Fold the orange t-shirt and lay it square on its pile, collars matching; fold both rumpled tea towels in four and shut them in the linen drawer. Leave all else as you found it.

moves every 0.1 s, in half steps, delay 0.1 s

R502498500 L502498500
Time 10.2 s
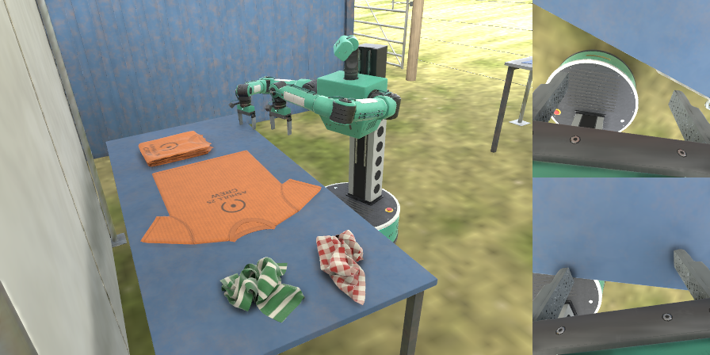C528 R459714814499600500434499575110e491677899 L507692729500600500434500575110e574647665

R502496500 L502496500
R504490501e500490500 L502492498e498494502
R504484501e500484500 L504484499e500488500
R504478501e500476500 L504478501e498482502
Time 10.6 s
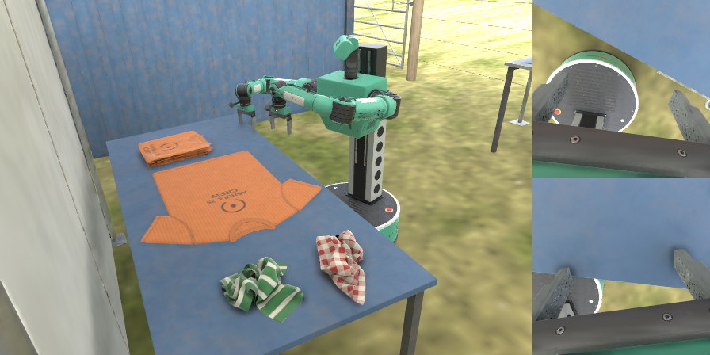C528 R459712814499600500434500575110e491677899 L507691729500600500434500575110e574647665

R502472500e500468500 L504472501e498476502
R502464500e500462500 L502466500e498468502
R504460501e500456500 L502460498e498462502
R504454501e500450500 L502454498e498456502
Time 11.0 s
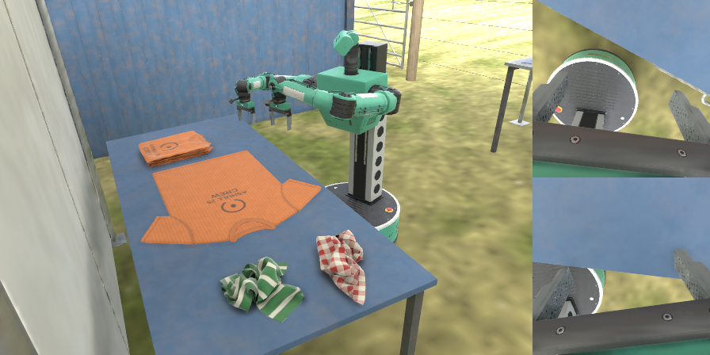C528 R459706814499600500434500575110e491671899 L507684729500600500434500575110e574641665

R502448500e500446500 L502448500e500454502
R502442500e498442500 L504444501e499454504
R503452503e500452500 L504452501e498460502
R503456503e500454500 L502456500e498460502
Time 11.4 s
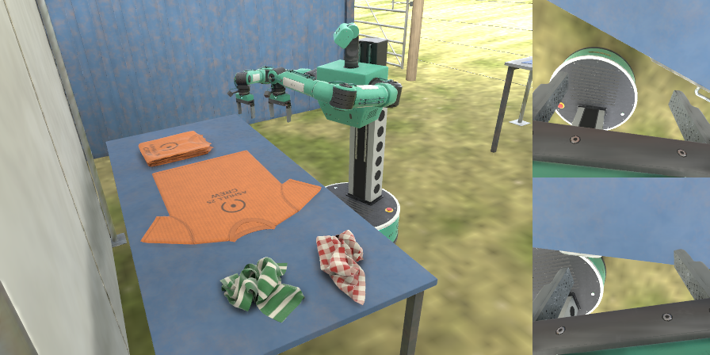C528 R459695814499600500434500575110e491661899 L507673729500600500434500575110e574631665

R504456501e500450500 L502456500e498458502
R502452500e500448500 L502454498e498458502
R504454501e500450500 L504456499e498458502
R502454500e500450500 L504456501e498458502
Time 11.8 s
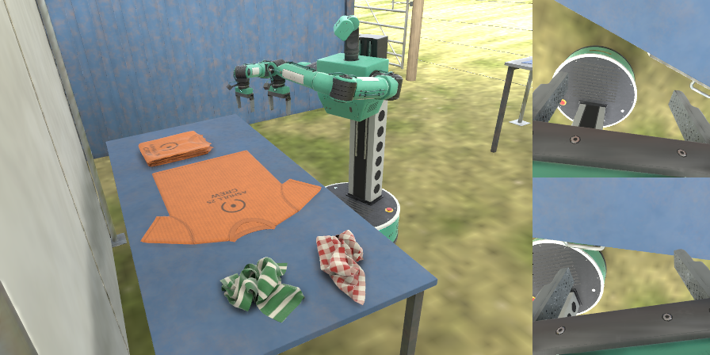C528 R459686814499600500434500575110e491652899 L507664729500600500434500575110e574622665

R502454500e500450500 L504454501e498458502
R502452500e500448500 L502452500e498456502
R504452501e500448500 L502452498e498454502
R504452501e500448500 L502452498e498454502
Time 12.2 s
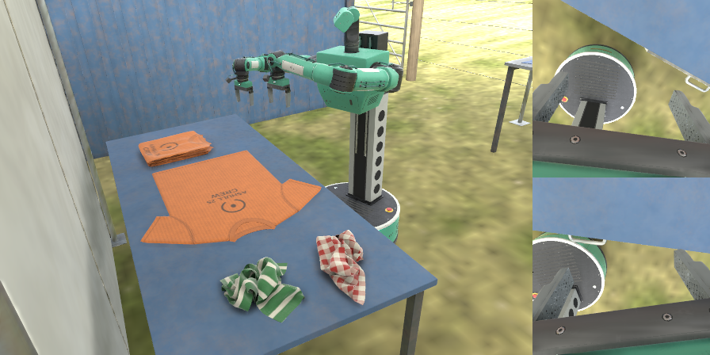C528 R459676814499600500434500575110e491642899 L507655729500600500434500575110e574612665

R504452501e500448500 L504452501e498456502
R504450501e500446500 L504450501e498456502
R504450501e500446500 L504450501e498454502
R504450501e500446500 L502450498e498454502
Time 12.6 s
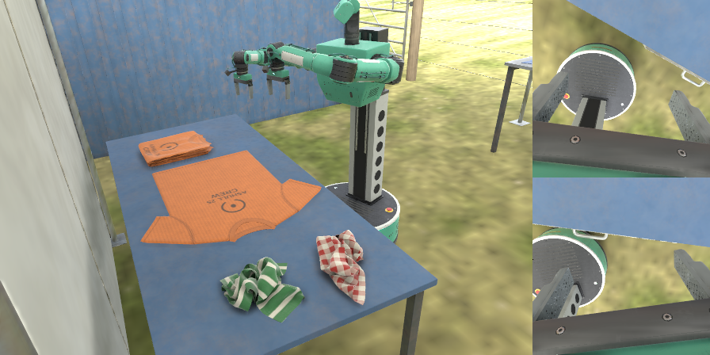C528 R459666814499600500434500575110e491632899 L507644729500600500434500575110e574602665

R504452501e500448500 L502454498e498456502
R504452501e500448500 L502454500e498456502
R504452501e500448500 L504452501e498456502
R504450501e500446500 L504450501e498454502
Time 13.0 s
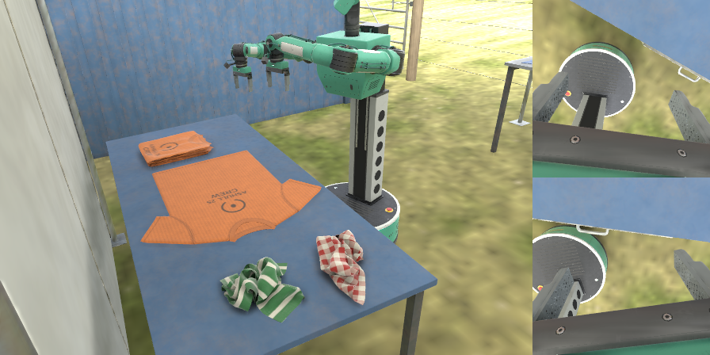C528 R459656814499600500434500575110e491622899 L507634729500600500434500575110e574592665

R504452501e500446500 L504452499e498456502
R502450500e500446500 L504452499e498454502
R502452500e500448500 L504452499e498456502
R504454501e500450500 L502454500e498456502
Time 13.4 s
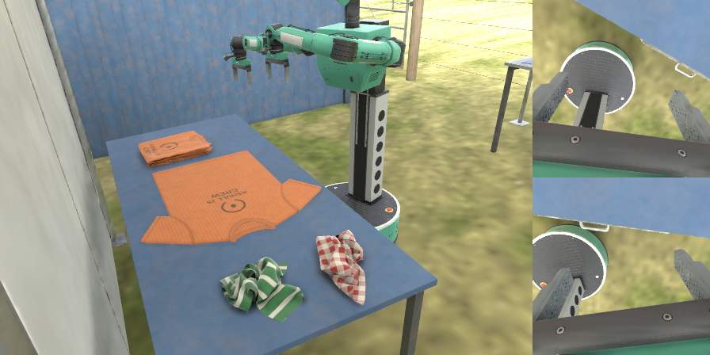C528 R459646814499600500434500575110e491612899 L507624729500600500434500575110e574582665

R504452501e500448500 L502452500e497456503
R504452501e500448500 L504454501e498456502
R504452501e500448500 L504452499e498456502
R504452501e500446500 L504452499e498456502
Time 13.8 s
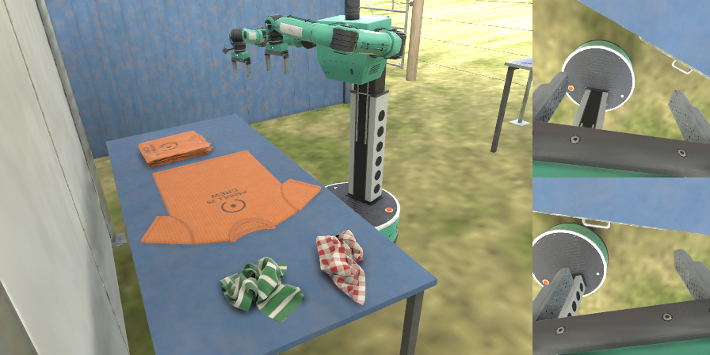C528 R459637814499600500434500575110e491602899 L507615729500600500434500575110e574572665

R504454501e500448500 L504454499e498458502
R504454501e500448500 L504454501e498458502
R504452501e500446500 L502452500e497456503
R503454503e500448500 L502454500e497458503
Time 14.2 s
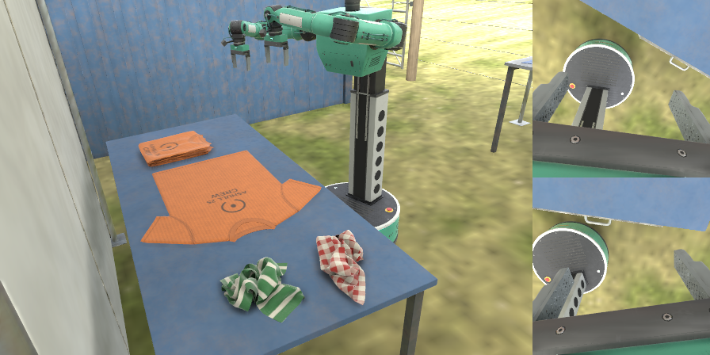C528 R459627814499600500434500575110e491593899 L507605729500600500434500575110e574563665

R503456503e500452500 L504458499e498460502
R504458501e500454500 L504460499e498462502
R504462501e500454500 L504462501e498462502
R504468501e500460500 L504468501e498466502
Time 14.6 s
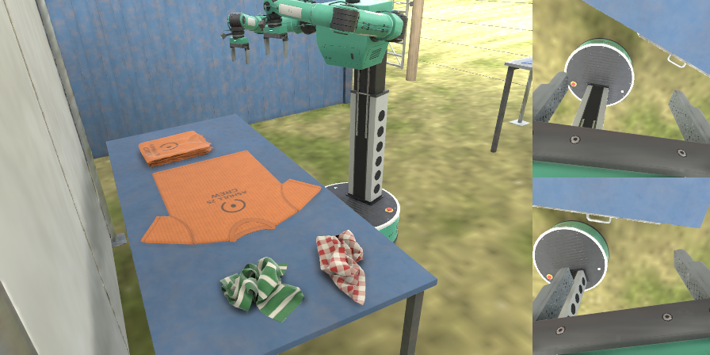C528 R459618814499600500434500575110e491584899 L507596729500600500434500575110e574554665

R504474501e500468500 L504476501e498474502
R504480501e500476500 L504482499e498484502
R504490501 L504488499
R504494501
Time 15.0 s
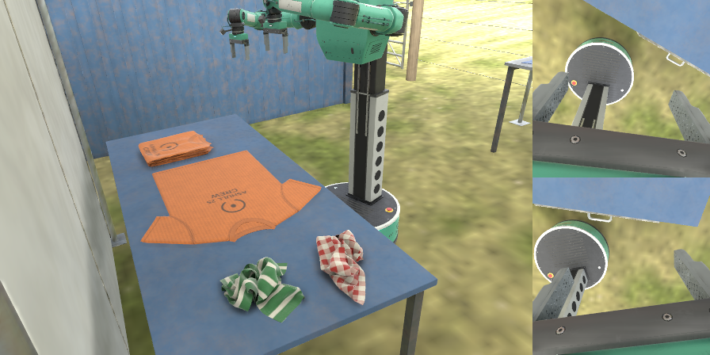C528 R459614814500600500434500575110e491578899 L507592729500600500434500575110e574548665

hold
hold
hold
B501504498
B504513493
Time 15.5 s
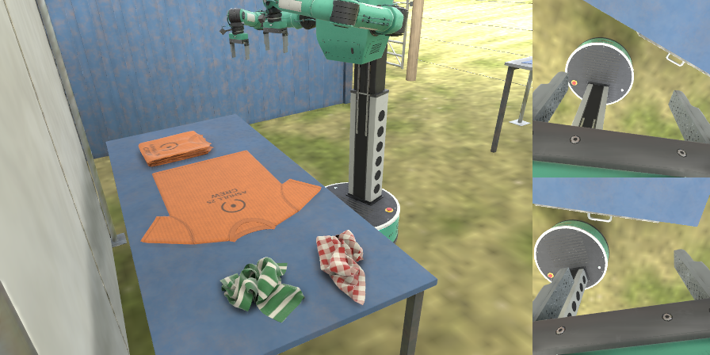C528 R459614814499600500434500575110e491578899 L507592729500600500434500575110e574547665

L505498497 B507523486
B511534480
B514544476
B516550472
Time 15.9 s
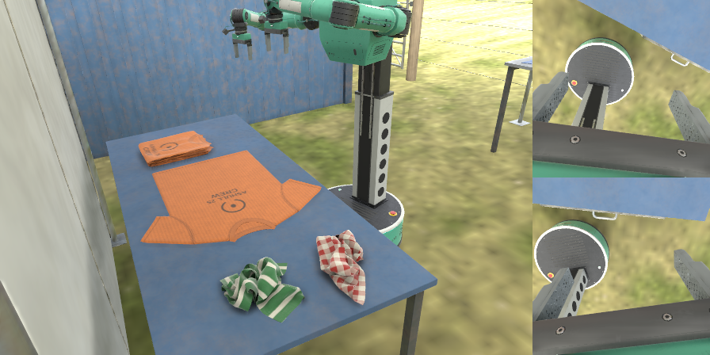C528 R464614810500600500437500578110e499578895 L509592723500600500437501578110e573547658

B518556467
B520560464
B521563463
B522564463
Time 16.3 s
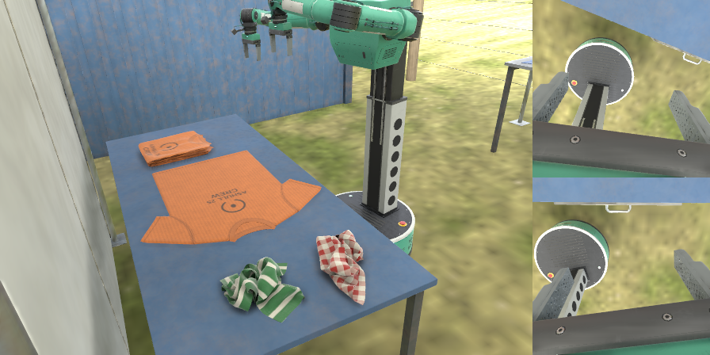C528 R477614801499600500445500584110e519577883 L513592710500600500445500584110e570547640

B522564463
B520561465
B518557468
B516549472
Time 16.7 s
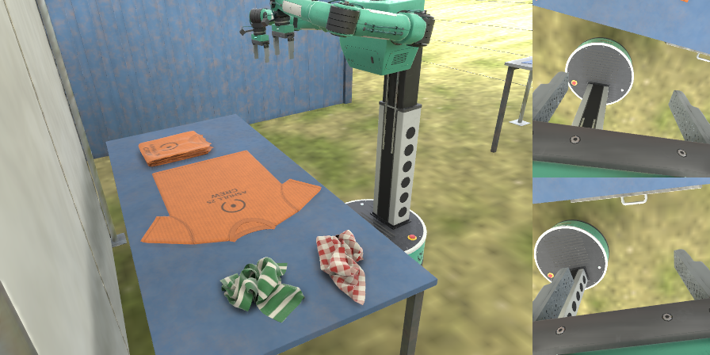C528 R489614790500600500455500589110e540578866 L515592695500600500455500589110e564547619

B514542476
B510533480
B507523486
B504512493
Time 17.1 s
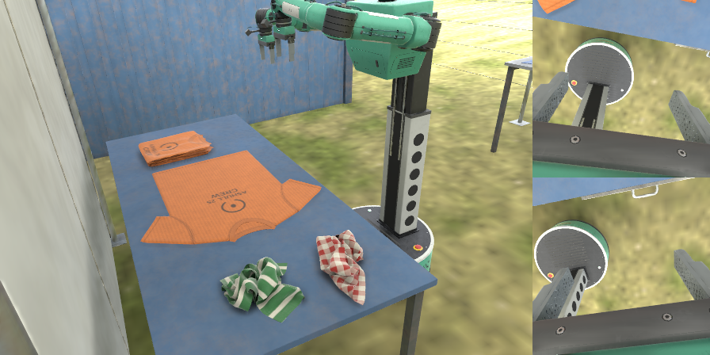C528 R496613782500600501461499592110e553578854 L515592686500600500461500592110e559547606

hold
hold
hold
hold
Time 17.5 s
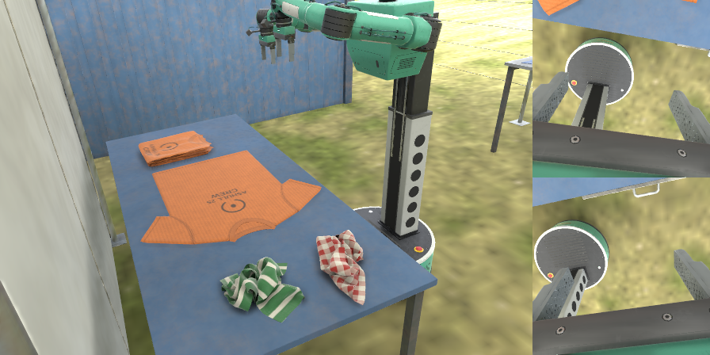C528 R497614782500600500461500592110e555579852 L515592686500600500461500592110e558547604

hold
hold
hold
hold
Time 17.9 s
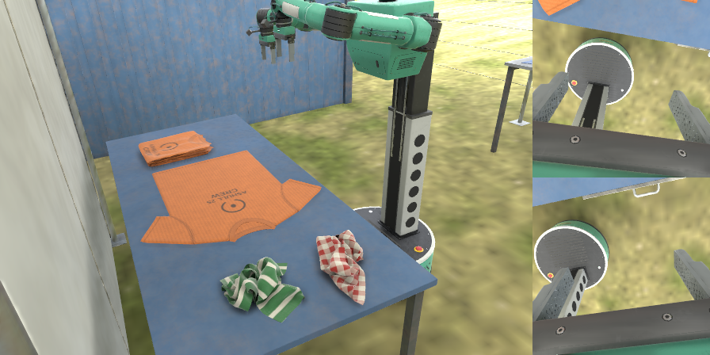C528 R497613781499600500461499592110e555577852 L515592685500600500461500592110e558547603

hold
R497492487500486500500 L510500465500514500500
R489488473500474500500 L517502428500526500500
R485482466502468500500 L522502409502532500500
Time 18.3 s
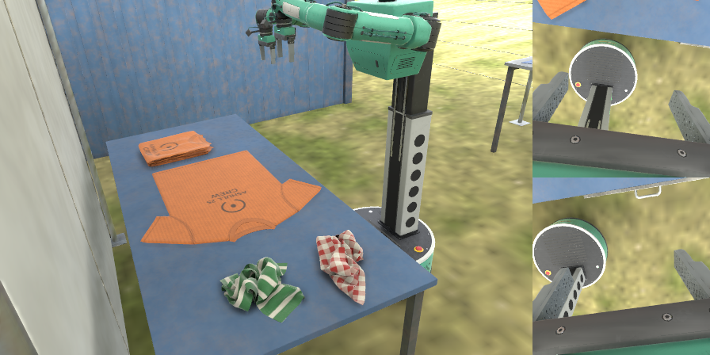C528 R495613780500600500455500590110e554572852 L516592682500600499468501595110e559548601

R485484464500468500500 L521502410502534500500
R483486466498468502500 L518504416500532500500
R482488471498468502500 L516504424498532500500e541510443
R481488473500466500500 L518502424498532500500
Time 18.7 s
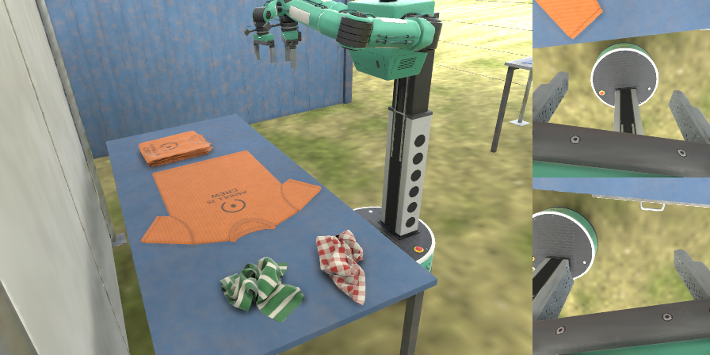C528 R492610772499600500436499577110e550545846 L520593663500600500491500600110e568552586

R484486470500468500500 L520502418500532500500
R485486466500468500500 L521502412500532500500
R487486465500468502500 L520504414500532500500
R486486468498468502500 L520504416500532500500
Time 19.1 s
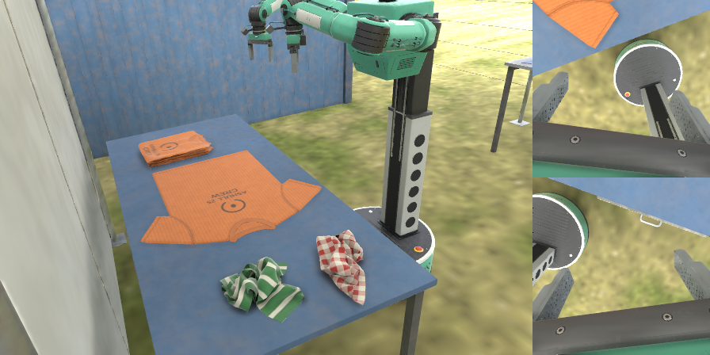C528 R487608766500600501419500559110e544535839 L523594646500600500515500599110e578555574

R484486472498468500500 L520502418500532500500e552510456
R484486472500468500500 L517502420500532500500
R484488470500468500500 L517502420498532500500
R484488468500468500500 L518504416498534500500
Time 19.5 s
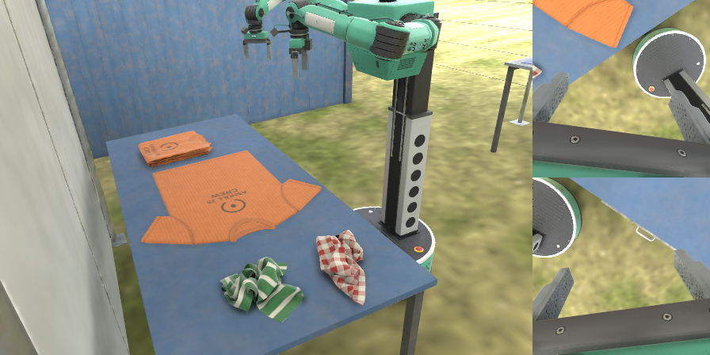C528 R483606760500600500407500538110e540530833 L527595628500600500538500592110e590558564

R482486468500468502500 L520504416500534502500
R482486468500468502500 L520504416500532502500
R484486468500468500500 L520502416500532500500e553508473
R484486470500468500500 L520502418500532500500e552502476
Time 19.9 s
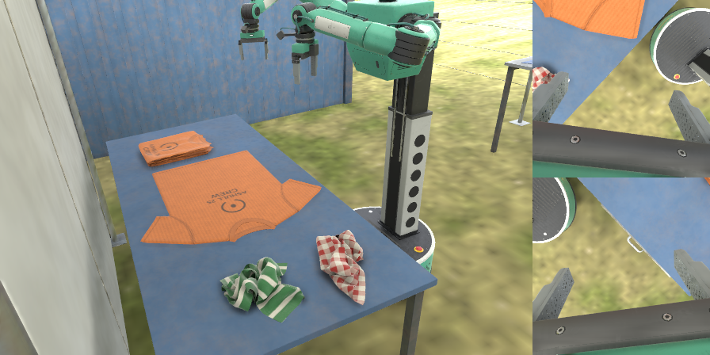C528 R479603753500600500401500515110e535527827 L530596611500600500560500580110e602561557

R484486470500468500500 L518504418500532500500
R484488470498468500500 L518504418500532500500
R482486470498468500500 L518502418500534500500
R484488470500468502500 L520502418498534500500
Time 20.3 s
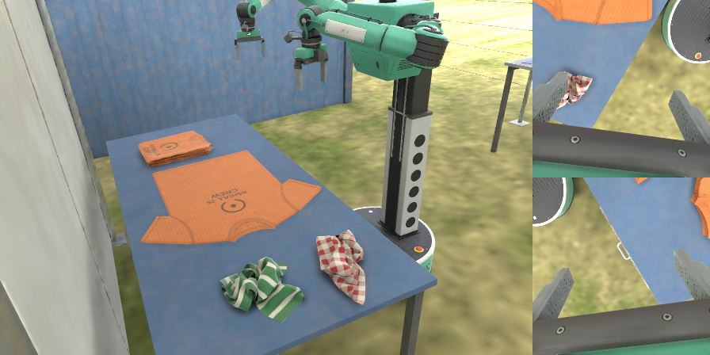C528 R475601746500600500400500490110e530525820 L534597593500600501577500564110e614563552

R484488470500468502500 L519502420498532502500
R484488472500468500500 L519502420500532502500
R485488474500470500500 L518502424500530500500e535502491
R491492484500482500500 L512502453500518500500
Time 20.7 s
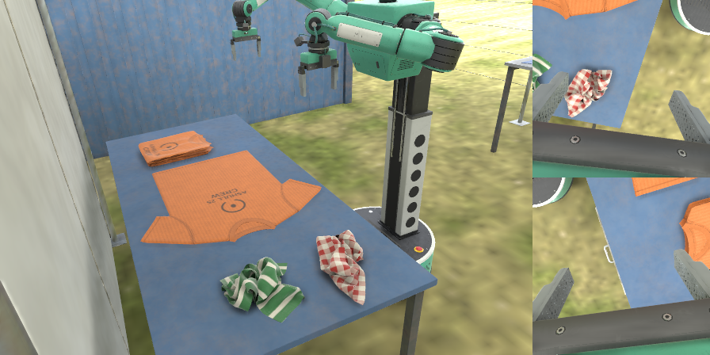C528 R471599740500600500406500467110e526523814 L538598576500600500590500543110e624565549

L505500485
R502498502 L502498500498502500500
L501496504
hold
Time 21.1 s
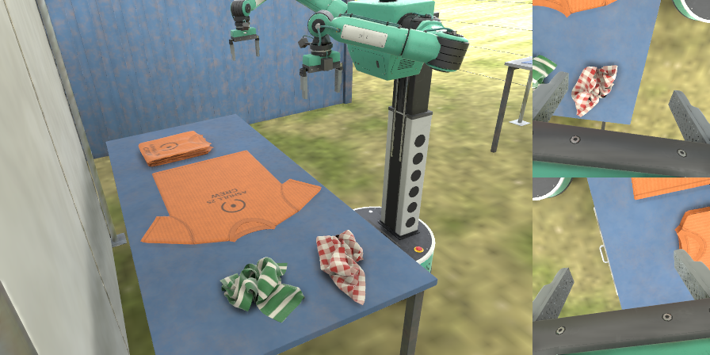C528 R470598738500600500407500462110e525523812 L538598571500600500593500538110e627565548

hold
hold
R504498501 L504498501
R505496503
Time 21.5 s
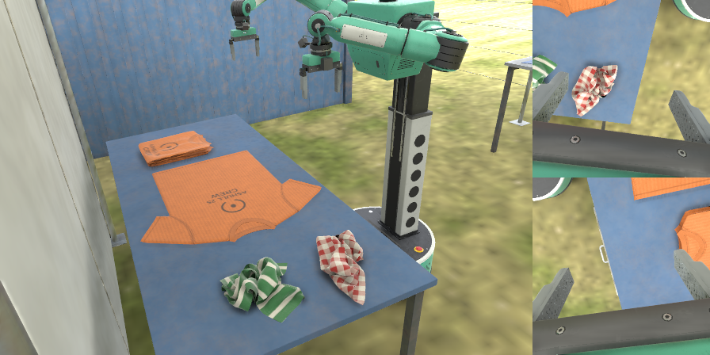C528 R470598738500600500407500462110e525523812 L538598571500600500593500538110e626565548

hold
hold
L504498501
hold
B502500500
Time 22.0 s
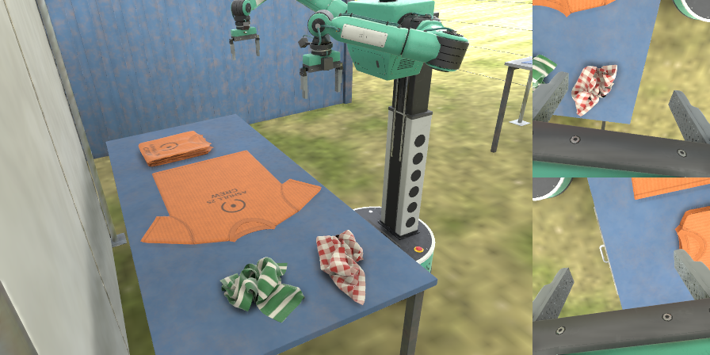C528 R471598738500600500407500462110e525522812 L539598572500600500593500538110e627565548

B508499500
B518498501
R496502499 B527497501
R492504498500500500500 B535497501
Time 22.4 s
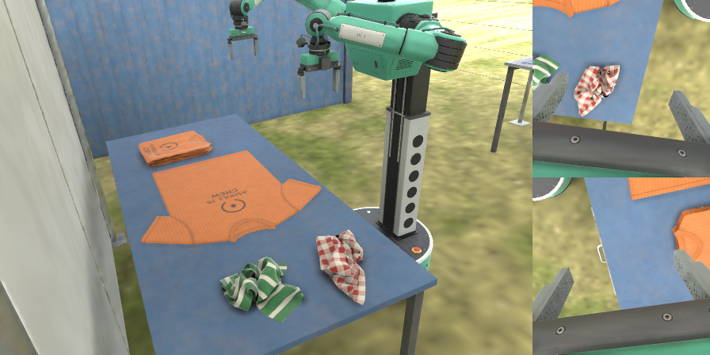C528 R467597737500600500407500462110e521523811 L535597570500600500593500538110e623565547

B542496501
B548495502
B551495502
B553495502
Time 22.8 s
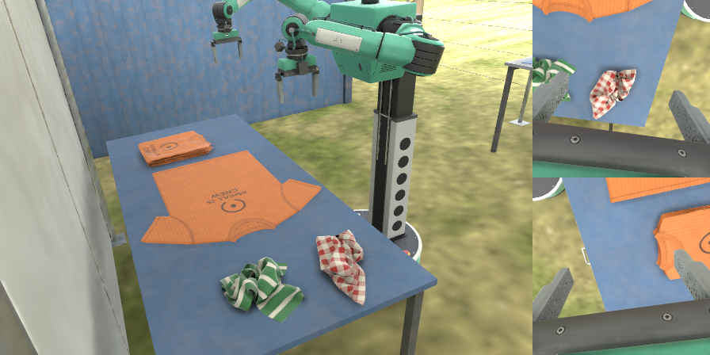C528 R447598730500600500408500462110e504523805 L517598564500600500592500538110e607565542

B553494502
B552494502
B548495502
B543496501
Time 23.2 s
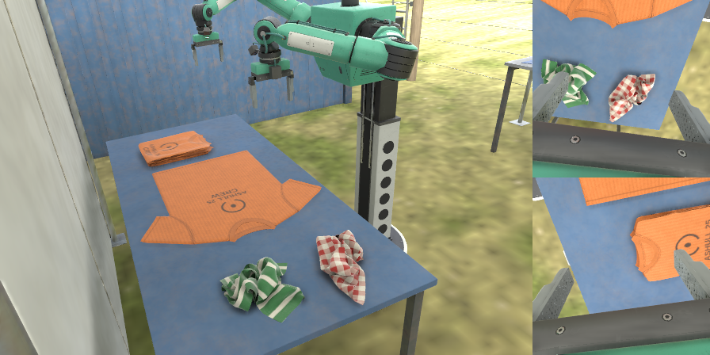C528 R426598723500600500408500461110e482523798 L496598557500600500592500539110e587565535

B538496501
B530497501
B520498501
B511499500
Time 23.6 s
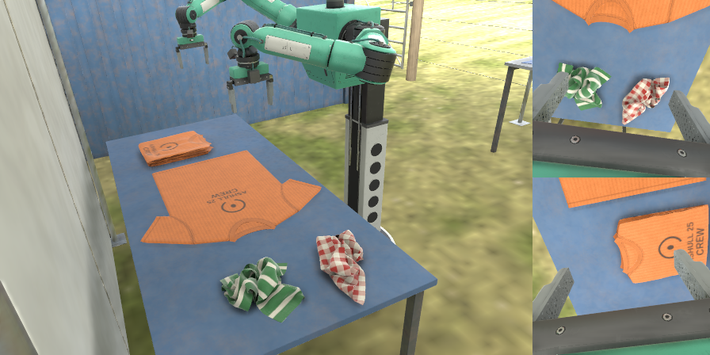C528 R410599717501600501408501461110e466523792 L481599551501600500592499539110e572565530

hold
hold
hold
hold
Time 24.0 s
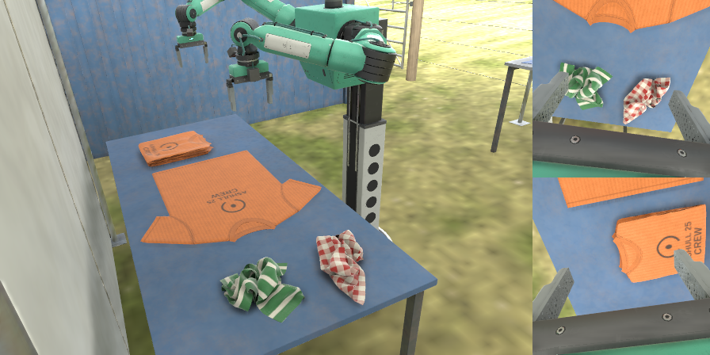C528 R412597718499600500408499461110e464522793 L483597552500600500592501539110e570565529

hold
hold
hold
hold
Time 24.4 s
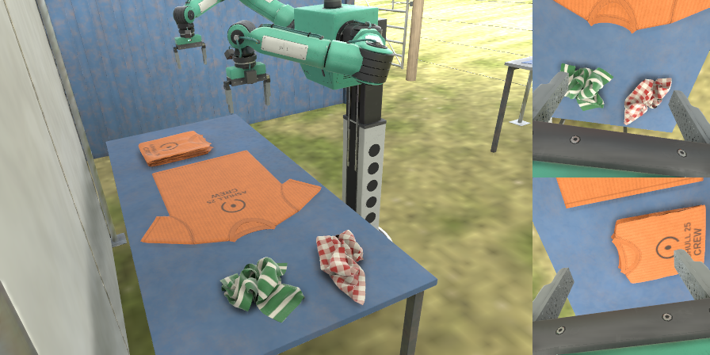C528 R410598717500600500408500461110e464523791 L480598551500600500592500539110e569565529

hold
hold
hold
R500504500 L500504500
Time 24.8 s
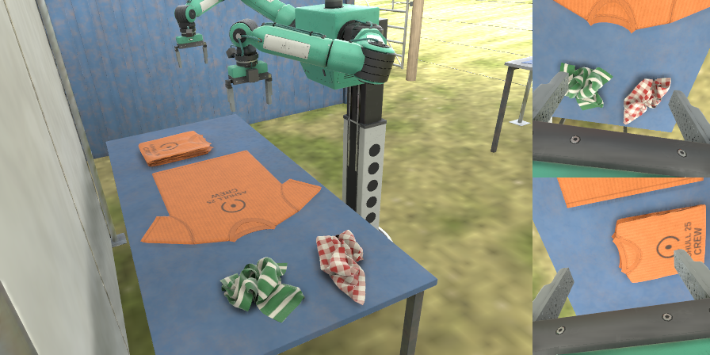C528 R411598717500600500408500461110e464523792 L481598552500600500592500539110e570565529

R502510500e497512495 L502512500e496514501
R503520503e497524495 L504520501e496524501
R503528503e497534495 L503528503e494534501
R502536500e497538495 L503534503e494538501
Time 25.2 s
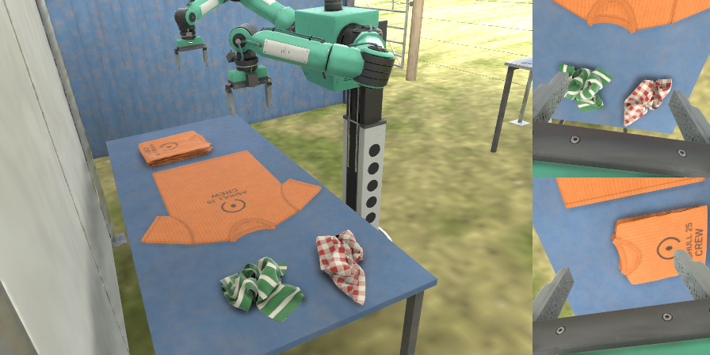C528 R410601717500600500408500461110e464525792 L481601551500600500592500539110e570567529

R502544500e495544495 L502544502e496544501
R502552500e493546494 L502552500e496546501
R502546500e495544495 L502546500e496544501
R504544501e497544495 L504542501e496544501
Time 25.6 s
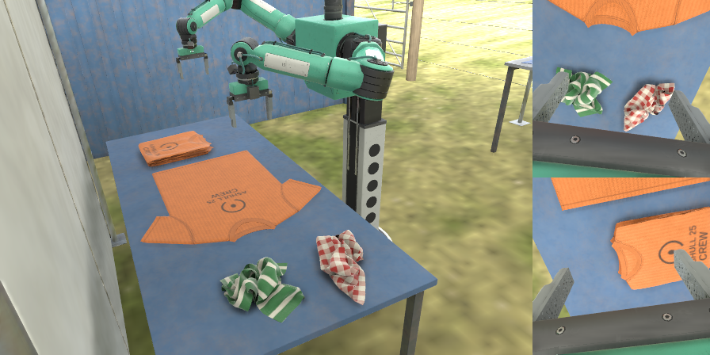C528 R410612717500600500408500461110e463534792 L481612552500600500592500539110e570576529

R503538503e497544495 L502538500e494544501
R503540503e497544495 L504542501e494544501
R502540500e495544495 L502542502e494544501
R502540500e495542495 L502538502e494542501
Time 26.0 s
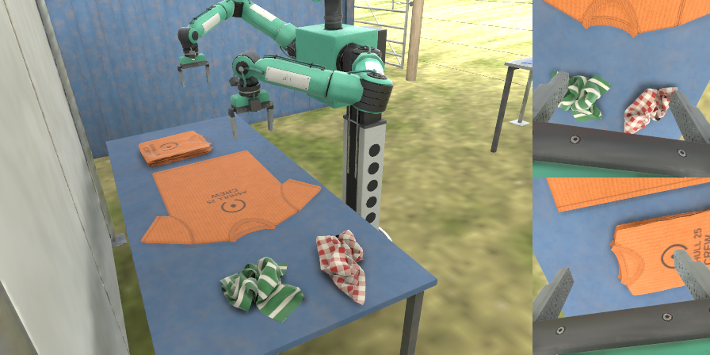C528 R411621717500600500408500461110e464543792 L481621551500600500592500539110e570585529

R502538500e497540495 L502536502e494540501
R502540502e497542495 L502538500e496542501
R503542503e497544495 L502542500e496544501
R504540501e497542495 L502540500e496544501
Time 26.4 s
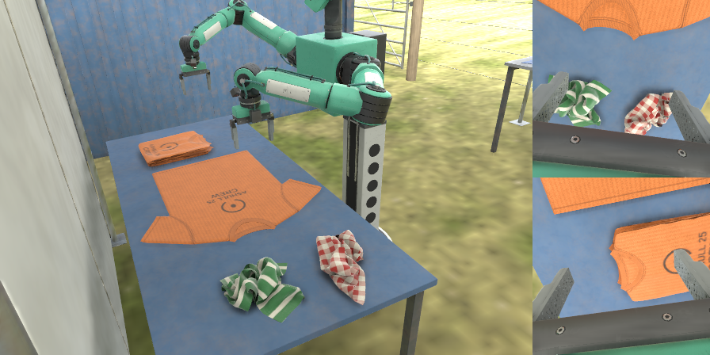C528 R410630717500600500408500461110e463552792 L481630551500600500592500539110e570594529

R502542500e495544495 L504542501e496544501
R502540500e495542495 L504540501e496542501
R502536500e497540495 L502538502e496540501
R502538500e497540495 L502538502e494540501
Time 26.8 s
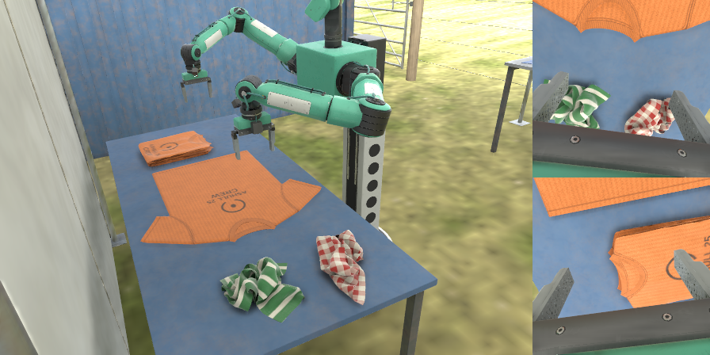C528 R411639717500600500408500461110e463561792 L481639551500600500592500539110e570604529

R502538502e497540495 L502536500e494540501
R502540502e497542495 L502538500e496542501
R502540500e497542495 L502540500e496544501
R504540501e497542495 L502540502e496544501
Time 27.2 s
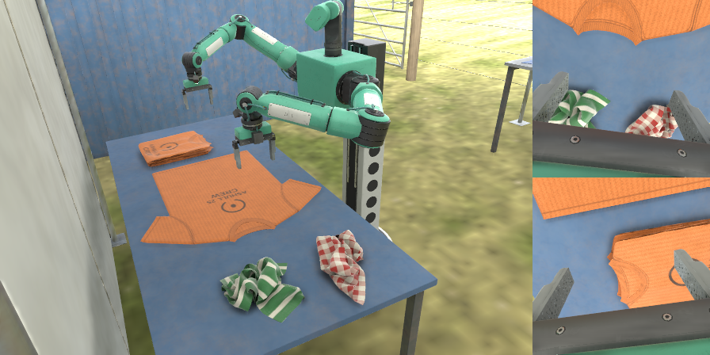C528 R410647717500600500408500461110e463570792 L481647551500600500592500539110e570612529

R504540501e497542495 L502540500e496542501
R502540500e497544495 L502542500e496542501
R502542500e497546495 L502542500e496544501
R502542502e497546495 L502542502e496546501
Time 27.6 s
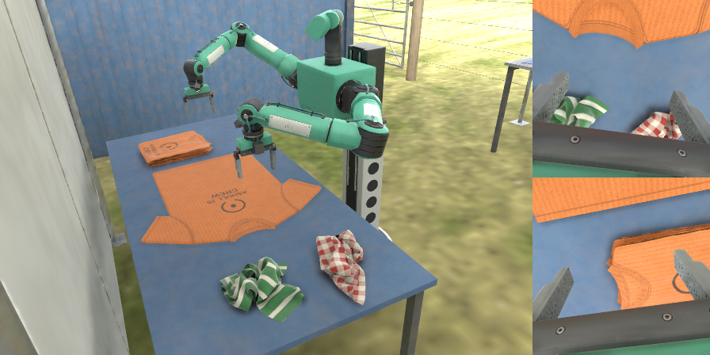C528 R411656717500600500408500461110e463579792 L481657551500600500592500539110e570621529

R502538502e497544495 L502538502e494544501
R502530500e499540496 L504530501e494540501
R502520500e499530496 L502520500e496530501
R502510500e497516495 L502510500
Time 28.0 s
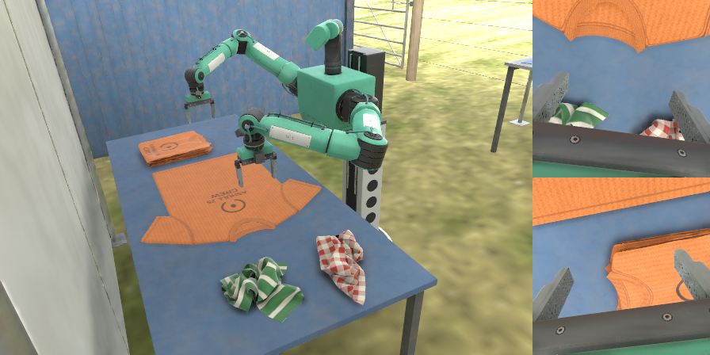C528 R411664717500600500408500461110e464588792 L481664552500600500592500539110e569630529

hold
hold
hold
hold
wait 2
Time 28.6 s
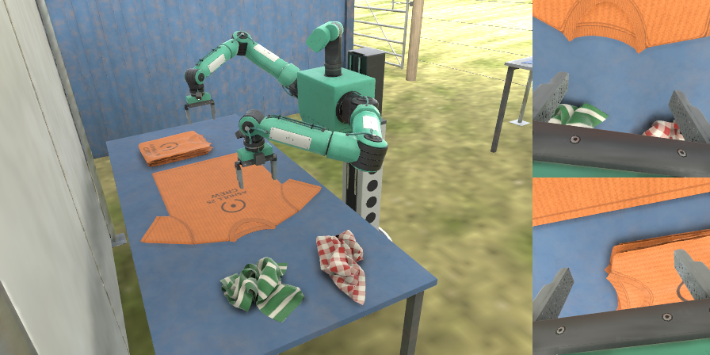C528 R410665717500600500408500461110e464590792 L481665552500600500592500539110e569632529

R501498504
R496496509497502503500
R491494514497506505500
R487494522494508507500
R484492527494508509500e512502519
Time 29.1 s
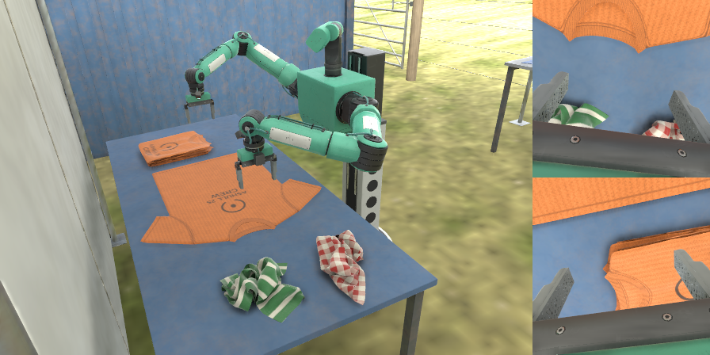C528 R409665719498600499407498463110e465590793 L481665551500600500592500539110e569632529

R481490533492510510500e517502524
R477488538489514512500e522506531
R474490544487516512500e525514538
R471490549487516514500e526518540
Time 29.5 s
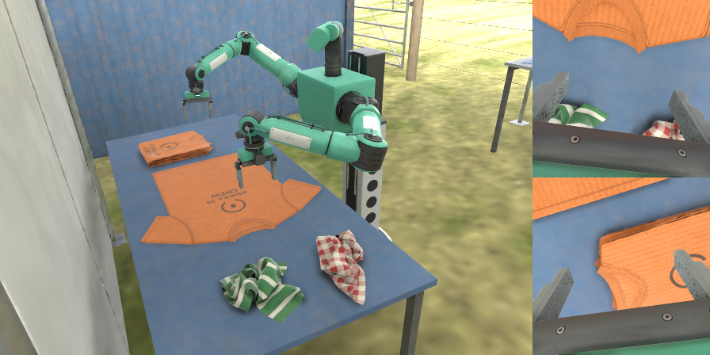C528 R405663725491599493405489471110e469592800 L481665551500600500592500539110e569632529

R470490553486518517500e531522546
R470490555484518519500e533526548
R469492557480518518500e536532551
R469494559478520518500e536540551
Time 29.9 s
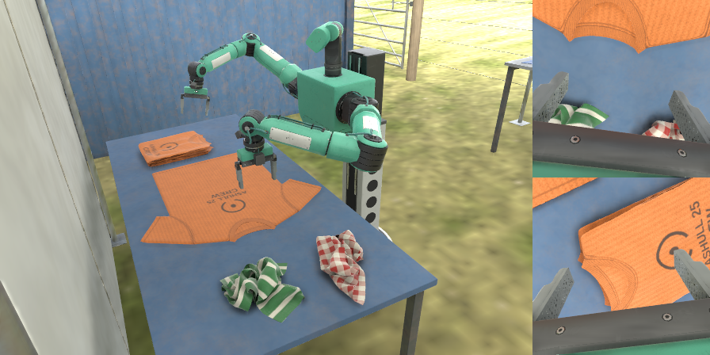C528 R398661736478596484404475485110e476596810 L481665552500600500592500539110e569632529

R471498557477522520500e538548551
R472502553475520519500e537556549 L502500500
R471506547471520520500e537564547
R474508537469518520500e530572539
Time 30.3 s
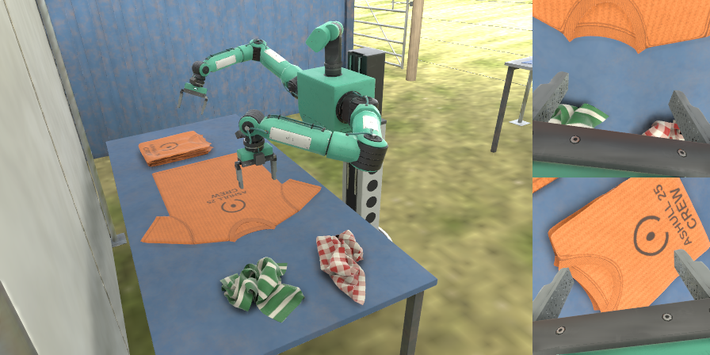C528 R391661748462588472408462504110e485607822 L481665552500600500592500539110e569632529

R474512527469516520500e527580535
R474516515467516520500e521586527
R476518499463514521500e516596520
R479516483463510521500e510600512
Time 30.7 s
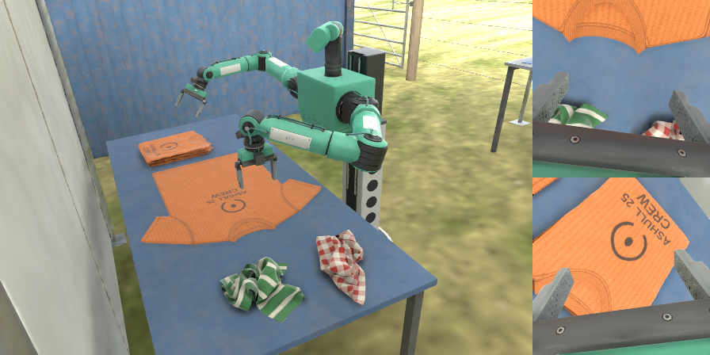C528 R385664754446573458416453526110e491625830 L481665552500600500592500539110e569632529

R480514467463508519500e502600500 Le496500501
R486514462469504512500e492590490
R490514463477500503500e485572484
R496520472488498491500e479556481
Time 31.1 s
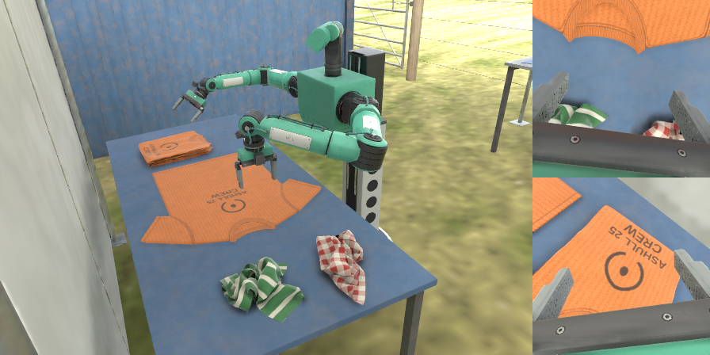C528 R380667748436553445423452543110e492646831 L481665552500600500592500539110e569632529

R502522480496494483500e472542478
R508520483501490478500e470532477
R510518484503488476500e470526477
R513514478505486478500e467522474
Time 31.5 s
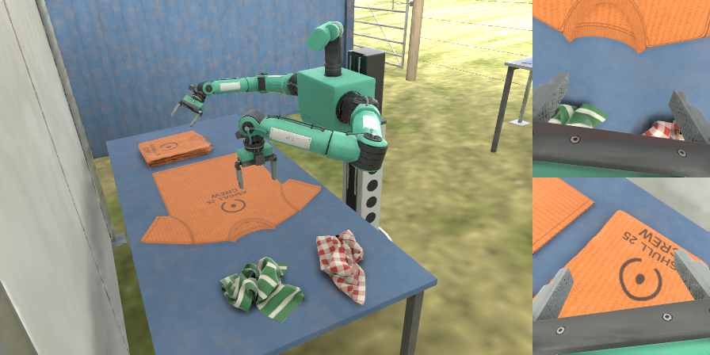C528 R379672744444557440417463542110e487655827 L481665552500600500592500539110e569632529

R514510472505484478500e461518471
R517504467505482478500e458512468
R518498463504480480500e456508466
R516498454505478485500e455506464
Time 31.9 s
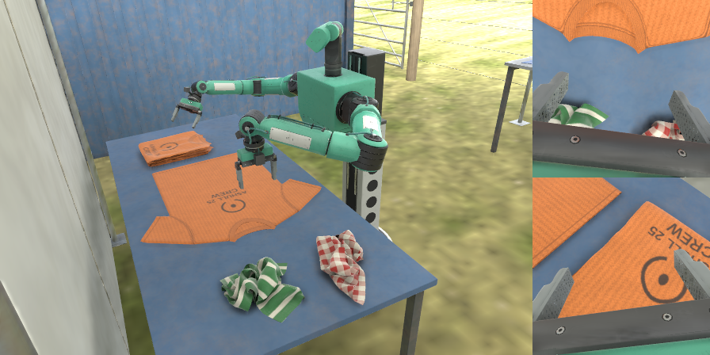C528 R381675738461566436408477531110e480658822 L481665552500600500592500539110e569632529

R510500443506476491500e450504458
R505502431505474497500e448498456
R502502425506476501500e448494454
R500500422507476506500e445488449
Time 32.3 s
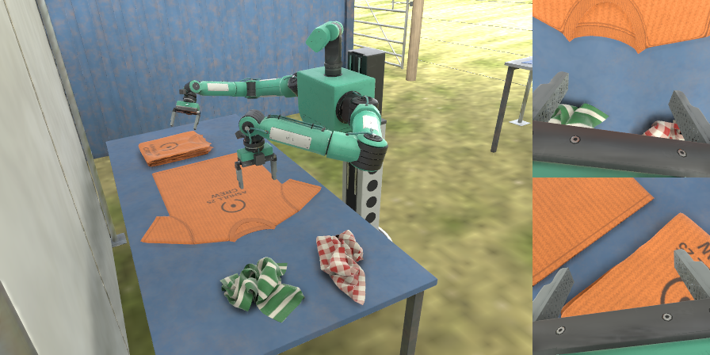C528 R383676726478572434402483514110e470658814 L481665552500600500592500539110e569632529

R502496423509476506500e449484450
R502492425510476508500e450478448
R503488431510478508500e455474452
R502484435512478509500e457462452
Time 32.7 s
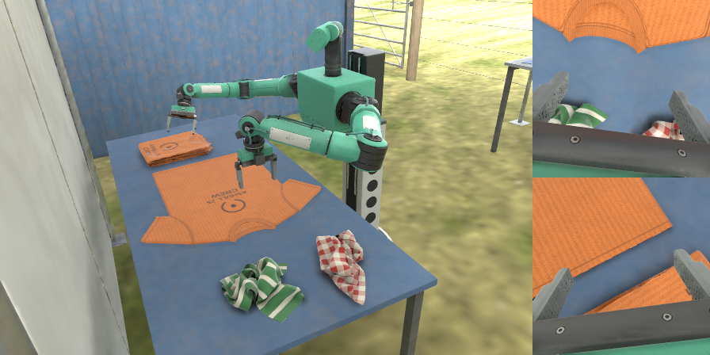C528 R383676710487575435402479495110e460654804 L481665552500600500592500539110e569632529

R502482441514480509500e461462453
R501480447514480511500e463456453
R499478455514482511500e468454456
R498476461514484511500e474456460
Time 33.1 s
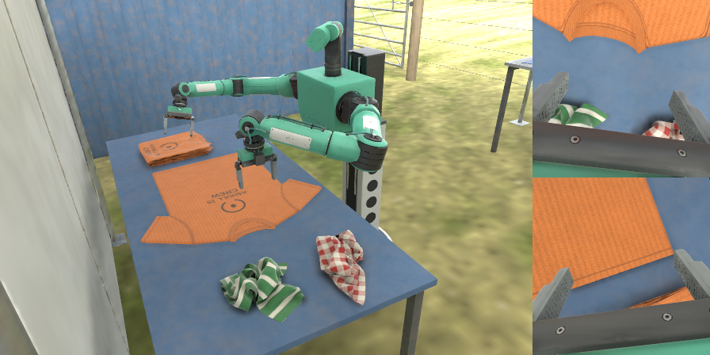C528 R383672697491581441406473477110e452646794 L481665552500600500592500539110e569632529

R499476467516484512500e476454460
R500478473518486510500e478450460 Le496502501
R500478480521488509500e479452457
R502484490530492504500e481454453
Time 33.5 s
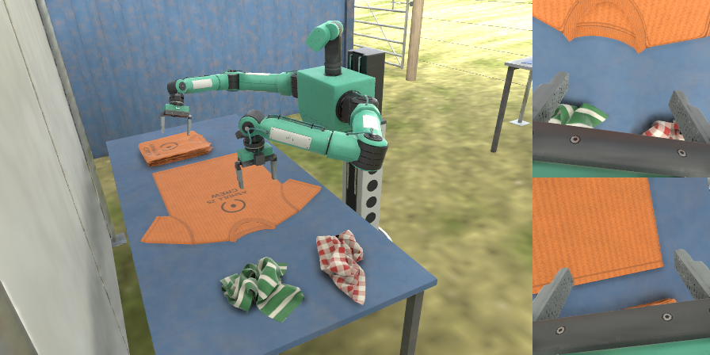C528 R383668689491586450412470463110e447635787 L481665552500600500592500539110e570631529

R505492503535498497500
R509496514537502491500
R510500519533506491500e483490455
R510500519528508492500e486498462
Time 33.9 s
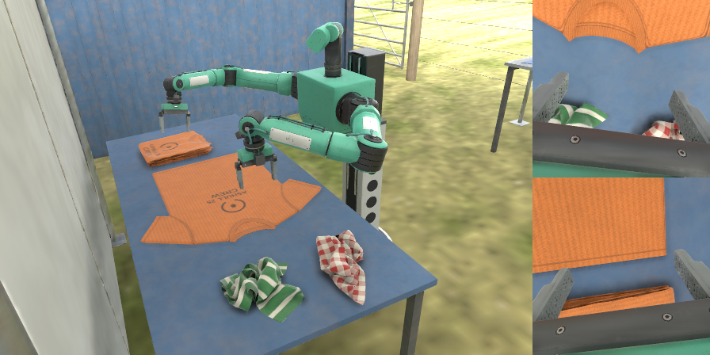C528 R383666689493596472413480455110e444627777 L481665551500600500592500539110e569632529

R511500517524506493500e489498467
R509498514522506494500e490498469
R508496512517506496500
R508494510515504495500
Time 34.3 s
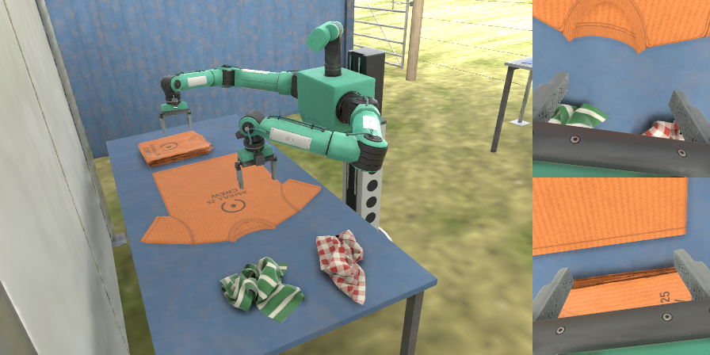C528 R385666693498600490410494457110e442626771 L481665552500600500592500539110e570632529

R506496510511504496500
R505496507509504498500
hold
hold
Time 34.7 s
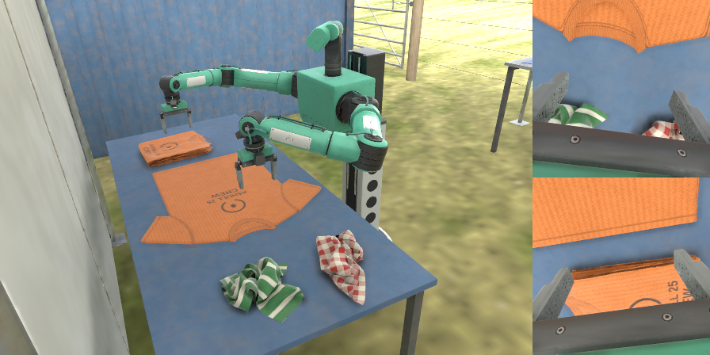C528 R386666694500600499408500460110e441625768 L481665551500600500592500539110e570632529

R502498502
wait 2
R493522494500500500494 L462522498500500500494
R484546488500500500487 L419546495500500500487
R477560485 L401558495
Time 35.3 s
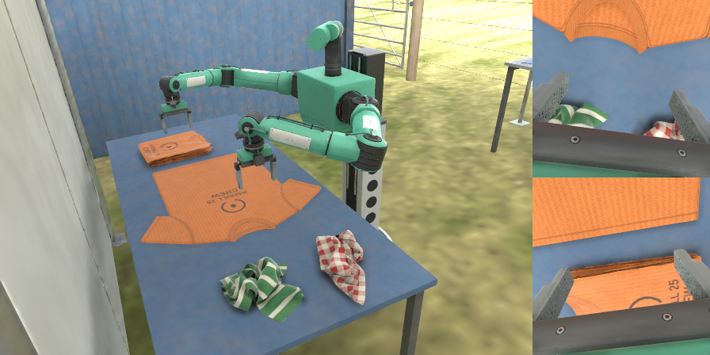C528 R386667694500600500408500460104e441625767 L479667551500600500592500539105e567632530

R476558487500500500494 L407556496500500500494
R484550488 L417552496
R486548489500500502494 L425548496500498502494
R488548491 L431548497
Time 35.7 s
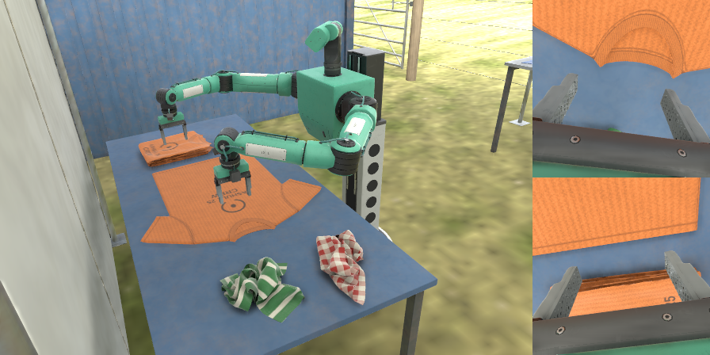C528 R380679691501600500408501460091e439631763 L459679550501600501592499539091e550637535

R488550491500500500494 L437550499498500502494
R488548491 L444548496
R490546492500500502493 L452546496500500502493e453512529
R493544494 L462546498
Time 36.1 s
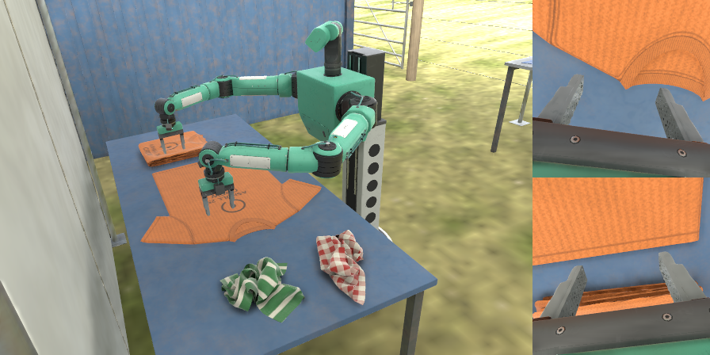C528 R377690689500600500408501460079e438636759 L445690549501600500592499540079e538641541

R495542497 L470542498
R496542499 L480542500
R498542500e497520483 L486542499
R498540498e499518484 L492542498
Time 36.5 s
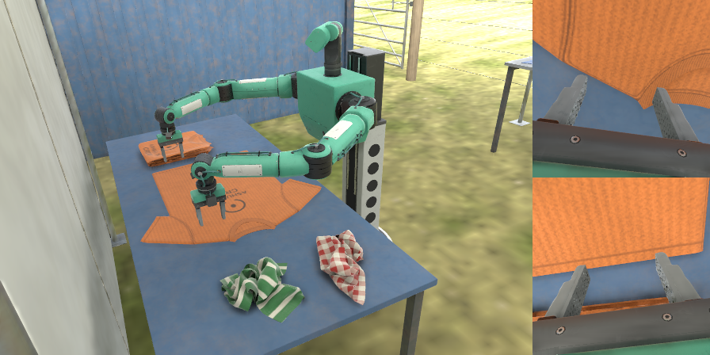C528 R375700687500600500408500460072e438641757 L438700548500600500592500540072e531644545

R500538498500500500497e499520484 L494538499500500502497
R500538500500500500497e499518485 L496538501500500500497
R500534500 L498534502
R500520500 L500518500
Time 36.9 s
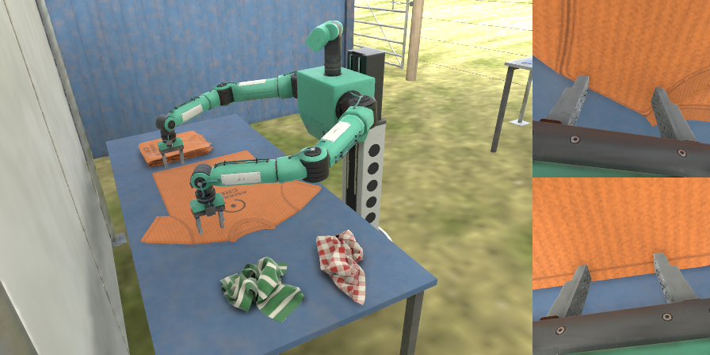C528 R375709687500600501408500460069e438645755 L436709548500600500592500540069e529648547

hold
hold
hold
L502500500
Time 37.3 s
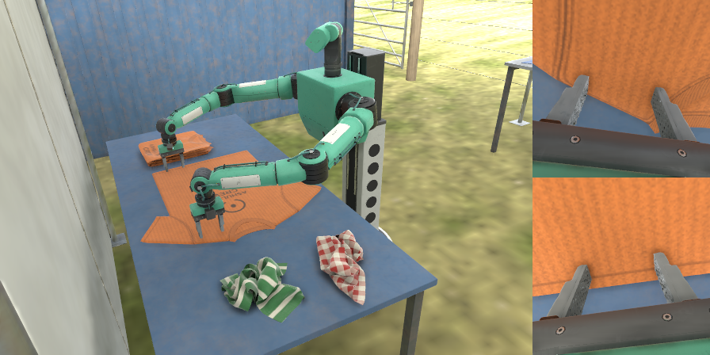C528 R374712687500600500408500460069e438646755 L435712548500600500592500540069e529650547

hold
hold
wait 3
L502496502
hold
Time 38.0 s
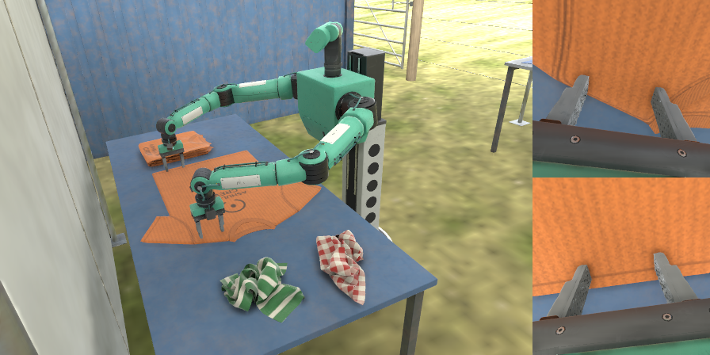C528 R374712687500600500408500460069e438646755 L435712548500600500592500540069e529650547

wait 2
L502500500
R504502501 L502502500
R504504501 L502504500
R502506500 L502504502
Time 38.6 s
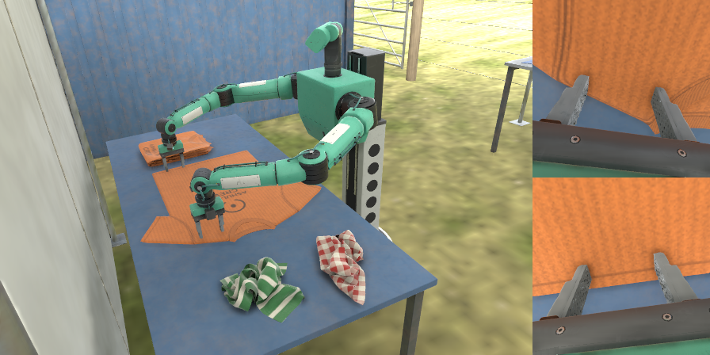C528 R375712687500600500408500460069e438646755 L435712548500600500592500540069e529650547

R502504500 L502504502
R502504500 L502504500
R502504500 L502506500
R502504500 L502506500
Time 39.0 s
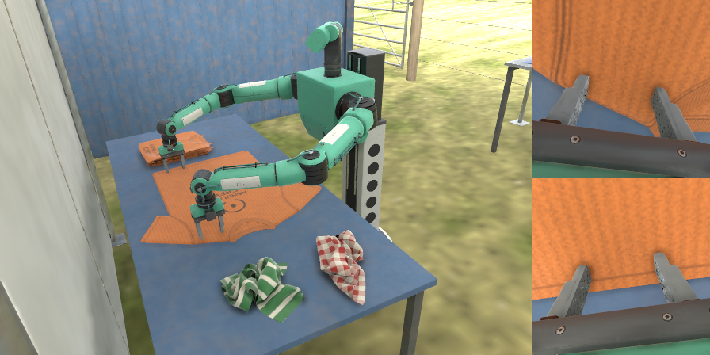C528 R375714687500600500408500460069e438647755 L435713548500600500592499540069e529651548

R502504500 L502504500
R502506500 L502504500
L502504500
L502504500
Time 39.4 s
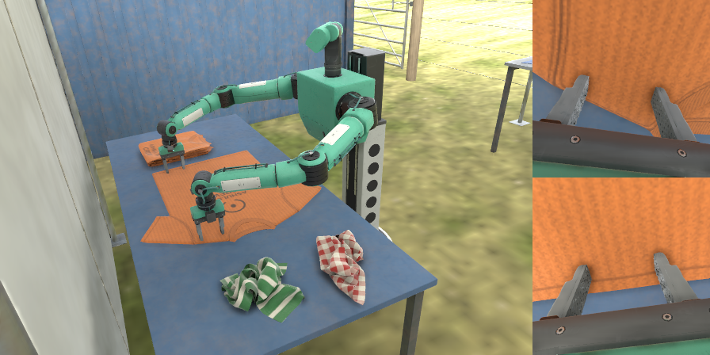C528 R375714687500600500408500460069e438647754 L435715548500600500592500540069e529651548

R502506502500500500492 L502506500500500500492
hold
L502506500
R502504500500500498500
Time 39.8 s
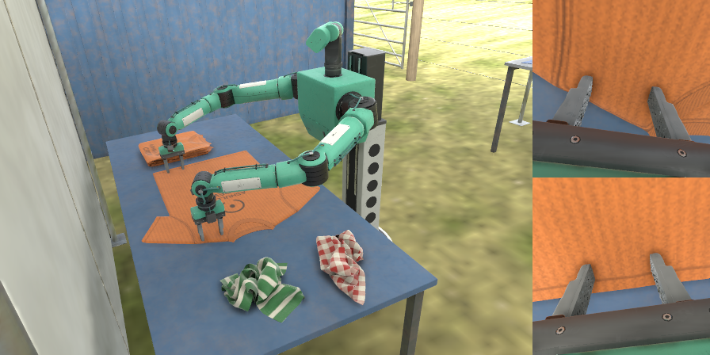C528 R375714687499600500408499460061e438647754 L435715548500600500592500540061e529652548

R502506500500500498492 L502506500500500500492
hold
L502504500
hold
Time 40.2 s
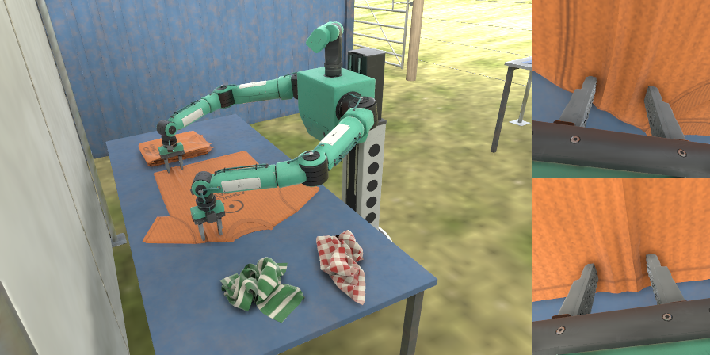C528 R374714687500600500408500460053e438647754 L435715548500600500592500540054e529652548

R503506503500500500492 L502506500498500500492
hold
hold
L502504500
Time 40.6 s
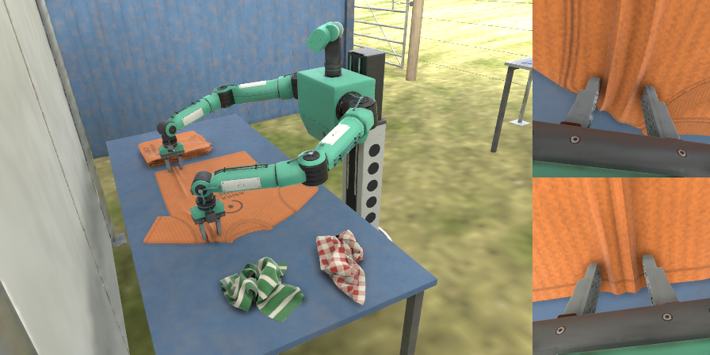C528 R374714687499600500408499460045e438647754 L435715548500600500592500540046e528652548

R502504502500500498492 L502504500500500500492
hold
R504506501
hold
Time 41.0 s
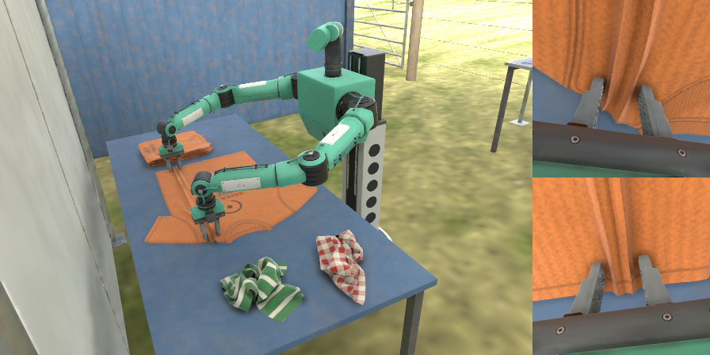C528 R374714687500600500408500460037e438647754 L435715548500600500592500540038e528652548

R502506502502500500492 L504506501500500500492
hold
hold
hold
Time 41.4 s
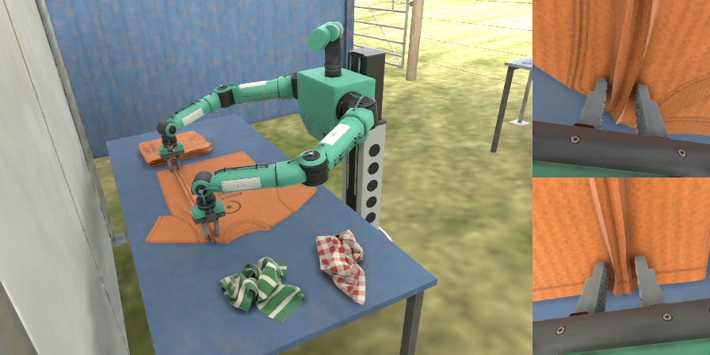C528 R374714687499600500408500460029e438647754 L435715548500600500592500540030e529652548

R503506503500500500492 L502504500500500500492
L502506500
hold
hold
R502506500500500498492 L502506500500500498492
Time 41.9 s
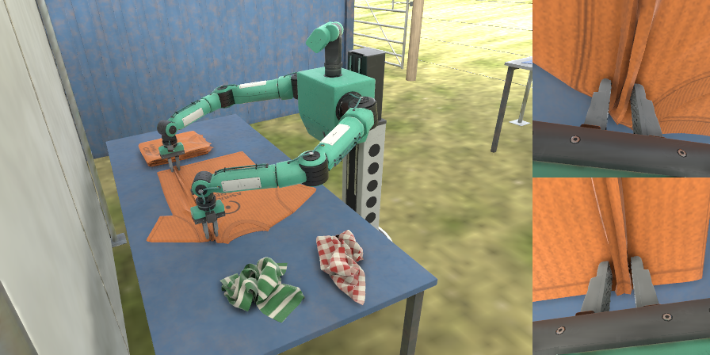C528 R374714687499600500408499460022e438647755 L435715548500600500592501540022e529652548

hold
hold
hold
R502506500500500500494 L502504500500500500494
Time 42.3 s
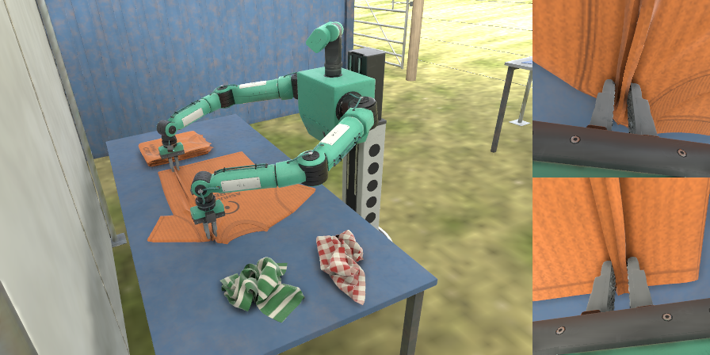C528 R374714687500600500408500460014e438647754 L435715548500600500592500540015e528652548

hold
L504506501
hold
L502506500500500500495
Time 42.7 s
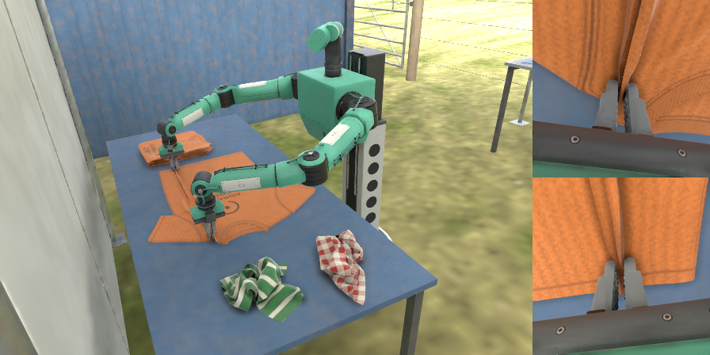C528 R374714687500600500408500460007e438647754 L435715548500600500592500540008e528652548

hold
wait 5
L504504501
hold
L502506500
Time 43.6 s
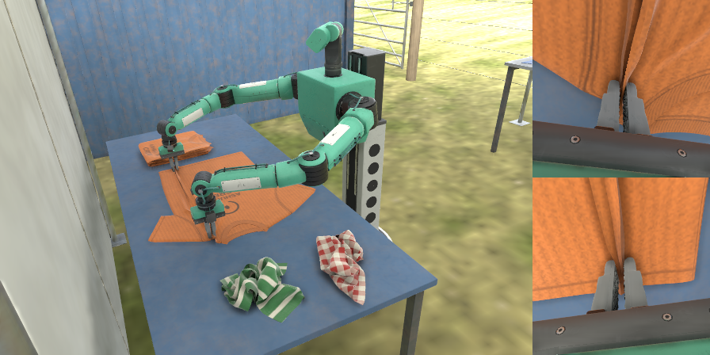C528 R374714687500600500408500460007e438647754 L435715548500600500592500540006e529652548

R503504503
hold
R502506500
hold
hold
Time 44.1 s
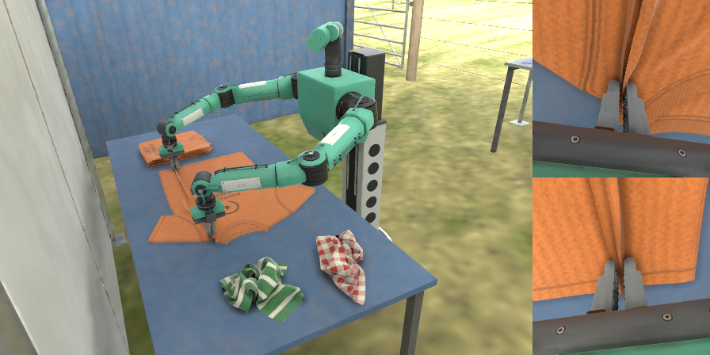C528 R374714687500600500408500460007e438647754 L435715548500600500592500540006e529652548

hold
hold
hold
hold
L502504500
hold
L502506500
hold
hold
hold
hold
hold
hold
hold
hold
hold
L502504500
hold
L502506500
hold
hold
hold
hold
hold
hold
hold
hold
L502504500
hold
L502506500
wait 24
R502500500
hold
R500500500
hold
R502498500
hold
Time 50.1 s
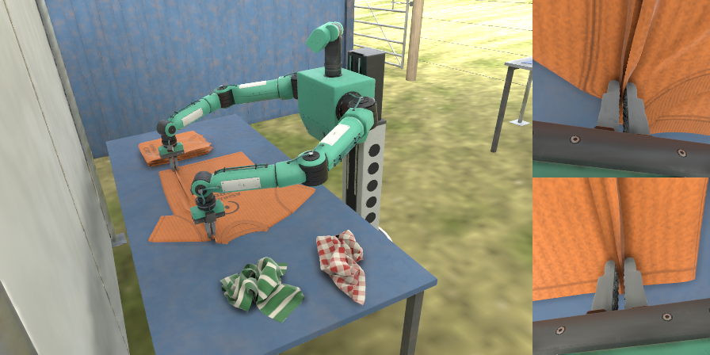C528 R374714687500600500408500460007e438647754 L435715548500600500592500540006e528652548

hold
hold
R502500500500500500506
hold
hold
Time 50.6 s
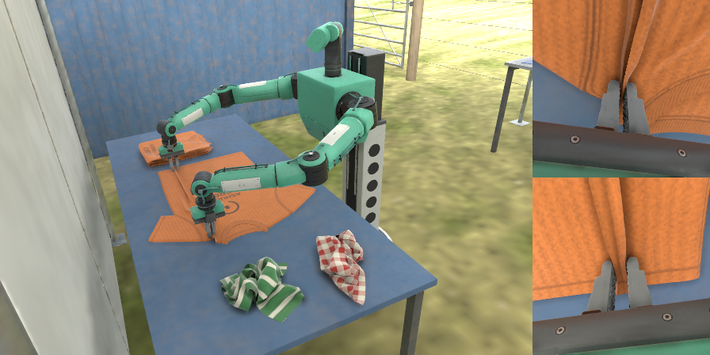C528 R374714687500600500408500460013e438647754 L435715548500600500592500540006e529652548

hold
hold
hold
hold
hold
hold
hold
hold
hold
hold
hold
hold
hold
hold
hold
hold
hold
hold
hold
hold
hold
hold
hold
hold
hold
hold
hold
hold
hold
hold
hold
hold
hold
hold
hold
hold
hold
hold
hold
hold
hold
hold
hold
hold
hold
hold
hold
R502500500500500500493
R502500500500500500493
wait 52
R507480504 L510482502
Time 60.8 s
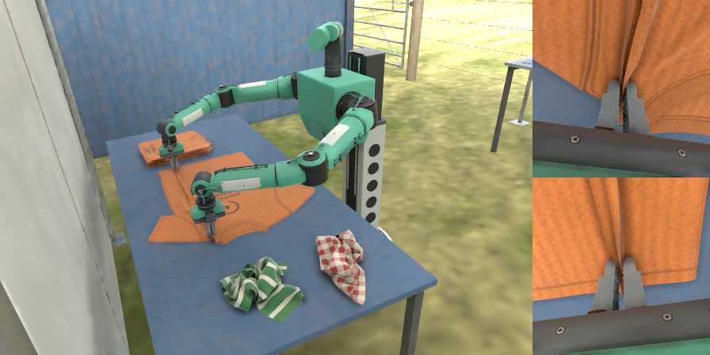C528 R375714687500600500408500460006e438647754 L435715548500600500592500540006e528652548

R512462509 L516460503
R518450510 L522446505
R522448511 L525446505
R522450513 L525450507
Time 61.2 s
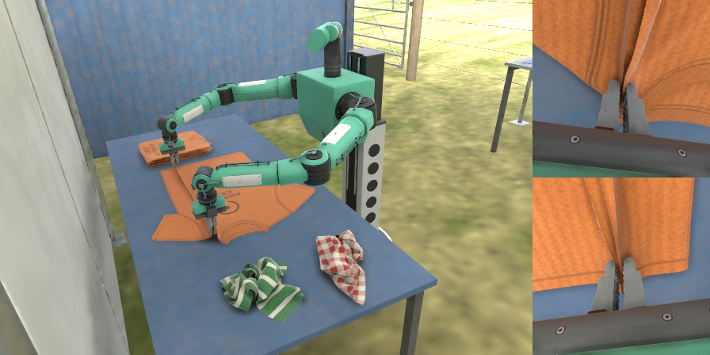C528 R376708688500600500408500460006e439645758 L437709548500600500592500540005e531649546

R524450511 L525450507
R526452512 L528452510
R530454515e504476521 L532454511
R531454517 L534454513e517478487
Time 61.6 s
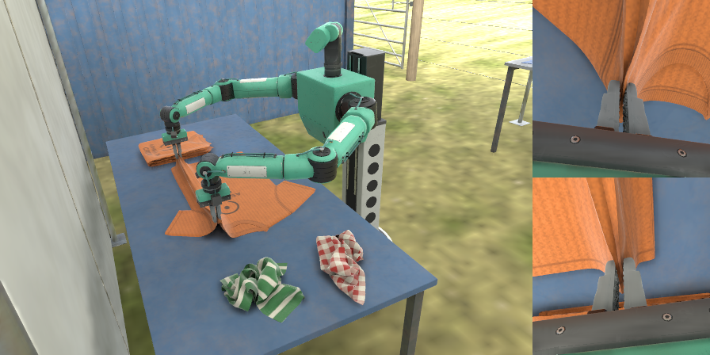C528 R381698690500600500408500460006e439641764 L443699550500600500592500540005e536646542

R534454515 L534454513
R537456516 L537456516
R535460516 L536460514
R522474511 L525476509
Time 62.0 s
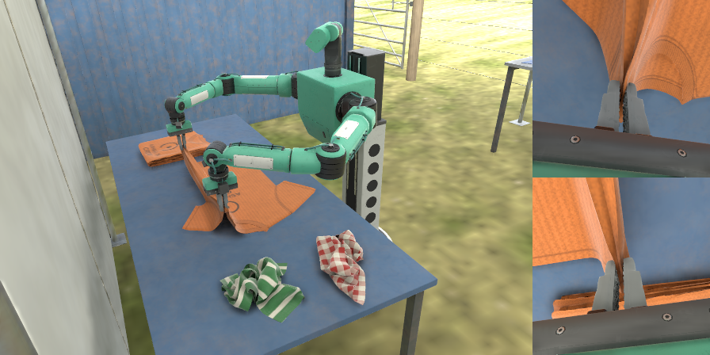C528 R388689694500600500408500460006e441636771 L450689553500600500592500540005e542641538

R509490506
L502500500
hold
hold
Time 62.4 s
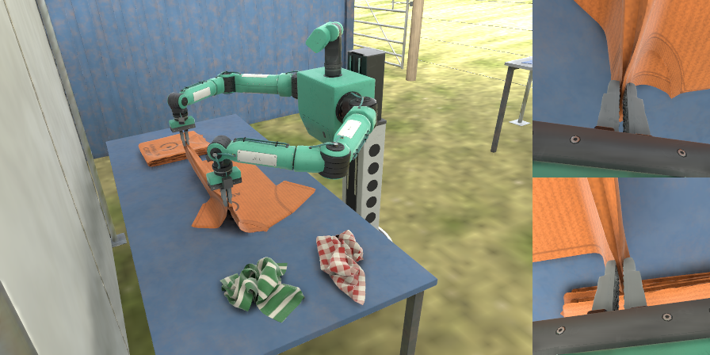C528 R391686695500600500408500460006e442635773 L452686554500600500592500540005e544640537

hold
hold
R502498500
R505494503 L506494501
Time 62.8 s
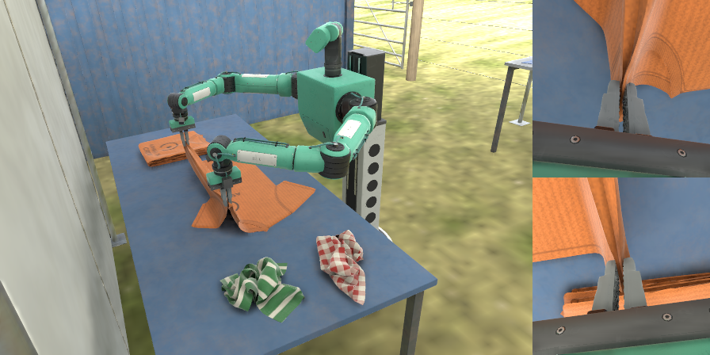C528 R391686695500600500408500460006e442635773 L453686554500600500592500540005e544640537

R521480509 L521480509
R534466515 L536466514
R541460519 L541460517
R541460519 L541462517
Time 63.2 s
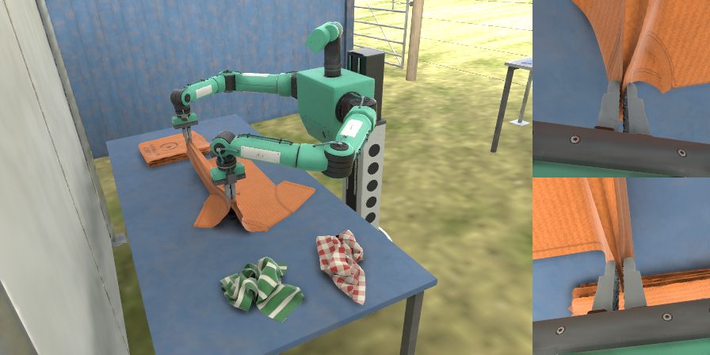C528 R396681697500600500408500460006e443634776 L457682556500600500592500540005e547639536

R539462517502500500500 L539464517
R539462517 L539464517
R539462517 L539462517e522482492
R539462519e510482519 L541460517
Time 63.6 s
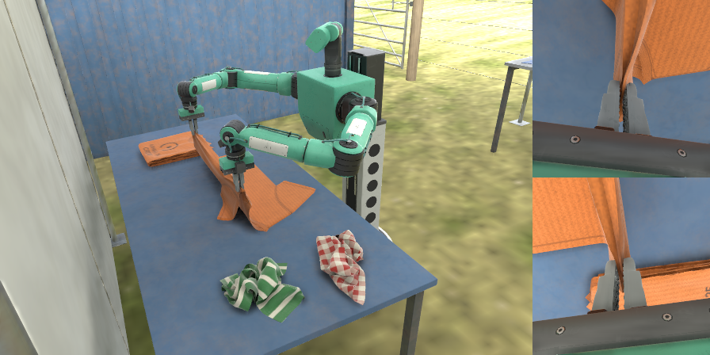C528 R404674701500600500408500460006e445631782 L465674560500600500592500540005e553637534

R541462519 L541460517
R541460519 L539462517
R539462517 L539462517
R537462516 L539464517
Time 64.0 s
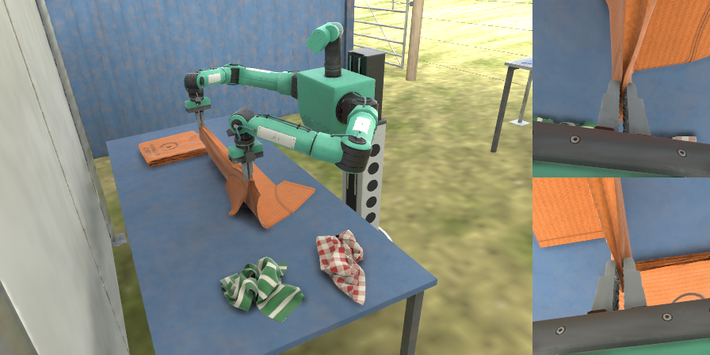C528 R412666704500600500408500460006e448628788 L473666563500600500592500540006e558634532

R539462517 L539464517
R539462519 L540462515e519480496
R539462519 L539462517e521470496
R539462517 L541462517e523470497
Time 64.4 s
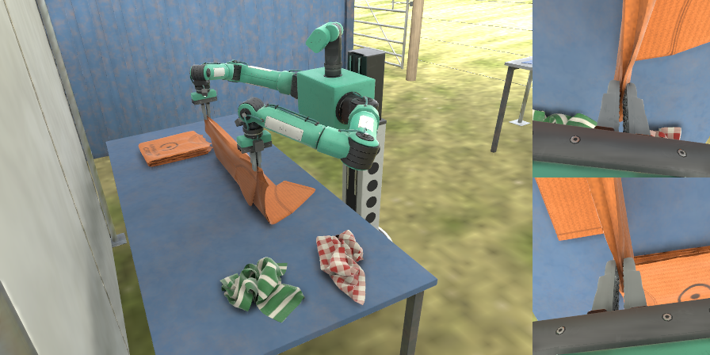C528 R420658708500600500408500460006e451626792 L481659567500600500592500540006e563631531

R541462517 L541464517e521474498
R535468516 L536466514e515484499
R520480510 L521480509
hold
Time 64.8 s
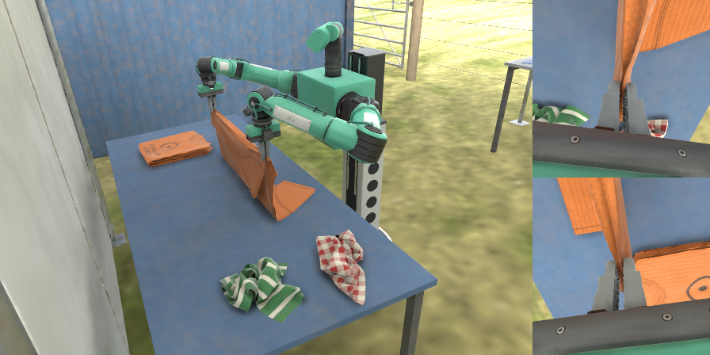C528 R428651711500600500408500460006e454623796 L489652570500600500592501540006e568625530

hold
hold
hold
R504498501
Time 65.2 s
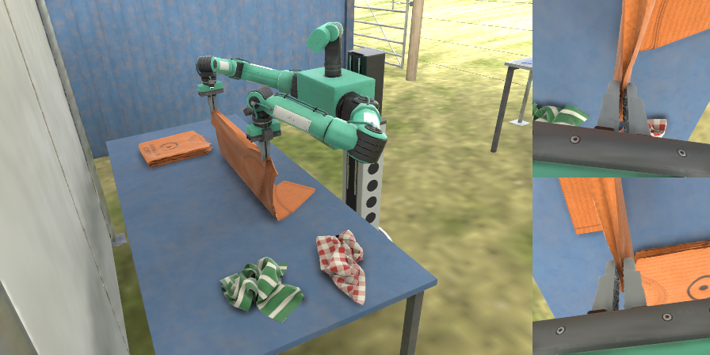C528 R428651711500600500408500460006e454623796 L489652570500600500592500540006e568625530

R502500500 L502498500
R487512495 L487510493
R470524487 L470524485
R461532483 L461532483
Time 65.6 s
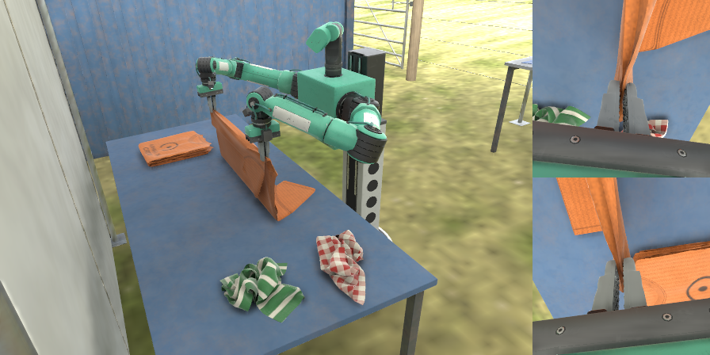C528 R426653710500600500408500460006e453623795 L487653569500600500592500540006e568626530

R461534483 L461532481
R464534486 L465532484
R466534487e488508481 L466532485
R464536486e487506477 L466536485
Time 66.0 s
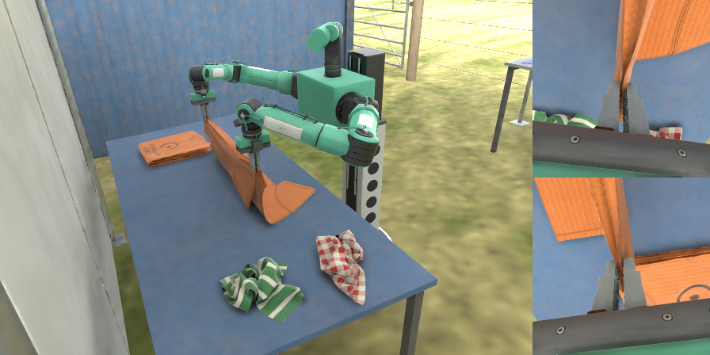C528 R417660706500600500408500460006e450626791 L479661566500600500592500540006e563628531

R465536484 L465536484
R466538485 L465538484
R466538487 L466538485
R466538487 L468538485e476510507
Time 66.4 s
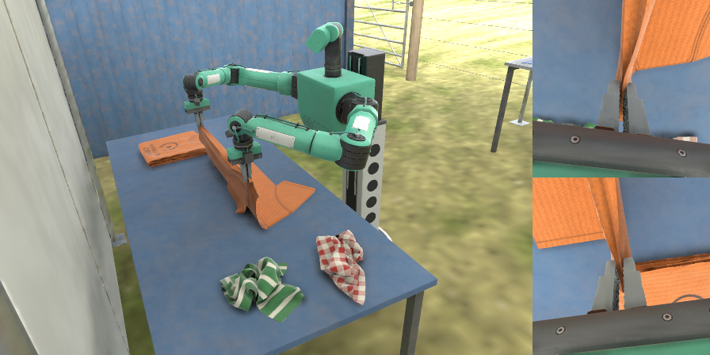C528 R409669703500600500408500460006e448628787 L471669562500600500592500540006e558632532

R466540487 L466538485e474508509
R466540487 L466540485
R466542487 L466542487
R468540485 L468540487
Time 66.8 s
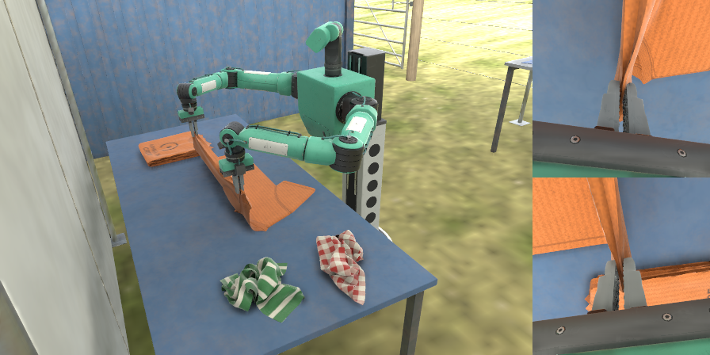C528 R401678700500600500408500460006e445631782 L463678559500600500592500540006e553634534

R468540487 L468540485
R470538487 L470538485
R470538487 L470538487
R470538487 L470538485
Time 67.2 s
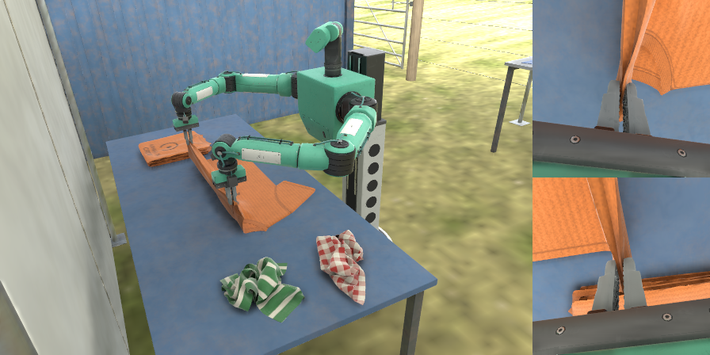C528 R394686697500600500408500460006e443635777 L456687556500600500592500540006e548638536

R470536487 L470538487
R474536488 L472536488
R474534488e491514467 L474534488
R474534488e491508467 L476534489
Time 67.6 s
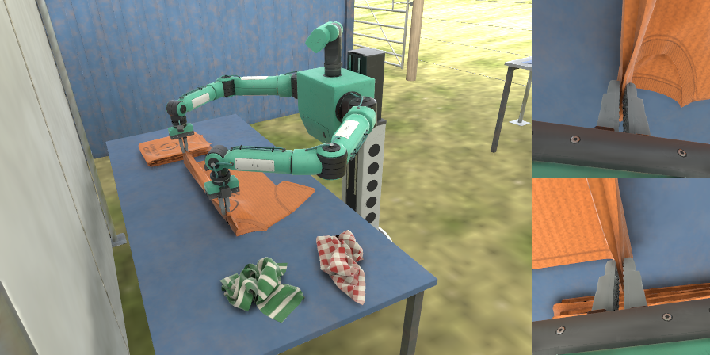C528 R388695694500600500408500460006e441639771 L449695553500600500592500540006e542641538

R476534489e491512467 L476532489e472510516
R476532489 L475532491
R476530489 L473526490
R477530491 L477532491
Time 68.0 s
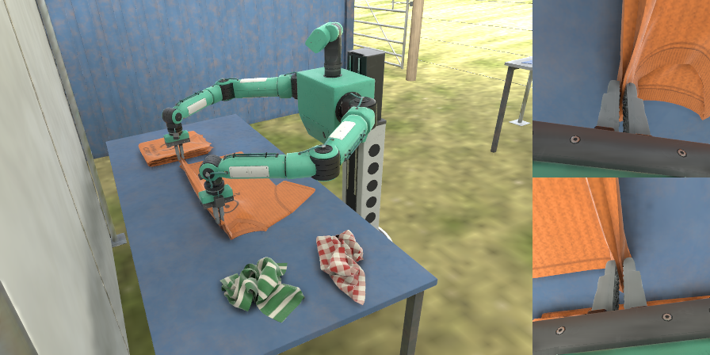C528 R382702691500600500408500460006e440641765 L443703550500600500592500540006e537644541

R478528489 L478530489
R480526490 L479526491
R481524492 L481522492
R481520492 L481520492
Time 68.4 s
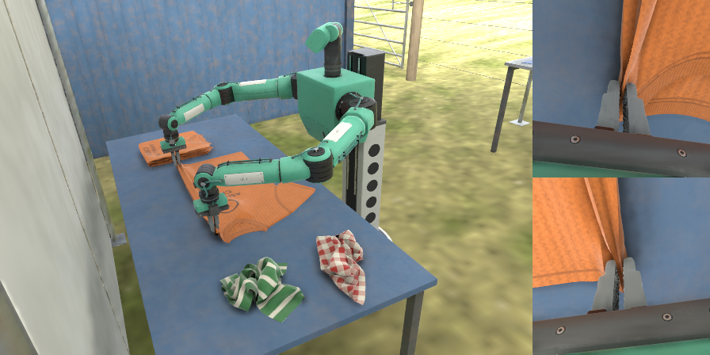C528 R377709689500600501408500460006e439645759 L438709548500600500592500540006e532647545

R481518492 L481518492
R489512496 L489512496
hold
hold
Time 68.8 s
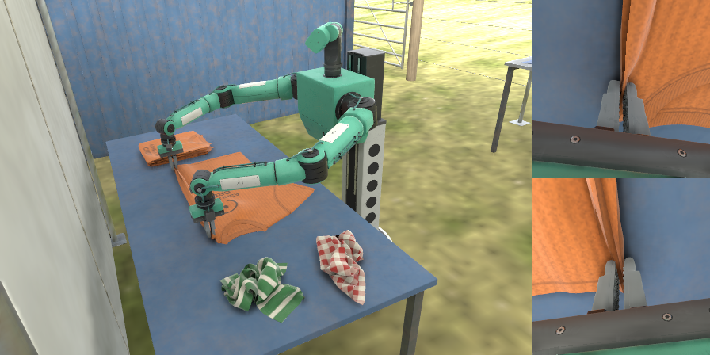C528 R373712687500600501408500460006e438647754 L435713547500600500592500540006e528649548

hold
hold
hold
R498496500498500500504 L498496500500500500510
R496494499498500500514 L496494499500500500515
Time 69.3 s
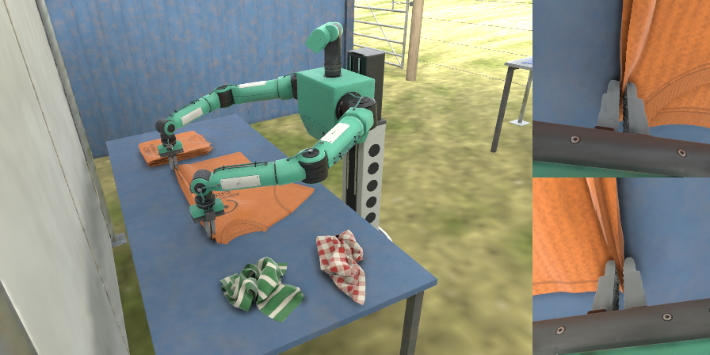C528 R374712687500600501408500460006e438647754 L435713547500600500592500540006e529649548

R494496499 L494494499
R495496497500500500510 L494494499500500500510
R495494497 L495494497
R497494497 L497496497
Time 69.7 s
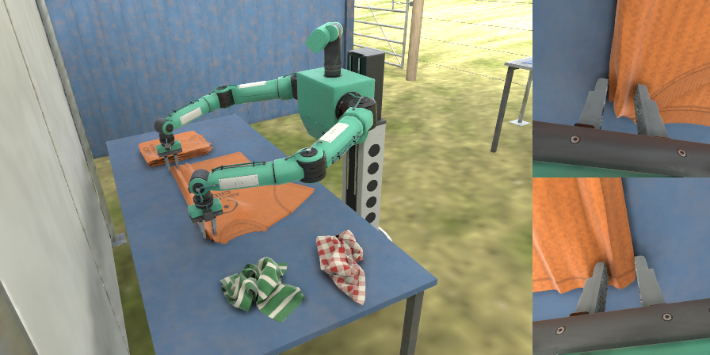C528 R372712687500600500408500460030e438647753 L433712546500600500592500540031e527649549

R498494500 L498496500
hold
hold
hold
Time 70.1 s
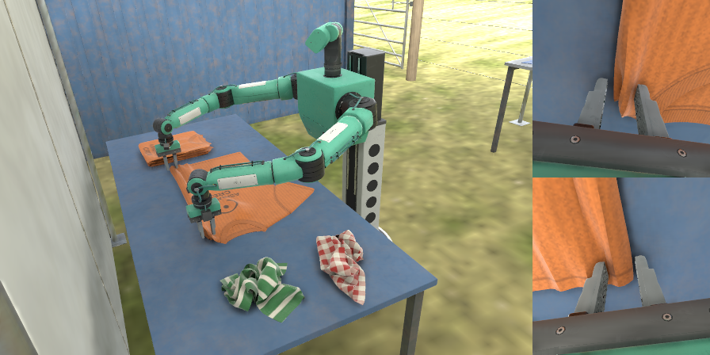C528 R371711687500600500408500460030e438647752 L432712546500600500592500540031e526648549

R502478500 L502478500
R502458500 L502456500
R500446500 L502444498
R502452502e498474489 L502448498e493474503
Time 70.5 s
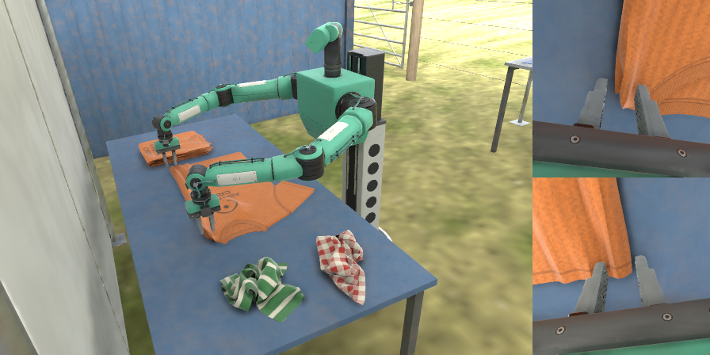C528 R371706686500600500408500460030e438645752 L432706546500600500592500540031e526647549

R500468500 L500466500
hold
R502498500 L502498500
hold
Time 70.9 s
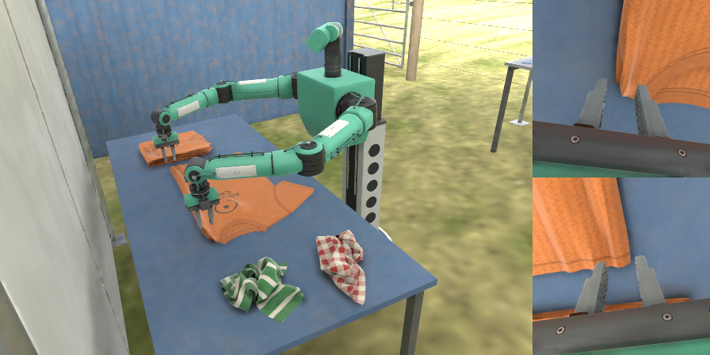C528 R371701686500600500408500460030e438641752 L432701545500600500592500540031e526643549

R505492503500500500509 L506492501500500500509
R513464507 L516464503
R522432511500500500513 L525432505500500500511
R530416515 L533418509
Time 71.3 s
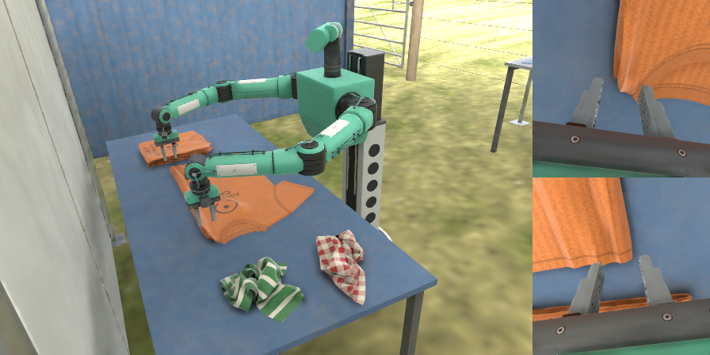C528 R372696687500600500408500460048e438640753 L434696545500600500592500540049e527642548

R533418519502500500509 L537420510500500500509
R534428522 L541426511e526468483
R536432522500500500500 L543430509500500500500e530468482
R542434523 L547436512e530476482
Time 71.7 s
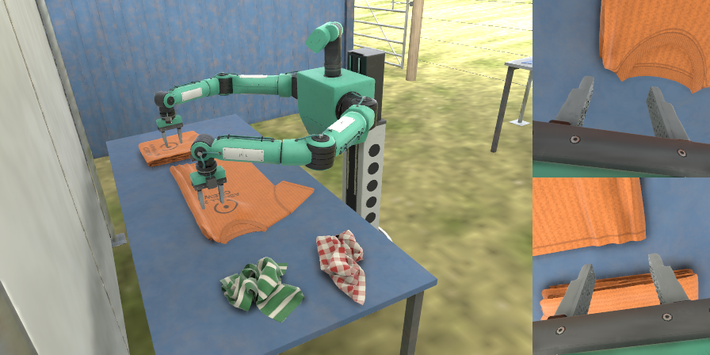C528 R379680691500600500408500460058e439633761 L442680548500600500592500540058e534635543

R547438527 L552440513e532480482
R549440529 L556442516
R553448532e515482542 L562446517
R558448535e517480545 L566448518
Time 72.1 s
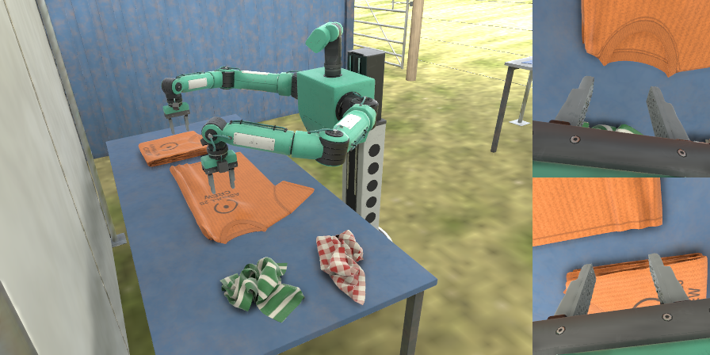C528 R388667697500600500408500460058e442628771 L453667551500600499592500540058e543630538

R564452536e519482545 L569452521
R567454539 L575456522
R565460539 L571460521
R542476525 L547476512
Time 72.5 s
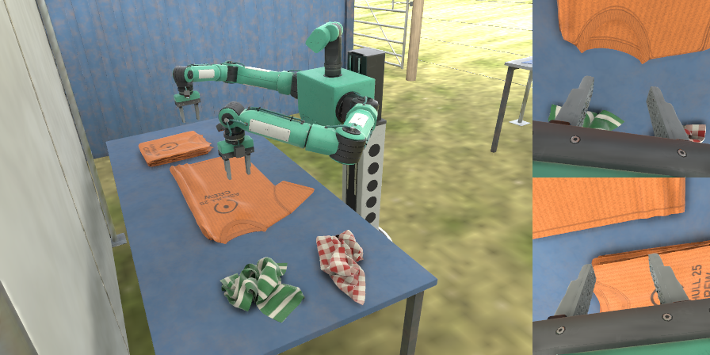C528 R402657705499600500408499460058e446624782 L467658555500600499592501540058e554627534

R514492509
R500500500 L500500500
hold
hold
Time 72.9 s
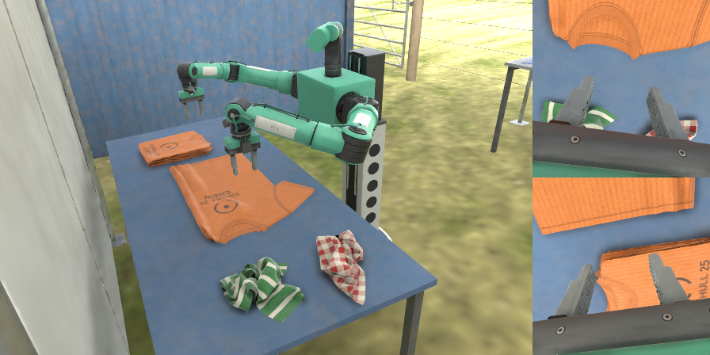C528 R405656707500600500408500460058e448624786 L471656556500600500592500540058e558626533

hold
R503496503
L504498501
R502498500
hold
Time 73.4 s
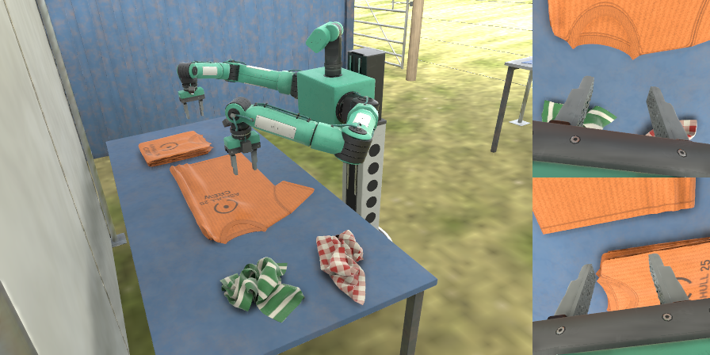C528 R405655707500600500408500460058e448624786 L471655556500600500592500540058e558626533

hold
R527534506 L523534517
R553570509 L542570532
R563586513 L551584538e537532488
R559580513e517528534 L547580537e537524490
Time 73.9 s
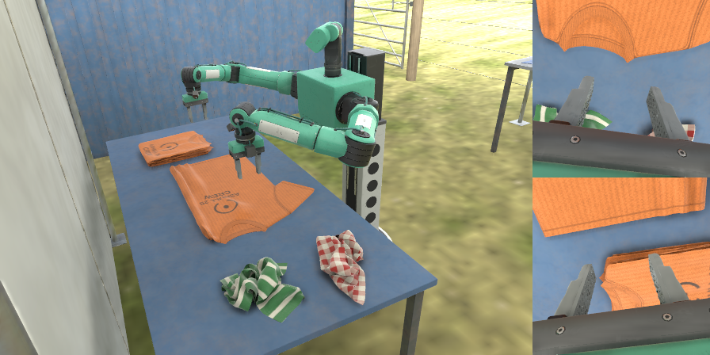C528 R410663708500600500408500460058e450627790 L475663559500600500592500540058e562630531

R553578511e515520526 L544578534
R549574509500500500500 L539574529
R545570508 L535570526
R540564506 L530564523
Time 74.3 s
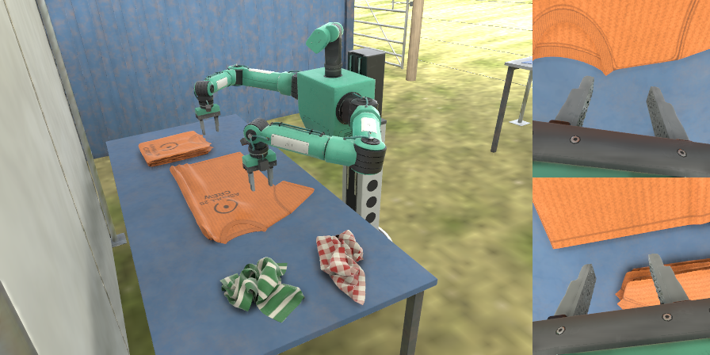C528 R422680710500600500408500460058e453633797 L484680566500600500592500540058e570635529

R531560507 L524560520
R523558505 L521558517
R520552504 L516554512
R516548503 L512550509
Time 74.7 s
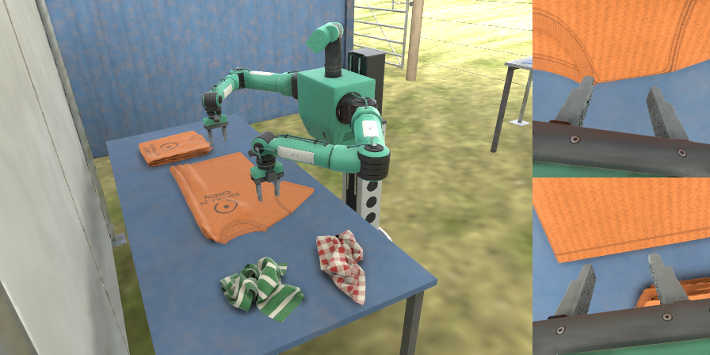C528 R428694711500600500408500460058e455638800 L490693571500600500592500540058e573641529

R512544503 L510548508e502512500
R512542503 L509546508e498510502
R510540502 L507540508
R510540502 L509538506
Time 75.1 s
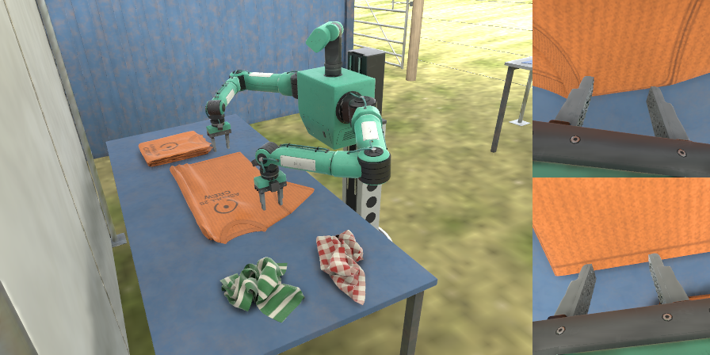C528 R431703712500600500408500460058e456641801 L492704572500600500592500540058e574643529

R504532501 L505534503
R504526501 L503530503
R502514500 L502518502
hold
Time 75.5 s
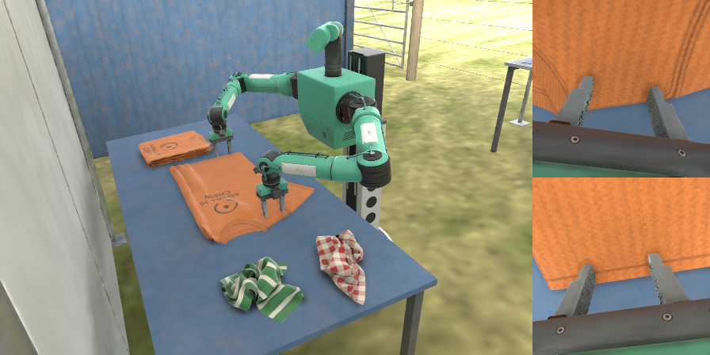C528 R432711712500600500408500460058e456644801 L493712573500600500592500540058e574647529

hold
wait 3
R500500500 L500500500
hold
R500500500 L500500500
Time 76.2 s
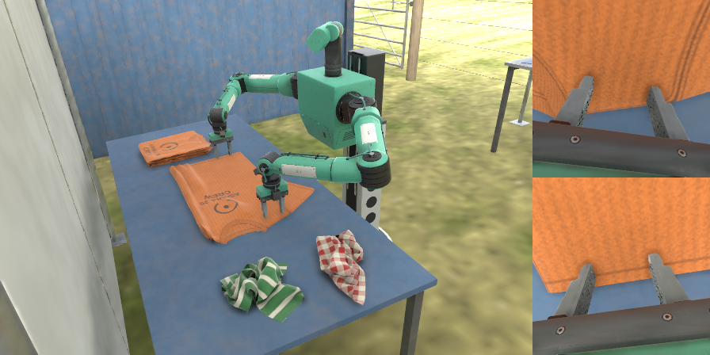C528 R432712712500600500408500460058e456644801 L492713573500600500592500540058e574647529

hold
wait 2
R502500500 L502500500
R502502500 L502502500
R502504500 L502504500
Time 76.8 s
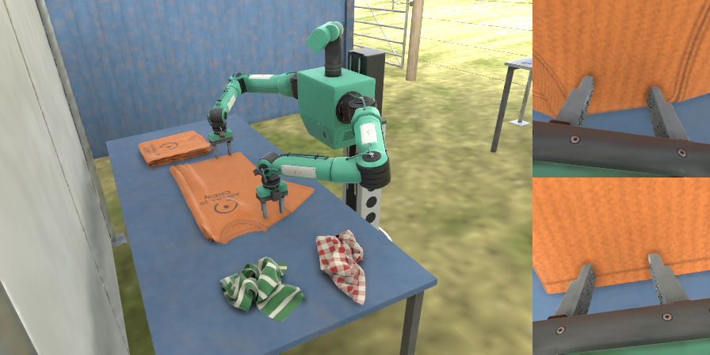C528 R431712712500600500408500460058e456644800 L492713573500600500592500540058e574647529

R502504500 L502504500
R502504502 L502504500
R502504502 L502504500
R502504500 L500504500
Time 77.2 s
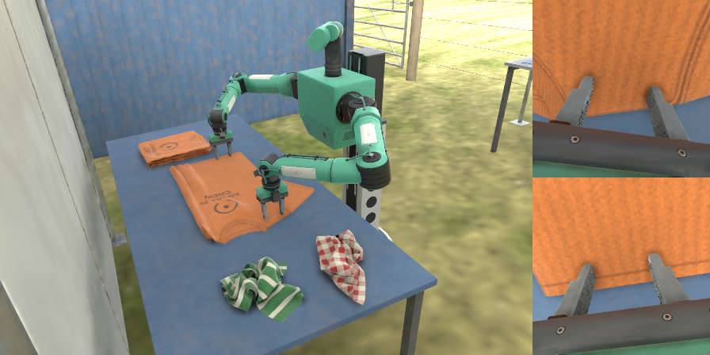C528 R432714712500600500408500460058e456645800 L492715573500600500592500540058e574648529

R500506500500500500494 L500504500500500500493
R498506500 L498504500
R495504497500500500490 L495504497500500500490
R493506496500500500490 L493504496500500500492
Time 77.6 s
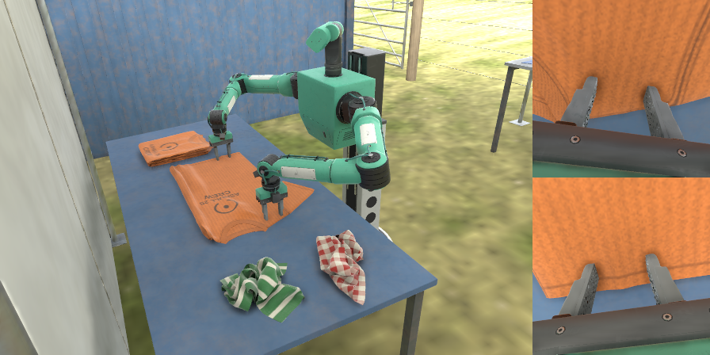C528 R431715712500600500408500460044e456645800 L492715573500600500592500540047e574648529

R493504496500500500493 L493504496500500500490
R493504496 L493504496
R493504496500500500493 L493504496500500500490
R493504496 L493504496500500500490
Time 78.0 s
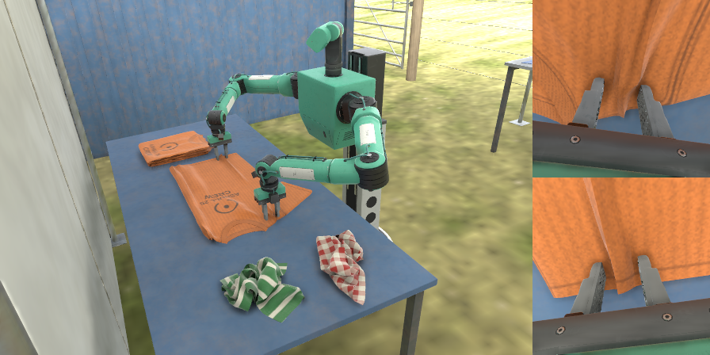C528 R429715711500600500408500460029e455645799 L490715572500600500592500540028e572648529

R493504496500500500492 L493504496500500500494
R493504496 L493504496
R492504498500500500492 L493504496500498500492
R492504498 L493504496
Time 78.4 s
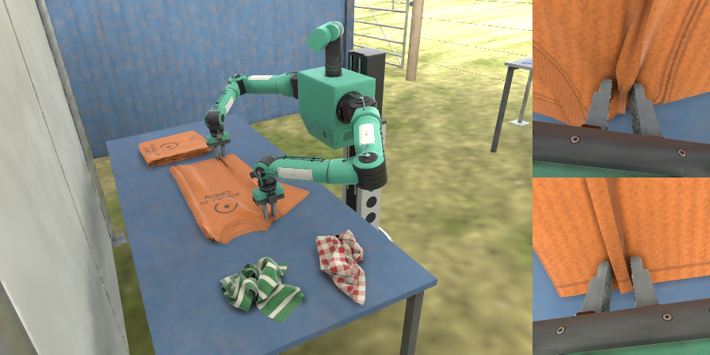C528 R428715710500600500408500460014e454645798 L488715571500600500592500540014e571648530

R493504496500500500493 L493504496498500500493
R493504496500500500493 L493504496498500500493
R493504496 L493504494500500500500
hold
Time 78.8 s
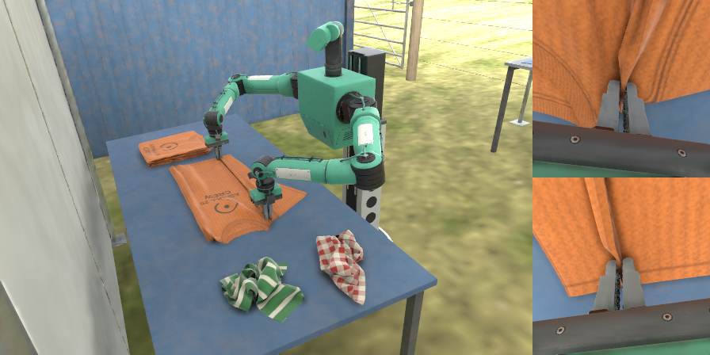C528 R426715709500600500409500460004e454646797 L487715571500600500592500540006e570648530

R498504500 L498504498
L500502500500500500490
hold
hold
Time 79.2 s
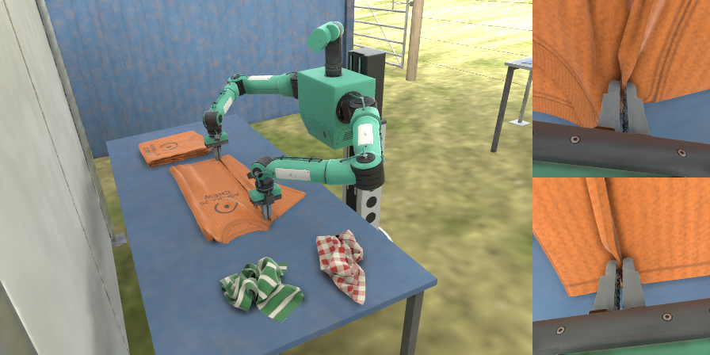C528 R425715709500600500409500460004e453646797 L486715570500600500592500540005e569648530

hold
R498484502 L498484498
R494464501 L495464495
R490450498 L491452494
R488450497 L491452494
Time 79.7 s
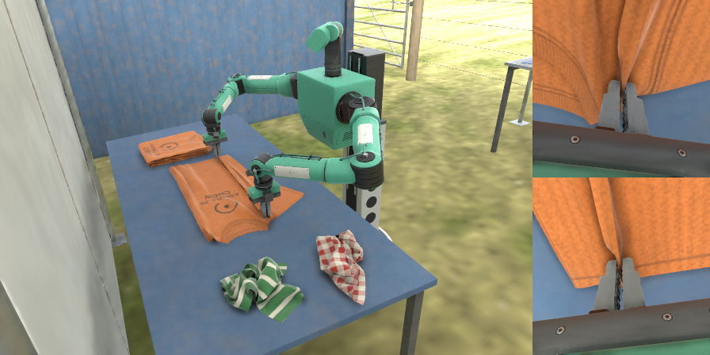C528 R424710709500600500408500460004e453645797 L485711570500600500592500540005e569647530

R487452495 L489452494
R483454492 L483454492
R481456492 L482458490
R477456493 L478458489
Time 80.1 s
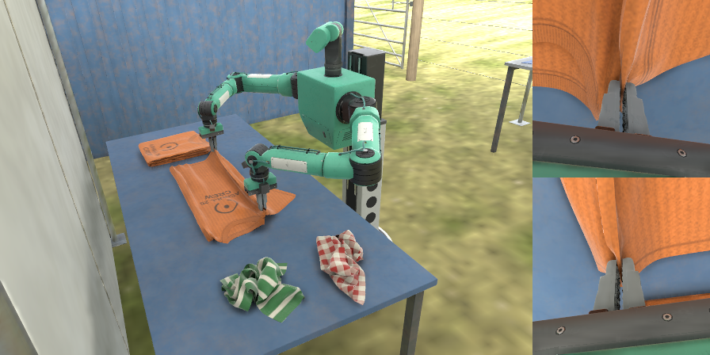C528 R421700708500600500409500460004e452642796 L482701568500600500592500540005e568644530

R475458491 L476458489
R474460488 L474458488
R470460487 L470458485
R470464487e487482473 L470464485e472480506
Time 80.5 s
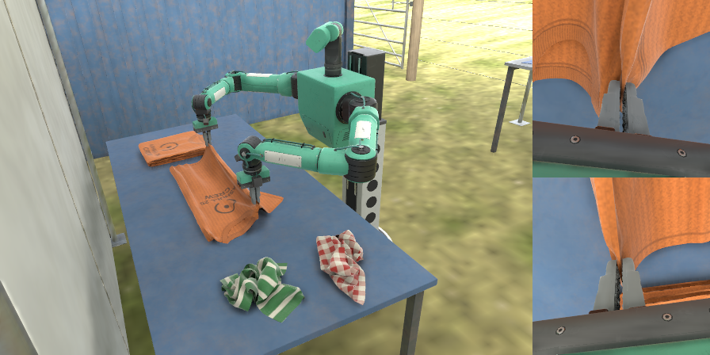C528 R415692705500600500408500460004e450639792 L476692565500600500592500540005e564642531

R481478492 L481476492e483488504
Le491496502
hold
hold
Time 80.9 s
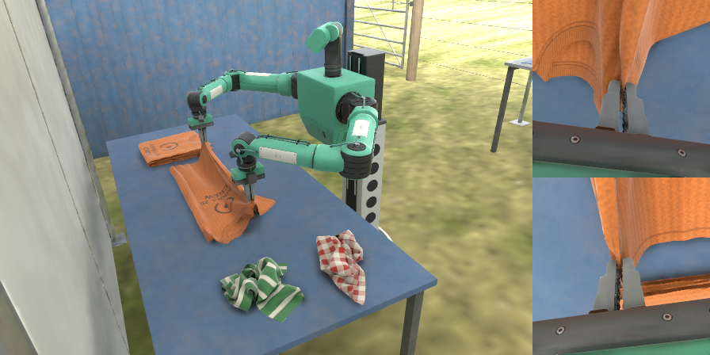C528 R411688704500600500408500460004e449636789 L473689564500600500592500540005e560639531

hold
hold
hold
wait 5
R489478496 L489478494
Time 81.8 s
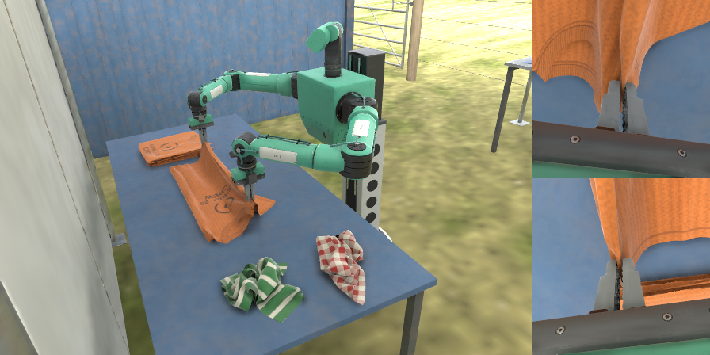C528 R412688704500600500408500460004e449636789 L473689564500600500592500540005e560639531

R475458491 L476458489
R468450487 L470450485
R466452487 L468452485
R466454487 L468454485
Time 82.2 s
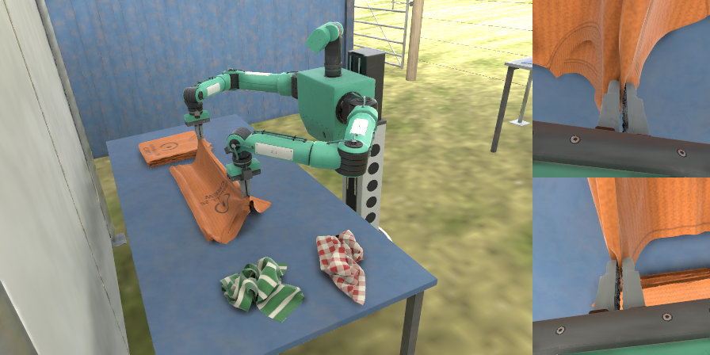C528 R407681702500600500408500460004e447634786 L468682562500600500592500540005e557637532

R466454487 L468456485
R466458487 L466458485
R465460484 L465460484
R463462484e486476458 L463462484
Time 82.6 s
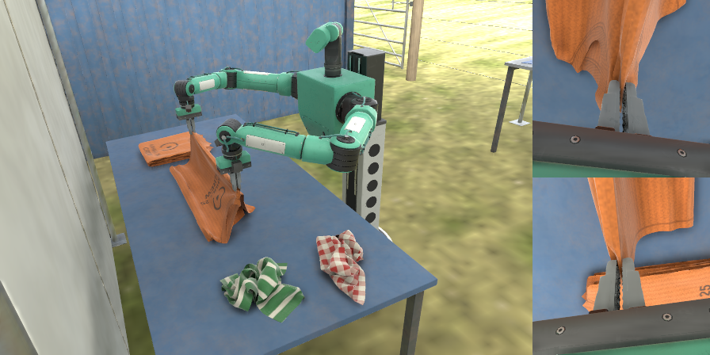C528 R399672699500600500408500460004e444631779 L461673558500600500592500540005e550633535

R461464483 L463462484e461478520
R461466483 L461466483e460476522
R461468483 L459464481
R457468483 L457470481
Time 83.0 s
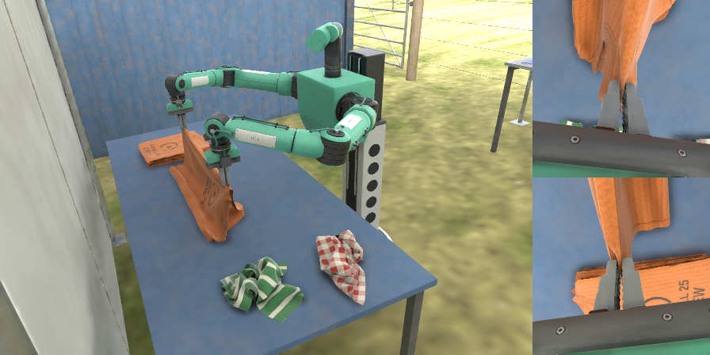C528 R391665695500600500408500460004e442626771 L452665554500600500592500540005e543629539

R455470482 L457470483
R455472480 L455472482
R457474481 L457474481
R474484488 L474484488
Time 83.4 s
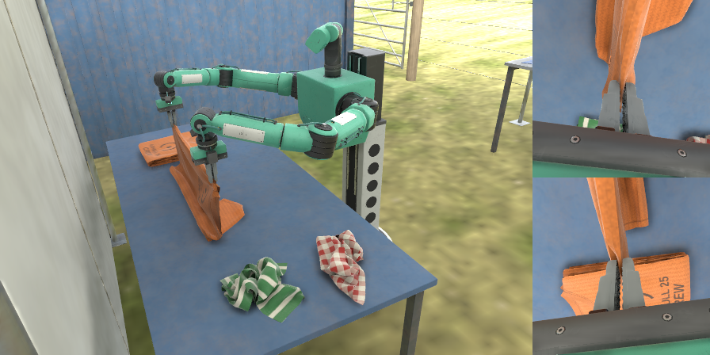C528 R381659691500600500408500460004e440623760 L442659550500600500592500540005e533625544

L493492496
hold
R503496503
hold
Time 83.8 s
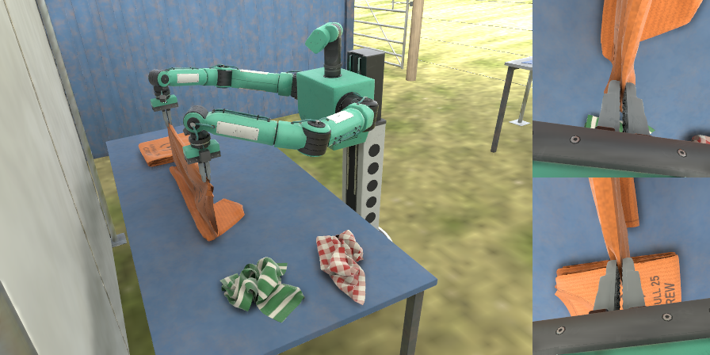C528 R377657689500600500408500460004e439622756 L438657548500600500592500540005e530624547

hold
hold
hold
L504498501
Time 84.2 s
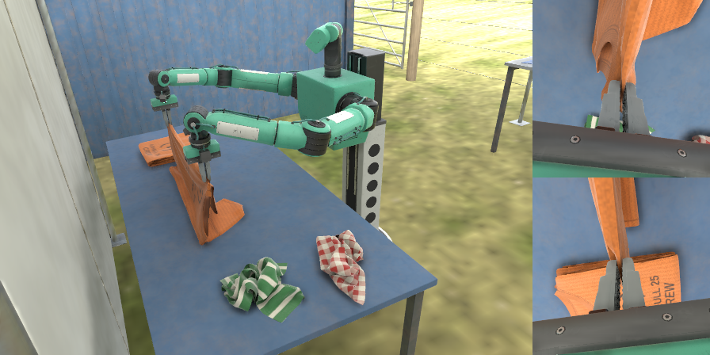C528 R377657689500600500408500460004e439622756 L438658548500600500592500540005e530624547

hold
hold
hold
hold
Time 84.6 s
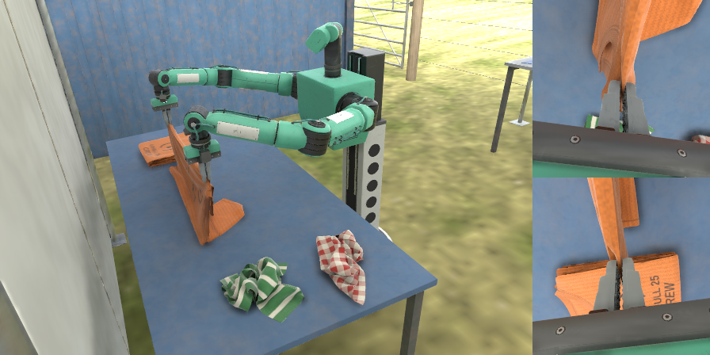C528 R377657689500600500408500460004e439622756 L439658548500600500592500540005e530624547

hold
R523508509 L521510509
R541520517 L539522517
R549526521 L549526521
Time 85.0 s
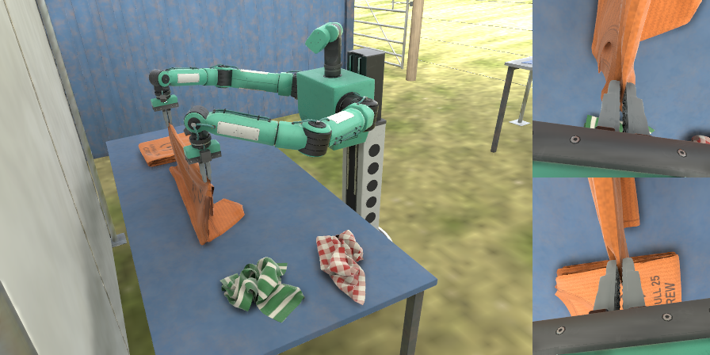C528 R378658690500600500408500460004e439623758 L440659549500600500592500540005e531625546

R547528520e508514541 L549526521e536516475
R545534520 L545532518e533516479
R543534517 L541534517e533520480
R543536519 L541536517e532520482
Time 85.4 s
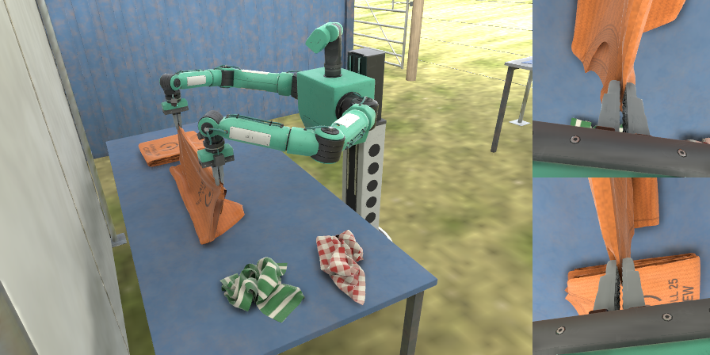C528 R388664694499600500408499460004e441626769 L449665553500600499592500540005e540628540

R541536519 L541536517
R539540519 L541538517
R539538517 L539540517
R539542517 L537544516
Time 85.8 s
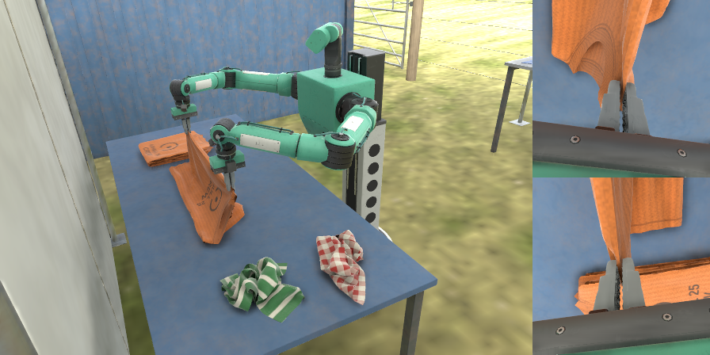C528 R396673698500600500408500460004e444630777 L458673557500600500592500540005e548633536

R537542516 L537542516
R537542516 L538542514
R537542516 L536542514
R535542516e508512518 L536542514
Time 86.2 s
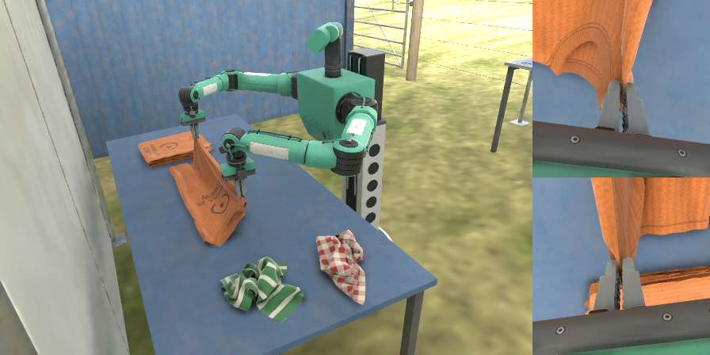C528 R404682701500600500408500460004e446635784 L465683560500600500592500540005e555637533

R534540515 L534540515
R532538515 L534540513
R532538515 L532540513
R532536513 L532538513
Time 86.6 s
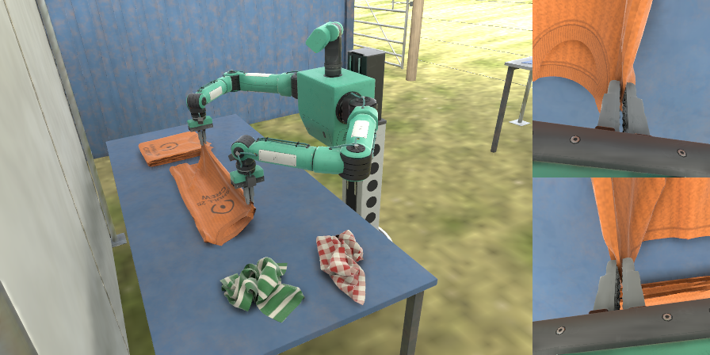C528 R411691704500600500408500460004e449638789 L472692563500600500592500540005e560641531

R532536513 L530536513
R530536513 L530534513
R528534512 L528532512
R527532510 L526532512
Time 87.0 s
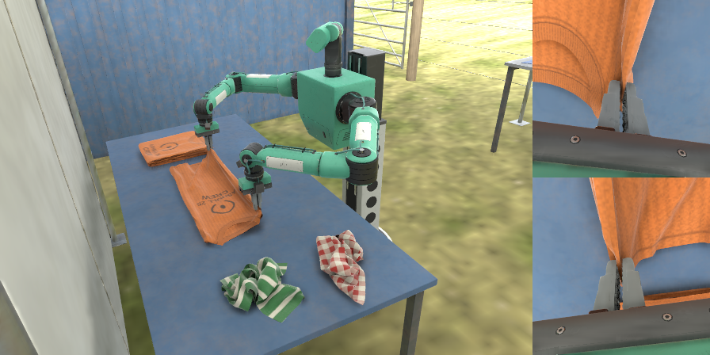C528 R417699707500600500408500460004e451641793 L479700566500600500592500540005e565644530

R527530510 L524532511e511506498
R525530509 L524530511
R523528509 L522528511
R521526509 L521526509
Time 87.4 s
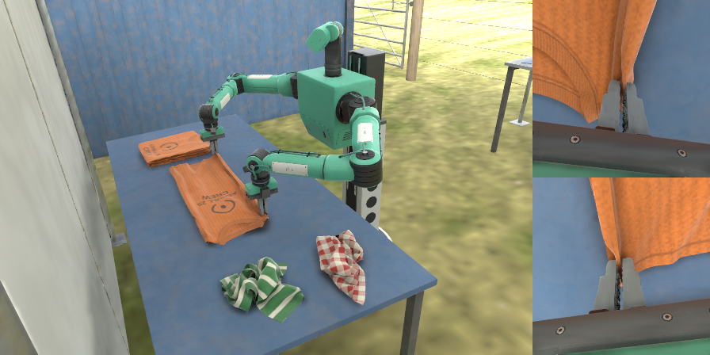C528 R423707709500600500408500460004e453644796 L484708568500600500592500540005e569646530

R519524506 L519524508
R511512504
L503504503
R502498500 L502498500
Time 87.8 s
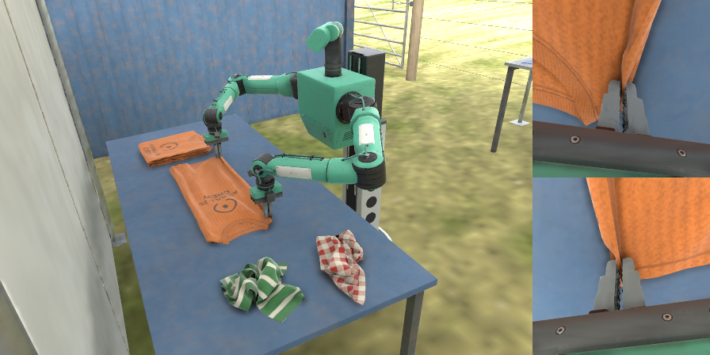C528 R426712710500600500409500460004e454645798 L487712570500600500592500540005e571648530

hold
L502498500
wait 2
R503498503500500500506 L504498501500500500510
R507498504500500500516 L508498502500500500515
R509496504 L509496504
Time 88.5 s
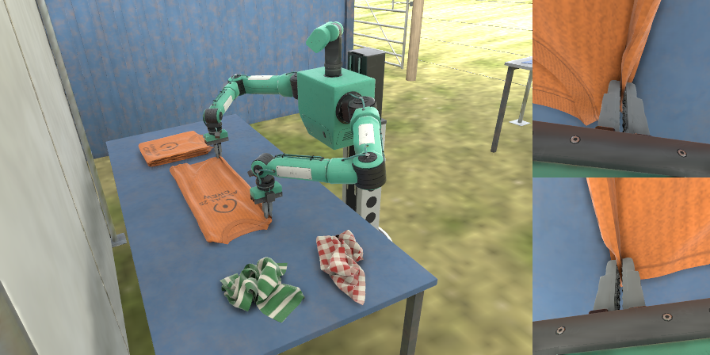C528 R426712710500600500408500460010e454645798 L487712570500600500592500540013e571648530

R509496504500500500510 L509496504500500500510
R507496504 L507496504
R507498504 L507496504
R505498503
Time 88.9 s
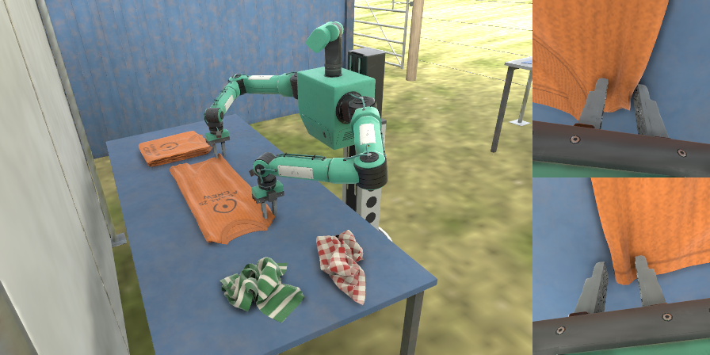C528 R428711711500600500408500460030e455645799 L489712571500600500592500540030e572648529

hold
hold
hold
R504482501e498488500 L504482501
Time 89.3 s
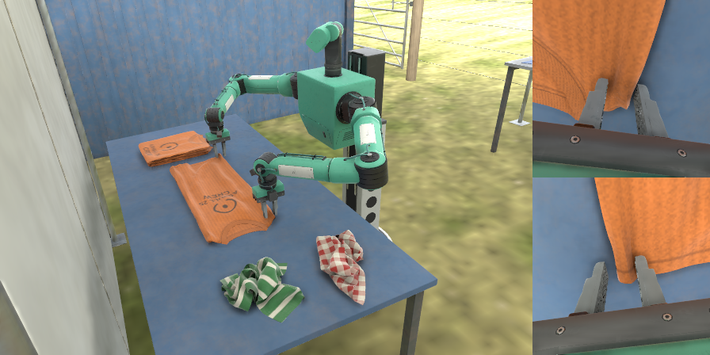C528 R428711711500600500408500460030e455645799 L489712571500600500592500540030e572648529

R504468501 L504466499
R503460503 L506458499
R503460503 L506458501
R502460502 L504458501
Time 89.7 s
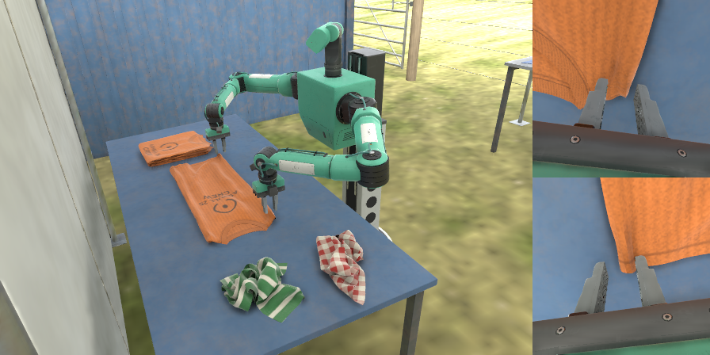C528 R429705711500600500408500460030e455643800 L490705571500600500592500540030e573646529

R502464502 L504462501
R502478500 L504476501
hold
R502498500
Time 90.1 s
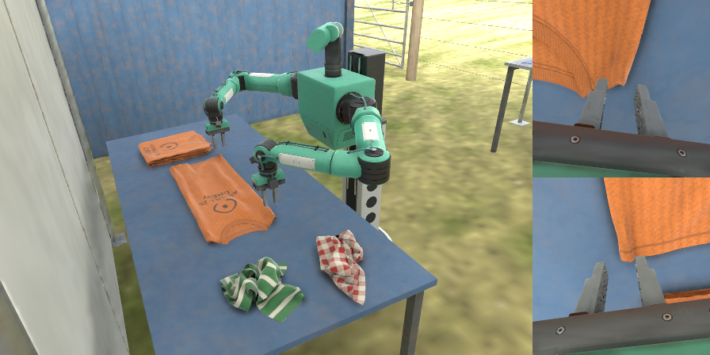C528 R429699711500600500408500460030e456641800 L490699571500600500592500540030e574644529

hold
R502492500500502500508 L500494500500500500509e494490501
R502462500500504500500 L495462497500504500500
R504428501500506500508 L487426495500506500509
R504412501502506502500 L481412494500506500500
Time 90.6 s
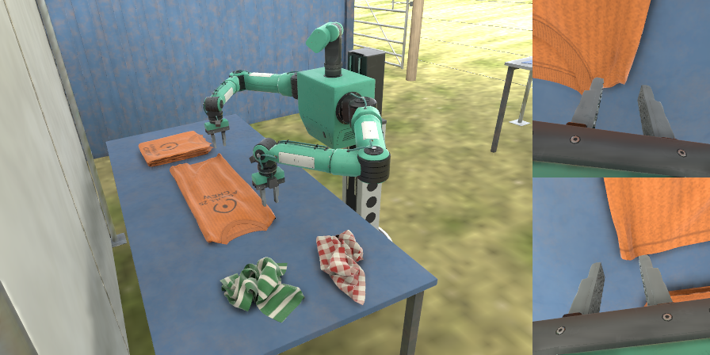C528 R429696711500600500408500461038e456640800 L490696570500600500592500539039e573642529

R504414499502506500509e495466493 L477414491500506500509
R502418498500506500500 L472418488500506500500
R502420498500508500504 L468420489500508500504
R503424497500510500500 L466422489500508502500e465466509
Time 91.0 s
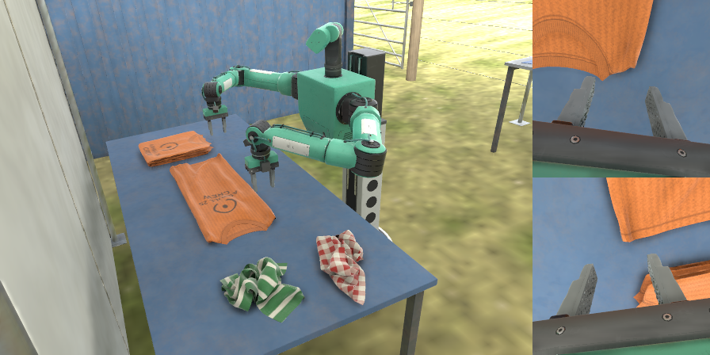C528 R429678711500600500406500465055e455633800 L484678568500600500594500535056e568636530

R503428495500512500500 L464428486500510502500
R504432493500516500500 L460430485500512500500
R504434493500518500500 L454434486498512500500
R503436488500520500500 L446436486498514500500e448458522
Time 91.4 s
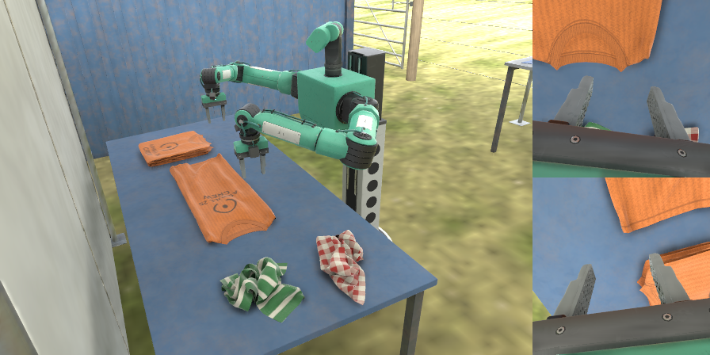C528 R430663710500600500403500474059e454628797 L476663565500600500596500528060e561630532

R503438484500520500500 L440438483500514500500e449446526
R506440483500520500500 L436440482500514502500e442452531
R505448485502518500500e493464476 L438448483500512502500e448452532
R504466491500512500500e497470485 L461466490e466462523
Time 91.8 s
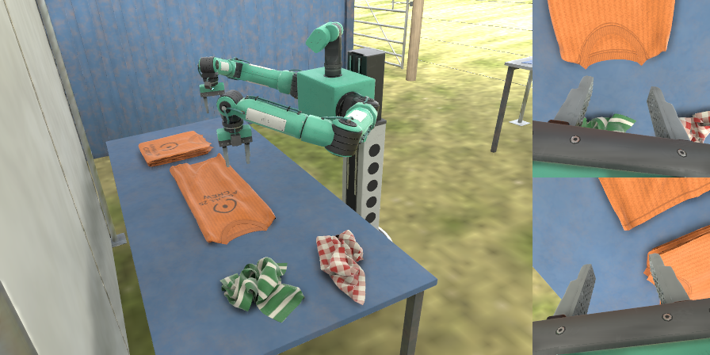C528 R430650707500600500401500489059e452622793 L463650561500600500598500518060e550620537

R503486497
L502498500
hold
R503502497500502500503 L497502503500504500503
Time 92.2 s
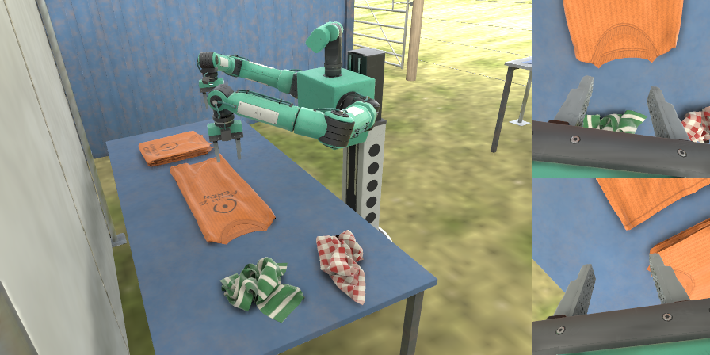C528 R430645706500600500400500494059e452618791 L458645560500600500599500515060e546615539

R511514476500514500500 L479514520500514500500
R520526453500524500500 L459526540500526500504
R523534441500530500500 L446534550500534500500
R523536440500532500500 L446536552500534502500
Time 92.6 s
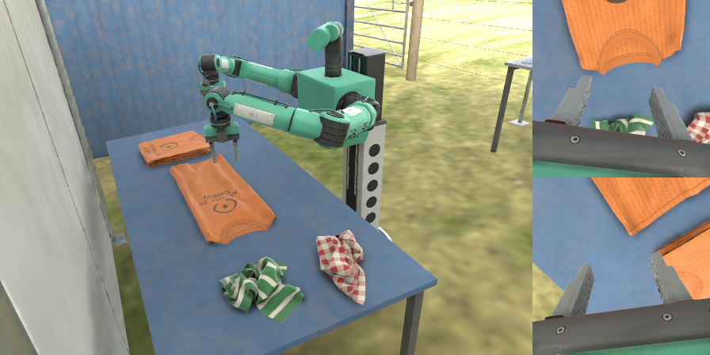C528 R432648701500600500400500503062e450618788 L453648564500600500600500505064e541616542

R525538440500532500500 L448536552500534502500e446510533
R527538440500530500504 L452536551500534502503
R525538442500530500500 L452538551500534500500
R523540441500532500505e481502447 L452542553500534500500
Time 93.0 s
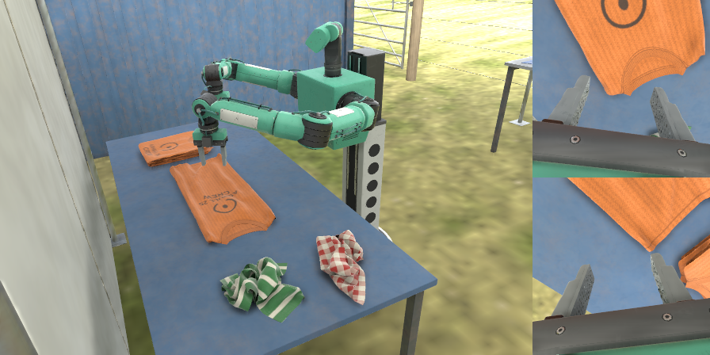C528 R437657688500600501404500526062e445619778 L442657575500600500598500480067e530619548

R523542441500532500500e483500447 L454542553500534502500
R523542441500532502500 L456542552500532502503
R523542441500532502500 L458542552500532502500
R523544440498530500500 L460544555500534500500
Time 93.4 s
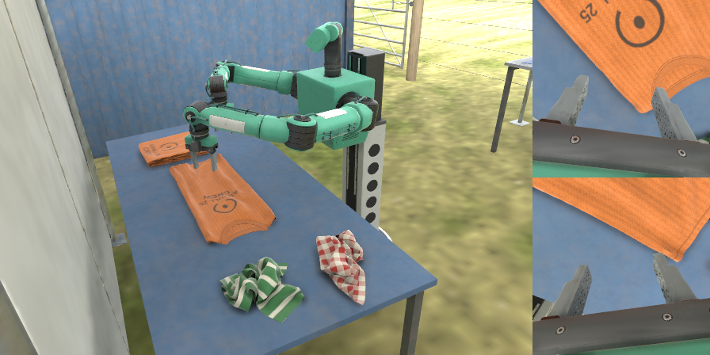C528 R441666675500600501412499548067e442620767 L431666586500600500590500456070e519623556

R524548438498530500500 L457546556500534502500e450520551
R524548438500532500503 L457548558500534502500e454520553
R525552432500532500500 L458550565500534502500e452524559
R526554426500532500500 L456556570500534500500
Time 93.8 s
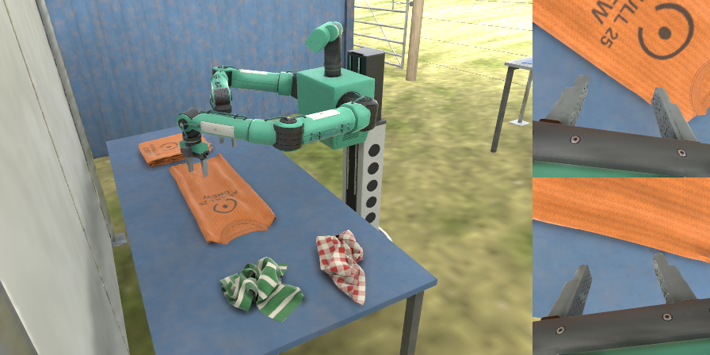C528 R446676662500600501426500567070e439623754 L421676598500600500576500435070e509627566

R524556425498530500500 L457556568500532500500
R521556431498530502500 L460556563500532502500
R521558441500532502500e500528434 L468556554500534502500
R518554455500530500500e503522449 L477554542500532502500
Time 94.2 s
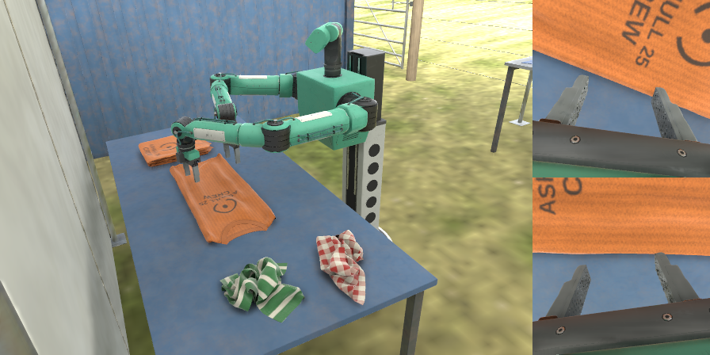C528 R451689646500600500444500583070e438629737 L411689612500600500557500418070e499634580

R512550472500524500500e500524469 L486550526500524502500e482528535
R507546487498516500500 L495550513500516500500
R503542495 L499542506
R505546497500502502500 L503546505500504500500
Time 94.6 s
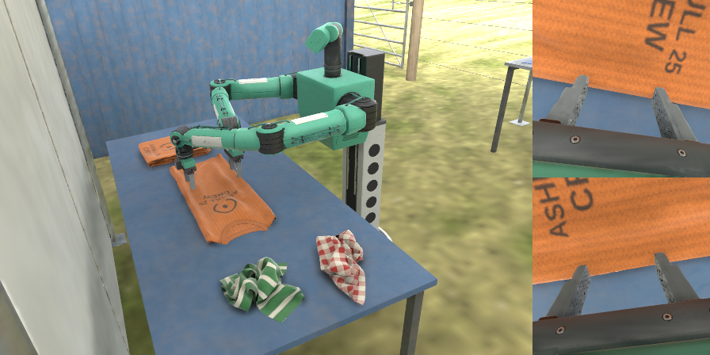C528 R453700639500600500459500591070e438633730 L407700618500600500541500409070e496640587

R503540497 L502542500
R502536498 L502538500
R502522500 L502522500
hold
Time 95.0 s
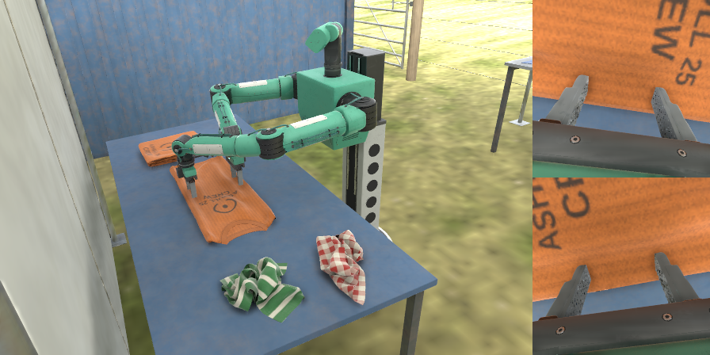C528 R453709639500600500460500592070e438639728 L407710619500600500539499408070e495645589

hold
L504498501
hold
hold
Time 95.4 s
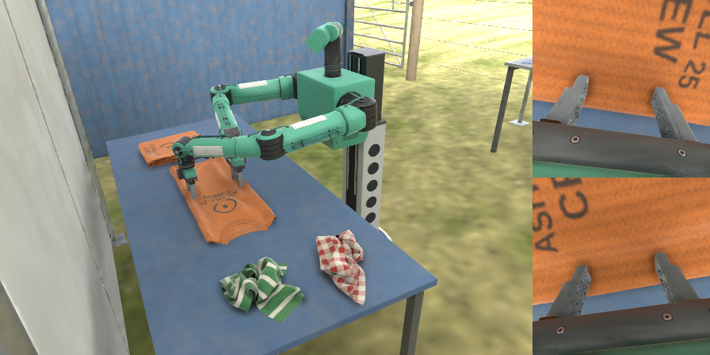C528 R453710639500600500460500592070e438639728 L407711619500600500539500408070e495646589

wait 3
R502502500 L502502498
R502504500 L502504498
R502506500 L502506500
R502506500 L503506503
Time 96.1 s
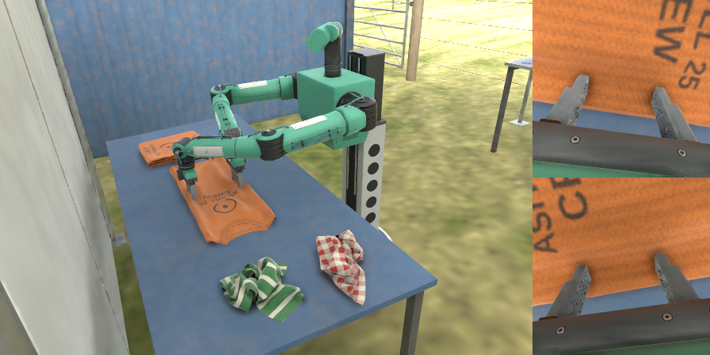C528 R453711639500600500460500592070e438640728 L407711618500600500539500408070e495646589

R502506500 L504506501
R502504500 L502506498
R502504500500500500497 L502506498
R502506500 L504504501
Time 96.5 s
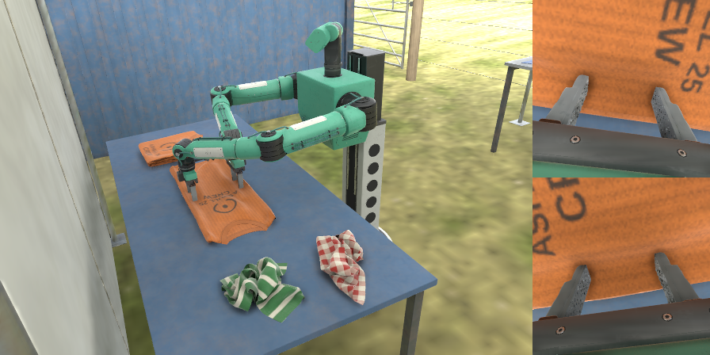C528 R453712639500600500460500592070e438641728 L407713619500600500539500408070e495647589

R502506500 L504504501
R502506500 L502504500
R502506498 L502506500
L502506500
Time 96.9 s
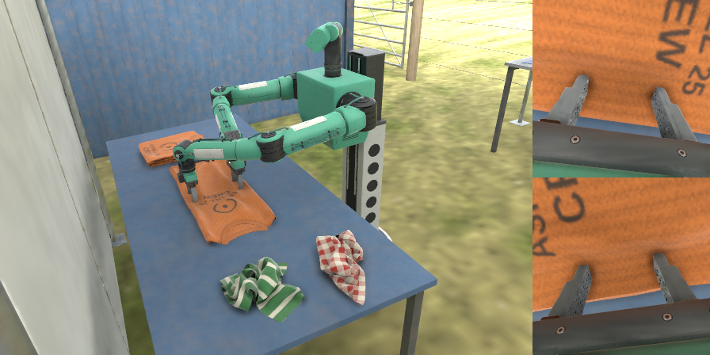C528 R453714639500600500460500592067e438641728 L407714619500600500539500408070e495648589

R502504500500500500503
R502504500500500500496 L502506498500500500494
R503504497 L505506497
R503506495500500500494 L505506495500500500490
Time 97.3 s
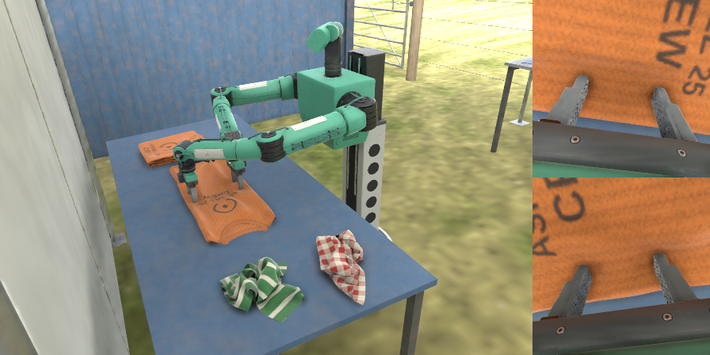C528 R453714639499600500460500592063e438642728 L407715619500600500539500408066e495648590

R505504495 L506506493
R505504495500500498495 L506506493500498500497
R506506493 L506506491
R506504493500500500494 L506506491500500500493
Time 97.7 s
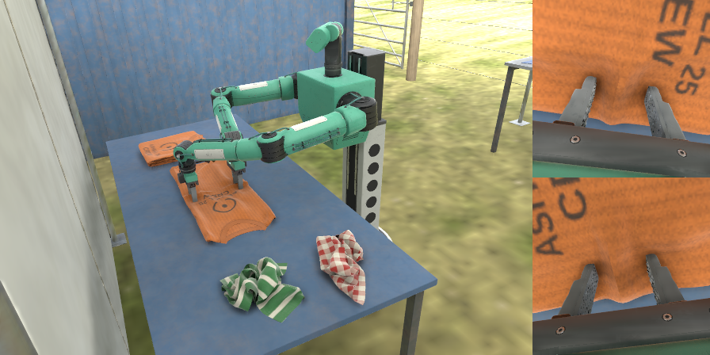C528 R454714638500600500460500592053e438642727 L408715618500600500539500408053e496648588

R506504493 L506506491
R506504493500500500495 L506506491500500500495
R504504493 L506506491
R504506493500500500494 L506506491500500498495
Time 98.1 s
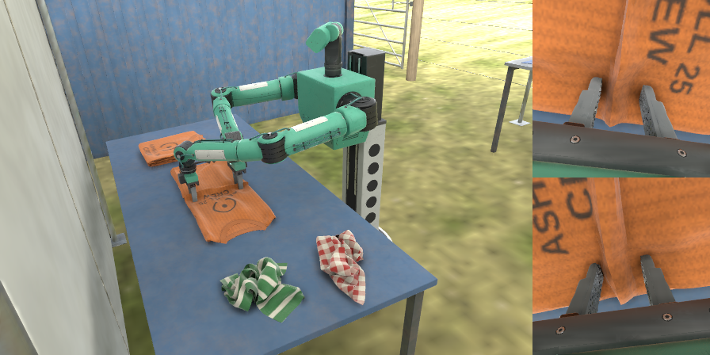C528 R454714636500600500460500592042e439642725 L408715617499600500539500408042e497648587

R506506493 L506506491
R505504495500500500494 L506506491500500500494
R506504493 L506506491
R506506493500500498495 L506506491500500500494
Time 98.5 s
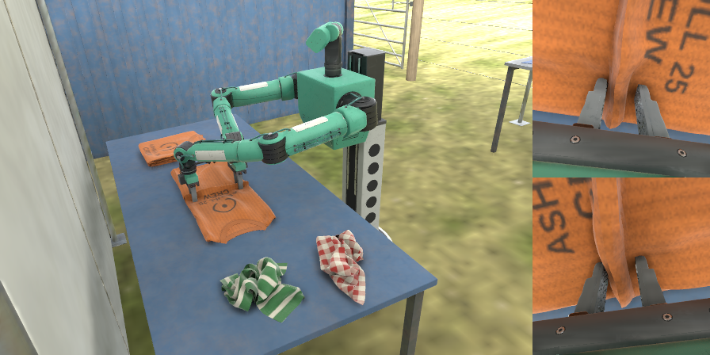C528 R455714635499600500460500592030e439642724 L409715615500600500539500408031e497649586

R506504493 L506506491
R505504495500500500494 L506506491500500500495
R505506495 L506506491
R505506495500500500494 L506506491500498498494
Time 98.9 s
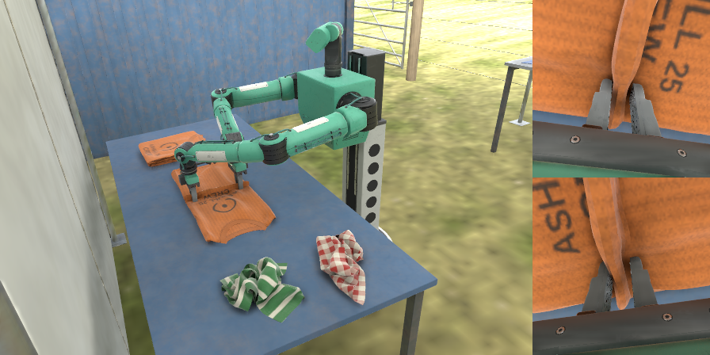C528 R455714634500600500460500592020e439642723 L409715614499600500539500408020e498649584

R505504495 L506506491
R506506493500500500493 L504508493498500500493
R506506491500500500493 L506506489498500500493
R506506493500500498495 L506508491500500500495
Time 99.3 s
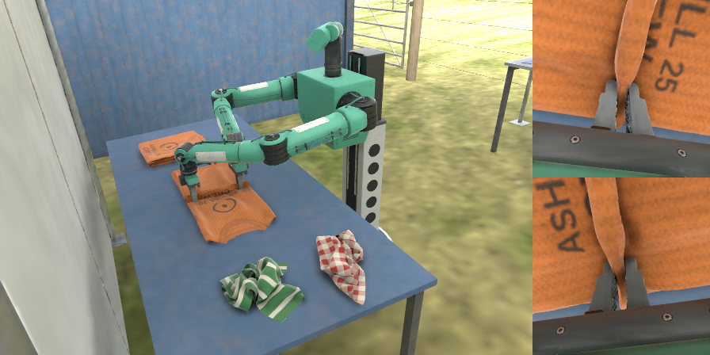C528 R456714633499600500460500592010e439642722 L410715613500600500539500408010e498649584

R503506495500500498495 L506508493500500500495
hold
R502506500
L503508497
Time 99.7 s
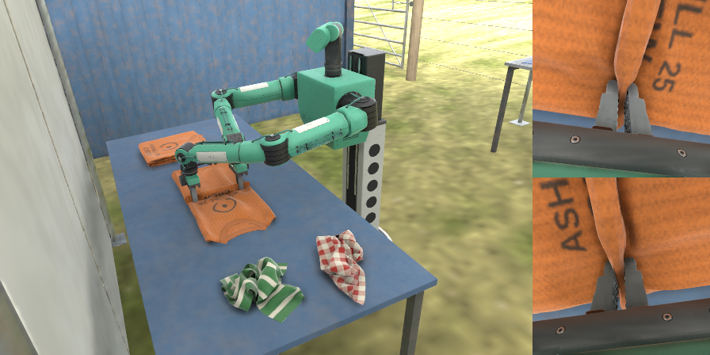C528 R456714631500600501460499592008e440643720 L410714612499600500539500408008e499649582

hold
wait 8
R505482497500498500500 L506484493
R506460493 L507460487500498498500
R509448488 L509448486
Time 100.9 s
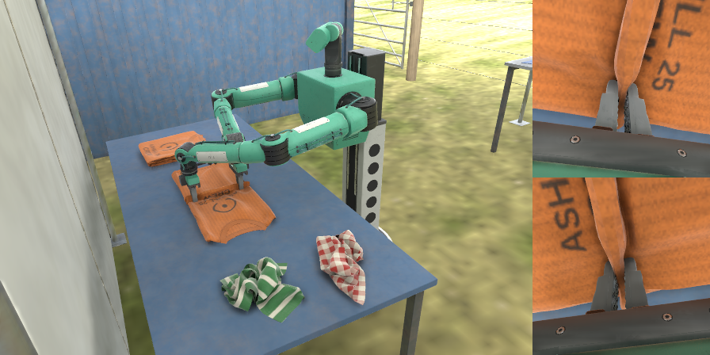C528 R456713631500600500460500592007e440642720 L410713611499600500539500408007e499648582

R511444488 L509442486
R511444486 L512442484
R512446482e504472482 L512444480
R512448480e507472479 L513448478
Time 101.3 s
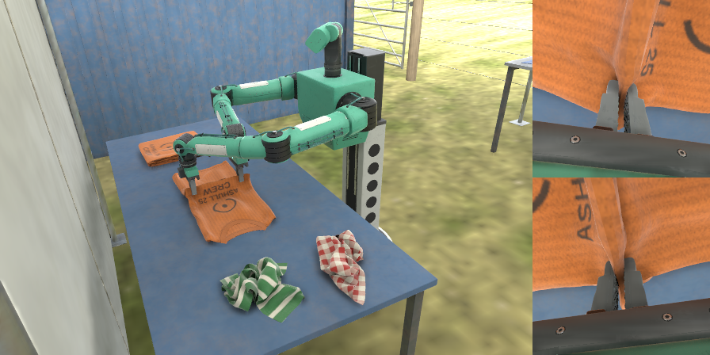C528 R458702628500600500460500591007e440637718 L412702608500600500540500408007e501643578

R515448477e507474479 L513446476
R517452477e510478473 L516452475
R516444473 L516444475
R518450475 L518450475e507472487
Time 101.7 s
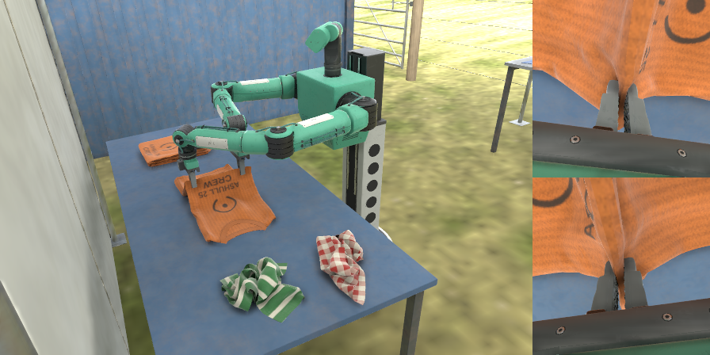C528 R461691623500600500460500591007e441630714 L414691603500600500540500408007e503637573

R518448475 L516446475e511466486
R517450477 L518448475e511474486
R517452477 L517452477e508480490
R515446479 L514446481
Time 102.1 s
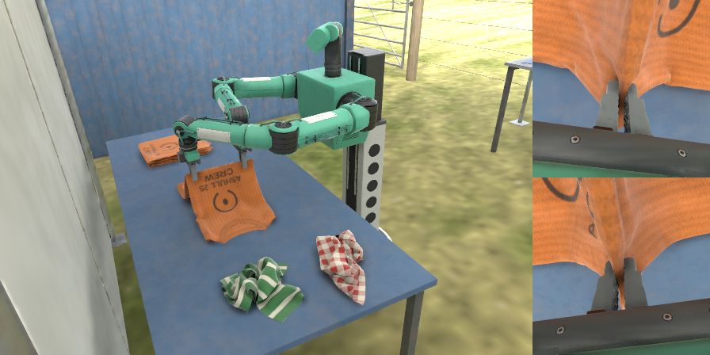C528 R464680618500600500460500592007e444624708 L418681597500600500540500408007e507631569

R516446483 L516448483
R517446485 L516446485
R517448485 L517446485
R519446488 L519444486
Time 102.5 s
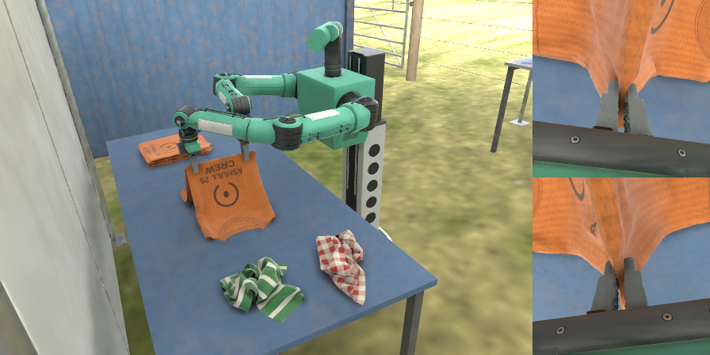C528 R467669613500600500460500592007e447619704 L421670593500600500540500408007e509626566

R519446488 L521444488
R519444490 L521444490e507472497
R518448492 L518448492e506472499
R511466496 L511466496
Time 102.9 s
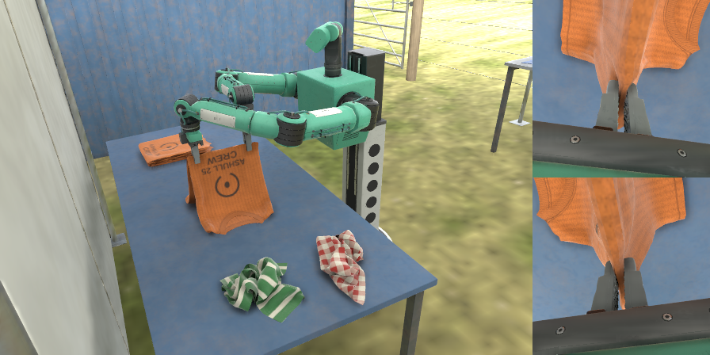C528 R471658610500600500460500592007e450613700 L424658590500600500540500408007e512621563

hold
L502498502
hold
hold
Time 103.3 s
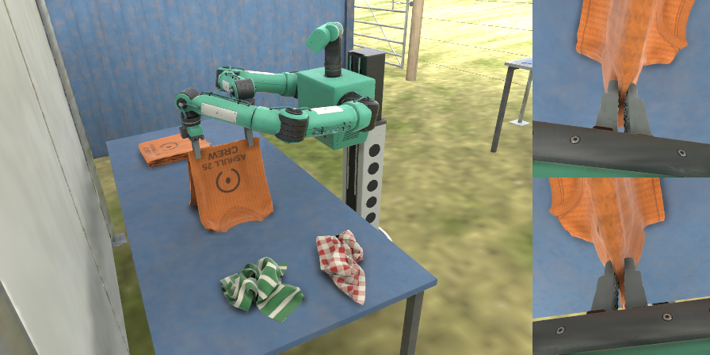C528 R472654609500600500460500592007e451611699 L426654589500600500540500408007e513618563

hold
R503498505
L501496504
hold
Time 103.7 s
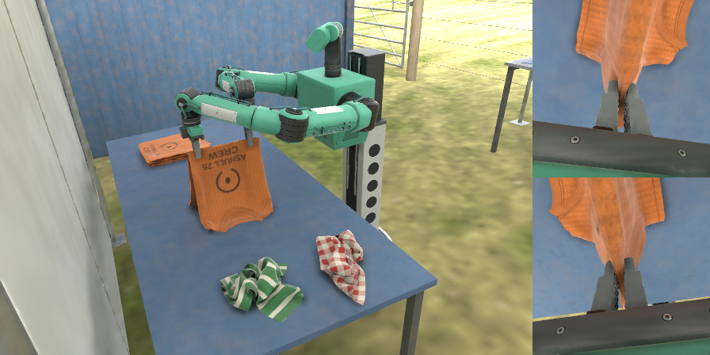C528 R473654610500600500460500592007e451611699 L426654589500600500540500408007e513618563

hold
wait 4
R502494502 L503496505
R502486502e500490500 L503488505e495490505
R501474504e500476502 L502474502e495478505
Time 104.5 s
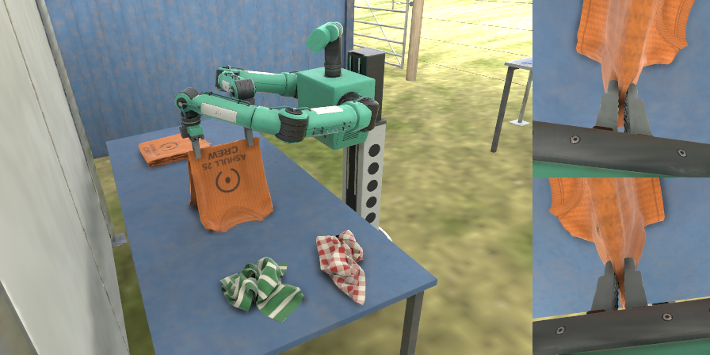C528 R473654610500600500460500592007e451611699 L426654589500600500540500408007e513618563

R501462504e500466502 L502460502e494466507
R503452503e500462498 L503450503e494462509
R502450502e500462498 L502450502e494460509
R502454502e500462500 L502454502e494462507
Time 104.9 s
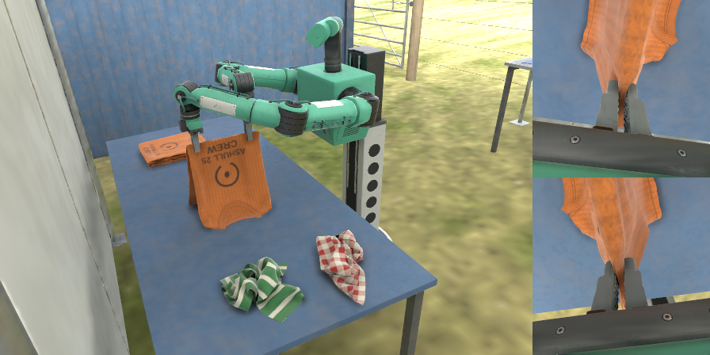C528 R473647610500600500460500592007e451604699 L426646589500600500540500408007e513611563

R502462502e498466500 L502462502e495466505
R502458502e498464500 L502458502e495462505
R502456502e498460500 L502454502e494458507
R502454502e500458500 L503454503e494458507
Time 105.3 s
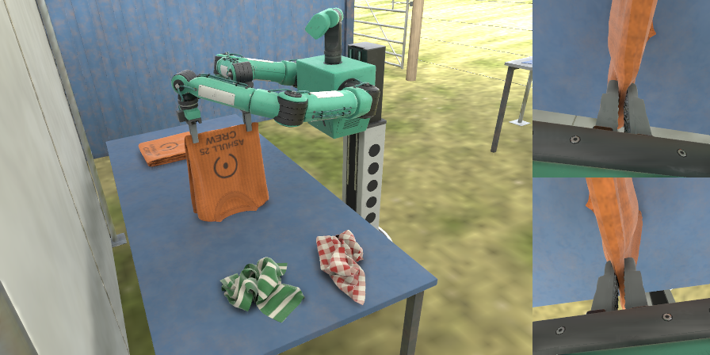C528 R473637610500600500460500592007e451595699 L426638589500600500540500408007e513603563

R502458502e500464500 L503458505e495462505
R502460502e498466500 L502460502e494464507
R502456502e498464500 L502456502e494462507
R501456504e498462500 L502458502e494460507
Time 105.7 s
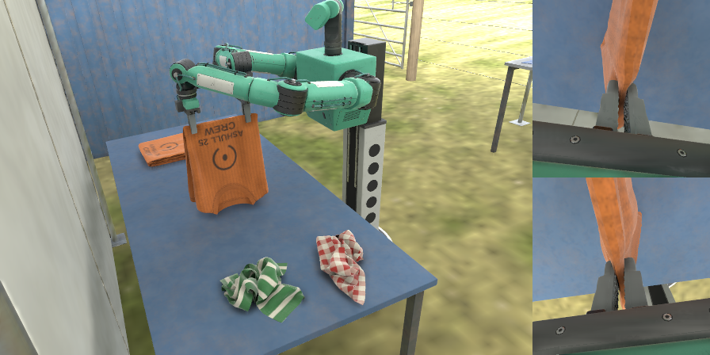C528 R473629610500600500460500592007e451587699 L426629589500600500540500408007e513594563

R503458505e498462500 L503456505e494460507
R502456502e500460500 L502454502e494460507
R502458502e500462500 L502456502e494462507
R502466502e498470500 L502468502e495468505
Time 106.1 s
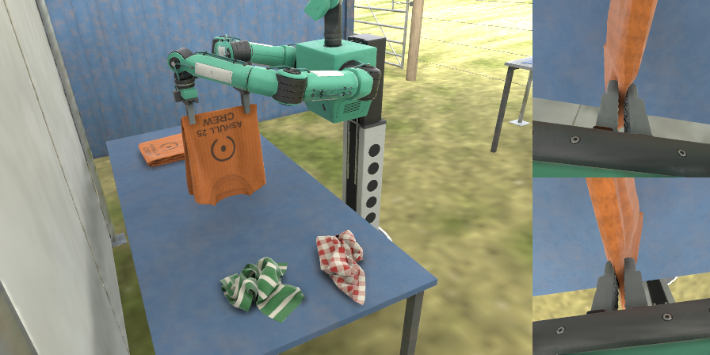C528 R473620610500600500460500592007e451577699 L426619589500600500540500408007e513585563

R502480502e496478499 L502480502e495476503
hold
hold
hold
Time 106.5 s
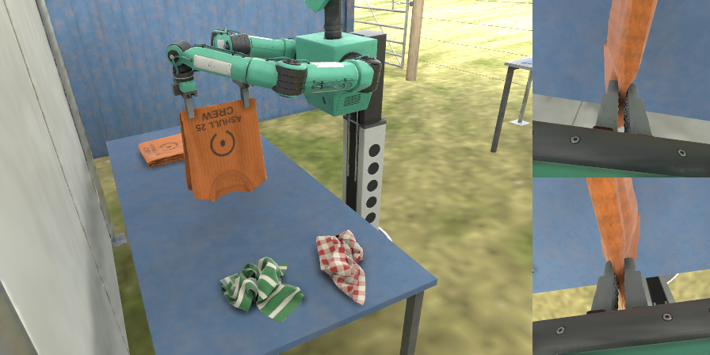C528 R473615610500600500460500592007e451572699 L426615589500600500540500408007e513579563

hold
hold
L503496505
hold
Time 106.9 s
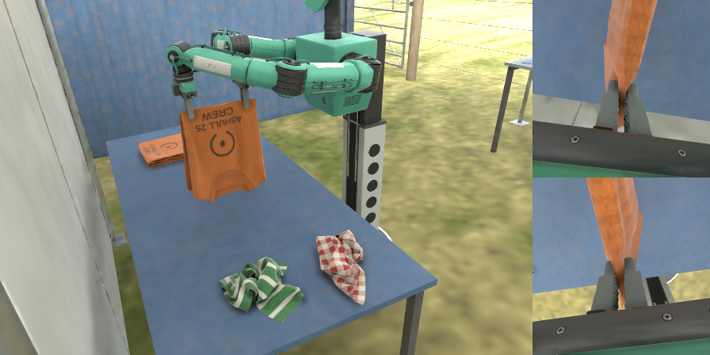C528 R472615610500600500460500592007e451572699 L426615589500600500540500408007e513579563

hold
hold
hold
hold
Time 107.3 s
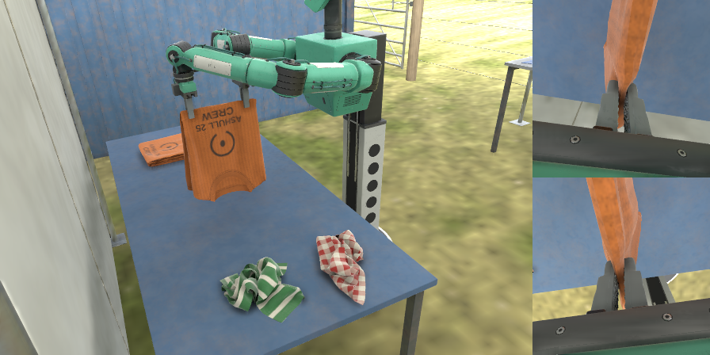C528 R472615610500600500460500592007e451572699 L426615589500600500540500408007e513579563

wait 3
R505496526498490500500 L512496509500490500500
R506496548498480500500 L523494515500480500500
R506494559500478500500 L528494520500478500500
R508494557500478500500 L530494521498478500500
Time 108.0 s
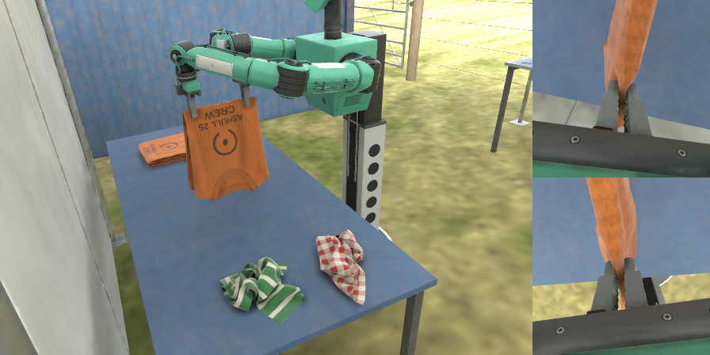C528 R473615616500600500451500587007e449573703 L429615591500600500548500413007e515580562

R507496553500476500500 L531496519498476500500
R505498552500476500500 L529498518500476500500
R504498550500476500500 L529498518500476500500
R504498550500476500500e487506540 L530498521500476500500
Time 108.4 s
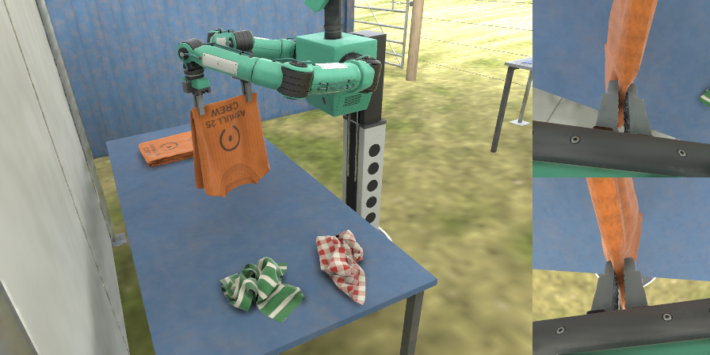C528 R474615627500600499437501578007e445574712 L434615594500600500563500422007e518580558

R503498552500476500500e489502541 L532496521500476500500
R504496550500478500500 L532496521500476498500
R502496547500478500500 L532496521500478498500e512492492
R500498549502476500500 L533498519500476500500e512494490
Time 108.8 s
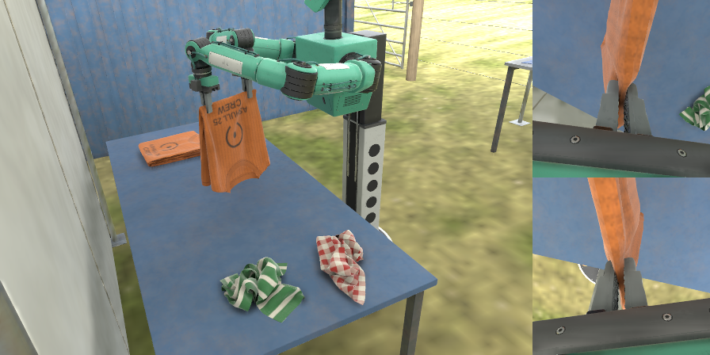C528 R474615637500600499425501566007e442575721 L441615599500600500575500434007e521580556

R500498549502476500500 L535496520500476500500
R501498545500476500500 L536498524500476500500
R501500545500476500500 L536498524500476500500
R501498545500476500500 L536496524500476500500
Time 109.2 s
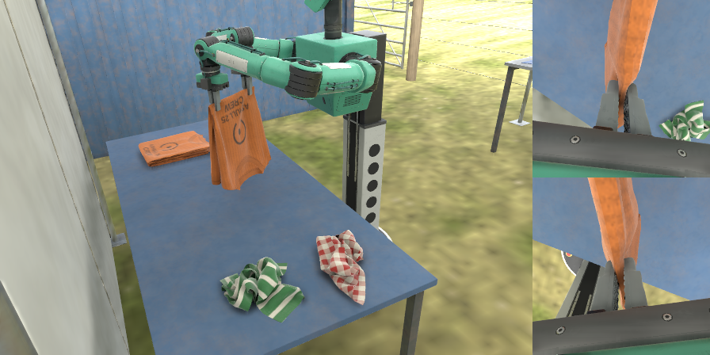C528 R474615646500600499414500552007e440576730 L448615603500600500586500448007e524579553

R499498545500476500500 L536496524500476498500
R499498543500476500500 L535498526500476498500
R499498543500476500500 L535498526500478500500
R497498540500476500500e501492543 L537498526500478500500e509492496
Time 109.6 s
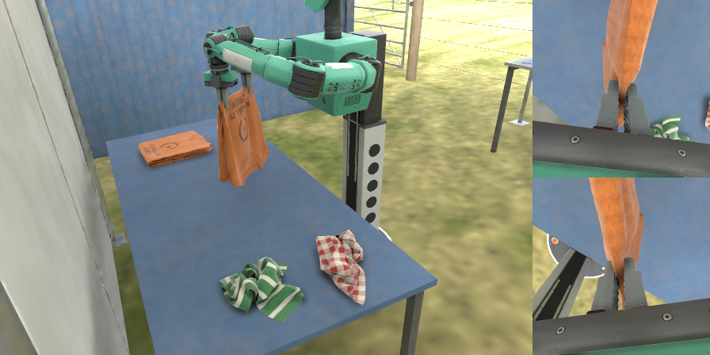C528 R473615656500600499407500536007e439579739 L455615608500600500593500464007e526579551

R498498538500478500500e506476546 L539498529500476500500
R500498539500478500500e505486542 L538496531500476500500
R498498538500476500500 L537496528500476500500
R496498538502476500500 L537498528500476498500
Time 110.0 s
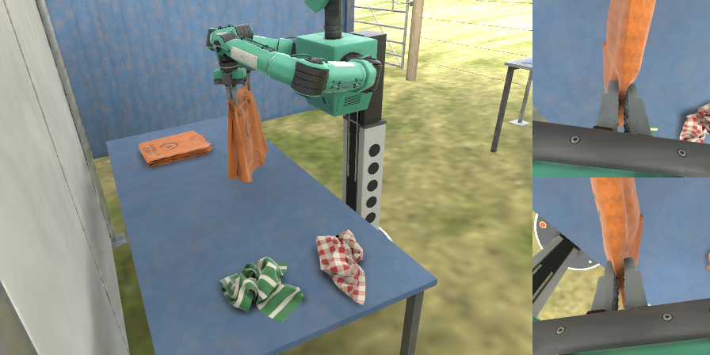C528 R473615664500600499402500520007e440576748 L463615614500600499598500480007e528577550

R496498536502476500500 L538500531500476498500
R496498536500476500500 L538498533500476500500
R496498536500476500500 L538496533500476500500
R499498535500476500500 L540496535500476500500
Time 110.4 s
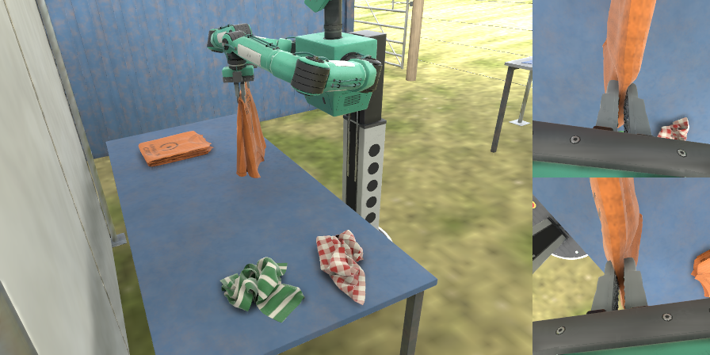C528 R471615671500600500400500502007e440579756 L470615620500600499600500498007e529575550

R497498532500476500500 L540498535500478500500
R498498530500476500500 L538498535500478500500e499486506
R498498530500476500500e506508530 L537498537500476500500e496486507
R498498530500476500500e511494535 L539498537500476498500e494486509
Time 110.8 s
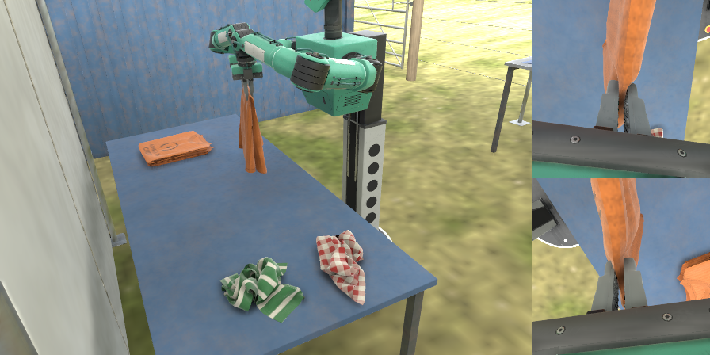C528 R470615678500600499401500484007e441581763 L478615628500600499599500515007e529573551

R498498528500476500500e513482535 L537498539502476498500e494486511
R498498528500476500500e511492533 L539498539500476500500
R498498526500478500500e508504528 L539498539500476500500
R499498524500478500500 L535498536500478500500
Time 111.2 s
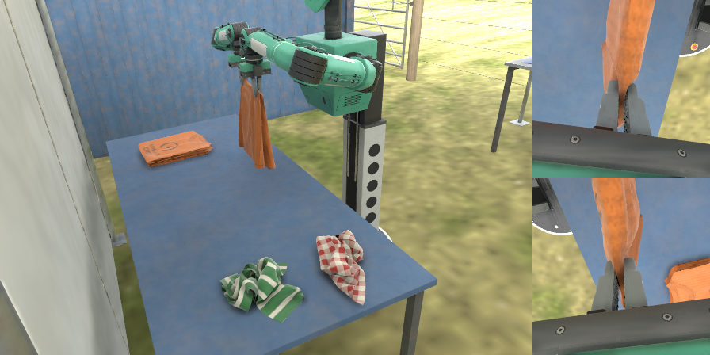C528 R469615684500600499405500468007e443579770 L485615636500600499595500532007e527569553

R501498515500486500500 L522498523500486500500
hold
R502498498 L504500499
hold
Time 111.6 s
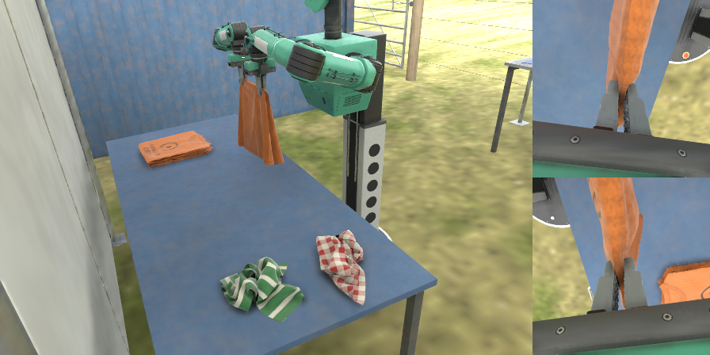C528 R468615687500600499408500460007e444580774 L489615640500600499592500540007e526567556

hold
hold
hold
R504498499 L502498498
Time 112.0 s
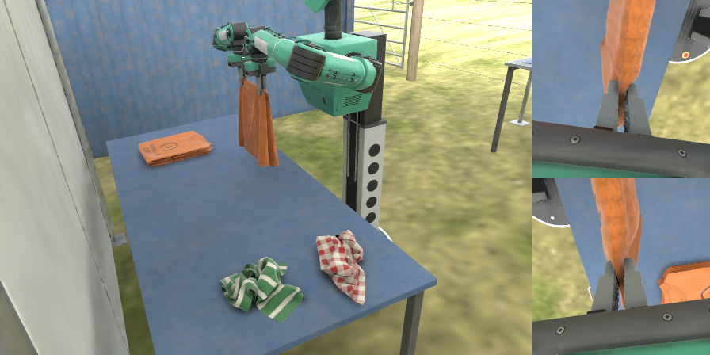C528 R468615687500600499408500460007e444580774 L489615640500600500592500540007e526567555

hold
hold
R502498498
hold
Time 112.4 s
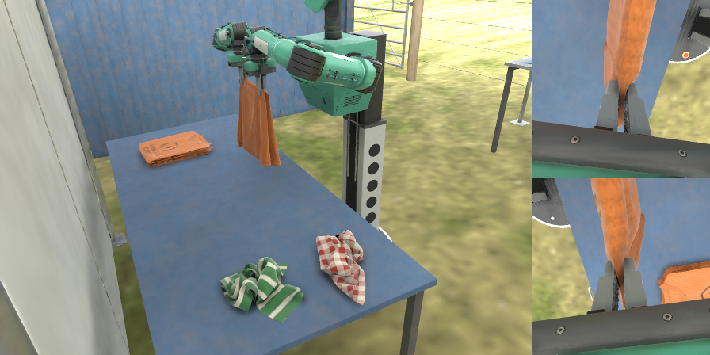C528 R469615687500600499408500460007e444580774 L489615640500600500592500540007e526567555

hold
B501496500
B502488500
R502498502500498500500 B503479501
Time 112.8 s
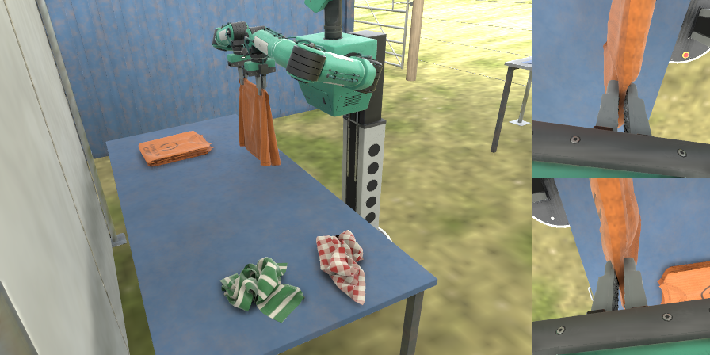C528 R468615687500600500408500460007e444580774 L489615640500600500592500540007e526567556

B505472501
B507464500
B508456500
B508449501
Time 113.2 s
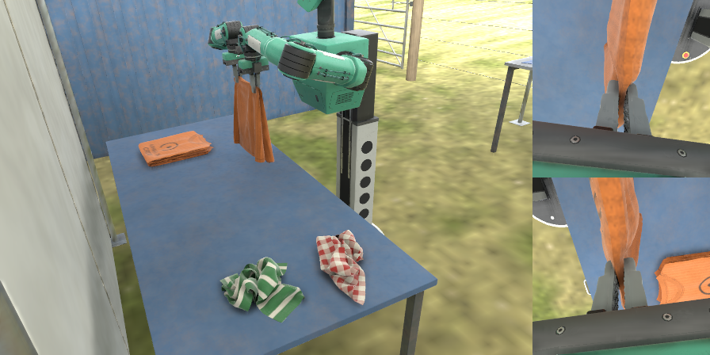C528 R461615698500600500408500460007e437580783 L481615651500600500592500540007e520567565

B509444501
B510439501
R501498504 B511435501
B512432501
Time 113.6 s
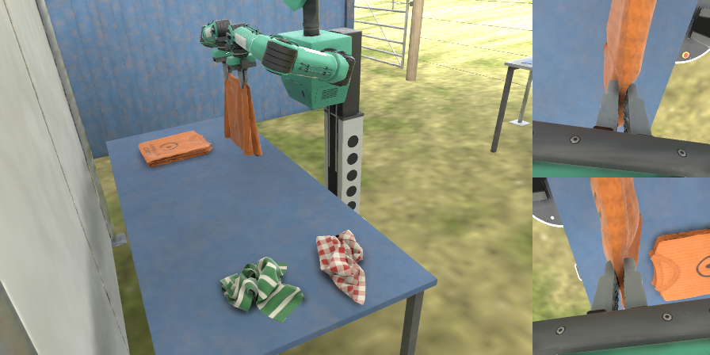C528 R447615718500600500409500459007e424580802 L468615672500600500592500540007e507567585

B513430501
B512430501
B512429501
B512430501
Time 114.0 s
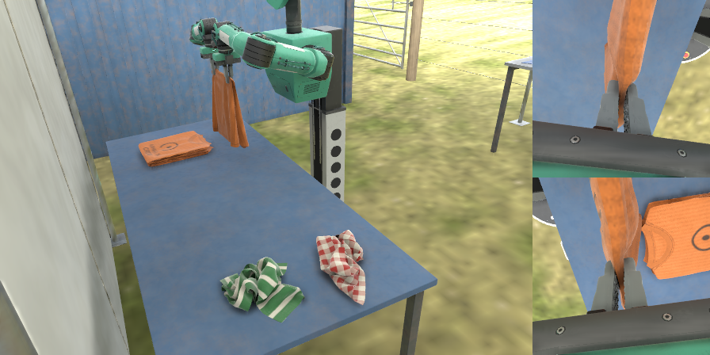C528 R430615744501600500409500459007e407580827 L450615697500600500591500540007e491567610

B512433502
B511436501
B510439501
B510444500
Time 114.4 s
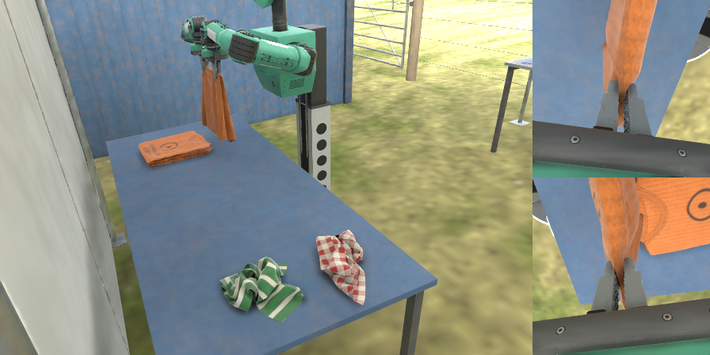C528 R414615767500600500409500459007e390580851 L435615720500600500591500541007e475567634

B509450501
B507458501
B506465501
B505472501
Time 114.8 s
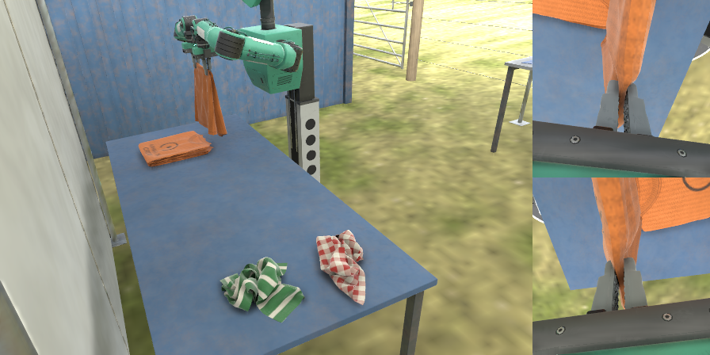C528 R402615785501600499409500459007e377580869 L423615738500600499591500541007e463567652

B503480500
B502488500
hold
hold
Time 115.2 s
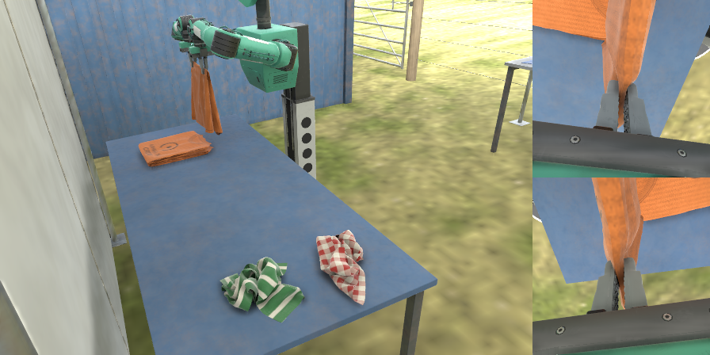C528 R397615791501600499409500459007e372580877 L419615745500600499591500541007e458567660

hold
hold
hold
hold
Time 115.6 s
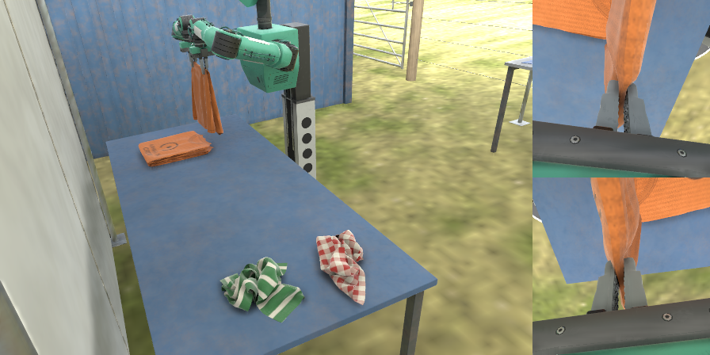C528 R398615790500600500409500459007e372580877 L419615743500600500591500541007e458567660

hold
hold
hold
hold
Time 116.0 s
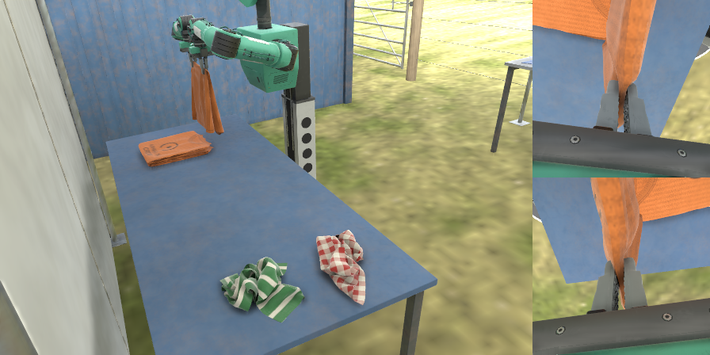C528 R398615790500600500409500459007e372580877 L419615744500600500591500541007e458567660

hold
hold
hold
hold
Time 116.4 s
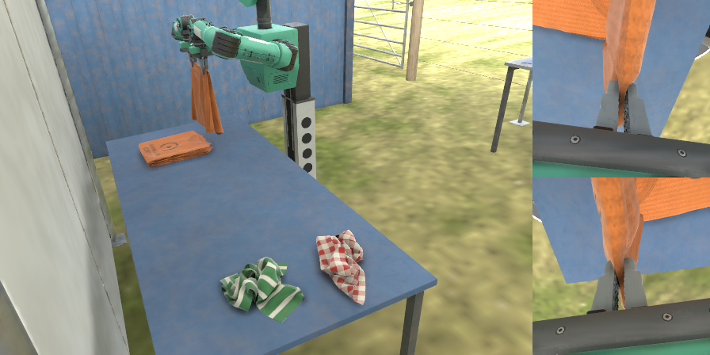C528 R398615790500600500409500459007e372580877 L419615744500600500591500541007e458567660

hold
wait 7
R498516498 L497518497500500500500
R495534495500502500500 L491538494500502500500
R489542494 L486546491
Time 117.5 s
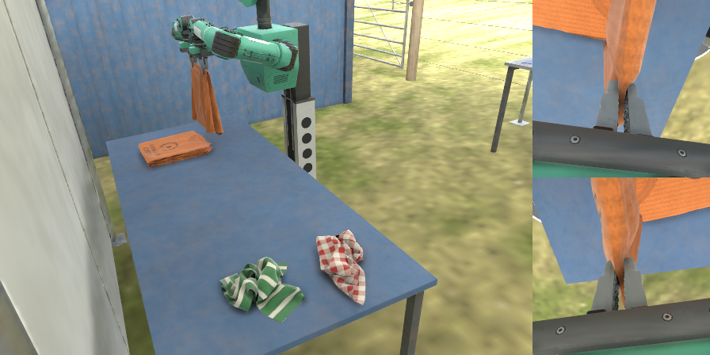C528 R398616790500600500409500459007e372581877 L419616744500600499591500541007e457568660

R487542493500502500500 L482544490
R483540492 L481542492
R480540490500500502500 L479540491
R478538489 L476538489
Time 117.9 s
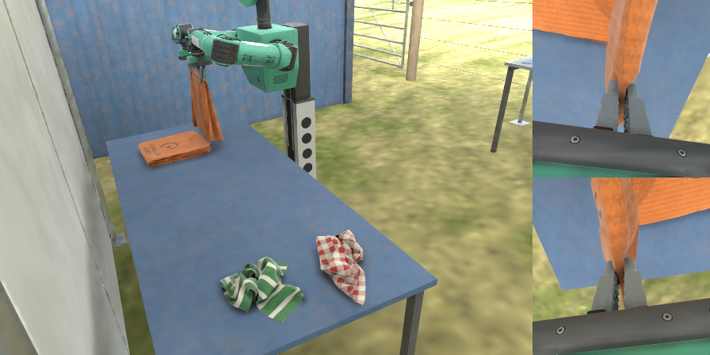C528 R394626788501600500408500460007e371586877 L415626742501600500592500540007e456574659

R474538488 L474540486
R472538486 L472538486e494522499
R472536486 L472536488e494518501
R472536488 L472534488
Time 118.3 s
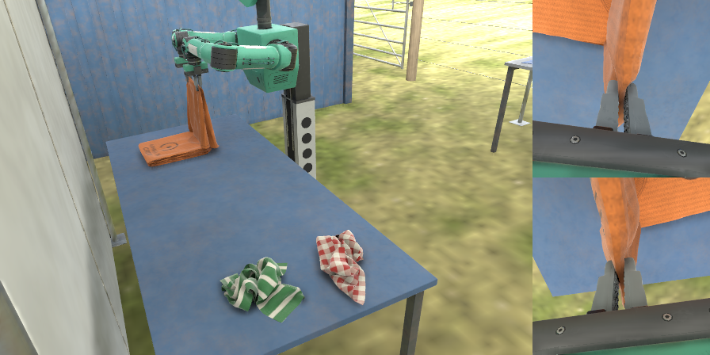C528 R388634786500600500408500460007e370592876 L409635739501600500592500540007e454579658

R472536488e497514493 L474534488
R474536486 L472536488
R472532486 L472536486
R470534485 L470534485
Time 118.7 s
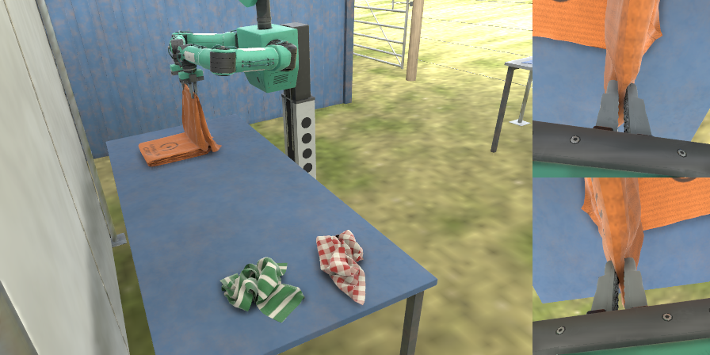C528 R382642783500600500408500460007e370595874 L402643736501600500592500540007e453584659

R470534485 L470534485
R470532485 L470532487
R470532487 L470532487
R470532487 L468532485
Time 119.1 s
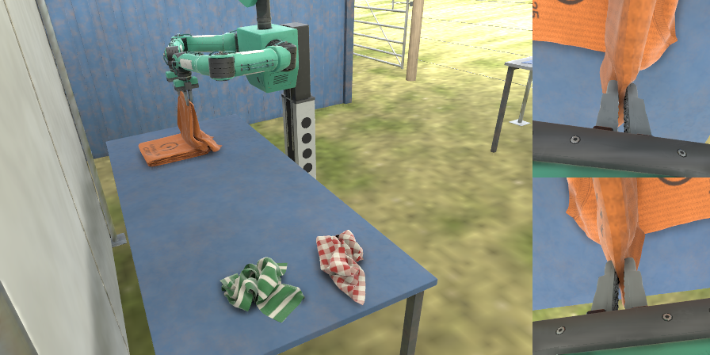C528 R375650780500600500408500460007e369599872 L395651733501600500592500540007e451589659

R468532485 L468532485e490518506
R469530483 L468532485e490512508
R468530485 L466530485
R466530485 L466530485
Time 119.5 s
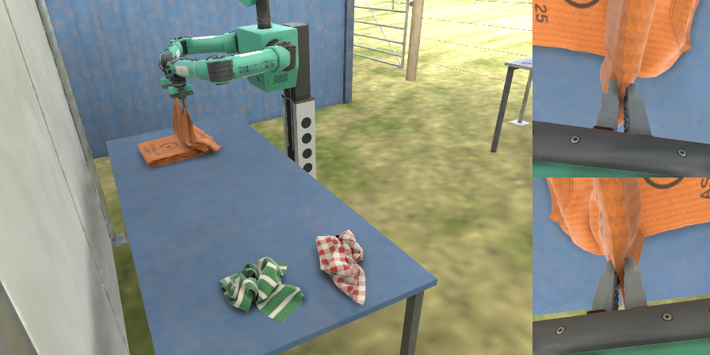C528 R368657777500600500408500460007e368602869 L388658730500600500592500540007e449592661

R465528484 L465528484
R466530485 L466528485
R468526485 L468526485
R480514490 L481516492
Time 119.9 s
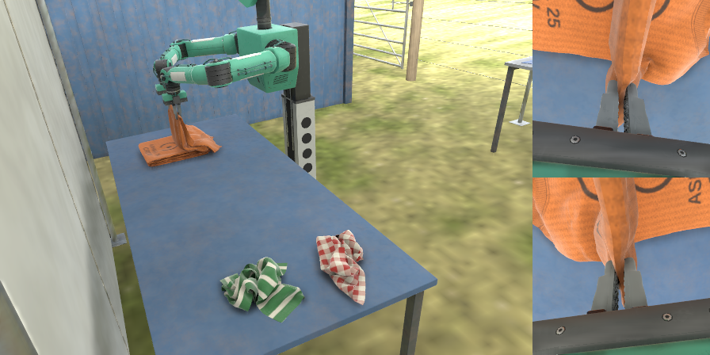C528 R360664773500600500408500460007e368606866 L380665727501600500592500540007e447596663

L495504497
hold
hold
hold
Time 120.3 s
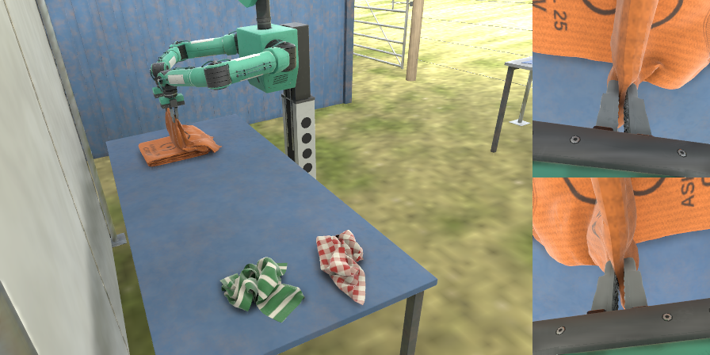C528 R357666772500600500408500460007e367607864 L377667726500600500592500540007e446598664

hold
L500498498
R500498498
Re499496496 L502498498
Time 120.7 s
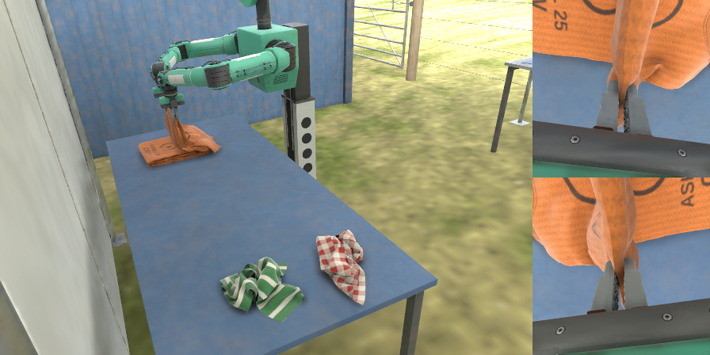C528 R357666772500600500408500460007e367607864 L377667725500600500592500540007e446598664

hold
hold
hold
hold
R487514493 L485512493
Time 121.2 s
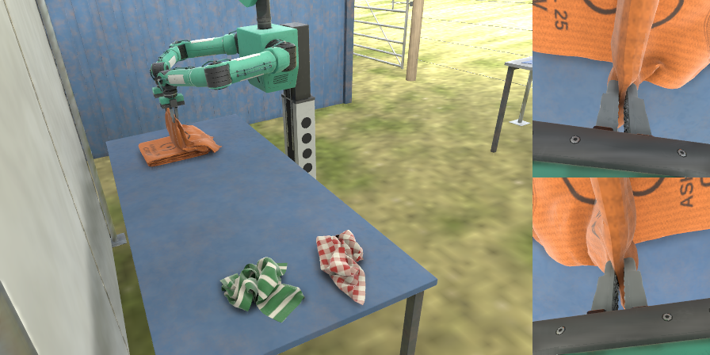C528 R357666772500600500408500460007e367606864 L377667725500600500592500540007e446598664

R470528485 L470526485
R463536482 L463534482
R463532482 L463534484
R466530485500500500500 L465532484
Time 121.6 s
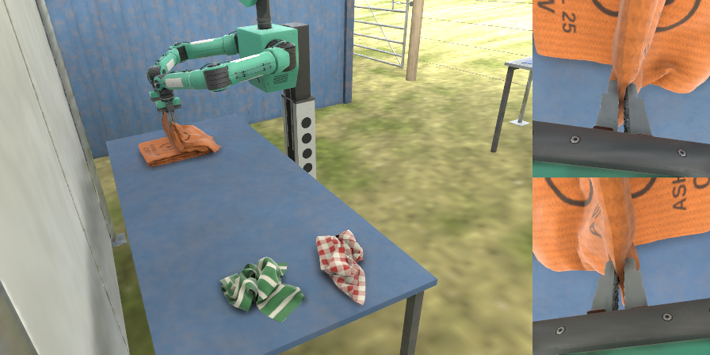C528 R351671769500600500408500460007e367609861 L372672723501600500592500540007e444601666

R468530485 L466530485
R468530485 L468528485e483516523
R468528485 L468528485e485516521
R470528485 L470528485502500502500e483522523
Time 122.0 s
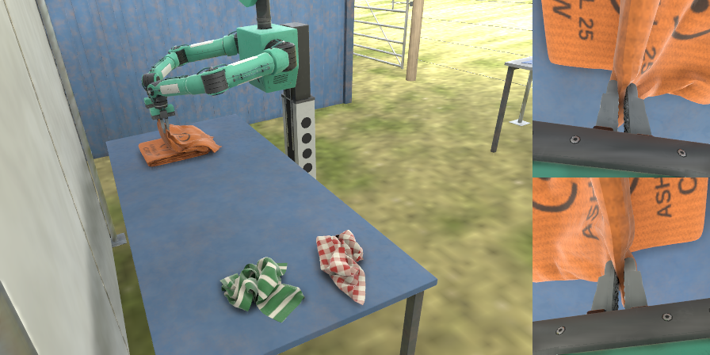C528 R343678766500600500408500460007e367612855 L364679719501600500592500540007e441605670

R472528486 L470528485e485520521
R472526486 L470524485e482518525
R474528488500500500500 L472528488
R472524488 L474524488
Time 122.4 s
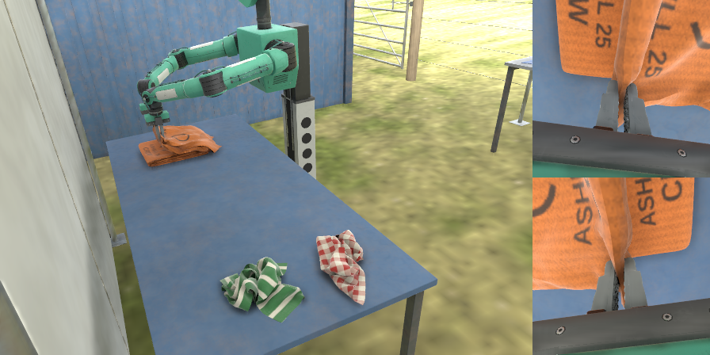C528 R337685763500600500408500460007e367616850 L357685716500600500592500540007e438609674

R474526488 L476526489
R476524489e503510468 L476524489
R478522489e503506468 L476524489
R478522489 L478522489
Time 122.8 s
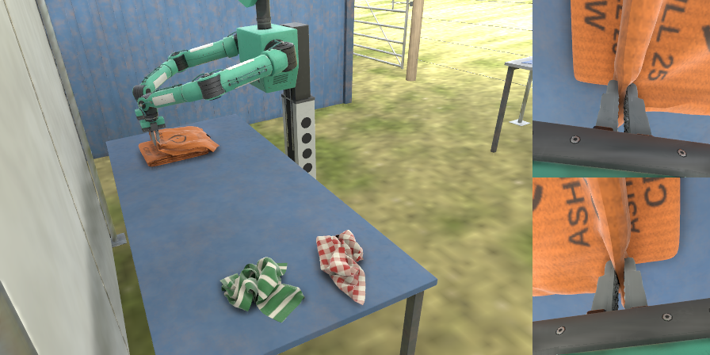C528 R331691761501600500408501460007e368618844 L351691714500600500592500540007e435613678

R480524490 L479522491
R480522490 L479522491
R481522492 L479520491
R481520492 L482520490
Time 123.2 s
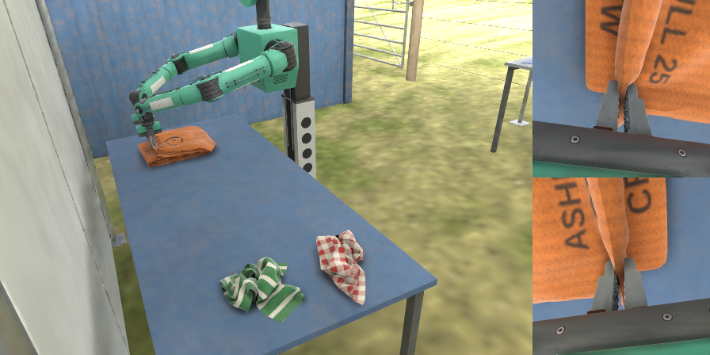C528 R326696758501600500408501460007e368620838 L346696712500600501592500540007e432617684

R483520492 L483520492
R483520492 L484520490
R487518493 L485516493
R493510496 L493510494
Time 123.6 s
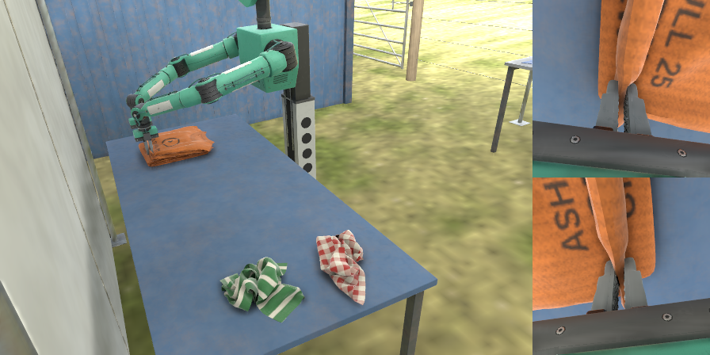C528 R321701756500600500408501460007e370623833 L341701710500600501592500540007e430620690

hold
hold
hold
hold
L502502500
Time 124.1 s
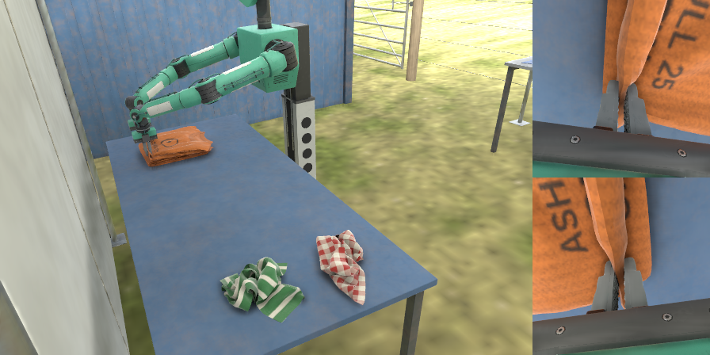C528 R320702756501600500408501460007e370624831 L340702709500600501592500540007e429621693

R498498500 L500500498
R493490496500500502500 L497494497
R491488496 L497492497
R497492497 L500494498
hold
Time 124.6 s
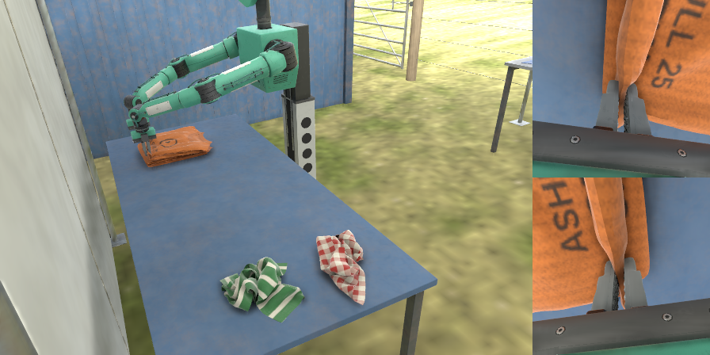C528 R319701755500600500408500460007e370624830 L339701709500600500592500540007e429621693

R504496501
hold
R502498500500500500503 L502498498498500500503
R500498500 L498496498
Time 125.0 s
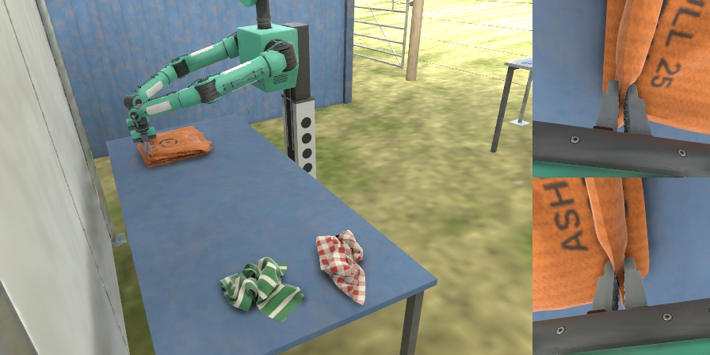C528 R319700755500600500408500460007e370623830 L339701709500600500592500540007e429621693

R498496498500500500513 L497494497500500500509
R497494497 L498494500
R497494497500500502510 L498494498500500502510
R498494498 L498494498
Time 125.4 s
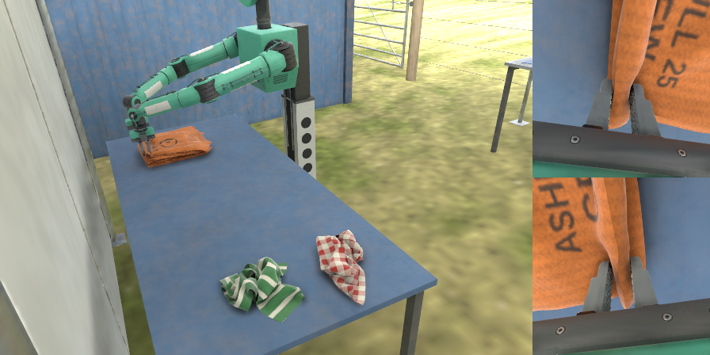C528 R318700755500600500408500460029e370623829 L338701708500600500592500540029e428621695

R498494498500500500500 L498494498
L500494500
R502498500
hold
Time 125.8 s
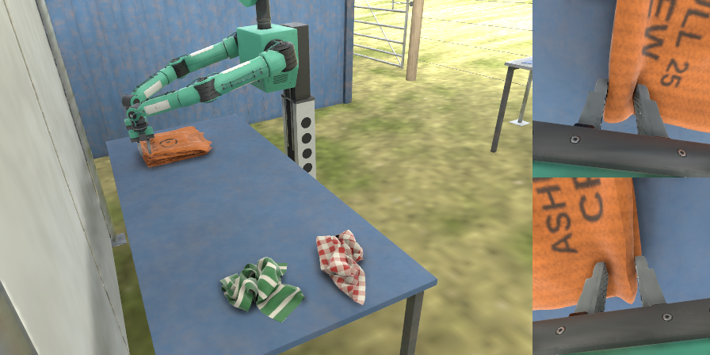C528 R317700754500600500408500460030e370623828 L337700707500600500592500539030e427620696

hold
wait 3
R504496501 L506498499
hold
hold
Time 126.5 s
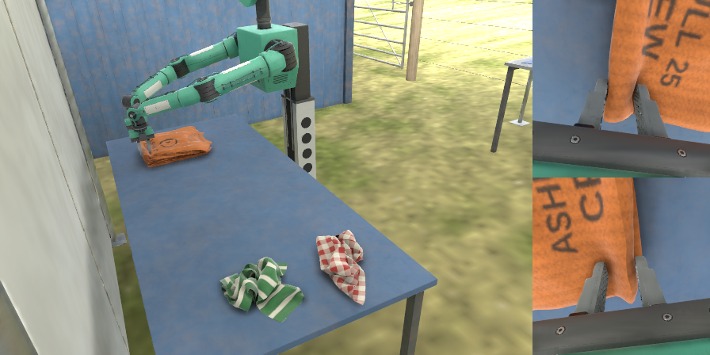C528 R317700754500600500408500460030e370623828 L337700707500600500592500539030e427620696

R504498501
hold
R502488500 L504486501
R500468500 L502464498
R498448500 L501446496
R500440502 L502440498e493468496
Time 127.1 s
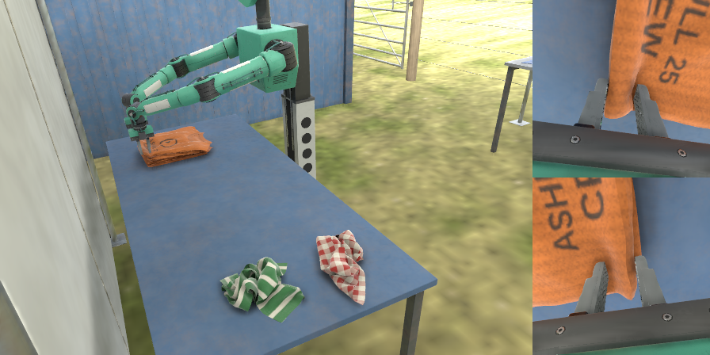C528 R317697754500600500408500460030e370622829 L337697707500600500592500539030e428619694

R503436505500500500510e491466502 L508436500500500500510
R506430510 L511428498
R512420511500500500514 L519420498502500500517
R519416516 L529416498
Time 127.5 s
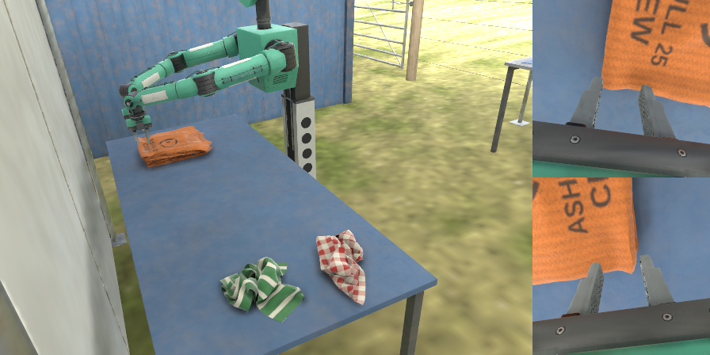C528 R317684755500600500408500460040e368614833 L338683707499600499592501539040e429610689

R526410522500500500510 L535410497500500498510
R529408527e492456535 L541410499e519450461
R531410527500500500510 L543410499500500500510
R533414528 L546412498
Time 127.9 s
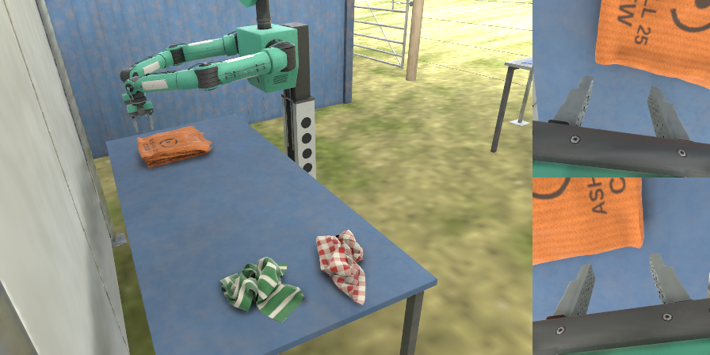C528 R321666759500600500408499461060e366606842 L344666706500600500592500539060e434600679

R533420528500500498510 L545418499500500498510
R533420529 L547422498e524460472
R534424532500498500510 L549426498500500500510e527460471
R540428533 L553426499e531462470
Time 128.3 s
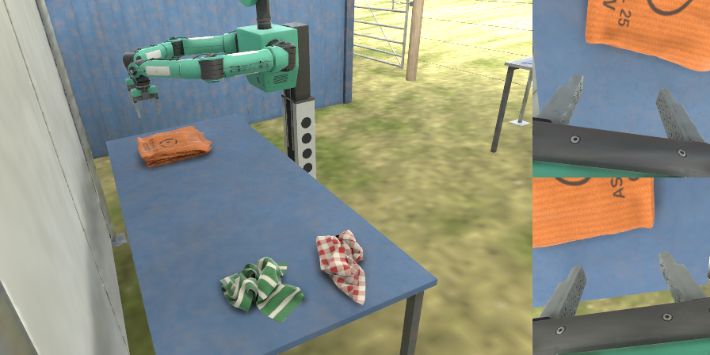C528 R328648766500600500408500461080e366598851 L353648706500600499592500540080e440590670

R543428536502500500510 L557426500502500500510e533464470
R545428538 L562428499
R547432539500500498510e507468534 L564434497500500498510
R548434541 L566434500
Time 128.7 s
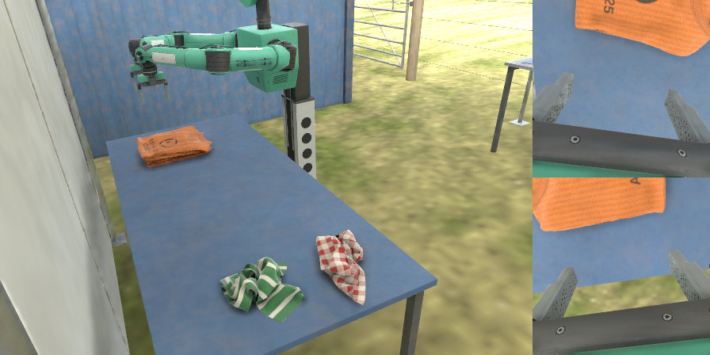C528 R336633773499600500408499460100e367591860 L365633706499600500592501540100e449582663

R540448533 L553448501
R521474517 L529474500
hold
hold
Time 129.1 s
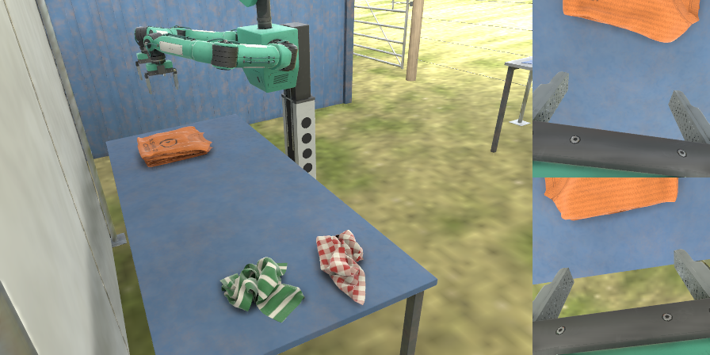C528 R344623780500600500408499460110e368587867 L375622706500600500592500540110e455577658

R500500500
hold
hold
R506496501 L505496503
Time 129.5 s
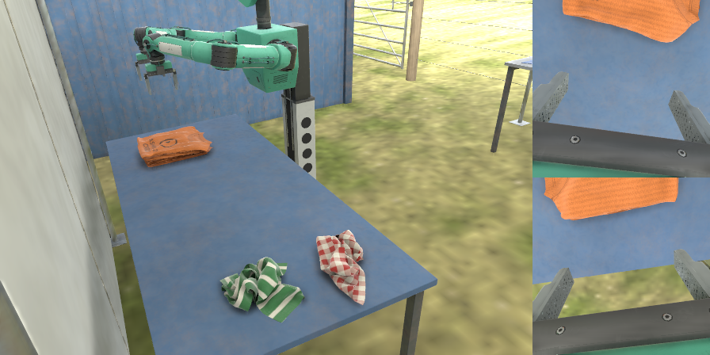C528 R343623779500600500408500460110e368587867 L375623706500600500592500540110e455577658

hold
hold
hold
R504498501 B499501500
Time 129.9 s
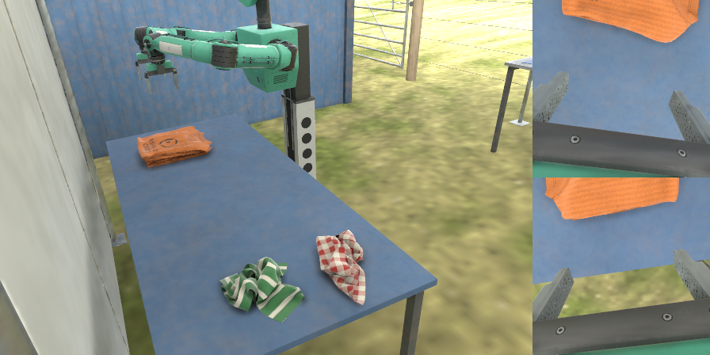C528 R343623780500600500408500460110e368587867 L375623706500600500592500540110e455577658

B494503500
B488505500
B481508499
B474511499
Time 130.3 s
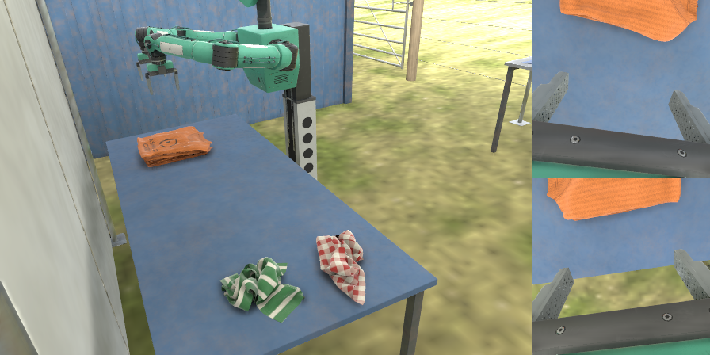C528 R345623780501600500408500460110e371587867 L377623706500600500592500540110e458577658

B468514499
B462516499
R502498498 B457519498
B452521498
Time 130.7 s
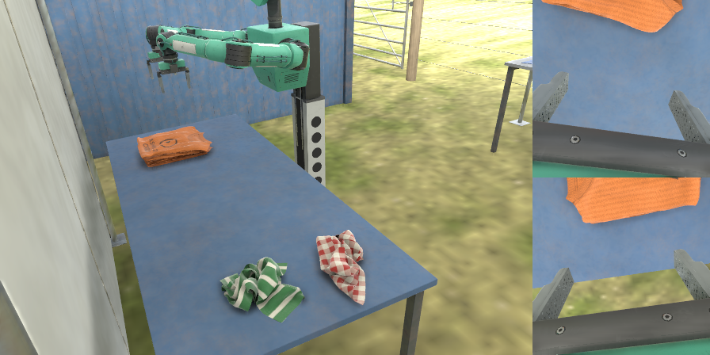C528 R360623781500600500408500460110e385587868 L391622707500600500592500539110e471577659

B448523498
B443525498
B439526498
B436527498
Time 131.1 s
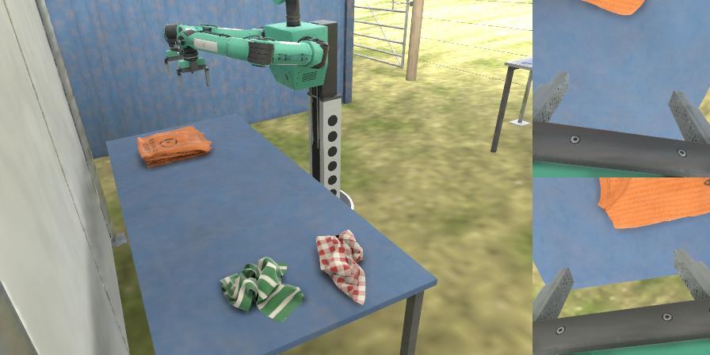C528 R384622782500600500408500461110e410587869 L415622708500600500592500539110e494577659

B435529498
B434529498
B433529498
B433529498
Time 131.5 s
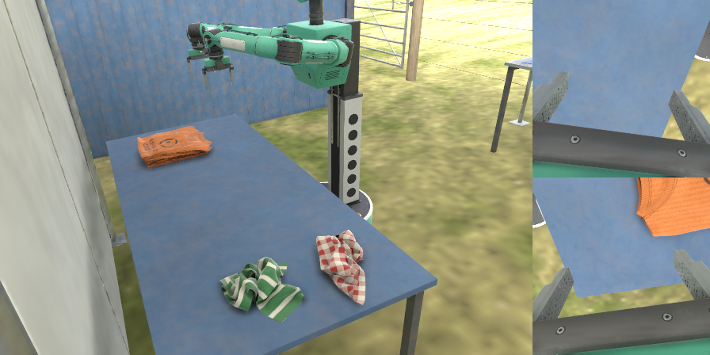C528 R413624783501600500408501462110e441587870 L444623709501600500592499538110e524577660

B432530497
B433530497
B436528498
B439528499
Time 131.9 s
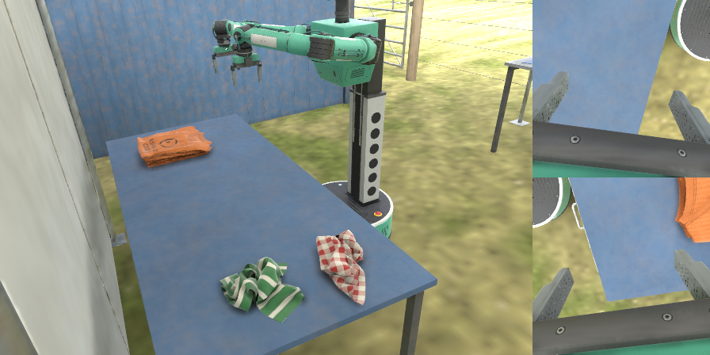C528 R446623784500600500407500462110e473587872 L476622710500600500593500537110e554577661

B442526499
B445524497
B449522498
B453520498
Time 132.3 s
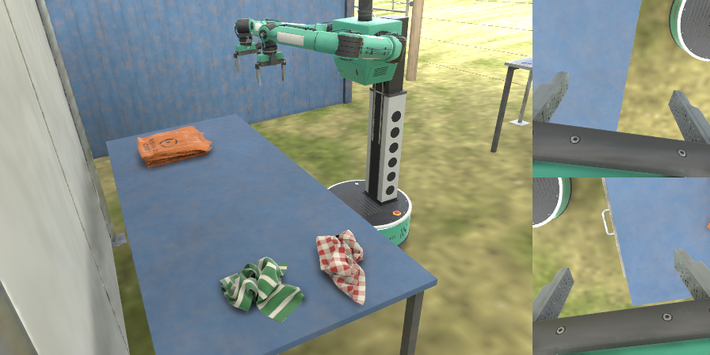C528 R472623785500600500407500463110e500587872 L502623711500600500593500537110e581577661

B458518499
B464516499
B470513499
B476510499
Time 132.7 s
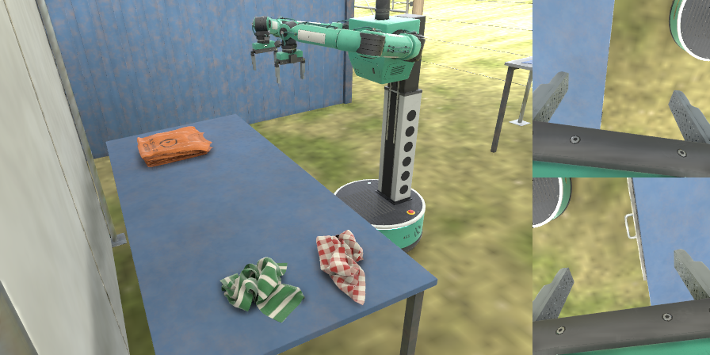C528 R494622785500600500407500463110e521587872 L523622710500600500593500537110e600577660

B482507499
B489505499
hold
hold
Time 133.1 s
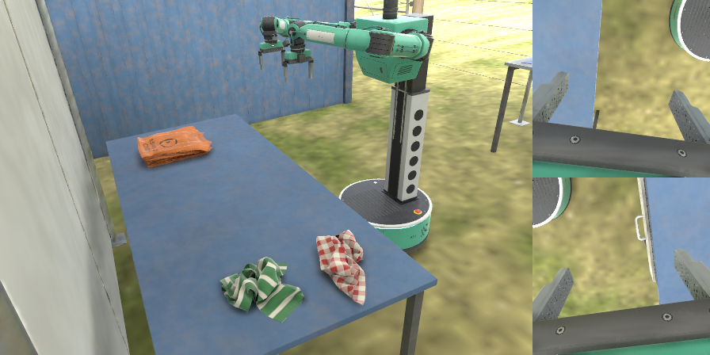C528 R502623786500600500407500463110e530587872 L531623711500600500593500536110e609577660

hold
hold
hold
hold
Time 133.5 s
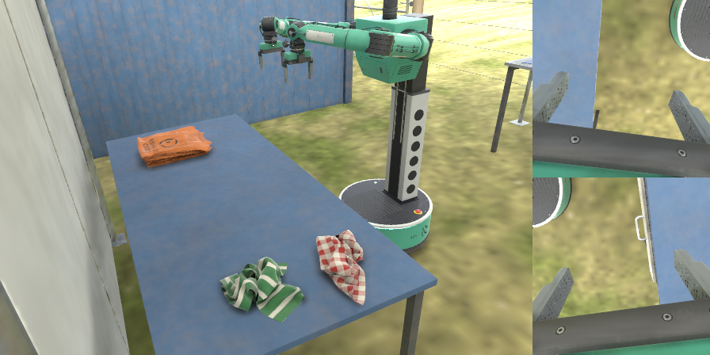C528 R501623785500600500407500463110e530587872 L530623711500600500593500536110e609577660

hold
hold
hold
hold
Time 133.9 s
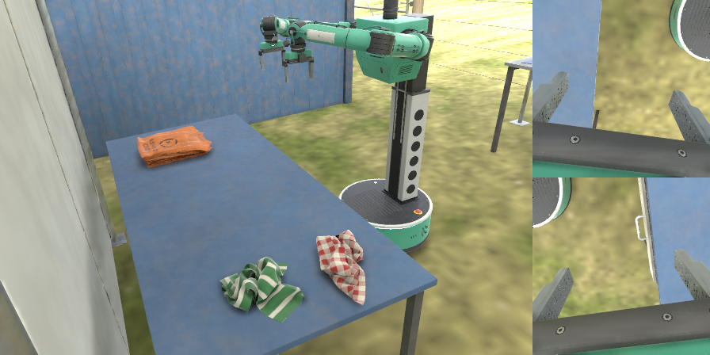C528 R502623786500600500407500463110e530587872 L531622711500600500593500536110e609577660

hold
R505532513496500509494
R507566526491498521488
R505580534491498525500
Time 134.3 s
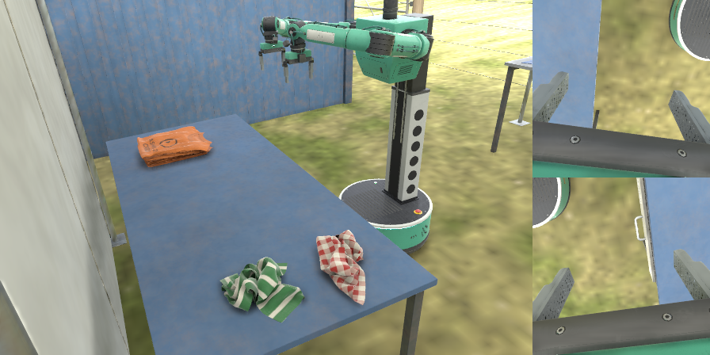C528 R502625786498600499407497463104e530588875 L531623711500600500593500536110e609577660

R505578534491500525494
R506580530491500525500
R505580526489498524494e521534554
R505578526491498525500
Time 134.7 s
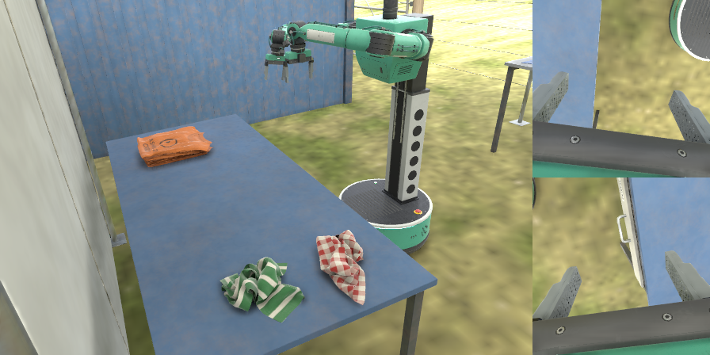C528 R502643793480598492410478464092e534597888 L531622711500600500593500536110e609577660

R504578528491498525494
R505578526491498525500
R505580526489498524496
R505580526489500524500
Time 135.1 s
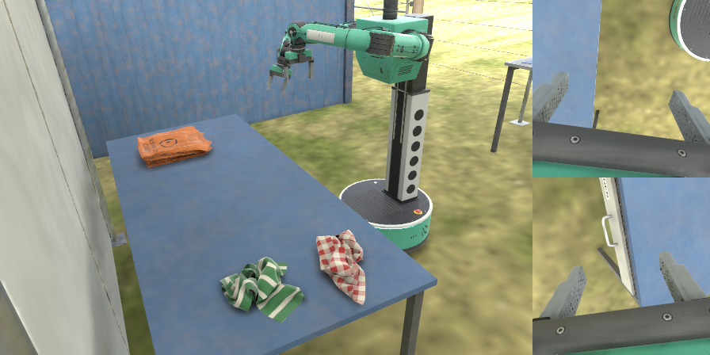C528 R503660799463591484416460464080e540605899 L531623711500600500593500536110e609578660

R505578526488500526496
R505578526490500528500
R502578527489500530496
R502578527487500530500e528540522
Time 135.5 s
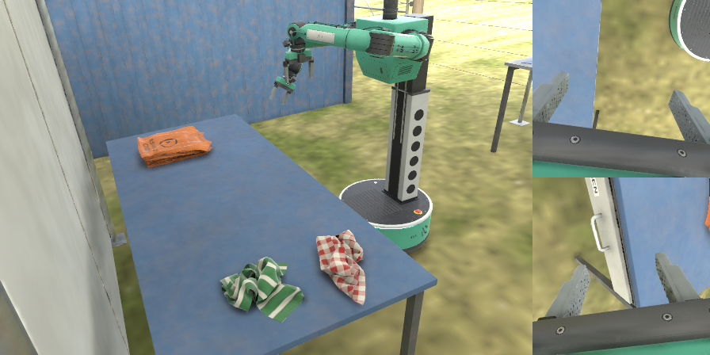C528 R503678804446581477425442468072e546614907 L531623711500600500593500536110e609578660

R503578525488500528496
R504576521488500528500
R502576519487500530496
R499574514487502530500
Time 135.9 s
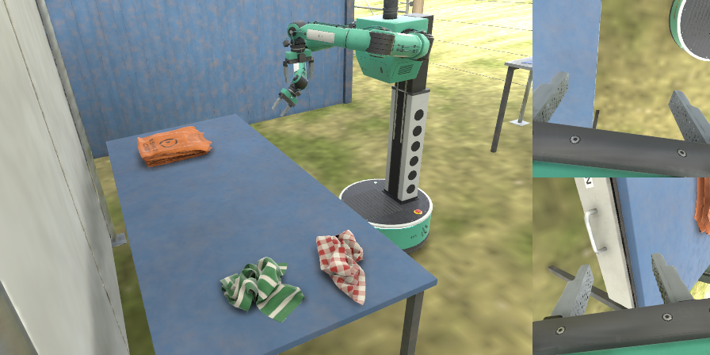C528 R503695810431566470439425474064e553624911 L531623711500600500593500536110e609577660

R498574508490502528495
R494574501490500527500
R486576497491500525495e505562466
R479574491491500523500
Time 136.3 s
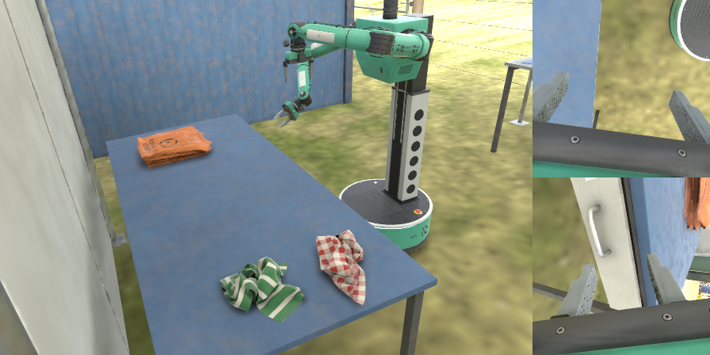C528 R503712812419548466455412481055e557638910 L531623711500600500593500536110e609577660

R472574488491500523495
R465574484491500523500
R465568484491500521500
R478540489495500513500
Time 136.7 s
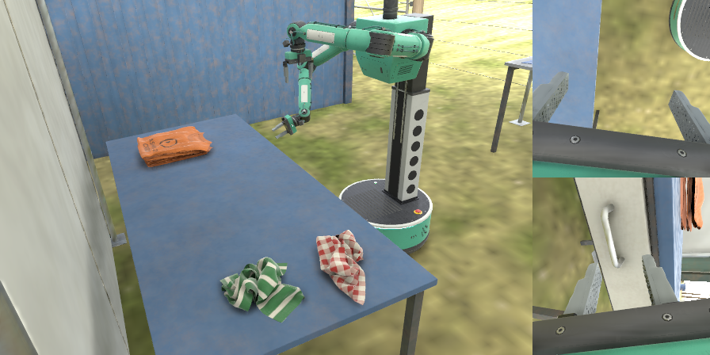C528 R496729810413532463471405488045e559652900 L531623711500600500593500536110e609577660

R493512496
hold
hold
hold
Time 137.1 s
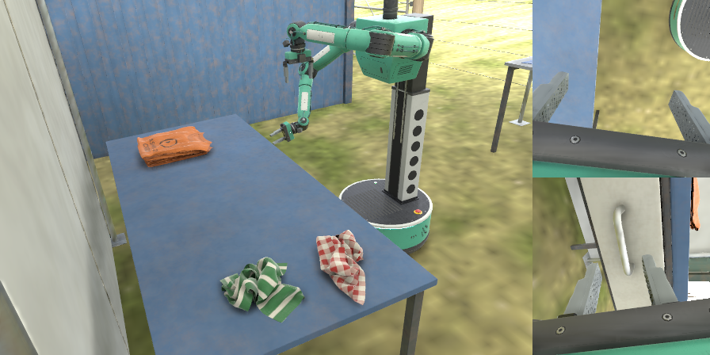C528 R493734808411526462476403490045e559657895 L531623711500600500593500536110e609577660

hold
R500498498
R497498497
hold
R500498500
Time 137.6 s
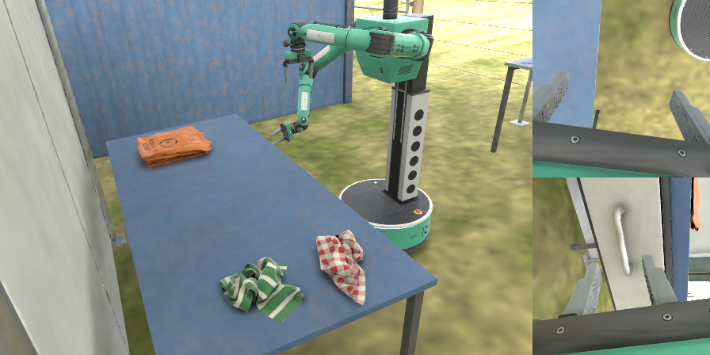C528 R493734808411526462476403490045e559657895 L531623711500600500593500536110e609577660

hold
hold
R502498500500500500497
R498500498e492498490
R493500494
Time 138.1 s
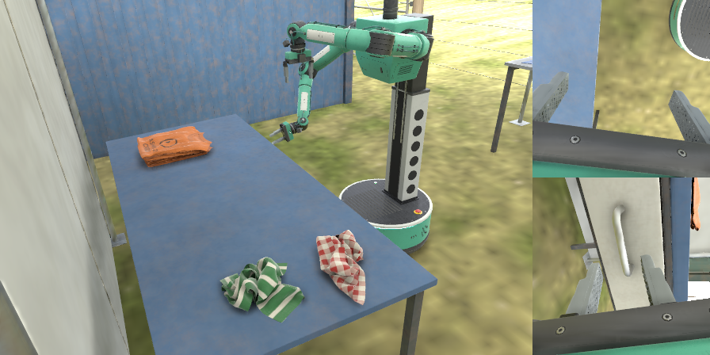C528 R492734808411526462476403490042e559657895 L531623711500600500593500536110e609577660

R491500494
R491500494
R491500494
R491500494500500500497
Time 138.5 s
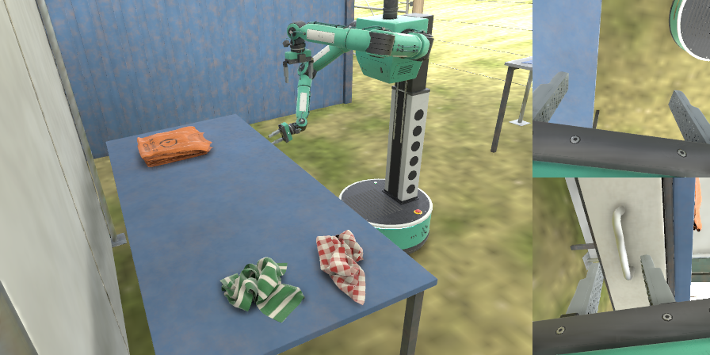C528 R490735807411526462476403490042e558657893 L531623711500600500593500536110e609577660

R493500494500500500497
R493500494
R491500496
R491500496
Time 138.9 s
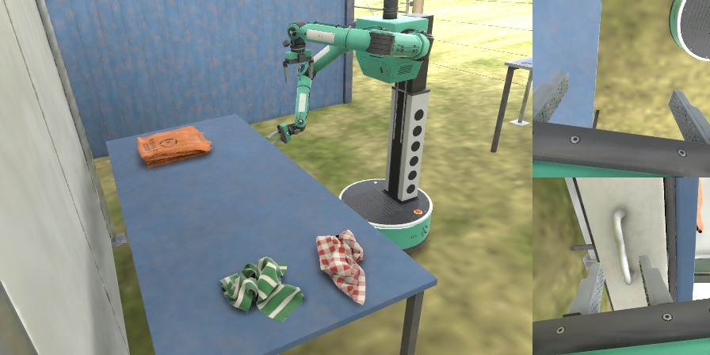C528 R488736806411526462476403490039e558658891 L531623711500600500593500536110e609577660

R493500494
R493500494
R491500494
R491500494
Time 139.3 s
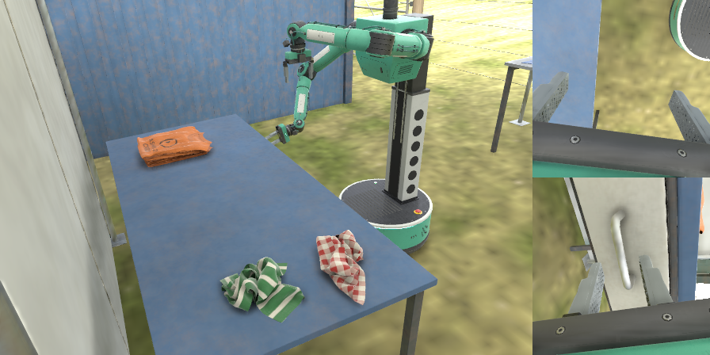C528 R486736805411526462476403490039e557658890 L531623711500600500593500536110e609577660

R493500494
R493502496
R493502496
R493500494
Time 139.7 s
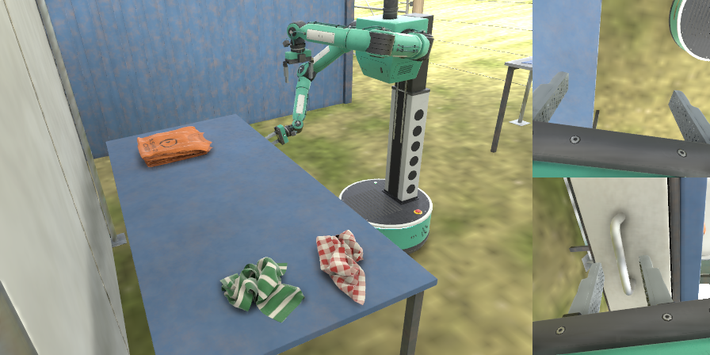C528 R484737804411526462476403490039e557659888 L531623711500600500593500536110e609577660

R493500494500500502496
R491500494
R491502494500500500500
R491500494
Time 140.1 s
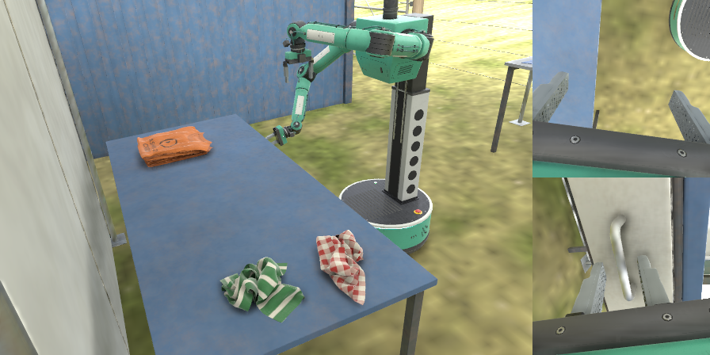C528 R482737802411525462477403490035e556660886 L531623711500600500593500536110e609577660

R493500496
R493500496
R493500496
R493500494
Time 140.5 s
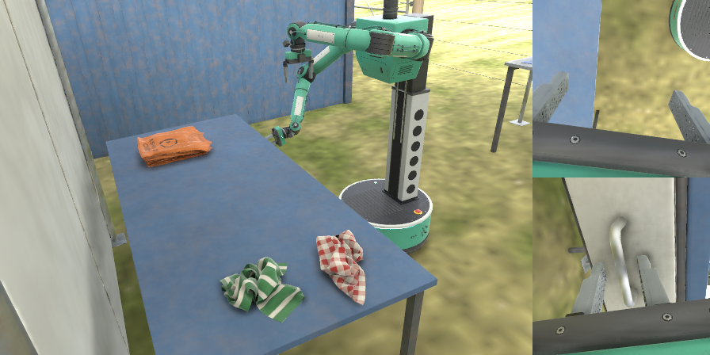C528 R480738801411526462476403490035e556660884 L531623711500600500593500536110e609577660

hold
hold
R500496500
hold
R502498500500500500465
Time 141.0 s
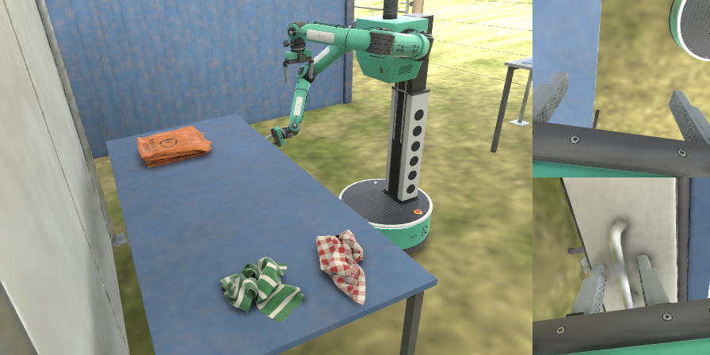C528 R479738801411526462476403490035e555660883 L531623711500600500593500536110e609577660

R502498500
hold
hold
hold
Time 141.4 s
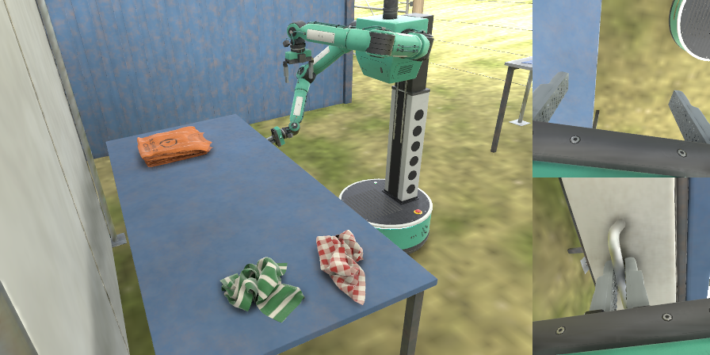C528 R478738801411526462477403489009e555660883 L531623711500600500593500536110e609577660

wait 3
R504498501
R508498502
R513498505
R521498509
R527498510
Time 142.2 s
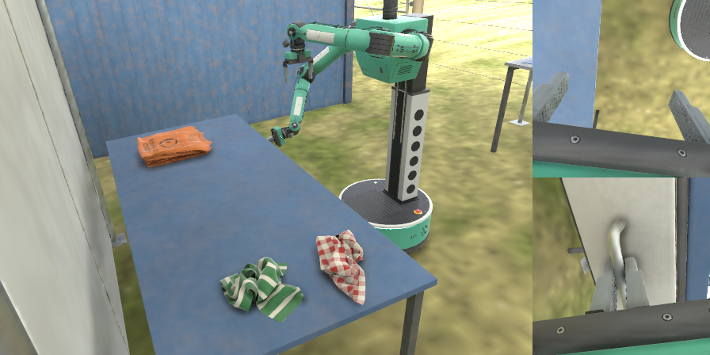C528 R479738801411526462477403489009e556660884 L530623711500600500593500536110e609577660

R528498510
R530498513
R532498513
R534498513
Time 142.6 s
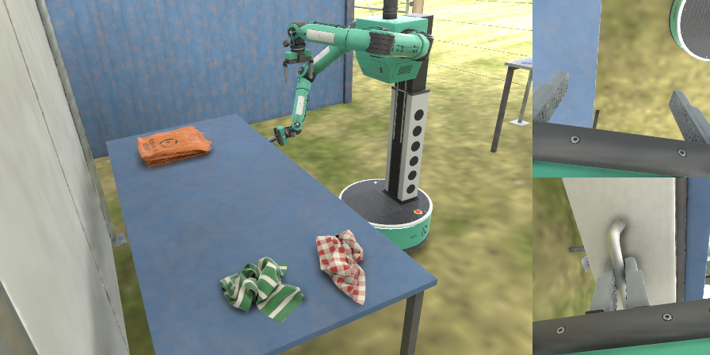C528 R484738803411526462477403489009e557660887 L531623711500600500593500536110e609577660

R536498514
R538498514
R539498517
R541498517
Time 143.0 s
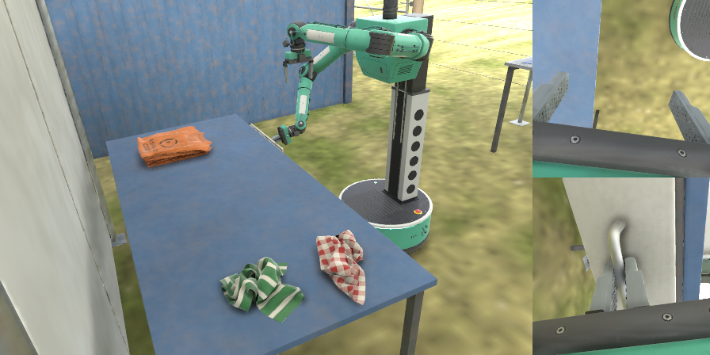C528 R489738806411526462477403489009e559660890 L530623711500600500593500536110e609577660

R543498517
R547498518
R549498521
R551498521
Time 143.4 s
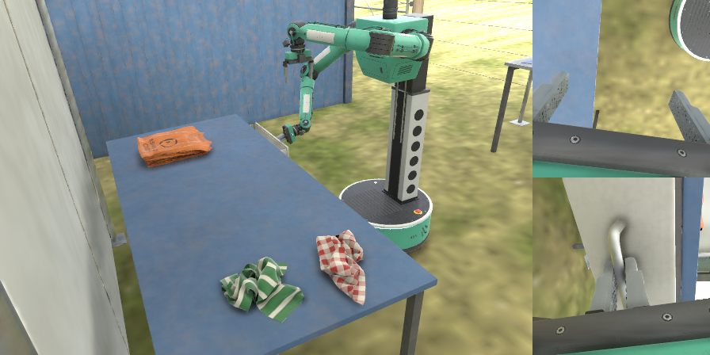C528 R497738809411526462477403489009e562660895 L530623711500600500593500536110e609577660

R553498522
R555498522
R557498522
R558498525
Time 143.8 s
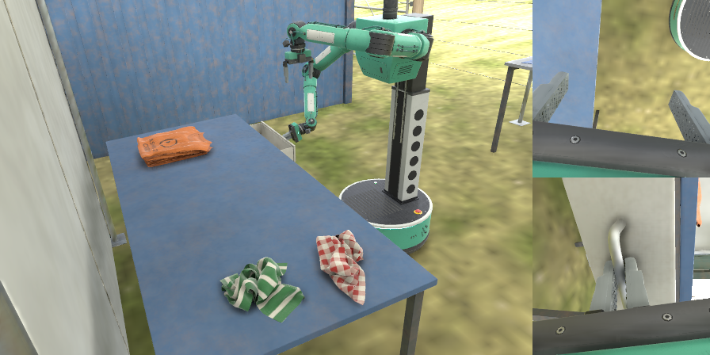C528 R507738813411526462477403489009e565660899 L530623711500600500593500536110e609577660

R562498526
R564498526
R566498526
R560498525
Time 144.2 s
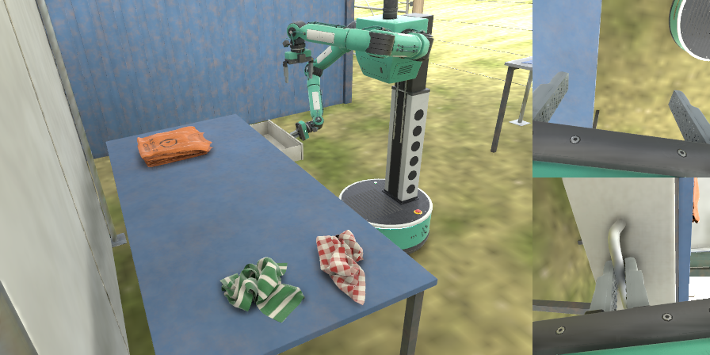C528 R518738818411526462477403489009e570659904 L530623711500600500593500536110e609577660

R539498517
hold
hold
R508498502
R511498504
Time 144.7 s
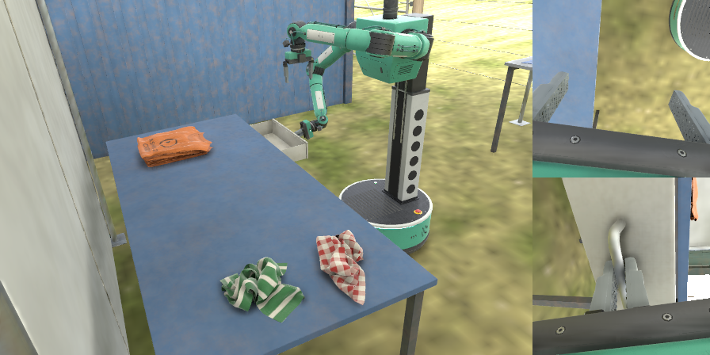C528 R524738820411526462477403489009e572659907 L531623711500600500593500536110e609577660

R515498505
R519496506
R519496508
R519496508
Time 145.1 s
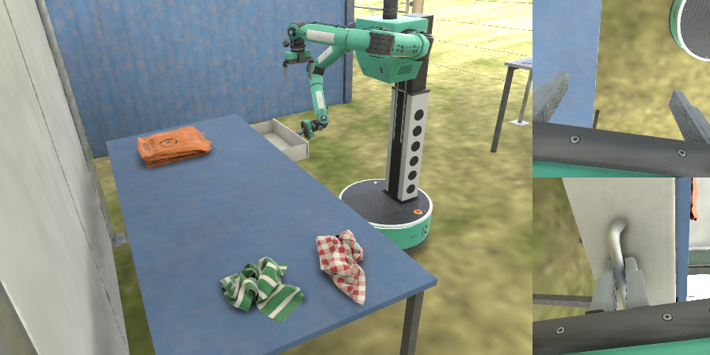C528 R525738821411526462477403489009e573659908 L530623711500600500593500536110e609577660

R519496508
R519496506
R519496506
R521496507
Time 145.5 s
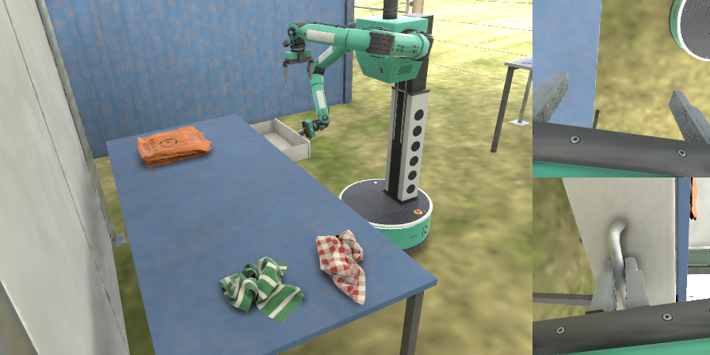C528 R527738822411526462477403489009e574659909 L530623711500600500593500536110e609577660

R521496509
R519496508
R519496506
R519496506
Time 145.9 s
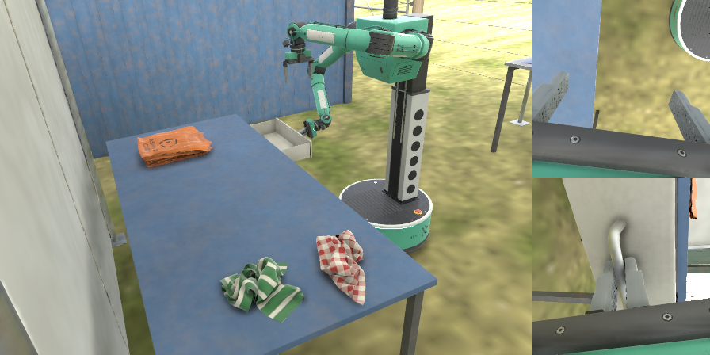C528 R530738823411526462477403489009e575659909 L531623711500600500593500536110e609577660

R519496508e498498502
R521496509
R519496508
R519496506
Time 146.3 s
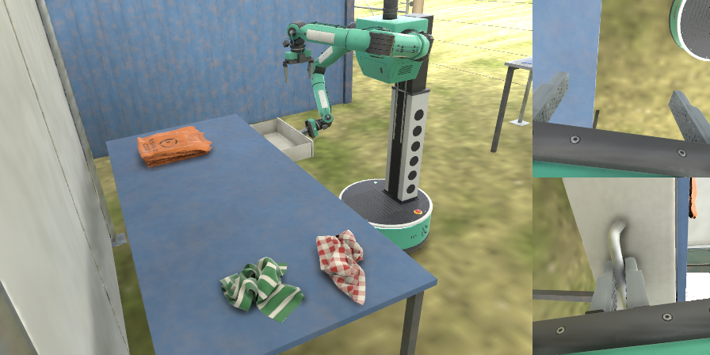C528 R532738824411526462477403489009e575659910 L530623711500600500593500536110e609577660

R519496506
R521496509
R521496509
R519496508
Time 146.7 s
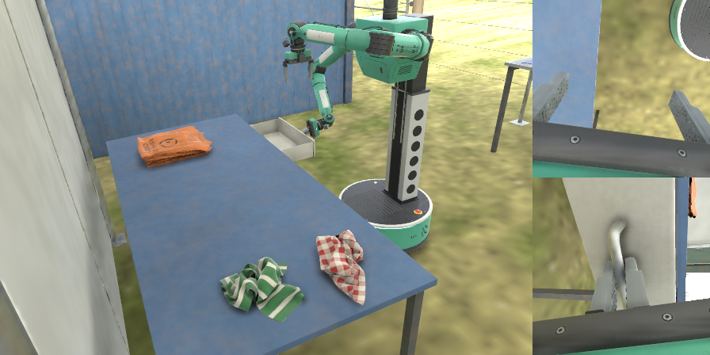C528 R534738825411526462477403489009e575659911 L530623711500600500593500536110e609577660

R519496506
R519496506
R519496506
R519496506
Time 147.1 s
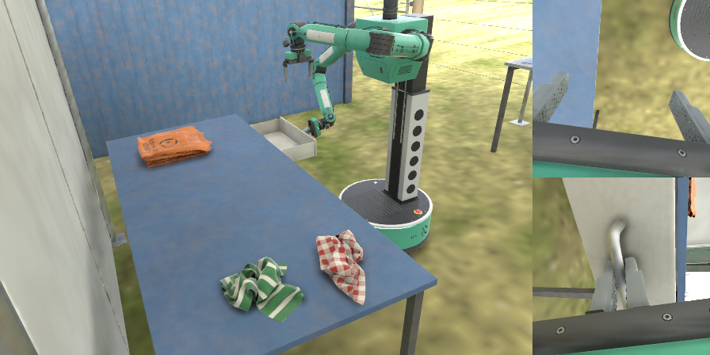C528 R537738826411526462477403489009e576659911 L530623711500600500593500536110e609577660

R521496509
R521496509
R521496509
R519496506
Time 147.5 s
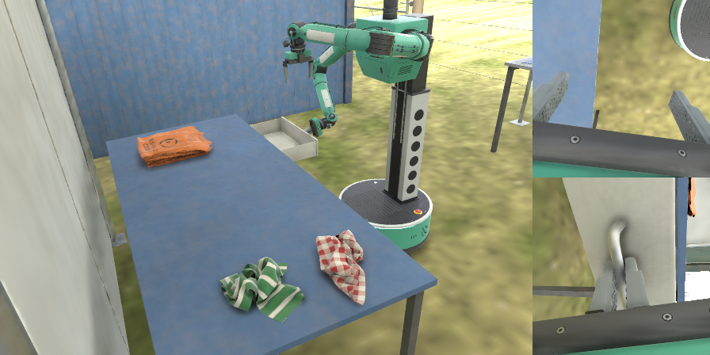C528 R539738827411526462477403489009e577659912 L530623711500600500593500536110e609577660

R519496506
R521496507
R521496507
R519496506
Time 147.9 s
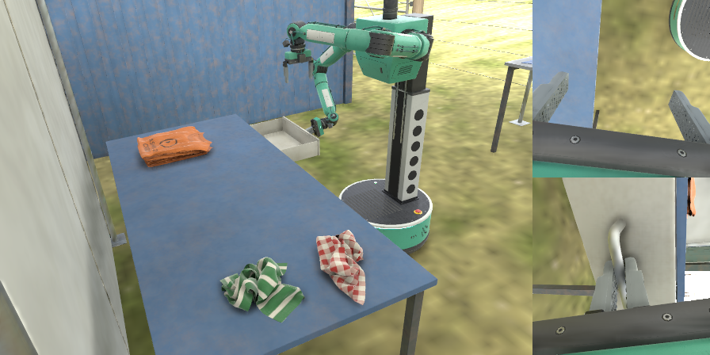C528 R541738828411526462477403489009e578659913 L530623711500600500593500536110e609577660

R519496506
R521496509
R521496509
R519496506
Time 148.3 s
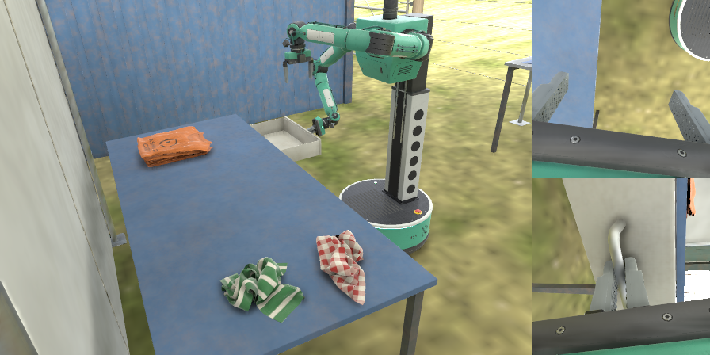C528 R544738829411526462477403489009e579659914 L530623711500600500593500536110e609577660

R519496506
R521496507
R521496507
R519496506
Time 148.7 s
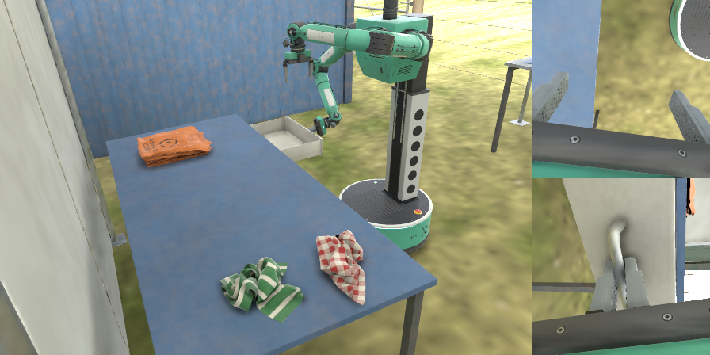C528 R546738830411526462477403489009e580659914 L530623711500600500593500536110e609577660

R519496506e498498500
R519496506
R519496506
R521496507
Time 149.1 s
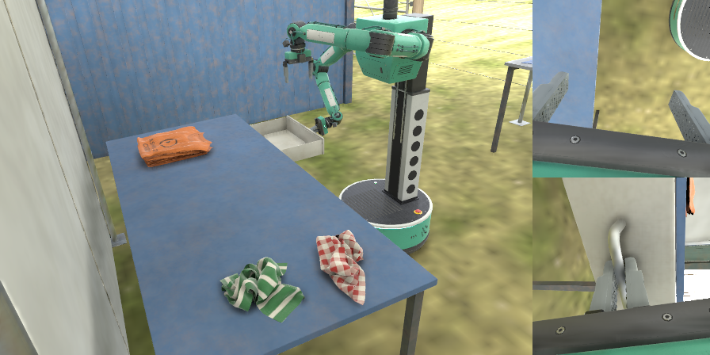C528 R548738831411526462477403489009e580658914 L530623711500600500593500536110e609577660

R521496509
R521496507
R521496507
R521496507
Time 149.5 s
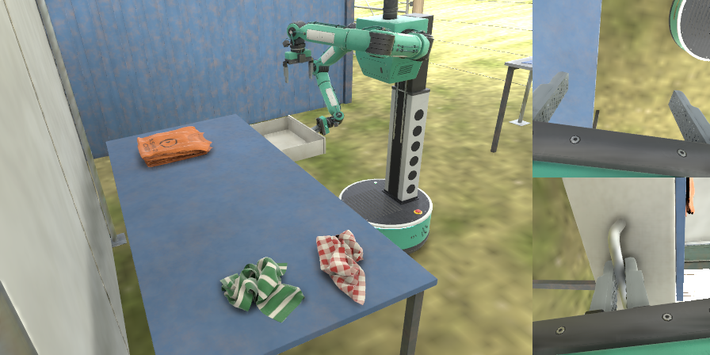C528 R551738832411526462477403489009e581658915 L530623711500600500593500536110e609577660

R519496506
R519496506
R519496506
R519496506
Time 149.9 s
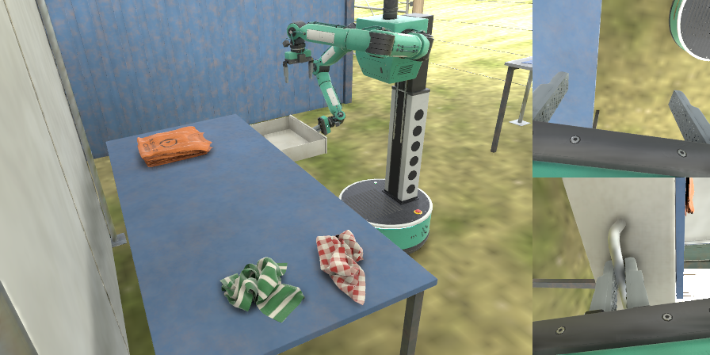C528 R553738833411526462477403489009e582659916 L530623711500600500593500536110e609577660

R521496507
R521496507
R521496507
R519496506
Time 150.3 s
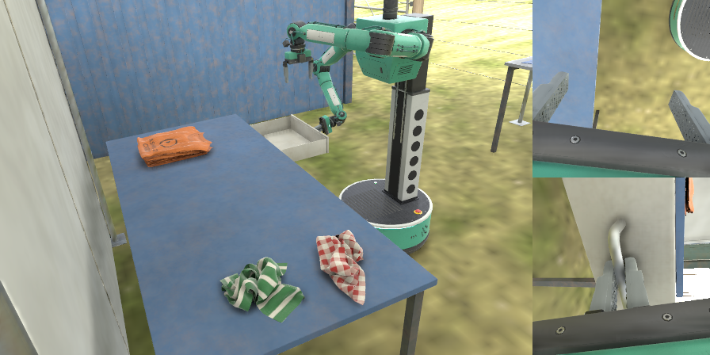C528 R555738834411526462477403489009e583659916 L530623711500600500593500536110e609577660

R519496506
R519496506
R521496507
R521496507
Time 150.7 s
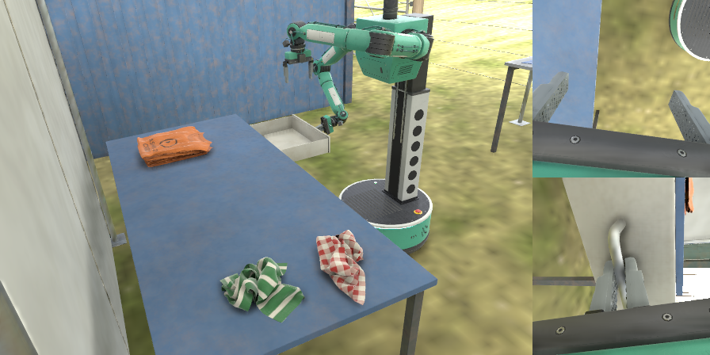C528 R557738835411526462477403489009e584659917 L530623711500600500593500536110e609577660

R521496507
R523498509
R502498498500500500500
hold
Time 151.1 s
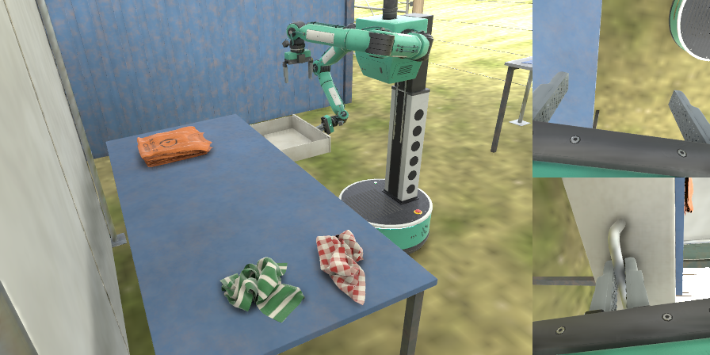C528 R558738835411525462477403490009e584659917 L530623711500600500593500536110e609577660

hold
hold
hold
hold
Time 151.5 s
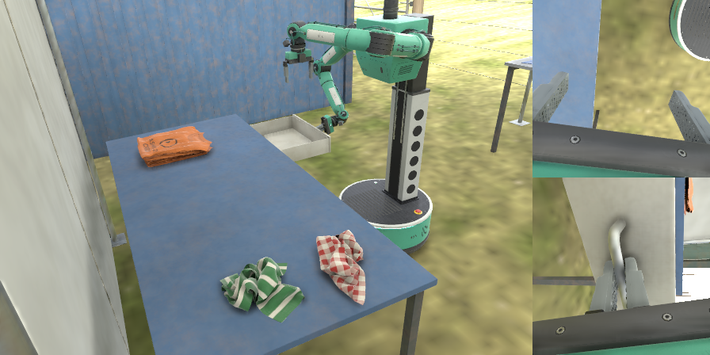C528 R558738835411526462477403489009e584659917 L531623711500600500593500536110e609577660

R504498501500500500535
hold
hold
hold
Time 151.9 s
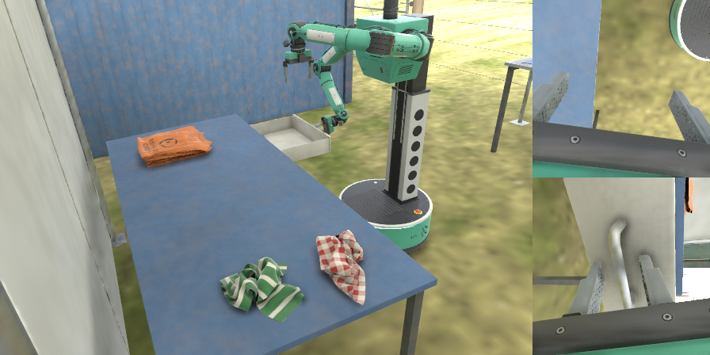C528 R558738835411526462477403489044e584659917 L531623711500600500593500536110e609577660

hold
hold
R525494509
R547492518
R553488520498502500500
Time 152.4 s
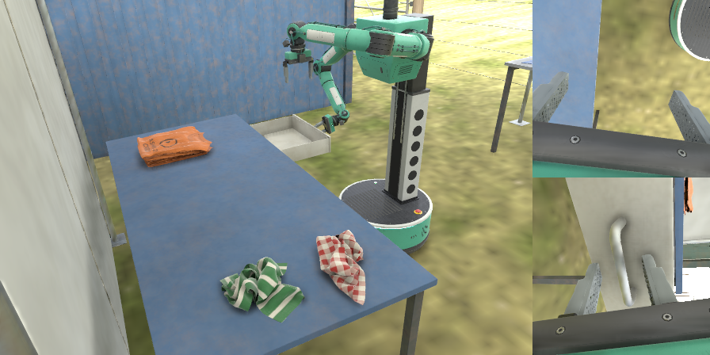C528 R561738836411526462476403489044e585659917 L530623711500600500593500536110e609577660

R540482515
R521472509
R506460501
R497438497e486464519
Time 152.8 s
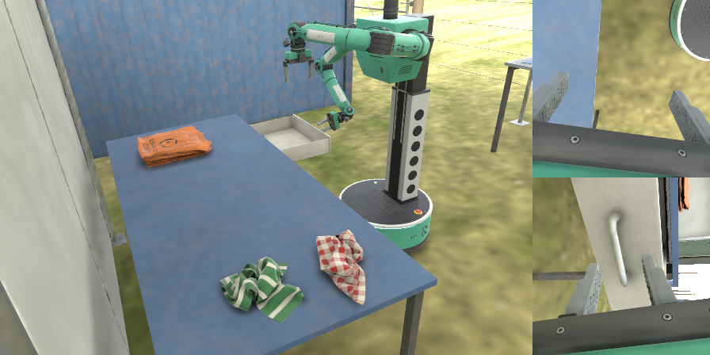C528 R568733839411526462476403491044e588657920 L531623711500600500593500536110e609577660

R491420494e482454525
R485416493e484452525
R476422489500500498503 L504498499
R461438481503500497500 L508498490
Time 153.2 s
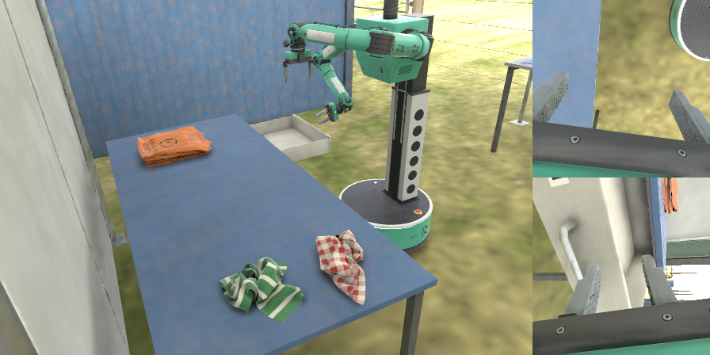C528 R565718838411526462476404490046e585648925 L531623711500600500593500536110e609578660

R447454472503498495500 L513498478
R430464463504498493500 L516498465
R421468457504500493505 L519498457
R422468455504500489500 L522500456
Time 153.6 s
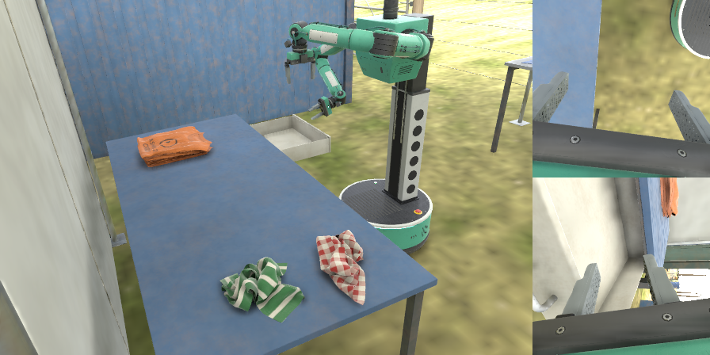C528 R552708832413532463471405488052e581641927 L533622706500600500593500536110e611578658

R426466455505500487505e462482486 L523500458
R428466456506500483500e459480483 L525500458
R428468456508500481504e459484481 L527500459
R430468454508500481500e460490477 L528502457
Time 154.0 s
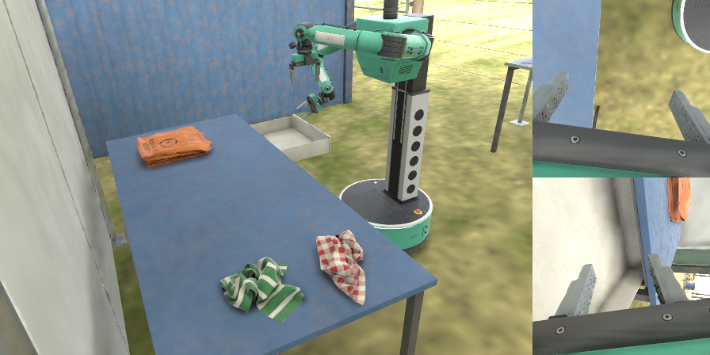C528 R535702822417543465461410484061e573638924 L537623697500600500593500536110e618579653

R432468453509500479505e454488474 L530502455
R434466453509500479500 L532502454
R440464454509500479504 L532502454
R450462457509500479500 L533504452e537502479
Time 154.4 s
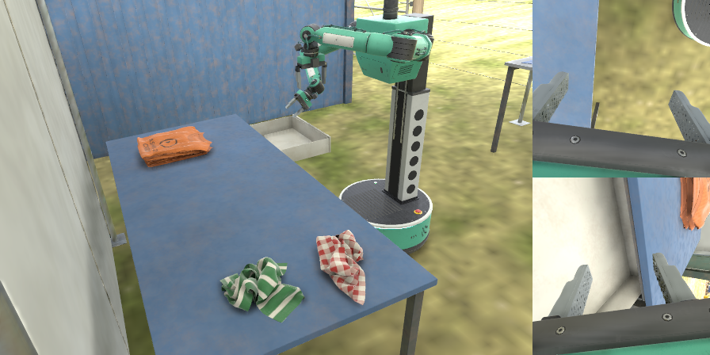C528 R521695812424556468448417478070e564635918 L543624687500600500593500536110e626581647

R460460459509500479505 L531504451
R469454454509500475500 L531504449
R476450450510500473504 L532504446
R482444441510498472500 L533506444
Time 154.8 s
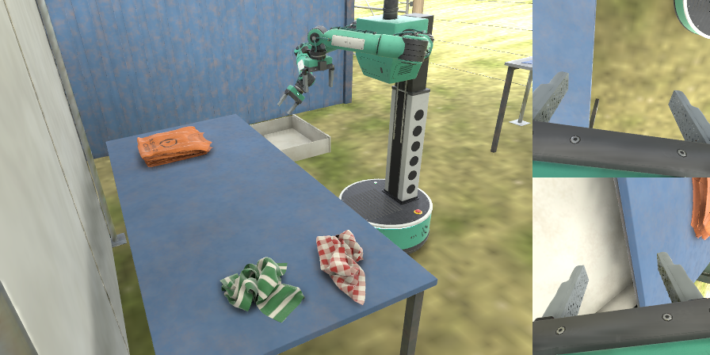C528 R512686802435570472435429473079e555632910 L550625677500600500593500536110e635582643

R489442438512498472505 L533508442
R493438435512500472500e440474420 L533508442
R500436434512500472504 L533506442
R506434436512500474500 L532506446
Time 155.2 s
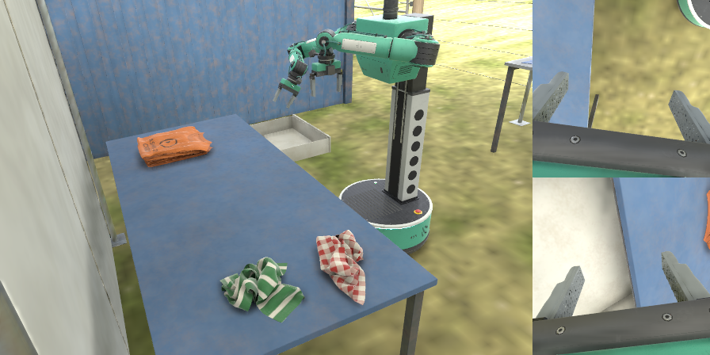C528 R509673788451584479422446467088e543628895 L556627664500600500593500536110e644585639

R511436439512500474505 L530506447e537504490
R517434442509500475500 L529504449
R520436447509500477504 L529502453
R522436447509500479500 L528504455500498500500
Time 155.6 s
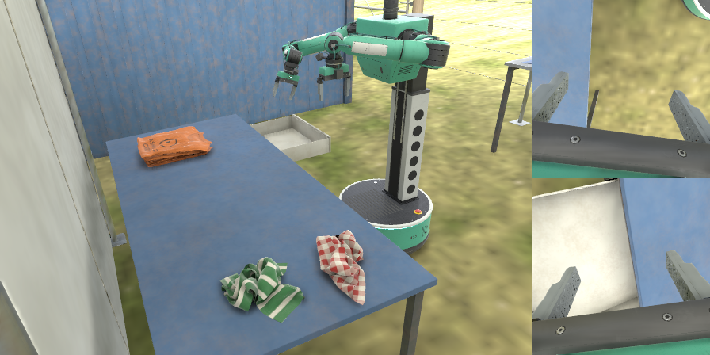C528 R512660775467593486414464463097e533622877 L562628652500600500593500536110e653586636

R524438446509500479504 L526504456
R524438444509500479500 L526504456500498500500
R526436444509500479504e483460417 L525502458498498500500
R526436444508500481500e486436423 L525502460498498500500
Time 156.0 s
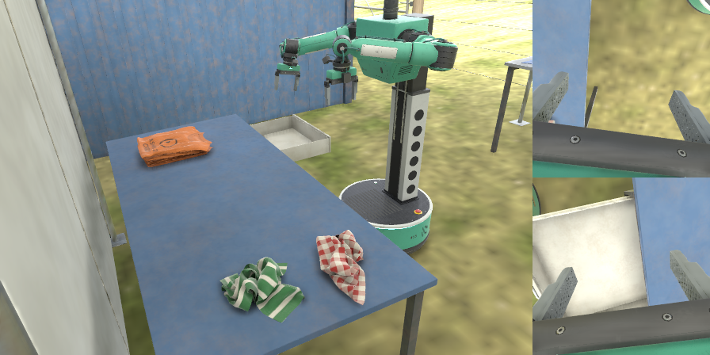C528 R516647763483598493410481461105e528616860 L568630643500600501593500538110e659588635

R528436445506500481504e490422430 L524502462500498500500
R531436443506500481500e495414429 L524502464500498500500
R530440447508500481500e501432429 L521500468e504504499
R517460467504500489500 L514500483500498500500e508502500
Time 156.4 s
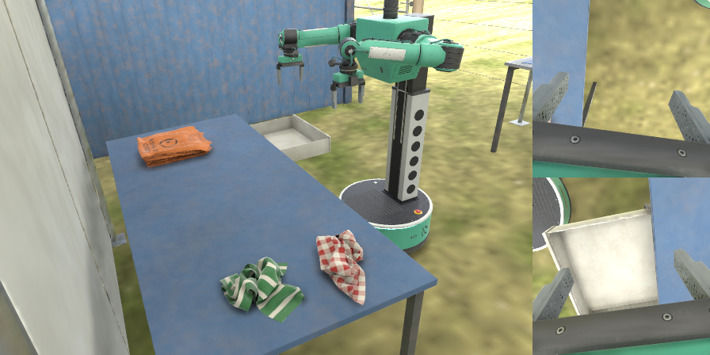C528 R522633750497600498408496461109e526600844 L573631634500600500592500539110e665589634

R506486491 L505498497
hold
hold
hold
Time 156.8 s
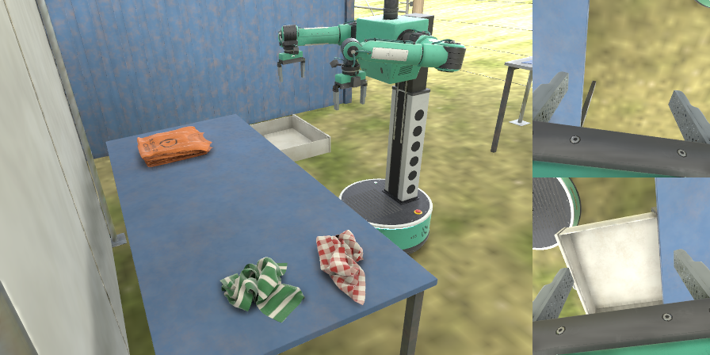C528 R524630748500600500408500461109e527595839 L574631632500600501592500540110e666589634

hold
R504500501 L502500500
L500500502
L499498504
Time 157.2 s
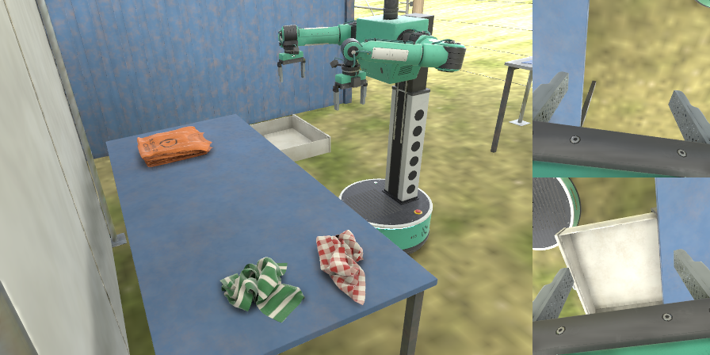C528 R524630747500600500408500461109e527596838 L574631632500600501592500540110e666589634

hold
hold
hold
B501501500
B503504500
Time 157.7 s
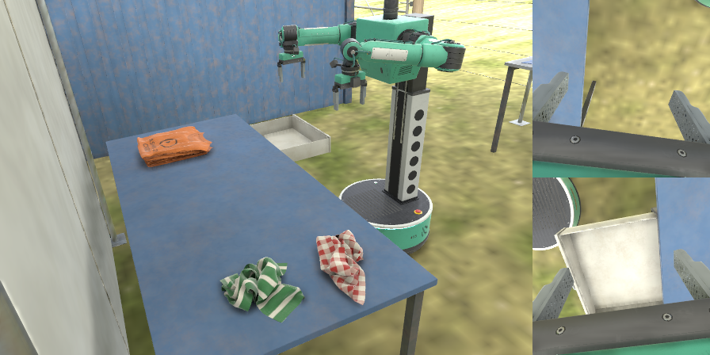C528 R524630748500600500408500461109e527596839 L573631632500600500592500540110e666589634

B506509500
B510515500
B513520501
B516524501
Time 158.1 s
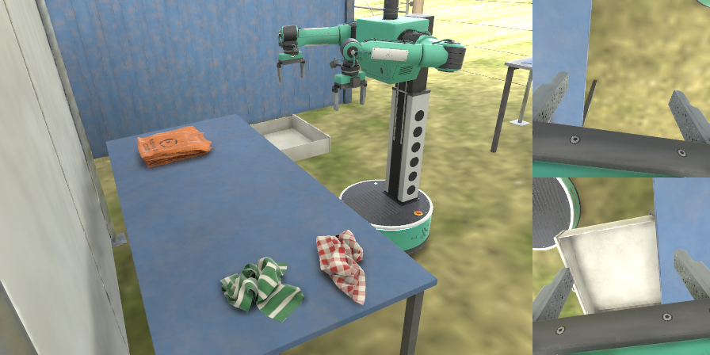C528 R523630744500600499408500461109e526596834 L573631629500600500592500540110e665589630

B519528501
B523533500
B525537500
B527540501
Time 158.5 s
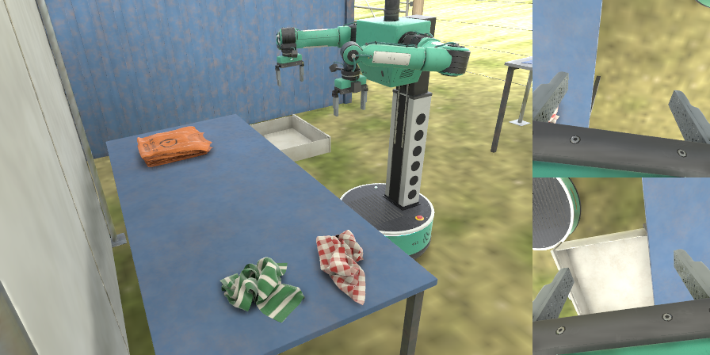C528 R520630729500600499408500461109e523596820 L570631614500600500592500540110e663589615

B530545501
B533548501
B535551501
B536553501
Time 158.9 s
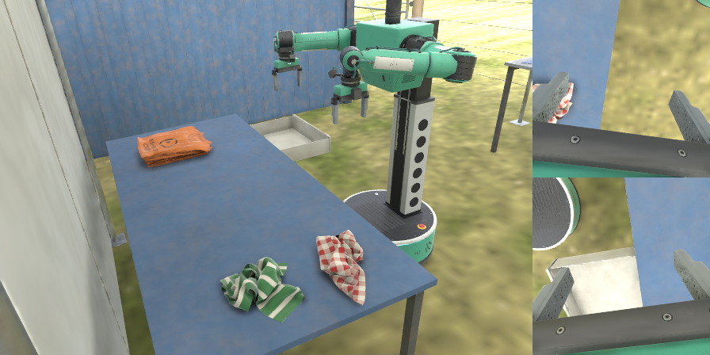C528 R516630707500600499408500461109e518596798 L566631592500600500592500540110e659589593

B538557501
B539558501
B541560501
B541561501
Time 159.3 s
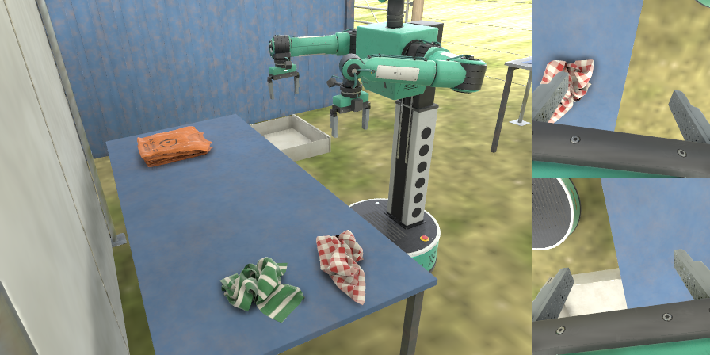C528 R511630678500600500408500460109e513596769 L561631563500600500592500540110e654589565

B542562501
B542562501
B542562501
B542562501
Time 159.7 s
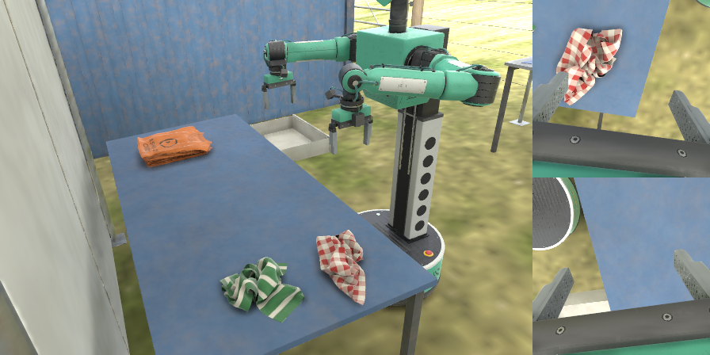C528 R504630646500600500408500460109e506596737 L555631531500600501591500540110e648589534

B541561501
B540560502
B539558502
B539557501
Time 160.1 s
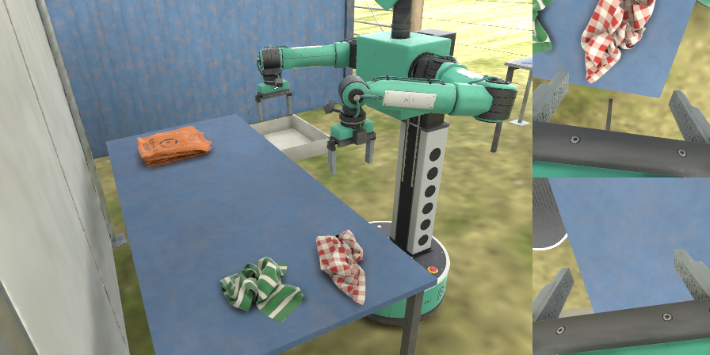C528 R499630615500600500409500460109e500596706 L550631500500600501591499541110e643589503

B537554500
B535552501
B533548501
B531545501
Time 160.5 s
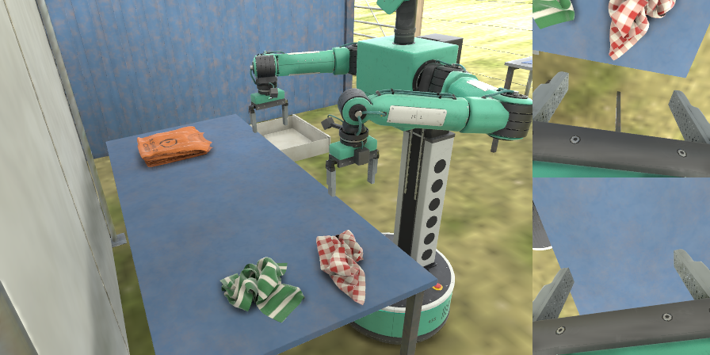C528 R493630586500600500409500459109e495596678 L545631472500600501591499541110e638589475

B528541501
B525538501
B523534500
B520530500
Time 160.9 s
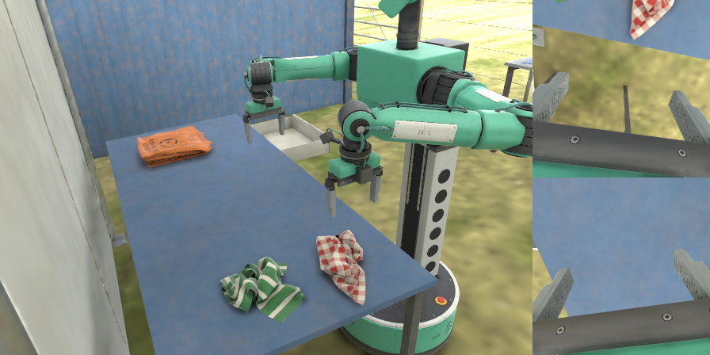C528 R490630565500600500409500459109e491596656 L541631450500600501591499541110e634589454

B517524500
B515520501
B511515500
B507510500
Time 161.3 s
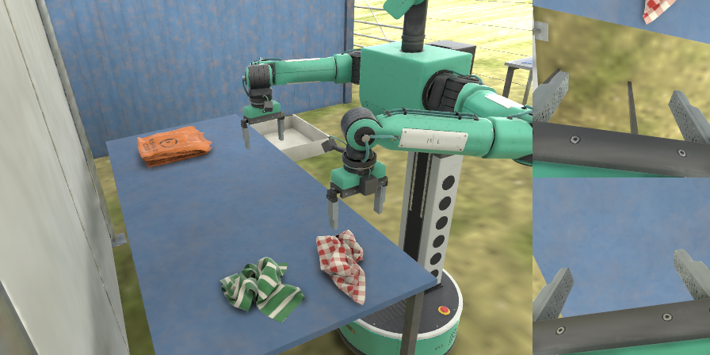C528 R488630552500600500409500459109e488596642 L540630438500600501591500541110e631589441

B503505500
hold
hold
hold
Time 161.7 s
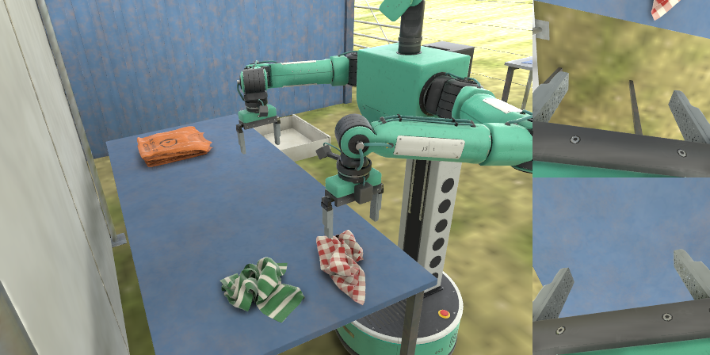C528 R486630548500600500409500459109e487596639 L538631434500600501591499541110e630589437

hold
hold
hold
hold
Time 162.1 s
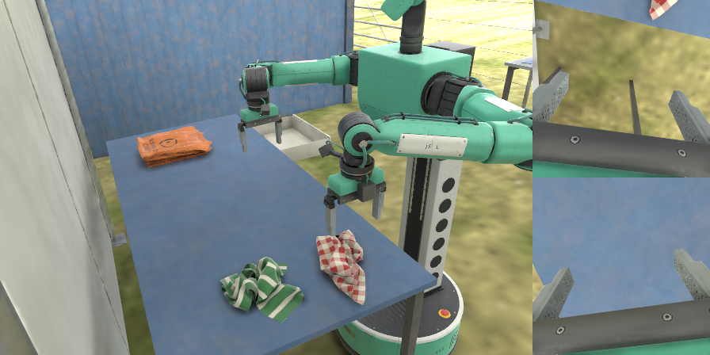C528 R487630548500600500409500459109e488596639 L538631434500600501591500541110e631589438

hold
R506528481500510500492 L483526511500494500492
R507558457500520500483 L463556519500486500484
R508572444500524500500 L452572522500484500500
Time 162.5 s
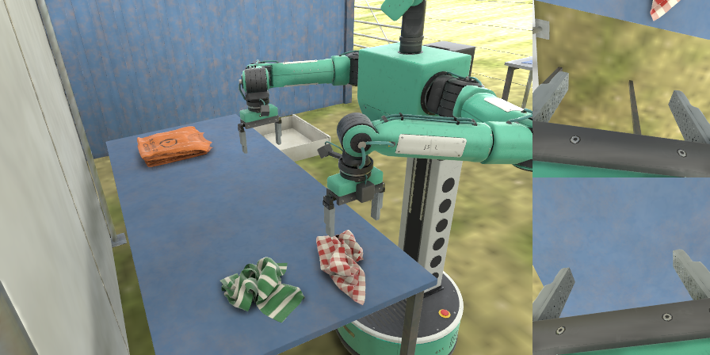C528 R487632547500600499408500461101e488597638 L537633435500600501590500543107e629589438

R510570445500524500491 L452570522500484500492
R511570447500524500500 L456568523498484500500
R511568449500524502491 L458566524498484502492e458516507
R511568447500524502500 L456566523500484502500e455518509
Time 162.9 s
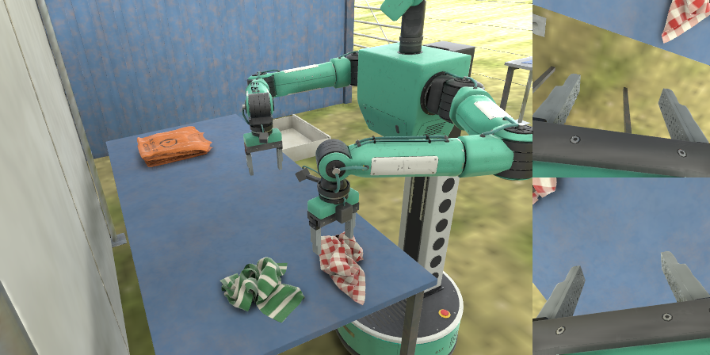C528 R488648535500600500402500478083e490605627 L527648439501600500585499553086e620594439

R511568447500524500492 L454566523500484502491e448522511
R509570447498524500500 L454568525500484500500e448524513
R509570449498524500491 L456568523500484500492e450522516
R509568447500524502500 L456566523500484502500
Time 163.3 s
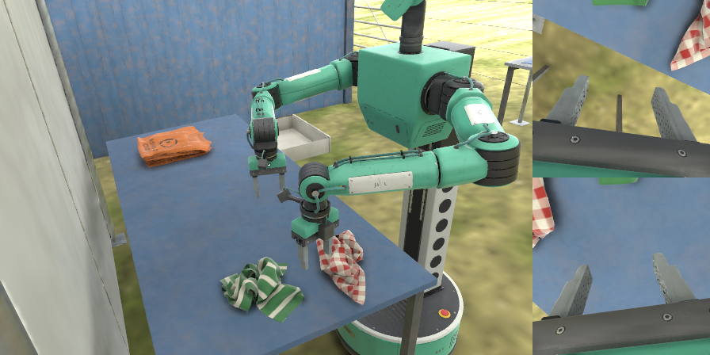C528 R491663523500600500400500496066e494612616 L517663444500600500578499563069e610598441

R511568447500524500491 L456568523500484502492
R511568447500524500500 L454566523500484500500
R509570447498524502491e539530443 L454568523498484500492
R509568447498524502500e543526442 L454568523498484502500
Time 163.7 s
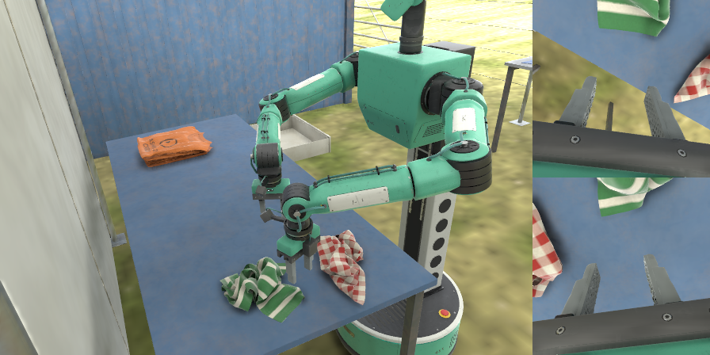C528 R492678511501600501401501514048e501620604 L507678448500600501569499572053e598604445

R510562451500522500500e548522439 L460562522500484502500
R508538471500514500500 L476538515
hold
R499498504
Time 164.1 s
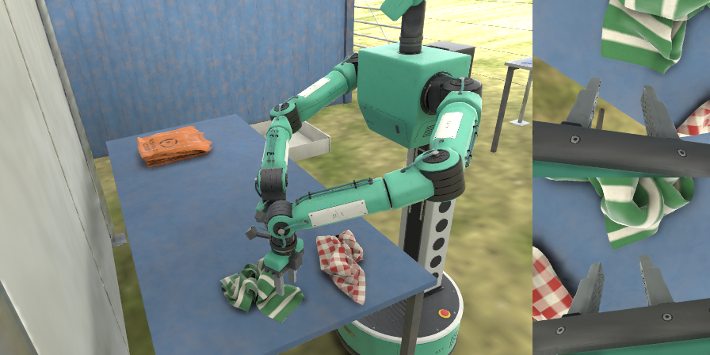C528 R494690501501600500404500529039e510624592 L499691452500600500562500579045e589611450

L501496504
hold
hold
L499498504
hold
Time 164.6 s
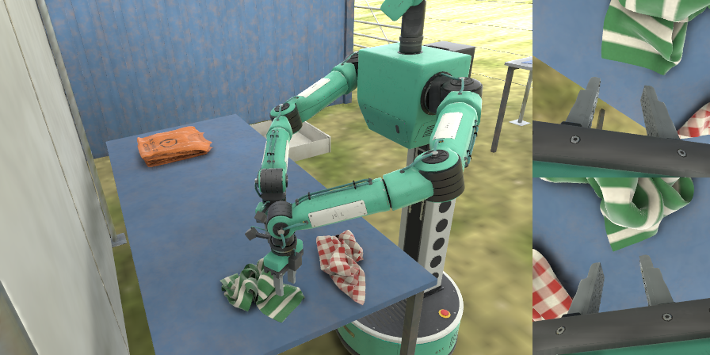C528 R494690502500600500404500529039e510624592 L499691452500600500562500579045e589611450

R499498504
L500498502
hold
hold
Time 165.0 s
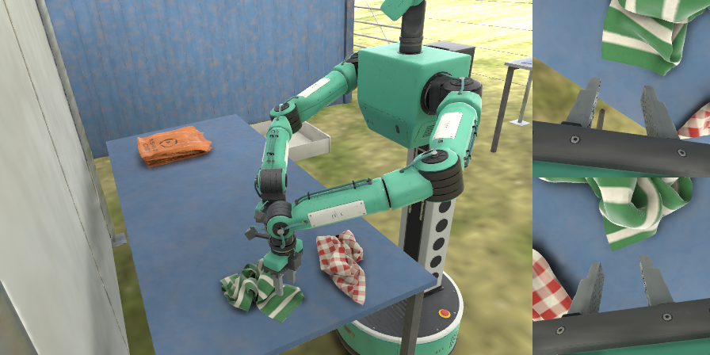C528 R494690502500600500404500529039e510624593 L498691452500600500562500579045e589611450

R498526500500496500500 L496524507
R496554499500490500500 L489552512
R496564499500488500500 L489564512
R494556501500488502500 L490554508498502500500
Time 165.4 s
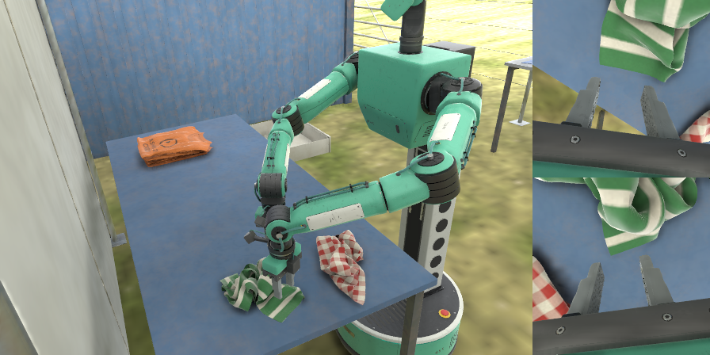C528 R493696501500600500403500525039e512627591 L497696453500600500562500579045e586614452

R498548500500490502500 L496546507
R500540500500492500500 L499540504e485516513
R502532502 L502534502
R502528502 L500530500
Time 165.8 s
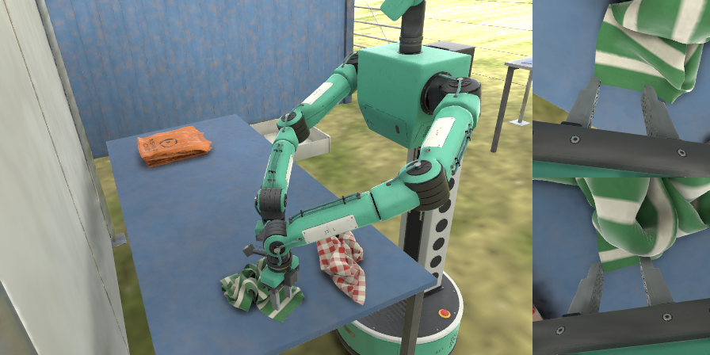C528 R492707501500600500402500518039e517632588 L496707454500600500563500578045e583619455

R502524502 L502526502
R502518502 L502520502
L502510502
R502502502
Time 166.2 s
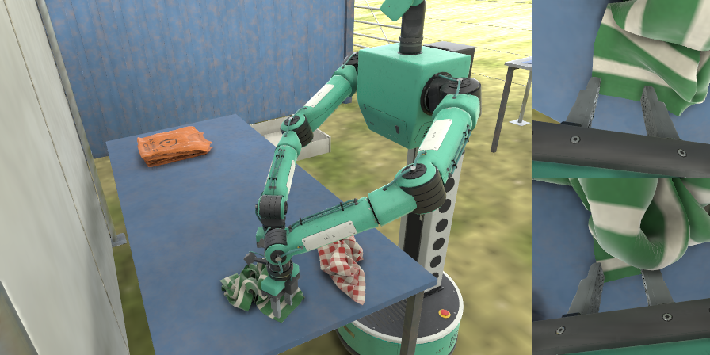C528 R492712501500600500402500518039e519634587 L496713454500600500563500578045e582622457

hold
R502498502
hold
hold
R502500502 L500500502
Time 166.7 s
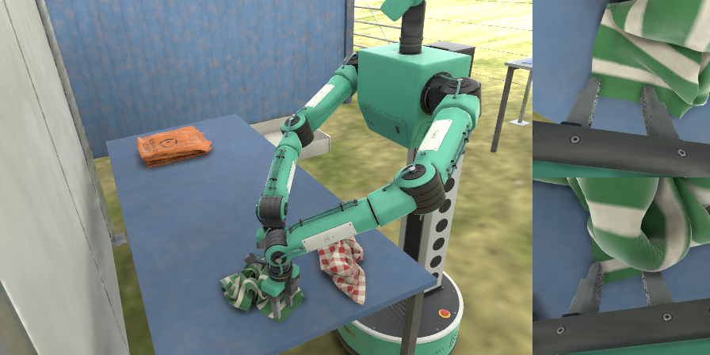C528 R492713501500600500402500518039e519635587 L496713454500600500563500578045e582622457

R502502502 L502502502
R502504502 L502504502
L502504502
R502502502 L502504502
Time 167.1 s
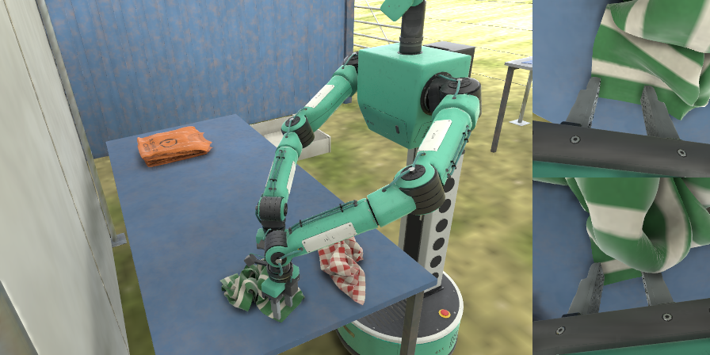C528 R492714501500600500402500518039e520635586 L496714454500600500563500578045e582623457

R502504502 L502504502
R502504502 L502504502
R502504502 L502504502
R500504502 L502504502
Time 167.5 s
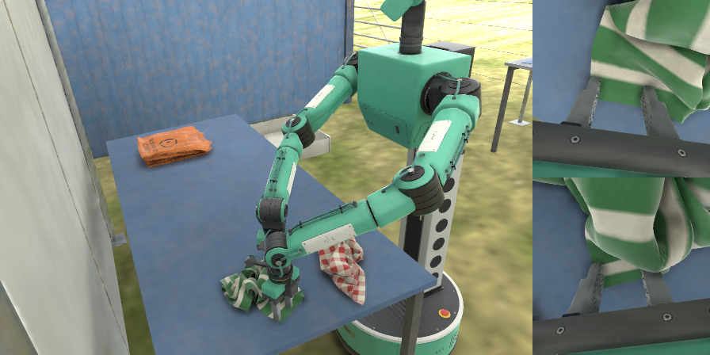C528 R492714501500600500402500518039e520635586 L496715454500600500563500578045e582624457

R502504502
R502506502500500500495 L502504502500500500494
hold
R502504502
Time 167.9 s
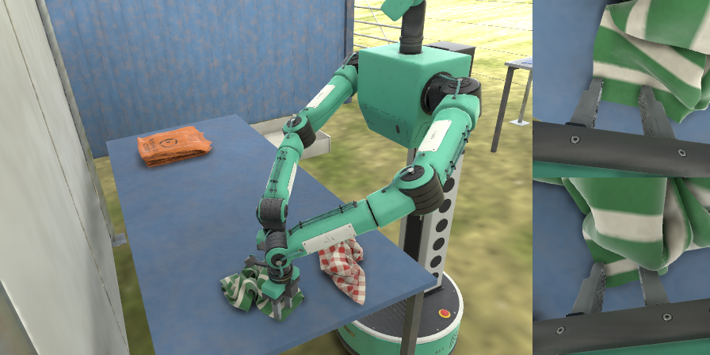C528 R492715501500600500402499518035e521635586 L496715454500600500562500578039e581624457

R502504502498500500500
R502504502498500500496 L500504500500500500495
hold
L502504502
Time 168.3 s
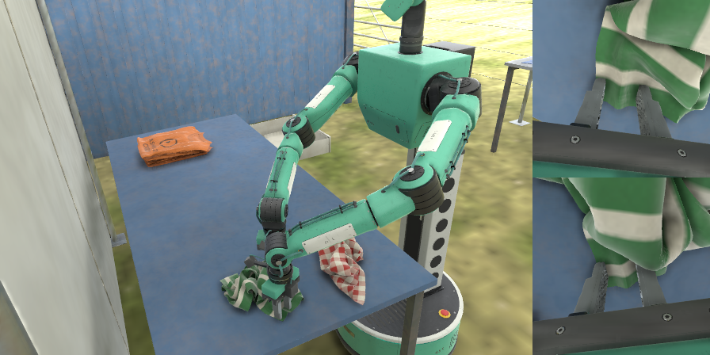C528 R492715501499600500402499518031e520636586 L496715454500600500562500578034e581624458

hold
R502504502500500498496 L502504502500500500495
hold
R502504502500500500500
hold
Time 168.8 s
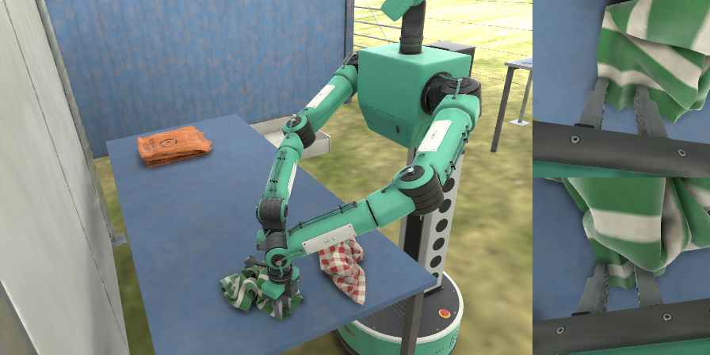C528 R492715501500600500402500518027e521635586 L496715454500600500562500578029e581624458

R502502502500500500495 L502504502498500500495
hold
R502504502
hold
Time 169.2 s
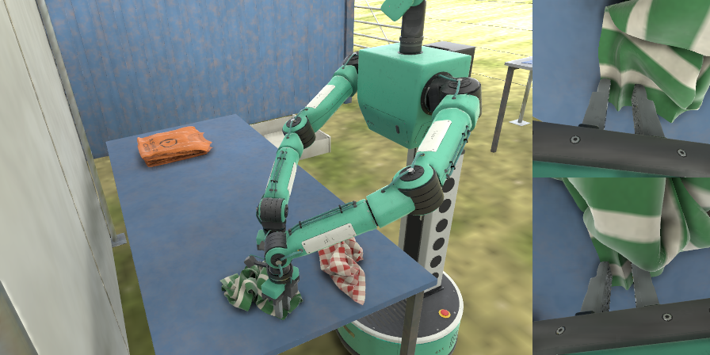C528 R492715501499600500402499518022e520635586 L496715454500600499562500578025e581624458

R502504502498500500496 L502504500500500500495
hold
hold
hold
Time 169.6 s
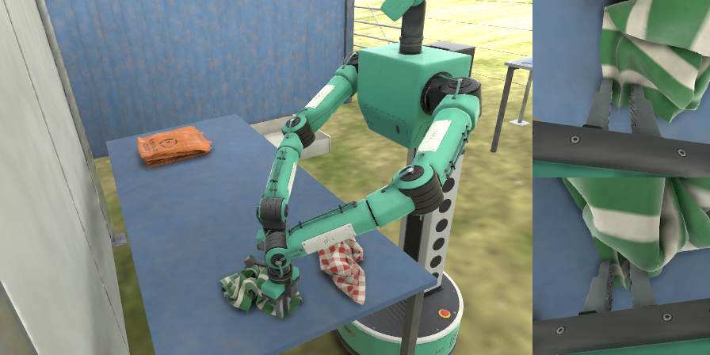C528 R492715501499600500402499518018e520636586 L496715454500600500562500578020e581624458

R502504502500500498496 L502504502500500500494
hold
hold
R502504502500500500500
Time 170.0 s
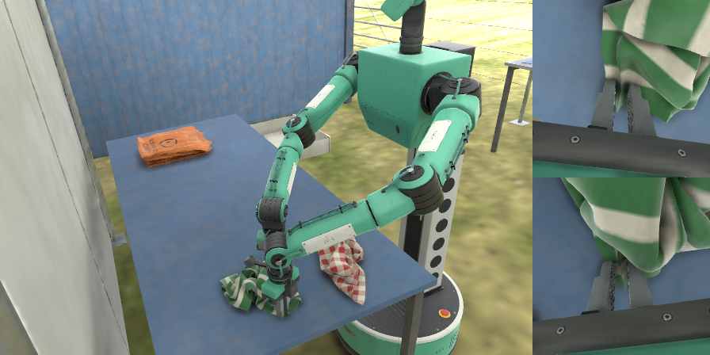C528 R492715501500600500402500518014e520636586 L496715454500600500562500578014e581624458

R502504502500500500493 L502504502500502500493
R502504502500500500493 L502504502500502500493
R502504502500500500495 L502504502500500500495
hold
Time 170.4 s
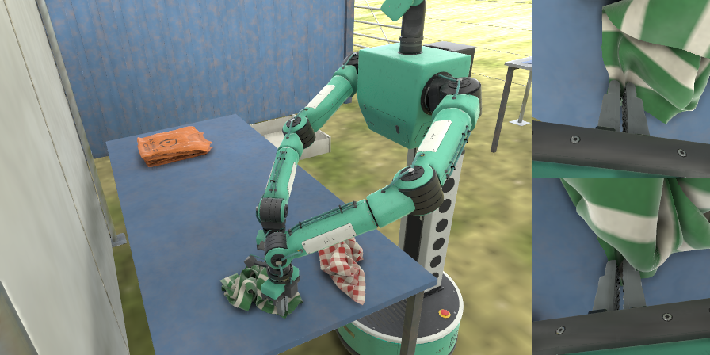C528 R492715501500600500402500518002e520635586 L496715454500600500563500578004e581624458

hold
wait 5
R503482505 L504482501
R503462505 L504460501
R501446506 L502442500
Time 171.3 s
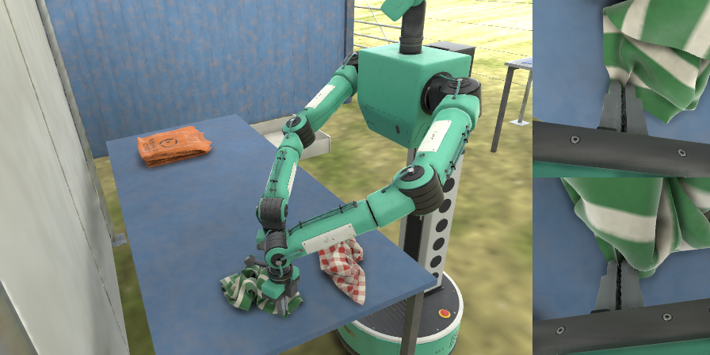C528 R492714501500600500402500518002e519635587 L496714454500600500563500578003e582623457

R500442508 L503438503
R498438508500498500500 L504436501
R498438510500496500500 L504436501500504500500e509464488
R497434512500488500500 L503432503500510500500e504462489
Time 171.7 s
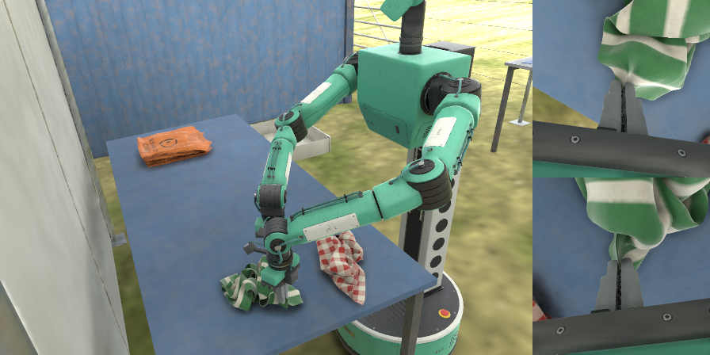C528 R492702502499600500402499517002e513631591 L496702454500600500563500578003e585617454

R494430517500482500500 L506428501500514500500e509464488
R494426519500480498500e472462525 L510426502500514500500e515466489
R491422523500480498500e472458525 L513422505500516500500
R488420526500480500500e472458527 L515418505500516500500
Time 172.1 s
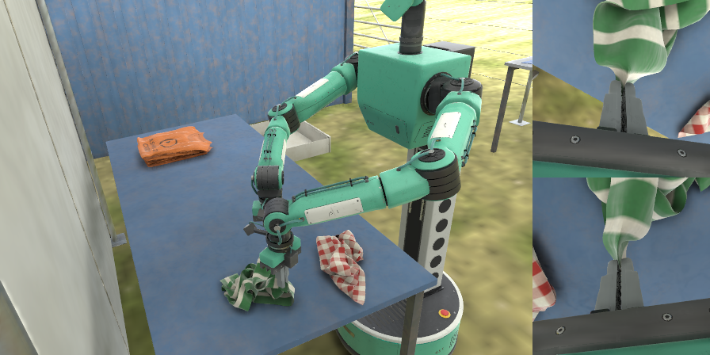C528 R491687505500600500400500506002e507624596 L497687454500600500569500572003e588609450

R487422530500480500500e473462529 L515420507500516498500
R485418532500480500500e475462529 L515418505500516498500
R485416532500480500500e478460528 L515418507500516500500
R487420530500480500500e480460524 L515420505500516500500
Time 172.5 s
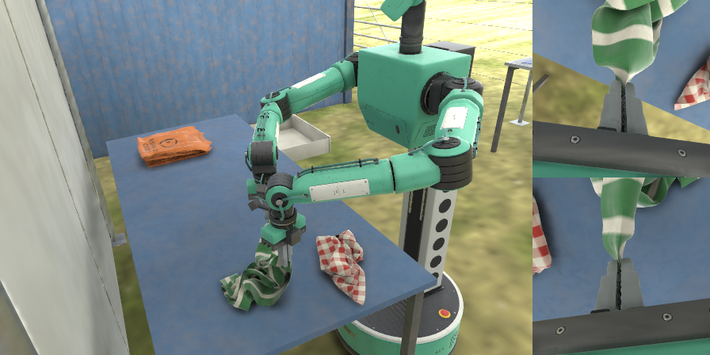C528 R488670510500600500400500492002e501615602 L500670454500600500577500563003e592601448

R487420530500480498500e483458523 L515418507500516500500
R490422528500484498500 L512420509500514500500
R488420528500488500500 L511420506500510500500
R490422527500490500500 L510422508500508500500
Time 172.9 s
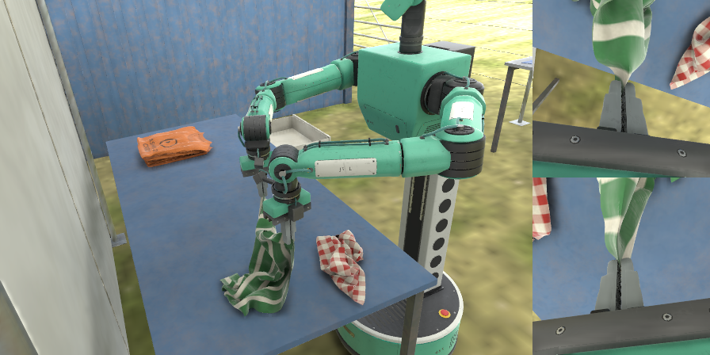C528 R485653516501600500402500478002e497606608 L503653455500600500584500555003e596594446

R488422528500490500500 L510422510500508500500
R488424528500492500500 L508424512500508498500
R488422528500492500500 L507422514500510500500e497464505
R488422528500492500500 L507422516500510500500
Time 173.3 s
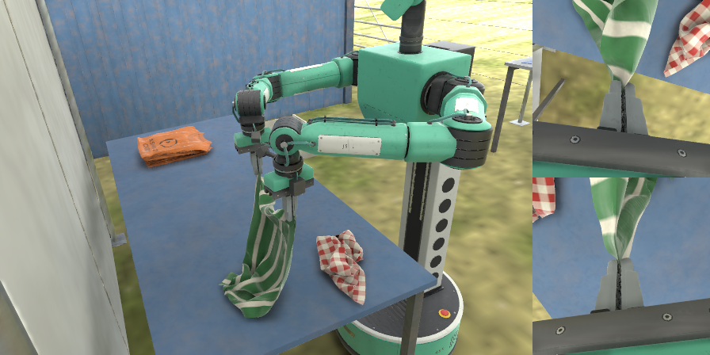C528 R482637521500600500404500472002e495599612 L505637457500600500587500550003e597588446

R490424527500492500500e497452514 L507422516500508500500
R488424526500492500500e500436520 L507422516500508500500
R486424528500492500500e502432519 L507422516500508500500
R487422530500490500500e504432517 L506424518500508500500
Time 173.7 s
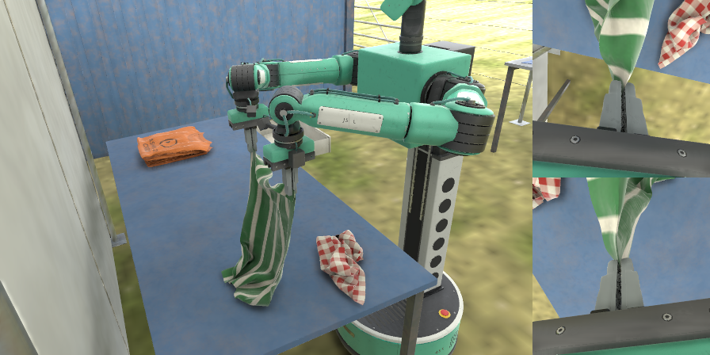C528 R479620527500600500406500466002e494588616 L506620460500600500590500544003e597581447

R490428527500492500500e507440516 L504428517500508500500
R494454519500496500500 L504452511
R498484508500498500500 L503484505
hold
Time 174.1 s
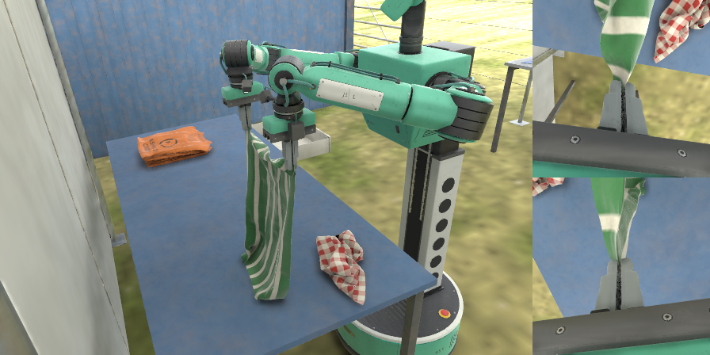C528 R477606532501600500408501461002e495576619 L507606463500600500592500539003e596575449

hold
hold
hold
R503500503 L503498503
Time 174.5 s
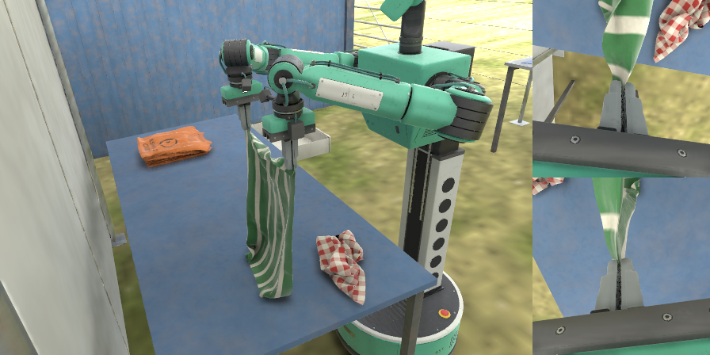C528 R477606531501600500408501461002e495576619 L506606462500600500592500540003e596575449

R503500503 L503498503
L503498503
hold
hold
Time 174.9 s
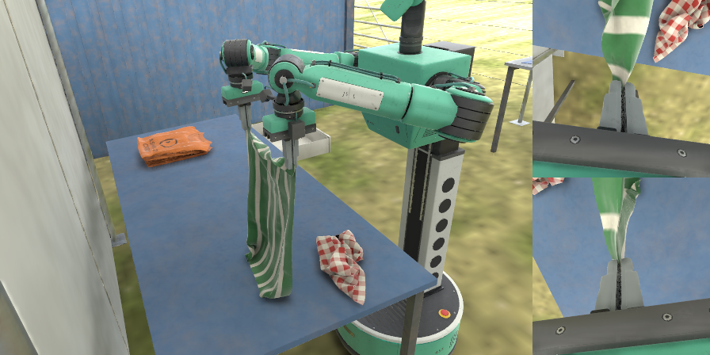C528 R477606532501600500408501461002e495576619 L507606462500600500592500540003e596575449

hold
hold
hold
hold
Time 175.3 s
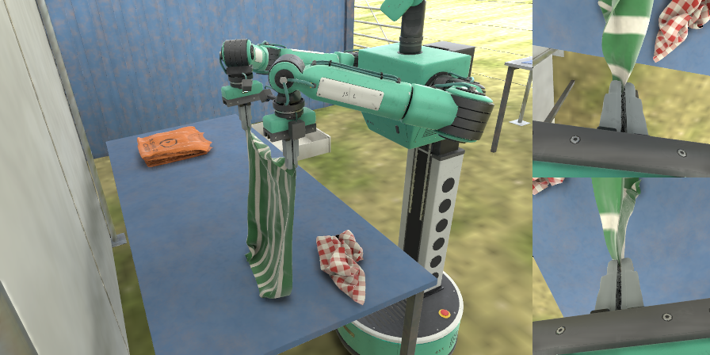C528 R477606532501600500408501461002e495576619 L507606462500600500592500540003e596575449

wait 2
R503494503 L502494502
R503486503e500486500 L502486502e498484502
R502474502e500474500 L502474502e498470502
R502464502e500464500 L503464503e498462500
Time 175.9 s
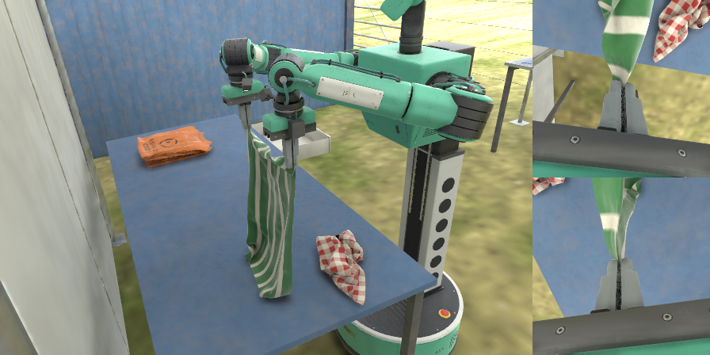C528 R477605532501600500408501461002e495575619 L507605462500600500592500540003e596574449

R502456502e500458498 L503456503e498458502
R502448502e503454497 L502446502e495454503
R503448503e503456497 L502448502e495456503
R503454503e500460498 L502454502e496460501
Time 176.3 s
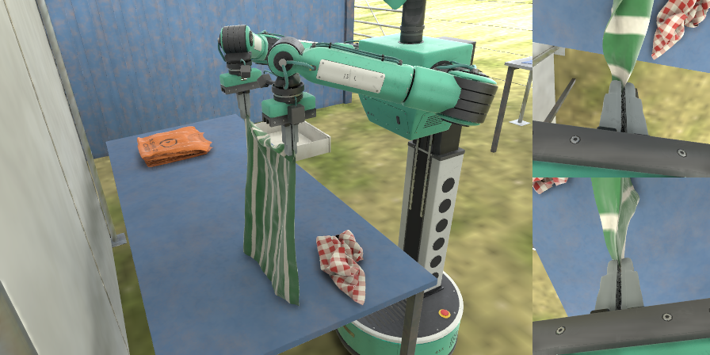C528 R477596532501600500408501461002e495566619 L507596462500600500592500540003e596565449

R502456502e500458498 L503456503e496458501
R502456502e500458498 L503456503e498458502
R502458502e500460498 L502458502e498460502
R502456502e500460498 L502456502e496460501
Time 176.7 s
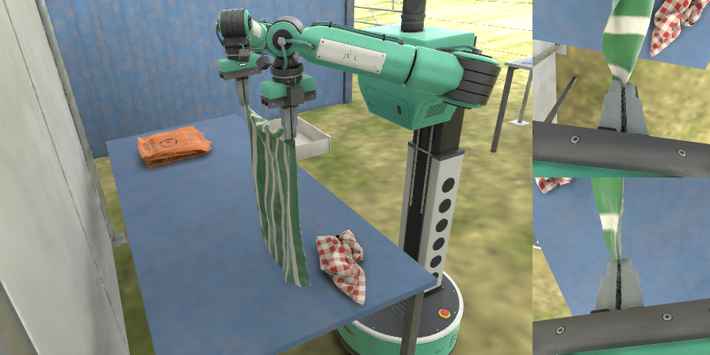C528 R477586532501600500408501461002e495557619 L507586462500600500592500540003e596556449

R502458502e500460498 L502458502e498458502
R502460502e500462500 L502460502e498460502
R503460503e500460500 L503458503e498460502
R503460503e500460500 L503458503e498460502
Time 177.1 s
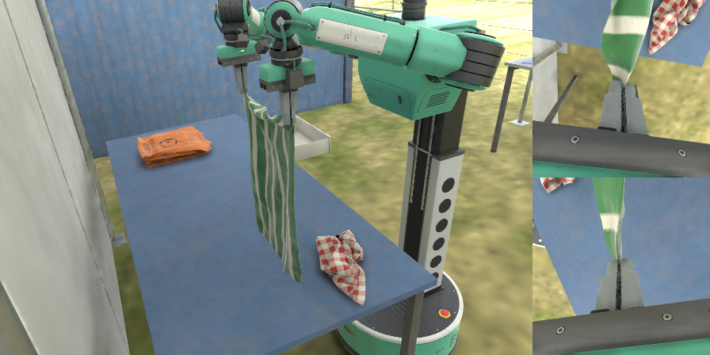C528 R477578532501600500408501461002e495548619 L507578462500600500592500540003e596547449

R502458502e500460498 L502458502e496460501
R502456502e500460498 L502458502e496460501
R502456502e500460498 L502458502e498458502
R503460503e500462498 L503460503e498460502
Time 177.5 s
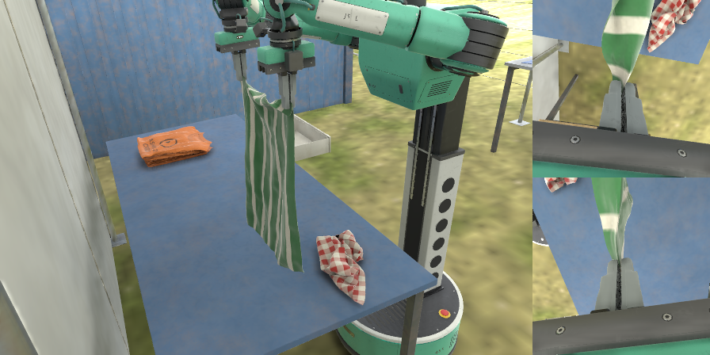C528 R477569532501600500408501461002e495539619 L507569462500600500592500540003e596538449

R503462503e500462498 L503460503e498462502
R502460502e500462498 L502460502e496462501
R502460502e500462498 L502458502e496460501
R502458502e500460498 L502456502e496460501
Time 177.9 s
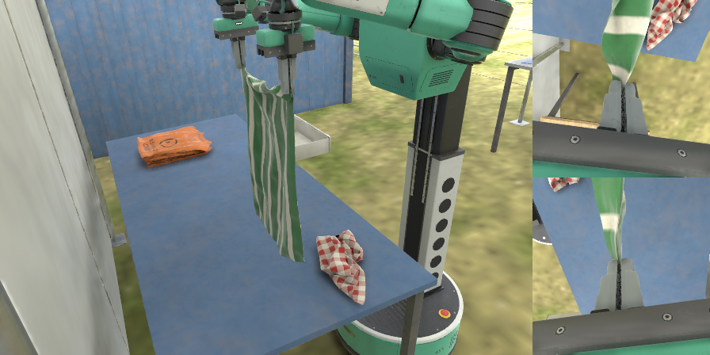C528 R477560532501600500408501461002e495531619 L507560462500600500592500540003e596530449

R503462503e500462500 L503462503e498462502
R503468503e498466500 L503470503e498466500
R502478502e498476500 L502480502e498474500
L502488502
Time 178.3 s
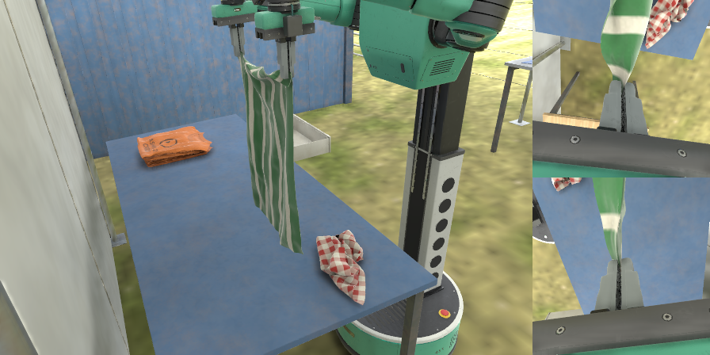C528 R477552532501600500408501461002e495522619 L507553463500600500592500540003e596522449

hold
hold
hold
hold
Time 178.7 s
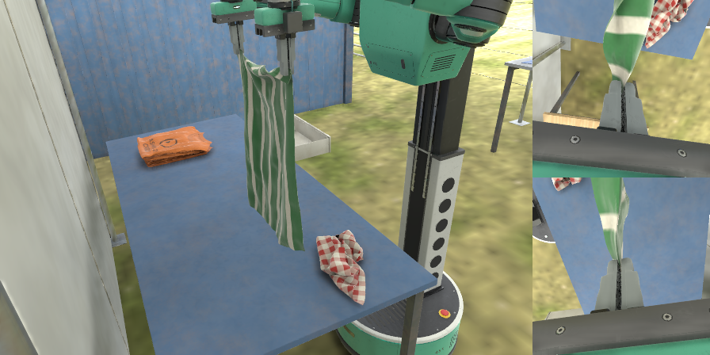C528 R477552531501600500408501461002e495521619 L507552462500600500592500540003e596520449

hold
hold
hold
R501498506
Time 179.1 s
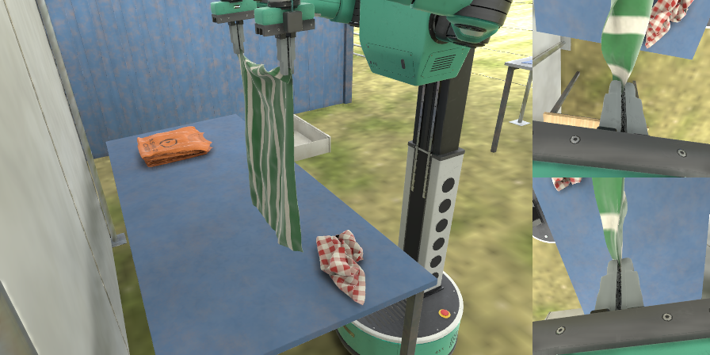C528 R477551531501600500408501461002e495521619 L507551462500600500592500540003e596520449

R500498510
R499498514 L502498502
R499498514
R497498514
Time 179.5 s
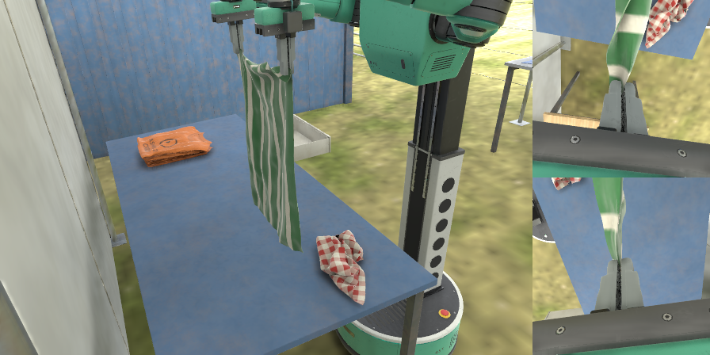C528 R477551533501600500408501461002e494521621 L507551462500600500592500540003e596520449

R497498514
R497498514
R499498514
R499500514
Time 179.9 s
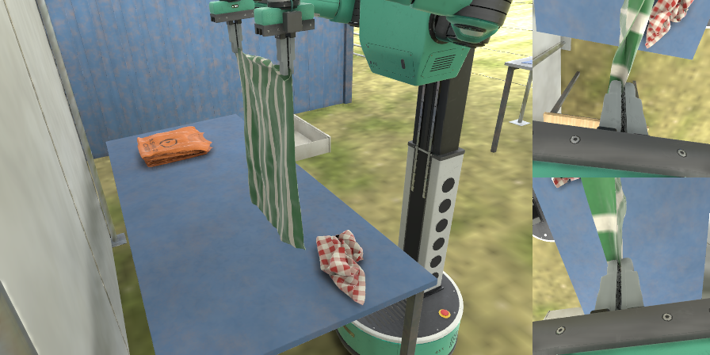C528 R476551535501600500408501461002e494522623 L507551462500600500592500540003e596520449

R497500514
R502498500
hold
hold
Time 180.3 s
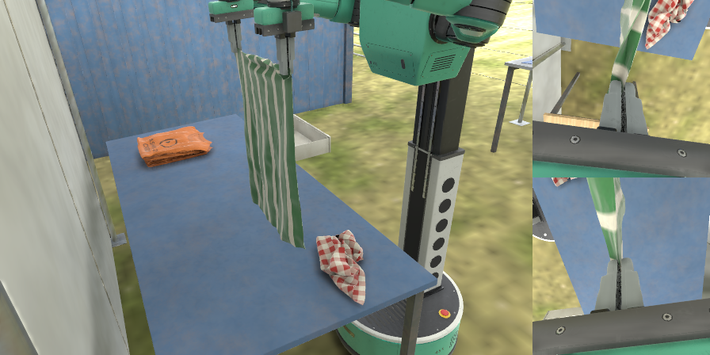C528 R475551536501600500408501461002e493522624 L506551463500600500592500539003e596520449

hold
hold
hold
hold
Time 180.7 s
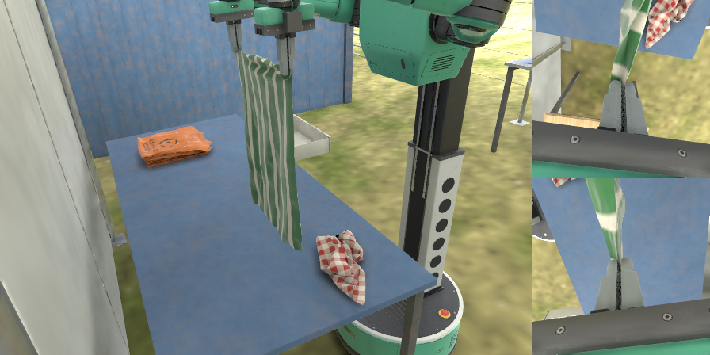C528 R475551536501600500408501461002e493522623 L507551463500600500592500540003e596520449

hold
hold
hold
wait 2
R519498527e496484530 L519500525
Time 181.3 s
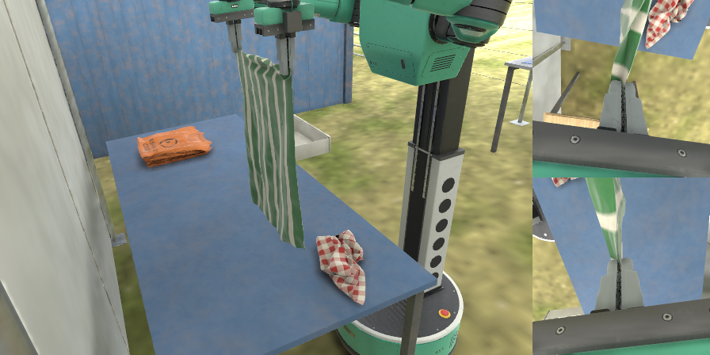C528 R475551536501600500408501461002e493522623 L507551463500600500592500540003e596520449

R537500549e491478560 L537500549
R544498563e488490565 L546498561
R546498563e489500559 L546496561
R545500559e493492560 L543500558
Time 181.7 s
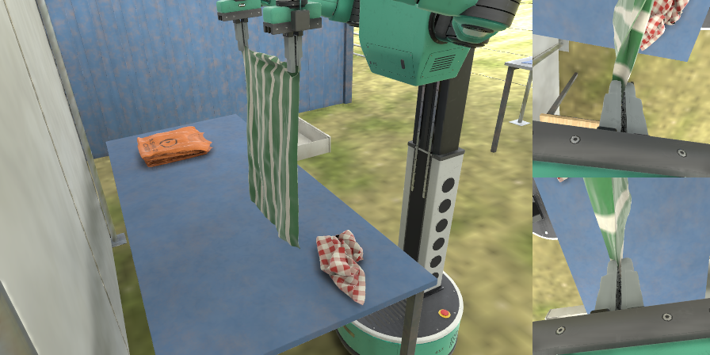C528 R481551543500600500408500461002e492519633 L512552470500600500592500540003e600520447

R543500556502500500500e500478559 L543502556
R541500558e502478560 L543500556
R545500559e502488560 L545498559
R547500559 L545498559
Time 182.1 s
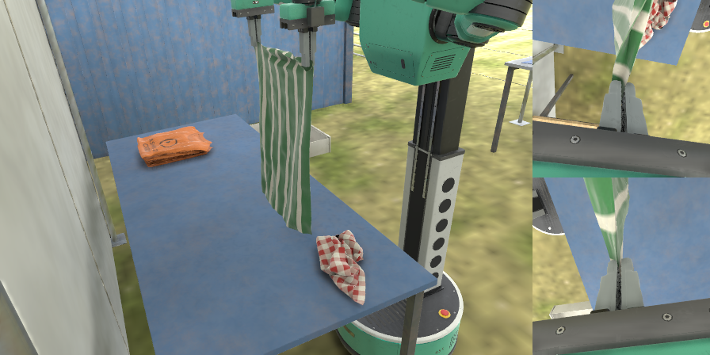C528 R489552555500600500408500461002e491516646 L521552482500600500592500540003e604520446

R545500559 L545500559
R543500558 L545500559
R543500558 L543500556
R543500558 L543500556
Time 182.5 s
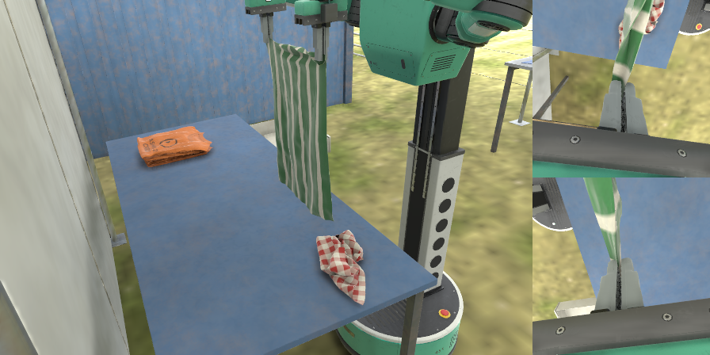C528 R498552567500600500408500461002e491516658 L529552494500600500592501540003e606520445

R543500556e508496551 L543500556e502488502
R543500556 L545500559e499486504
R543500556 L545500559e497486505
R543500556 L545500559
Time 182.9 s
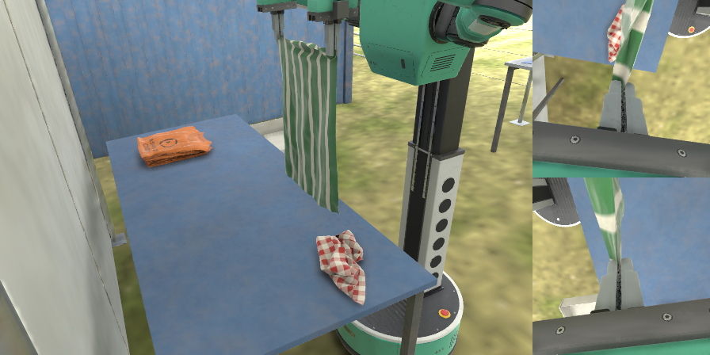C528 R507552579500600500408500461002e492516669 L538552506499600500592501540003e606518446

R541500556 L543500556
R543500556 L543500556500502500500
R543498556 L545500557
R543500556 L547500559
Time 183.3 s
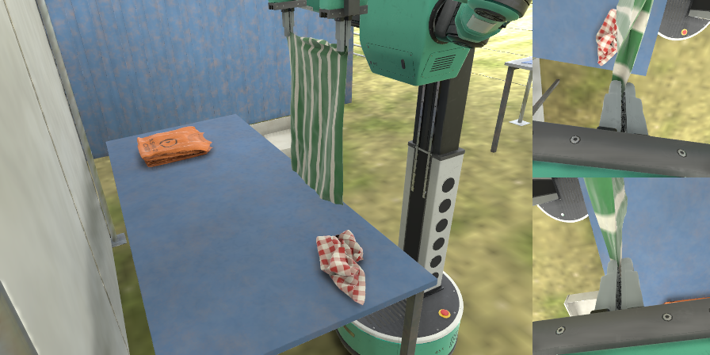C528 R516553591500600500408500461002e495516679 L546553518499600500592501539003e604515447

R540500554500500502500 L544502554
R527500535 L527502535e490484510
hold
hold
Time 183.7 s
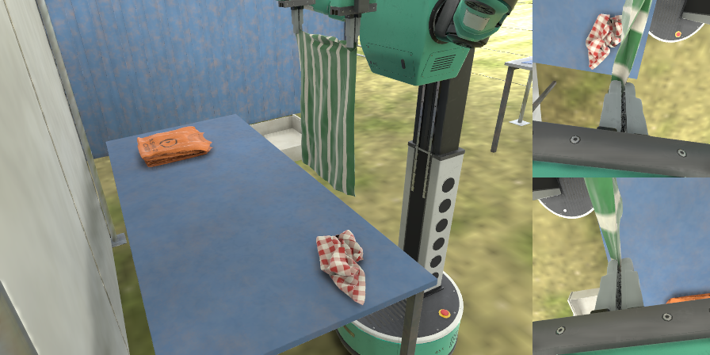C528 R523553601499600499408499461002e497517688 L554553528499600500592501539003e602512449

L503500497
hold
hold
hold
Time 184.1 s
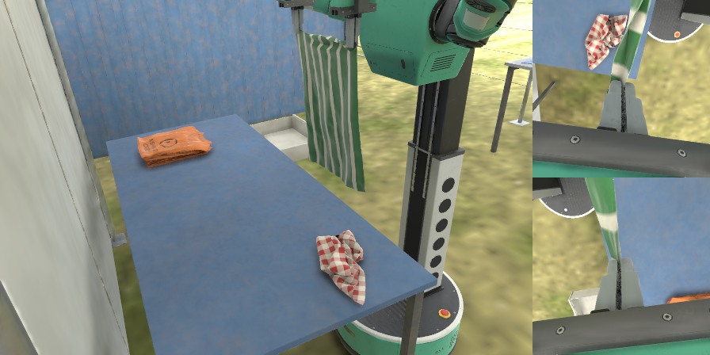C528 R523553601500600500408500461002e497517688 L554553528500600500592500539003e602512449

R504498499 L504498499
hold
hold
hold
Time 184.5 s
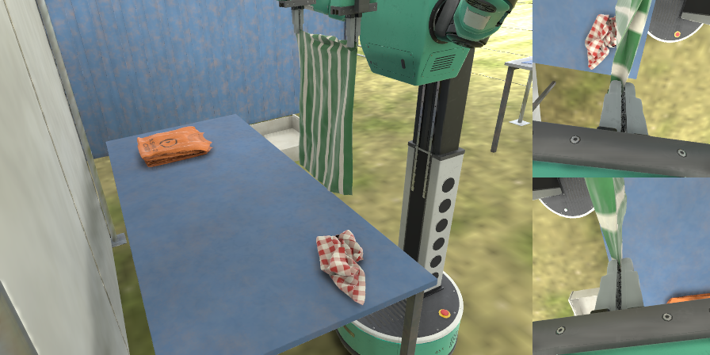C528 R523553601499600500408499461002e497517687 L554553528499600500592500539003e602512449

hold
hold
B501494500
B503483500
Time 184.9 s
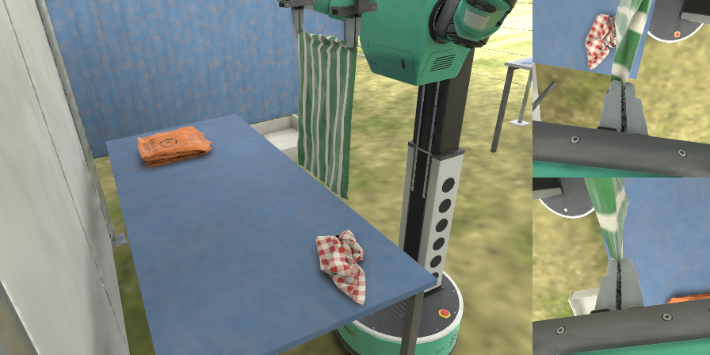C528 R523553601500600500408499461002e497517687 L554553528500600500592500539003e602512449

B504470500
L497498514 B506459500
R496500518 B508450499
B509442499
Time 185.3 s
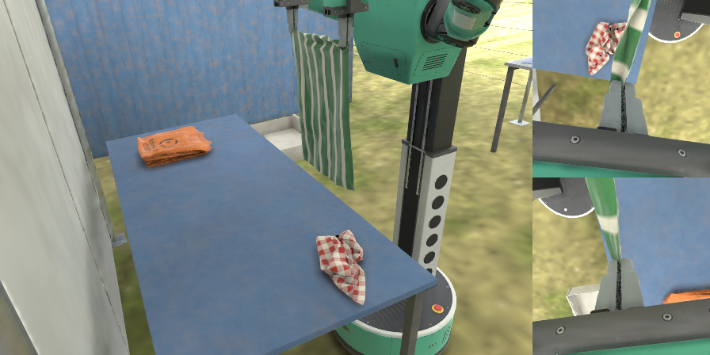C528 R517553609499600500408499461002e492517697 L549553536499600501592500539003e596511459

B510437499
B510435499
B510435499
B509438499
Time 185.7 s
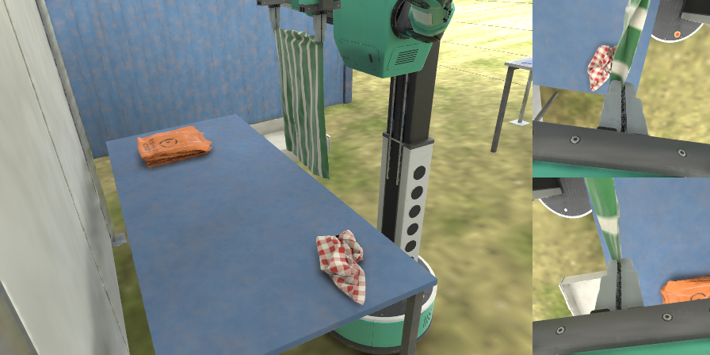C528 R503553633499600500408499461002e478517720 L534553560499600500592501539003e582511481

B509443499
B507451499
R507496495502500500500 B506460500
R508496491 L508500491500500500500 B504471500
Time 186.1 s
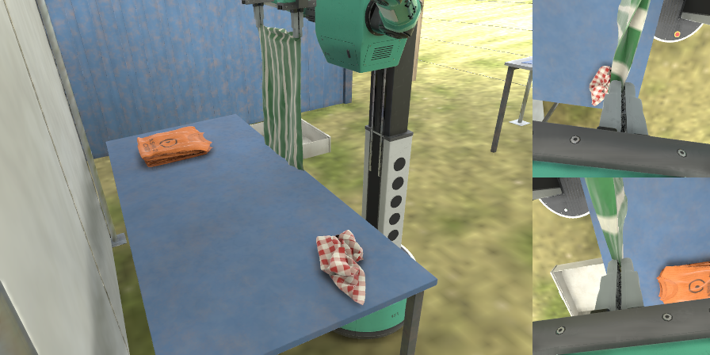C528 R489553655500600499408499462002e465517741 L520553583500600500592500539003e568511502

B503483500
R508498491
hold
hold
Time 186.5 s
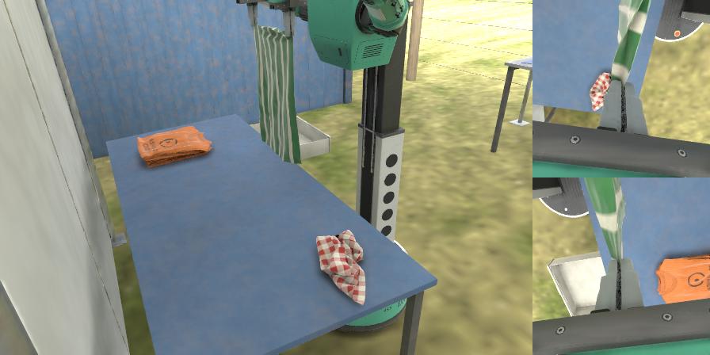C528 R485553662500600500408500462002e460516747 L516553589500600499592500539003e564512509

hold
hold
hold
hold
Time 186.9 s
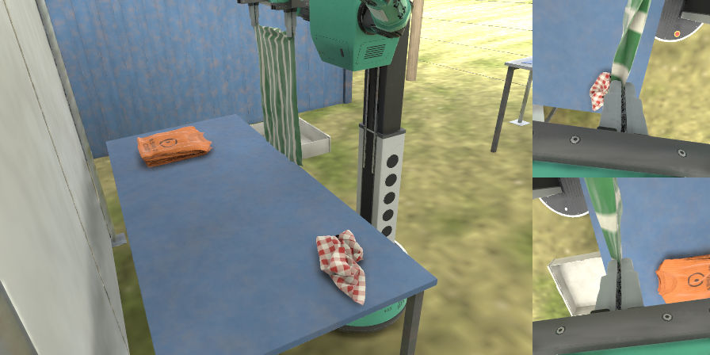C528 R486553661499600500408500462002e460517748 L517553588500600500592500539003e564511509

hold
hold
hold
hold
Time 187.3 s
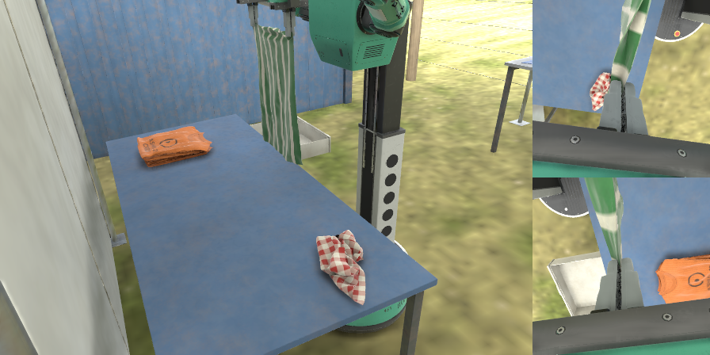C528 R485553661500600500408500462002e460517748 L516553589500600500592500539003e563511510

R502500502 L502500502
R502508502e498510500 L502506502e498510500
R502518502e498522500 L502518502e498522500
R502530500e500536500 L504532501e498536500
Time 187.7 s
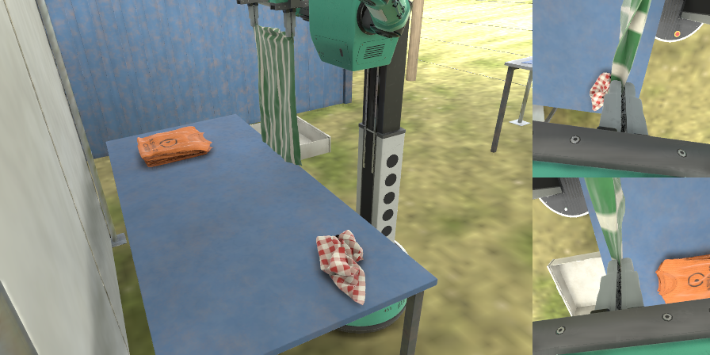C528 R486553661500600500408500462002e460517748 L516554588500600500592500539003e563512510

R502540500e498544500 L504542501e498544500
R504552501e498550500 L502550498e498550498
R504550501e498548500 L502548500e498548500
R504546501e498548500 L504548501e498548500
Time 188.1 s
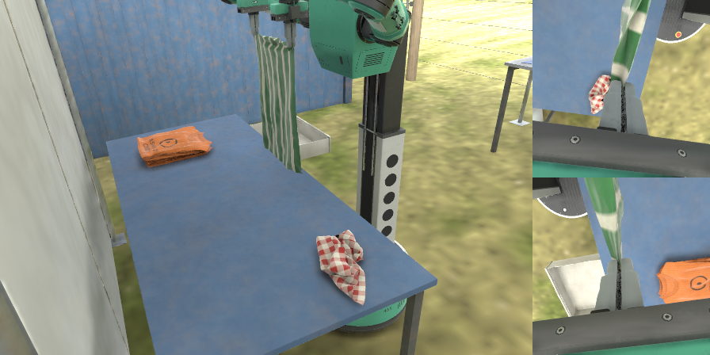C528 R486562661500600500408500462002e460526748 L516563588500600500592500539003e563520509

R502540502e498546500 L504542501e498544500
R502538502e498542500 L504538501e498542500
R504536501e500540500 L504534501e498540500
R504536501e500540498 L502536500e498540502
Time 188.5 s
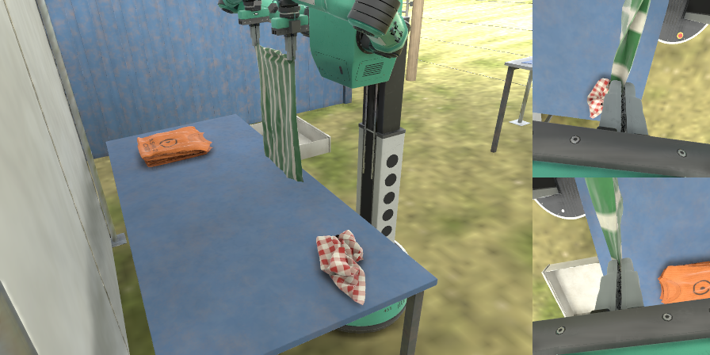C528 R485572661500600500408500462002e460535748 L516573588500600500592500539003e563530509

R504538501e498544498 L502538500e498544502
R502542500e498546500 L502542500e498546500
R502540500e498544500 L502540500e498544500
R502538502e500542500 L504540501e498542500
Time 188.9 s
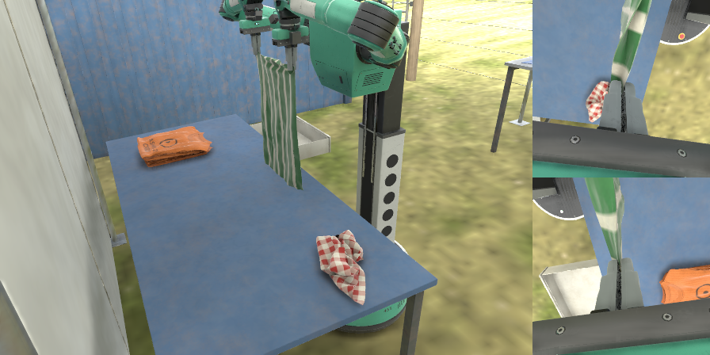C528 R486581661500600500408500462002e460544748 L516581588500600500592500539003e563539509

R502538502e500542500 L504538501e498542500
R504538501e498542500 L504538501e498542500
R504536501e498540498 L502534500e498540500
R502530500e500536498 L502528500e500536502
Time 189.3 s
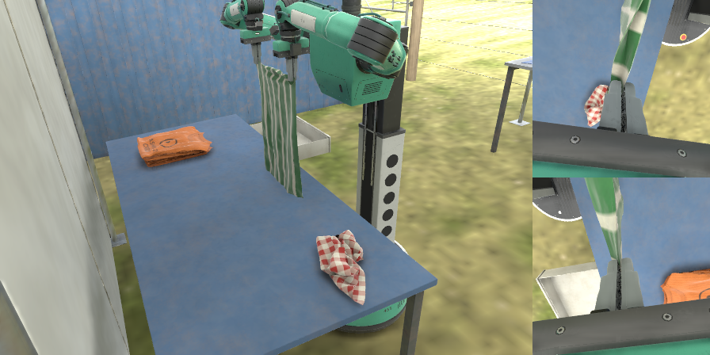C528 R486589661500600500408500462002e460553748 L516590589500600500592500539003e563547509

R502518500e502528498 L502518500e500528502
hold
L504500501
hold
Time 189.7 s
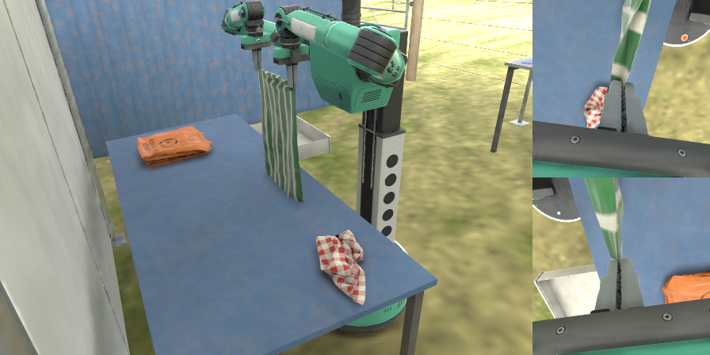C528 R485594661500600500408500462002e460558748 L516594588500600500592500539003e563553510

hold
hold
hold
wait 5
R481512492 L481510492
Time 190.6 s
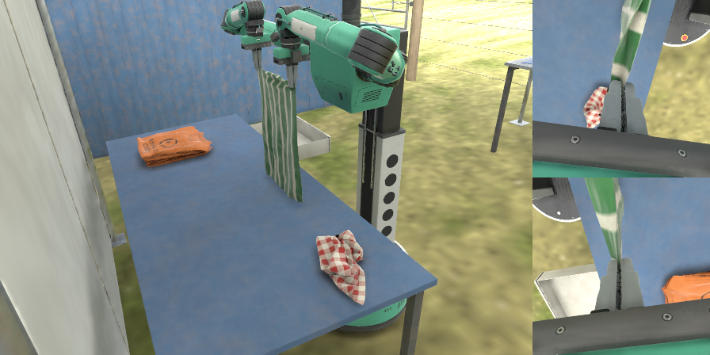C528 R486594661500600500408500462002e460558748 L516594588500600500592500539003e563553509

R461522483 L461522483
R447530478 L449530479
R447530478498498500500 L449530479500500500500
R453528480 L453528482
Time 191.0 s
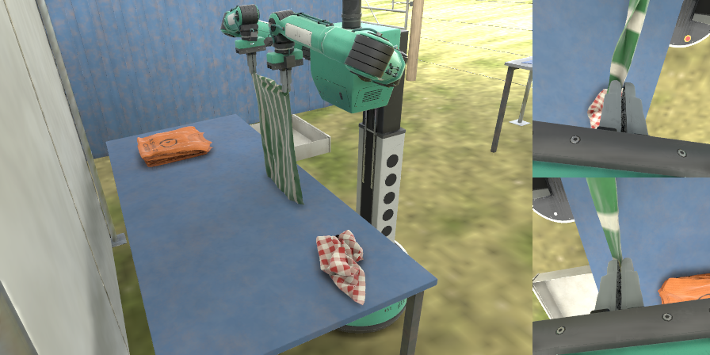C528 R479598658500600500408500462002e459561746 L509598585500600500592500539003e561556509

R459528483 L457528483e485516501
R459532483 L459530483
R457532481 L457532481
R455534480e491518484 L457534481
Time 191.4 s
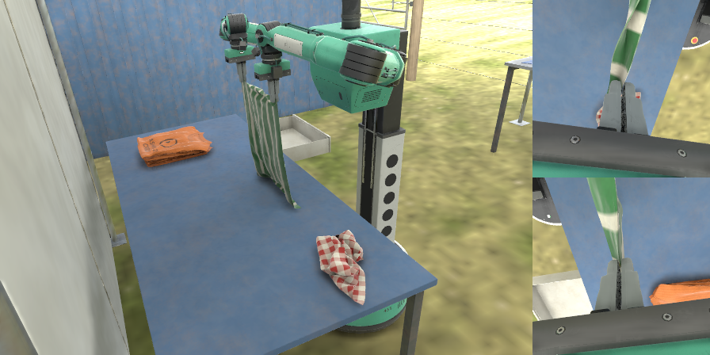C528 R468605654500600500408500461002e457566744 L499605581500600500592500539003e558560510

R455534482e493514486 L457534483
R457534483 L457534483
R461534483 L459534483
R459534481 L459534483
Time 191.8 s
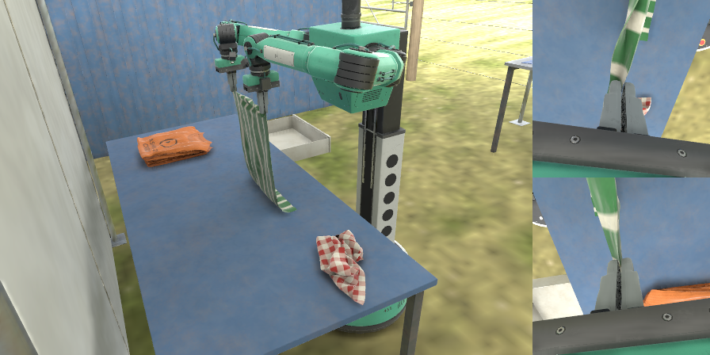C528 R458612650500600500408500461002e455570742 L489613577501600500592500539003e554564510

R459536481 L459534483
R459536483 L457536481
R459538483 L457538481e479514510
R459536483 L459538483
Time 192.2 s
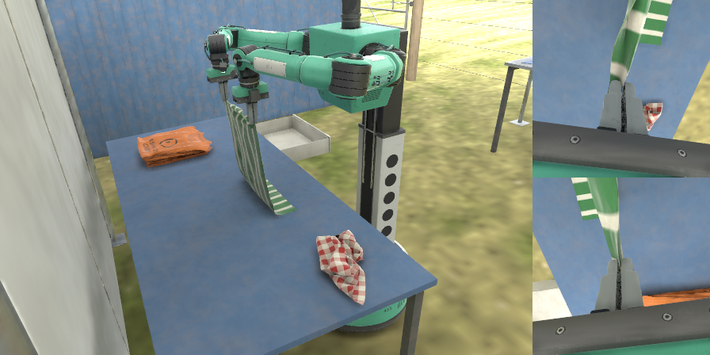C528 R449620646500600500408500461002e454574738 L480620573501600500592500539003e550569512

R459538483e493512476 L461536483
R459538483e493514476 L461538483
R461538481e493518476 L461538483
R463540484 L461540483
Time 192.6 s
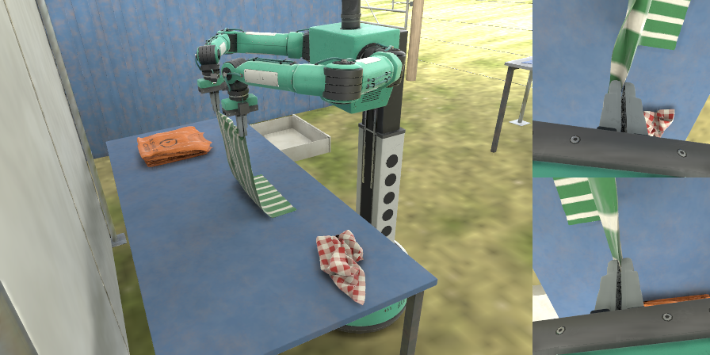C528 R439629642500600500408500461002e452577734 L471629569500600500592500539003e546572514

R461540483 L461540483
R461542483 L461542483
R463542484 L463542484
R463542484 L463542484
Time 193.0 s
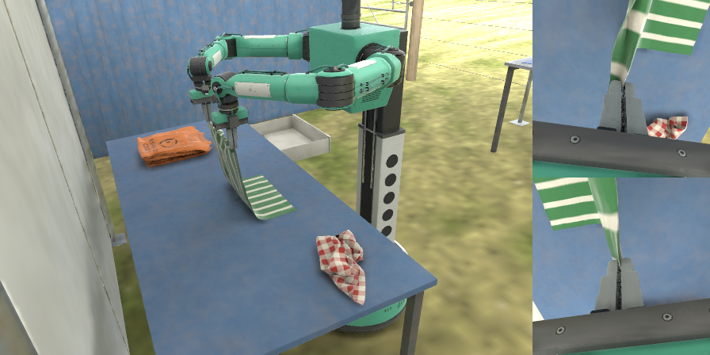C528 R431638638500600500408500461002e451582729 L462638565501600500592499539003e541577516

R465542484 L463542484
R465544484 L464544486
R465546484500500500500 L464544486
R465544484 L464546486e473522523
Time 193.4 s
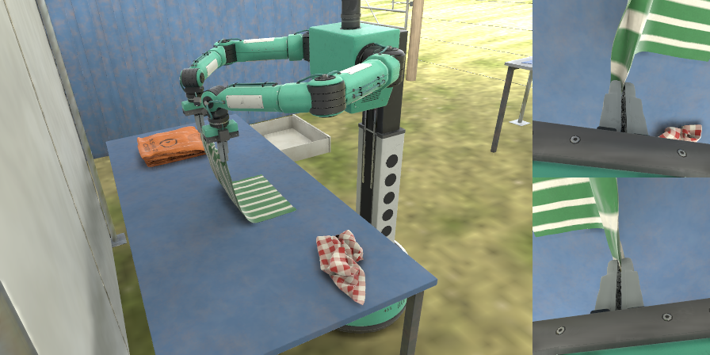C528 R422648634500600500408500461002e450587723 L453648562501600500592500539003e536583519

R465546484 L465546484
R466546487e499518465 L465546484
R468548487 L466548485
R466548485 L466548487
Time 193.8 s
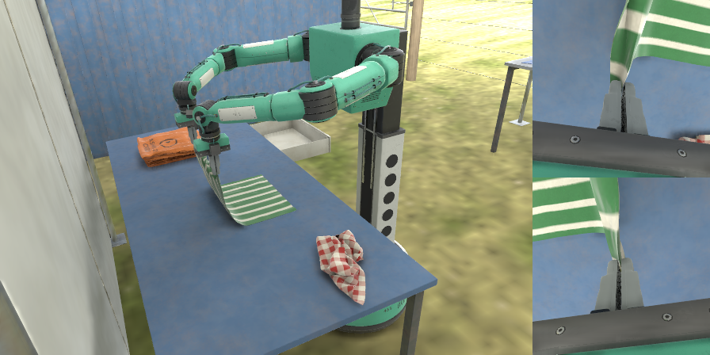C528 R414658631500600500408501461002e450592716 L445658558501600500592499538003e531588524

R466550485 L468550487
R468550485 L468550485
R472546488 L470548487
R483528494 L483528492
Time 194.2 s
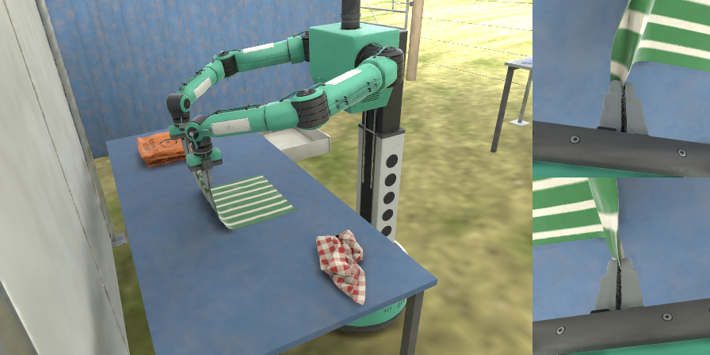C528 R406669627500600500408501461002e450598708 L437669555501600500592499538003e526595530

R496508499 L496508499
hold
hold
hold
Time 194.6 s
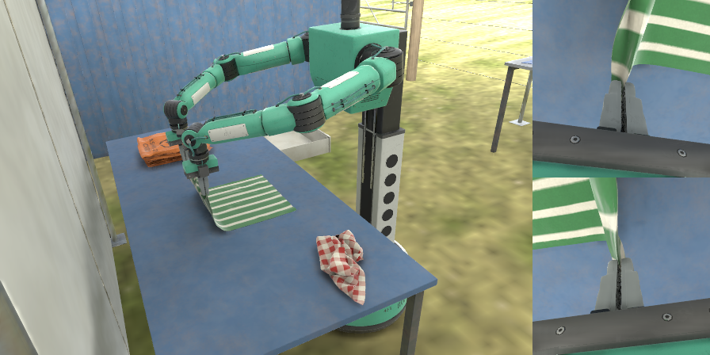C528 R404673626500600500408500461002e451600706 L435673554500600500592500539003e524597532

R500498500
L500498500
L500498500
hold
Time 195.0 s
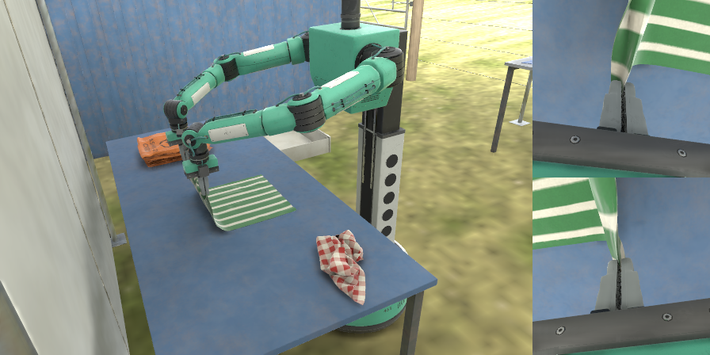C528 R404673626500600500408500461002e451600705 L435673554500600500592500539003e524597532

hold
L502496500
hold
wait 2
R527496510 L527498510e508496490
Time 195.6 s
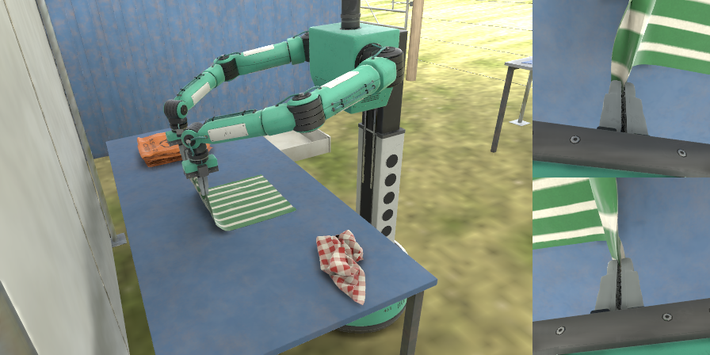C528 R404673626500600500408500461002e451600705 L434673554500600500592500539003e524597533

R549496521 L549496521e524490472
R558494525 L560494523e529494467
R558494525 L559494523e529498471
R554496524 L555496522e526496475
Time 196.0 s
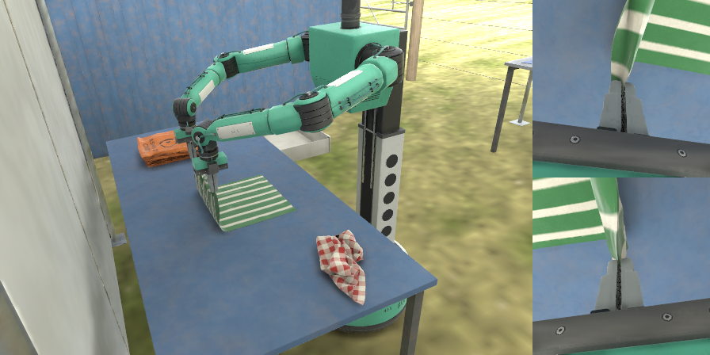C528 R413672630499600500408499461002e450599713 L444673558500600500592501538003e528595527

R550500523 L553498522e523498478
R551500521 L551500521e523500480
R551498521 L551500521e520496482
R551500521e503502525 L551502519500498500500
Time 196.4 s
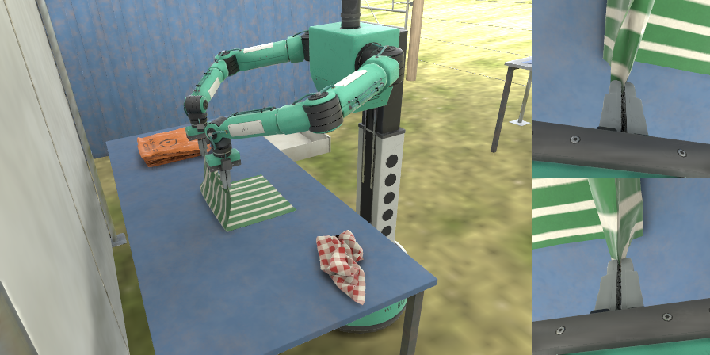C528 R424673635500600500408500461002e451598721 L454673562500600500592500539003e535594521

R549504521e503500523 L549504519
R545512518e504504519 L545512520
R545524518e504512517 L545524518
R545532518 L545532518
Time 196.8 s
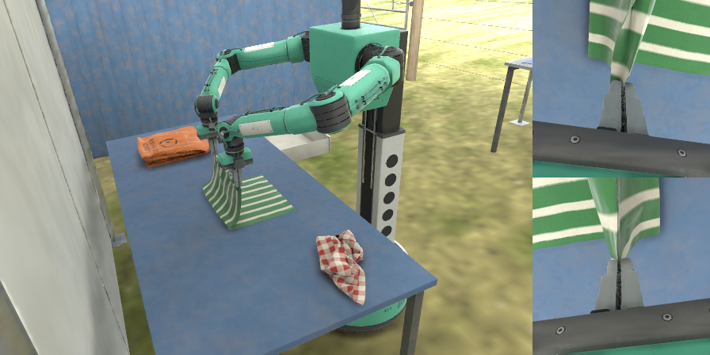C528 R434675639500600500408500461002e452599727 L464675566500600500592501540003e539594517

R545536518 L545538520
R545538518 L545540518
R543542517 L543542517
R541542517 L541542517
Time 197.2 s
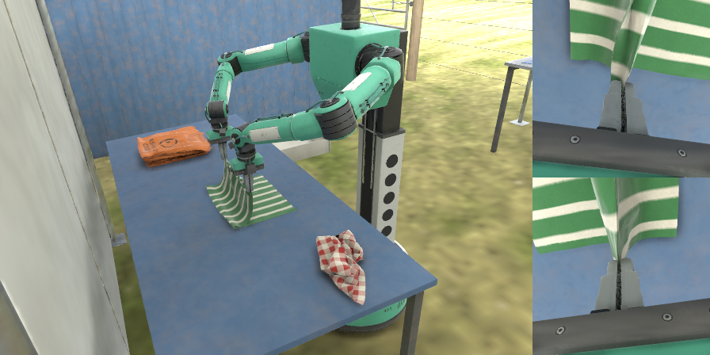C528 R443683643500600500408500461002e453602731 L473683570500600500592500540003e543598515

R539540517 L539540517
R537536516498500500500 L538536514
R538532514 L536534514
R536532514 L536534514
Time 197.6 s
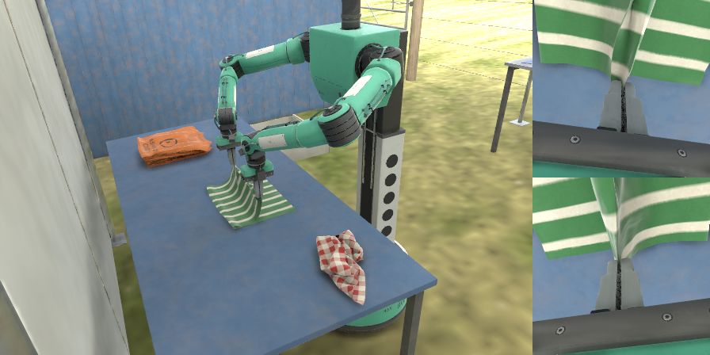C528 R451692646500600499408500461002e454607734 L481692574500600500592500539003e545602515

R536532514e504514501 L535532516
R534532513e504512501 L534532515
R532532513 L532532513
R532530513 L532530513
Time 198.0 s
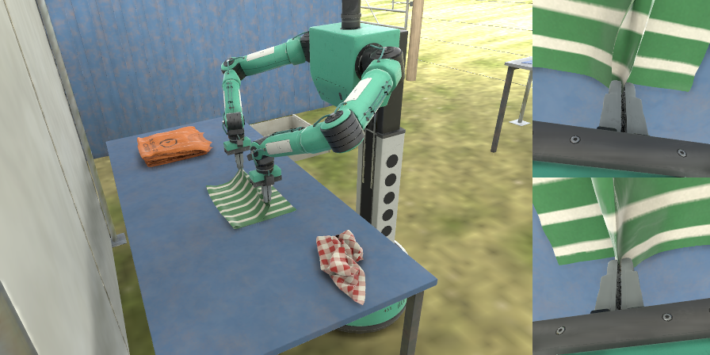C528 R458699649500600499408500461002e456611736 L488700577500600500592500540003e547607514

R530530513 L532530513
R528526512 L528526512e502512502
R528524512 L527524510
R527522510 L525522509
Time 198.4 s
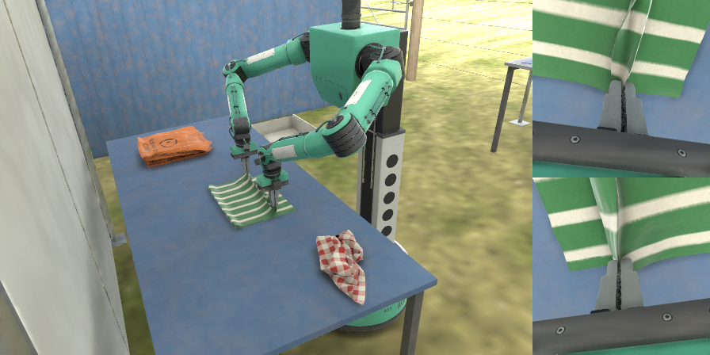C528 R464705652500600499408500461002e457614737 L494706579500600500592500539003e548610515

R523520509 L525522509
R523518509 L521518509
R521518509 L521518509
R519516506 L519516508
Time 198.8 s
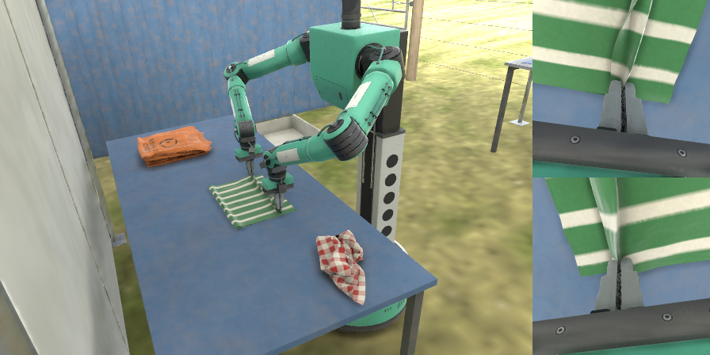C528 R469710654500600499408500461002e458617738 L499711581500600500592500540003e549613515

R517514506 L517514508
R511506504 L511508504
hold
R502498500
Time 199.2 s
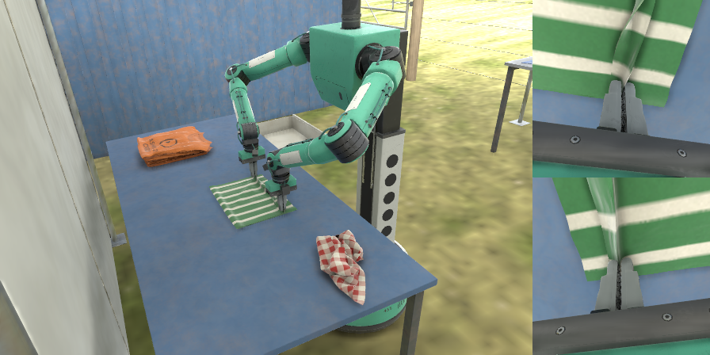C528 R471713655500600499408500461002e459619738 L501713582500600500592500539003e550615515

hold
hold
L502498500
R500498500
hold
R500498500
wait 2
R503498503500502500510 L504498501500500500510
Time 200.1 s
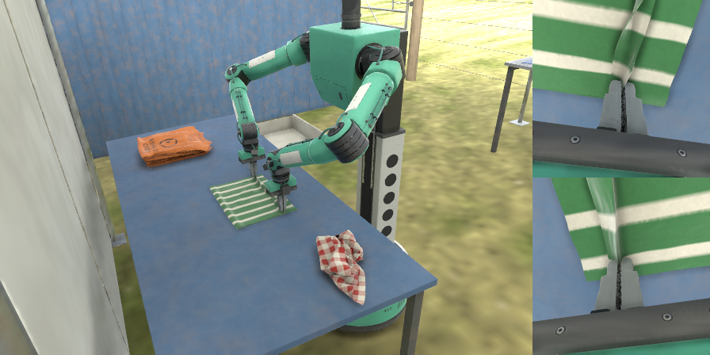C528 R471713654500600499408500461002e459619738 L501713582500600500592500539003e550615515

R505496503500502500514 L506498501500500500514
R507496504 L508496502
R507496504500500500508 L509496504500500500508
R509496506 L507496504
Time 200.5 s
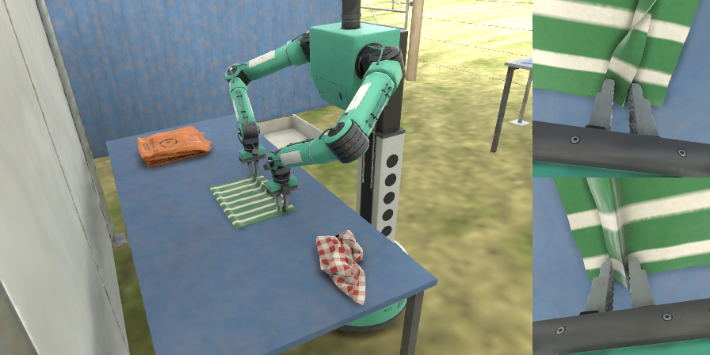C528 R472712655501600499408500462016e459619739 L502713582500600500592500540017e550615515

R509496504 L507496504
hold
hold
hold
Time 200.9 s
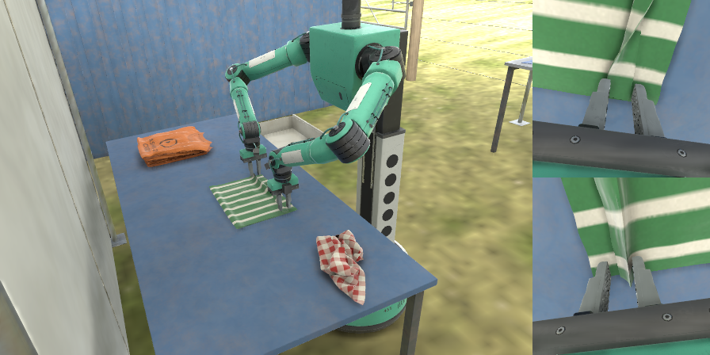C528 R473712655501600499408500462024e460619739 L503712583500600500592500539025e551615515

R509494506 L510494502
R517488508 L519490506
R522486511 L523488509
R525486509 L525488509
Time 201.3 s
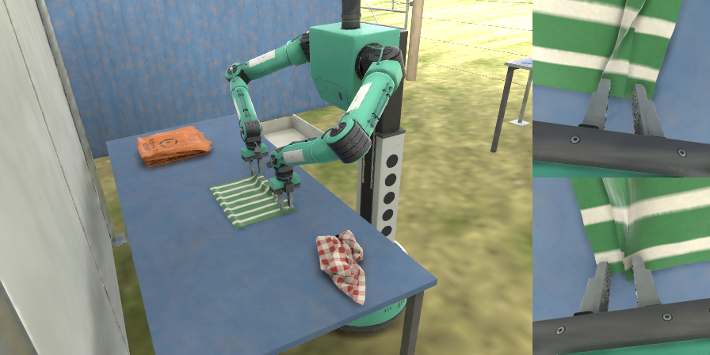C528 R475710656501600499408500462024e460619740 L506711584500600500592500540025e552615514

R525486509e498492502 L527488510
R527484510 L528486512
R526484512 L528484512e501490496
R528484512 L527482510e501488496
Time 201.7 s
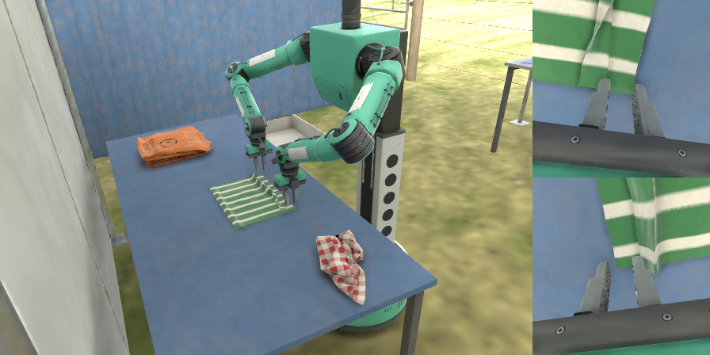C528 R480708659501600499408500462024e460618742 L511709586500600500592500540025e553615513

R524476511 L523476509e505492495
R517468508 L517466506e506488493
R511452504 L511448504e502474490
R508444502 L507438504
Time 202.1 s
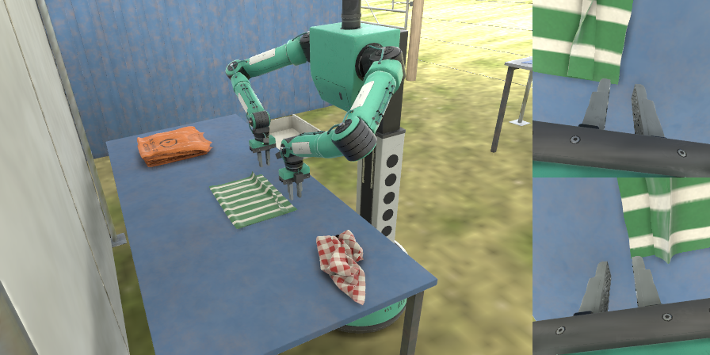C528 R484702660501600499408500462024e460616744 L515702588500600500592500540025e554612512

R504460501 L505458503
L504484501
hold
hold
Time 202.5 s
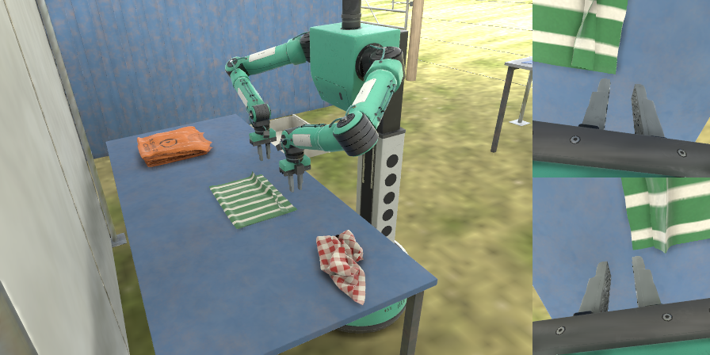C528 R485695661501600499408500462024e459613746 L516695588500600500592500540025e555608510

R500466502502506502505 L482466488500508500506
R495432503502512502511 L462432476500516500511
R491422502502516500500 L451422471500518500500
R491430502500518500505 L449430473500518500506
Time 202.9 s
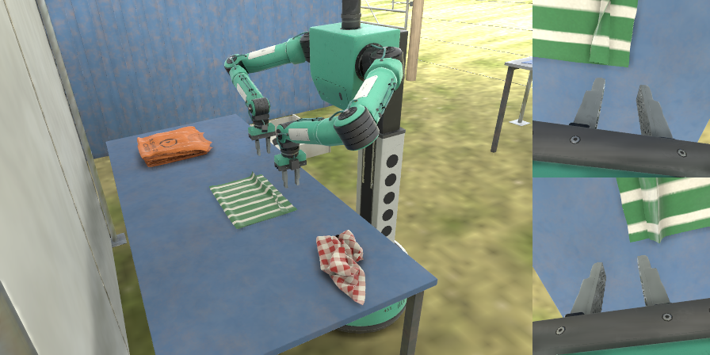C528 R484687661500600500406500467035e459610747 L510687584500600500595500533036e555603509

R492436500500518500500 L443436471500520500500
R492444498502520500503 L438444472500522500500e482460506
R493452494502524500500 L434450474500524500500e478462509
R491454492500526502504 L428452474500526500506
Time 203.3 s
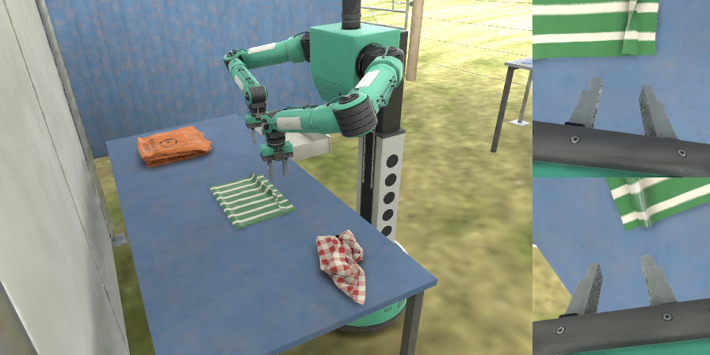C528 R482674661500600500402500481043e458604748 L497674578500600500598500518042e554593508

R492460490500528502500 L423458475500528500500
R492464488500528500503e492482488 L422464475500528500503
R491468486500528500500 L417468476500528502500
R491474486500526500500 L419474478500526502500
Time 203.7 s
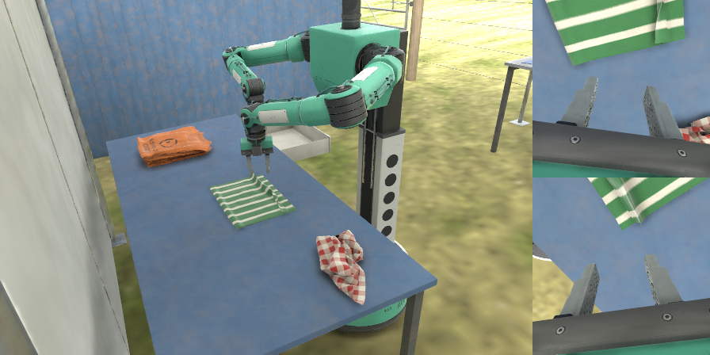C528 R480666658499600500400499502050e457600747 L480666572501600500600499497051e548588511

R498486491500516500500 L450484487500516502500
R501494496500506500500 L485494495
L502498500
hold
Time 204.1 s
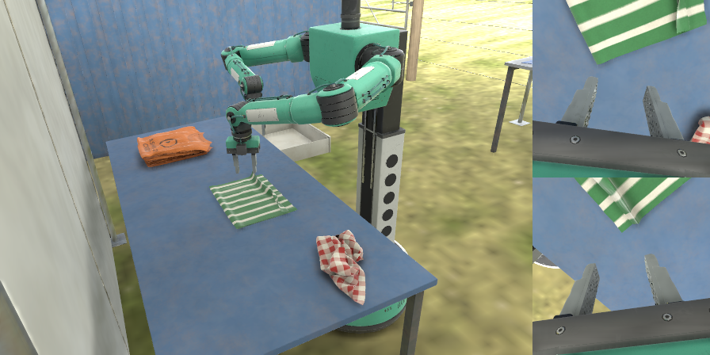C528 R478663656499600500401499512050e456599745 L471663570500600500599500488051e543587514

L502498500
hold
R496516499500494500496 L515516505500494500494e500502500
R489546494500484500500 L541546517498484500500
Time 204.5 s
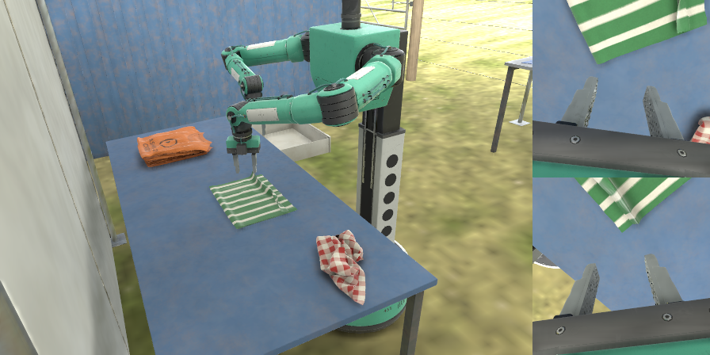C528 R478663656499600500401499512050e456599745 L471663570500600500599500488051e543587514

R486568491500476500496 L560568525498476500490
R486572491500472500500 L564572528500472500500
R486568491498472500496e501522486 L558568525500472500495
R485564493498472500500 L553564522500472500500
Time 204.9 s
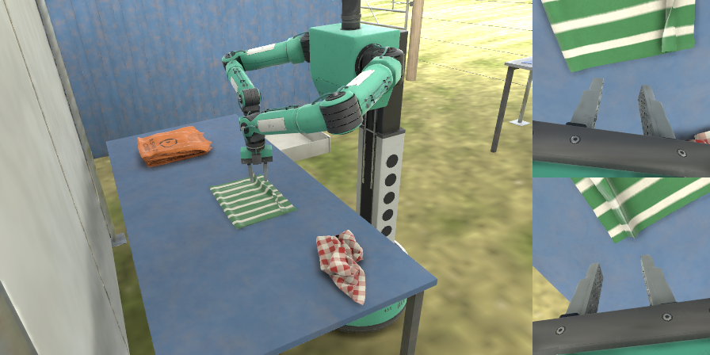C528 R475677654500600501400500494038e456605743 L483677575500600500600500506034e546593513

R487562493500472500496 L547562520500472500495
R489560494500472500500 L543560517500472500500
R491556494500474500496 L536556514500474500495
R493552494498474502500 L528552512500474500500
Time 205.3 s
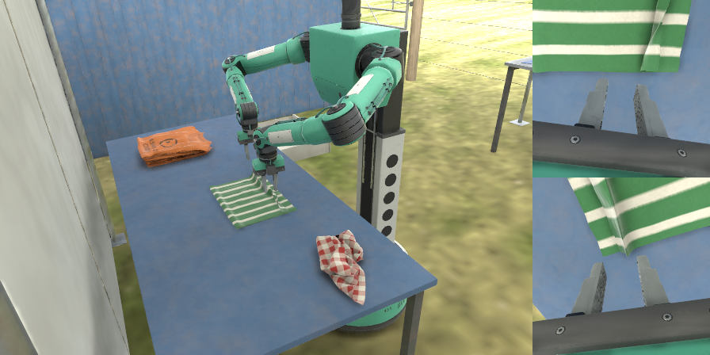C528 R472691653500600500404501473030e457609740 L492691579500600499596500526024e548601513

R495548497498478500500 L522548511500478500500e498530508
R497544497500488500500 L519546508500488500500e498526508
R497542497 L515542507500496500500e498524508
R498540498 L513540505500498500500e498524508
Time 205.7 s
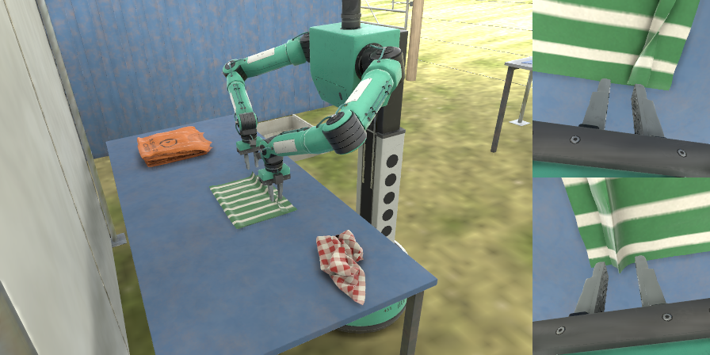C528 R470701652500600500408501461030e457614738 L496701581500600500592500538024e548607514

R498536498 L509536504e496522509
R500532498 L507534506
R502524500 L503524503
hold
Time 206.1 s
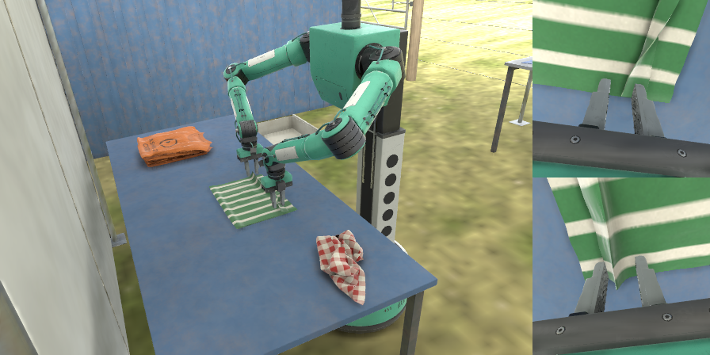C528 R470709651500600501408501461030e458618736 L498709582500600500592500539024e548612515

hold
hold
L502498500
L502500500
R502504500 L502506500
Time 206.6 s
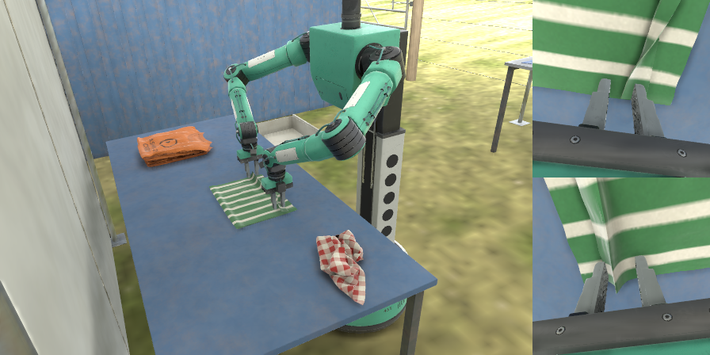C528 R470710651500600500408500461030e458619735 L498710582500600500592500539024e548613516

R502510500 L502512502
R502512500 L502514502
R502510500 L502514502
R502506500
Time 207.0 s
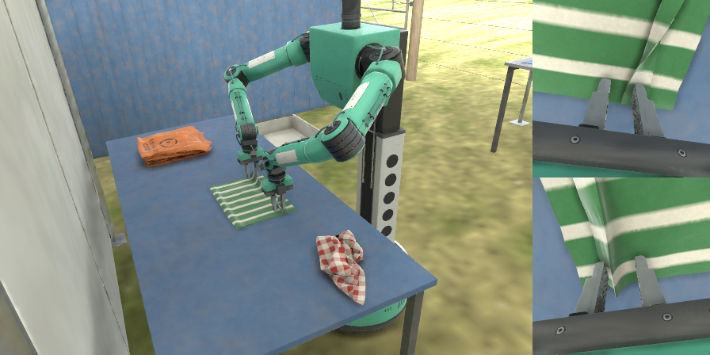C528 R470712651500600500408500461030e458620735 L498713582500600500592500539024e548614516

L502502500
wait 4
R500500500 L502500500
hold
R502502500 L502502500
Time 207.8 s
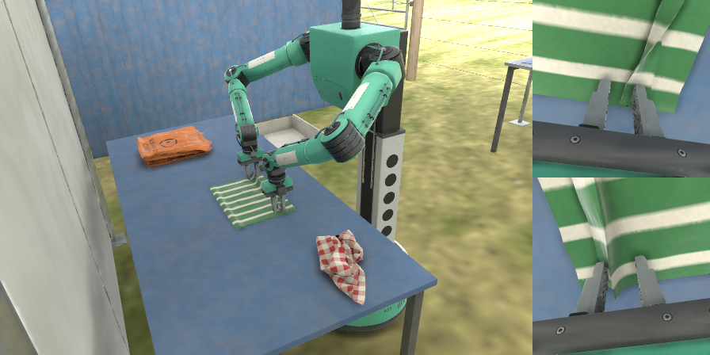C528 R470713651500600500408500461030e459620735 L498714582500600500592500539024e548615517

hold
hold
R502500500 L502500500
R502502500
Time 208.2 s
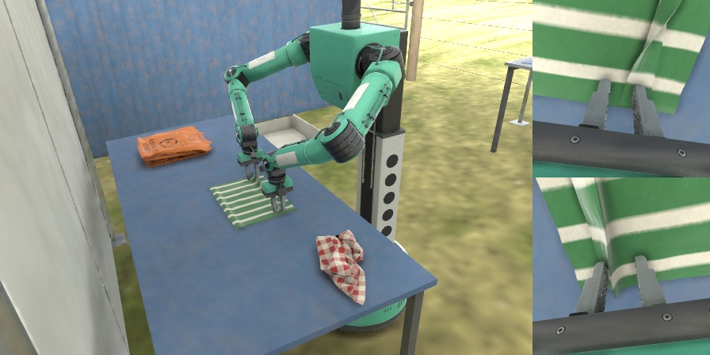C528 R470714651500600500408500461030e459620735 L498714582500600500592500539024e548616517

L502502502
R502500500
R504500501500500500505 L504500501500500500507
R505502503 L508500502
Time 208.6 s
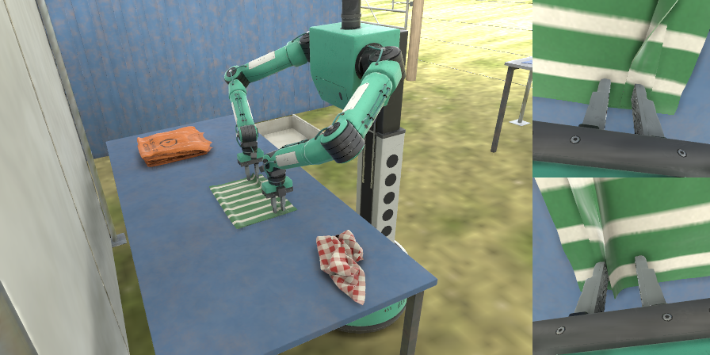C528 R470714651500600500408500461030e459621735 L498715582500600500592500539024e547616517

R507502504500500500505 L511502504500500500508
R507500504 L511500504
R508500502500500500505 L511500504500500500508
R508500502 L510500502
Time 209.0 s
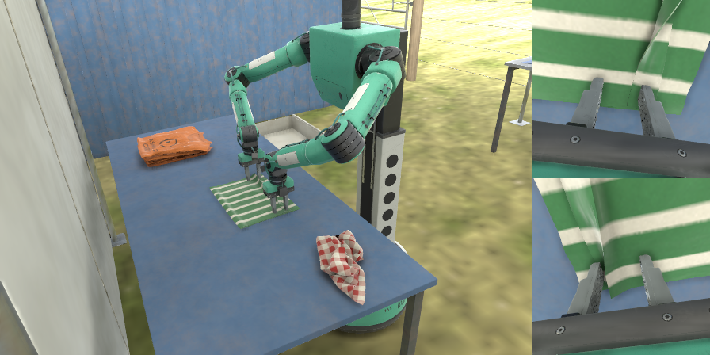C528 R471715652500600500408500461040e459621735 L499715583501600500592500539039e548616517

R507502504500500500505 L510500502500500500508
R507502504 L511500504
R507500504500500500505 L511500504500500502508
R507500504 L509500504
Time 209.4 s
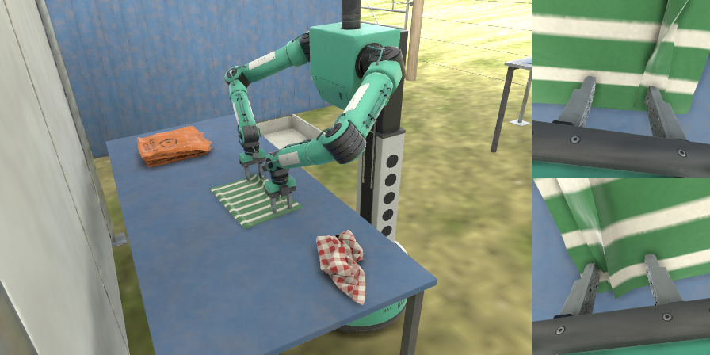C528 R472715652500600500408500461050e459621735 L501715584501600500592499539055e549616516

R507500504500500500504 L509500504500500500508
R507502504 L509500504
R507502504500500500505 L511500504500500500508
R507500504 L511500504
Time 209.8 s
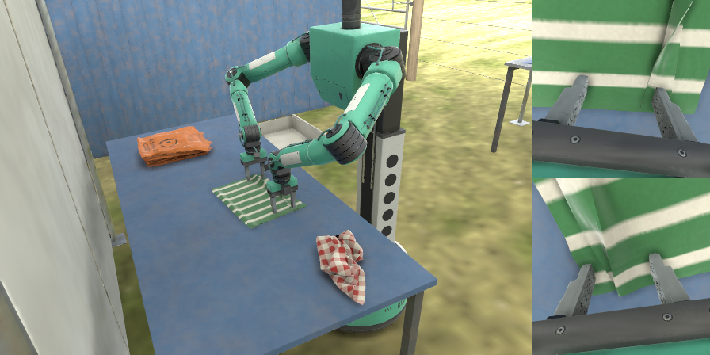C528 R473715653500600500408500461059e459622736 L503715585501600500592500539071e549617516

R505500503 L508500502
L504500501
hold
R502500500
hold
R502498500 L502492500
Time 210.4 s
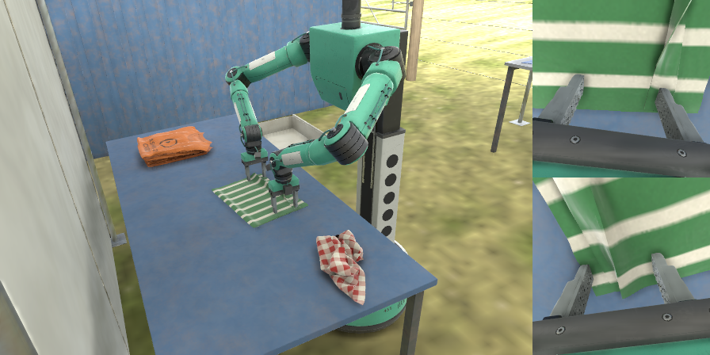C528 R474715653500600500408500461064e460622736 L504715585501600500592499539079e550617516

R502492500 L502480500
R502490500 L502474502
R500490500 L502478502
R496494499 L513486505500496500500
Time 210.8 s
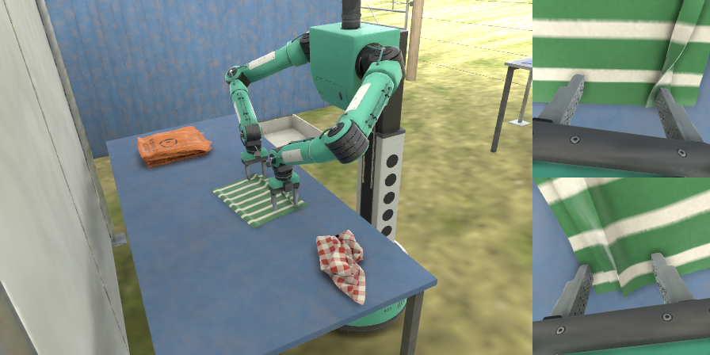C528 R474714653500600500408500461064e459621736 L504711585500600500592500539079e550616515

R491496494 L528494510500492500500
R486498489 L541500517500490502500
R482498488 L549500519500490502500
R484498488 L547500518500492500500
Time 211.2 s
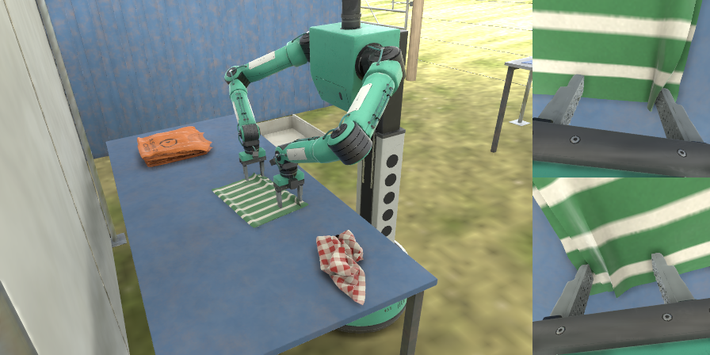C528 R471713651500600500408500461064e459621735 L511710588500600500590500544079e552616514

R490498492 L534500513500494500500
R495500497 L519504508500494500500
L509508504
L503514503
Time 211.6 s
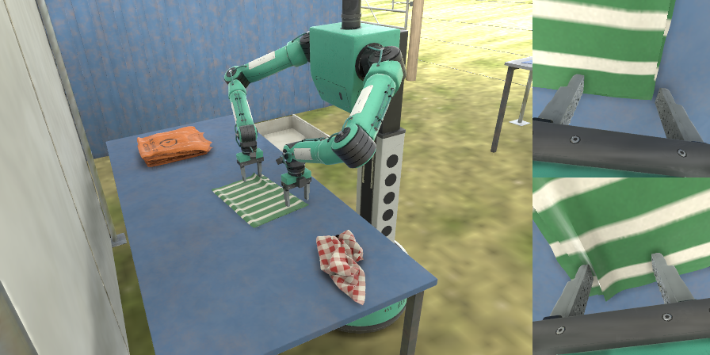C528 R469713650500600500408500461064e459621734 L517711590500600500588500548079e555619514

R502502500 L504518501e495504505
L502516500
hold
hold
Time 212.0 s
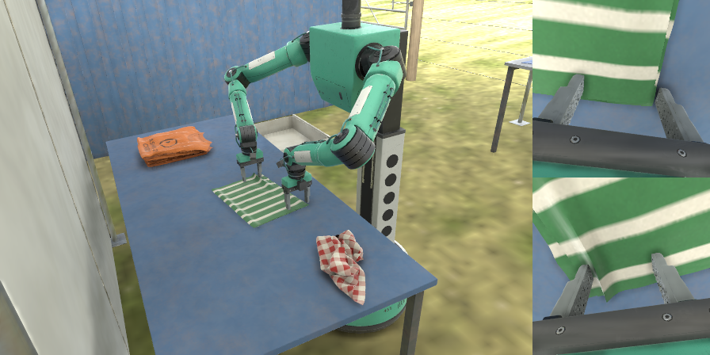C528 R469714650500600500408500461064e459621734 L517714590500600500588500548079e554620515

hold
R502500500
R502504500
R502506500
R502506502
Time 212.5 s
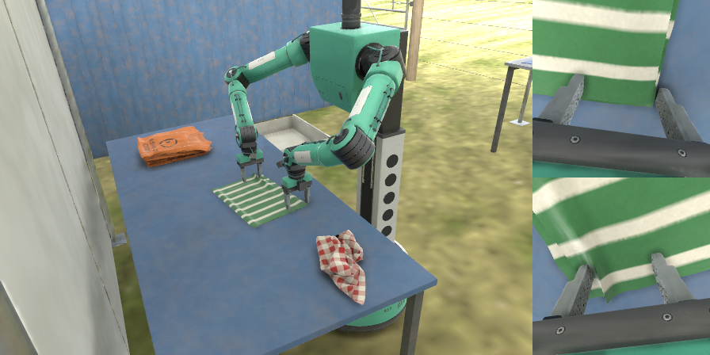C528 R469714650500600500408500461064e459621733 L517714590500600500588500548079e554620515

R502506502
hold
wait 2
R502506502
hold
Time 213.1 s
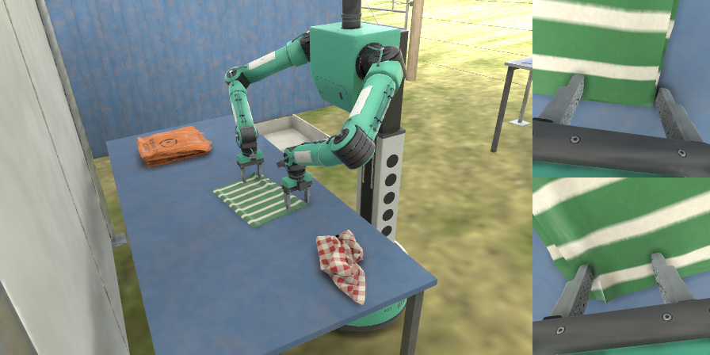C528 R469715650500600500408500461064e459622733 L517714590500600500588500548079e554620515

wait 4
R502506502500500498505
R503506503
R507504504500500500505
R507506504
R507506504500498498505
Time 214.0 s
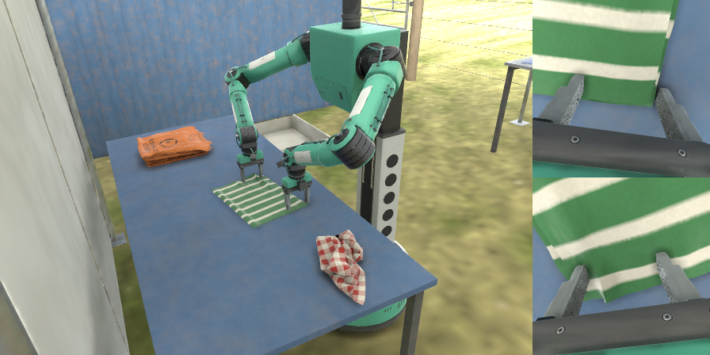C528 R469715650500600500408500461074e459622734 L517714590500600500588500548079e554620515

R509506506
R509506506500500500505
R509506506
R509506504500500498505
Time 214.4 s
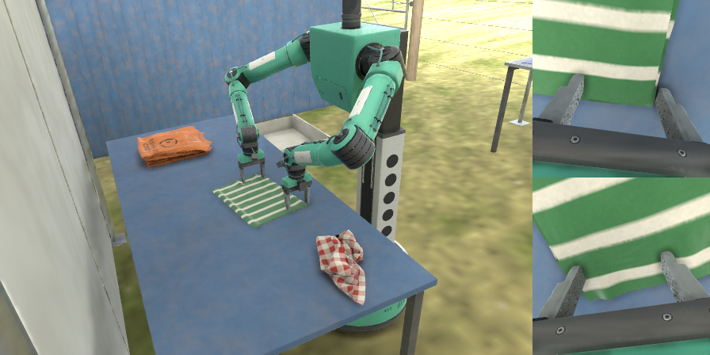C528 R470715650499600500408499461083e459622734 L517714590500600500588500548079e554620515

R509506504
R509506504
hold
hold
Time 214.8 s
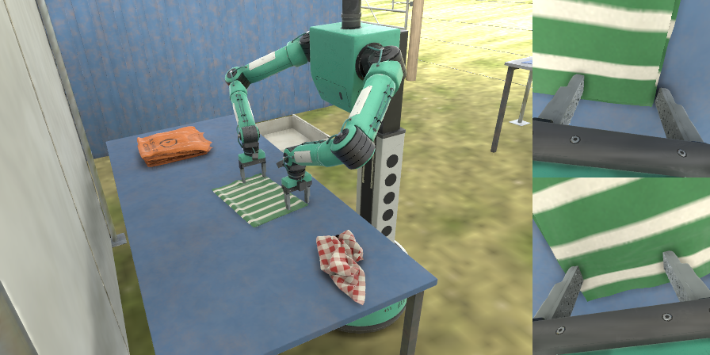C528 R471715650500600500408500461088e459622734 L517714590500600500588500548079e554620515

hold
R503482505 L502478500
R503458505 L502456500
R502440502500504500500 L498440500500504500500
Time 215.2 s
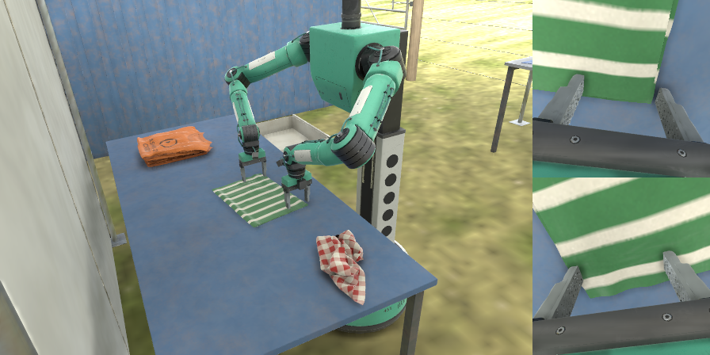C528 R471712651500600500408500461088e459622735 L517711590500600500588500548079e554619514

R505434503500506500500 L497436497500510500500
R507430508500508500500 L485430484500516500500
R510426512500512500500 L473426474500520500500
R513422515500514500500e495462522 L460422465500520500500e502434480
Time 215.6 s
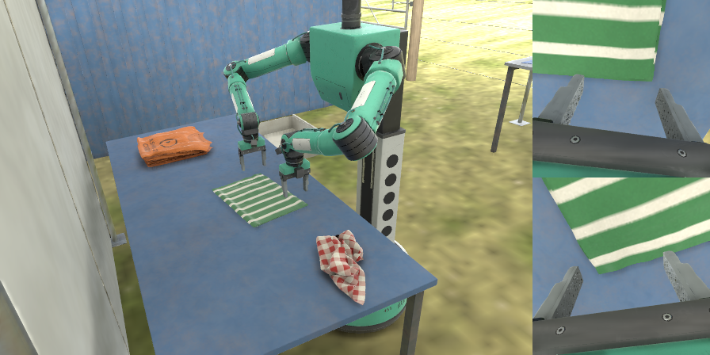C528 R472698652500600500406500465088e458616738 L514697588500600500591500541079e555612511

R517420518500514500500e495460522 L454420459500520500500
R519424516500514500500 L450422457500522500500
R519430514502514498500 L448428458500522500505
R518438510502520498500 L444436464500526500500
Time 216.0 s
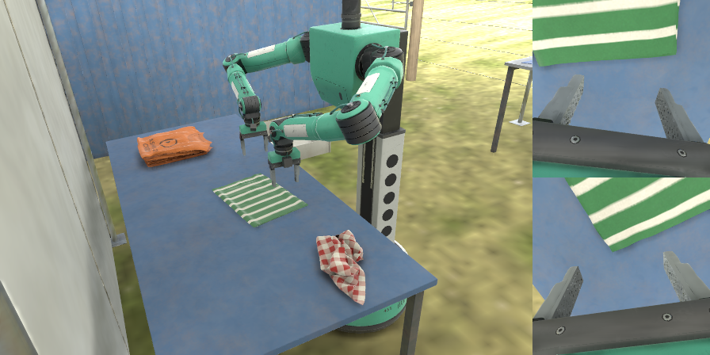C528 R475682655500600500403500476088e457608744 L504681579500600500597500526079e556598507

R517444506500528500500 L442444465500530500505
R518448502500530500500 L438448464500530500500
R518450500500532500500 L432450463500530500503e485468505
R519456496500532500500 L428454464500532502500e475470511
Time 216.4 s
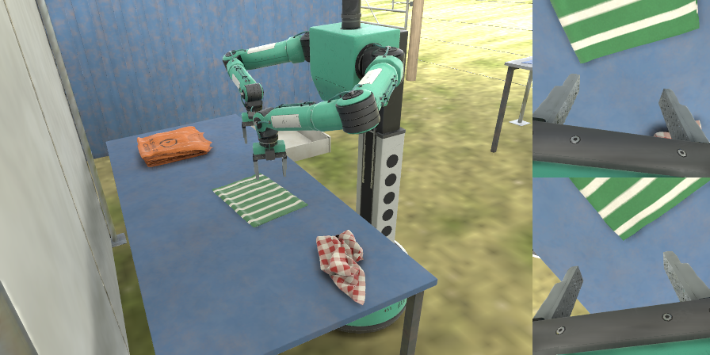C528 R479670656500600500400500496088e457604746 L491669571500600500600500505090e556591507

R519462496502528500500e493486486 L429460466500530502500
R513476499500518500500 L458476479500518500500
R506490499500506500500 L485490493
hold
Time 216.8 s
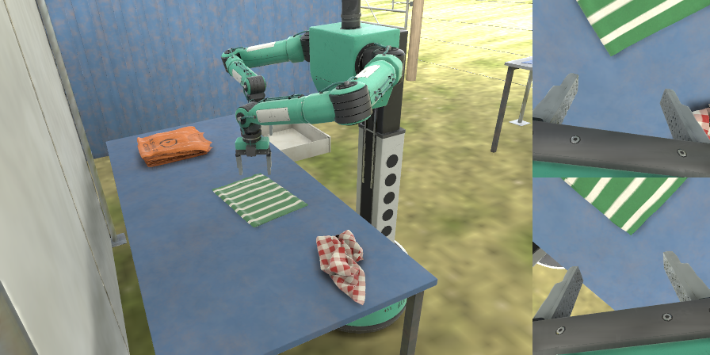C528 R482664656500600500401500513088e456601744 L479663565500600501599500487090e551585509

L504498501
hold
hold
hold
L504500501
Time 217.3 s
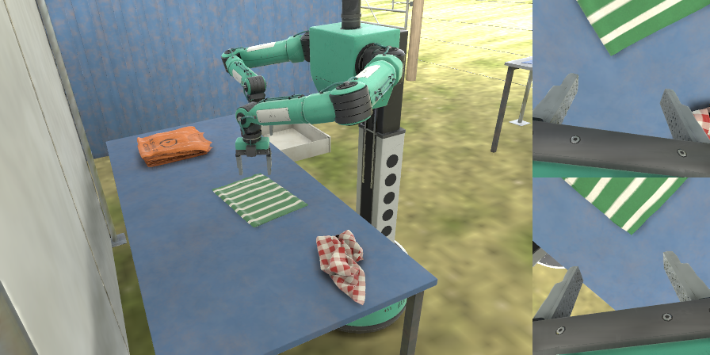C528 R482664655500600500401500512088e456601744 L479663565500600500599500488090e551585509

hold
hold
hold
R507500497500506500500 L492498509500486500497
R512500492500512500496 L482498517500472500500
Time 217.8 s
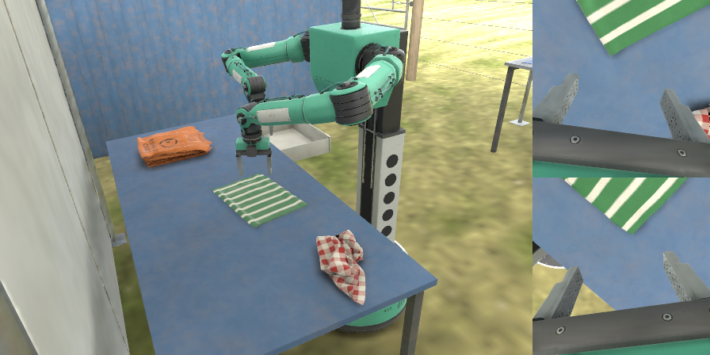C528 R482664655500600500401500513088e456601744 L479663565500600500599500489090e551585509

R514500491500514500500 L479500520500466500497
R514502491500514500494 L480502518500466500494
R515502489500514500500 L480502518500466500500
R515502489500514500497 L480504518500466502497
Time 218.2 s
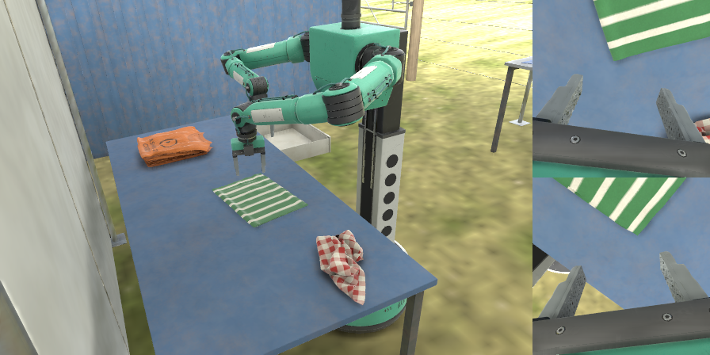C528 R484664653500600500403500523081e455603741 L474664568500600500599500513081e547586512

R513504488500514500500 L480504518500466502500
R513506488500514500497 L482506519500466500497
R513506488500514500500 L482506517500466500500
R513506488500514500497 L484508517500466500497
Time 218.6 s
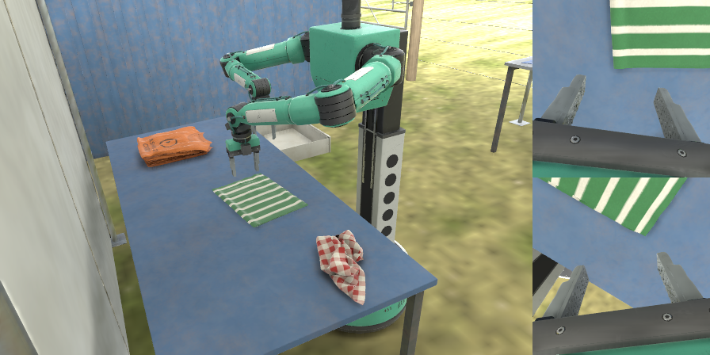C528 R487666651500600500406500533075e455605737 L470665572500600500592500538075e542588515

R513508488500512500500 L484508519500464500500
R513508486500512500497 L486508519500464500500
R513508486500514500500 L486508519500466500500e478502518
R511508486500514502497 L486510517500466500494
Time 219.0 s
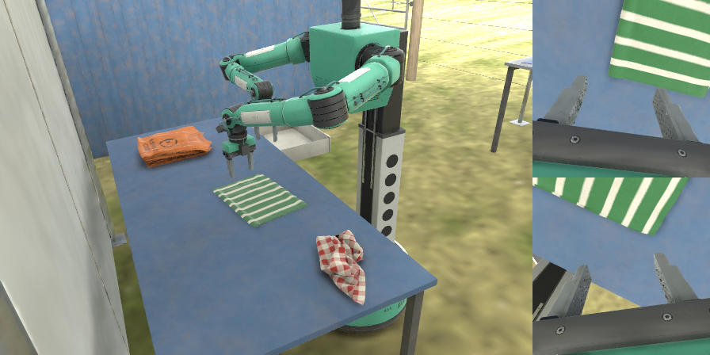C528 R489668648501600500409500542069e454607734 L466667576500600500579500561072e537590518

R511510486500514502500 L486510519500466500500
R511510486500514500497e500506482 L488510518500466500500
R511512486500514500500 L490510518500466500500
R512512484500514500500 L490512518500466502495
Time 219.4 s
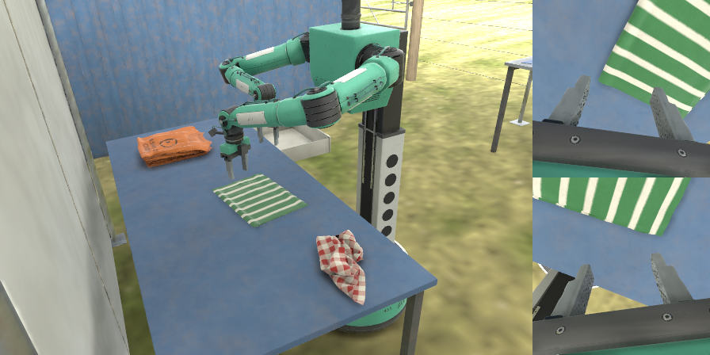C528 R491670645500600500414500552063e454610730 L463670580500600500561500579066e533591522

R512512484500514500500 L492514519500466500500
R510510484500514500495 L491512521500466500497
R510514484500514500500 L493514521500466500500
R508516481500512500497 L493514521500466502497
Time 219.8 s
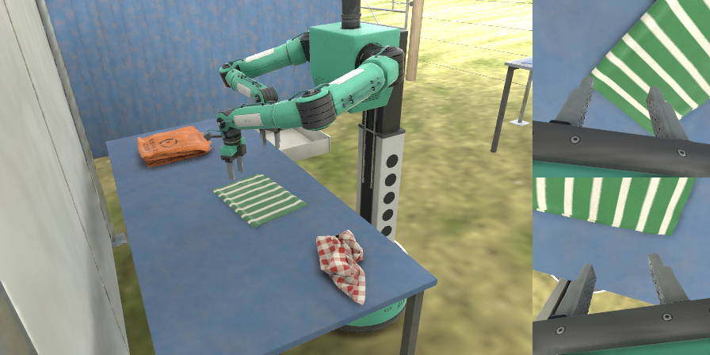C528 R493673641500600501420500560058e454613725 L460673584500600500539500592058e530593525

R509518479498512500500 L493518521500466500500
R511520478498514500497 L493522521500466500497
R511524476500514500500 L493524523500466500500
R509526475500514502500 L495526523500466502500
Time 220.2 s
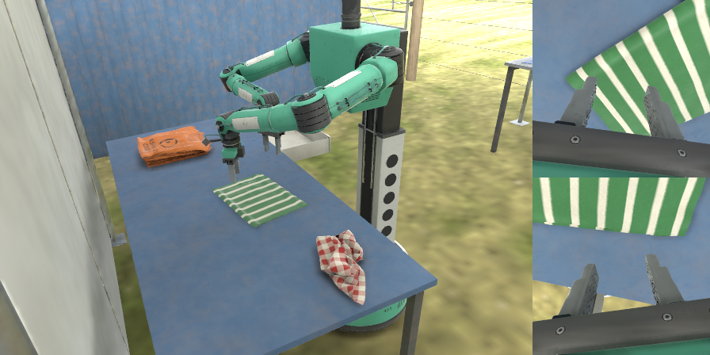C528 R495677637501600500427501568052e455617721 L458677588500600500515500599052e527597529

R509528475500514502500 L495528523500466502500
R510530473500514500495 L493530523500466500495e482518525
R507532475500514500500 L493532521500466500500
R509536477500514500497 L496534520500466500497
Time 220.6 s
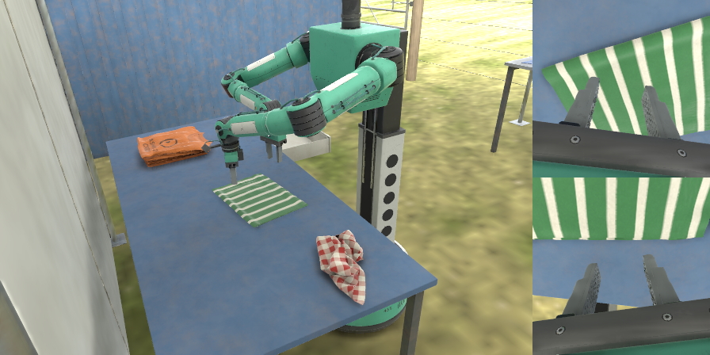C528 R496684631500600500434500575047e456622715 L457684593500600500489500599047e524601533

R507536479500514500500 L496536518500466500500
R506536481500514500497e508520481 L496536518500466500497
R505536485500514500500e509520486 L497536514500466502500
R505538487500512500500e510522490 L498538510500468502500
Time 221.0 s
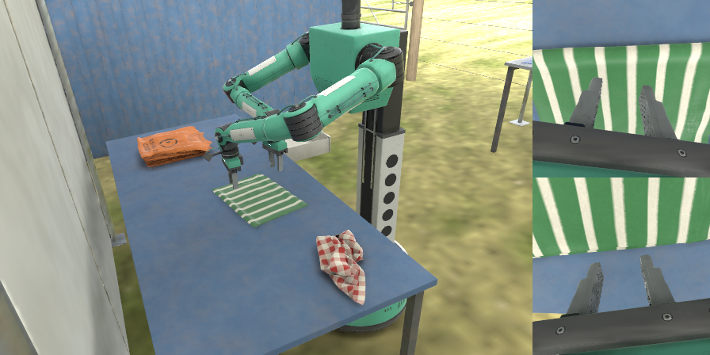C528 R497692627500600500442500582041e459627710 L455692597500600500464500593041e521607538

R504538493500510500500e511522494 L500538508502474500500
R503538495498508502500e511520498 L501538504500482500500
R503540497 L502540502
R502544498 L501542504500498502500
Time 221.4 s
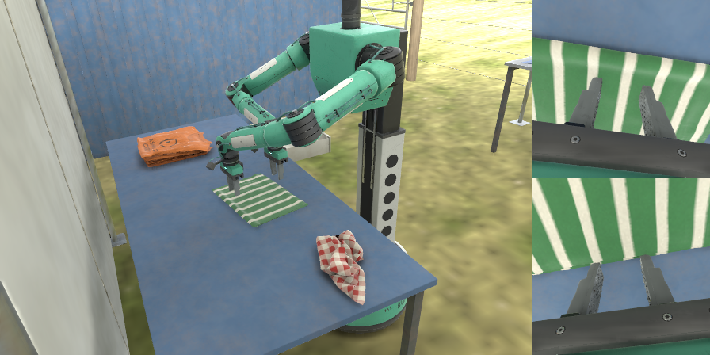C528 R497701625500600500448500585041e461632709 L455701598500600500449500586041e521612541

R502546498 L503544505
R502542498 L504542501
R502526500 L502526500500500500500e497512512
L502508500
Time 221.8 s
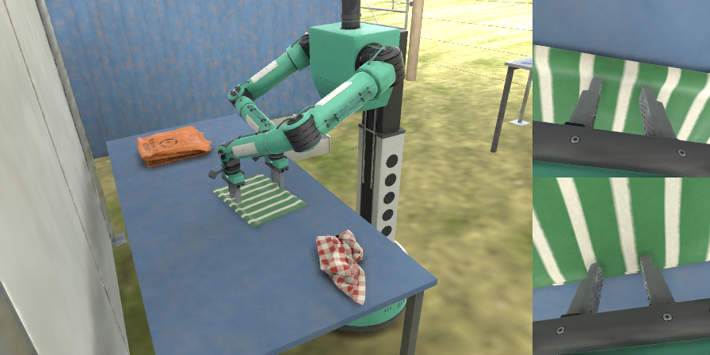C528 R498710624500600500448500585041e464637709 L455710599500600500448500586041e521618543

hold
hold
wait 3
L500496500
hold
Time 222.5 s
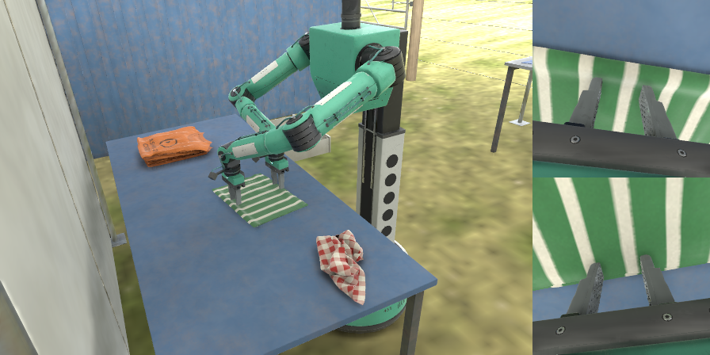C528 R498711625500600500448500585041e464637709 L455710599500600500448500586041e521618544

hold
hold
R500504500 L504506501
R500508498 L504512501
R502510498 L503514503
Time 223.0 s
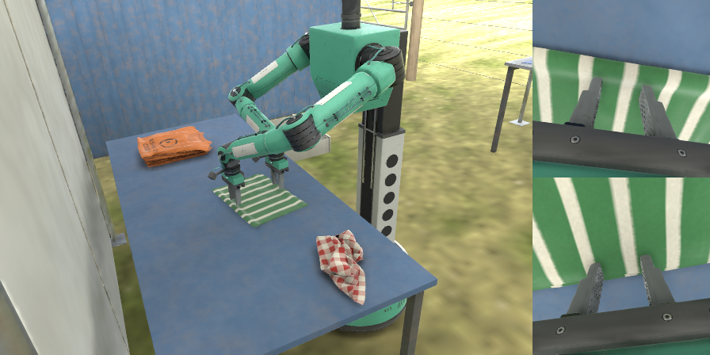C528 R497711625500600500448500585041e464637709 L455711598500600500448500586041e521618544

R502508498 L502512502
R502504500 L504508501
hold
L502498500500500500497
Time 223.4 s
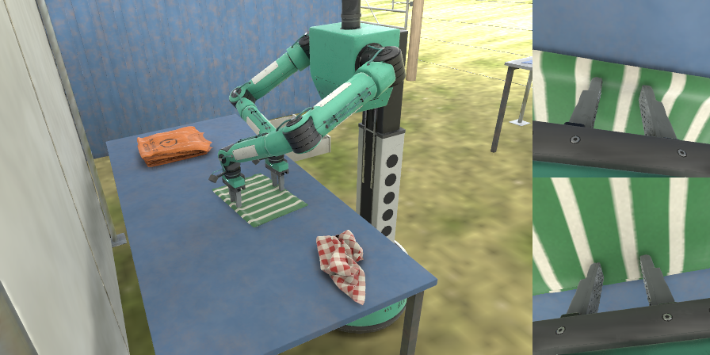C528 R497713624500600500448500585041e465638708 L455714599500600500449500586041e521620545

hold
R500500500
L502498500500500500509
hold
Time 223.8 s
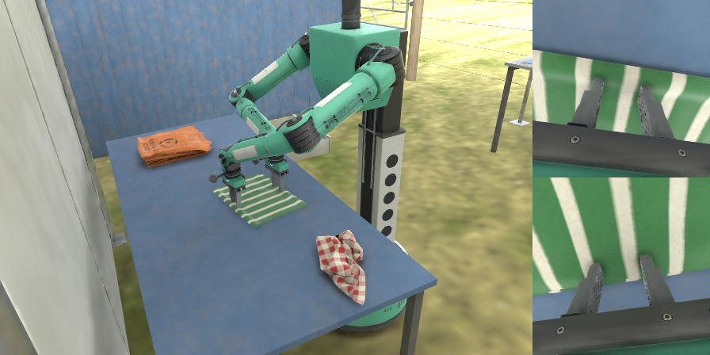C528 R497713624500600500448500585041e465638708 L455714599500600500449500586039e521620545

hold
L502500500
R502502500 L502502500
R502504500 L502504500
R502506500 L502506500
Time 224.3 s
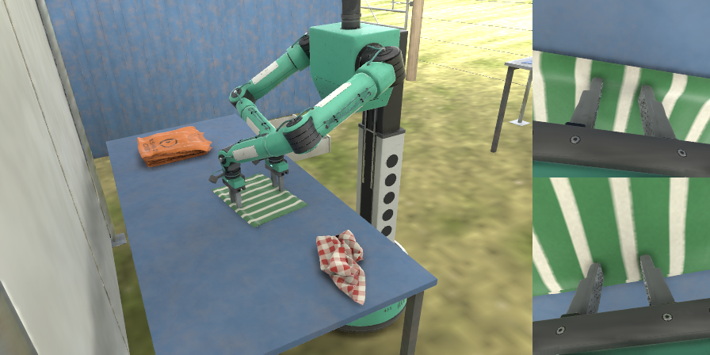C528 R497714624500600500448500585041e465638708 L455714599500600500449500586040e521620545

R502506500 L502506500
R502506500 L502504500
R502504500500500500497 L502504500
R502504500500500500509
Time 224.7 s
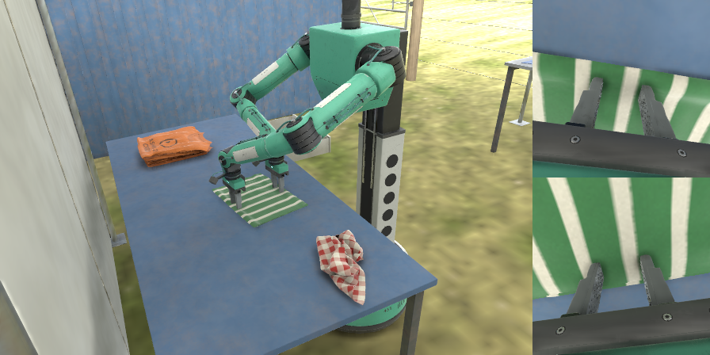C528 R497715624500600500448500585040e465639708 L455715599500600500449500586040e521621546

R502506500
L502506500
R502504502500500500494 L502506500500500500494
L502504500
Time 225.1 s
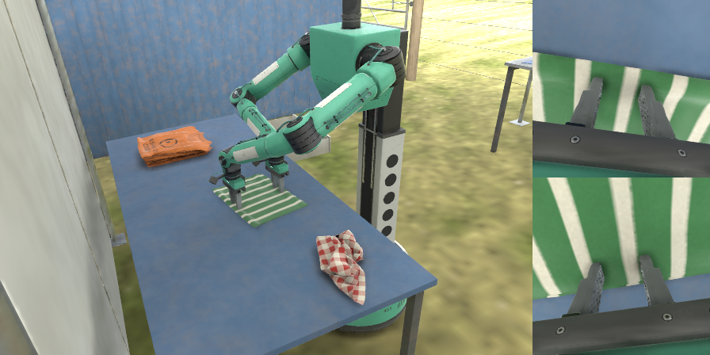C528 R497715624500600500448500585040e465639708 L455715599500600500449500586038e521621546

hold
hold
R502506502500500500495 L504504499500498500495
hold
R502504500 L502504498500500500500
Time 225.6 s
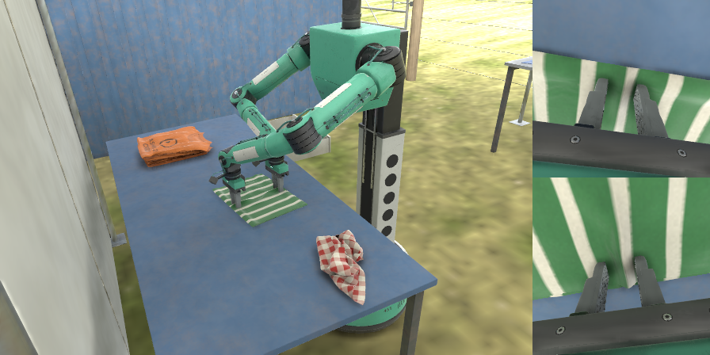C528 R497715624500600500448500585029e465639708 L455715599500600500448500586030e521621546

hold
R502504502500500500494 L502506498500500500495
hold
L502504498
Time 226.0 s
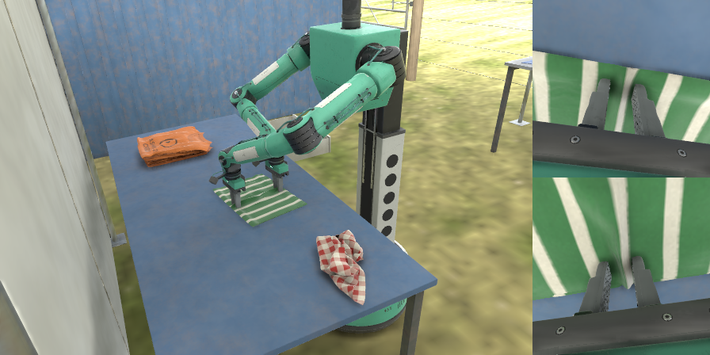C528 R497715624500600500448500585024e465639708 L455715599500600500448500586025e521621546

hold
R502506500500500500495 L502504498500500500494
hold
R502504502
hold
R502504500500500500495 L504506499500500500495
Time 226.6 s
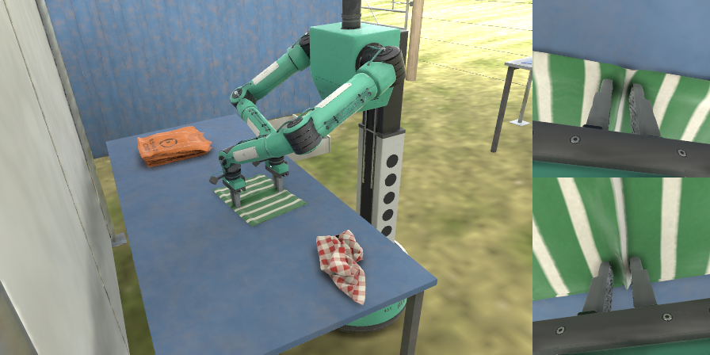C528 R497715624500600500448500585019e465639708 L455715599500600500448500586019e521621546

hold
L502504500
R502506502
R502506502500502500493 L502506500500500500493
R502504502500502500493 L504504499500500500493
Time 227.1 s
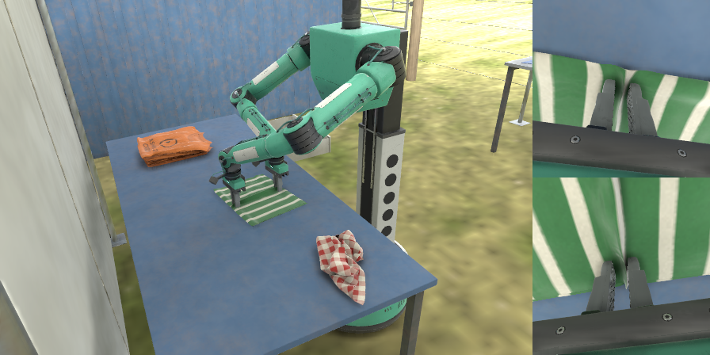C528 R497715624500600500448500585014e465639708 L455715599500600500448500586015e521621546

R502504500500500500495 L504504499500500500495
hold
L502506498
hold
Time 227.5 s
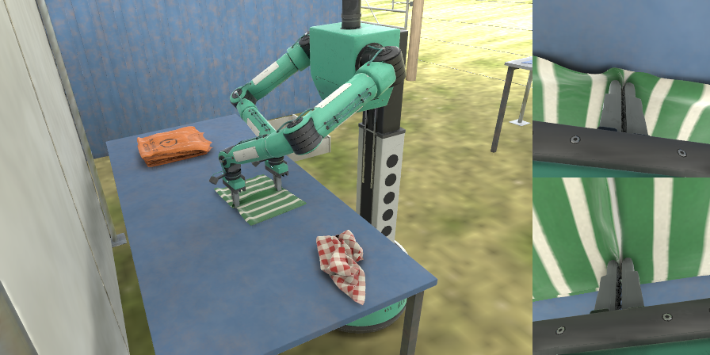C528 R497715624500600500448500585003e465639708 L455715599499600500449499586002e521621545

R502506500
L502504498
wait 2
R504488501 L502488498
R503472503 L502472498
R503460503 L502458500
R503458503 L502456500
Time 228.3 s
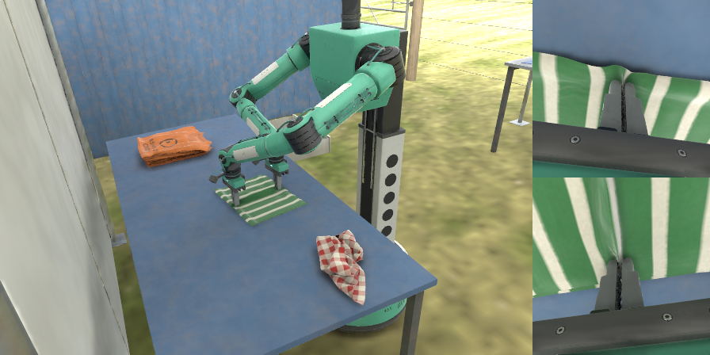C528 R497712624500600500448500585003e465638709 L455713599500600500448500586002e521620544

R504458501 L502458500
R504458501 L500458498
R502458500 L502458498
R502462500 L502462500e495476495
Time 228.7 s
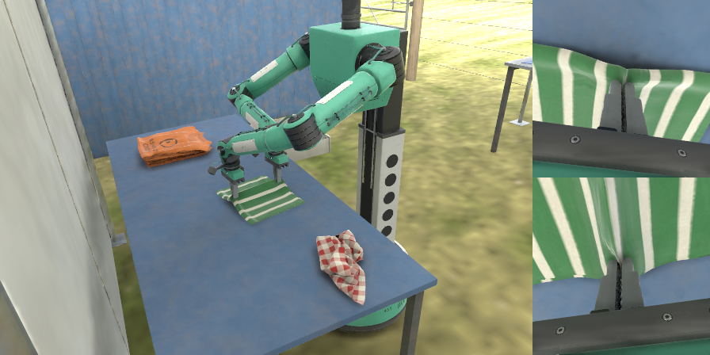C528 R498704625500600500448500585003e463635709 L455704599499600500448499586002e521615542

R502476500 L502474500
L502490500
hold
hold
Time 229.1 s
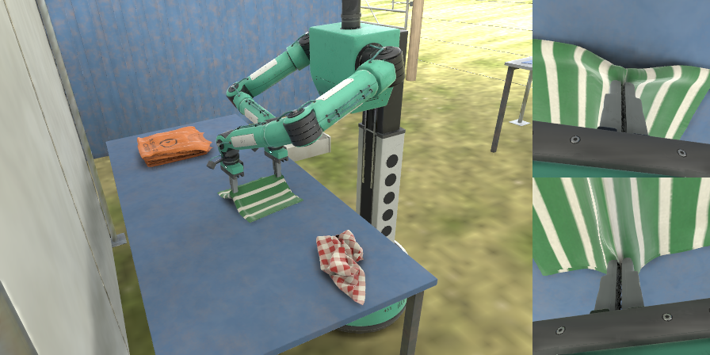C528 R498699625500600500448500585003e462633709 L455699598500600500448500586002e521612540

hold
R502478500e491484496 L502478500
R502456500 L502456500
R502444500 L502444500
R503446503 L502446500
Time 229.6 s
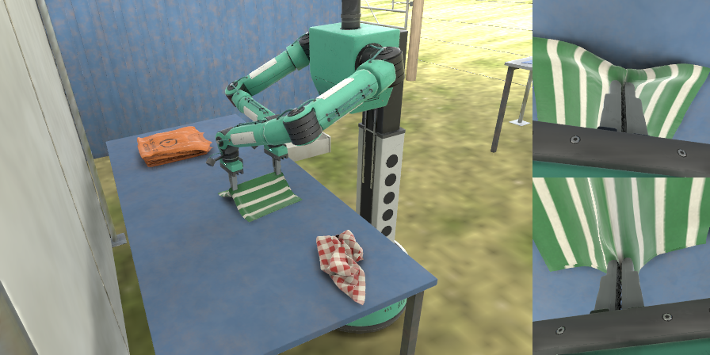C528 R498694624500600500448500585003e460631709 L455694598499600500449500586002e521610539

R500446500 L500444500
R500448500502500500500 L502446502500498498500
R502446500 L502446500e494472499
R502446500 L502446500e497466495
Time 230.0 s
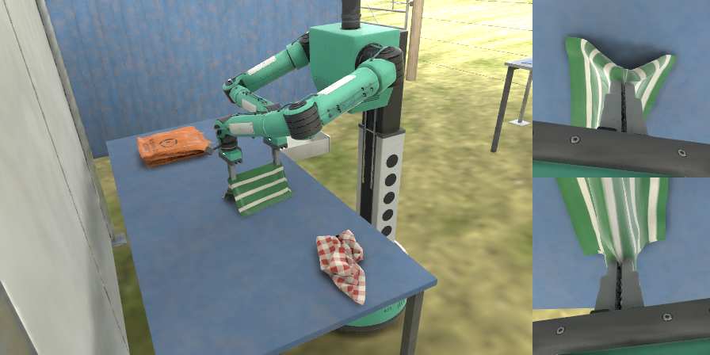C528 R498683624500600500448500585003e458626708 L455683598500600500448500585002e521604537

R502446500 L502446500
R502450500 L502450500
R502468500 L502468500
L502488500
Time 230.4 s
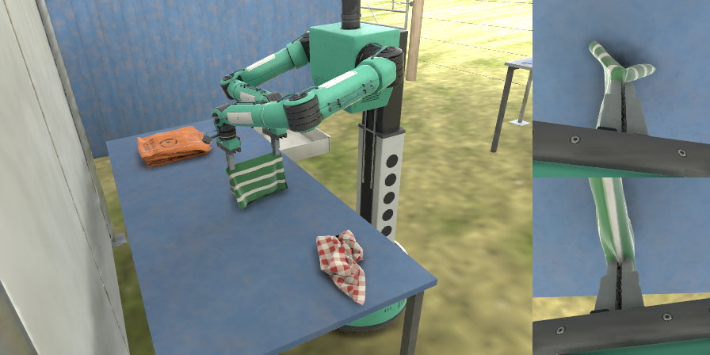C528 R498672624500600500448500585003e456621707 L455672598500600500448500585002e521598536

hold
hold
hold
hold
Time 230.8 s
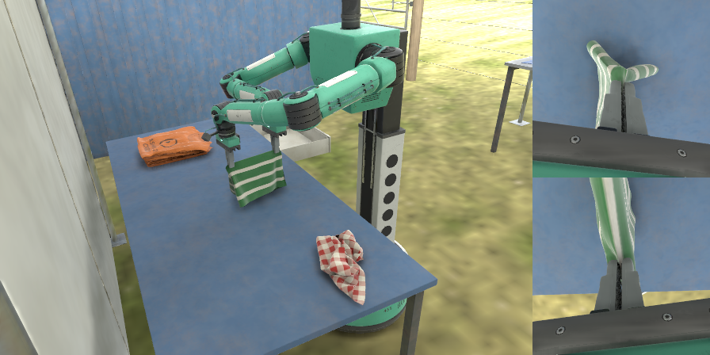C528 R498671624500600500448500585003e456620706 L455671598500600500448500585002e521597535

hold
L503500503
hold
hold
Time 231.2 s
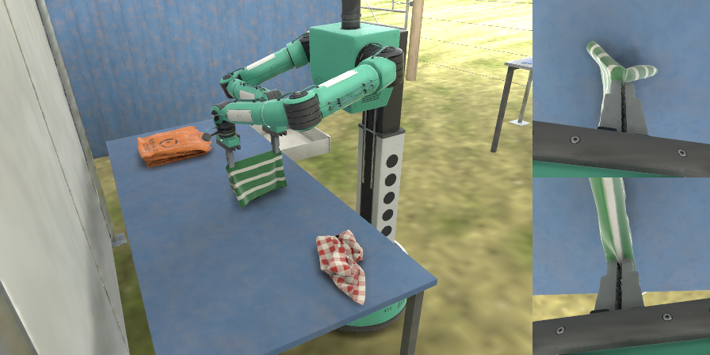C528 R498671624500600500448500585003e456620706 L455671598500600500448500585002e521597535

hold
R489472506500488502500 L501470488500490500500
R475448511500476502500 L497446477500478500500
R466440513500472500500 L496436472500472500500
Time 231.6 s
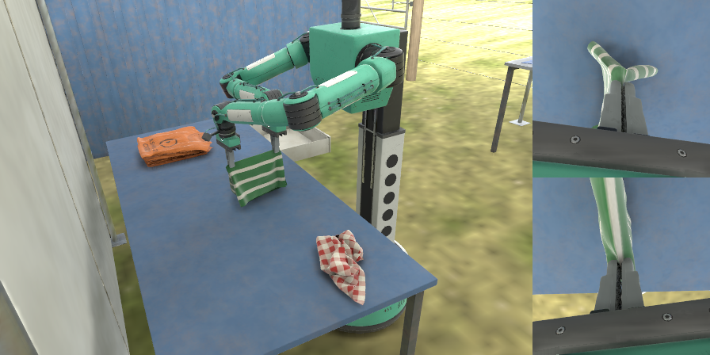C528 R497669625500600500445500584003e455619707 L455669598500600500446500584002e522596535

R466450513500474500500e487456524 L497448475498472500500
R465458511500474500500 L497458475498472500500
R465466511500472500500 L499466477500472502500
R463474509500472500500 L499472477500472502500
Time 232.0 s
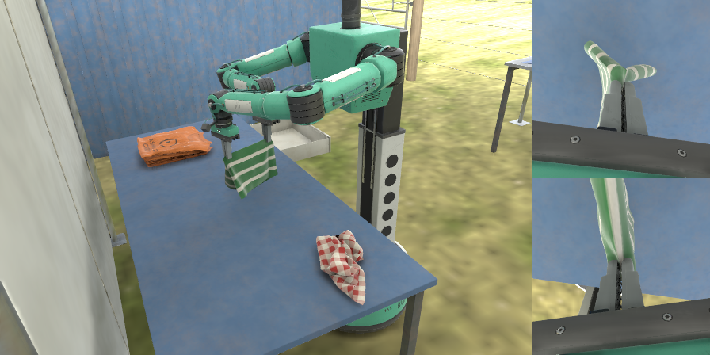C528 R489658627500600500430500571003e453610711 L453658592500600500430500571002e524591532

R463478509500472500500 L501476478500474500500
R463478509500472502500 L500478480500474500500e506486493
R464478507500472502500 L500478480500472500500
R462478506500472500500 L502476482500472500500
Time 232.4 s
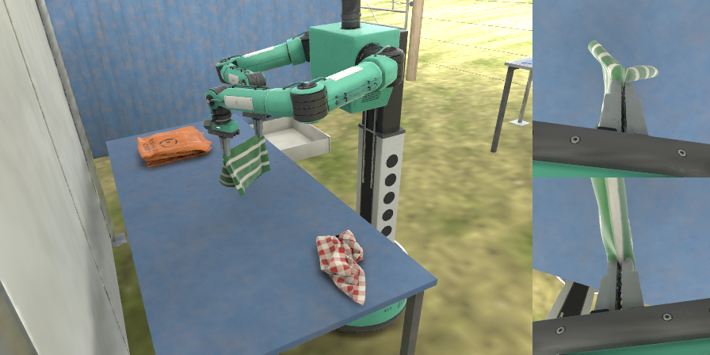C528 R481653629500600500417500555003e452605716 L453653587500600500417500556002e526588529

R460476504500472500500 L504476482500472500500
R461476502500474500500 L504476482500472500500
R459478501500474502500 L503478484500472500500
R459478501500472502500 L505478487500474500500
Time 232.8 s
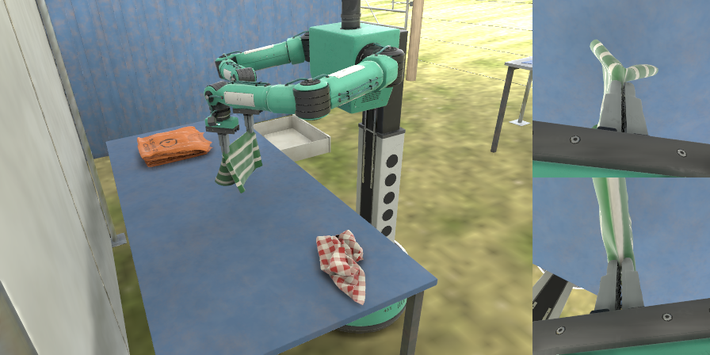C528 R472648629500600500407500537003e451601719 L453648583500600500407500537002e528586527

R459478499500472500500 L505478487500474500500
R460480497500472500500 L505480487500472500500
R460484497500474500500 L506484489500472500500
R460490497500474500500 L506488491500474500500e500490500
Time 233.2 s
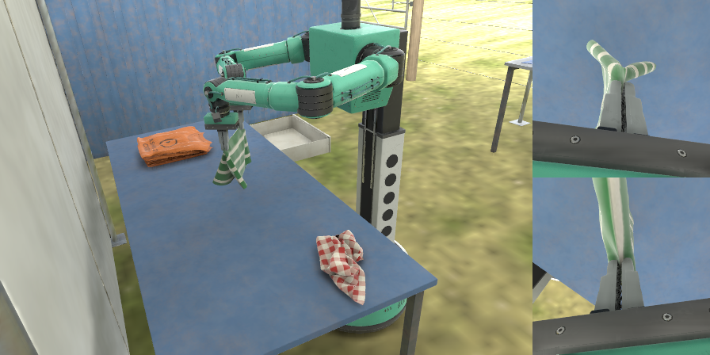C528 R463644629500600500402500517003e451598721 L454644580500600500402500518002e529584525

R458494495500472502500e498490498 L506492493500474500500
R458496495500472502500e499490496 L506496493500472500500
R459496493500472502500e498488489 L508498493500472500500
R461500492500474500500 L507500495500472500500
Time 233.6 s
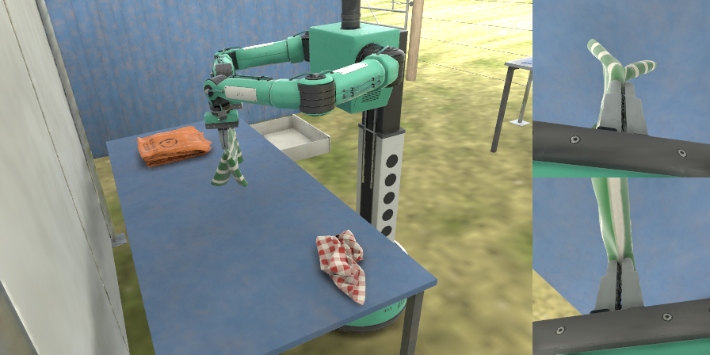C528 R453643628499600500400499497003e450596721 L454642578500600500400500497002e531582524

R459498489500472500500 L505498497500472500500
R460498487500472500500 L505498497500474500500
R460498487500474502500 L504500499498474500500
R460498487500474502500 L504498501498472500500
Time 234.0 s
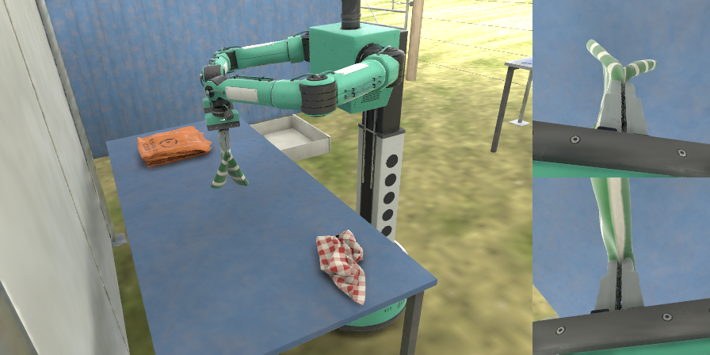C528 R444643626500600500403500477002e450595718 L455643577500600500403500477002e531583523

R462498488500474502500 L506498501500474500500
R477498493500484500500 L504498501500484500500
R495496497500494500500
R502496500
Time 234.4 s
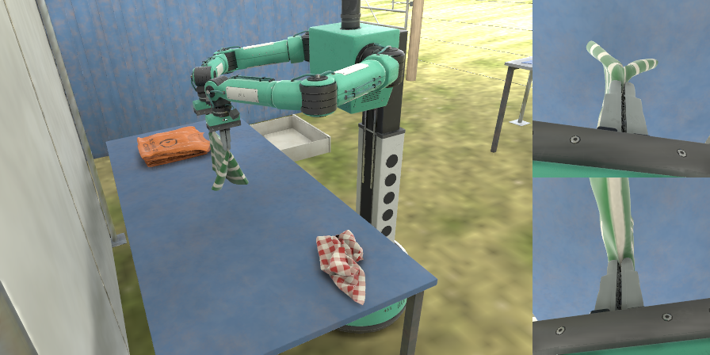C528 R436643623500600500408500461002e450595715 L455643577500600500408500461002e532583523

hold
hold
hold
hold
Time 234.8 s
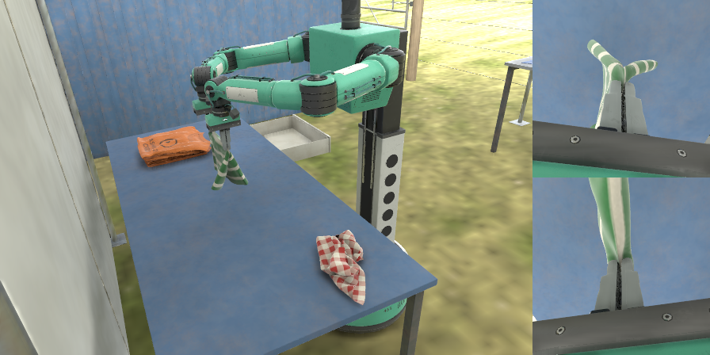C528 R436643623499600500408500461002e450594715 L455643577500600499408500461002e531583523

B501499496
B502499490
B503498484
B504497477
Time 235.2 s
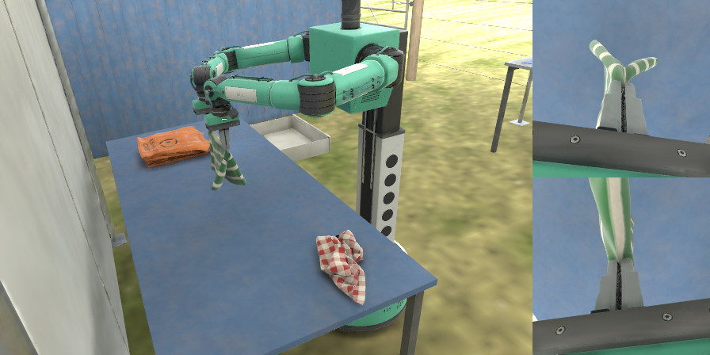C528 R435643625499600500407500462002e450594717 L454643579500600500407500462002e529583524

B506496470
B507496463
B508495457
B509493451
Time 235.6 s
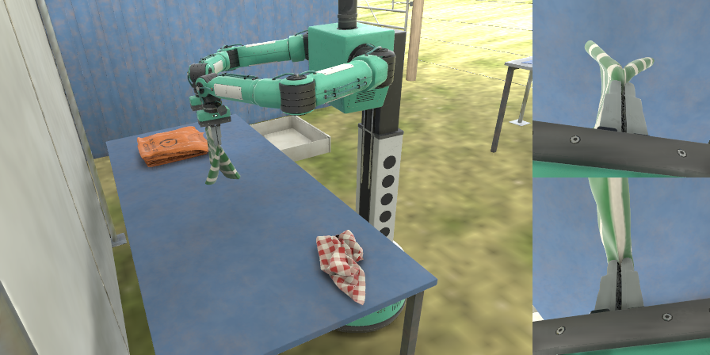C528 R430643639499600500405500470002e453594729 L445643591500600499405500470002e515583530

B510493446
B511492440
B512492436
B513491431
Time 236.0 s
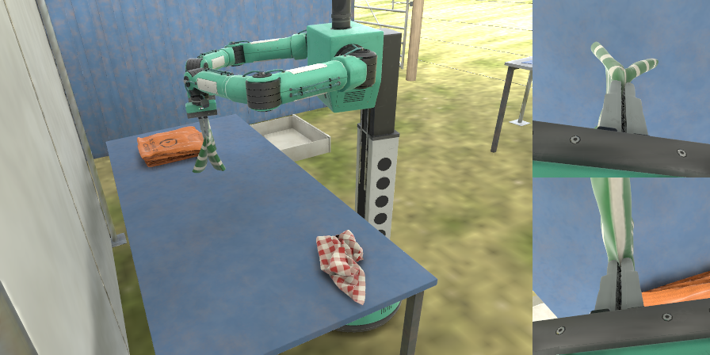C528 R423643666500600500401500486002e460594751 L430643617500600499401500486002e490583545

B514490426
B514489423
B514489421
B514489417
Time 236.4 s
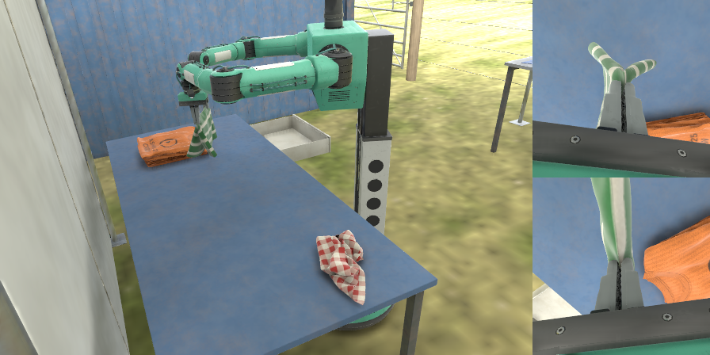C528 R421642702500600500400500507002e475594778 L418643653500600499400500507002e461583571

B515489415
B516488414
B516488415
B516489415
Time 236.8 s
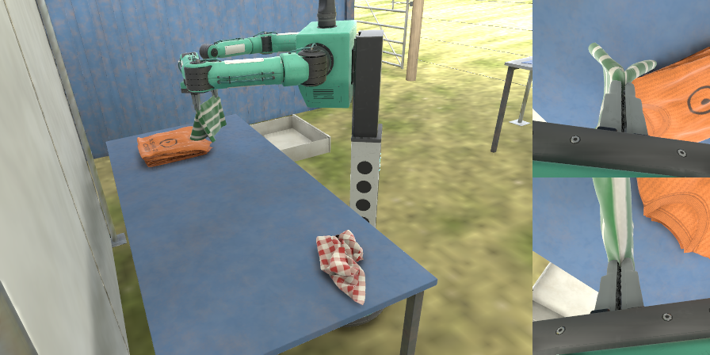C528 R429643747500600500405500532002e501595806 L413643700500600499405501532002e435583609

B515489415
B515489414
B515489417
B515489418
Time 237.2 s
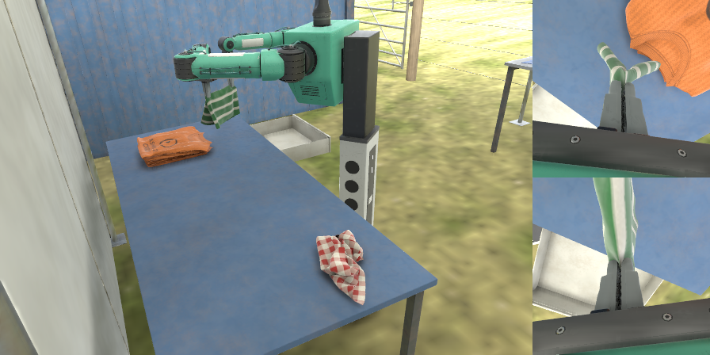C528 R448642786500600500416500554002e532594826 L421643744500600499416500554002e419583651

L501498494502500500500 B514489422
B514490425
B513491429
B512491432
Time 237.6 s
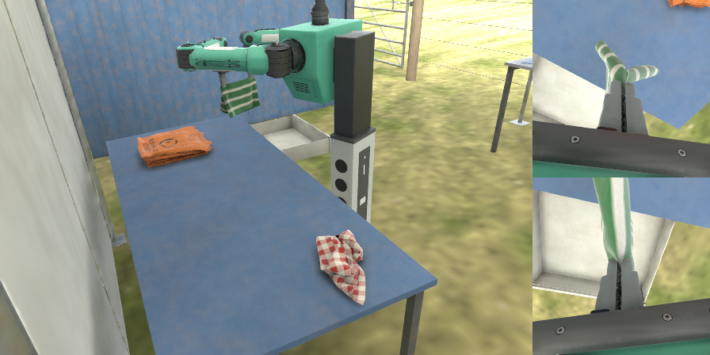C528 R474642818500600500431500572002e565594837 L438643784500600500431500572002e414583694

L500498498 B512492437
B511493442
B510493447
B509494453
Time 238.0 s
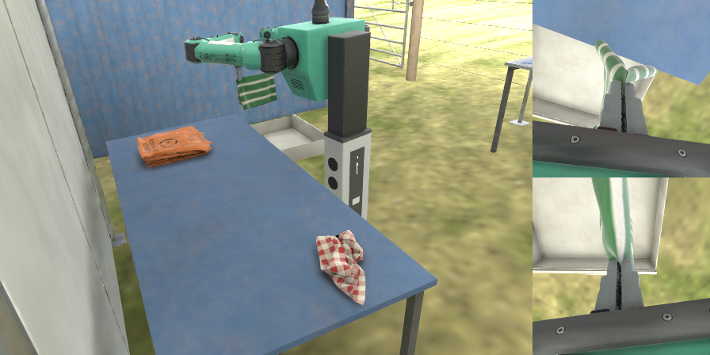C528 R500643839500600500446500584002e592594840 L457643812500600500446500584002e417583728

B508495460
B506496465
B505496471
B504497479
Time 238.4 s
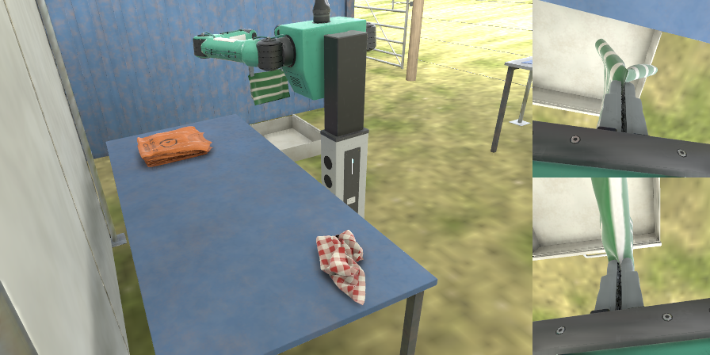C528 R519643850500600500457500590002e611594840 L474643829500600500457500590002e423583750

B503498486
B501499493
hold
hold
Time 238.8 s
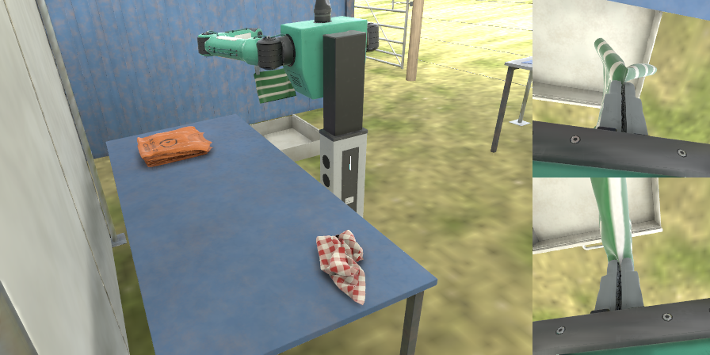C528 R526643853500600500461500592002e618594839 L480643834499600500461500592002e426583758

hold
hold
hold
hold
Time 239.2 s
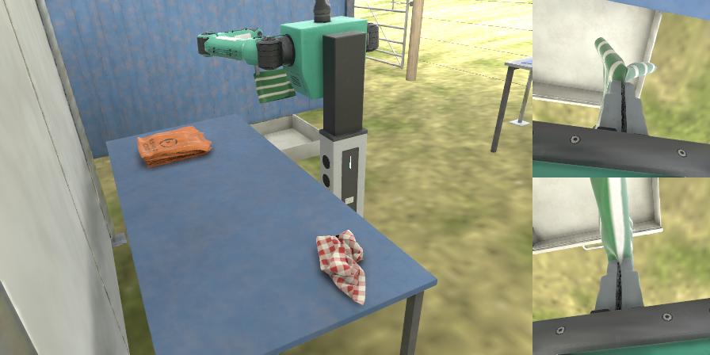C528 R526643853500600500461500592002e618594839 L480643834500600500461500592002e426583758

hold
hold
hold
hold
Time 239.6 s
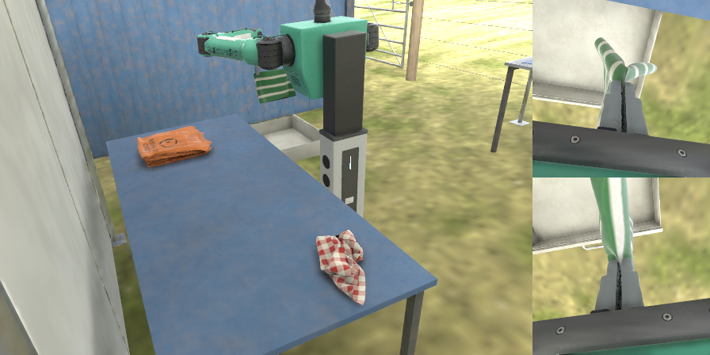C528 R526643853500600500461500592002e618594839 L480643834500600500461500592002e426583758

hold
hold
hold
hold
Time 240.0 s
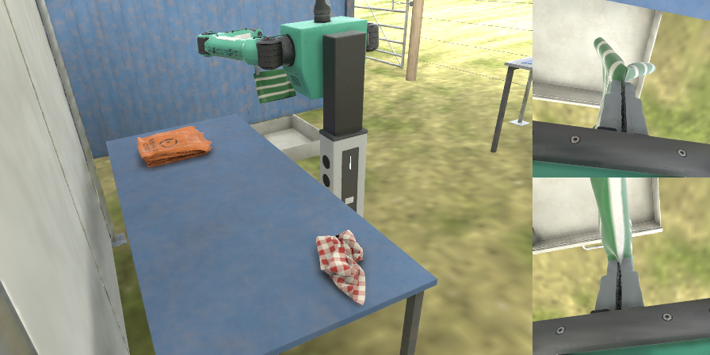C528 R526643853500600500461500592002e618594839 L480643834500600500461500592002e426583758

hold
hold
hold
hold
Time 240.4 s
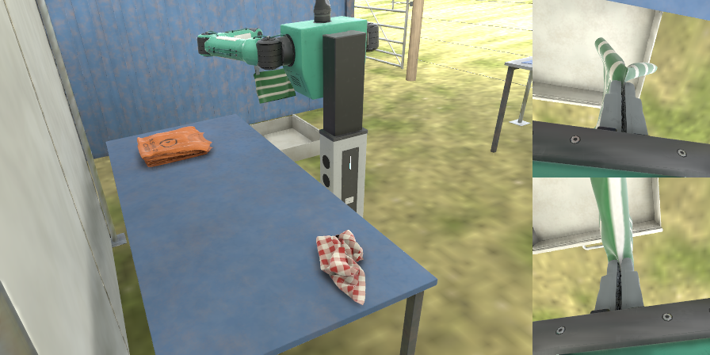C528 R526643853500600500461500592002e618594839 L480643834500600500461500592002e426583758

hold
hold
hold
hold
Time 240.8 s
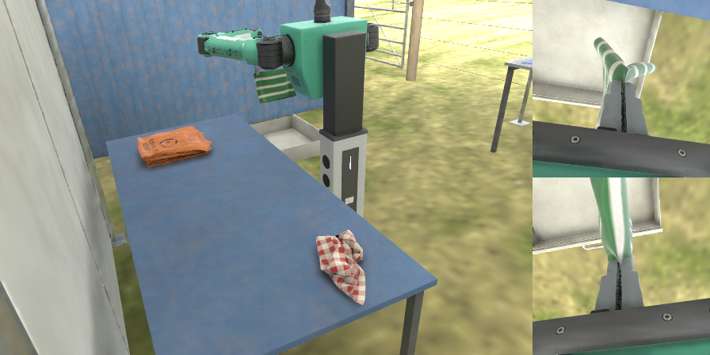C528 R526643853500600500461500592002e618594839 L480643834500600500461500592002e426583758

hold
R500502498 L500502498
R500512498e496516499 L500512498e505516503
R500526498e496530499 L500526498e505530503
R500542498e496542499 L500542498e503542503
R500544498e496542499 L500544498e503544503
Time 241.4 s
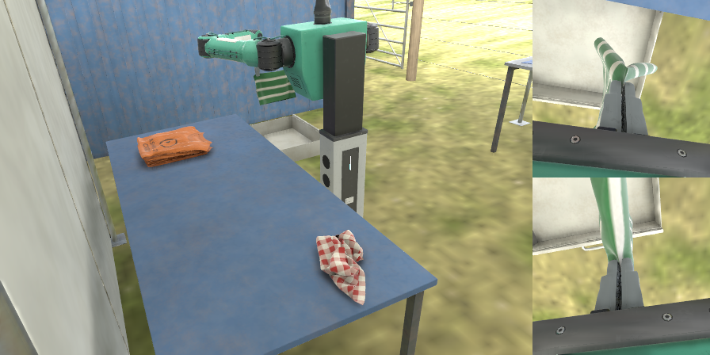C528 R526646853500600500461500592002e618598839 L480646834500600500461500592002e426586758

R503536497e498538500 L500536498e503538503
R503530497e498534502 L503528497e503536503
R500536498e496540501 L503536497e503542503
R500542498e494546501 L500542498e503548503
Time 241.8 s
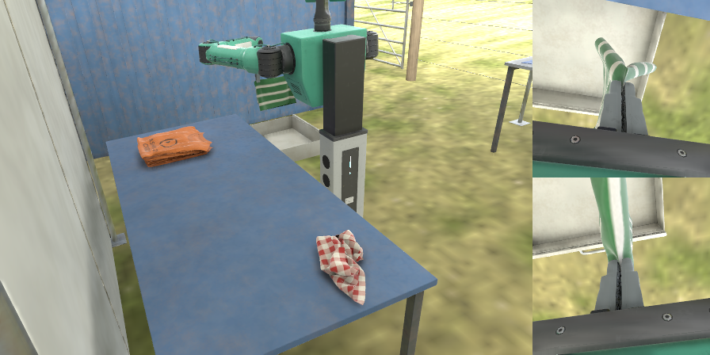C528 R526655853500600500461500592002e618606839 L480655834500600500461500592002e426594758

R500542498e496548499 L500542500e503548503
R500534498e498540500 L500534498e503540503
R500534498e496538501 L501534496e503538503
R500528498e496538501 L501528496e503538503
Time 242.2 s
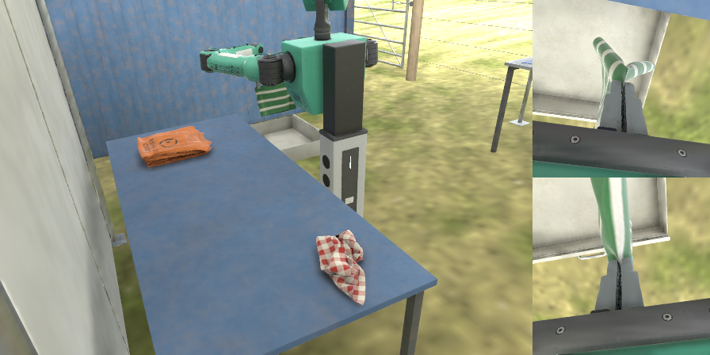C528 R526664853500600500461500592002e618615839 L480664834500600500461500592002e426603758

R500514498 L500514498e505526505
Re496508499 Le505508503
hold
hold
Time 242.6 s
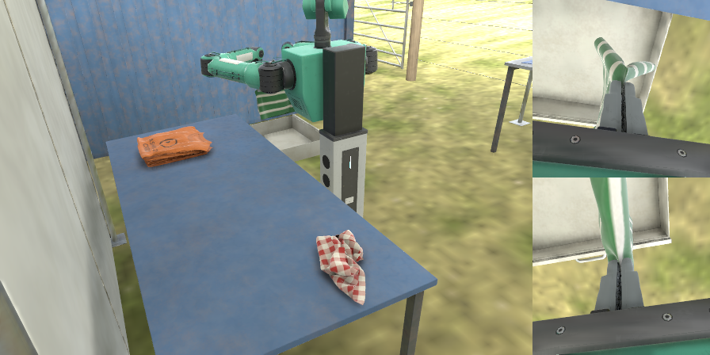C528 R526668853500600500461500592002e617620839 L480668834500600500461500592002e426608758

hold
hold
hold
hold
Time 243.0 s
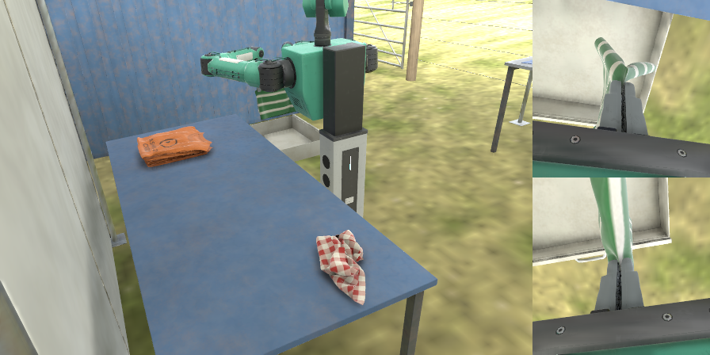C528 R526668853500600500461500592002e618619839 L480668834500600500461500592002e426608758

R513510468496500499500 L511510468496500499500
R523522441491500496500 L521522439491500496500
R527528432489498496500 L526530426489500496500
R524528436487498495500 L525530432489498494500
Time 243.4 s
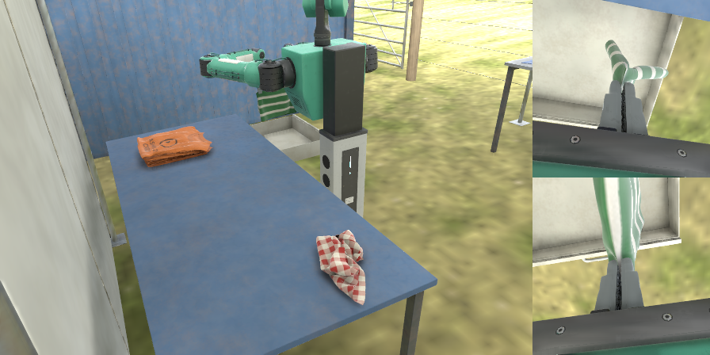C528 R528670847501600497461503592002e620621838 L482670828501600497461503592002e424609756

R524532438487500495500 L524532436487498493500
R523532441487500493500 L521532439487498495500e492520490
R522532445489498494500e507518497 L523534441489500496500e494518490
R522534447489498496500e509518496 L522534445489500496500e495522493
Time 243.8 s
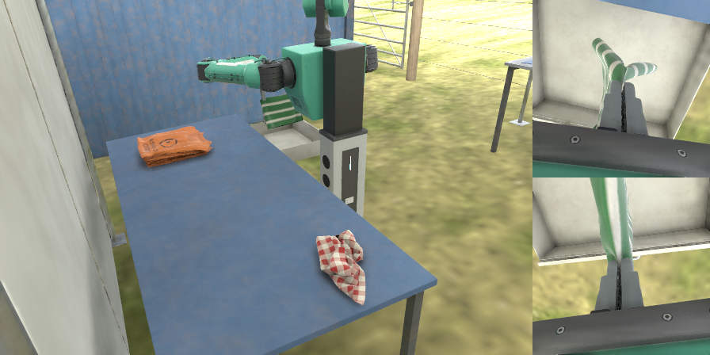C528 R533677835505599489461512591002e623627837 L487677815505599489460512591002e421614753

R519534449489500496500 L519534449489500496500e499524496
R521538451487500495500 L521538451487498495500
R520540453487500495500 L520540453487500493500
R520542453487500495500 L520542453487500493500
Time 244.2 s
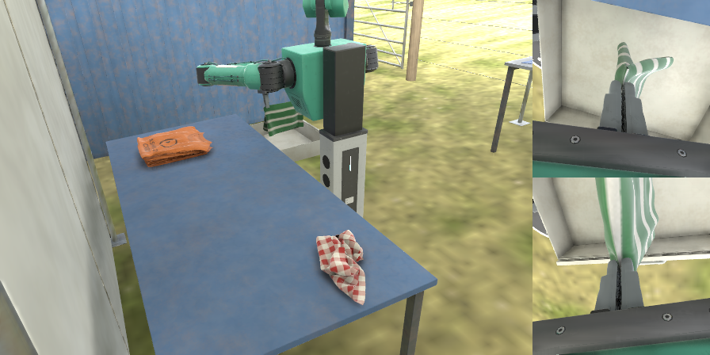C528 R538685824509598480461522589002e625631836 L492685804508598480460521589002e420618751

R520542453489500494500 L520544453489500496500
R519544457489500494500 L517544457489500496500
R515542466487500495500 L513542466489500496500
R510542473487500495500 L511544476489500496500
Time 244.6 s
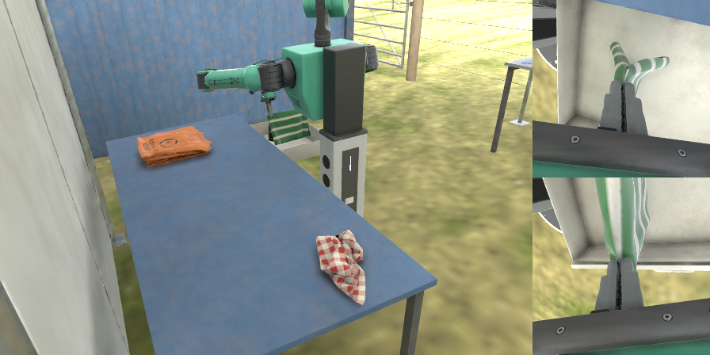C528 R542694815513595472462531587002e627638834 L496695794512595472462531587002e420625750

R504544489 L506546489491500496500
R500544500496500499500 L500544500e509520506
R496542511498500500500 L494542511
R492540519e482512498 L490538520500500500500
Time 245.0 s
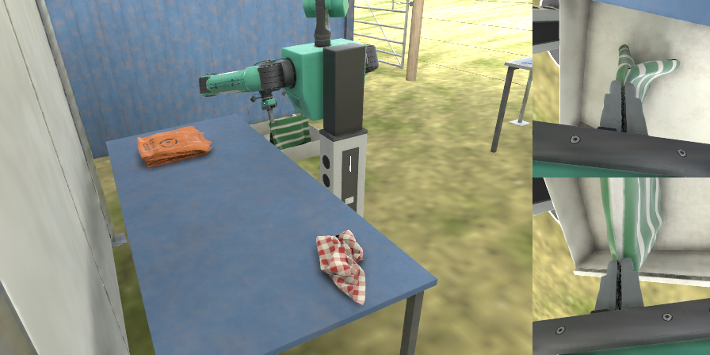C528 R543704812515593466462537585002e627643833 L497705792515593466463537585002e421631750

R489534524 L489534524
R488528526 L491528525
R488524526 L488522526
R488522528 L487520530
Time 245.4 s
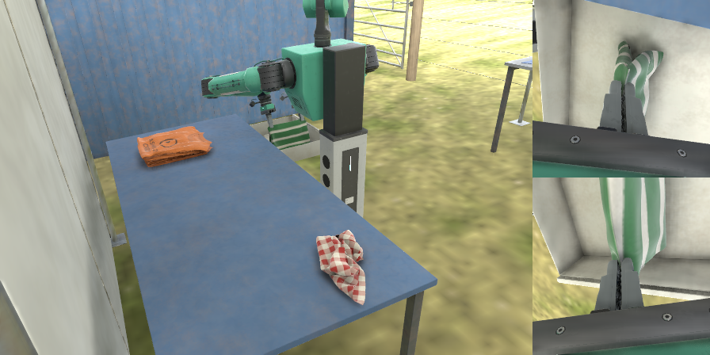C528 R541712817515593465462538585002e624646832 L495712797515593465463538585002e424634752

R485518532 L487518534
R484516537 L484518535
R483514541 L481514539
R481512541 L483512541
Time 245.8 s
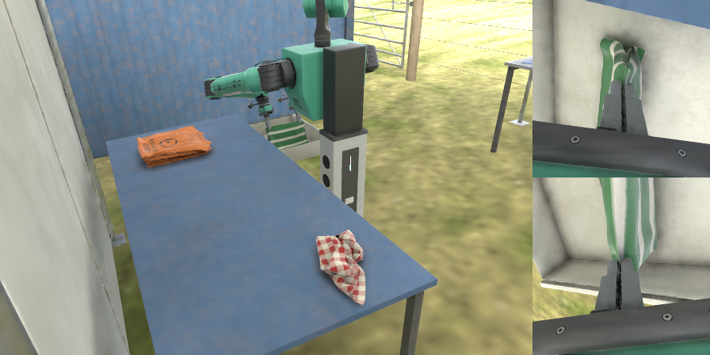C528 R537716824515593465462538585002e619647832 L491717804515593465463538585002e427637754

R478508544 L482506545
R481504543 L481504543
R488500528 L488500528e515496516
hold
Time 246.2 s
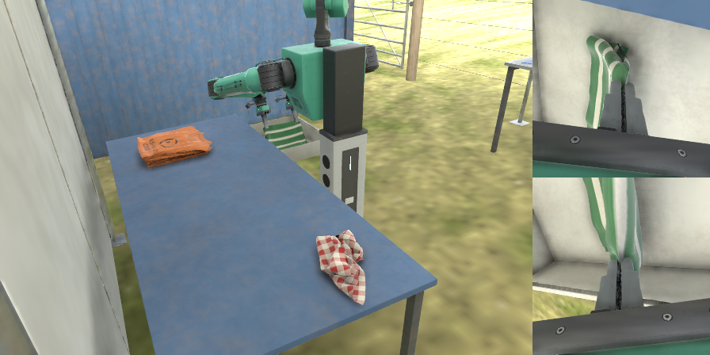C528 R533719834515593465462538585002e613648832 L487719814515593465463538585002e431638758

L500496500
hold
hold
L500500498
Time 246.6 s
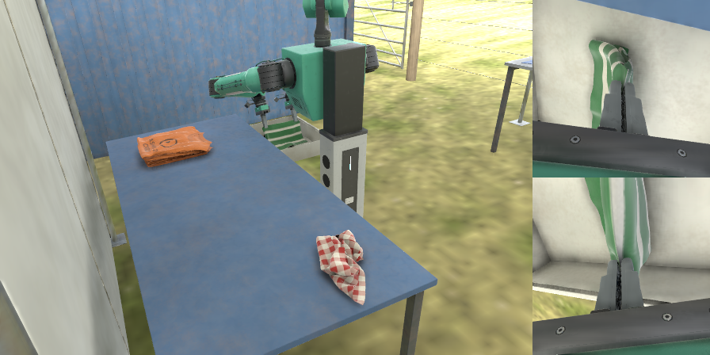C528 R533719835515593466462537585002e612647832 L487719815515593466463537585002e431637759

hold
R499502504 L500502502502500500500
R492512517504500501500 L492510517506500501500
R488520528507500504500e480498500 L488520528507500504500
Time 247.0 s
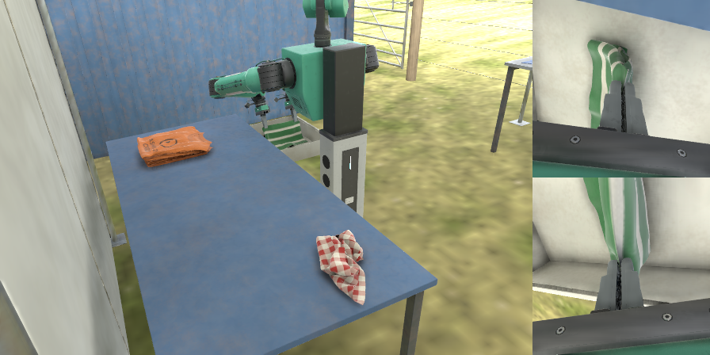C528 R532719836515593466462537585002e612648832 L486719816515593467462536585002e431637759

R485524532509500504500 L485524534507500504500
R485524534509500504500 L485524534509500504500
R485524532509500504500 L485522532509500504500
R487522532509500504500 L487524532509500504500
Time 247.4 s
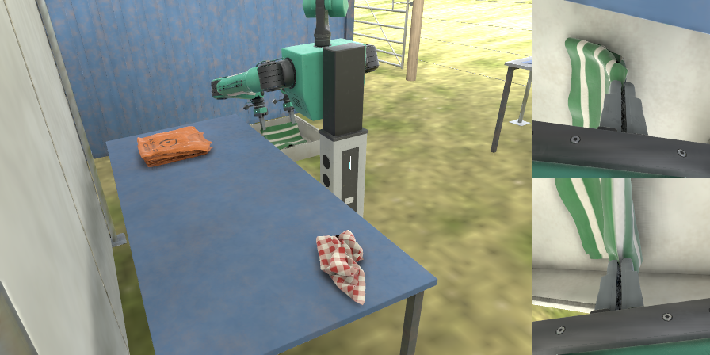C528 R529725843513595472461531587002e608648832 L483725823512595472462531587002e434639761

R487524532509500504500 L485524532509500504500
R485524532509500504500 L487524532509500504500
R485524532511500504500 L487524534511500504500
R485524532513500507500 L485524532513500505500
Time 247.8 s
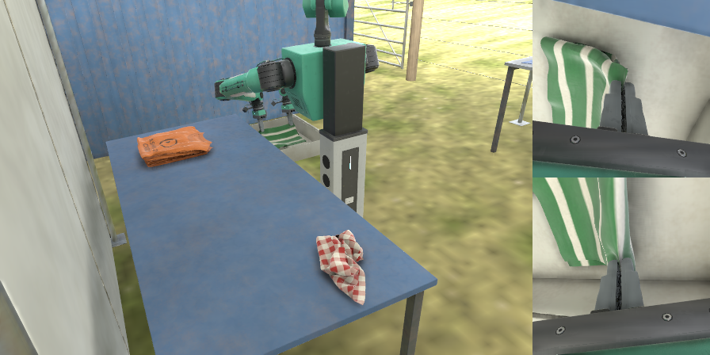C528 R526730851510597478460524589002e604649831 L480730830510597478461524589002e438642763

R485524534515500507500 L485524532515500505500e516506512
R487524534517500508500 L485526532517500508500
R487526534517500508500 L487524534517500508500
R485526532517500508500 L485526534517500508500
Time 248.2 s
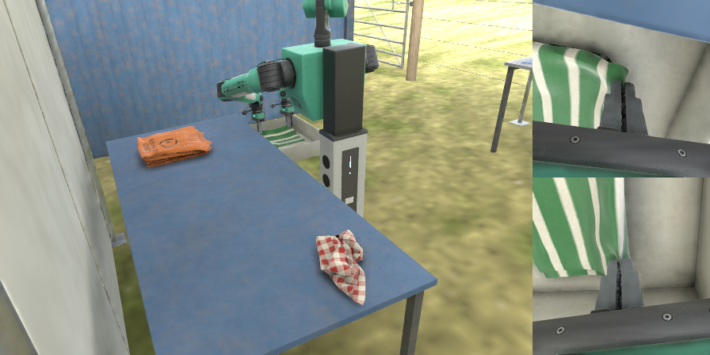C528 R522736858505599488459513590002e601651830 L476736838505599489460512591002e441643765

R485526532519500508500 L485526534519500508500
R488522526517500506500 L488522528515500507500
R495510515 L495508515509500504500
R499500504
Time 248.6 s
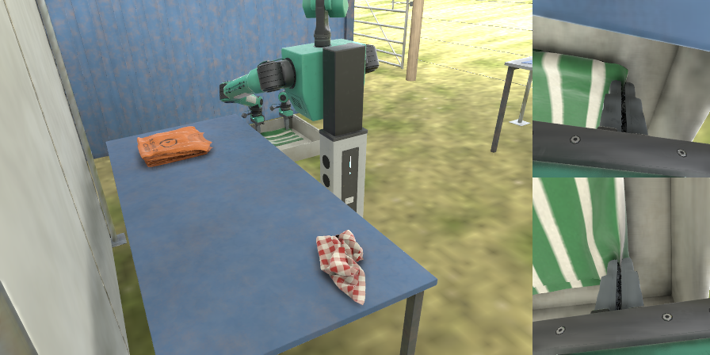C528 R519741864501600499459501591002e599653828 L474742845500600499460501591002e443646766

hold
hold
L500498498
hold
hold
R502498498
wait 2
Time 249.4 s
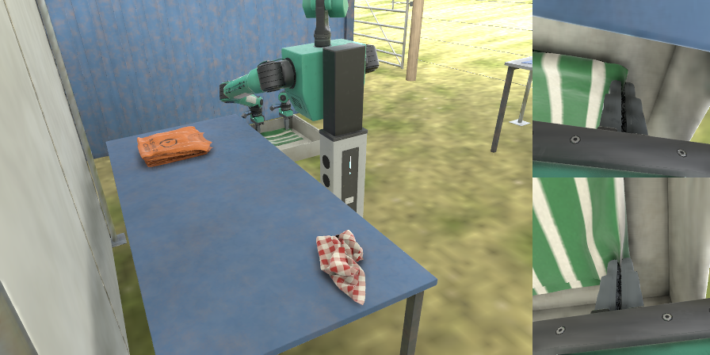C528 R519741865500600500459500591002e599654828 L474742845500600500460500591002e443646766

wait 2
R500500500 L500500500
R500502502e488498499 L498504502
R497506503502502502500e486498499 L497506503
R497506505e484504497 L499506504
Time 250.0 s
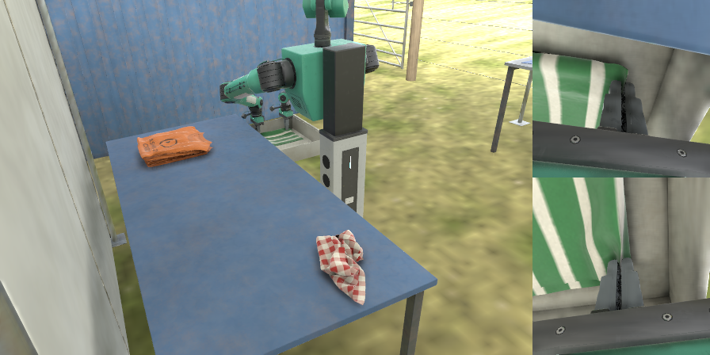C528 R519742865500600500459500591002e598653828 L473742845500600500460500591002e444646766

R497506503 L499506504
R497506503 L500508502
R499506504 L497506503
R499506504 L497506503
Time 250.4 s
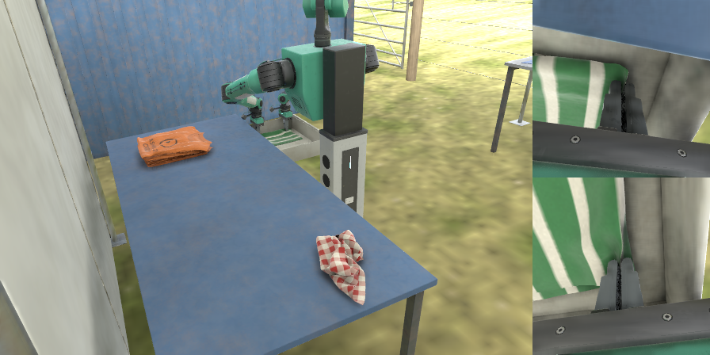C528 R518744867500600500460500592002e596654828 L473744846500600500460500592002e446647766

R499506504 L499506504
R497506503 L499506504
R498504502 L500502502
L500500500
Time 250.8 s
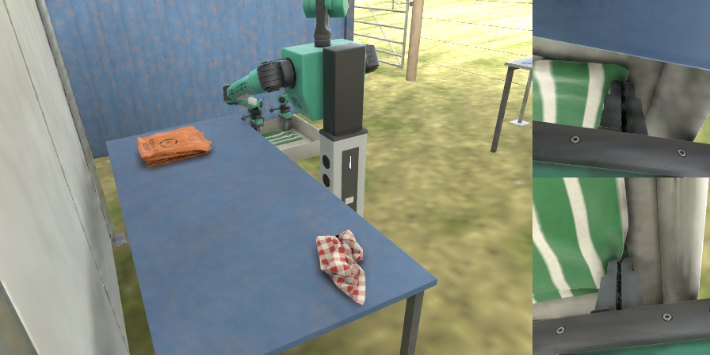C528 R518745868500600500460500591002e594655827 L472746848500600500460500591002e448649767

hold
hold
R502498500500500500510 L500496500500498500510
R500496502500500500509 L498496502500498500509
R500496502 L498494502
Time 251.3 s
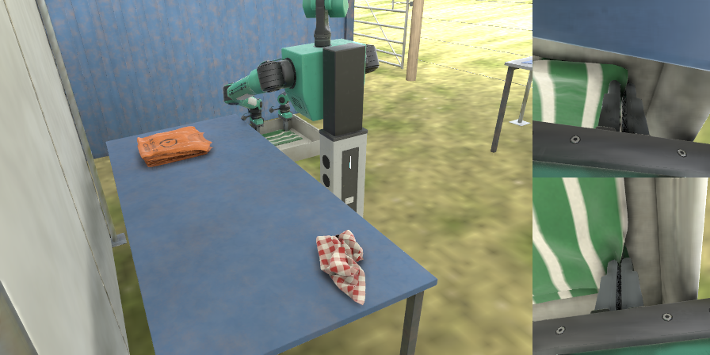C528 R518746868500600500460500591010e594655827 L472746848500600500459500591012e448649767

R500494502500500500505 L500494502500500500506
R500494502 L500494502
R500496502
L498496500
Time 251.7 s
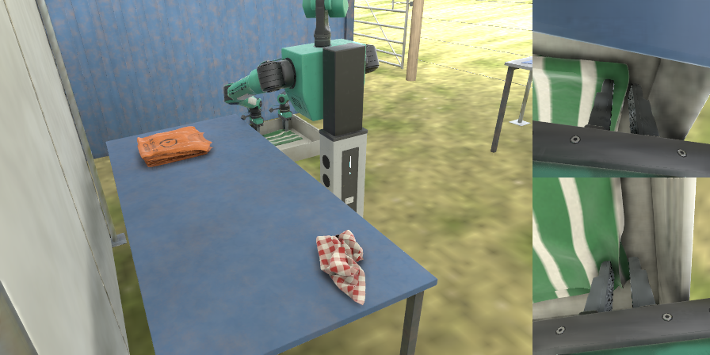C528 R518745869500600500460500591017e593655827 L472745849500600500459500591017e449649768

hold
R500496498
hold
hold
hold
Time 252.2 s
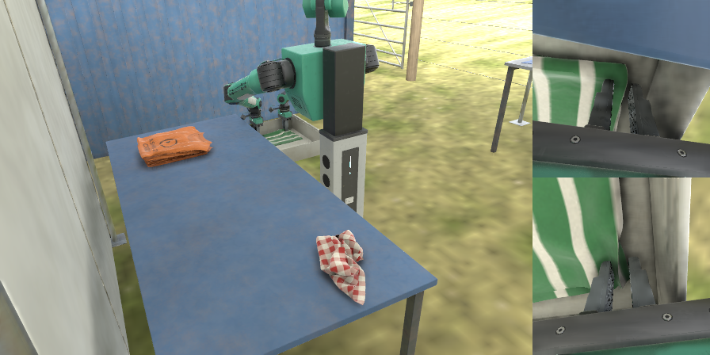C528 R517745869500600500460500591017e593654827 L472745849500600500459500591017e449649768

R500494500 L500494500
R500488502 L500488502
R499482504 L500480502
R500476502 L500476500
R500466500 L500468498
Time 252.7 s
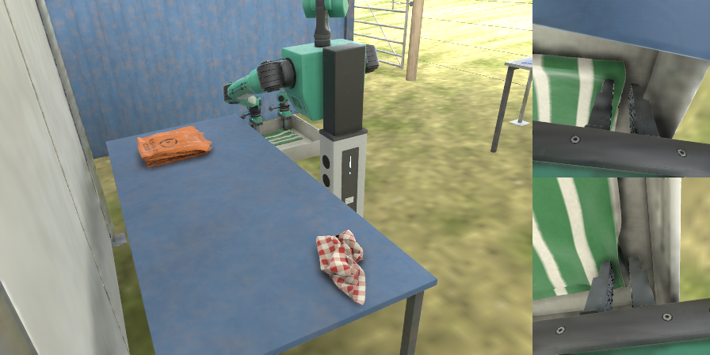C528 R517743870500600500460500591017e593654827 L471743850500600500459500591017e448648768

R502458498 L502458498e489476502
R505450497 L502446498e485468503
R505442497500500500503 L503438497500502500504e482466500
R505434497 L501434494500506500500e480466498
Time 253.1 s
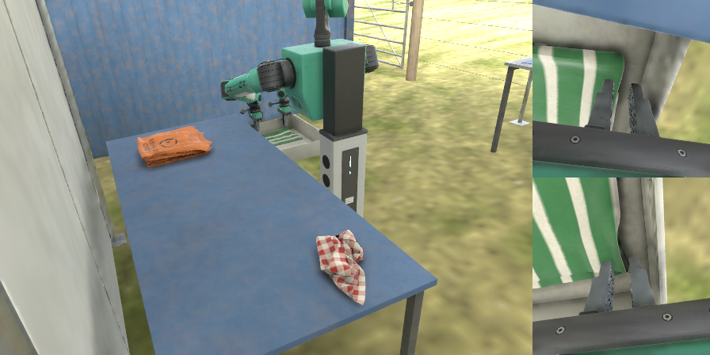C528 R517735870500600500460500591017e596650829 L471735850500600500459500591017e444643768

R506430493500500500506 L504430493500510500505e480464498
R510424490 L505424487500514500500
R516420485500500500506 L509418479500518500506
R518414481e534458515 L509414475500518500500
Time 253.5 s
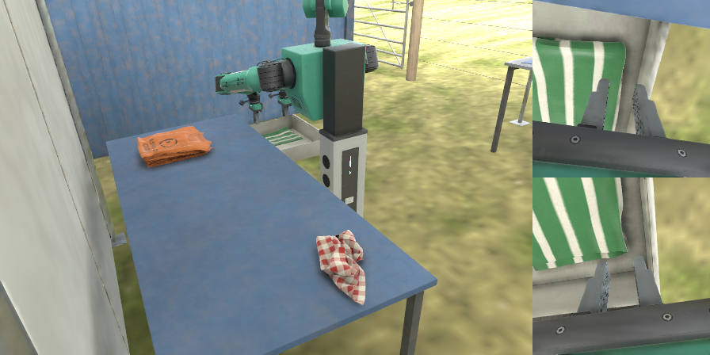C528 R519721869500600500460499592026e602643833 L472720848500600500465500594026e438634766

R521410478500500500506e535454516 L510410472500518500506
R523410476e534458513 L513410470500518500500
R526410475498500500509e535462510 L511412470500520500506
R526414475 L510414472498522500500
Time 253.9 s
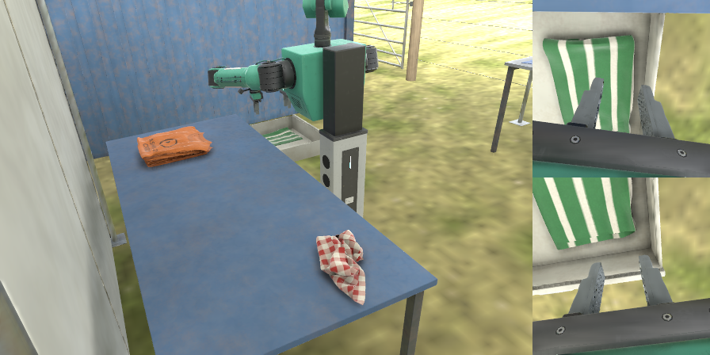C528 R523702865499600501460499592038e611634836 L474702843500600501478499598038e431624762

R526418475500500500511 L508418473498526500505
R528420473 L504420472500528500500e484458488
R530422474500500500511e516484503 L502422470500530500505e485456486
R533422470e530464502 L498422469500532500500
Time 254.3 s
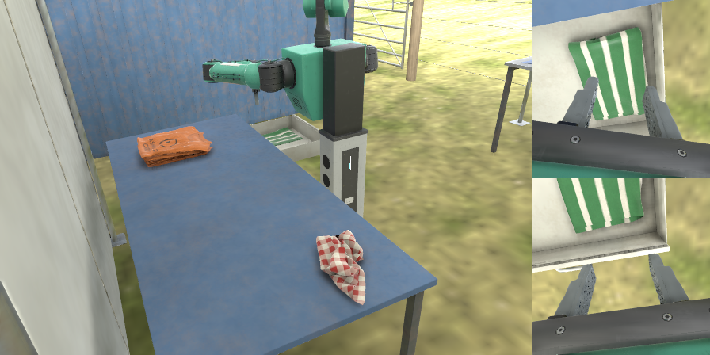C528 R528685860499600501460499592058e620626838 L476685837500600501497499600049e426615759

R535424469498500500511 L498422469498532500506
R537424469 L497424469498532500500
R535430471 L496430471500530500500
R523456480 L496456479500518500500
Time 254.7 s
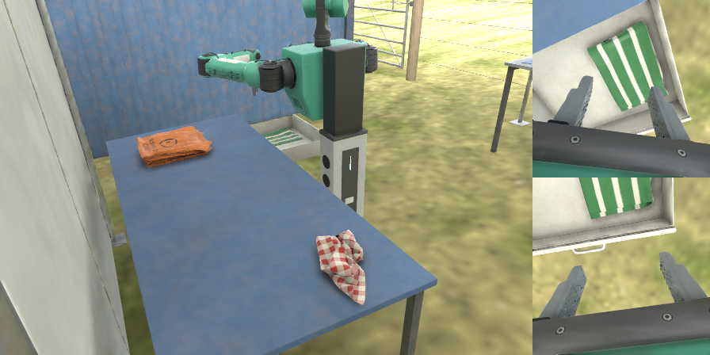C528 R536669854499600500460499592080e628619838 L475668831500600501520499598060e422607754

R508482491
hold
hold
R500500498
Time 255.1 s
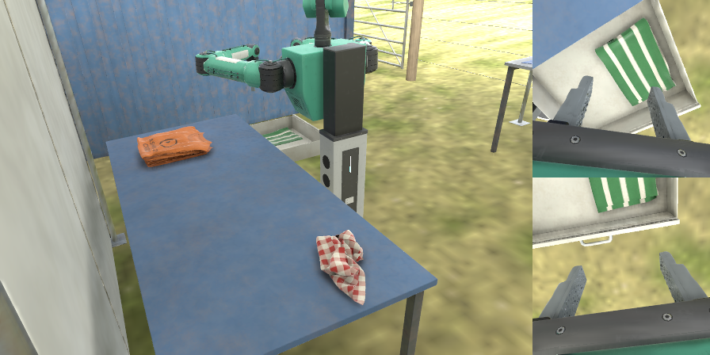C528 R538663851499600500460500592080e630617838 L475663829500600501528499596060e421604752

hold
R501498496
R501498496
hold
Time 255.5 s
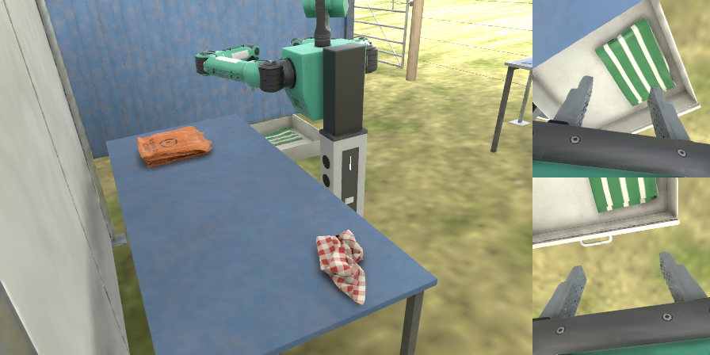C528 R538663851499600500460500592080e630617838 L475663829500600500528500596060e421604752

hold
hold
B499500501
B496502506
B491504513
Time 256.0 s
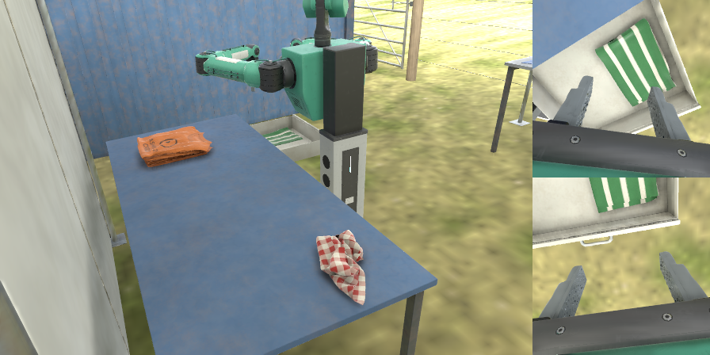C528 R538663851499600500460500592080e630617838 L475663828500600500528500596060e421604752

B486506519
B481509526
B476511534
B472512540
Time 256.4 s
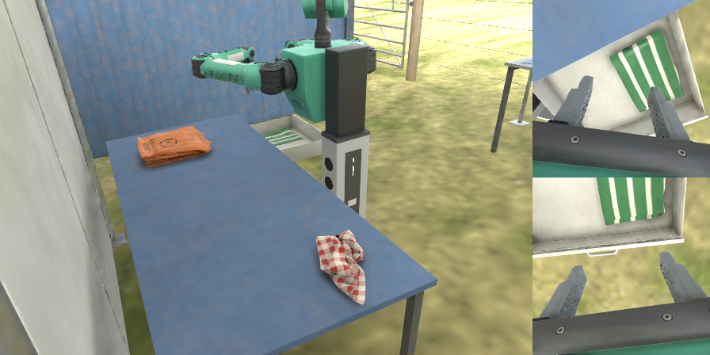C528 R528663842499600500454500589080e623617835 L466663815500600500521500598060e418604738

B468513546
R501498496 B464515551
B459517557
B455519562
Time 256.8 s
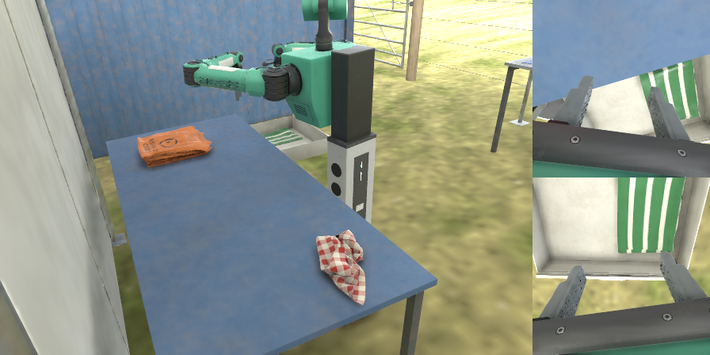C528 R509663820499600499442500581080e604617827 L451663785500600500507500600060e414604704

B452519567
B449520572
B447521575
B445522577
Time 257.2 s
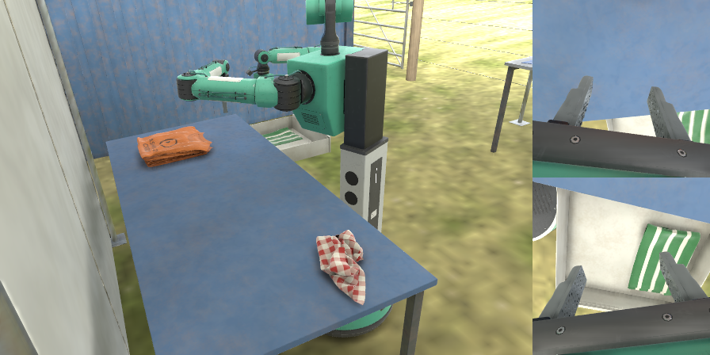C528 R487663783499600499427500568080e580617811 L437663737500600500487500599060e417604652

B442523581
B440523583
B439523586
B438523586
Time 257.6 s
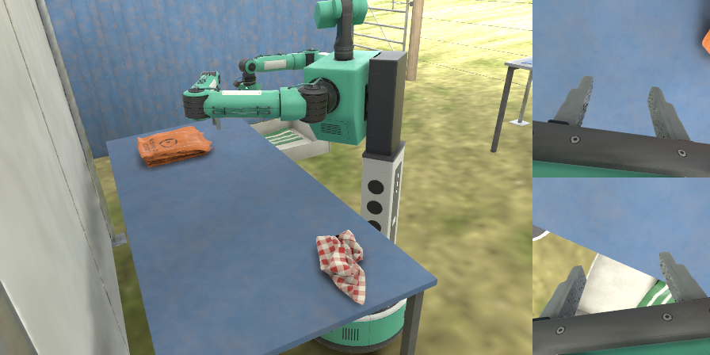C528 R470663736500600499412500548080e555617785 L433663679500600500463500593060e434604593

B439523585
B437524587
B438524586
B440523584
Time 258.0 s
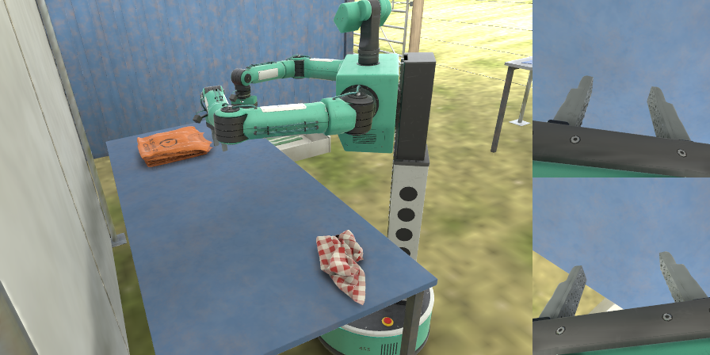C528 R467663683500600499403500524080e535617752 L445663618500600501441499581060e468604536

B442522582
B442522581
B444522578
B447521574
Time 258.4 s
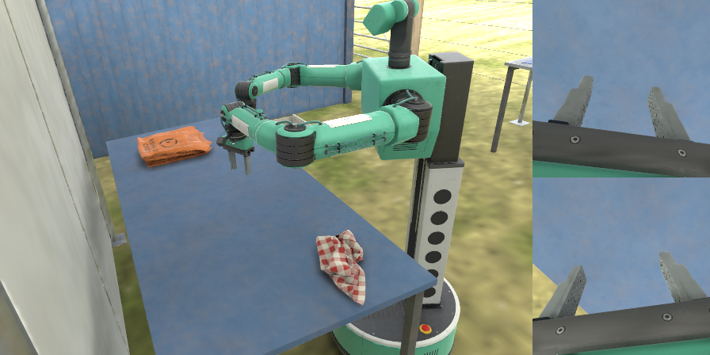C528 R475663633500600499400500500080e525617716 L470663566500600500423500564060e513604490

B450520570
B453519566
B457517560
B459516557
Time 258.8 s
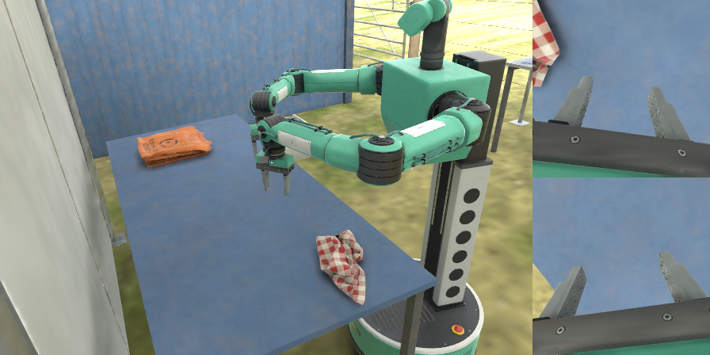C528 R492663594500600499402500480080e524617685 L501662527499600500412499547060e559604461

B464515551
B469514545
B473512538
B477510532
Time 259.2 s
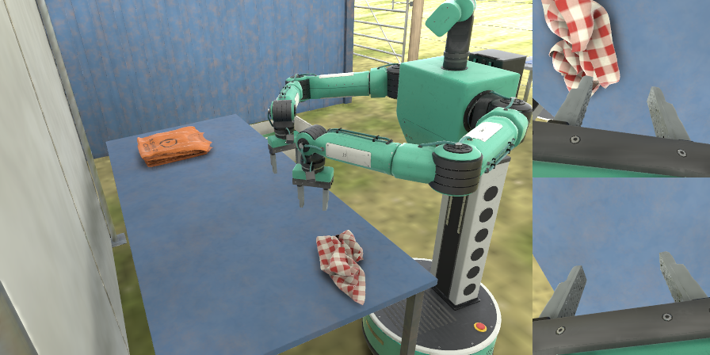C528 R508663568500600500406500466080e527617662 L527663503500600501406499534060e596605446

B483507525
B488505518
B492504512
hold
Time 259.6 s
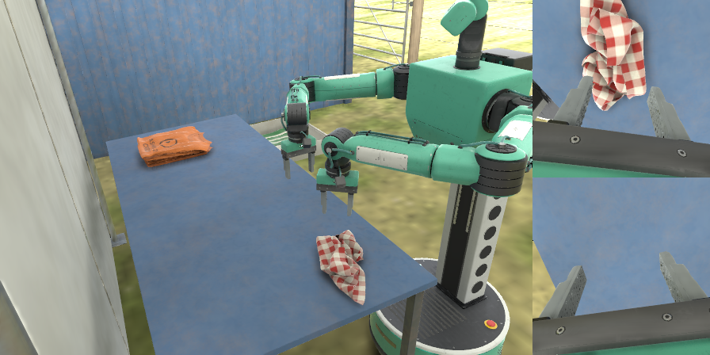C528 R517663558500600499409500460080e530617651 L540663494499600500404499527060e616604441

hold
hold
hold
hold
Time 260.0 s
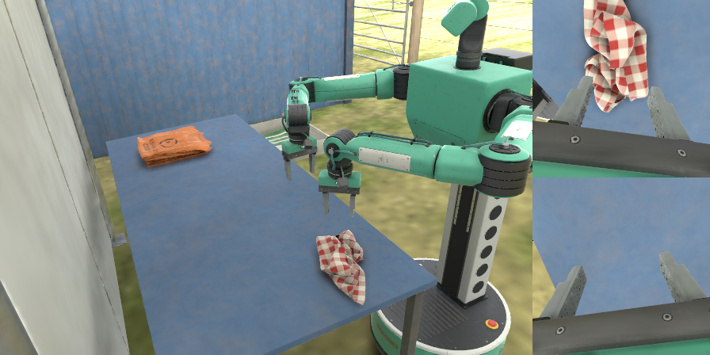C528 R518663557500600499409500459080e530617649 L541663494500600500404500527060e618604441

hold
hold
hold
R507500495500502500503 L515500505500514500506
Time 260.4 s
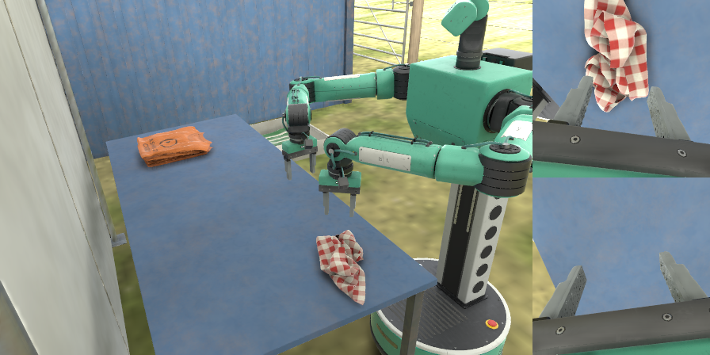C528 R518663557500600499409500459080e530617649 L541663494500600500404500527060e618604441

R514500491500504500507 L530500511500526500512
R519500488500506500500 L537500510500532500500
R519500488500506500504 L535500510500534500507
R519502486500506500500 L534502511500534500500
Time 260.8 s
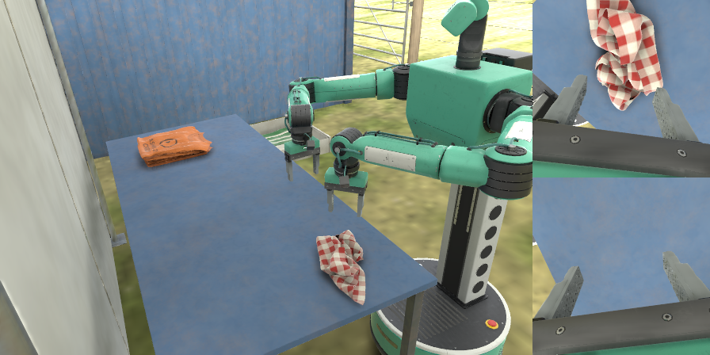C528 R520663555500600499407500462091e530617648 L546663495500600500410500544079e620605439

R517502487500506500504 L534502511500532500506
R517502487500506500500 L534502511500532500500
R517500489500506500503 L534500511500532500506
R517500487500506500500 L536500512500532500500e512496492
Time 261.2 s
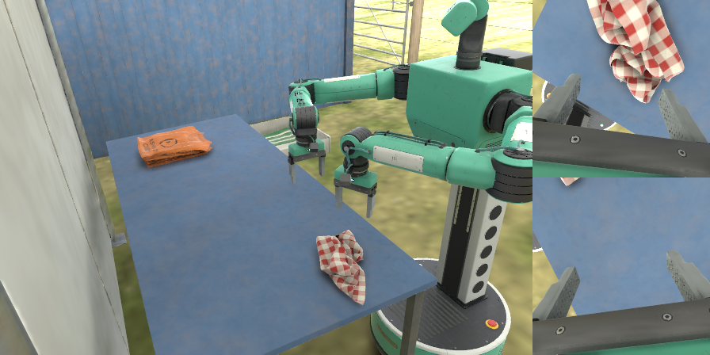C528 R524664552500600499406500466098e530618645 L553664498499600500424500565091e624606437

R517500487500506500504 L536502512500532500506
R519502488500506500500 L534502511500532500500
R517502489500506500504 L534502511500532498507
R517500489500506500500 L534500511498532498500
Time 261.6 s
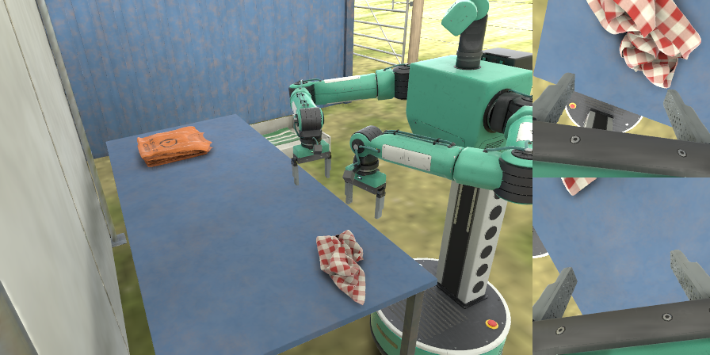C528 R527665550500600499404500471106e530618643 L560665500499600500441499581104e627605435

R517500487500506500504 L534502511498534500506
R517500487500506500500 L534502511500534500500
R517500489500506500500 L532500511500530500500
R511500494 L521500507500518500500
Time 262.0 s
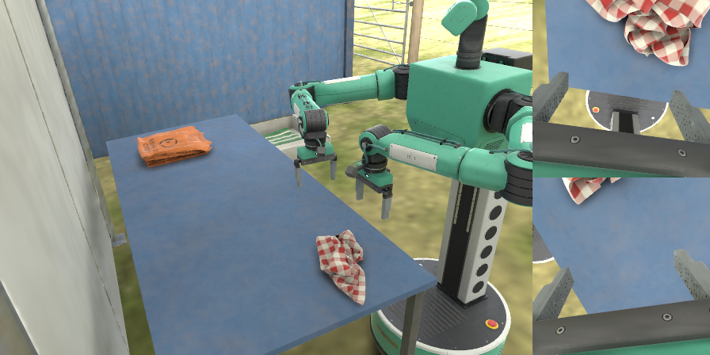C528 R530665547500600500403500475110e529619640 L567665502500600500463500593110e629606433

hold
L502498502
hold
hold
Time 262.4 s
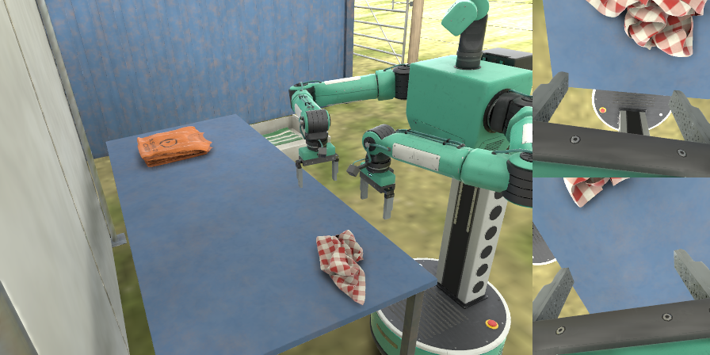C528 R531665546500600500403500476110e529619639 L569666503500600500468500595110e630606433

hold
R500498500
hold
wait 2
R508498490502516500493 L506498473500504500492
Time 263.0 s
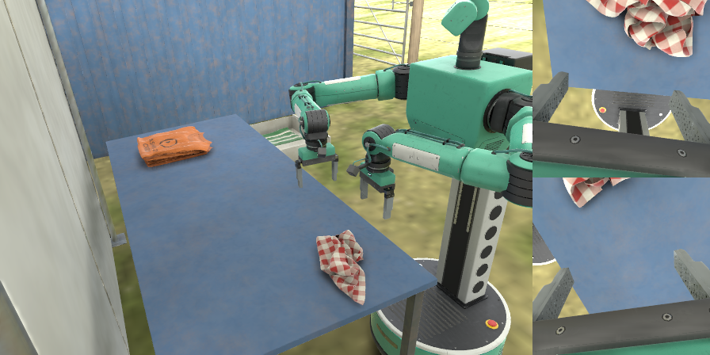C528 R531665546500600499403500476110e529619639 L569665503500600500468500595110e630606433

R513498478502530500487 L508498444500510500484e539498480
R517500469500534500500 L509500428500512500500e548500476
R517502469500534502493 L506498432500512500491e546504477
R517504469500534502500 L504498435500512500500e541502482
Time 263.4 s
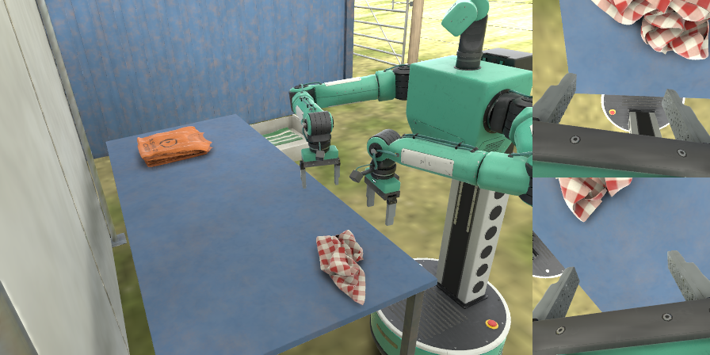C528 R533666541500600500400500496090e529620635 L570665491500600500474500597086e637606429

R515508468500536500494 L501500437500512500492e538504484
R515508468500534500500 L499498438500510500500e533502489
R517506467500534500493e503504460 L499498438500510500492
R520510465500534500500 L498498440500512500500
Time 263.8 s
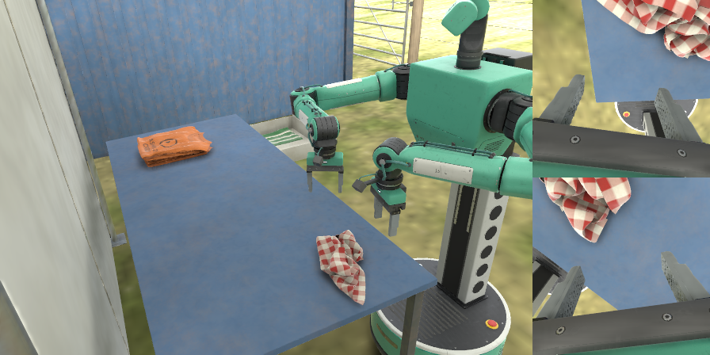C528 R536668534500600500402500522077e530620627 L570666478500600500482500598069e646606425

R519504461500534500494 L494496441500512502492
R520512463500534500500 L494500443498512500500
R519510461500536500495 L491498445498512500495
R519512461502534502500 L489498446500512500500
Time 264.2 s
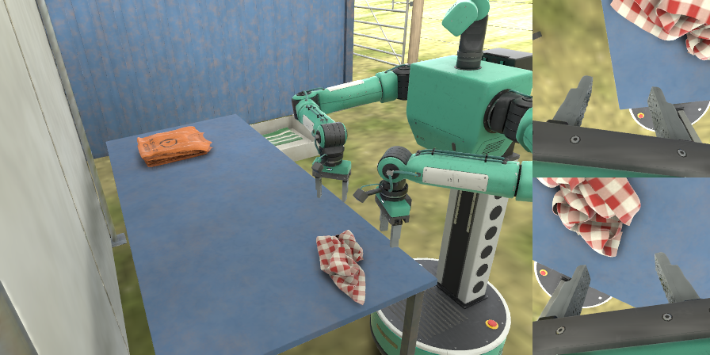C528 R540670525500600500411500546066e531622619 L569666465500600500491500600056e652606423

R519514461505534503496 L489500448500510500496
R519516459507534506500 L486502450500510502500
R517520457507534506495 L484504450498512502496
R516522454505532505500 L480506449498512500500
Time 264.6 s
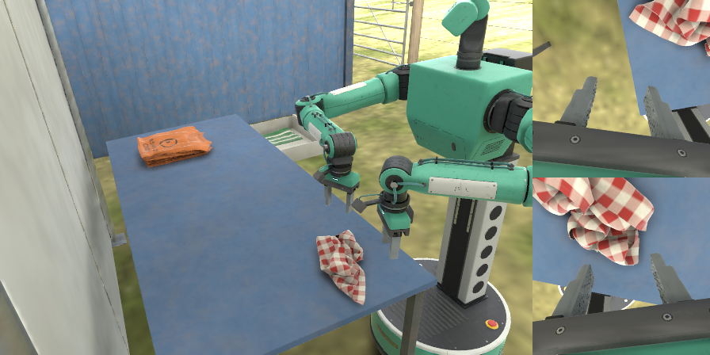C528 R544673516498600505426495567057e533623607 L566666453500600501500499600048e654607423

R516524452505532505496 L478508448500512500496
R517528450507532506500e529508433 L478512450500512500500
R520530447507534504496e534508428 L478512452498512502496
R520532445507534504500e538508426 L476514452498512502500
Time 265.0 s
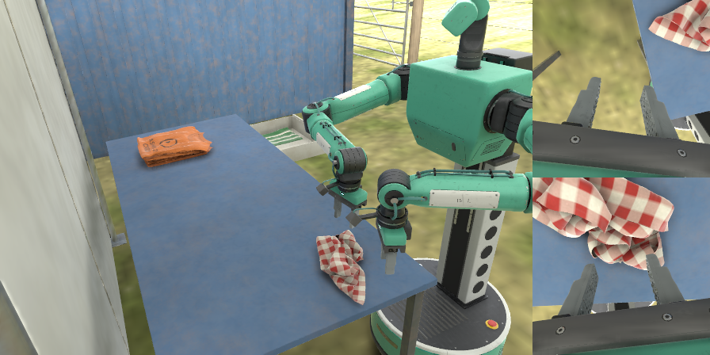C528 R547679505496599511445489583049e539625594 L561669441501600501509499600040e653609423

R518534445507534506495e545514426 L474514451500512500496
R518536443505534505500e549516423 L469516452500512500500
R519538441505532505496 L467516454498512502496
R519540439507532506500 L466518456498512502500
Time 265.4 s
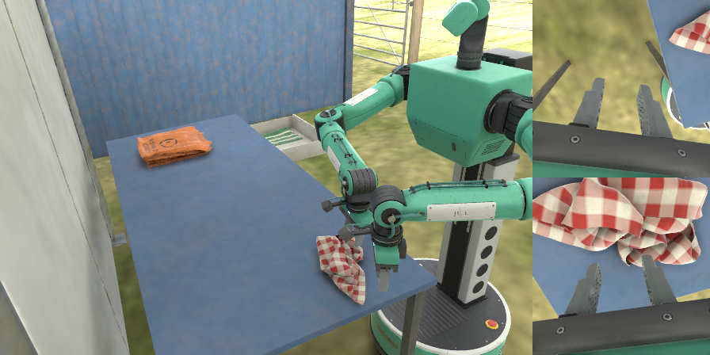C528 R551687492497599517468483593040e548628578 L555673430500600501518499598032e649610424

R521536441505532505500 L470514459500512502500
R514522464503520505500 L483508476e476502509
L493500494498502500500
hold
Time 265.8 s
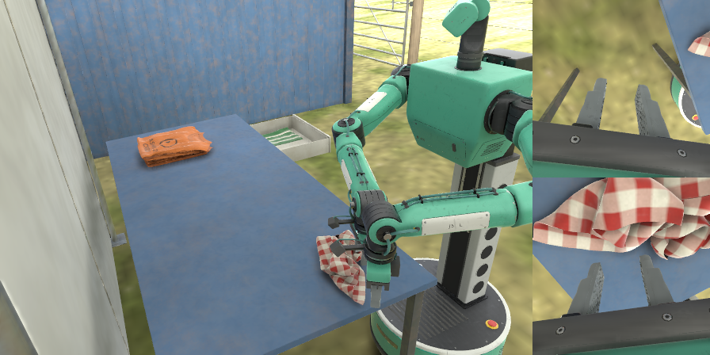C528 R554694482497598522486478597040e561631564 L550676423500600501524499597032e643612426

hold
hold
hold
hold
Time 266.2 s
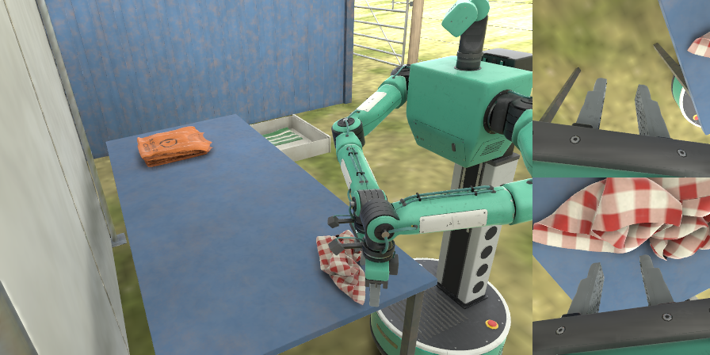C528 R554694482497598521486479597040e561631564 L550676423500600500524500597032e643611426

L502498500
hold
hold
hold
R501512506
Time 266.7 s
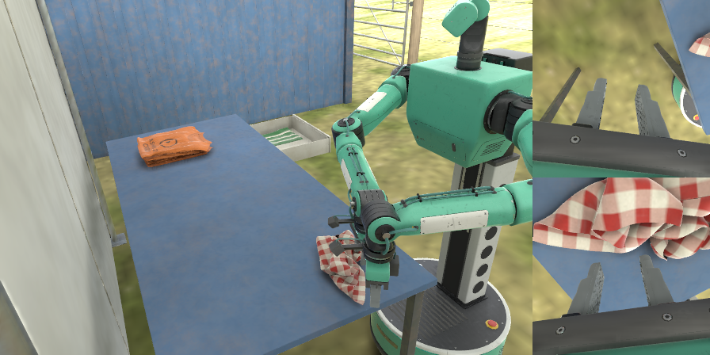C528 R554694482497598521485479597040e561631564 L550676423500600500524500597032e643611426

R500524508
R498530510498500500500
R498528508
R498530508
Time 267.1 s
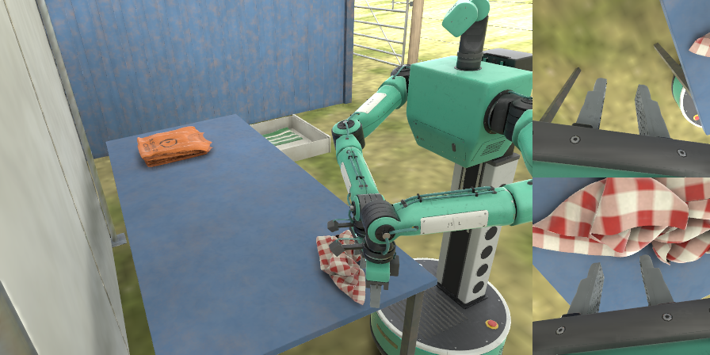C528 R553698483497598521485479597040e561633565 L550676423500600500524500597032e643611426

R500530508500500500497
R500530510500500500497
R500526508
R501516506
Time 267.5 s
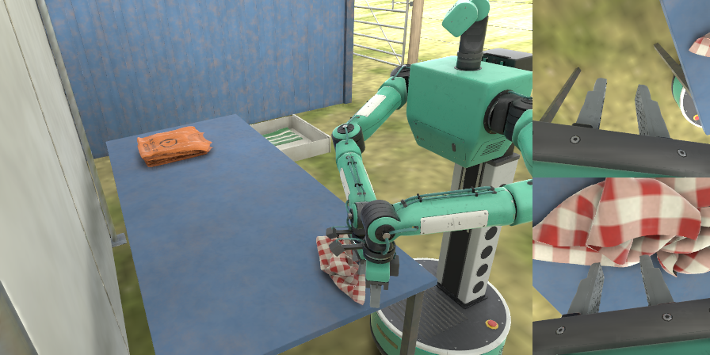C528 R553705484497598521485479597040e561637565 L550676423500600500524500597032e643611426

hold
hold
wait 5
R501498504
hold
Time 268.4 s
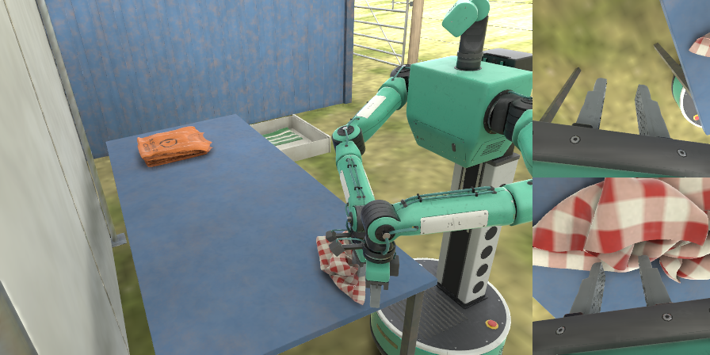C528 R553707485497598521485479597037e561638566 L550676423500600500524500597032e643611426

hold
R501498504
hold
R502492502498498500500 L503498505
R500468500498484500500e497480495 L504508519
R500442500500470500497e491460494 L507518534
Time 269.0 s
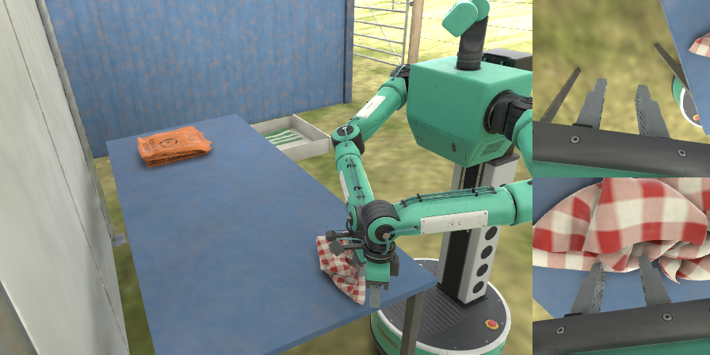C528 R553707485497598520485480597037e561638566 L550676423500600500524500597032e643611426

R500444502502462502500e493466494 L506520538
R499460506503462503500e495474495 L505520534500502500500
R498470510505462503500e497480497 L502518531
R497474512505462505500 L502516529
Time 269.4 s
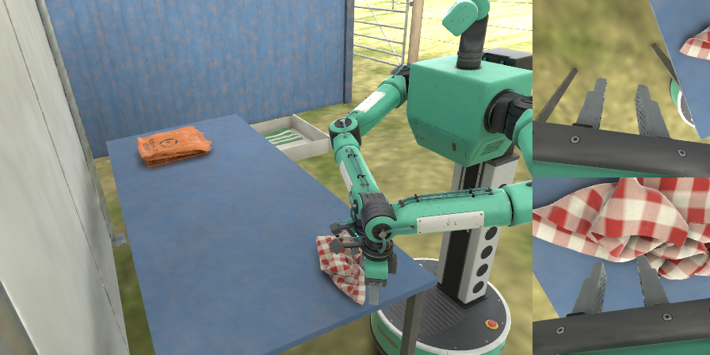C528 R552697485491598520462478590034e558631566 L551680430500600500525500597032e643613426

R497478516505462505500 L502512527
R496478518505462505500 L503510525
R497480522505462505500 L503510525
R497484522505462505500 L501510525
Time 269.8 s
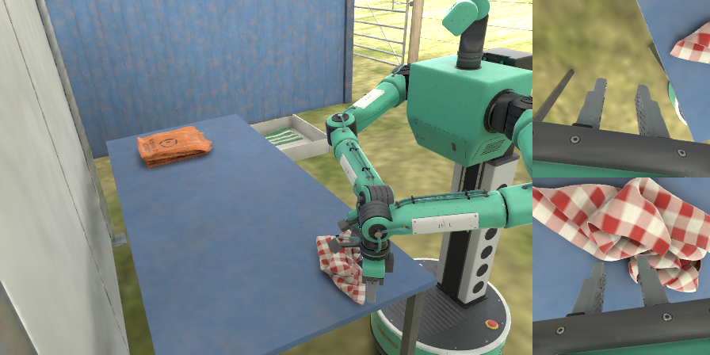C528 R551692487481596520439473574034e555627569 L551684435500600500525500597032e643614426

R497486522505462505500 L501512523
R497486522505462507500e485482513 L501512523500500500497
R499490522505464505500e484480515 L501512523
R498492520505464505500 L501510525
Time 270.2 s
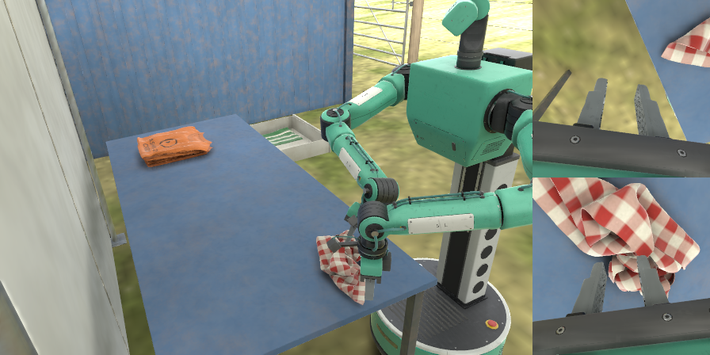C528 R551690491472594517422467553034e551624573 L551687439500600500525500597029e642615427

R496496518504462509500 L501512525
R497496516501464513497 L501512525
R497496516499466514500 L501514523
R497496516497466514500 L501514523
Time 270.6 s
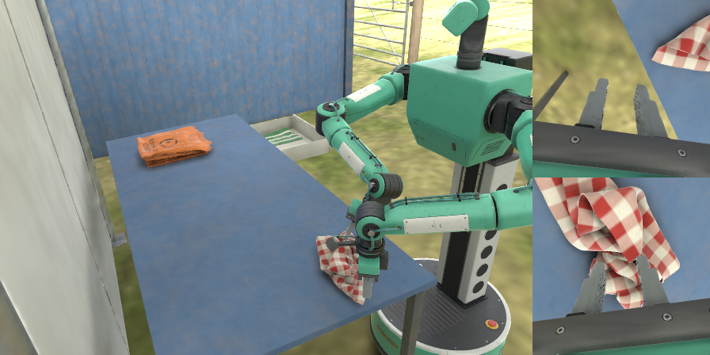C528 R550689495462592511413460529031e547620577 L551690444500600500525500597029e641617427

R497498516497464516500 L501514523
R499498514497464516500e485482521 L501514523
R499498514497466516500e485478523 L504514521
R499498512495466515500 L504514521
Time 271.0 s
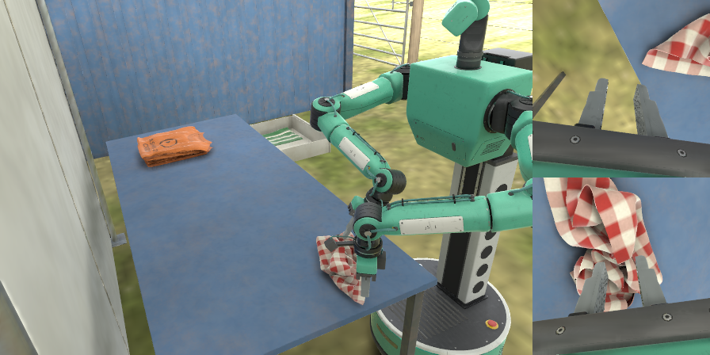C528 R549689497450587497413451507031e544617582 L551694448500600500525500597029e640619428

R499498512497466516500 L501514523
R499500512497466516500 L501514523
R499502514497466516500 L501514523
R501502515497464516500 L502514521
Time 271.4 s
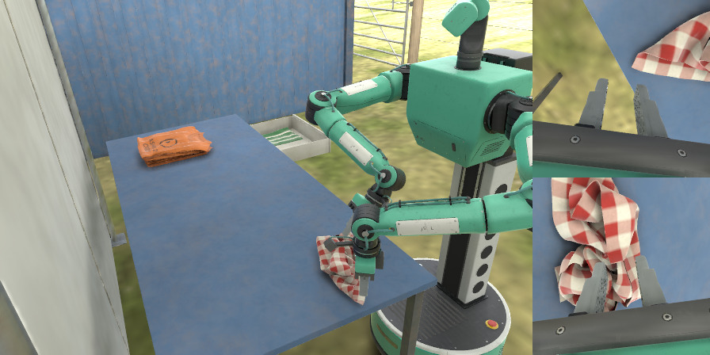C528 R549689500443580481420441487031e540613588 L551697453500600500525500597029e639621429

R501504513497464516500 L502514521e486504507
R503506513497466516500 L502514521
R503506513495466515500 L502514521
R503508513495464515500 L502516521
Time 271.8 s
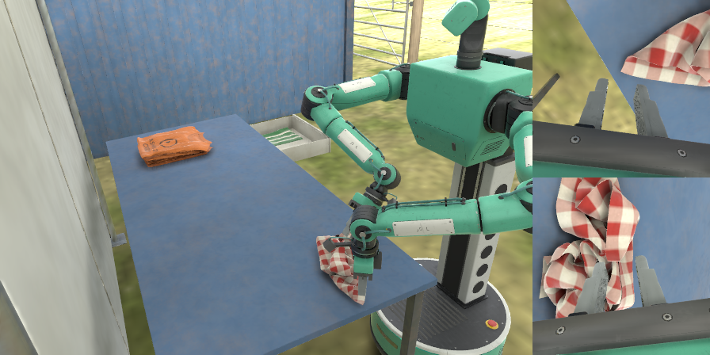C528 R549690502442573464434432469031e538611593 L551701457500600500525500597029e637622429

R503510513497464516500e491494525 L502516521
R503512513497468516500e491494523 L502516519
R502506509498480510500 L501508513
hold
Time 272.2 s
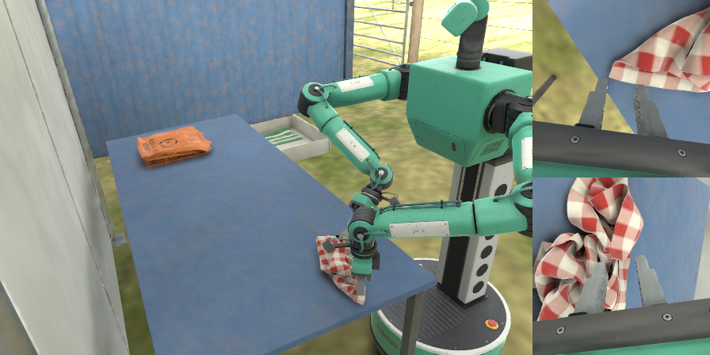C528 R549692504445565448452424456031e535610599 L551705461500600500525500597029e636624430

R502498502
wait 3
L500496502
L499496504
hold
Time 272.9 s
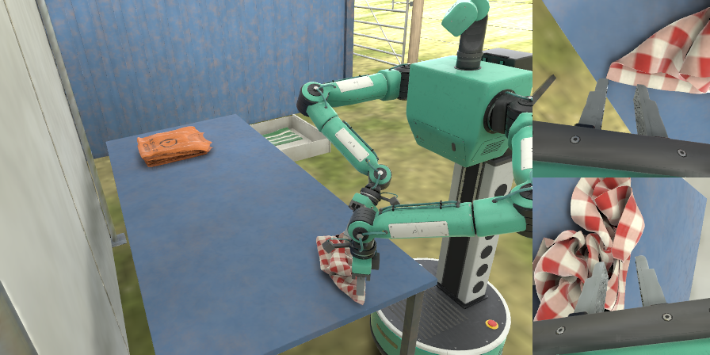C528 R549693505446564446454423455031e535610600 L551705461500600500525500597029e636624431

hold
hold
R496508499500500500497 L505508503
R491518496500500500495 L510518502500502502500
R488522491 L510524502
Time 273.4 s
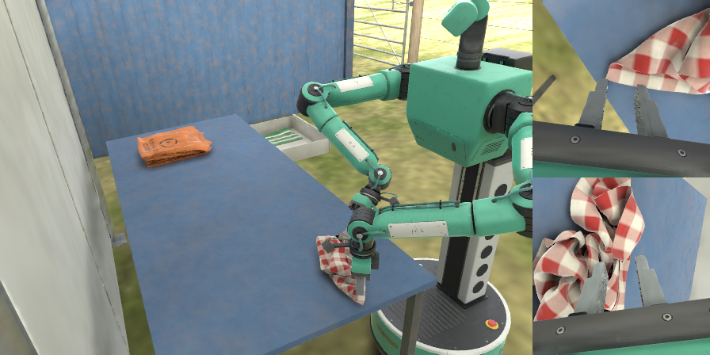C528 R549693504446564446454423455028e535610600 L551705461500600500525500597029e635624431

R488518491 L508522502500502500500
R486518489 L503518503
R486518489 L502516502
R486516487 L502514502
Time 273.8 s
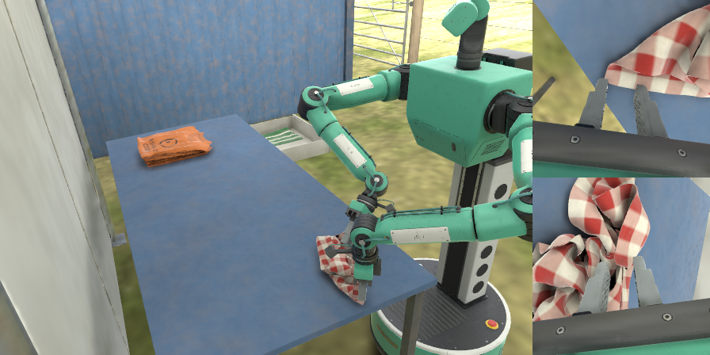C528 R546698502446564446454424455026e535614599 L552710461500600500526500596029e636627431

R486514487 L502512502
L502506502
R498502500
hold
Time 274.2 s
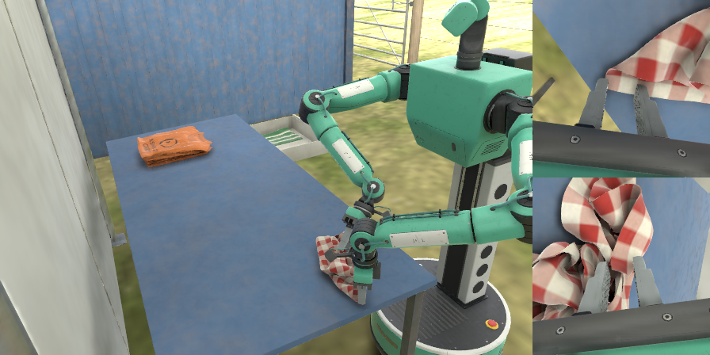C528 R543701499446564446454424454026e536616597 L552713461500600500526500596029e636628431

hold
hold
R500498502500500500490
R500498502500500500474
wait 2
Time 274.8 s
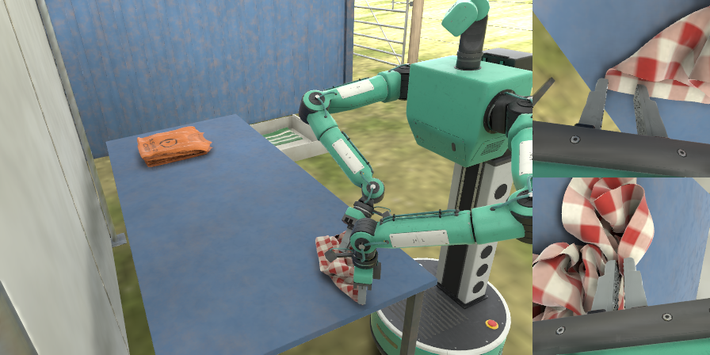C528 R543701499446565446454424454002e536616597 L552713461500600500526500596029e636628431

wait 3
L502500502
L502502502
L502504502
L500506502
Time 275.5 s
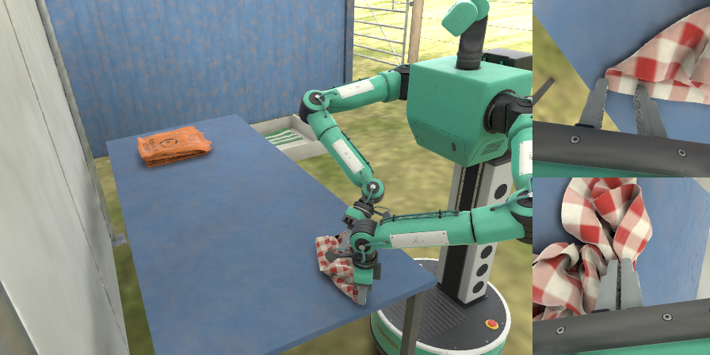C528 R543701499446565446454424454002e536616597 L552714461500600500526500596029e636629431

L500506502
L502504502
L502504502
L502506502
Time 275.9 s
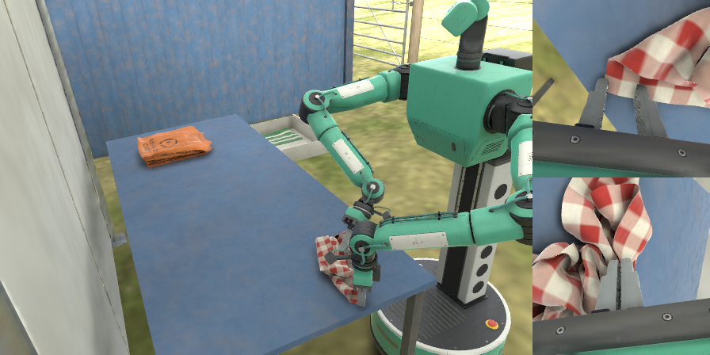C528 R543701499446565446454424454002e536616597 L552715461500600500526500596029e636629431

hold
R500500502
L502506502500500500492
hold
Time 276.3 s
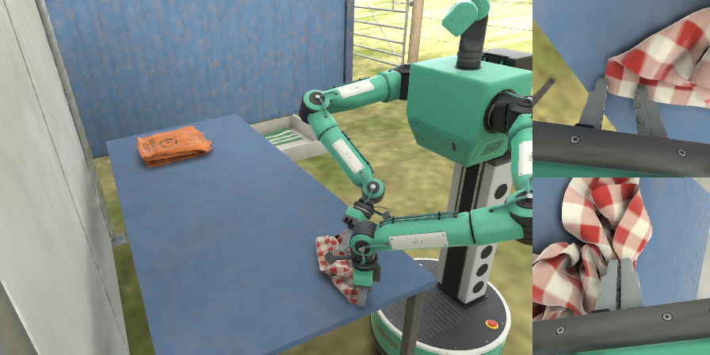C528 R543702499446565446454424454002e536616597 L552715461500600500526500596029e636629432

hold
L503504503
L503504503498500500492
hold
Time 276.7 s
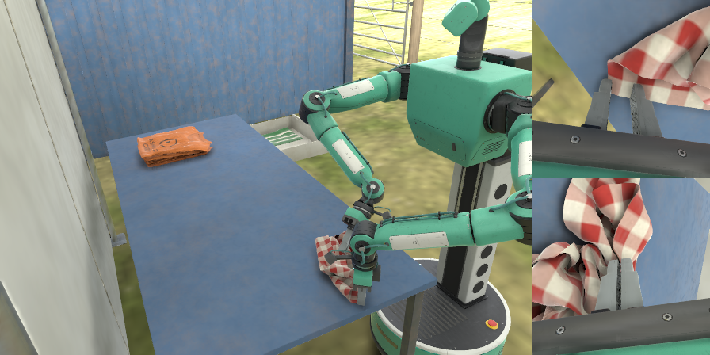C528 R543702499446565446454424454002e536616597 L552715461499600500526500596015e636630431

hold
L502506500
L502506500500500498493
L502504500500500498493
L502504500500500500495
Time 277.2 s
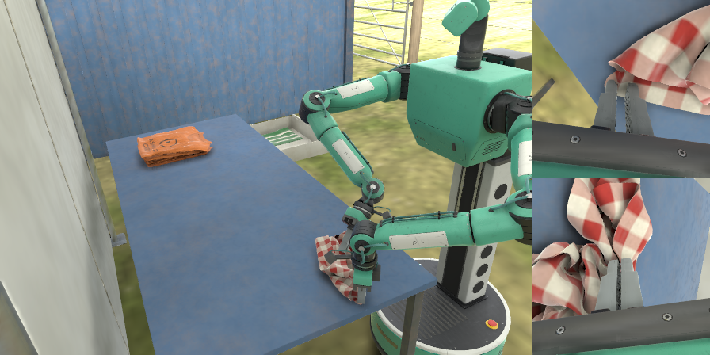C528 R543701499446565446454424454002e536616597 L552715462500600500526500596010e635630432

L502506500500500500495
hold
hold
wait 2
R501488504503502497500 L504496501498500500500
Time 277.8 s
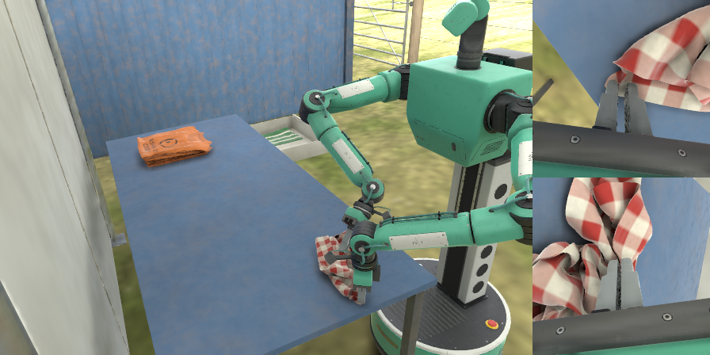C528 R543702499446565446454424454002e536616597 L552715461500600501526499596009e636630432

R501478506508504491500e498468500 L504488501498502500500
R500474508510504490500e500460498 L502480502498504500500e496492501
R502474509511504488500e500462498 L501474504498506500500e493490503
R500472508511504486500 L501472504498508500500e496486501
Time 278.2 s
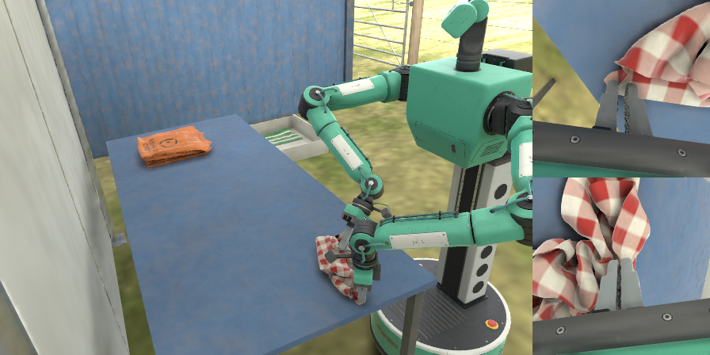C528 R543699500448570450450428452002e536611597 L552714461500600500528500596008e636629431

R502476511514504485500 L505480503500510500500e496490499
R500474510513504486500 L504478501500510500500e500490498
R500478510511506486500 L505480503500508500500
R501484506508504491500 L503486505
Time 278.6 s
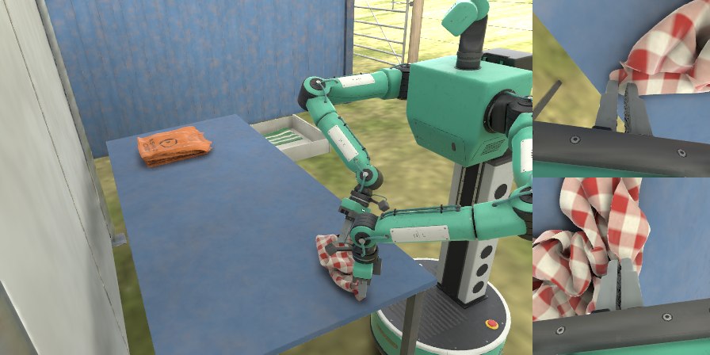C528 R543693501454579459441438448002e536603597 L553709461500600499534501594008e636626430

L501492504500502500500
hold
hold
hold
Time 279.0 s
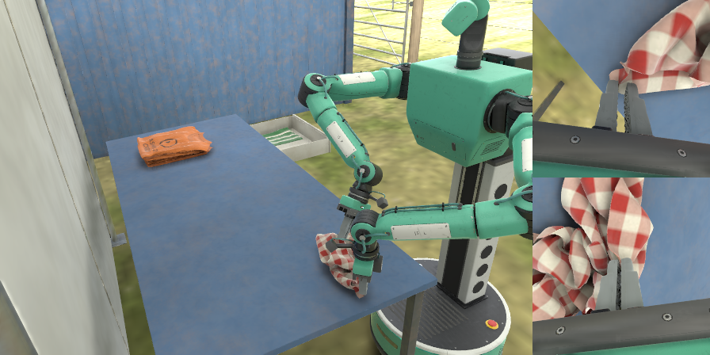C528 R543692502456582462438442446002e536601597 L553707462500600499536501593008e637625430

hold
R493488515506504491500 L501482506500512500500
R487478524512510482500 L501466513500526500500
R484470529515512479500 L501454516500530500500
R487472530517510479500 L501454516500530500500
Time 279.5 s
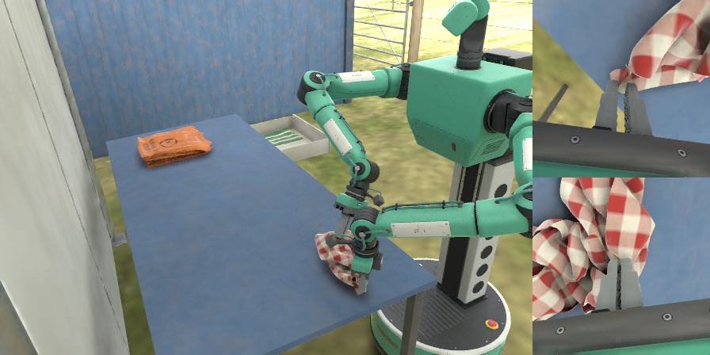C528 R541689504460586467433449446002e536599599 L553704463500600499545500590008e637624430

R484470529517510479500 L499452514500530500500
R484470529515510479500 L501452515500530498500
R483468531515510479500e496488520 L501448515500530498500
R483466531512512480500e496490520 L499446514500530500500
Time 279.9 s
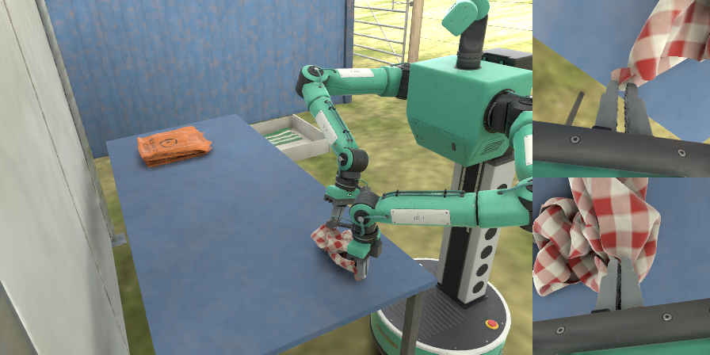C528 R538684510472594480422466447002e535595604 L553694465500600500563500577008e637620429

R483464531510512480500e495492522 L499444514500530500500
R483466533510512480500 L501442515500530500500
R480464535510512482500 L499440516500530500500e489470504
R480464535510512482500 L499436516500530500500
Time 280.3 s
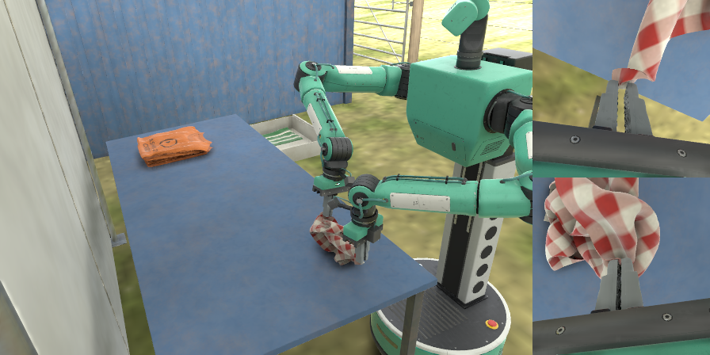C528 R534676516486599490414483452002e534592609 L552683468500600500579500561008e636615429

R480462535510512482500 L499434514500530500500
R481462533510510482500 L499436514500528500500
R487476522506506489500 L500460508500516500500
L501484504500506500500
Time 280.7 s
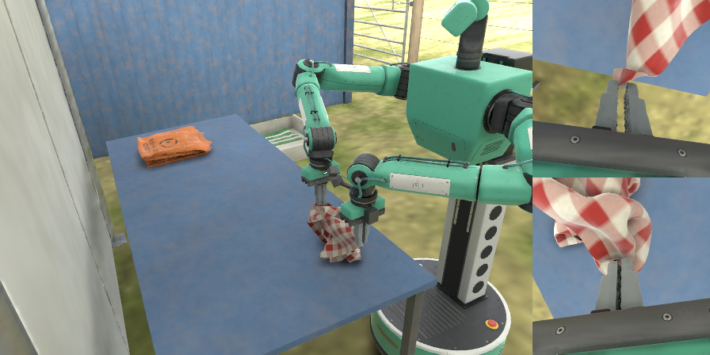C528 R529669523499600498409498458002e533592614 L552670471500600500590500543008e636609429

hold
hold
R502498502
hold
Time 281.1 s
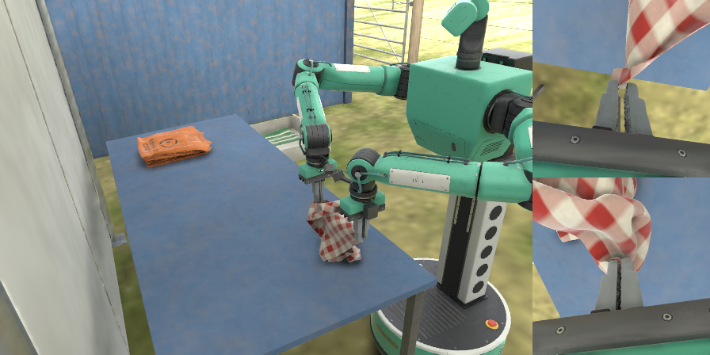C528 R528668523500600500409500459002e533592614 L552668471500600500592500540008e636608430

hold
hold
hold
R502500502 L502494502
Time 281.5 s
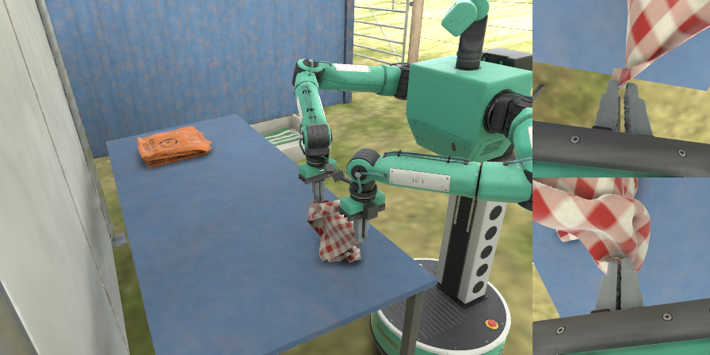C528 R528668524500600500409500459002e533592614 L552668471500600500592500540008e636608430

Re499494494 L502486502e495488503
L502478502e498478502
Re500490492 L502474502e495476503
Re498492491 L502472502e493476503
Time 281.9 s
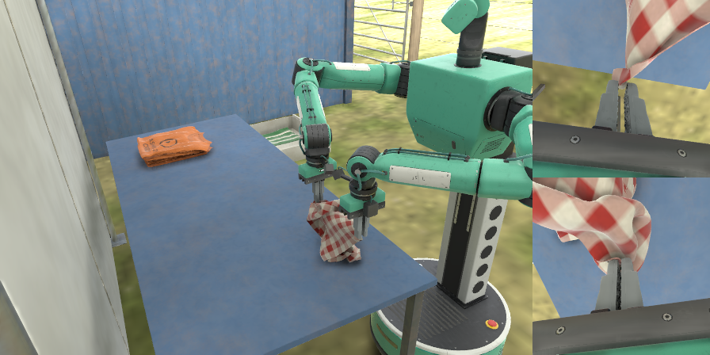C528 R528668523500600499409500459002e533590614 L552666471500600500592500540008e636605430

Re498484491 L500462502e493464503
Re498486491 L502460502e495462503
Re498488491 L503458503e495464503
Re498486491 L502456502e495462503
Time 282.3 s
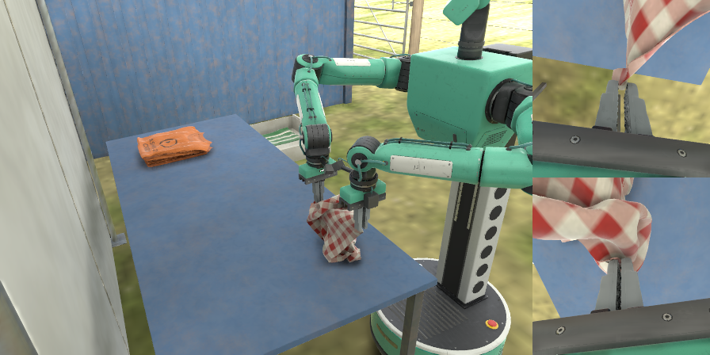C528 R528668523500600500409500459002e532587613 L552659471500600500592500540008e635599430

Re498486489 L502458502e495460503
Re500484490 L502456502e494456501
Re500486490 L502458502e496460501
Re500486490 L502460500e495466503
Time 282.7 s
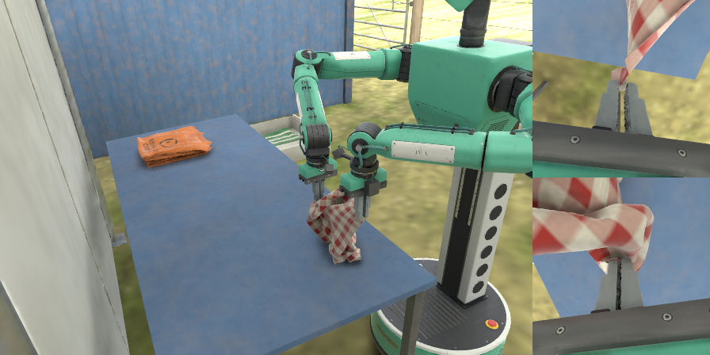C528 R528668523500600499409500459002e532583612 L552650471500600500592500540008e636589430

R501498504e500488490 L502464500e495470503
Re500494490 L502470502e495474503
Re501496494 L502478502e496478501
R501498504e501498494 L502482502e496486501
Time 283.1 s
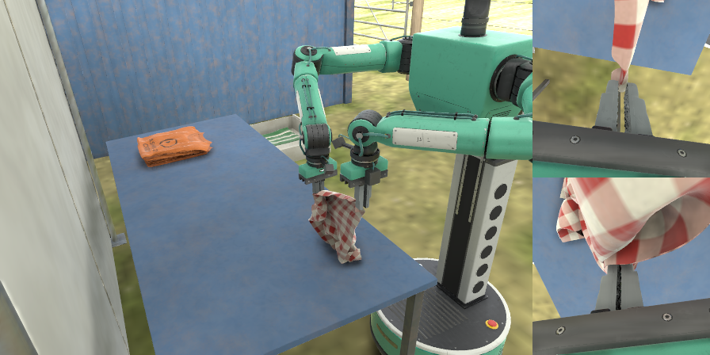C528 R528668523500600499409500459002e532579610 L552643471500600500592500540008e636582430

hold
hold
hold
hold
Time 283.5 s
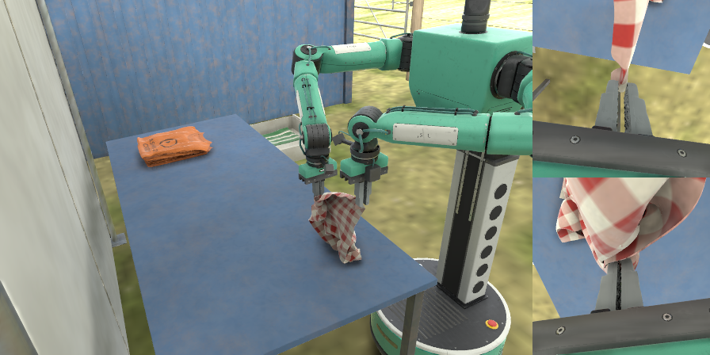C528 R528668523500600499409500459002e532579610 L552641471500600500592500540008e636581430

R505494497489502496500 L501474504
R508492491476502489500 L501452506
R510492490468500485500 L500442510
R509490488468500487500 L499442512
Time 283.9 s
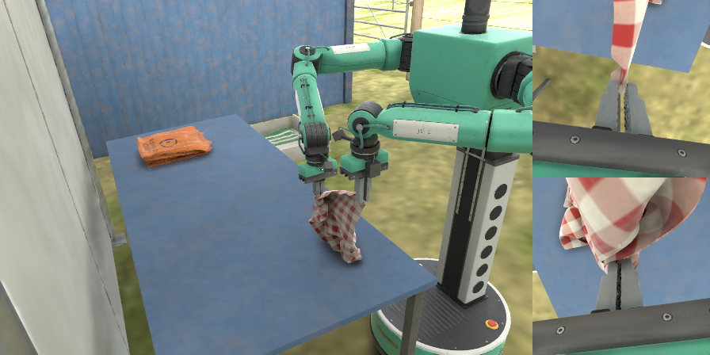C528 R529668522504600491408500460002e531580614 L552637471500600500592500540008e635579430

R509488486470500487500e495526542 L498448510
R506490489481500492500 L499468506
L502488502
hold
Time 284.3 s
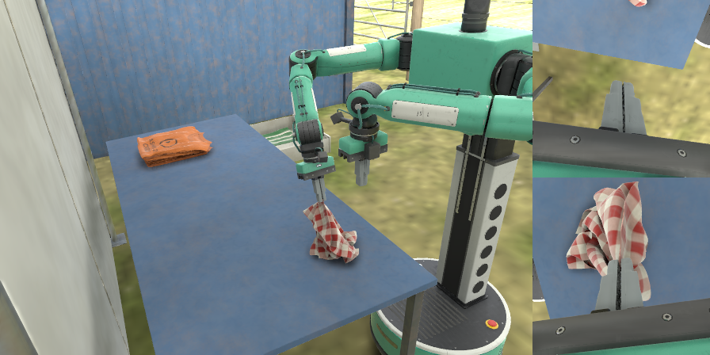C528 R530666519512595472408500460002e530585623 L551627473500600500592500540000e634574430

hold
hold
hold
hold
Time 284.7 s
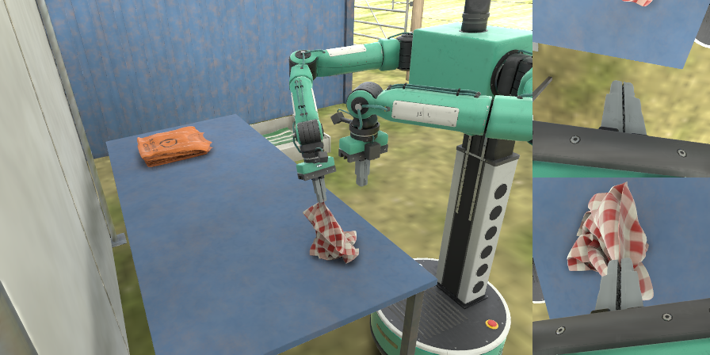C528 R531666519513595472408500460002e530585623 L551627472500600500592500540000e635575430

R502498502
hold
hold
hold
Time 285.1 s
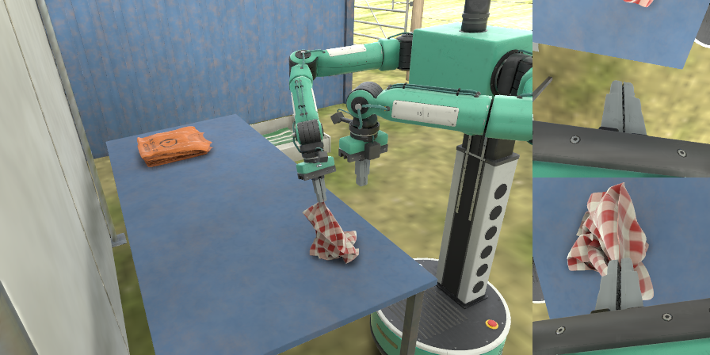C528 R531666519513595472408500460002e530585623 L551627473500600500592500540000e634575430

hold
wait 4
R473506490498502510500 L515516507500500500507
R445512480498506518500 L528536510500500500509
R436518476497506522500 L532546511
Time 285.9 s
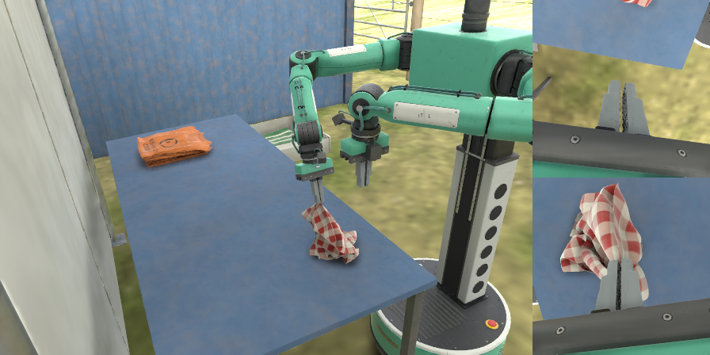C528 R527667517508595471408496461002e530585622 L553629473500600500592500540008e635575430

R436520476497506524500e505506466 L530546511500500500505
R438524476497506524500e506506460 L528546512
R438524476495506523500e508508465 L528544514500500500503
R441526477495506522500 L523544515
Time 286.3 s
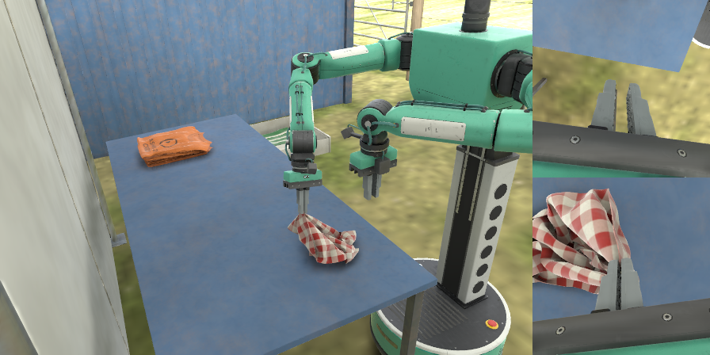C528 R513672512492595470408481465002e531586615 L559640475500600500592500540016e639580428

R441530477495506522500 L521546517500500500504
R445534478493506521500 L518548520
R445536478493504521500 L516548522500500500504
R447538480494504519500 L513546523
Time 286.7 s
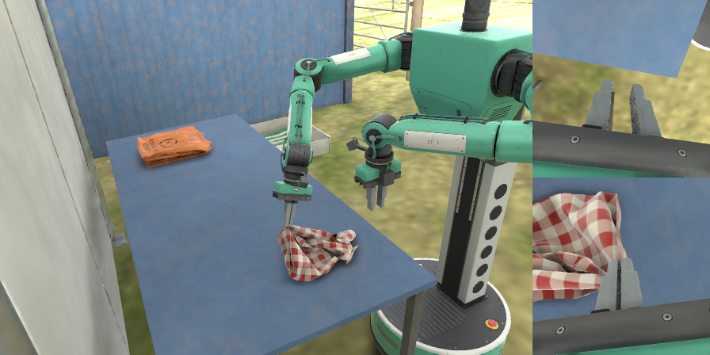C528 R501679506477591467411466469002e533591608 L563650479500600500592500540024e640584427

R449538479494506519500 L513546523500500500504
R449540481493506521500e520536455 L511546523e487518505
R451540479493504521500 L511546525500500500504
R453540480493504521500 L508546528
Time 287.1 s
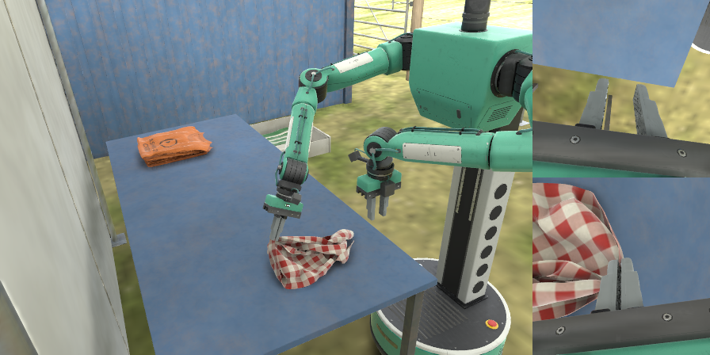C528 R489688501463586464416453474002e536598601 L565661483500600500592500540032e639589428

R455542482495506522500 L507546532500500500504
R457544483495504522500 L505544534
R459542483494504519500 L505542532
R475526491495504513500 L504526521
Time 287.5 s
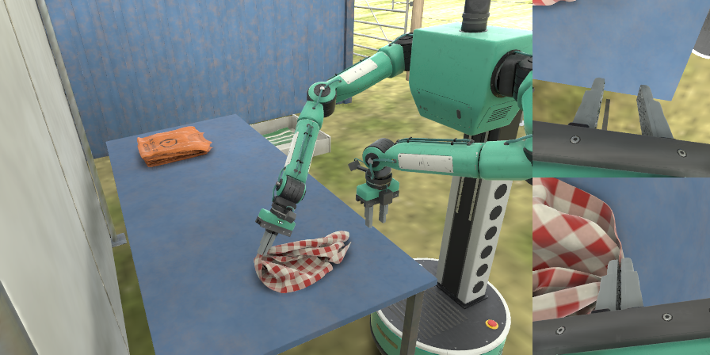C528 R479698496450578462423440477002e542608592 L566671489500600500592500540036e636594430

hold
hold
hold
hold
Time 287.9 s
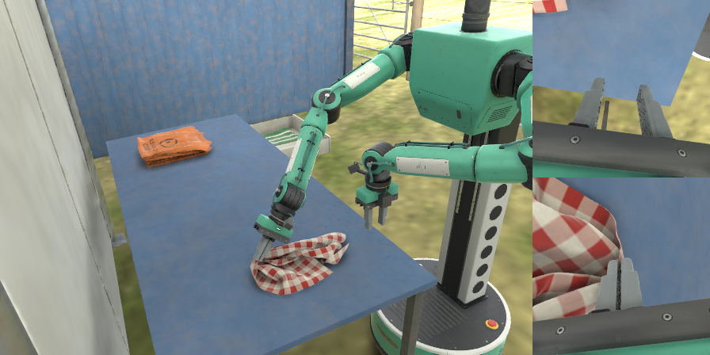C528 R477700495446575462425437479002e546613588 L567673491500600500592500540036e635596431

L500498502
R503498505
L500498502
hold
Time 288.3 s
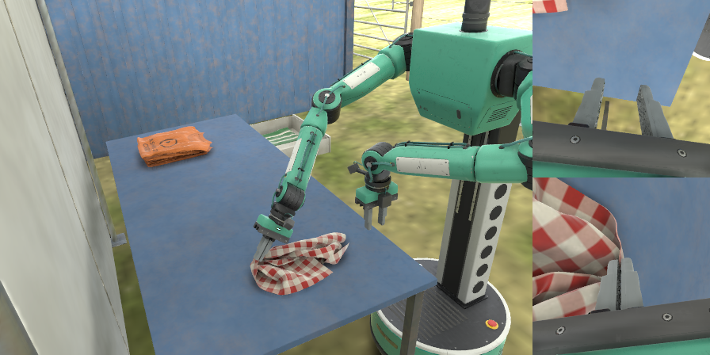C528 R477700495447575462425437479002e546613588 L566673491500600500592500540036e635596431

hold
hold
R503498503500500500523
hold
hold
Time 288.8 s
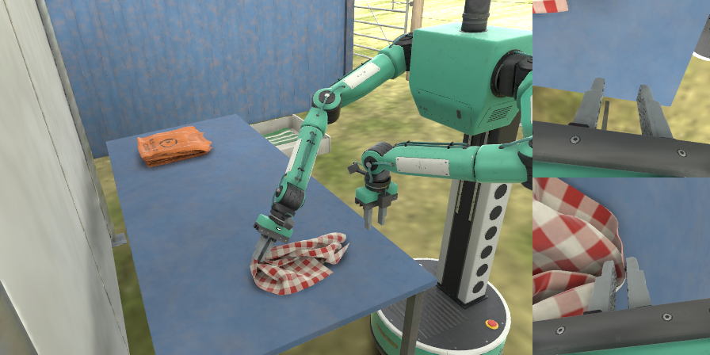C528 R477700495447576462425437479022e546613588 L566673491500600500592500540036e635596431

R503496505
hold
hold
hold
R514480509500500500503 L494504501498484500500
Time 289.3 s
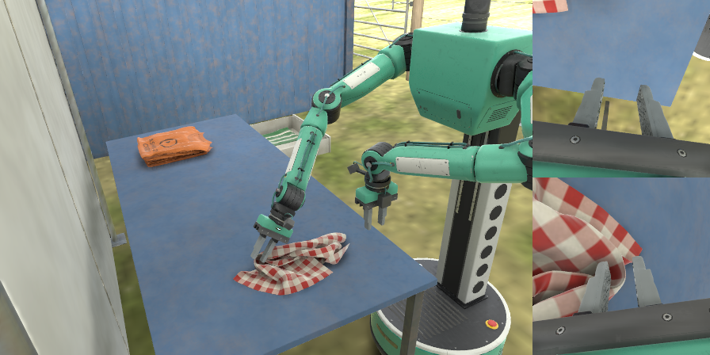C528 R477700495447576462425437479025e546613588 L566673491500600500592500540036e635596431

R525464518500500502504 L486510499498468500497
R526458522e472456535 L482514498500464502500
R524462522e478460526 L480514498500464502500e486508509
R519464518501498496500 L480514496500462500500
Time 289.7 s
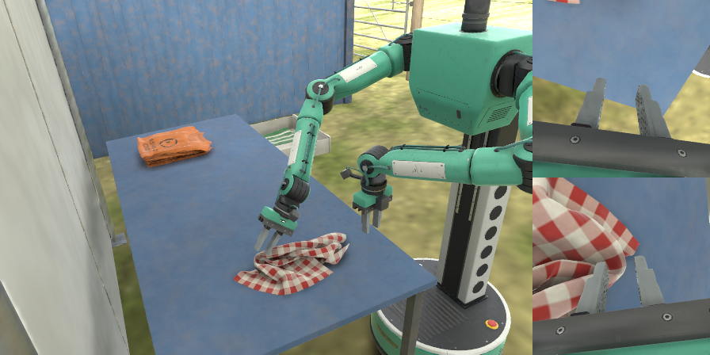C528 R481694498446575462426436480029e541606593 L563676490500600500581500558033e633598432

R512470519505498495500 L479514493500462500500
R507472524507500495500 L477516493500462500500
R507474526508498493500 L475516495498464500500
R502476531508498493500 L475516495498464500500
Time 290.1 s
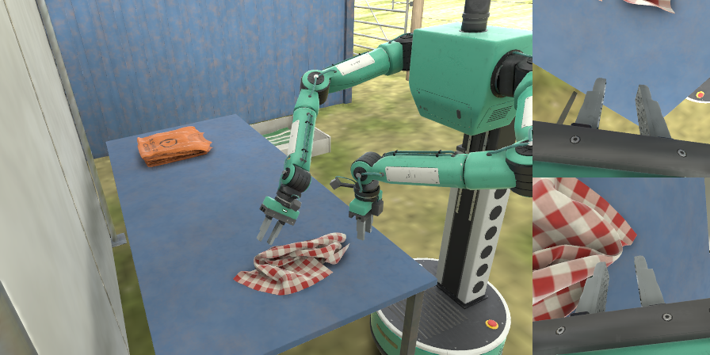C528 R483688502449578464424439477029e537599598 L558679488500600500561500579033e631600434

R501476533508498493500 L475516495500464502500
R499478535508500493500 L475516493500462502500
R499478535508500493500 L475518493500462502497
R498480536508498493500 L475518495500464500500e480512516
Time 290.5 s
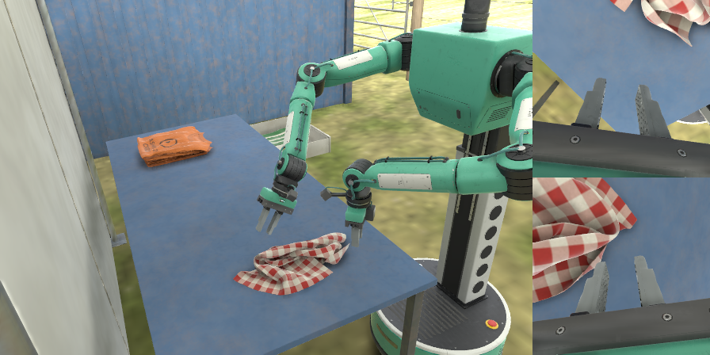C528 R483683509453582468421444473029e534593603 L552683486500600500538500593033e628604436

R496480536508498493500 L476520497500464500500e478510518
R496480536508500493500 L478520499500462502500
R499482533507500495500e496484511 L480520500500462502500
R499482533507498495500e496484511 L479520502500464500500
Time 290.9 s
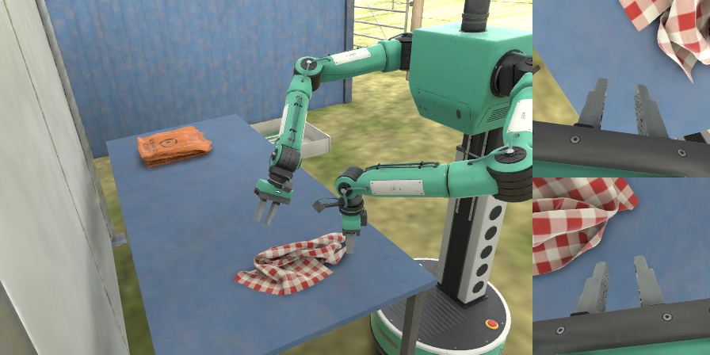C528 R482679516457586473419450469029e532589609 L547688485500600500511500599030e625606439

R497482532507500495500 L478522506500464500500
R499484533505500495500 L477524511500464500500
R497486534505500495500 L478526516500464500500
R496486536507500495500 L475524519500464502500
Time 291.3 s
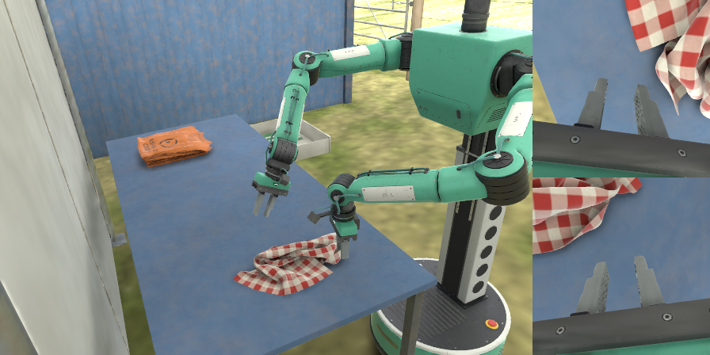C528 R481676523460589477418454467029e531585613 L542694487501600500484500599030e621610443

R499486533507500495500 L475526521498462502500
R497486532507500495500 L476526526500462502500
R495488534507500495500 L476528528500464500500
R495488534507500495500 L476528528500464500500e469520540
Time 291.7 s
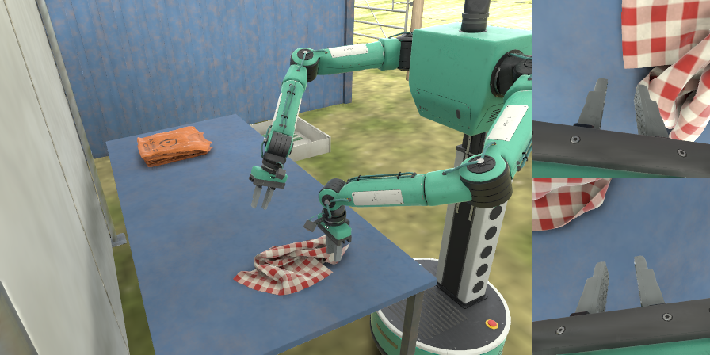C528 R480674529463591481416459464029e530583618 L536699491500600500457500590030e616615449

R495490532505500495500 L478528528500466500500
R500492520 L486514517500478502500
L496504507
R504498501502500500500
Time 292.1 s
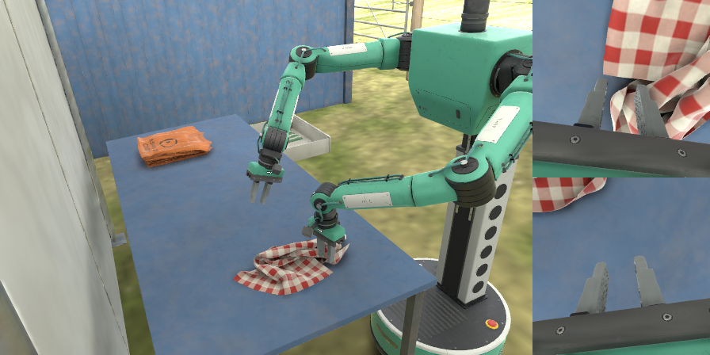C528 R479672535466592484415462463029e530582621 L532704496500600500440500580030e611619456

L504498499
hold
R502498502
hold
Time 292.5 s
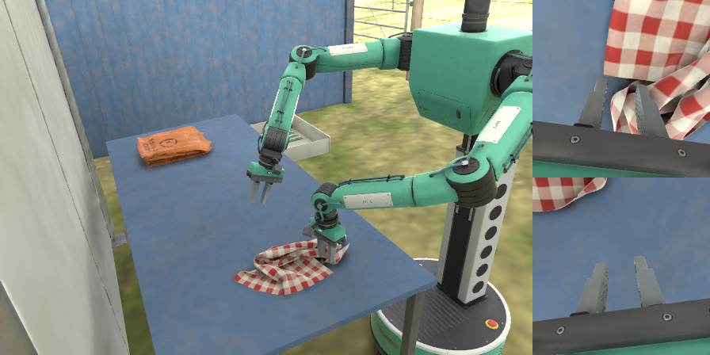C528 R479673534465593485415462463029e530582621 L532704495500600500440500580030e611619456

hold
hold
L504498499
hold
hold
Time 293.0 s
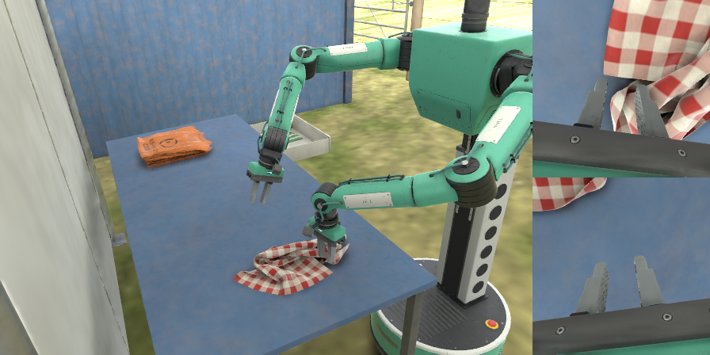C528 R479672535465593485415462463029e530581621 L532704495500600500440500580030e612619456

hold
L493506492500492500497
L487516483500486500500
L491522486500486500500
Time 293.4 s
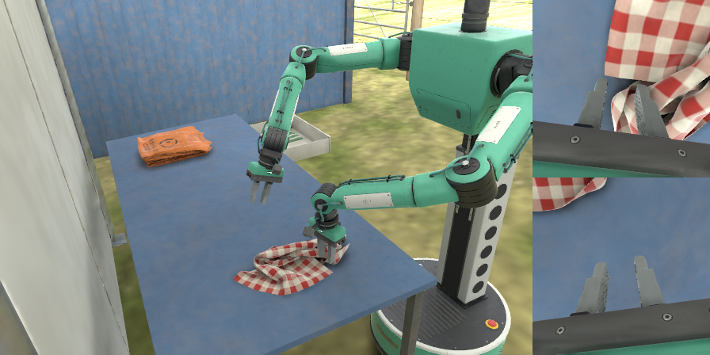C528 R479672535465593485415462463029e530581621 L532705495500600500438500579027e611619456

L497526493500492500500
L502528498500496500500
L502528500
L502518500
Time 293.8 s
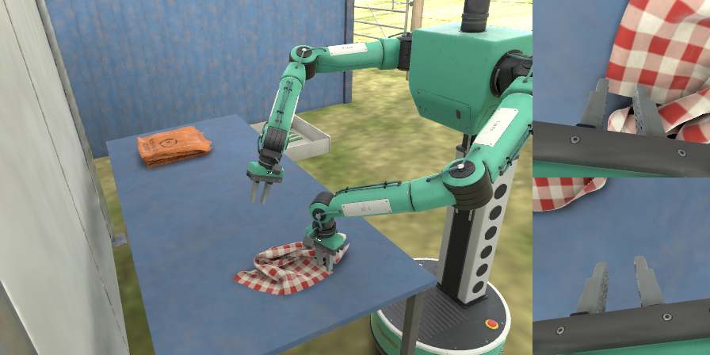C528 R479673535465593485415462463029e530582621 L530711493500600500433500574027e611623458

hold
L502498500
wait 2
L502500500
L502504500
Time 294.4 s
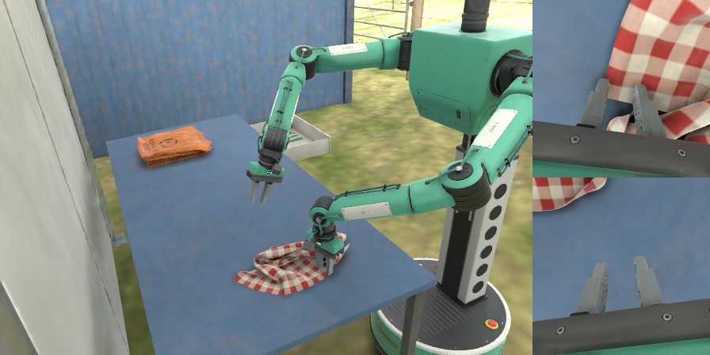C528 R479672535465593485415462463029e530581621 L530714493500600500433500574027e611624460

L502506500
L502506500
L502504500
L502504502500500500497
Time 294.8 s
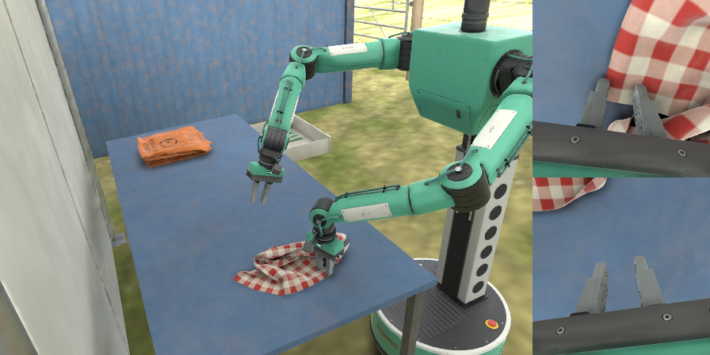C528 R479672535465593485415462463029e530581621 L530715492500600500433500574027e611625460

L503506503500500500496
L504506501
hold
L504506501500500500496
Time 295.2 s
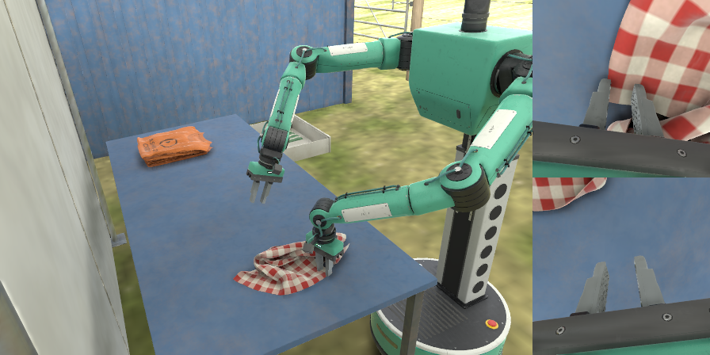C528 R479672535465593485415462463029e530582621 L530715493500600500433500574024e611625460

L504506499
L507506497500500500494
hold
L507506497500500500493
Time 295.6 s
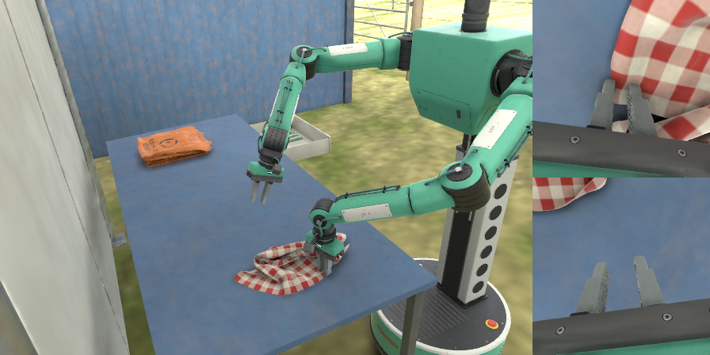C528 R479672535465593485415462463029e530582621 L530715492500600500433500574015e611625460

L509506496500500500493
L509506496500500500495
L507506495
hold
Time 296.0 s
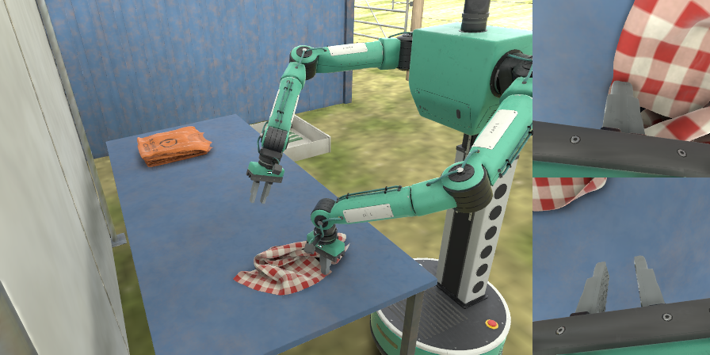C528 R479672535465593485415462463029e530582621 L531715492499600500433499574000e612625459

hold
L503488497498502498500
L504476491
L504466491498506498500
L504462493500510500500
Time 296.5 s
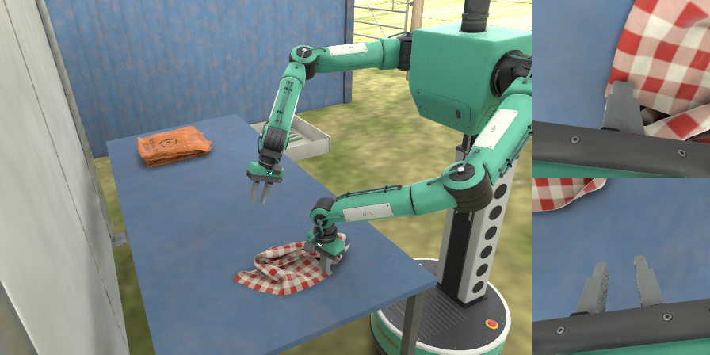C528 R479673535465593485415462463029e530582621 L531713491500600500433500575000e612624458

L503460495500514500500
L504464493500516500500
L503464495500518500500
L503466495500516500500
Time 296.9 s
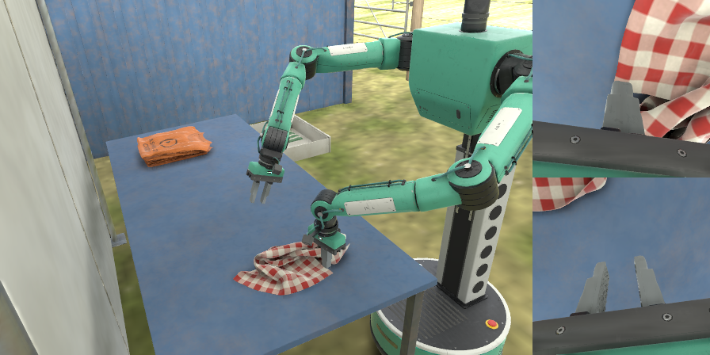C528 R479672535465593485415462463029e530581621 L531706489501600500441501581000e613620455

L503478497500510500500
L502490498
hold
hold
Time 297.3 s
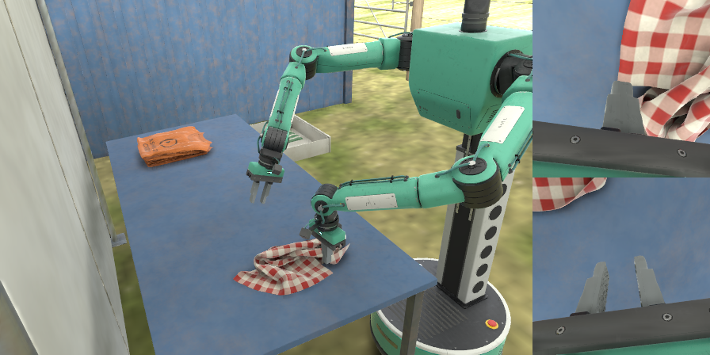C528 R479672535465593485415462463029e530581621 L531701488501600500447501585000e613618453

L496502509500486500513
L490504518500472500527e483504521
L490508520500466500500e483506523
L490510516500466500509
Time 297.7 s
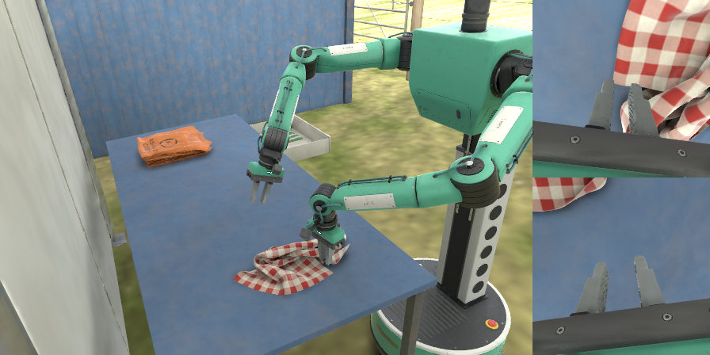C528 R479672535465593485415462463029e530582621 L530702490501600500439501579027e612618455

L495514513500468500500
L498516508500472502500
L501522506500478502500
L501528506500484500500
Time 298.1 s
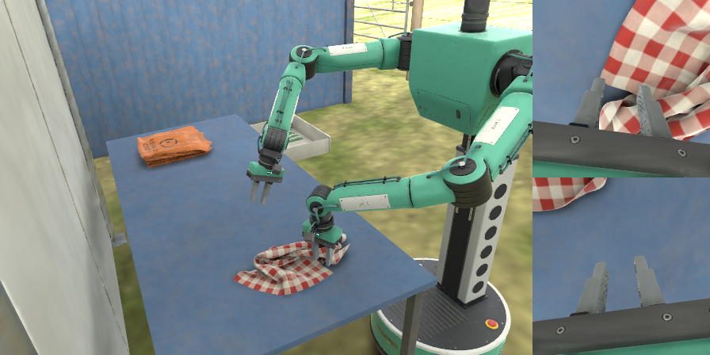C528 R479672535465593485415462463029e530581621 L528705493501600500422501563036e610621458

L501536504500488500500
L502538502500488500500
L502524500
L502506500
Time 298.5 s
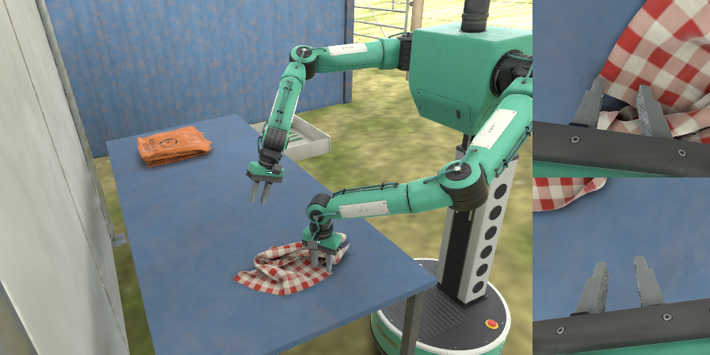C528 R479672535465593485415462463029e530581621 L528713493501600500416501554036e610625461

hold
hold
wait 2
L502500500
L502502500
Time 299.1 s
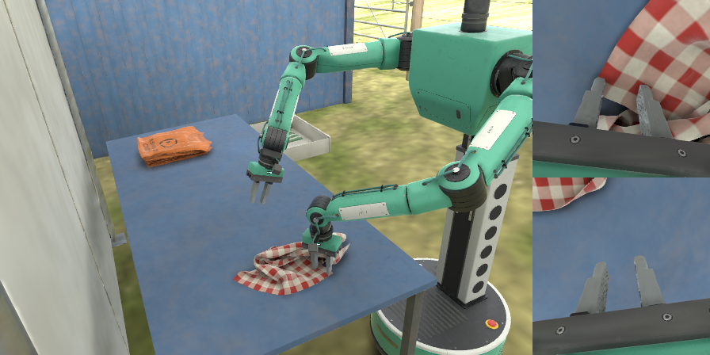C528 R479672535465593485415462463029e530581621 L528714493501600500416501554036e610626462

L502504500
L502506500
L502506500
L502506500
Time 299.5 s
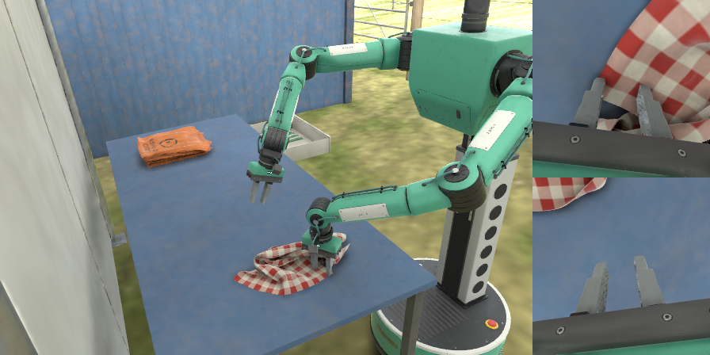C528 R479672535465593485415462463029e530582621 L528715493501600500416501554036e610626462

L502506500
hold
hold
hold
L504506501500500500494
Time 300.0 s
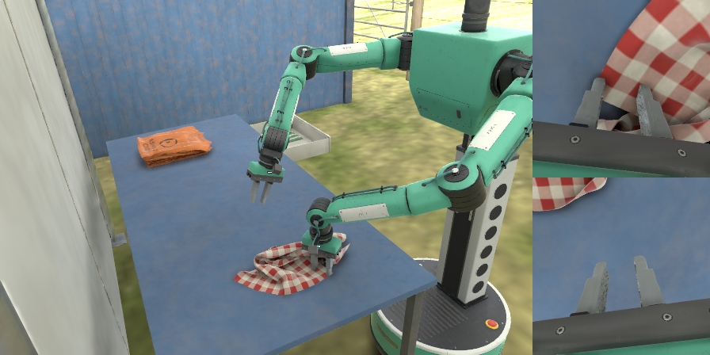C528 R479672535465593485415462463029e530582621 L528715493501600500416500554036e610627463

hold
L504506499500500500495
L506506499
L507506497500500500494
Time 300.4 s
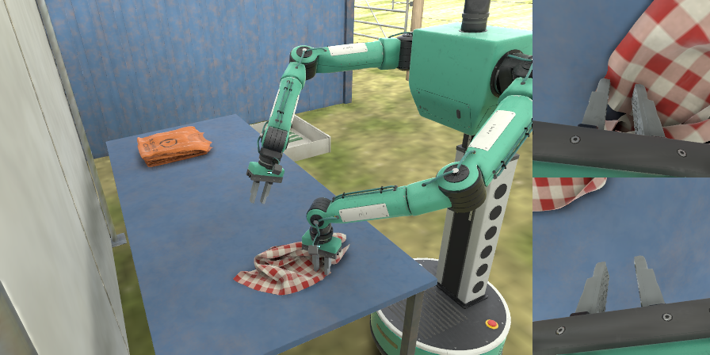C528 R479672535465593485415462463029e530582621 L528715493500600500416500554025e610627463

hold
L507506497500500500495
hold
L507506497500500500493
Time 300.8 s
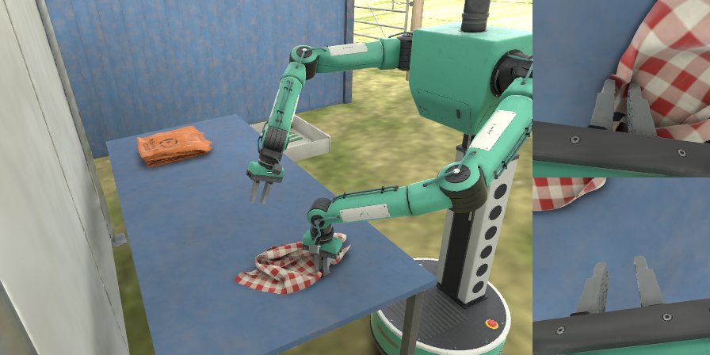C528 R479672535465593485415462463029e530582621 L528715493500600500416500554014e610627462

L509506498500500500493
L507506497500500500495
hold
hold
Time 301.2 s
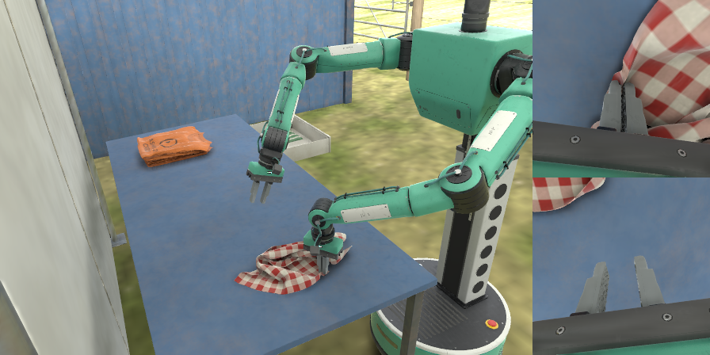C528 R479672535465593485415462463029e530582621 L529715493500600500416500554003e611627461

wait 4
R510494500495498495500 L506470489498506500500
R518490502488498487500 L509434479498514500500
R523486505485498484500 L507412477500524500500
R525486505483498482503 L512416484500530498500
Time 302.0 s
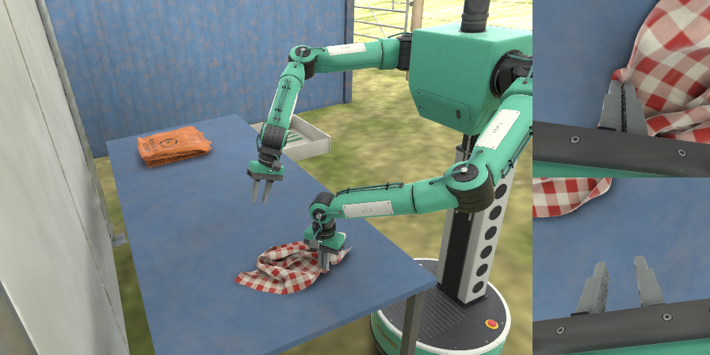C528 R481672535471594480413465464029e529582624 L530707490500600499419500559002e612624458

R524488503481498482500 L511420488500534498500e502456474
R522490503481498482500 L508422490500536500500e501454476
R522490503481498482500 L510424492500536500500
R524488501481498482500 L512424492500536498500
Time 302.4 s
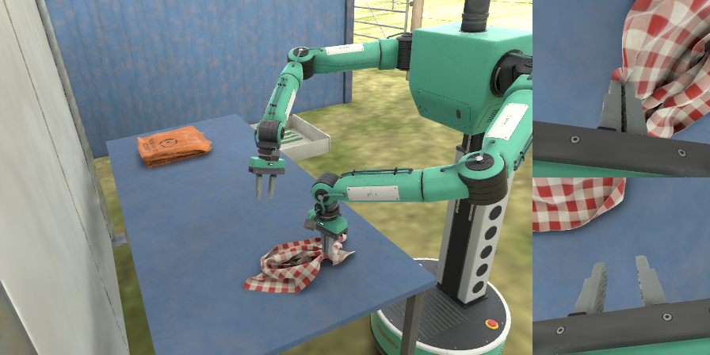C528 R485669535484593467410473466032e529585633 L532690487500600499437500578002e614614450

R524486503481498482500 L510422494500536498500
R524486503481496482500 L507418495500536500500
R522486503481496484500 L508418500500536500500e501458486
R524488501481496486500 L508416500500536500500e499454487
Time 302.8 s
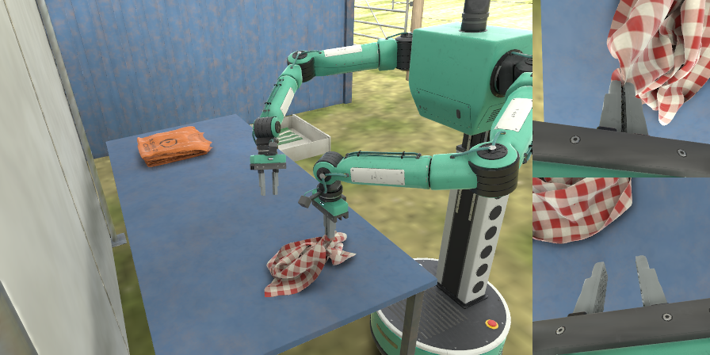C528 R490667536497589455407481468032e529589640 L533673486500600499460501592002e616606446

R525486499481496486500 L508414500500536498500
R524486501481496486503e506524522 L506412499500536498500
R524484501481496486500 L506408499500536500500
R524484501480496488500 L506406499500536500500
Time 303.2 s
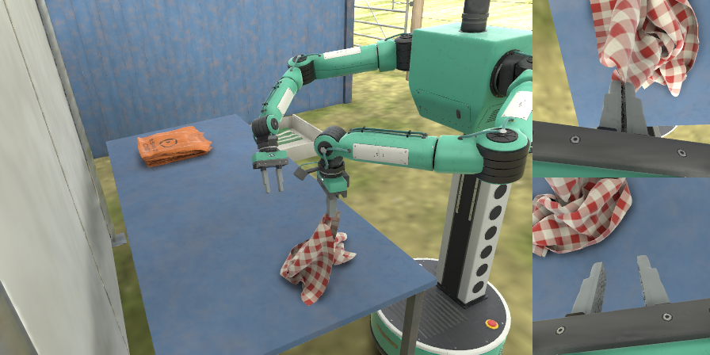C528 R495665536508582443406486467035e530594647 L534655485501600499486501599002e617597443

R525486499480496488500 L508408502500534500500
R525486499481496486500 L506408501500534500500
R525486499481496486500 L508410502500536500500e494452501
R523486499481496486500e510534512 L507408504500536500500
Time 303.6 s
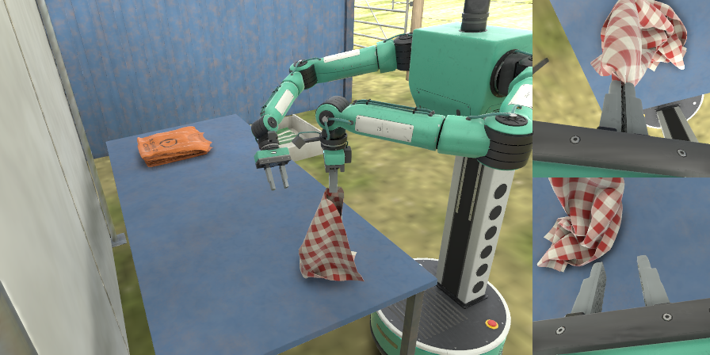C528 R499662536518571432406491466035e532600653 L535636485500600499511501599002e617588441

R523486499480496488500 L507406504500534498500
R521484498480496488503 L505408503500532498500
R522492501482496488500 L505412503500530500500
R520488500480496490500 L505410503502530500500
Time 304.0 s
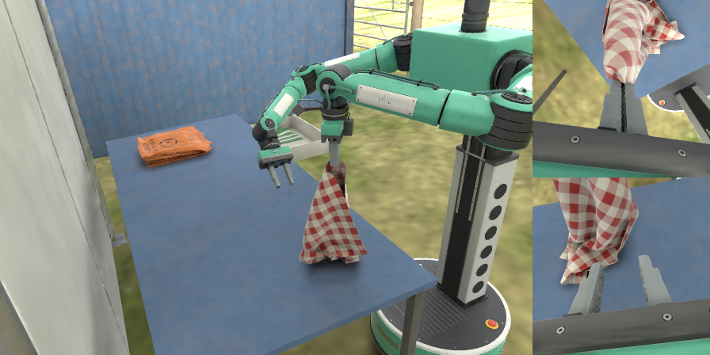C528 R504659535526559424407495464038e535607656 L536616486501600499536500593002e617577441

R521488498480496490500 L508410502500530500500e498446510
R521488498482496490500 L508410502500530500500e499432512
R521488498482496490500 L507408504500530500500e505418515
R520488500480496488503 L507408504500530500500e502428519
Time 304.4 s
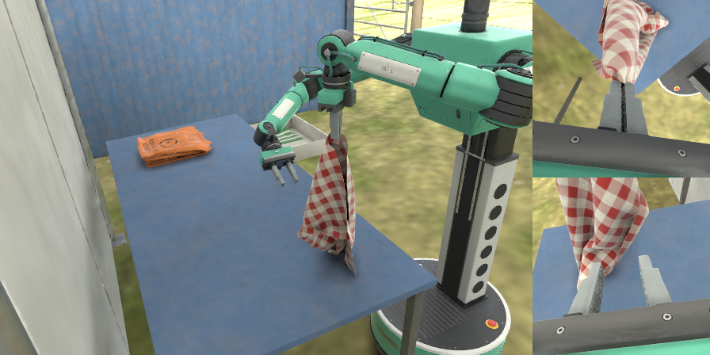C528 R508657535533546417408497462038e537614659 L537597486501600500555500583002e617566443

R520490500480496488500 L507408504500530500500e504430521
R516490499482496490500 L505416503500528500500e505432524
R513492499489498494500 L506446501500518502500e505456515
Le499488506
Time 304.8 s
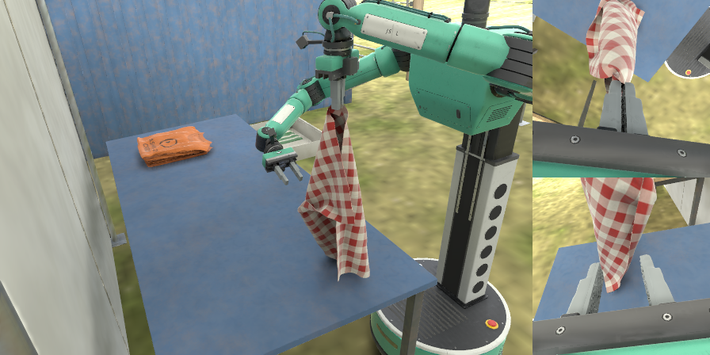C528 R511656535538532413409500459041e540621660 L538579487501600500571500570002e619549447

Re502510492 L503498497
hold
R502500500
L503498503
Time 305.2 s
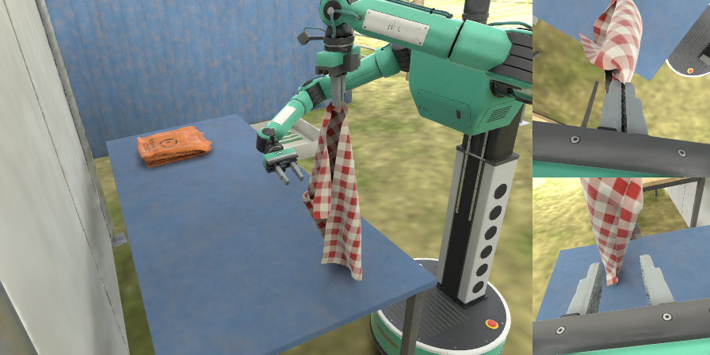C528 R511656535539531413409500460041e541623660 L538579487500600500572500569002e619548447

hold
hold
hold
hold
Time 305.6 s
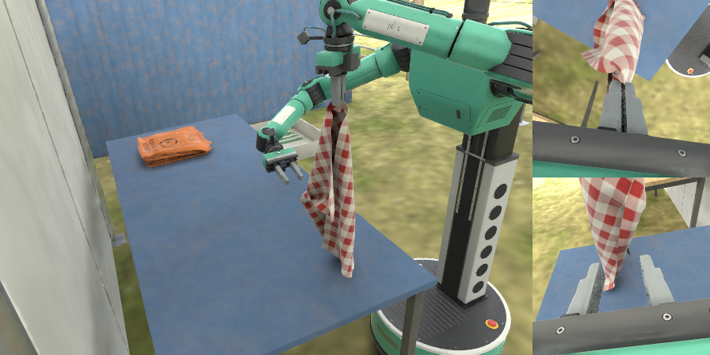C528 R511656535538531413409500460041e541623660 L538579487500600499572500569002e619548447

hold
hold
hold
hold
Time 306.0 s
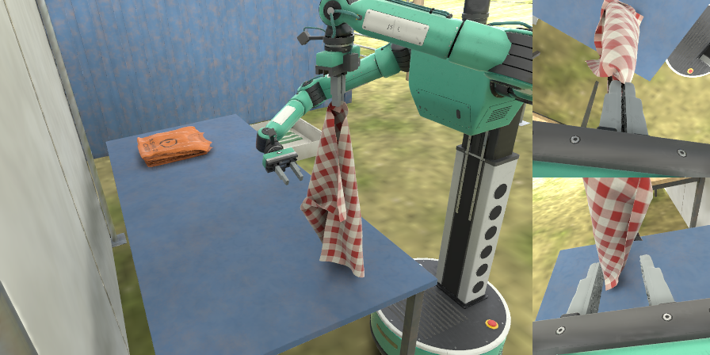C528 R511656535538531413409500460041e541623660 L538579487500600499572500569002e619548447

hold
hold
hold
hold
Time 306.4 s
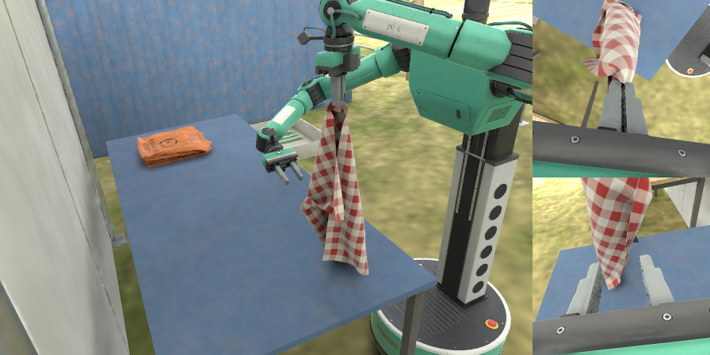C528 R511656535538531413409500460041e541623660 L538579487500600499572500569002e619548447

hold
hold
hold
hold
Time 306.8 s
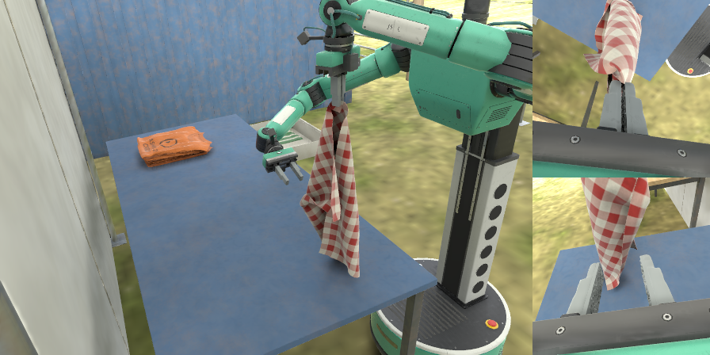C528 R511656535538531413409500460041e541623660 L538579487500600499572500569002e619548447

hold
hold
hold
hold
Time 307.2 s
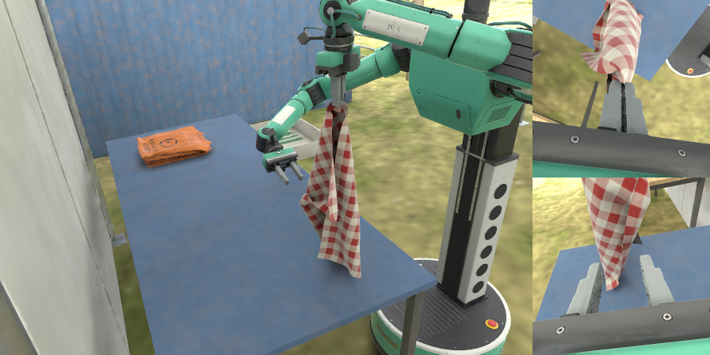C528 R511656535538531413409500460041e541623660 L538579487500600499572500569002e619548447

hold
hold
hold
hold
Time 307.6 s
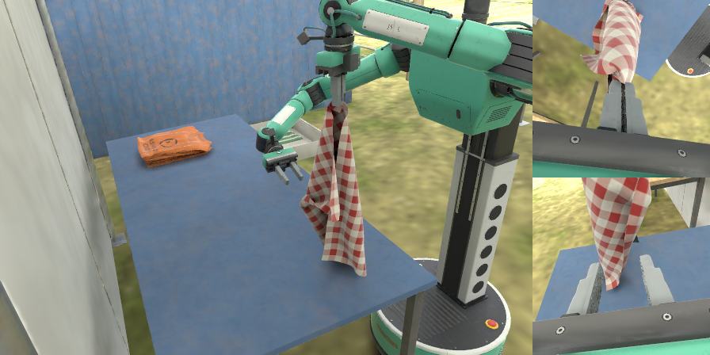C528 R511656535538531413409500460041e541623660 L538579487500600499572500569002e619548447

hold
hold
hold
hold
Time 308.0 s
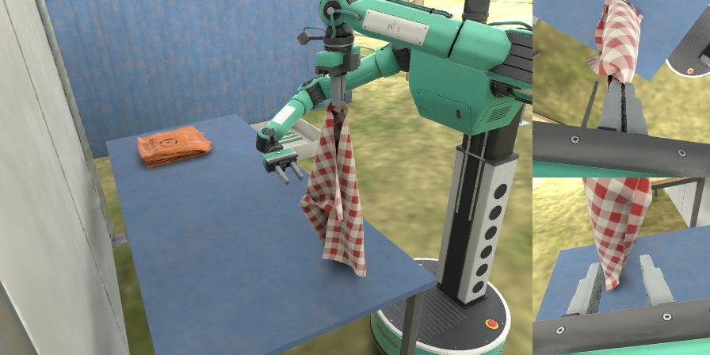C528 R511656535538531413409500460041e541623660 L538579487500600499572500569002e619548447

hold
hold
hold
hold
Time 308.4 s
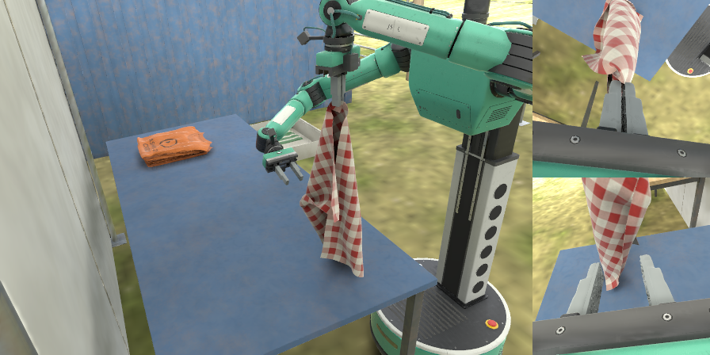C528 R511656535538531413409500460041e541623660 L538579487500600499572500569002e619548447

hold
hold
hold
hold
L504498499498516500500
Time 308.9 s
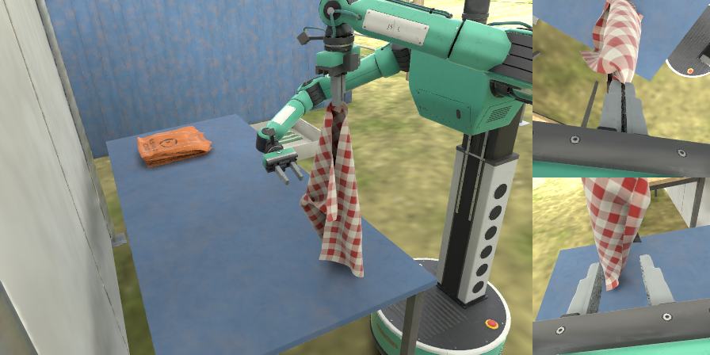C528 R511656535538531413409500460041e541623660 L538579487500600499572500569002e619548447

L504498499498532502500
L502498498498540502500
L503498497496540501500e497498503
L505496497496538501500e503480507
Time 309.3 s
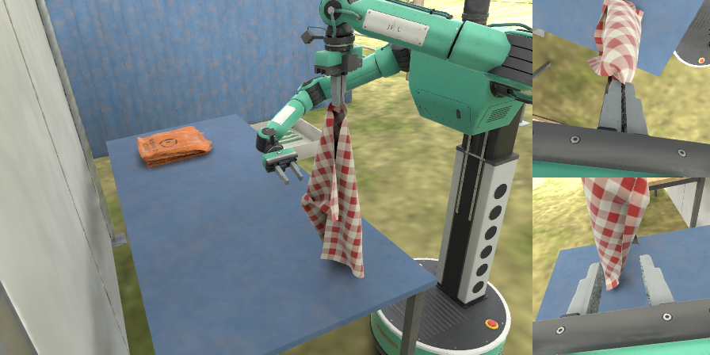C528 R511656535538531413409500460041e541623660 L538579487500600498584501555002e619549447

L504496499496538501500e507478506
L504496499496538501500
L503498497496538501500
L503498497498538502500
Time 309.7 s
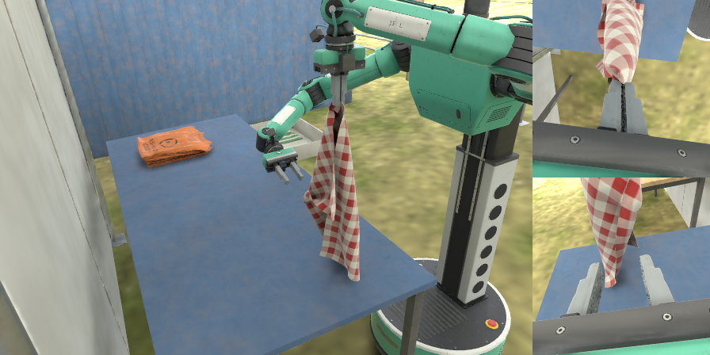C528 R511656535538531413409500460041e541623660 L538579486498600495596503529002e620545448

L502498498498540502500
L504498499496538501500
L504498499496538501500e500502500
L502496498496538501500
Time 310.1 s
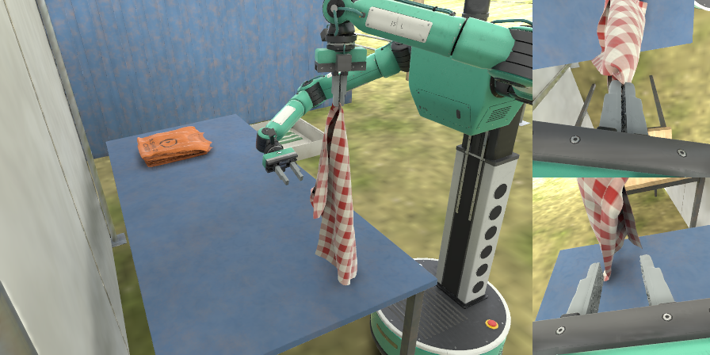C528 R511656535538531413409500460041e541623660 L538579486496600493600504501002e620547447

L502496498498540502500
L502498498498538502500
L503498497495538503500
L504496499495538503500
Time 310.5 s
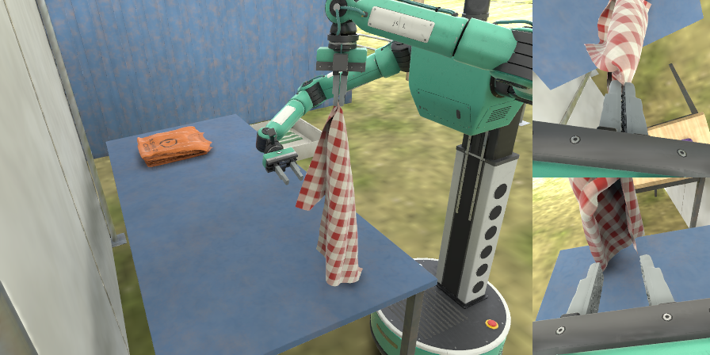C528 R511656535538531413409500460041e541623660 L538578485493600493596504472002e621548446

L504496499496538501500e500502498
L502498498498538502500
L502498498498540502500
L502498498496540501500
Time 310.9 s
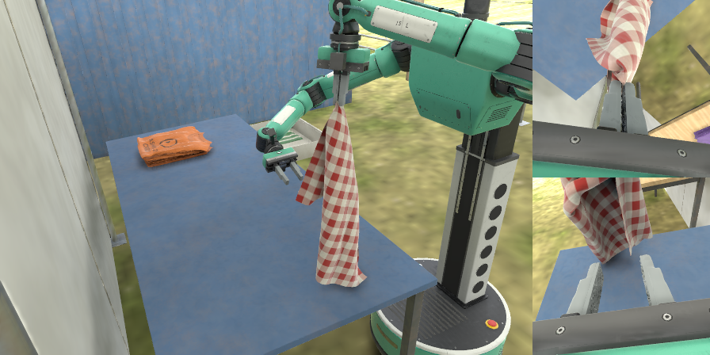C528 R511656535538531413409500460041e541623660 L538578485490599492584504447003e622548445

L502498498496538501500
L502498498496538501500e500502498
L504498499498538502500
L504496501498538502500
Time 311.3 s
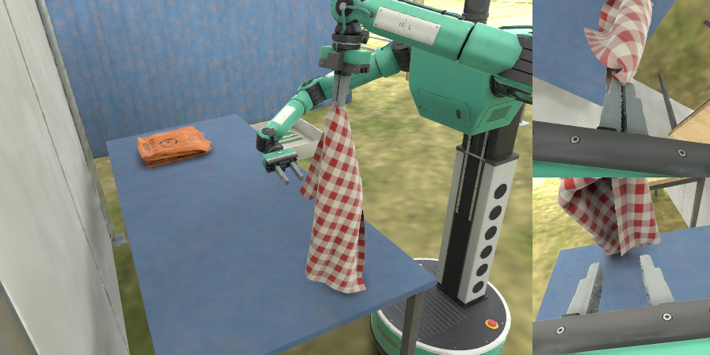C528 R511656535538531413409500460041e541623660 L538578484487599493565503424003e623549444

L504498499496538501500
L502496498496538501500
L502498498498536502500
L502498500498524502500
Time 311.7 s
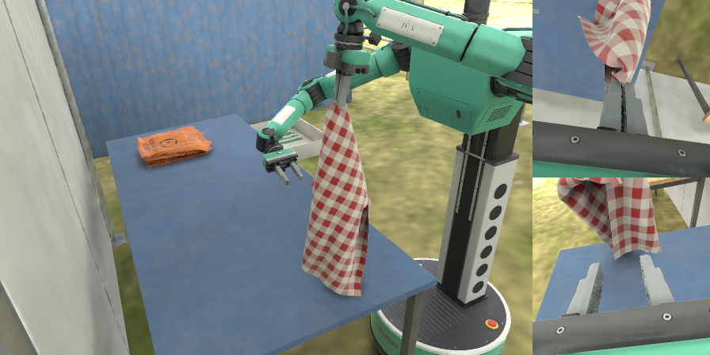C528 R511656535538531413409500460041e541623660 L538578484485599494542501409003e624551442

hold
hold
L504498501
hold
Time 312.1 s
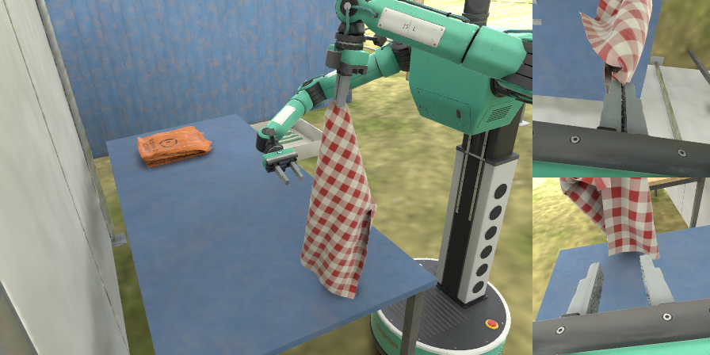C528 R511656535538531413409500460041e541623660 L538578484484599494532500405003e624551442

hold
hold
L504498499
hold
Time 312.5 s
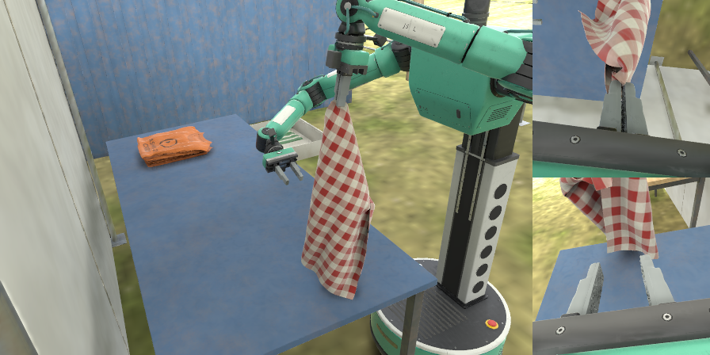C528 R511656535538531413409500460041e541623660 L538578484484599494532500405003e624551442

hold
hold
hold
hold
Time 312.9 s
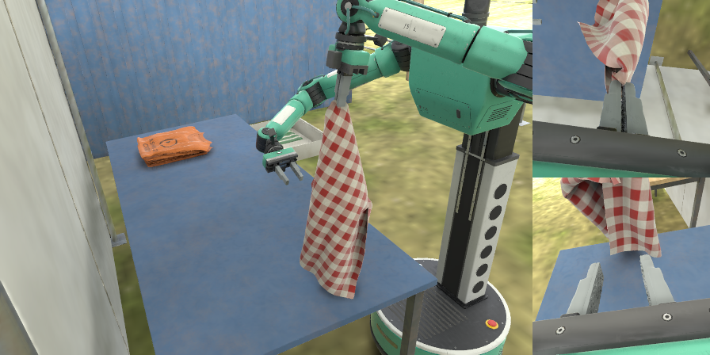C528 R511656535538531413409500460041e541623660 L538578484484599494532500405003e624551442

hold
hold
hold
L504498501
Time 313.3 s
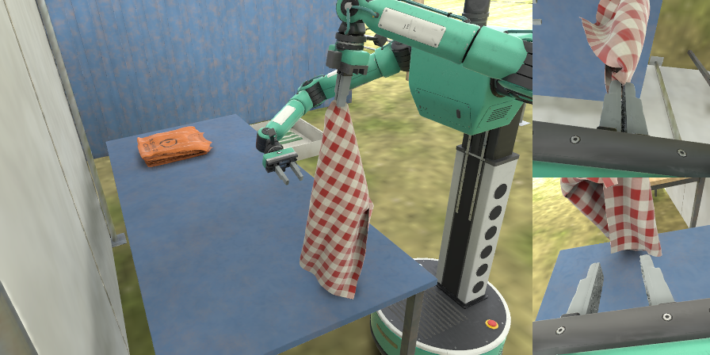C528 R511656535538531413409500460041e541623660 L538578484484599494532500405003e624551442

hold
hold
hold
hold
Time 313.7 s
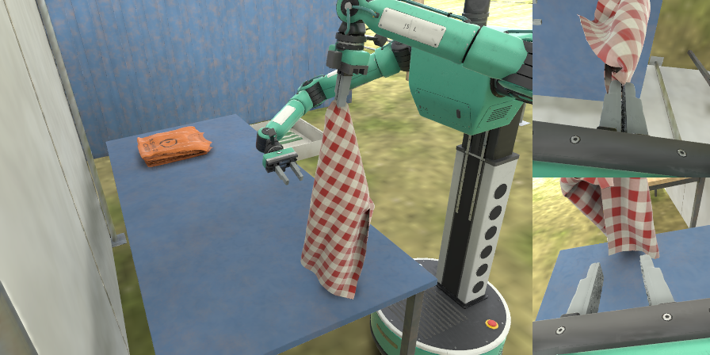C528 R511656535538531413409500460041e541623660 L538578484484599494532500405003e624551442

hold
hold
hold
hold
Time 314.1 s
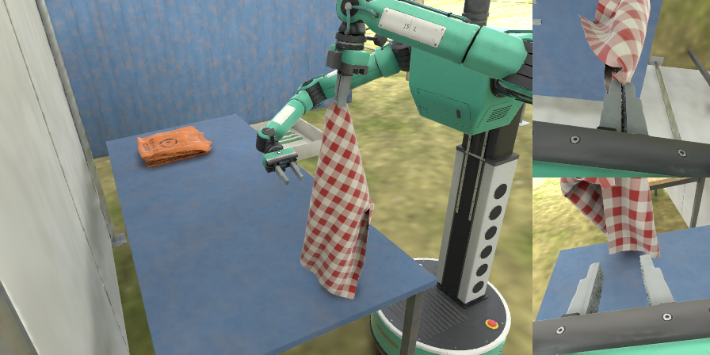C528 R511656535538531413409500460041e541623660 L538578484484599494532500405003e624551442

hold
hold
hold
R514474491498500500497
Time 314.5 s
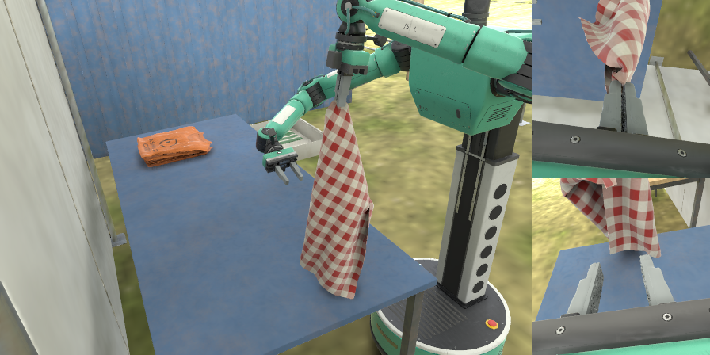C528 R511656535538531413409500460041e541623660 L538578484484599494532500405003e624551442

R525450481498502500500
R531442472498504502500 L504498501
R529450469498504500500e489480494
R526460465498504500500
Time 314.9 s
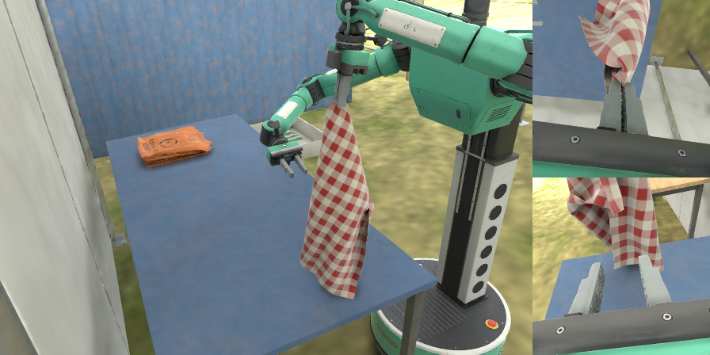C528 R516647531537530412408499461038e540621660 L538578484484599494532500405003e624551442

R524468462498504500497
R523480458498504500500
R520488455498506500497
R521494449498506500500
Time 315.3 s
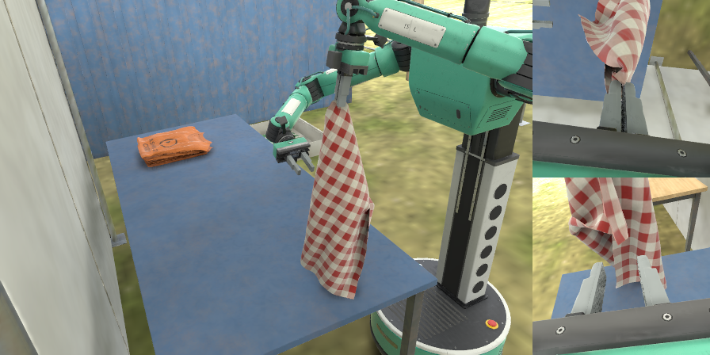C528 R520641522534529410407499464032e538618657 L538578484484599494532500405003e624552442

R519496449498506500500e492504459
R511496468e494500472
Re497500487 Le500496502
hold
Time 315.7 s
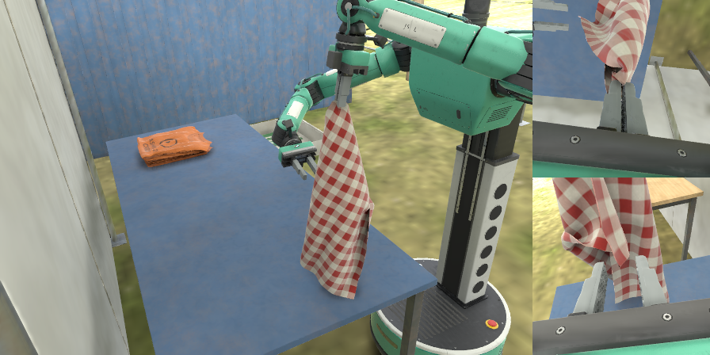C528 R523641513531528409405500467032e537619651 L538578484484599495532500405003e624552442

R503496503
hold
hold
R502500498
hold
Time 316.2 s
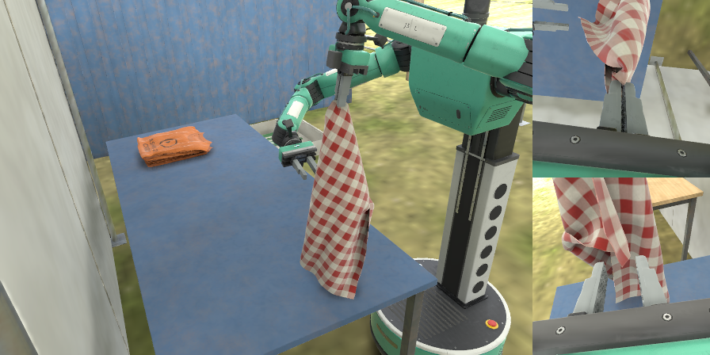C528 R523641514531527409405499467032e537618651 L538578484484599494532500405003e625551442

R502498498
hold
hold
hold
hold
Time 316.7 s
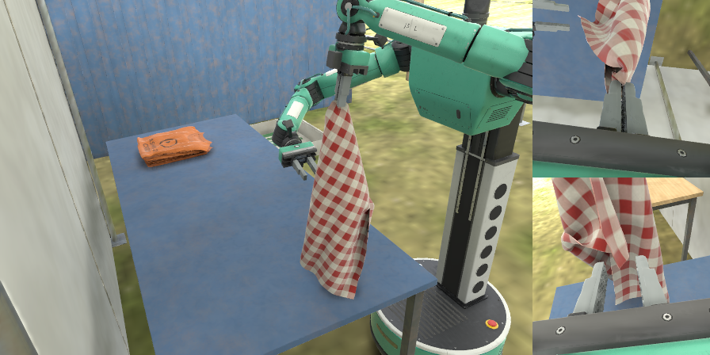C528 R523641513531527409405499467032e537619651 L538578484484599494532500405003e625551442

hold
R506502489
R509504479
R512506474
R510508473500500500497
R512508474
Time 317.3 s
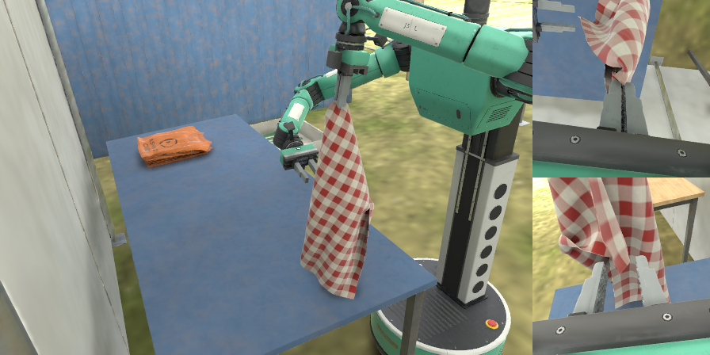C528 R524642510531527409406500467032e537620648 L538578484484599494532500405003e625551442

R511506476
R507502485500502500500
hold
R502498502
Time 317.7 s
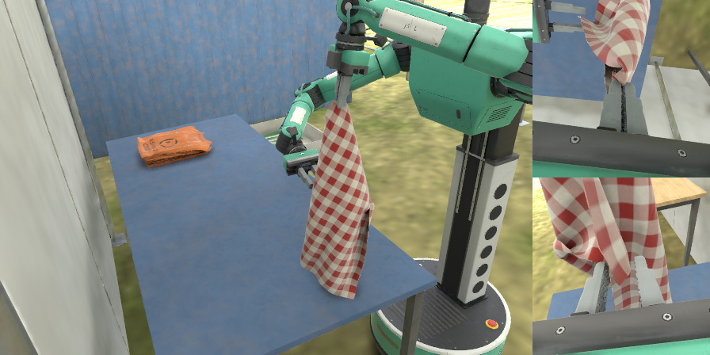C528 R526644504531527409405500467029e537621643 L538578484484599494532500405003e625551442

Re497494495
hold
hold
hold
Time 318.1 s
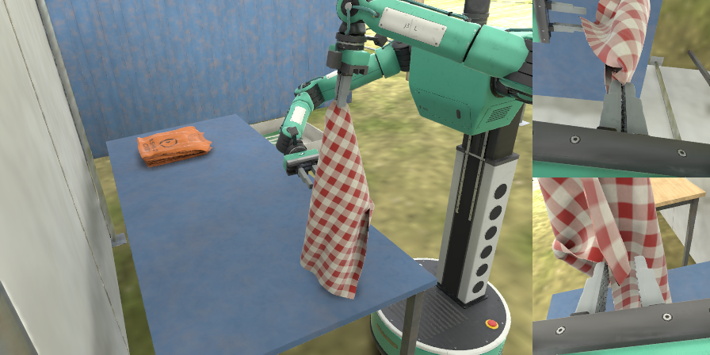C528 R526644504531527409405500468029e537620643 L538578484484599494532500405003e625551442

R502498500500500500487
hold
hold
hold
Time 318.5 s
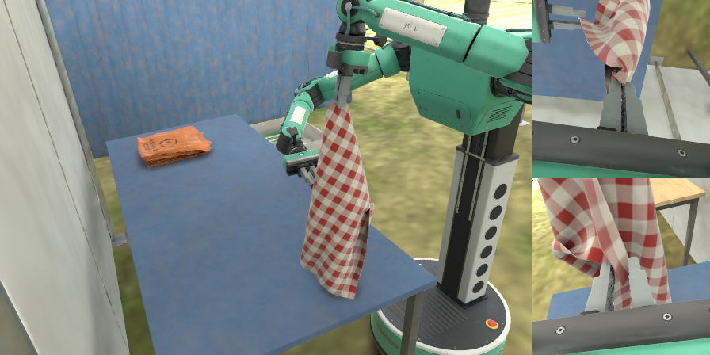C528 R526644504531527409405500468016e537620643 L538578484484599494532500405003e625551442

R503498503500500500484
hold
hold
hold
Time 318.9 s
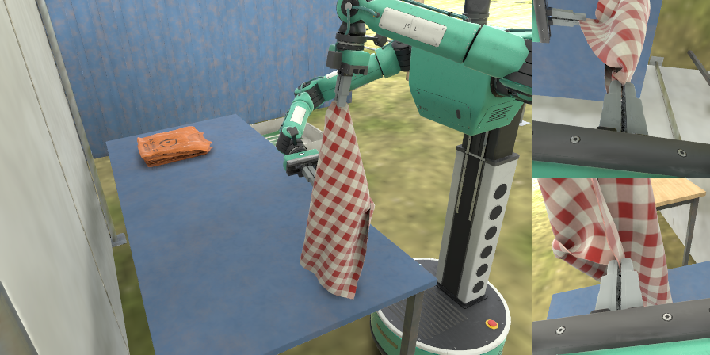C528 R526644505531527409405500468002e537620643 L538578484484599494532500405003e625551442

hold
hold
hold
hold
hold
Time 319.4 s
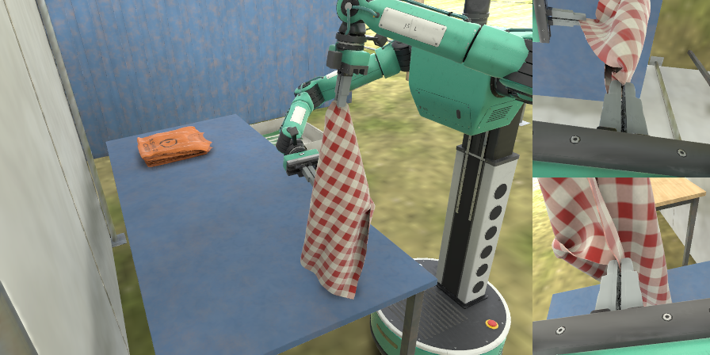C528 R526644505531527409405500468002e537620643 L538578484484599494532500405003e625551442

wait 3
R493488523509498504500 L502498502502484498500
R484480544519498506500 L502500502502468498500
R480476553525498507500 L502500502500462498500
R485476552525498509500 L502498502500462498500
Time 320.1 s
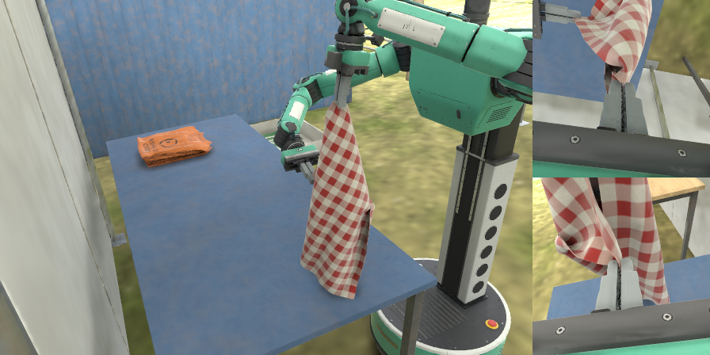C528 R524642509531534411405500467002e535614646 L538578484485599494543501410003e624550442

R483472550525498509500e485424521 L502498502503462497500
R486472548525498509500e487426514 L504500501503460497500
R486470544525498509500e493434515 L504500501501460496500
R487468542523498507500e494438509 L502500500500462498500
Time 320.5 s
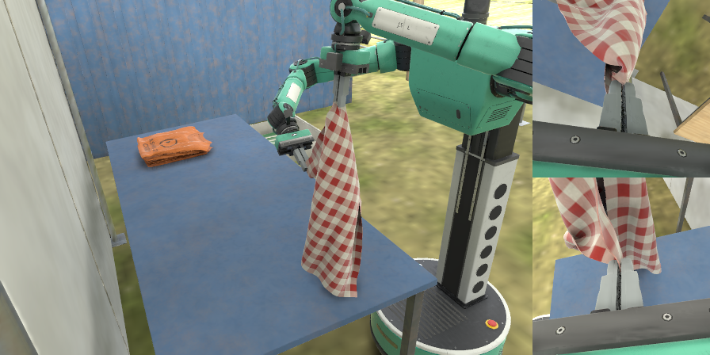C528 R520636519529551419406500466002e532598652 L538579484490599491567501425003e622549444

R487464542523498507500e495440505 L502500500502462498500e492492510
R488464538525496509500 L504500501502462498500
R488460536525496509500 L504498501502460498500
R488462536525498509500 L504500501504462499500
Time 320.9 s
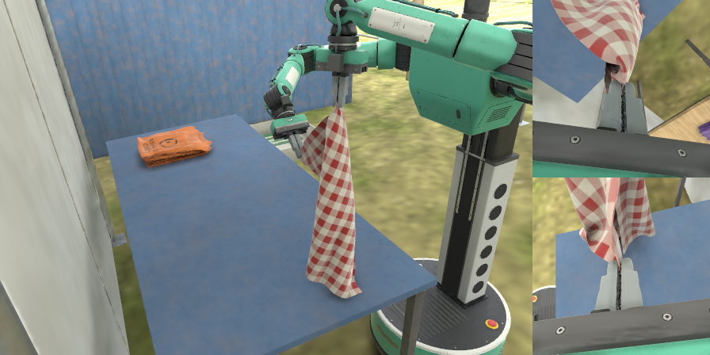C528 R516629528526566429406500465002e531585655 L538579484494599490585500447003e621547446

R488458536523498509500 L502500500504462499500
R490454537523498509500 L502500500504462499500
R490452535525498509500e503446488 L504498501502462498500
R491450531525498509500e503444484 L504498501502462498500
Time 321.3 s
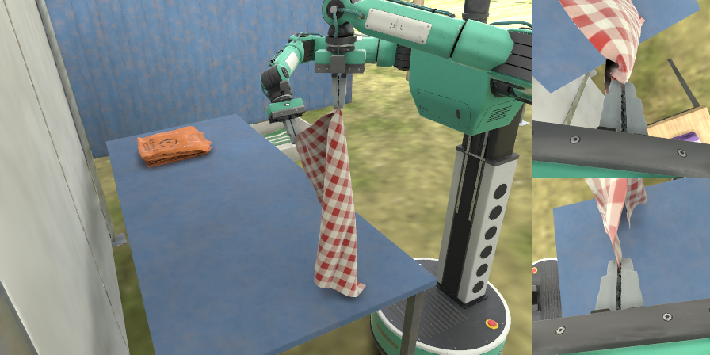C528 R513621536522578442407500464002e532574656 L538579484497600492596501473002e620548447

R495448525523498509500e504446480 L504500499502462498500
R495448523523498509500 L504500499504460501500
R496450520525498509500 L504500501504460501500e497496503
R497448516525498509500 L504500501504462501500
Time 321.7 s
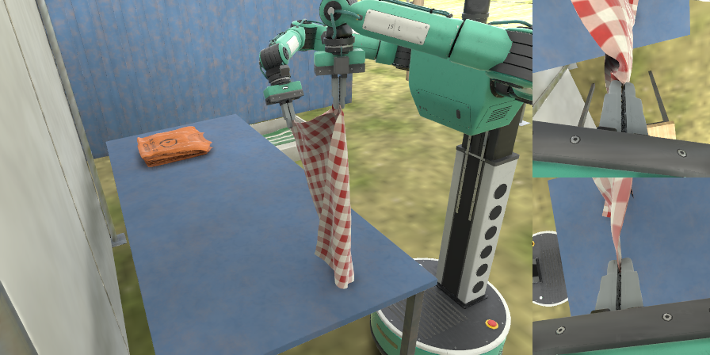C528 R511610542517588457407500463002e533562654 L538580484500600494600500502002e620547447

R499448514522498511500 L502500500504462501500
R499446514522498511500 L502500500504462501500
R499446512525498509500 L502498500502462500500
R499446512525498509500e511452457 L504498501502462500500e499496504
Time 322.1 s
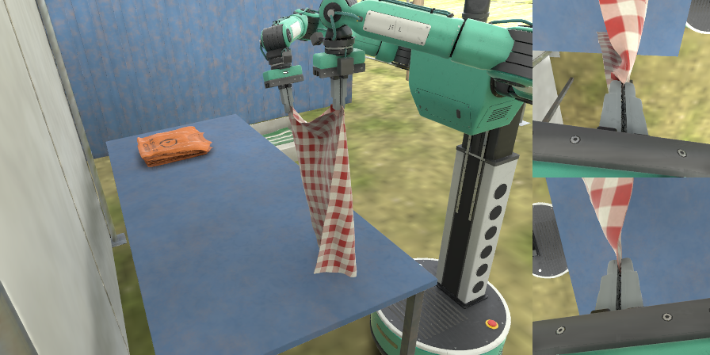C528 R510599545511596473408499462002e535552648 L538580484501600497595500530002e620547447

R500444510523498509500e515452458 L504500501503460503500
R500442510523498509500e515456458 L504500501503460503500
R502442511522498511500e514460456 L504500501504462501500
R502444509522496511500e516462456 L502498500504464501500
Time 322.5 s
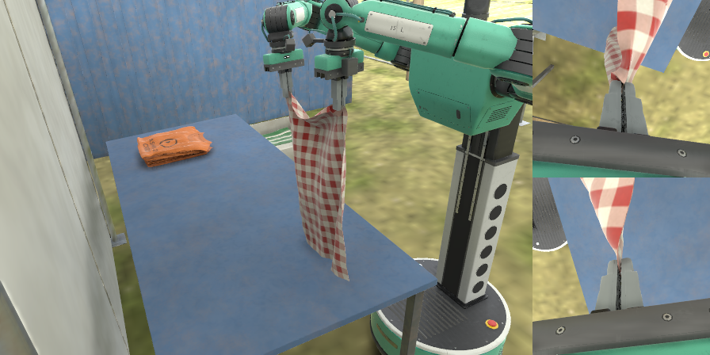C528 R509588547505599490408500461002e538541641 L538580484500600499583500556002e621546447

R501464506515498505500 L502500500502478500500
L502498502500492500500
R502500502500500500500 L502498502
hold
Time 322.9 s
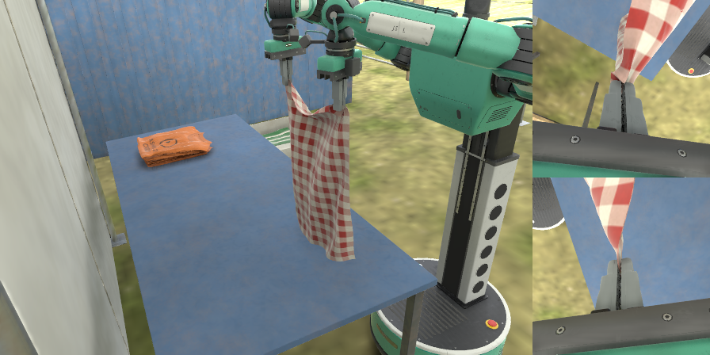C528 R509580548500600501408501460002e540536635 L538580484500600501572500569002e621546446

L503498503
hold
hold
R503498503 L503498503
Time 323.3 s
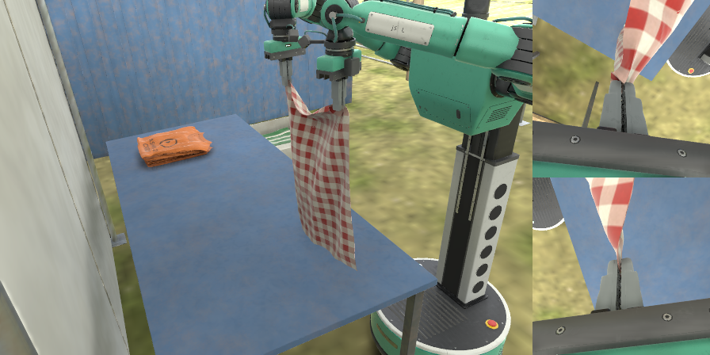C528 R509580548500600500409500460002e540536636 L538580484500600500572500569002e622546446

hold
hold
hold
hold
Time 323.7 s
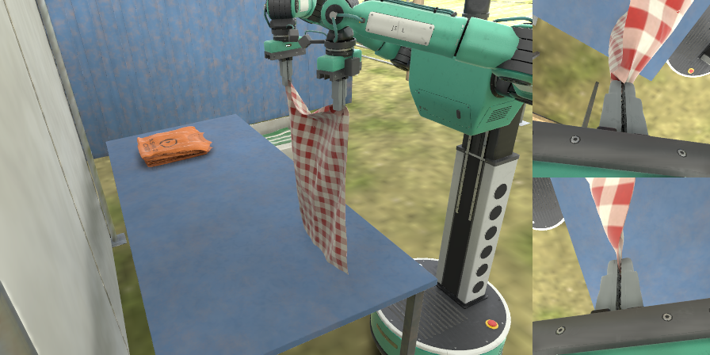C528 R509580549500600500409500460002e540536636 L538580484500600500572500569002e622546446

R504498501
hold
hold
hold
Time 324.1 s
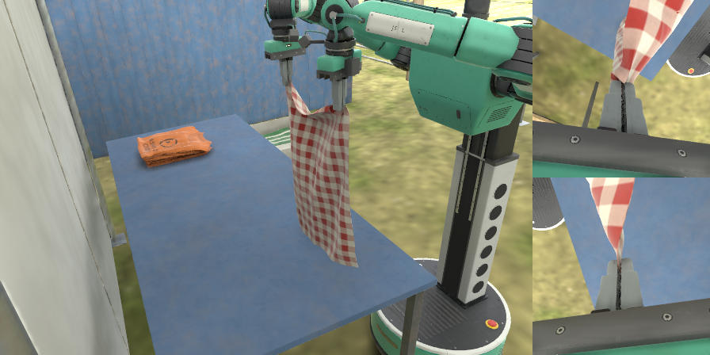C528 R509580549500600500409500460002e540536636 L538580484500600500572500569002e621546446

hold
hold
hold
hold
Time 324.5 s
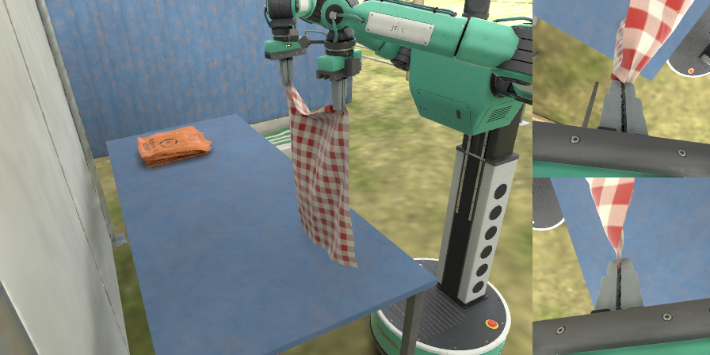C528 R509580549500600500409500460002e540536636 L538580484500600500572500569002e621546446

hold
hold
hold
hold
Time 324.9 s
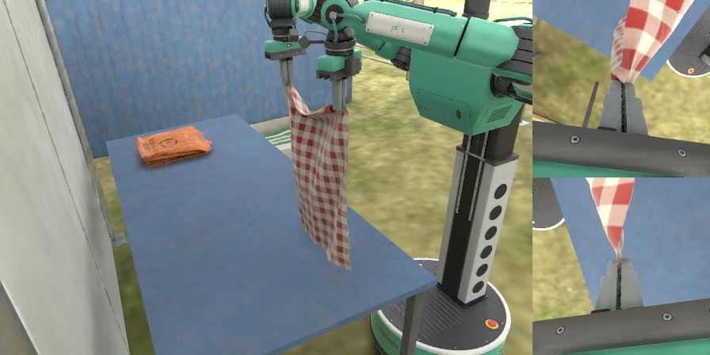C528 R509580549500600500409500460002e540536636 L538580484500600500572500569002e621546446

hold
hold
hold
hold
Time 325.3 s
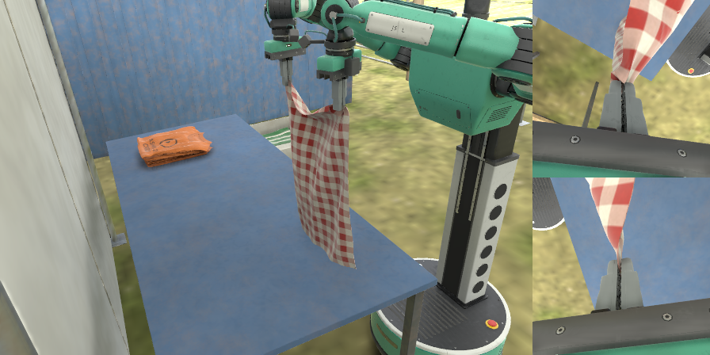C528 R509580549500600500409500460002e540536636 L538580484500600500572500569002e621546446

hold
hold
hold
hold
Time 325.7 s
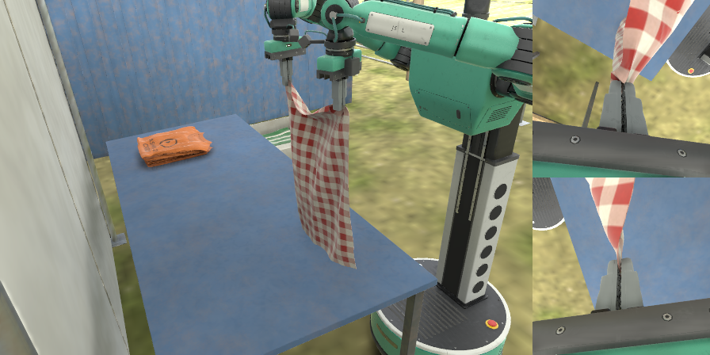C528 R509580549500600500409500460002e540536636 L538580484500600500572500569002e621546446

hold
hold
hold
R486498497 L487502495
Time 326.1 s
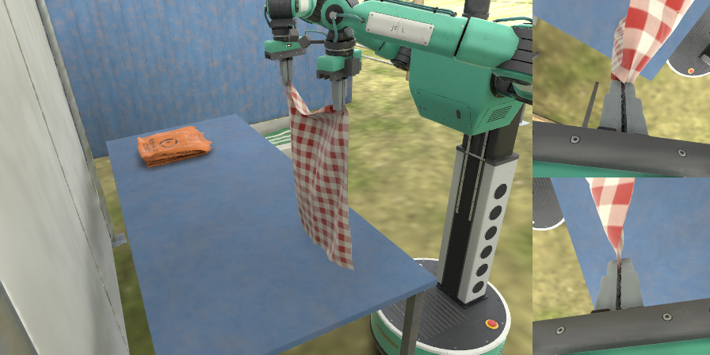C528 R509580549500600500409500460002e540536636 L538580484500600500572500569002e621546446

R469498493 L470506487
R457500491 L463510482500502500500
R457500491 L463510482
R461498492 L463508484
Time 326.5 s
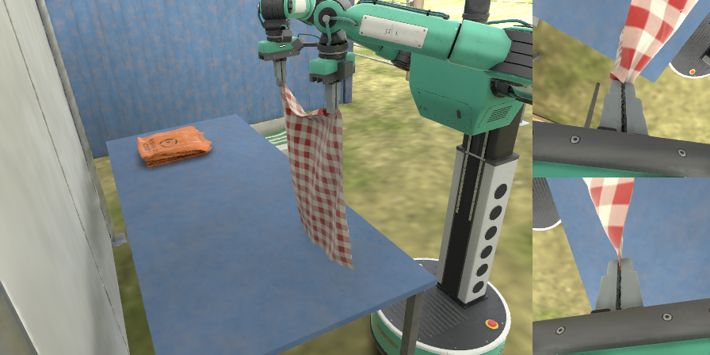C528 R503580547501600500408501460002e539538632 L533582482500600501573499569002e618547449

R462496494e499506465 L465508484498500502500e472504525
R463496492 L466508485498502502500
R461498492 L467508483
R461500492 L465510482
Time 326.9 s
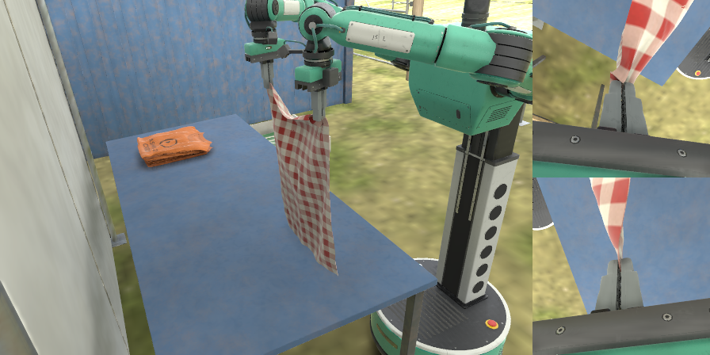C528 R494580545501600500409501460002e539539626 L524584478500600500573500568002e613548453

R459500493 L463510482500502502500
R461500492 L463508484
R465498492500500502500 L466506487
R480498496 L481502492
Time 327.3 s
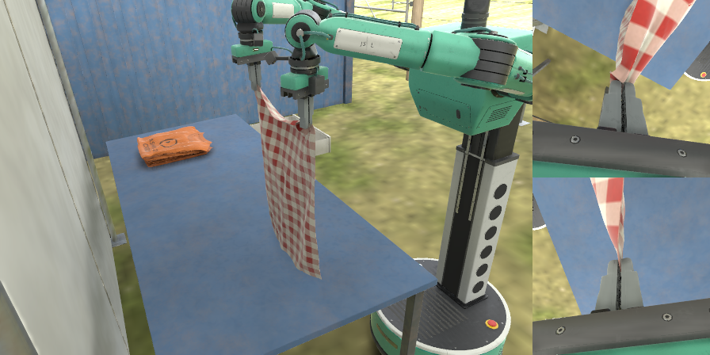C528 R485580543501600500409501460002e539542618 L516587473500600500574500567002e607550458

hold
hold
R505496503
hold
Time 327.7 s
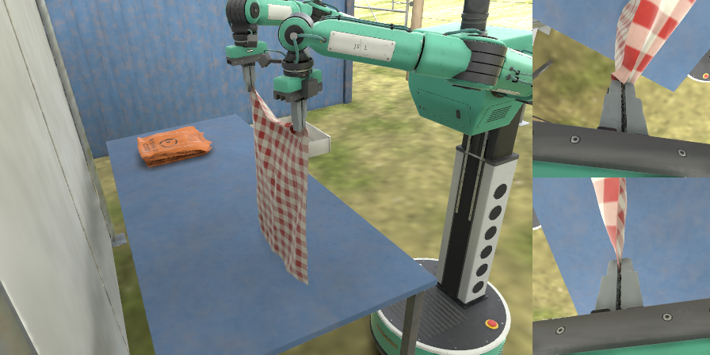C528 R482580542500600500409500460002e539543615 L513587472500600500574500567002e605551460

hold
R500500502 L500500500
L500500500
hold
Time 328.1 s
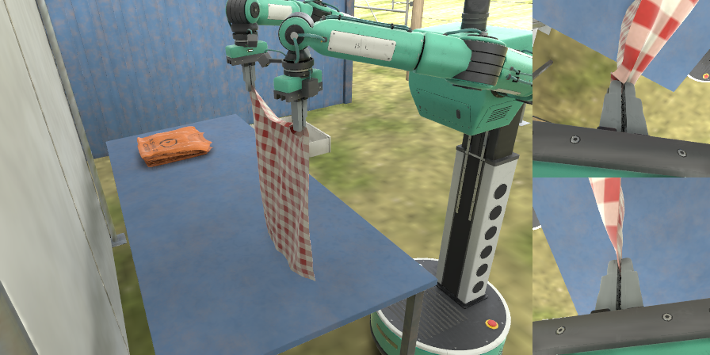C528 R482580542500600500408500460002e539543615 L513587472500600500574500567002e605551460

hold
hold
R503498503
R501498504
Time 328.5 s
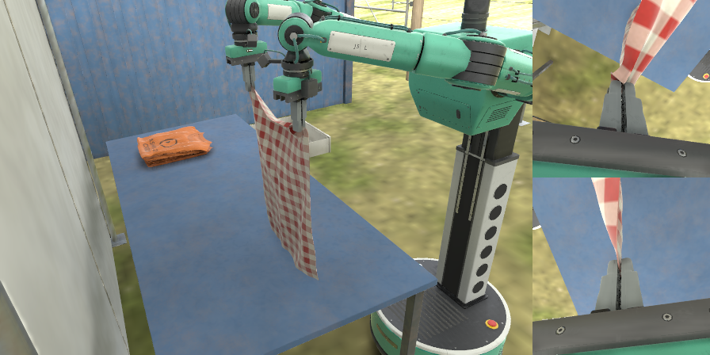C528 R482580542500600500408500460002e539543615 L513587472500600500574501567002e605551461

R500498508
R500498510
R502498509
R502498509
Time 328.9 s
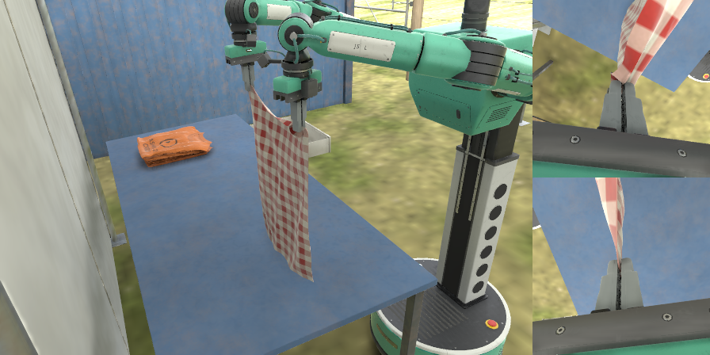C528 R481580543500600500408500460002e539543616 L513587472500600500574500567002e605551461

R502498509
R500498508
R501498506
R504498501
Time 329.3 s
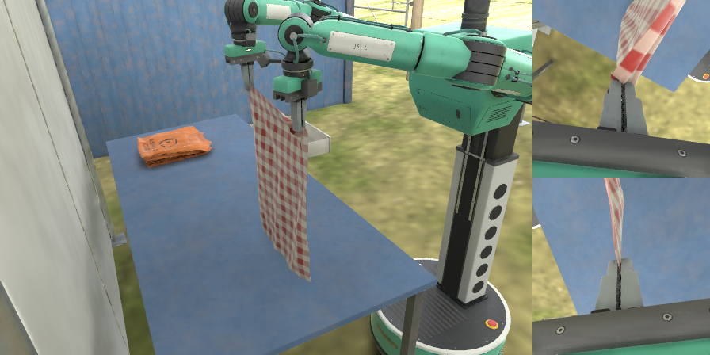C528 R481580545500600500409500460002e538543617 L513587472499600500574500567002e605551461

hold
hold
hold
hold
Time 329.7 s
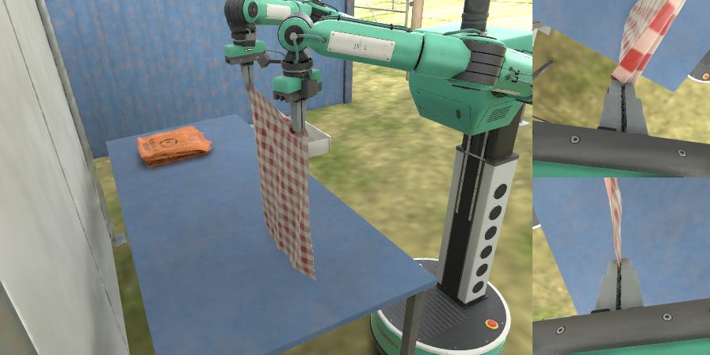C528 R481580545500600500408500460002e538543617 L513587472499600500574500567002e604551461

hold
hold
hold
hold
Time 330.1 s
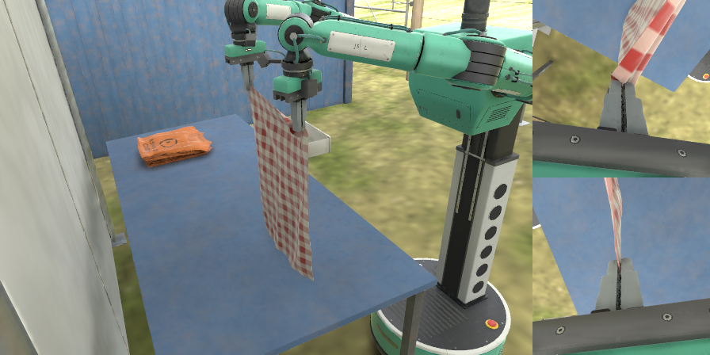C528 R481580545500600500408500460002e538543617 L513587472499600500574500567002e604551461

hold
hold
hold
hold
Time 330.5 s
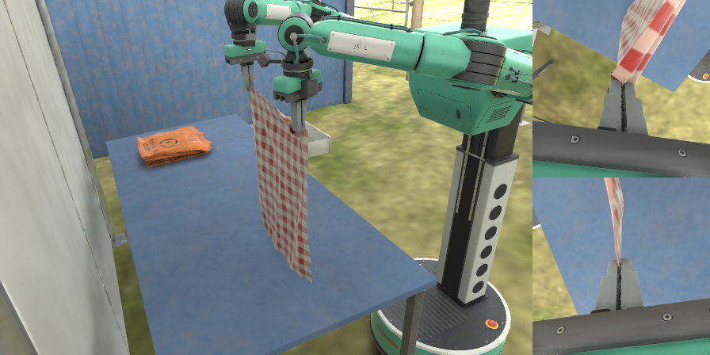C528 R481580545500600500408500460002e538543617 L513587472499600500574500567002e605551461

hold
hold
hold
hold
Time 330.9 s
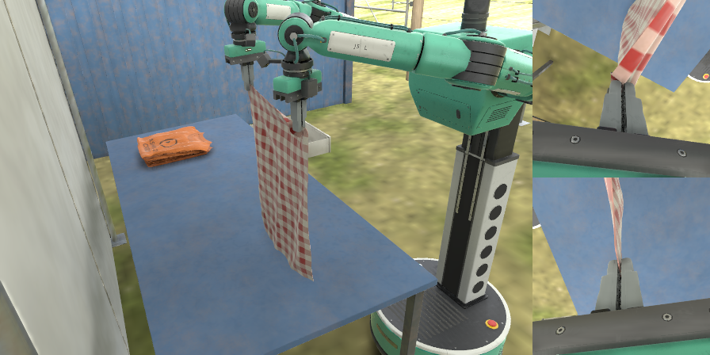C528 R481580545500600500408500460002e538543617 L513587472499600500574500567002e605551461

hold
hold
hold
hold
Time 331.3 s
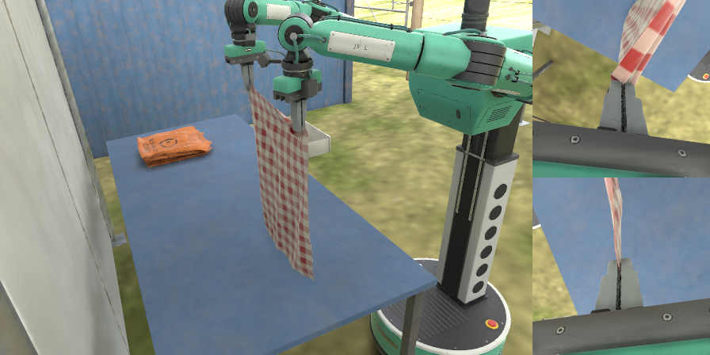C528 R481580545500600500408500460002e538543617 L513587472499600500574500567002e605551461

hold
hold
hold
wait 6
R508524502 L509522504
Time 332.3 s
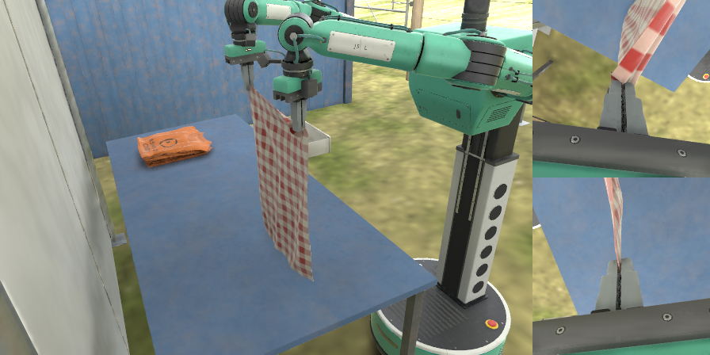C528 R481580545500600500408500460002e538543617 L513587472499600500574500567002e605551461

R513546505 L515546507
R523550509 L524550511500500498500
R532538513 L534538515
R547530520e495504544 L545530520
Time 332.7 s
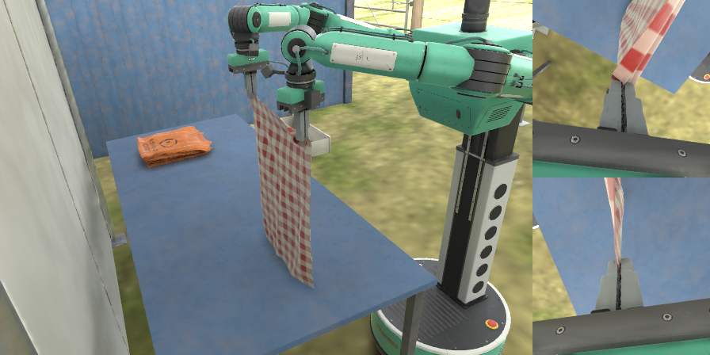C528 R483588545500600500408500460002e537546621 L515595473500600500574500567002e607555456

R556526526e496502548 L554528524
R556526526e497506544 L557528522
R552530523e496510538 L551532521e526510473
R547536520e495512532 L545536520
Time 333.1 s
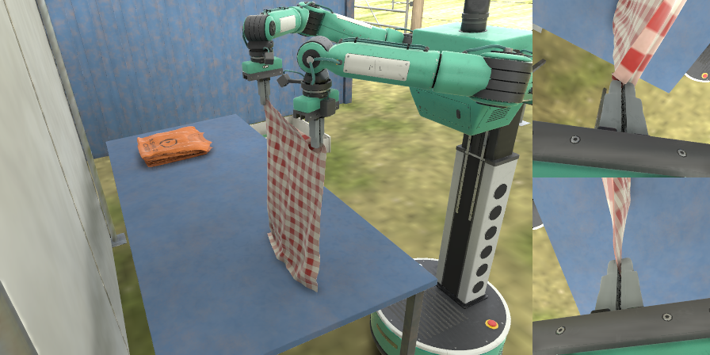C528 R493595550499600500409499460002e536546633 L525602478500600500574500567002e614558448

R543536517e496512528 L543536519
R541538519e496514526 L543538517
R543538519e496514526 L543538517
R543538519e497514524 L543538517
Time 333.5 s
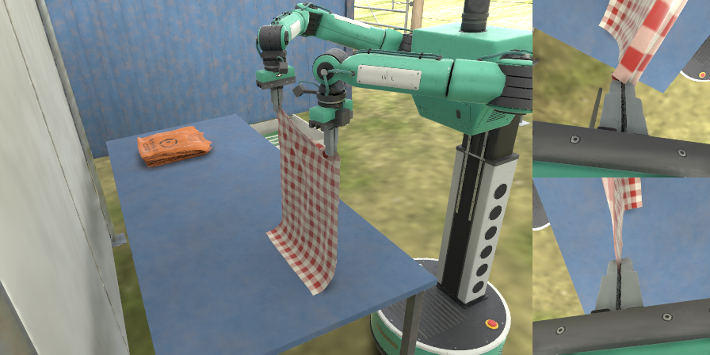C528 R502603554500600500408500460002e535548641 L534610482500600500574500567002e619560443

R541538519 L541540517
R541540519 L541540517
R541542519 L541540517
R539540517 L539542517
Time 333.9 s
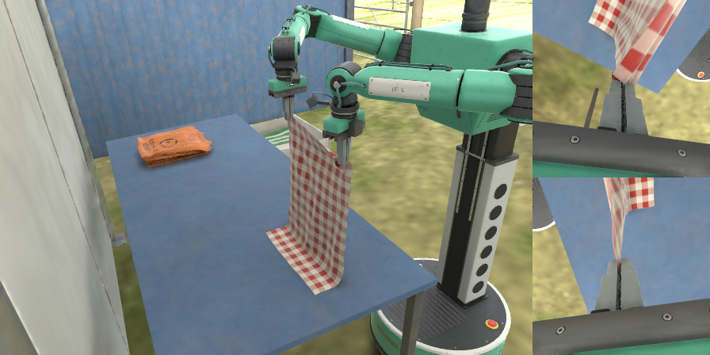C528 R511612557500600500409500460002e535551647 L543619485500600500574500567002e624564438

R541540517 L541542517
R541540517e499512514 L541540517
R541542519e499512512 L541542517
R541540519e499514514 L541540517
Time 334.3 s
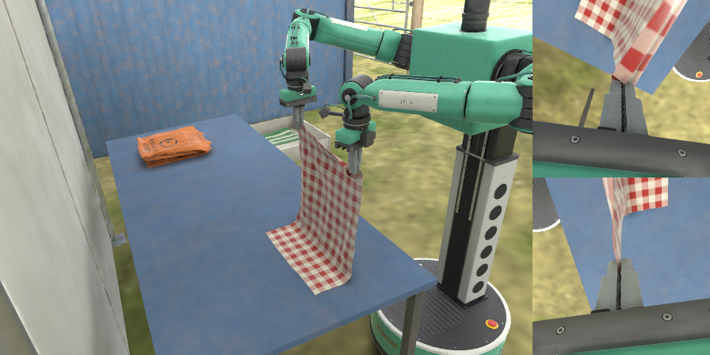C528 R519621561500600500409500460002e535554652 L551628489500600500575500567002e627568435

R541540519e498516510 L541540517
R541538519e498516510 L541540517
R541540519e498516510 L541540517
R541540517 L541540517
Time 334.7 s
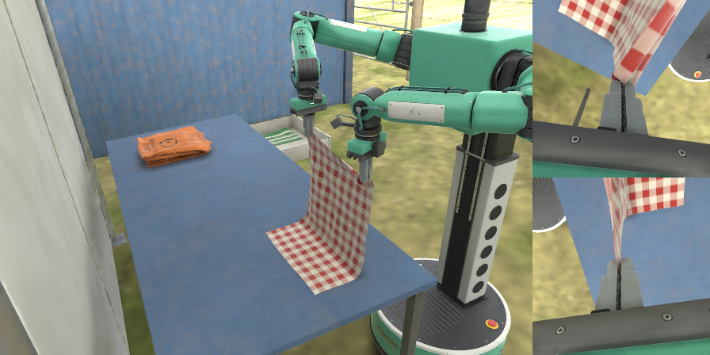C528 R527630565500600500409500460002e535556655 L559637493500600500574500567002e630572433

R541540519 L541542519
R541540519 L541542517e505512497
R541540519 L541540517e505514497
R541540519 L541538517
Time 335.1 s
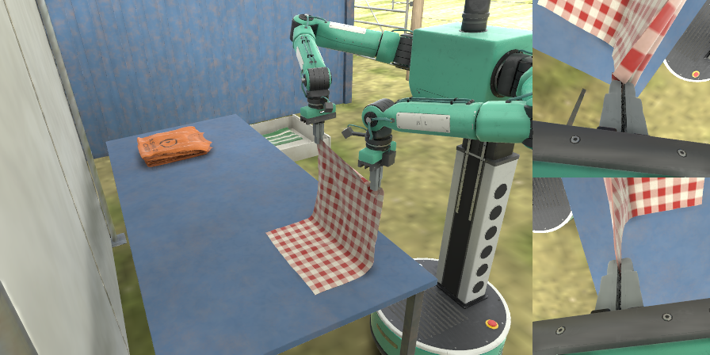C528 R536639568500600500409500460002e534560658 L568646496500600500574500567002e633575431

R541540519 L541540517
R541540517 L539540517
R539540517 L541542517
R539540519e497516495 L541540517
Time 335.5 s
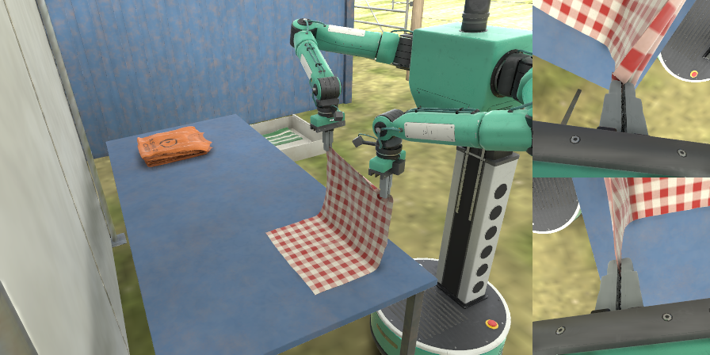C528 R544648572500600500409500459002e534564659 L576655500500600500575500567002e634580430

R541542519 L541542517
R541540519 L539540517
R539538517 L539538517
R524522511 L525522509
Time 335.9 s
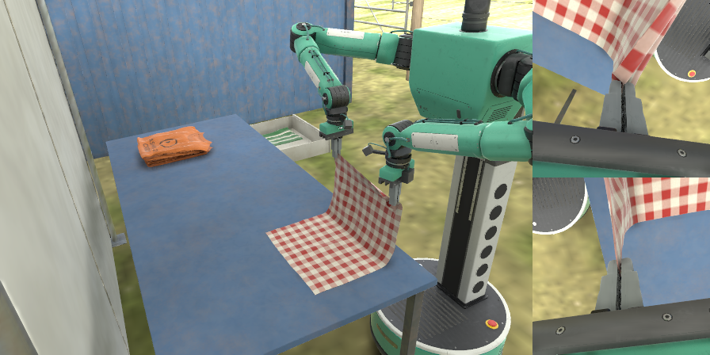C528 R552658576500600500409500459002e533568659 L584664504500600500575500567002e635585430

hold
L502500500
hold
hold
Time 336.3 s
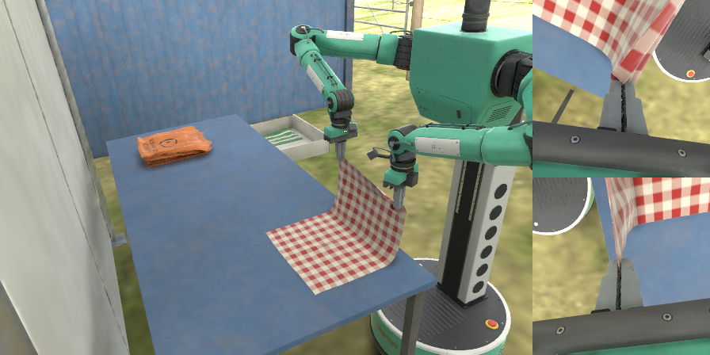C528 R555661577500600500409500459002e533570659 L587667505500600501575499567002e636587430

hold
hold
hold
hold
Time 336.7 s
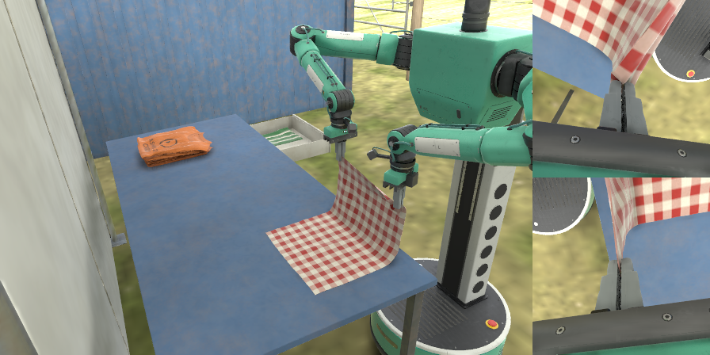C528 R555661577500600500409500459002e533570659 L587667505500600501575499567002e636587430

hold
hold
hold
hold
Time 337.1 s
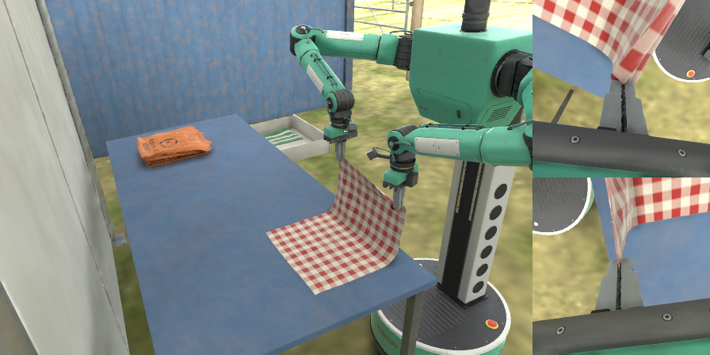C528 R555661577500600500409500459002e533570659 L587667505500600501575499567002e636587430

hold
R476500489 L476498489498500500500e486492507
R448500477 L448498477e482490508
R435500472 L436500472e482492508
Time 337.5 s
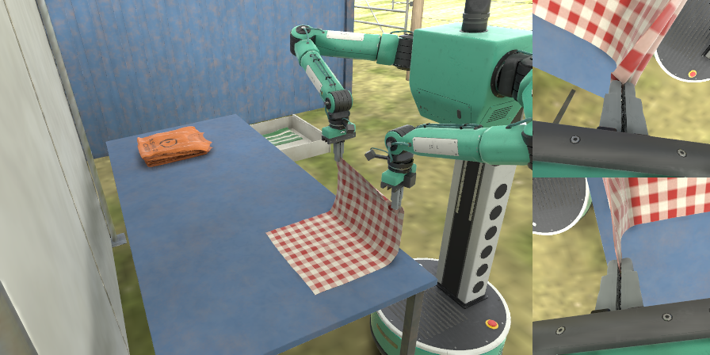C528 R552661575500600500409500459002e533570659 L584667504500600500575500566002e635586430

R435500472 L438502472
R440502473 L444500474
R444500476e494504472 L448500475
R446502476e494498470 L450502477
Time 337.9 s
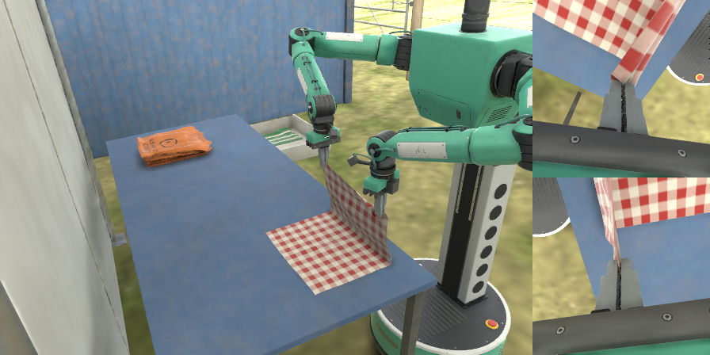C528 R537661569501600500409501459002e532571655 L570668497501600500575499567002e631585432

R448504477e494504470 L451504479498498502500
R449510479 L455508480
R451516479500500500500 L455512480500500502500
R453526482502502498500 L459524481
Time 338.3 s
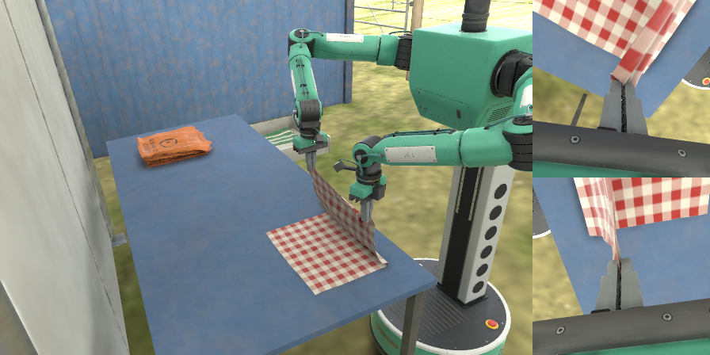C528 R526663564501600500409501459002e531571650 L560670493501600499574500567002e627586434

R453534480 L459532481
R457542481500500498500 L461538481
R459546483 L463542482
R461548483500500498500e494536460 L465544484
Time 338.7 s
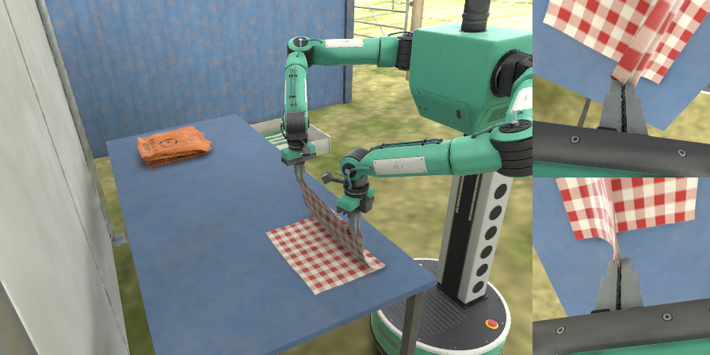C528 R516671559503600501408503460002e529577643 L550677488500600500574500567002e623590437

R463548484500500498500e499536457 L468544487
R466546487500500498500e498536461 L472540486e477524522
R470542487500500498500 L474538486e477520522
R472538488502500498500 L474534488
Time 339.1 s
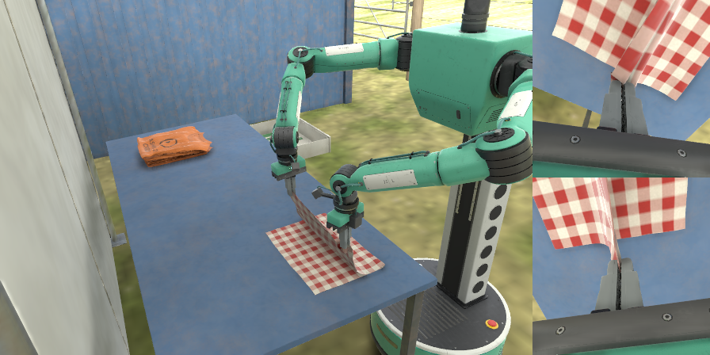C528 R508682556505600502408505460002e529585636 L543687485500600500575500567002e619596441

R473540490 L477536491
R475538491500500498500 L480532490
R477538491 L480532490
R479536491500500498500 L484532490
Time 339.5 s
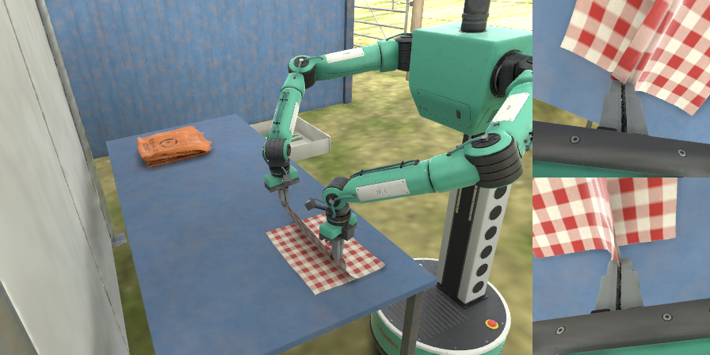C528 R502690553507600503409507460002e529592629 L538694483500600500575500567002e615600445

R479536491 L483530492
R479534491502500498500 L483530492
R481532492e511530459 L485530493
R485532495500498498500e509530457 L485526493
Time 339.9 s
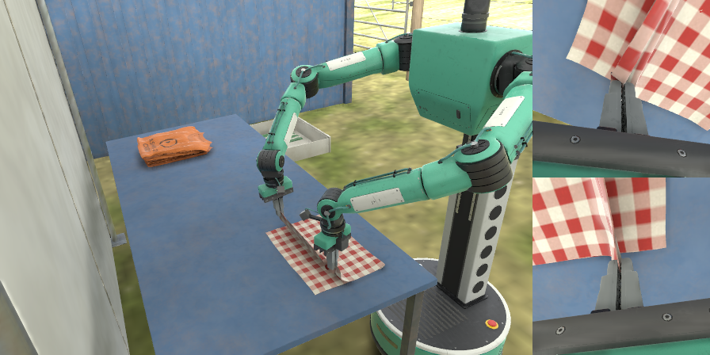C528 R497698551508600504409509460002e531600623 L534702481500600500574500567002e613605448

R485528495500500498500 L487524493
R487526495500500498500 L487520493
R485524495 L489518494
R487524495502500498500 L491518494
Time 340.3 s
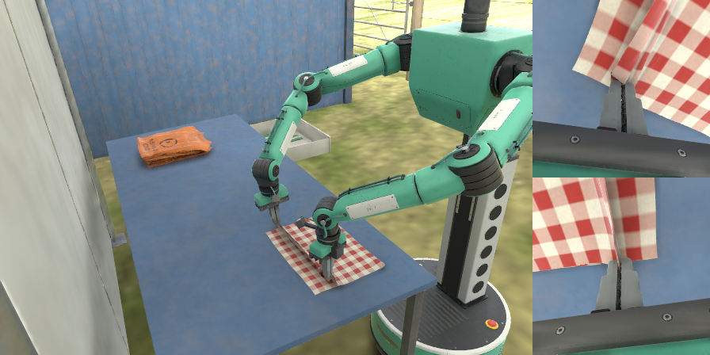C528 R493705550510599504409511460002e533605617 L531707479500600500575500567002e610609452

R489522496 L491518496
R489520496502500498500 L489516496
R488520497 L491512496
R490518498500500498500 L493512496
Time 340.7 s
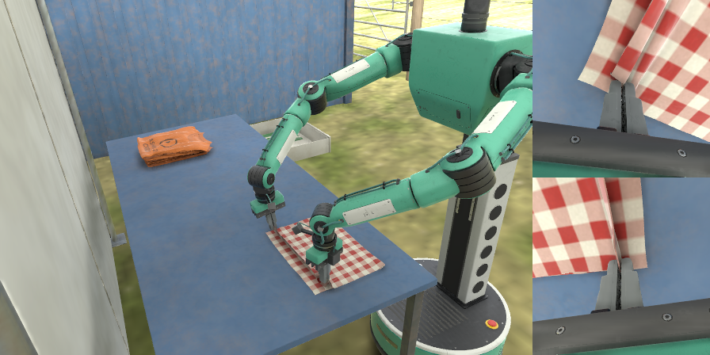C528 R490710548512599505409513460002e536611610 L528711478500600499574500567002e609612455

R494514499 L493510496
R498506500 L497504497e488504516
R502504502
hold
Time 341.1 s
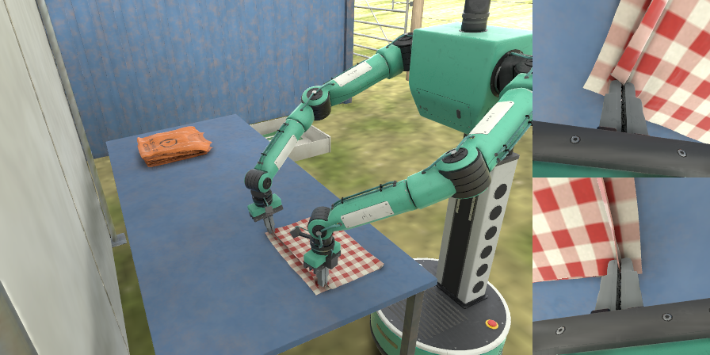C528 R488712547513599505409514460002e539615604 L527713478500600499575501567002e607614458

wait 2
L502500500
L502504500
R503502503 L502504500
L502504500
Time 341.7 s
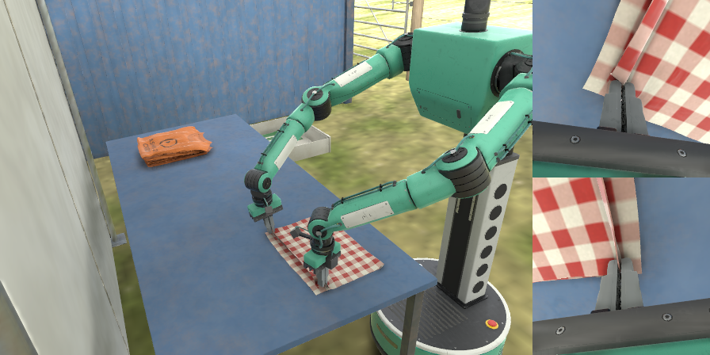C528 R488712547513599505409514460002e539615604 L527714478500600499575501567002e607614458

L502504500
L502504500
L502504500
L502504500
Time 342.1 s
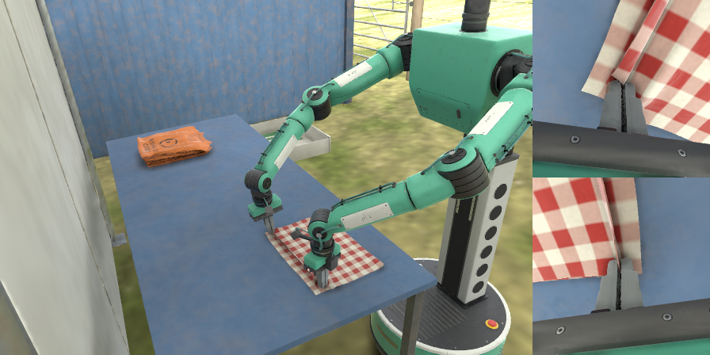C528 R488712547513599505409514460002e539615604 L527715478500600499575501567002e607615459

hold
R502502502502500500510 L502504500500500500510
R500504502502500500506 L500498498500500500505
R500504500500500500506 L498494498
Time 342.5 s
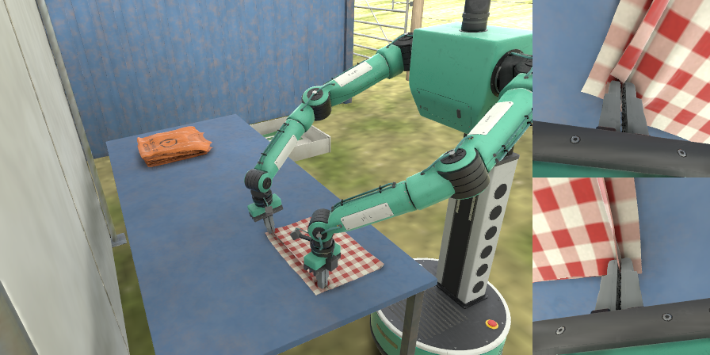C528 R488712547513599506409514460005e540615604 L527715477500600499575501567012e607615459

R498498498 L498498498500500500505
R498498500500500500510 L498500500500500500509
R500500500 L500500500
R500502500500500502506 L498502498500500500505
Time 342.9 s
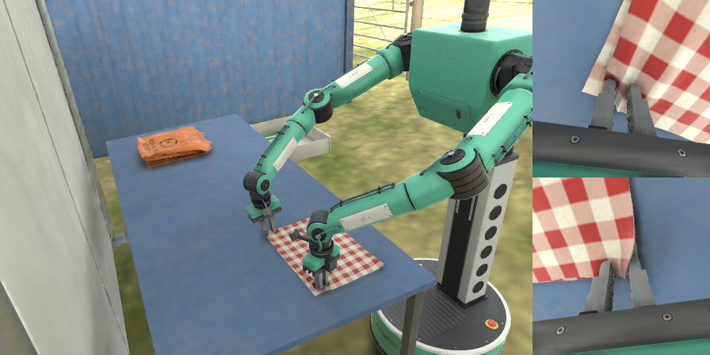C528 R487713547513599506409514460017e541617601 L526715477500600499575500567014e607615459

R498504500 L497502497
R498506502500500500506 L498502498500500500505
R500506500 L498504498
R500506500500500500506 L497504495500500500504
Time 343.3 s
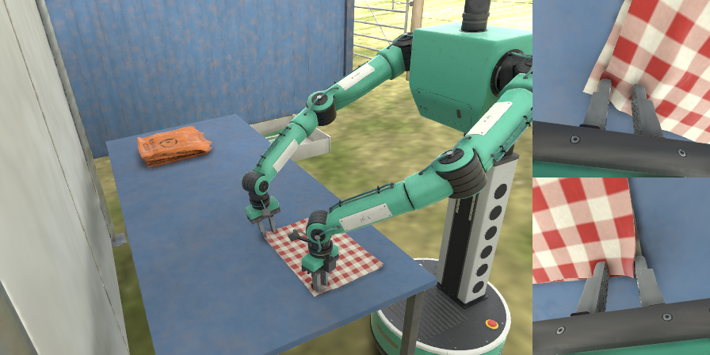C528 R485714546512599506409514460028e543618597 L525715476500600500575500567023e606616460

R500506502 L497504495
R500506502500500500506 L497504497498500500505
L497504497
L497504497
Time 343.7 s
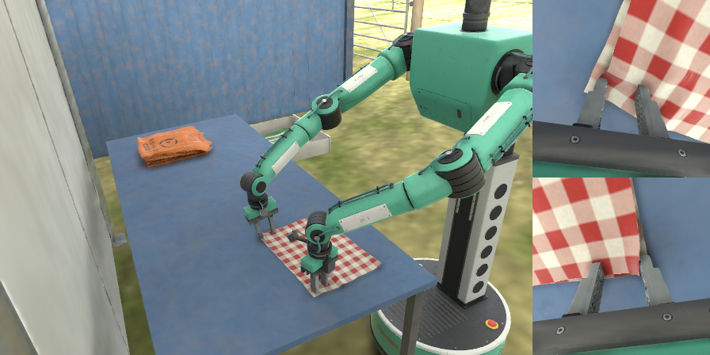C528 R484713545512599505409513460039e547620592 L524715475500600499575501567031e605616461

R509504506 L498504498
hold
hold
R507482506 L502482500500500500503
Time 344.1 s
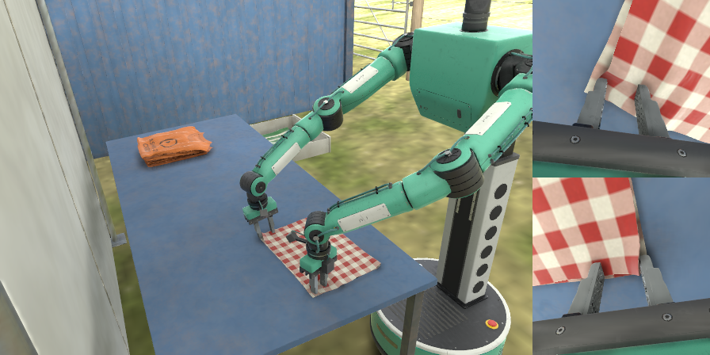C528 R484713545512599505409513460039e547621591 L524715475500600499575501567031e605616462

R505458505500498500500 L502458500502500500503
R505440507500500502500 L500442502502498500500
R511434506499508504500 L503434503500494500500
R515434507499516506500 L503432505500488500500
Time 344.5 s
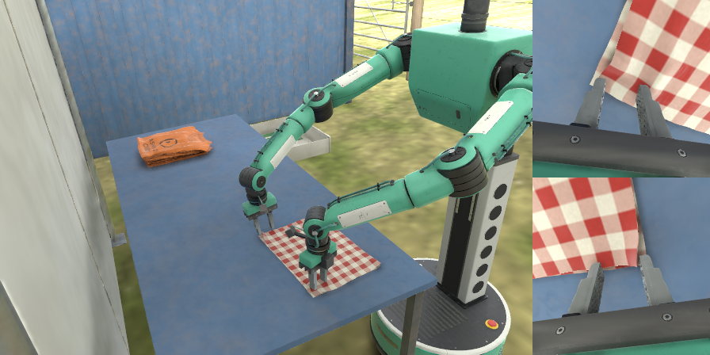C528 R483707545511599505409512460040e539613602 L523709475500600500574500567034e606612458

R523440509499524506500e473448551 L499438506502480500500e495468493
R532448513499530506500e476446554 L494446511502474500503
R543452519501536506500 L487448514500472500500
R552456523500538508500 L486452517500472500500
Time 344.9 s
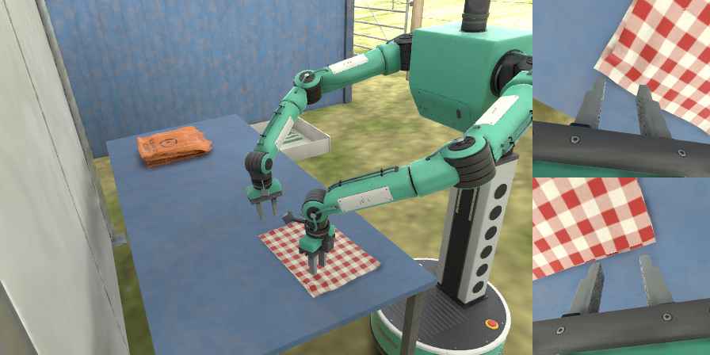C528 R488695547507600503403507475040e532601616 L522696476500600500565500576034e607605454

R557462522498536508500 L487458522500472500500
R560468523499536506500 L489464522500470500500
R561476519499536504500 L489474524500470500500
R562480517502536502500e497474522 L488480526500470500500
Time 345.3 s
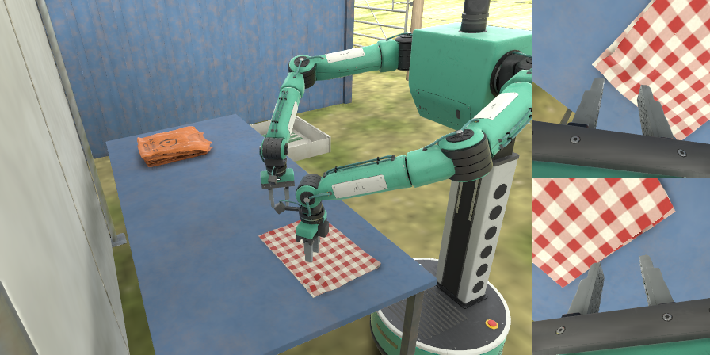C528 R499687552501600501400501502040e529591629 L519687480500600500547500588037e605601455

R569482513502538500500e499476516 L487484530500472500500
R576480506500538498500e499480514 L487482534500470500503
R582486501500536498500e499486506 L486484536500470500500e475496531
R583486495500538500500e499488496 L484486537500470500500e476494534
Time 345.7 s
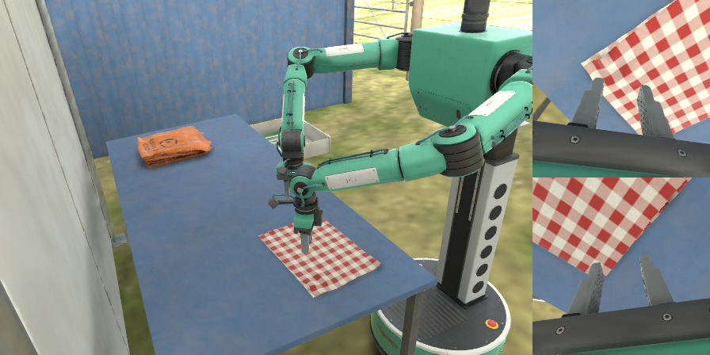C528 R514683554501600500404500529040e529585635 L516684486500600500526500597039e602600459

R580488491502538500500e499490485 L484488537500470500500
R575492485502536498500 L488494536500470500500
R568494480500536500500 L488496536500470500500
R561498474500538500500 L488500536500470500500
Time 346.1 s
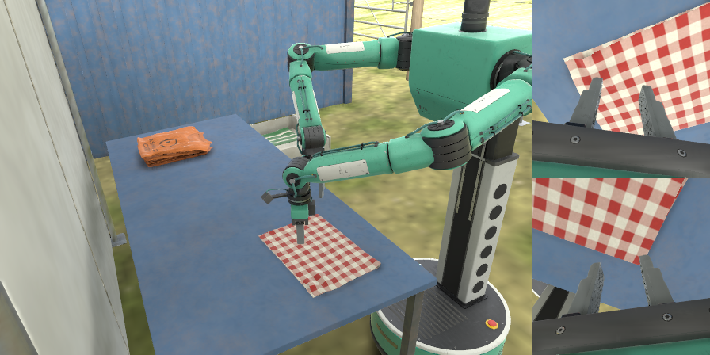C528 R530681553501600501416500554040e529582633 L512681494500600500504500600040e597598465

R558502467500538500500 L489502534500472500500
R555506461500536500500 L489504534500472500500
R555510454500536500500e505512440 L489508534500470500500
R554512448502538500500 L489512534500472502500e481512539
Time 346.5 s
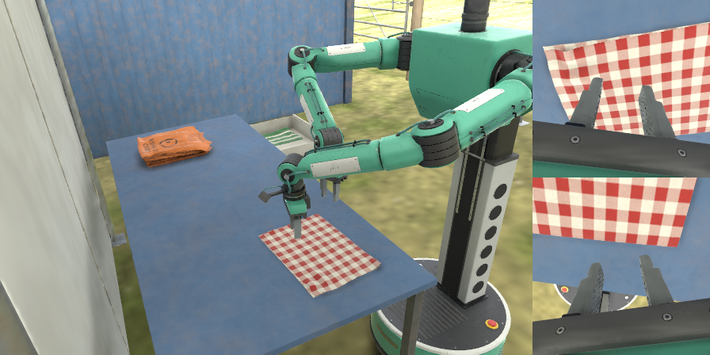C528 R543682546500600500434500575040e529583626 L509682501501600500482500598040e594600471

R551514441502538500500 L491516533500472502500e483512539
R546516440500534500500 L491516531500474500500
R530512464500522500500 L498512520500482500500
R511502488
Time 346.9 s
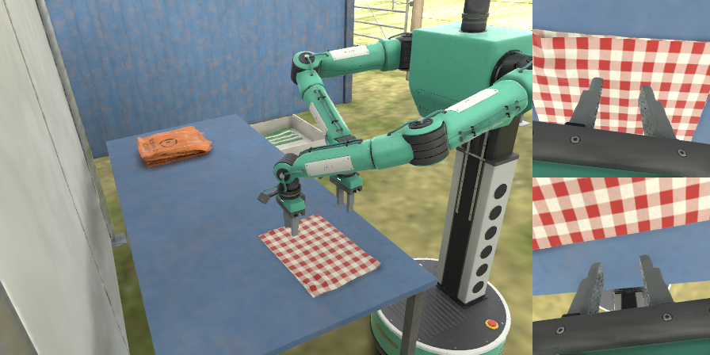C528 R553685534501600501456499590040e531586612 L506686508500600500462500592040e590602478

R502498500498500500500
hold
L502498500
hold
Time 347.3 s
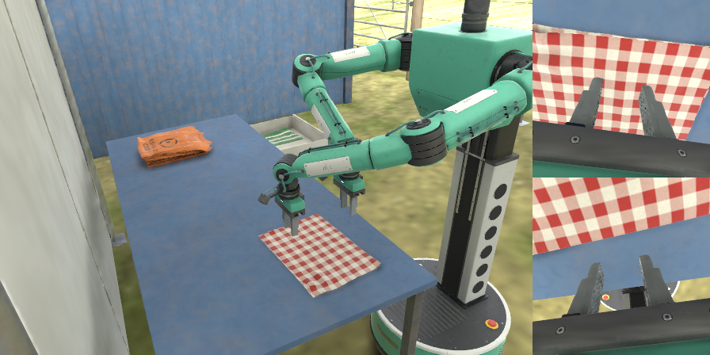C528 R554686532501600501459500591040e532587611 L506686509500600500459500591040e590603478

R496516499500498500500 L502516498
R487546495500496500500 L503546497500496500500
R481564494500494500500 L503566497500494500500
R479566493500494502500 L503568495500494500500
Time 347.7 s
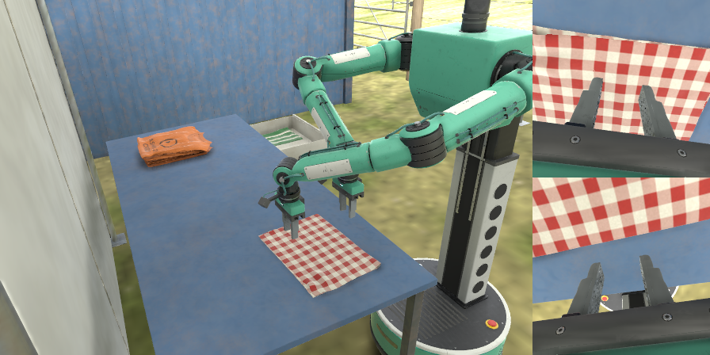C528 R553690532501600501458500591040e532590610 L506690509500600500458500591040e590606480

R485558495500494502500 L503558497500494500500
R492552498500492502500 L504552499500494502500
R498544500e508528490 L504544499500494502500
R500538500e508524490 L504538501
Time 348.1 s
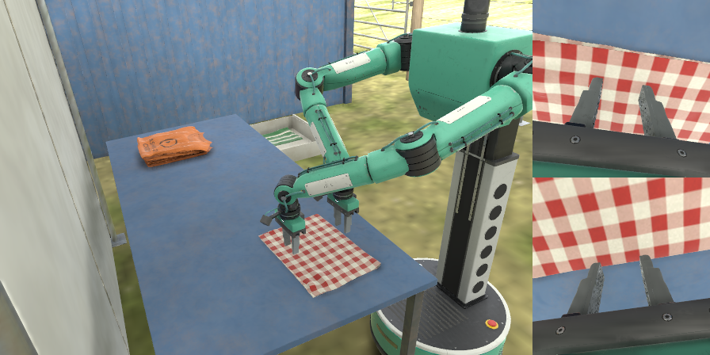C528 R549703531500600501453499588040e534599608 L506704508500600500454500589040e590614486

R502532500498500500500e508526493 L502532500
R502528500e507524497 L504528501
R502520502e505518497 L504518501
R502508500
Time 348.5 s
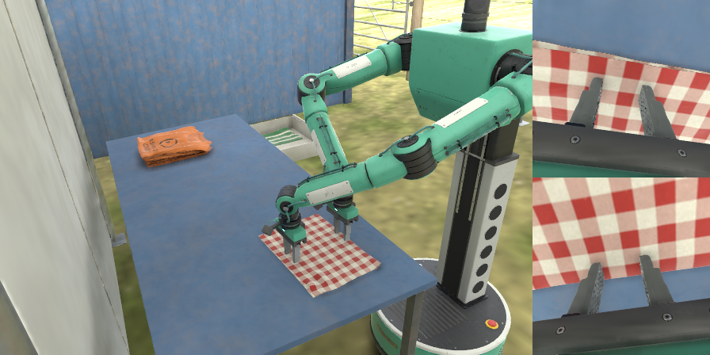C528 R549711531501600500453500588040e535604606 L506712508500600500453500588040e590619492

hold
hold
hold
hold
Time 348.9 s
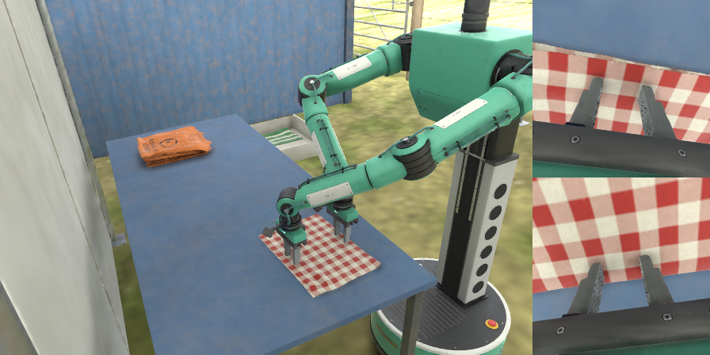C528 R549712531500600500453500588040e536605606 L506713508500600500453500588040e590620492

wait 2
R502496498 L506494501
hold
R502498500
hold
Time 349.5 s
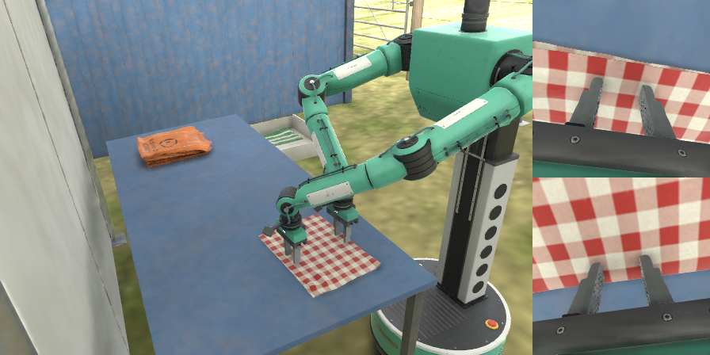C528 R549712530500600500453500588040e536605606 L506713508500600500453500588040e591619492

hold
R502500500 L504500501
R502504500 L504504501
R502506500 L504506501
R502506500 L504504501
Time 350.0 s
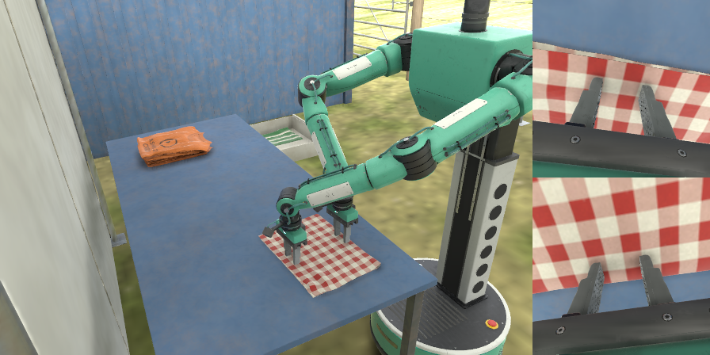C528 R549713531500600500453500588040e536605606 L506714508500600500453500588040e591620492

R504504501 L504502501
R504504501 L504502499
R502504500 L504504499
R502506500 L504504501
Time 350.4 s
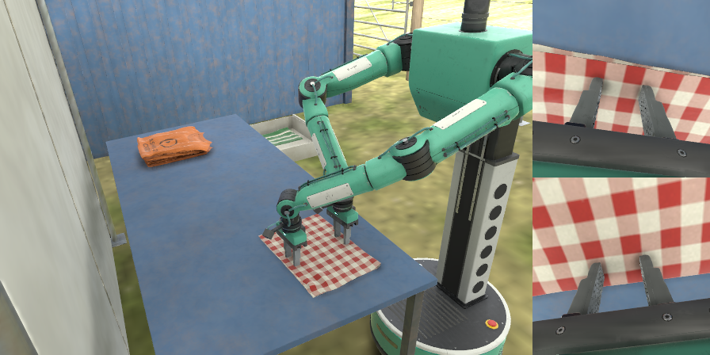C528 R549714531500600500453500588040e536606606 L506715508500600500453500588040e591621494

R502506500 L504506501
R502506500
L506504501
R502506500500500500494 L506504501500500500493
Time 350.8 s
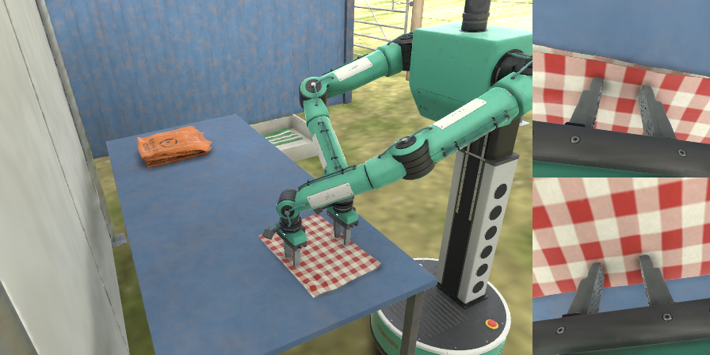C528 R549715531500600500453500588040e536607605 L506715508500600500453500588040e590621495

hold
R502504502
hold
R502504502500500500495 L504504499502500498496
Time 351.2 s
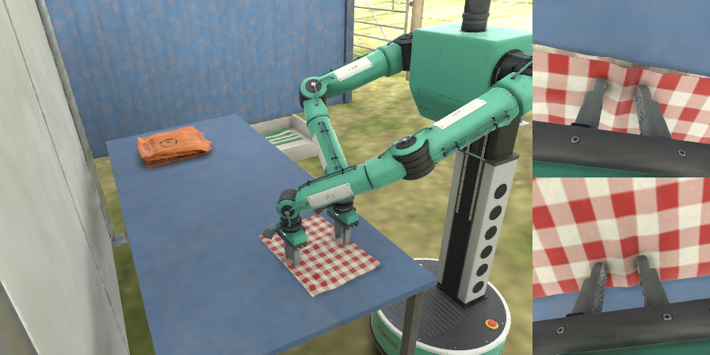C528 R549715530500600500452500588034e536607605 L506715508499600500453500588034e590621495

hold
R502504502500500498495 L506504499500500500494
hold
R502506502500500500494 L506506501500500500495
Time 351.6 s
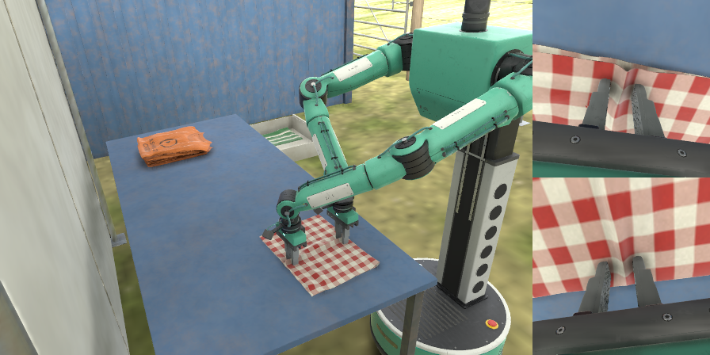C528 R549715531500600500452500588025e536607605 L506715508500600500453500588024e590621495

L506504501
R500504502500500500495 L506504501500500500494
hold
R502504502500500500493 L506504501500502498493
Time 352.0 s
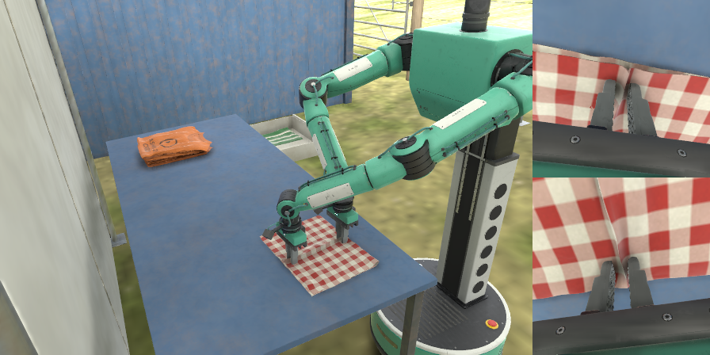C528 R549715531500600500452500588015e536607606 L506715508499600500452500588014e590621495

R501504504500500500493 L506506501500500498493
R501504504500500500495 L506504501500500500495
hold
R502506500
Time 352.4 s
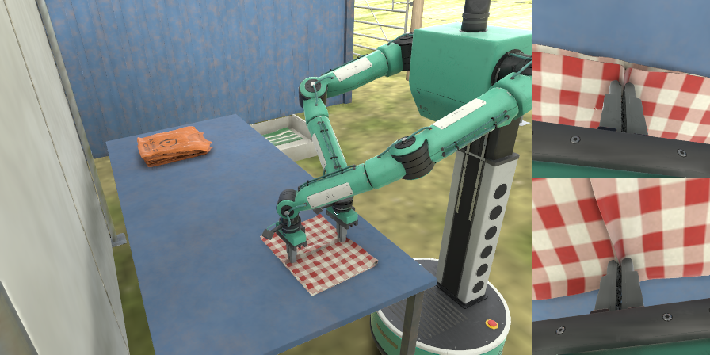C528 R548715531500600500452500588002e536607606 L506715508500600500453500588002e590621495

hold
R502504502
hold
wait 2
R502488500 L506488499
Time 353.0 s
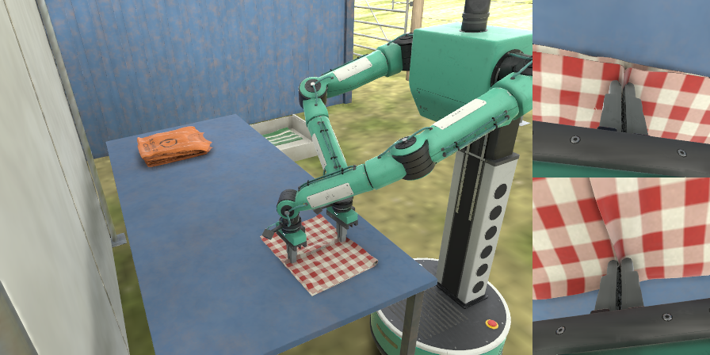C528 R548715531500600500452500588002e536607606 L506715508500600500453500588002e590621495

R502470500 L506472499
R502458500 L504458499
R503456503502500500500 L506454501
R502456502 L506454501
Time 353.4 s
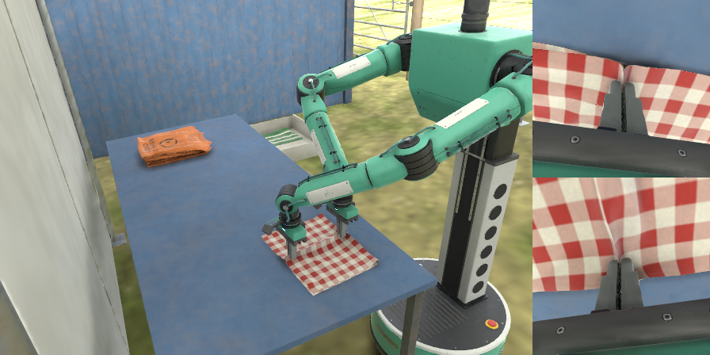C528 R548709531500600500452500588002e535604607 L506710508500600500453500588002e591618490

R502458500e494472499 L504454501
R502458500 L502458500500500498500
R502460500 L502460500
R500474500 L502474500
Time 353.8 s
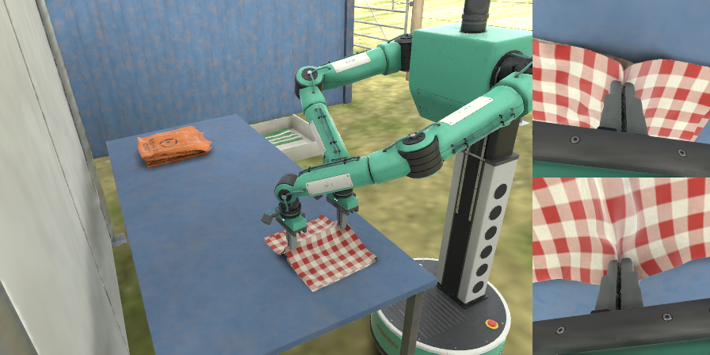C528 R548700531500600500452500588002e533598608 L506701508500600500453500588002e591614484

hold
L504498501
hold
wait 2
R504480501 L502480500e497486503
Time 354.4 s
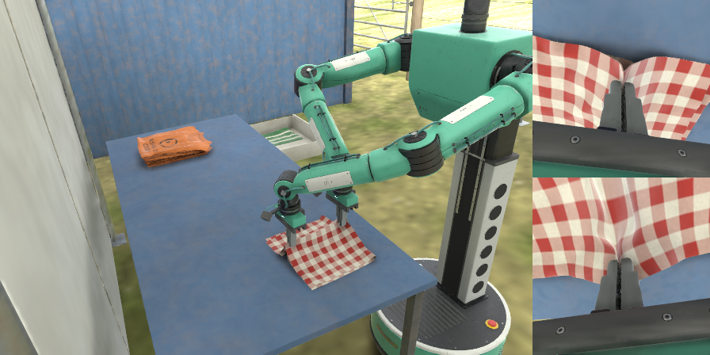C528 R548698531500600501452500588002e533596609 L506699508501600500453500588002e591612483

R504462501 L502462500
R502454500 L502450500
R502456502 L506454501
R502454500 L502454500
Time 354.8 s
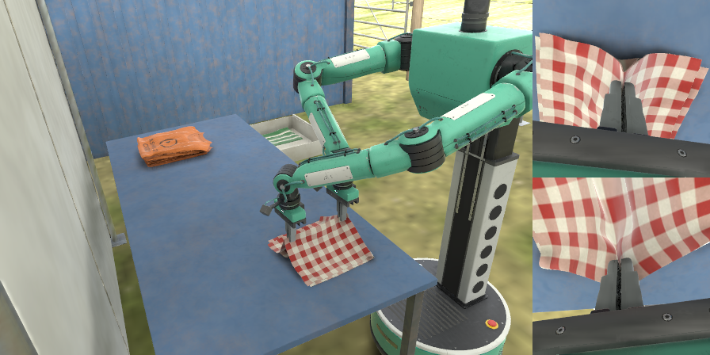C528 R549692531500600500452500588002e532592610 L506693508501600500453500588002e591608480

R502456500 L502456502
R502456500 L502454502
R502454502e497470503 L504454501
R502456502 L504454499e499476494
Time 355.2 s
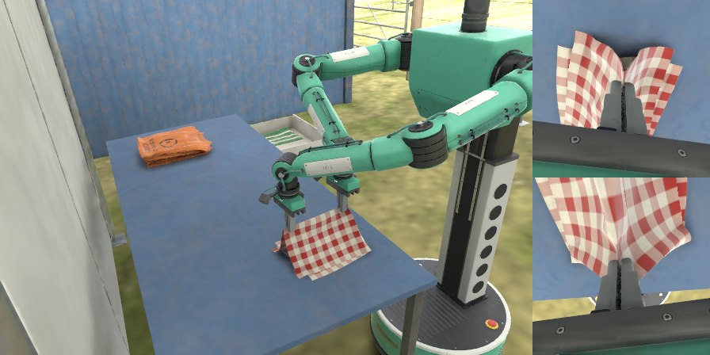C528 R548683531500600500452500588002e531587612 L506683508500600500453500588002e591603477

R502456500 L502454500e498470500
R502454500 L502452500
R503460503 L503460503500500500500
R502454500 L502454500
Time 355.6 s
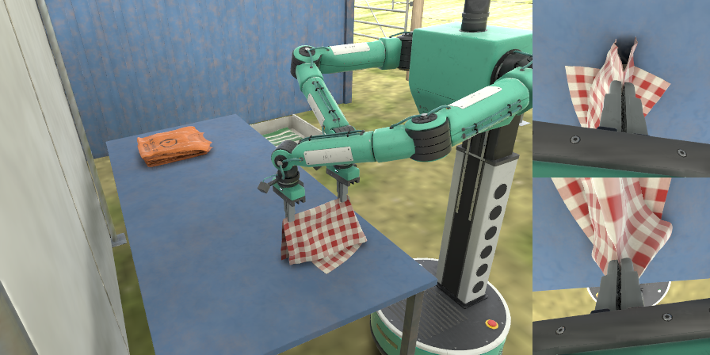C528 R549674531500600500453500588002e531580613 L506674508501600500453500588002e591597475

R502454500 L502454500
R502456500 L502454498
R502458500 L504458501
R502474500 L504472501
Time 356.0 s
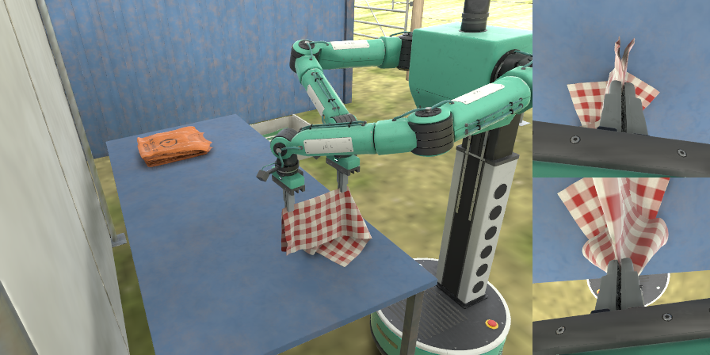C528 R548664531500600500453500588002e531575615 L506665508500600500453500588002e591593473

R502490500 L502488502
R502498500
hold
hold
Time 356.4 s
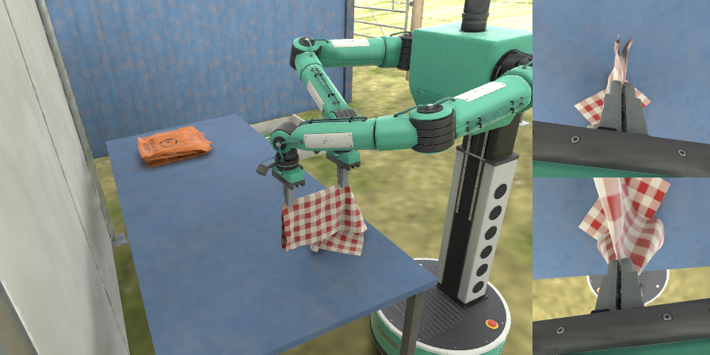C528 R549661531500600500453500588002e531573616 L506661508500600500453500588002e591591472

hold
hold
hold
hold
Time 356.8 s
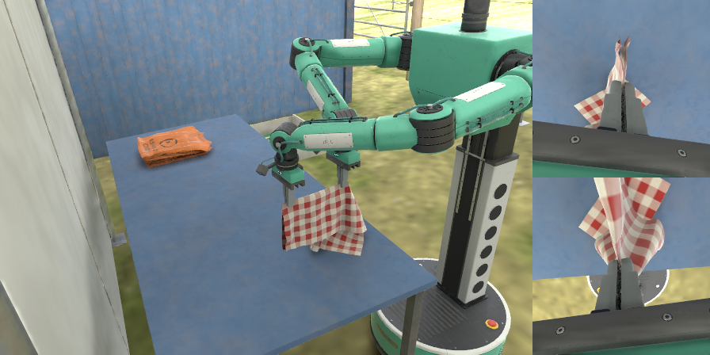C528 R549661531500600500453500588002e531573616 L506661508500600500453500588002e591591472

hold
hold
hold
hold
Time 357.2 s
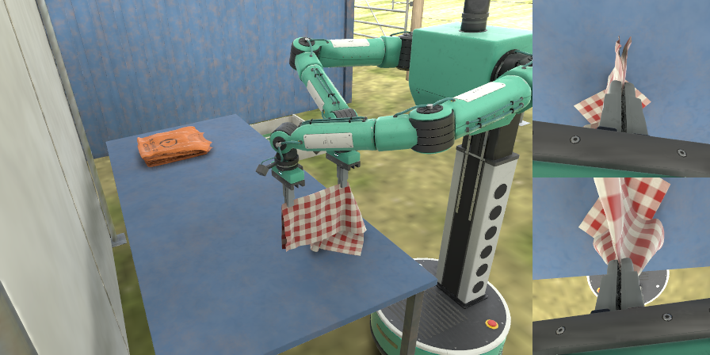C528 R549661531500600500453500588002e531573616 L506661508500600500453500588002e591591472

hold
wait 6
R501476504 L507474495500494502500
R501452506 L515450489500490502500e506472483
R501442506498498500500 L519440486502486500500e509468477
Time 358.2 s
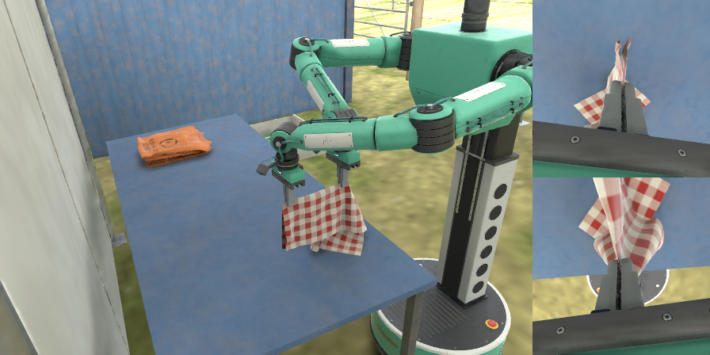C528 R548660531500600500453500588002e531572616 L506660508500600500451500587002e592591471

R503446505e501476513 L523444489502486500500e509472477
R500448508500498500500 L524448491500486500500
R497448505 L524448493500486500500
R500460508500498500500 L528458492500486498500
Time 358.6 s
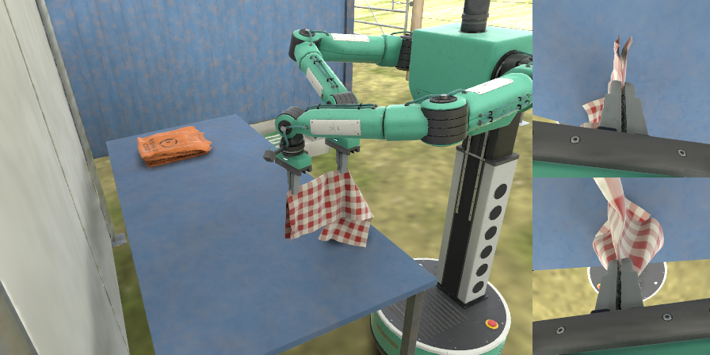C528 R548648532500600499452501587002e531566620 L510648505499600500443499582002e595583465

R502458509 L528456494500486500500
R506458511 L532458495500486500500
R511460515 L537460498500486500500
R515464517 L543462499500486500500
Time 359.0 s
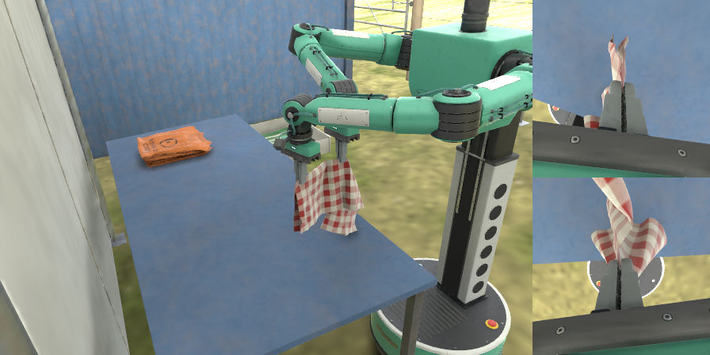C528 R548639534500600499451501587002e532562623 L516639503499600500435499576002e599579460

R519464518 L545464499500486498500e522478476
R522466521 L549466500500486498500e522478476
R524468523 L553468503500486500500e524482474
R526470524 L554470505500486500500e526484475
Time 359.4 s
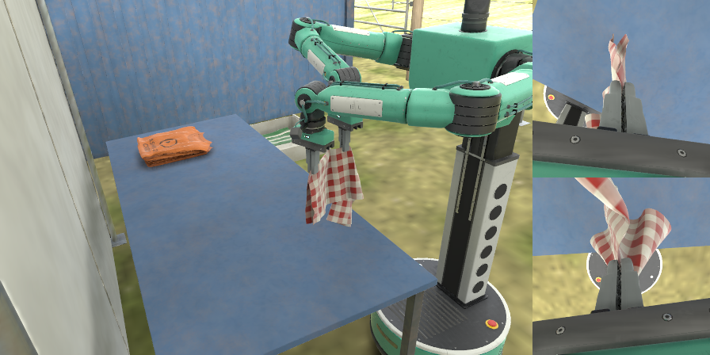C528 R552632538500600499451501587002e532557627 L525632503499600500427499569002e605574453

R528474524e505482513 L554474505500486498500
R519482516 L536484504
hold
L502500500500500500500
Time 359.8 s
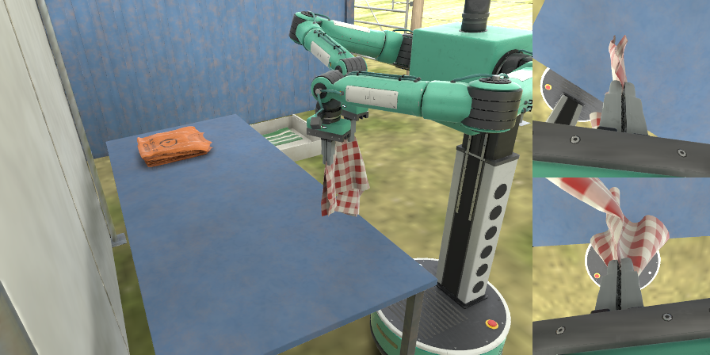C528 R556626542500600499451501587002e533553631 L535627504499600500421499562002e610570448

hold
hold
R504498501
hold
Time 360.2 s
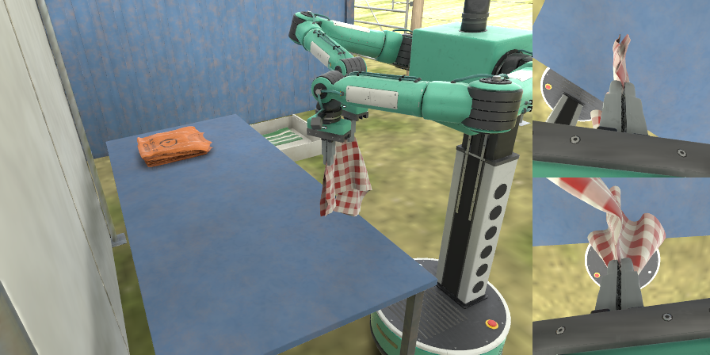C528 R556627542500600499451501587002e533554631 L535627504499600500422499562002e610570448

hold
hold
hold
hold
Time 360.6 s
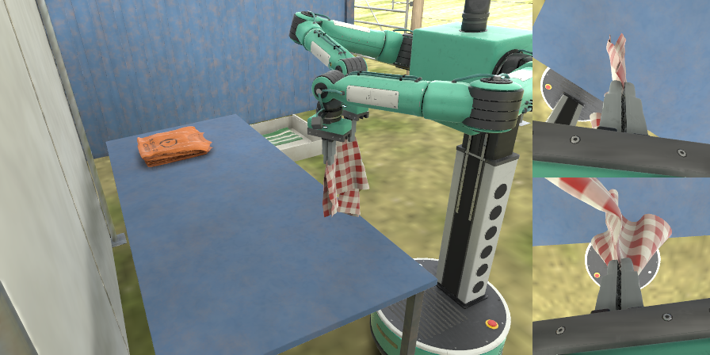C528 R556627542500600499451501587002e533554631 L535627504499600500422499562002e610570448

hold
hold
hold
hold
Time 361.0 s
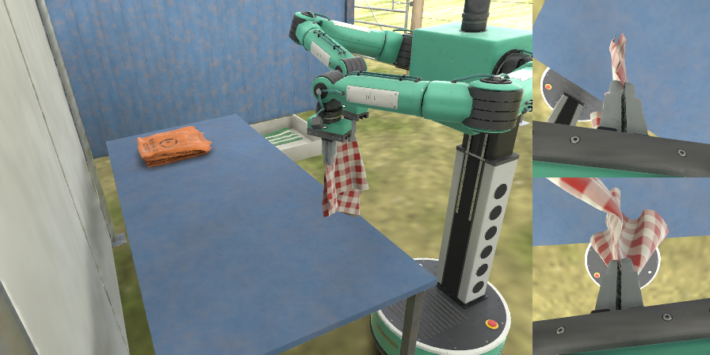C528 R556627542500600499451501587002e533554631 L535627504499600500422499562002e610570448

hold
hold
hold
hold
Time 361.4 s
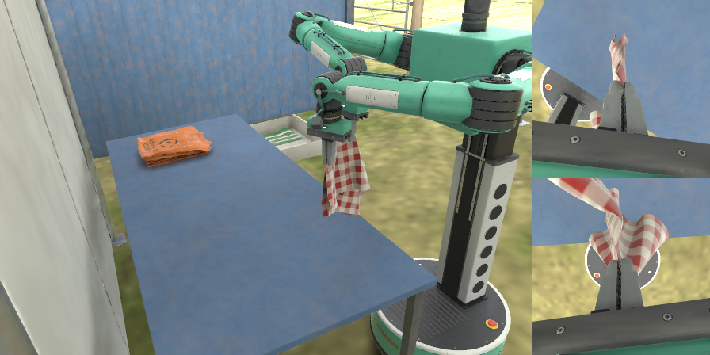C528 R556627542500600499451501587002e533554631 L535627504499600500422499562002e610570448

hold
hold
hold
hold
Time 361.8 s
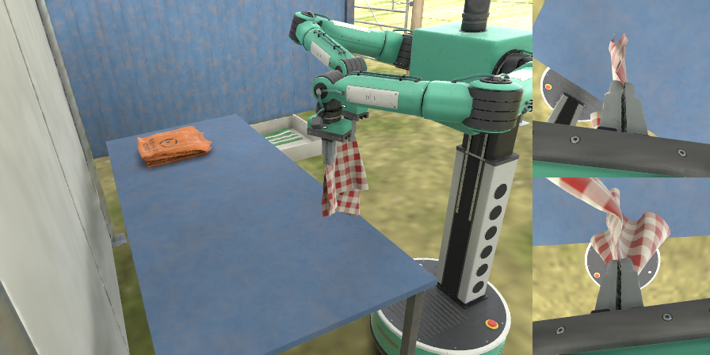C528 R556627542500600499451501587002e533554631 L535627504499600500422499562002e610570448

hold
hold
hold
hold
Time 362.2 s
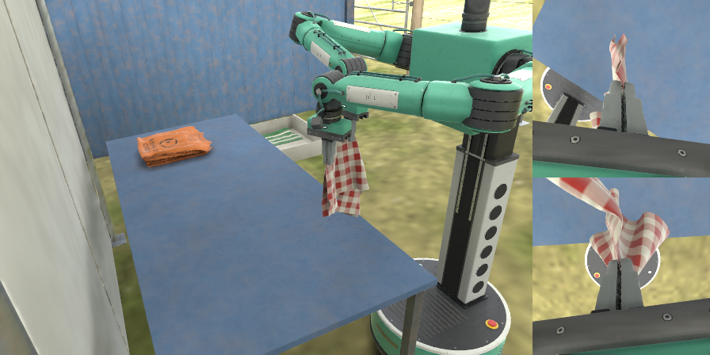C528 R556627542500600499451501587002e533554631 L535627504499600500422499562002e610570448

hold
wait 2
R483510492 L488510489500502500500
R463522484 L474522476500506500500
R453530480502498500500 L467530471500506500500
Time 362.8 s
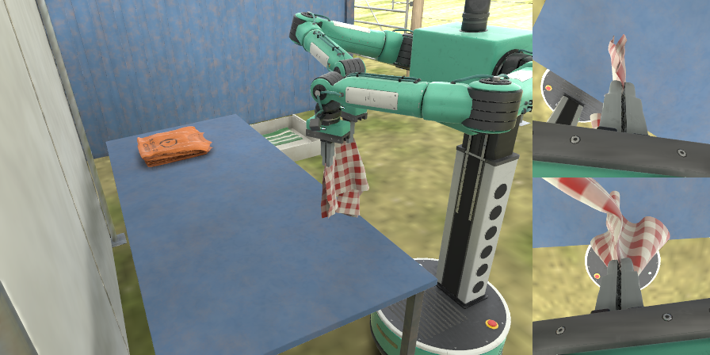C528 R554628541500600499451501587002e533554630 L533628502500600500422499563002e610571448

R453530480 L467528471498506500500
R457530481499500504500 L471528473498508502500
R459528481 L472528476497508503500
R459530481497500505500e497518483 L472530478495508505500
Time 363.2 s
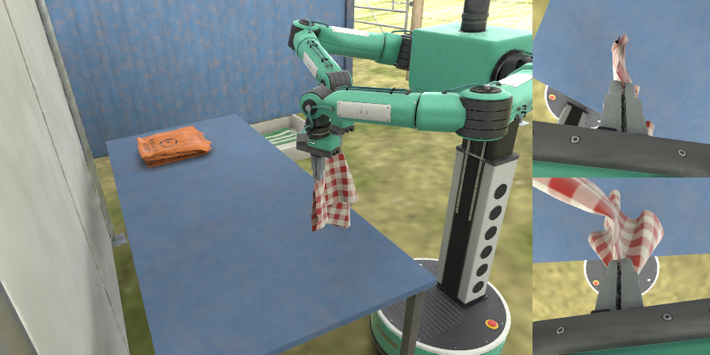C528 R543635537499600500450500587002e532560627 L526635496499600499426500567002e608575450

R459532483497500505500 L470532477495506505500
R457534483497500505500 L468534477495506505500
R459536483497500505500 L468536477495506505500
R459536483497500505500 L470538477494506507500
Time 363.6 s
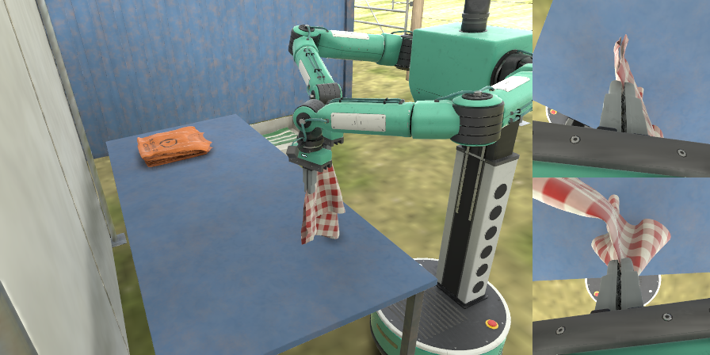C528 R534643532496600498450500587002e531564624 L519642491496600496430500571002e606579452

R461536483497500505500 L472536480494506507500
R463538484497500505500 L474536480494508507500
R463538484497500505500e500524480 L474536478495508505500e488518520
R463538484497500505500 L472536478494506507500e484518519
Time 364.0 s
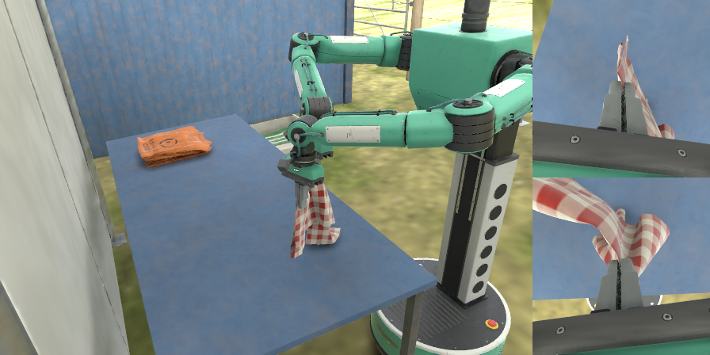C528 R525651529493600496450500587002e531570620 L512651486492599493433500575002e603584454

R463538482497500505500 L472536478494506507500e488520518
R465542484497500505500 L474538478494506507500e486526519
R465540484497500505500 L474538478494506507500e488524520
R466544485497500505500 L476540480494506507500
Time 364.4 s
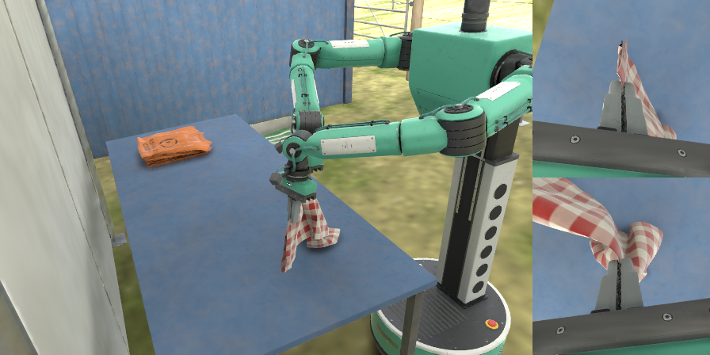C528 R517660525489599494450500587002e531575616 L506659481487599489437500577002e601587457

R464542486497500505500 L476540480494506507500
R468542487497500505500 L475538482494506507500
R468542485497500505500 L477538485496506507500
R470544487497500505500 L476540487496504507500
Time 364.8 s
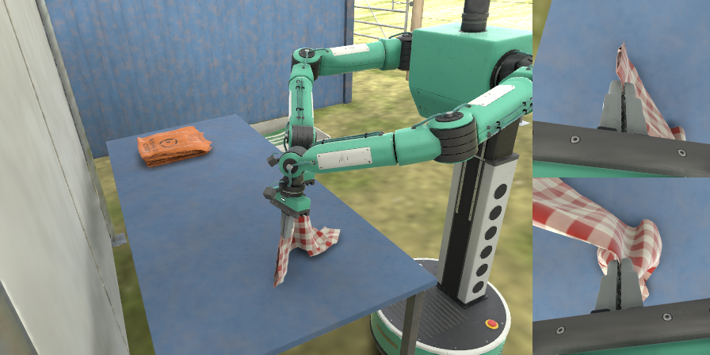C528 R509670521486599492450500587002e531582612 L500668477482598487440500580002e599592461

R472546488497500505500 L476542489494504509500
R472546488496500507500e509534475 L475542491492504509500
R473548490496500507500e510534473 L476542489492504509500
R474548488494500507500e510538472 L477544491494504509500
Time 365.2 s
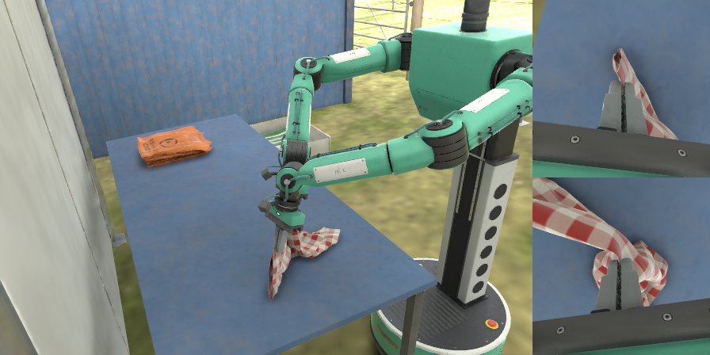C528 R502680518482598490450499587002e533589608 L494678474477596483442500582002e597598465

R478548489497500505500 L482540490494504509500
R485528495497500503500 L491524496
hold
L503496503500500502500
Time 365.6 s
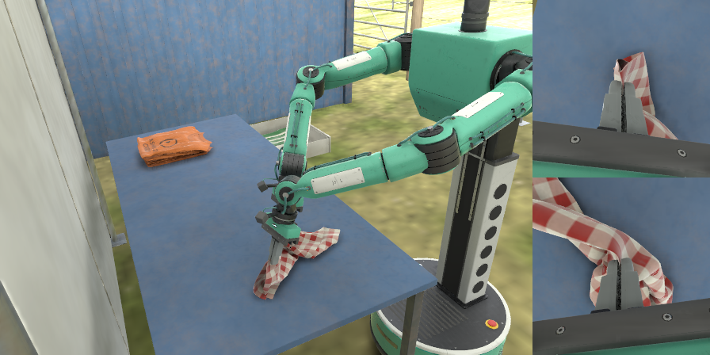C528 R498688516479597488450500587002e534595604 L491685472472594481444500583002e595604470

hold
hold
hold
hold
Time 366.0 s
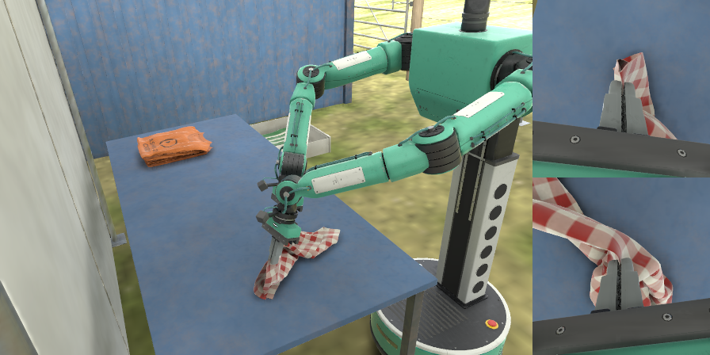C528 R498688516479597488450500587002e534595604 L491685472471594481444500583002e595604470

R496512499 L500512500
R491526496 L496526499
R487534493 L495534497
R485532495 L495532497
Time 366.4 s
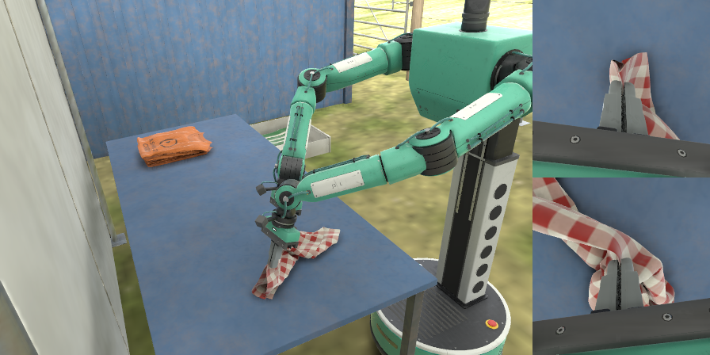C528 R496692516479597488450500587002e535598603 L490689472472594481444500583002e594606473

R487534495 L496532499
R489530496 L497528497
R495518497 L500516500
hold
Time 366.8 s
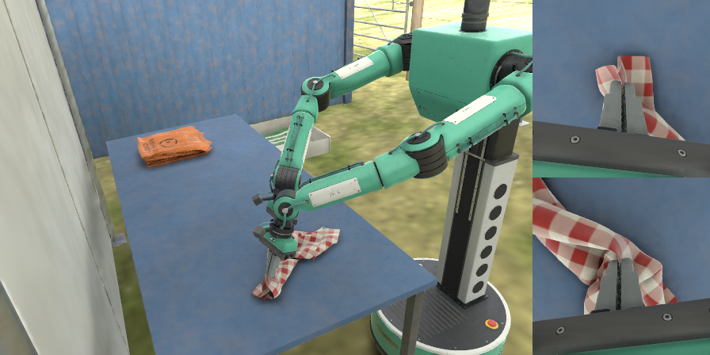C528 R493699514479597488450500587002e538605598 L488696471472594481444500583002e592612480

hold
L506496501
hold
hold
hold
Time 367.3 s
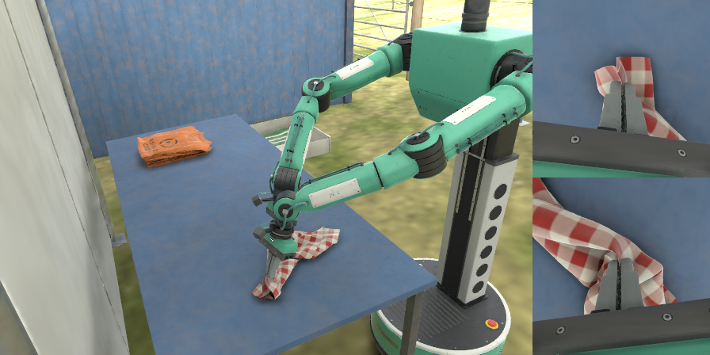C528 R493699514479597488450500587002e539605598 L488696471471594481444500583002e592612481

hold
hold
R503498503500500500528 L506496501500500500528
hold
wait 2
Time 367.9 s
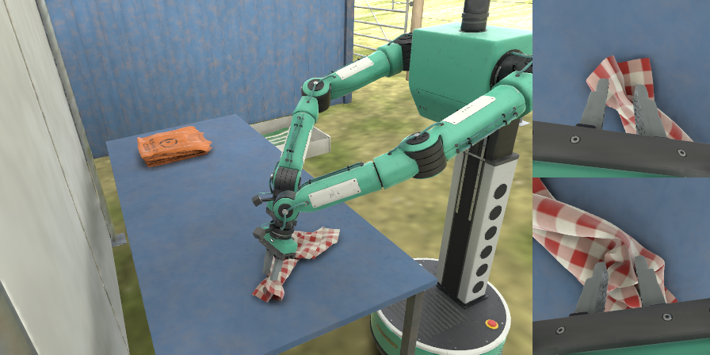C528 R493699514479597488450500587030e539605598 L488696471472594481444500583030e592612481

hold
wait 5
R511464506500496500500 L516460503502504498500e502474472
R518430510502494498504 L525428507503510495504e510452443
R523416515503492497500e480446528 L531414507504512493500
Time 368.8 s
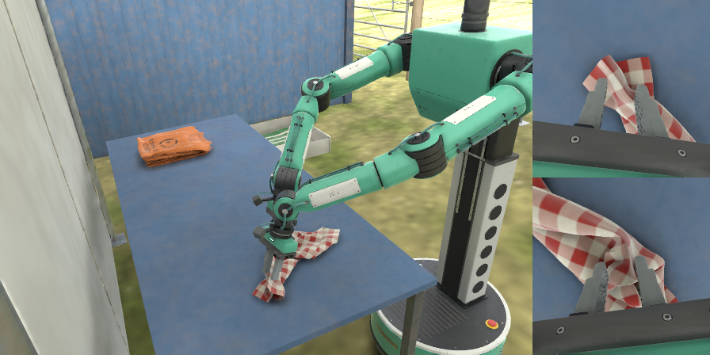C528 R493697515480597488449500586030e538604599 L489694471472594482445500583030e593610478

R529428518503490497500e484452529 L536428512506514491500
R527436526503484495500e485460534 L541436511504520491500
R527444535506478493500e487464540 L547448512502526490500
R526448549506476493500 L556454514503530488500
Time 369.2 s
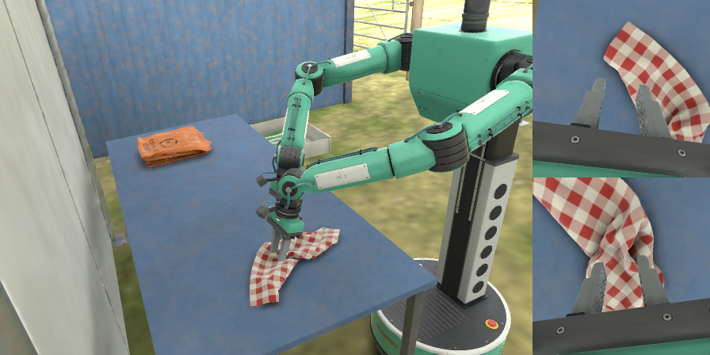C528 R499682518483598488442500582034e533592607 L496679473476596487455501589034e598599464

R528448561505474495500 L564456516504532489500
R530452572507474495500 L574458518504532489500
R529456576508474493500 L577462521503532488500
R528466578508472493500e496474565 L579470523503532488500e537480461
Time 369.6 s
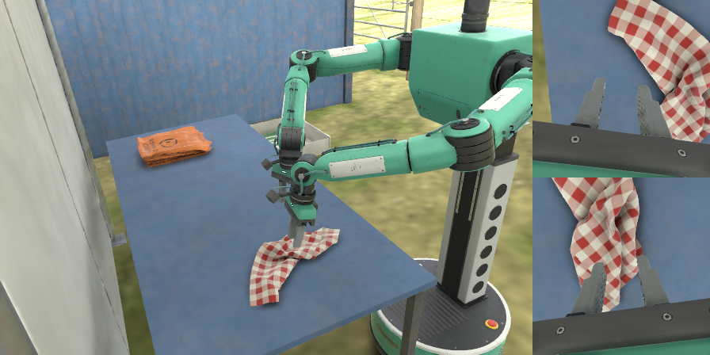C528 R504671531489599490428499569034e530584621 L509670476481598494476501597034e606593452

R528474578506472493503e499478563 L578478525503532488503e534482466
R532484572506474493500 L578488529502532490500e526488473
R533492566507474495500 L573494530500534490500
R534498560507474497500 L571496530500536492500
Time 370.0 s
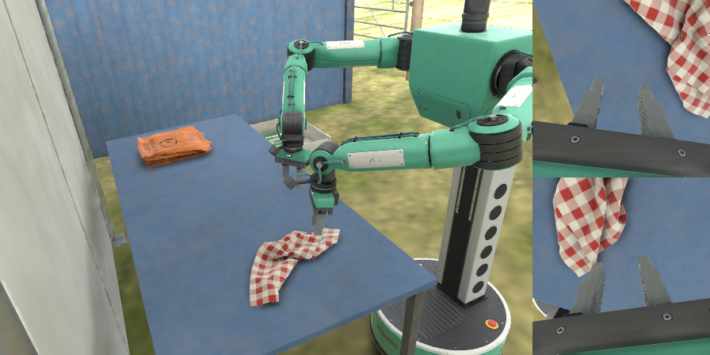C528 R510666546495600493416499554037e529578636 L525665481488599499500501600037e615589443

R533498558505474497500 L573500530500536492500
R533498558504474499500 L575500530497536493500
R535498557504474499500e505492542 L575500532497536493500e517492485
R537498555504474499500e507492542 L575498532497536493500
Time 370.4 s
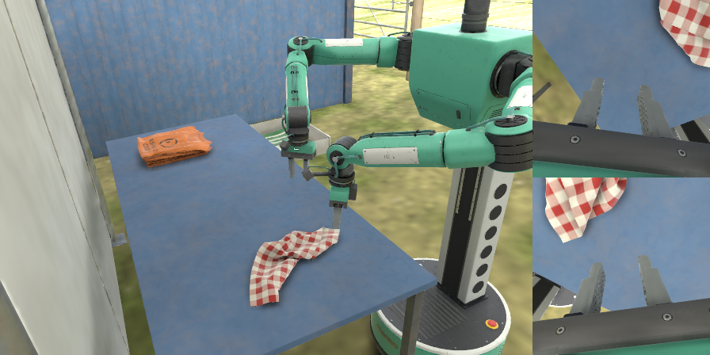C528 R517666559497600496407499536037e530577647 L540665487493600500526501597037e621588439

R537498555504474499500e508492539 L577498533499536494500
R538500553505474497500 L577500533499536494500
R535498548505476497500 L573500530497534493500
R522498531502486498500 L547498518499522496500
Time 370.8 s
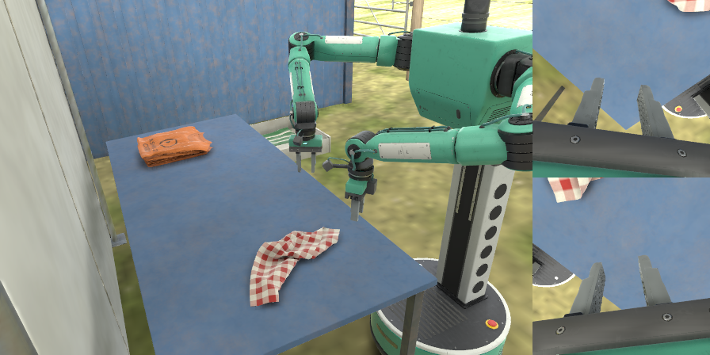C528 R524666571499600499402499517037e532575657 L556665495497600500551501586037e626587435

hold
L502500500500500498500
L500500500
hold
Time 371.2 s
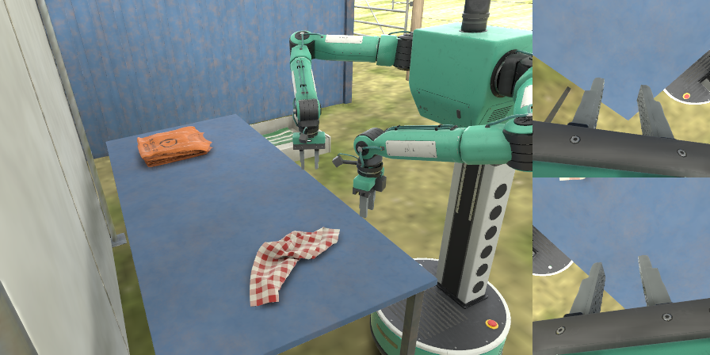C528 R527666575500600500401500511037e533575660 L562665497500600500559500581037e627587434

hold
L500498500
R504498501
R504498501
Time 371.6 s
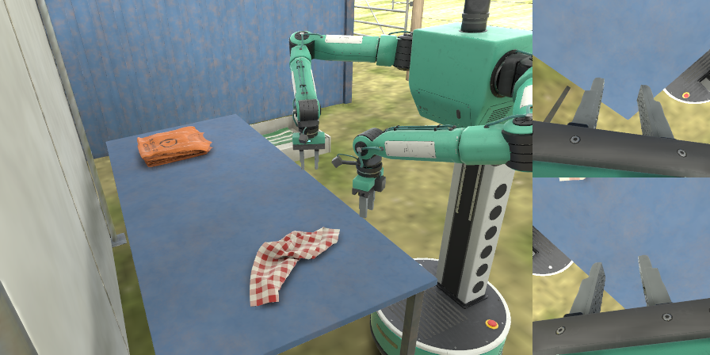C528 R527666574500600500401500511037e533575660 L561665497500600500559500581037e627587434

hold
hold
R514514483500494500500
R524530464500490500500
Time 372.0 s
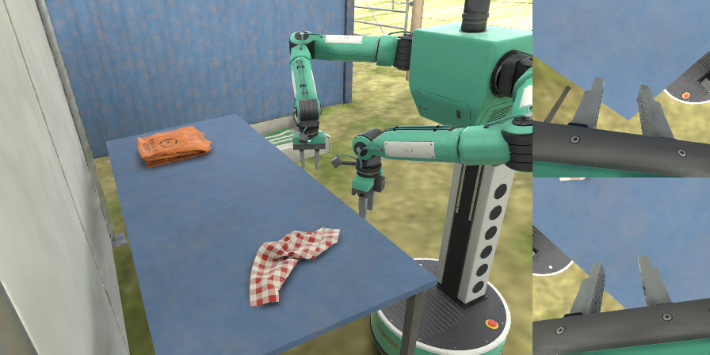C528 R527666574500600500401500511037e533575660 L561665497500600500559500581037e627587434

R530538457500488500500
R528538457500488502500e488520442
R527540459500486502500
R525540460500486500500
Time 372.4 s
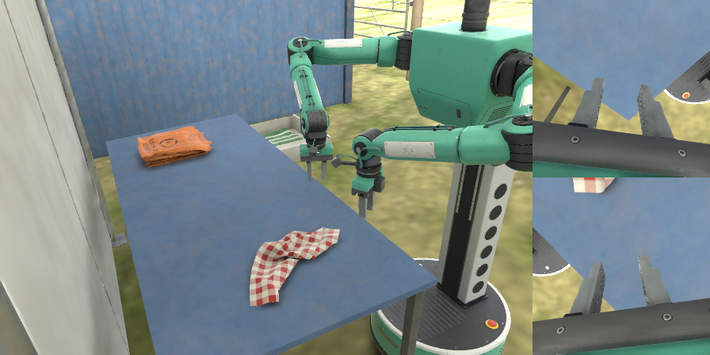C528 R533674565499600500400499502037e530579651 L561665497500600500559500581037e627586435

R522542464500488500500
R518542463500490500500
R518544465500492500500
R518544465500492500500
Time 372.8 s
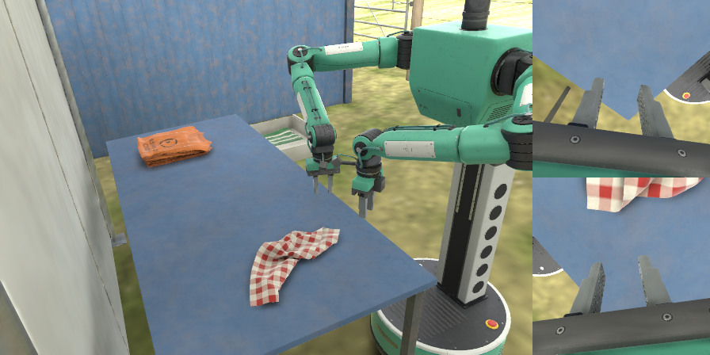C528 R537684557500600501400500493037e529585640 L561666497500600500559500581037e626586435

R518546465498490500500e501528449
R518548465498490500500e503532449
R515548466500492502500
R515548468500492502500
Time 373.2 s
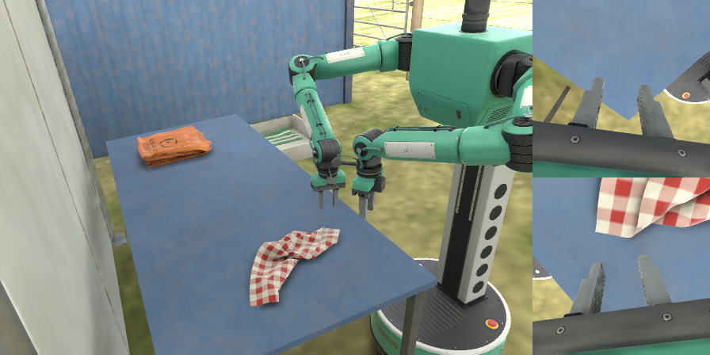C528 R540694549500600500401500487037e529592630 L561666497500600500559500581037e627587435

R515552468500490500500
R512548472498492500500
R508530483
R503508497500498500500
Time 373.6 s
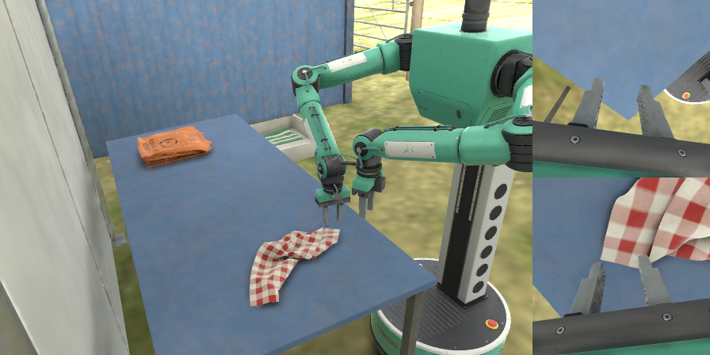C528 R543705543500600500402500481037e531600621 L561666497500600500559500581037e627586435

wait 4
R500498502
hold
R500498502
L502498502
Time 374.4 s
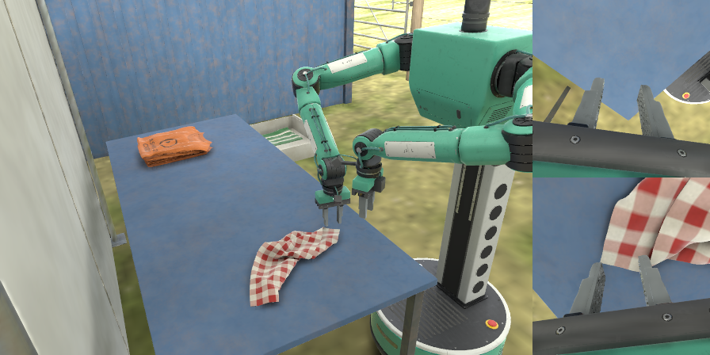C528 R542705543500600500402500480037e532601620 L561666497500600500559500581037e627586435

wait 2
R502514500
R502530500
R504536501e507522487
R504534501e506520489
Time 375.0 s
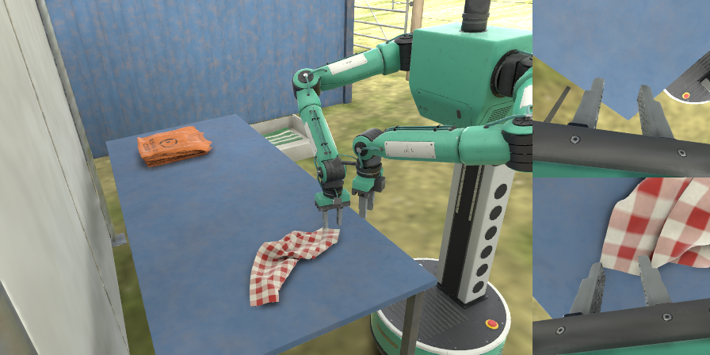C528 R542708542500600500402500480037e532603619 L561665497500600500559500581037e627587435

R502520500498502502500e504512491
Re502508500
hold
hold
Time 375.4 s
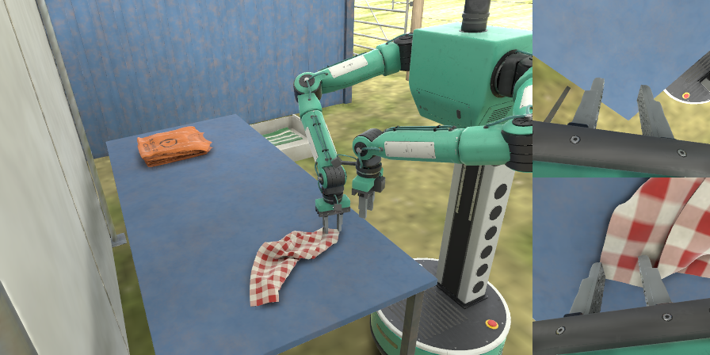C528 R543713542499600500402499481037e533605618 L561666497500600500559500581037e627586435

hold
R502502502
R502504502
R502506502
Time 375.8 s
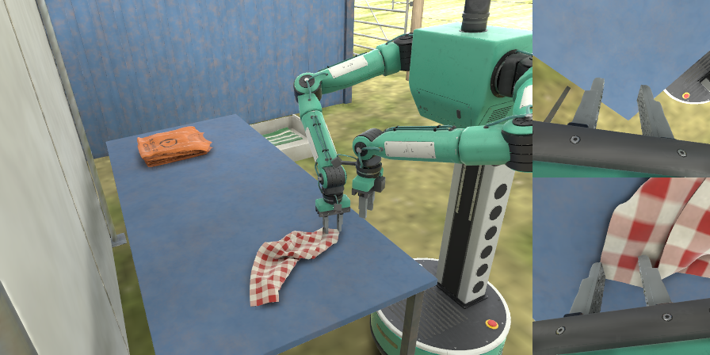C528 R543714542500600500402499481037e533606618 L561666497500600500559500581037e627586435

R502506500
R502506500500500500497
R500504500
R502506502
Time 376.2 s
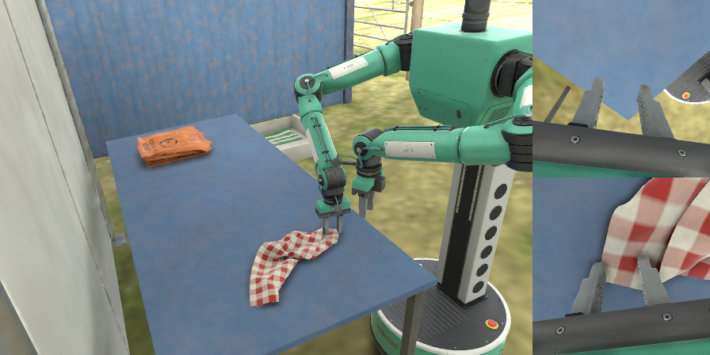C528 R543715542499600500402499481034e533607618 L561665497500600500559500581037e627586435

hold
hold
R502506502500500498496
R503506503
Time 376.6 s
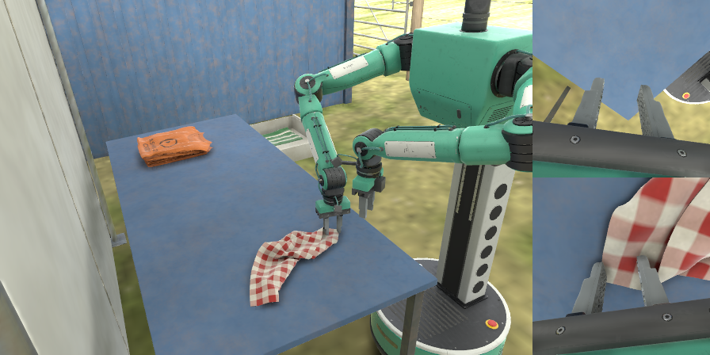C528 R542715542499600499402499481030e533607618 L561666497500600500559500581037e627587435

R505504503500500498494
hold
R505506503500498500495
R507506504
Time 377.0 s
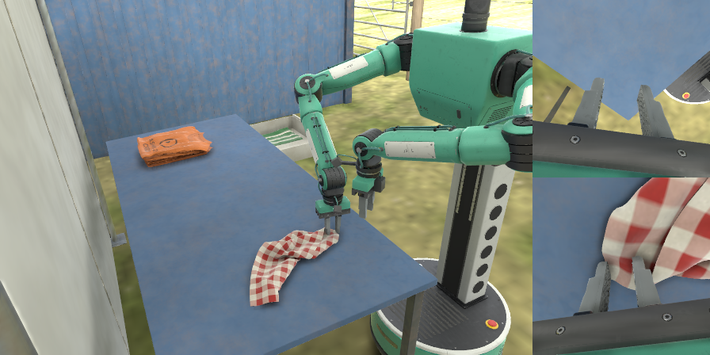C528 R543715542499600499402499481020e533607618 L561666497500600500559500581037e627587435

R507504504500500498494
R507504504
R505506503500500498493
R507506504502500498493
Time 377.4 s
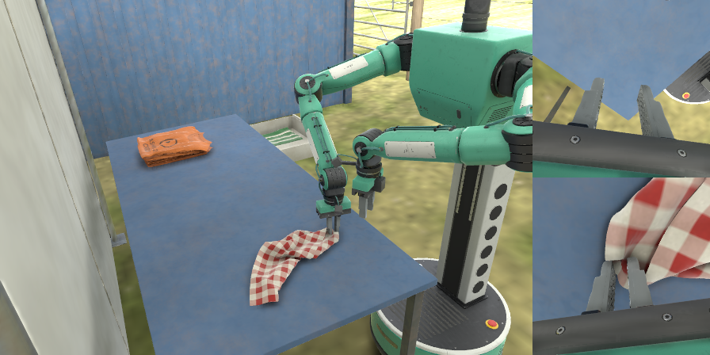C528 R543715542499600499402499481006e533607618 L561666497500600500559500581037e627587435

R507506506502500498495
hold
R505506503500500500500
hold
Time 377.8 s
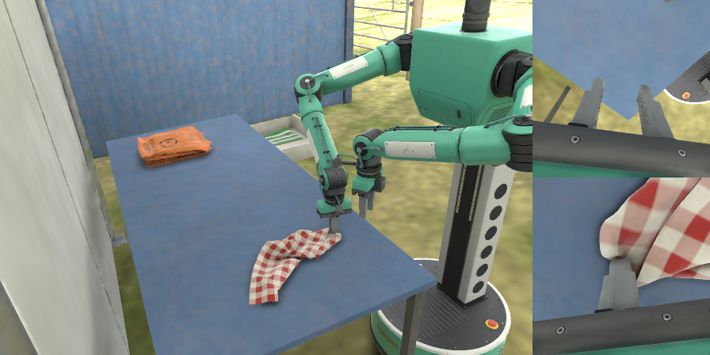C528 R544715542499600500402499481000e533607618 L561665497500600500559500581037e627587435

hold
hold
R503492503
R503486505500500498500
R502480502500500498500
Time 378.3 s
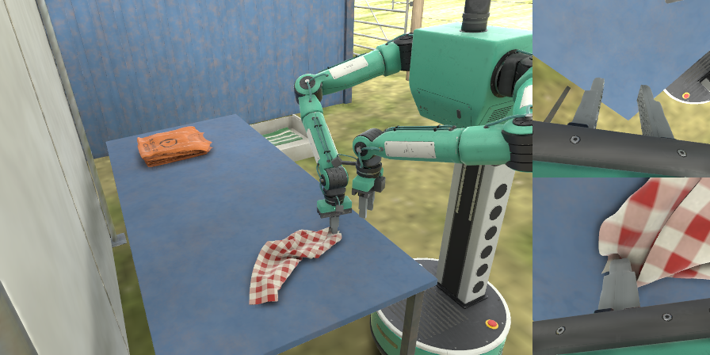C528 R544714542499600500402499481000e533607618 L561666497500600500559500581037e627587435

R503478503
R503482503
hold
hold
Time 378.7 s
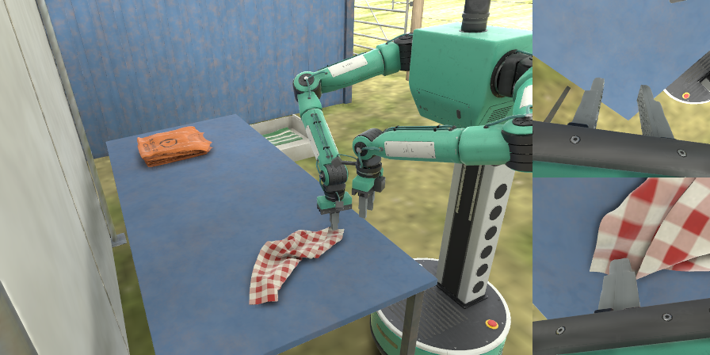C528 R544711543500600500402500481000e533605619 L561665497500600500559500581037e627586435

R504494499500486500514
R509488498500474500527
R511488498500468500500
R511492498500466500517
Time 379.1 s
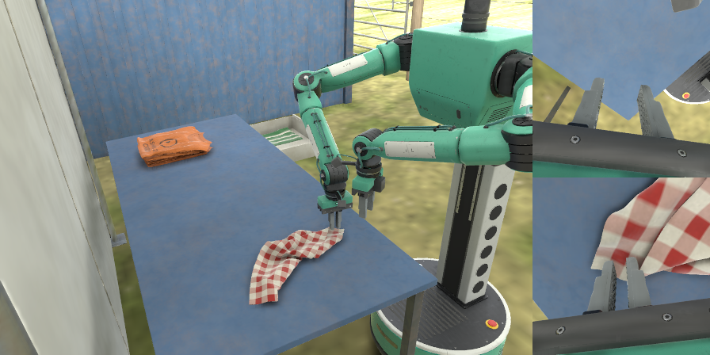C528 R545709542500600500404500472023e532604619 L561665497500600500559500581037e627586435

R509496498500466500500
R507498497498468500503
R505502497498474500500e501494488
R504508499500480502500
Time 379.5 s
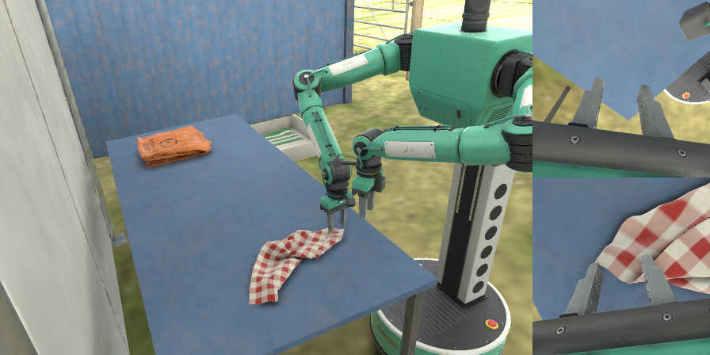C528 R546709542500600500414500449043e532603618 L561665497500600500559500581037e627586435

R504516499500482502500
R504524499500486500500
R502516500500492500500
hold
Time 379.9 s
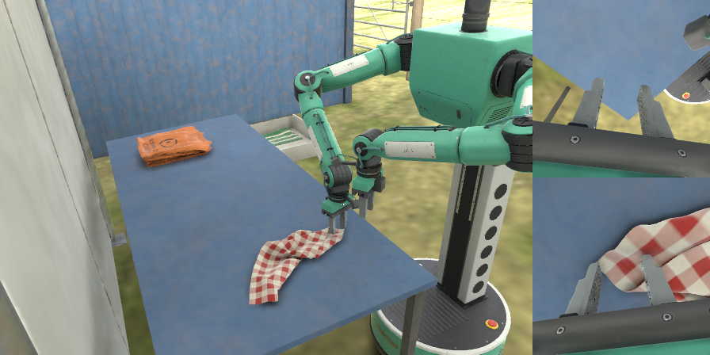C528 R547712541500600500422500438043e533604615 L561665497500600500559500581037e627587435

R502498502
R502498502500500500500
hold
hold
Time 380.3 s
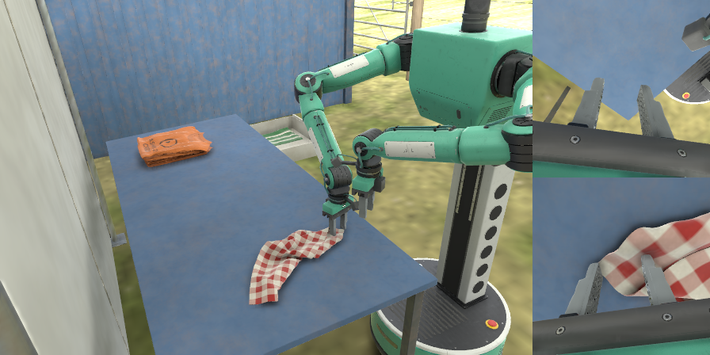C528 R547713541500600500423500437043e533604615 L561665497500600500559500581037e627587435

R502500500
R502502500
R502504500
R502504502
R502504502
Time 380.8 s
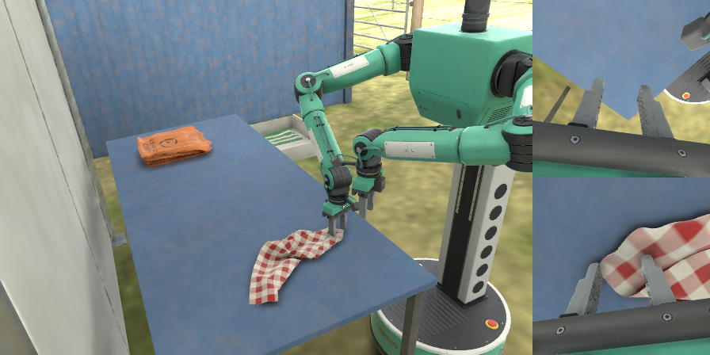C528 R547714541500600500422500437043e533605615 L561665497500600500559500581037e627587435

R502504502
R502504502
R502504502
R502504502
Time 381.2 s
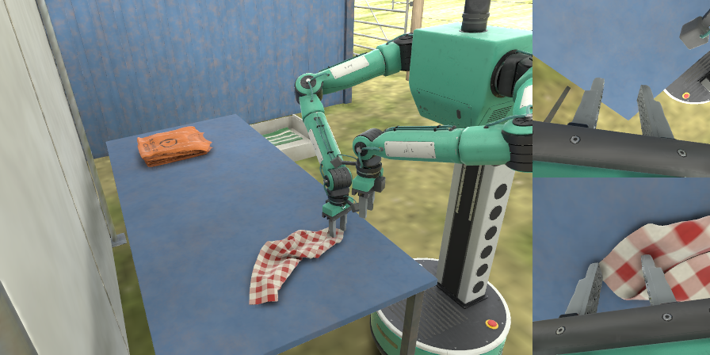C528 R547715541500600500422500437043e533605615 L561665497500600500559500581037e627587435

hold
R502504502500500500496
hold
R503504503500500498495
hold
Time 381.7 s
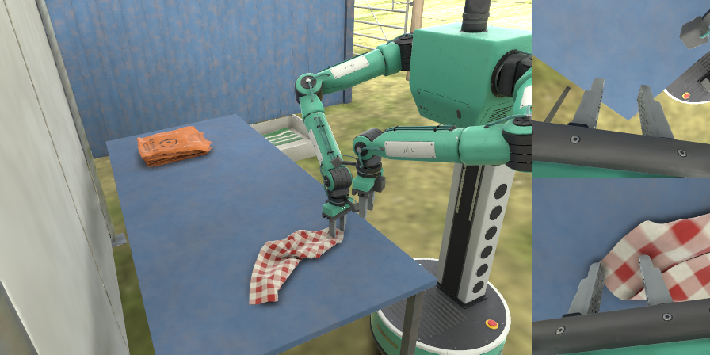C528 R547715541499600500422499437039e534606615 L561666497500600500559500581037e627587435

R503504505502500500495
hold
R503504503500500498497
R503506503500500498500
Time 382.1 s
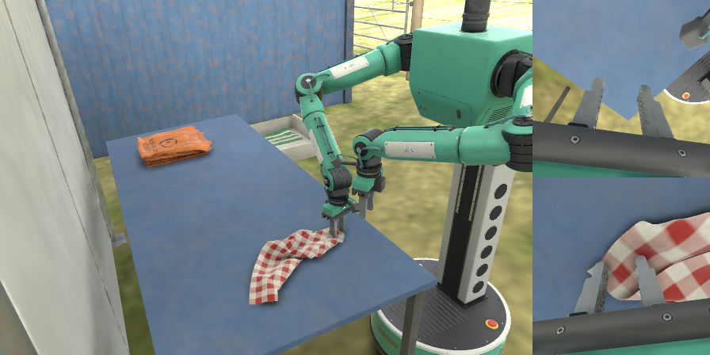C528 R547715541499600500422499437030e534606615 L561666497500600500559500581037e627587435

R503504505500500500496
hold
R503504503502500498496
hold
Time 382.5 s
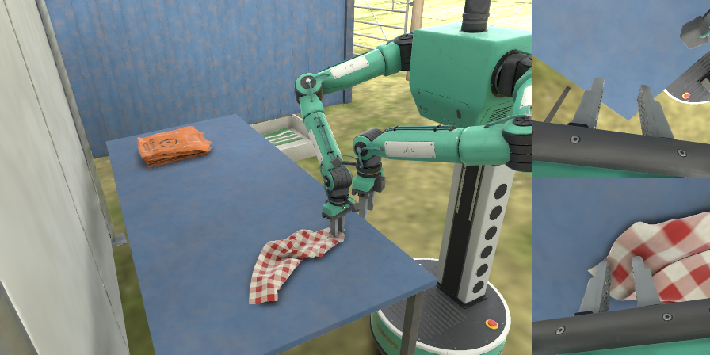C528 R547715541499600499422499437024e534606615 L561666497500600500559500581037e627587435

R503506505500500500496
R503506505500500500500
R503504505500500498495
hold
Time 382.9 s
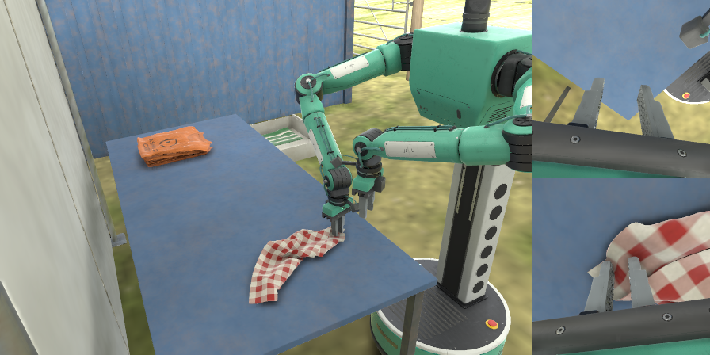C528 R547715541499600499422499437016e534606615 L561665497500600500559500581037e627587435

R503504503502500500494
R503504503502500500494
R503506503500500500495
hold
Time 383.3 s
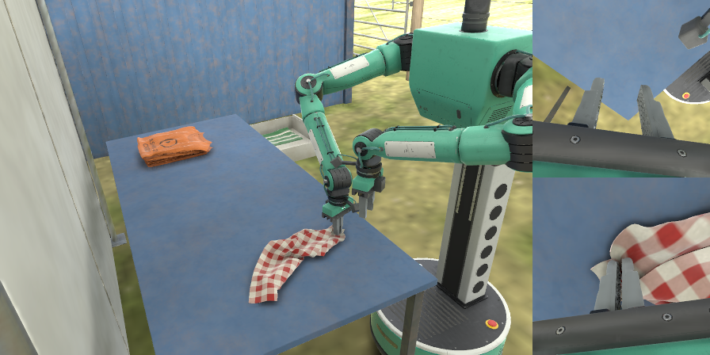C528 R547715541500600500422500437003e534606615 L561665497500600500559500581037e627587435

R503504505
hold
hold
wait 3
R503490503500500500510
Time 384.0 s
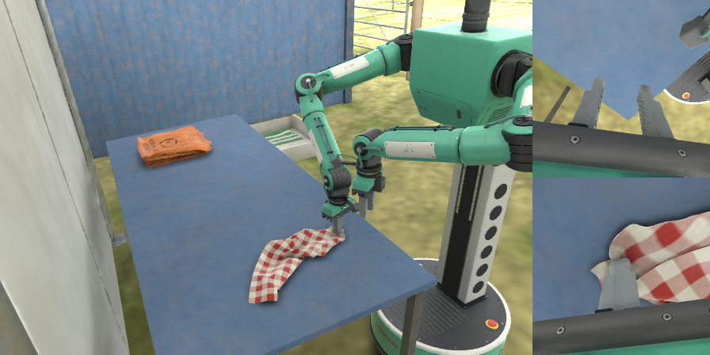C528 R547715541500600500422500437000e534606615 L561665497500600500559500581037e627587435

R507482506502500500526
R509478506502510500500
R511476504500522500522
R513476505500528500500
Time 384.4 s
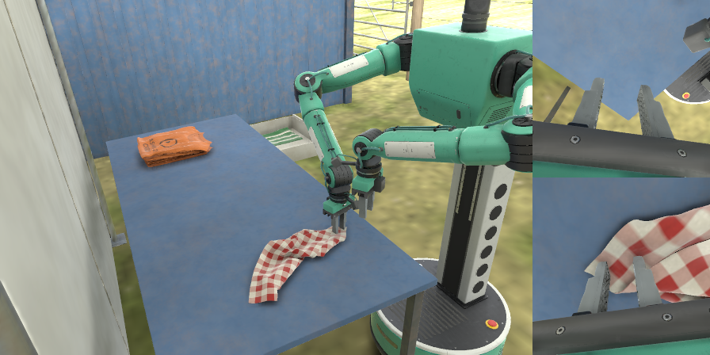C528 R548711541500600500419500441036e533604616 L561666497500600500559500581037e627587435

R515478507500526500500
R511486504500516500500
hold
hold
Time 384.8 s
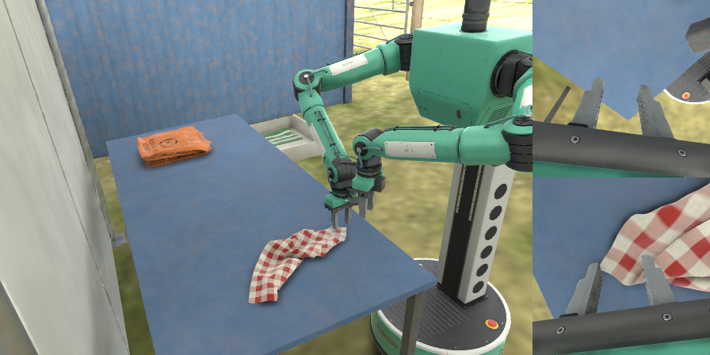C528 R550708542500600500411500454043e532603618 L561665497500600500559500581037e627587435

hold
hold
R499510506500498500497
R498520510498496502495
R496524511497496503500e502510500
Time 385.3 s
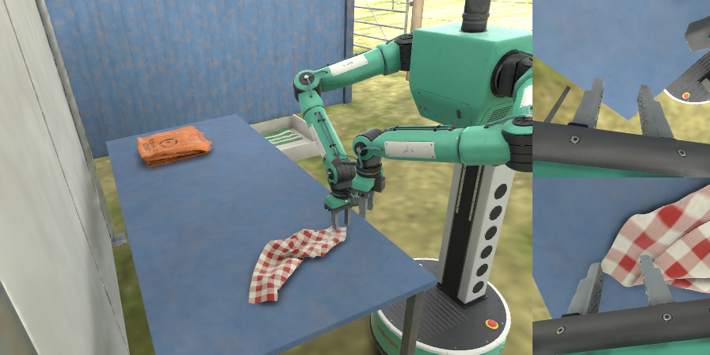C528 R550709543500600500412500453038e532603618 L561665497500600500559500581037e627587435

R494522509497496505500
R497512505
hold
R502498502
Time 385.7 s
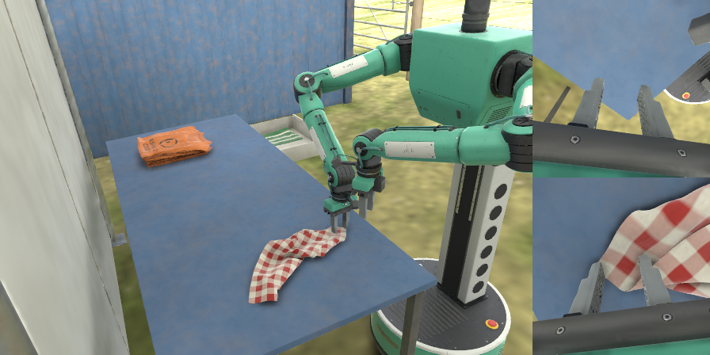C528 R549713544497600499413497451038e533605618 L561665497500600500559500581037e627587435

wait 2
R502502502
R502504502
R502504500
R502504500
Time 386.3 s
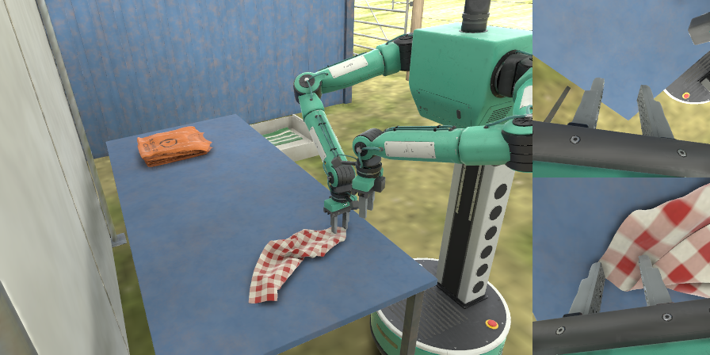C528 R549714544497600499413497451038e533605618 L561665497500600500559500581037e627587435

R502506500
R502506502
R502506502
hold
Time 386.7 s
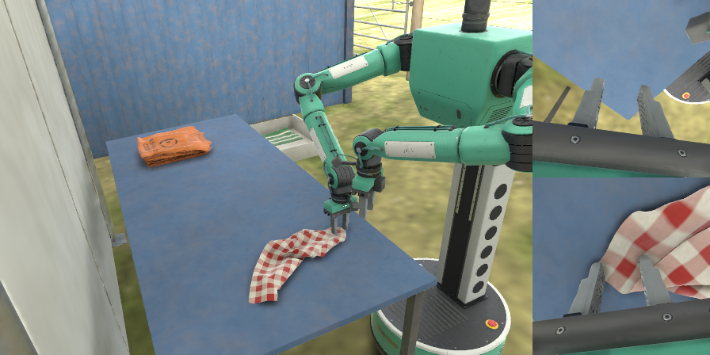C528 R549715544497600498413497451038e533606618 L561665497500600500559500581037e627587435

hold
R502504502
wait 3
R500504502498500502500
R500504502497500505500
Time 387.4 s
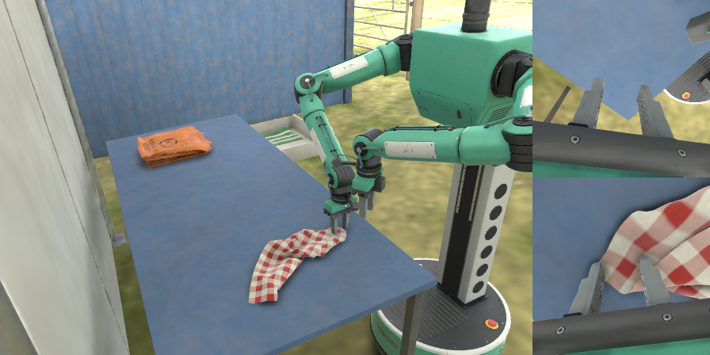C528 R549715544497600498413497451038e533606618 L561666497500600500559500581037e627587435

R500506502
R500506502
hold
hold
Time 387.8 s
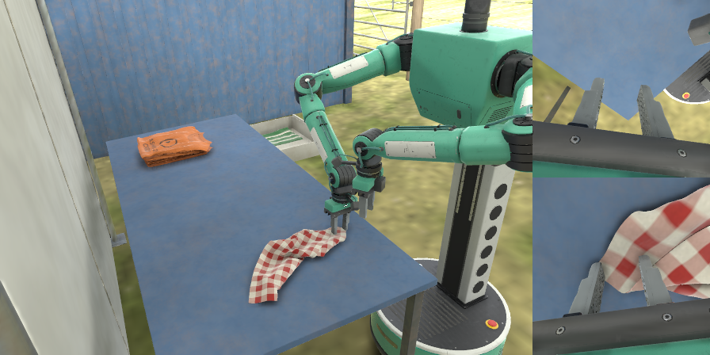C528 R549715544495600497413495451038e533606618 L561665497500600500559500581037e627587435

R500504502
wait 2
R500504502498500502496
hold
R500506502500500502500
hold
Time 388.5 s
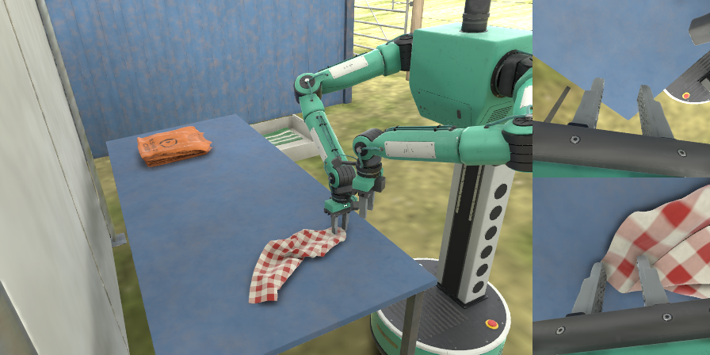C528 R549715544495600497413494451034e533606619 L561665497500600500559500581037e627587435

R502504502500500502496
hold
R500506502
hold
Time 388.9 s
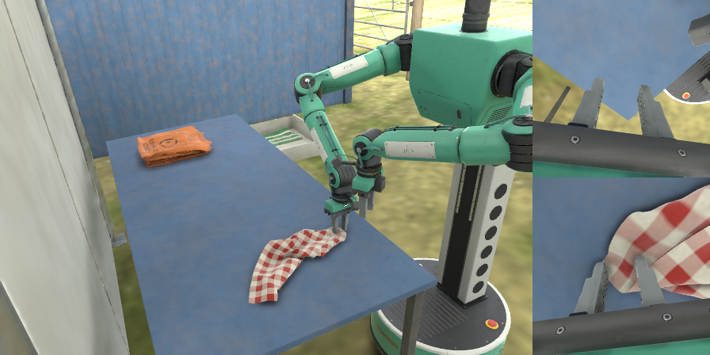C528 R549715544495600497413494451030e533606618 L561666497500600500559500581037e627587435

R502504502500500502496
hold
hold
R500506502
R500506502500500500496
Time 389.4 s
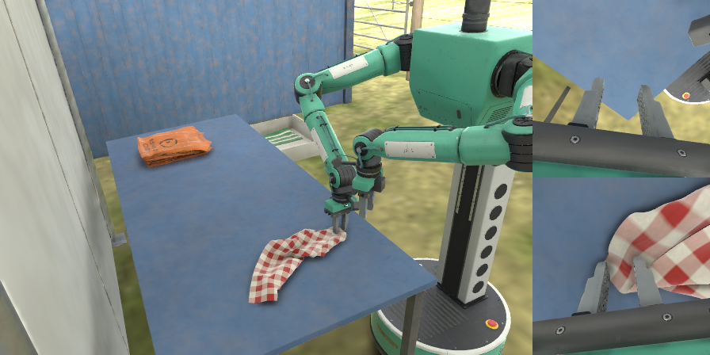C528 R549715544495600497413494451027e533606618 L561666497500600500559500581037e627587435

hold
R500504502
hold
R502504502498500502497
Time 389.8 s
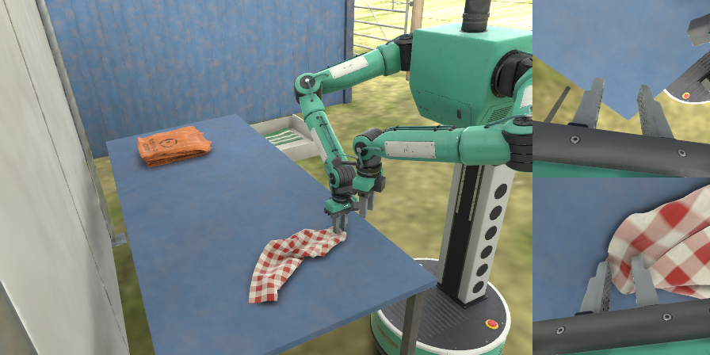C528 R549715544495600497413494451023e533606618 L561665497500600500559500581037e627587435

hold
R502506502
hold
R502504502500500500496
hold
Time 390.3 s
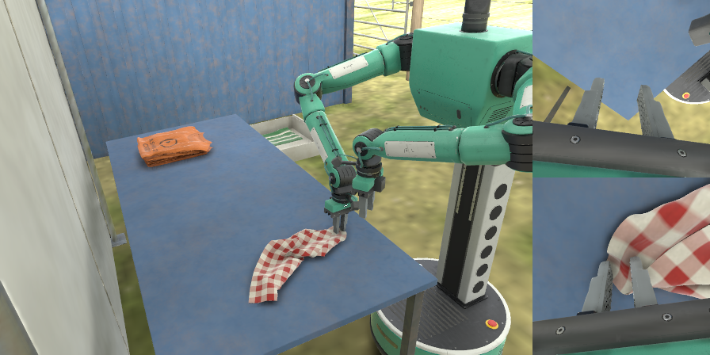C528 R549715543495600497413494451020e533606618 L561665497500600500559500581037e627587435

R500506502
hold
R500504502500500502496
hold
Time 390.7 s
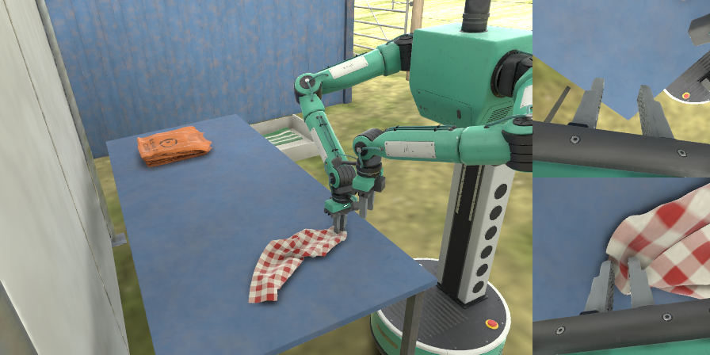C528 R549715543495600497413494451012e533606618 L561665497500600500559500581037e627587435

hold
R501506504
R501506504500500500494
R501504504500500500494
R500504502500500500495
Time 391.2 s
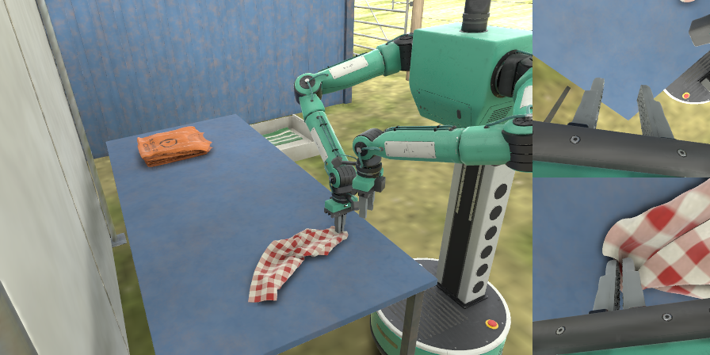C528 R549715544495600497413494451004e533606618 L561665497500600500559500581037e627587435

hold
hold
R502506502
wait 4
R505468505503508497500 L497496497505504505500
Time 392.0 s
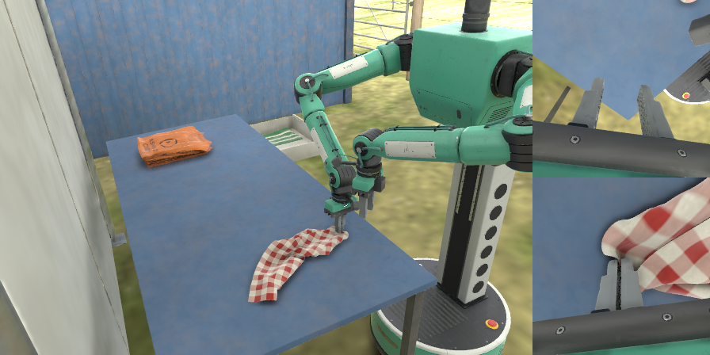C528 R549715544495600497413494451002e533606619 L561665497500600500559500581037e627587435

R510430508506516493500 L493496494510510512500
R507410506504524493500 L491494492513512515500
R499410506503528495500e489452522 L490494492515512517500
R484416509503530497500e490448518 L488494491517510518500
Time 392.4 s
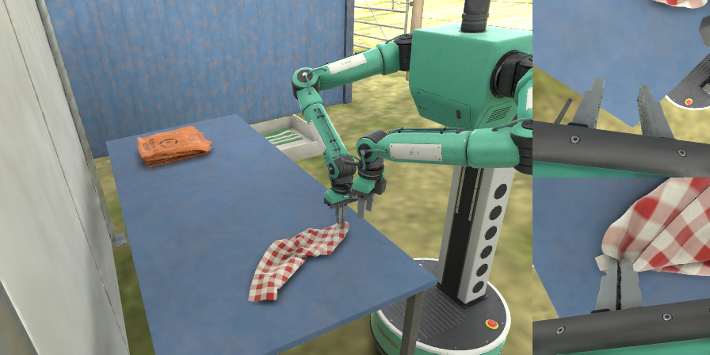C528 R550703544498600499408498461002e531600622 L560665495493600506563500577037e631588432

R471416510500532498500 L484494488517512518500
R465418513500534500500 L483492486517512518500
R458418514500534500500 L480490488517512518500
R458420515500534500500 L479490491519512518500
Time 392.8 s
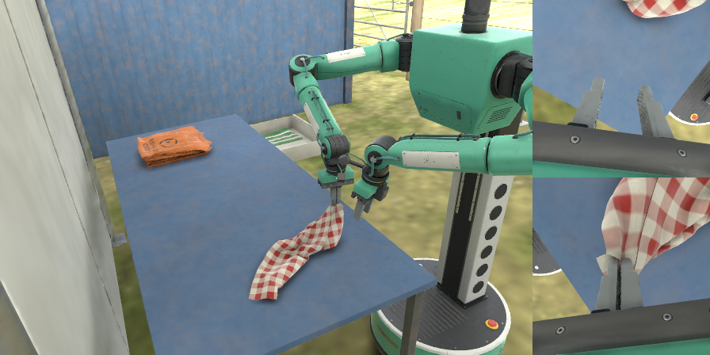C528 R544685546499600500401499483002e529590628 L556664493482596519570499572037e640590428

R458420514500532500500e498458528 L479490491519510518500
R461418512502532500500e500454518 L481492494517510518500
R465418511502532500500e502456521 L480492496517510516500
R467418509502532498500e503460517 L480492498519508514500e511516498
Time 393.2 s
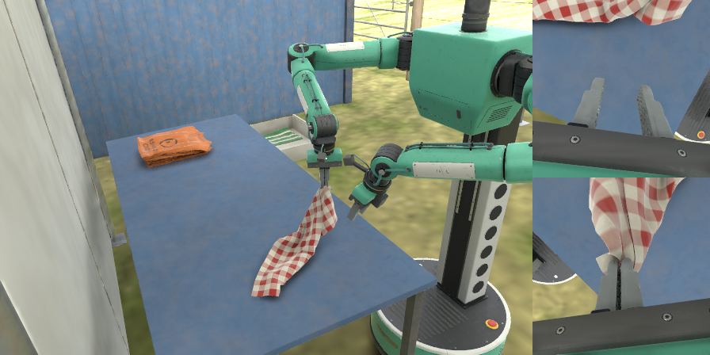C528 R535668548499600500400499507002e529580635 L551662490471590533576500565037e646593426

R467416509502530498500e503460515 L478490499519508514500e508518500
R467414509502530500500e504460511 L476488499519508514500
R471418510502530500500e505462513 L479492502520508512500
R470416508502532500500e506460510 L480488500517508514500
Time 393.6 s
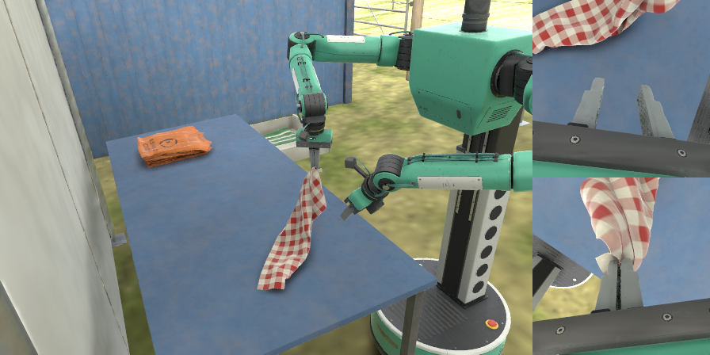C528 R528651550500600501405500530002e530571639 L546661490465581547580499560037e649597425

R470416508502532498500e507462508 L480490500517510514500
R472414506502530498500e507464506 L480490500519510514500
R474416505502530500500e508464502 L481490502519508514500
R474414505502532500500e509464498 L481490502518508512500
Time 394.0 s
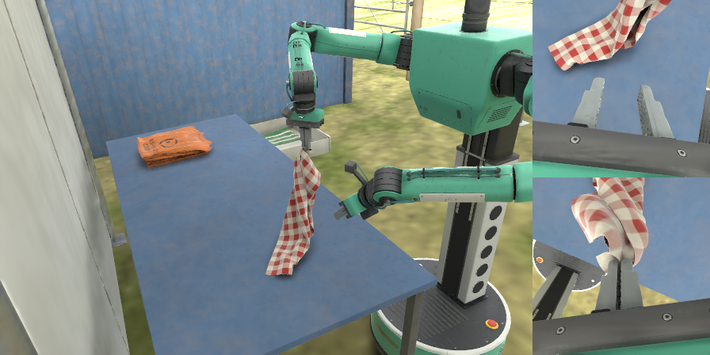C528 R522633551501600503414500551002e531562641 L542659489461570560584499554037e650603426

R477414503502532498500e509464496 L483490503518508512503
R479414504500532498500e508464490 L483490504520506512500
R481412504500534498500e509464488 L482492506520506510500
R481412504502534498500e511464488 L481492510518508510500
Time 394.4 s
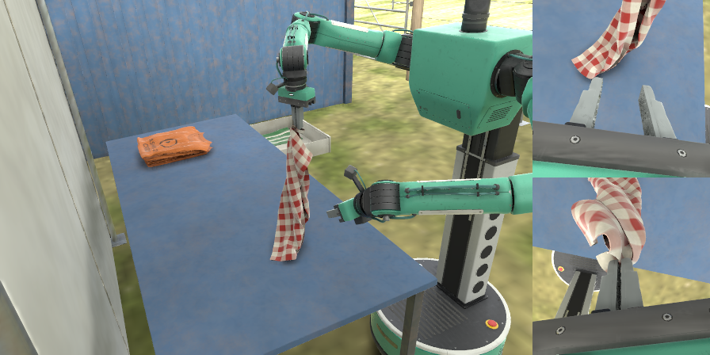C528 R516614552503600503429500570002e533554641 L537657489459557572587500550040e650610428

R481412502503534497500e510466482 L481490512518508510500
R484412501503534497500e511466478 L481490512518506510500
R485414501502532498500e513466478 L483492515518506510500
R485412501502532498500e515466479 L482492517518508510500
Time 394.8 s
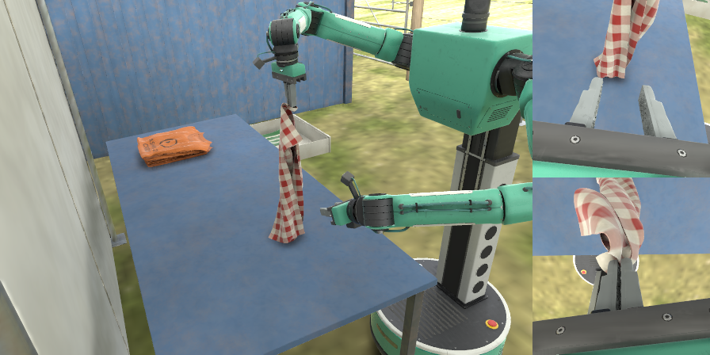C528 R512596552506600503449500586002e536546639 L533656491460543581589499545040e647618432

R487416501502532498500e514468474 L484492515518508510500
R494448501500520500500e508480481 L492492510
R500482502
R503496503500502500500
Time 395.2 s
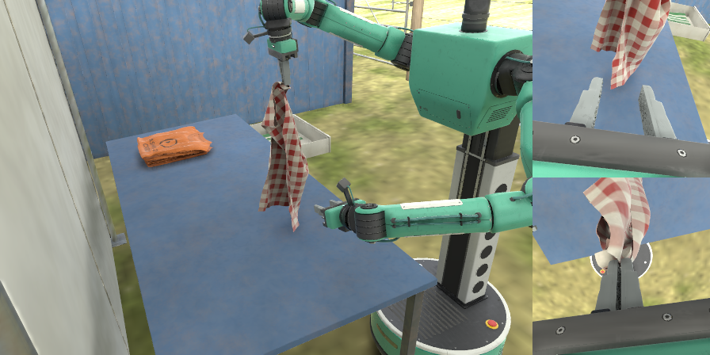C528 R509580551508600503467500595002e539539636 L530654494462531587592500540040e643624436

hold
hold
R502500502
hold
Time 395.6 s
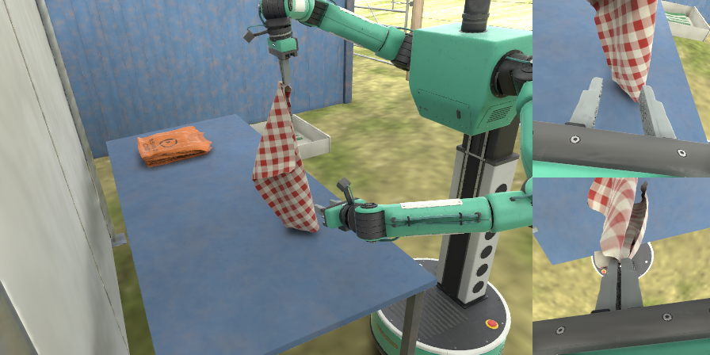C528 R509580551508600503468500595002e539539636 L530654494462531587591500540040e643623436

hold
R503500503 L502498502
hold
hold
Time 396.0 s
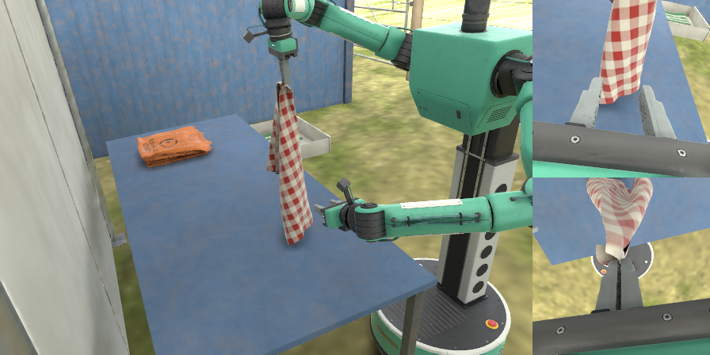C528 R509580551508600503468500595002e539539636 L530654494462531587591500540040e643623436

R502498502
hold
hold
hold
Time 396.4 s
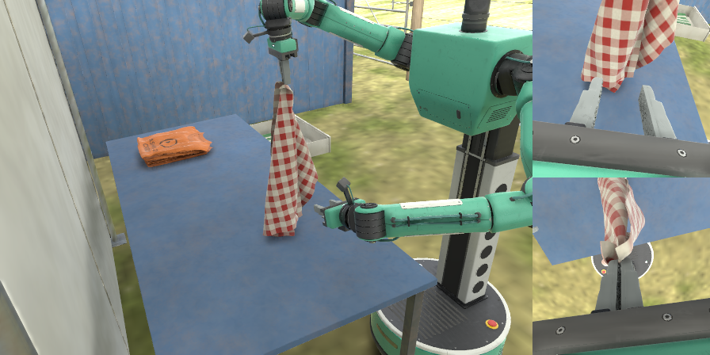C528 R509580551508600503468500595002e539539636 L530654494462531587591500540040e643623436

hold
hold
hold
hold
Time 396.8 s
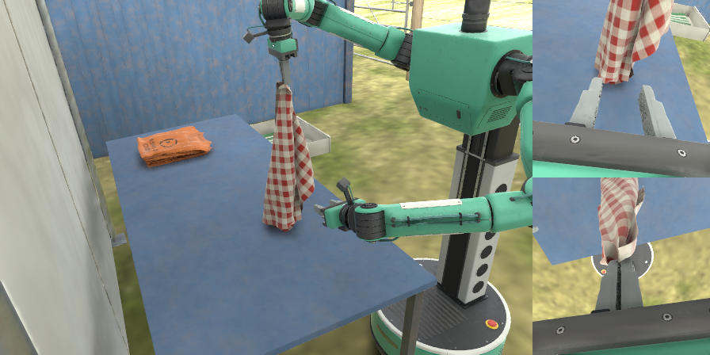C528 R509580551508600503468500595002e539539636 L530654494462531587591500540040e643623436

hold
hold
hold
hold
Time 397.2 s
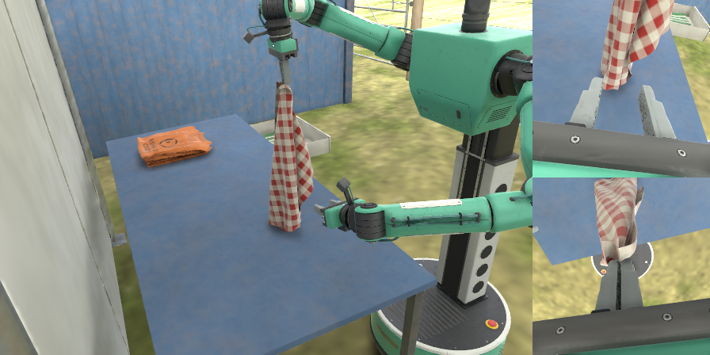C528 R509580551508600503468500595002e539539636 L530654494462531587591500540040e643623436

hold
hold
hold
hold
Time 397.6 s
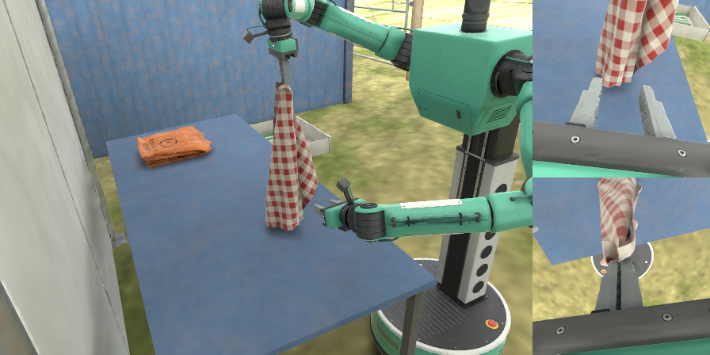C528 R509580551508600503468500595002e539539636 L530654494462531587591500540040e643623436

hold
hold
hold
hold
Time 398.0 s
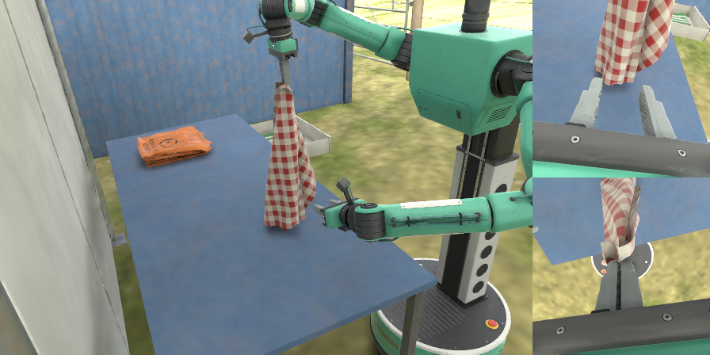C528 R509580551508600503468500595002e539539636 L530654494462531587591500540040e643623436

hold
hold
hold
hold
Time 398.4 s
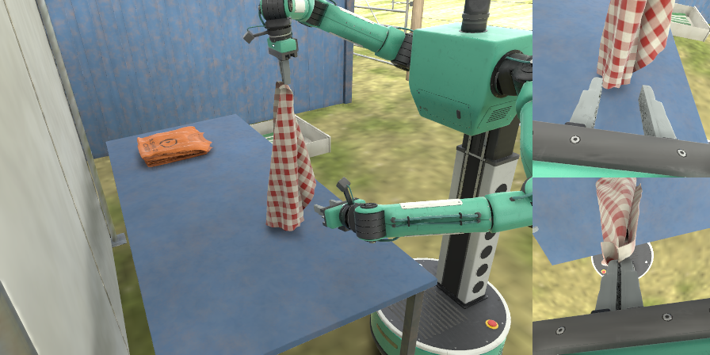C528 R509580551508600503468500595002e539539636 L530654494462531587591500540040e643623436

hold
hold
hold
hold
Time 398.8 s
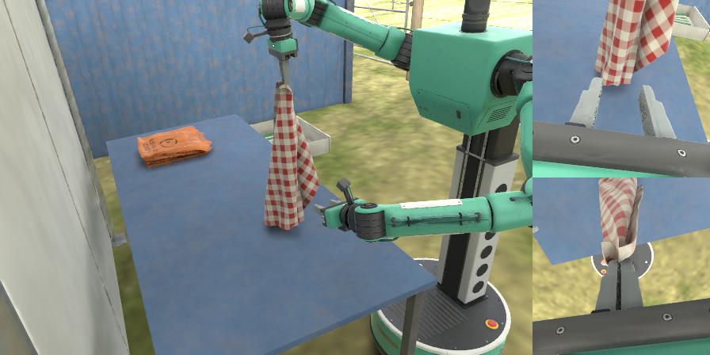C528 R509580551508600503468500595002e539539636 L530654494462531587591500540040e643623436

hold
hold
hold
hold
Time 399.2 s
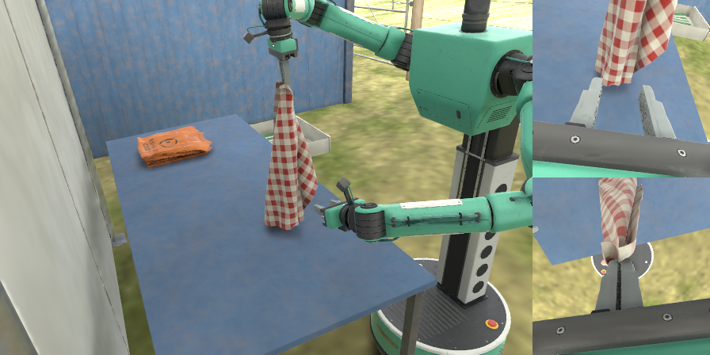C528 R509580551508600503468500595002e539539636 L530654494462531587591500540040e643623436

hold
hold
hold
hold
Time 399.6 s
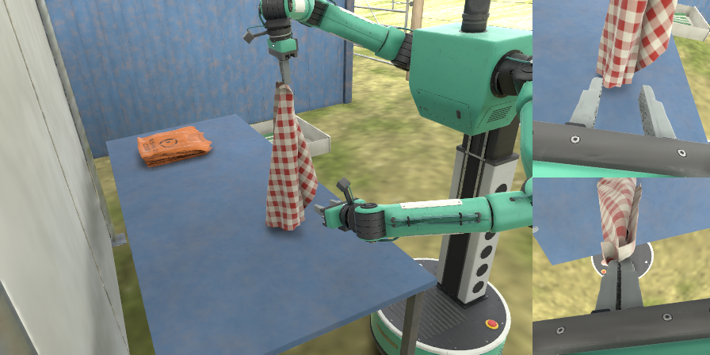C528 R509580551508600503468500595002e539539636 L530654494462531587591500540040e643623436

hold
hold
hold
hold
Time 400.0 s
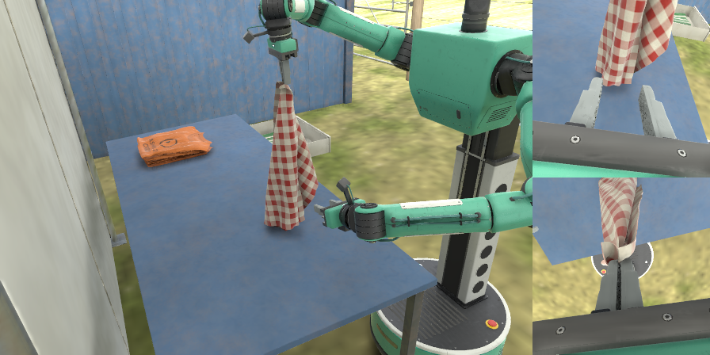C528 R509580551508600503468500595002e539539636 L530654494462531587591500540040e643623436

hold
hold
hold
hold
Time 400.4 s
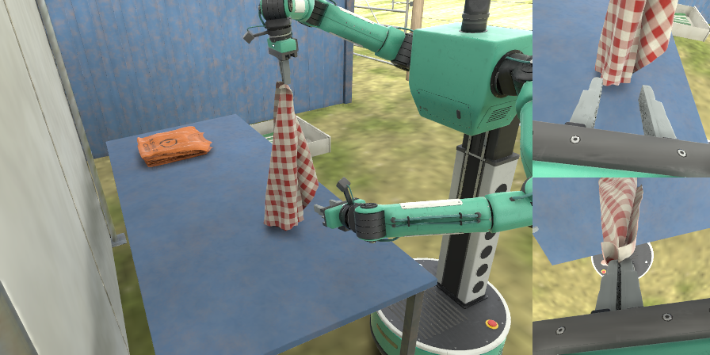C528 R509580551508600503468500595002e539539636 L530654494462531587591500540040e643623436

hold
hold
hold
hold
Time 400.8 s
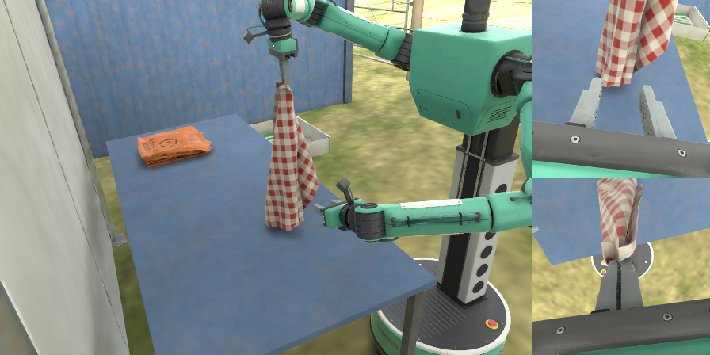C528 R509580551508600503468500595002e539539636 L530654494462531587591500540040e643623436

hold
hold
hold
hold
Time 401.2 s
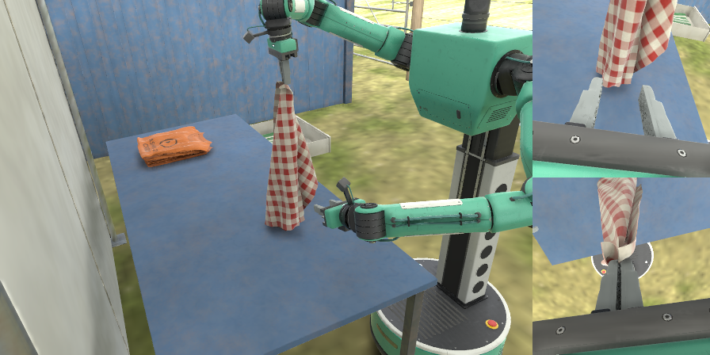C528 R509580551508600503468500595002e539539636 L530654494462531587591500540040e643623436

hold
hold
hold
hold
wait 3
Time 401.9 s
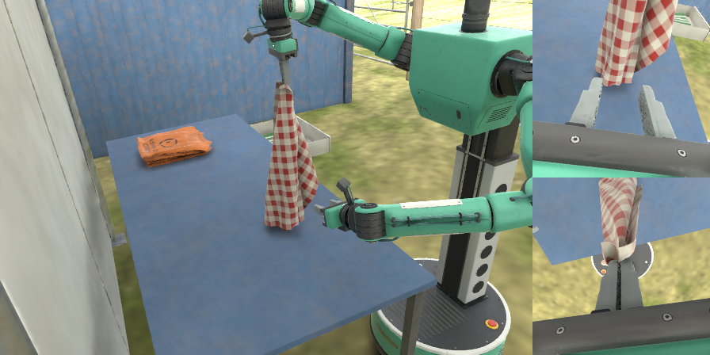C528 R509580551508600503468500595002e539539636 L530654494462531587591500540040e643623436

hold
hold
hold
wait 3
R502498502500484500500
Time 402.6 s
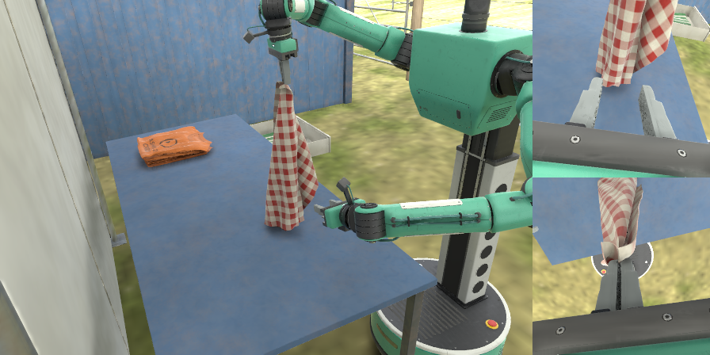C528 R509580551508600503468500595002e539539636 L530654494462531587591500540040e643623436

R501496504500468500500
R501496504500462500500
R501498504500464500500
R501498504500462500500
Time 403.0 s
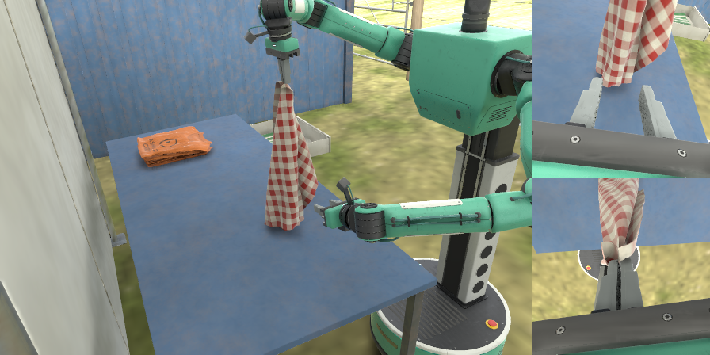C528 R509580552507600505448500585002e538540635 L530654494462531587591500540040e643623436

R501496504500462500500e498502489
R501496504500462500500
R501496504500462500500
R501498504500462500500
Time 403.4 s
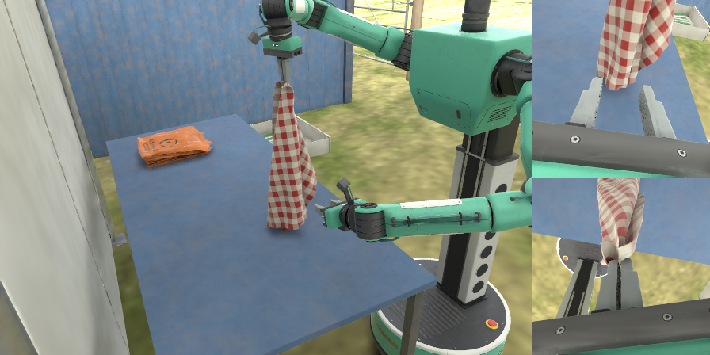C528 R509579552506600507426500568002e538540635 L530654494462531587591500540040e643623436

R499498504500462500500
R499498504500462500500
R501498504500462498500e500502492
R501496504500462500500
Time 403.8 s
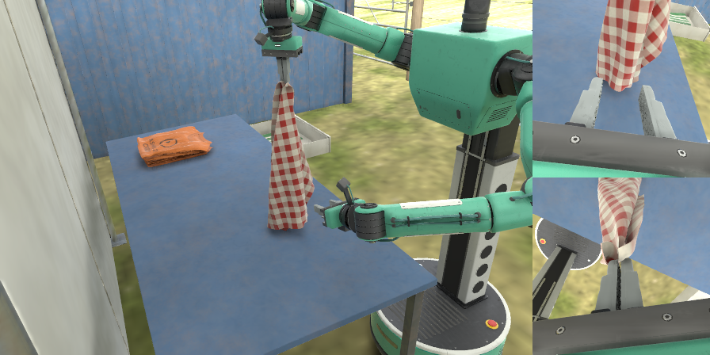C528 R508580552504600509410500545002e537542634 L529654494462531587591500540040e643623436

R501496504500462500500
R501498504500462500500
R499498504500462500500
R499498504500464500500e501496494
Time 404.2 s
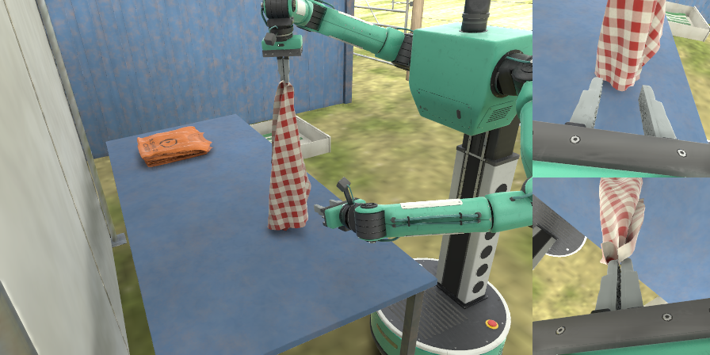C528 R508579553502600510402500518002e537543634 L530654494461531587591500540040e643623436

R501498504500464500500e507482495
R501498504500462500500
R501496504500462500500e501498496
R501498506500462500500
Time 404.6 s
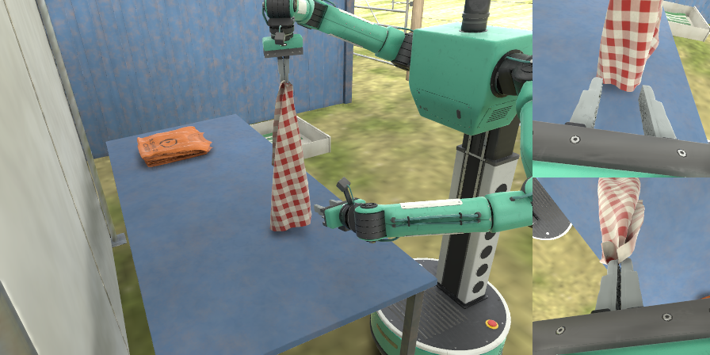C528 R508579553499599510401500490002e538540634 L530654494461531587591500540040e643623436

R499498506500462502500
R499500504500462502500
R501498504502462500500
R501498504502462500500e499502496
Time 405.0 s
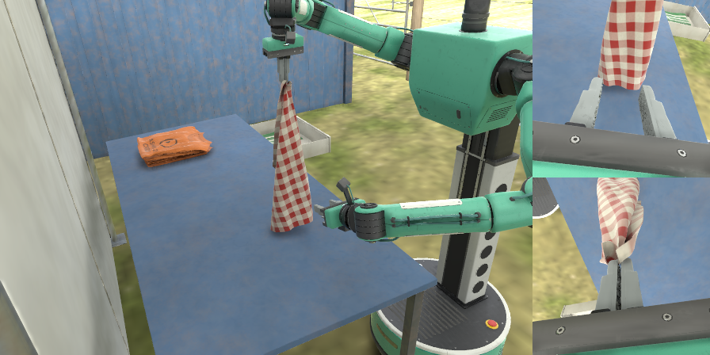C528 R507579554496599510407500463002e538541636 L529654494462531587591500540040e643623436

R501498504500462500500
R501498504500462502500
R501498504500462502500
R499496504500462500500
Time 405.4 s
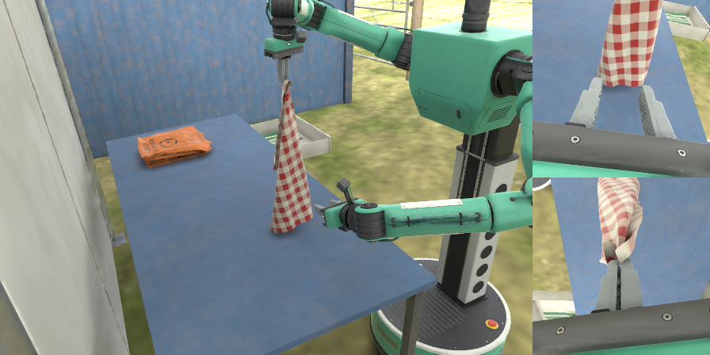C528 R507579554492599509421499438002e537542637 L530654494462531587591500540040e643623436

R499498504500462500500e498504502
R499498504500464500500
R501498506500464502500
R501498504500462502500
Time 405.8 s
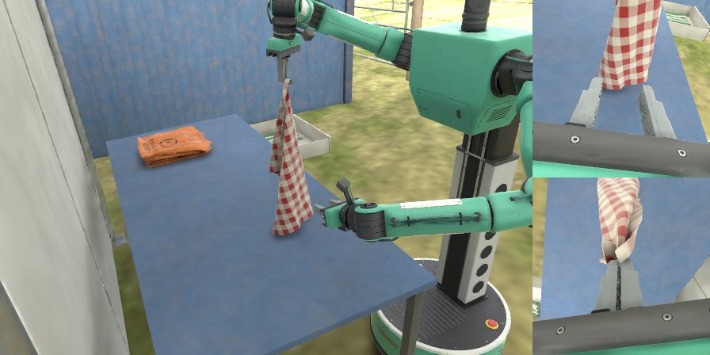C528 R506579554490599507441500419002e537543638 L530654494462531587591500540040e643623436

R501498504500462500500
R499498504502462500500
R499498504502464502500e500502502
R502498502500478502500
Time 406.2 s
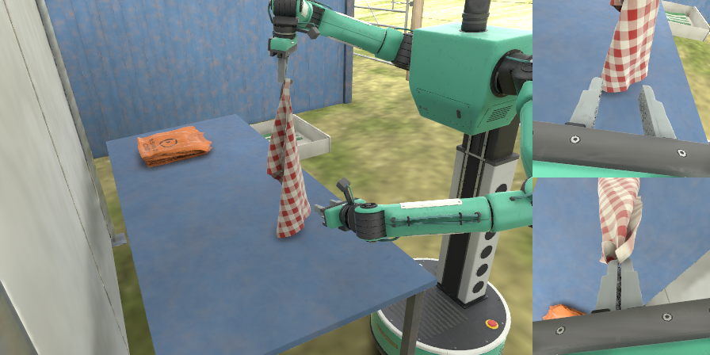C528 R506579555487599505466500406002e536545640 L530654494462531587591500540040e643623436

hold
hold
hold
hold
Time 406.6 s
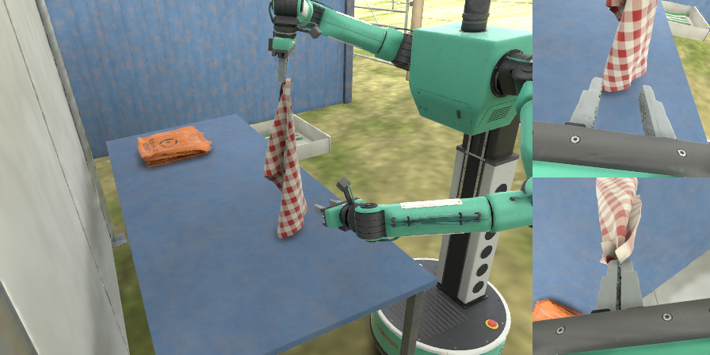C528 R506579555486599504472500404002e537544641 L530654494461531587591500540040e643623436

hold
R503498503500498500500
hold
hold
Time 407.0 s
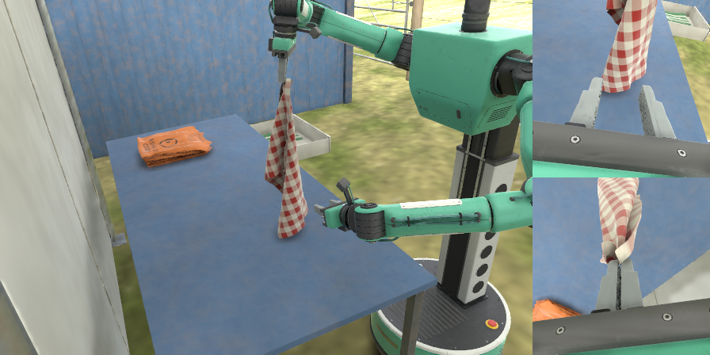C528 R506579555487599504473500404002e537544641 L530654494462531587591500540040e643623436

R502498502
hold
hold
hold
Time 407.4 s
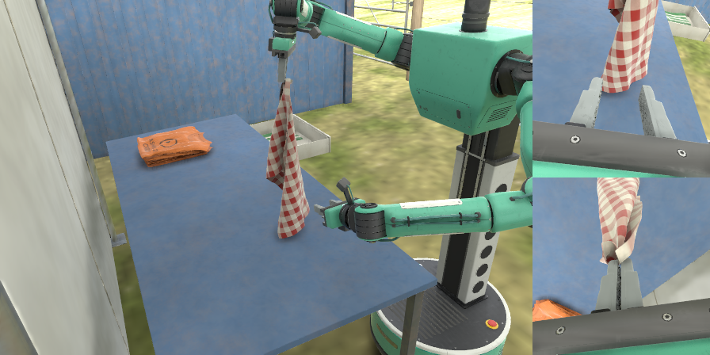C528 R506579555487599504473500404002e537544641 L530654494462531587591500540040e643623436

hold
hold
hold
hold
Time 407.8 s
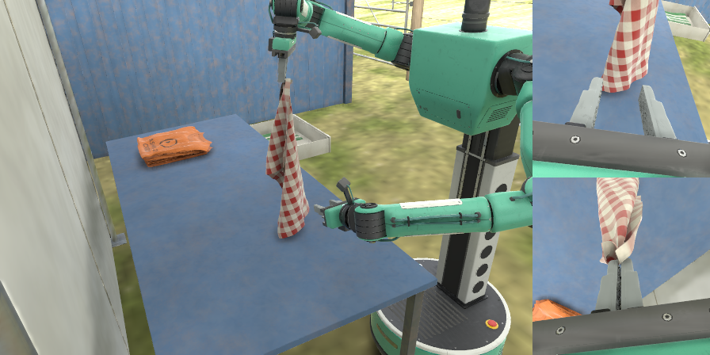C528 R506579555487599504473500404002e537544641 L530654494462531587591500540040e643623436

hold
hold
hold
hold
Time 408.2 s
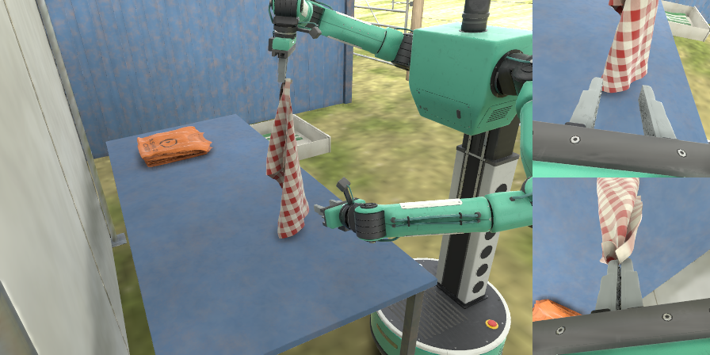C528 R506579555487599504473500404002e537544641 L530654494462531587591500540040e643623436

hold
hold
hold
hold
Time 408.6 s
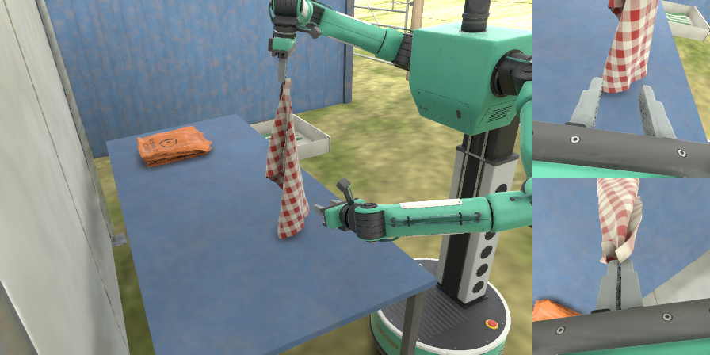C528 R506579555487599504473500404002e537544641 L530654494462531587591500540040e643623436

hold
hold
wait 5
L478488516502504500500
L456478532504510501497
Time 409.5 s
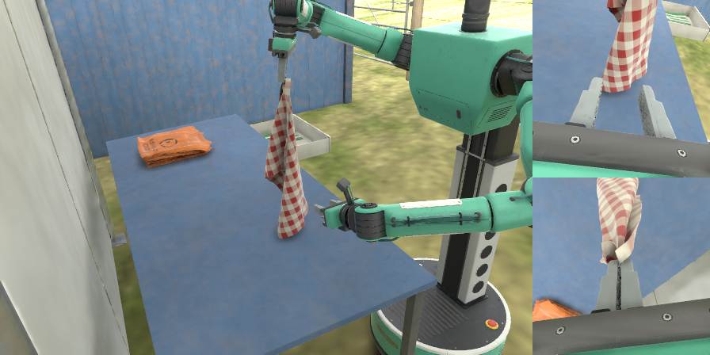C528 R506579555487599504473500404002e537544641 L529654494462531587592500540040e643623436

L450474542504512501500
L454476543502510500500
L458476544502510502500e434490539
L464480545502510502500e436492541
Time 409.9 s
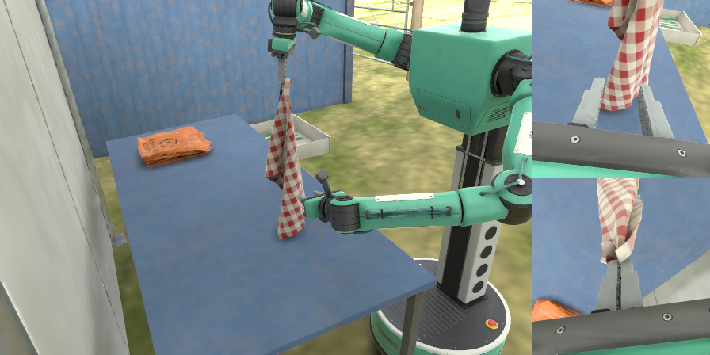C528 R505579555487599504473500404002e537544641 L518649502469529591595500533037e630623443

R504496501500500500500 L467482548504510501500e439494544
L471488551504510501496e443498547
L474490554502510500500e447496546
L478494555502510500500e449498548
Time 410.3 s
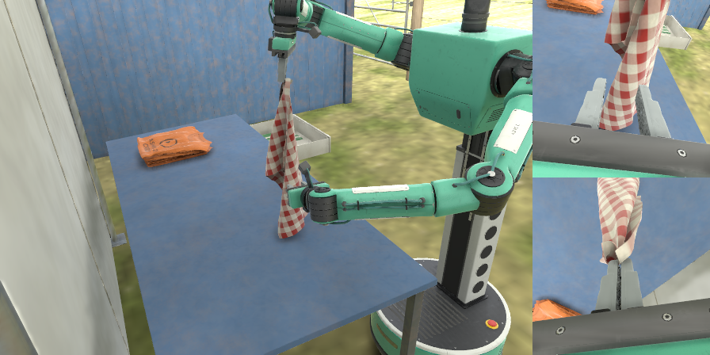C528 R505579555487599504472500404002e537544641 L511647512476526594597500525033e618622451

L482496557502512500500e450498553
L485496560502512502495e454498553
L490496563502512502500e456498552
L494498558502510500500e463498547
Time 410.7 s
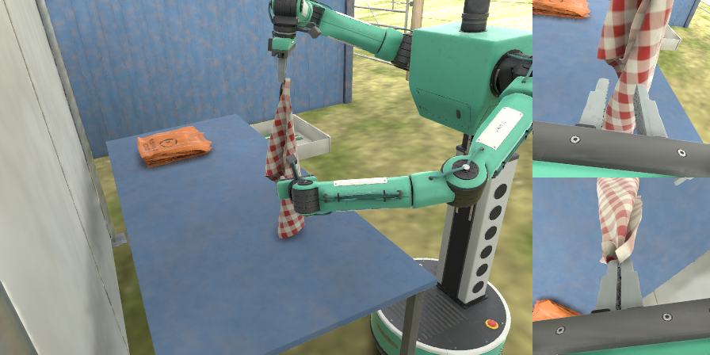C528 R505579555487599504472500404002e537544641 L506646524484525596599500516028e609622460

L498498538502508500500
R504498501 L501498513500502500500
hold
hold
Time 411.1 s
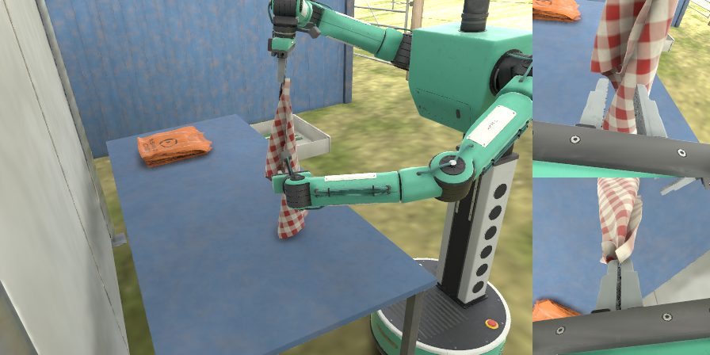C528 R505579555487599504472500404002e537544641 L505646531488524596599500512028e604621466

hold
hold
hold
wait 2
R504498499500490500500
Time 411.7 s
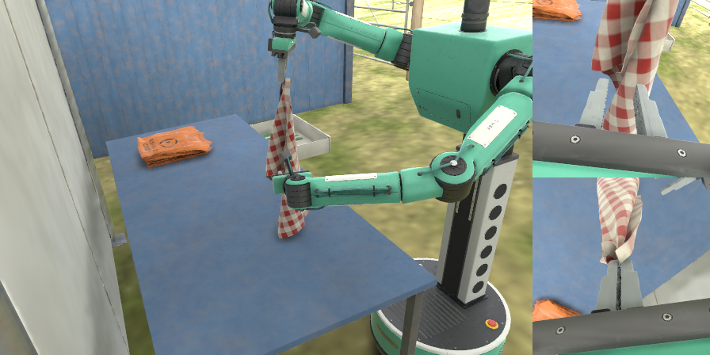C528 R505579555487599504472500404002e537544641 L505646531488524596599500512028e604621466

R504498499500478500500 L504498501
R502498500500474498500
R502498500500474498500
R502498500500474500500
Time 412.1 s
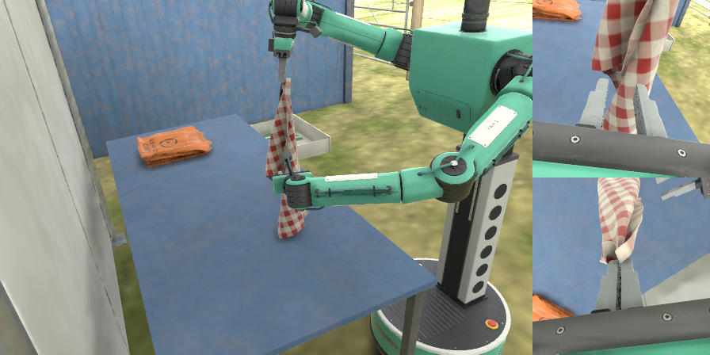C528 R505579555487599502484500401002e536545642 L505646531488524596599500512028e605621466

R504498499500474500500
R504498499500474498500
R502498500498474498500e498504500
R502498500498474500500
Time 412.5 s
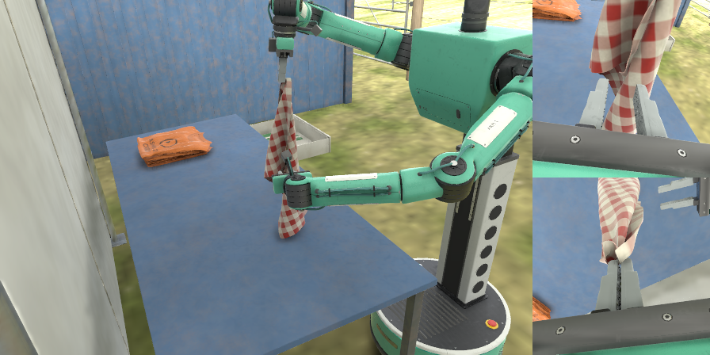C528 R506579555488599500504501400002e536547642 L505646531488524596599500512028e605621466

R504498501500474500500
R504498499500474500500
R502498498500474498500
R502498498500474498500
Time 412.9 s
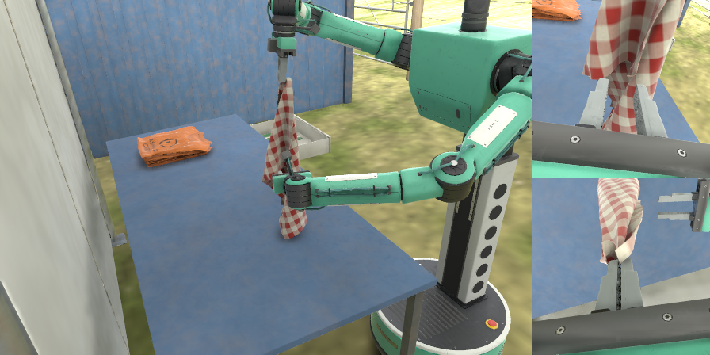C528 R505579555488599498523500403002e535547643 L505646531488524596599500512028e605621466

R504498499500474500500
R504498501500474500500
R504498501500472498500
R502498498500474498500e499504496
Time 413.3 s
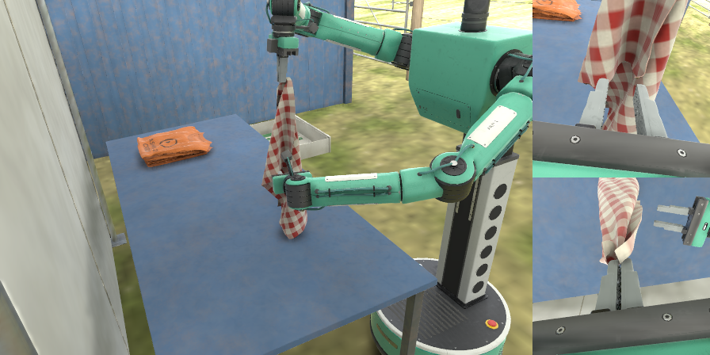C528 R505579555490599496541500409002e535549644 L505646531488524596599500512028e604621466

R502498498500476500500
R504498499500484500500
R504498501
hold
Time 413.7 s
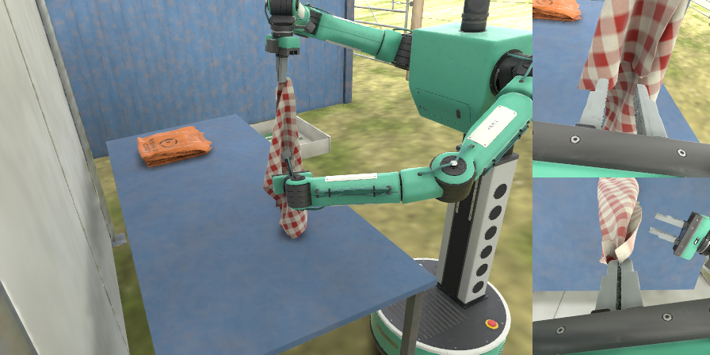C528 R505579555491599495555500417002e535549644 L505646531488524596599500512028e605621466

hold
hold
hold
R504496499
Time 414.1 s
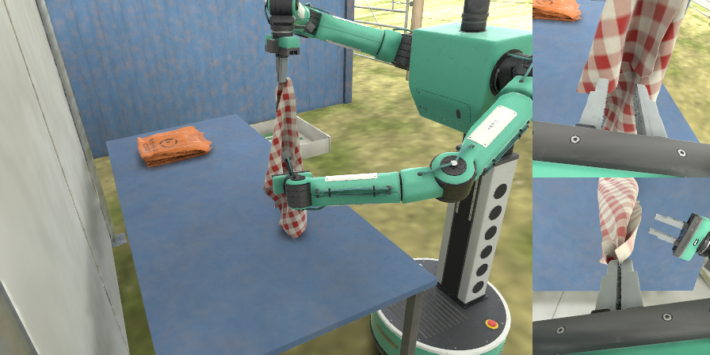C528 R505579555492599495556500417002e535550644 L505646531488524596599500512028e605621466

R505496497
hold
hold
R504498501
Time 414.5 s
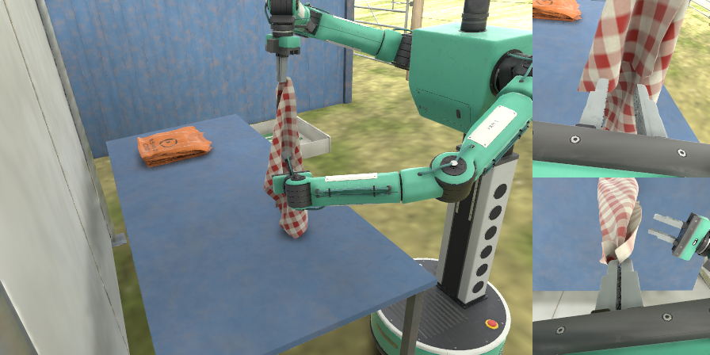C528 R505579554492599495556500417002e535549643 L505646531488524596599500512028e605621466

hold
hold
hold
hold
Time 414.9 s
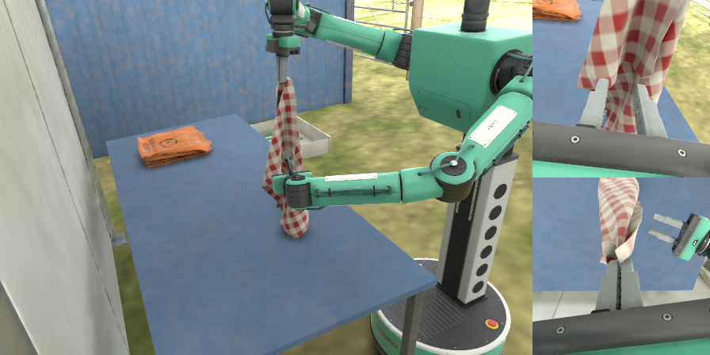C528 R506579554492599495556500417002e535549644 L505646531488524596599500512028e605621466

hold
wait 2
L511492504502496500497
L521486509504492501500
L525484509504488501500
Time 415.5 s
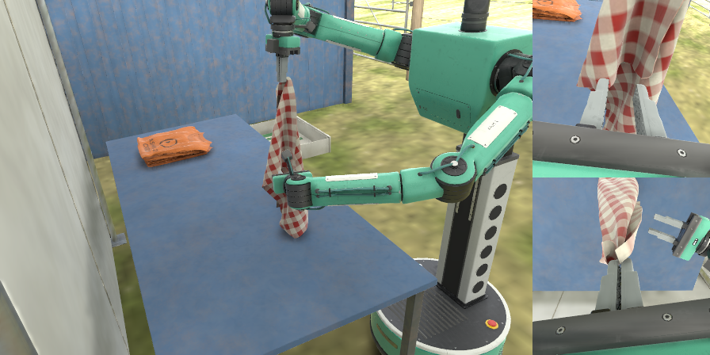C528 R505579554492599495556500417002e535549644 L506646531487524596599500513025e606622465

L523484509504488501500
L523486509504490501500
L522486513504492501500
L517486516504492501497
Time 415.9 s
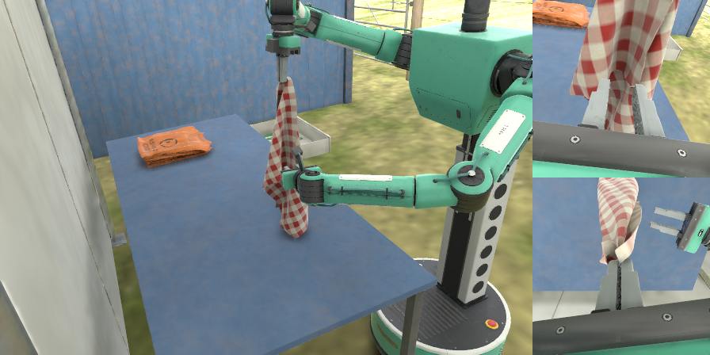C528 R506579554492599495556500417002e535549644 L510643533479521596598500521025e613625458

L516488522504492501500
L515488524504492501500e510504492
L513488525504494501500
L509492516
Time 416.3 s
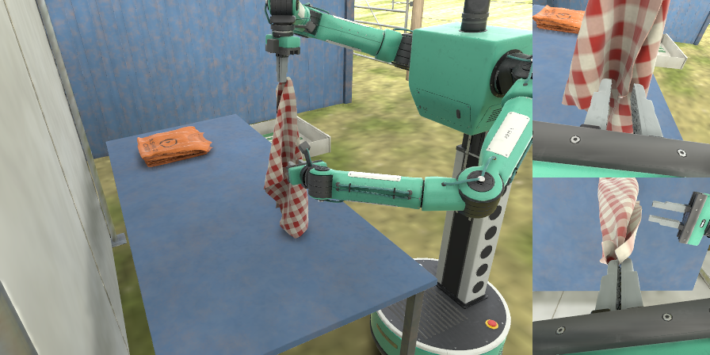C528 R506579554492599495556500417002e535549643 L513641538473518595596500527022e617627455

hold
L502498500
hold
hold
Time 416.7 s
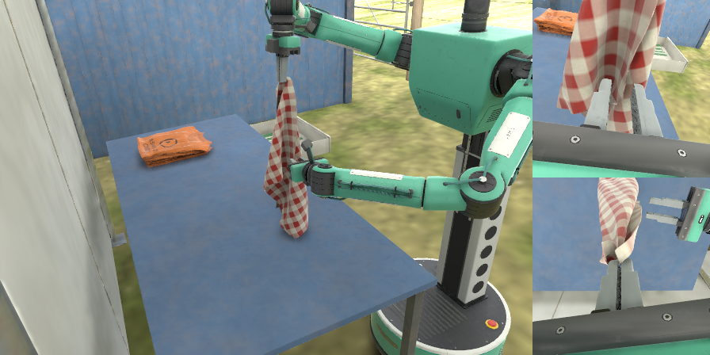C528 R506579554492599495556500417002e535549643 L514640540472517595596500528022e617627455

hold
L501498506
L499500512500498502500
L499500516
L499500516
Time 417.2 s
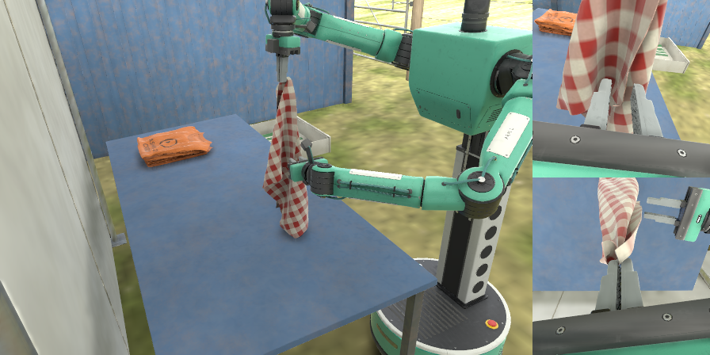C528 R506579554492599495556500417002e535549643 L514640541471517594596500529022e617627456

L499500516498500500500
L499500514
L497498514
L497500514
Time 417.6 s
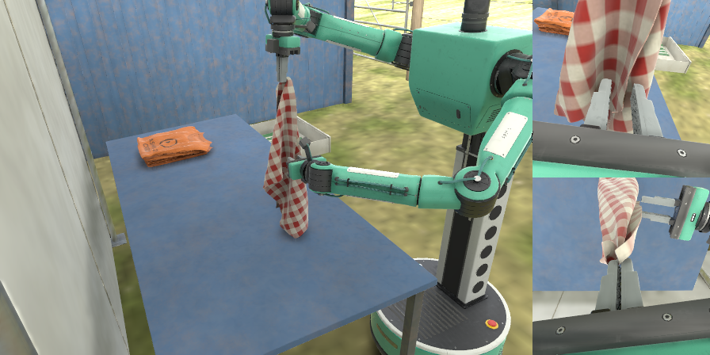C528 R506579554492599495556500417002e535549643 L513641544471518594596500529022e616628457

L497500514
L496500511
L493500505
L490500498
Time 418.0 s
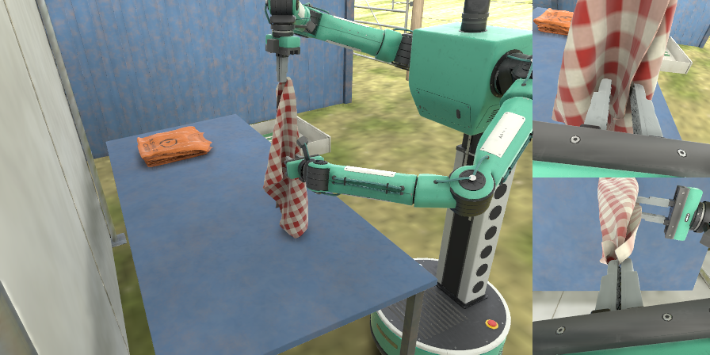C528 R506579554492599495556500417002e535549643 L511641547471518594596500529022e614628459

L491502496
L491502496
L491504496
L492504498
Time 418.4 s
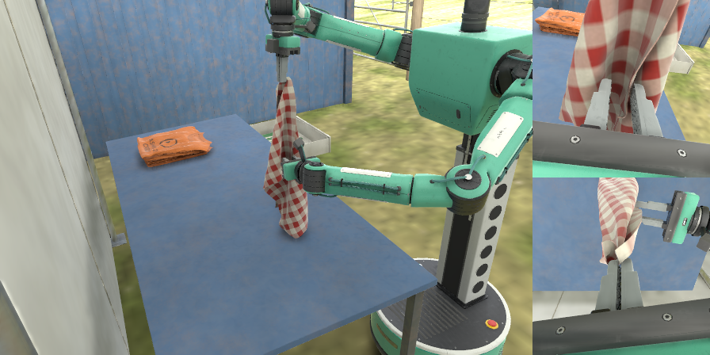C528 R506579554492599495556500417002e535549643 L508642546471518594596500529022e612628461

L494508499
L498510502e492500510
L500512502e492502510
L500512502e494504511
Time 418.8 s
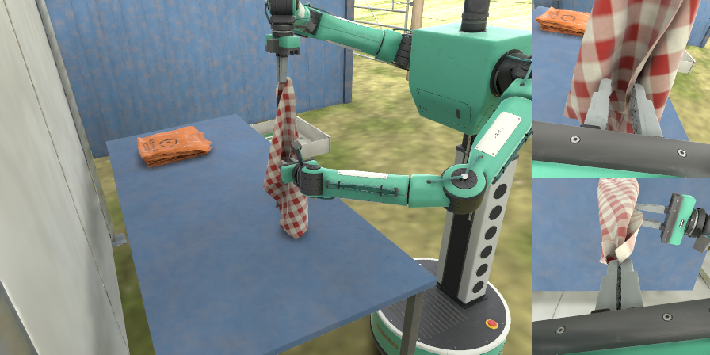C528 R506579554492599495556500417002e535549643 L507644546471518594596500529022e611628463

L499514504e493506513
L499512504
hold
hold
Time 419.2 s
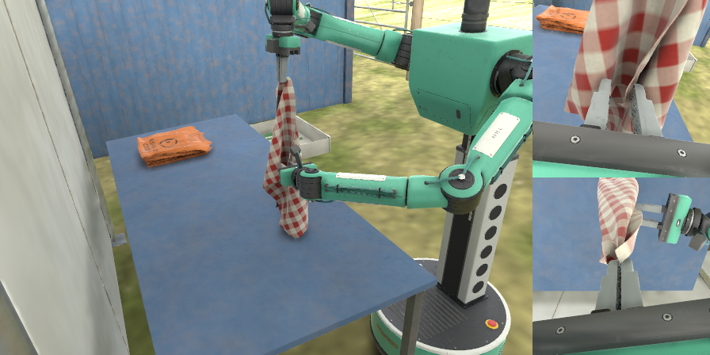C528 R506579554492599495556500417002e535550643 L506647547471518594596500529022e610629464

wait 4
L504500499
hold
hold
L502496500
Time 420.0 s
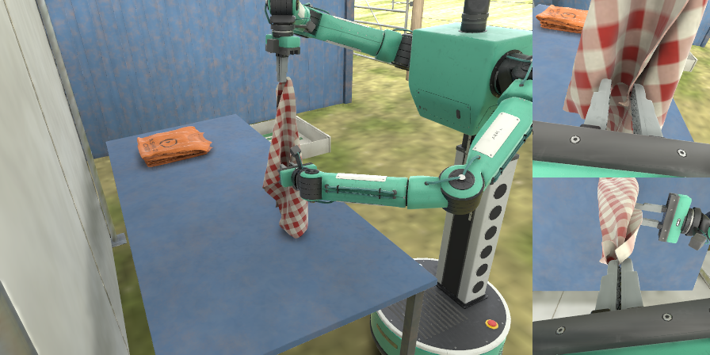C528 R506579554492599495556500417002e535550643 L506647546471518594596501529022e611630464

L502496500500500500490
L506498501500500500490
L512498503500500500484
L514498503
L514498503
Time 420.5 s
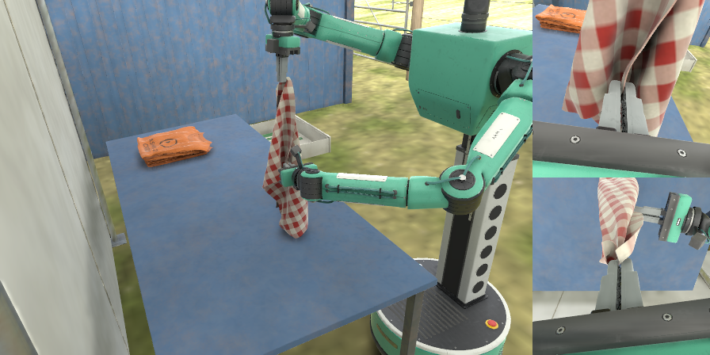C528 R505579554492599495556500417002e535550643 L507647547471518594596500529002e611630464

hold
hold
hold
hold
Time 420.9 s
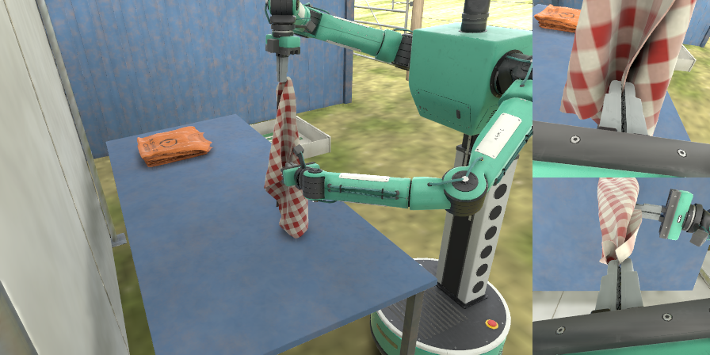C528 R506579554492599495556500417002e535550643 L508647547471518594596500529002e612630463

hold
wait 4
R502498498 L514490474490498498500
R500498498 L523482450479498493500
R501498496500500498500 L528474436473498492500e513430439
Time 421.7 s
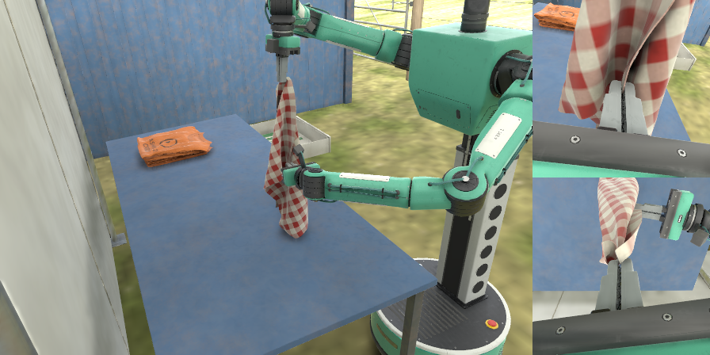C528 R505579554492599495556500417002e535550643 L509647545471520593595500530002e613629461

L528474438473498492500e510426445
R500500500 L527472440473498490500
R500500500 L527470442473500490500
R500500500500498498500 L525468442472498490500
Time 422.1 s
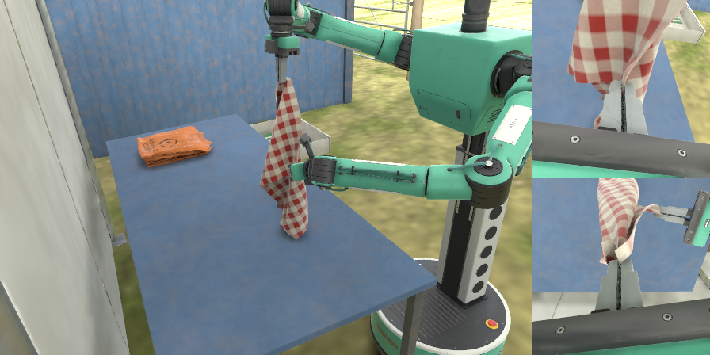C528 R505579554493600495555500417002e535550643 L515642532471540587595500531002e617614448

R500500500 L525468442472498490500e511428470
R500500500502500498500 L522464443473498490500e505426477
R500500500502500498500 L522460445473498492500
R498500500 L521458449471498492500
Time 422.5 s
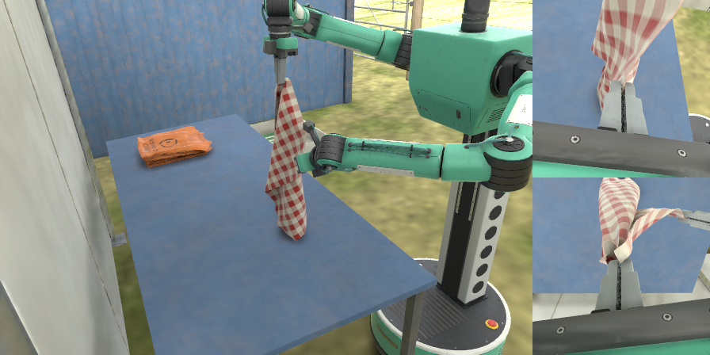C528 R504580553494600496556500417002e534550641 L519635519474559577594500533002e620598440

R498500500500500498500 L520456453472498490500
L518452455472498490500
R500500502502500498500e500502492 L518448455473498490500e498434500
R500500500502500498500e499498487 L517444457473498490500e499432506
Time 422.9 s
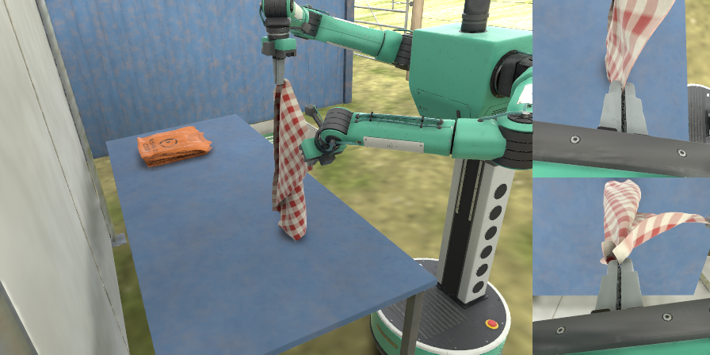C528 R503580553495600496556500417002e534550640 L523626509477575562594500535002e622584437

R500498500 L517442461473498490500
R500498500500500498500 L516440465472498490500
R500500500 L513440468472498488500
R500500500500500498500 L509438475474498488500
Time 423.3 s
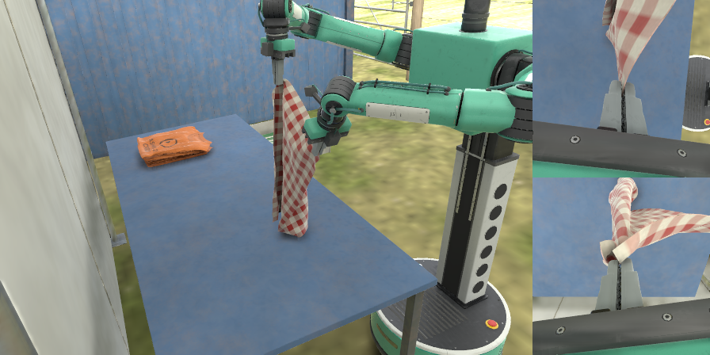C528 R503580553496600498556500417002e534550639 L526615499482587546593500536002e623570438

R498500502 L508436481472498490500e482440529
R498500502502500498500 L507436485472496490500e480434535
R500500500502498498500 L505434485474496488500
R500500500 L505432487474498488500
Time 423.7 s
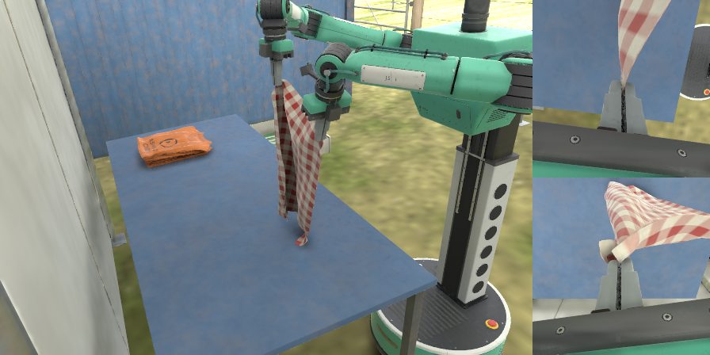C528 R502581553498600498555500417002e534550638 L528602494489596527592500538002e620557443

R500500500500500498500 L505430487473498490500
R500500500 L504428489472498490500
R500500500502500498500 L504434491474498488500e477448552
L505456497483498492500
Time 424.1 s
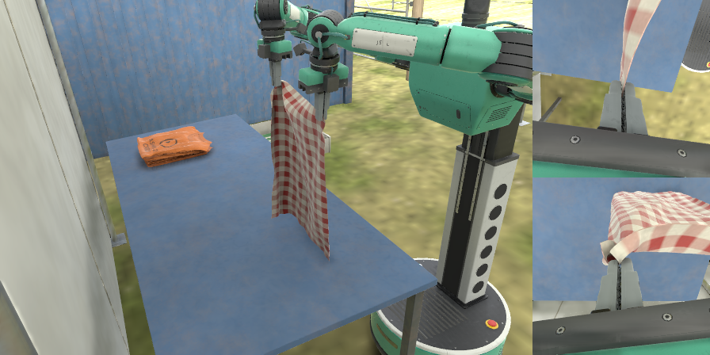C528 R501581552499600499556500417002e534550637 L528587491497600508592500540002e616546451

hold
hold
hold
L502498498
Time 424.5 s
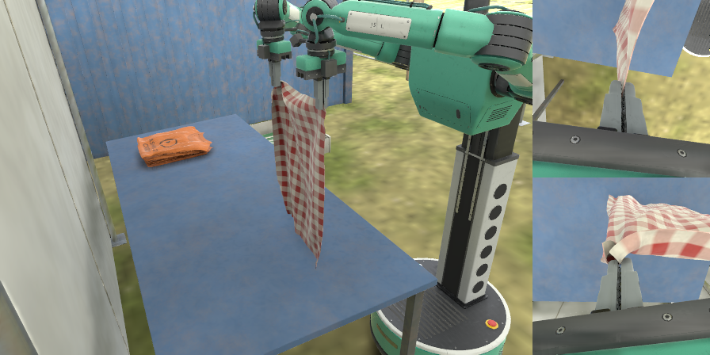C528 R501582552500600500556500417002e534550636 L528582491500600500591500540002e614541456

hold
hold
hold
hold
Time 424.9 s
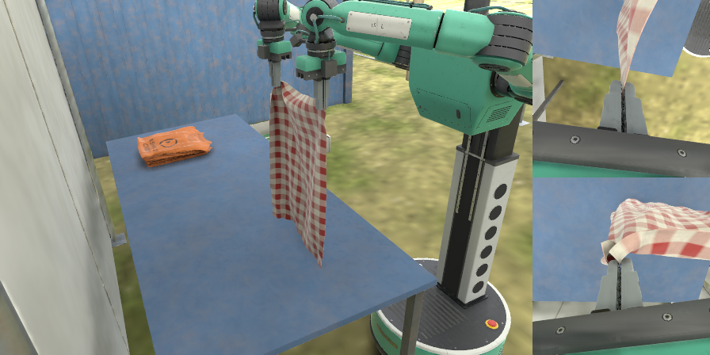C528 R501582552500600500556500417002e534550636 L528582491500600500591500540002e614541456

hold
hold
hold
hold
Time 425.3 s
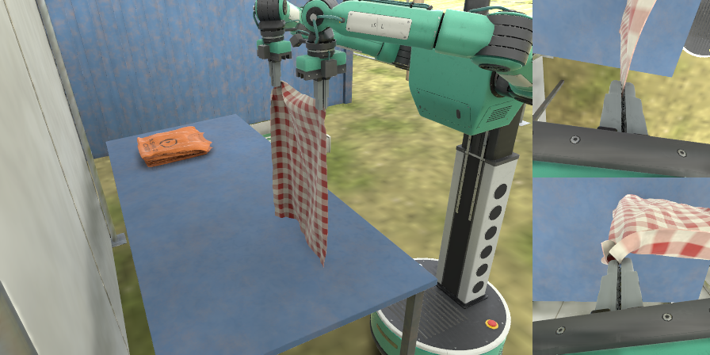C528 R501582552500600500556500417002e534550636 L528582491500600500591500540002e614541456

hold
hold
hold
hold
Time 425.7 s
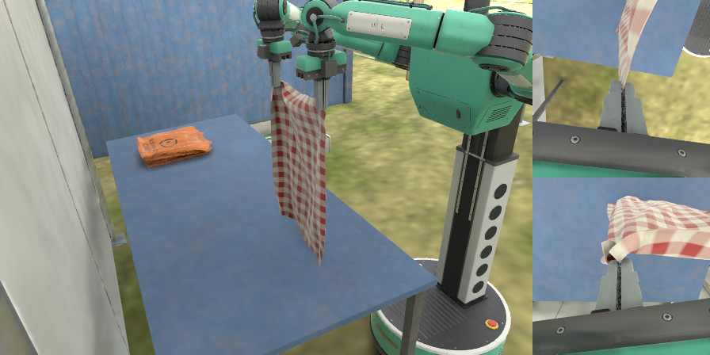C528 R501581552500600500556500417002e534550636 L528582491500600500591500540002e614541456

hold
hold
hold
hold
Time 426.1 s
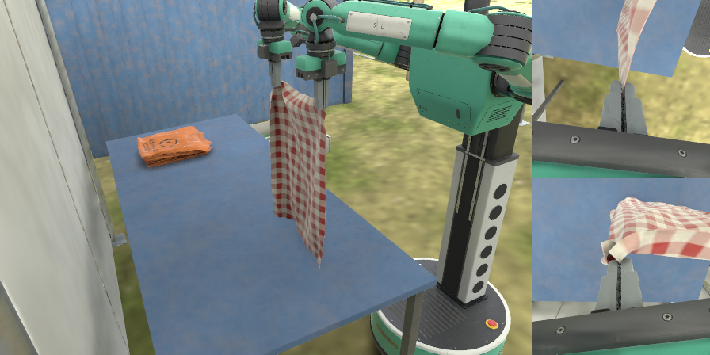C528 R501582552500600500556500417002e534550636 L528582491500600500591500540002e614541456

hold
hold
hold
hold
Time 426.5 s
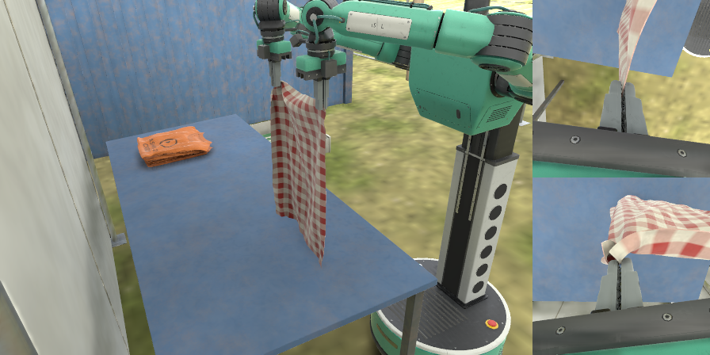C528 R501582552500600500556500417002e534550636 L528582491500600500591500540002e614541456

hold
hold
hold
hold
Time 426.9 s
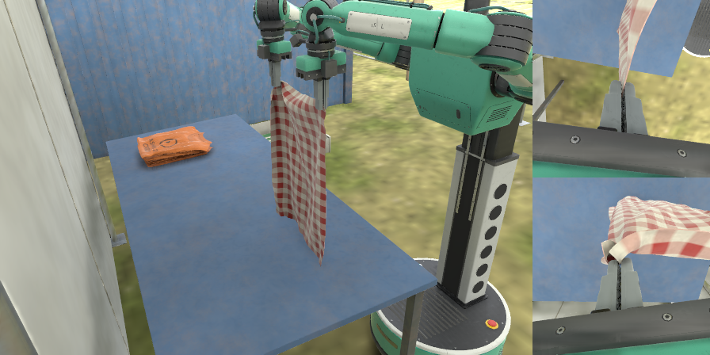C528 R501582552500600500556500417002e534550636 L528582491500600500591500540002e614541456

hold
hold
hold
R521500509500510500500 L521498509
R540504515500522500500 L540498515
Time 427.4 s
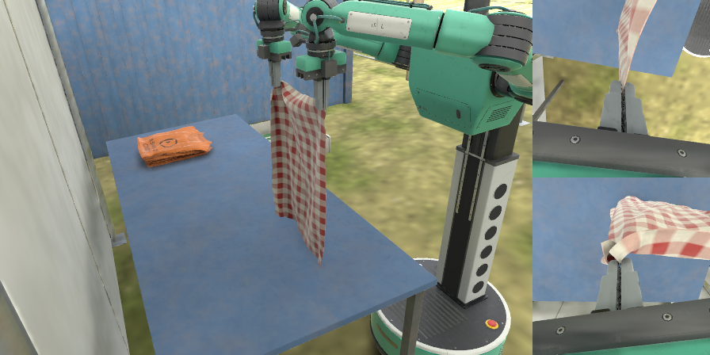C528 R501582552500600500556500417002e534550636 L528582491500600500591500540002e614541456

R549504519500526500500 L550496517
R549502519500526498500 L550494517
R547504518500526498500e503496523 L546496516
R543506517500526500500e505494524 L543498517
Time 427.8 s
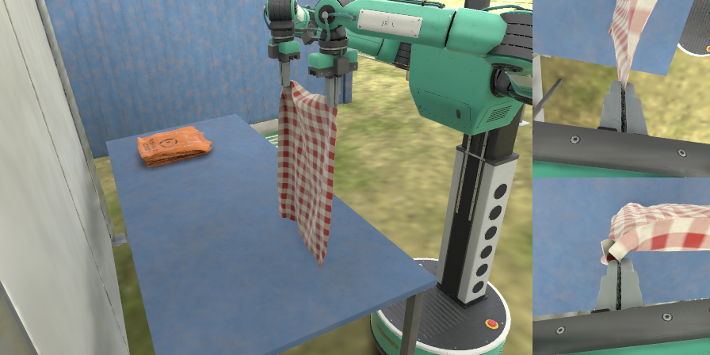C528 R510583556500600500541500409002e534551642 L537581494500600500591500540002e619540451

R544506516500526500500e506496522 L546498516e521492488
R546504516500526498500 L546498516
R550502517500528498500 L548496516
R548502516500528500500 L548496516
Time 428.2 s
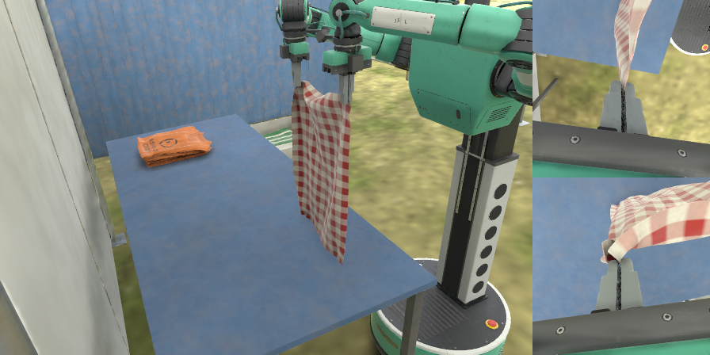C528 R519584559500600500522500403002e535550648 L546581497500600500591500540002e625538448

R548502516500526500500 L548496516
R546504516500524500500 L546498514
R546504516500524500500 L546498514e521494490
R546502516500526498500 L546496514
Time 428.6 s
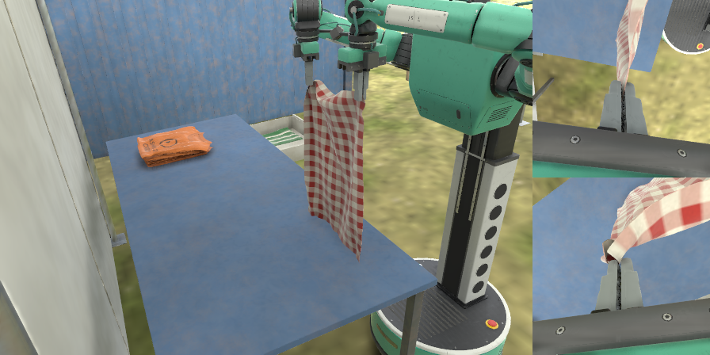C528 R528585562500600499503499400002e536549653 L555581501500600500591500540002e630538445

R548502516500526498500e507488514 L548496516
R546502516500524500500 L548498516
R548502514502524500500 L548498514
R548504514502526500500 L546498514
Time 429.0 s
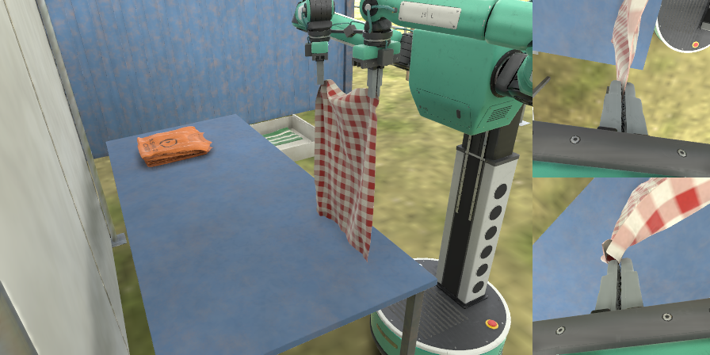C528 R538586566500600499484499401002e538547658 L565581504500600500591500540002e635537442

R546502514500526500500 L546498514
R542502513500524498500 L544498514
R529500508500514498500 L529496508e511494498
hold
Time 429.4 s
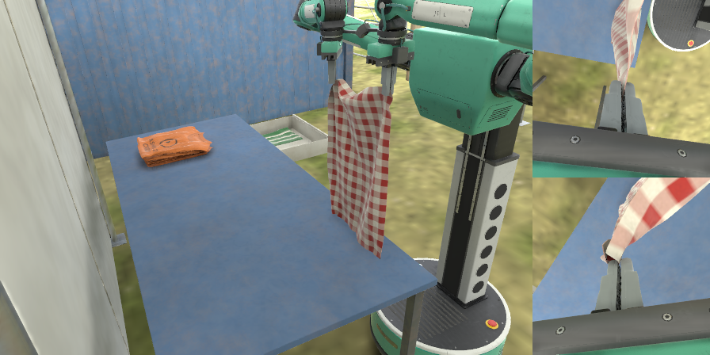C528 R547587569500600500466500406002e539546660 L574581507500600500591500540002e639537440

hold
hold
L502500500
hold
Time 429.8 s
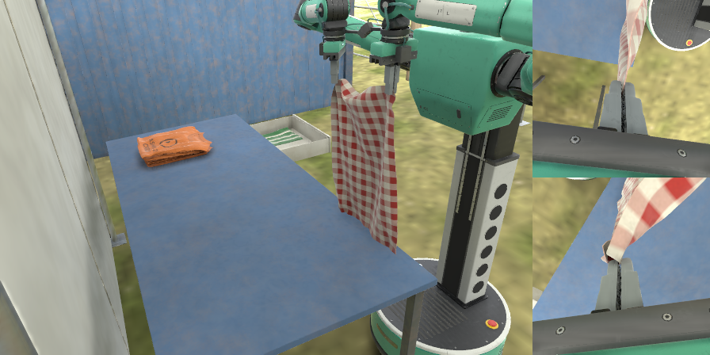C528 R548587569501600500464500407002e540545660 L575580507500600500591500540002e640536440

L503500503
hold
hold
hold
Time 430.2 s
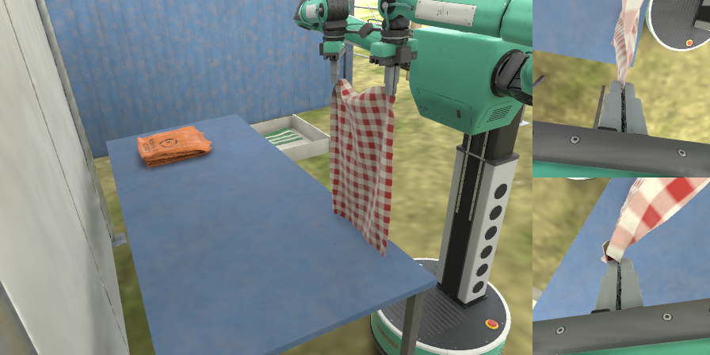C528 R548587569501600500464500407002e540545660 L575581507500600500591500540002e640536440

hold
L504498499
L507498495
L508498493
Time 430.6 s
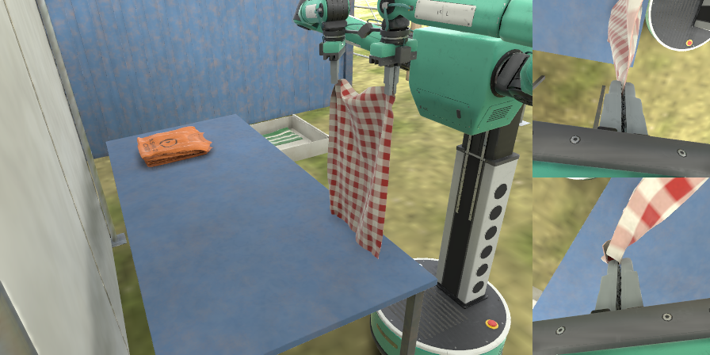C528 R548587569501600500464500407002e540545660 L575581507500600500591500540002e640536440

L506498493
L506498493
L506498493
L506498493
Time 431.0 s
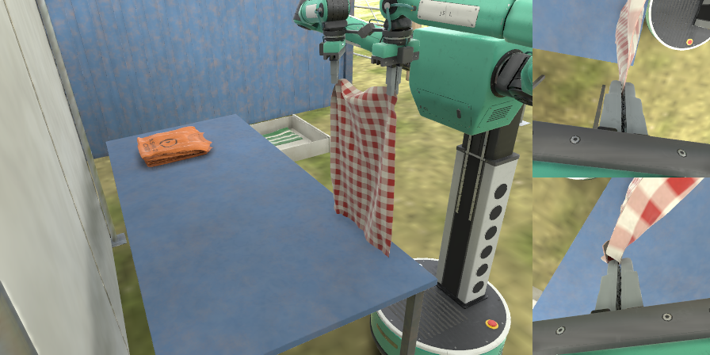C528 R548587569501600500464500407002e540545660 L576581505500600500591500540002e641536439

L506498493
L508498493
L508498493
L506498493
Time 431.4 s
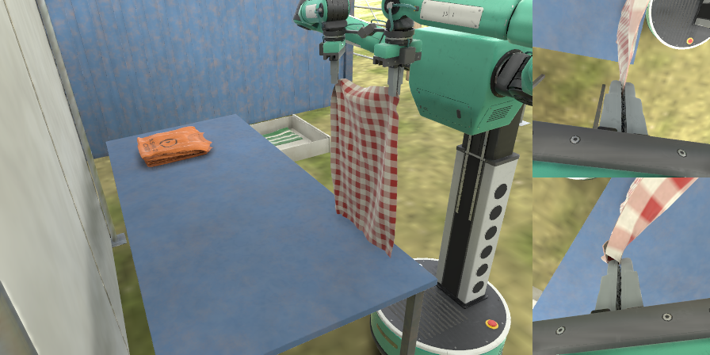C528 R548587569501600500464500407002e540545660 L577581504500600500591500540002e643537438

L506498493
L506498493
L506498493
L506498493498500500500
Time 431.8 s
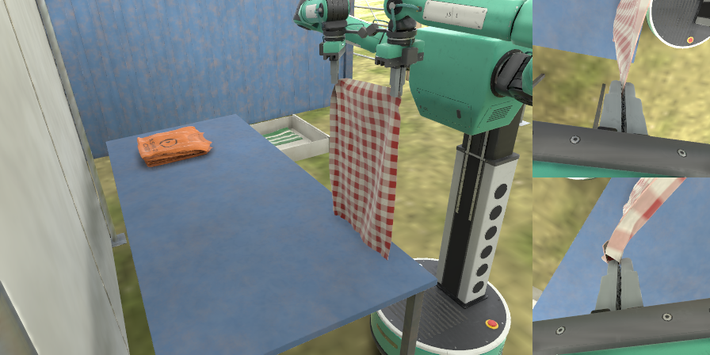C528 R548587569501600500464500407002e540545660 L578581502500600501591500540002e644538437

L508498493
L508498493
L502498500
L501498504
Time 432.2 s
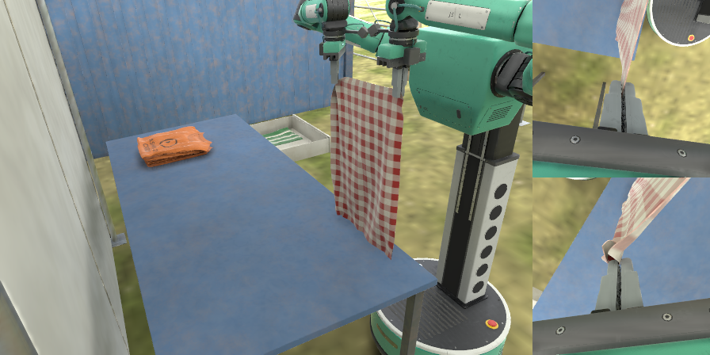C528 R548587569501600500464500407002e540545660 L579581500500600500592500540002e645538436

hold
hold
hold
hold
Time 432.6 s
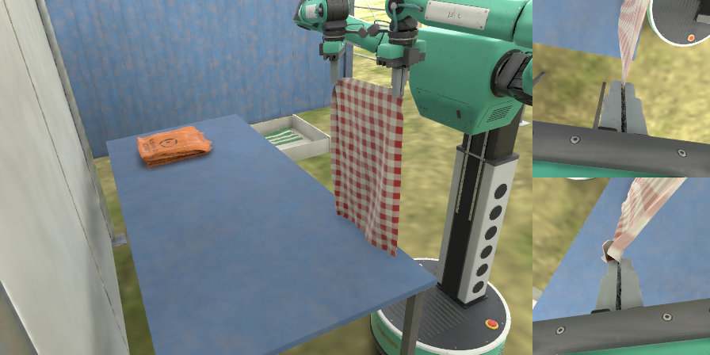C528 R548587569501600500464500407002e540545660 L578581501500600500592500540002e645538437

hold
hold
hold
hold
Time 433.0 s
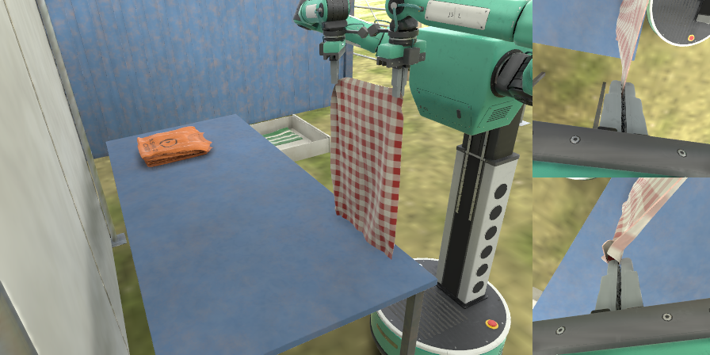C528 R548587569501600500464500407002e540545660 L578581501500600500592500540002e645538437

hold
hold
hold
hold
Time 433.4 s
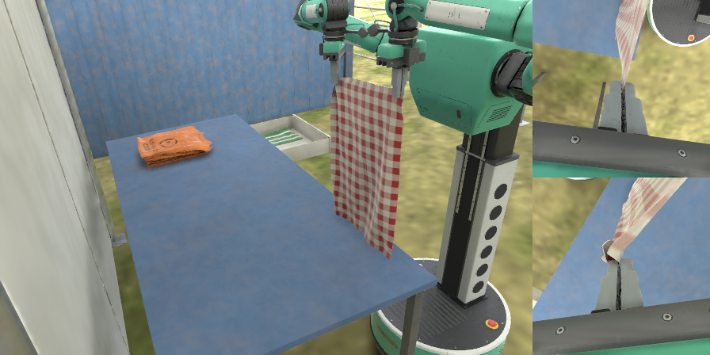C528 R548587569501600500464500407002e540545660 L578581501500600500592500540002e645538437

hold
hold
hold
hold
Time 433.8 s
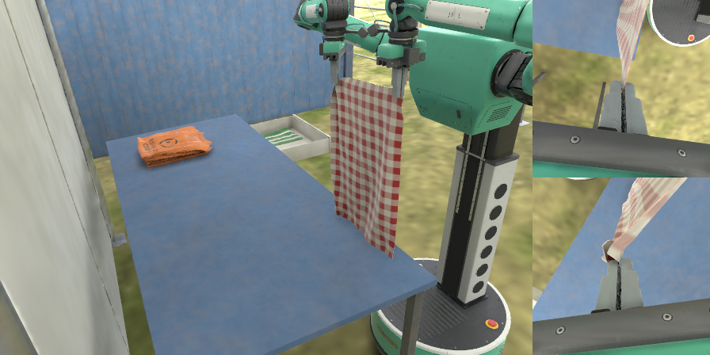C528 R548587569501600500464500407002e540545660 L578581501500600500592500540002e645538437

hold
hold
R498522500 L498522500
R494546499 L492544498500500502500
R483550492 L481548492
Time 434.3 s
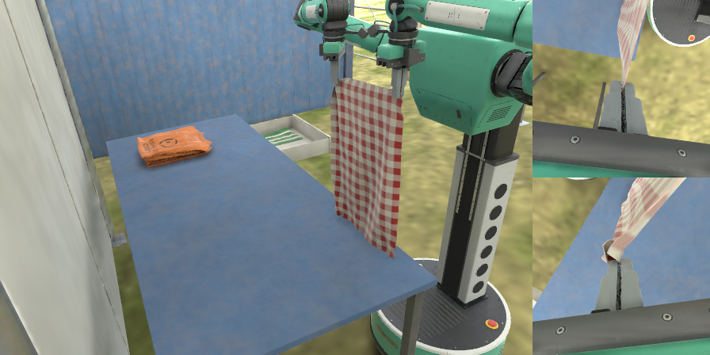C528 R548589569501600500464500407002e539546660 L578582501500600500592500540002e644539436

R470538487500502502500 L470538487
R459530483 L459532483
R453530480e490514479 L453530480e474514505
R451530479e491512478 L451528479e476512507
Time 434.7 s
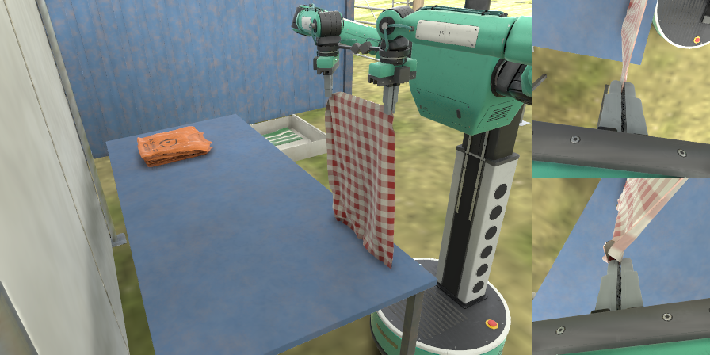C528 R542599566500600500464500407002e537552658 L572592498500600500592500540002e641544436

R455530480 L455530480e474516507
R459532481 L459532481e474520505
R461534483 L461534483e474520505
R463538484 L461538483e474522505
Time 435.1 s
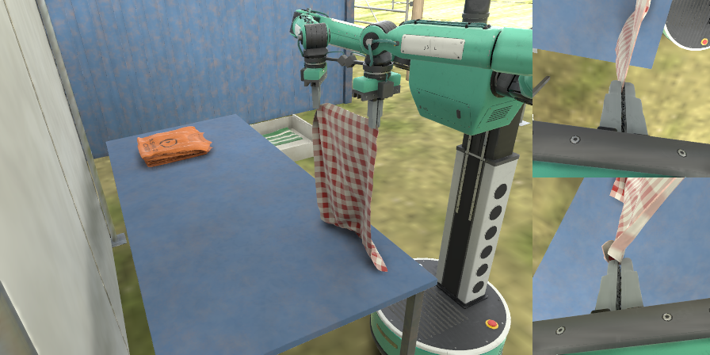C528 R532605561500600500464500407002e535554654 L561599493500600500592500540002e636547437

R463538484 L463540484e474522507
R463540484 L463538484
R465540484 L465538484
R465540484 L465538484
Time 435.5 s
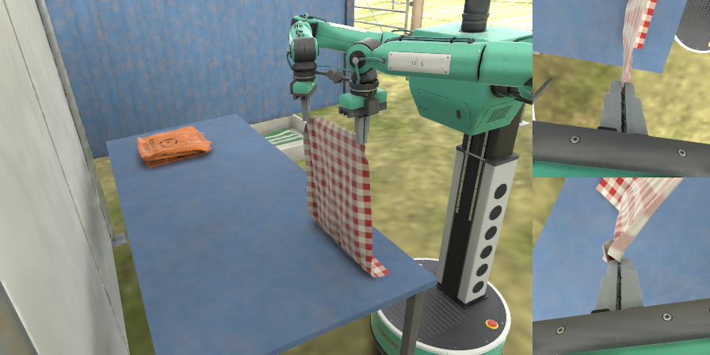C528 R523614557500600500464500407002e533559650 L553607489500600500592500540002e631551438

R466540485 L465540484
R466540485 L465540484
R464540486 L465542484
R465542484e494522472 L464542486e470520514
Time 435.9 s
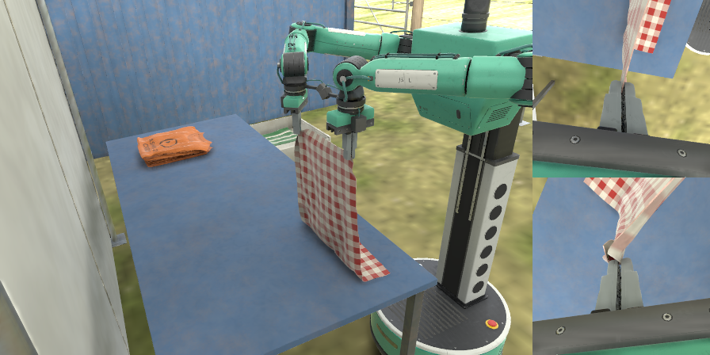C528 R515623554500600500464500407002e531564645 L544616486500600500592500540002e626556439

R465542484e494520470 L464540486
R464540486e494524470 L465538484
R465540484e495526468 L465540484
R465540484 L465538484
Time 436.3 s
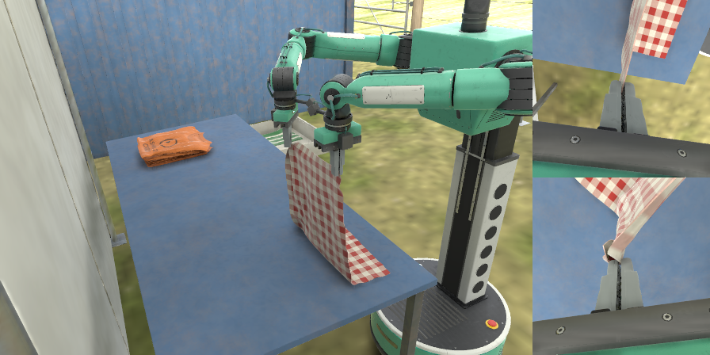C528 R507633550500600500464500407002e530569640 L536625482500600500592500540002e620561442

R465540484 L464540486
R465540484500500500500 L463540484
R465538484 L465538484
R465540484 L465538484
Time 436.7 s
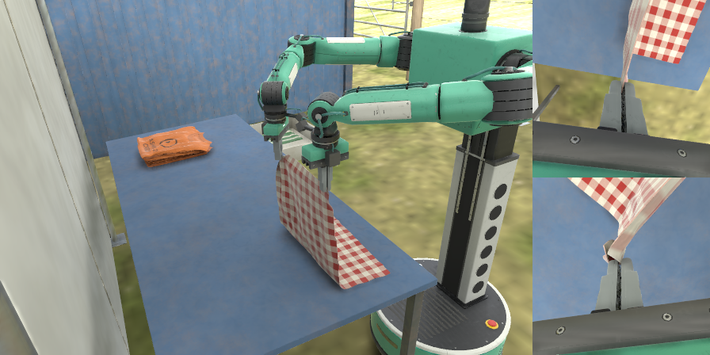C528 R498642547500600500464500407002e529574634 L528634479500600500592500540002e615566445

R465540484 L464538486
R464540486 L464540486e465530529
R465540484 L465540484e465530531
R465540484 L465540484e469532532
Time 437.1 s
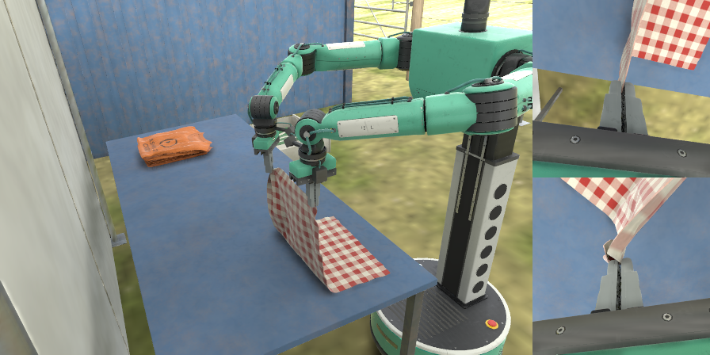C528 R490650543500600501464501407002e529580626 L520643475500600500592500540002e609572449

R465540484 L465540484e466536536
R466540485 L465540484e465534540
R466540485 L465540484
R466542485 L464540486
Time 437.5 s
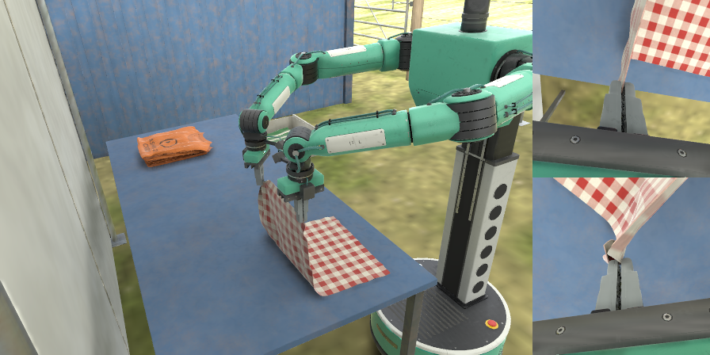C528 R482660539500600501464501407002e530587617 L511652471500600500592500540002e603579455

R468538487 L470538487
R481522492 L481522492
R496506499 L495504497500498502500
L504496501
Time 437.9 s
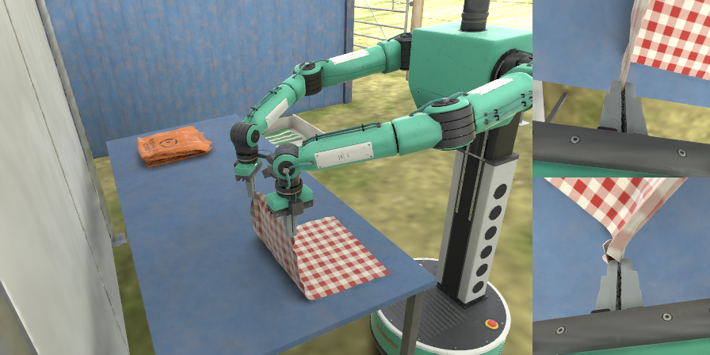C528 R475668536500600501464501407002e533593607 L504660468500600500592500540002e597585463

hold
hold
hold
L502498502
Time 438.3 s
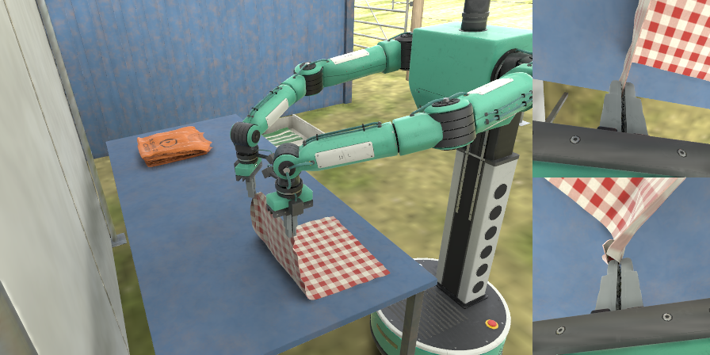C528 R475667537500600501464500407002e533593608 L505660468499600500591501541002e597585462

R502498502
L502496500
hold
hold
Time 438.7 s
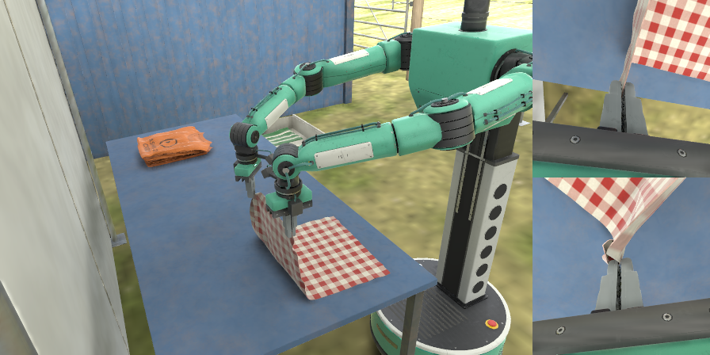C528 R475668537500600501464500407002e533593607 L504660468499600500591501541002e597585463

hold
hold
hold
hold
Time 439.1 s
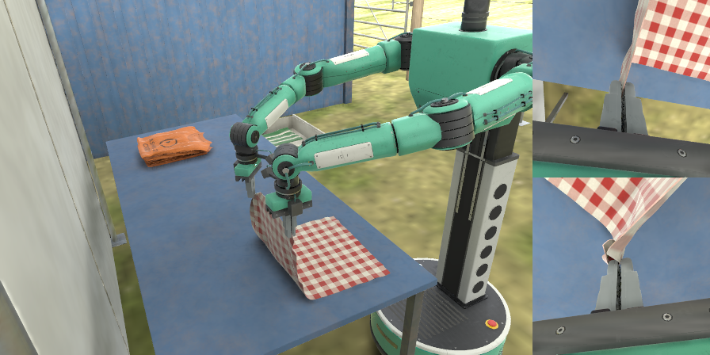C528 R475668536500600501464500407002e533593607 L504660468499600500591501541002e597585463

R529494506498502500500 L527498506500502500500
R554492514e486488546 L551498511
R566490518500504500500e489482553 L563496513500502500500
R566492516e492486537 L561496513500502498500
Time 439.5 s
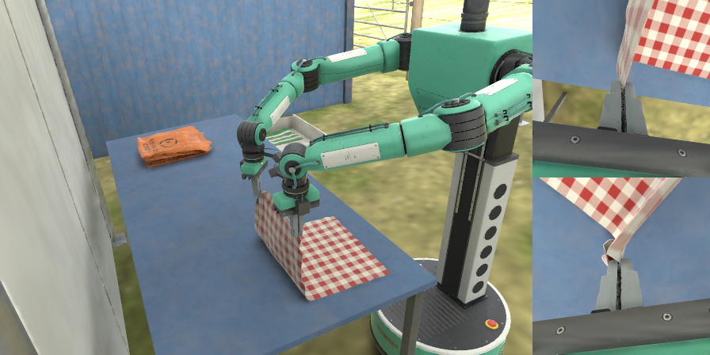C528 R482667538500600500463500407002e531591614 L511660470499600500592501540002e601584457

R563494513500504500500 L559500511500504498500e528490467
R558498515 L555504512
R554498514500502498500 L552502513
R554498514500504498500 L552504513502502500500
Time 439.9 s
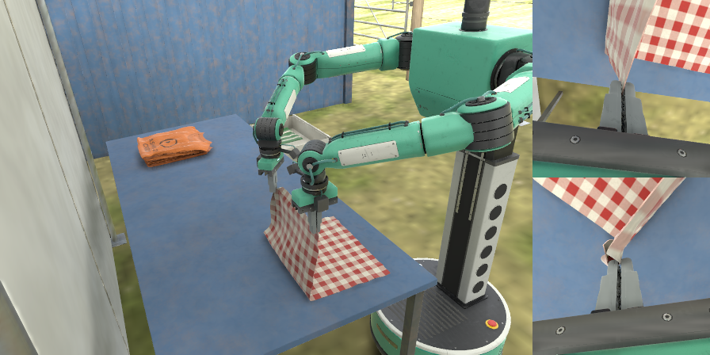C528 R494666541499600500461500408002e530587623 L522661472500600500593500538002e609581448

R552496515 L552502513500504500500
R550496515500502500500 L550504513500504498500e522494482
R546504514 L548508512e517496485
R544512514 L548516512e517502485
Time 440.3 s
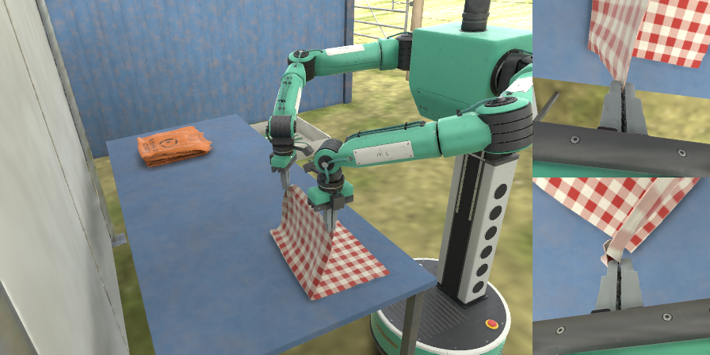C528 R505666544500600500459500409002e529586630 L533662475500600500594500535002e616579442

R542520513 L546524514
R543528511 L546532514
R543534511 L544538514
R540538513e501516504 L544542514
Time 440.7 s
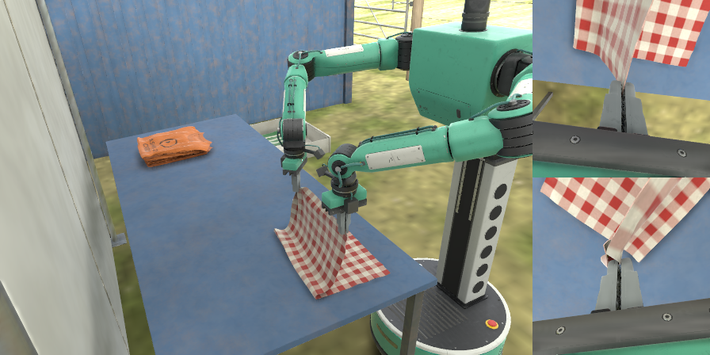C528 R514672546500600500459500409002e529588633 L542668478500600500594500535002e621580438

R538544512e502518502 L544546514
R536544512e502522500 L540546513
R536542512e502526498 L538546512
R534542511e502522498 L538544512
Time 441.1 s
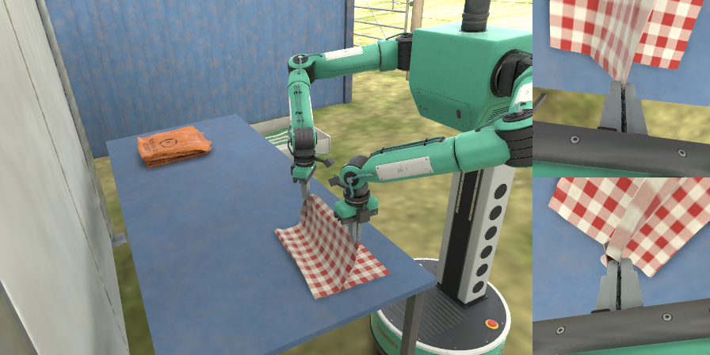C528 R521681548500600500459500409002e529591635 L551678480500600500594500535002e624584436

R534542511 L538544512
R532538511 L536544512e502520500
R532540511 L534544511e500520502
R529540508 L530544511e500520502
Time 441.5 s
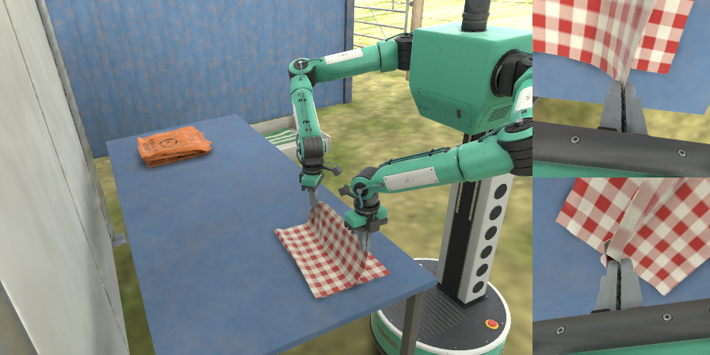C528 R528690551500600500459500409002e530596635 L558688483500600500594500535002e626589435

R529544508 L530548511
R527540508 L528544510
R517524508 L519528506
R507508504
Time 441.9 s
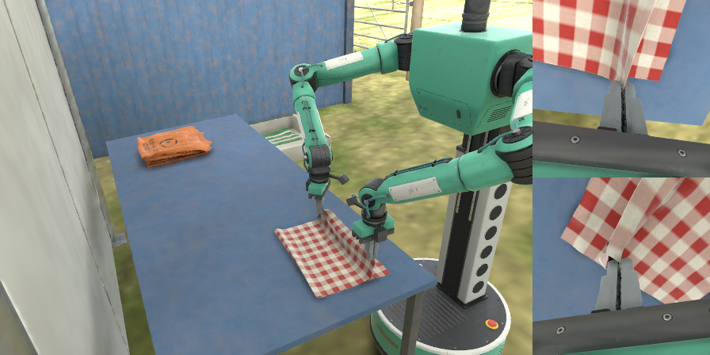C528 R534699552500600500459500409002e531601635 L564698485500600500594499535002e627593435

L502498500
hold
hold
hold
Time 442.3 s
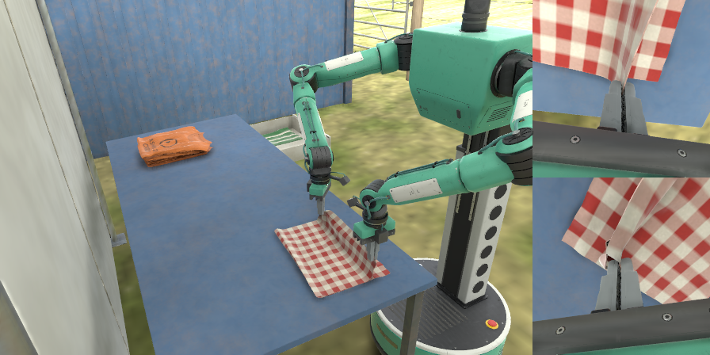C528 R534700552500600500459500409002e531602635 L565698485500600501594500535002e627594435

hold
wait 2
R484478497 L483478494
R469458491 L466456489
R460450487 L456446486
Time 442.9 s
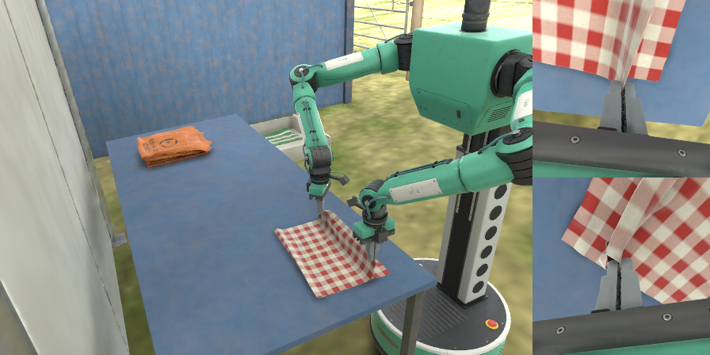C528 R533698552500600500459500409002e531601635 L563697484500600500594500535002e627593435

R460454487500502500500 L458450485
R460454485 L456452484
R460456487 L456452484e479478512
R458458487e497476485 L454454486
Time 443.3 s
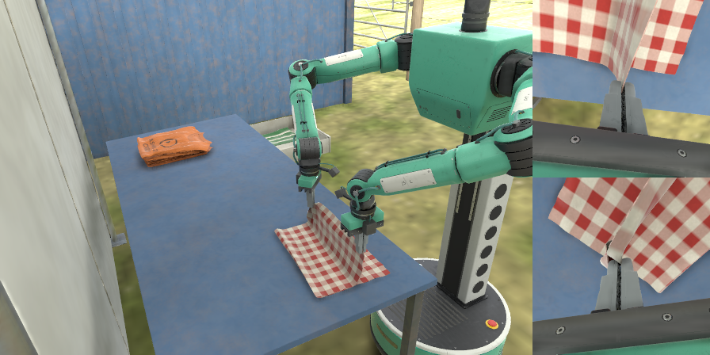C528 R524688549500600500459500409002e530597634 L554686480500600501594499535002e625589436

R456458486 L454454484498500502500
R456460484 L452456484
R458464485 L453460482
R452462484 L449458481
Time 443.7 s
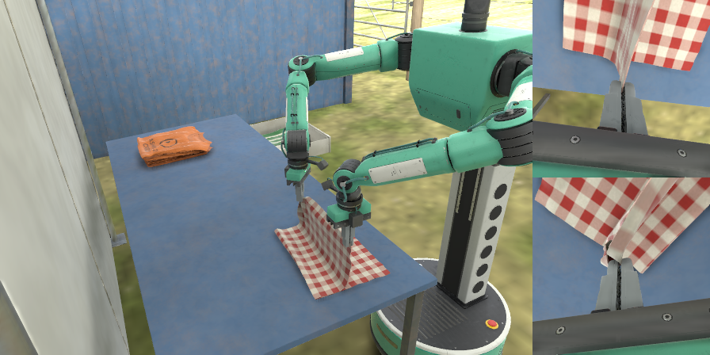C528 R514680545500600500458500409002e529592631 L543677477500600500594500535002e620584439

R447462482 L445456480
R441462479 L439456479
R438460476e503492458 L431456477
R435462478e504492452 L432458475
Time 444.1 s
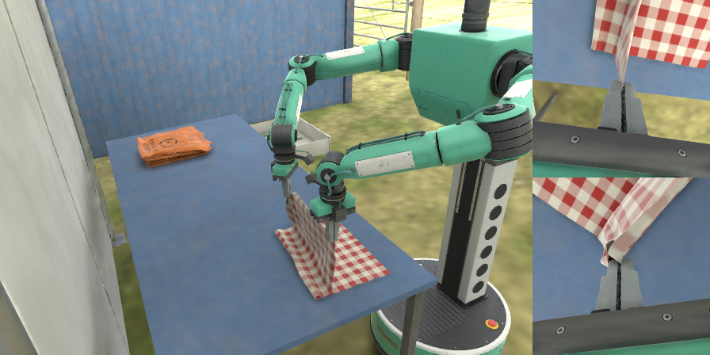C528 R503672541500600500458500409002e529590626 L531668472500600500594500535002e615583443

R439466479e507492450 L436460476
R448470483 L445464480
R456474484 L454472484
R473484492 L473482490
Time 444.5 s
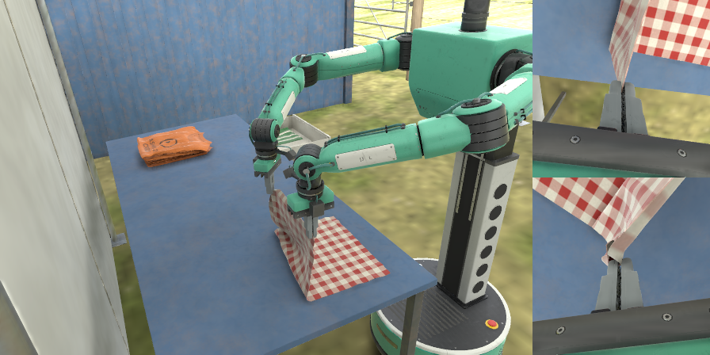C528 R489665536500600500459500409002e530588617 L517660466500600500594500535002e607582451

R492492498
R521500509 L521500507
R545506518 L547510518e522496474
R562514524 L568518525
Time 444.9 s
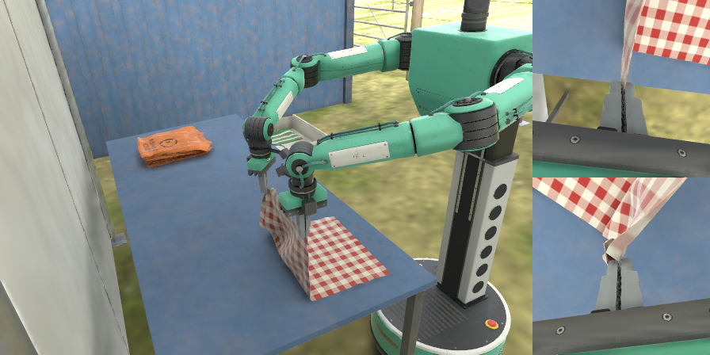C528 R487663535500600500459500409002e531588616 L514658466500600499594500535002e605582452

R570518527 L574522526
R566522524e497504534 L570528525e533502468
R557524522e497504522 L560530523e526506475
R549530519 L553534520e520512482
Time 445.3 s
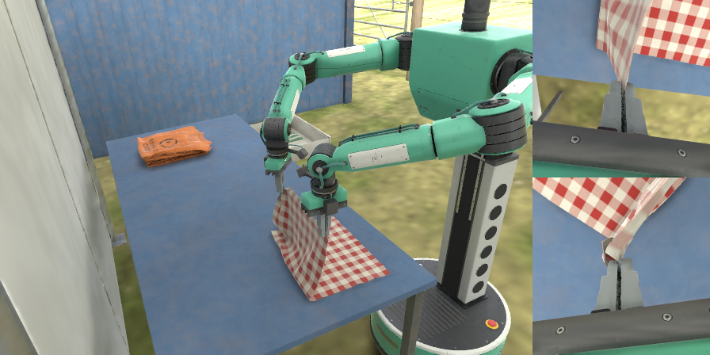C528 R500667540499600500458499409002e529587626 L529664471499600499594501535002e614581443

R547536518 L549540519e515514487
R548542516 L547544518
R546544516 L545544518
R543548517 L546550516
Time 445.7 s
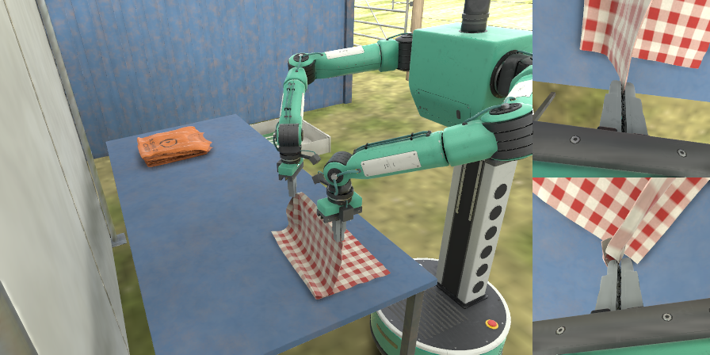C528 R510675544500600500458500409002e529590630 L539672475500600499594501535002e619583440

R541548517 L544552516
R541552517 L544552516
R542552515e504524499 L544552516e507522495
R542548515 L542552515e504520499
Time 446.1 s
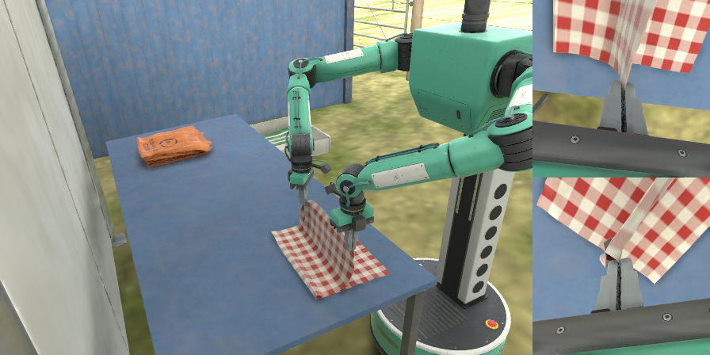C528 R519686547500600500459500409002e530596633 L548683478500600500594500535002e622588437

R540544515 L543548517
R542546515 L543550517
R540546515 L541548517
R540544515 L544550516
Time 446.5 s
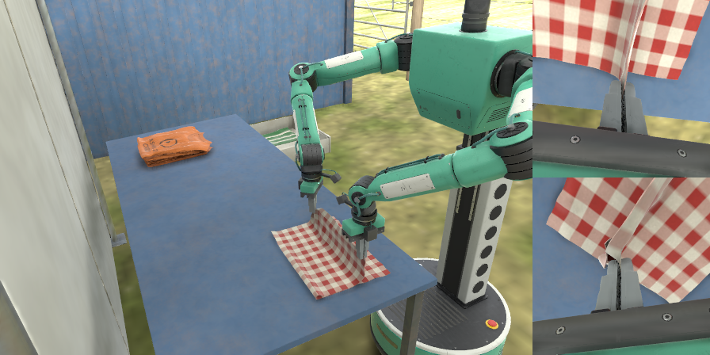C528 R527697550500600500459500409002e531600634 L557694482500600500594501535002e624592437

R538542514 L540544515
R523524509 L527526510
L511508504
hold
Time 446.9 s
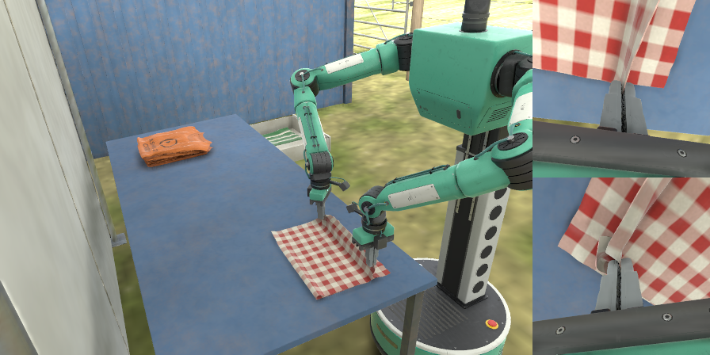C528 R534705553500600500459500409002e532606634 L564703484500600500594500535002e626597436

hold
hold
hold
R511510504 L511510504
R521522509 L521522509500498500500e497508503
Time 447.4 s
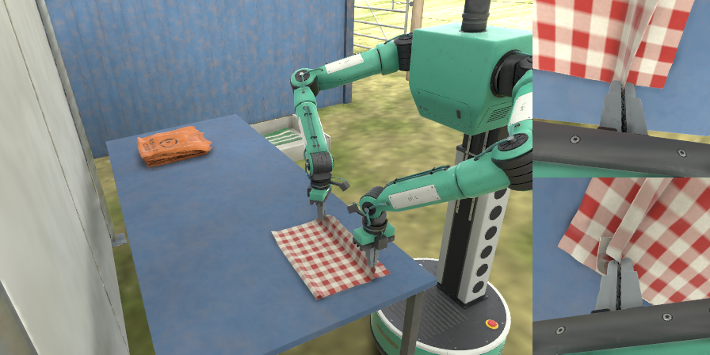C528 R534705553500600500459500409002e532605634 L564704484500600500594500535002e626597436

R526526512 L526526512
R525524509e503512495 L524526511
R523524509 L525528509
R519520508 L525526509
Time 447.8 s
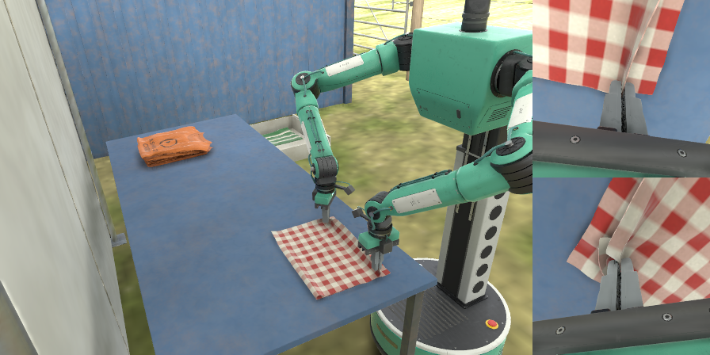C528 R539711554500600500459500409002e532608634 L569710486500600500593500536002e626600436

R513512505 L515516505
R505504503
hold
L504502501
hold
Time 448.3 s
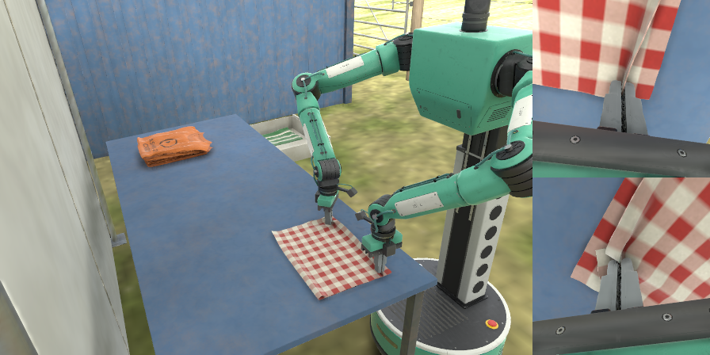C528 R541713555500600500459500409002e533610634 L571712487500600500593501536002e627602436

hold
R502500500
R502502500
R502502502
R502502502 L504504501
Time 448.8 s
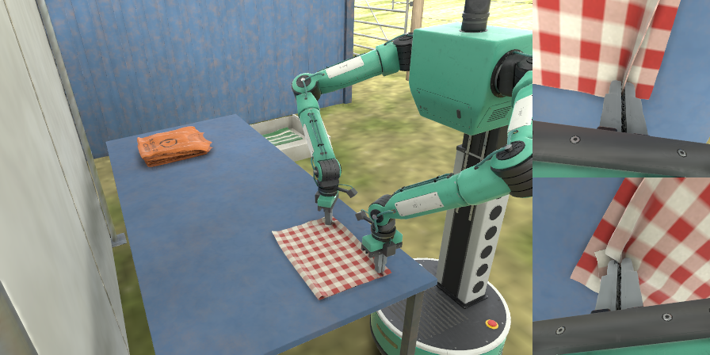C528 R541714555500600500459500409002e533610634 L572712487499600500593501536002e627602436

R502504500
R500504500
R500504500
R502504502
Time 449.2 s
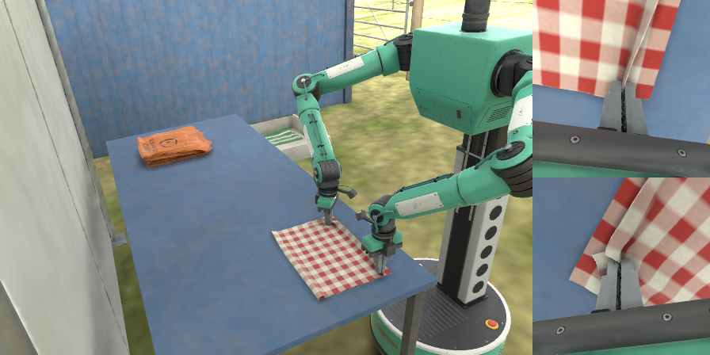C528 R541715555500600500459500409002e533611634 L572712487499600500593501536002e627602436

hold
R502502502502500500510 L502504502500500498510
R502498502502500500506 L503502503500500498506
R503494505500500500509 L507500504500500500506
R505496507 L507498504
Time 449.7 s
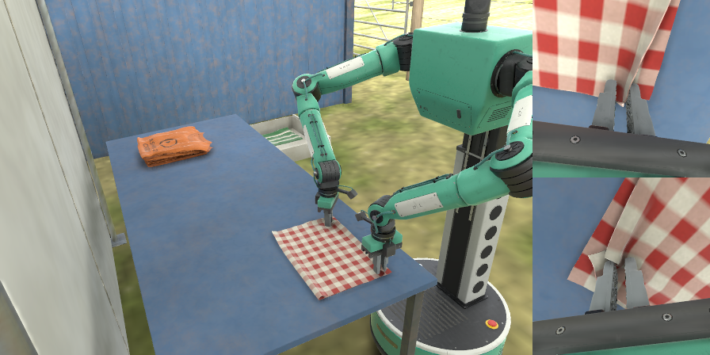C528 R541715555500600500459500409005e533611633 L572713487500600500593500536006e627602437

R505500507500500502505 L509500504500500500508
R505504507 L509502504
R505504507500500500505 L507504504500500500505
R504502509 L507504504
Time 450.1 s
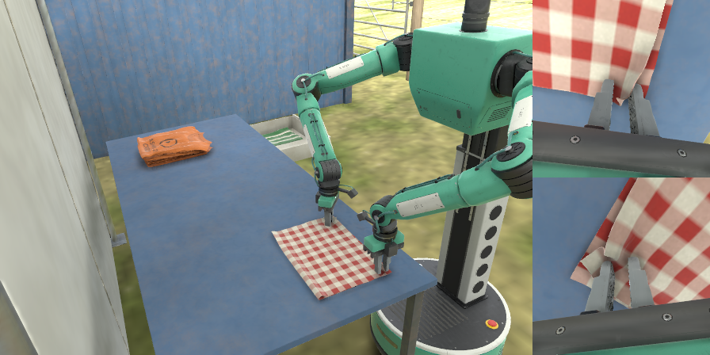C528 R541715556499600500459500409016e533611634 L573713488500600500593500536018e628603436

R504500509500500500505 L507504504500500500506
R504500509 L507504504
R504502509500500500506 L507504504500500500506
R505502507 L507504504
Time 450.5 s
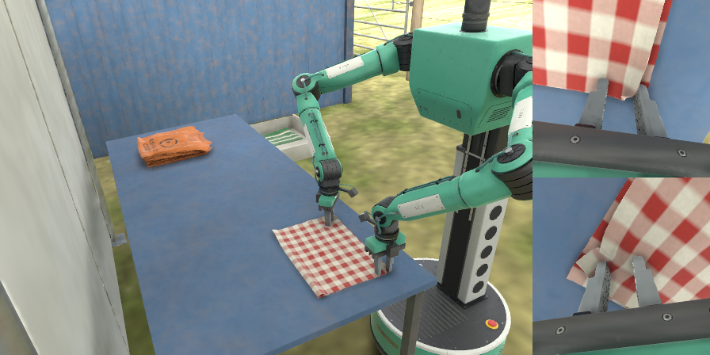C528 R542715557500600500459500409025e533611636 L575715488500600500593500536029e628603436

R504502509500500500505 L507504504500500500505
R504502509 L508504502
R502500509 L510502502
R503500507 L510500502
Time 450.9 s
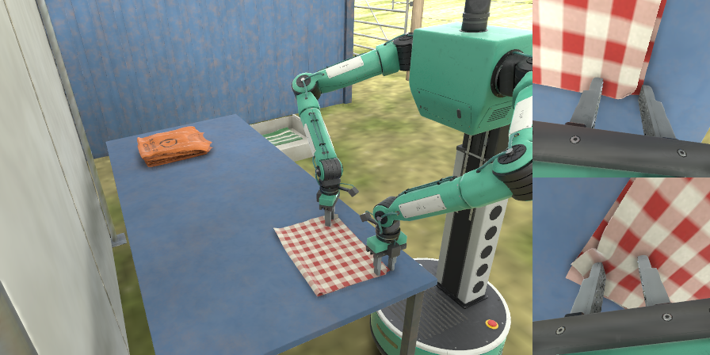C528 R543715559500600500459500409036e533611637 L576715489499600500593501536040e628604436

L506500501
hold
hold
R502464502 L502464500
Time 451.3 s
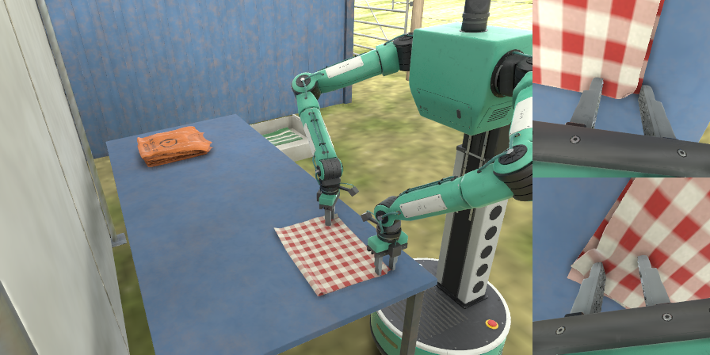C528 R543715559500600500459500409036e533610637 L576715489500600500593500536040e629604436

R502432502500504500503 L502432500500498498500
R502430500500518500500 L496430499500488500500
R506452499500530500500 L490452500500480500503
R507464495500536500500 L478464495500474500500
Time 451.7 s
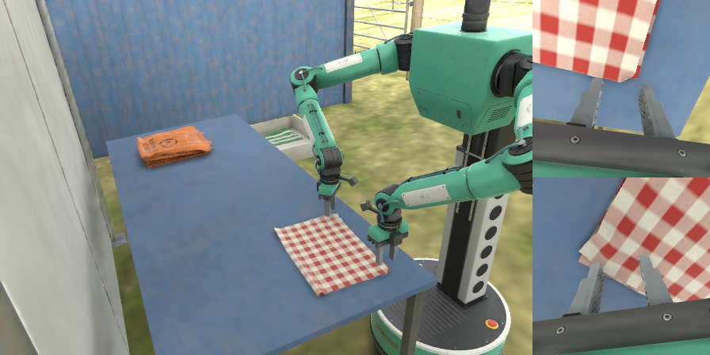C528 R543703559500600500451500413039e532605640 L576704489500600500591500541042e631598433

R508468493500538500500e498488498 L467468493500474498500e482486506
R508472493500538500500 L460472494500474500500e479486510
R510476492500536500504 L457474493500474500500
R514480493500536498500 L453476492500474500500
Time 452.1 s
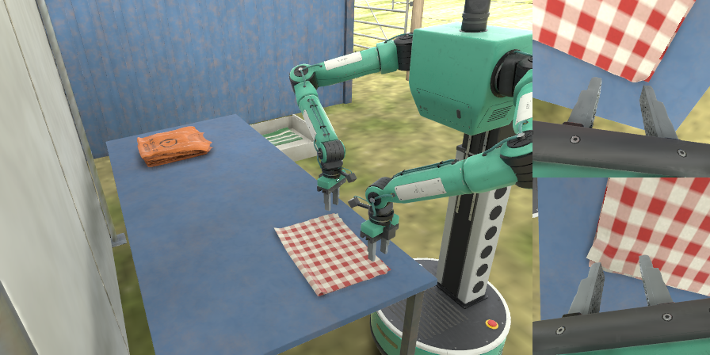C528 R544697558500600500429499429039e531603641 L568698487500600500582500558043e629595434

R514482491500536500500 L450480493498474500503
R513486488500538500500 L450484493498474500500
R513488488502538500500 L450488493500474500500
R513490488500536500500 L452490496500474502500
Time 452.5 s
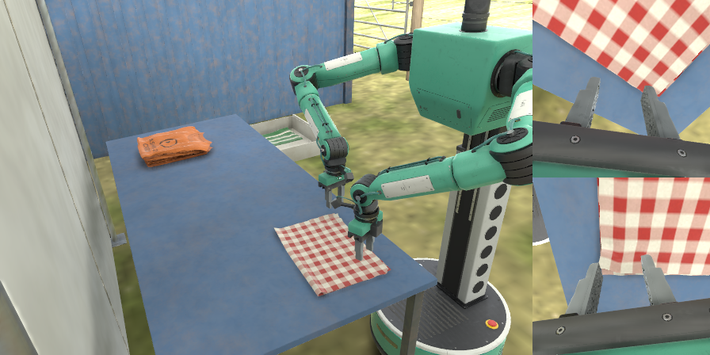C528 R547694555500600500412500452043e531604640 L557694485501600500569499573046e624595437

R513492486500536500503 L457494499500474502500
R511496486500536500500 L456494503500474500500e470506524
R512496484500536500500 L454494506500474500500e463502529
R514496485500536500500e500504482 L451496508500474500500
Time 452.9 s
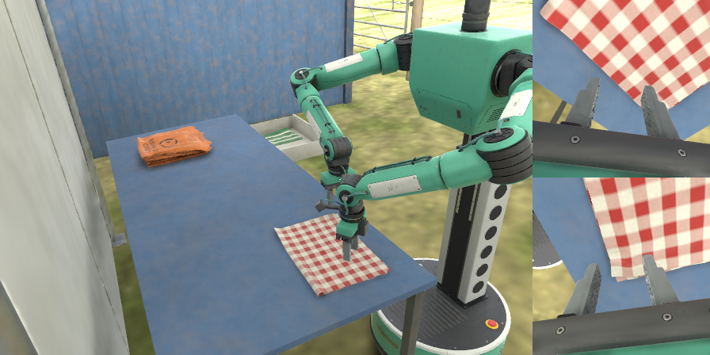C528 R549693552500600500403500477046e532606638 L547693485501600500553499585046e619596441

R514496485500536500500e501504478 L449496509500474502503
R514494481500536500500e502508480 L448496513500474502500
R516498481500538500503e504516480 L450496516500474500500
R513496478500538500500e504516480 L451496518500476500500
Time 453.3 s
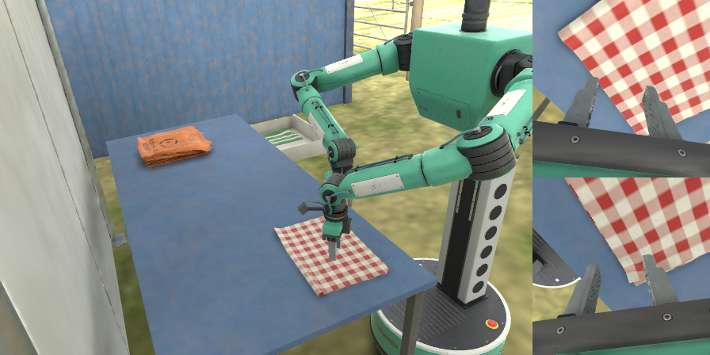C528 R552692548500600500400500504046e532607634 L536693487501600500536499593049e612597447

R513496478500536500500 L451496518500474502500
R515498479500536500500 L457498521500474502500
R515498479500536500500 L461498520498474500500
R513498478500536500500 L467498521498476500500
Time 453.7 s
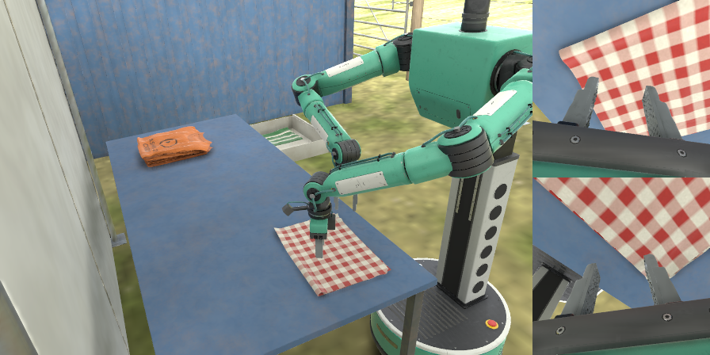C528 R555692543500600500405500531049e533610630 L526692491501600500517500599049e605599455

R510500480500538500500 L471498522500476502500
R513502478500538500500 L475500523500476502500
R513502476500536500500 L475502523500478500500
R511506478500536500500 L477506524500480500500
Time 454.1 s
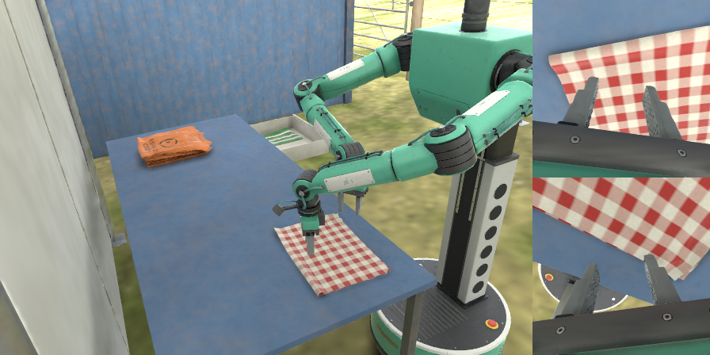C528 R557692539500600500417500556049e534614626 L519693495501600500499500600049e599601462

R511508478500536500500e507514475 L478508524500480500500
R513512478500536500500 L478510524500478502500
R513512476500536502500 L478512524500478502500
R513514476500538502500 L482516525500478500500
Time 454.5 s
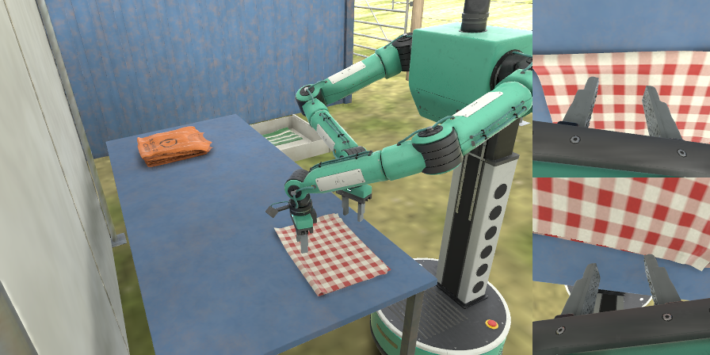C528 R559695534500600500435500576049e536617621 L513695500500600500483500599049e595604470

R511516476500538500500 L484516527500478500500
R511516478500536500500 L486516528500478502500
R511516478500534500500 L488514526500480502500
R509510486500522500500 L494510517500488500500e489508534
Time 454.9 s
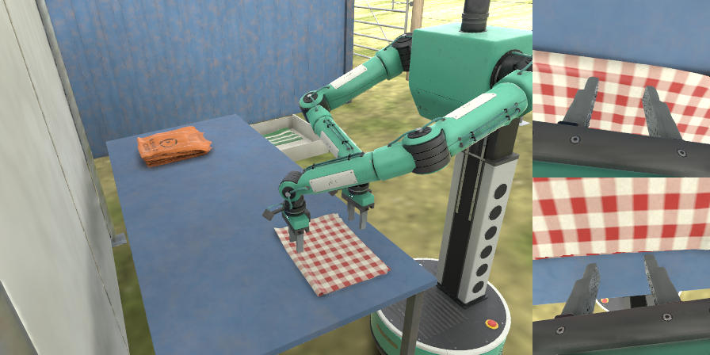C528 R561698529500600500458500591049e539623617 L509699506500600500468500595049e592608477

hold
L502496500
hold
hold
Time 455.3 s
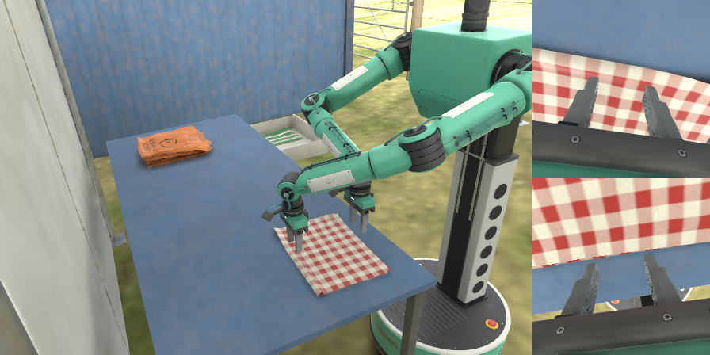C528 R562699527500600500465500594049e540624615 L509700507501600500465500594049e591608481

hold
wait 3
R503516505 L507514506
R504536509 L510530512
R504544511500502500500e508518502 L509540514500502502500
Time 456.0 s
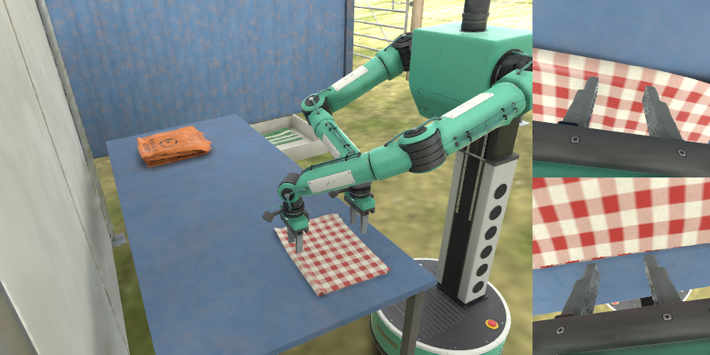C528 R562702528500600500464500593049e541625615 L509702508501600500465500594049e591609481

R504542509e506514499 L506540511
R507542506 L506542510
R505540503 L505538507
R503524503500500502500 L505522503
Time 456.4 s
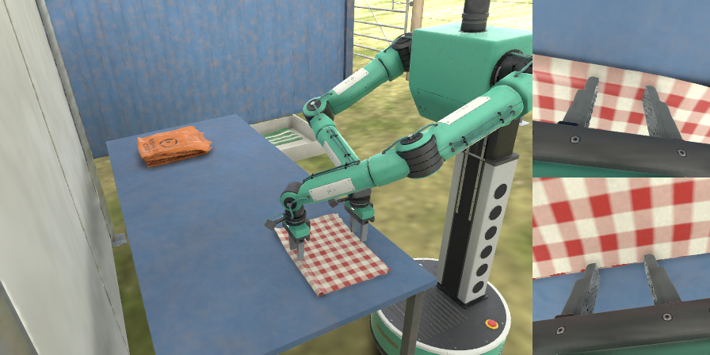C528 R563711529500600500465500594049e542629616 L510711510500600500465500594049e591615485

L503506503
hold
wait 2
R502500500 L504500499
R502504500 L504502499
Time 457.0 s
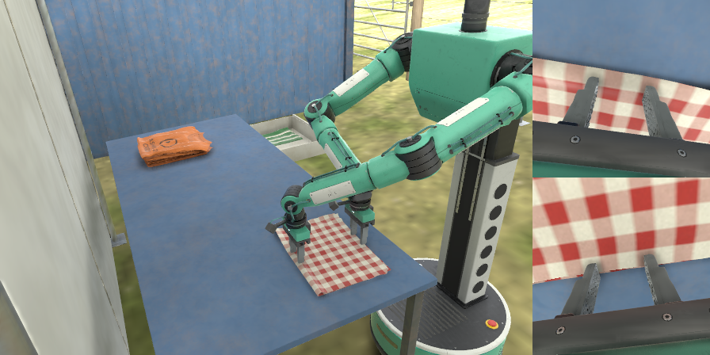C528 R563714530500600500465500594049e543631616 L510713511500600500465500594049e591617487

R502506500 L504504501
R502504500 L502504502
R502504500 L502504500
R502506500 L502504498
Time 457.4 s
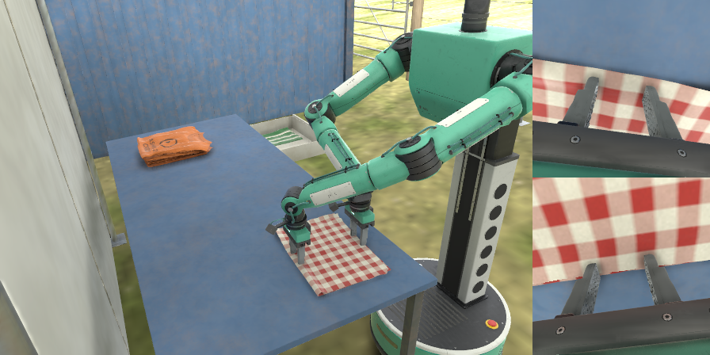C528 R563715530500600500465500594049e544631615 L510715511500600500466500594049e591618488

L502504500
L502506500
hold
hold
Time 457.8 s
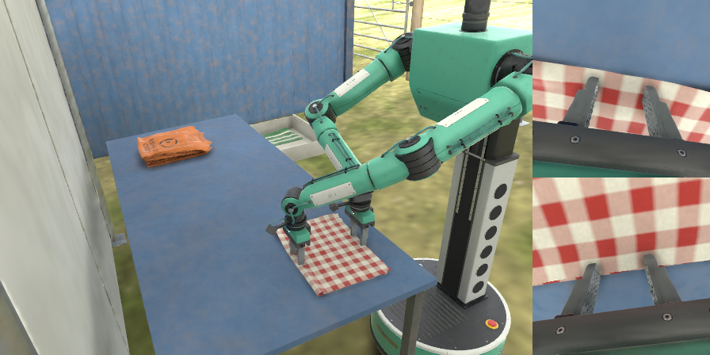C528 R563715530499600500465500594049e544631615 L510715511500600500465500594049e591619489

hold
hold
R502504500
R502504500500500500494 L504504501500500500495
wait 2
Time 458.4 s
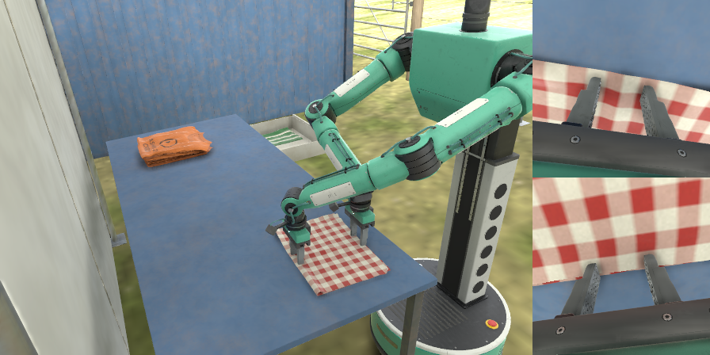C528 R563715529499600500465500594049e544631615 L510715511500600500465500594044e591619489

hold
hold
hold
R502504500500500498494 L504504499500500500493
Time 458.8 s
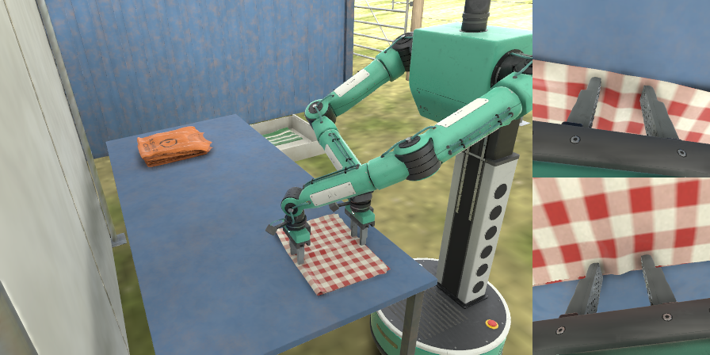C528 R563715529499600500465500594043e544631615 L510715511500600500465500594044e591619489

hold
hold
R502506500
R502506500500500500494 L502504500500500500494
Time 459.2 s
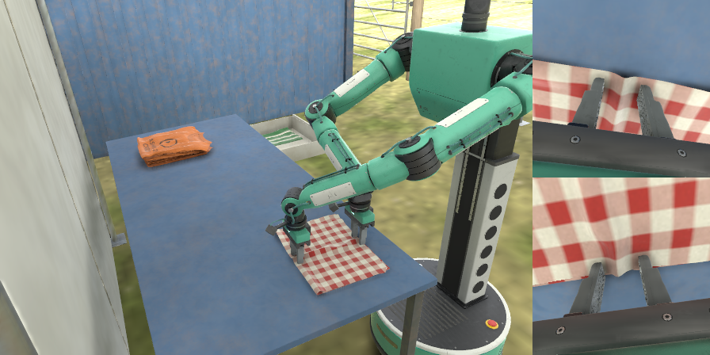C528 R563715529500600500465500594037e544631615 L510715511500600500465500594037e591619489

hold
R502504502
hold
R502504500500500500494 L504504501500500500495
R502506500
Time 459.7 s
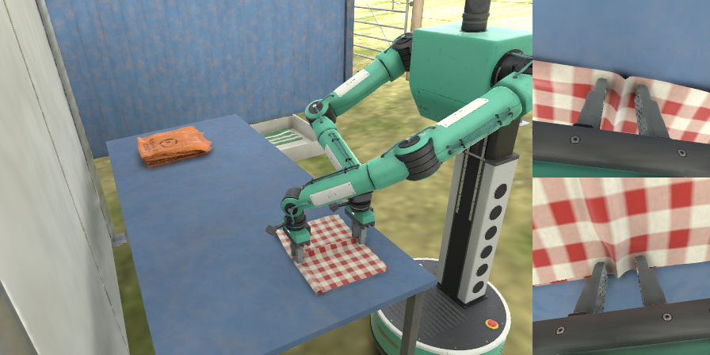C528 R563715529500600500465500594031e544631615 L510715510500600500465500594031e591619489

hold
R502504502
R502504502500500500494 L504506501500500500493
hold
R502506500
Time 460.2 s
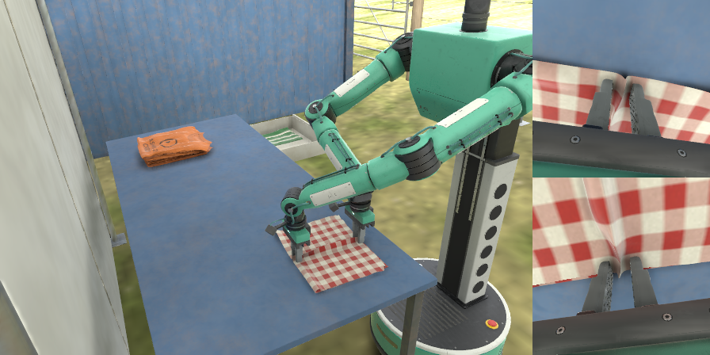C528 R563715529499600500465500594020e544631615 L510715511500600500465500594020e591619489

L504504501
R502504500500500500493 L504504501500500500494
hold
hold
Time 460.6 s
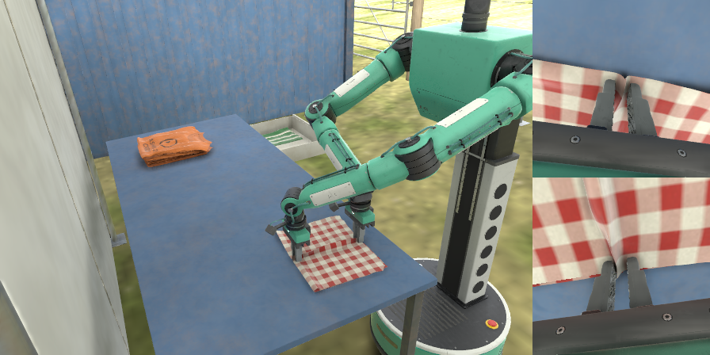C528 R563715529499600500465500594014e544631615 L510715511500600500465500594014e591619489

L504506499
R502506500500500498493 L504504499500500500493
R502506500500500498493 L504504499500500500493
R502504502500500500500
L504506501
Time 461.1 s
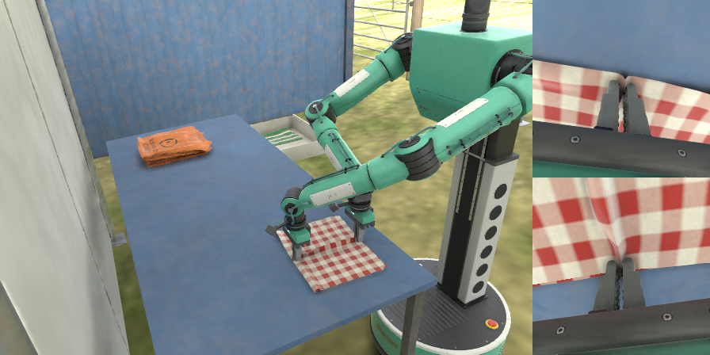C528 R563715529500600500465500594005e544632615 L510715511500600500465500594006e591619489

hold
hold
R500506502 L504504501
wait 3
R502504502 L504506499
hold
hold
R502506502 L504504501
hold
hold
L504506501
R500504502
hold
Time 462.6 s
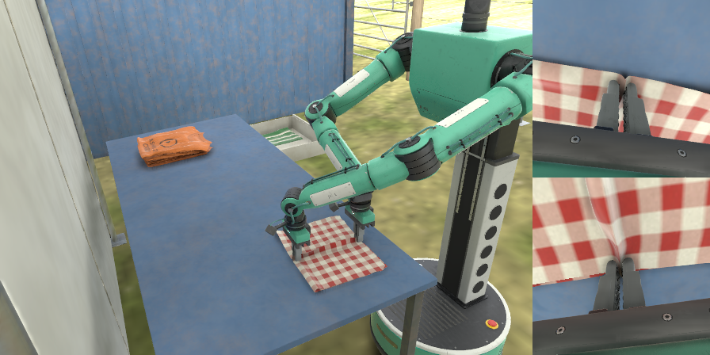C528 R563715529499600500465500594005e544632615 L510715511500600500465500594006e591619489

L504504501
R502506502
hold
L504506501
hold
R502504502
L504504501
R500506502
hold
L504506501
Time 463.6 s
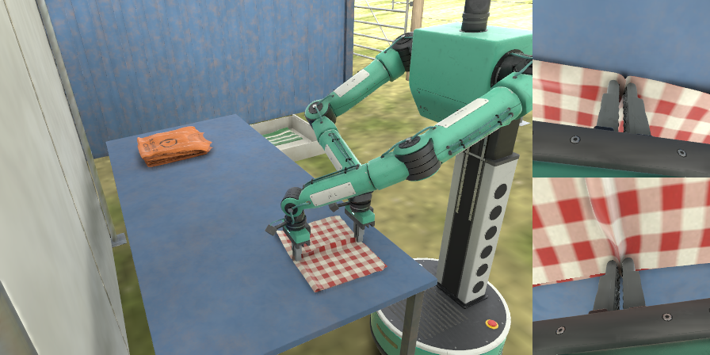C528 R563715529500600500465500594005e544632615 L510715511500600500465500594006e591619489

R502504502
hold
L504504501
R502506502
hold
hold
L504506501
R502504502
hold
R500506502
L504504501
hold
hold
R502504502 L504506501
hold
hold
R502506502 L504504501
hold
hold
L504506501
R502504502
hold
R500506502 L504504501
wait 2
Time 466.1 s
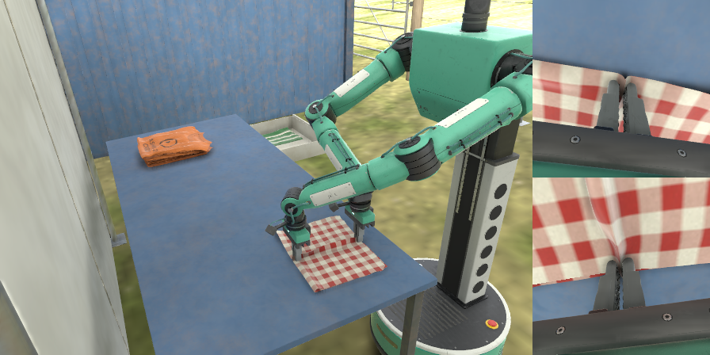C528 R563715529500600500465500594005e544632615 L510715511500600500465500594006e591619489

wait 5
R502494502 L504494501
R502484502 L504482501
R500476500500500500495 L504472499500500500495
R502472500 L504468499
R503472503 L504468501
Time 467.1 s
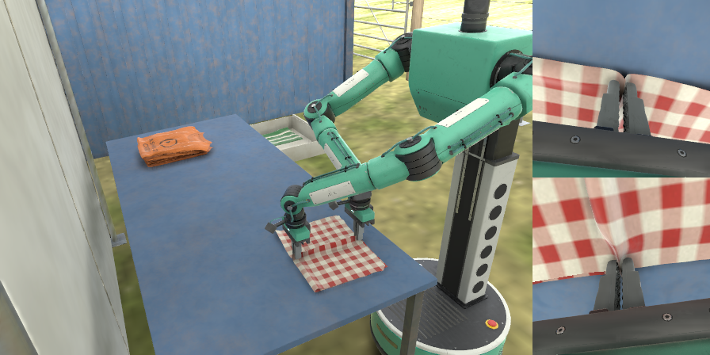C528 R562712529500600500465500594004e543631616 L510712510500600500465500594006e591617486

R503472503 L503470503
R500472500 L502470500
R500474500 L502474500
R502484500 L502482500
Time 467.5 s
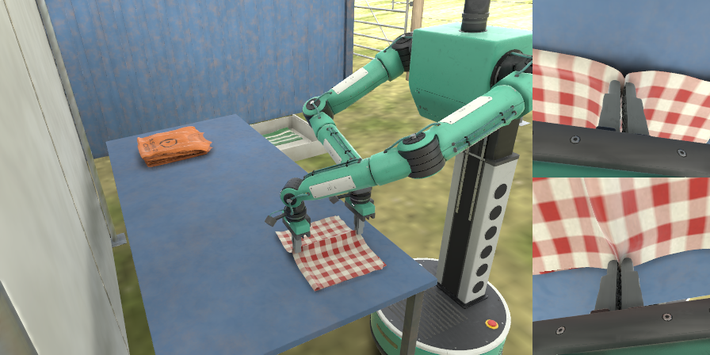C528 R563706530500600500465500594002e542628617 L510706510500600500465500594004e591613483

R502494500
hold
hold
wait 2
R502478500 L504478501
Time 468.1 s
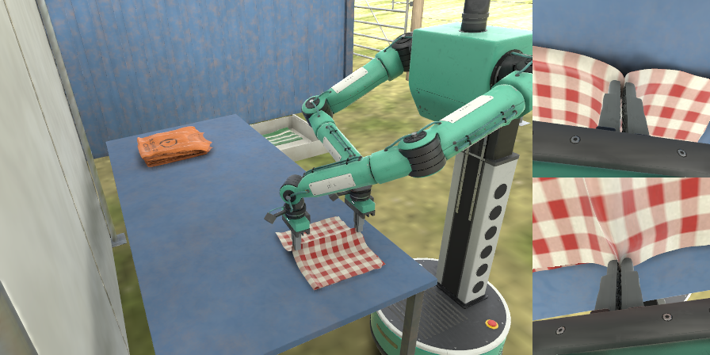C528 R563704529500600500465500594002e541628617 L510704510500600500465500594004e591612482

R502458500e490478498 L504458501e496474489
R502450500500500498500e488474497 L502448498
R502450500e488474497 L504450501
R502450500 L504450501
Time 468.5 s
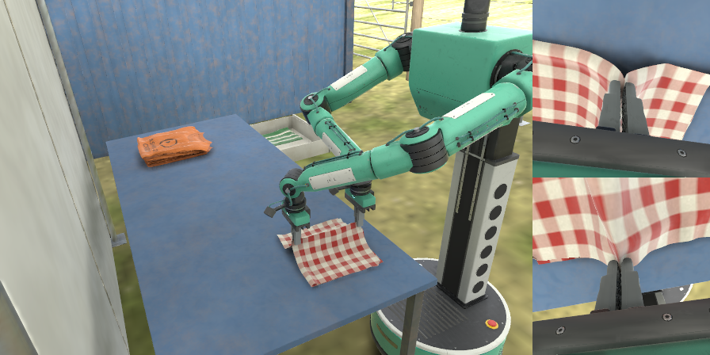C528 R563698529500600500465500594002e540624617 L510698510500600500465500594004e591607479

R500450500 L502450500
R502450502 L502448500
R502452502 L503448503
R502450500 L504450501
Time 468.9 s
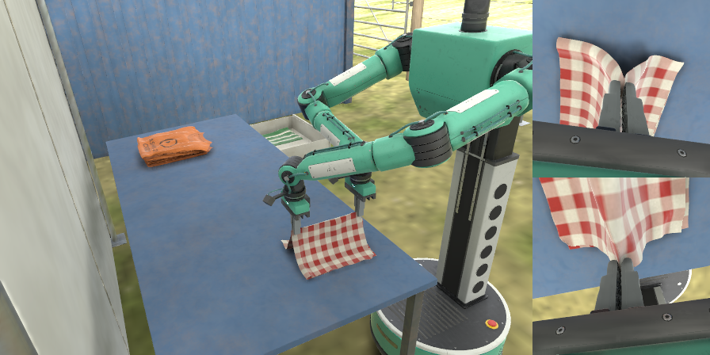C528 R563687529501600500465500594002e537619617 L510687510500600500465500594004e592601475

R502450500 L504450501
R502450502 L504450501e497472495
R503450503 L503450503500498500500e499470496
R503452505502498500500 L503448503e499476496
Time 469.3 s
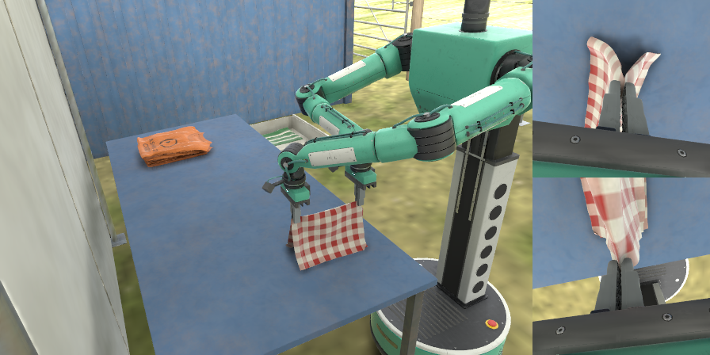C528 R563677529501600500465500594002e536615618 L511677511500600500465500594004e592595472

R503450505 L505450503e501476496
R505452505500498500500 L508452502
R507452508500498500500 L509452504500498500500
R510456512500496500500 L513456507500496500500
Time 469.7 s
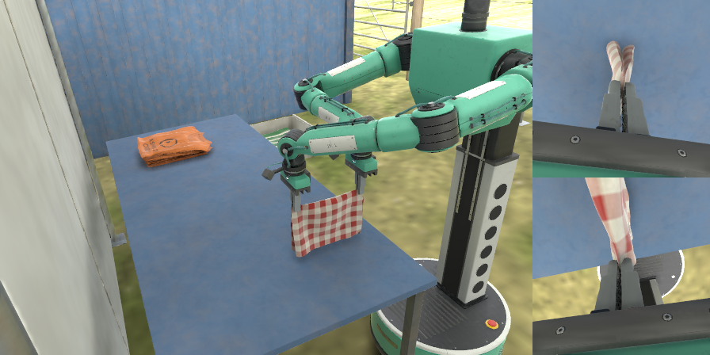C528 R563667530501600500464500593002e534609618 L511667511500600500464500593004e593589470

R511456515 L514456511500496500500
R516458522500496500500 L518456512500496500500
R519458525e491474514 L523458515
R523460525500496500500 L527460518500496500500e504476491
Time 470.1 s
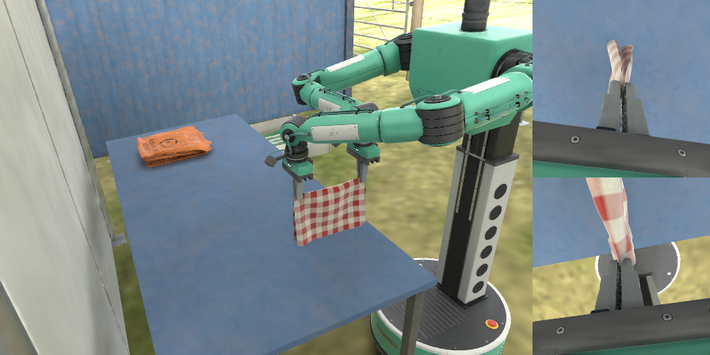C528 R565658533500600500462500592002e533605620 L514658513500600500462500592004e594584467

R521464525 L525462518e505476495
R515476517500498500500 L518476512
hold
L502498500
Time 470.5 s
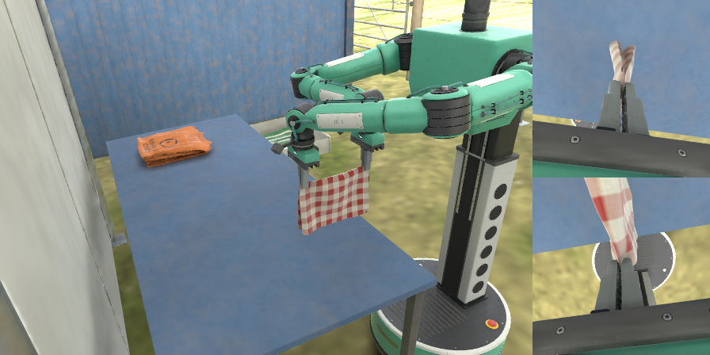C528 R569651538500600500460500592002e531601622 L518651516500600500460500592004e595579465

hold
hold
hold
R504498501
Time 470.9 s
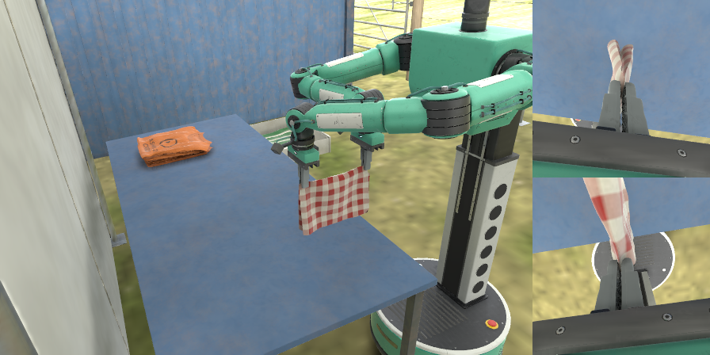C528 R569651538501600500460500592002e531601622 L518651516500600500460500592004e595579465

R504498501
hold
hold
hold
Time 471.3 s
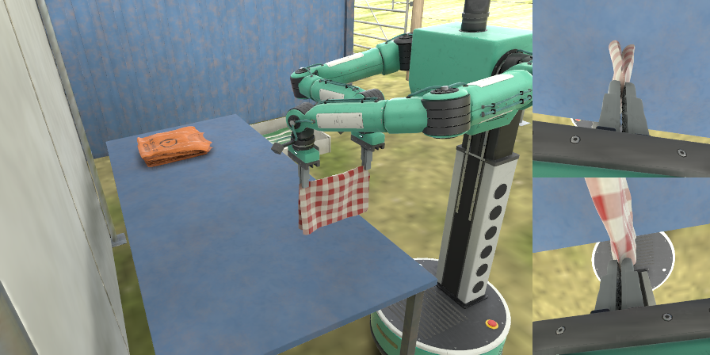C528 R569651538500600500460500592002e531601622 L518651516500600500460500592004e595579465

hold
hold
hold
B499497500
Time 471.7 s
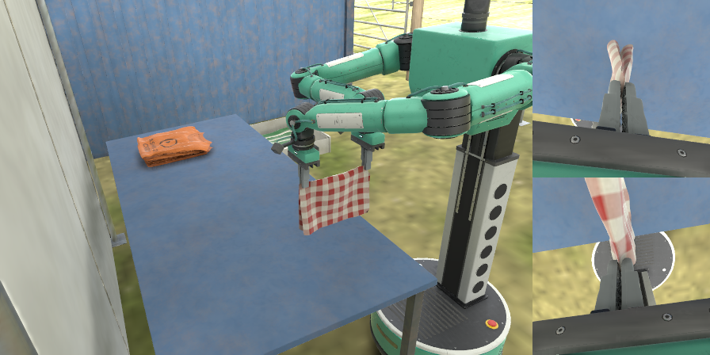C528 R569651538500600500460500592002e531601622 L518651516500600500460500592004e595579465

B498493500
B496488500
B495484500
L501496504 B493480500
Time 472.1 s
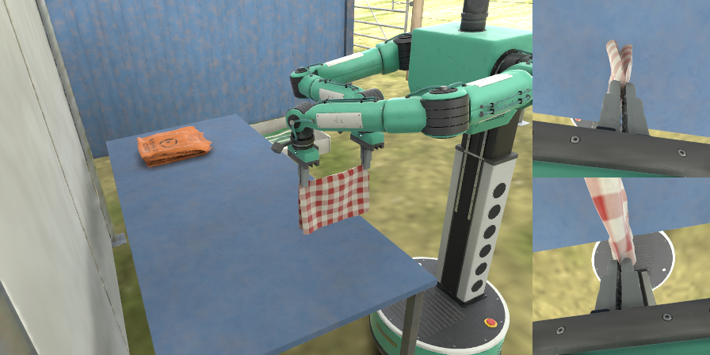C528 R569651540500600500460500592002e531601625 L518651518500600500460500592004e595579468

B492476500
B490471499
B489468499
B488464500
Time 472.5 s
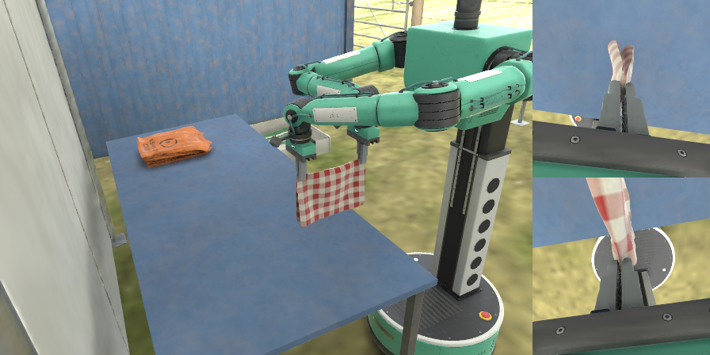C528 R568651551500600500460500592002e530601636 L517651529500600500460500592004e594579478

B488461500
B486456499
R502498502 B484453499
B483450499
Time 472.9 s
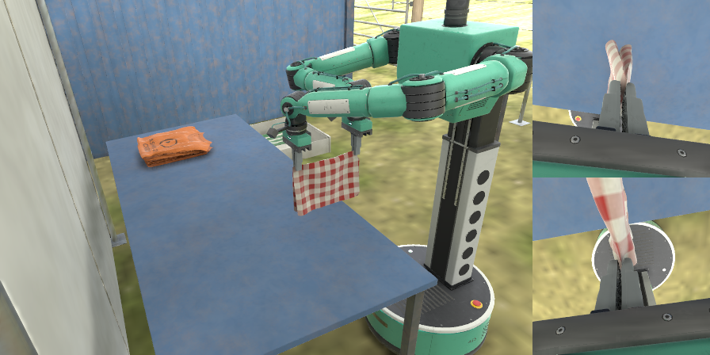C528 R566651569500600500460500592002e528601654 L515651547500600500460500592004e592579496

B483447499
B482444500
B481442500
B480439499
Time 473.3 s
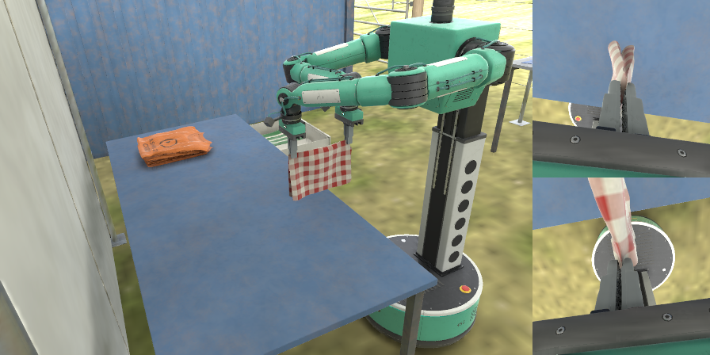C528 R564650593500600500460500592002e526601677 L513650571500600500460500592004e590579520

B479436499
B478435499
B478433499
B477431499
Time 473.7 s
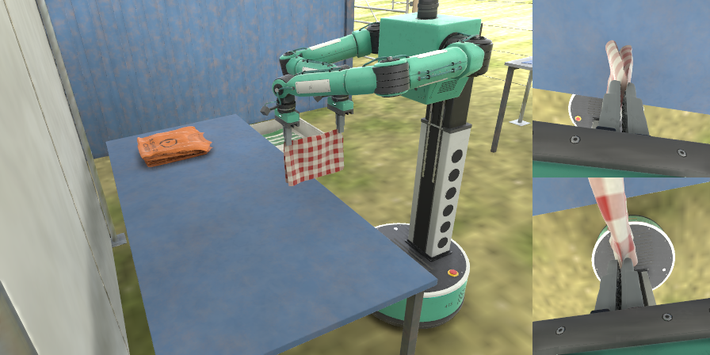C528 R561650621500600500461500592002e524601706 L510651599500600500461500592004e587579548

B477429499
B476428499
B476427499
B476428499
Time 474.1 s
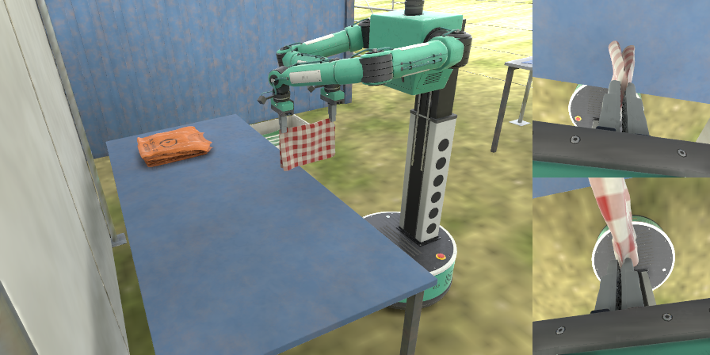C528 R558651653500600500461500592002e521601738 L507651631500600500461500592004e584579580

B476427499
B476427499
B476426499
B476426499
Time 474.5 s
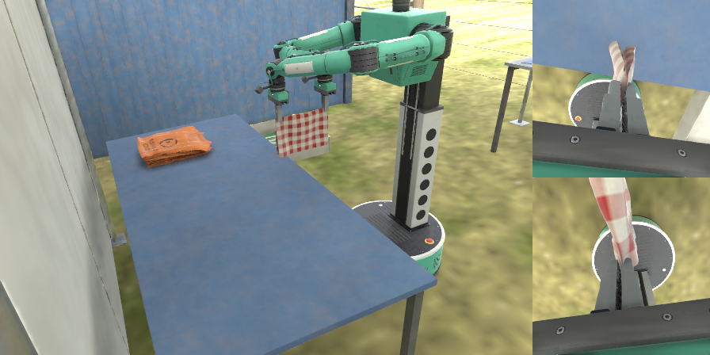C528 R555650686500600500461500592002e519601771 L504651664500600500461500592004e581579613

B476428499
B476429499
B477431499
B477431499
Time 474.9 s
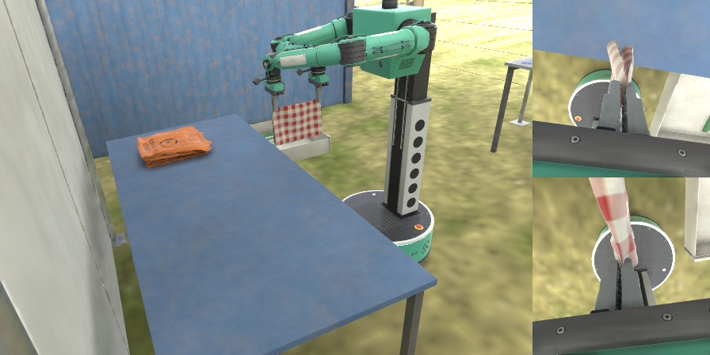C528 R552650719501600500461500592002e516601803 L501650698500600500461500592004e578579645

B478433500
B479435500
B480438499
B480439499
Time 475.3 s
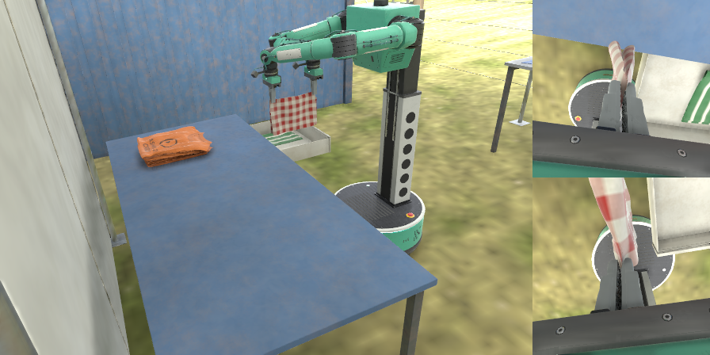C528 R550650749500600500462500592002e514601834 L499650728500600499462500592004e575579676

B481443499
B482446499
B483447499
B484451500
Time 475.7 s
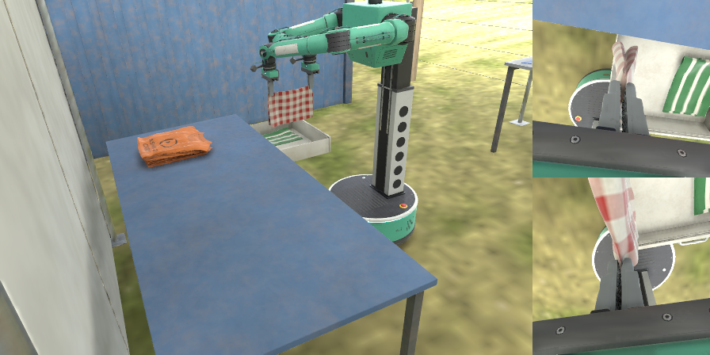C528 R549650775500600500462500592002e512601860 L497650753500600500462500592004e573579702

B485454499
B486458499
B487462500
B488466500
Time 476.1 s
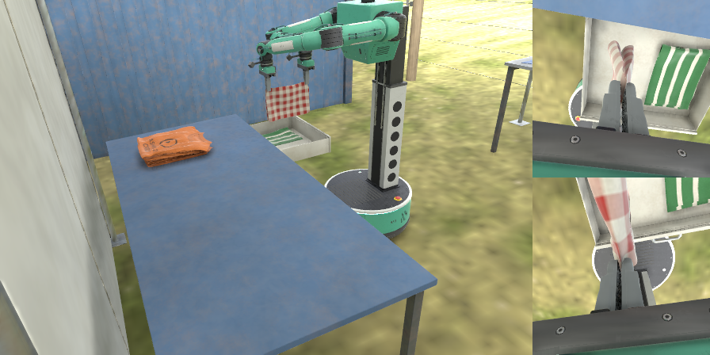C528 R546651798501600500462500593002e510601882 L494651776500600499462501593004e571579723

B490470500
B492474500
B493477500
B494481499
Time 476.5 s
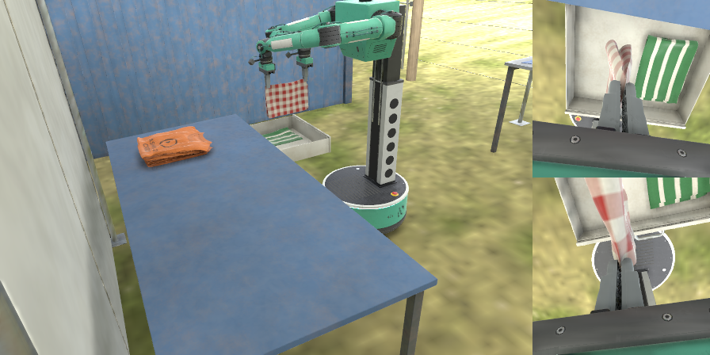C528 R545650811500600500462500593002e509601896 L494650790500600500462500592004e570579737

B495485499
B496490500
B498494501
hold
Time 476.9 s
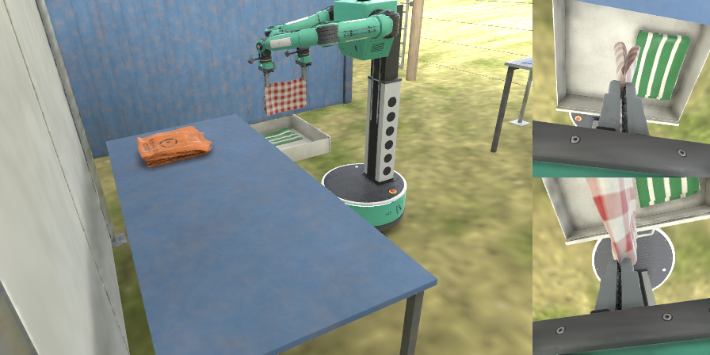C528 R545650818501600500462500593002e509601903 L493650797500600499462500593004e569579744

hold
hold
hold
hold
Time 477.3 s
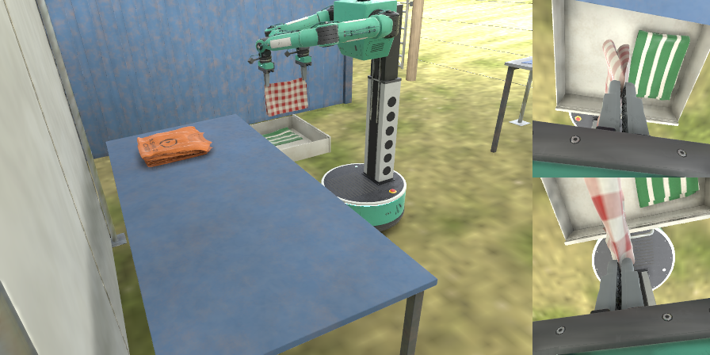C528 R544651818501600500462500593002e509601903 L493651797500600500462500592004e569579745

hold
hold
hold
hold
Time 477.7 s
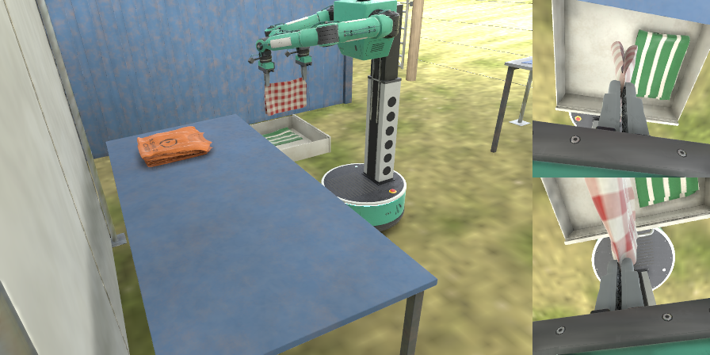C528 R545650818500600500462500593002e509601903 L493650797500600500462500593004e569579745

hold
hold
hold
hold
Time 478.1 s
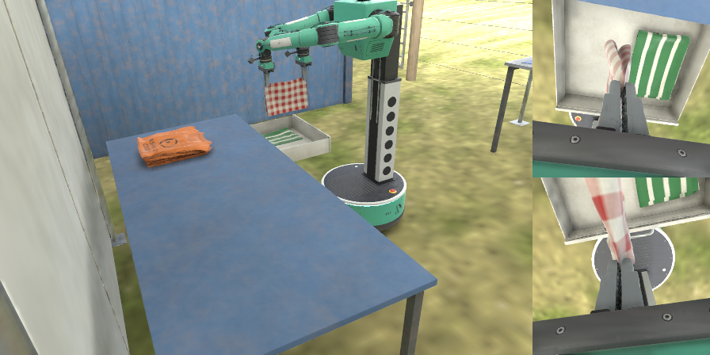C528 R545650818500600500462500593002e509601903 L493651797500600500462500593004e569579745

hold
hold
hold
hold
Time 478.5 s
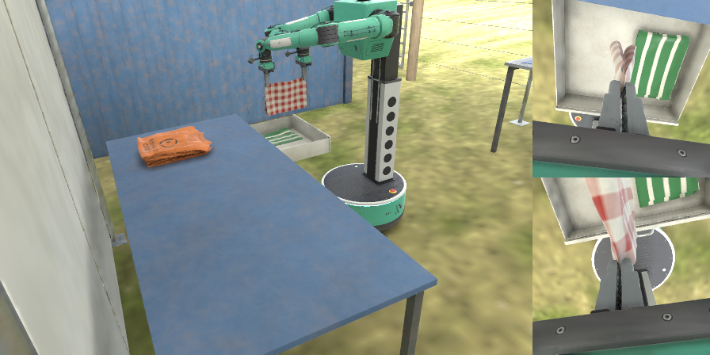C528 R545650818500600500462500593002e509601903 L493651797500600500462500593004e569579745

hold
hold
hold
hold
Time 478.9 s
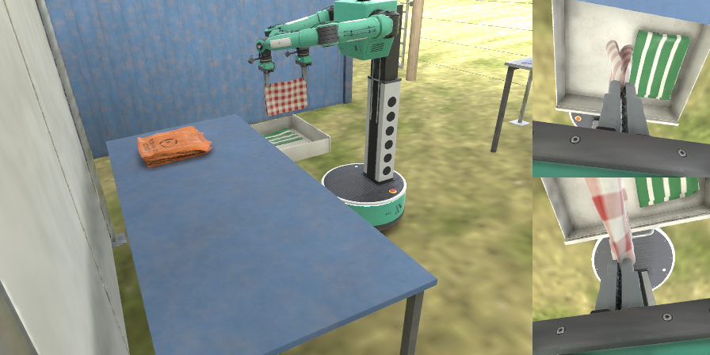C528 R545650818500600500462500593002e509601903 L493651797500600500462500593004e569579745

hold
hold
hold
hold
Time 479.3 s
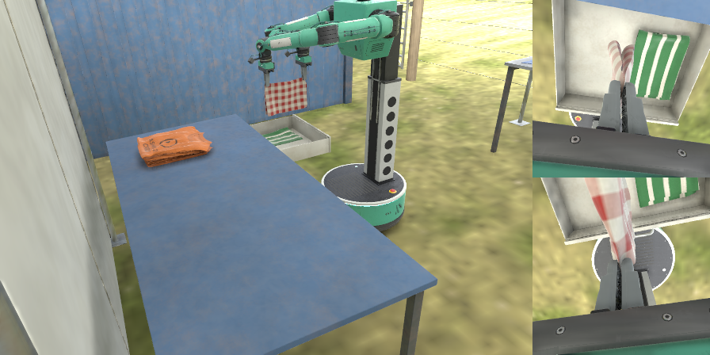C528 R545650818500600500462500593002e509601903 L493651797500600500462500593004e569579745

hold
hold
hold
hold
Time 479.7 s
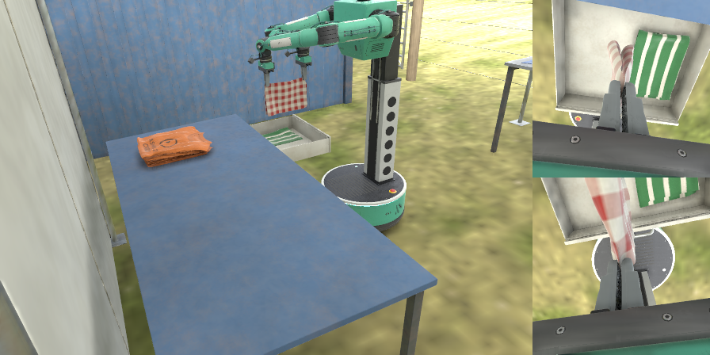C528 R545650818500600500462500593002e509601903 L493651797500600500462500593004e569579745

hold
hold
hold
hold
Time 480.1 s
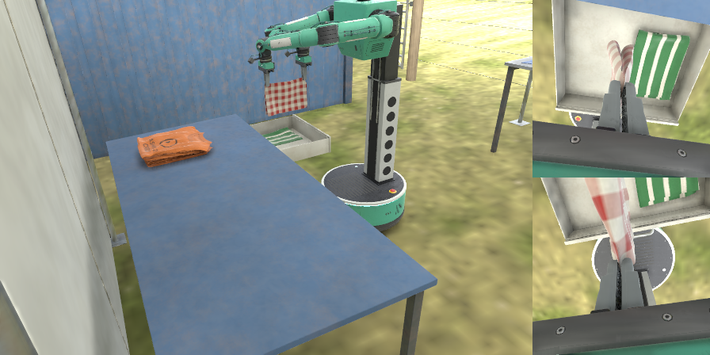C528 R545650818500600500462500593002e509601903 L493651797500600500462500593004e569579745

hold
hold
hold
hold
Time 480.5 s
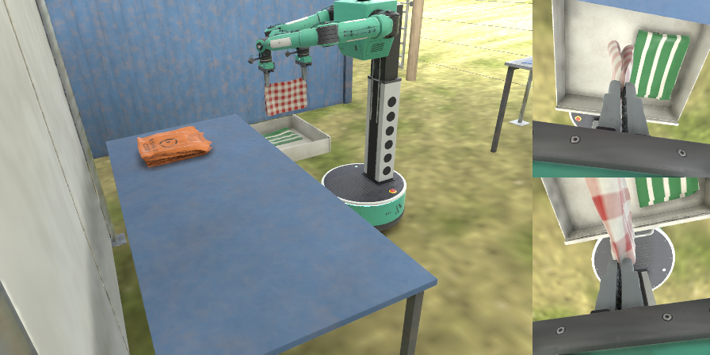C528 R545650818500600500462500593002e509601903 L493651797500600500462500593004e569579745

hold
hold
hold
hold
hold
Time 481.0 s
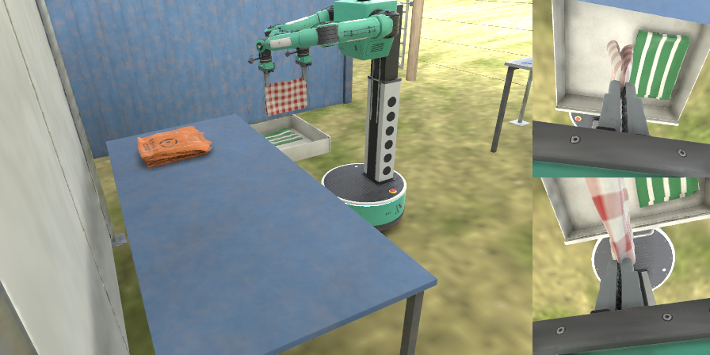C528 R545650818500600500462500593002e509601903 L493651797500600500462500593004e569579745

hold
hold
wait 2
R500516508504500501500 L501516506504500501500
R497536516505500503500 L497536512505500503500
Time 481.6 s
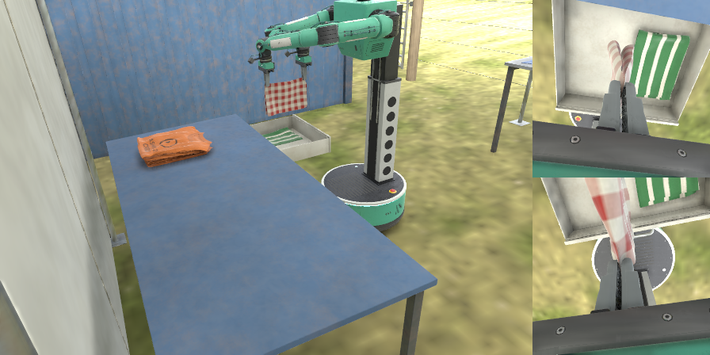C528 R545650818500600500462500593002e509601903 L493651797500600500462500593004e569579745

R494546517507498504500 L497546516507498504500
R494544517507498504500 L497544516509498504500
R496544518507498504500 L497544516509500504500
R497542516507500504500 L497544514507500504500
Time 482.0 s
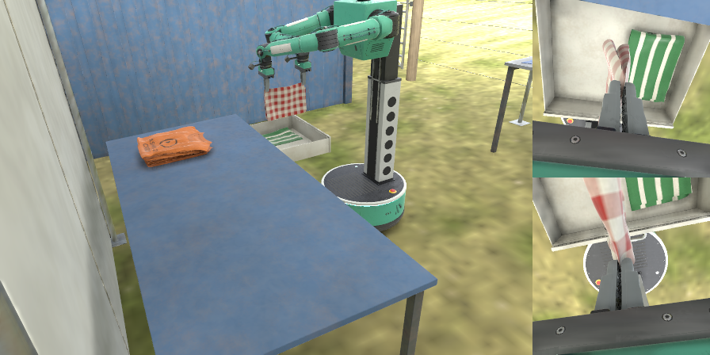C528 R543659822498600505461495592002e509604904 L492659800498600505461495592004e569586745

R497544516509500504500 L497542516507498504500e496530511
R496544518509498504500 L495542515509498504500e496528511
R494542517507498504500 L495542515509500504500
R494542517507500504500 L497546516507500504500
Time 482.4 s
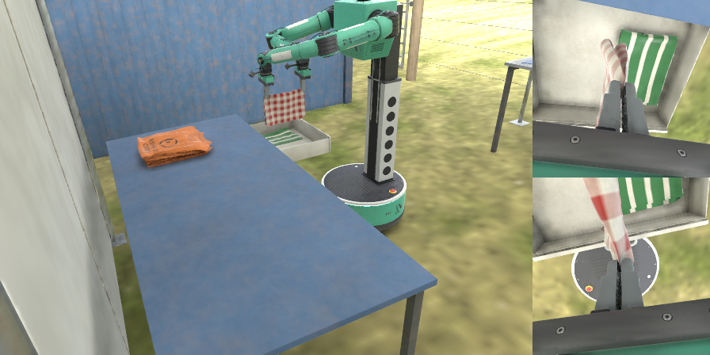C528 R542669825496599511461488591002e510608904 L491669803495599511461488591004e569592746

R494544517507500504500 L497544516507498504500
R497544516507498504500 L497542516509498504500
R497544516507498506500e503510495 L497542516509500506500
R496542518509500506500 L495542515509500506500
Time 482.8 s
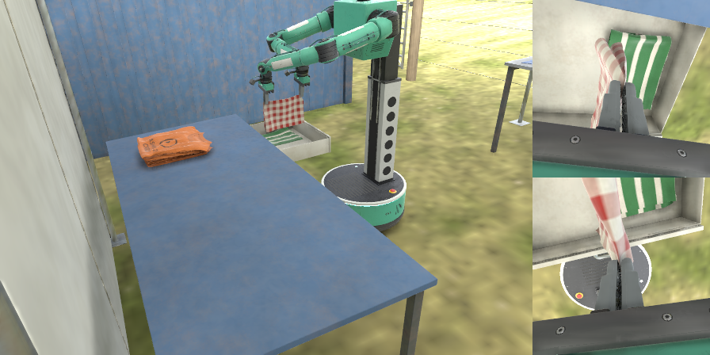C528 R540679829493598517461482590002e511612905 L489679806493598517460482590004e569600748

R494542519511500504500 L494544517509500504500
R494542519511500504500 L494542519511500504500
R493544521511500504500 L495542522513500507500
R494544519513500507500 L494542519513500507500e503536517
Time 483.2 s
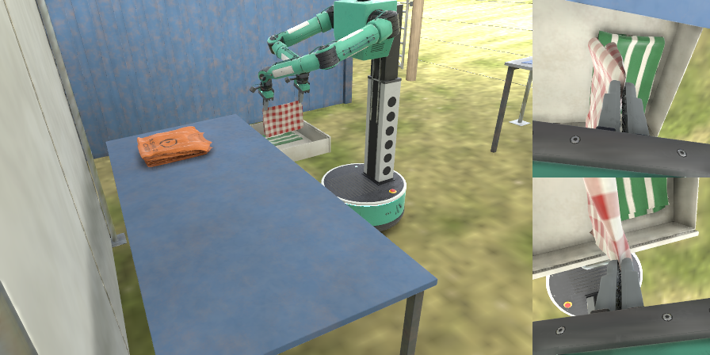C528 R538688832490597524461474588002e512615903 L488689810490597524461474589004e570608750

R497542516513500507500 L494542517511500506500
R497540512511500504500 L497542512511500506500
R499544506507500504500 L501544504509500504500
R502546498505500503500 L503544497
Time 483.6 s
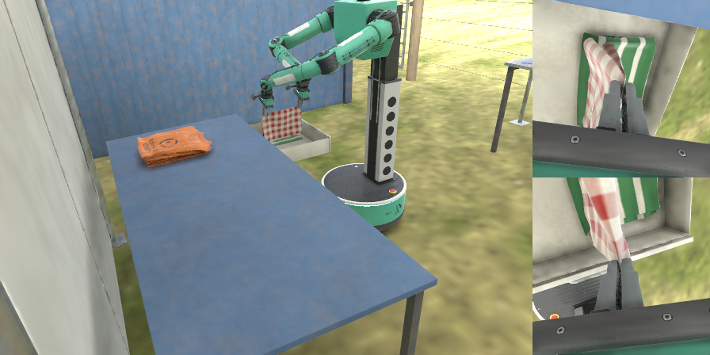C528 R537698836486594532463465586002e514619901 L486698813486594532463465586004e571615753

R506544489 L506544491
R510542484 L512542484
R513536478e514518472 L513536478
R513530476e513514470 L514532474
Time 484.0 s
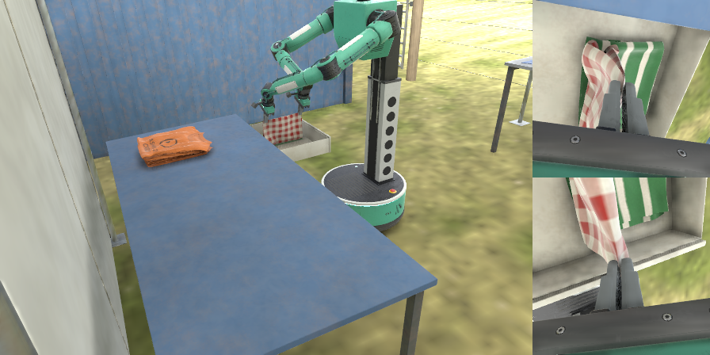C528 R538708834485593535463462585002e518625897 L487708812485593534463463585004e573622755

R514528472 L514526472502498500500
R517526469 L517524469
R518520463 L518522463e513508486
R519518459 L519518459
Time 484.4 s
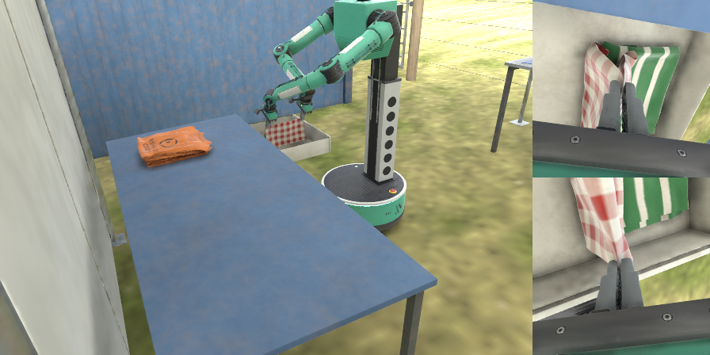C528 R540715828485593535463462585002e521628890 L490715806485593534462463585004e576625752

R522516454 L520514453
R522512454 L524510456
R516504471 L517504469
R506500491
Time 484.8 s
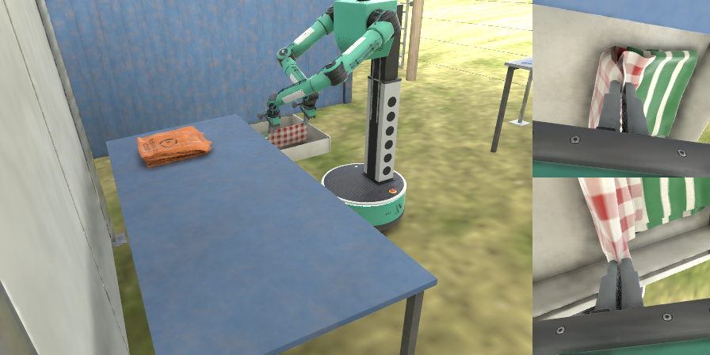C528 R544718819485593535463462585002e526632881 L494718796485593534462462585004e580626747

R500498502
hold
L502498502
hold
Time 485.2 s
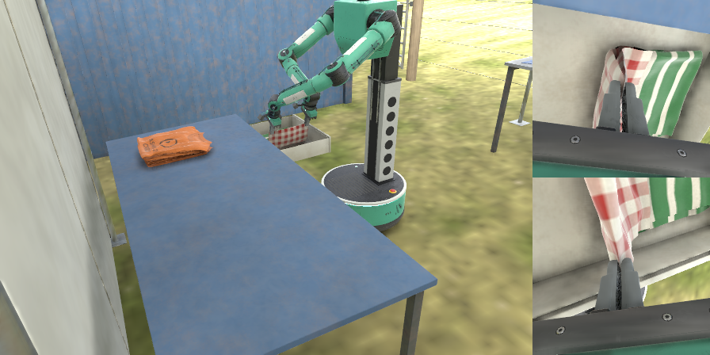C528 R545719817485593534463462585002e527632879 L494719795485593534462462585004e581626746

R500498502
hold
hold
hold
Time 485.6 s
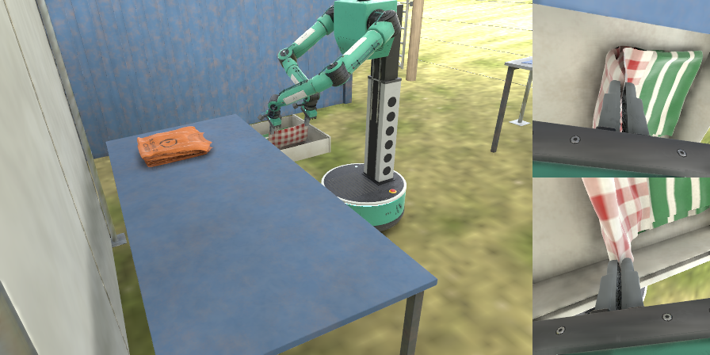C528 R545719817485593534463462585002e527632880 L494719795485593534462462585004e581626746

hold
R507510487497500497500 L506508489496500499500
R514520474493500496500 L513520476492500498500
R517524469491500496500 L517526469491500496500
R517524467491500496500e516512483 L515524466491500496500
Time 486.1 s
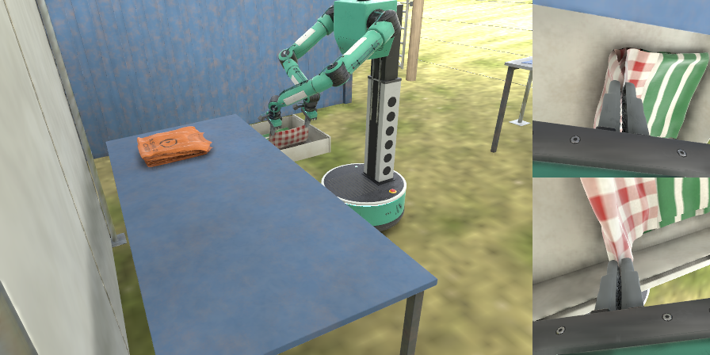C528 R546721815486594532462465586002e528634878 L495721792486594532462465586004e581627745

R517524469491500496500e514510481 L515524468491502496500
R515524468491500496500 L515524470490500498500
R515524468489500496500 L515522470490500498500
R517524469489500496500 L515522468489500496500
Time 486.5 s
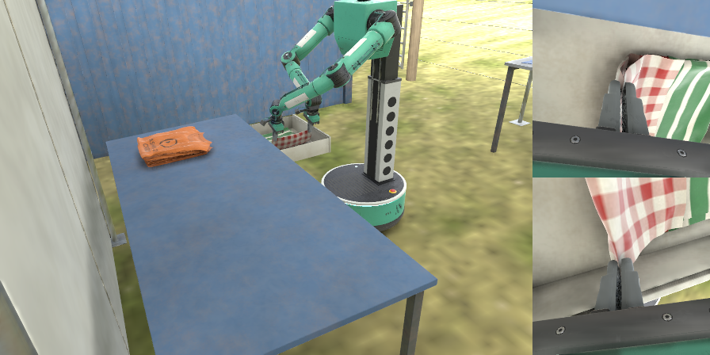C528 R549726808489596526461472588002e532636875 L498727785489596526462472588004e582628745

R517524469489500496500 L515524468487500495500e493502513
R515524468487500495500 L515524468487500495500e491500514
R515524468483500494500 L515522466485500495500
R515524466481500494500 L517522467483500492500
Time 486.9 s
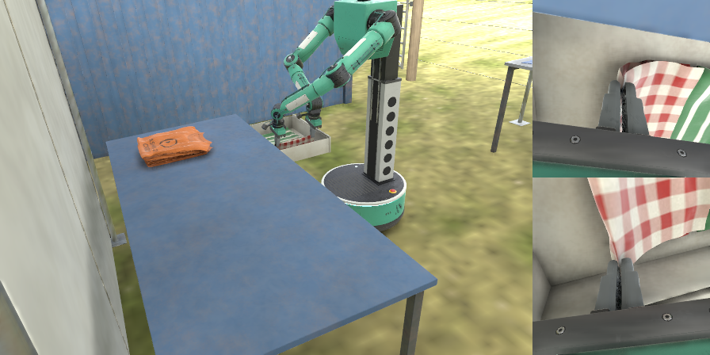C528 R552732800493598518461481590002e536640872 L501733778492598517461481590004e582628746

R517524467483500494500 L517524467481500492500
R517524469483500492500 L517524469483500492500
R517524469485500493500 L515524470485500495500
R514528472487500495500 L515526470489500496500
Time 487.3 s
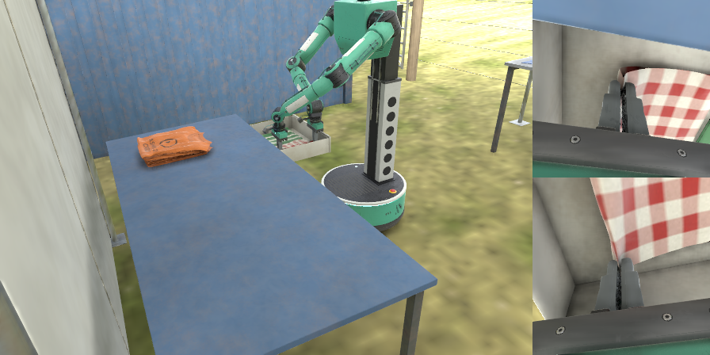C528 R556738793498600506460494591002e539644872 L505738771498600505460494592004e581630749

R512528474 L514528474
R510528480e526508475 L513528478496500499500
R509516488 L508516490
L505504497
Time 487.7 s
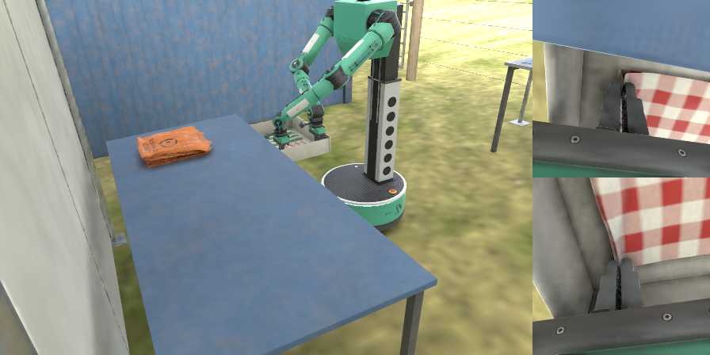C528 R558744787500600500460500591002e545647869 L507744765500600500460500592004e581633752

hold
hold
hold
hold
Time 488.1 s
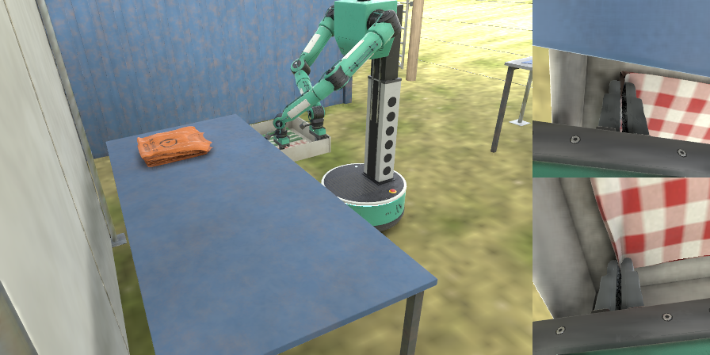C528 R558745787500600500460500591002e545647868 L507745764500600499460501592004e581633752

R502500500500500500510 L502498500500500500510
R502498498498500500509 L502498500502500500508
R503498497 L504498499
R502498498500500500506 L504496499500500500505
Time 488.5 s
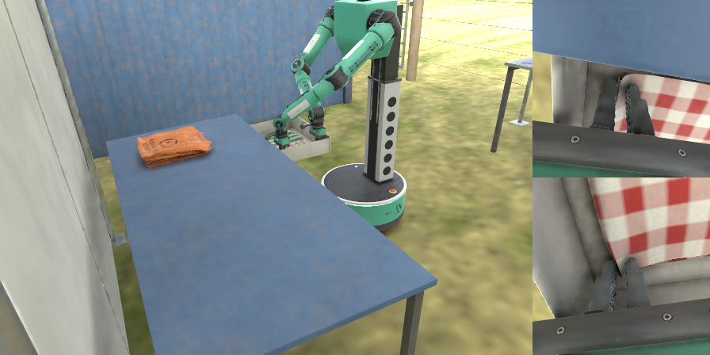C528 R559745786500600500460500591011e545647868 L507745764500600500460500592012e581634752

R502498498 L502496498
R502498498 L502496498500498500500
hold
hold
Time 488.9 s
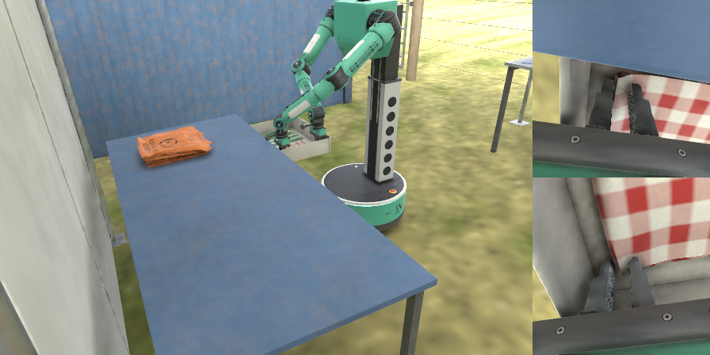C528 R559745785500600500459500591017e546647867 L508745763500600500459500591017e582634752

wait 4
L502496502
L501496504
hold
hold
hold
R502488502 L502488500
R502478502 L504478501
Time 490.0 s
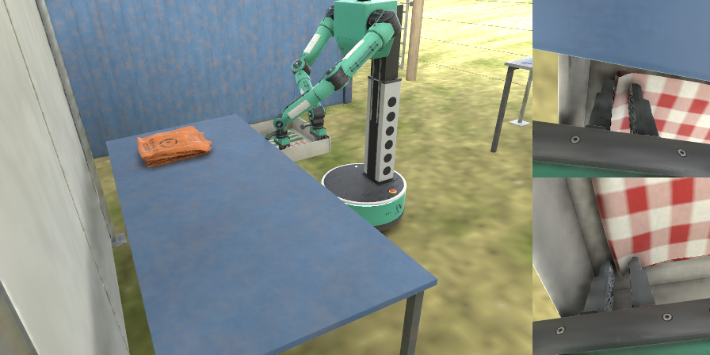C528 R559745786500600500460500591017e546647867 L508745763500600500459500591017e582634752

R502468500 L502468498
R502464500 L504462499498502500500e496474479
R502456502500502502500 L502454500e494468478
R501450504 L502448502e497468475
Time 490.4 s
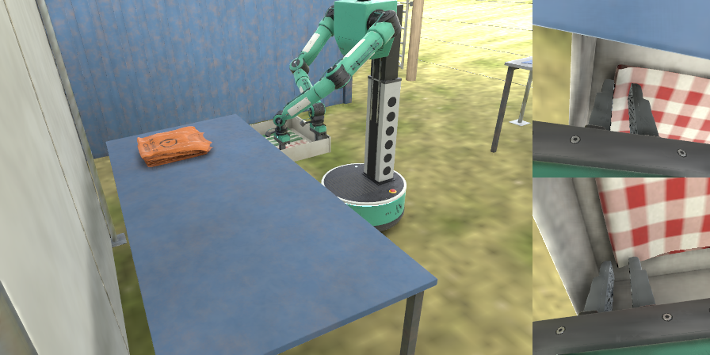C528 R559739785500600500460500591017e543645868 L508740763500600500460500592017e582629747

R499436504 L501438504e500464471
R499424504 L503426505e501458465
R499414506 L503416505e504452464
R498414510 L507412506500500498500e503450466
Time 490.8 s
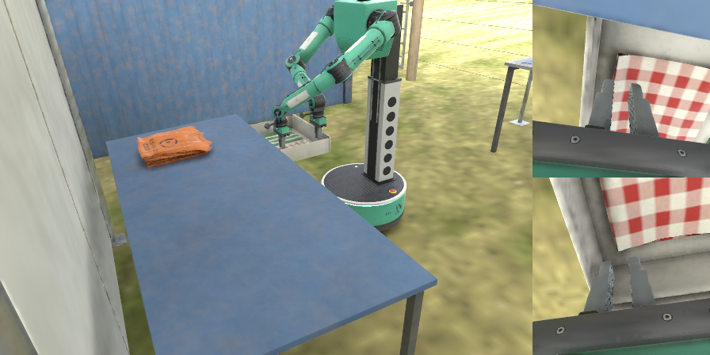C528 R559726786499600500461500592017e537640870 L508727763500600499460500592017e583620739

R497418512 L507412506e505452468
R498426518 L509416508e508456471
R500434527 L513420507e510454472
R502436537 L517420506
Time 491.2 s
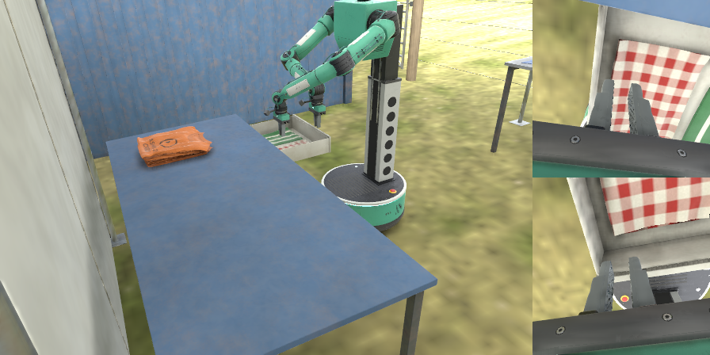C528 R558709788500600500461500592017e530633874 L509709764500600500460500592017e585609731

R506442548e467472538 L523422505
R508444557 L527420506
R508448565 L529422506
R508454567 L529428506
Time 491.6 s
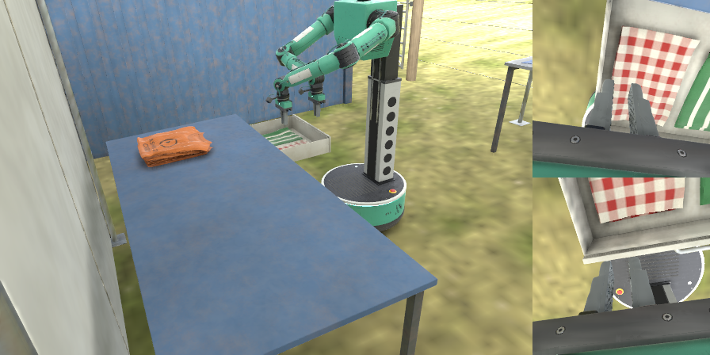C528 R559697797500600499461500592017e523627881 L514692765500600499460501592017e589599724

R505472544 L519454506
R503490517
hold
hold
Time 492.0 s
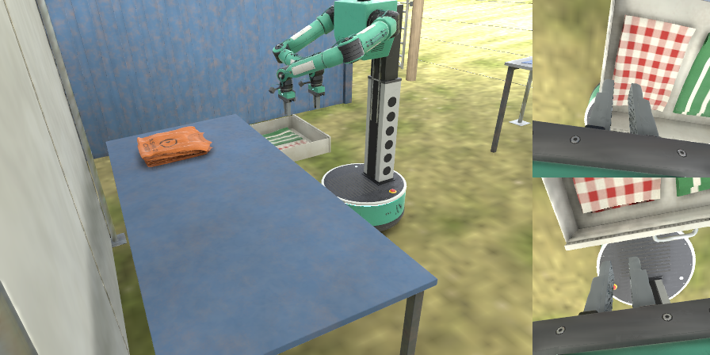C528 R560690806500600499461500592017e520625889 L518682766500600499460501592017e592594720

hold
hold
hold
hold
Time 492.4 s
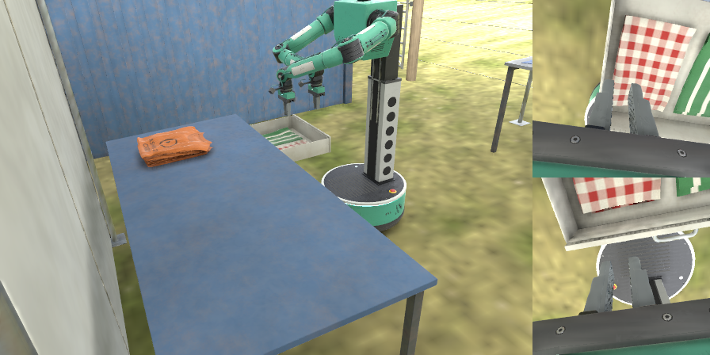C528 R560690806500600500461500592017e520625889 L518683766501600500460501592017e592594720

R502500502
hold
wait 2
R512504521497498503497 L508482490500514500506e506484493
R522510540496498509495 L515464477500528500512
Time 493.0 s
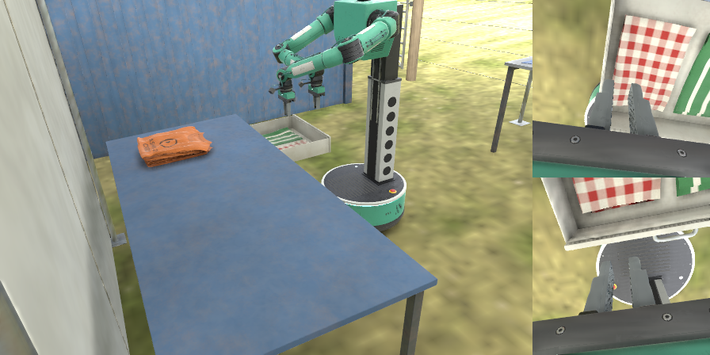C528 R560691806500600500461500592017e520625889 L518683765501600500461501592017e592594720

R526514549496500511500 L517454469500534502500
R522516548496500511500e498506528 L516456471500534502505
R519522545496500509500e500508527 L515458470500534500500
R517526543496500509497e503512525 L515460470500536500506
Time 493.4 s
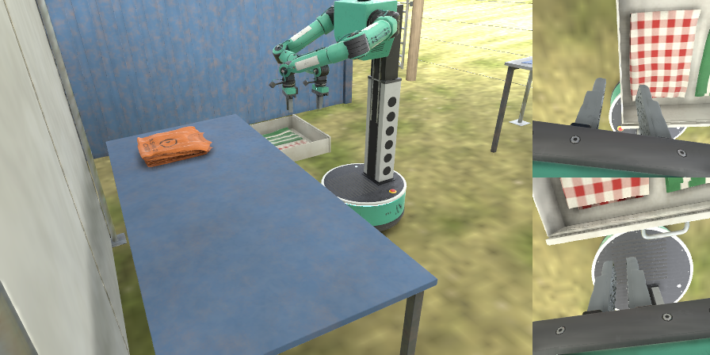C528 R565694816492600496460500592012e519627894 L521674759500600500485500599034e597589715

R518526541496500511500 L515460470500536500500
R516526540494498511500 L515458468500534500505
R514530540496500511500 L516458471500534500500
R512532539496500511500 L515458470500534500505
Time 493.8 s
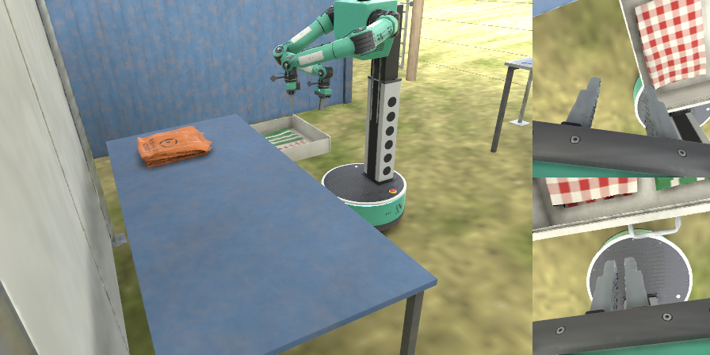C528 R568700825484598492459501591009e520631899 L524666752500600500511500599045e603584711

R510536539495500513500 L511458468500534500500
R510542541495500513497 L511458468500534500505
R508544539493500513500e510520521 L509458467500532500500
R507546534493500513491 L509458469500534500505e518480492
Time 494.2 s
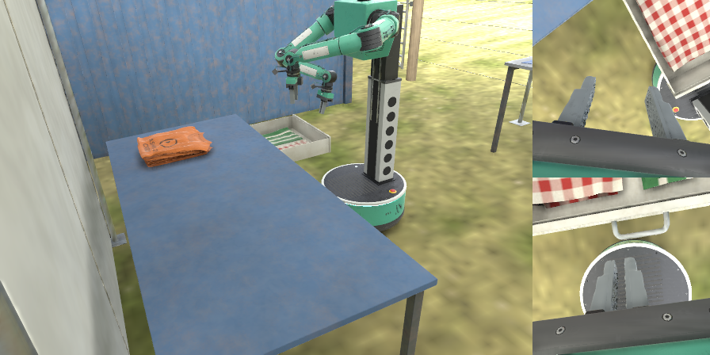C528 R570709833475596489459500591002e523636904 L526657745499600501536500593055e609581708

R504548529495500513500 L509460467498534500500
R503548525496500511500 L506458471498534500500
R498546518496500509500 L506458473500534500500
R497546514496500507500e513516507 L504458474500534500500
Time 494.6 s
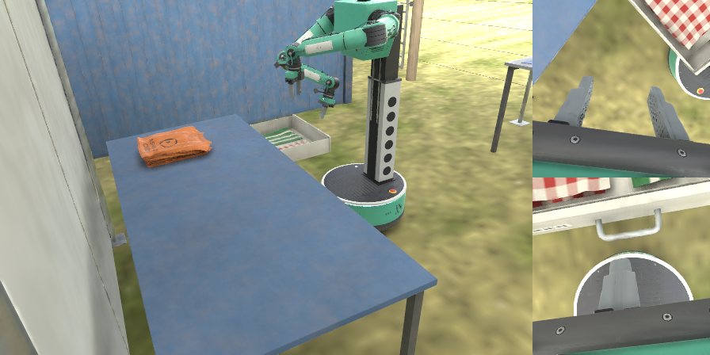C528 R571719838467593485459500591000e526641908 L528649737500600500558500581060e614577706

R496544507497500505500e512514503 L503458478500534500500
R498546508497500503500e514516503 L503458478500534500500
R499548506497500503500e516518501 L503460478498534500500
R497552503499500506500e517520497 L505460478498532500500
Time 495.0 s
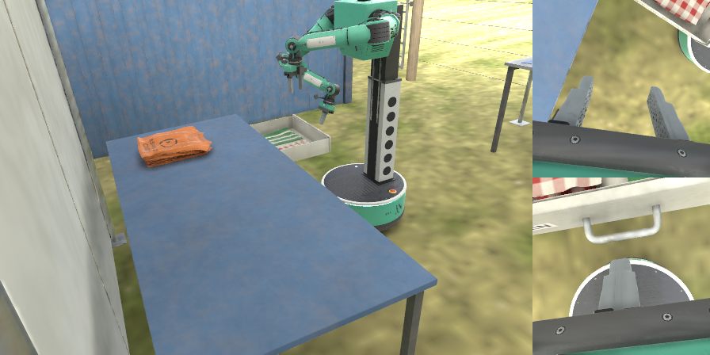C528 R570729840463592483459500591000e529645909 L528640732500600501577500564060e617574705

R492560500e517520496 L509464479500528500500
R484560497e513516495 L510468480500522500500
R489540496498500500500e509508498 L507480487
L502492498500504500500
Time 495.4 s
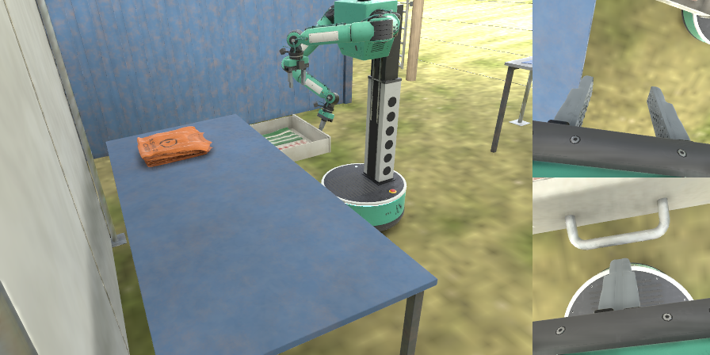C528 R568742839461591483459500591000e533649908 L529633727500600500587500548060e620572704

L501498504
hold
R500498502
R494498499
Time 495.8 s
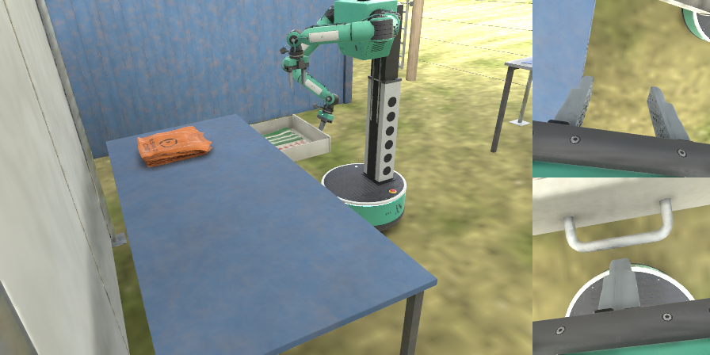C528 R567742839462591482459500591000e533650908 L529633727500600501588500548060e620571704

R488500497
R484500497500502500500 L502498502
R482498496
R481498494
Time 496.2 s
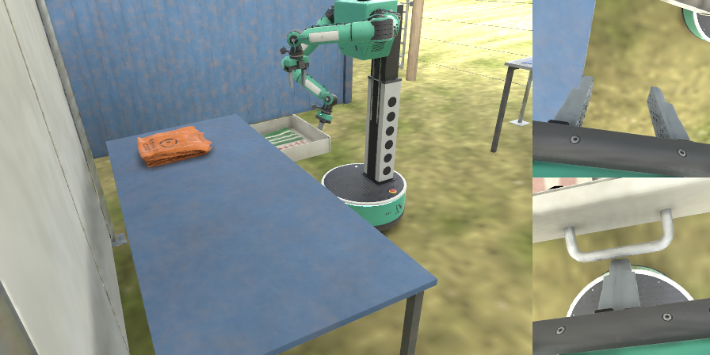C528 R565743838461591483460500592000e533649908 L529633727500600501588500548060e620571704

R479498491
R475498491e488488491
R466498487e486484489
R460498485
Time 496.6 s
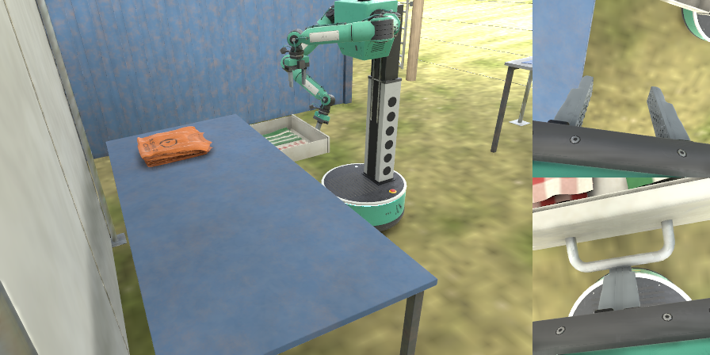C528 R561743836462591483460500592000e531648908 L530633727500600501588500548060e620572704

R457498483
R453498482
R451498481
R447498478e486482487
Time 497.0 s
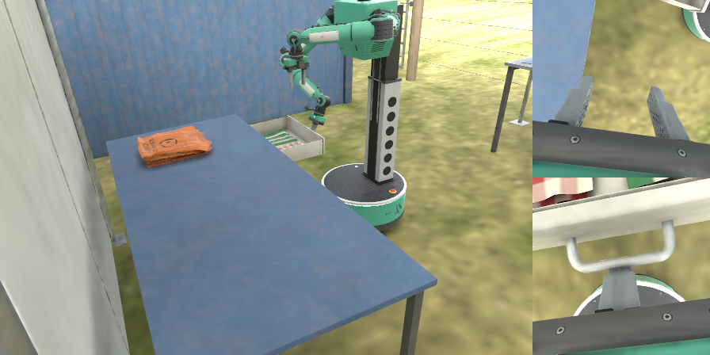C528 R553743833462591483460500592000e529645907 L530633727500600501588500548060e620571704

R445496478e485480484
R443496478e487480485
R441496477
R440496475500500502500
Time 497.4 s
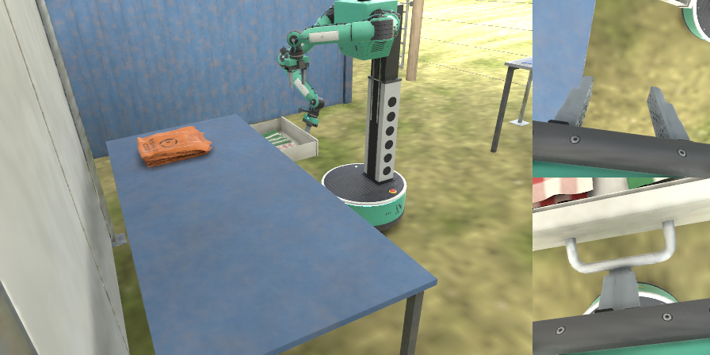C528 R542743828462591483460500592000e527642905 L529633727500600501588500548060e620571704

R440496477
R438496474e489482483
R438494474e488482479
R438494474e492484480
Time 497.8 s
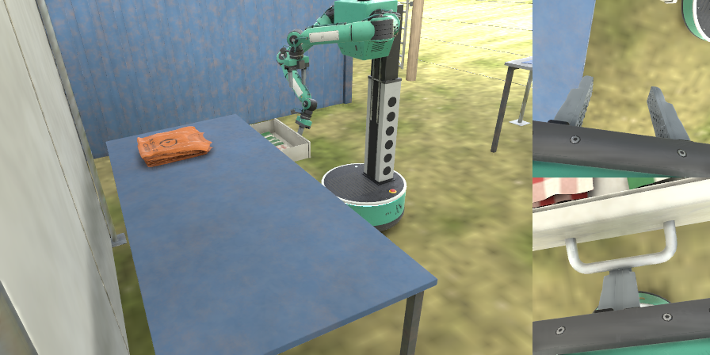C528 R531743823462591483460500592000e525639902 L530633727500600501588500548060e620571704

R438494474e494486482
R440494477e494488480
R441494477e496490481
R443494478e498490479
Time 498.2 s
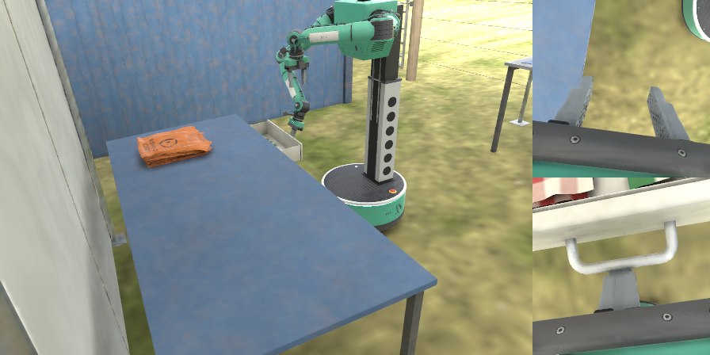C528 R519743818462591483460500592000e524636898 L530633727500600501588500548060e620572704

R443494478e498490479
R447492478e498492479
R449492481e500494480
R453492482e500494480
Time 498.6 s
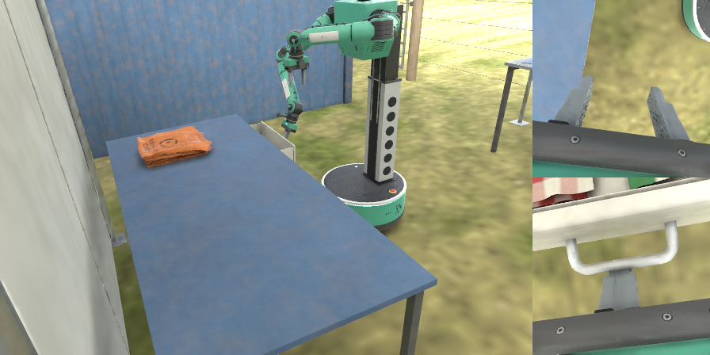C528 R509743814462591484460500592000e523634895 L530633727500600501588500548060e620572704

R457492483
R460492485
R464492486
R466492489
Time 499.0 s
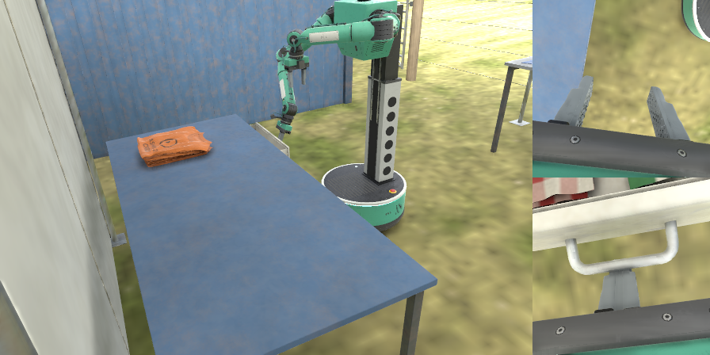C528 R501743810462591484460500592000e524634891 L530633727500600501588500548060e620572704

R468492489
R472494490
R473494490
R475494491
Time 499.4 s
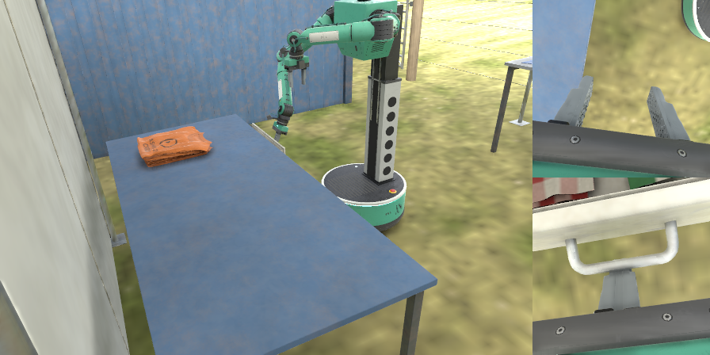C528 R496743808462591483460500592000e525634888 L530633727500600501588500548060e620572704

R475494491e504494480
hold
R490494498
hold
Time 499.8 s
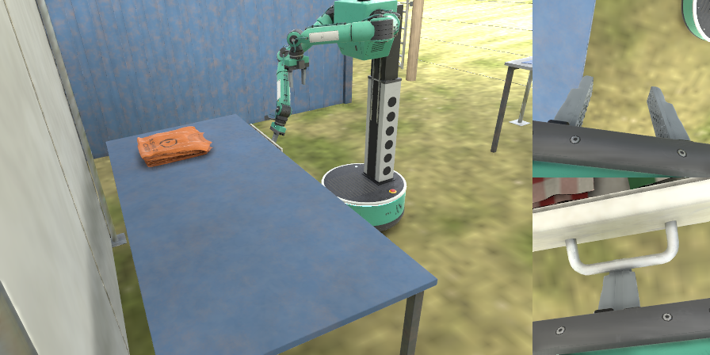C528 R492743806462591483460500592000e525633886 L529633727500600501588500548060e620571704

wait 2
R492492498
R490492498
R487492495
R487492495
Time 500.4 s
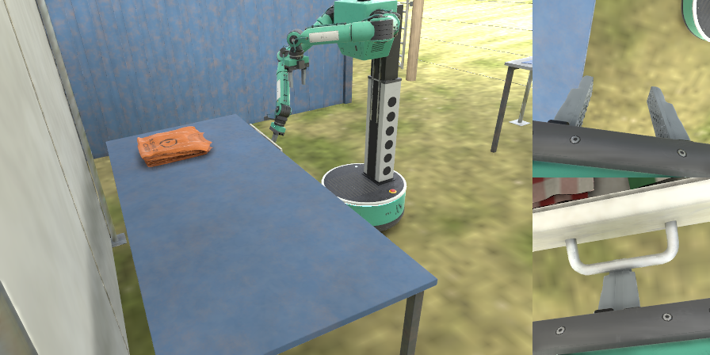C528 R492743806462591483460500592000e525633886 L529633727500600501588500548060e620571704

R487492495
R487492495
R487492495
R489492496
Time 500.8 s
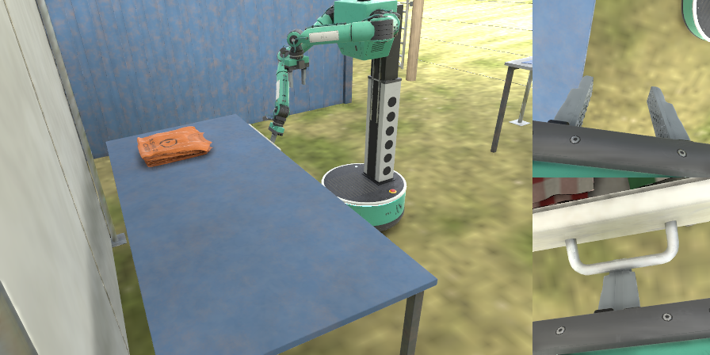C528 R490743805462591483460500592000e526634885 L530633727500600501588500548060e620571704

R489492496
R489492496
R487492495
R487492495
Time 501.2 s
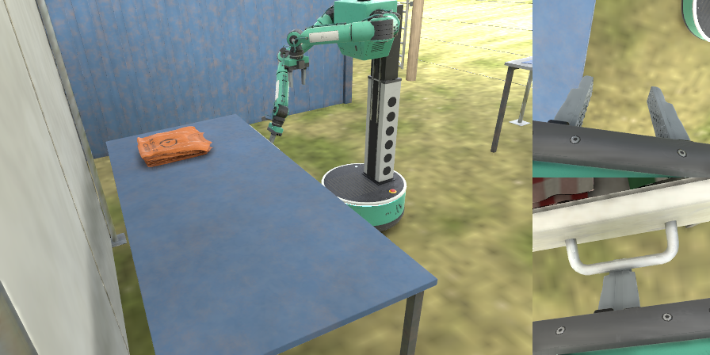C528 R488743805462591484460500592000e526634884 L529633727500600501588500548060e620571704

R489492496
R489490496
R487490495
R487490495
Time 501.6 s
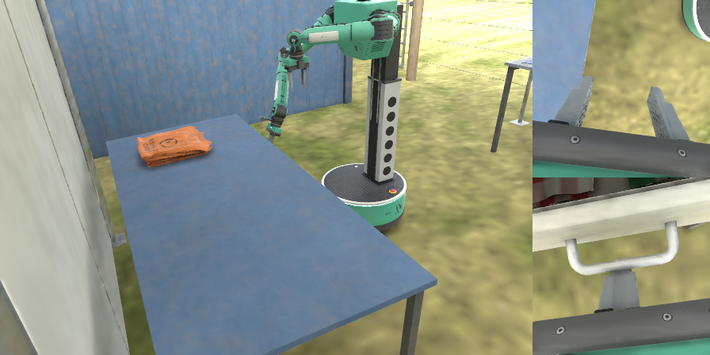C528 R486743804462591484460500592000e527634883 L529633727500600501588500548060e620571704

R489490496
R489490494
R489490494
R489490494
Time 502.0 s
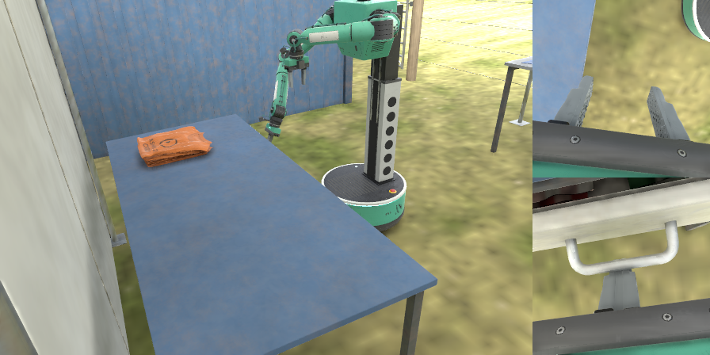C528 R484743803462591484460500592000e527634881 L529633727500600501588500548060e620571704

R489490494
R489490494
R489490494498500502500
R487490493
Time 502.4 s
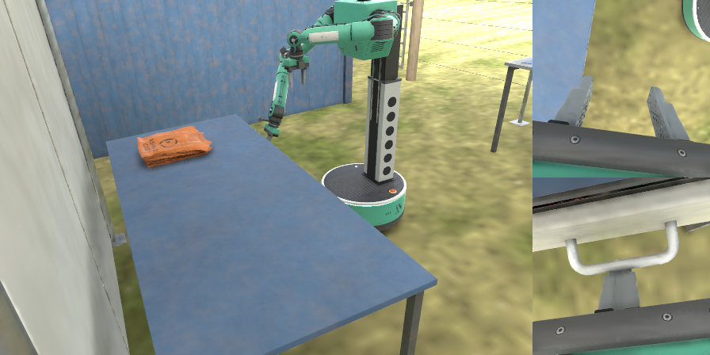C528 R483743802462591484460500592000e528635880 L529633727500600501588500548060e620571704

R483490492
R502498502500500500500
hold
hold
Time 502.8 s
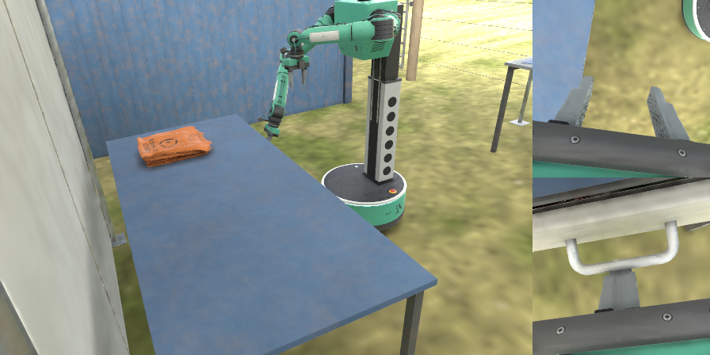C528 R483743802462591484460500592000e529635880 L530633727500600501588500548060e620571704

hold
hold
hold
R530488515500500502510
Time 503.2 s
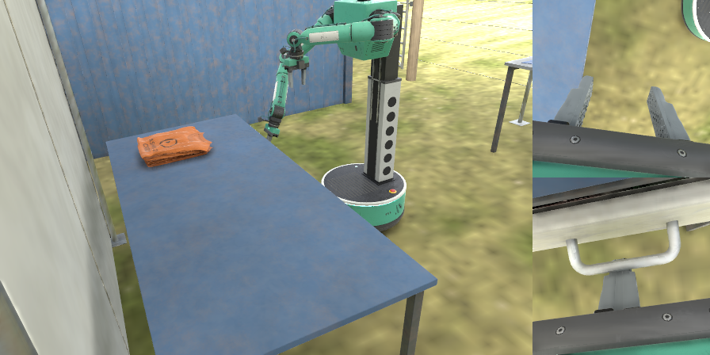C528 R483743802462591484460500592000e528635880 L530633727500600501588500548060e620571704

R558478527
R567472533e471478547
R561464530498500498511e473476541
R555454528501500496500e475474540
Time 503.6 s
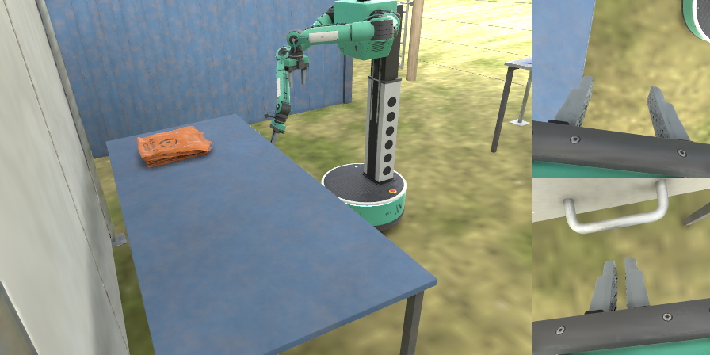C528 R494739807461591483460500592019e524632888 L529633727500600501588500548060e620571704

R553448530503500495510e476470538
R547440529503500495500e476464538
R543434530504500493509e476460536
R537430526504500493500e477458532
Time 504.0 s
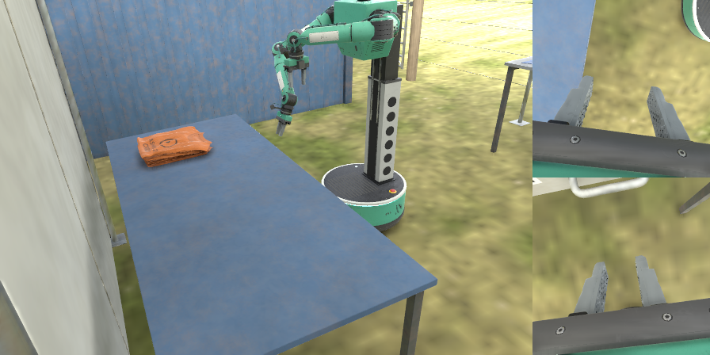C528 R504727813465592485460500592039e518625897 L529633727500600501588500548060e620571704

R532430523504500493505e480460528
R526432520504500493500e480458524
R522428519501500494505e482458525
R523428517501498494500e485460521
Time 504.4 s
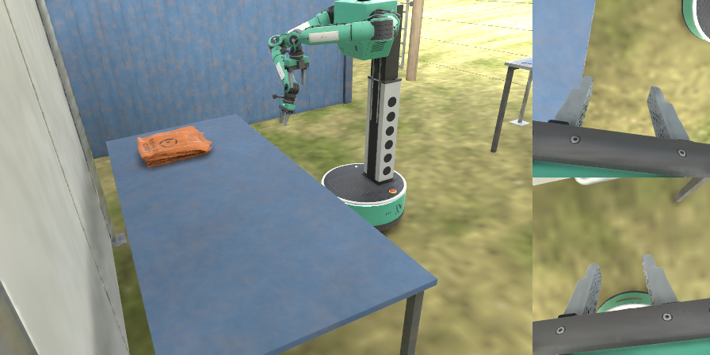C528 R511713817469594487460500592050e513616903 L529633727500600501588500548060e620571704

R521428519503500495505e486456519
R517426516503500495500e486456515
R514424513503500495505e488456518
R510420510503500495500e488452516
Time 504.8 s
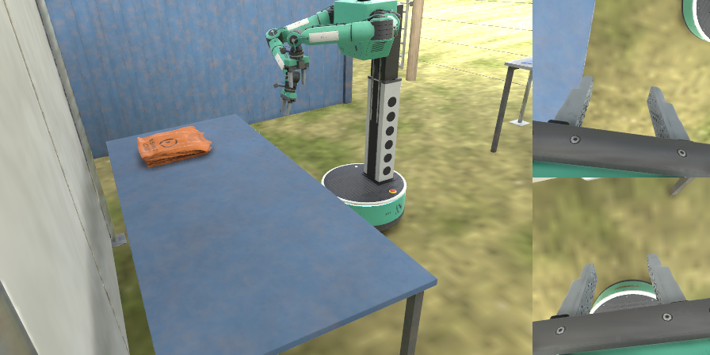C528 R514697821473596488460500592060e510607908 L530633727500600501588500548060e620571704

R508424512503500495500
R505454507
hold
R502498502
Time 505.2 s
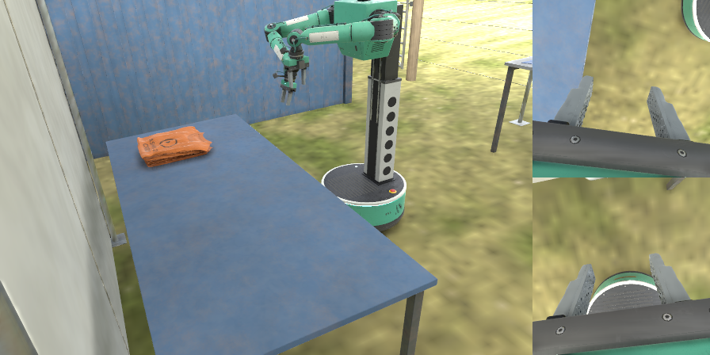C528 R516685822476597490460500592060e508598912 L530633727500600501588500548060e620572704

hold
hold
hold
hold
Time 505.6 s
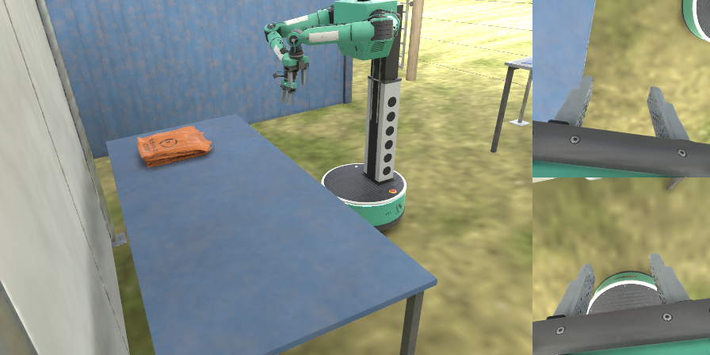C528 R516685822476597490460500592060e508598912 L529633727500600501588500548060e620571704

hold
hold
hold
hold
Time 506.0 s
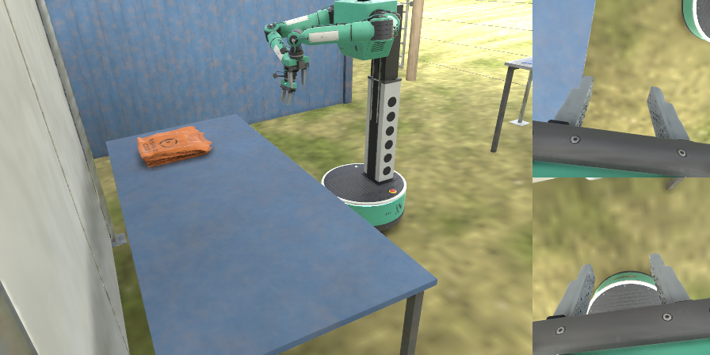C528 R516685822476597490460500592060e508598912 L529633727500600501588500548060e620571704

done
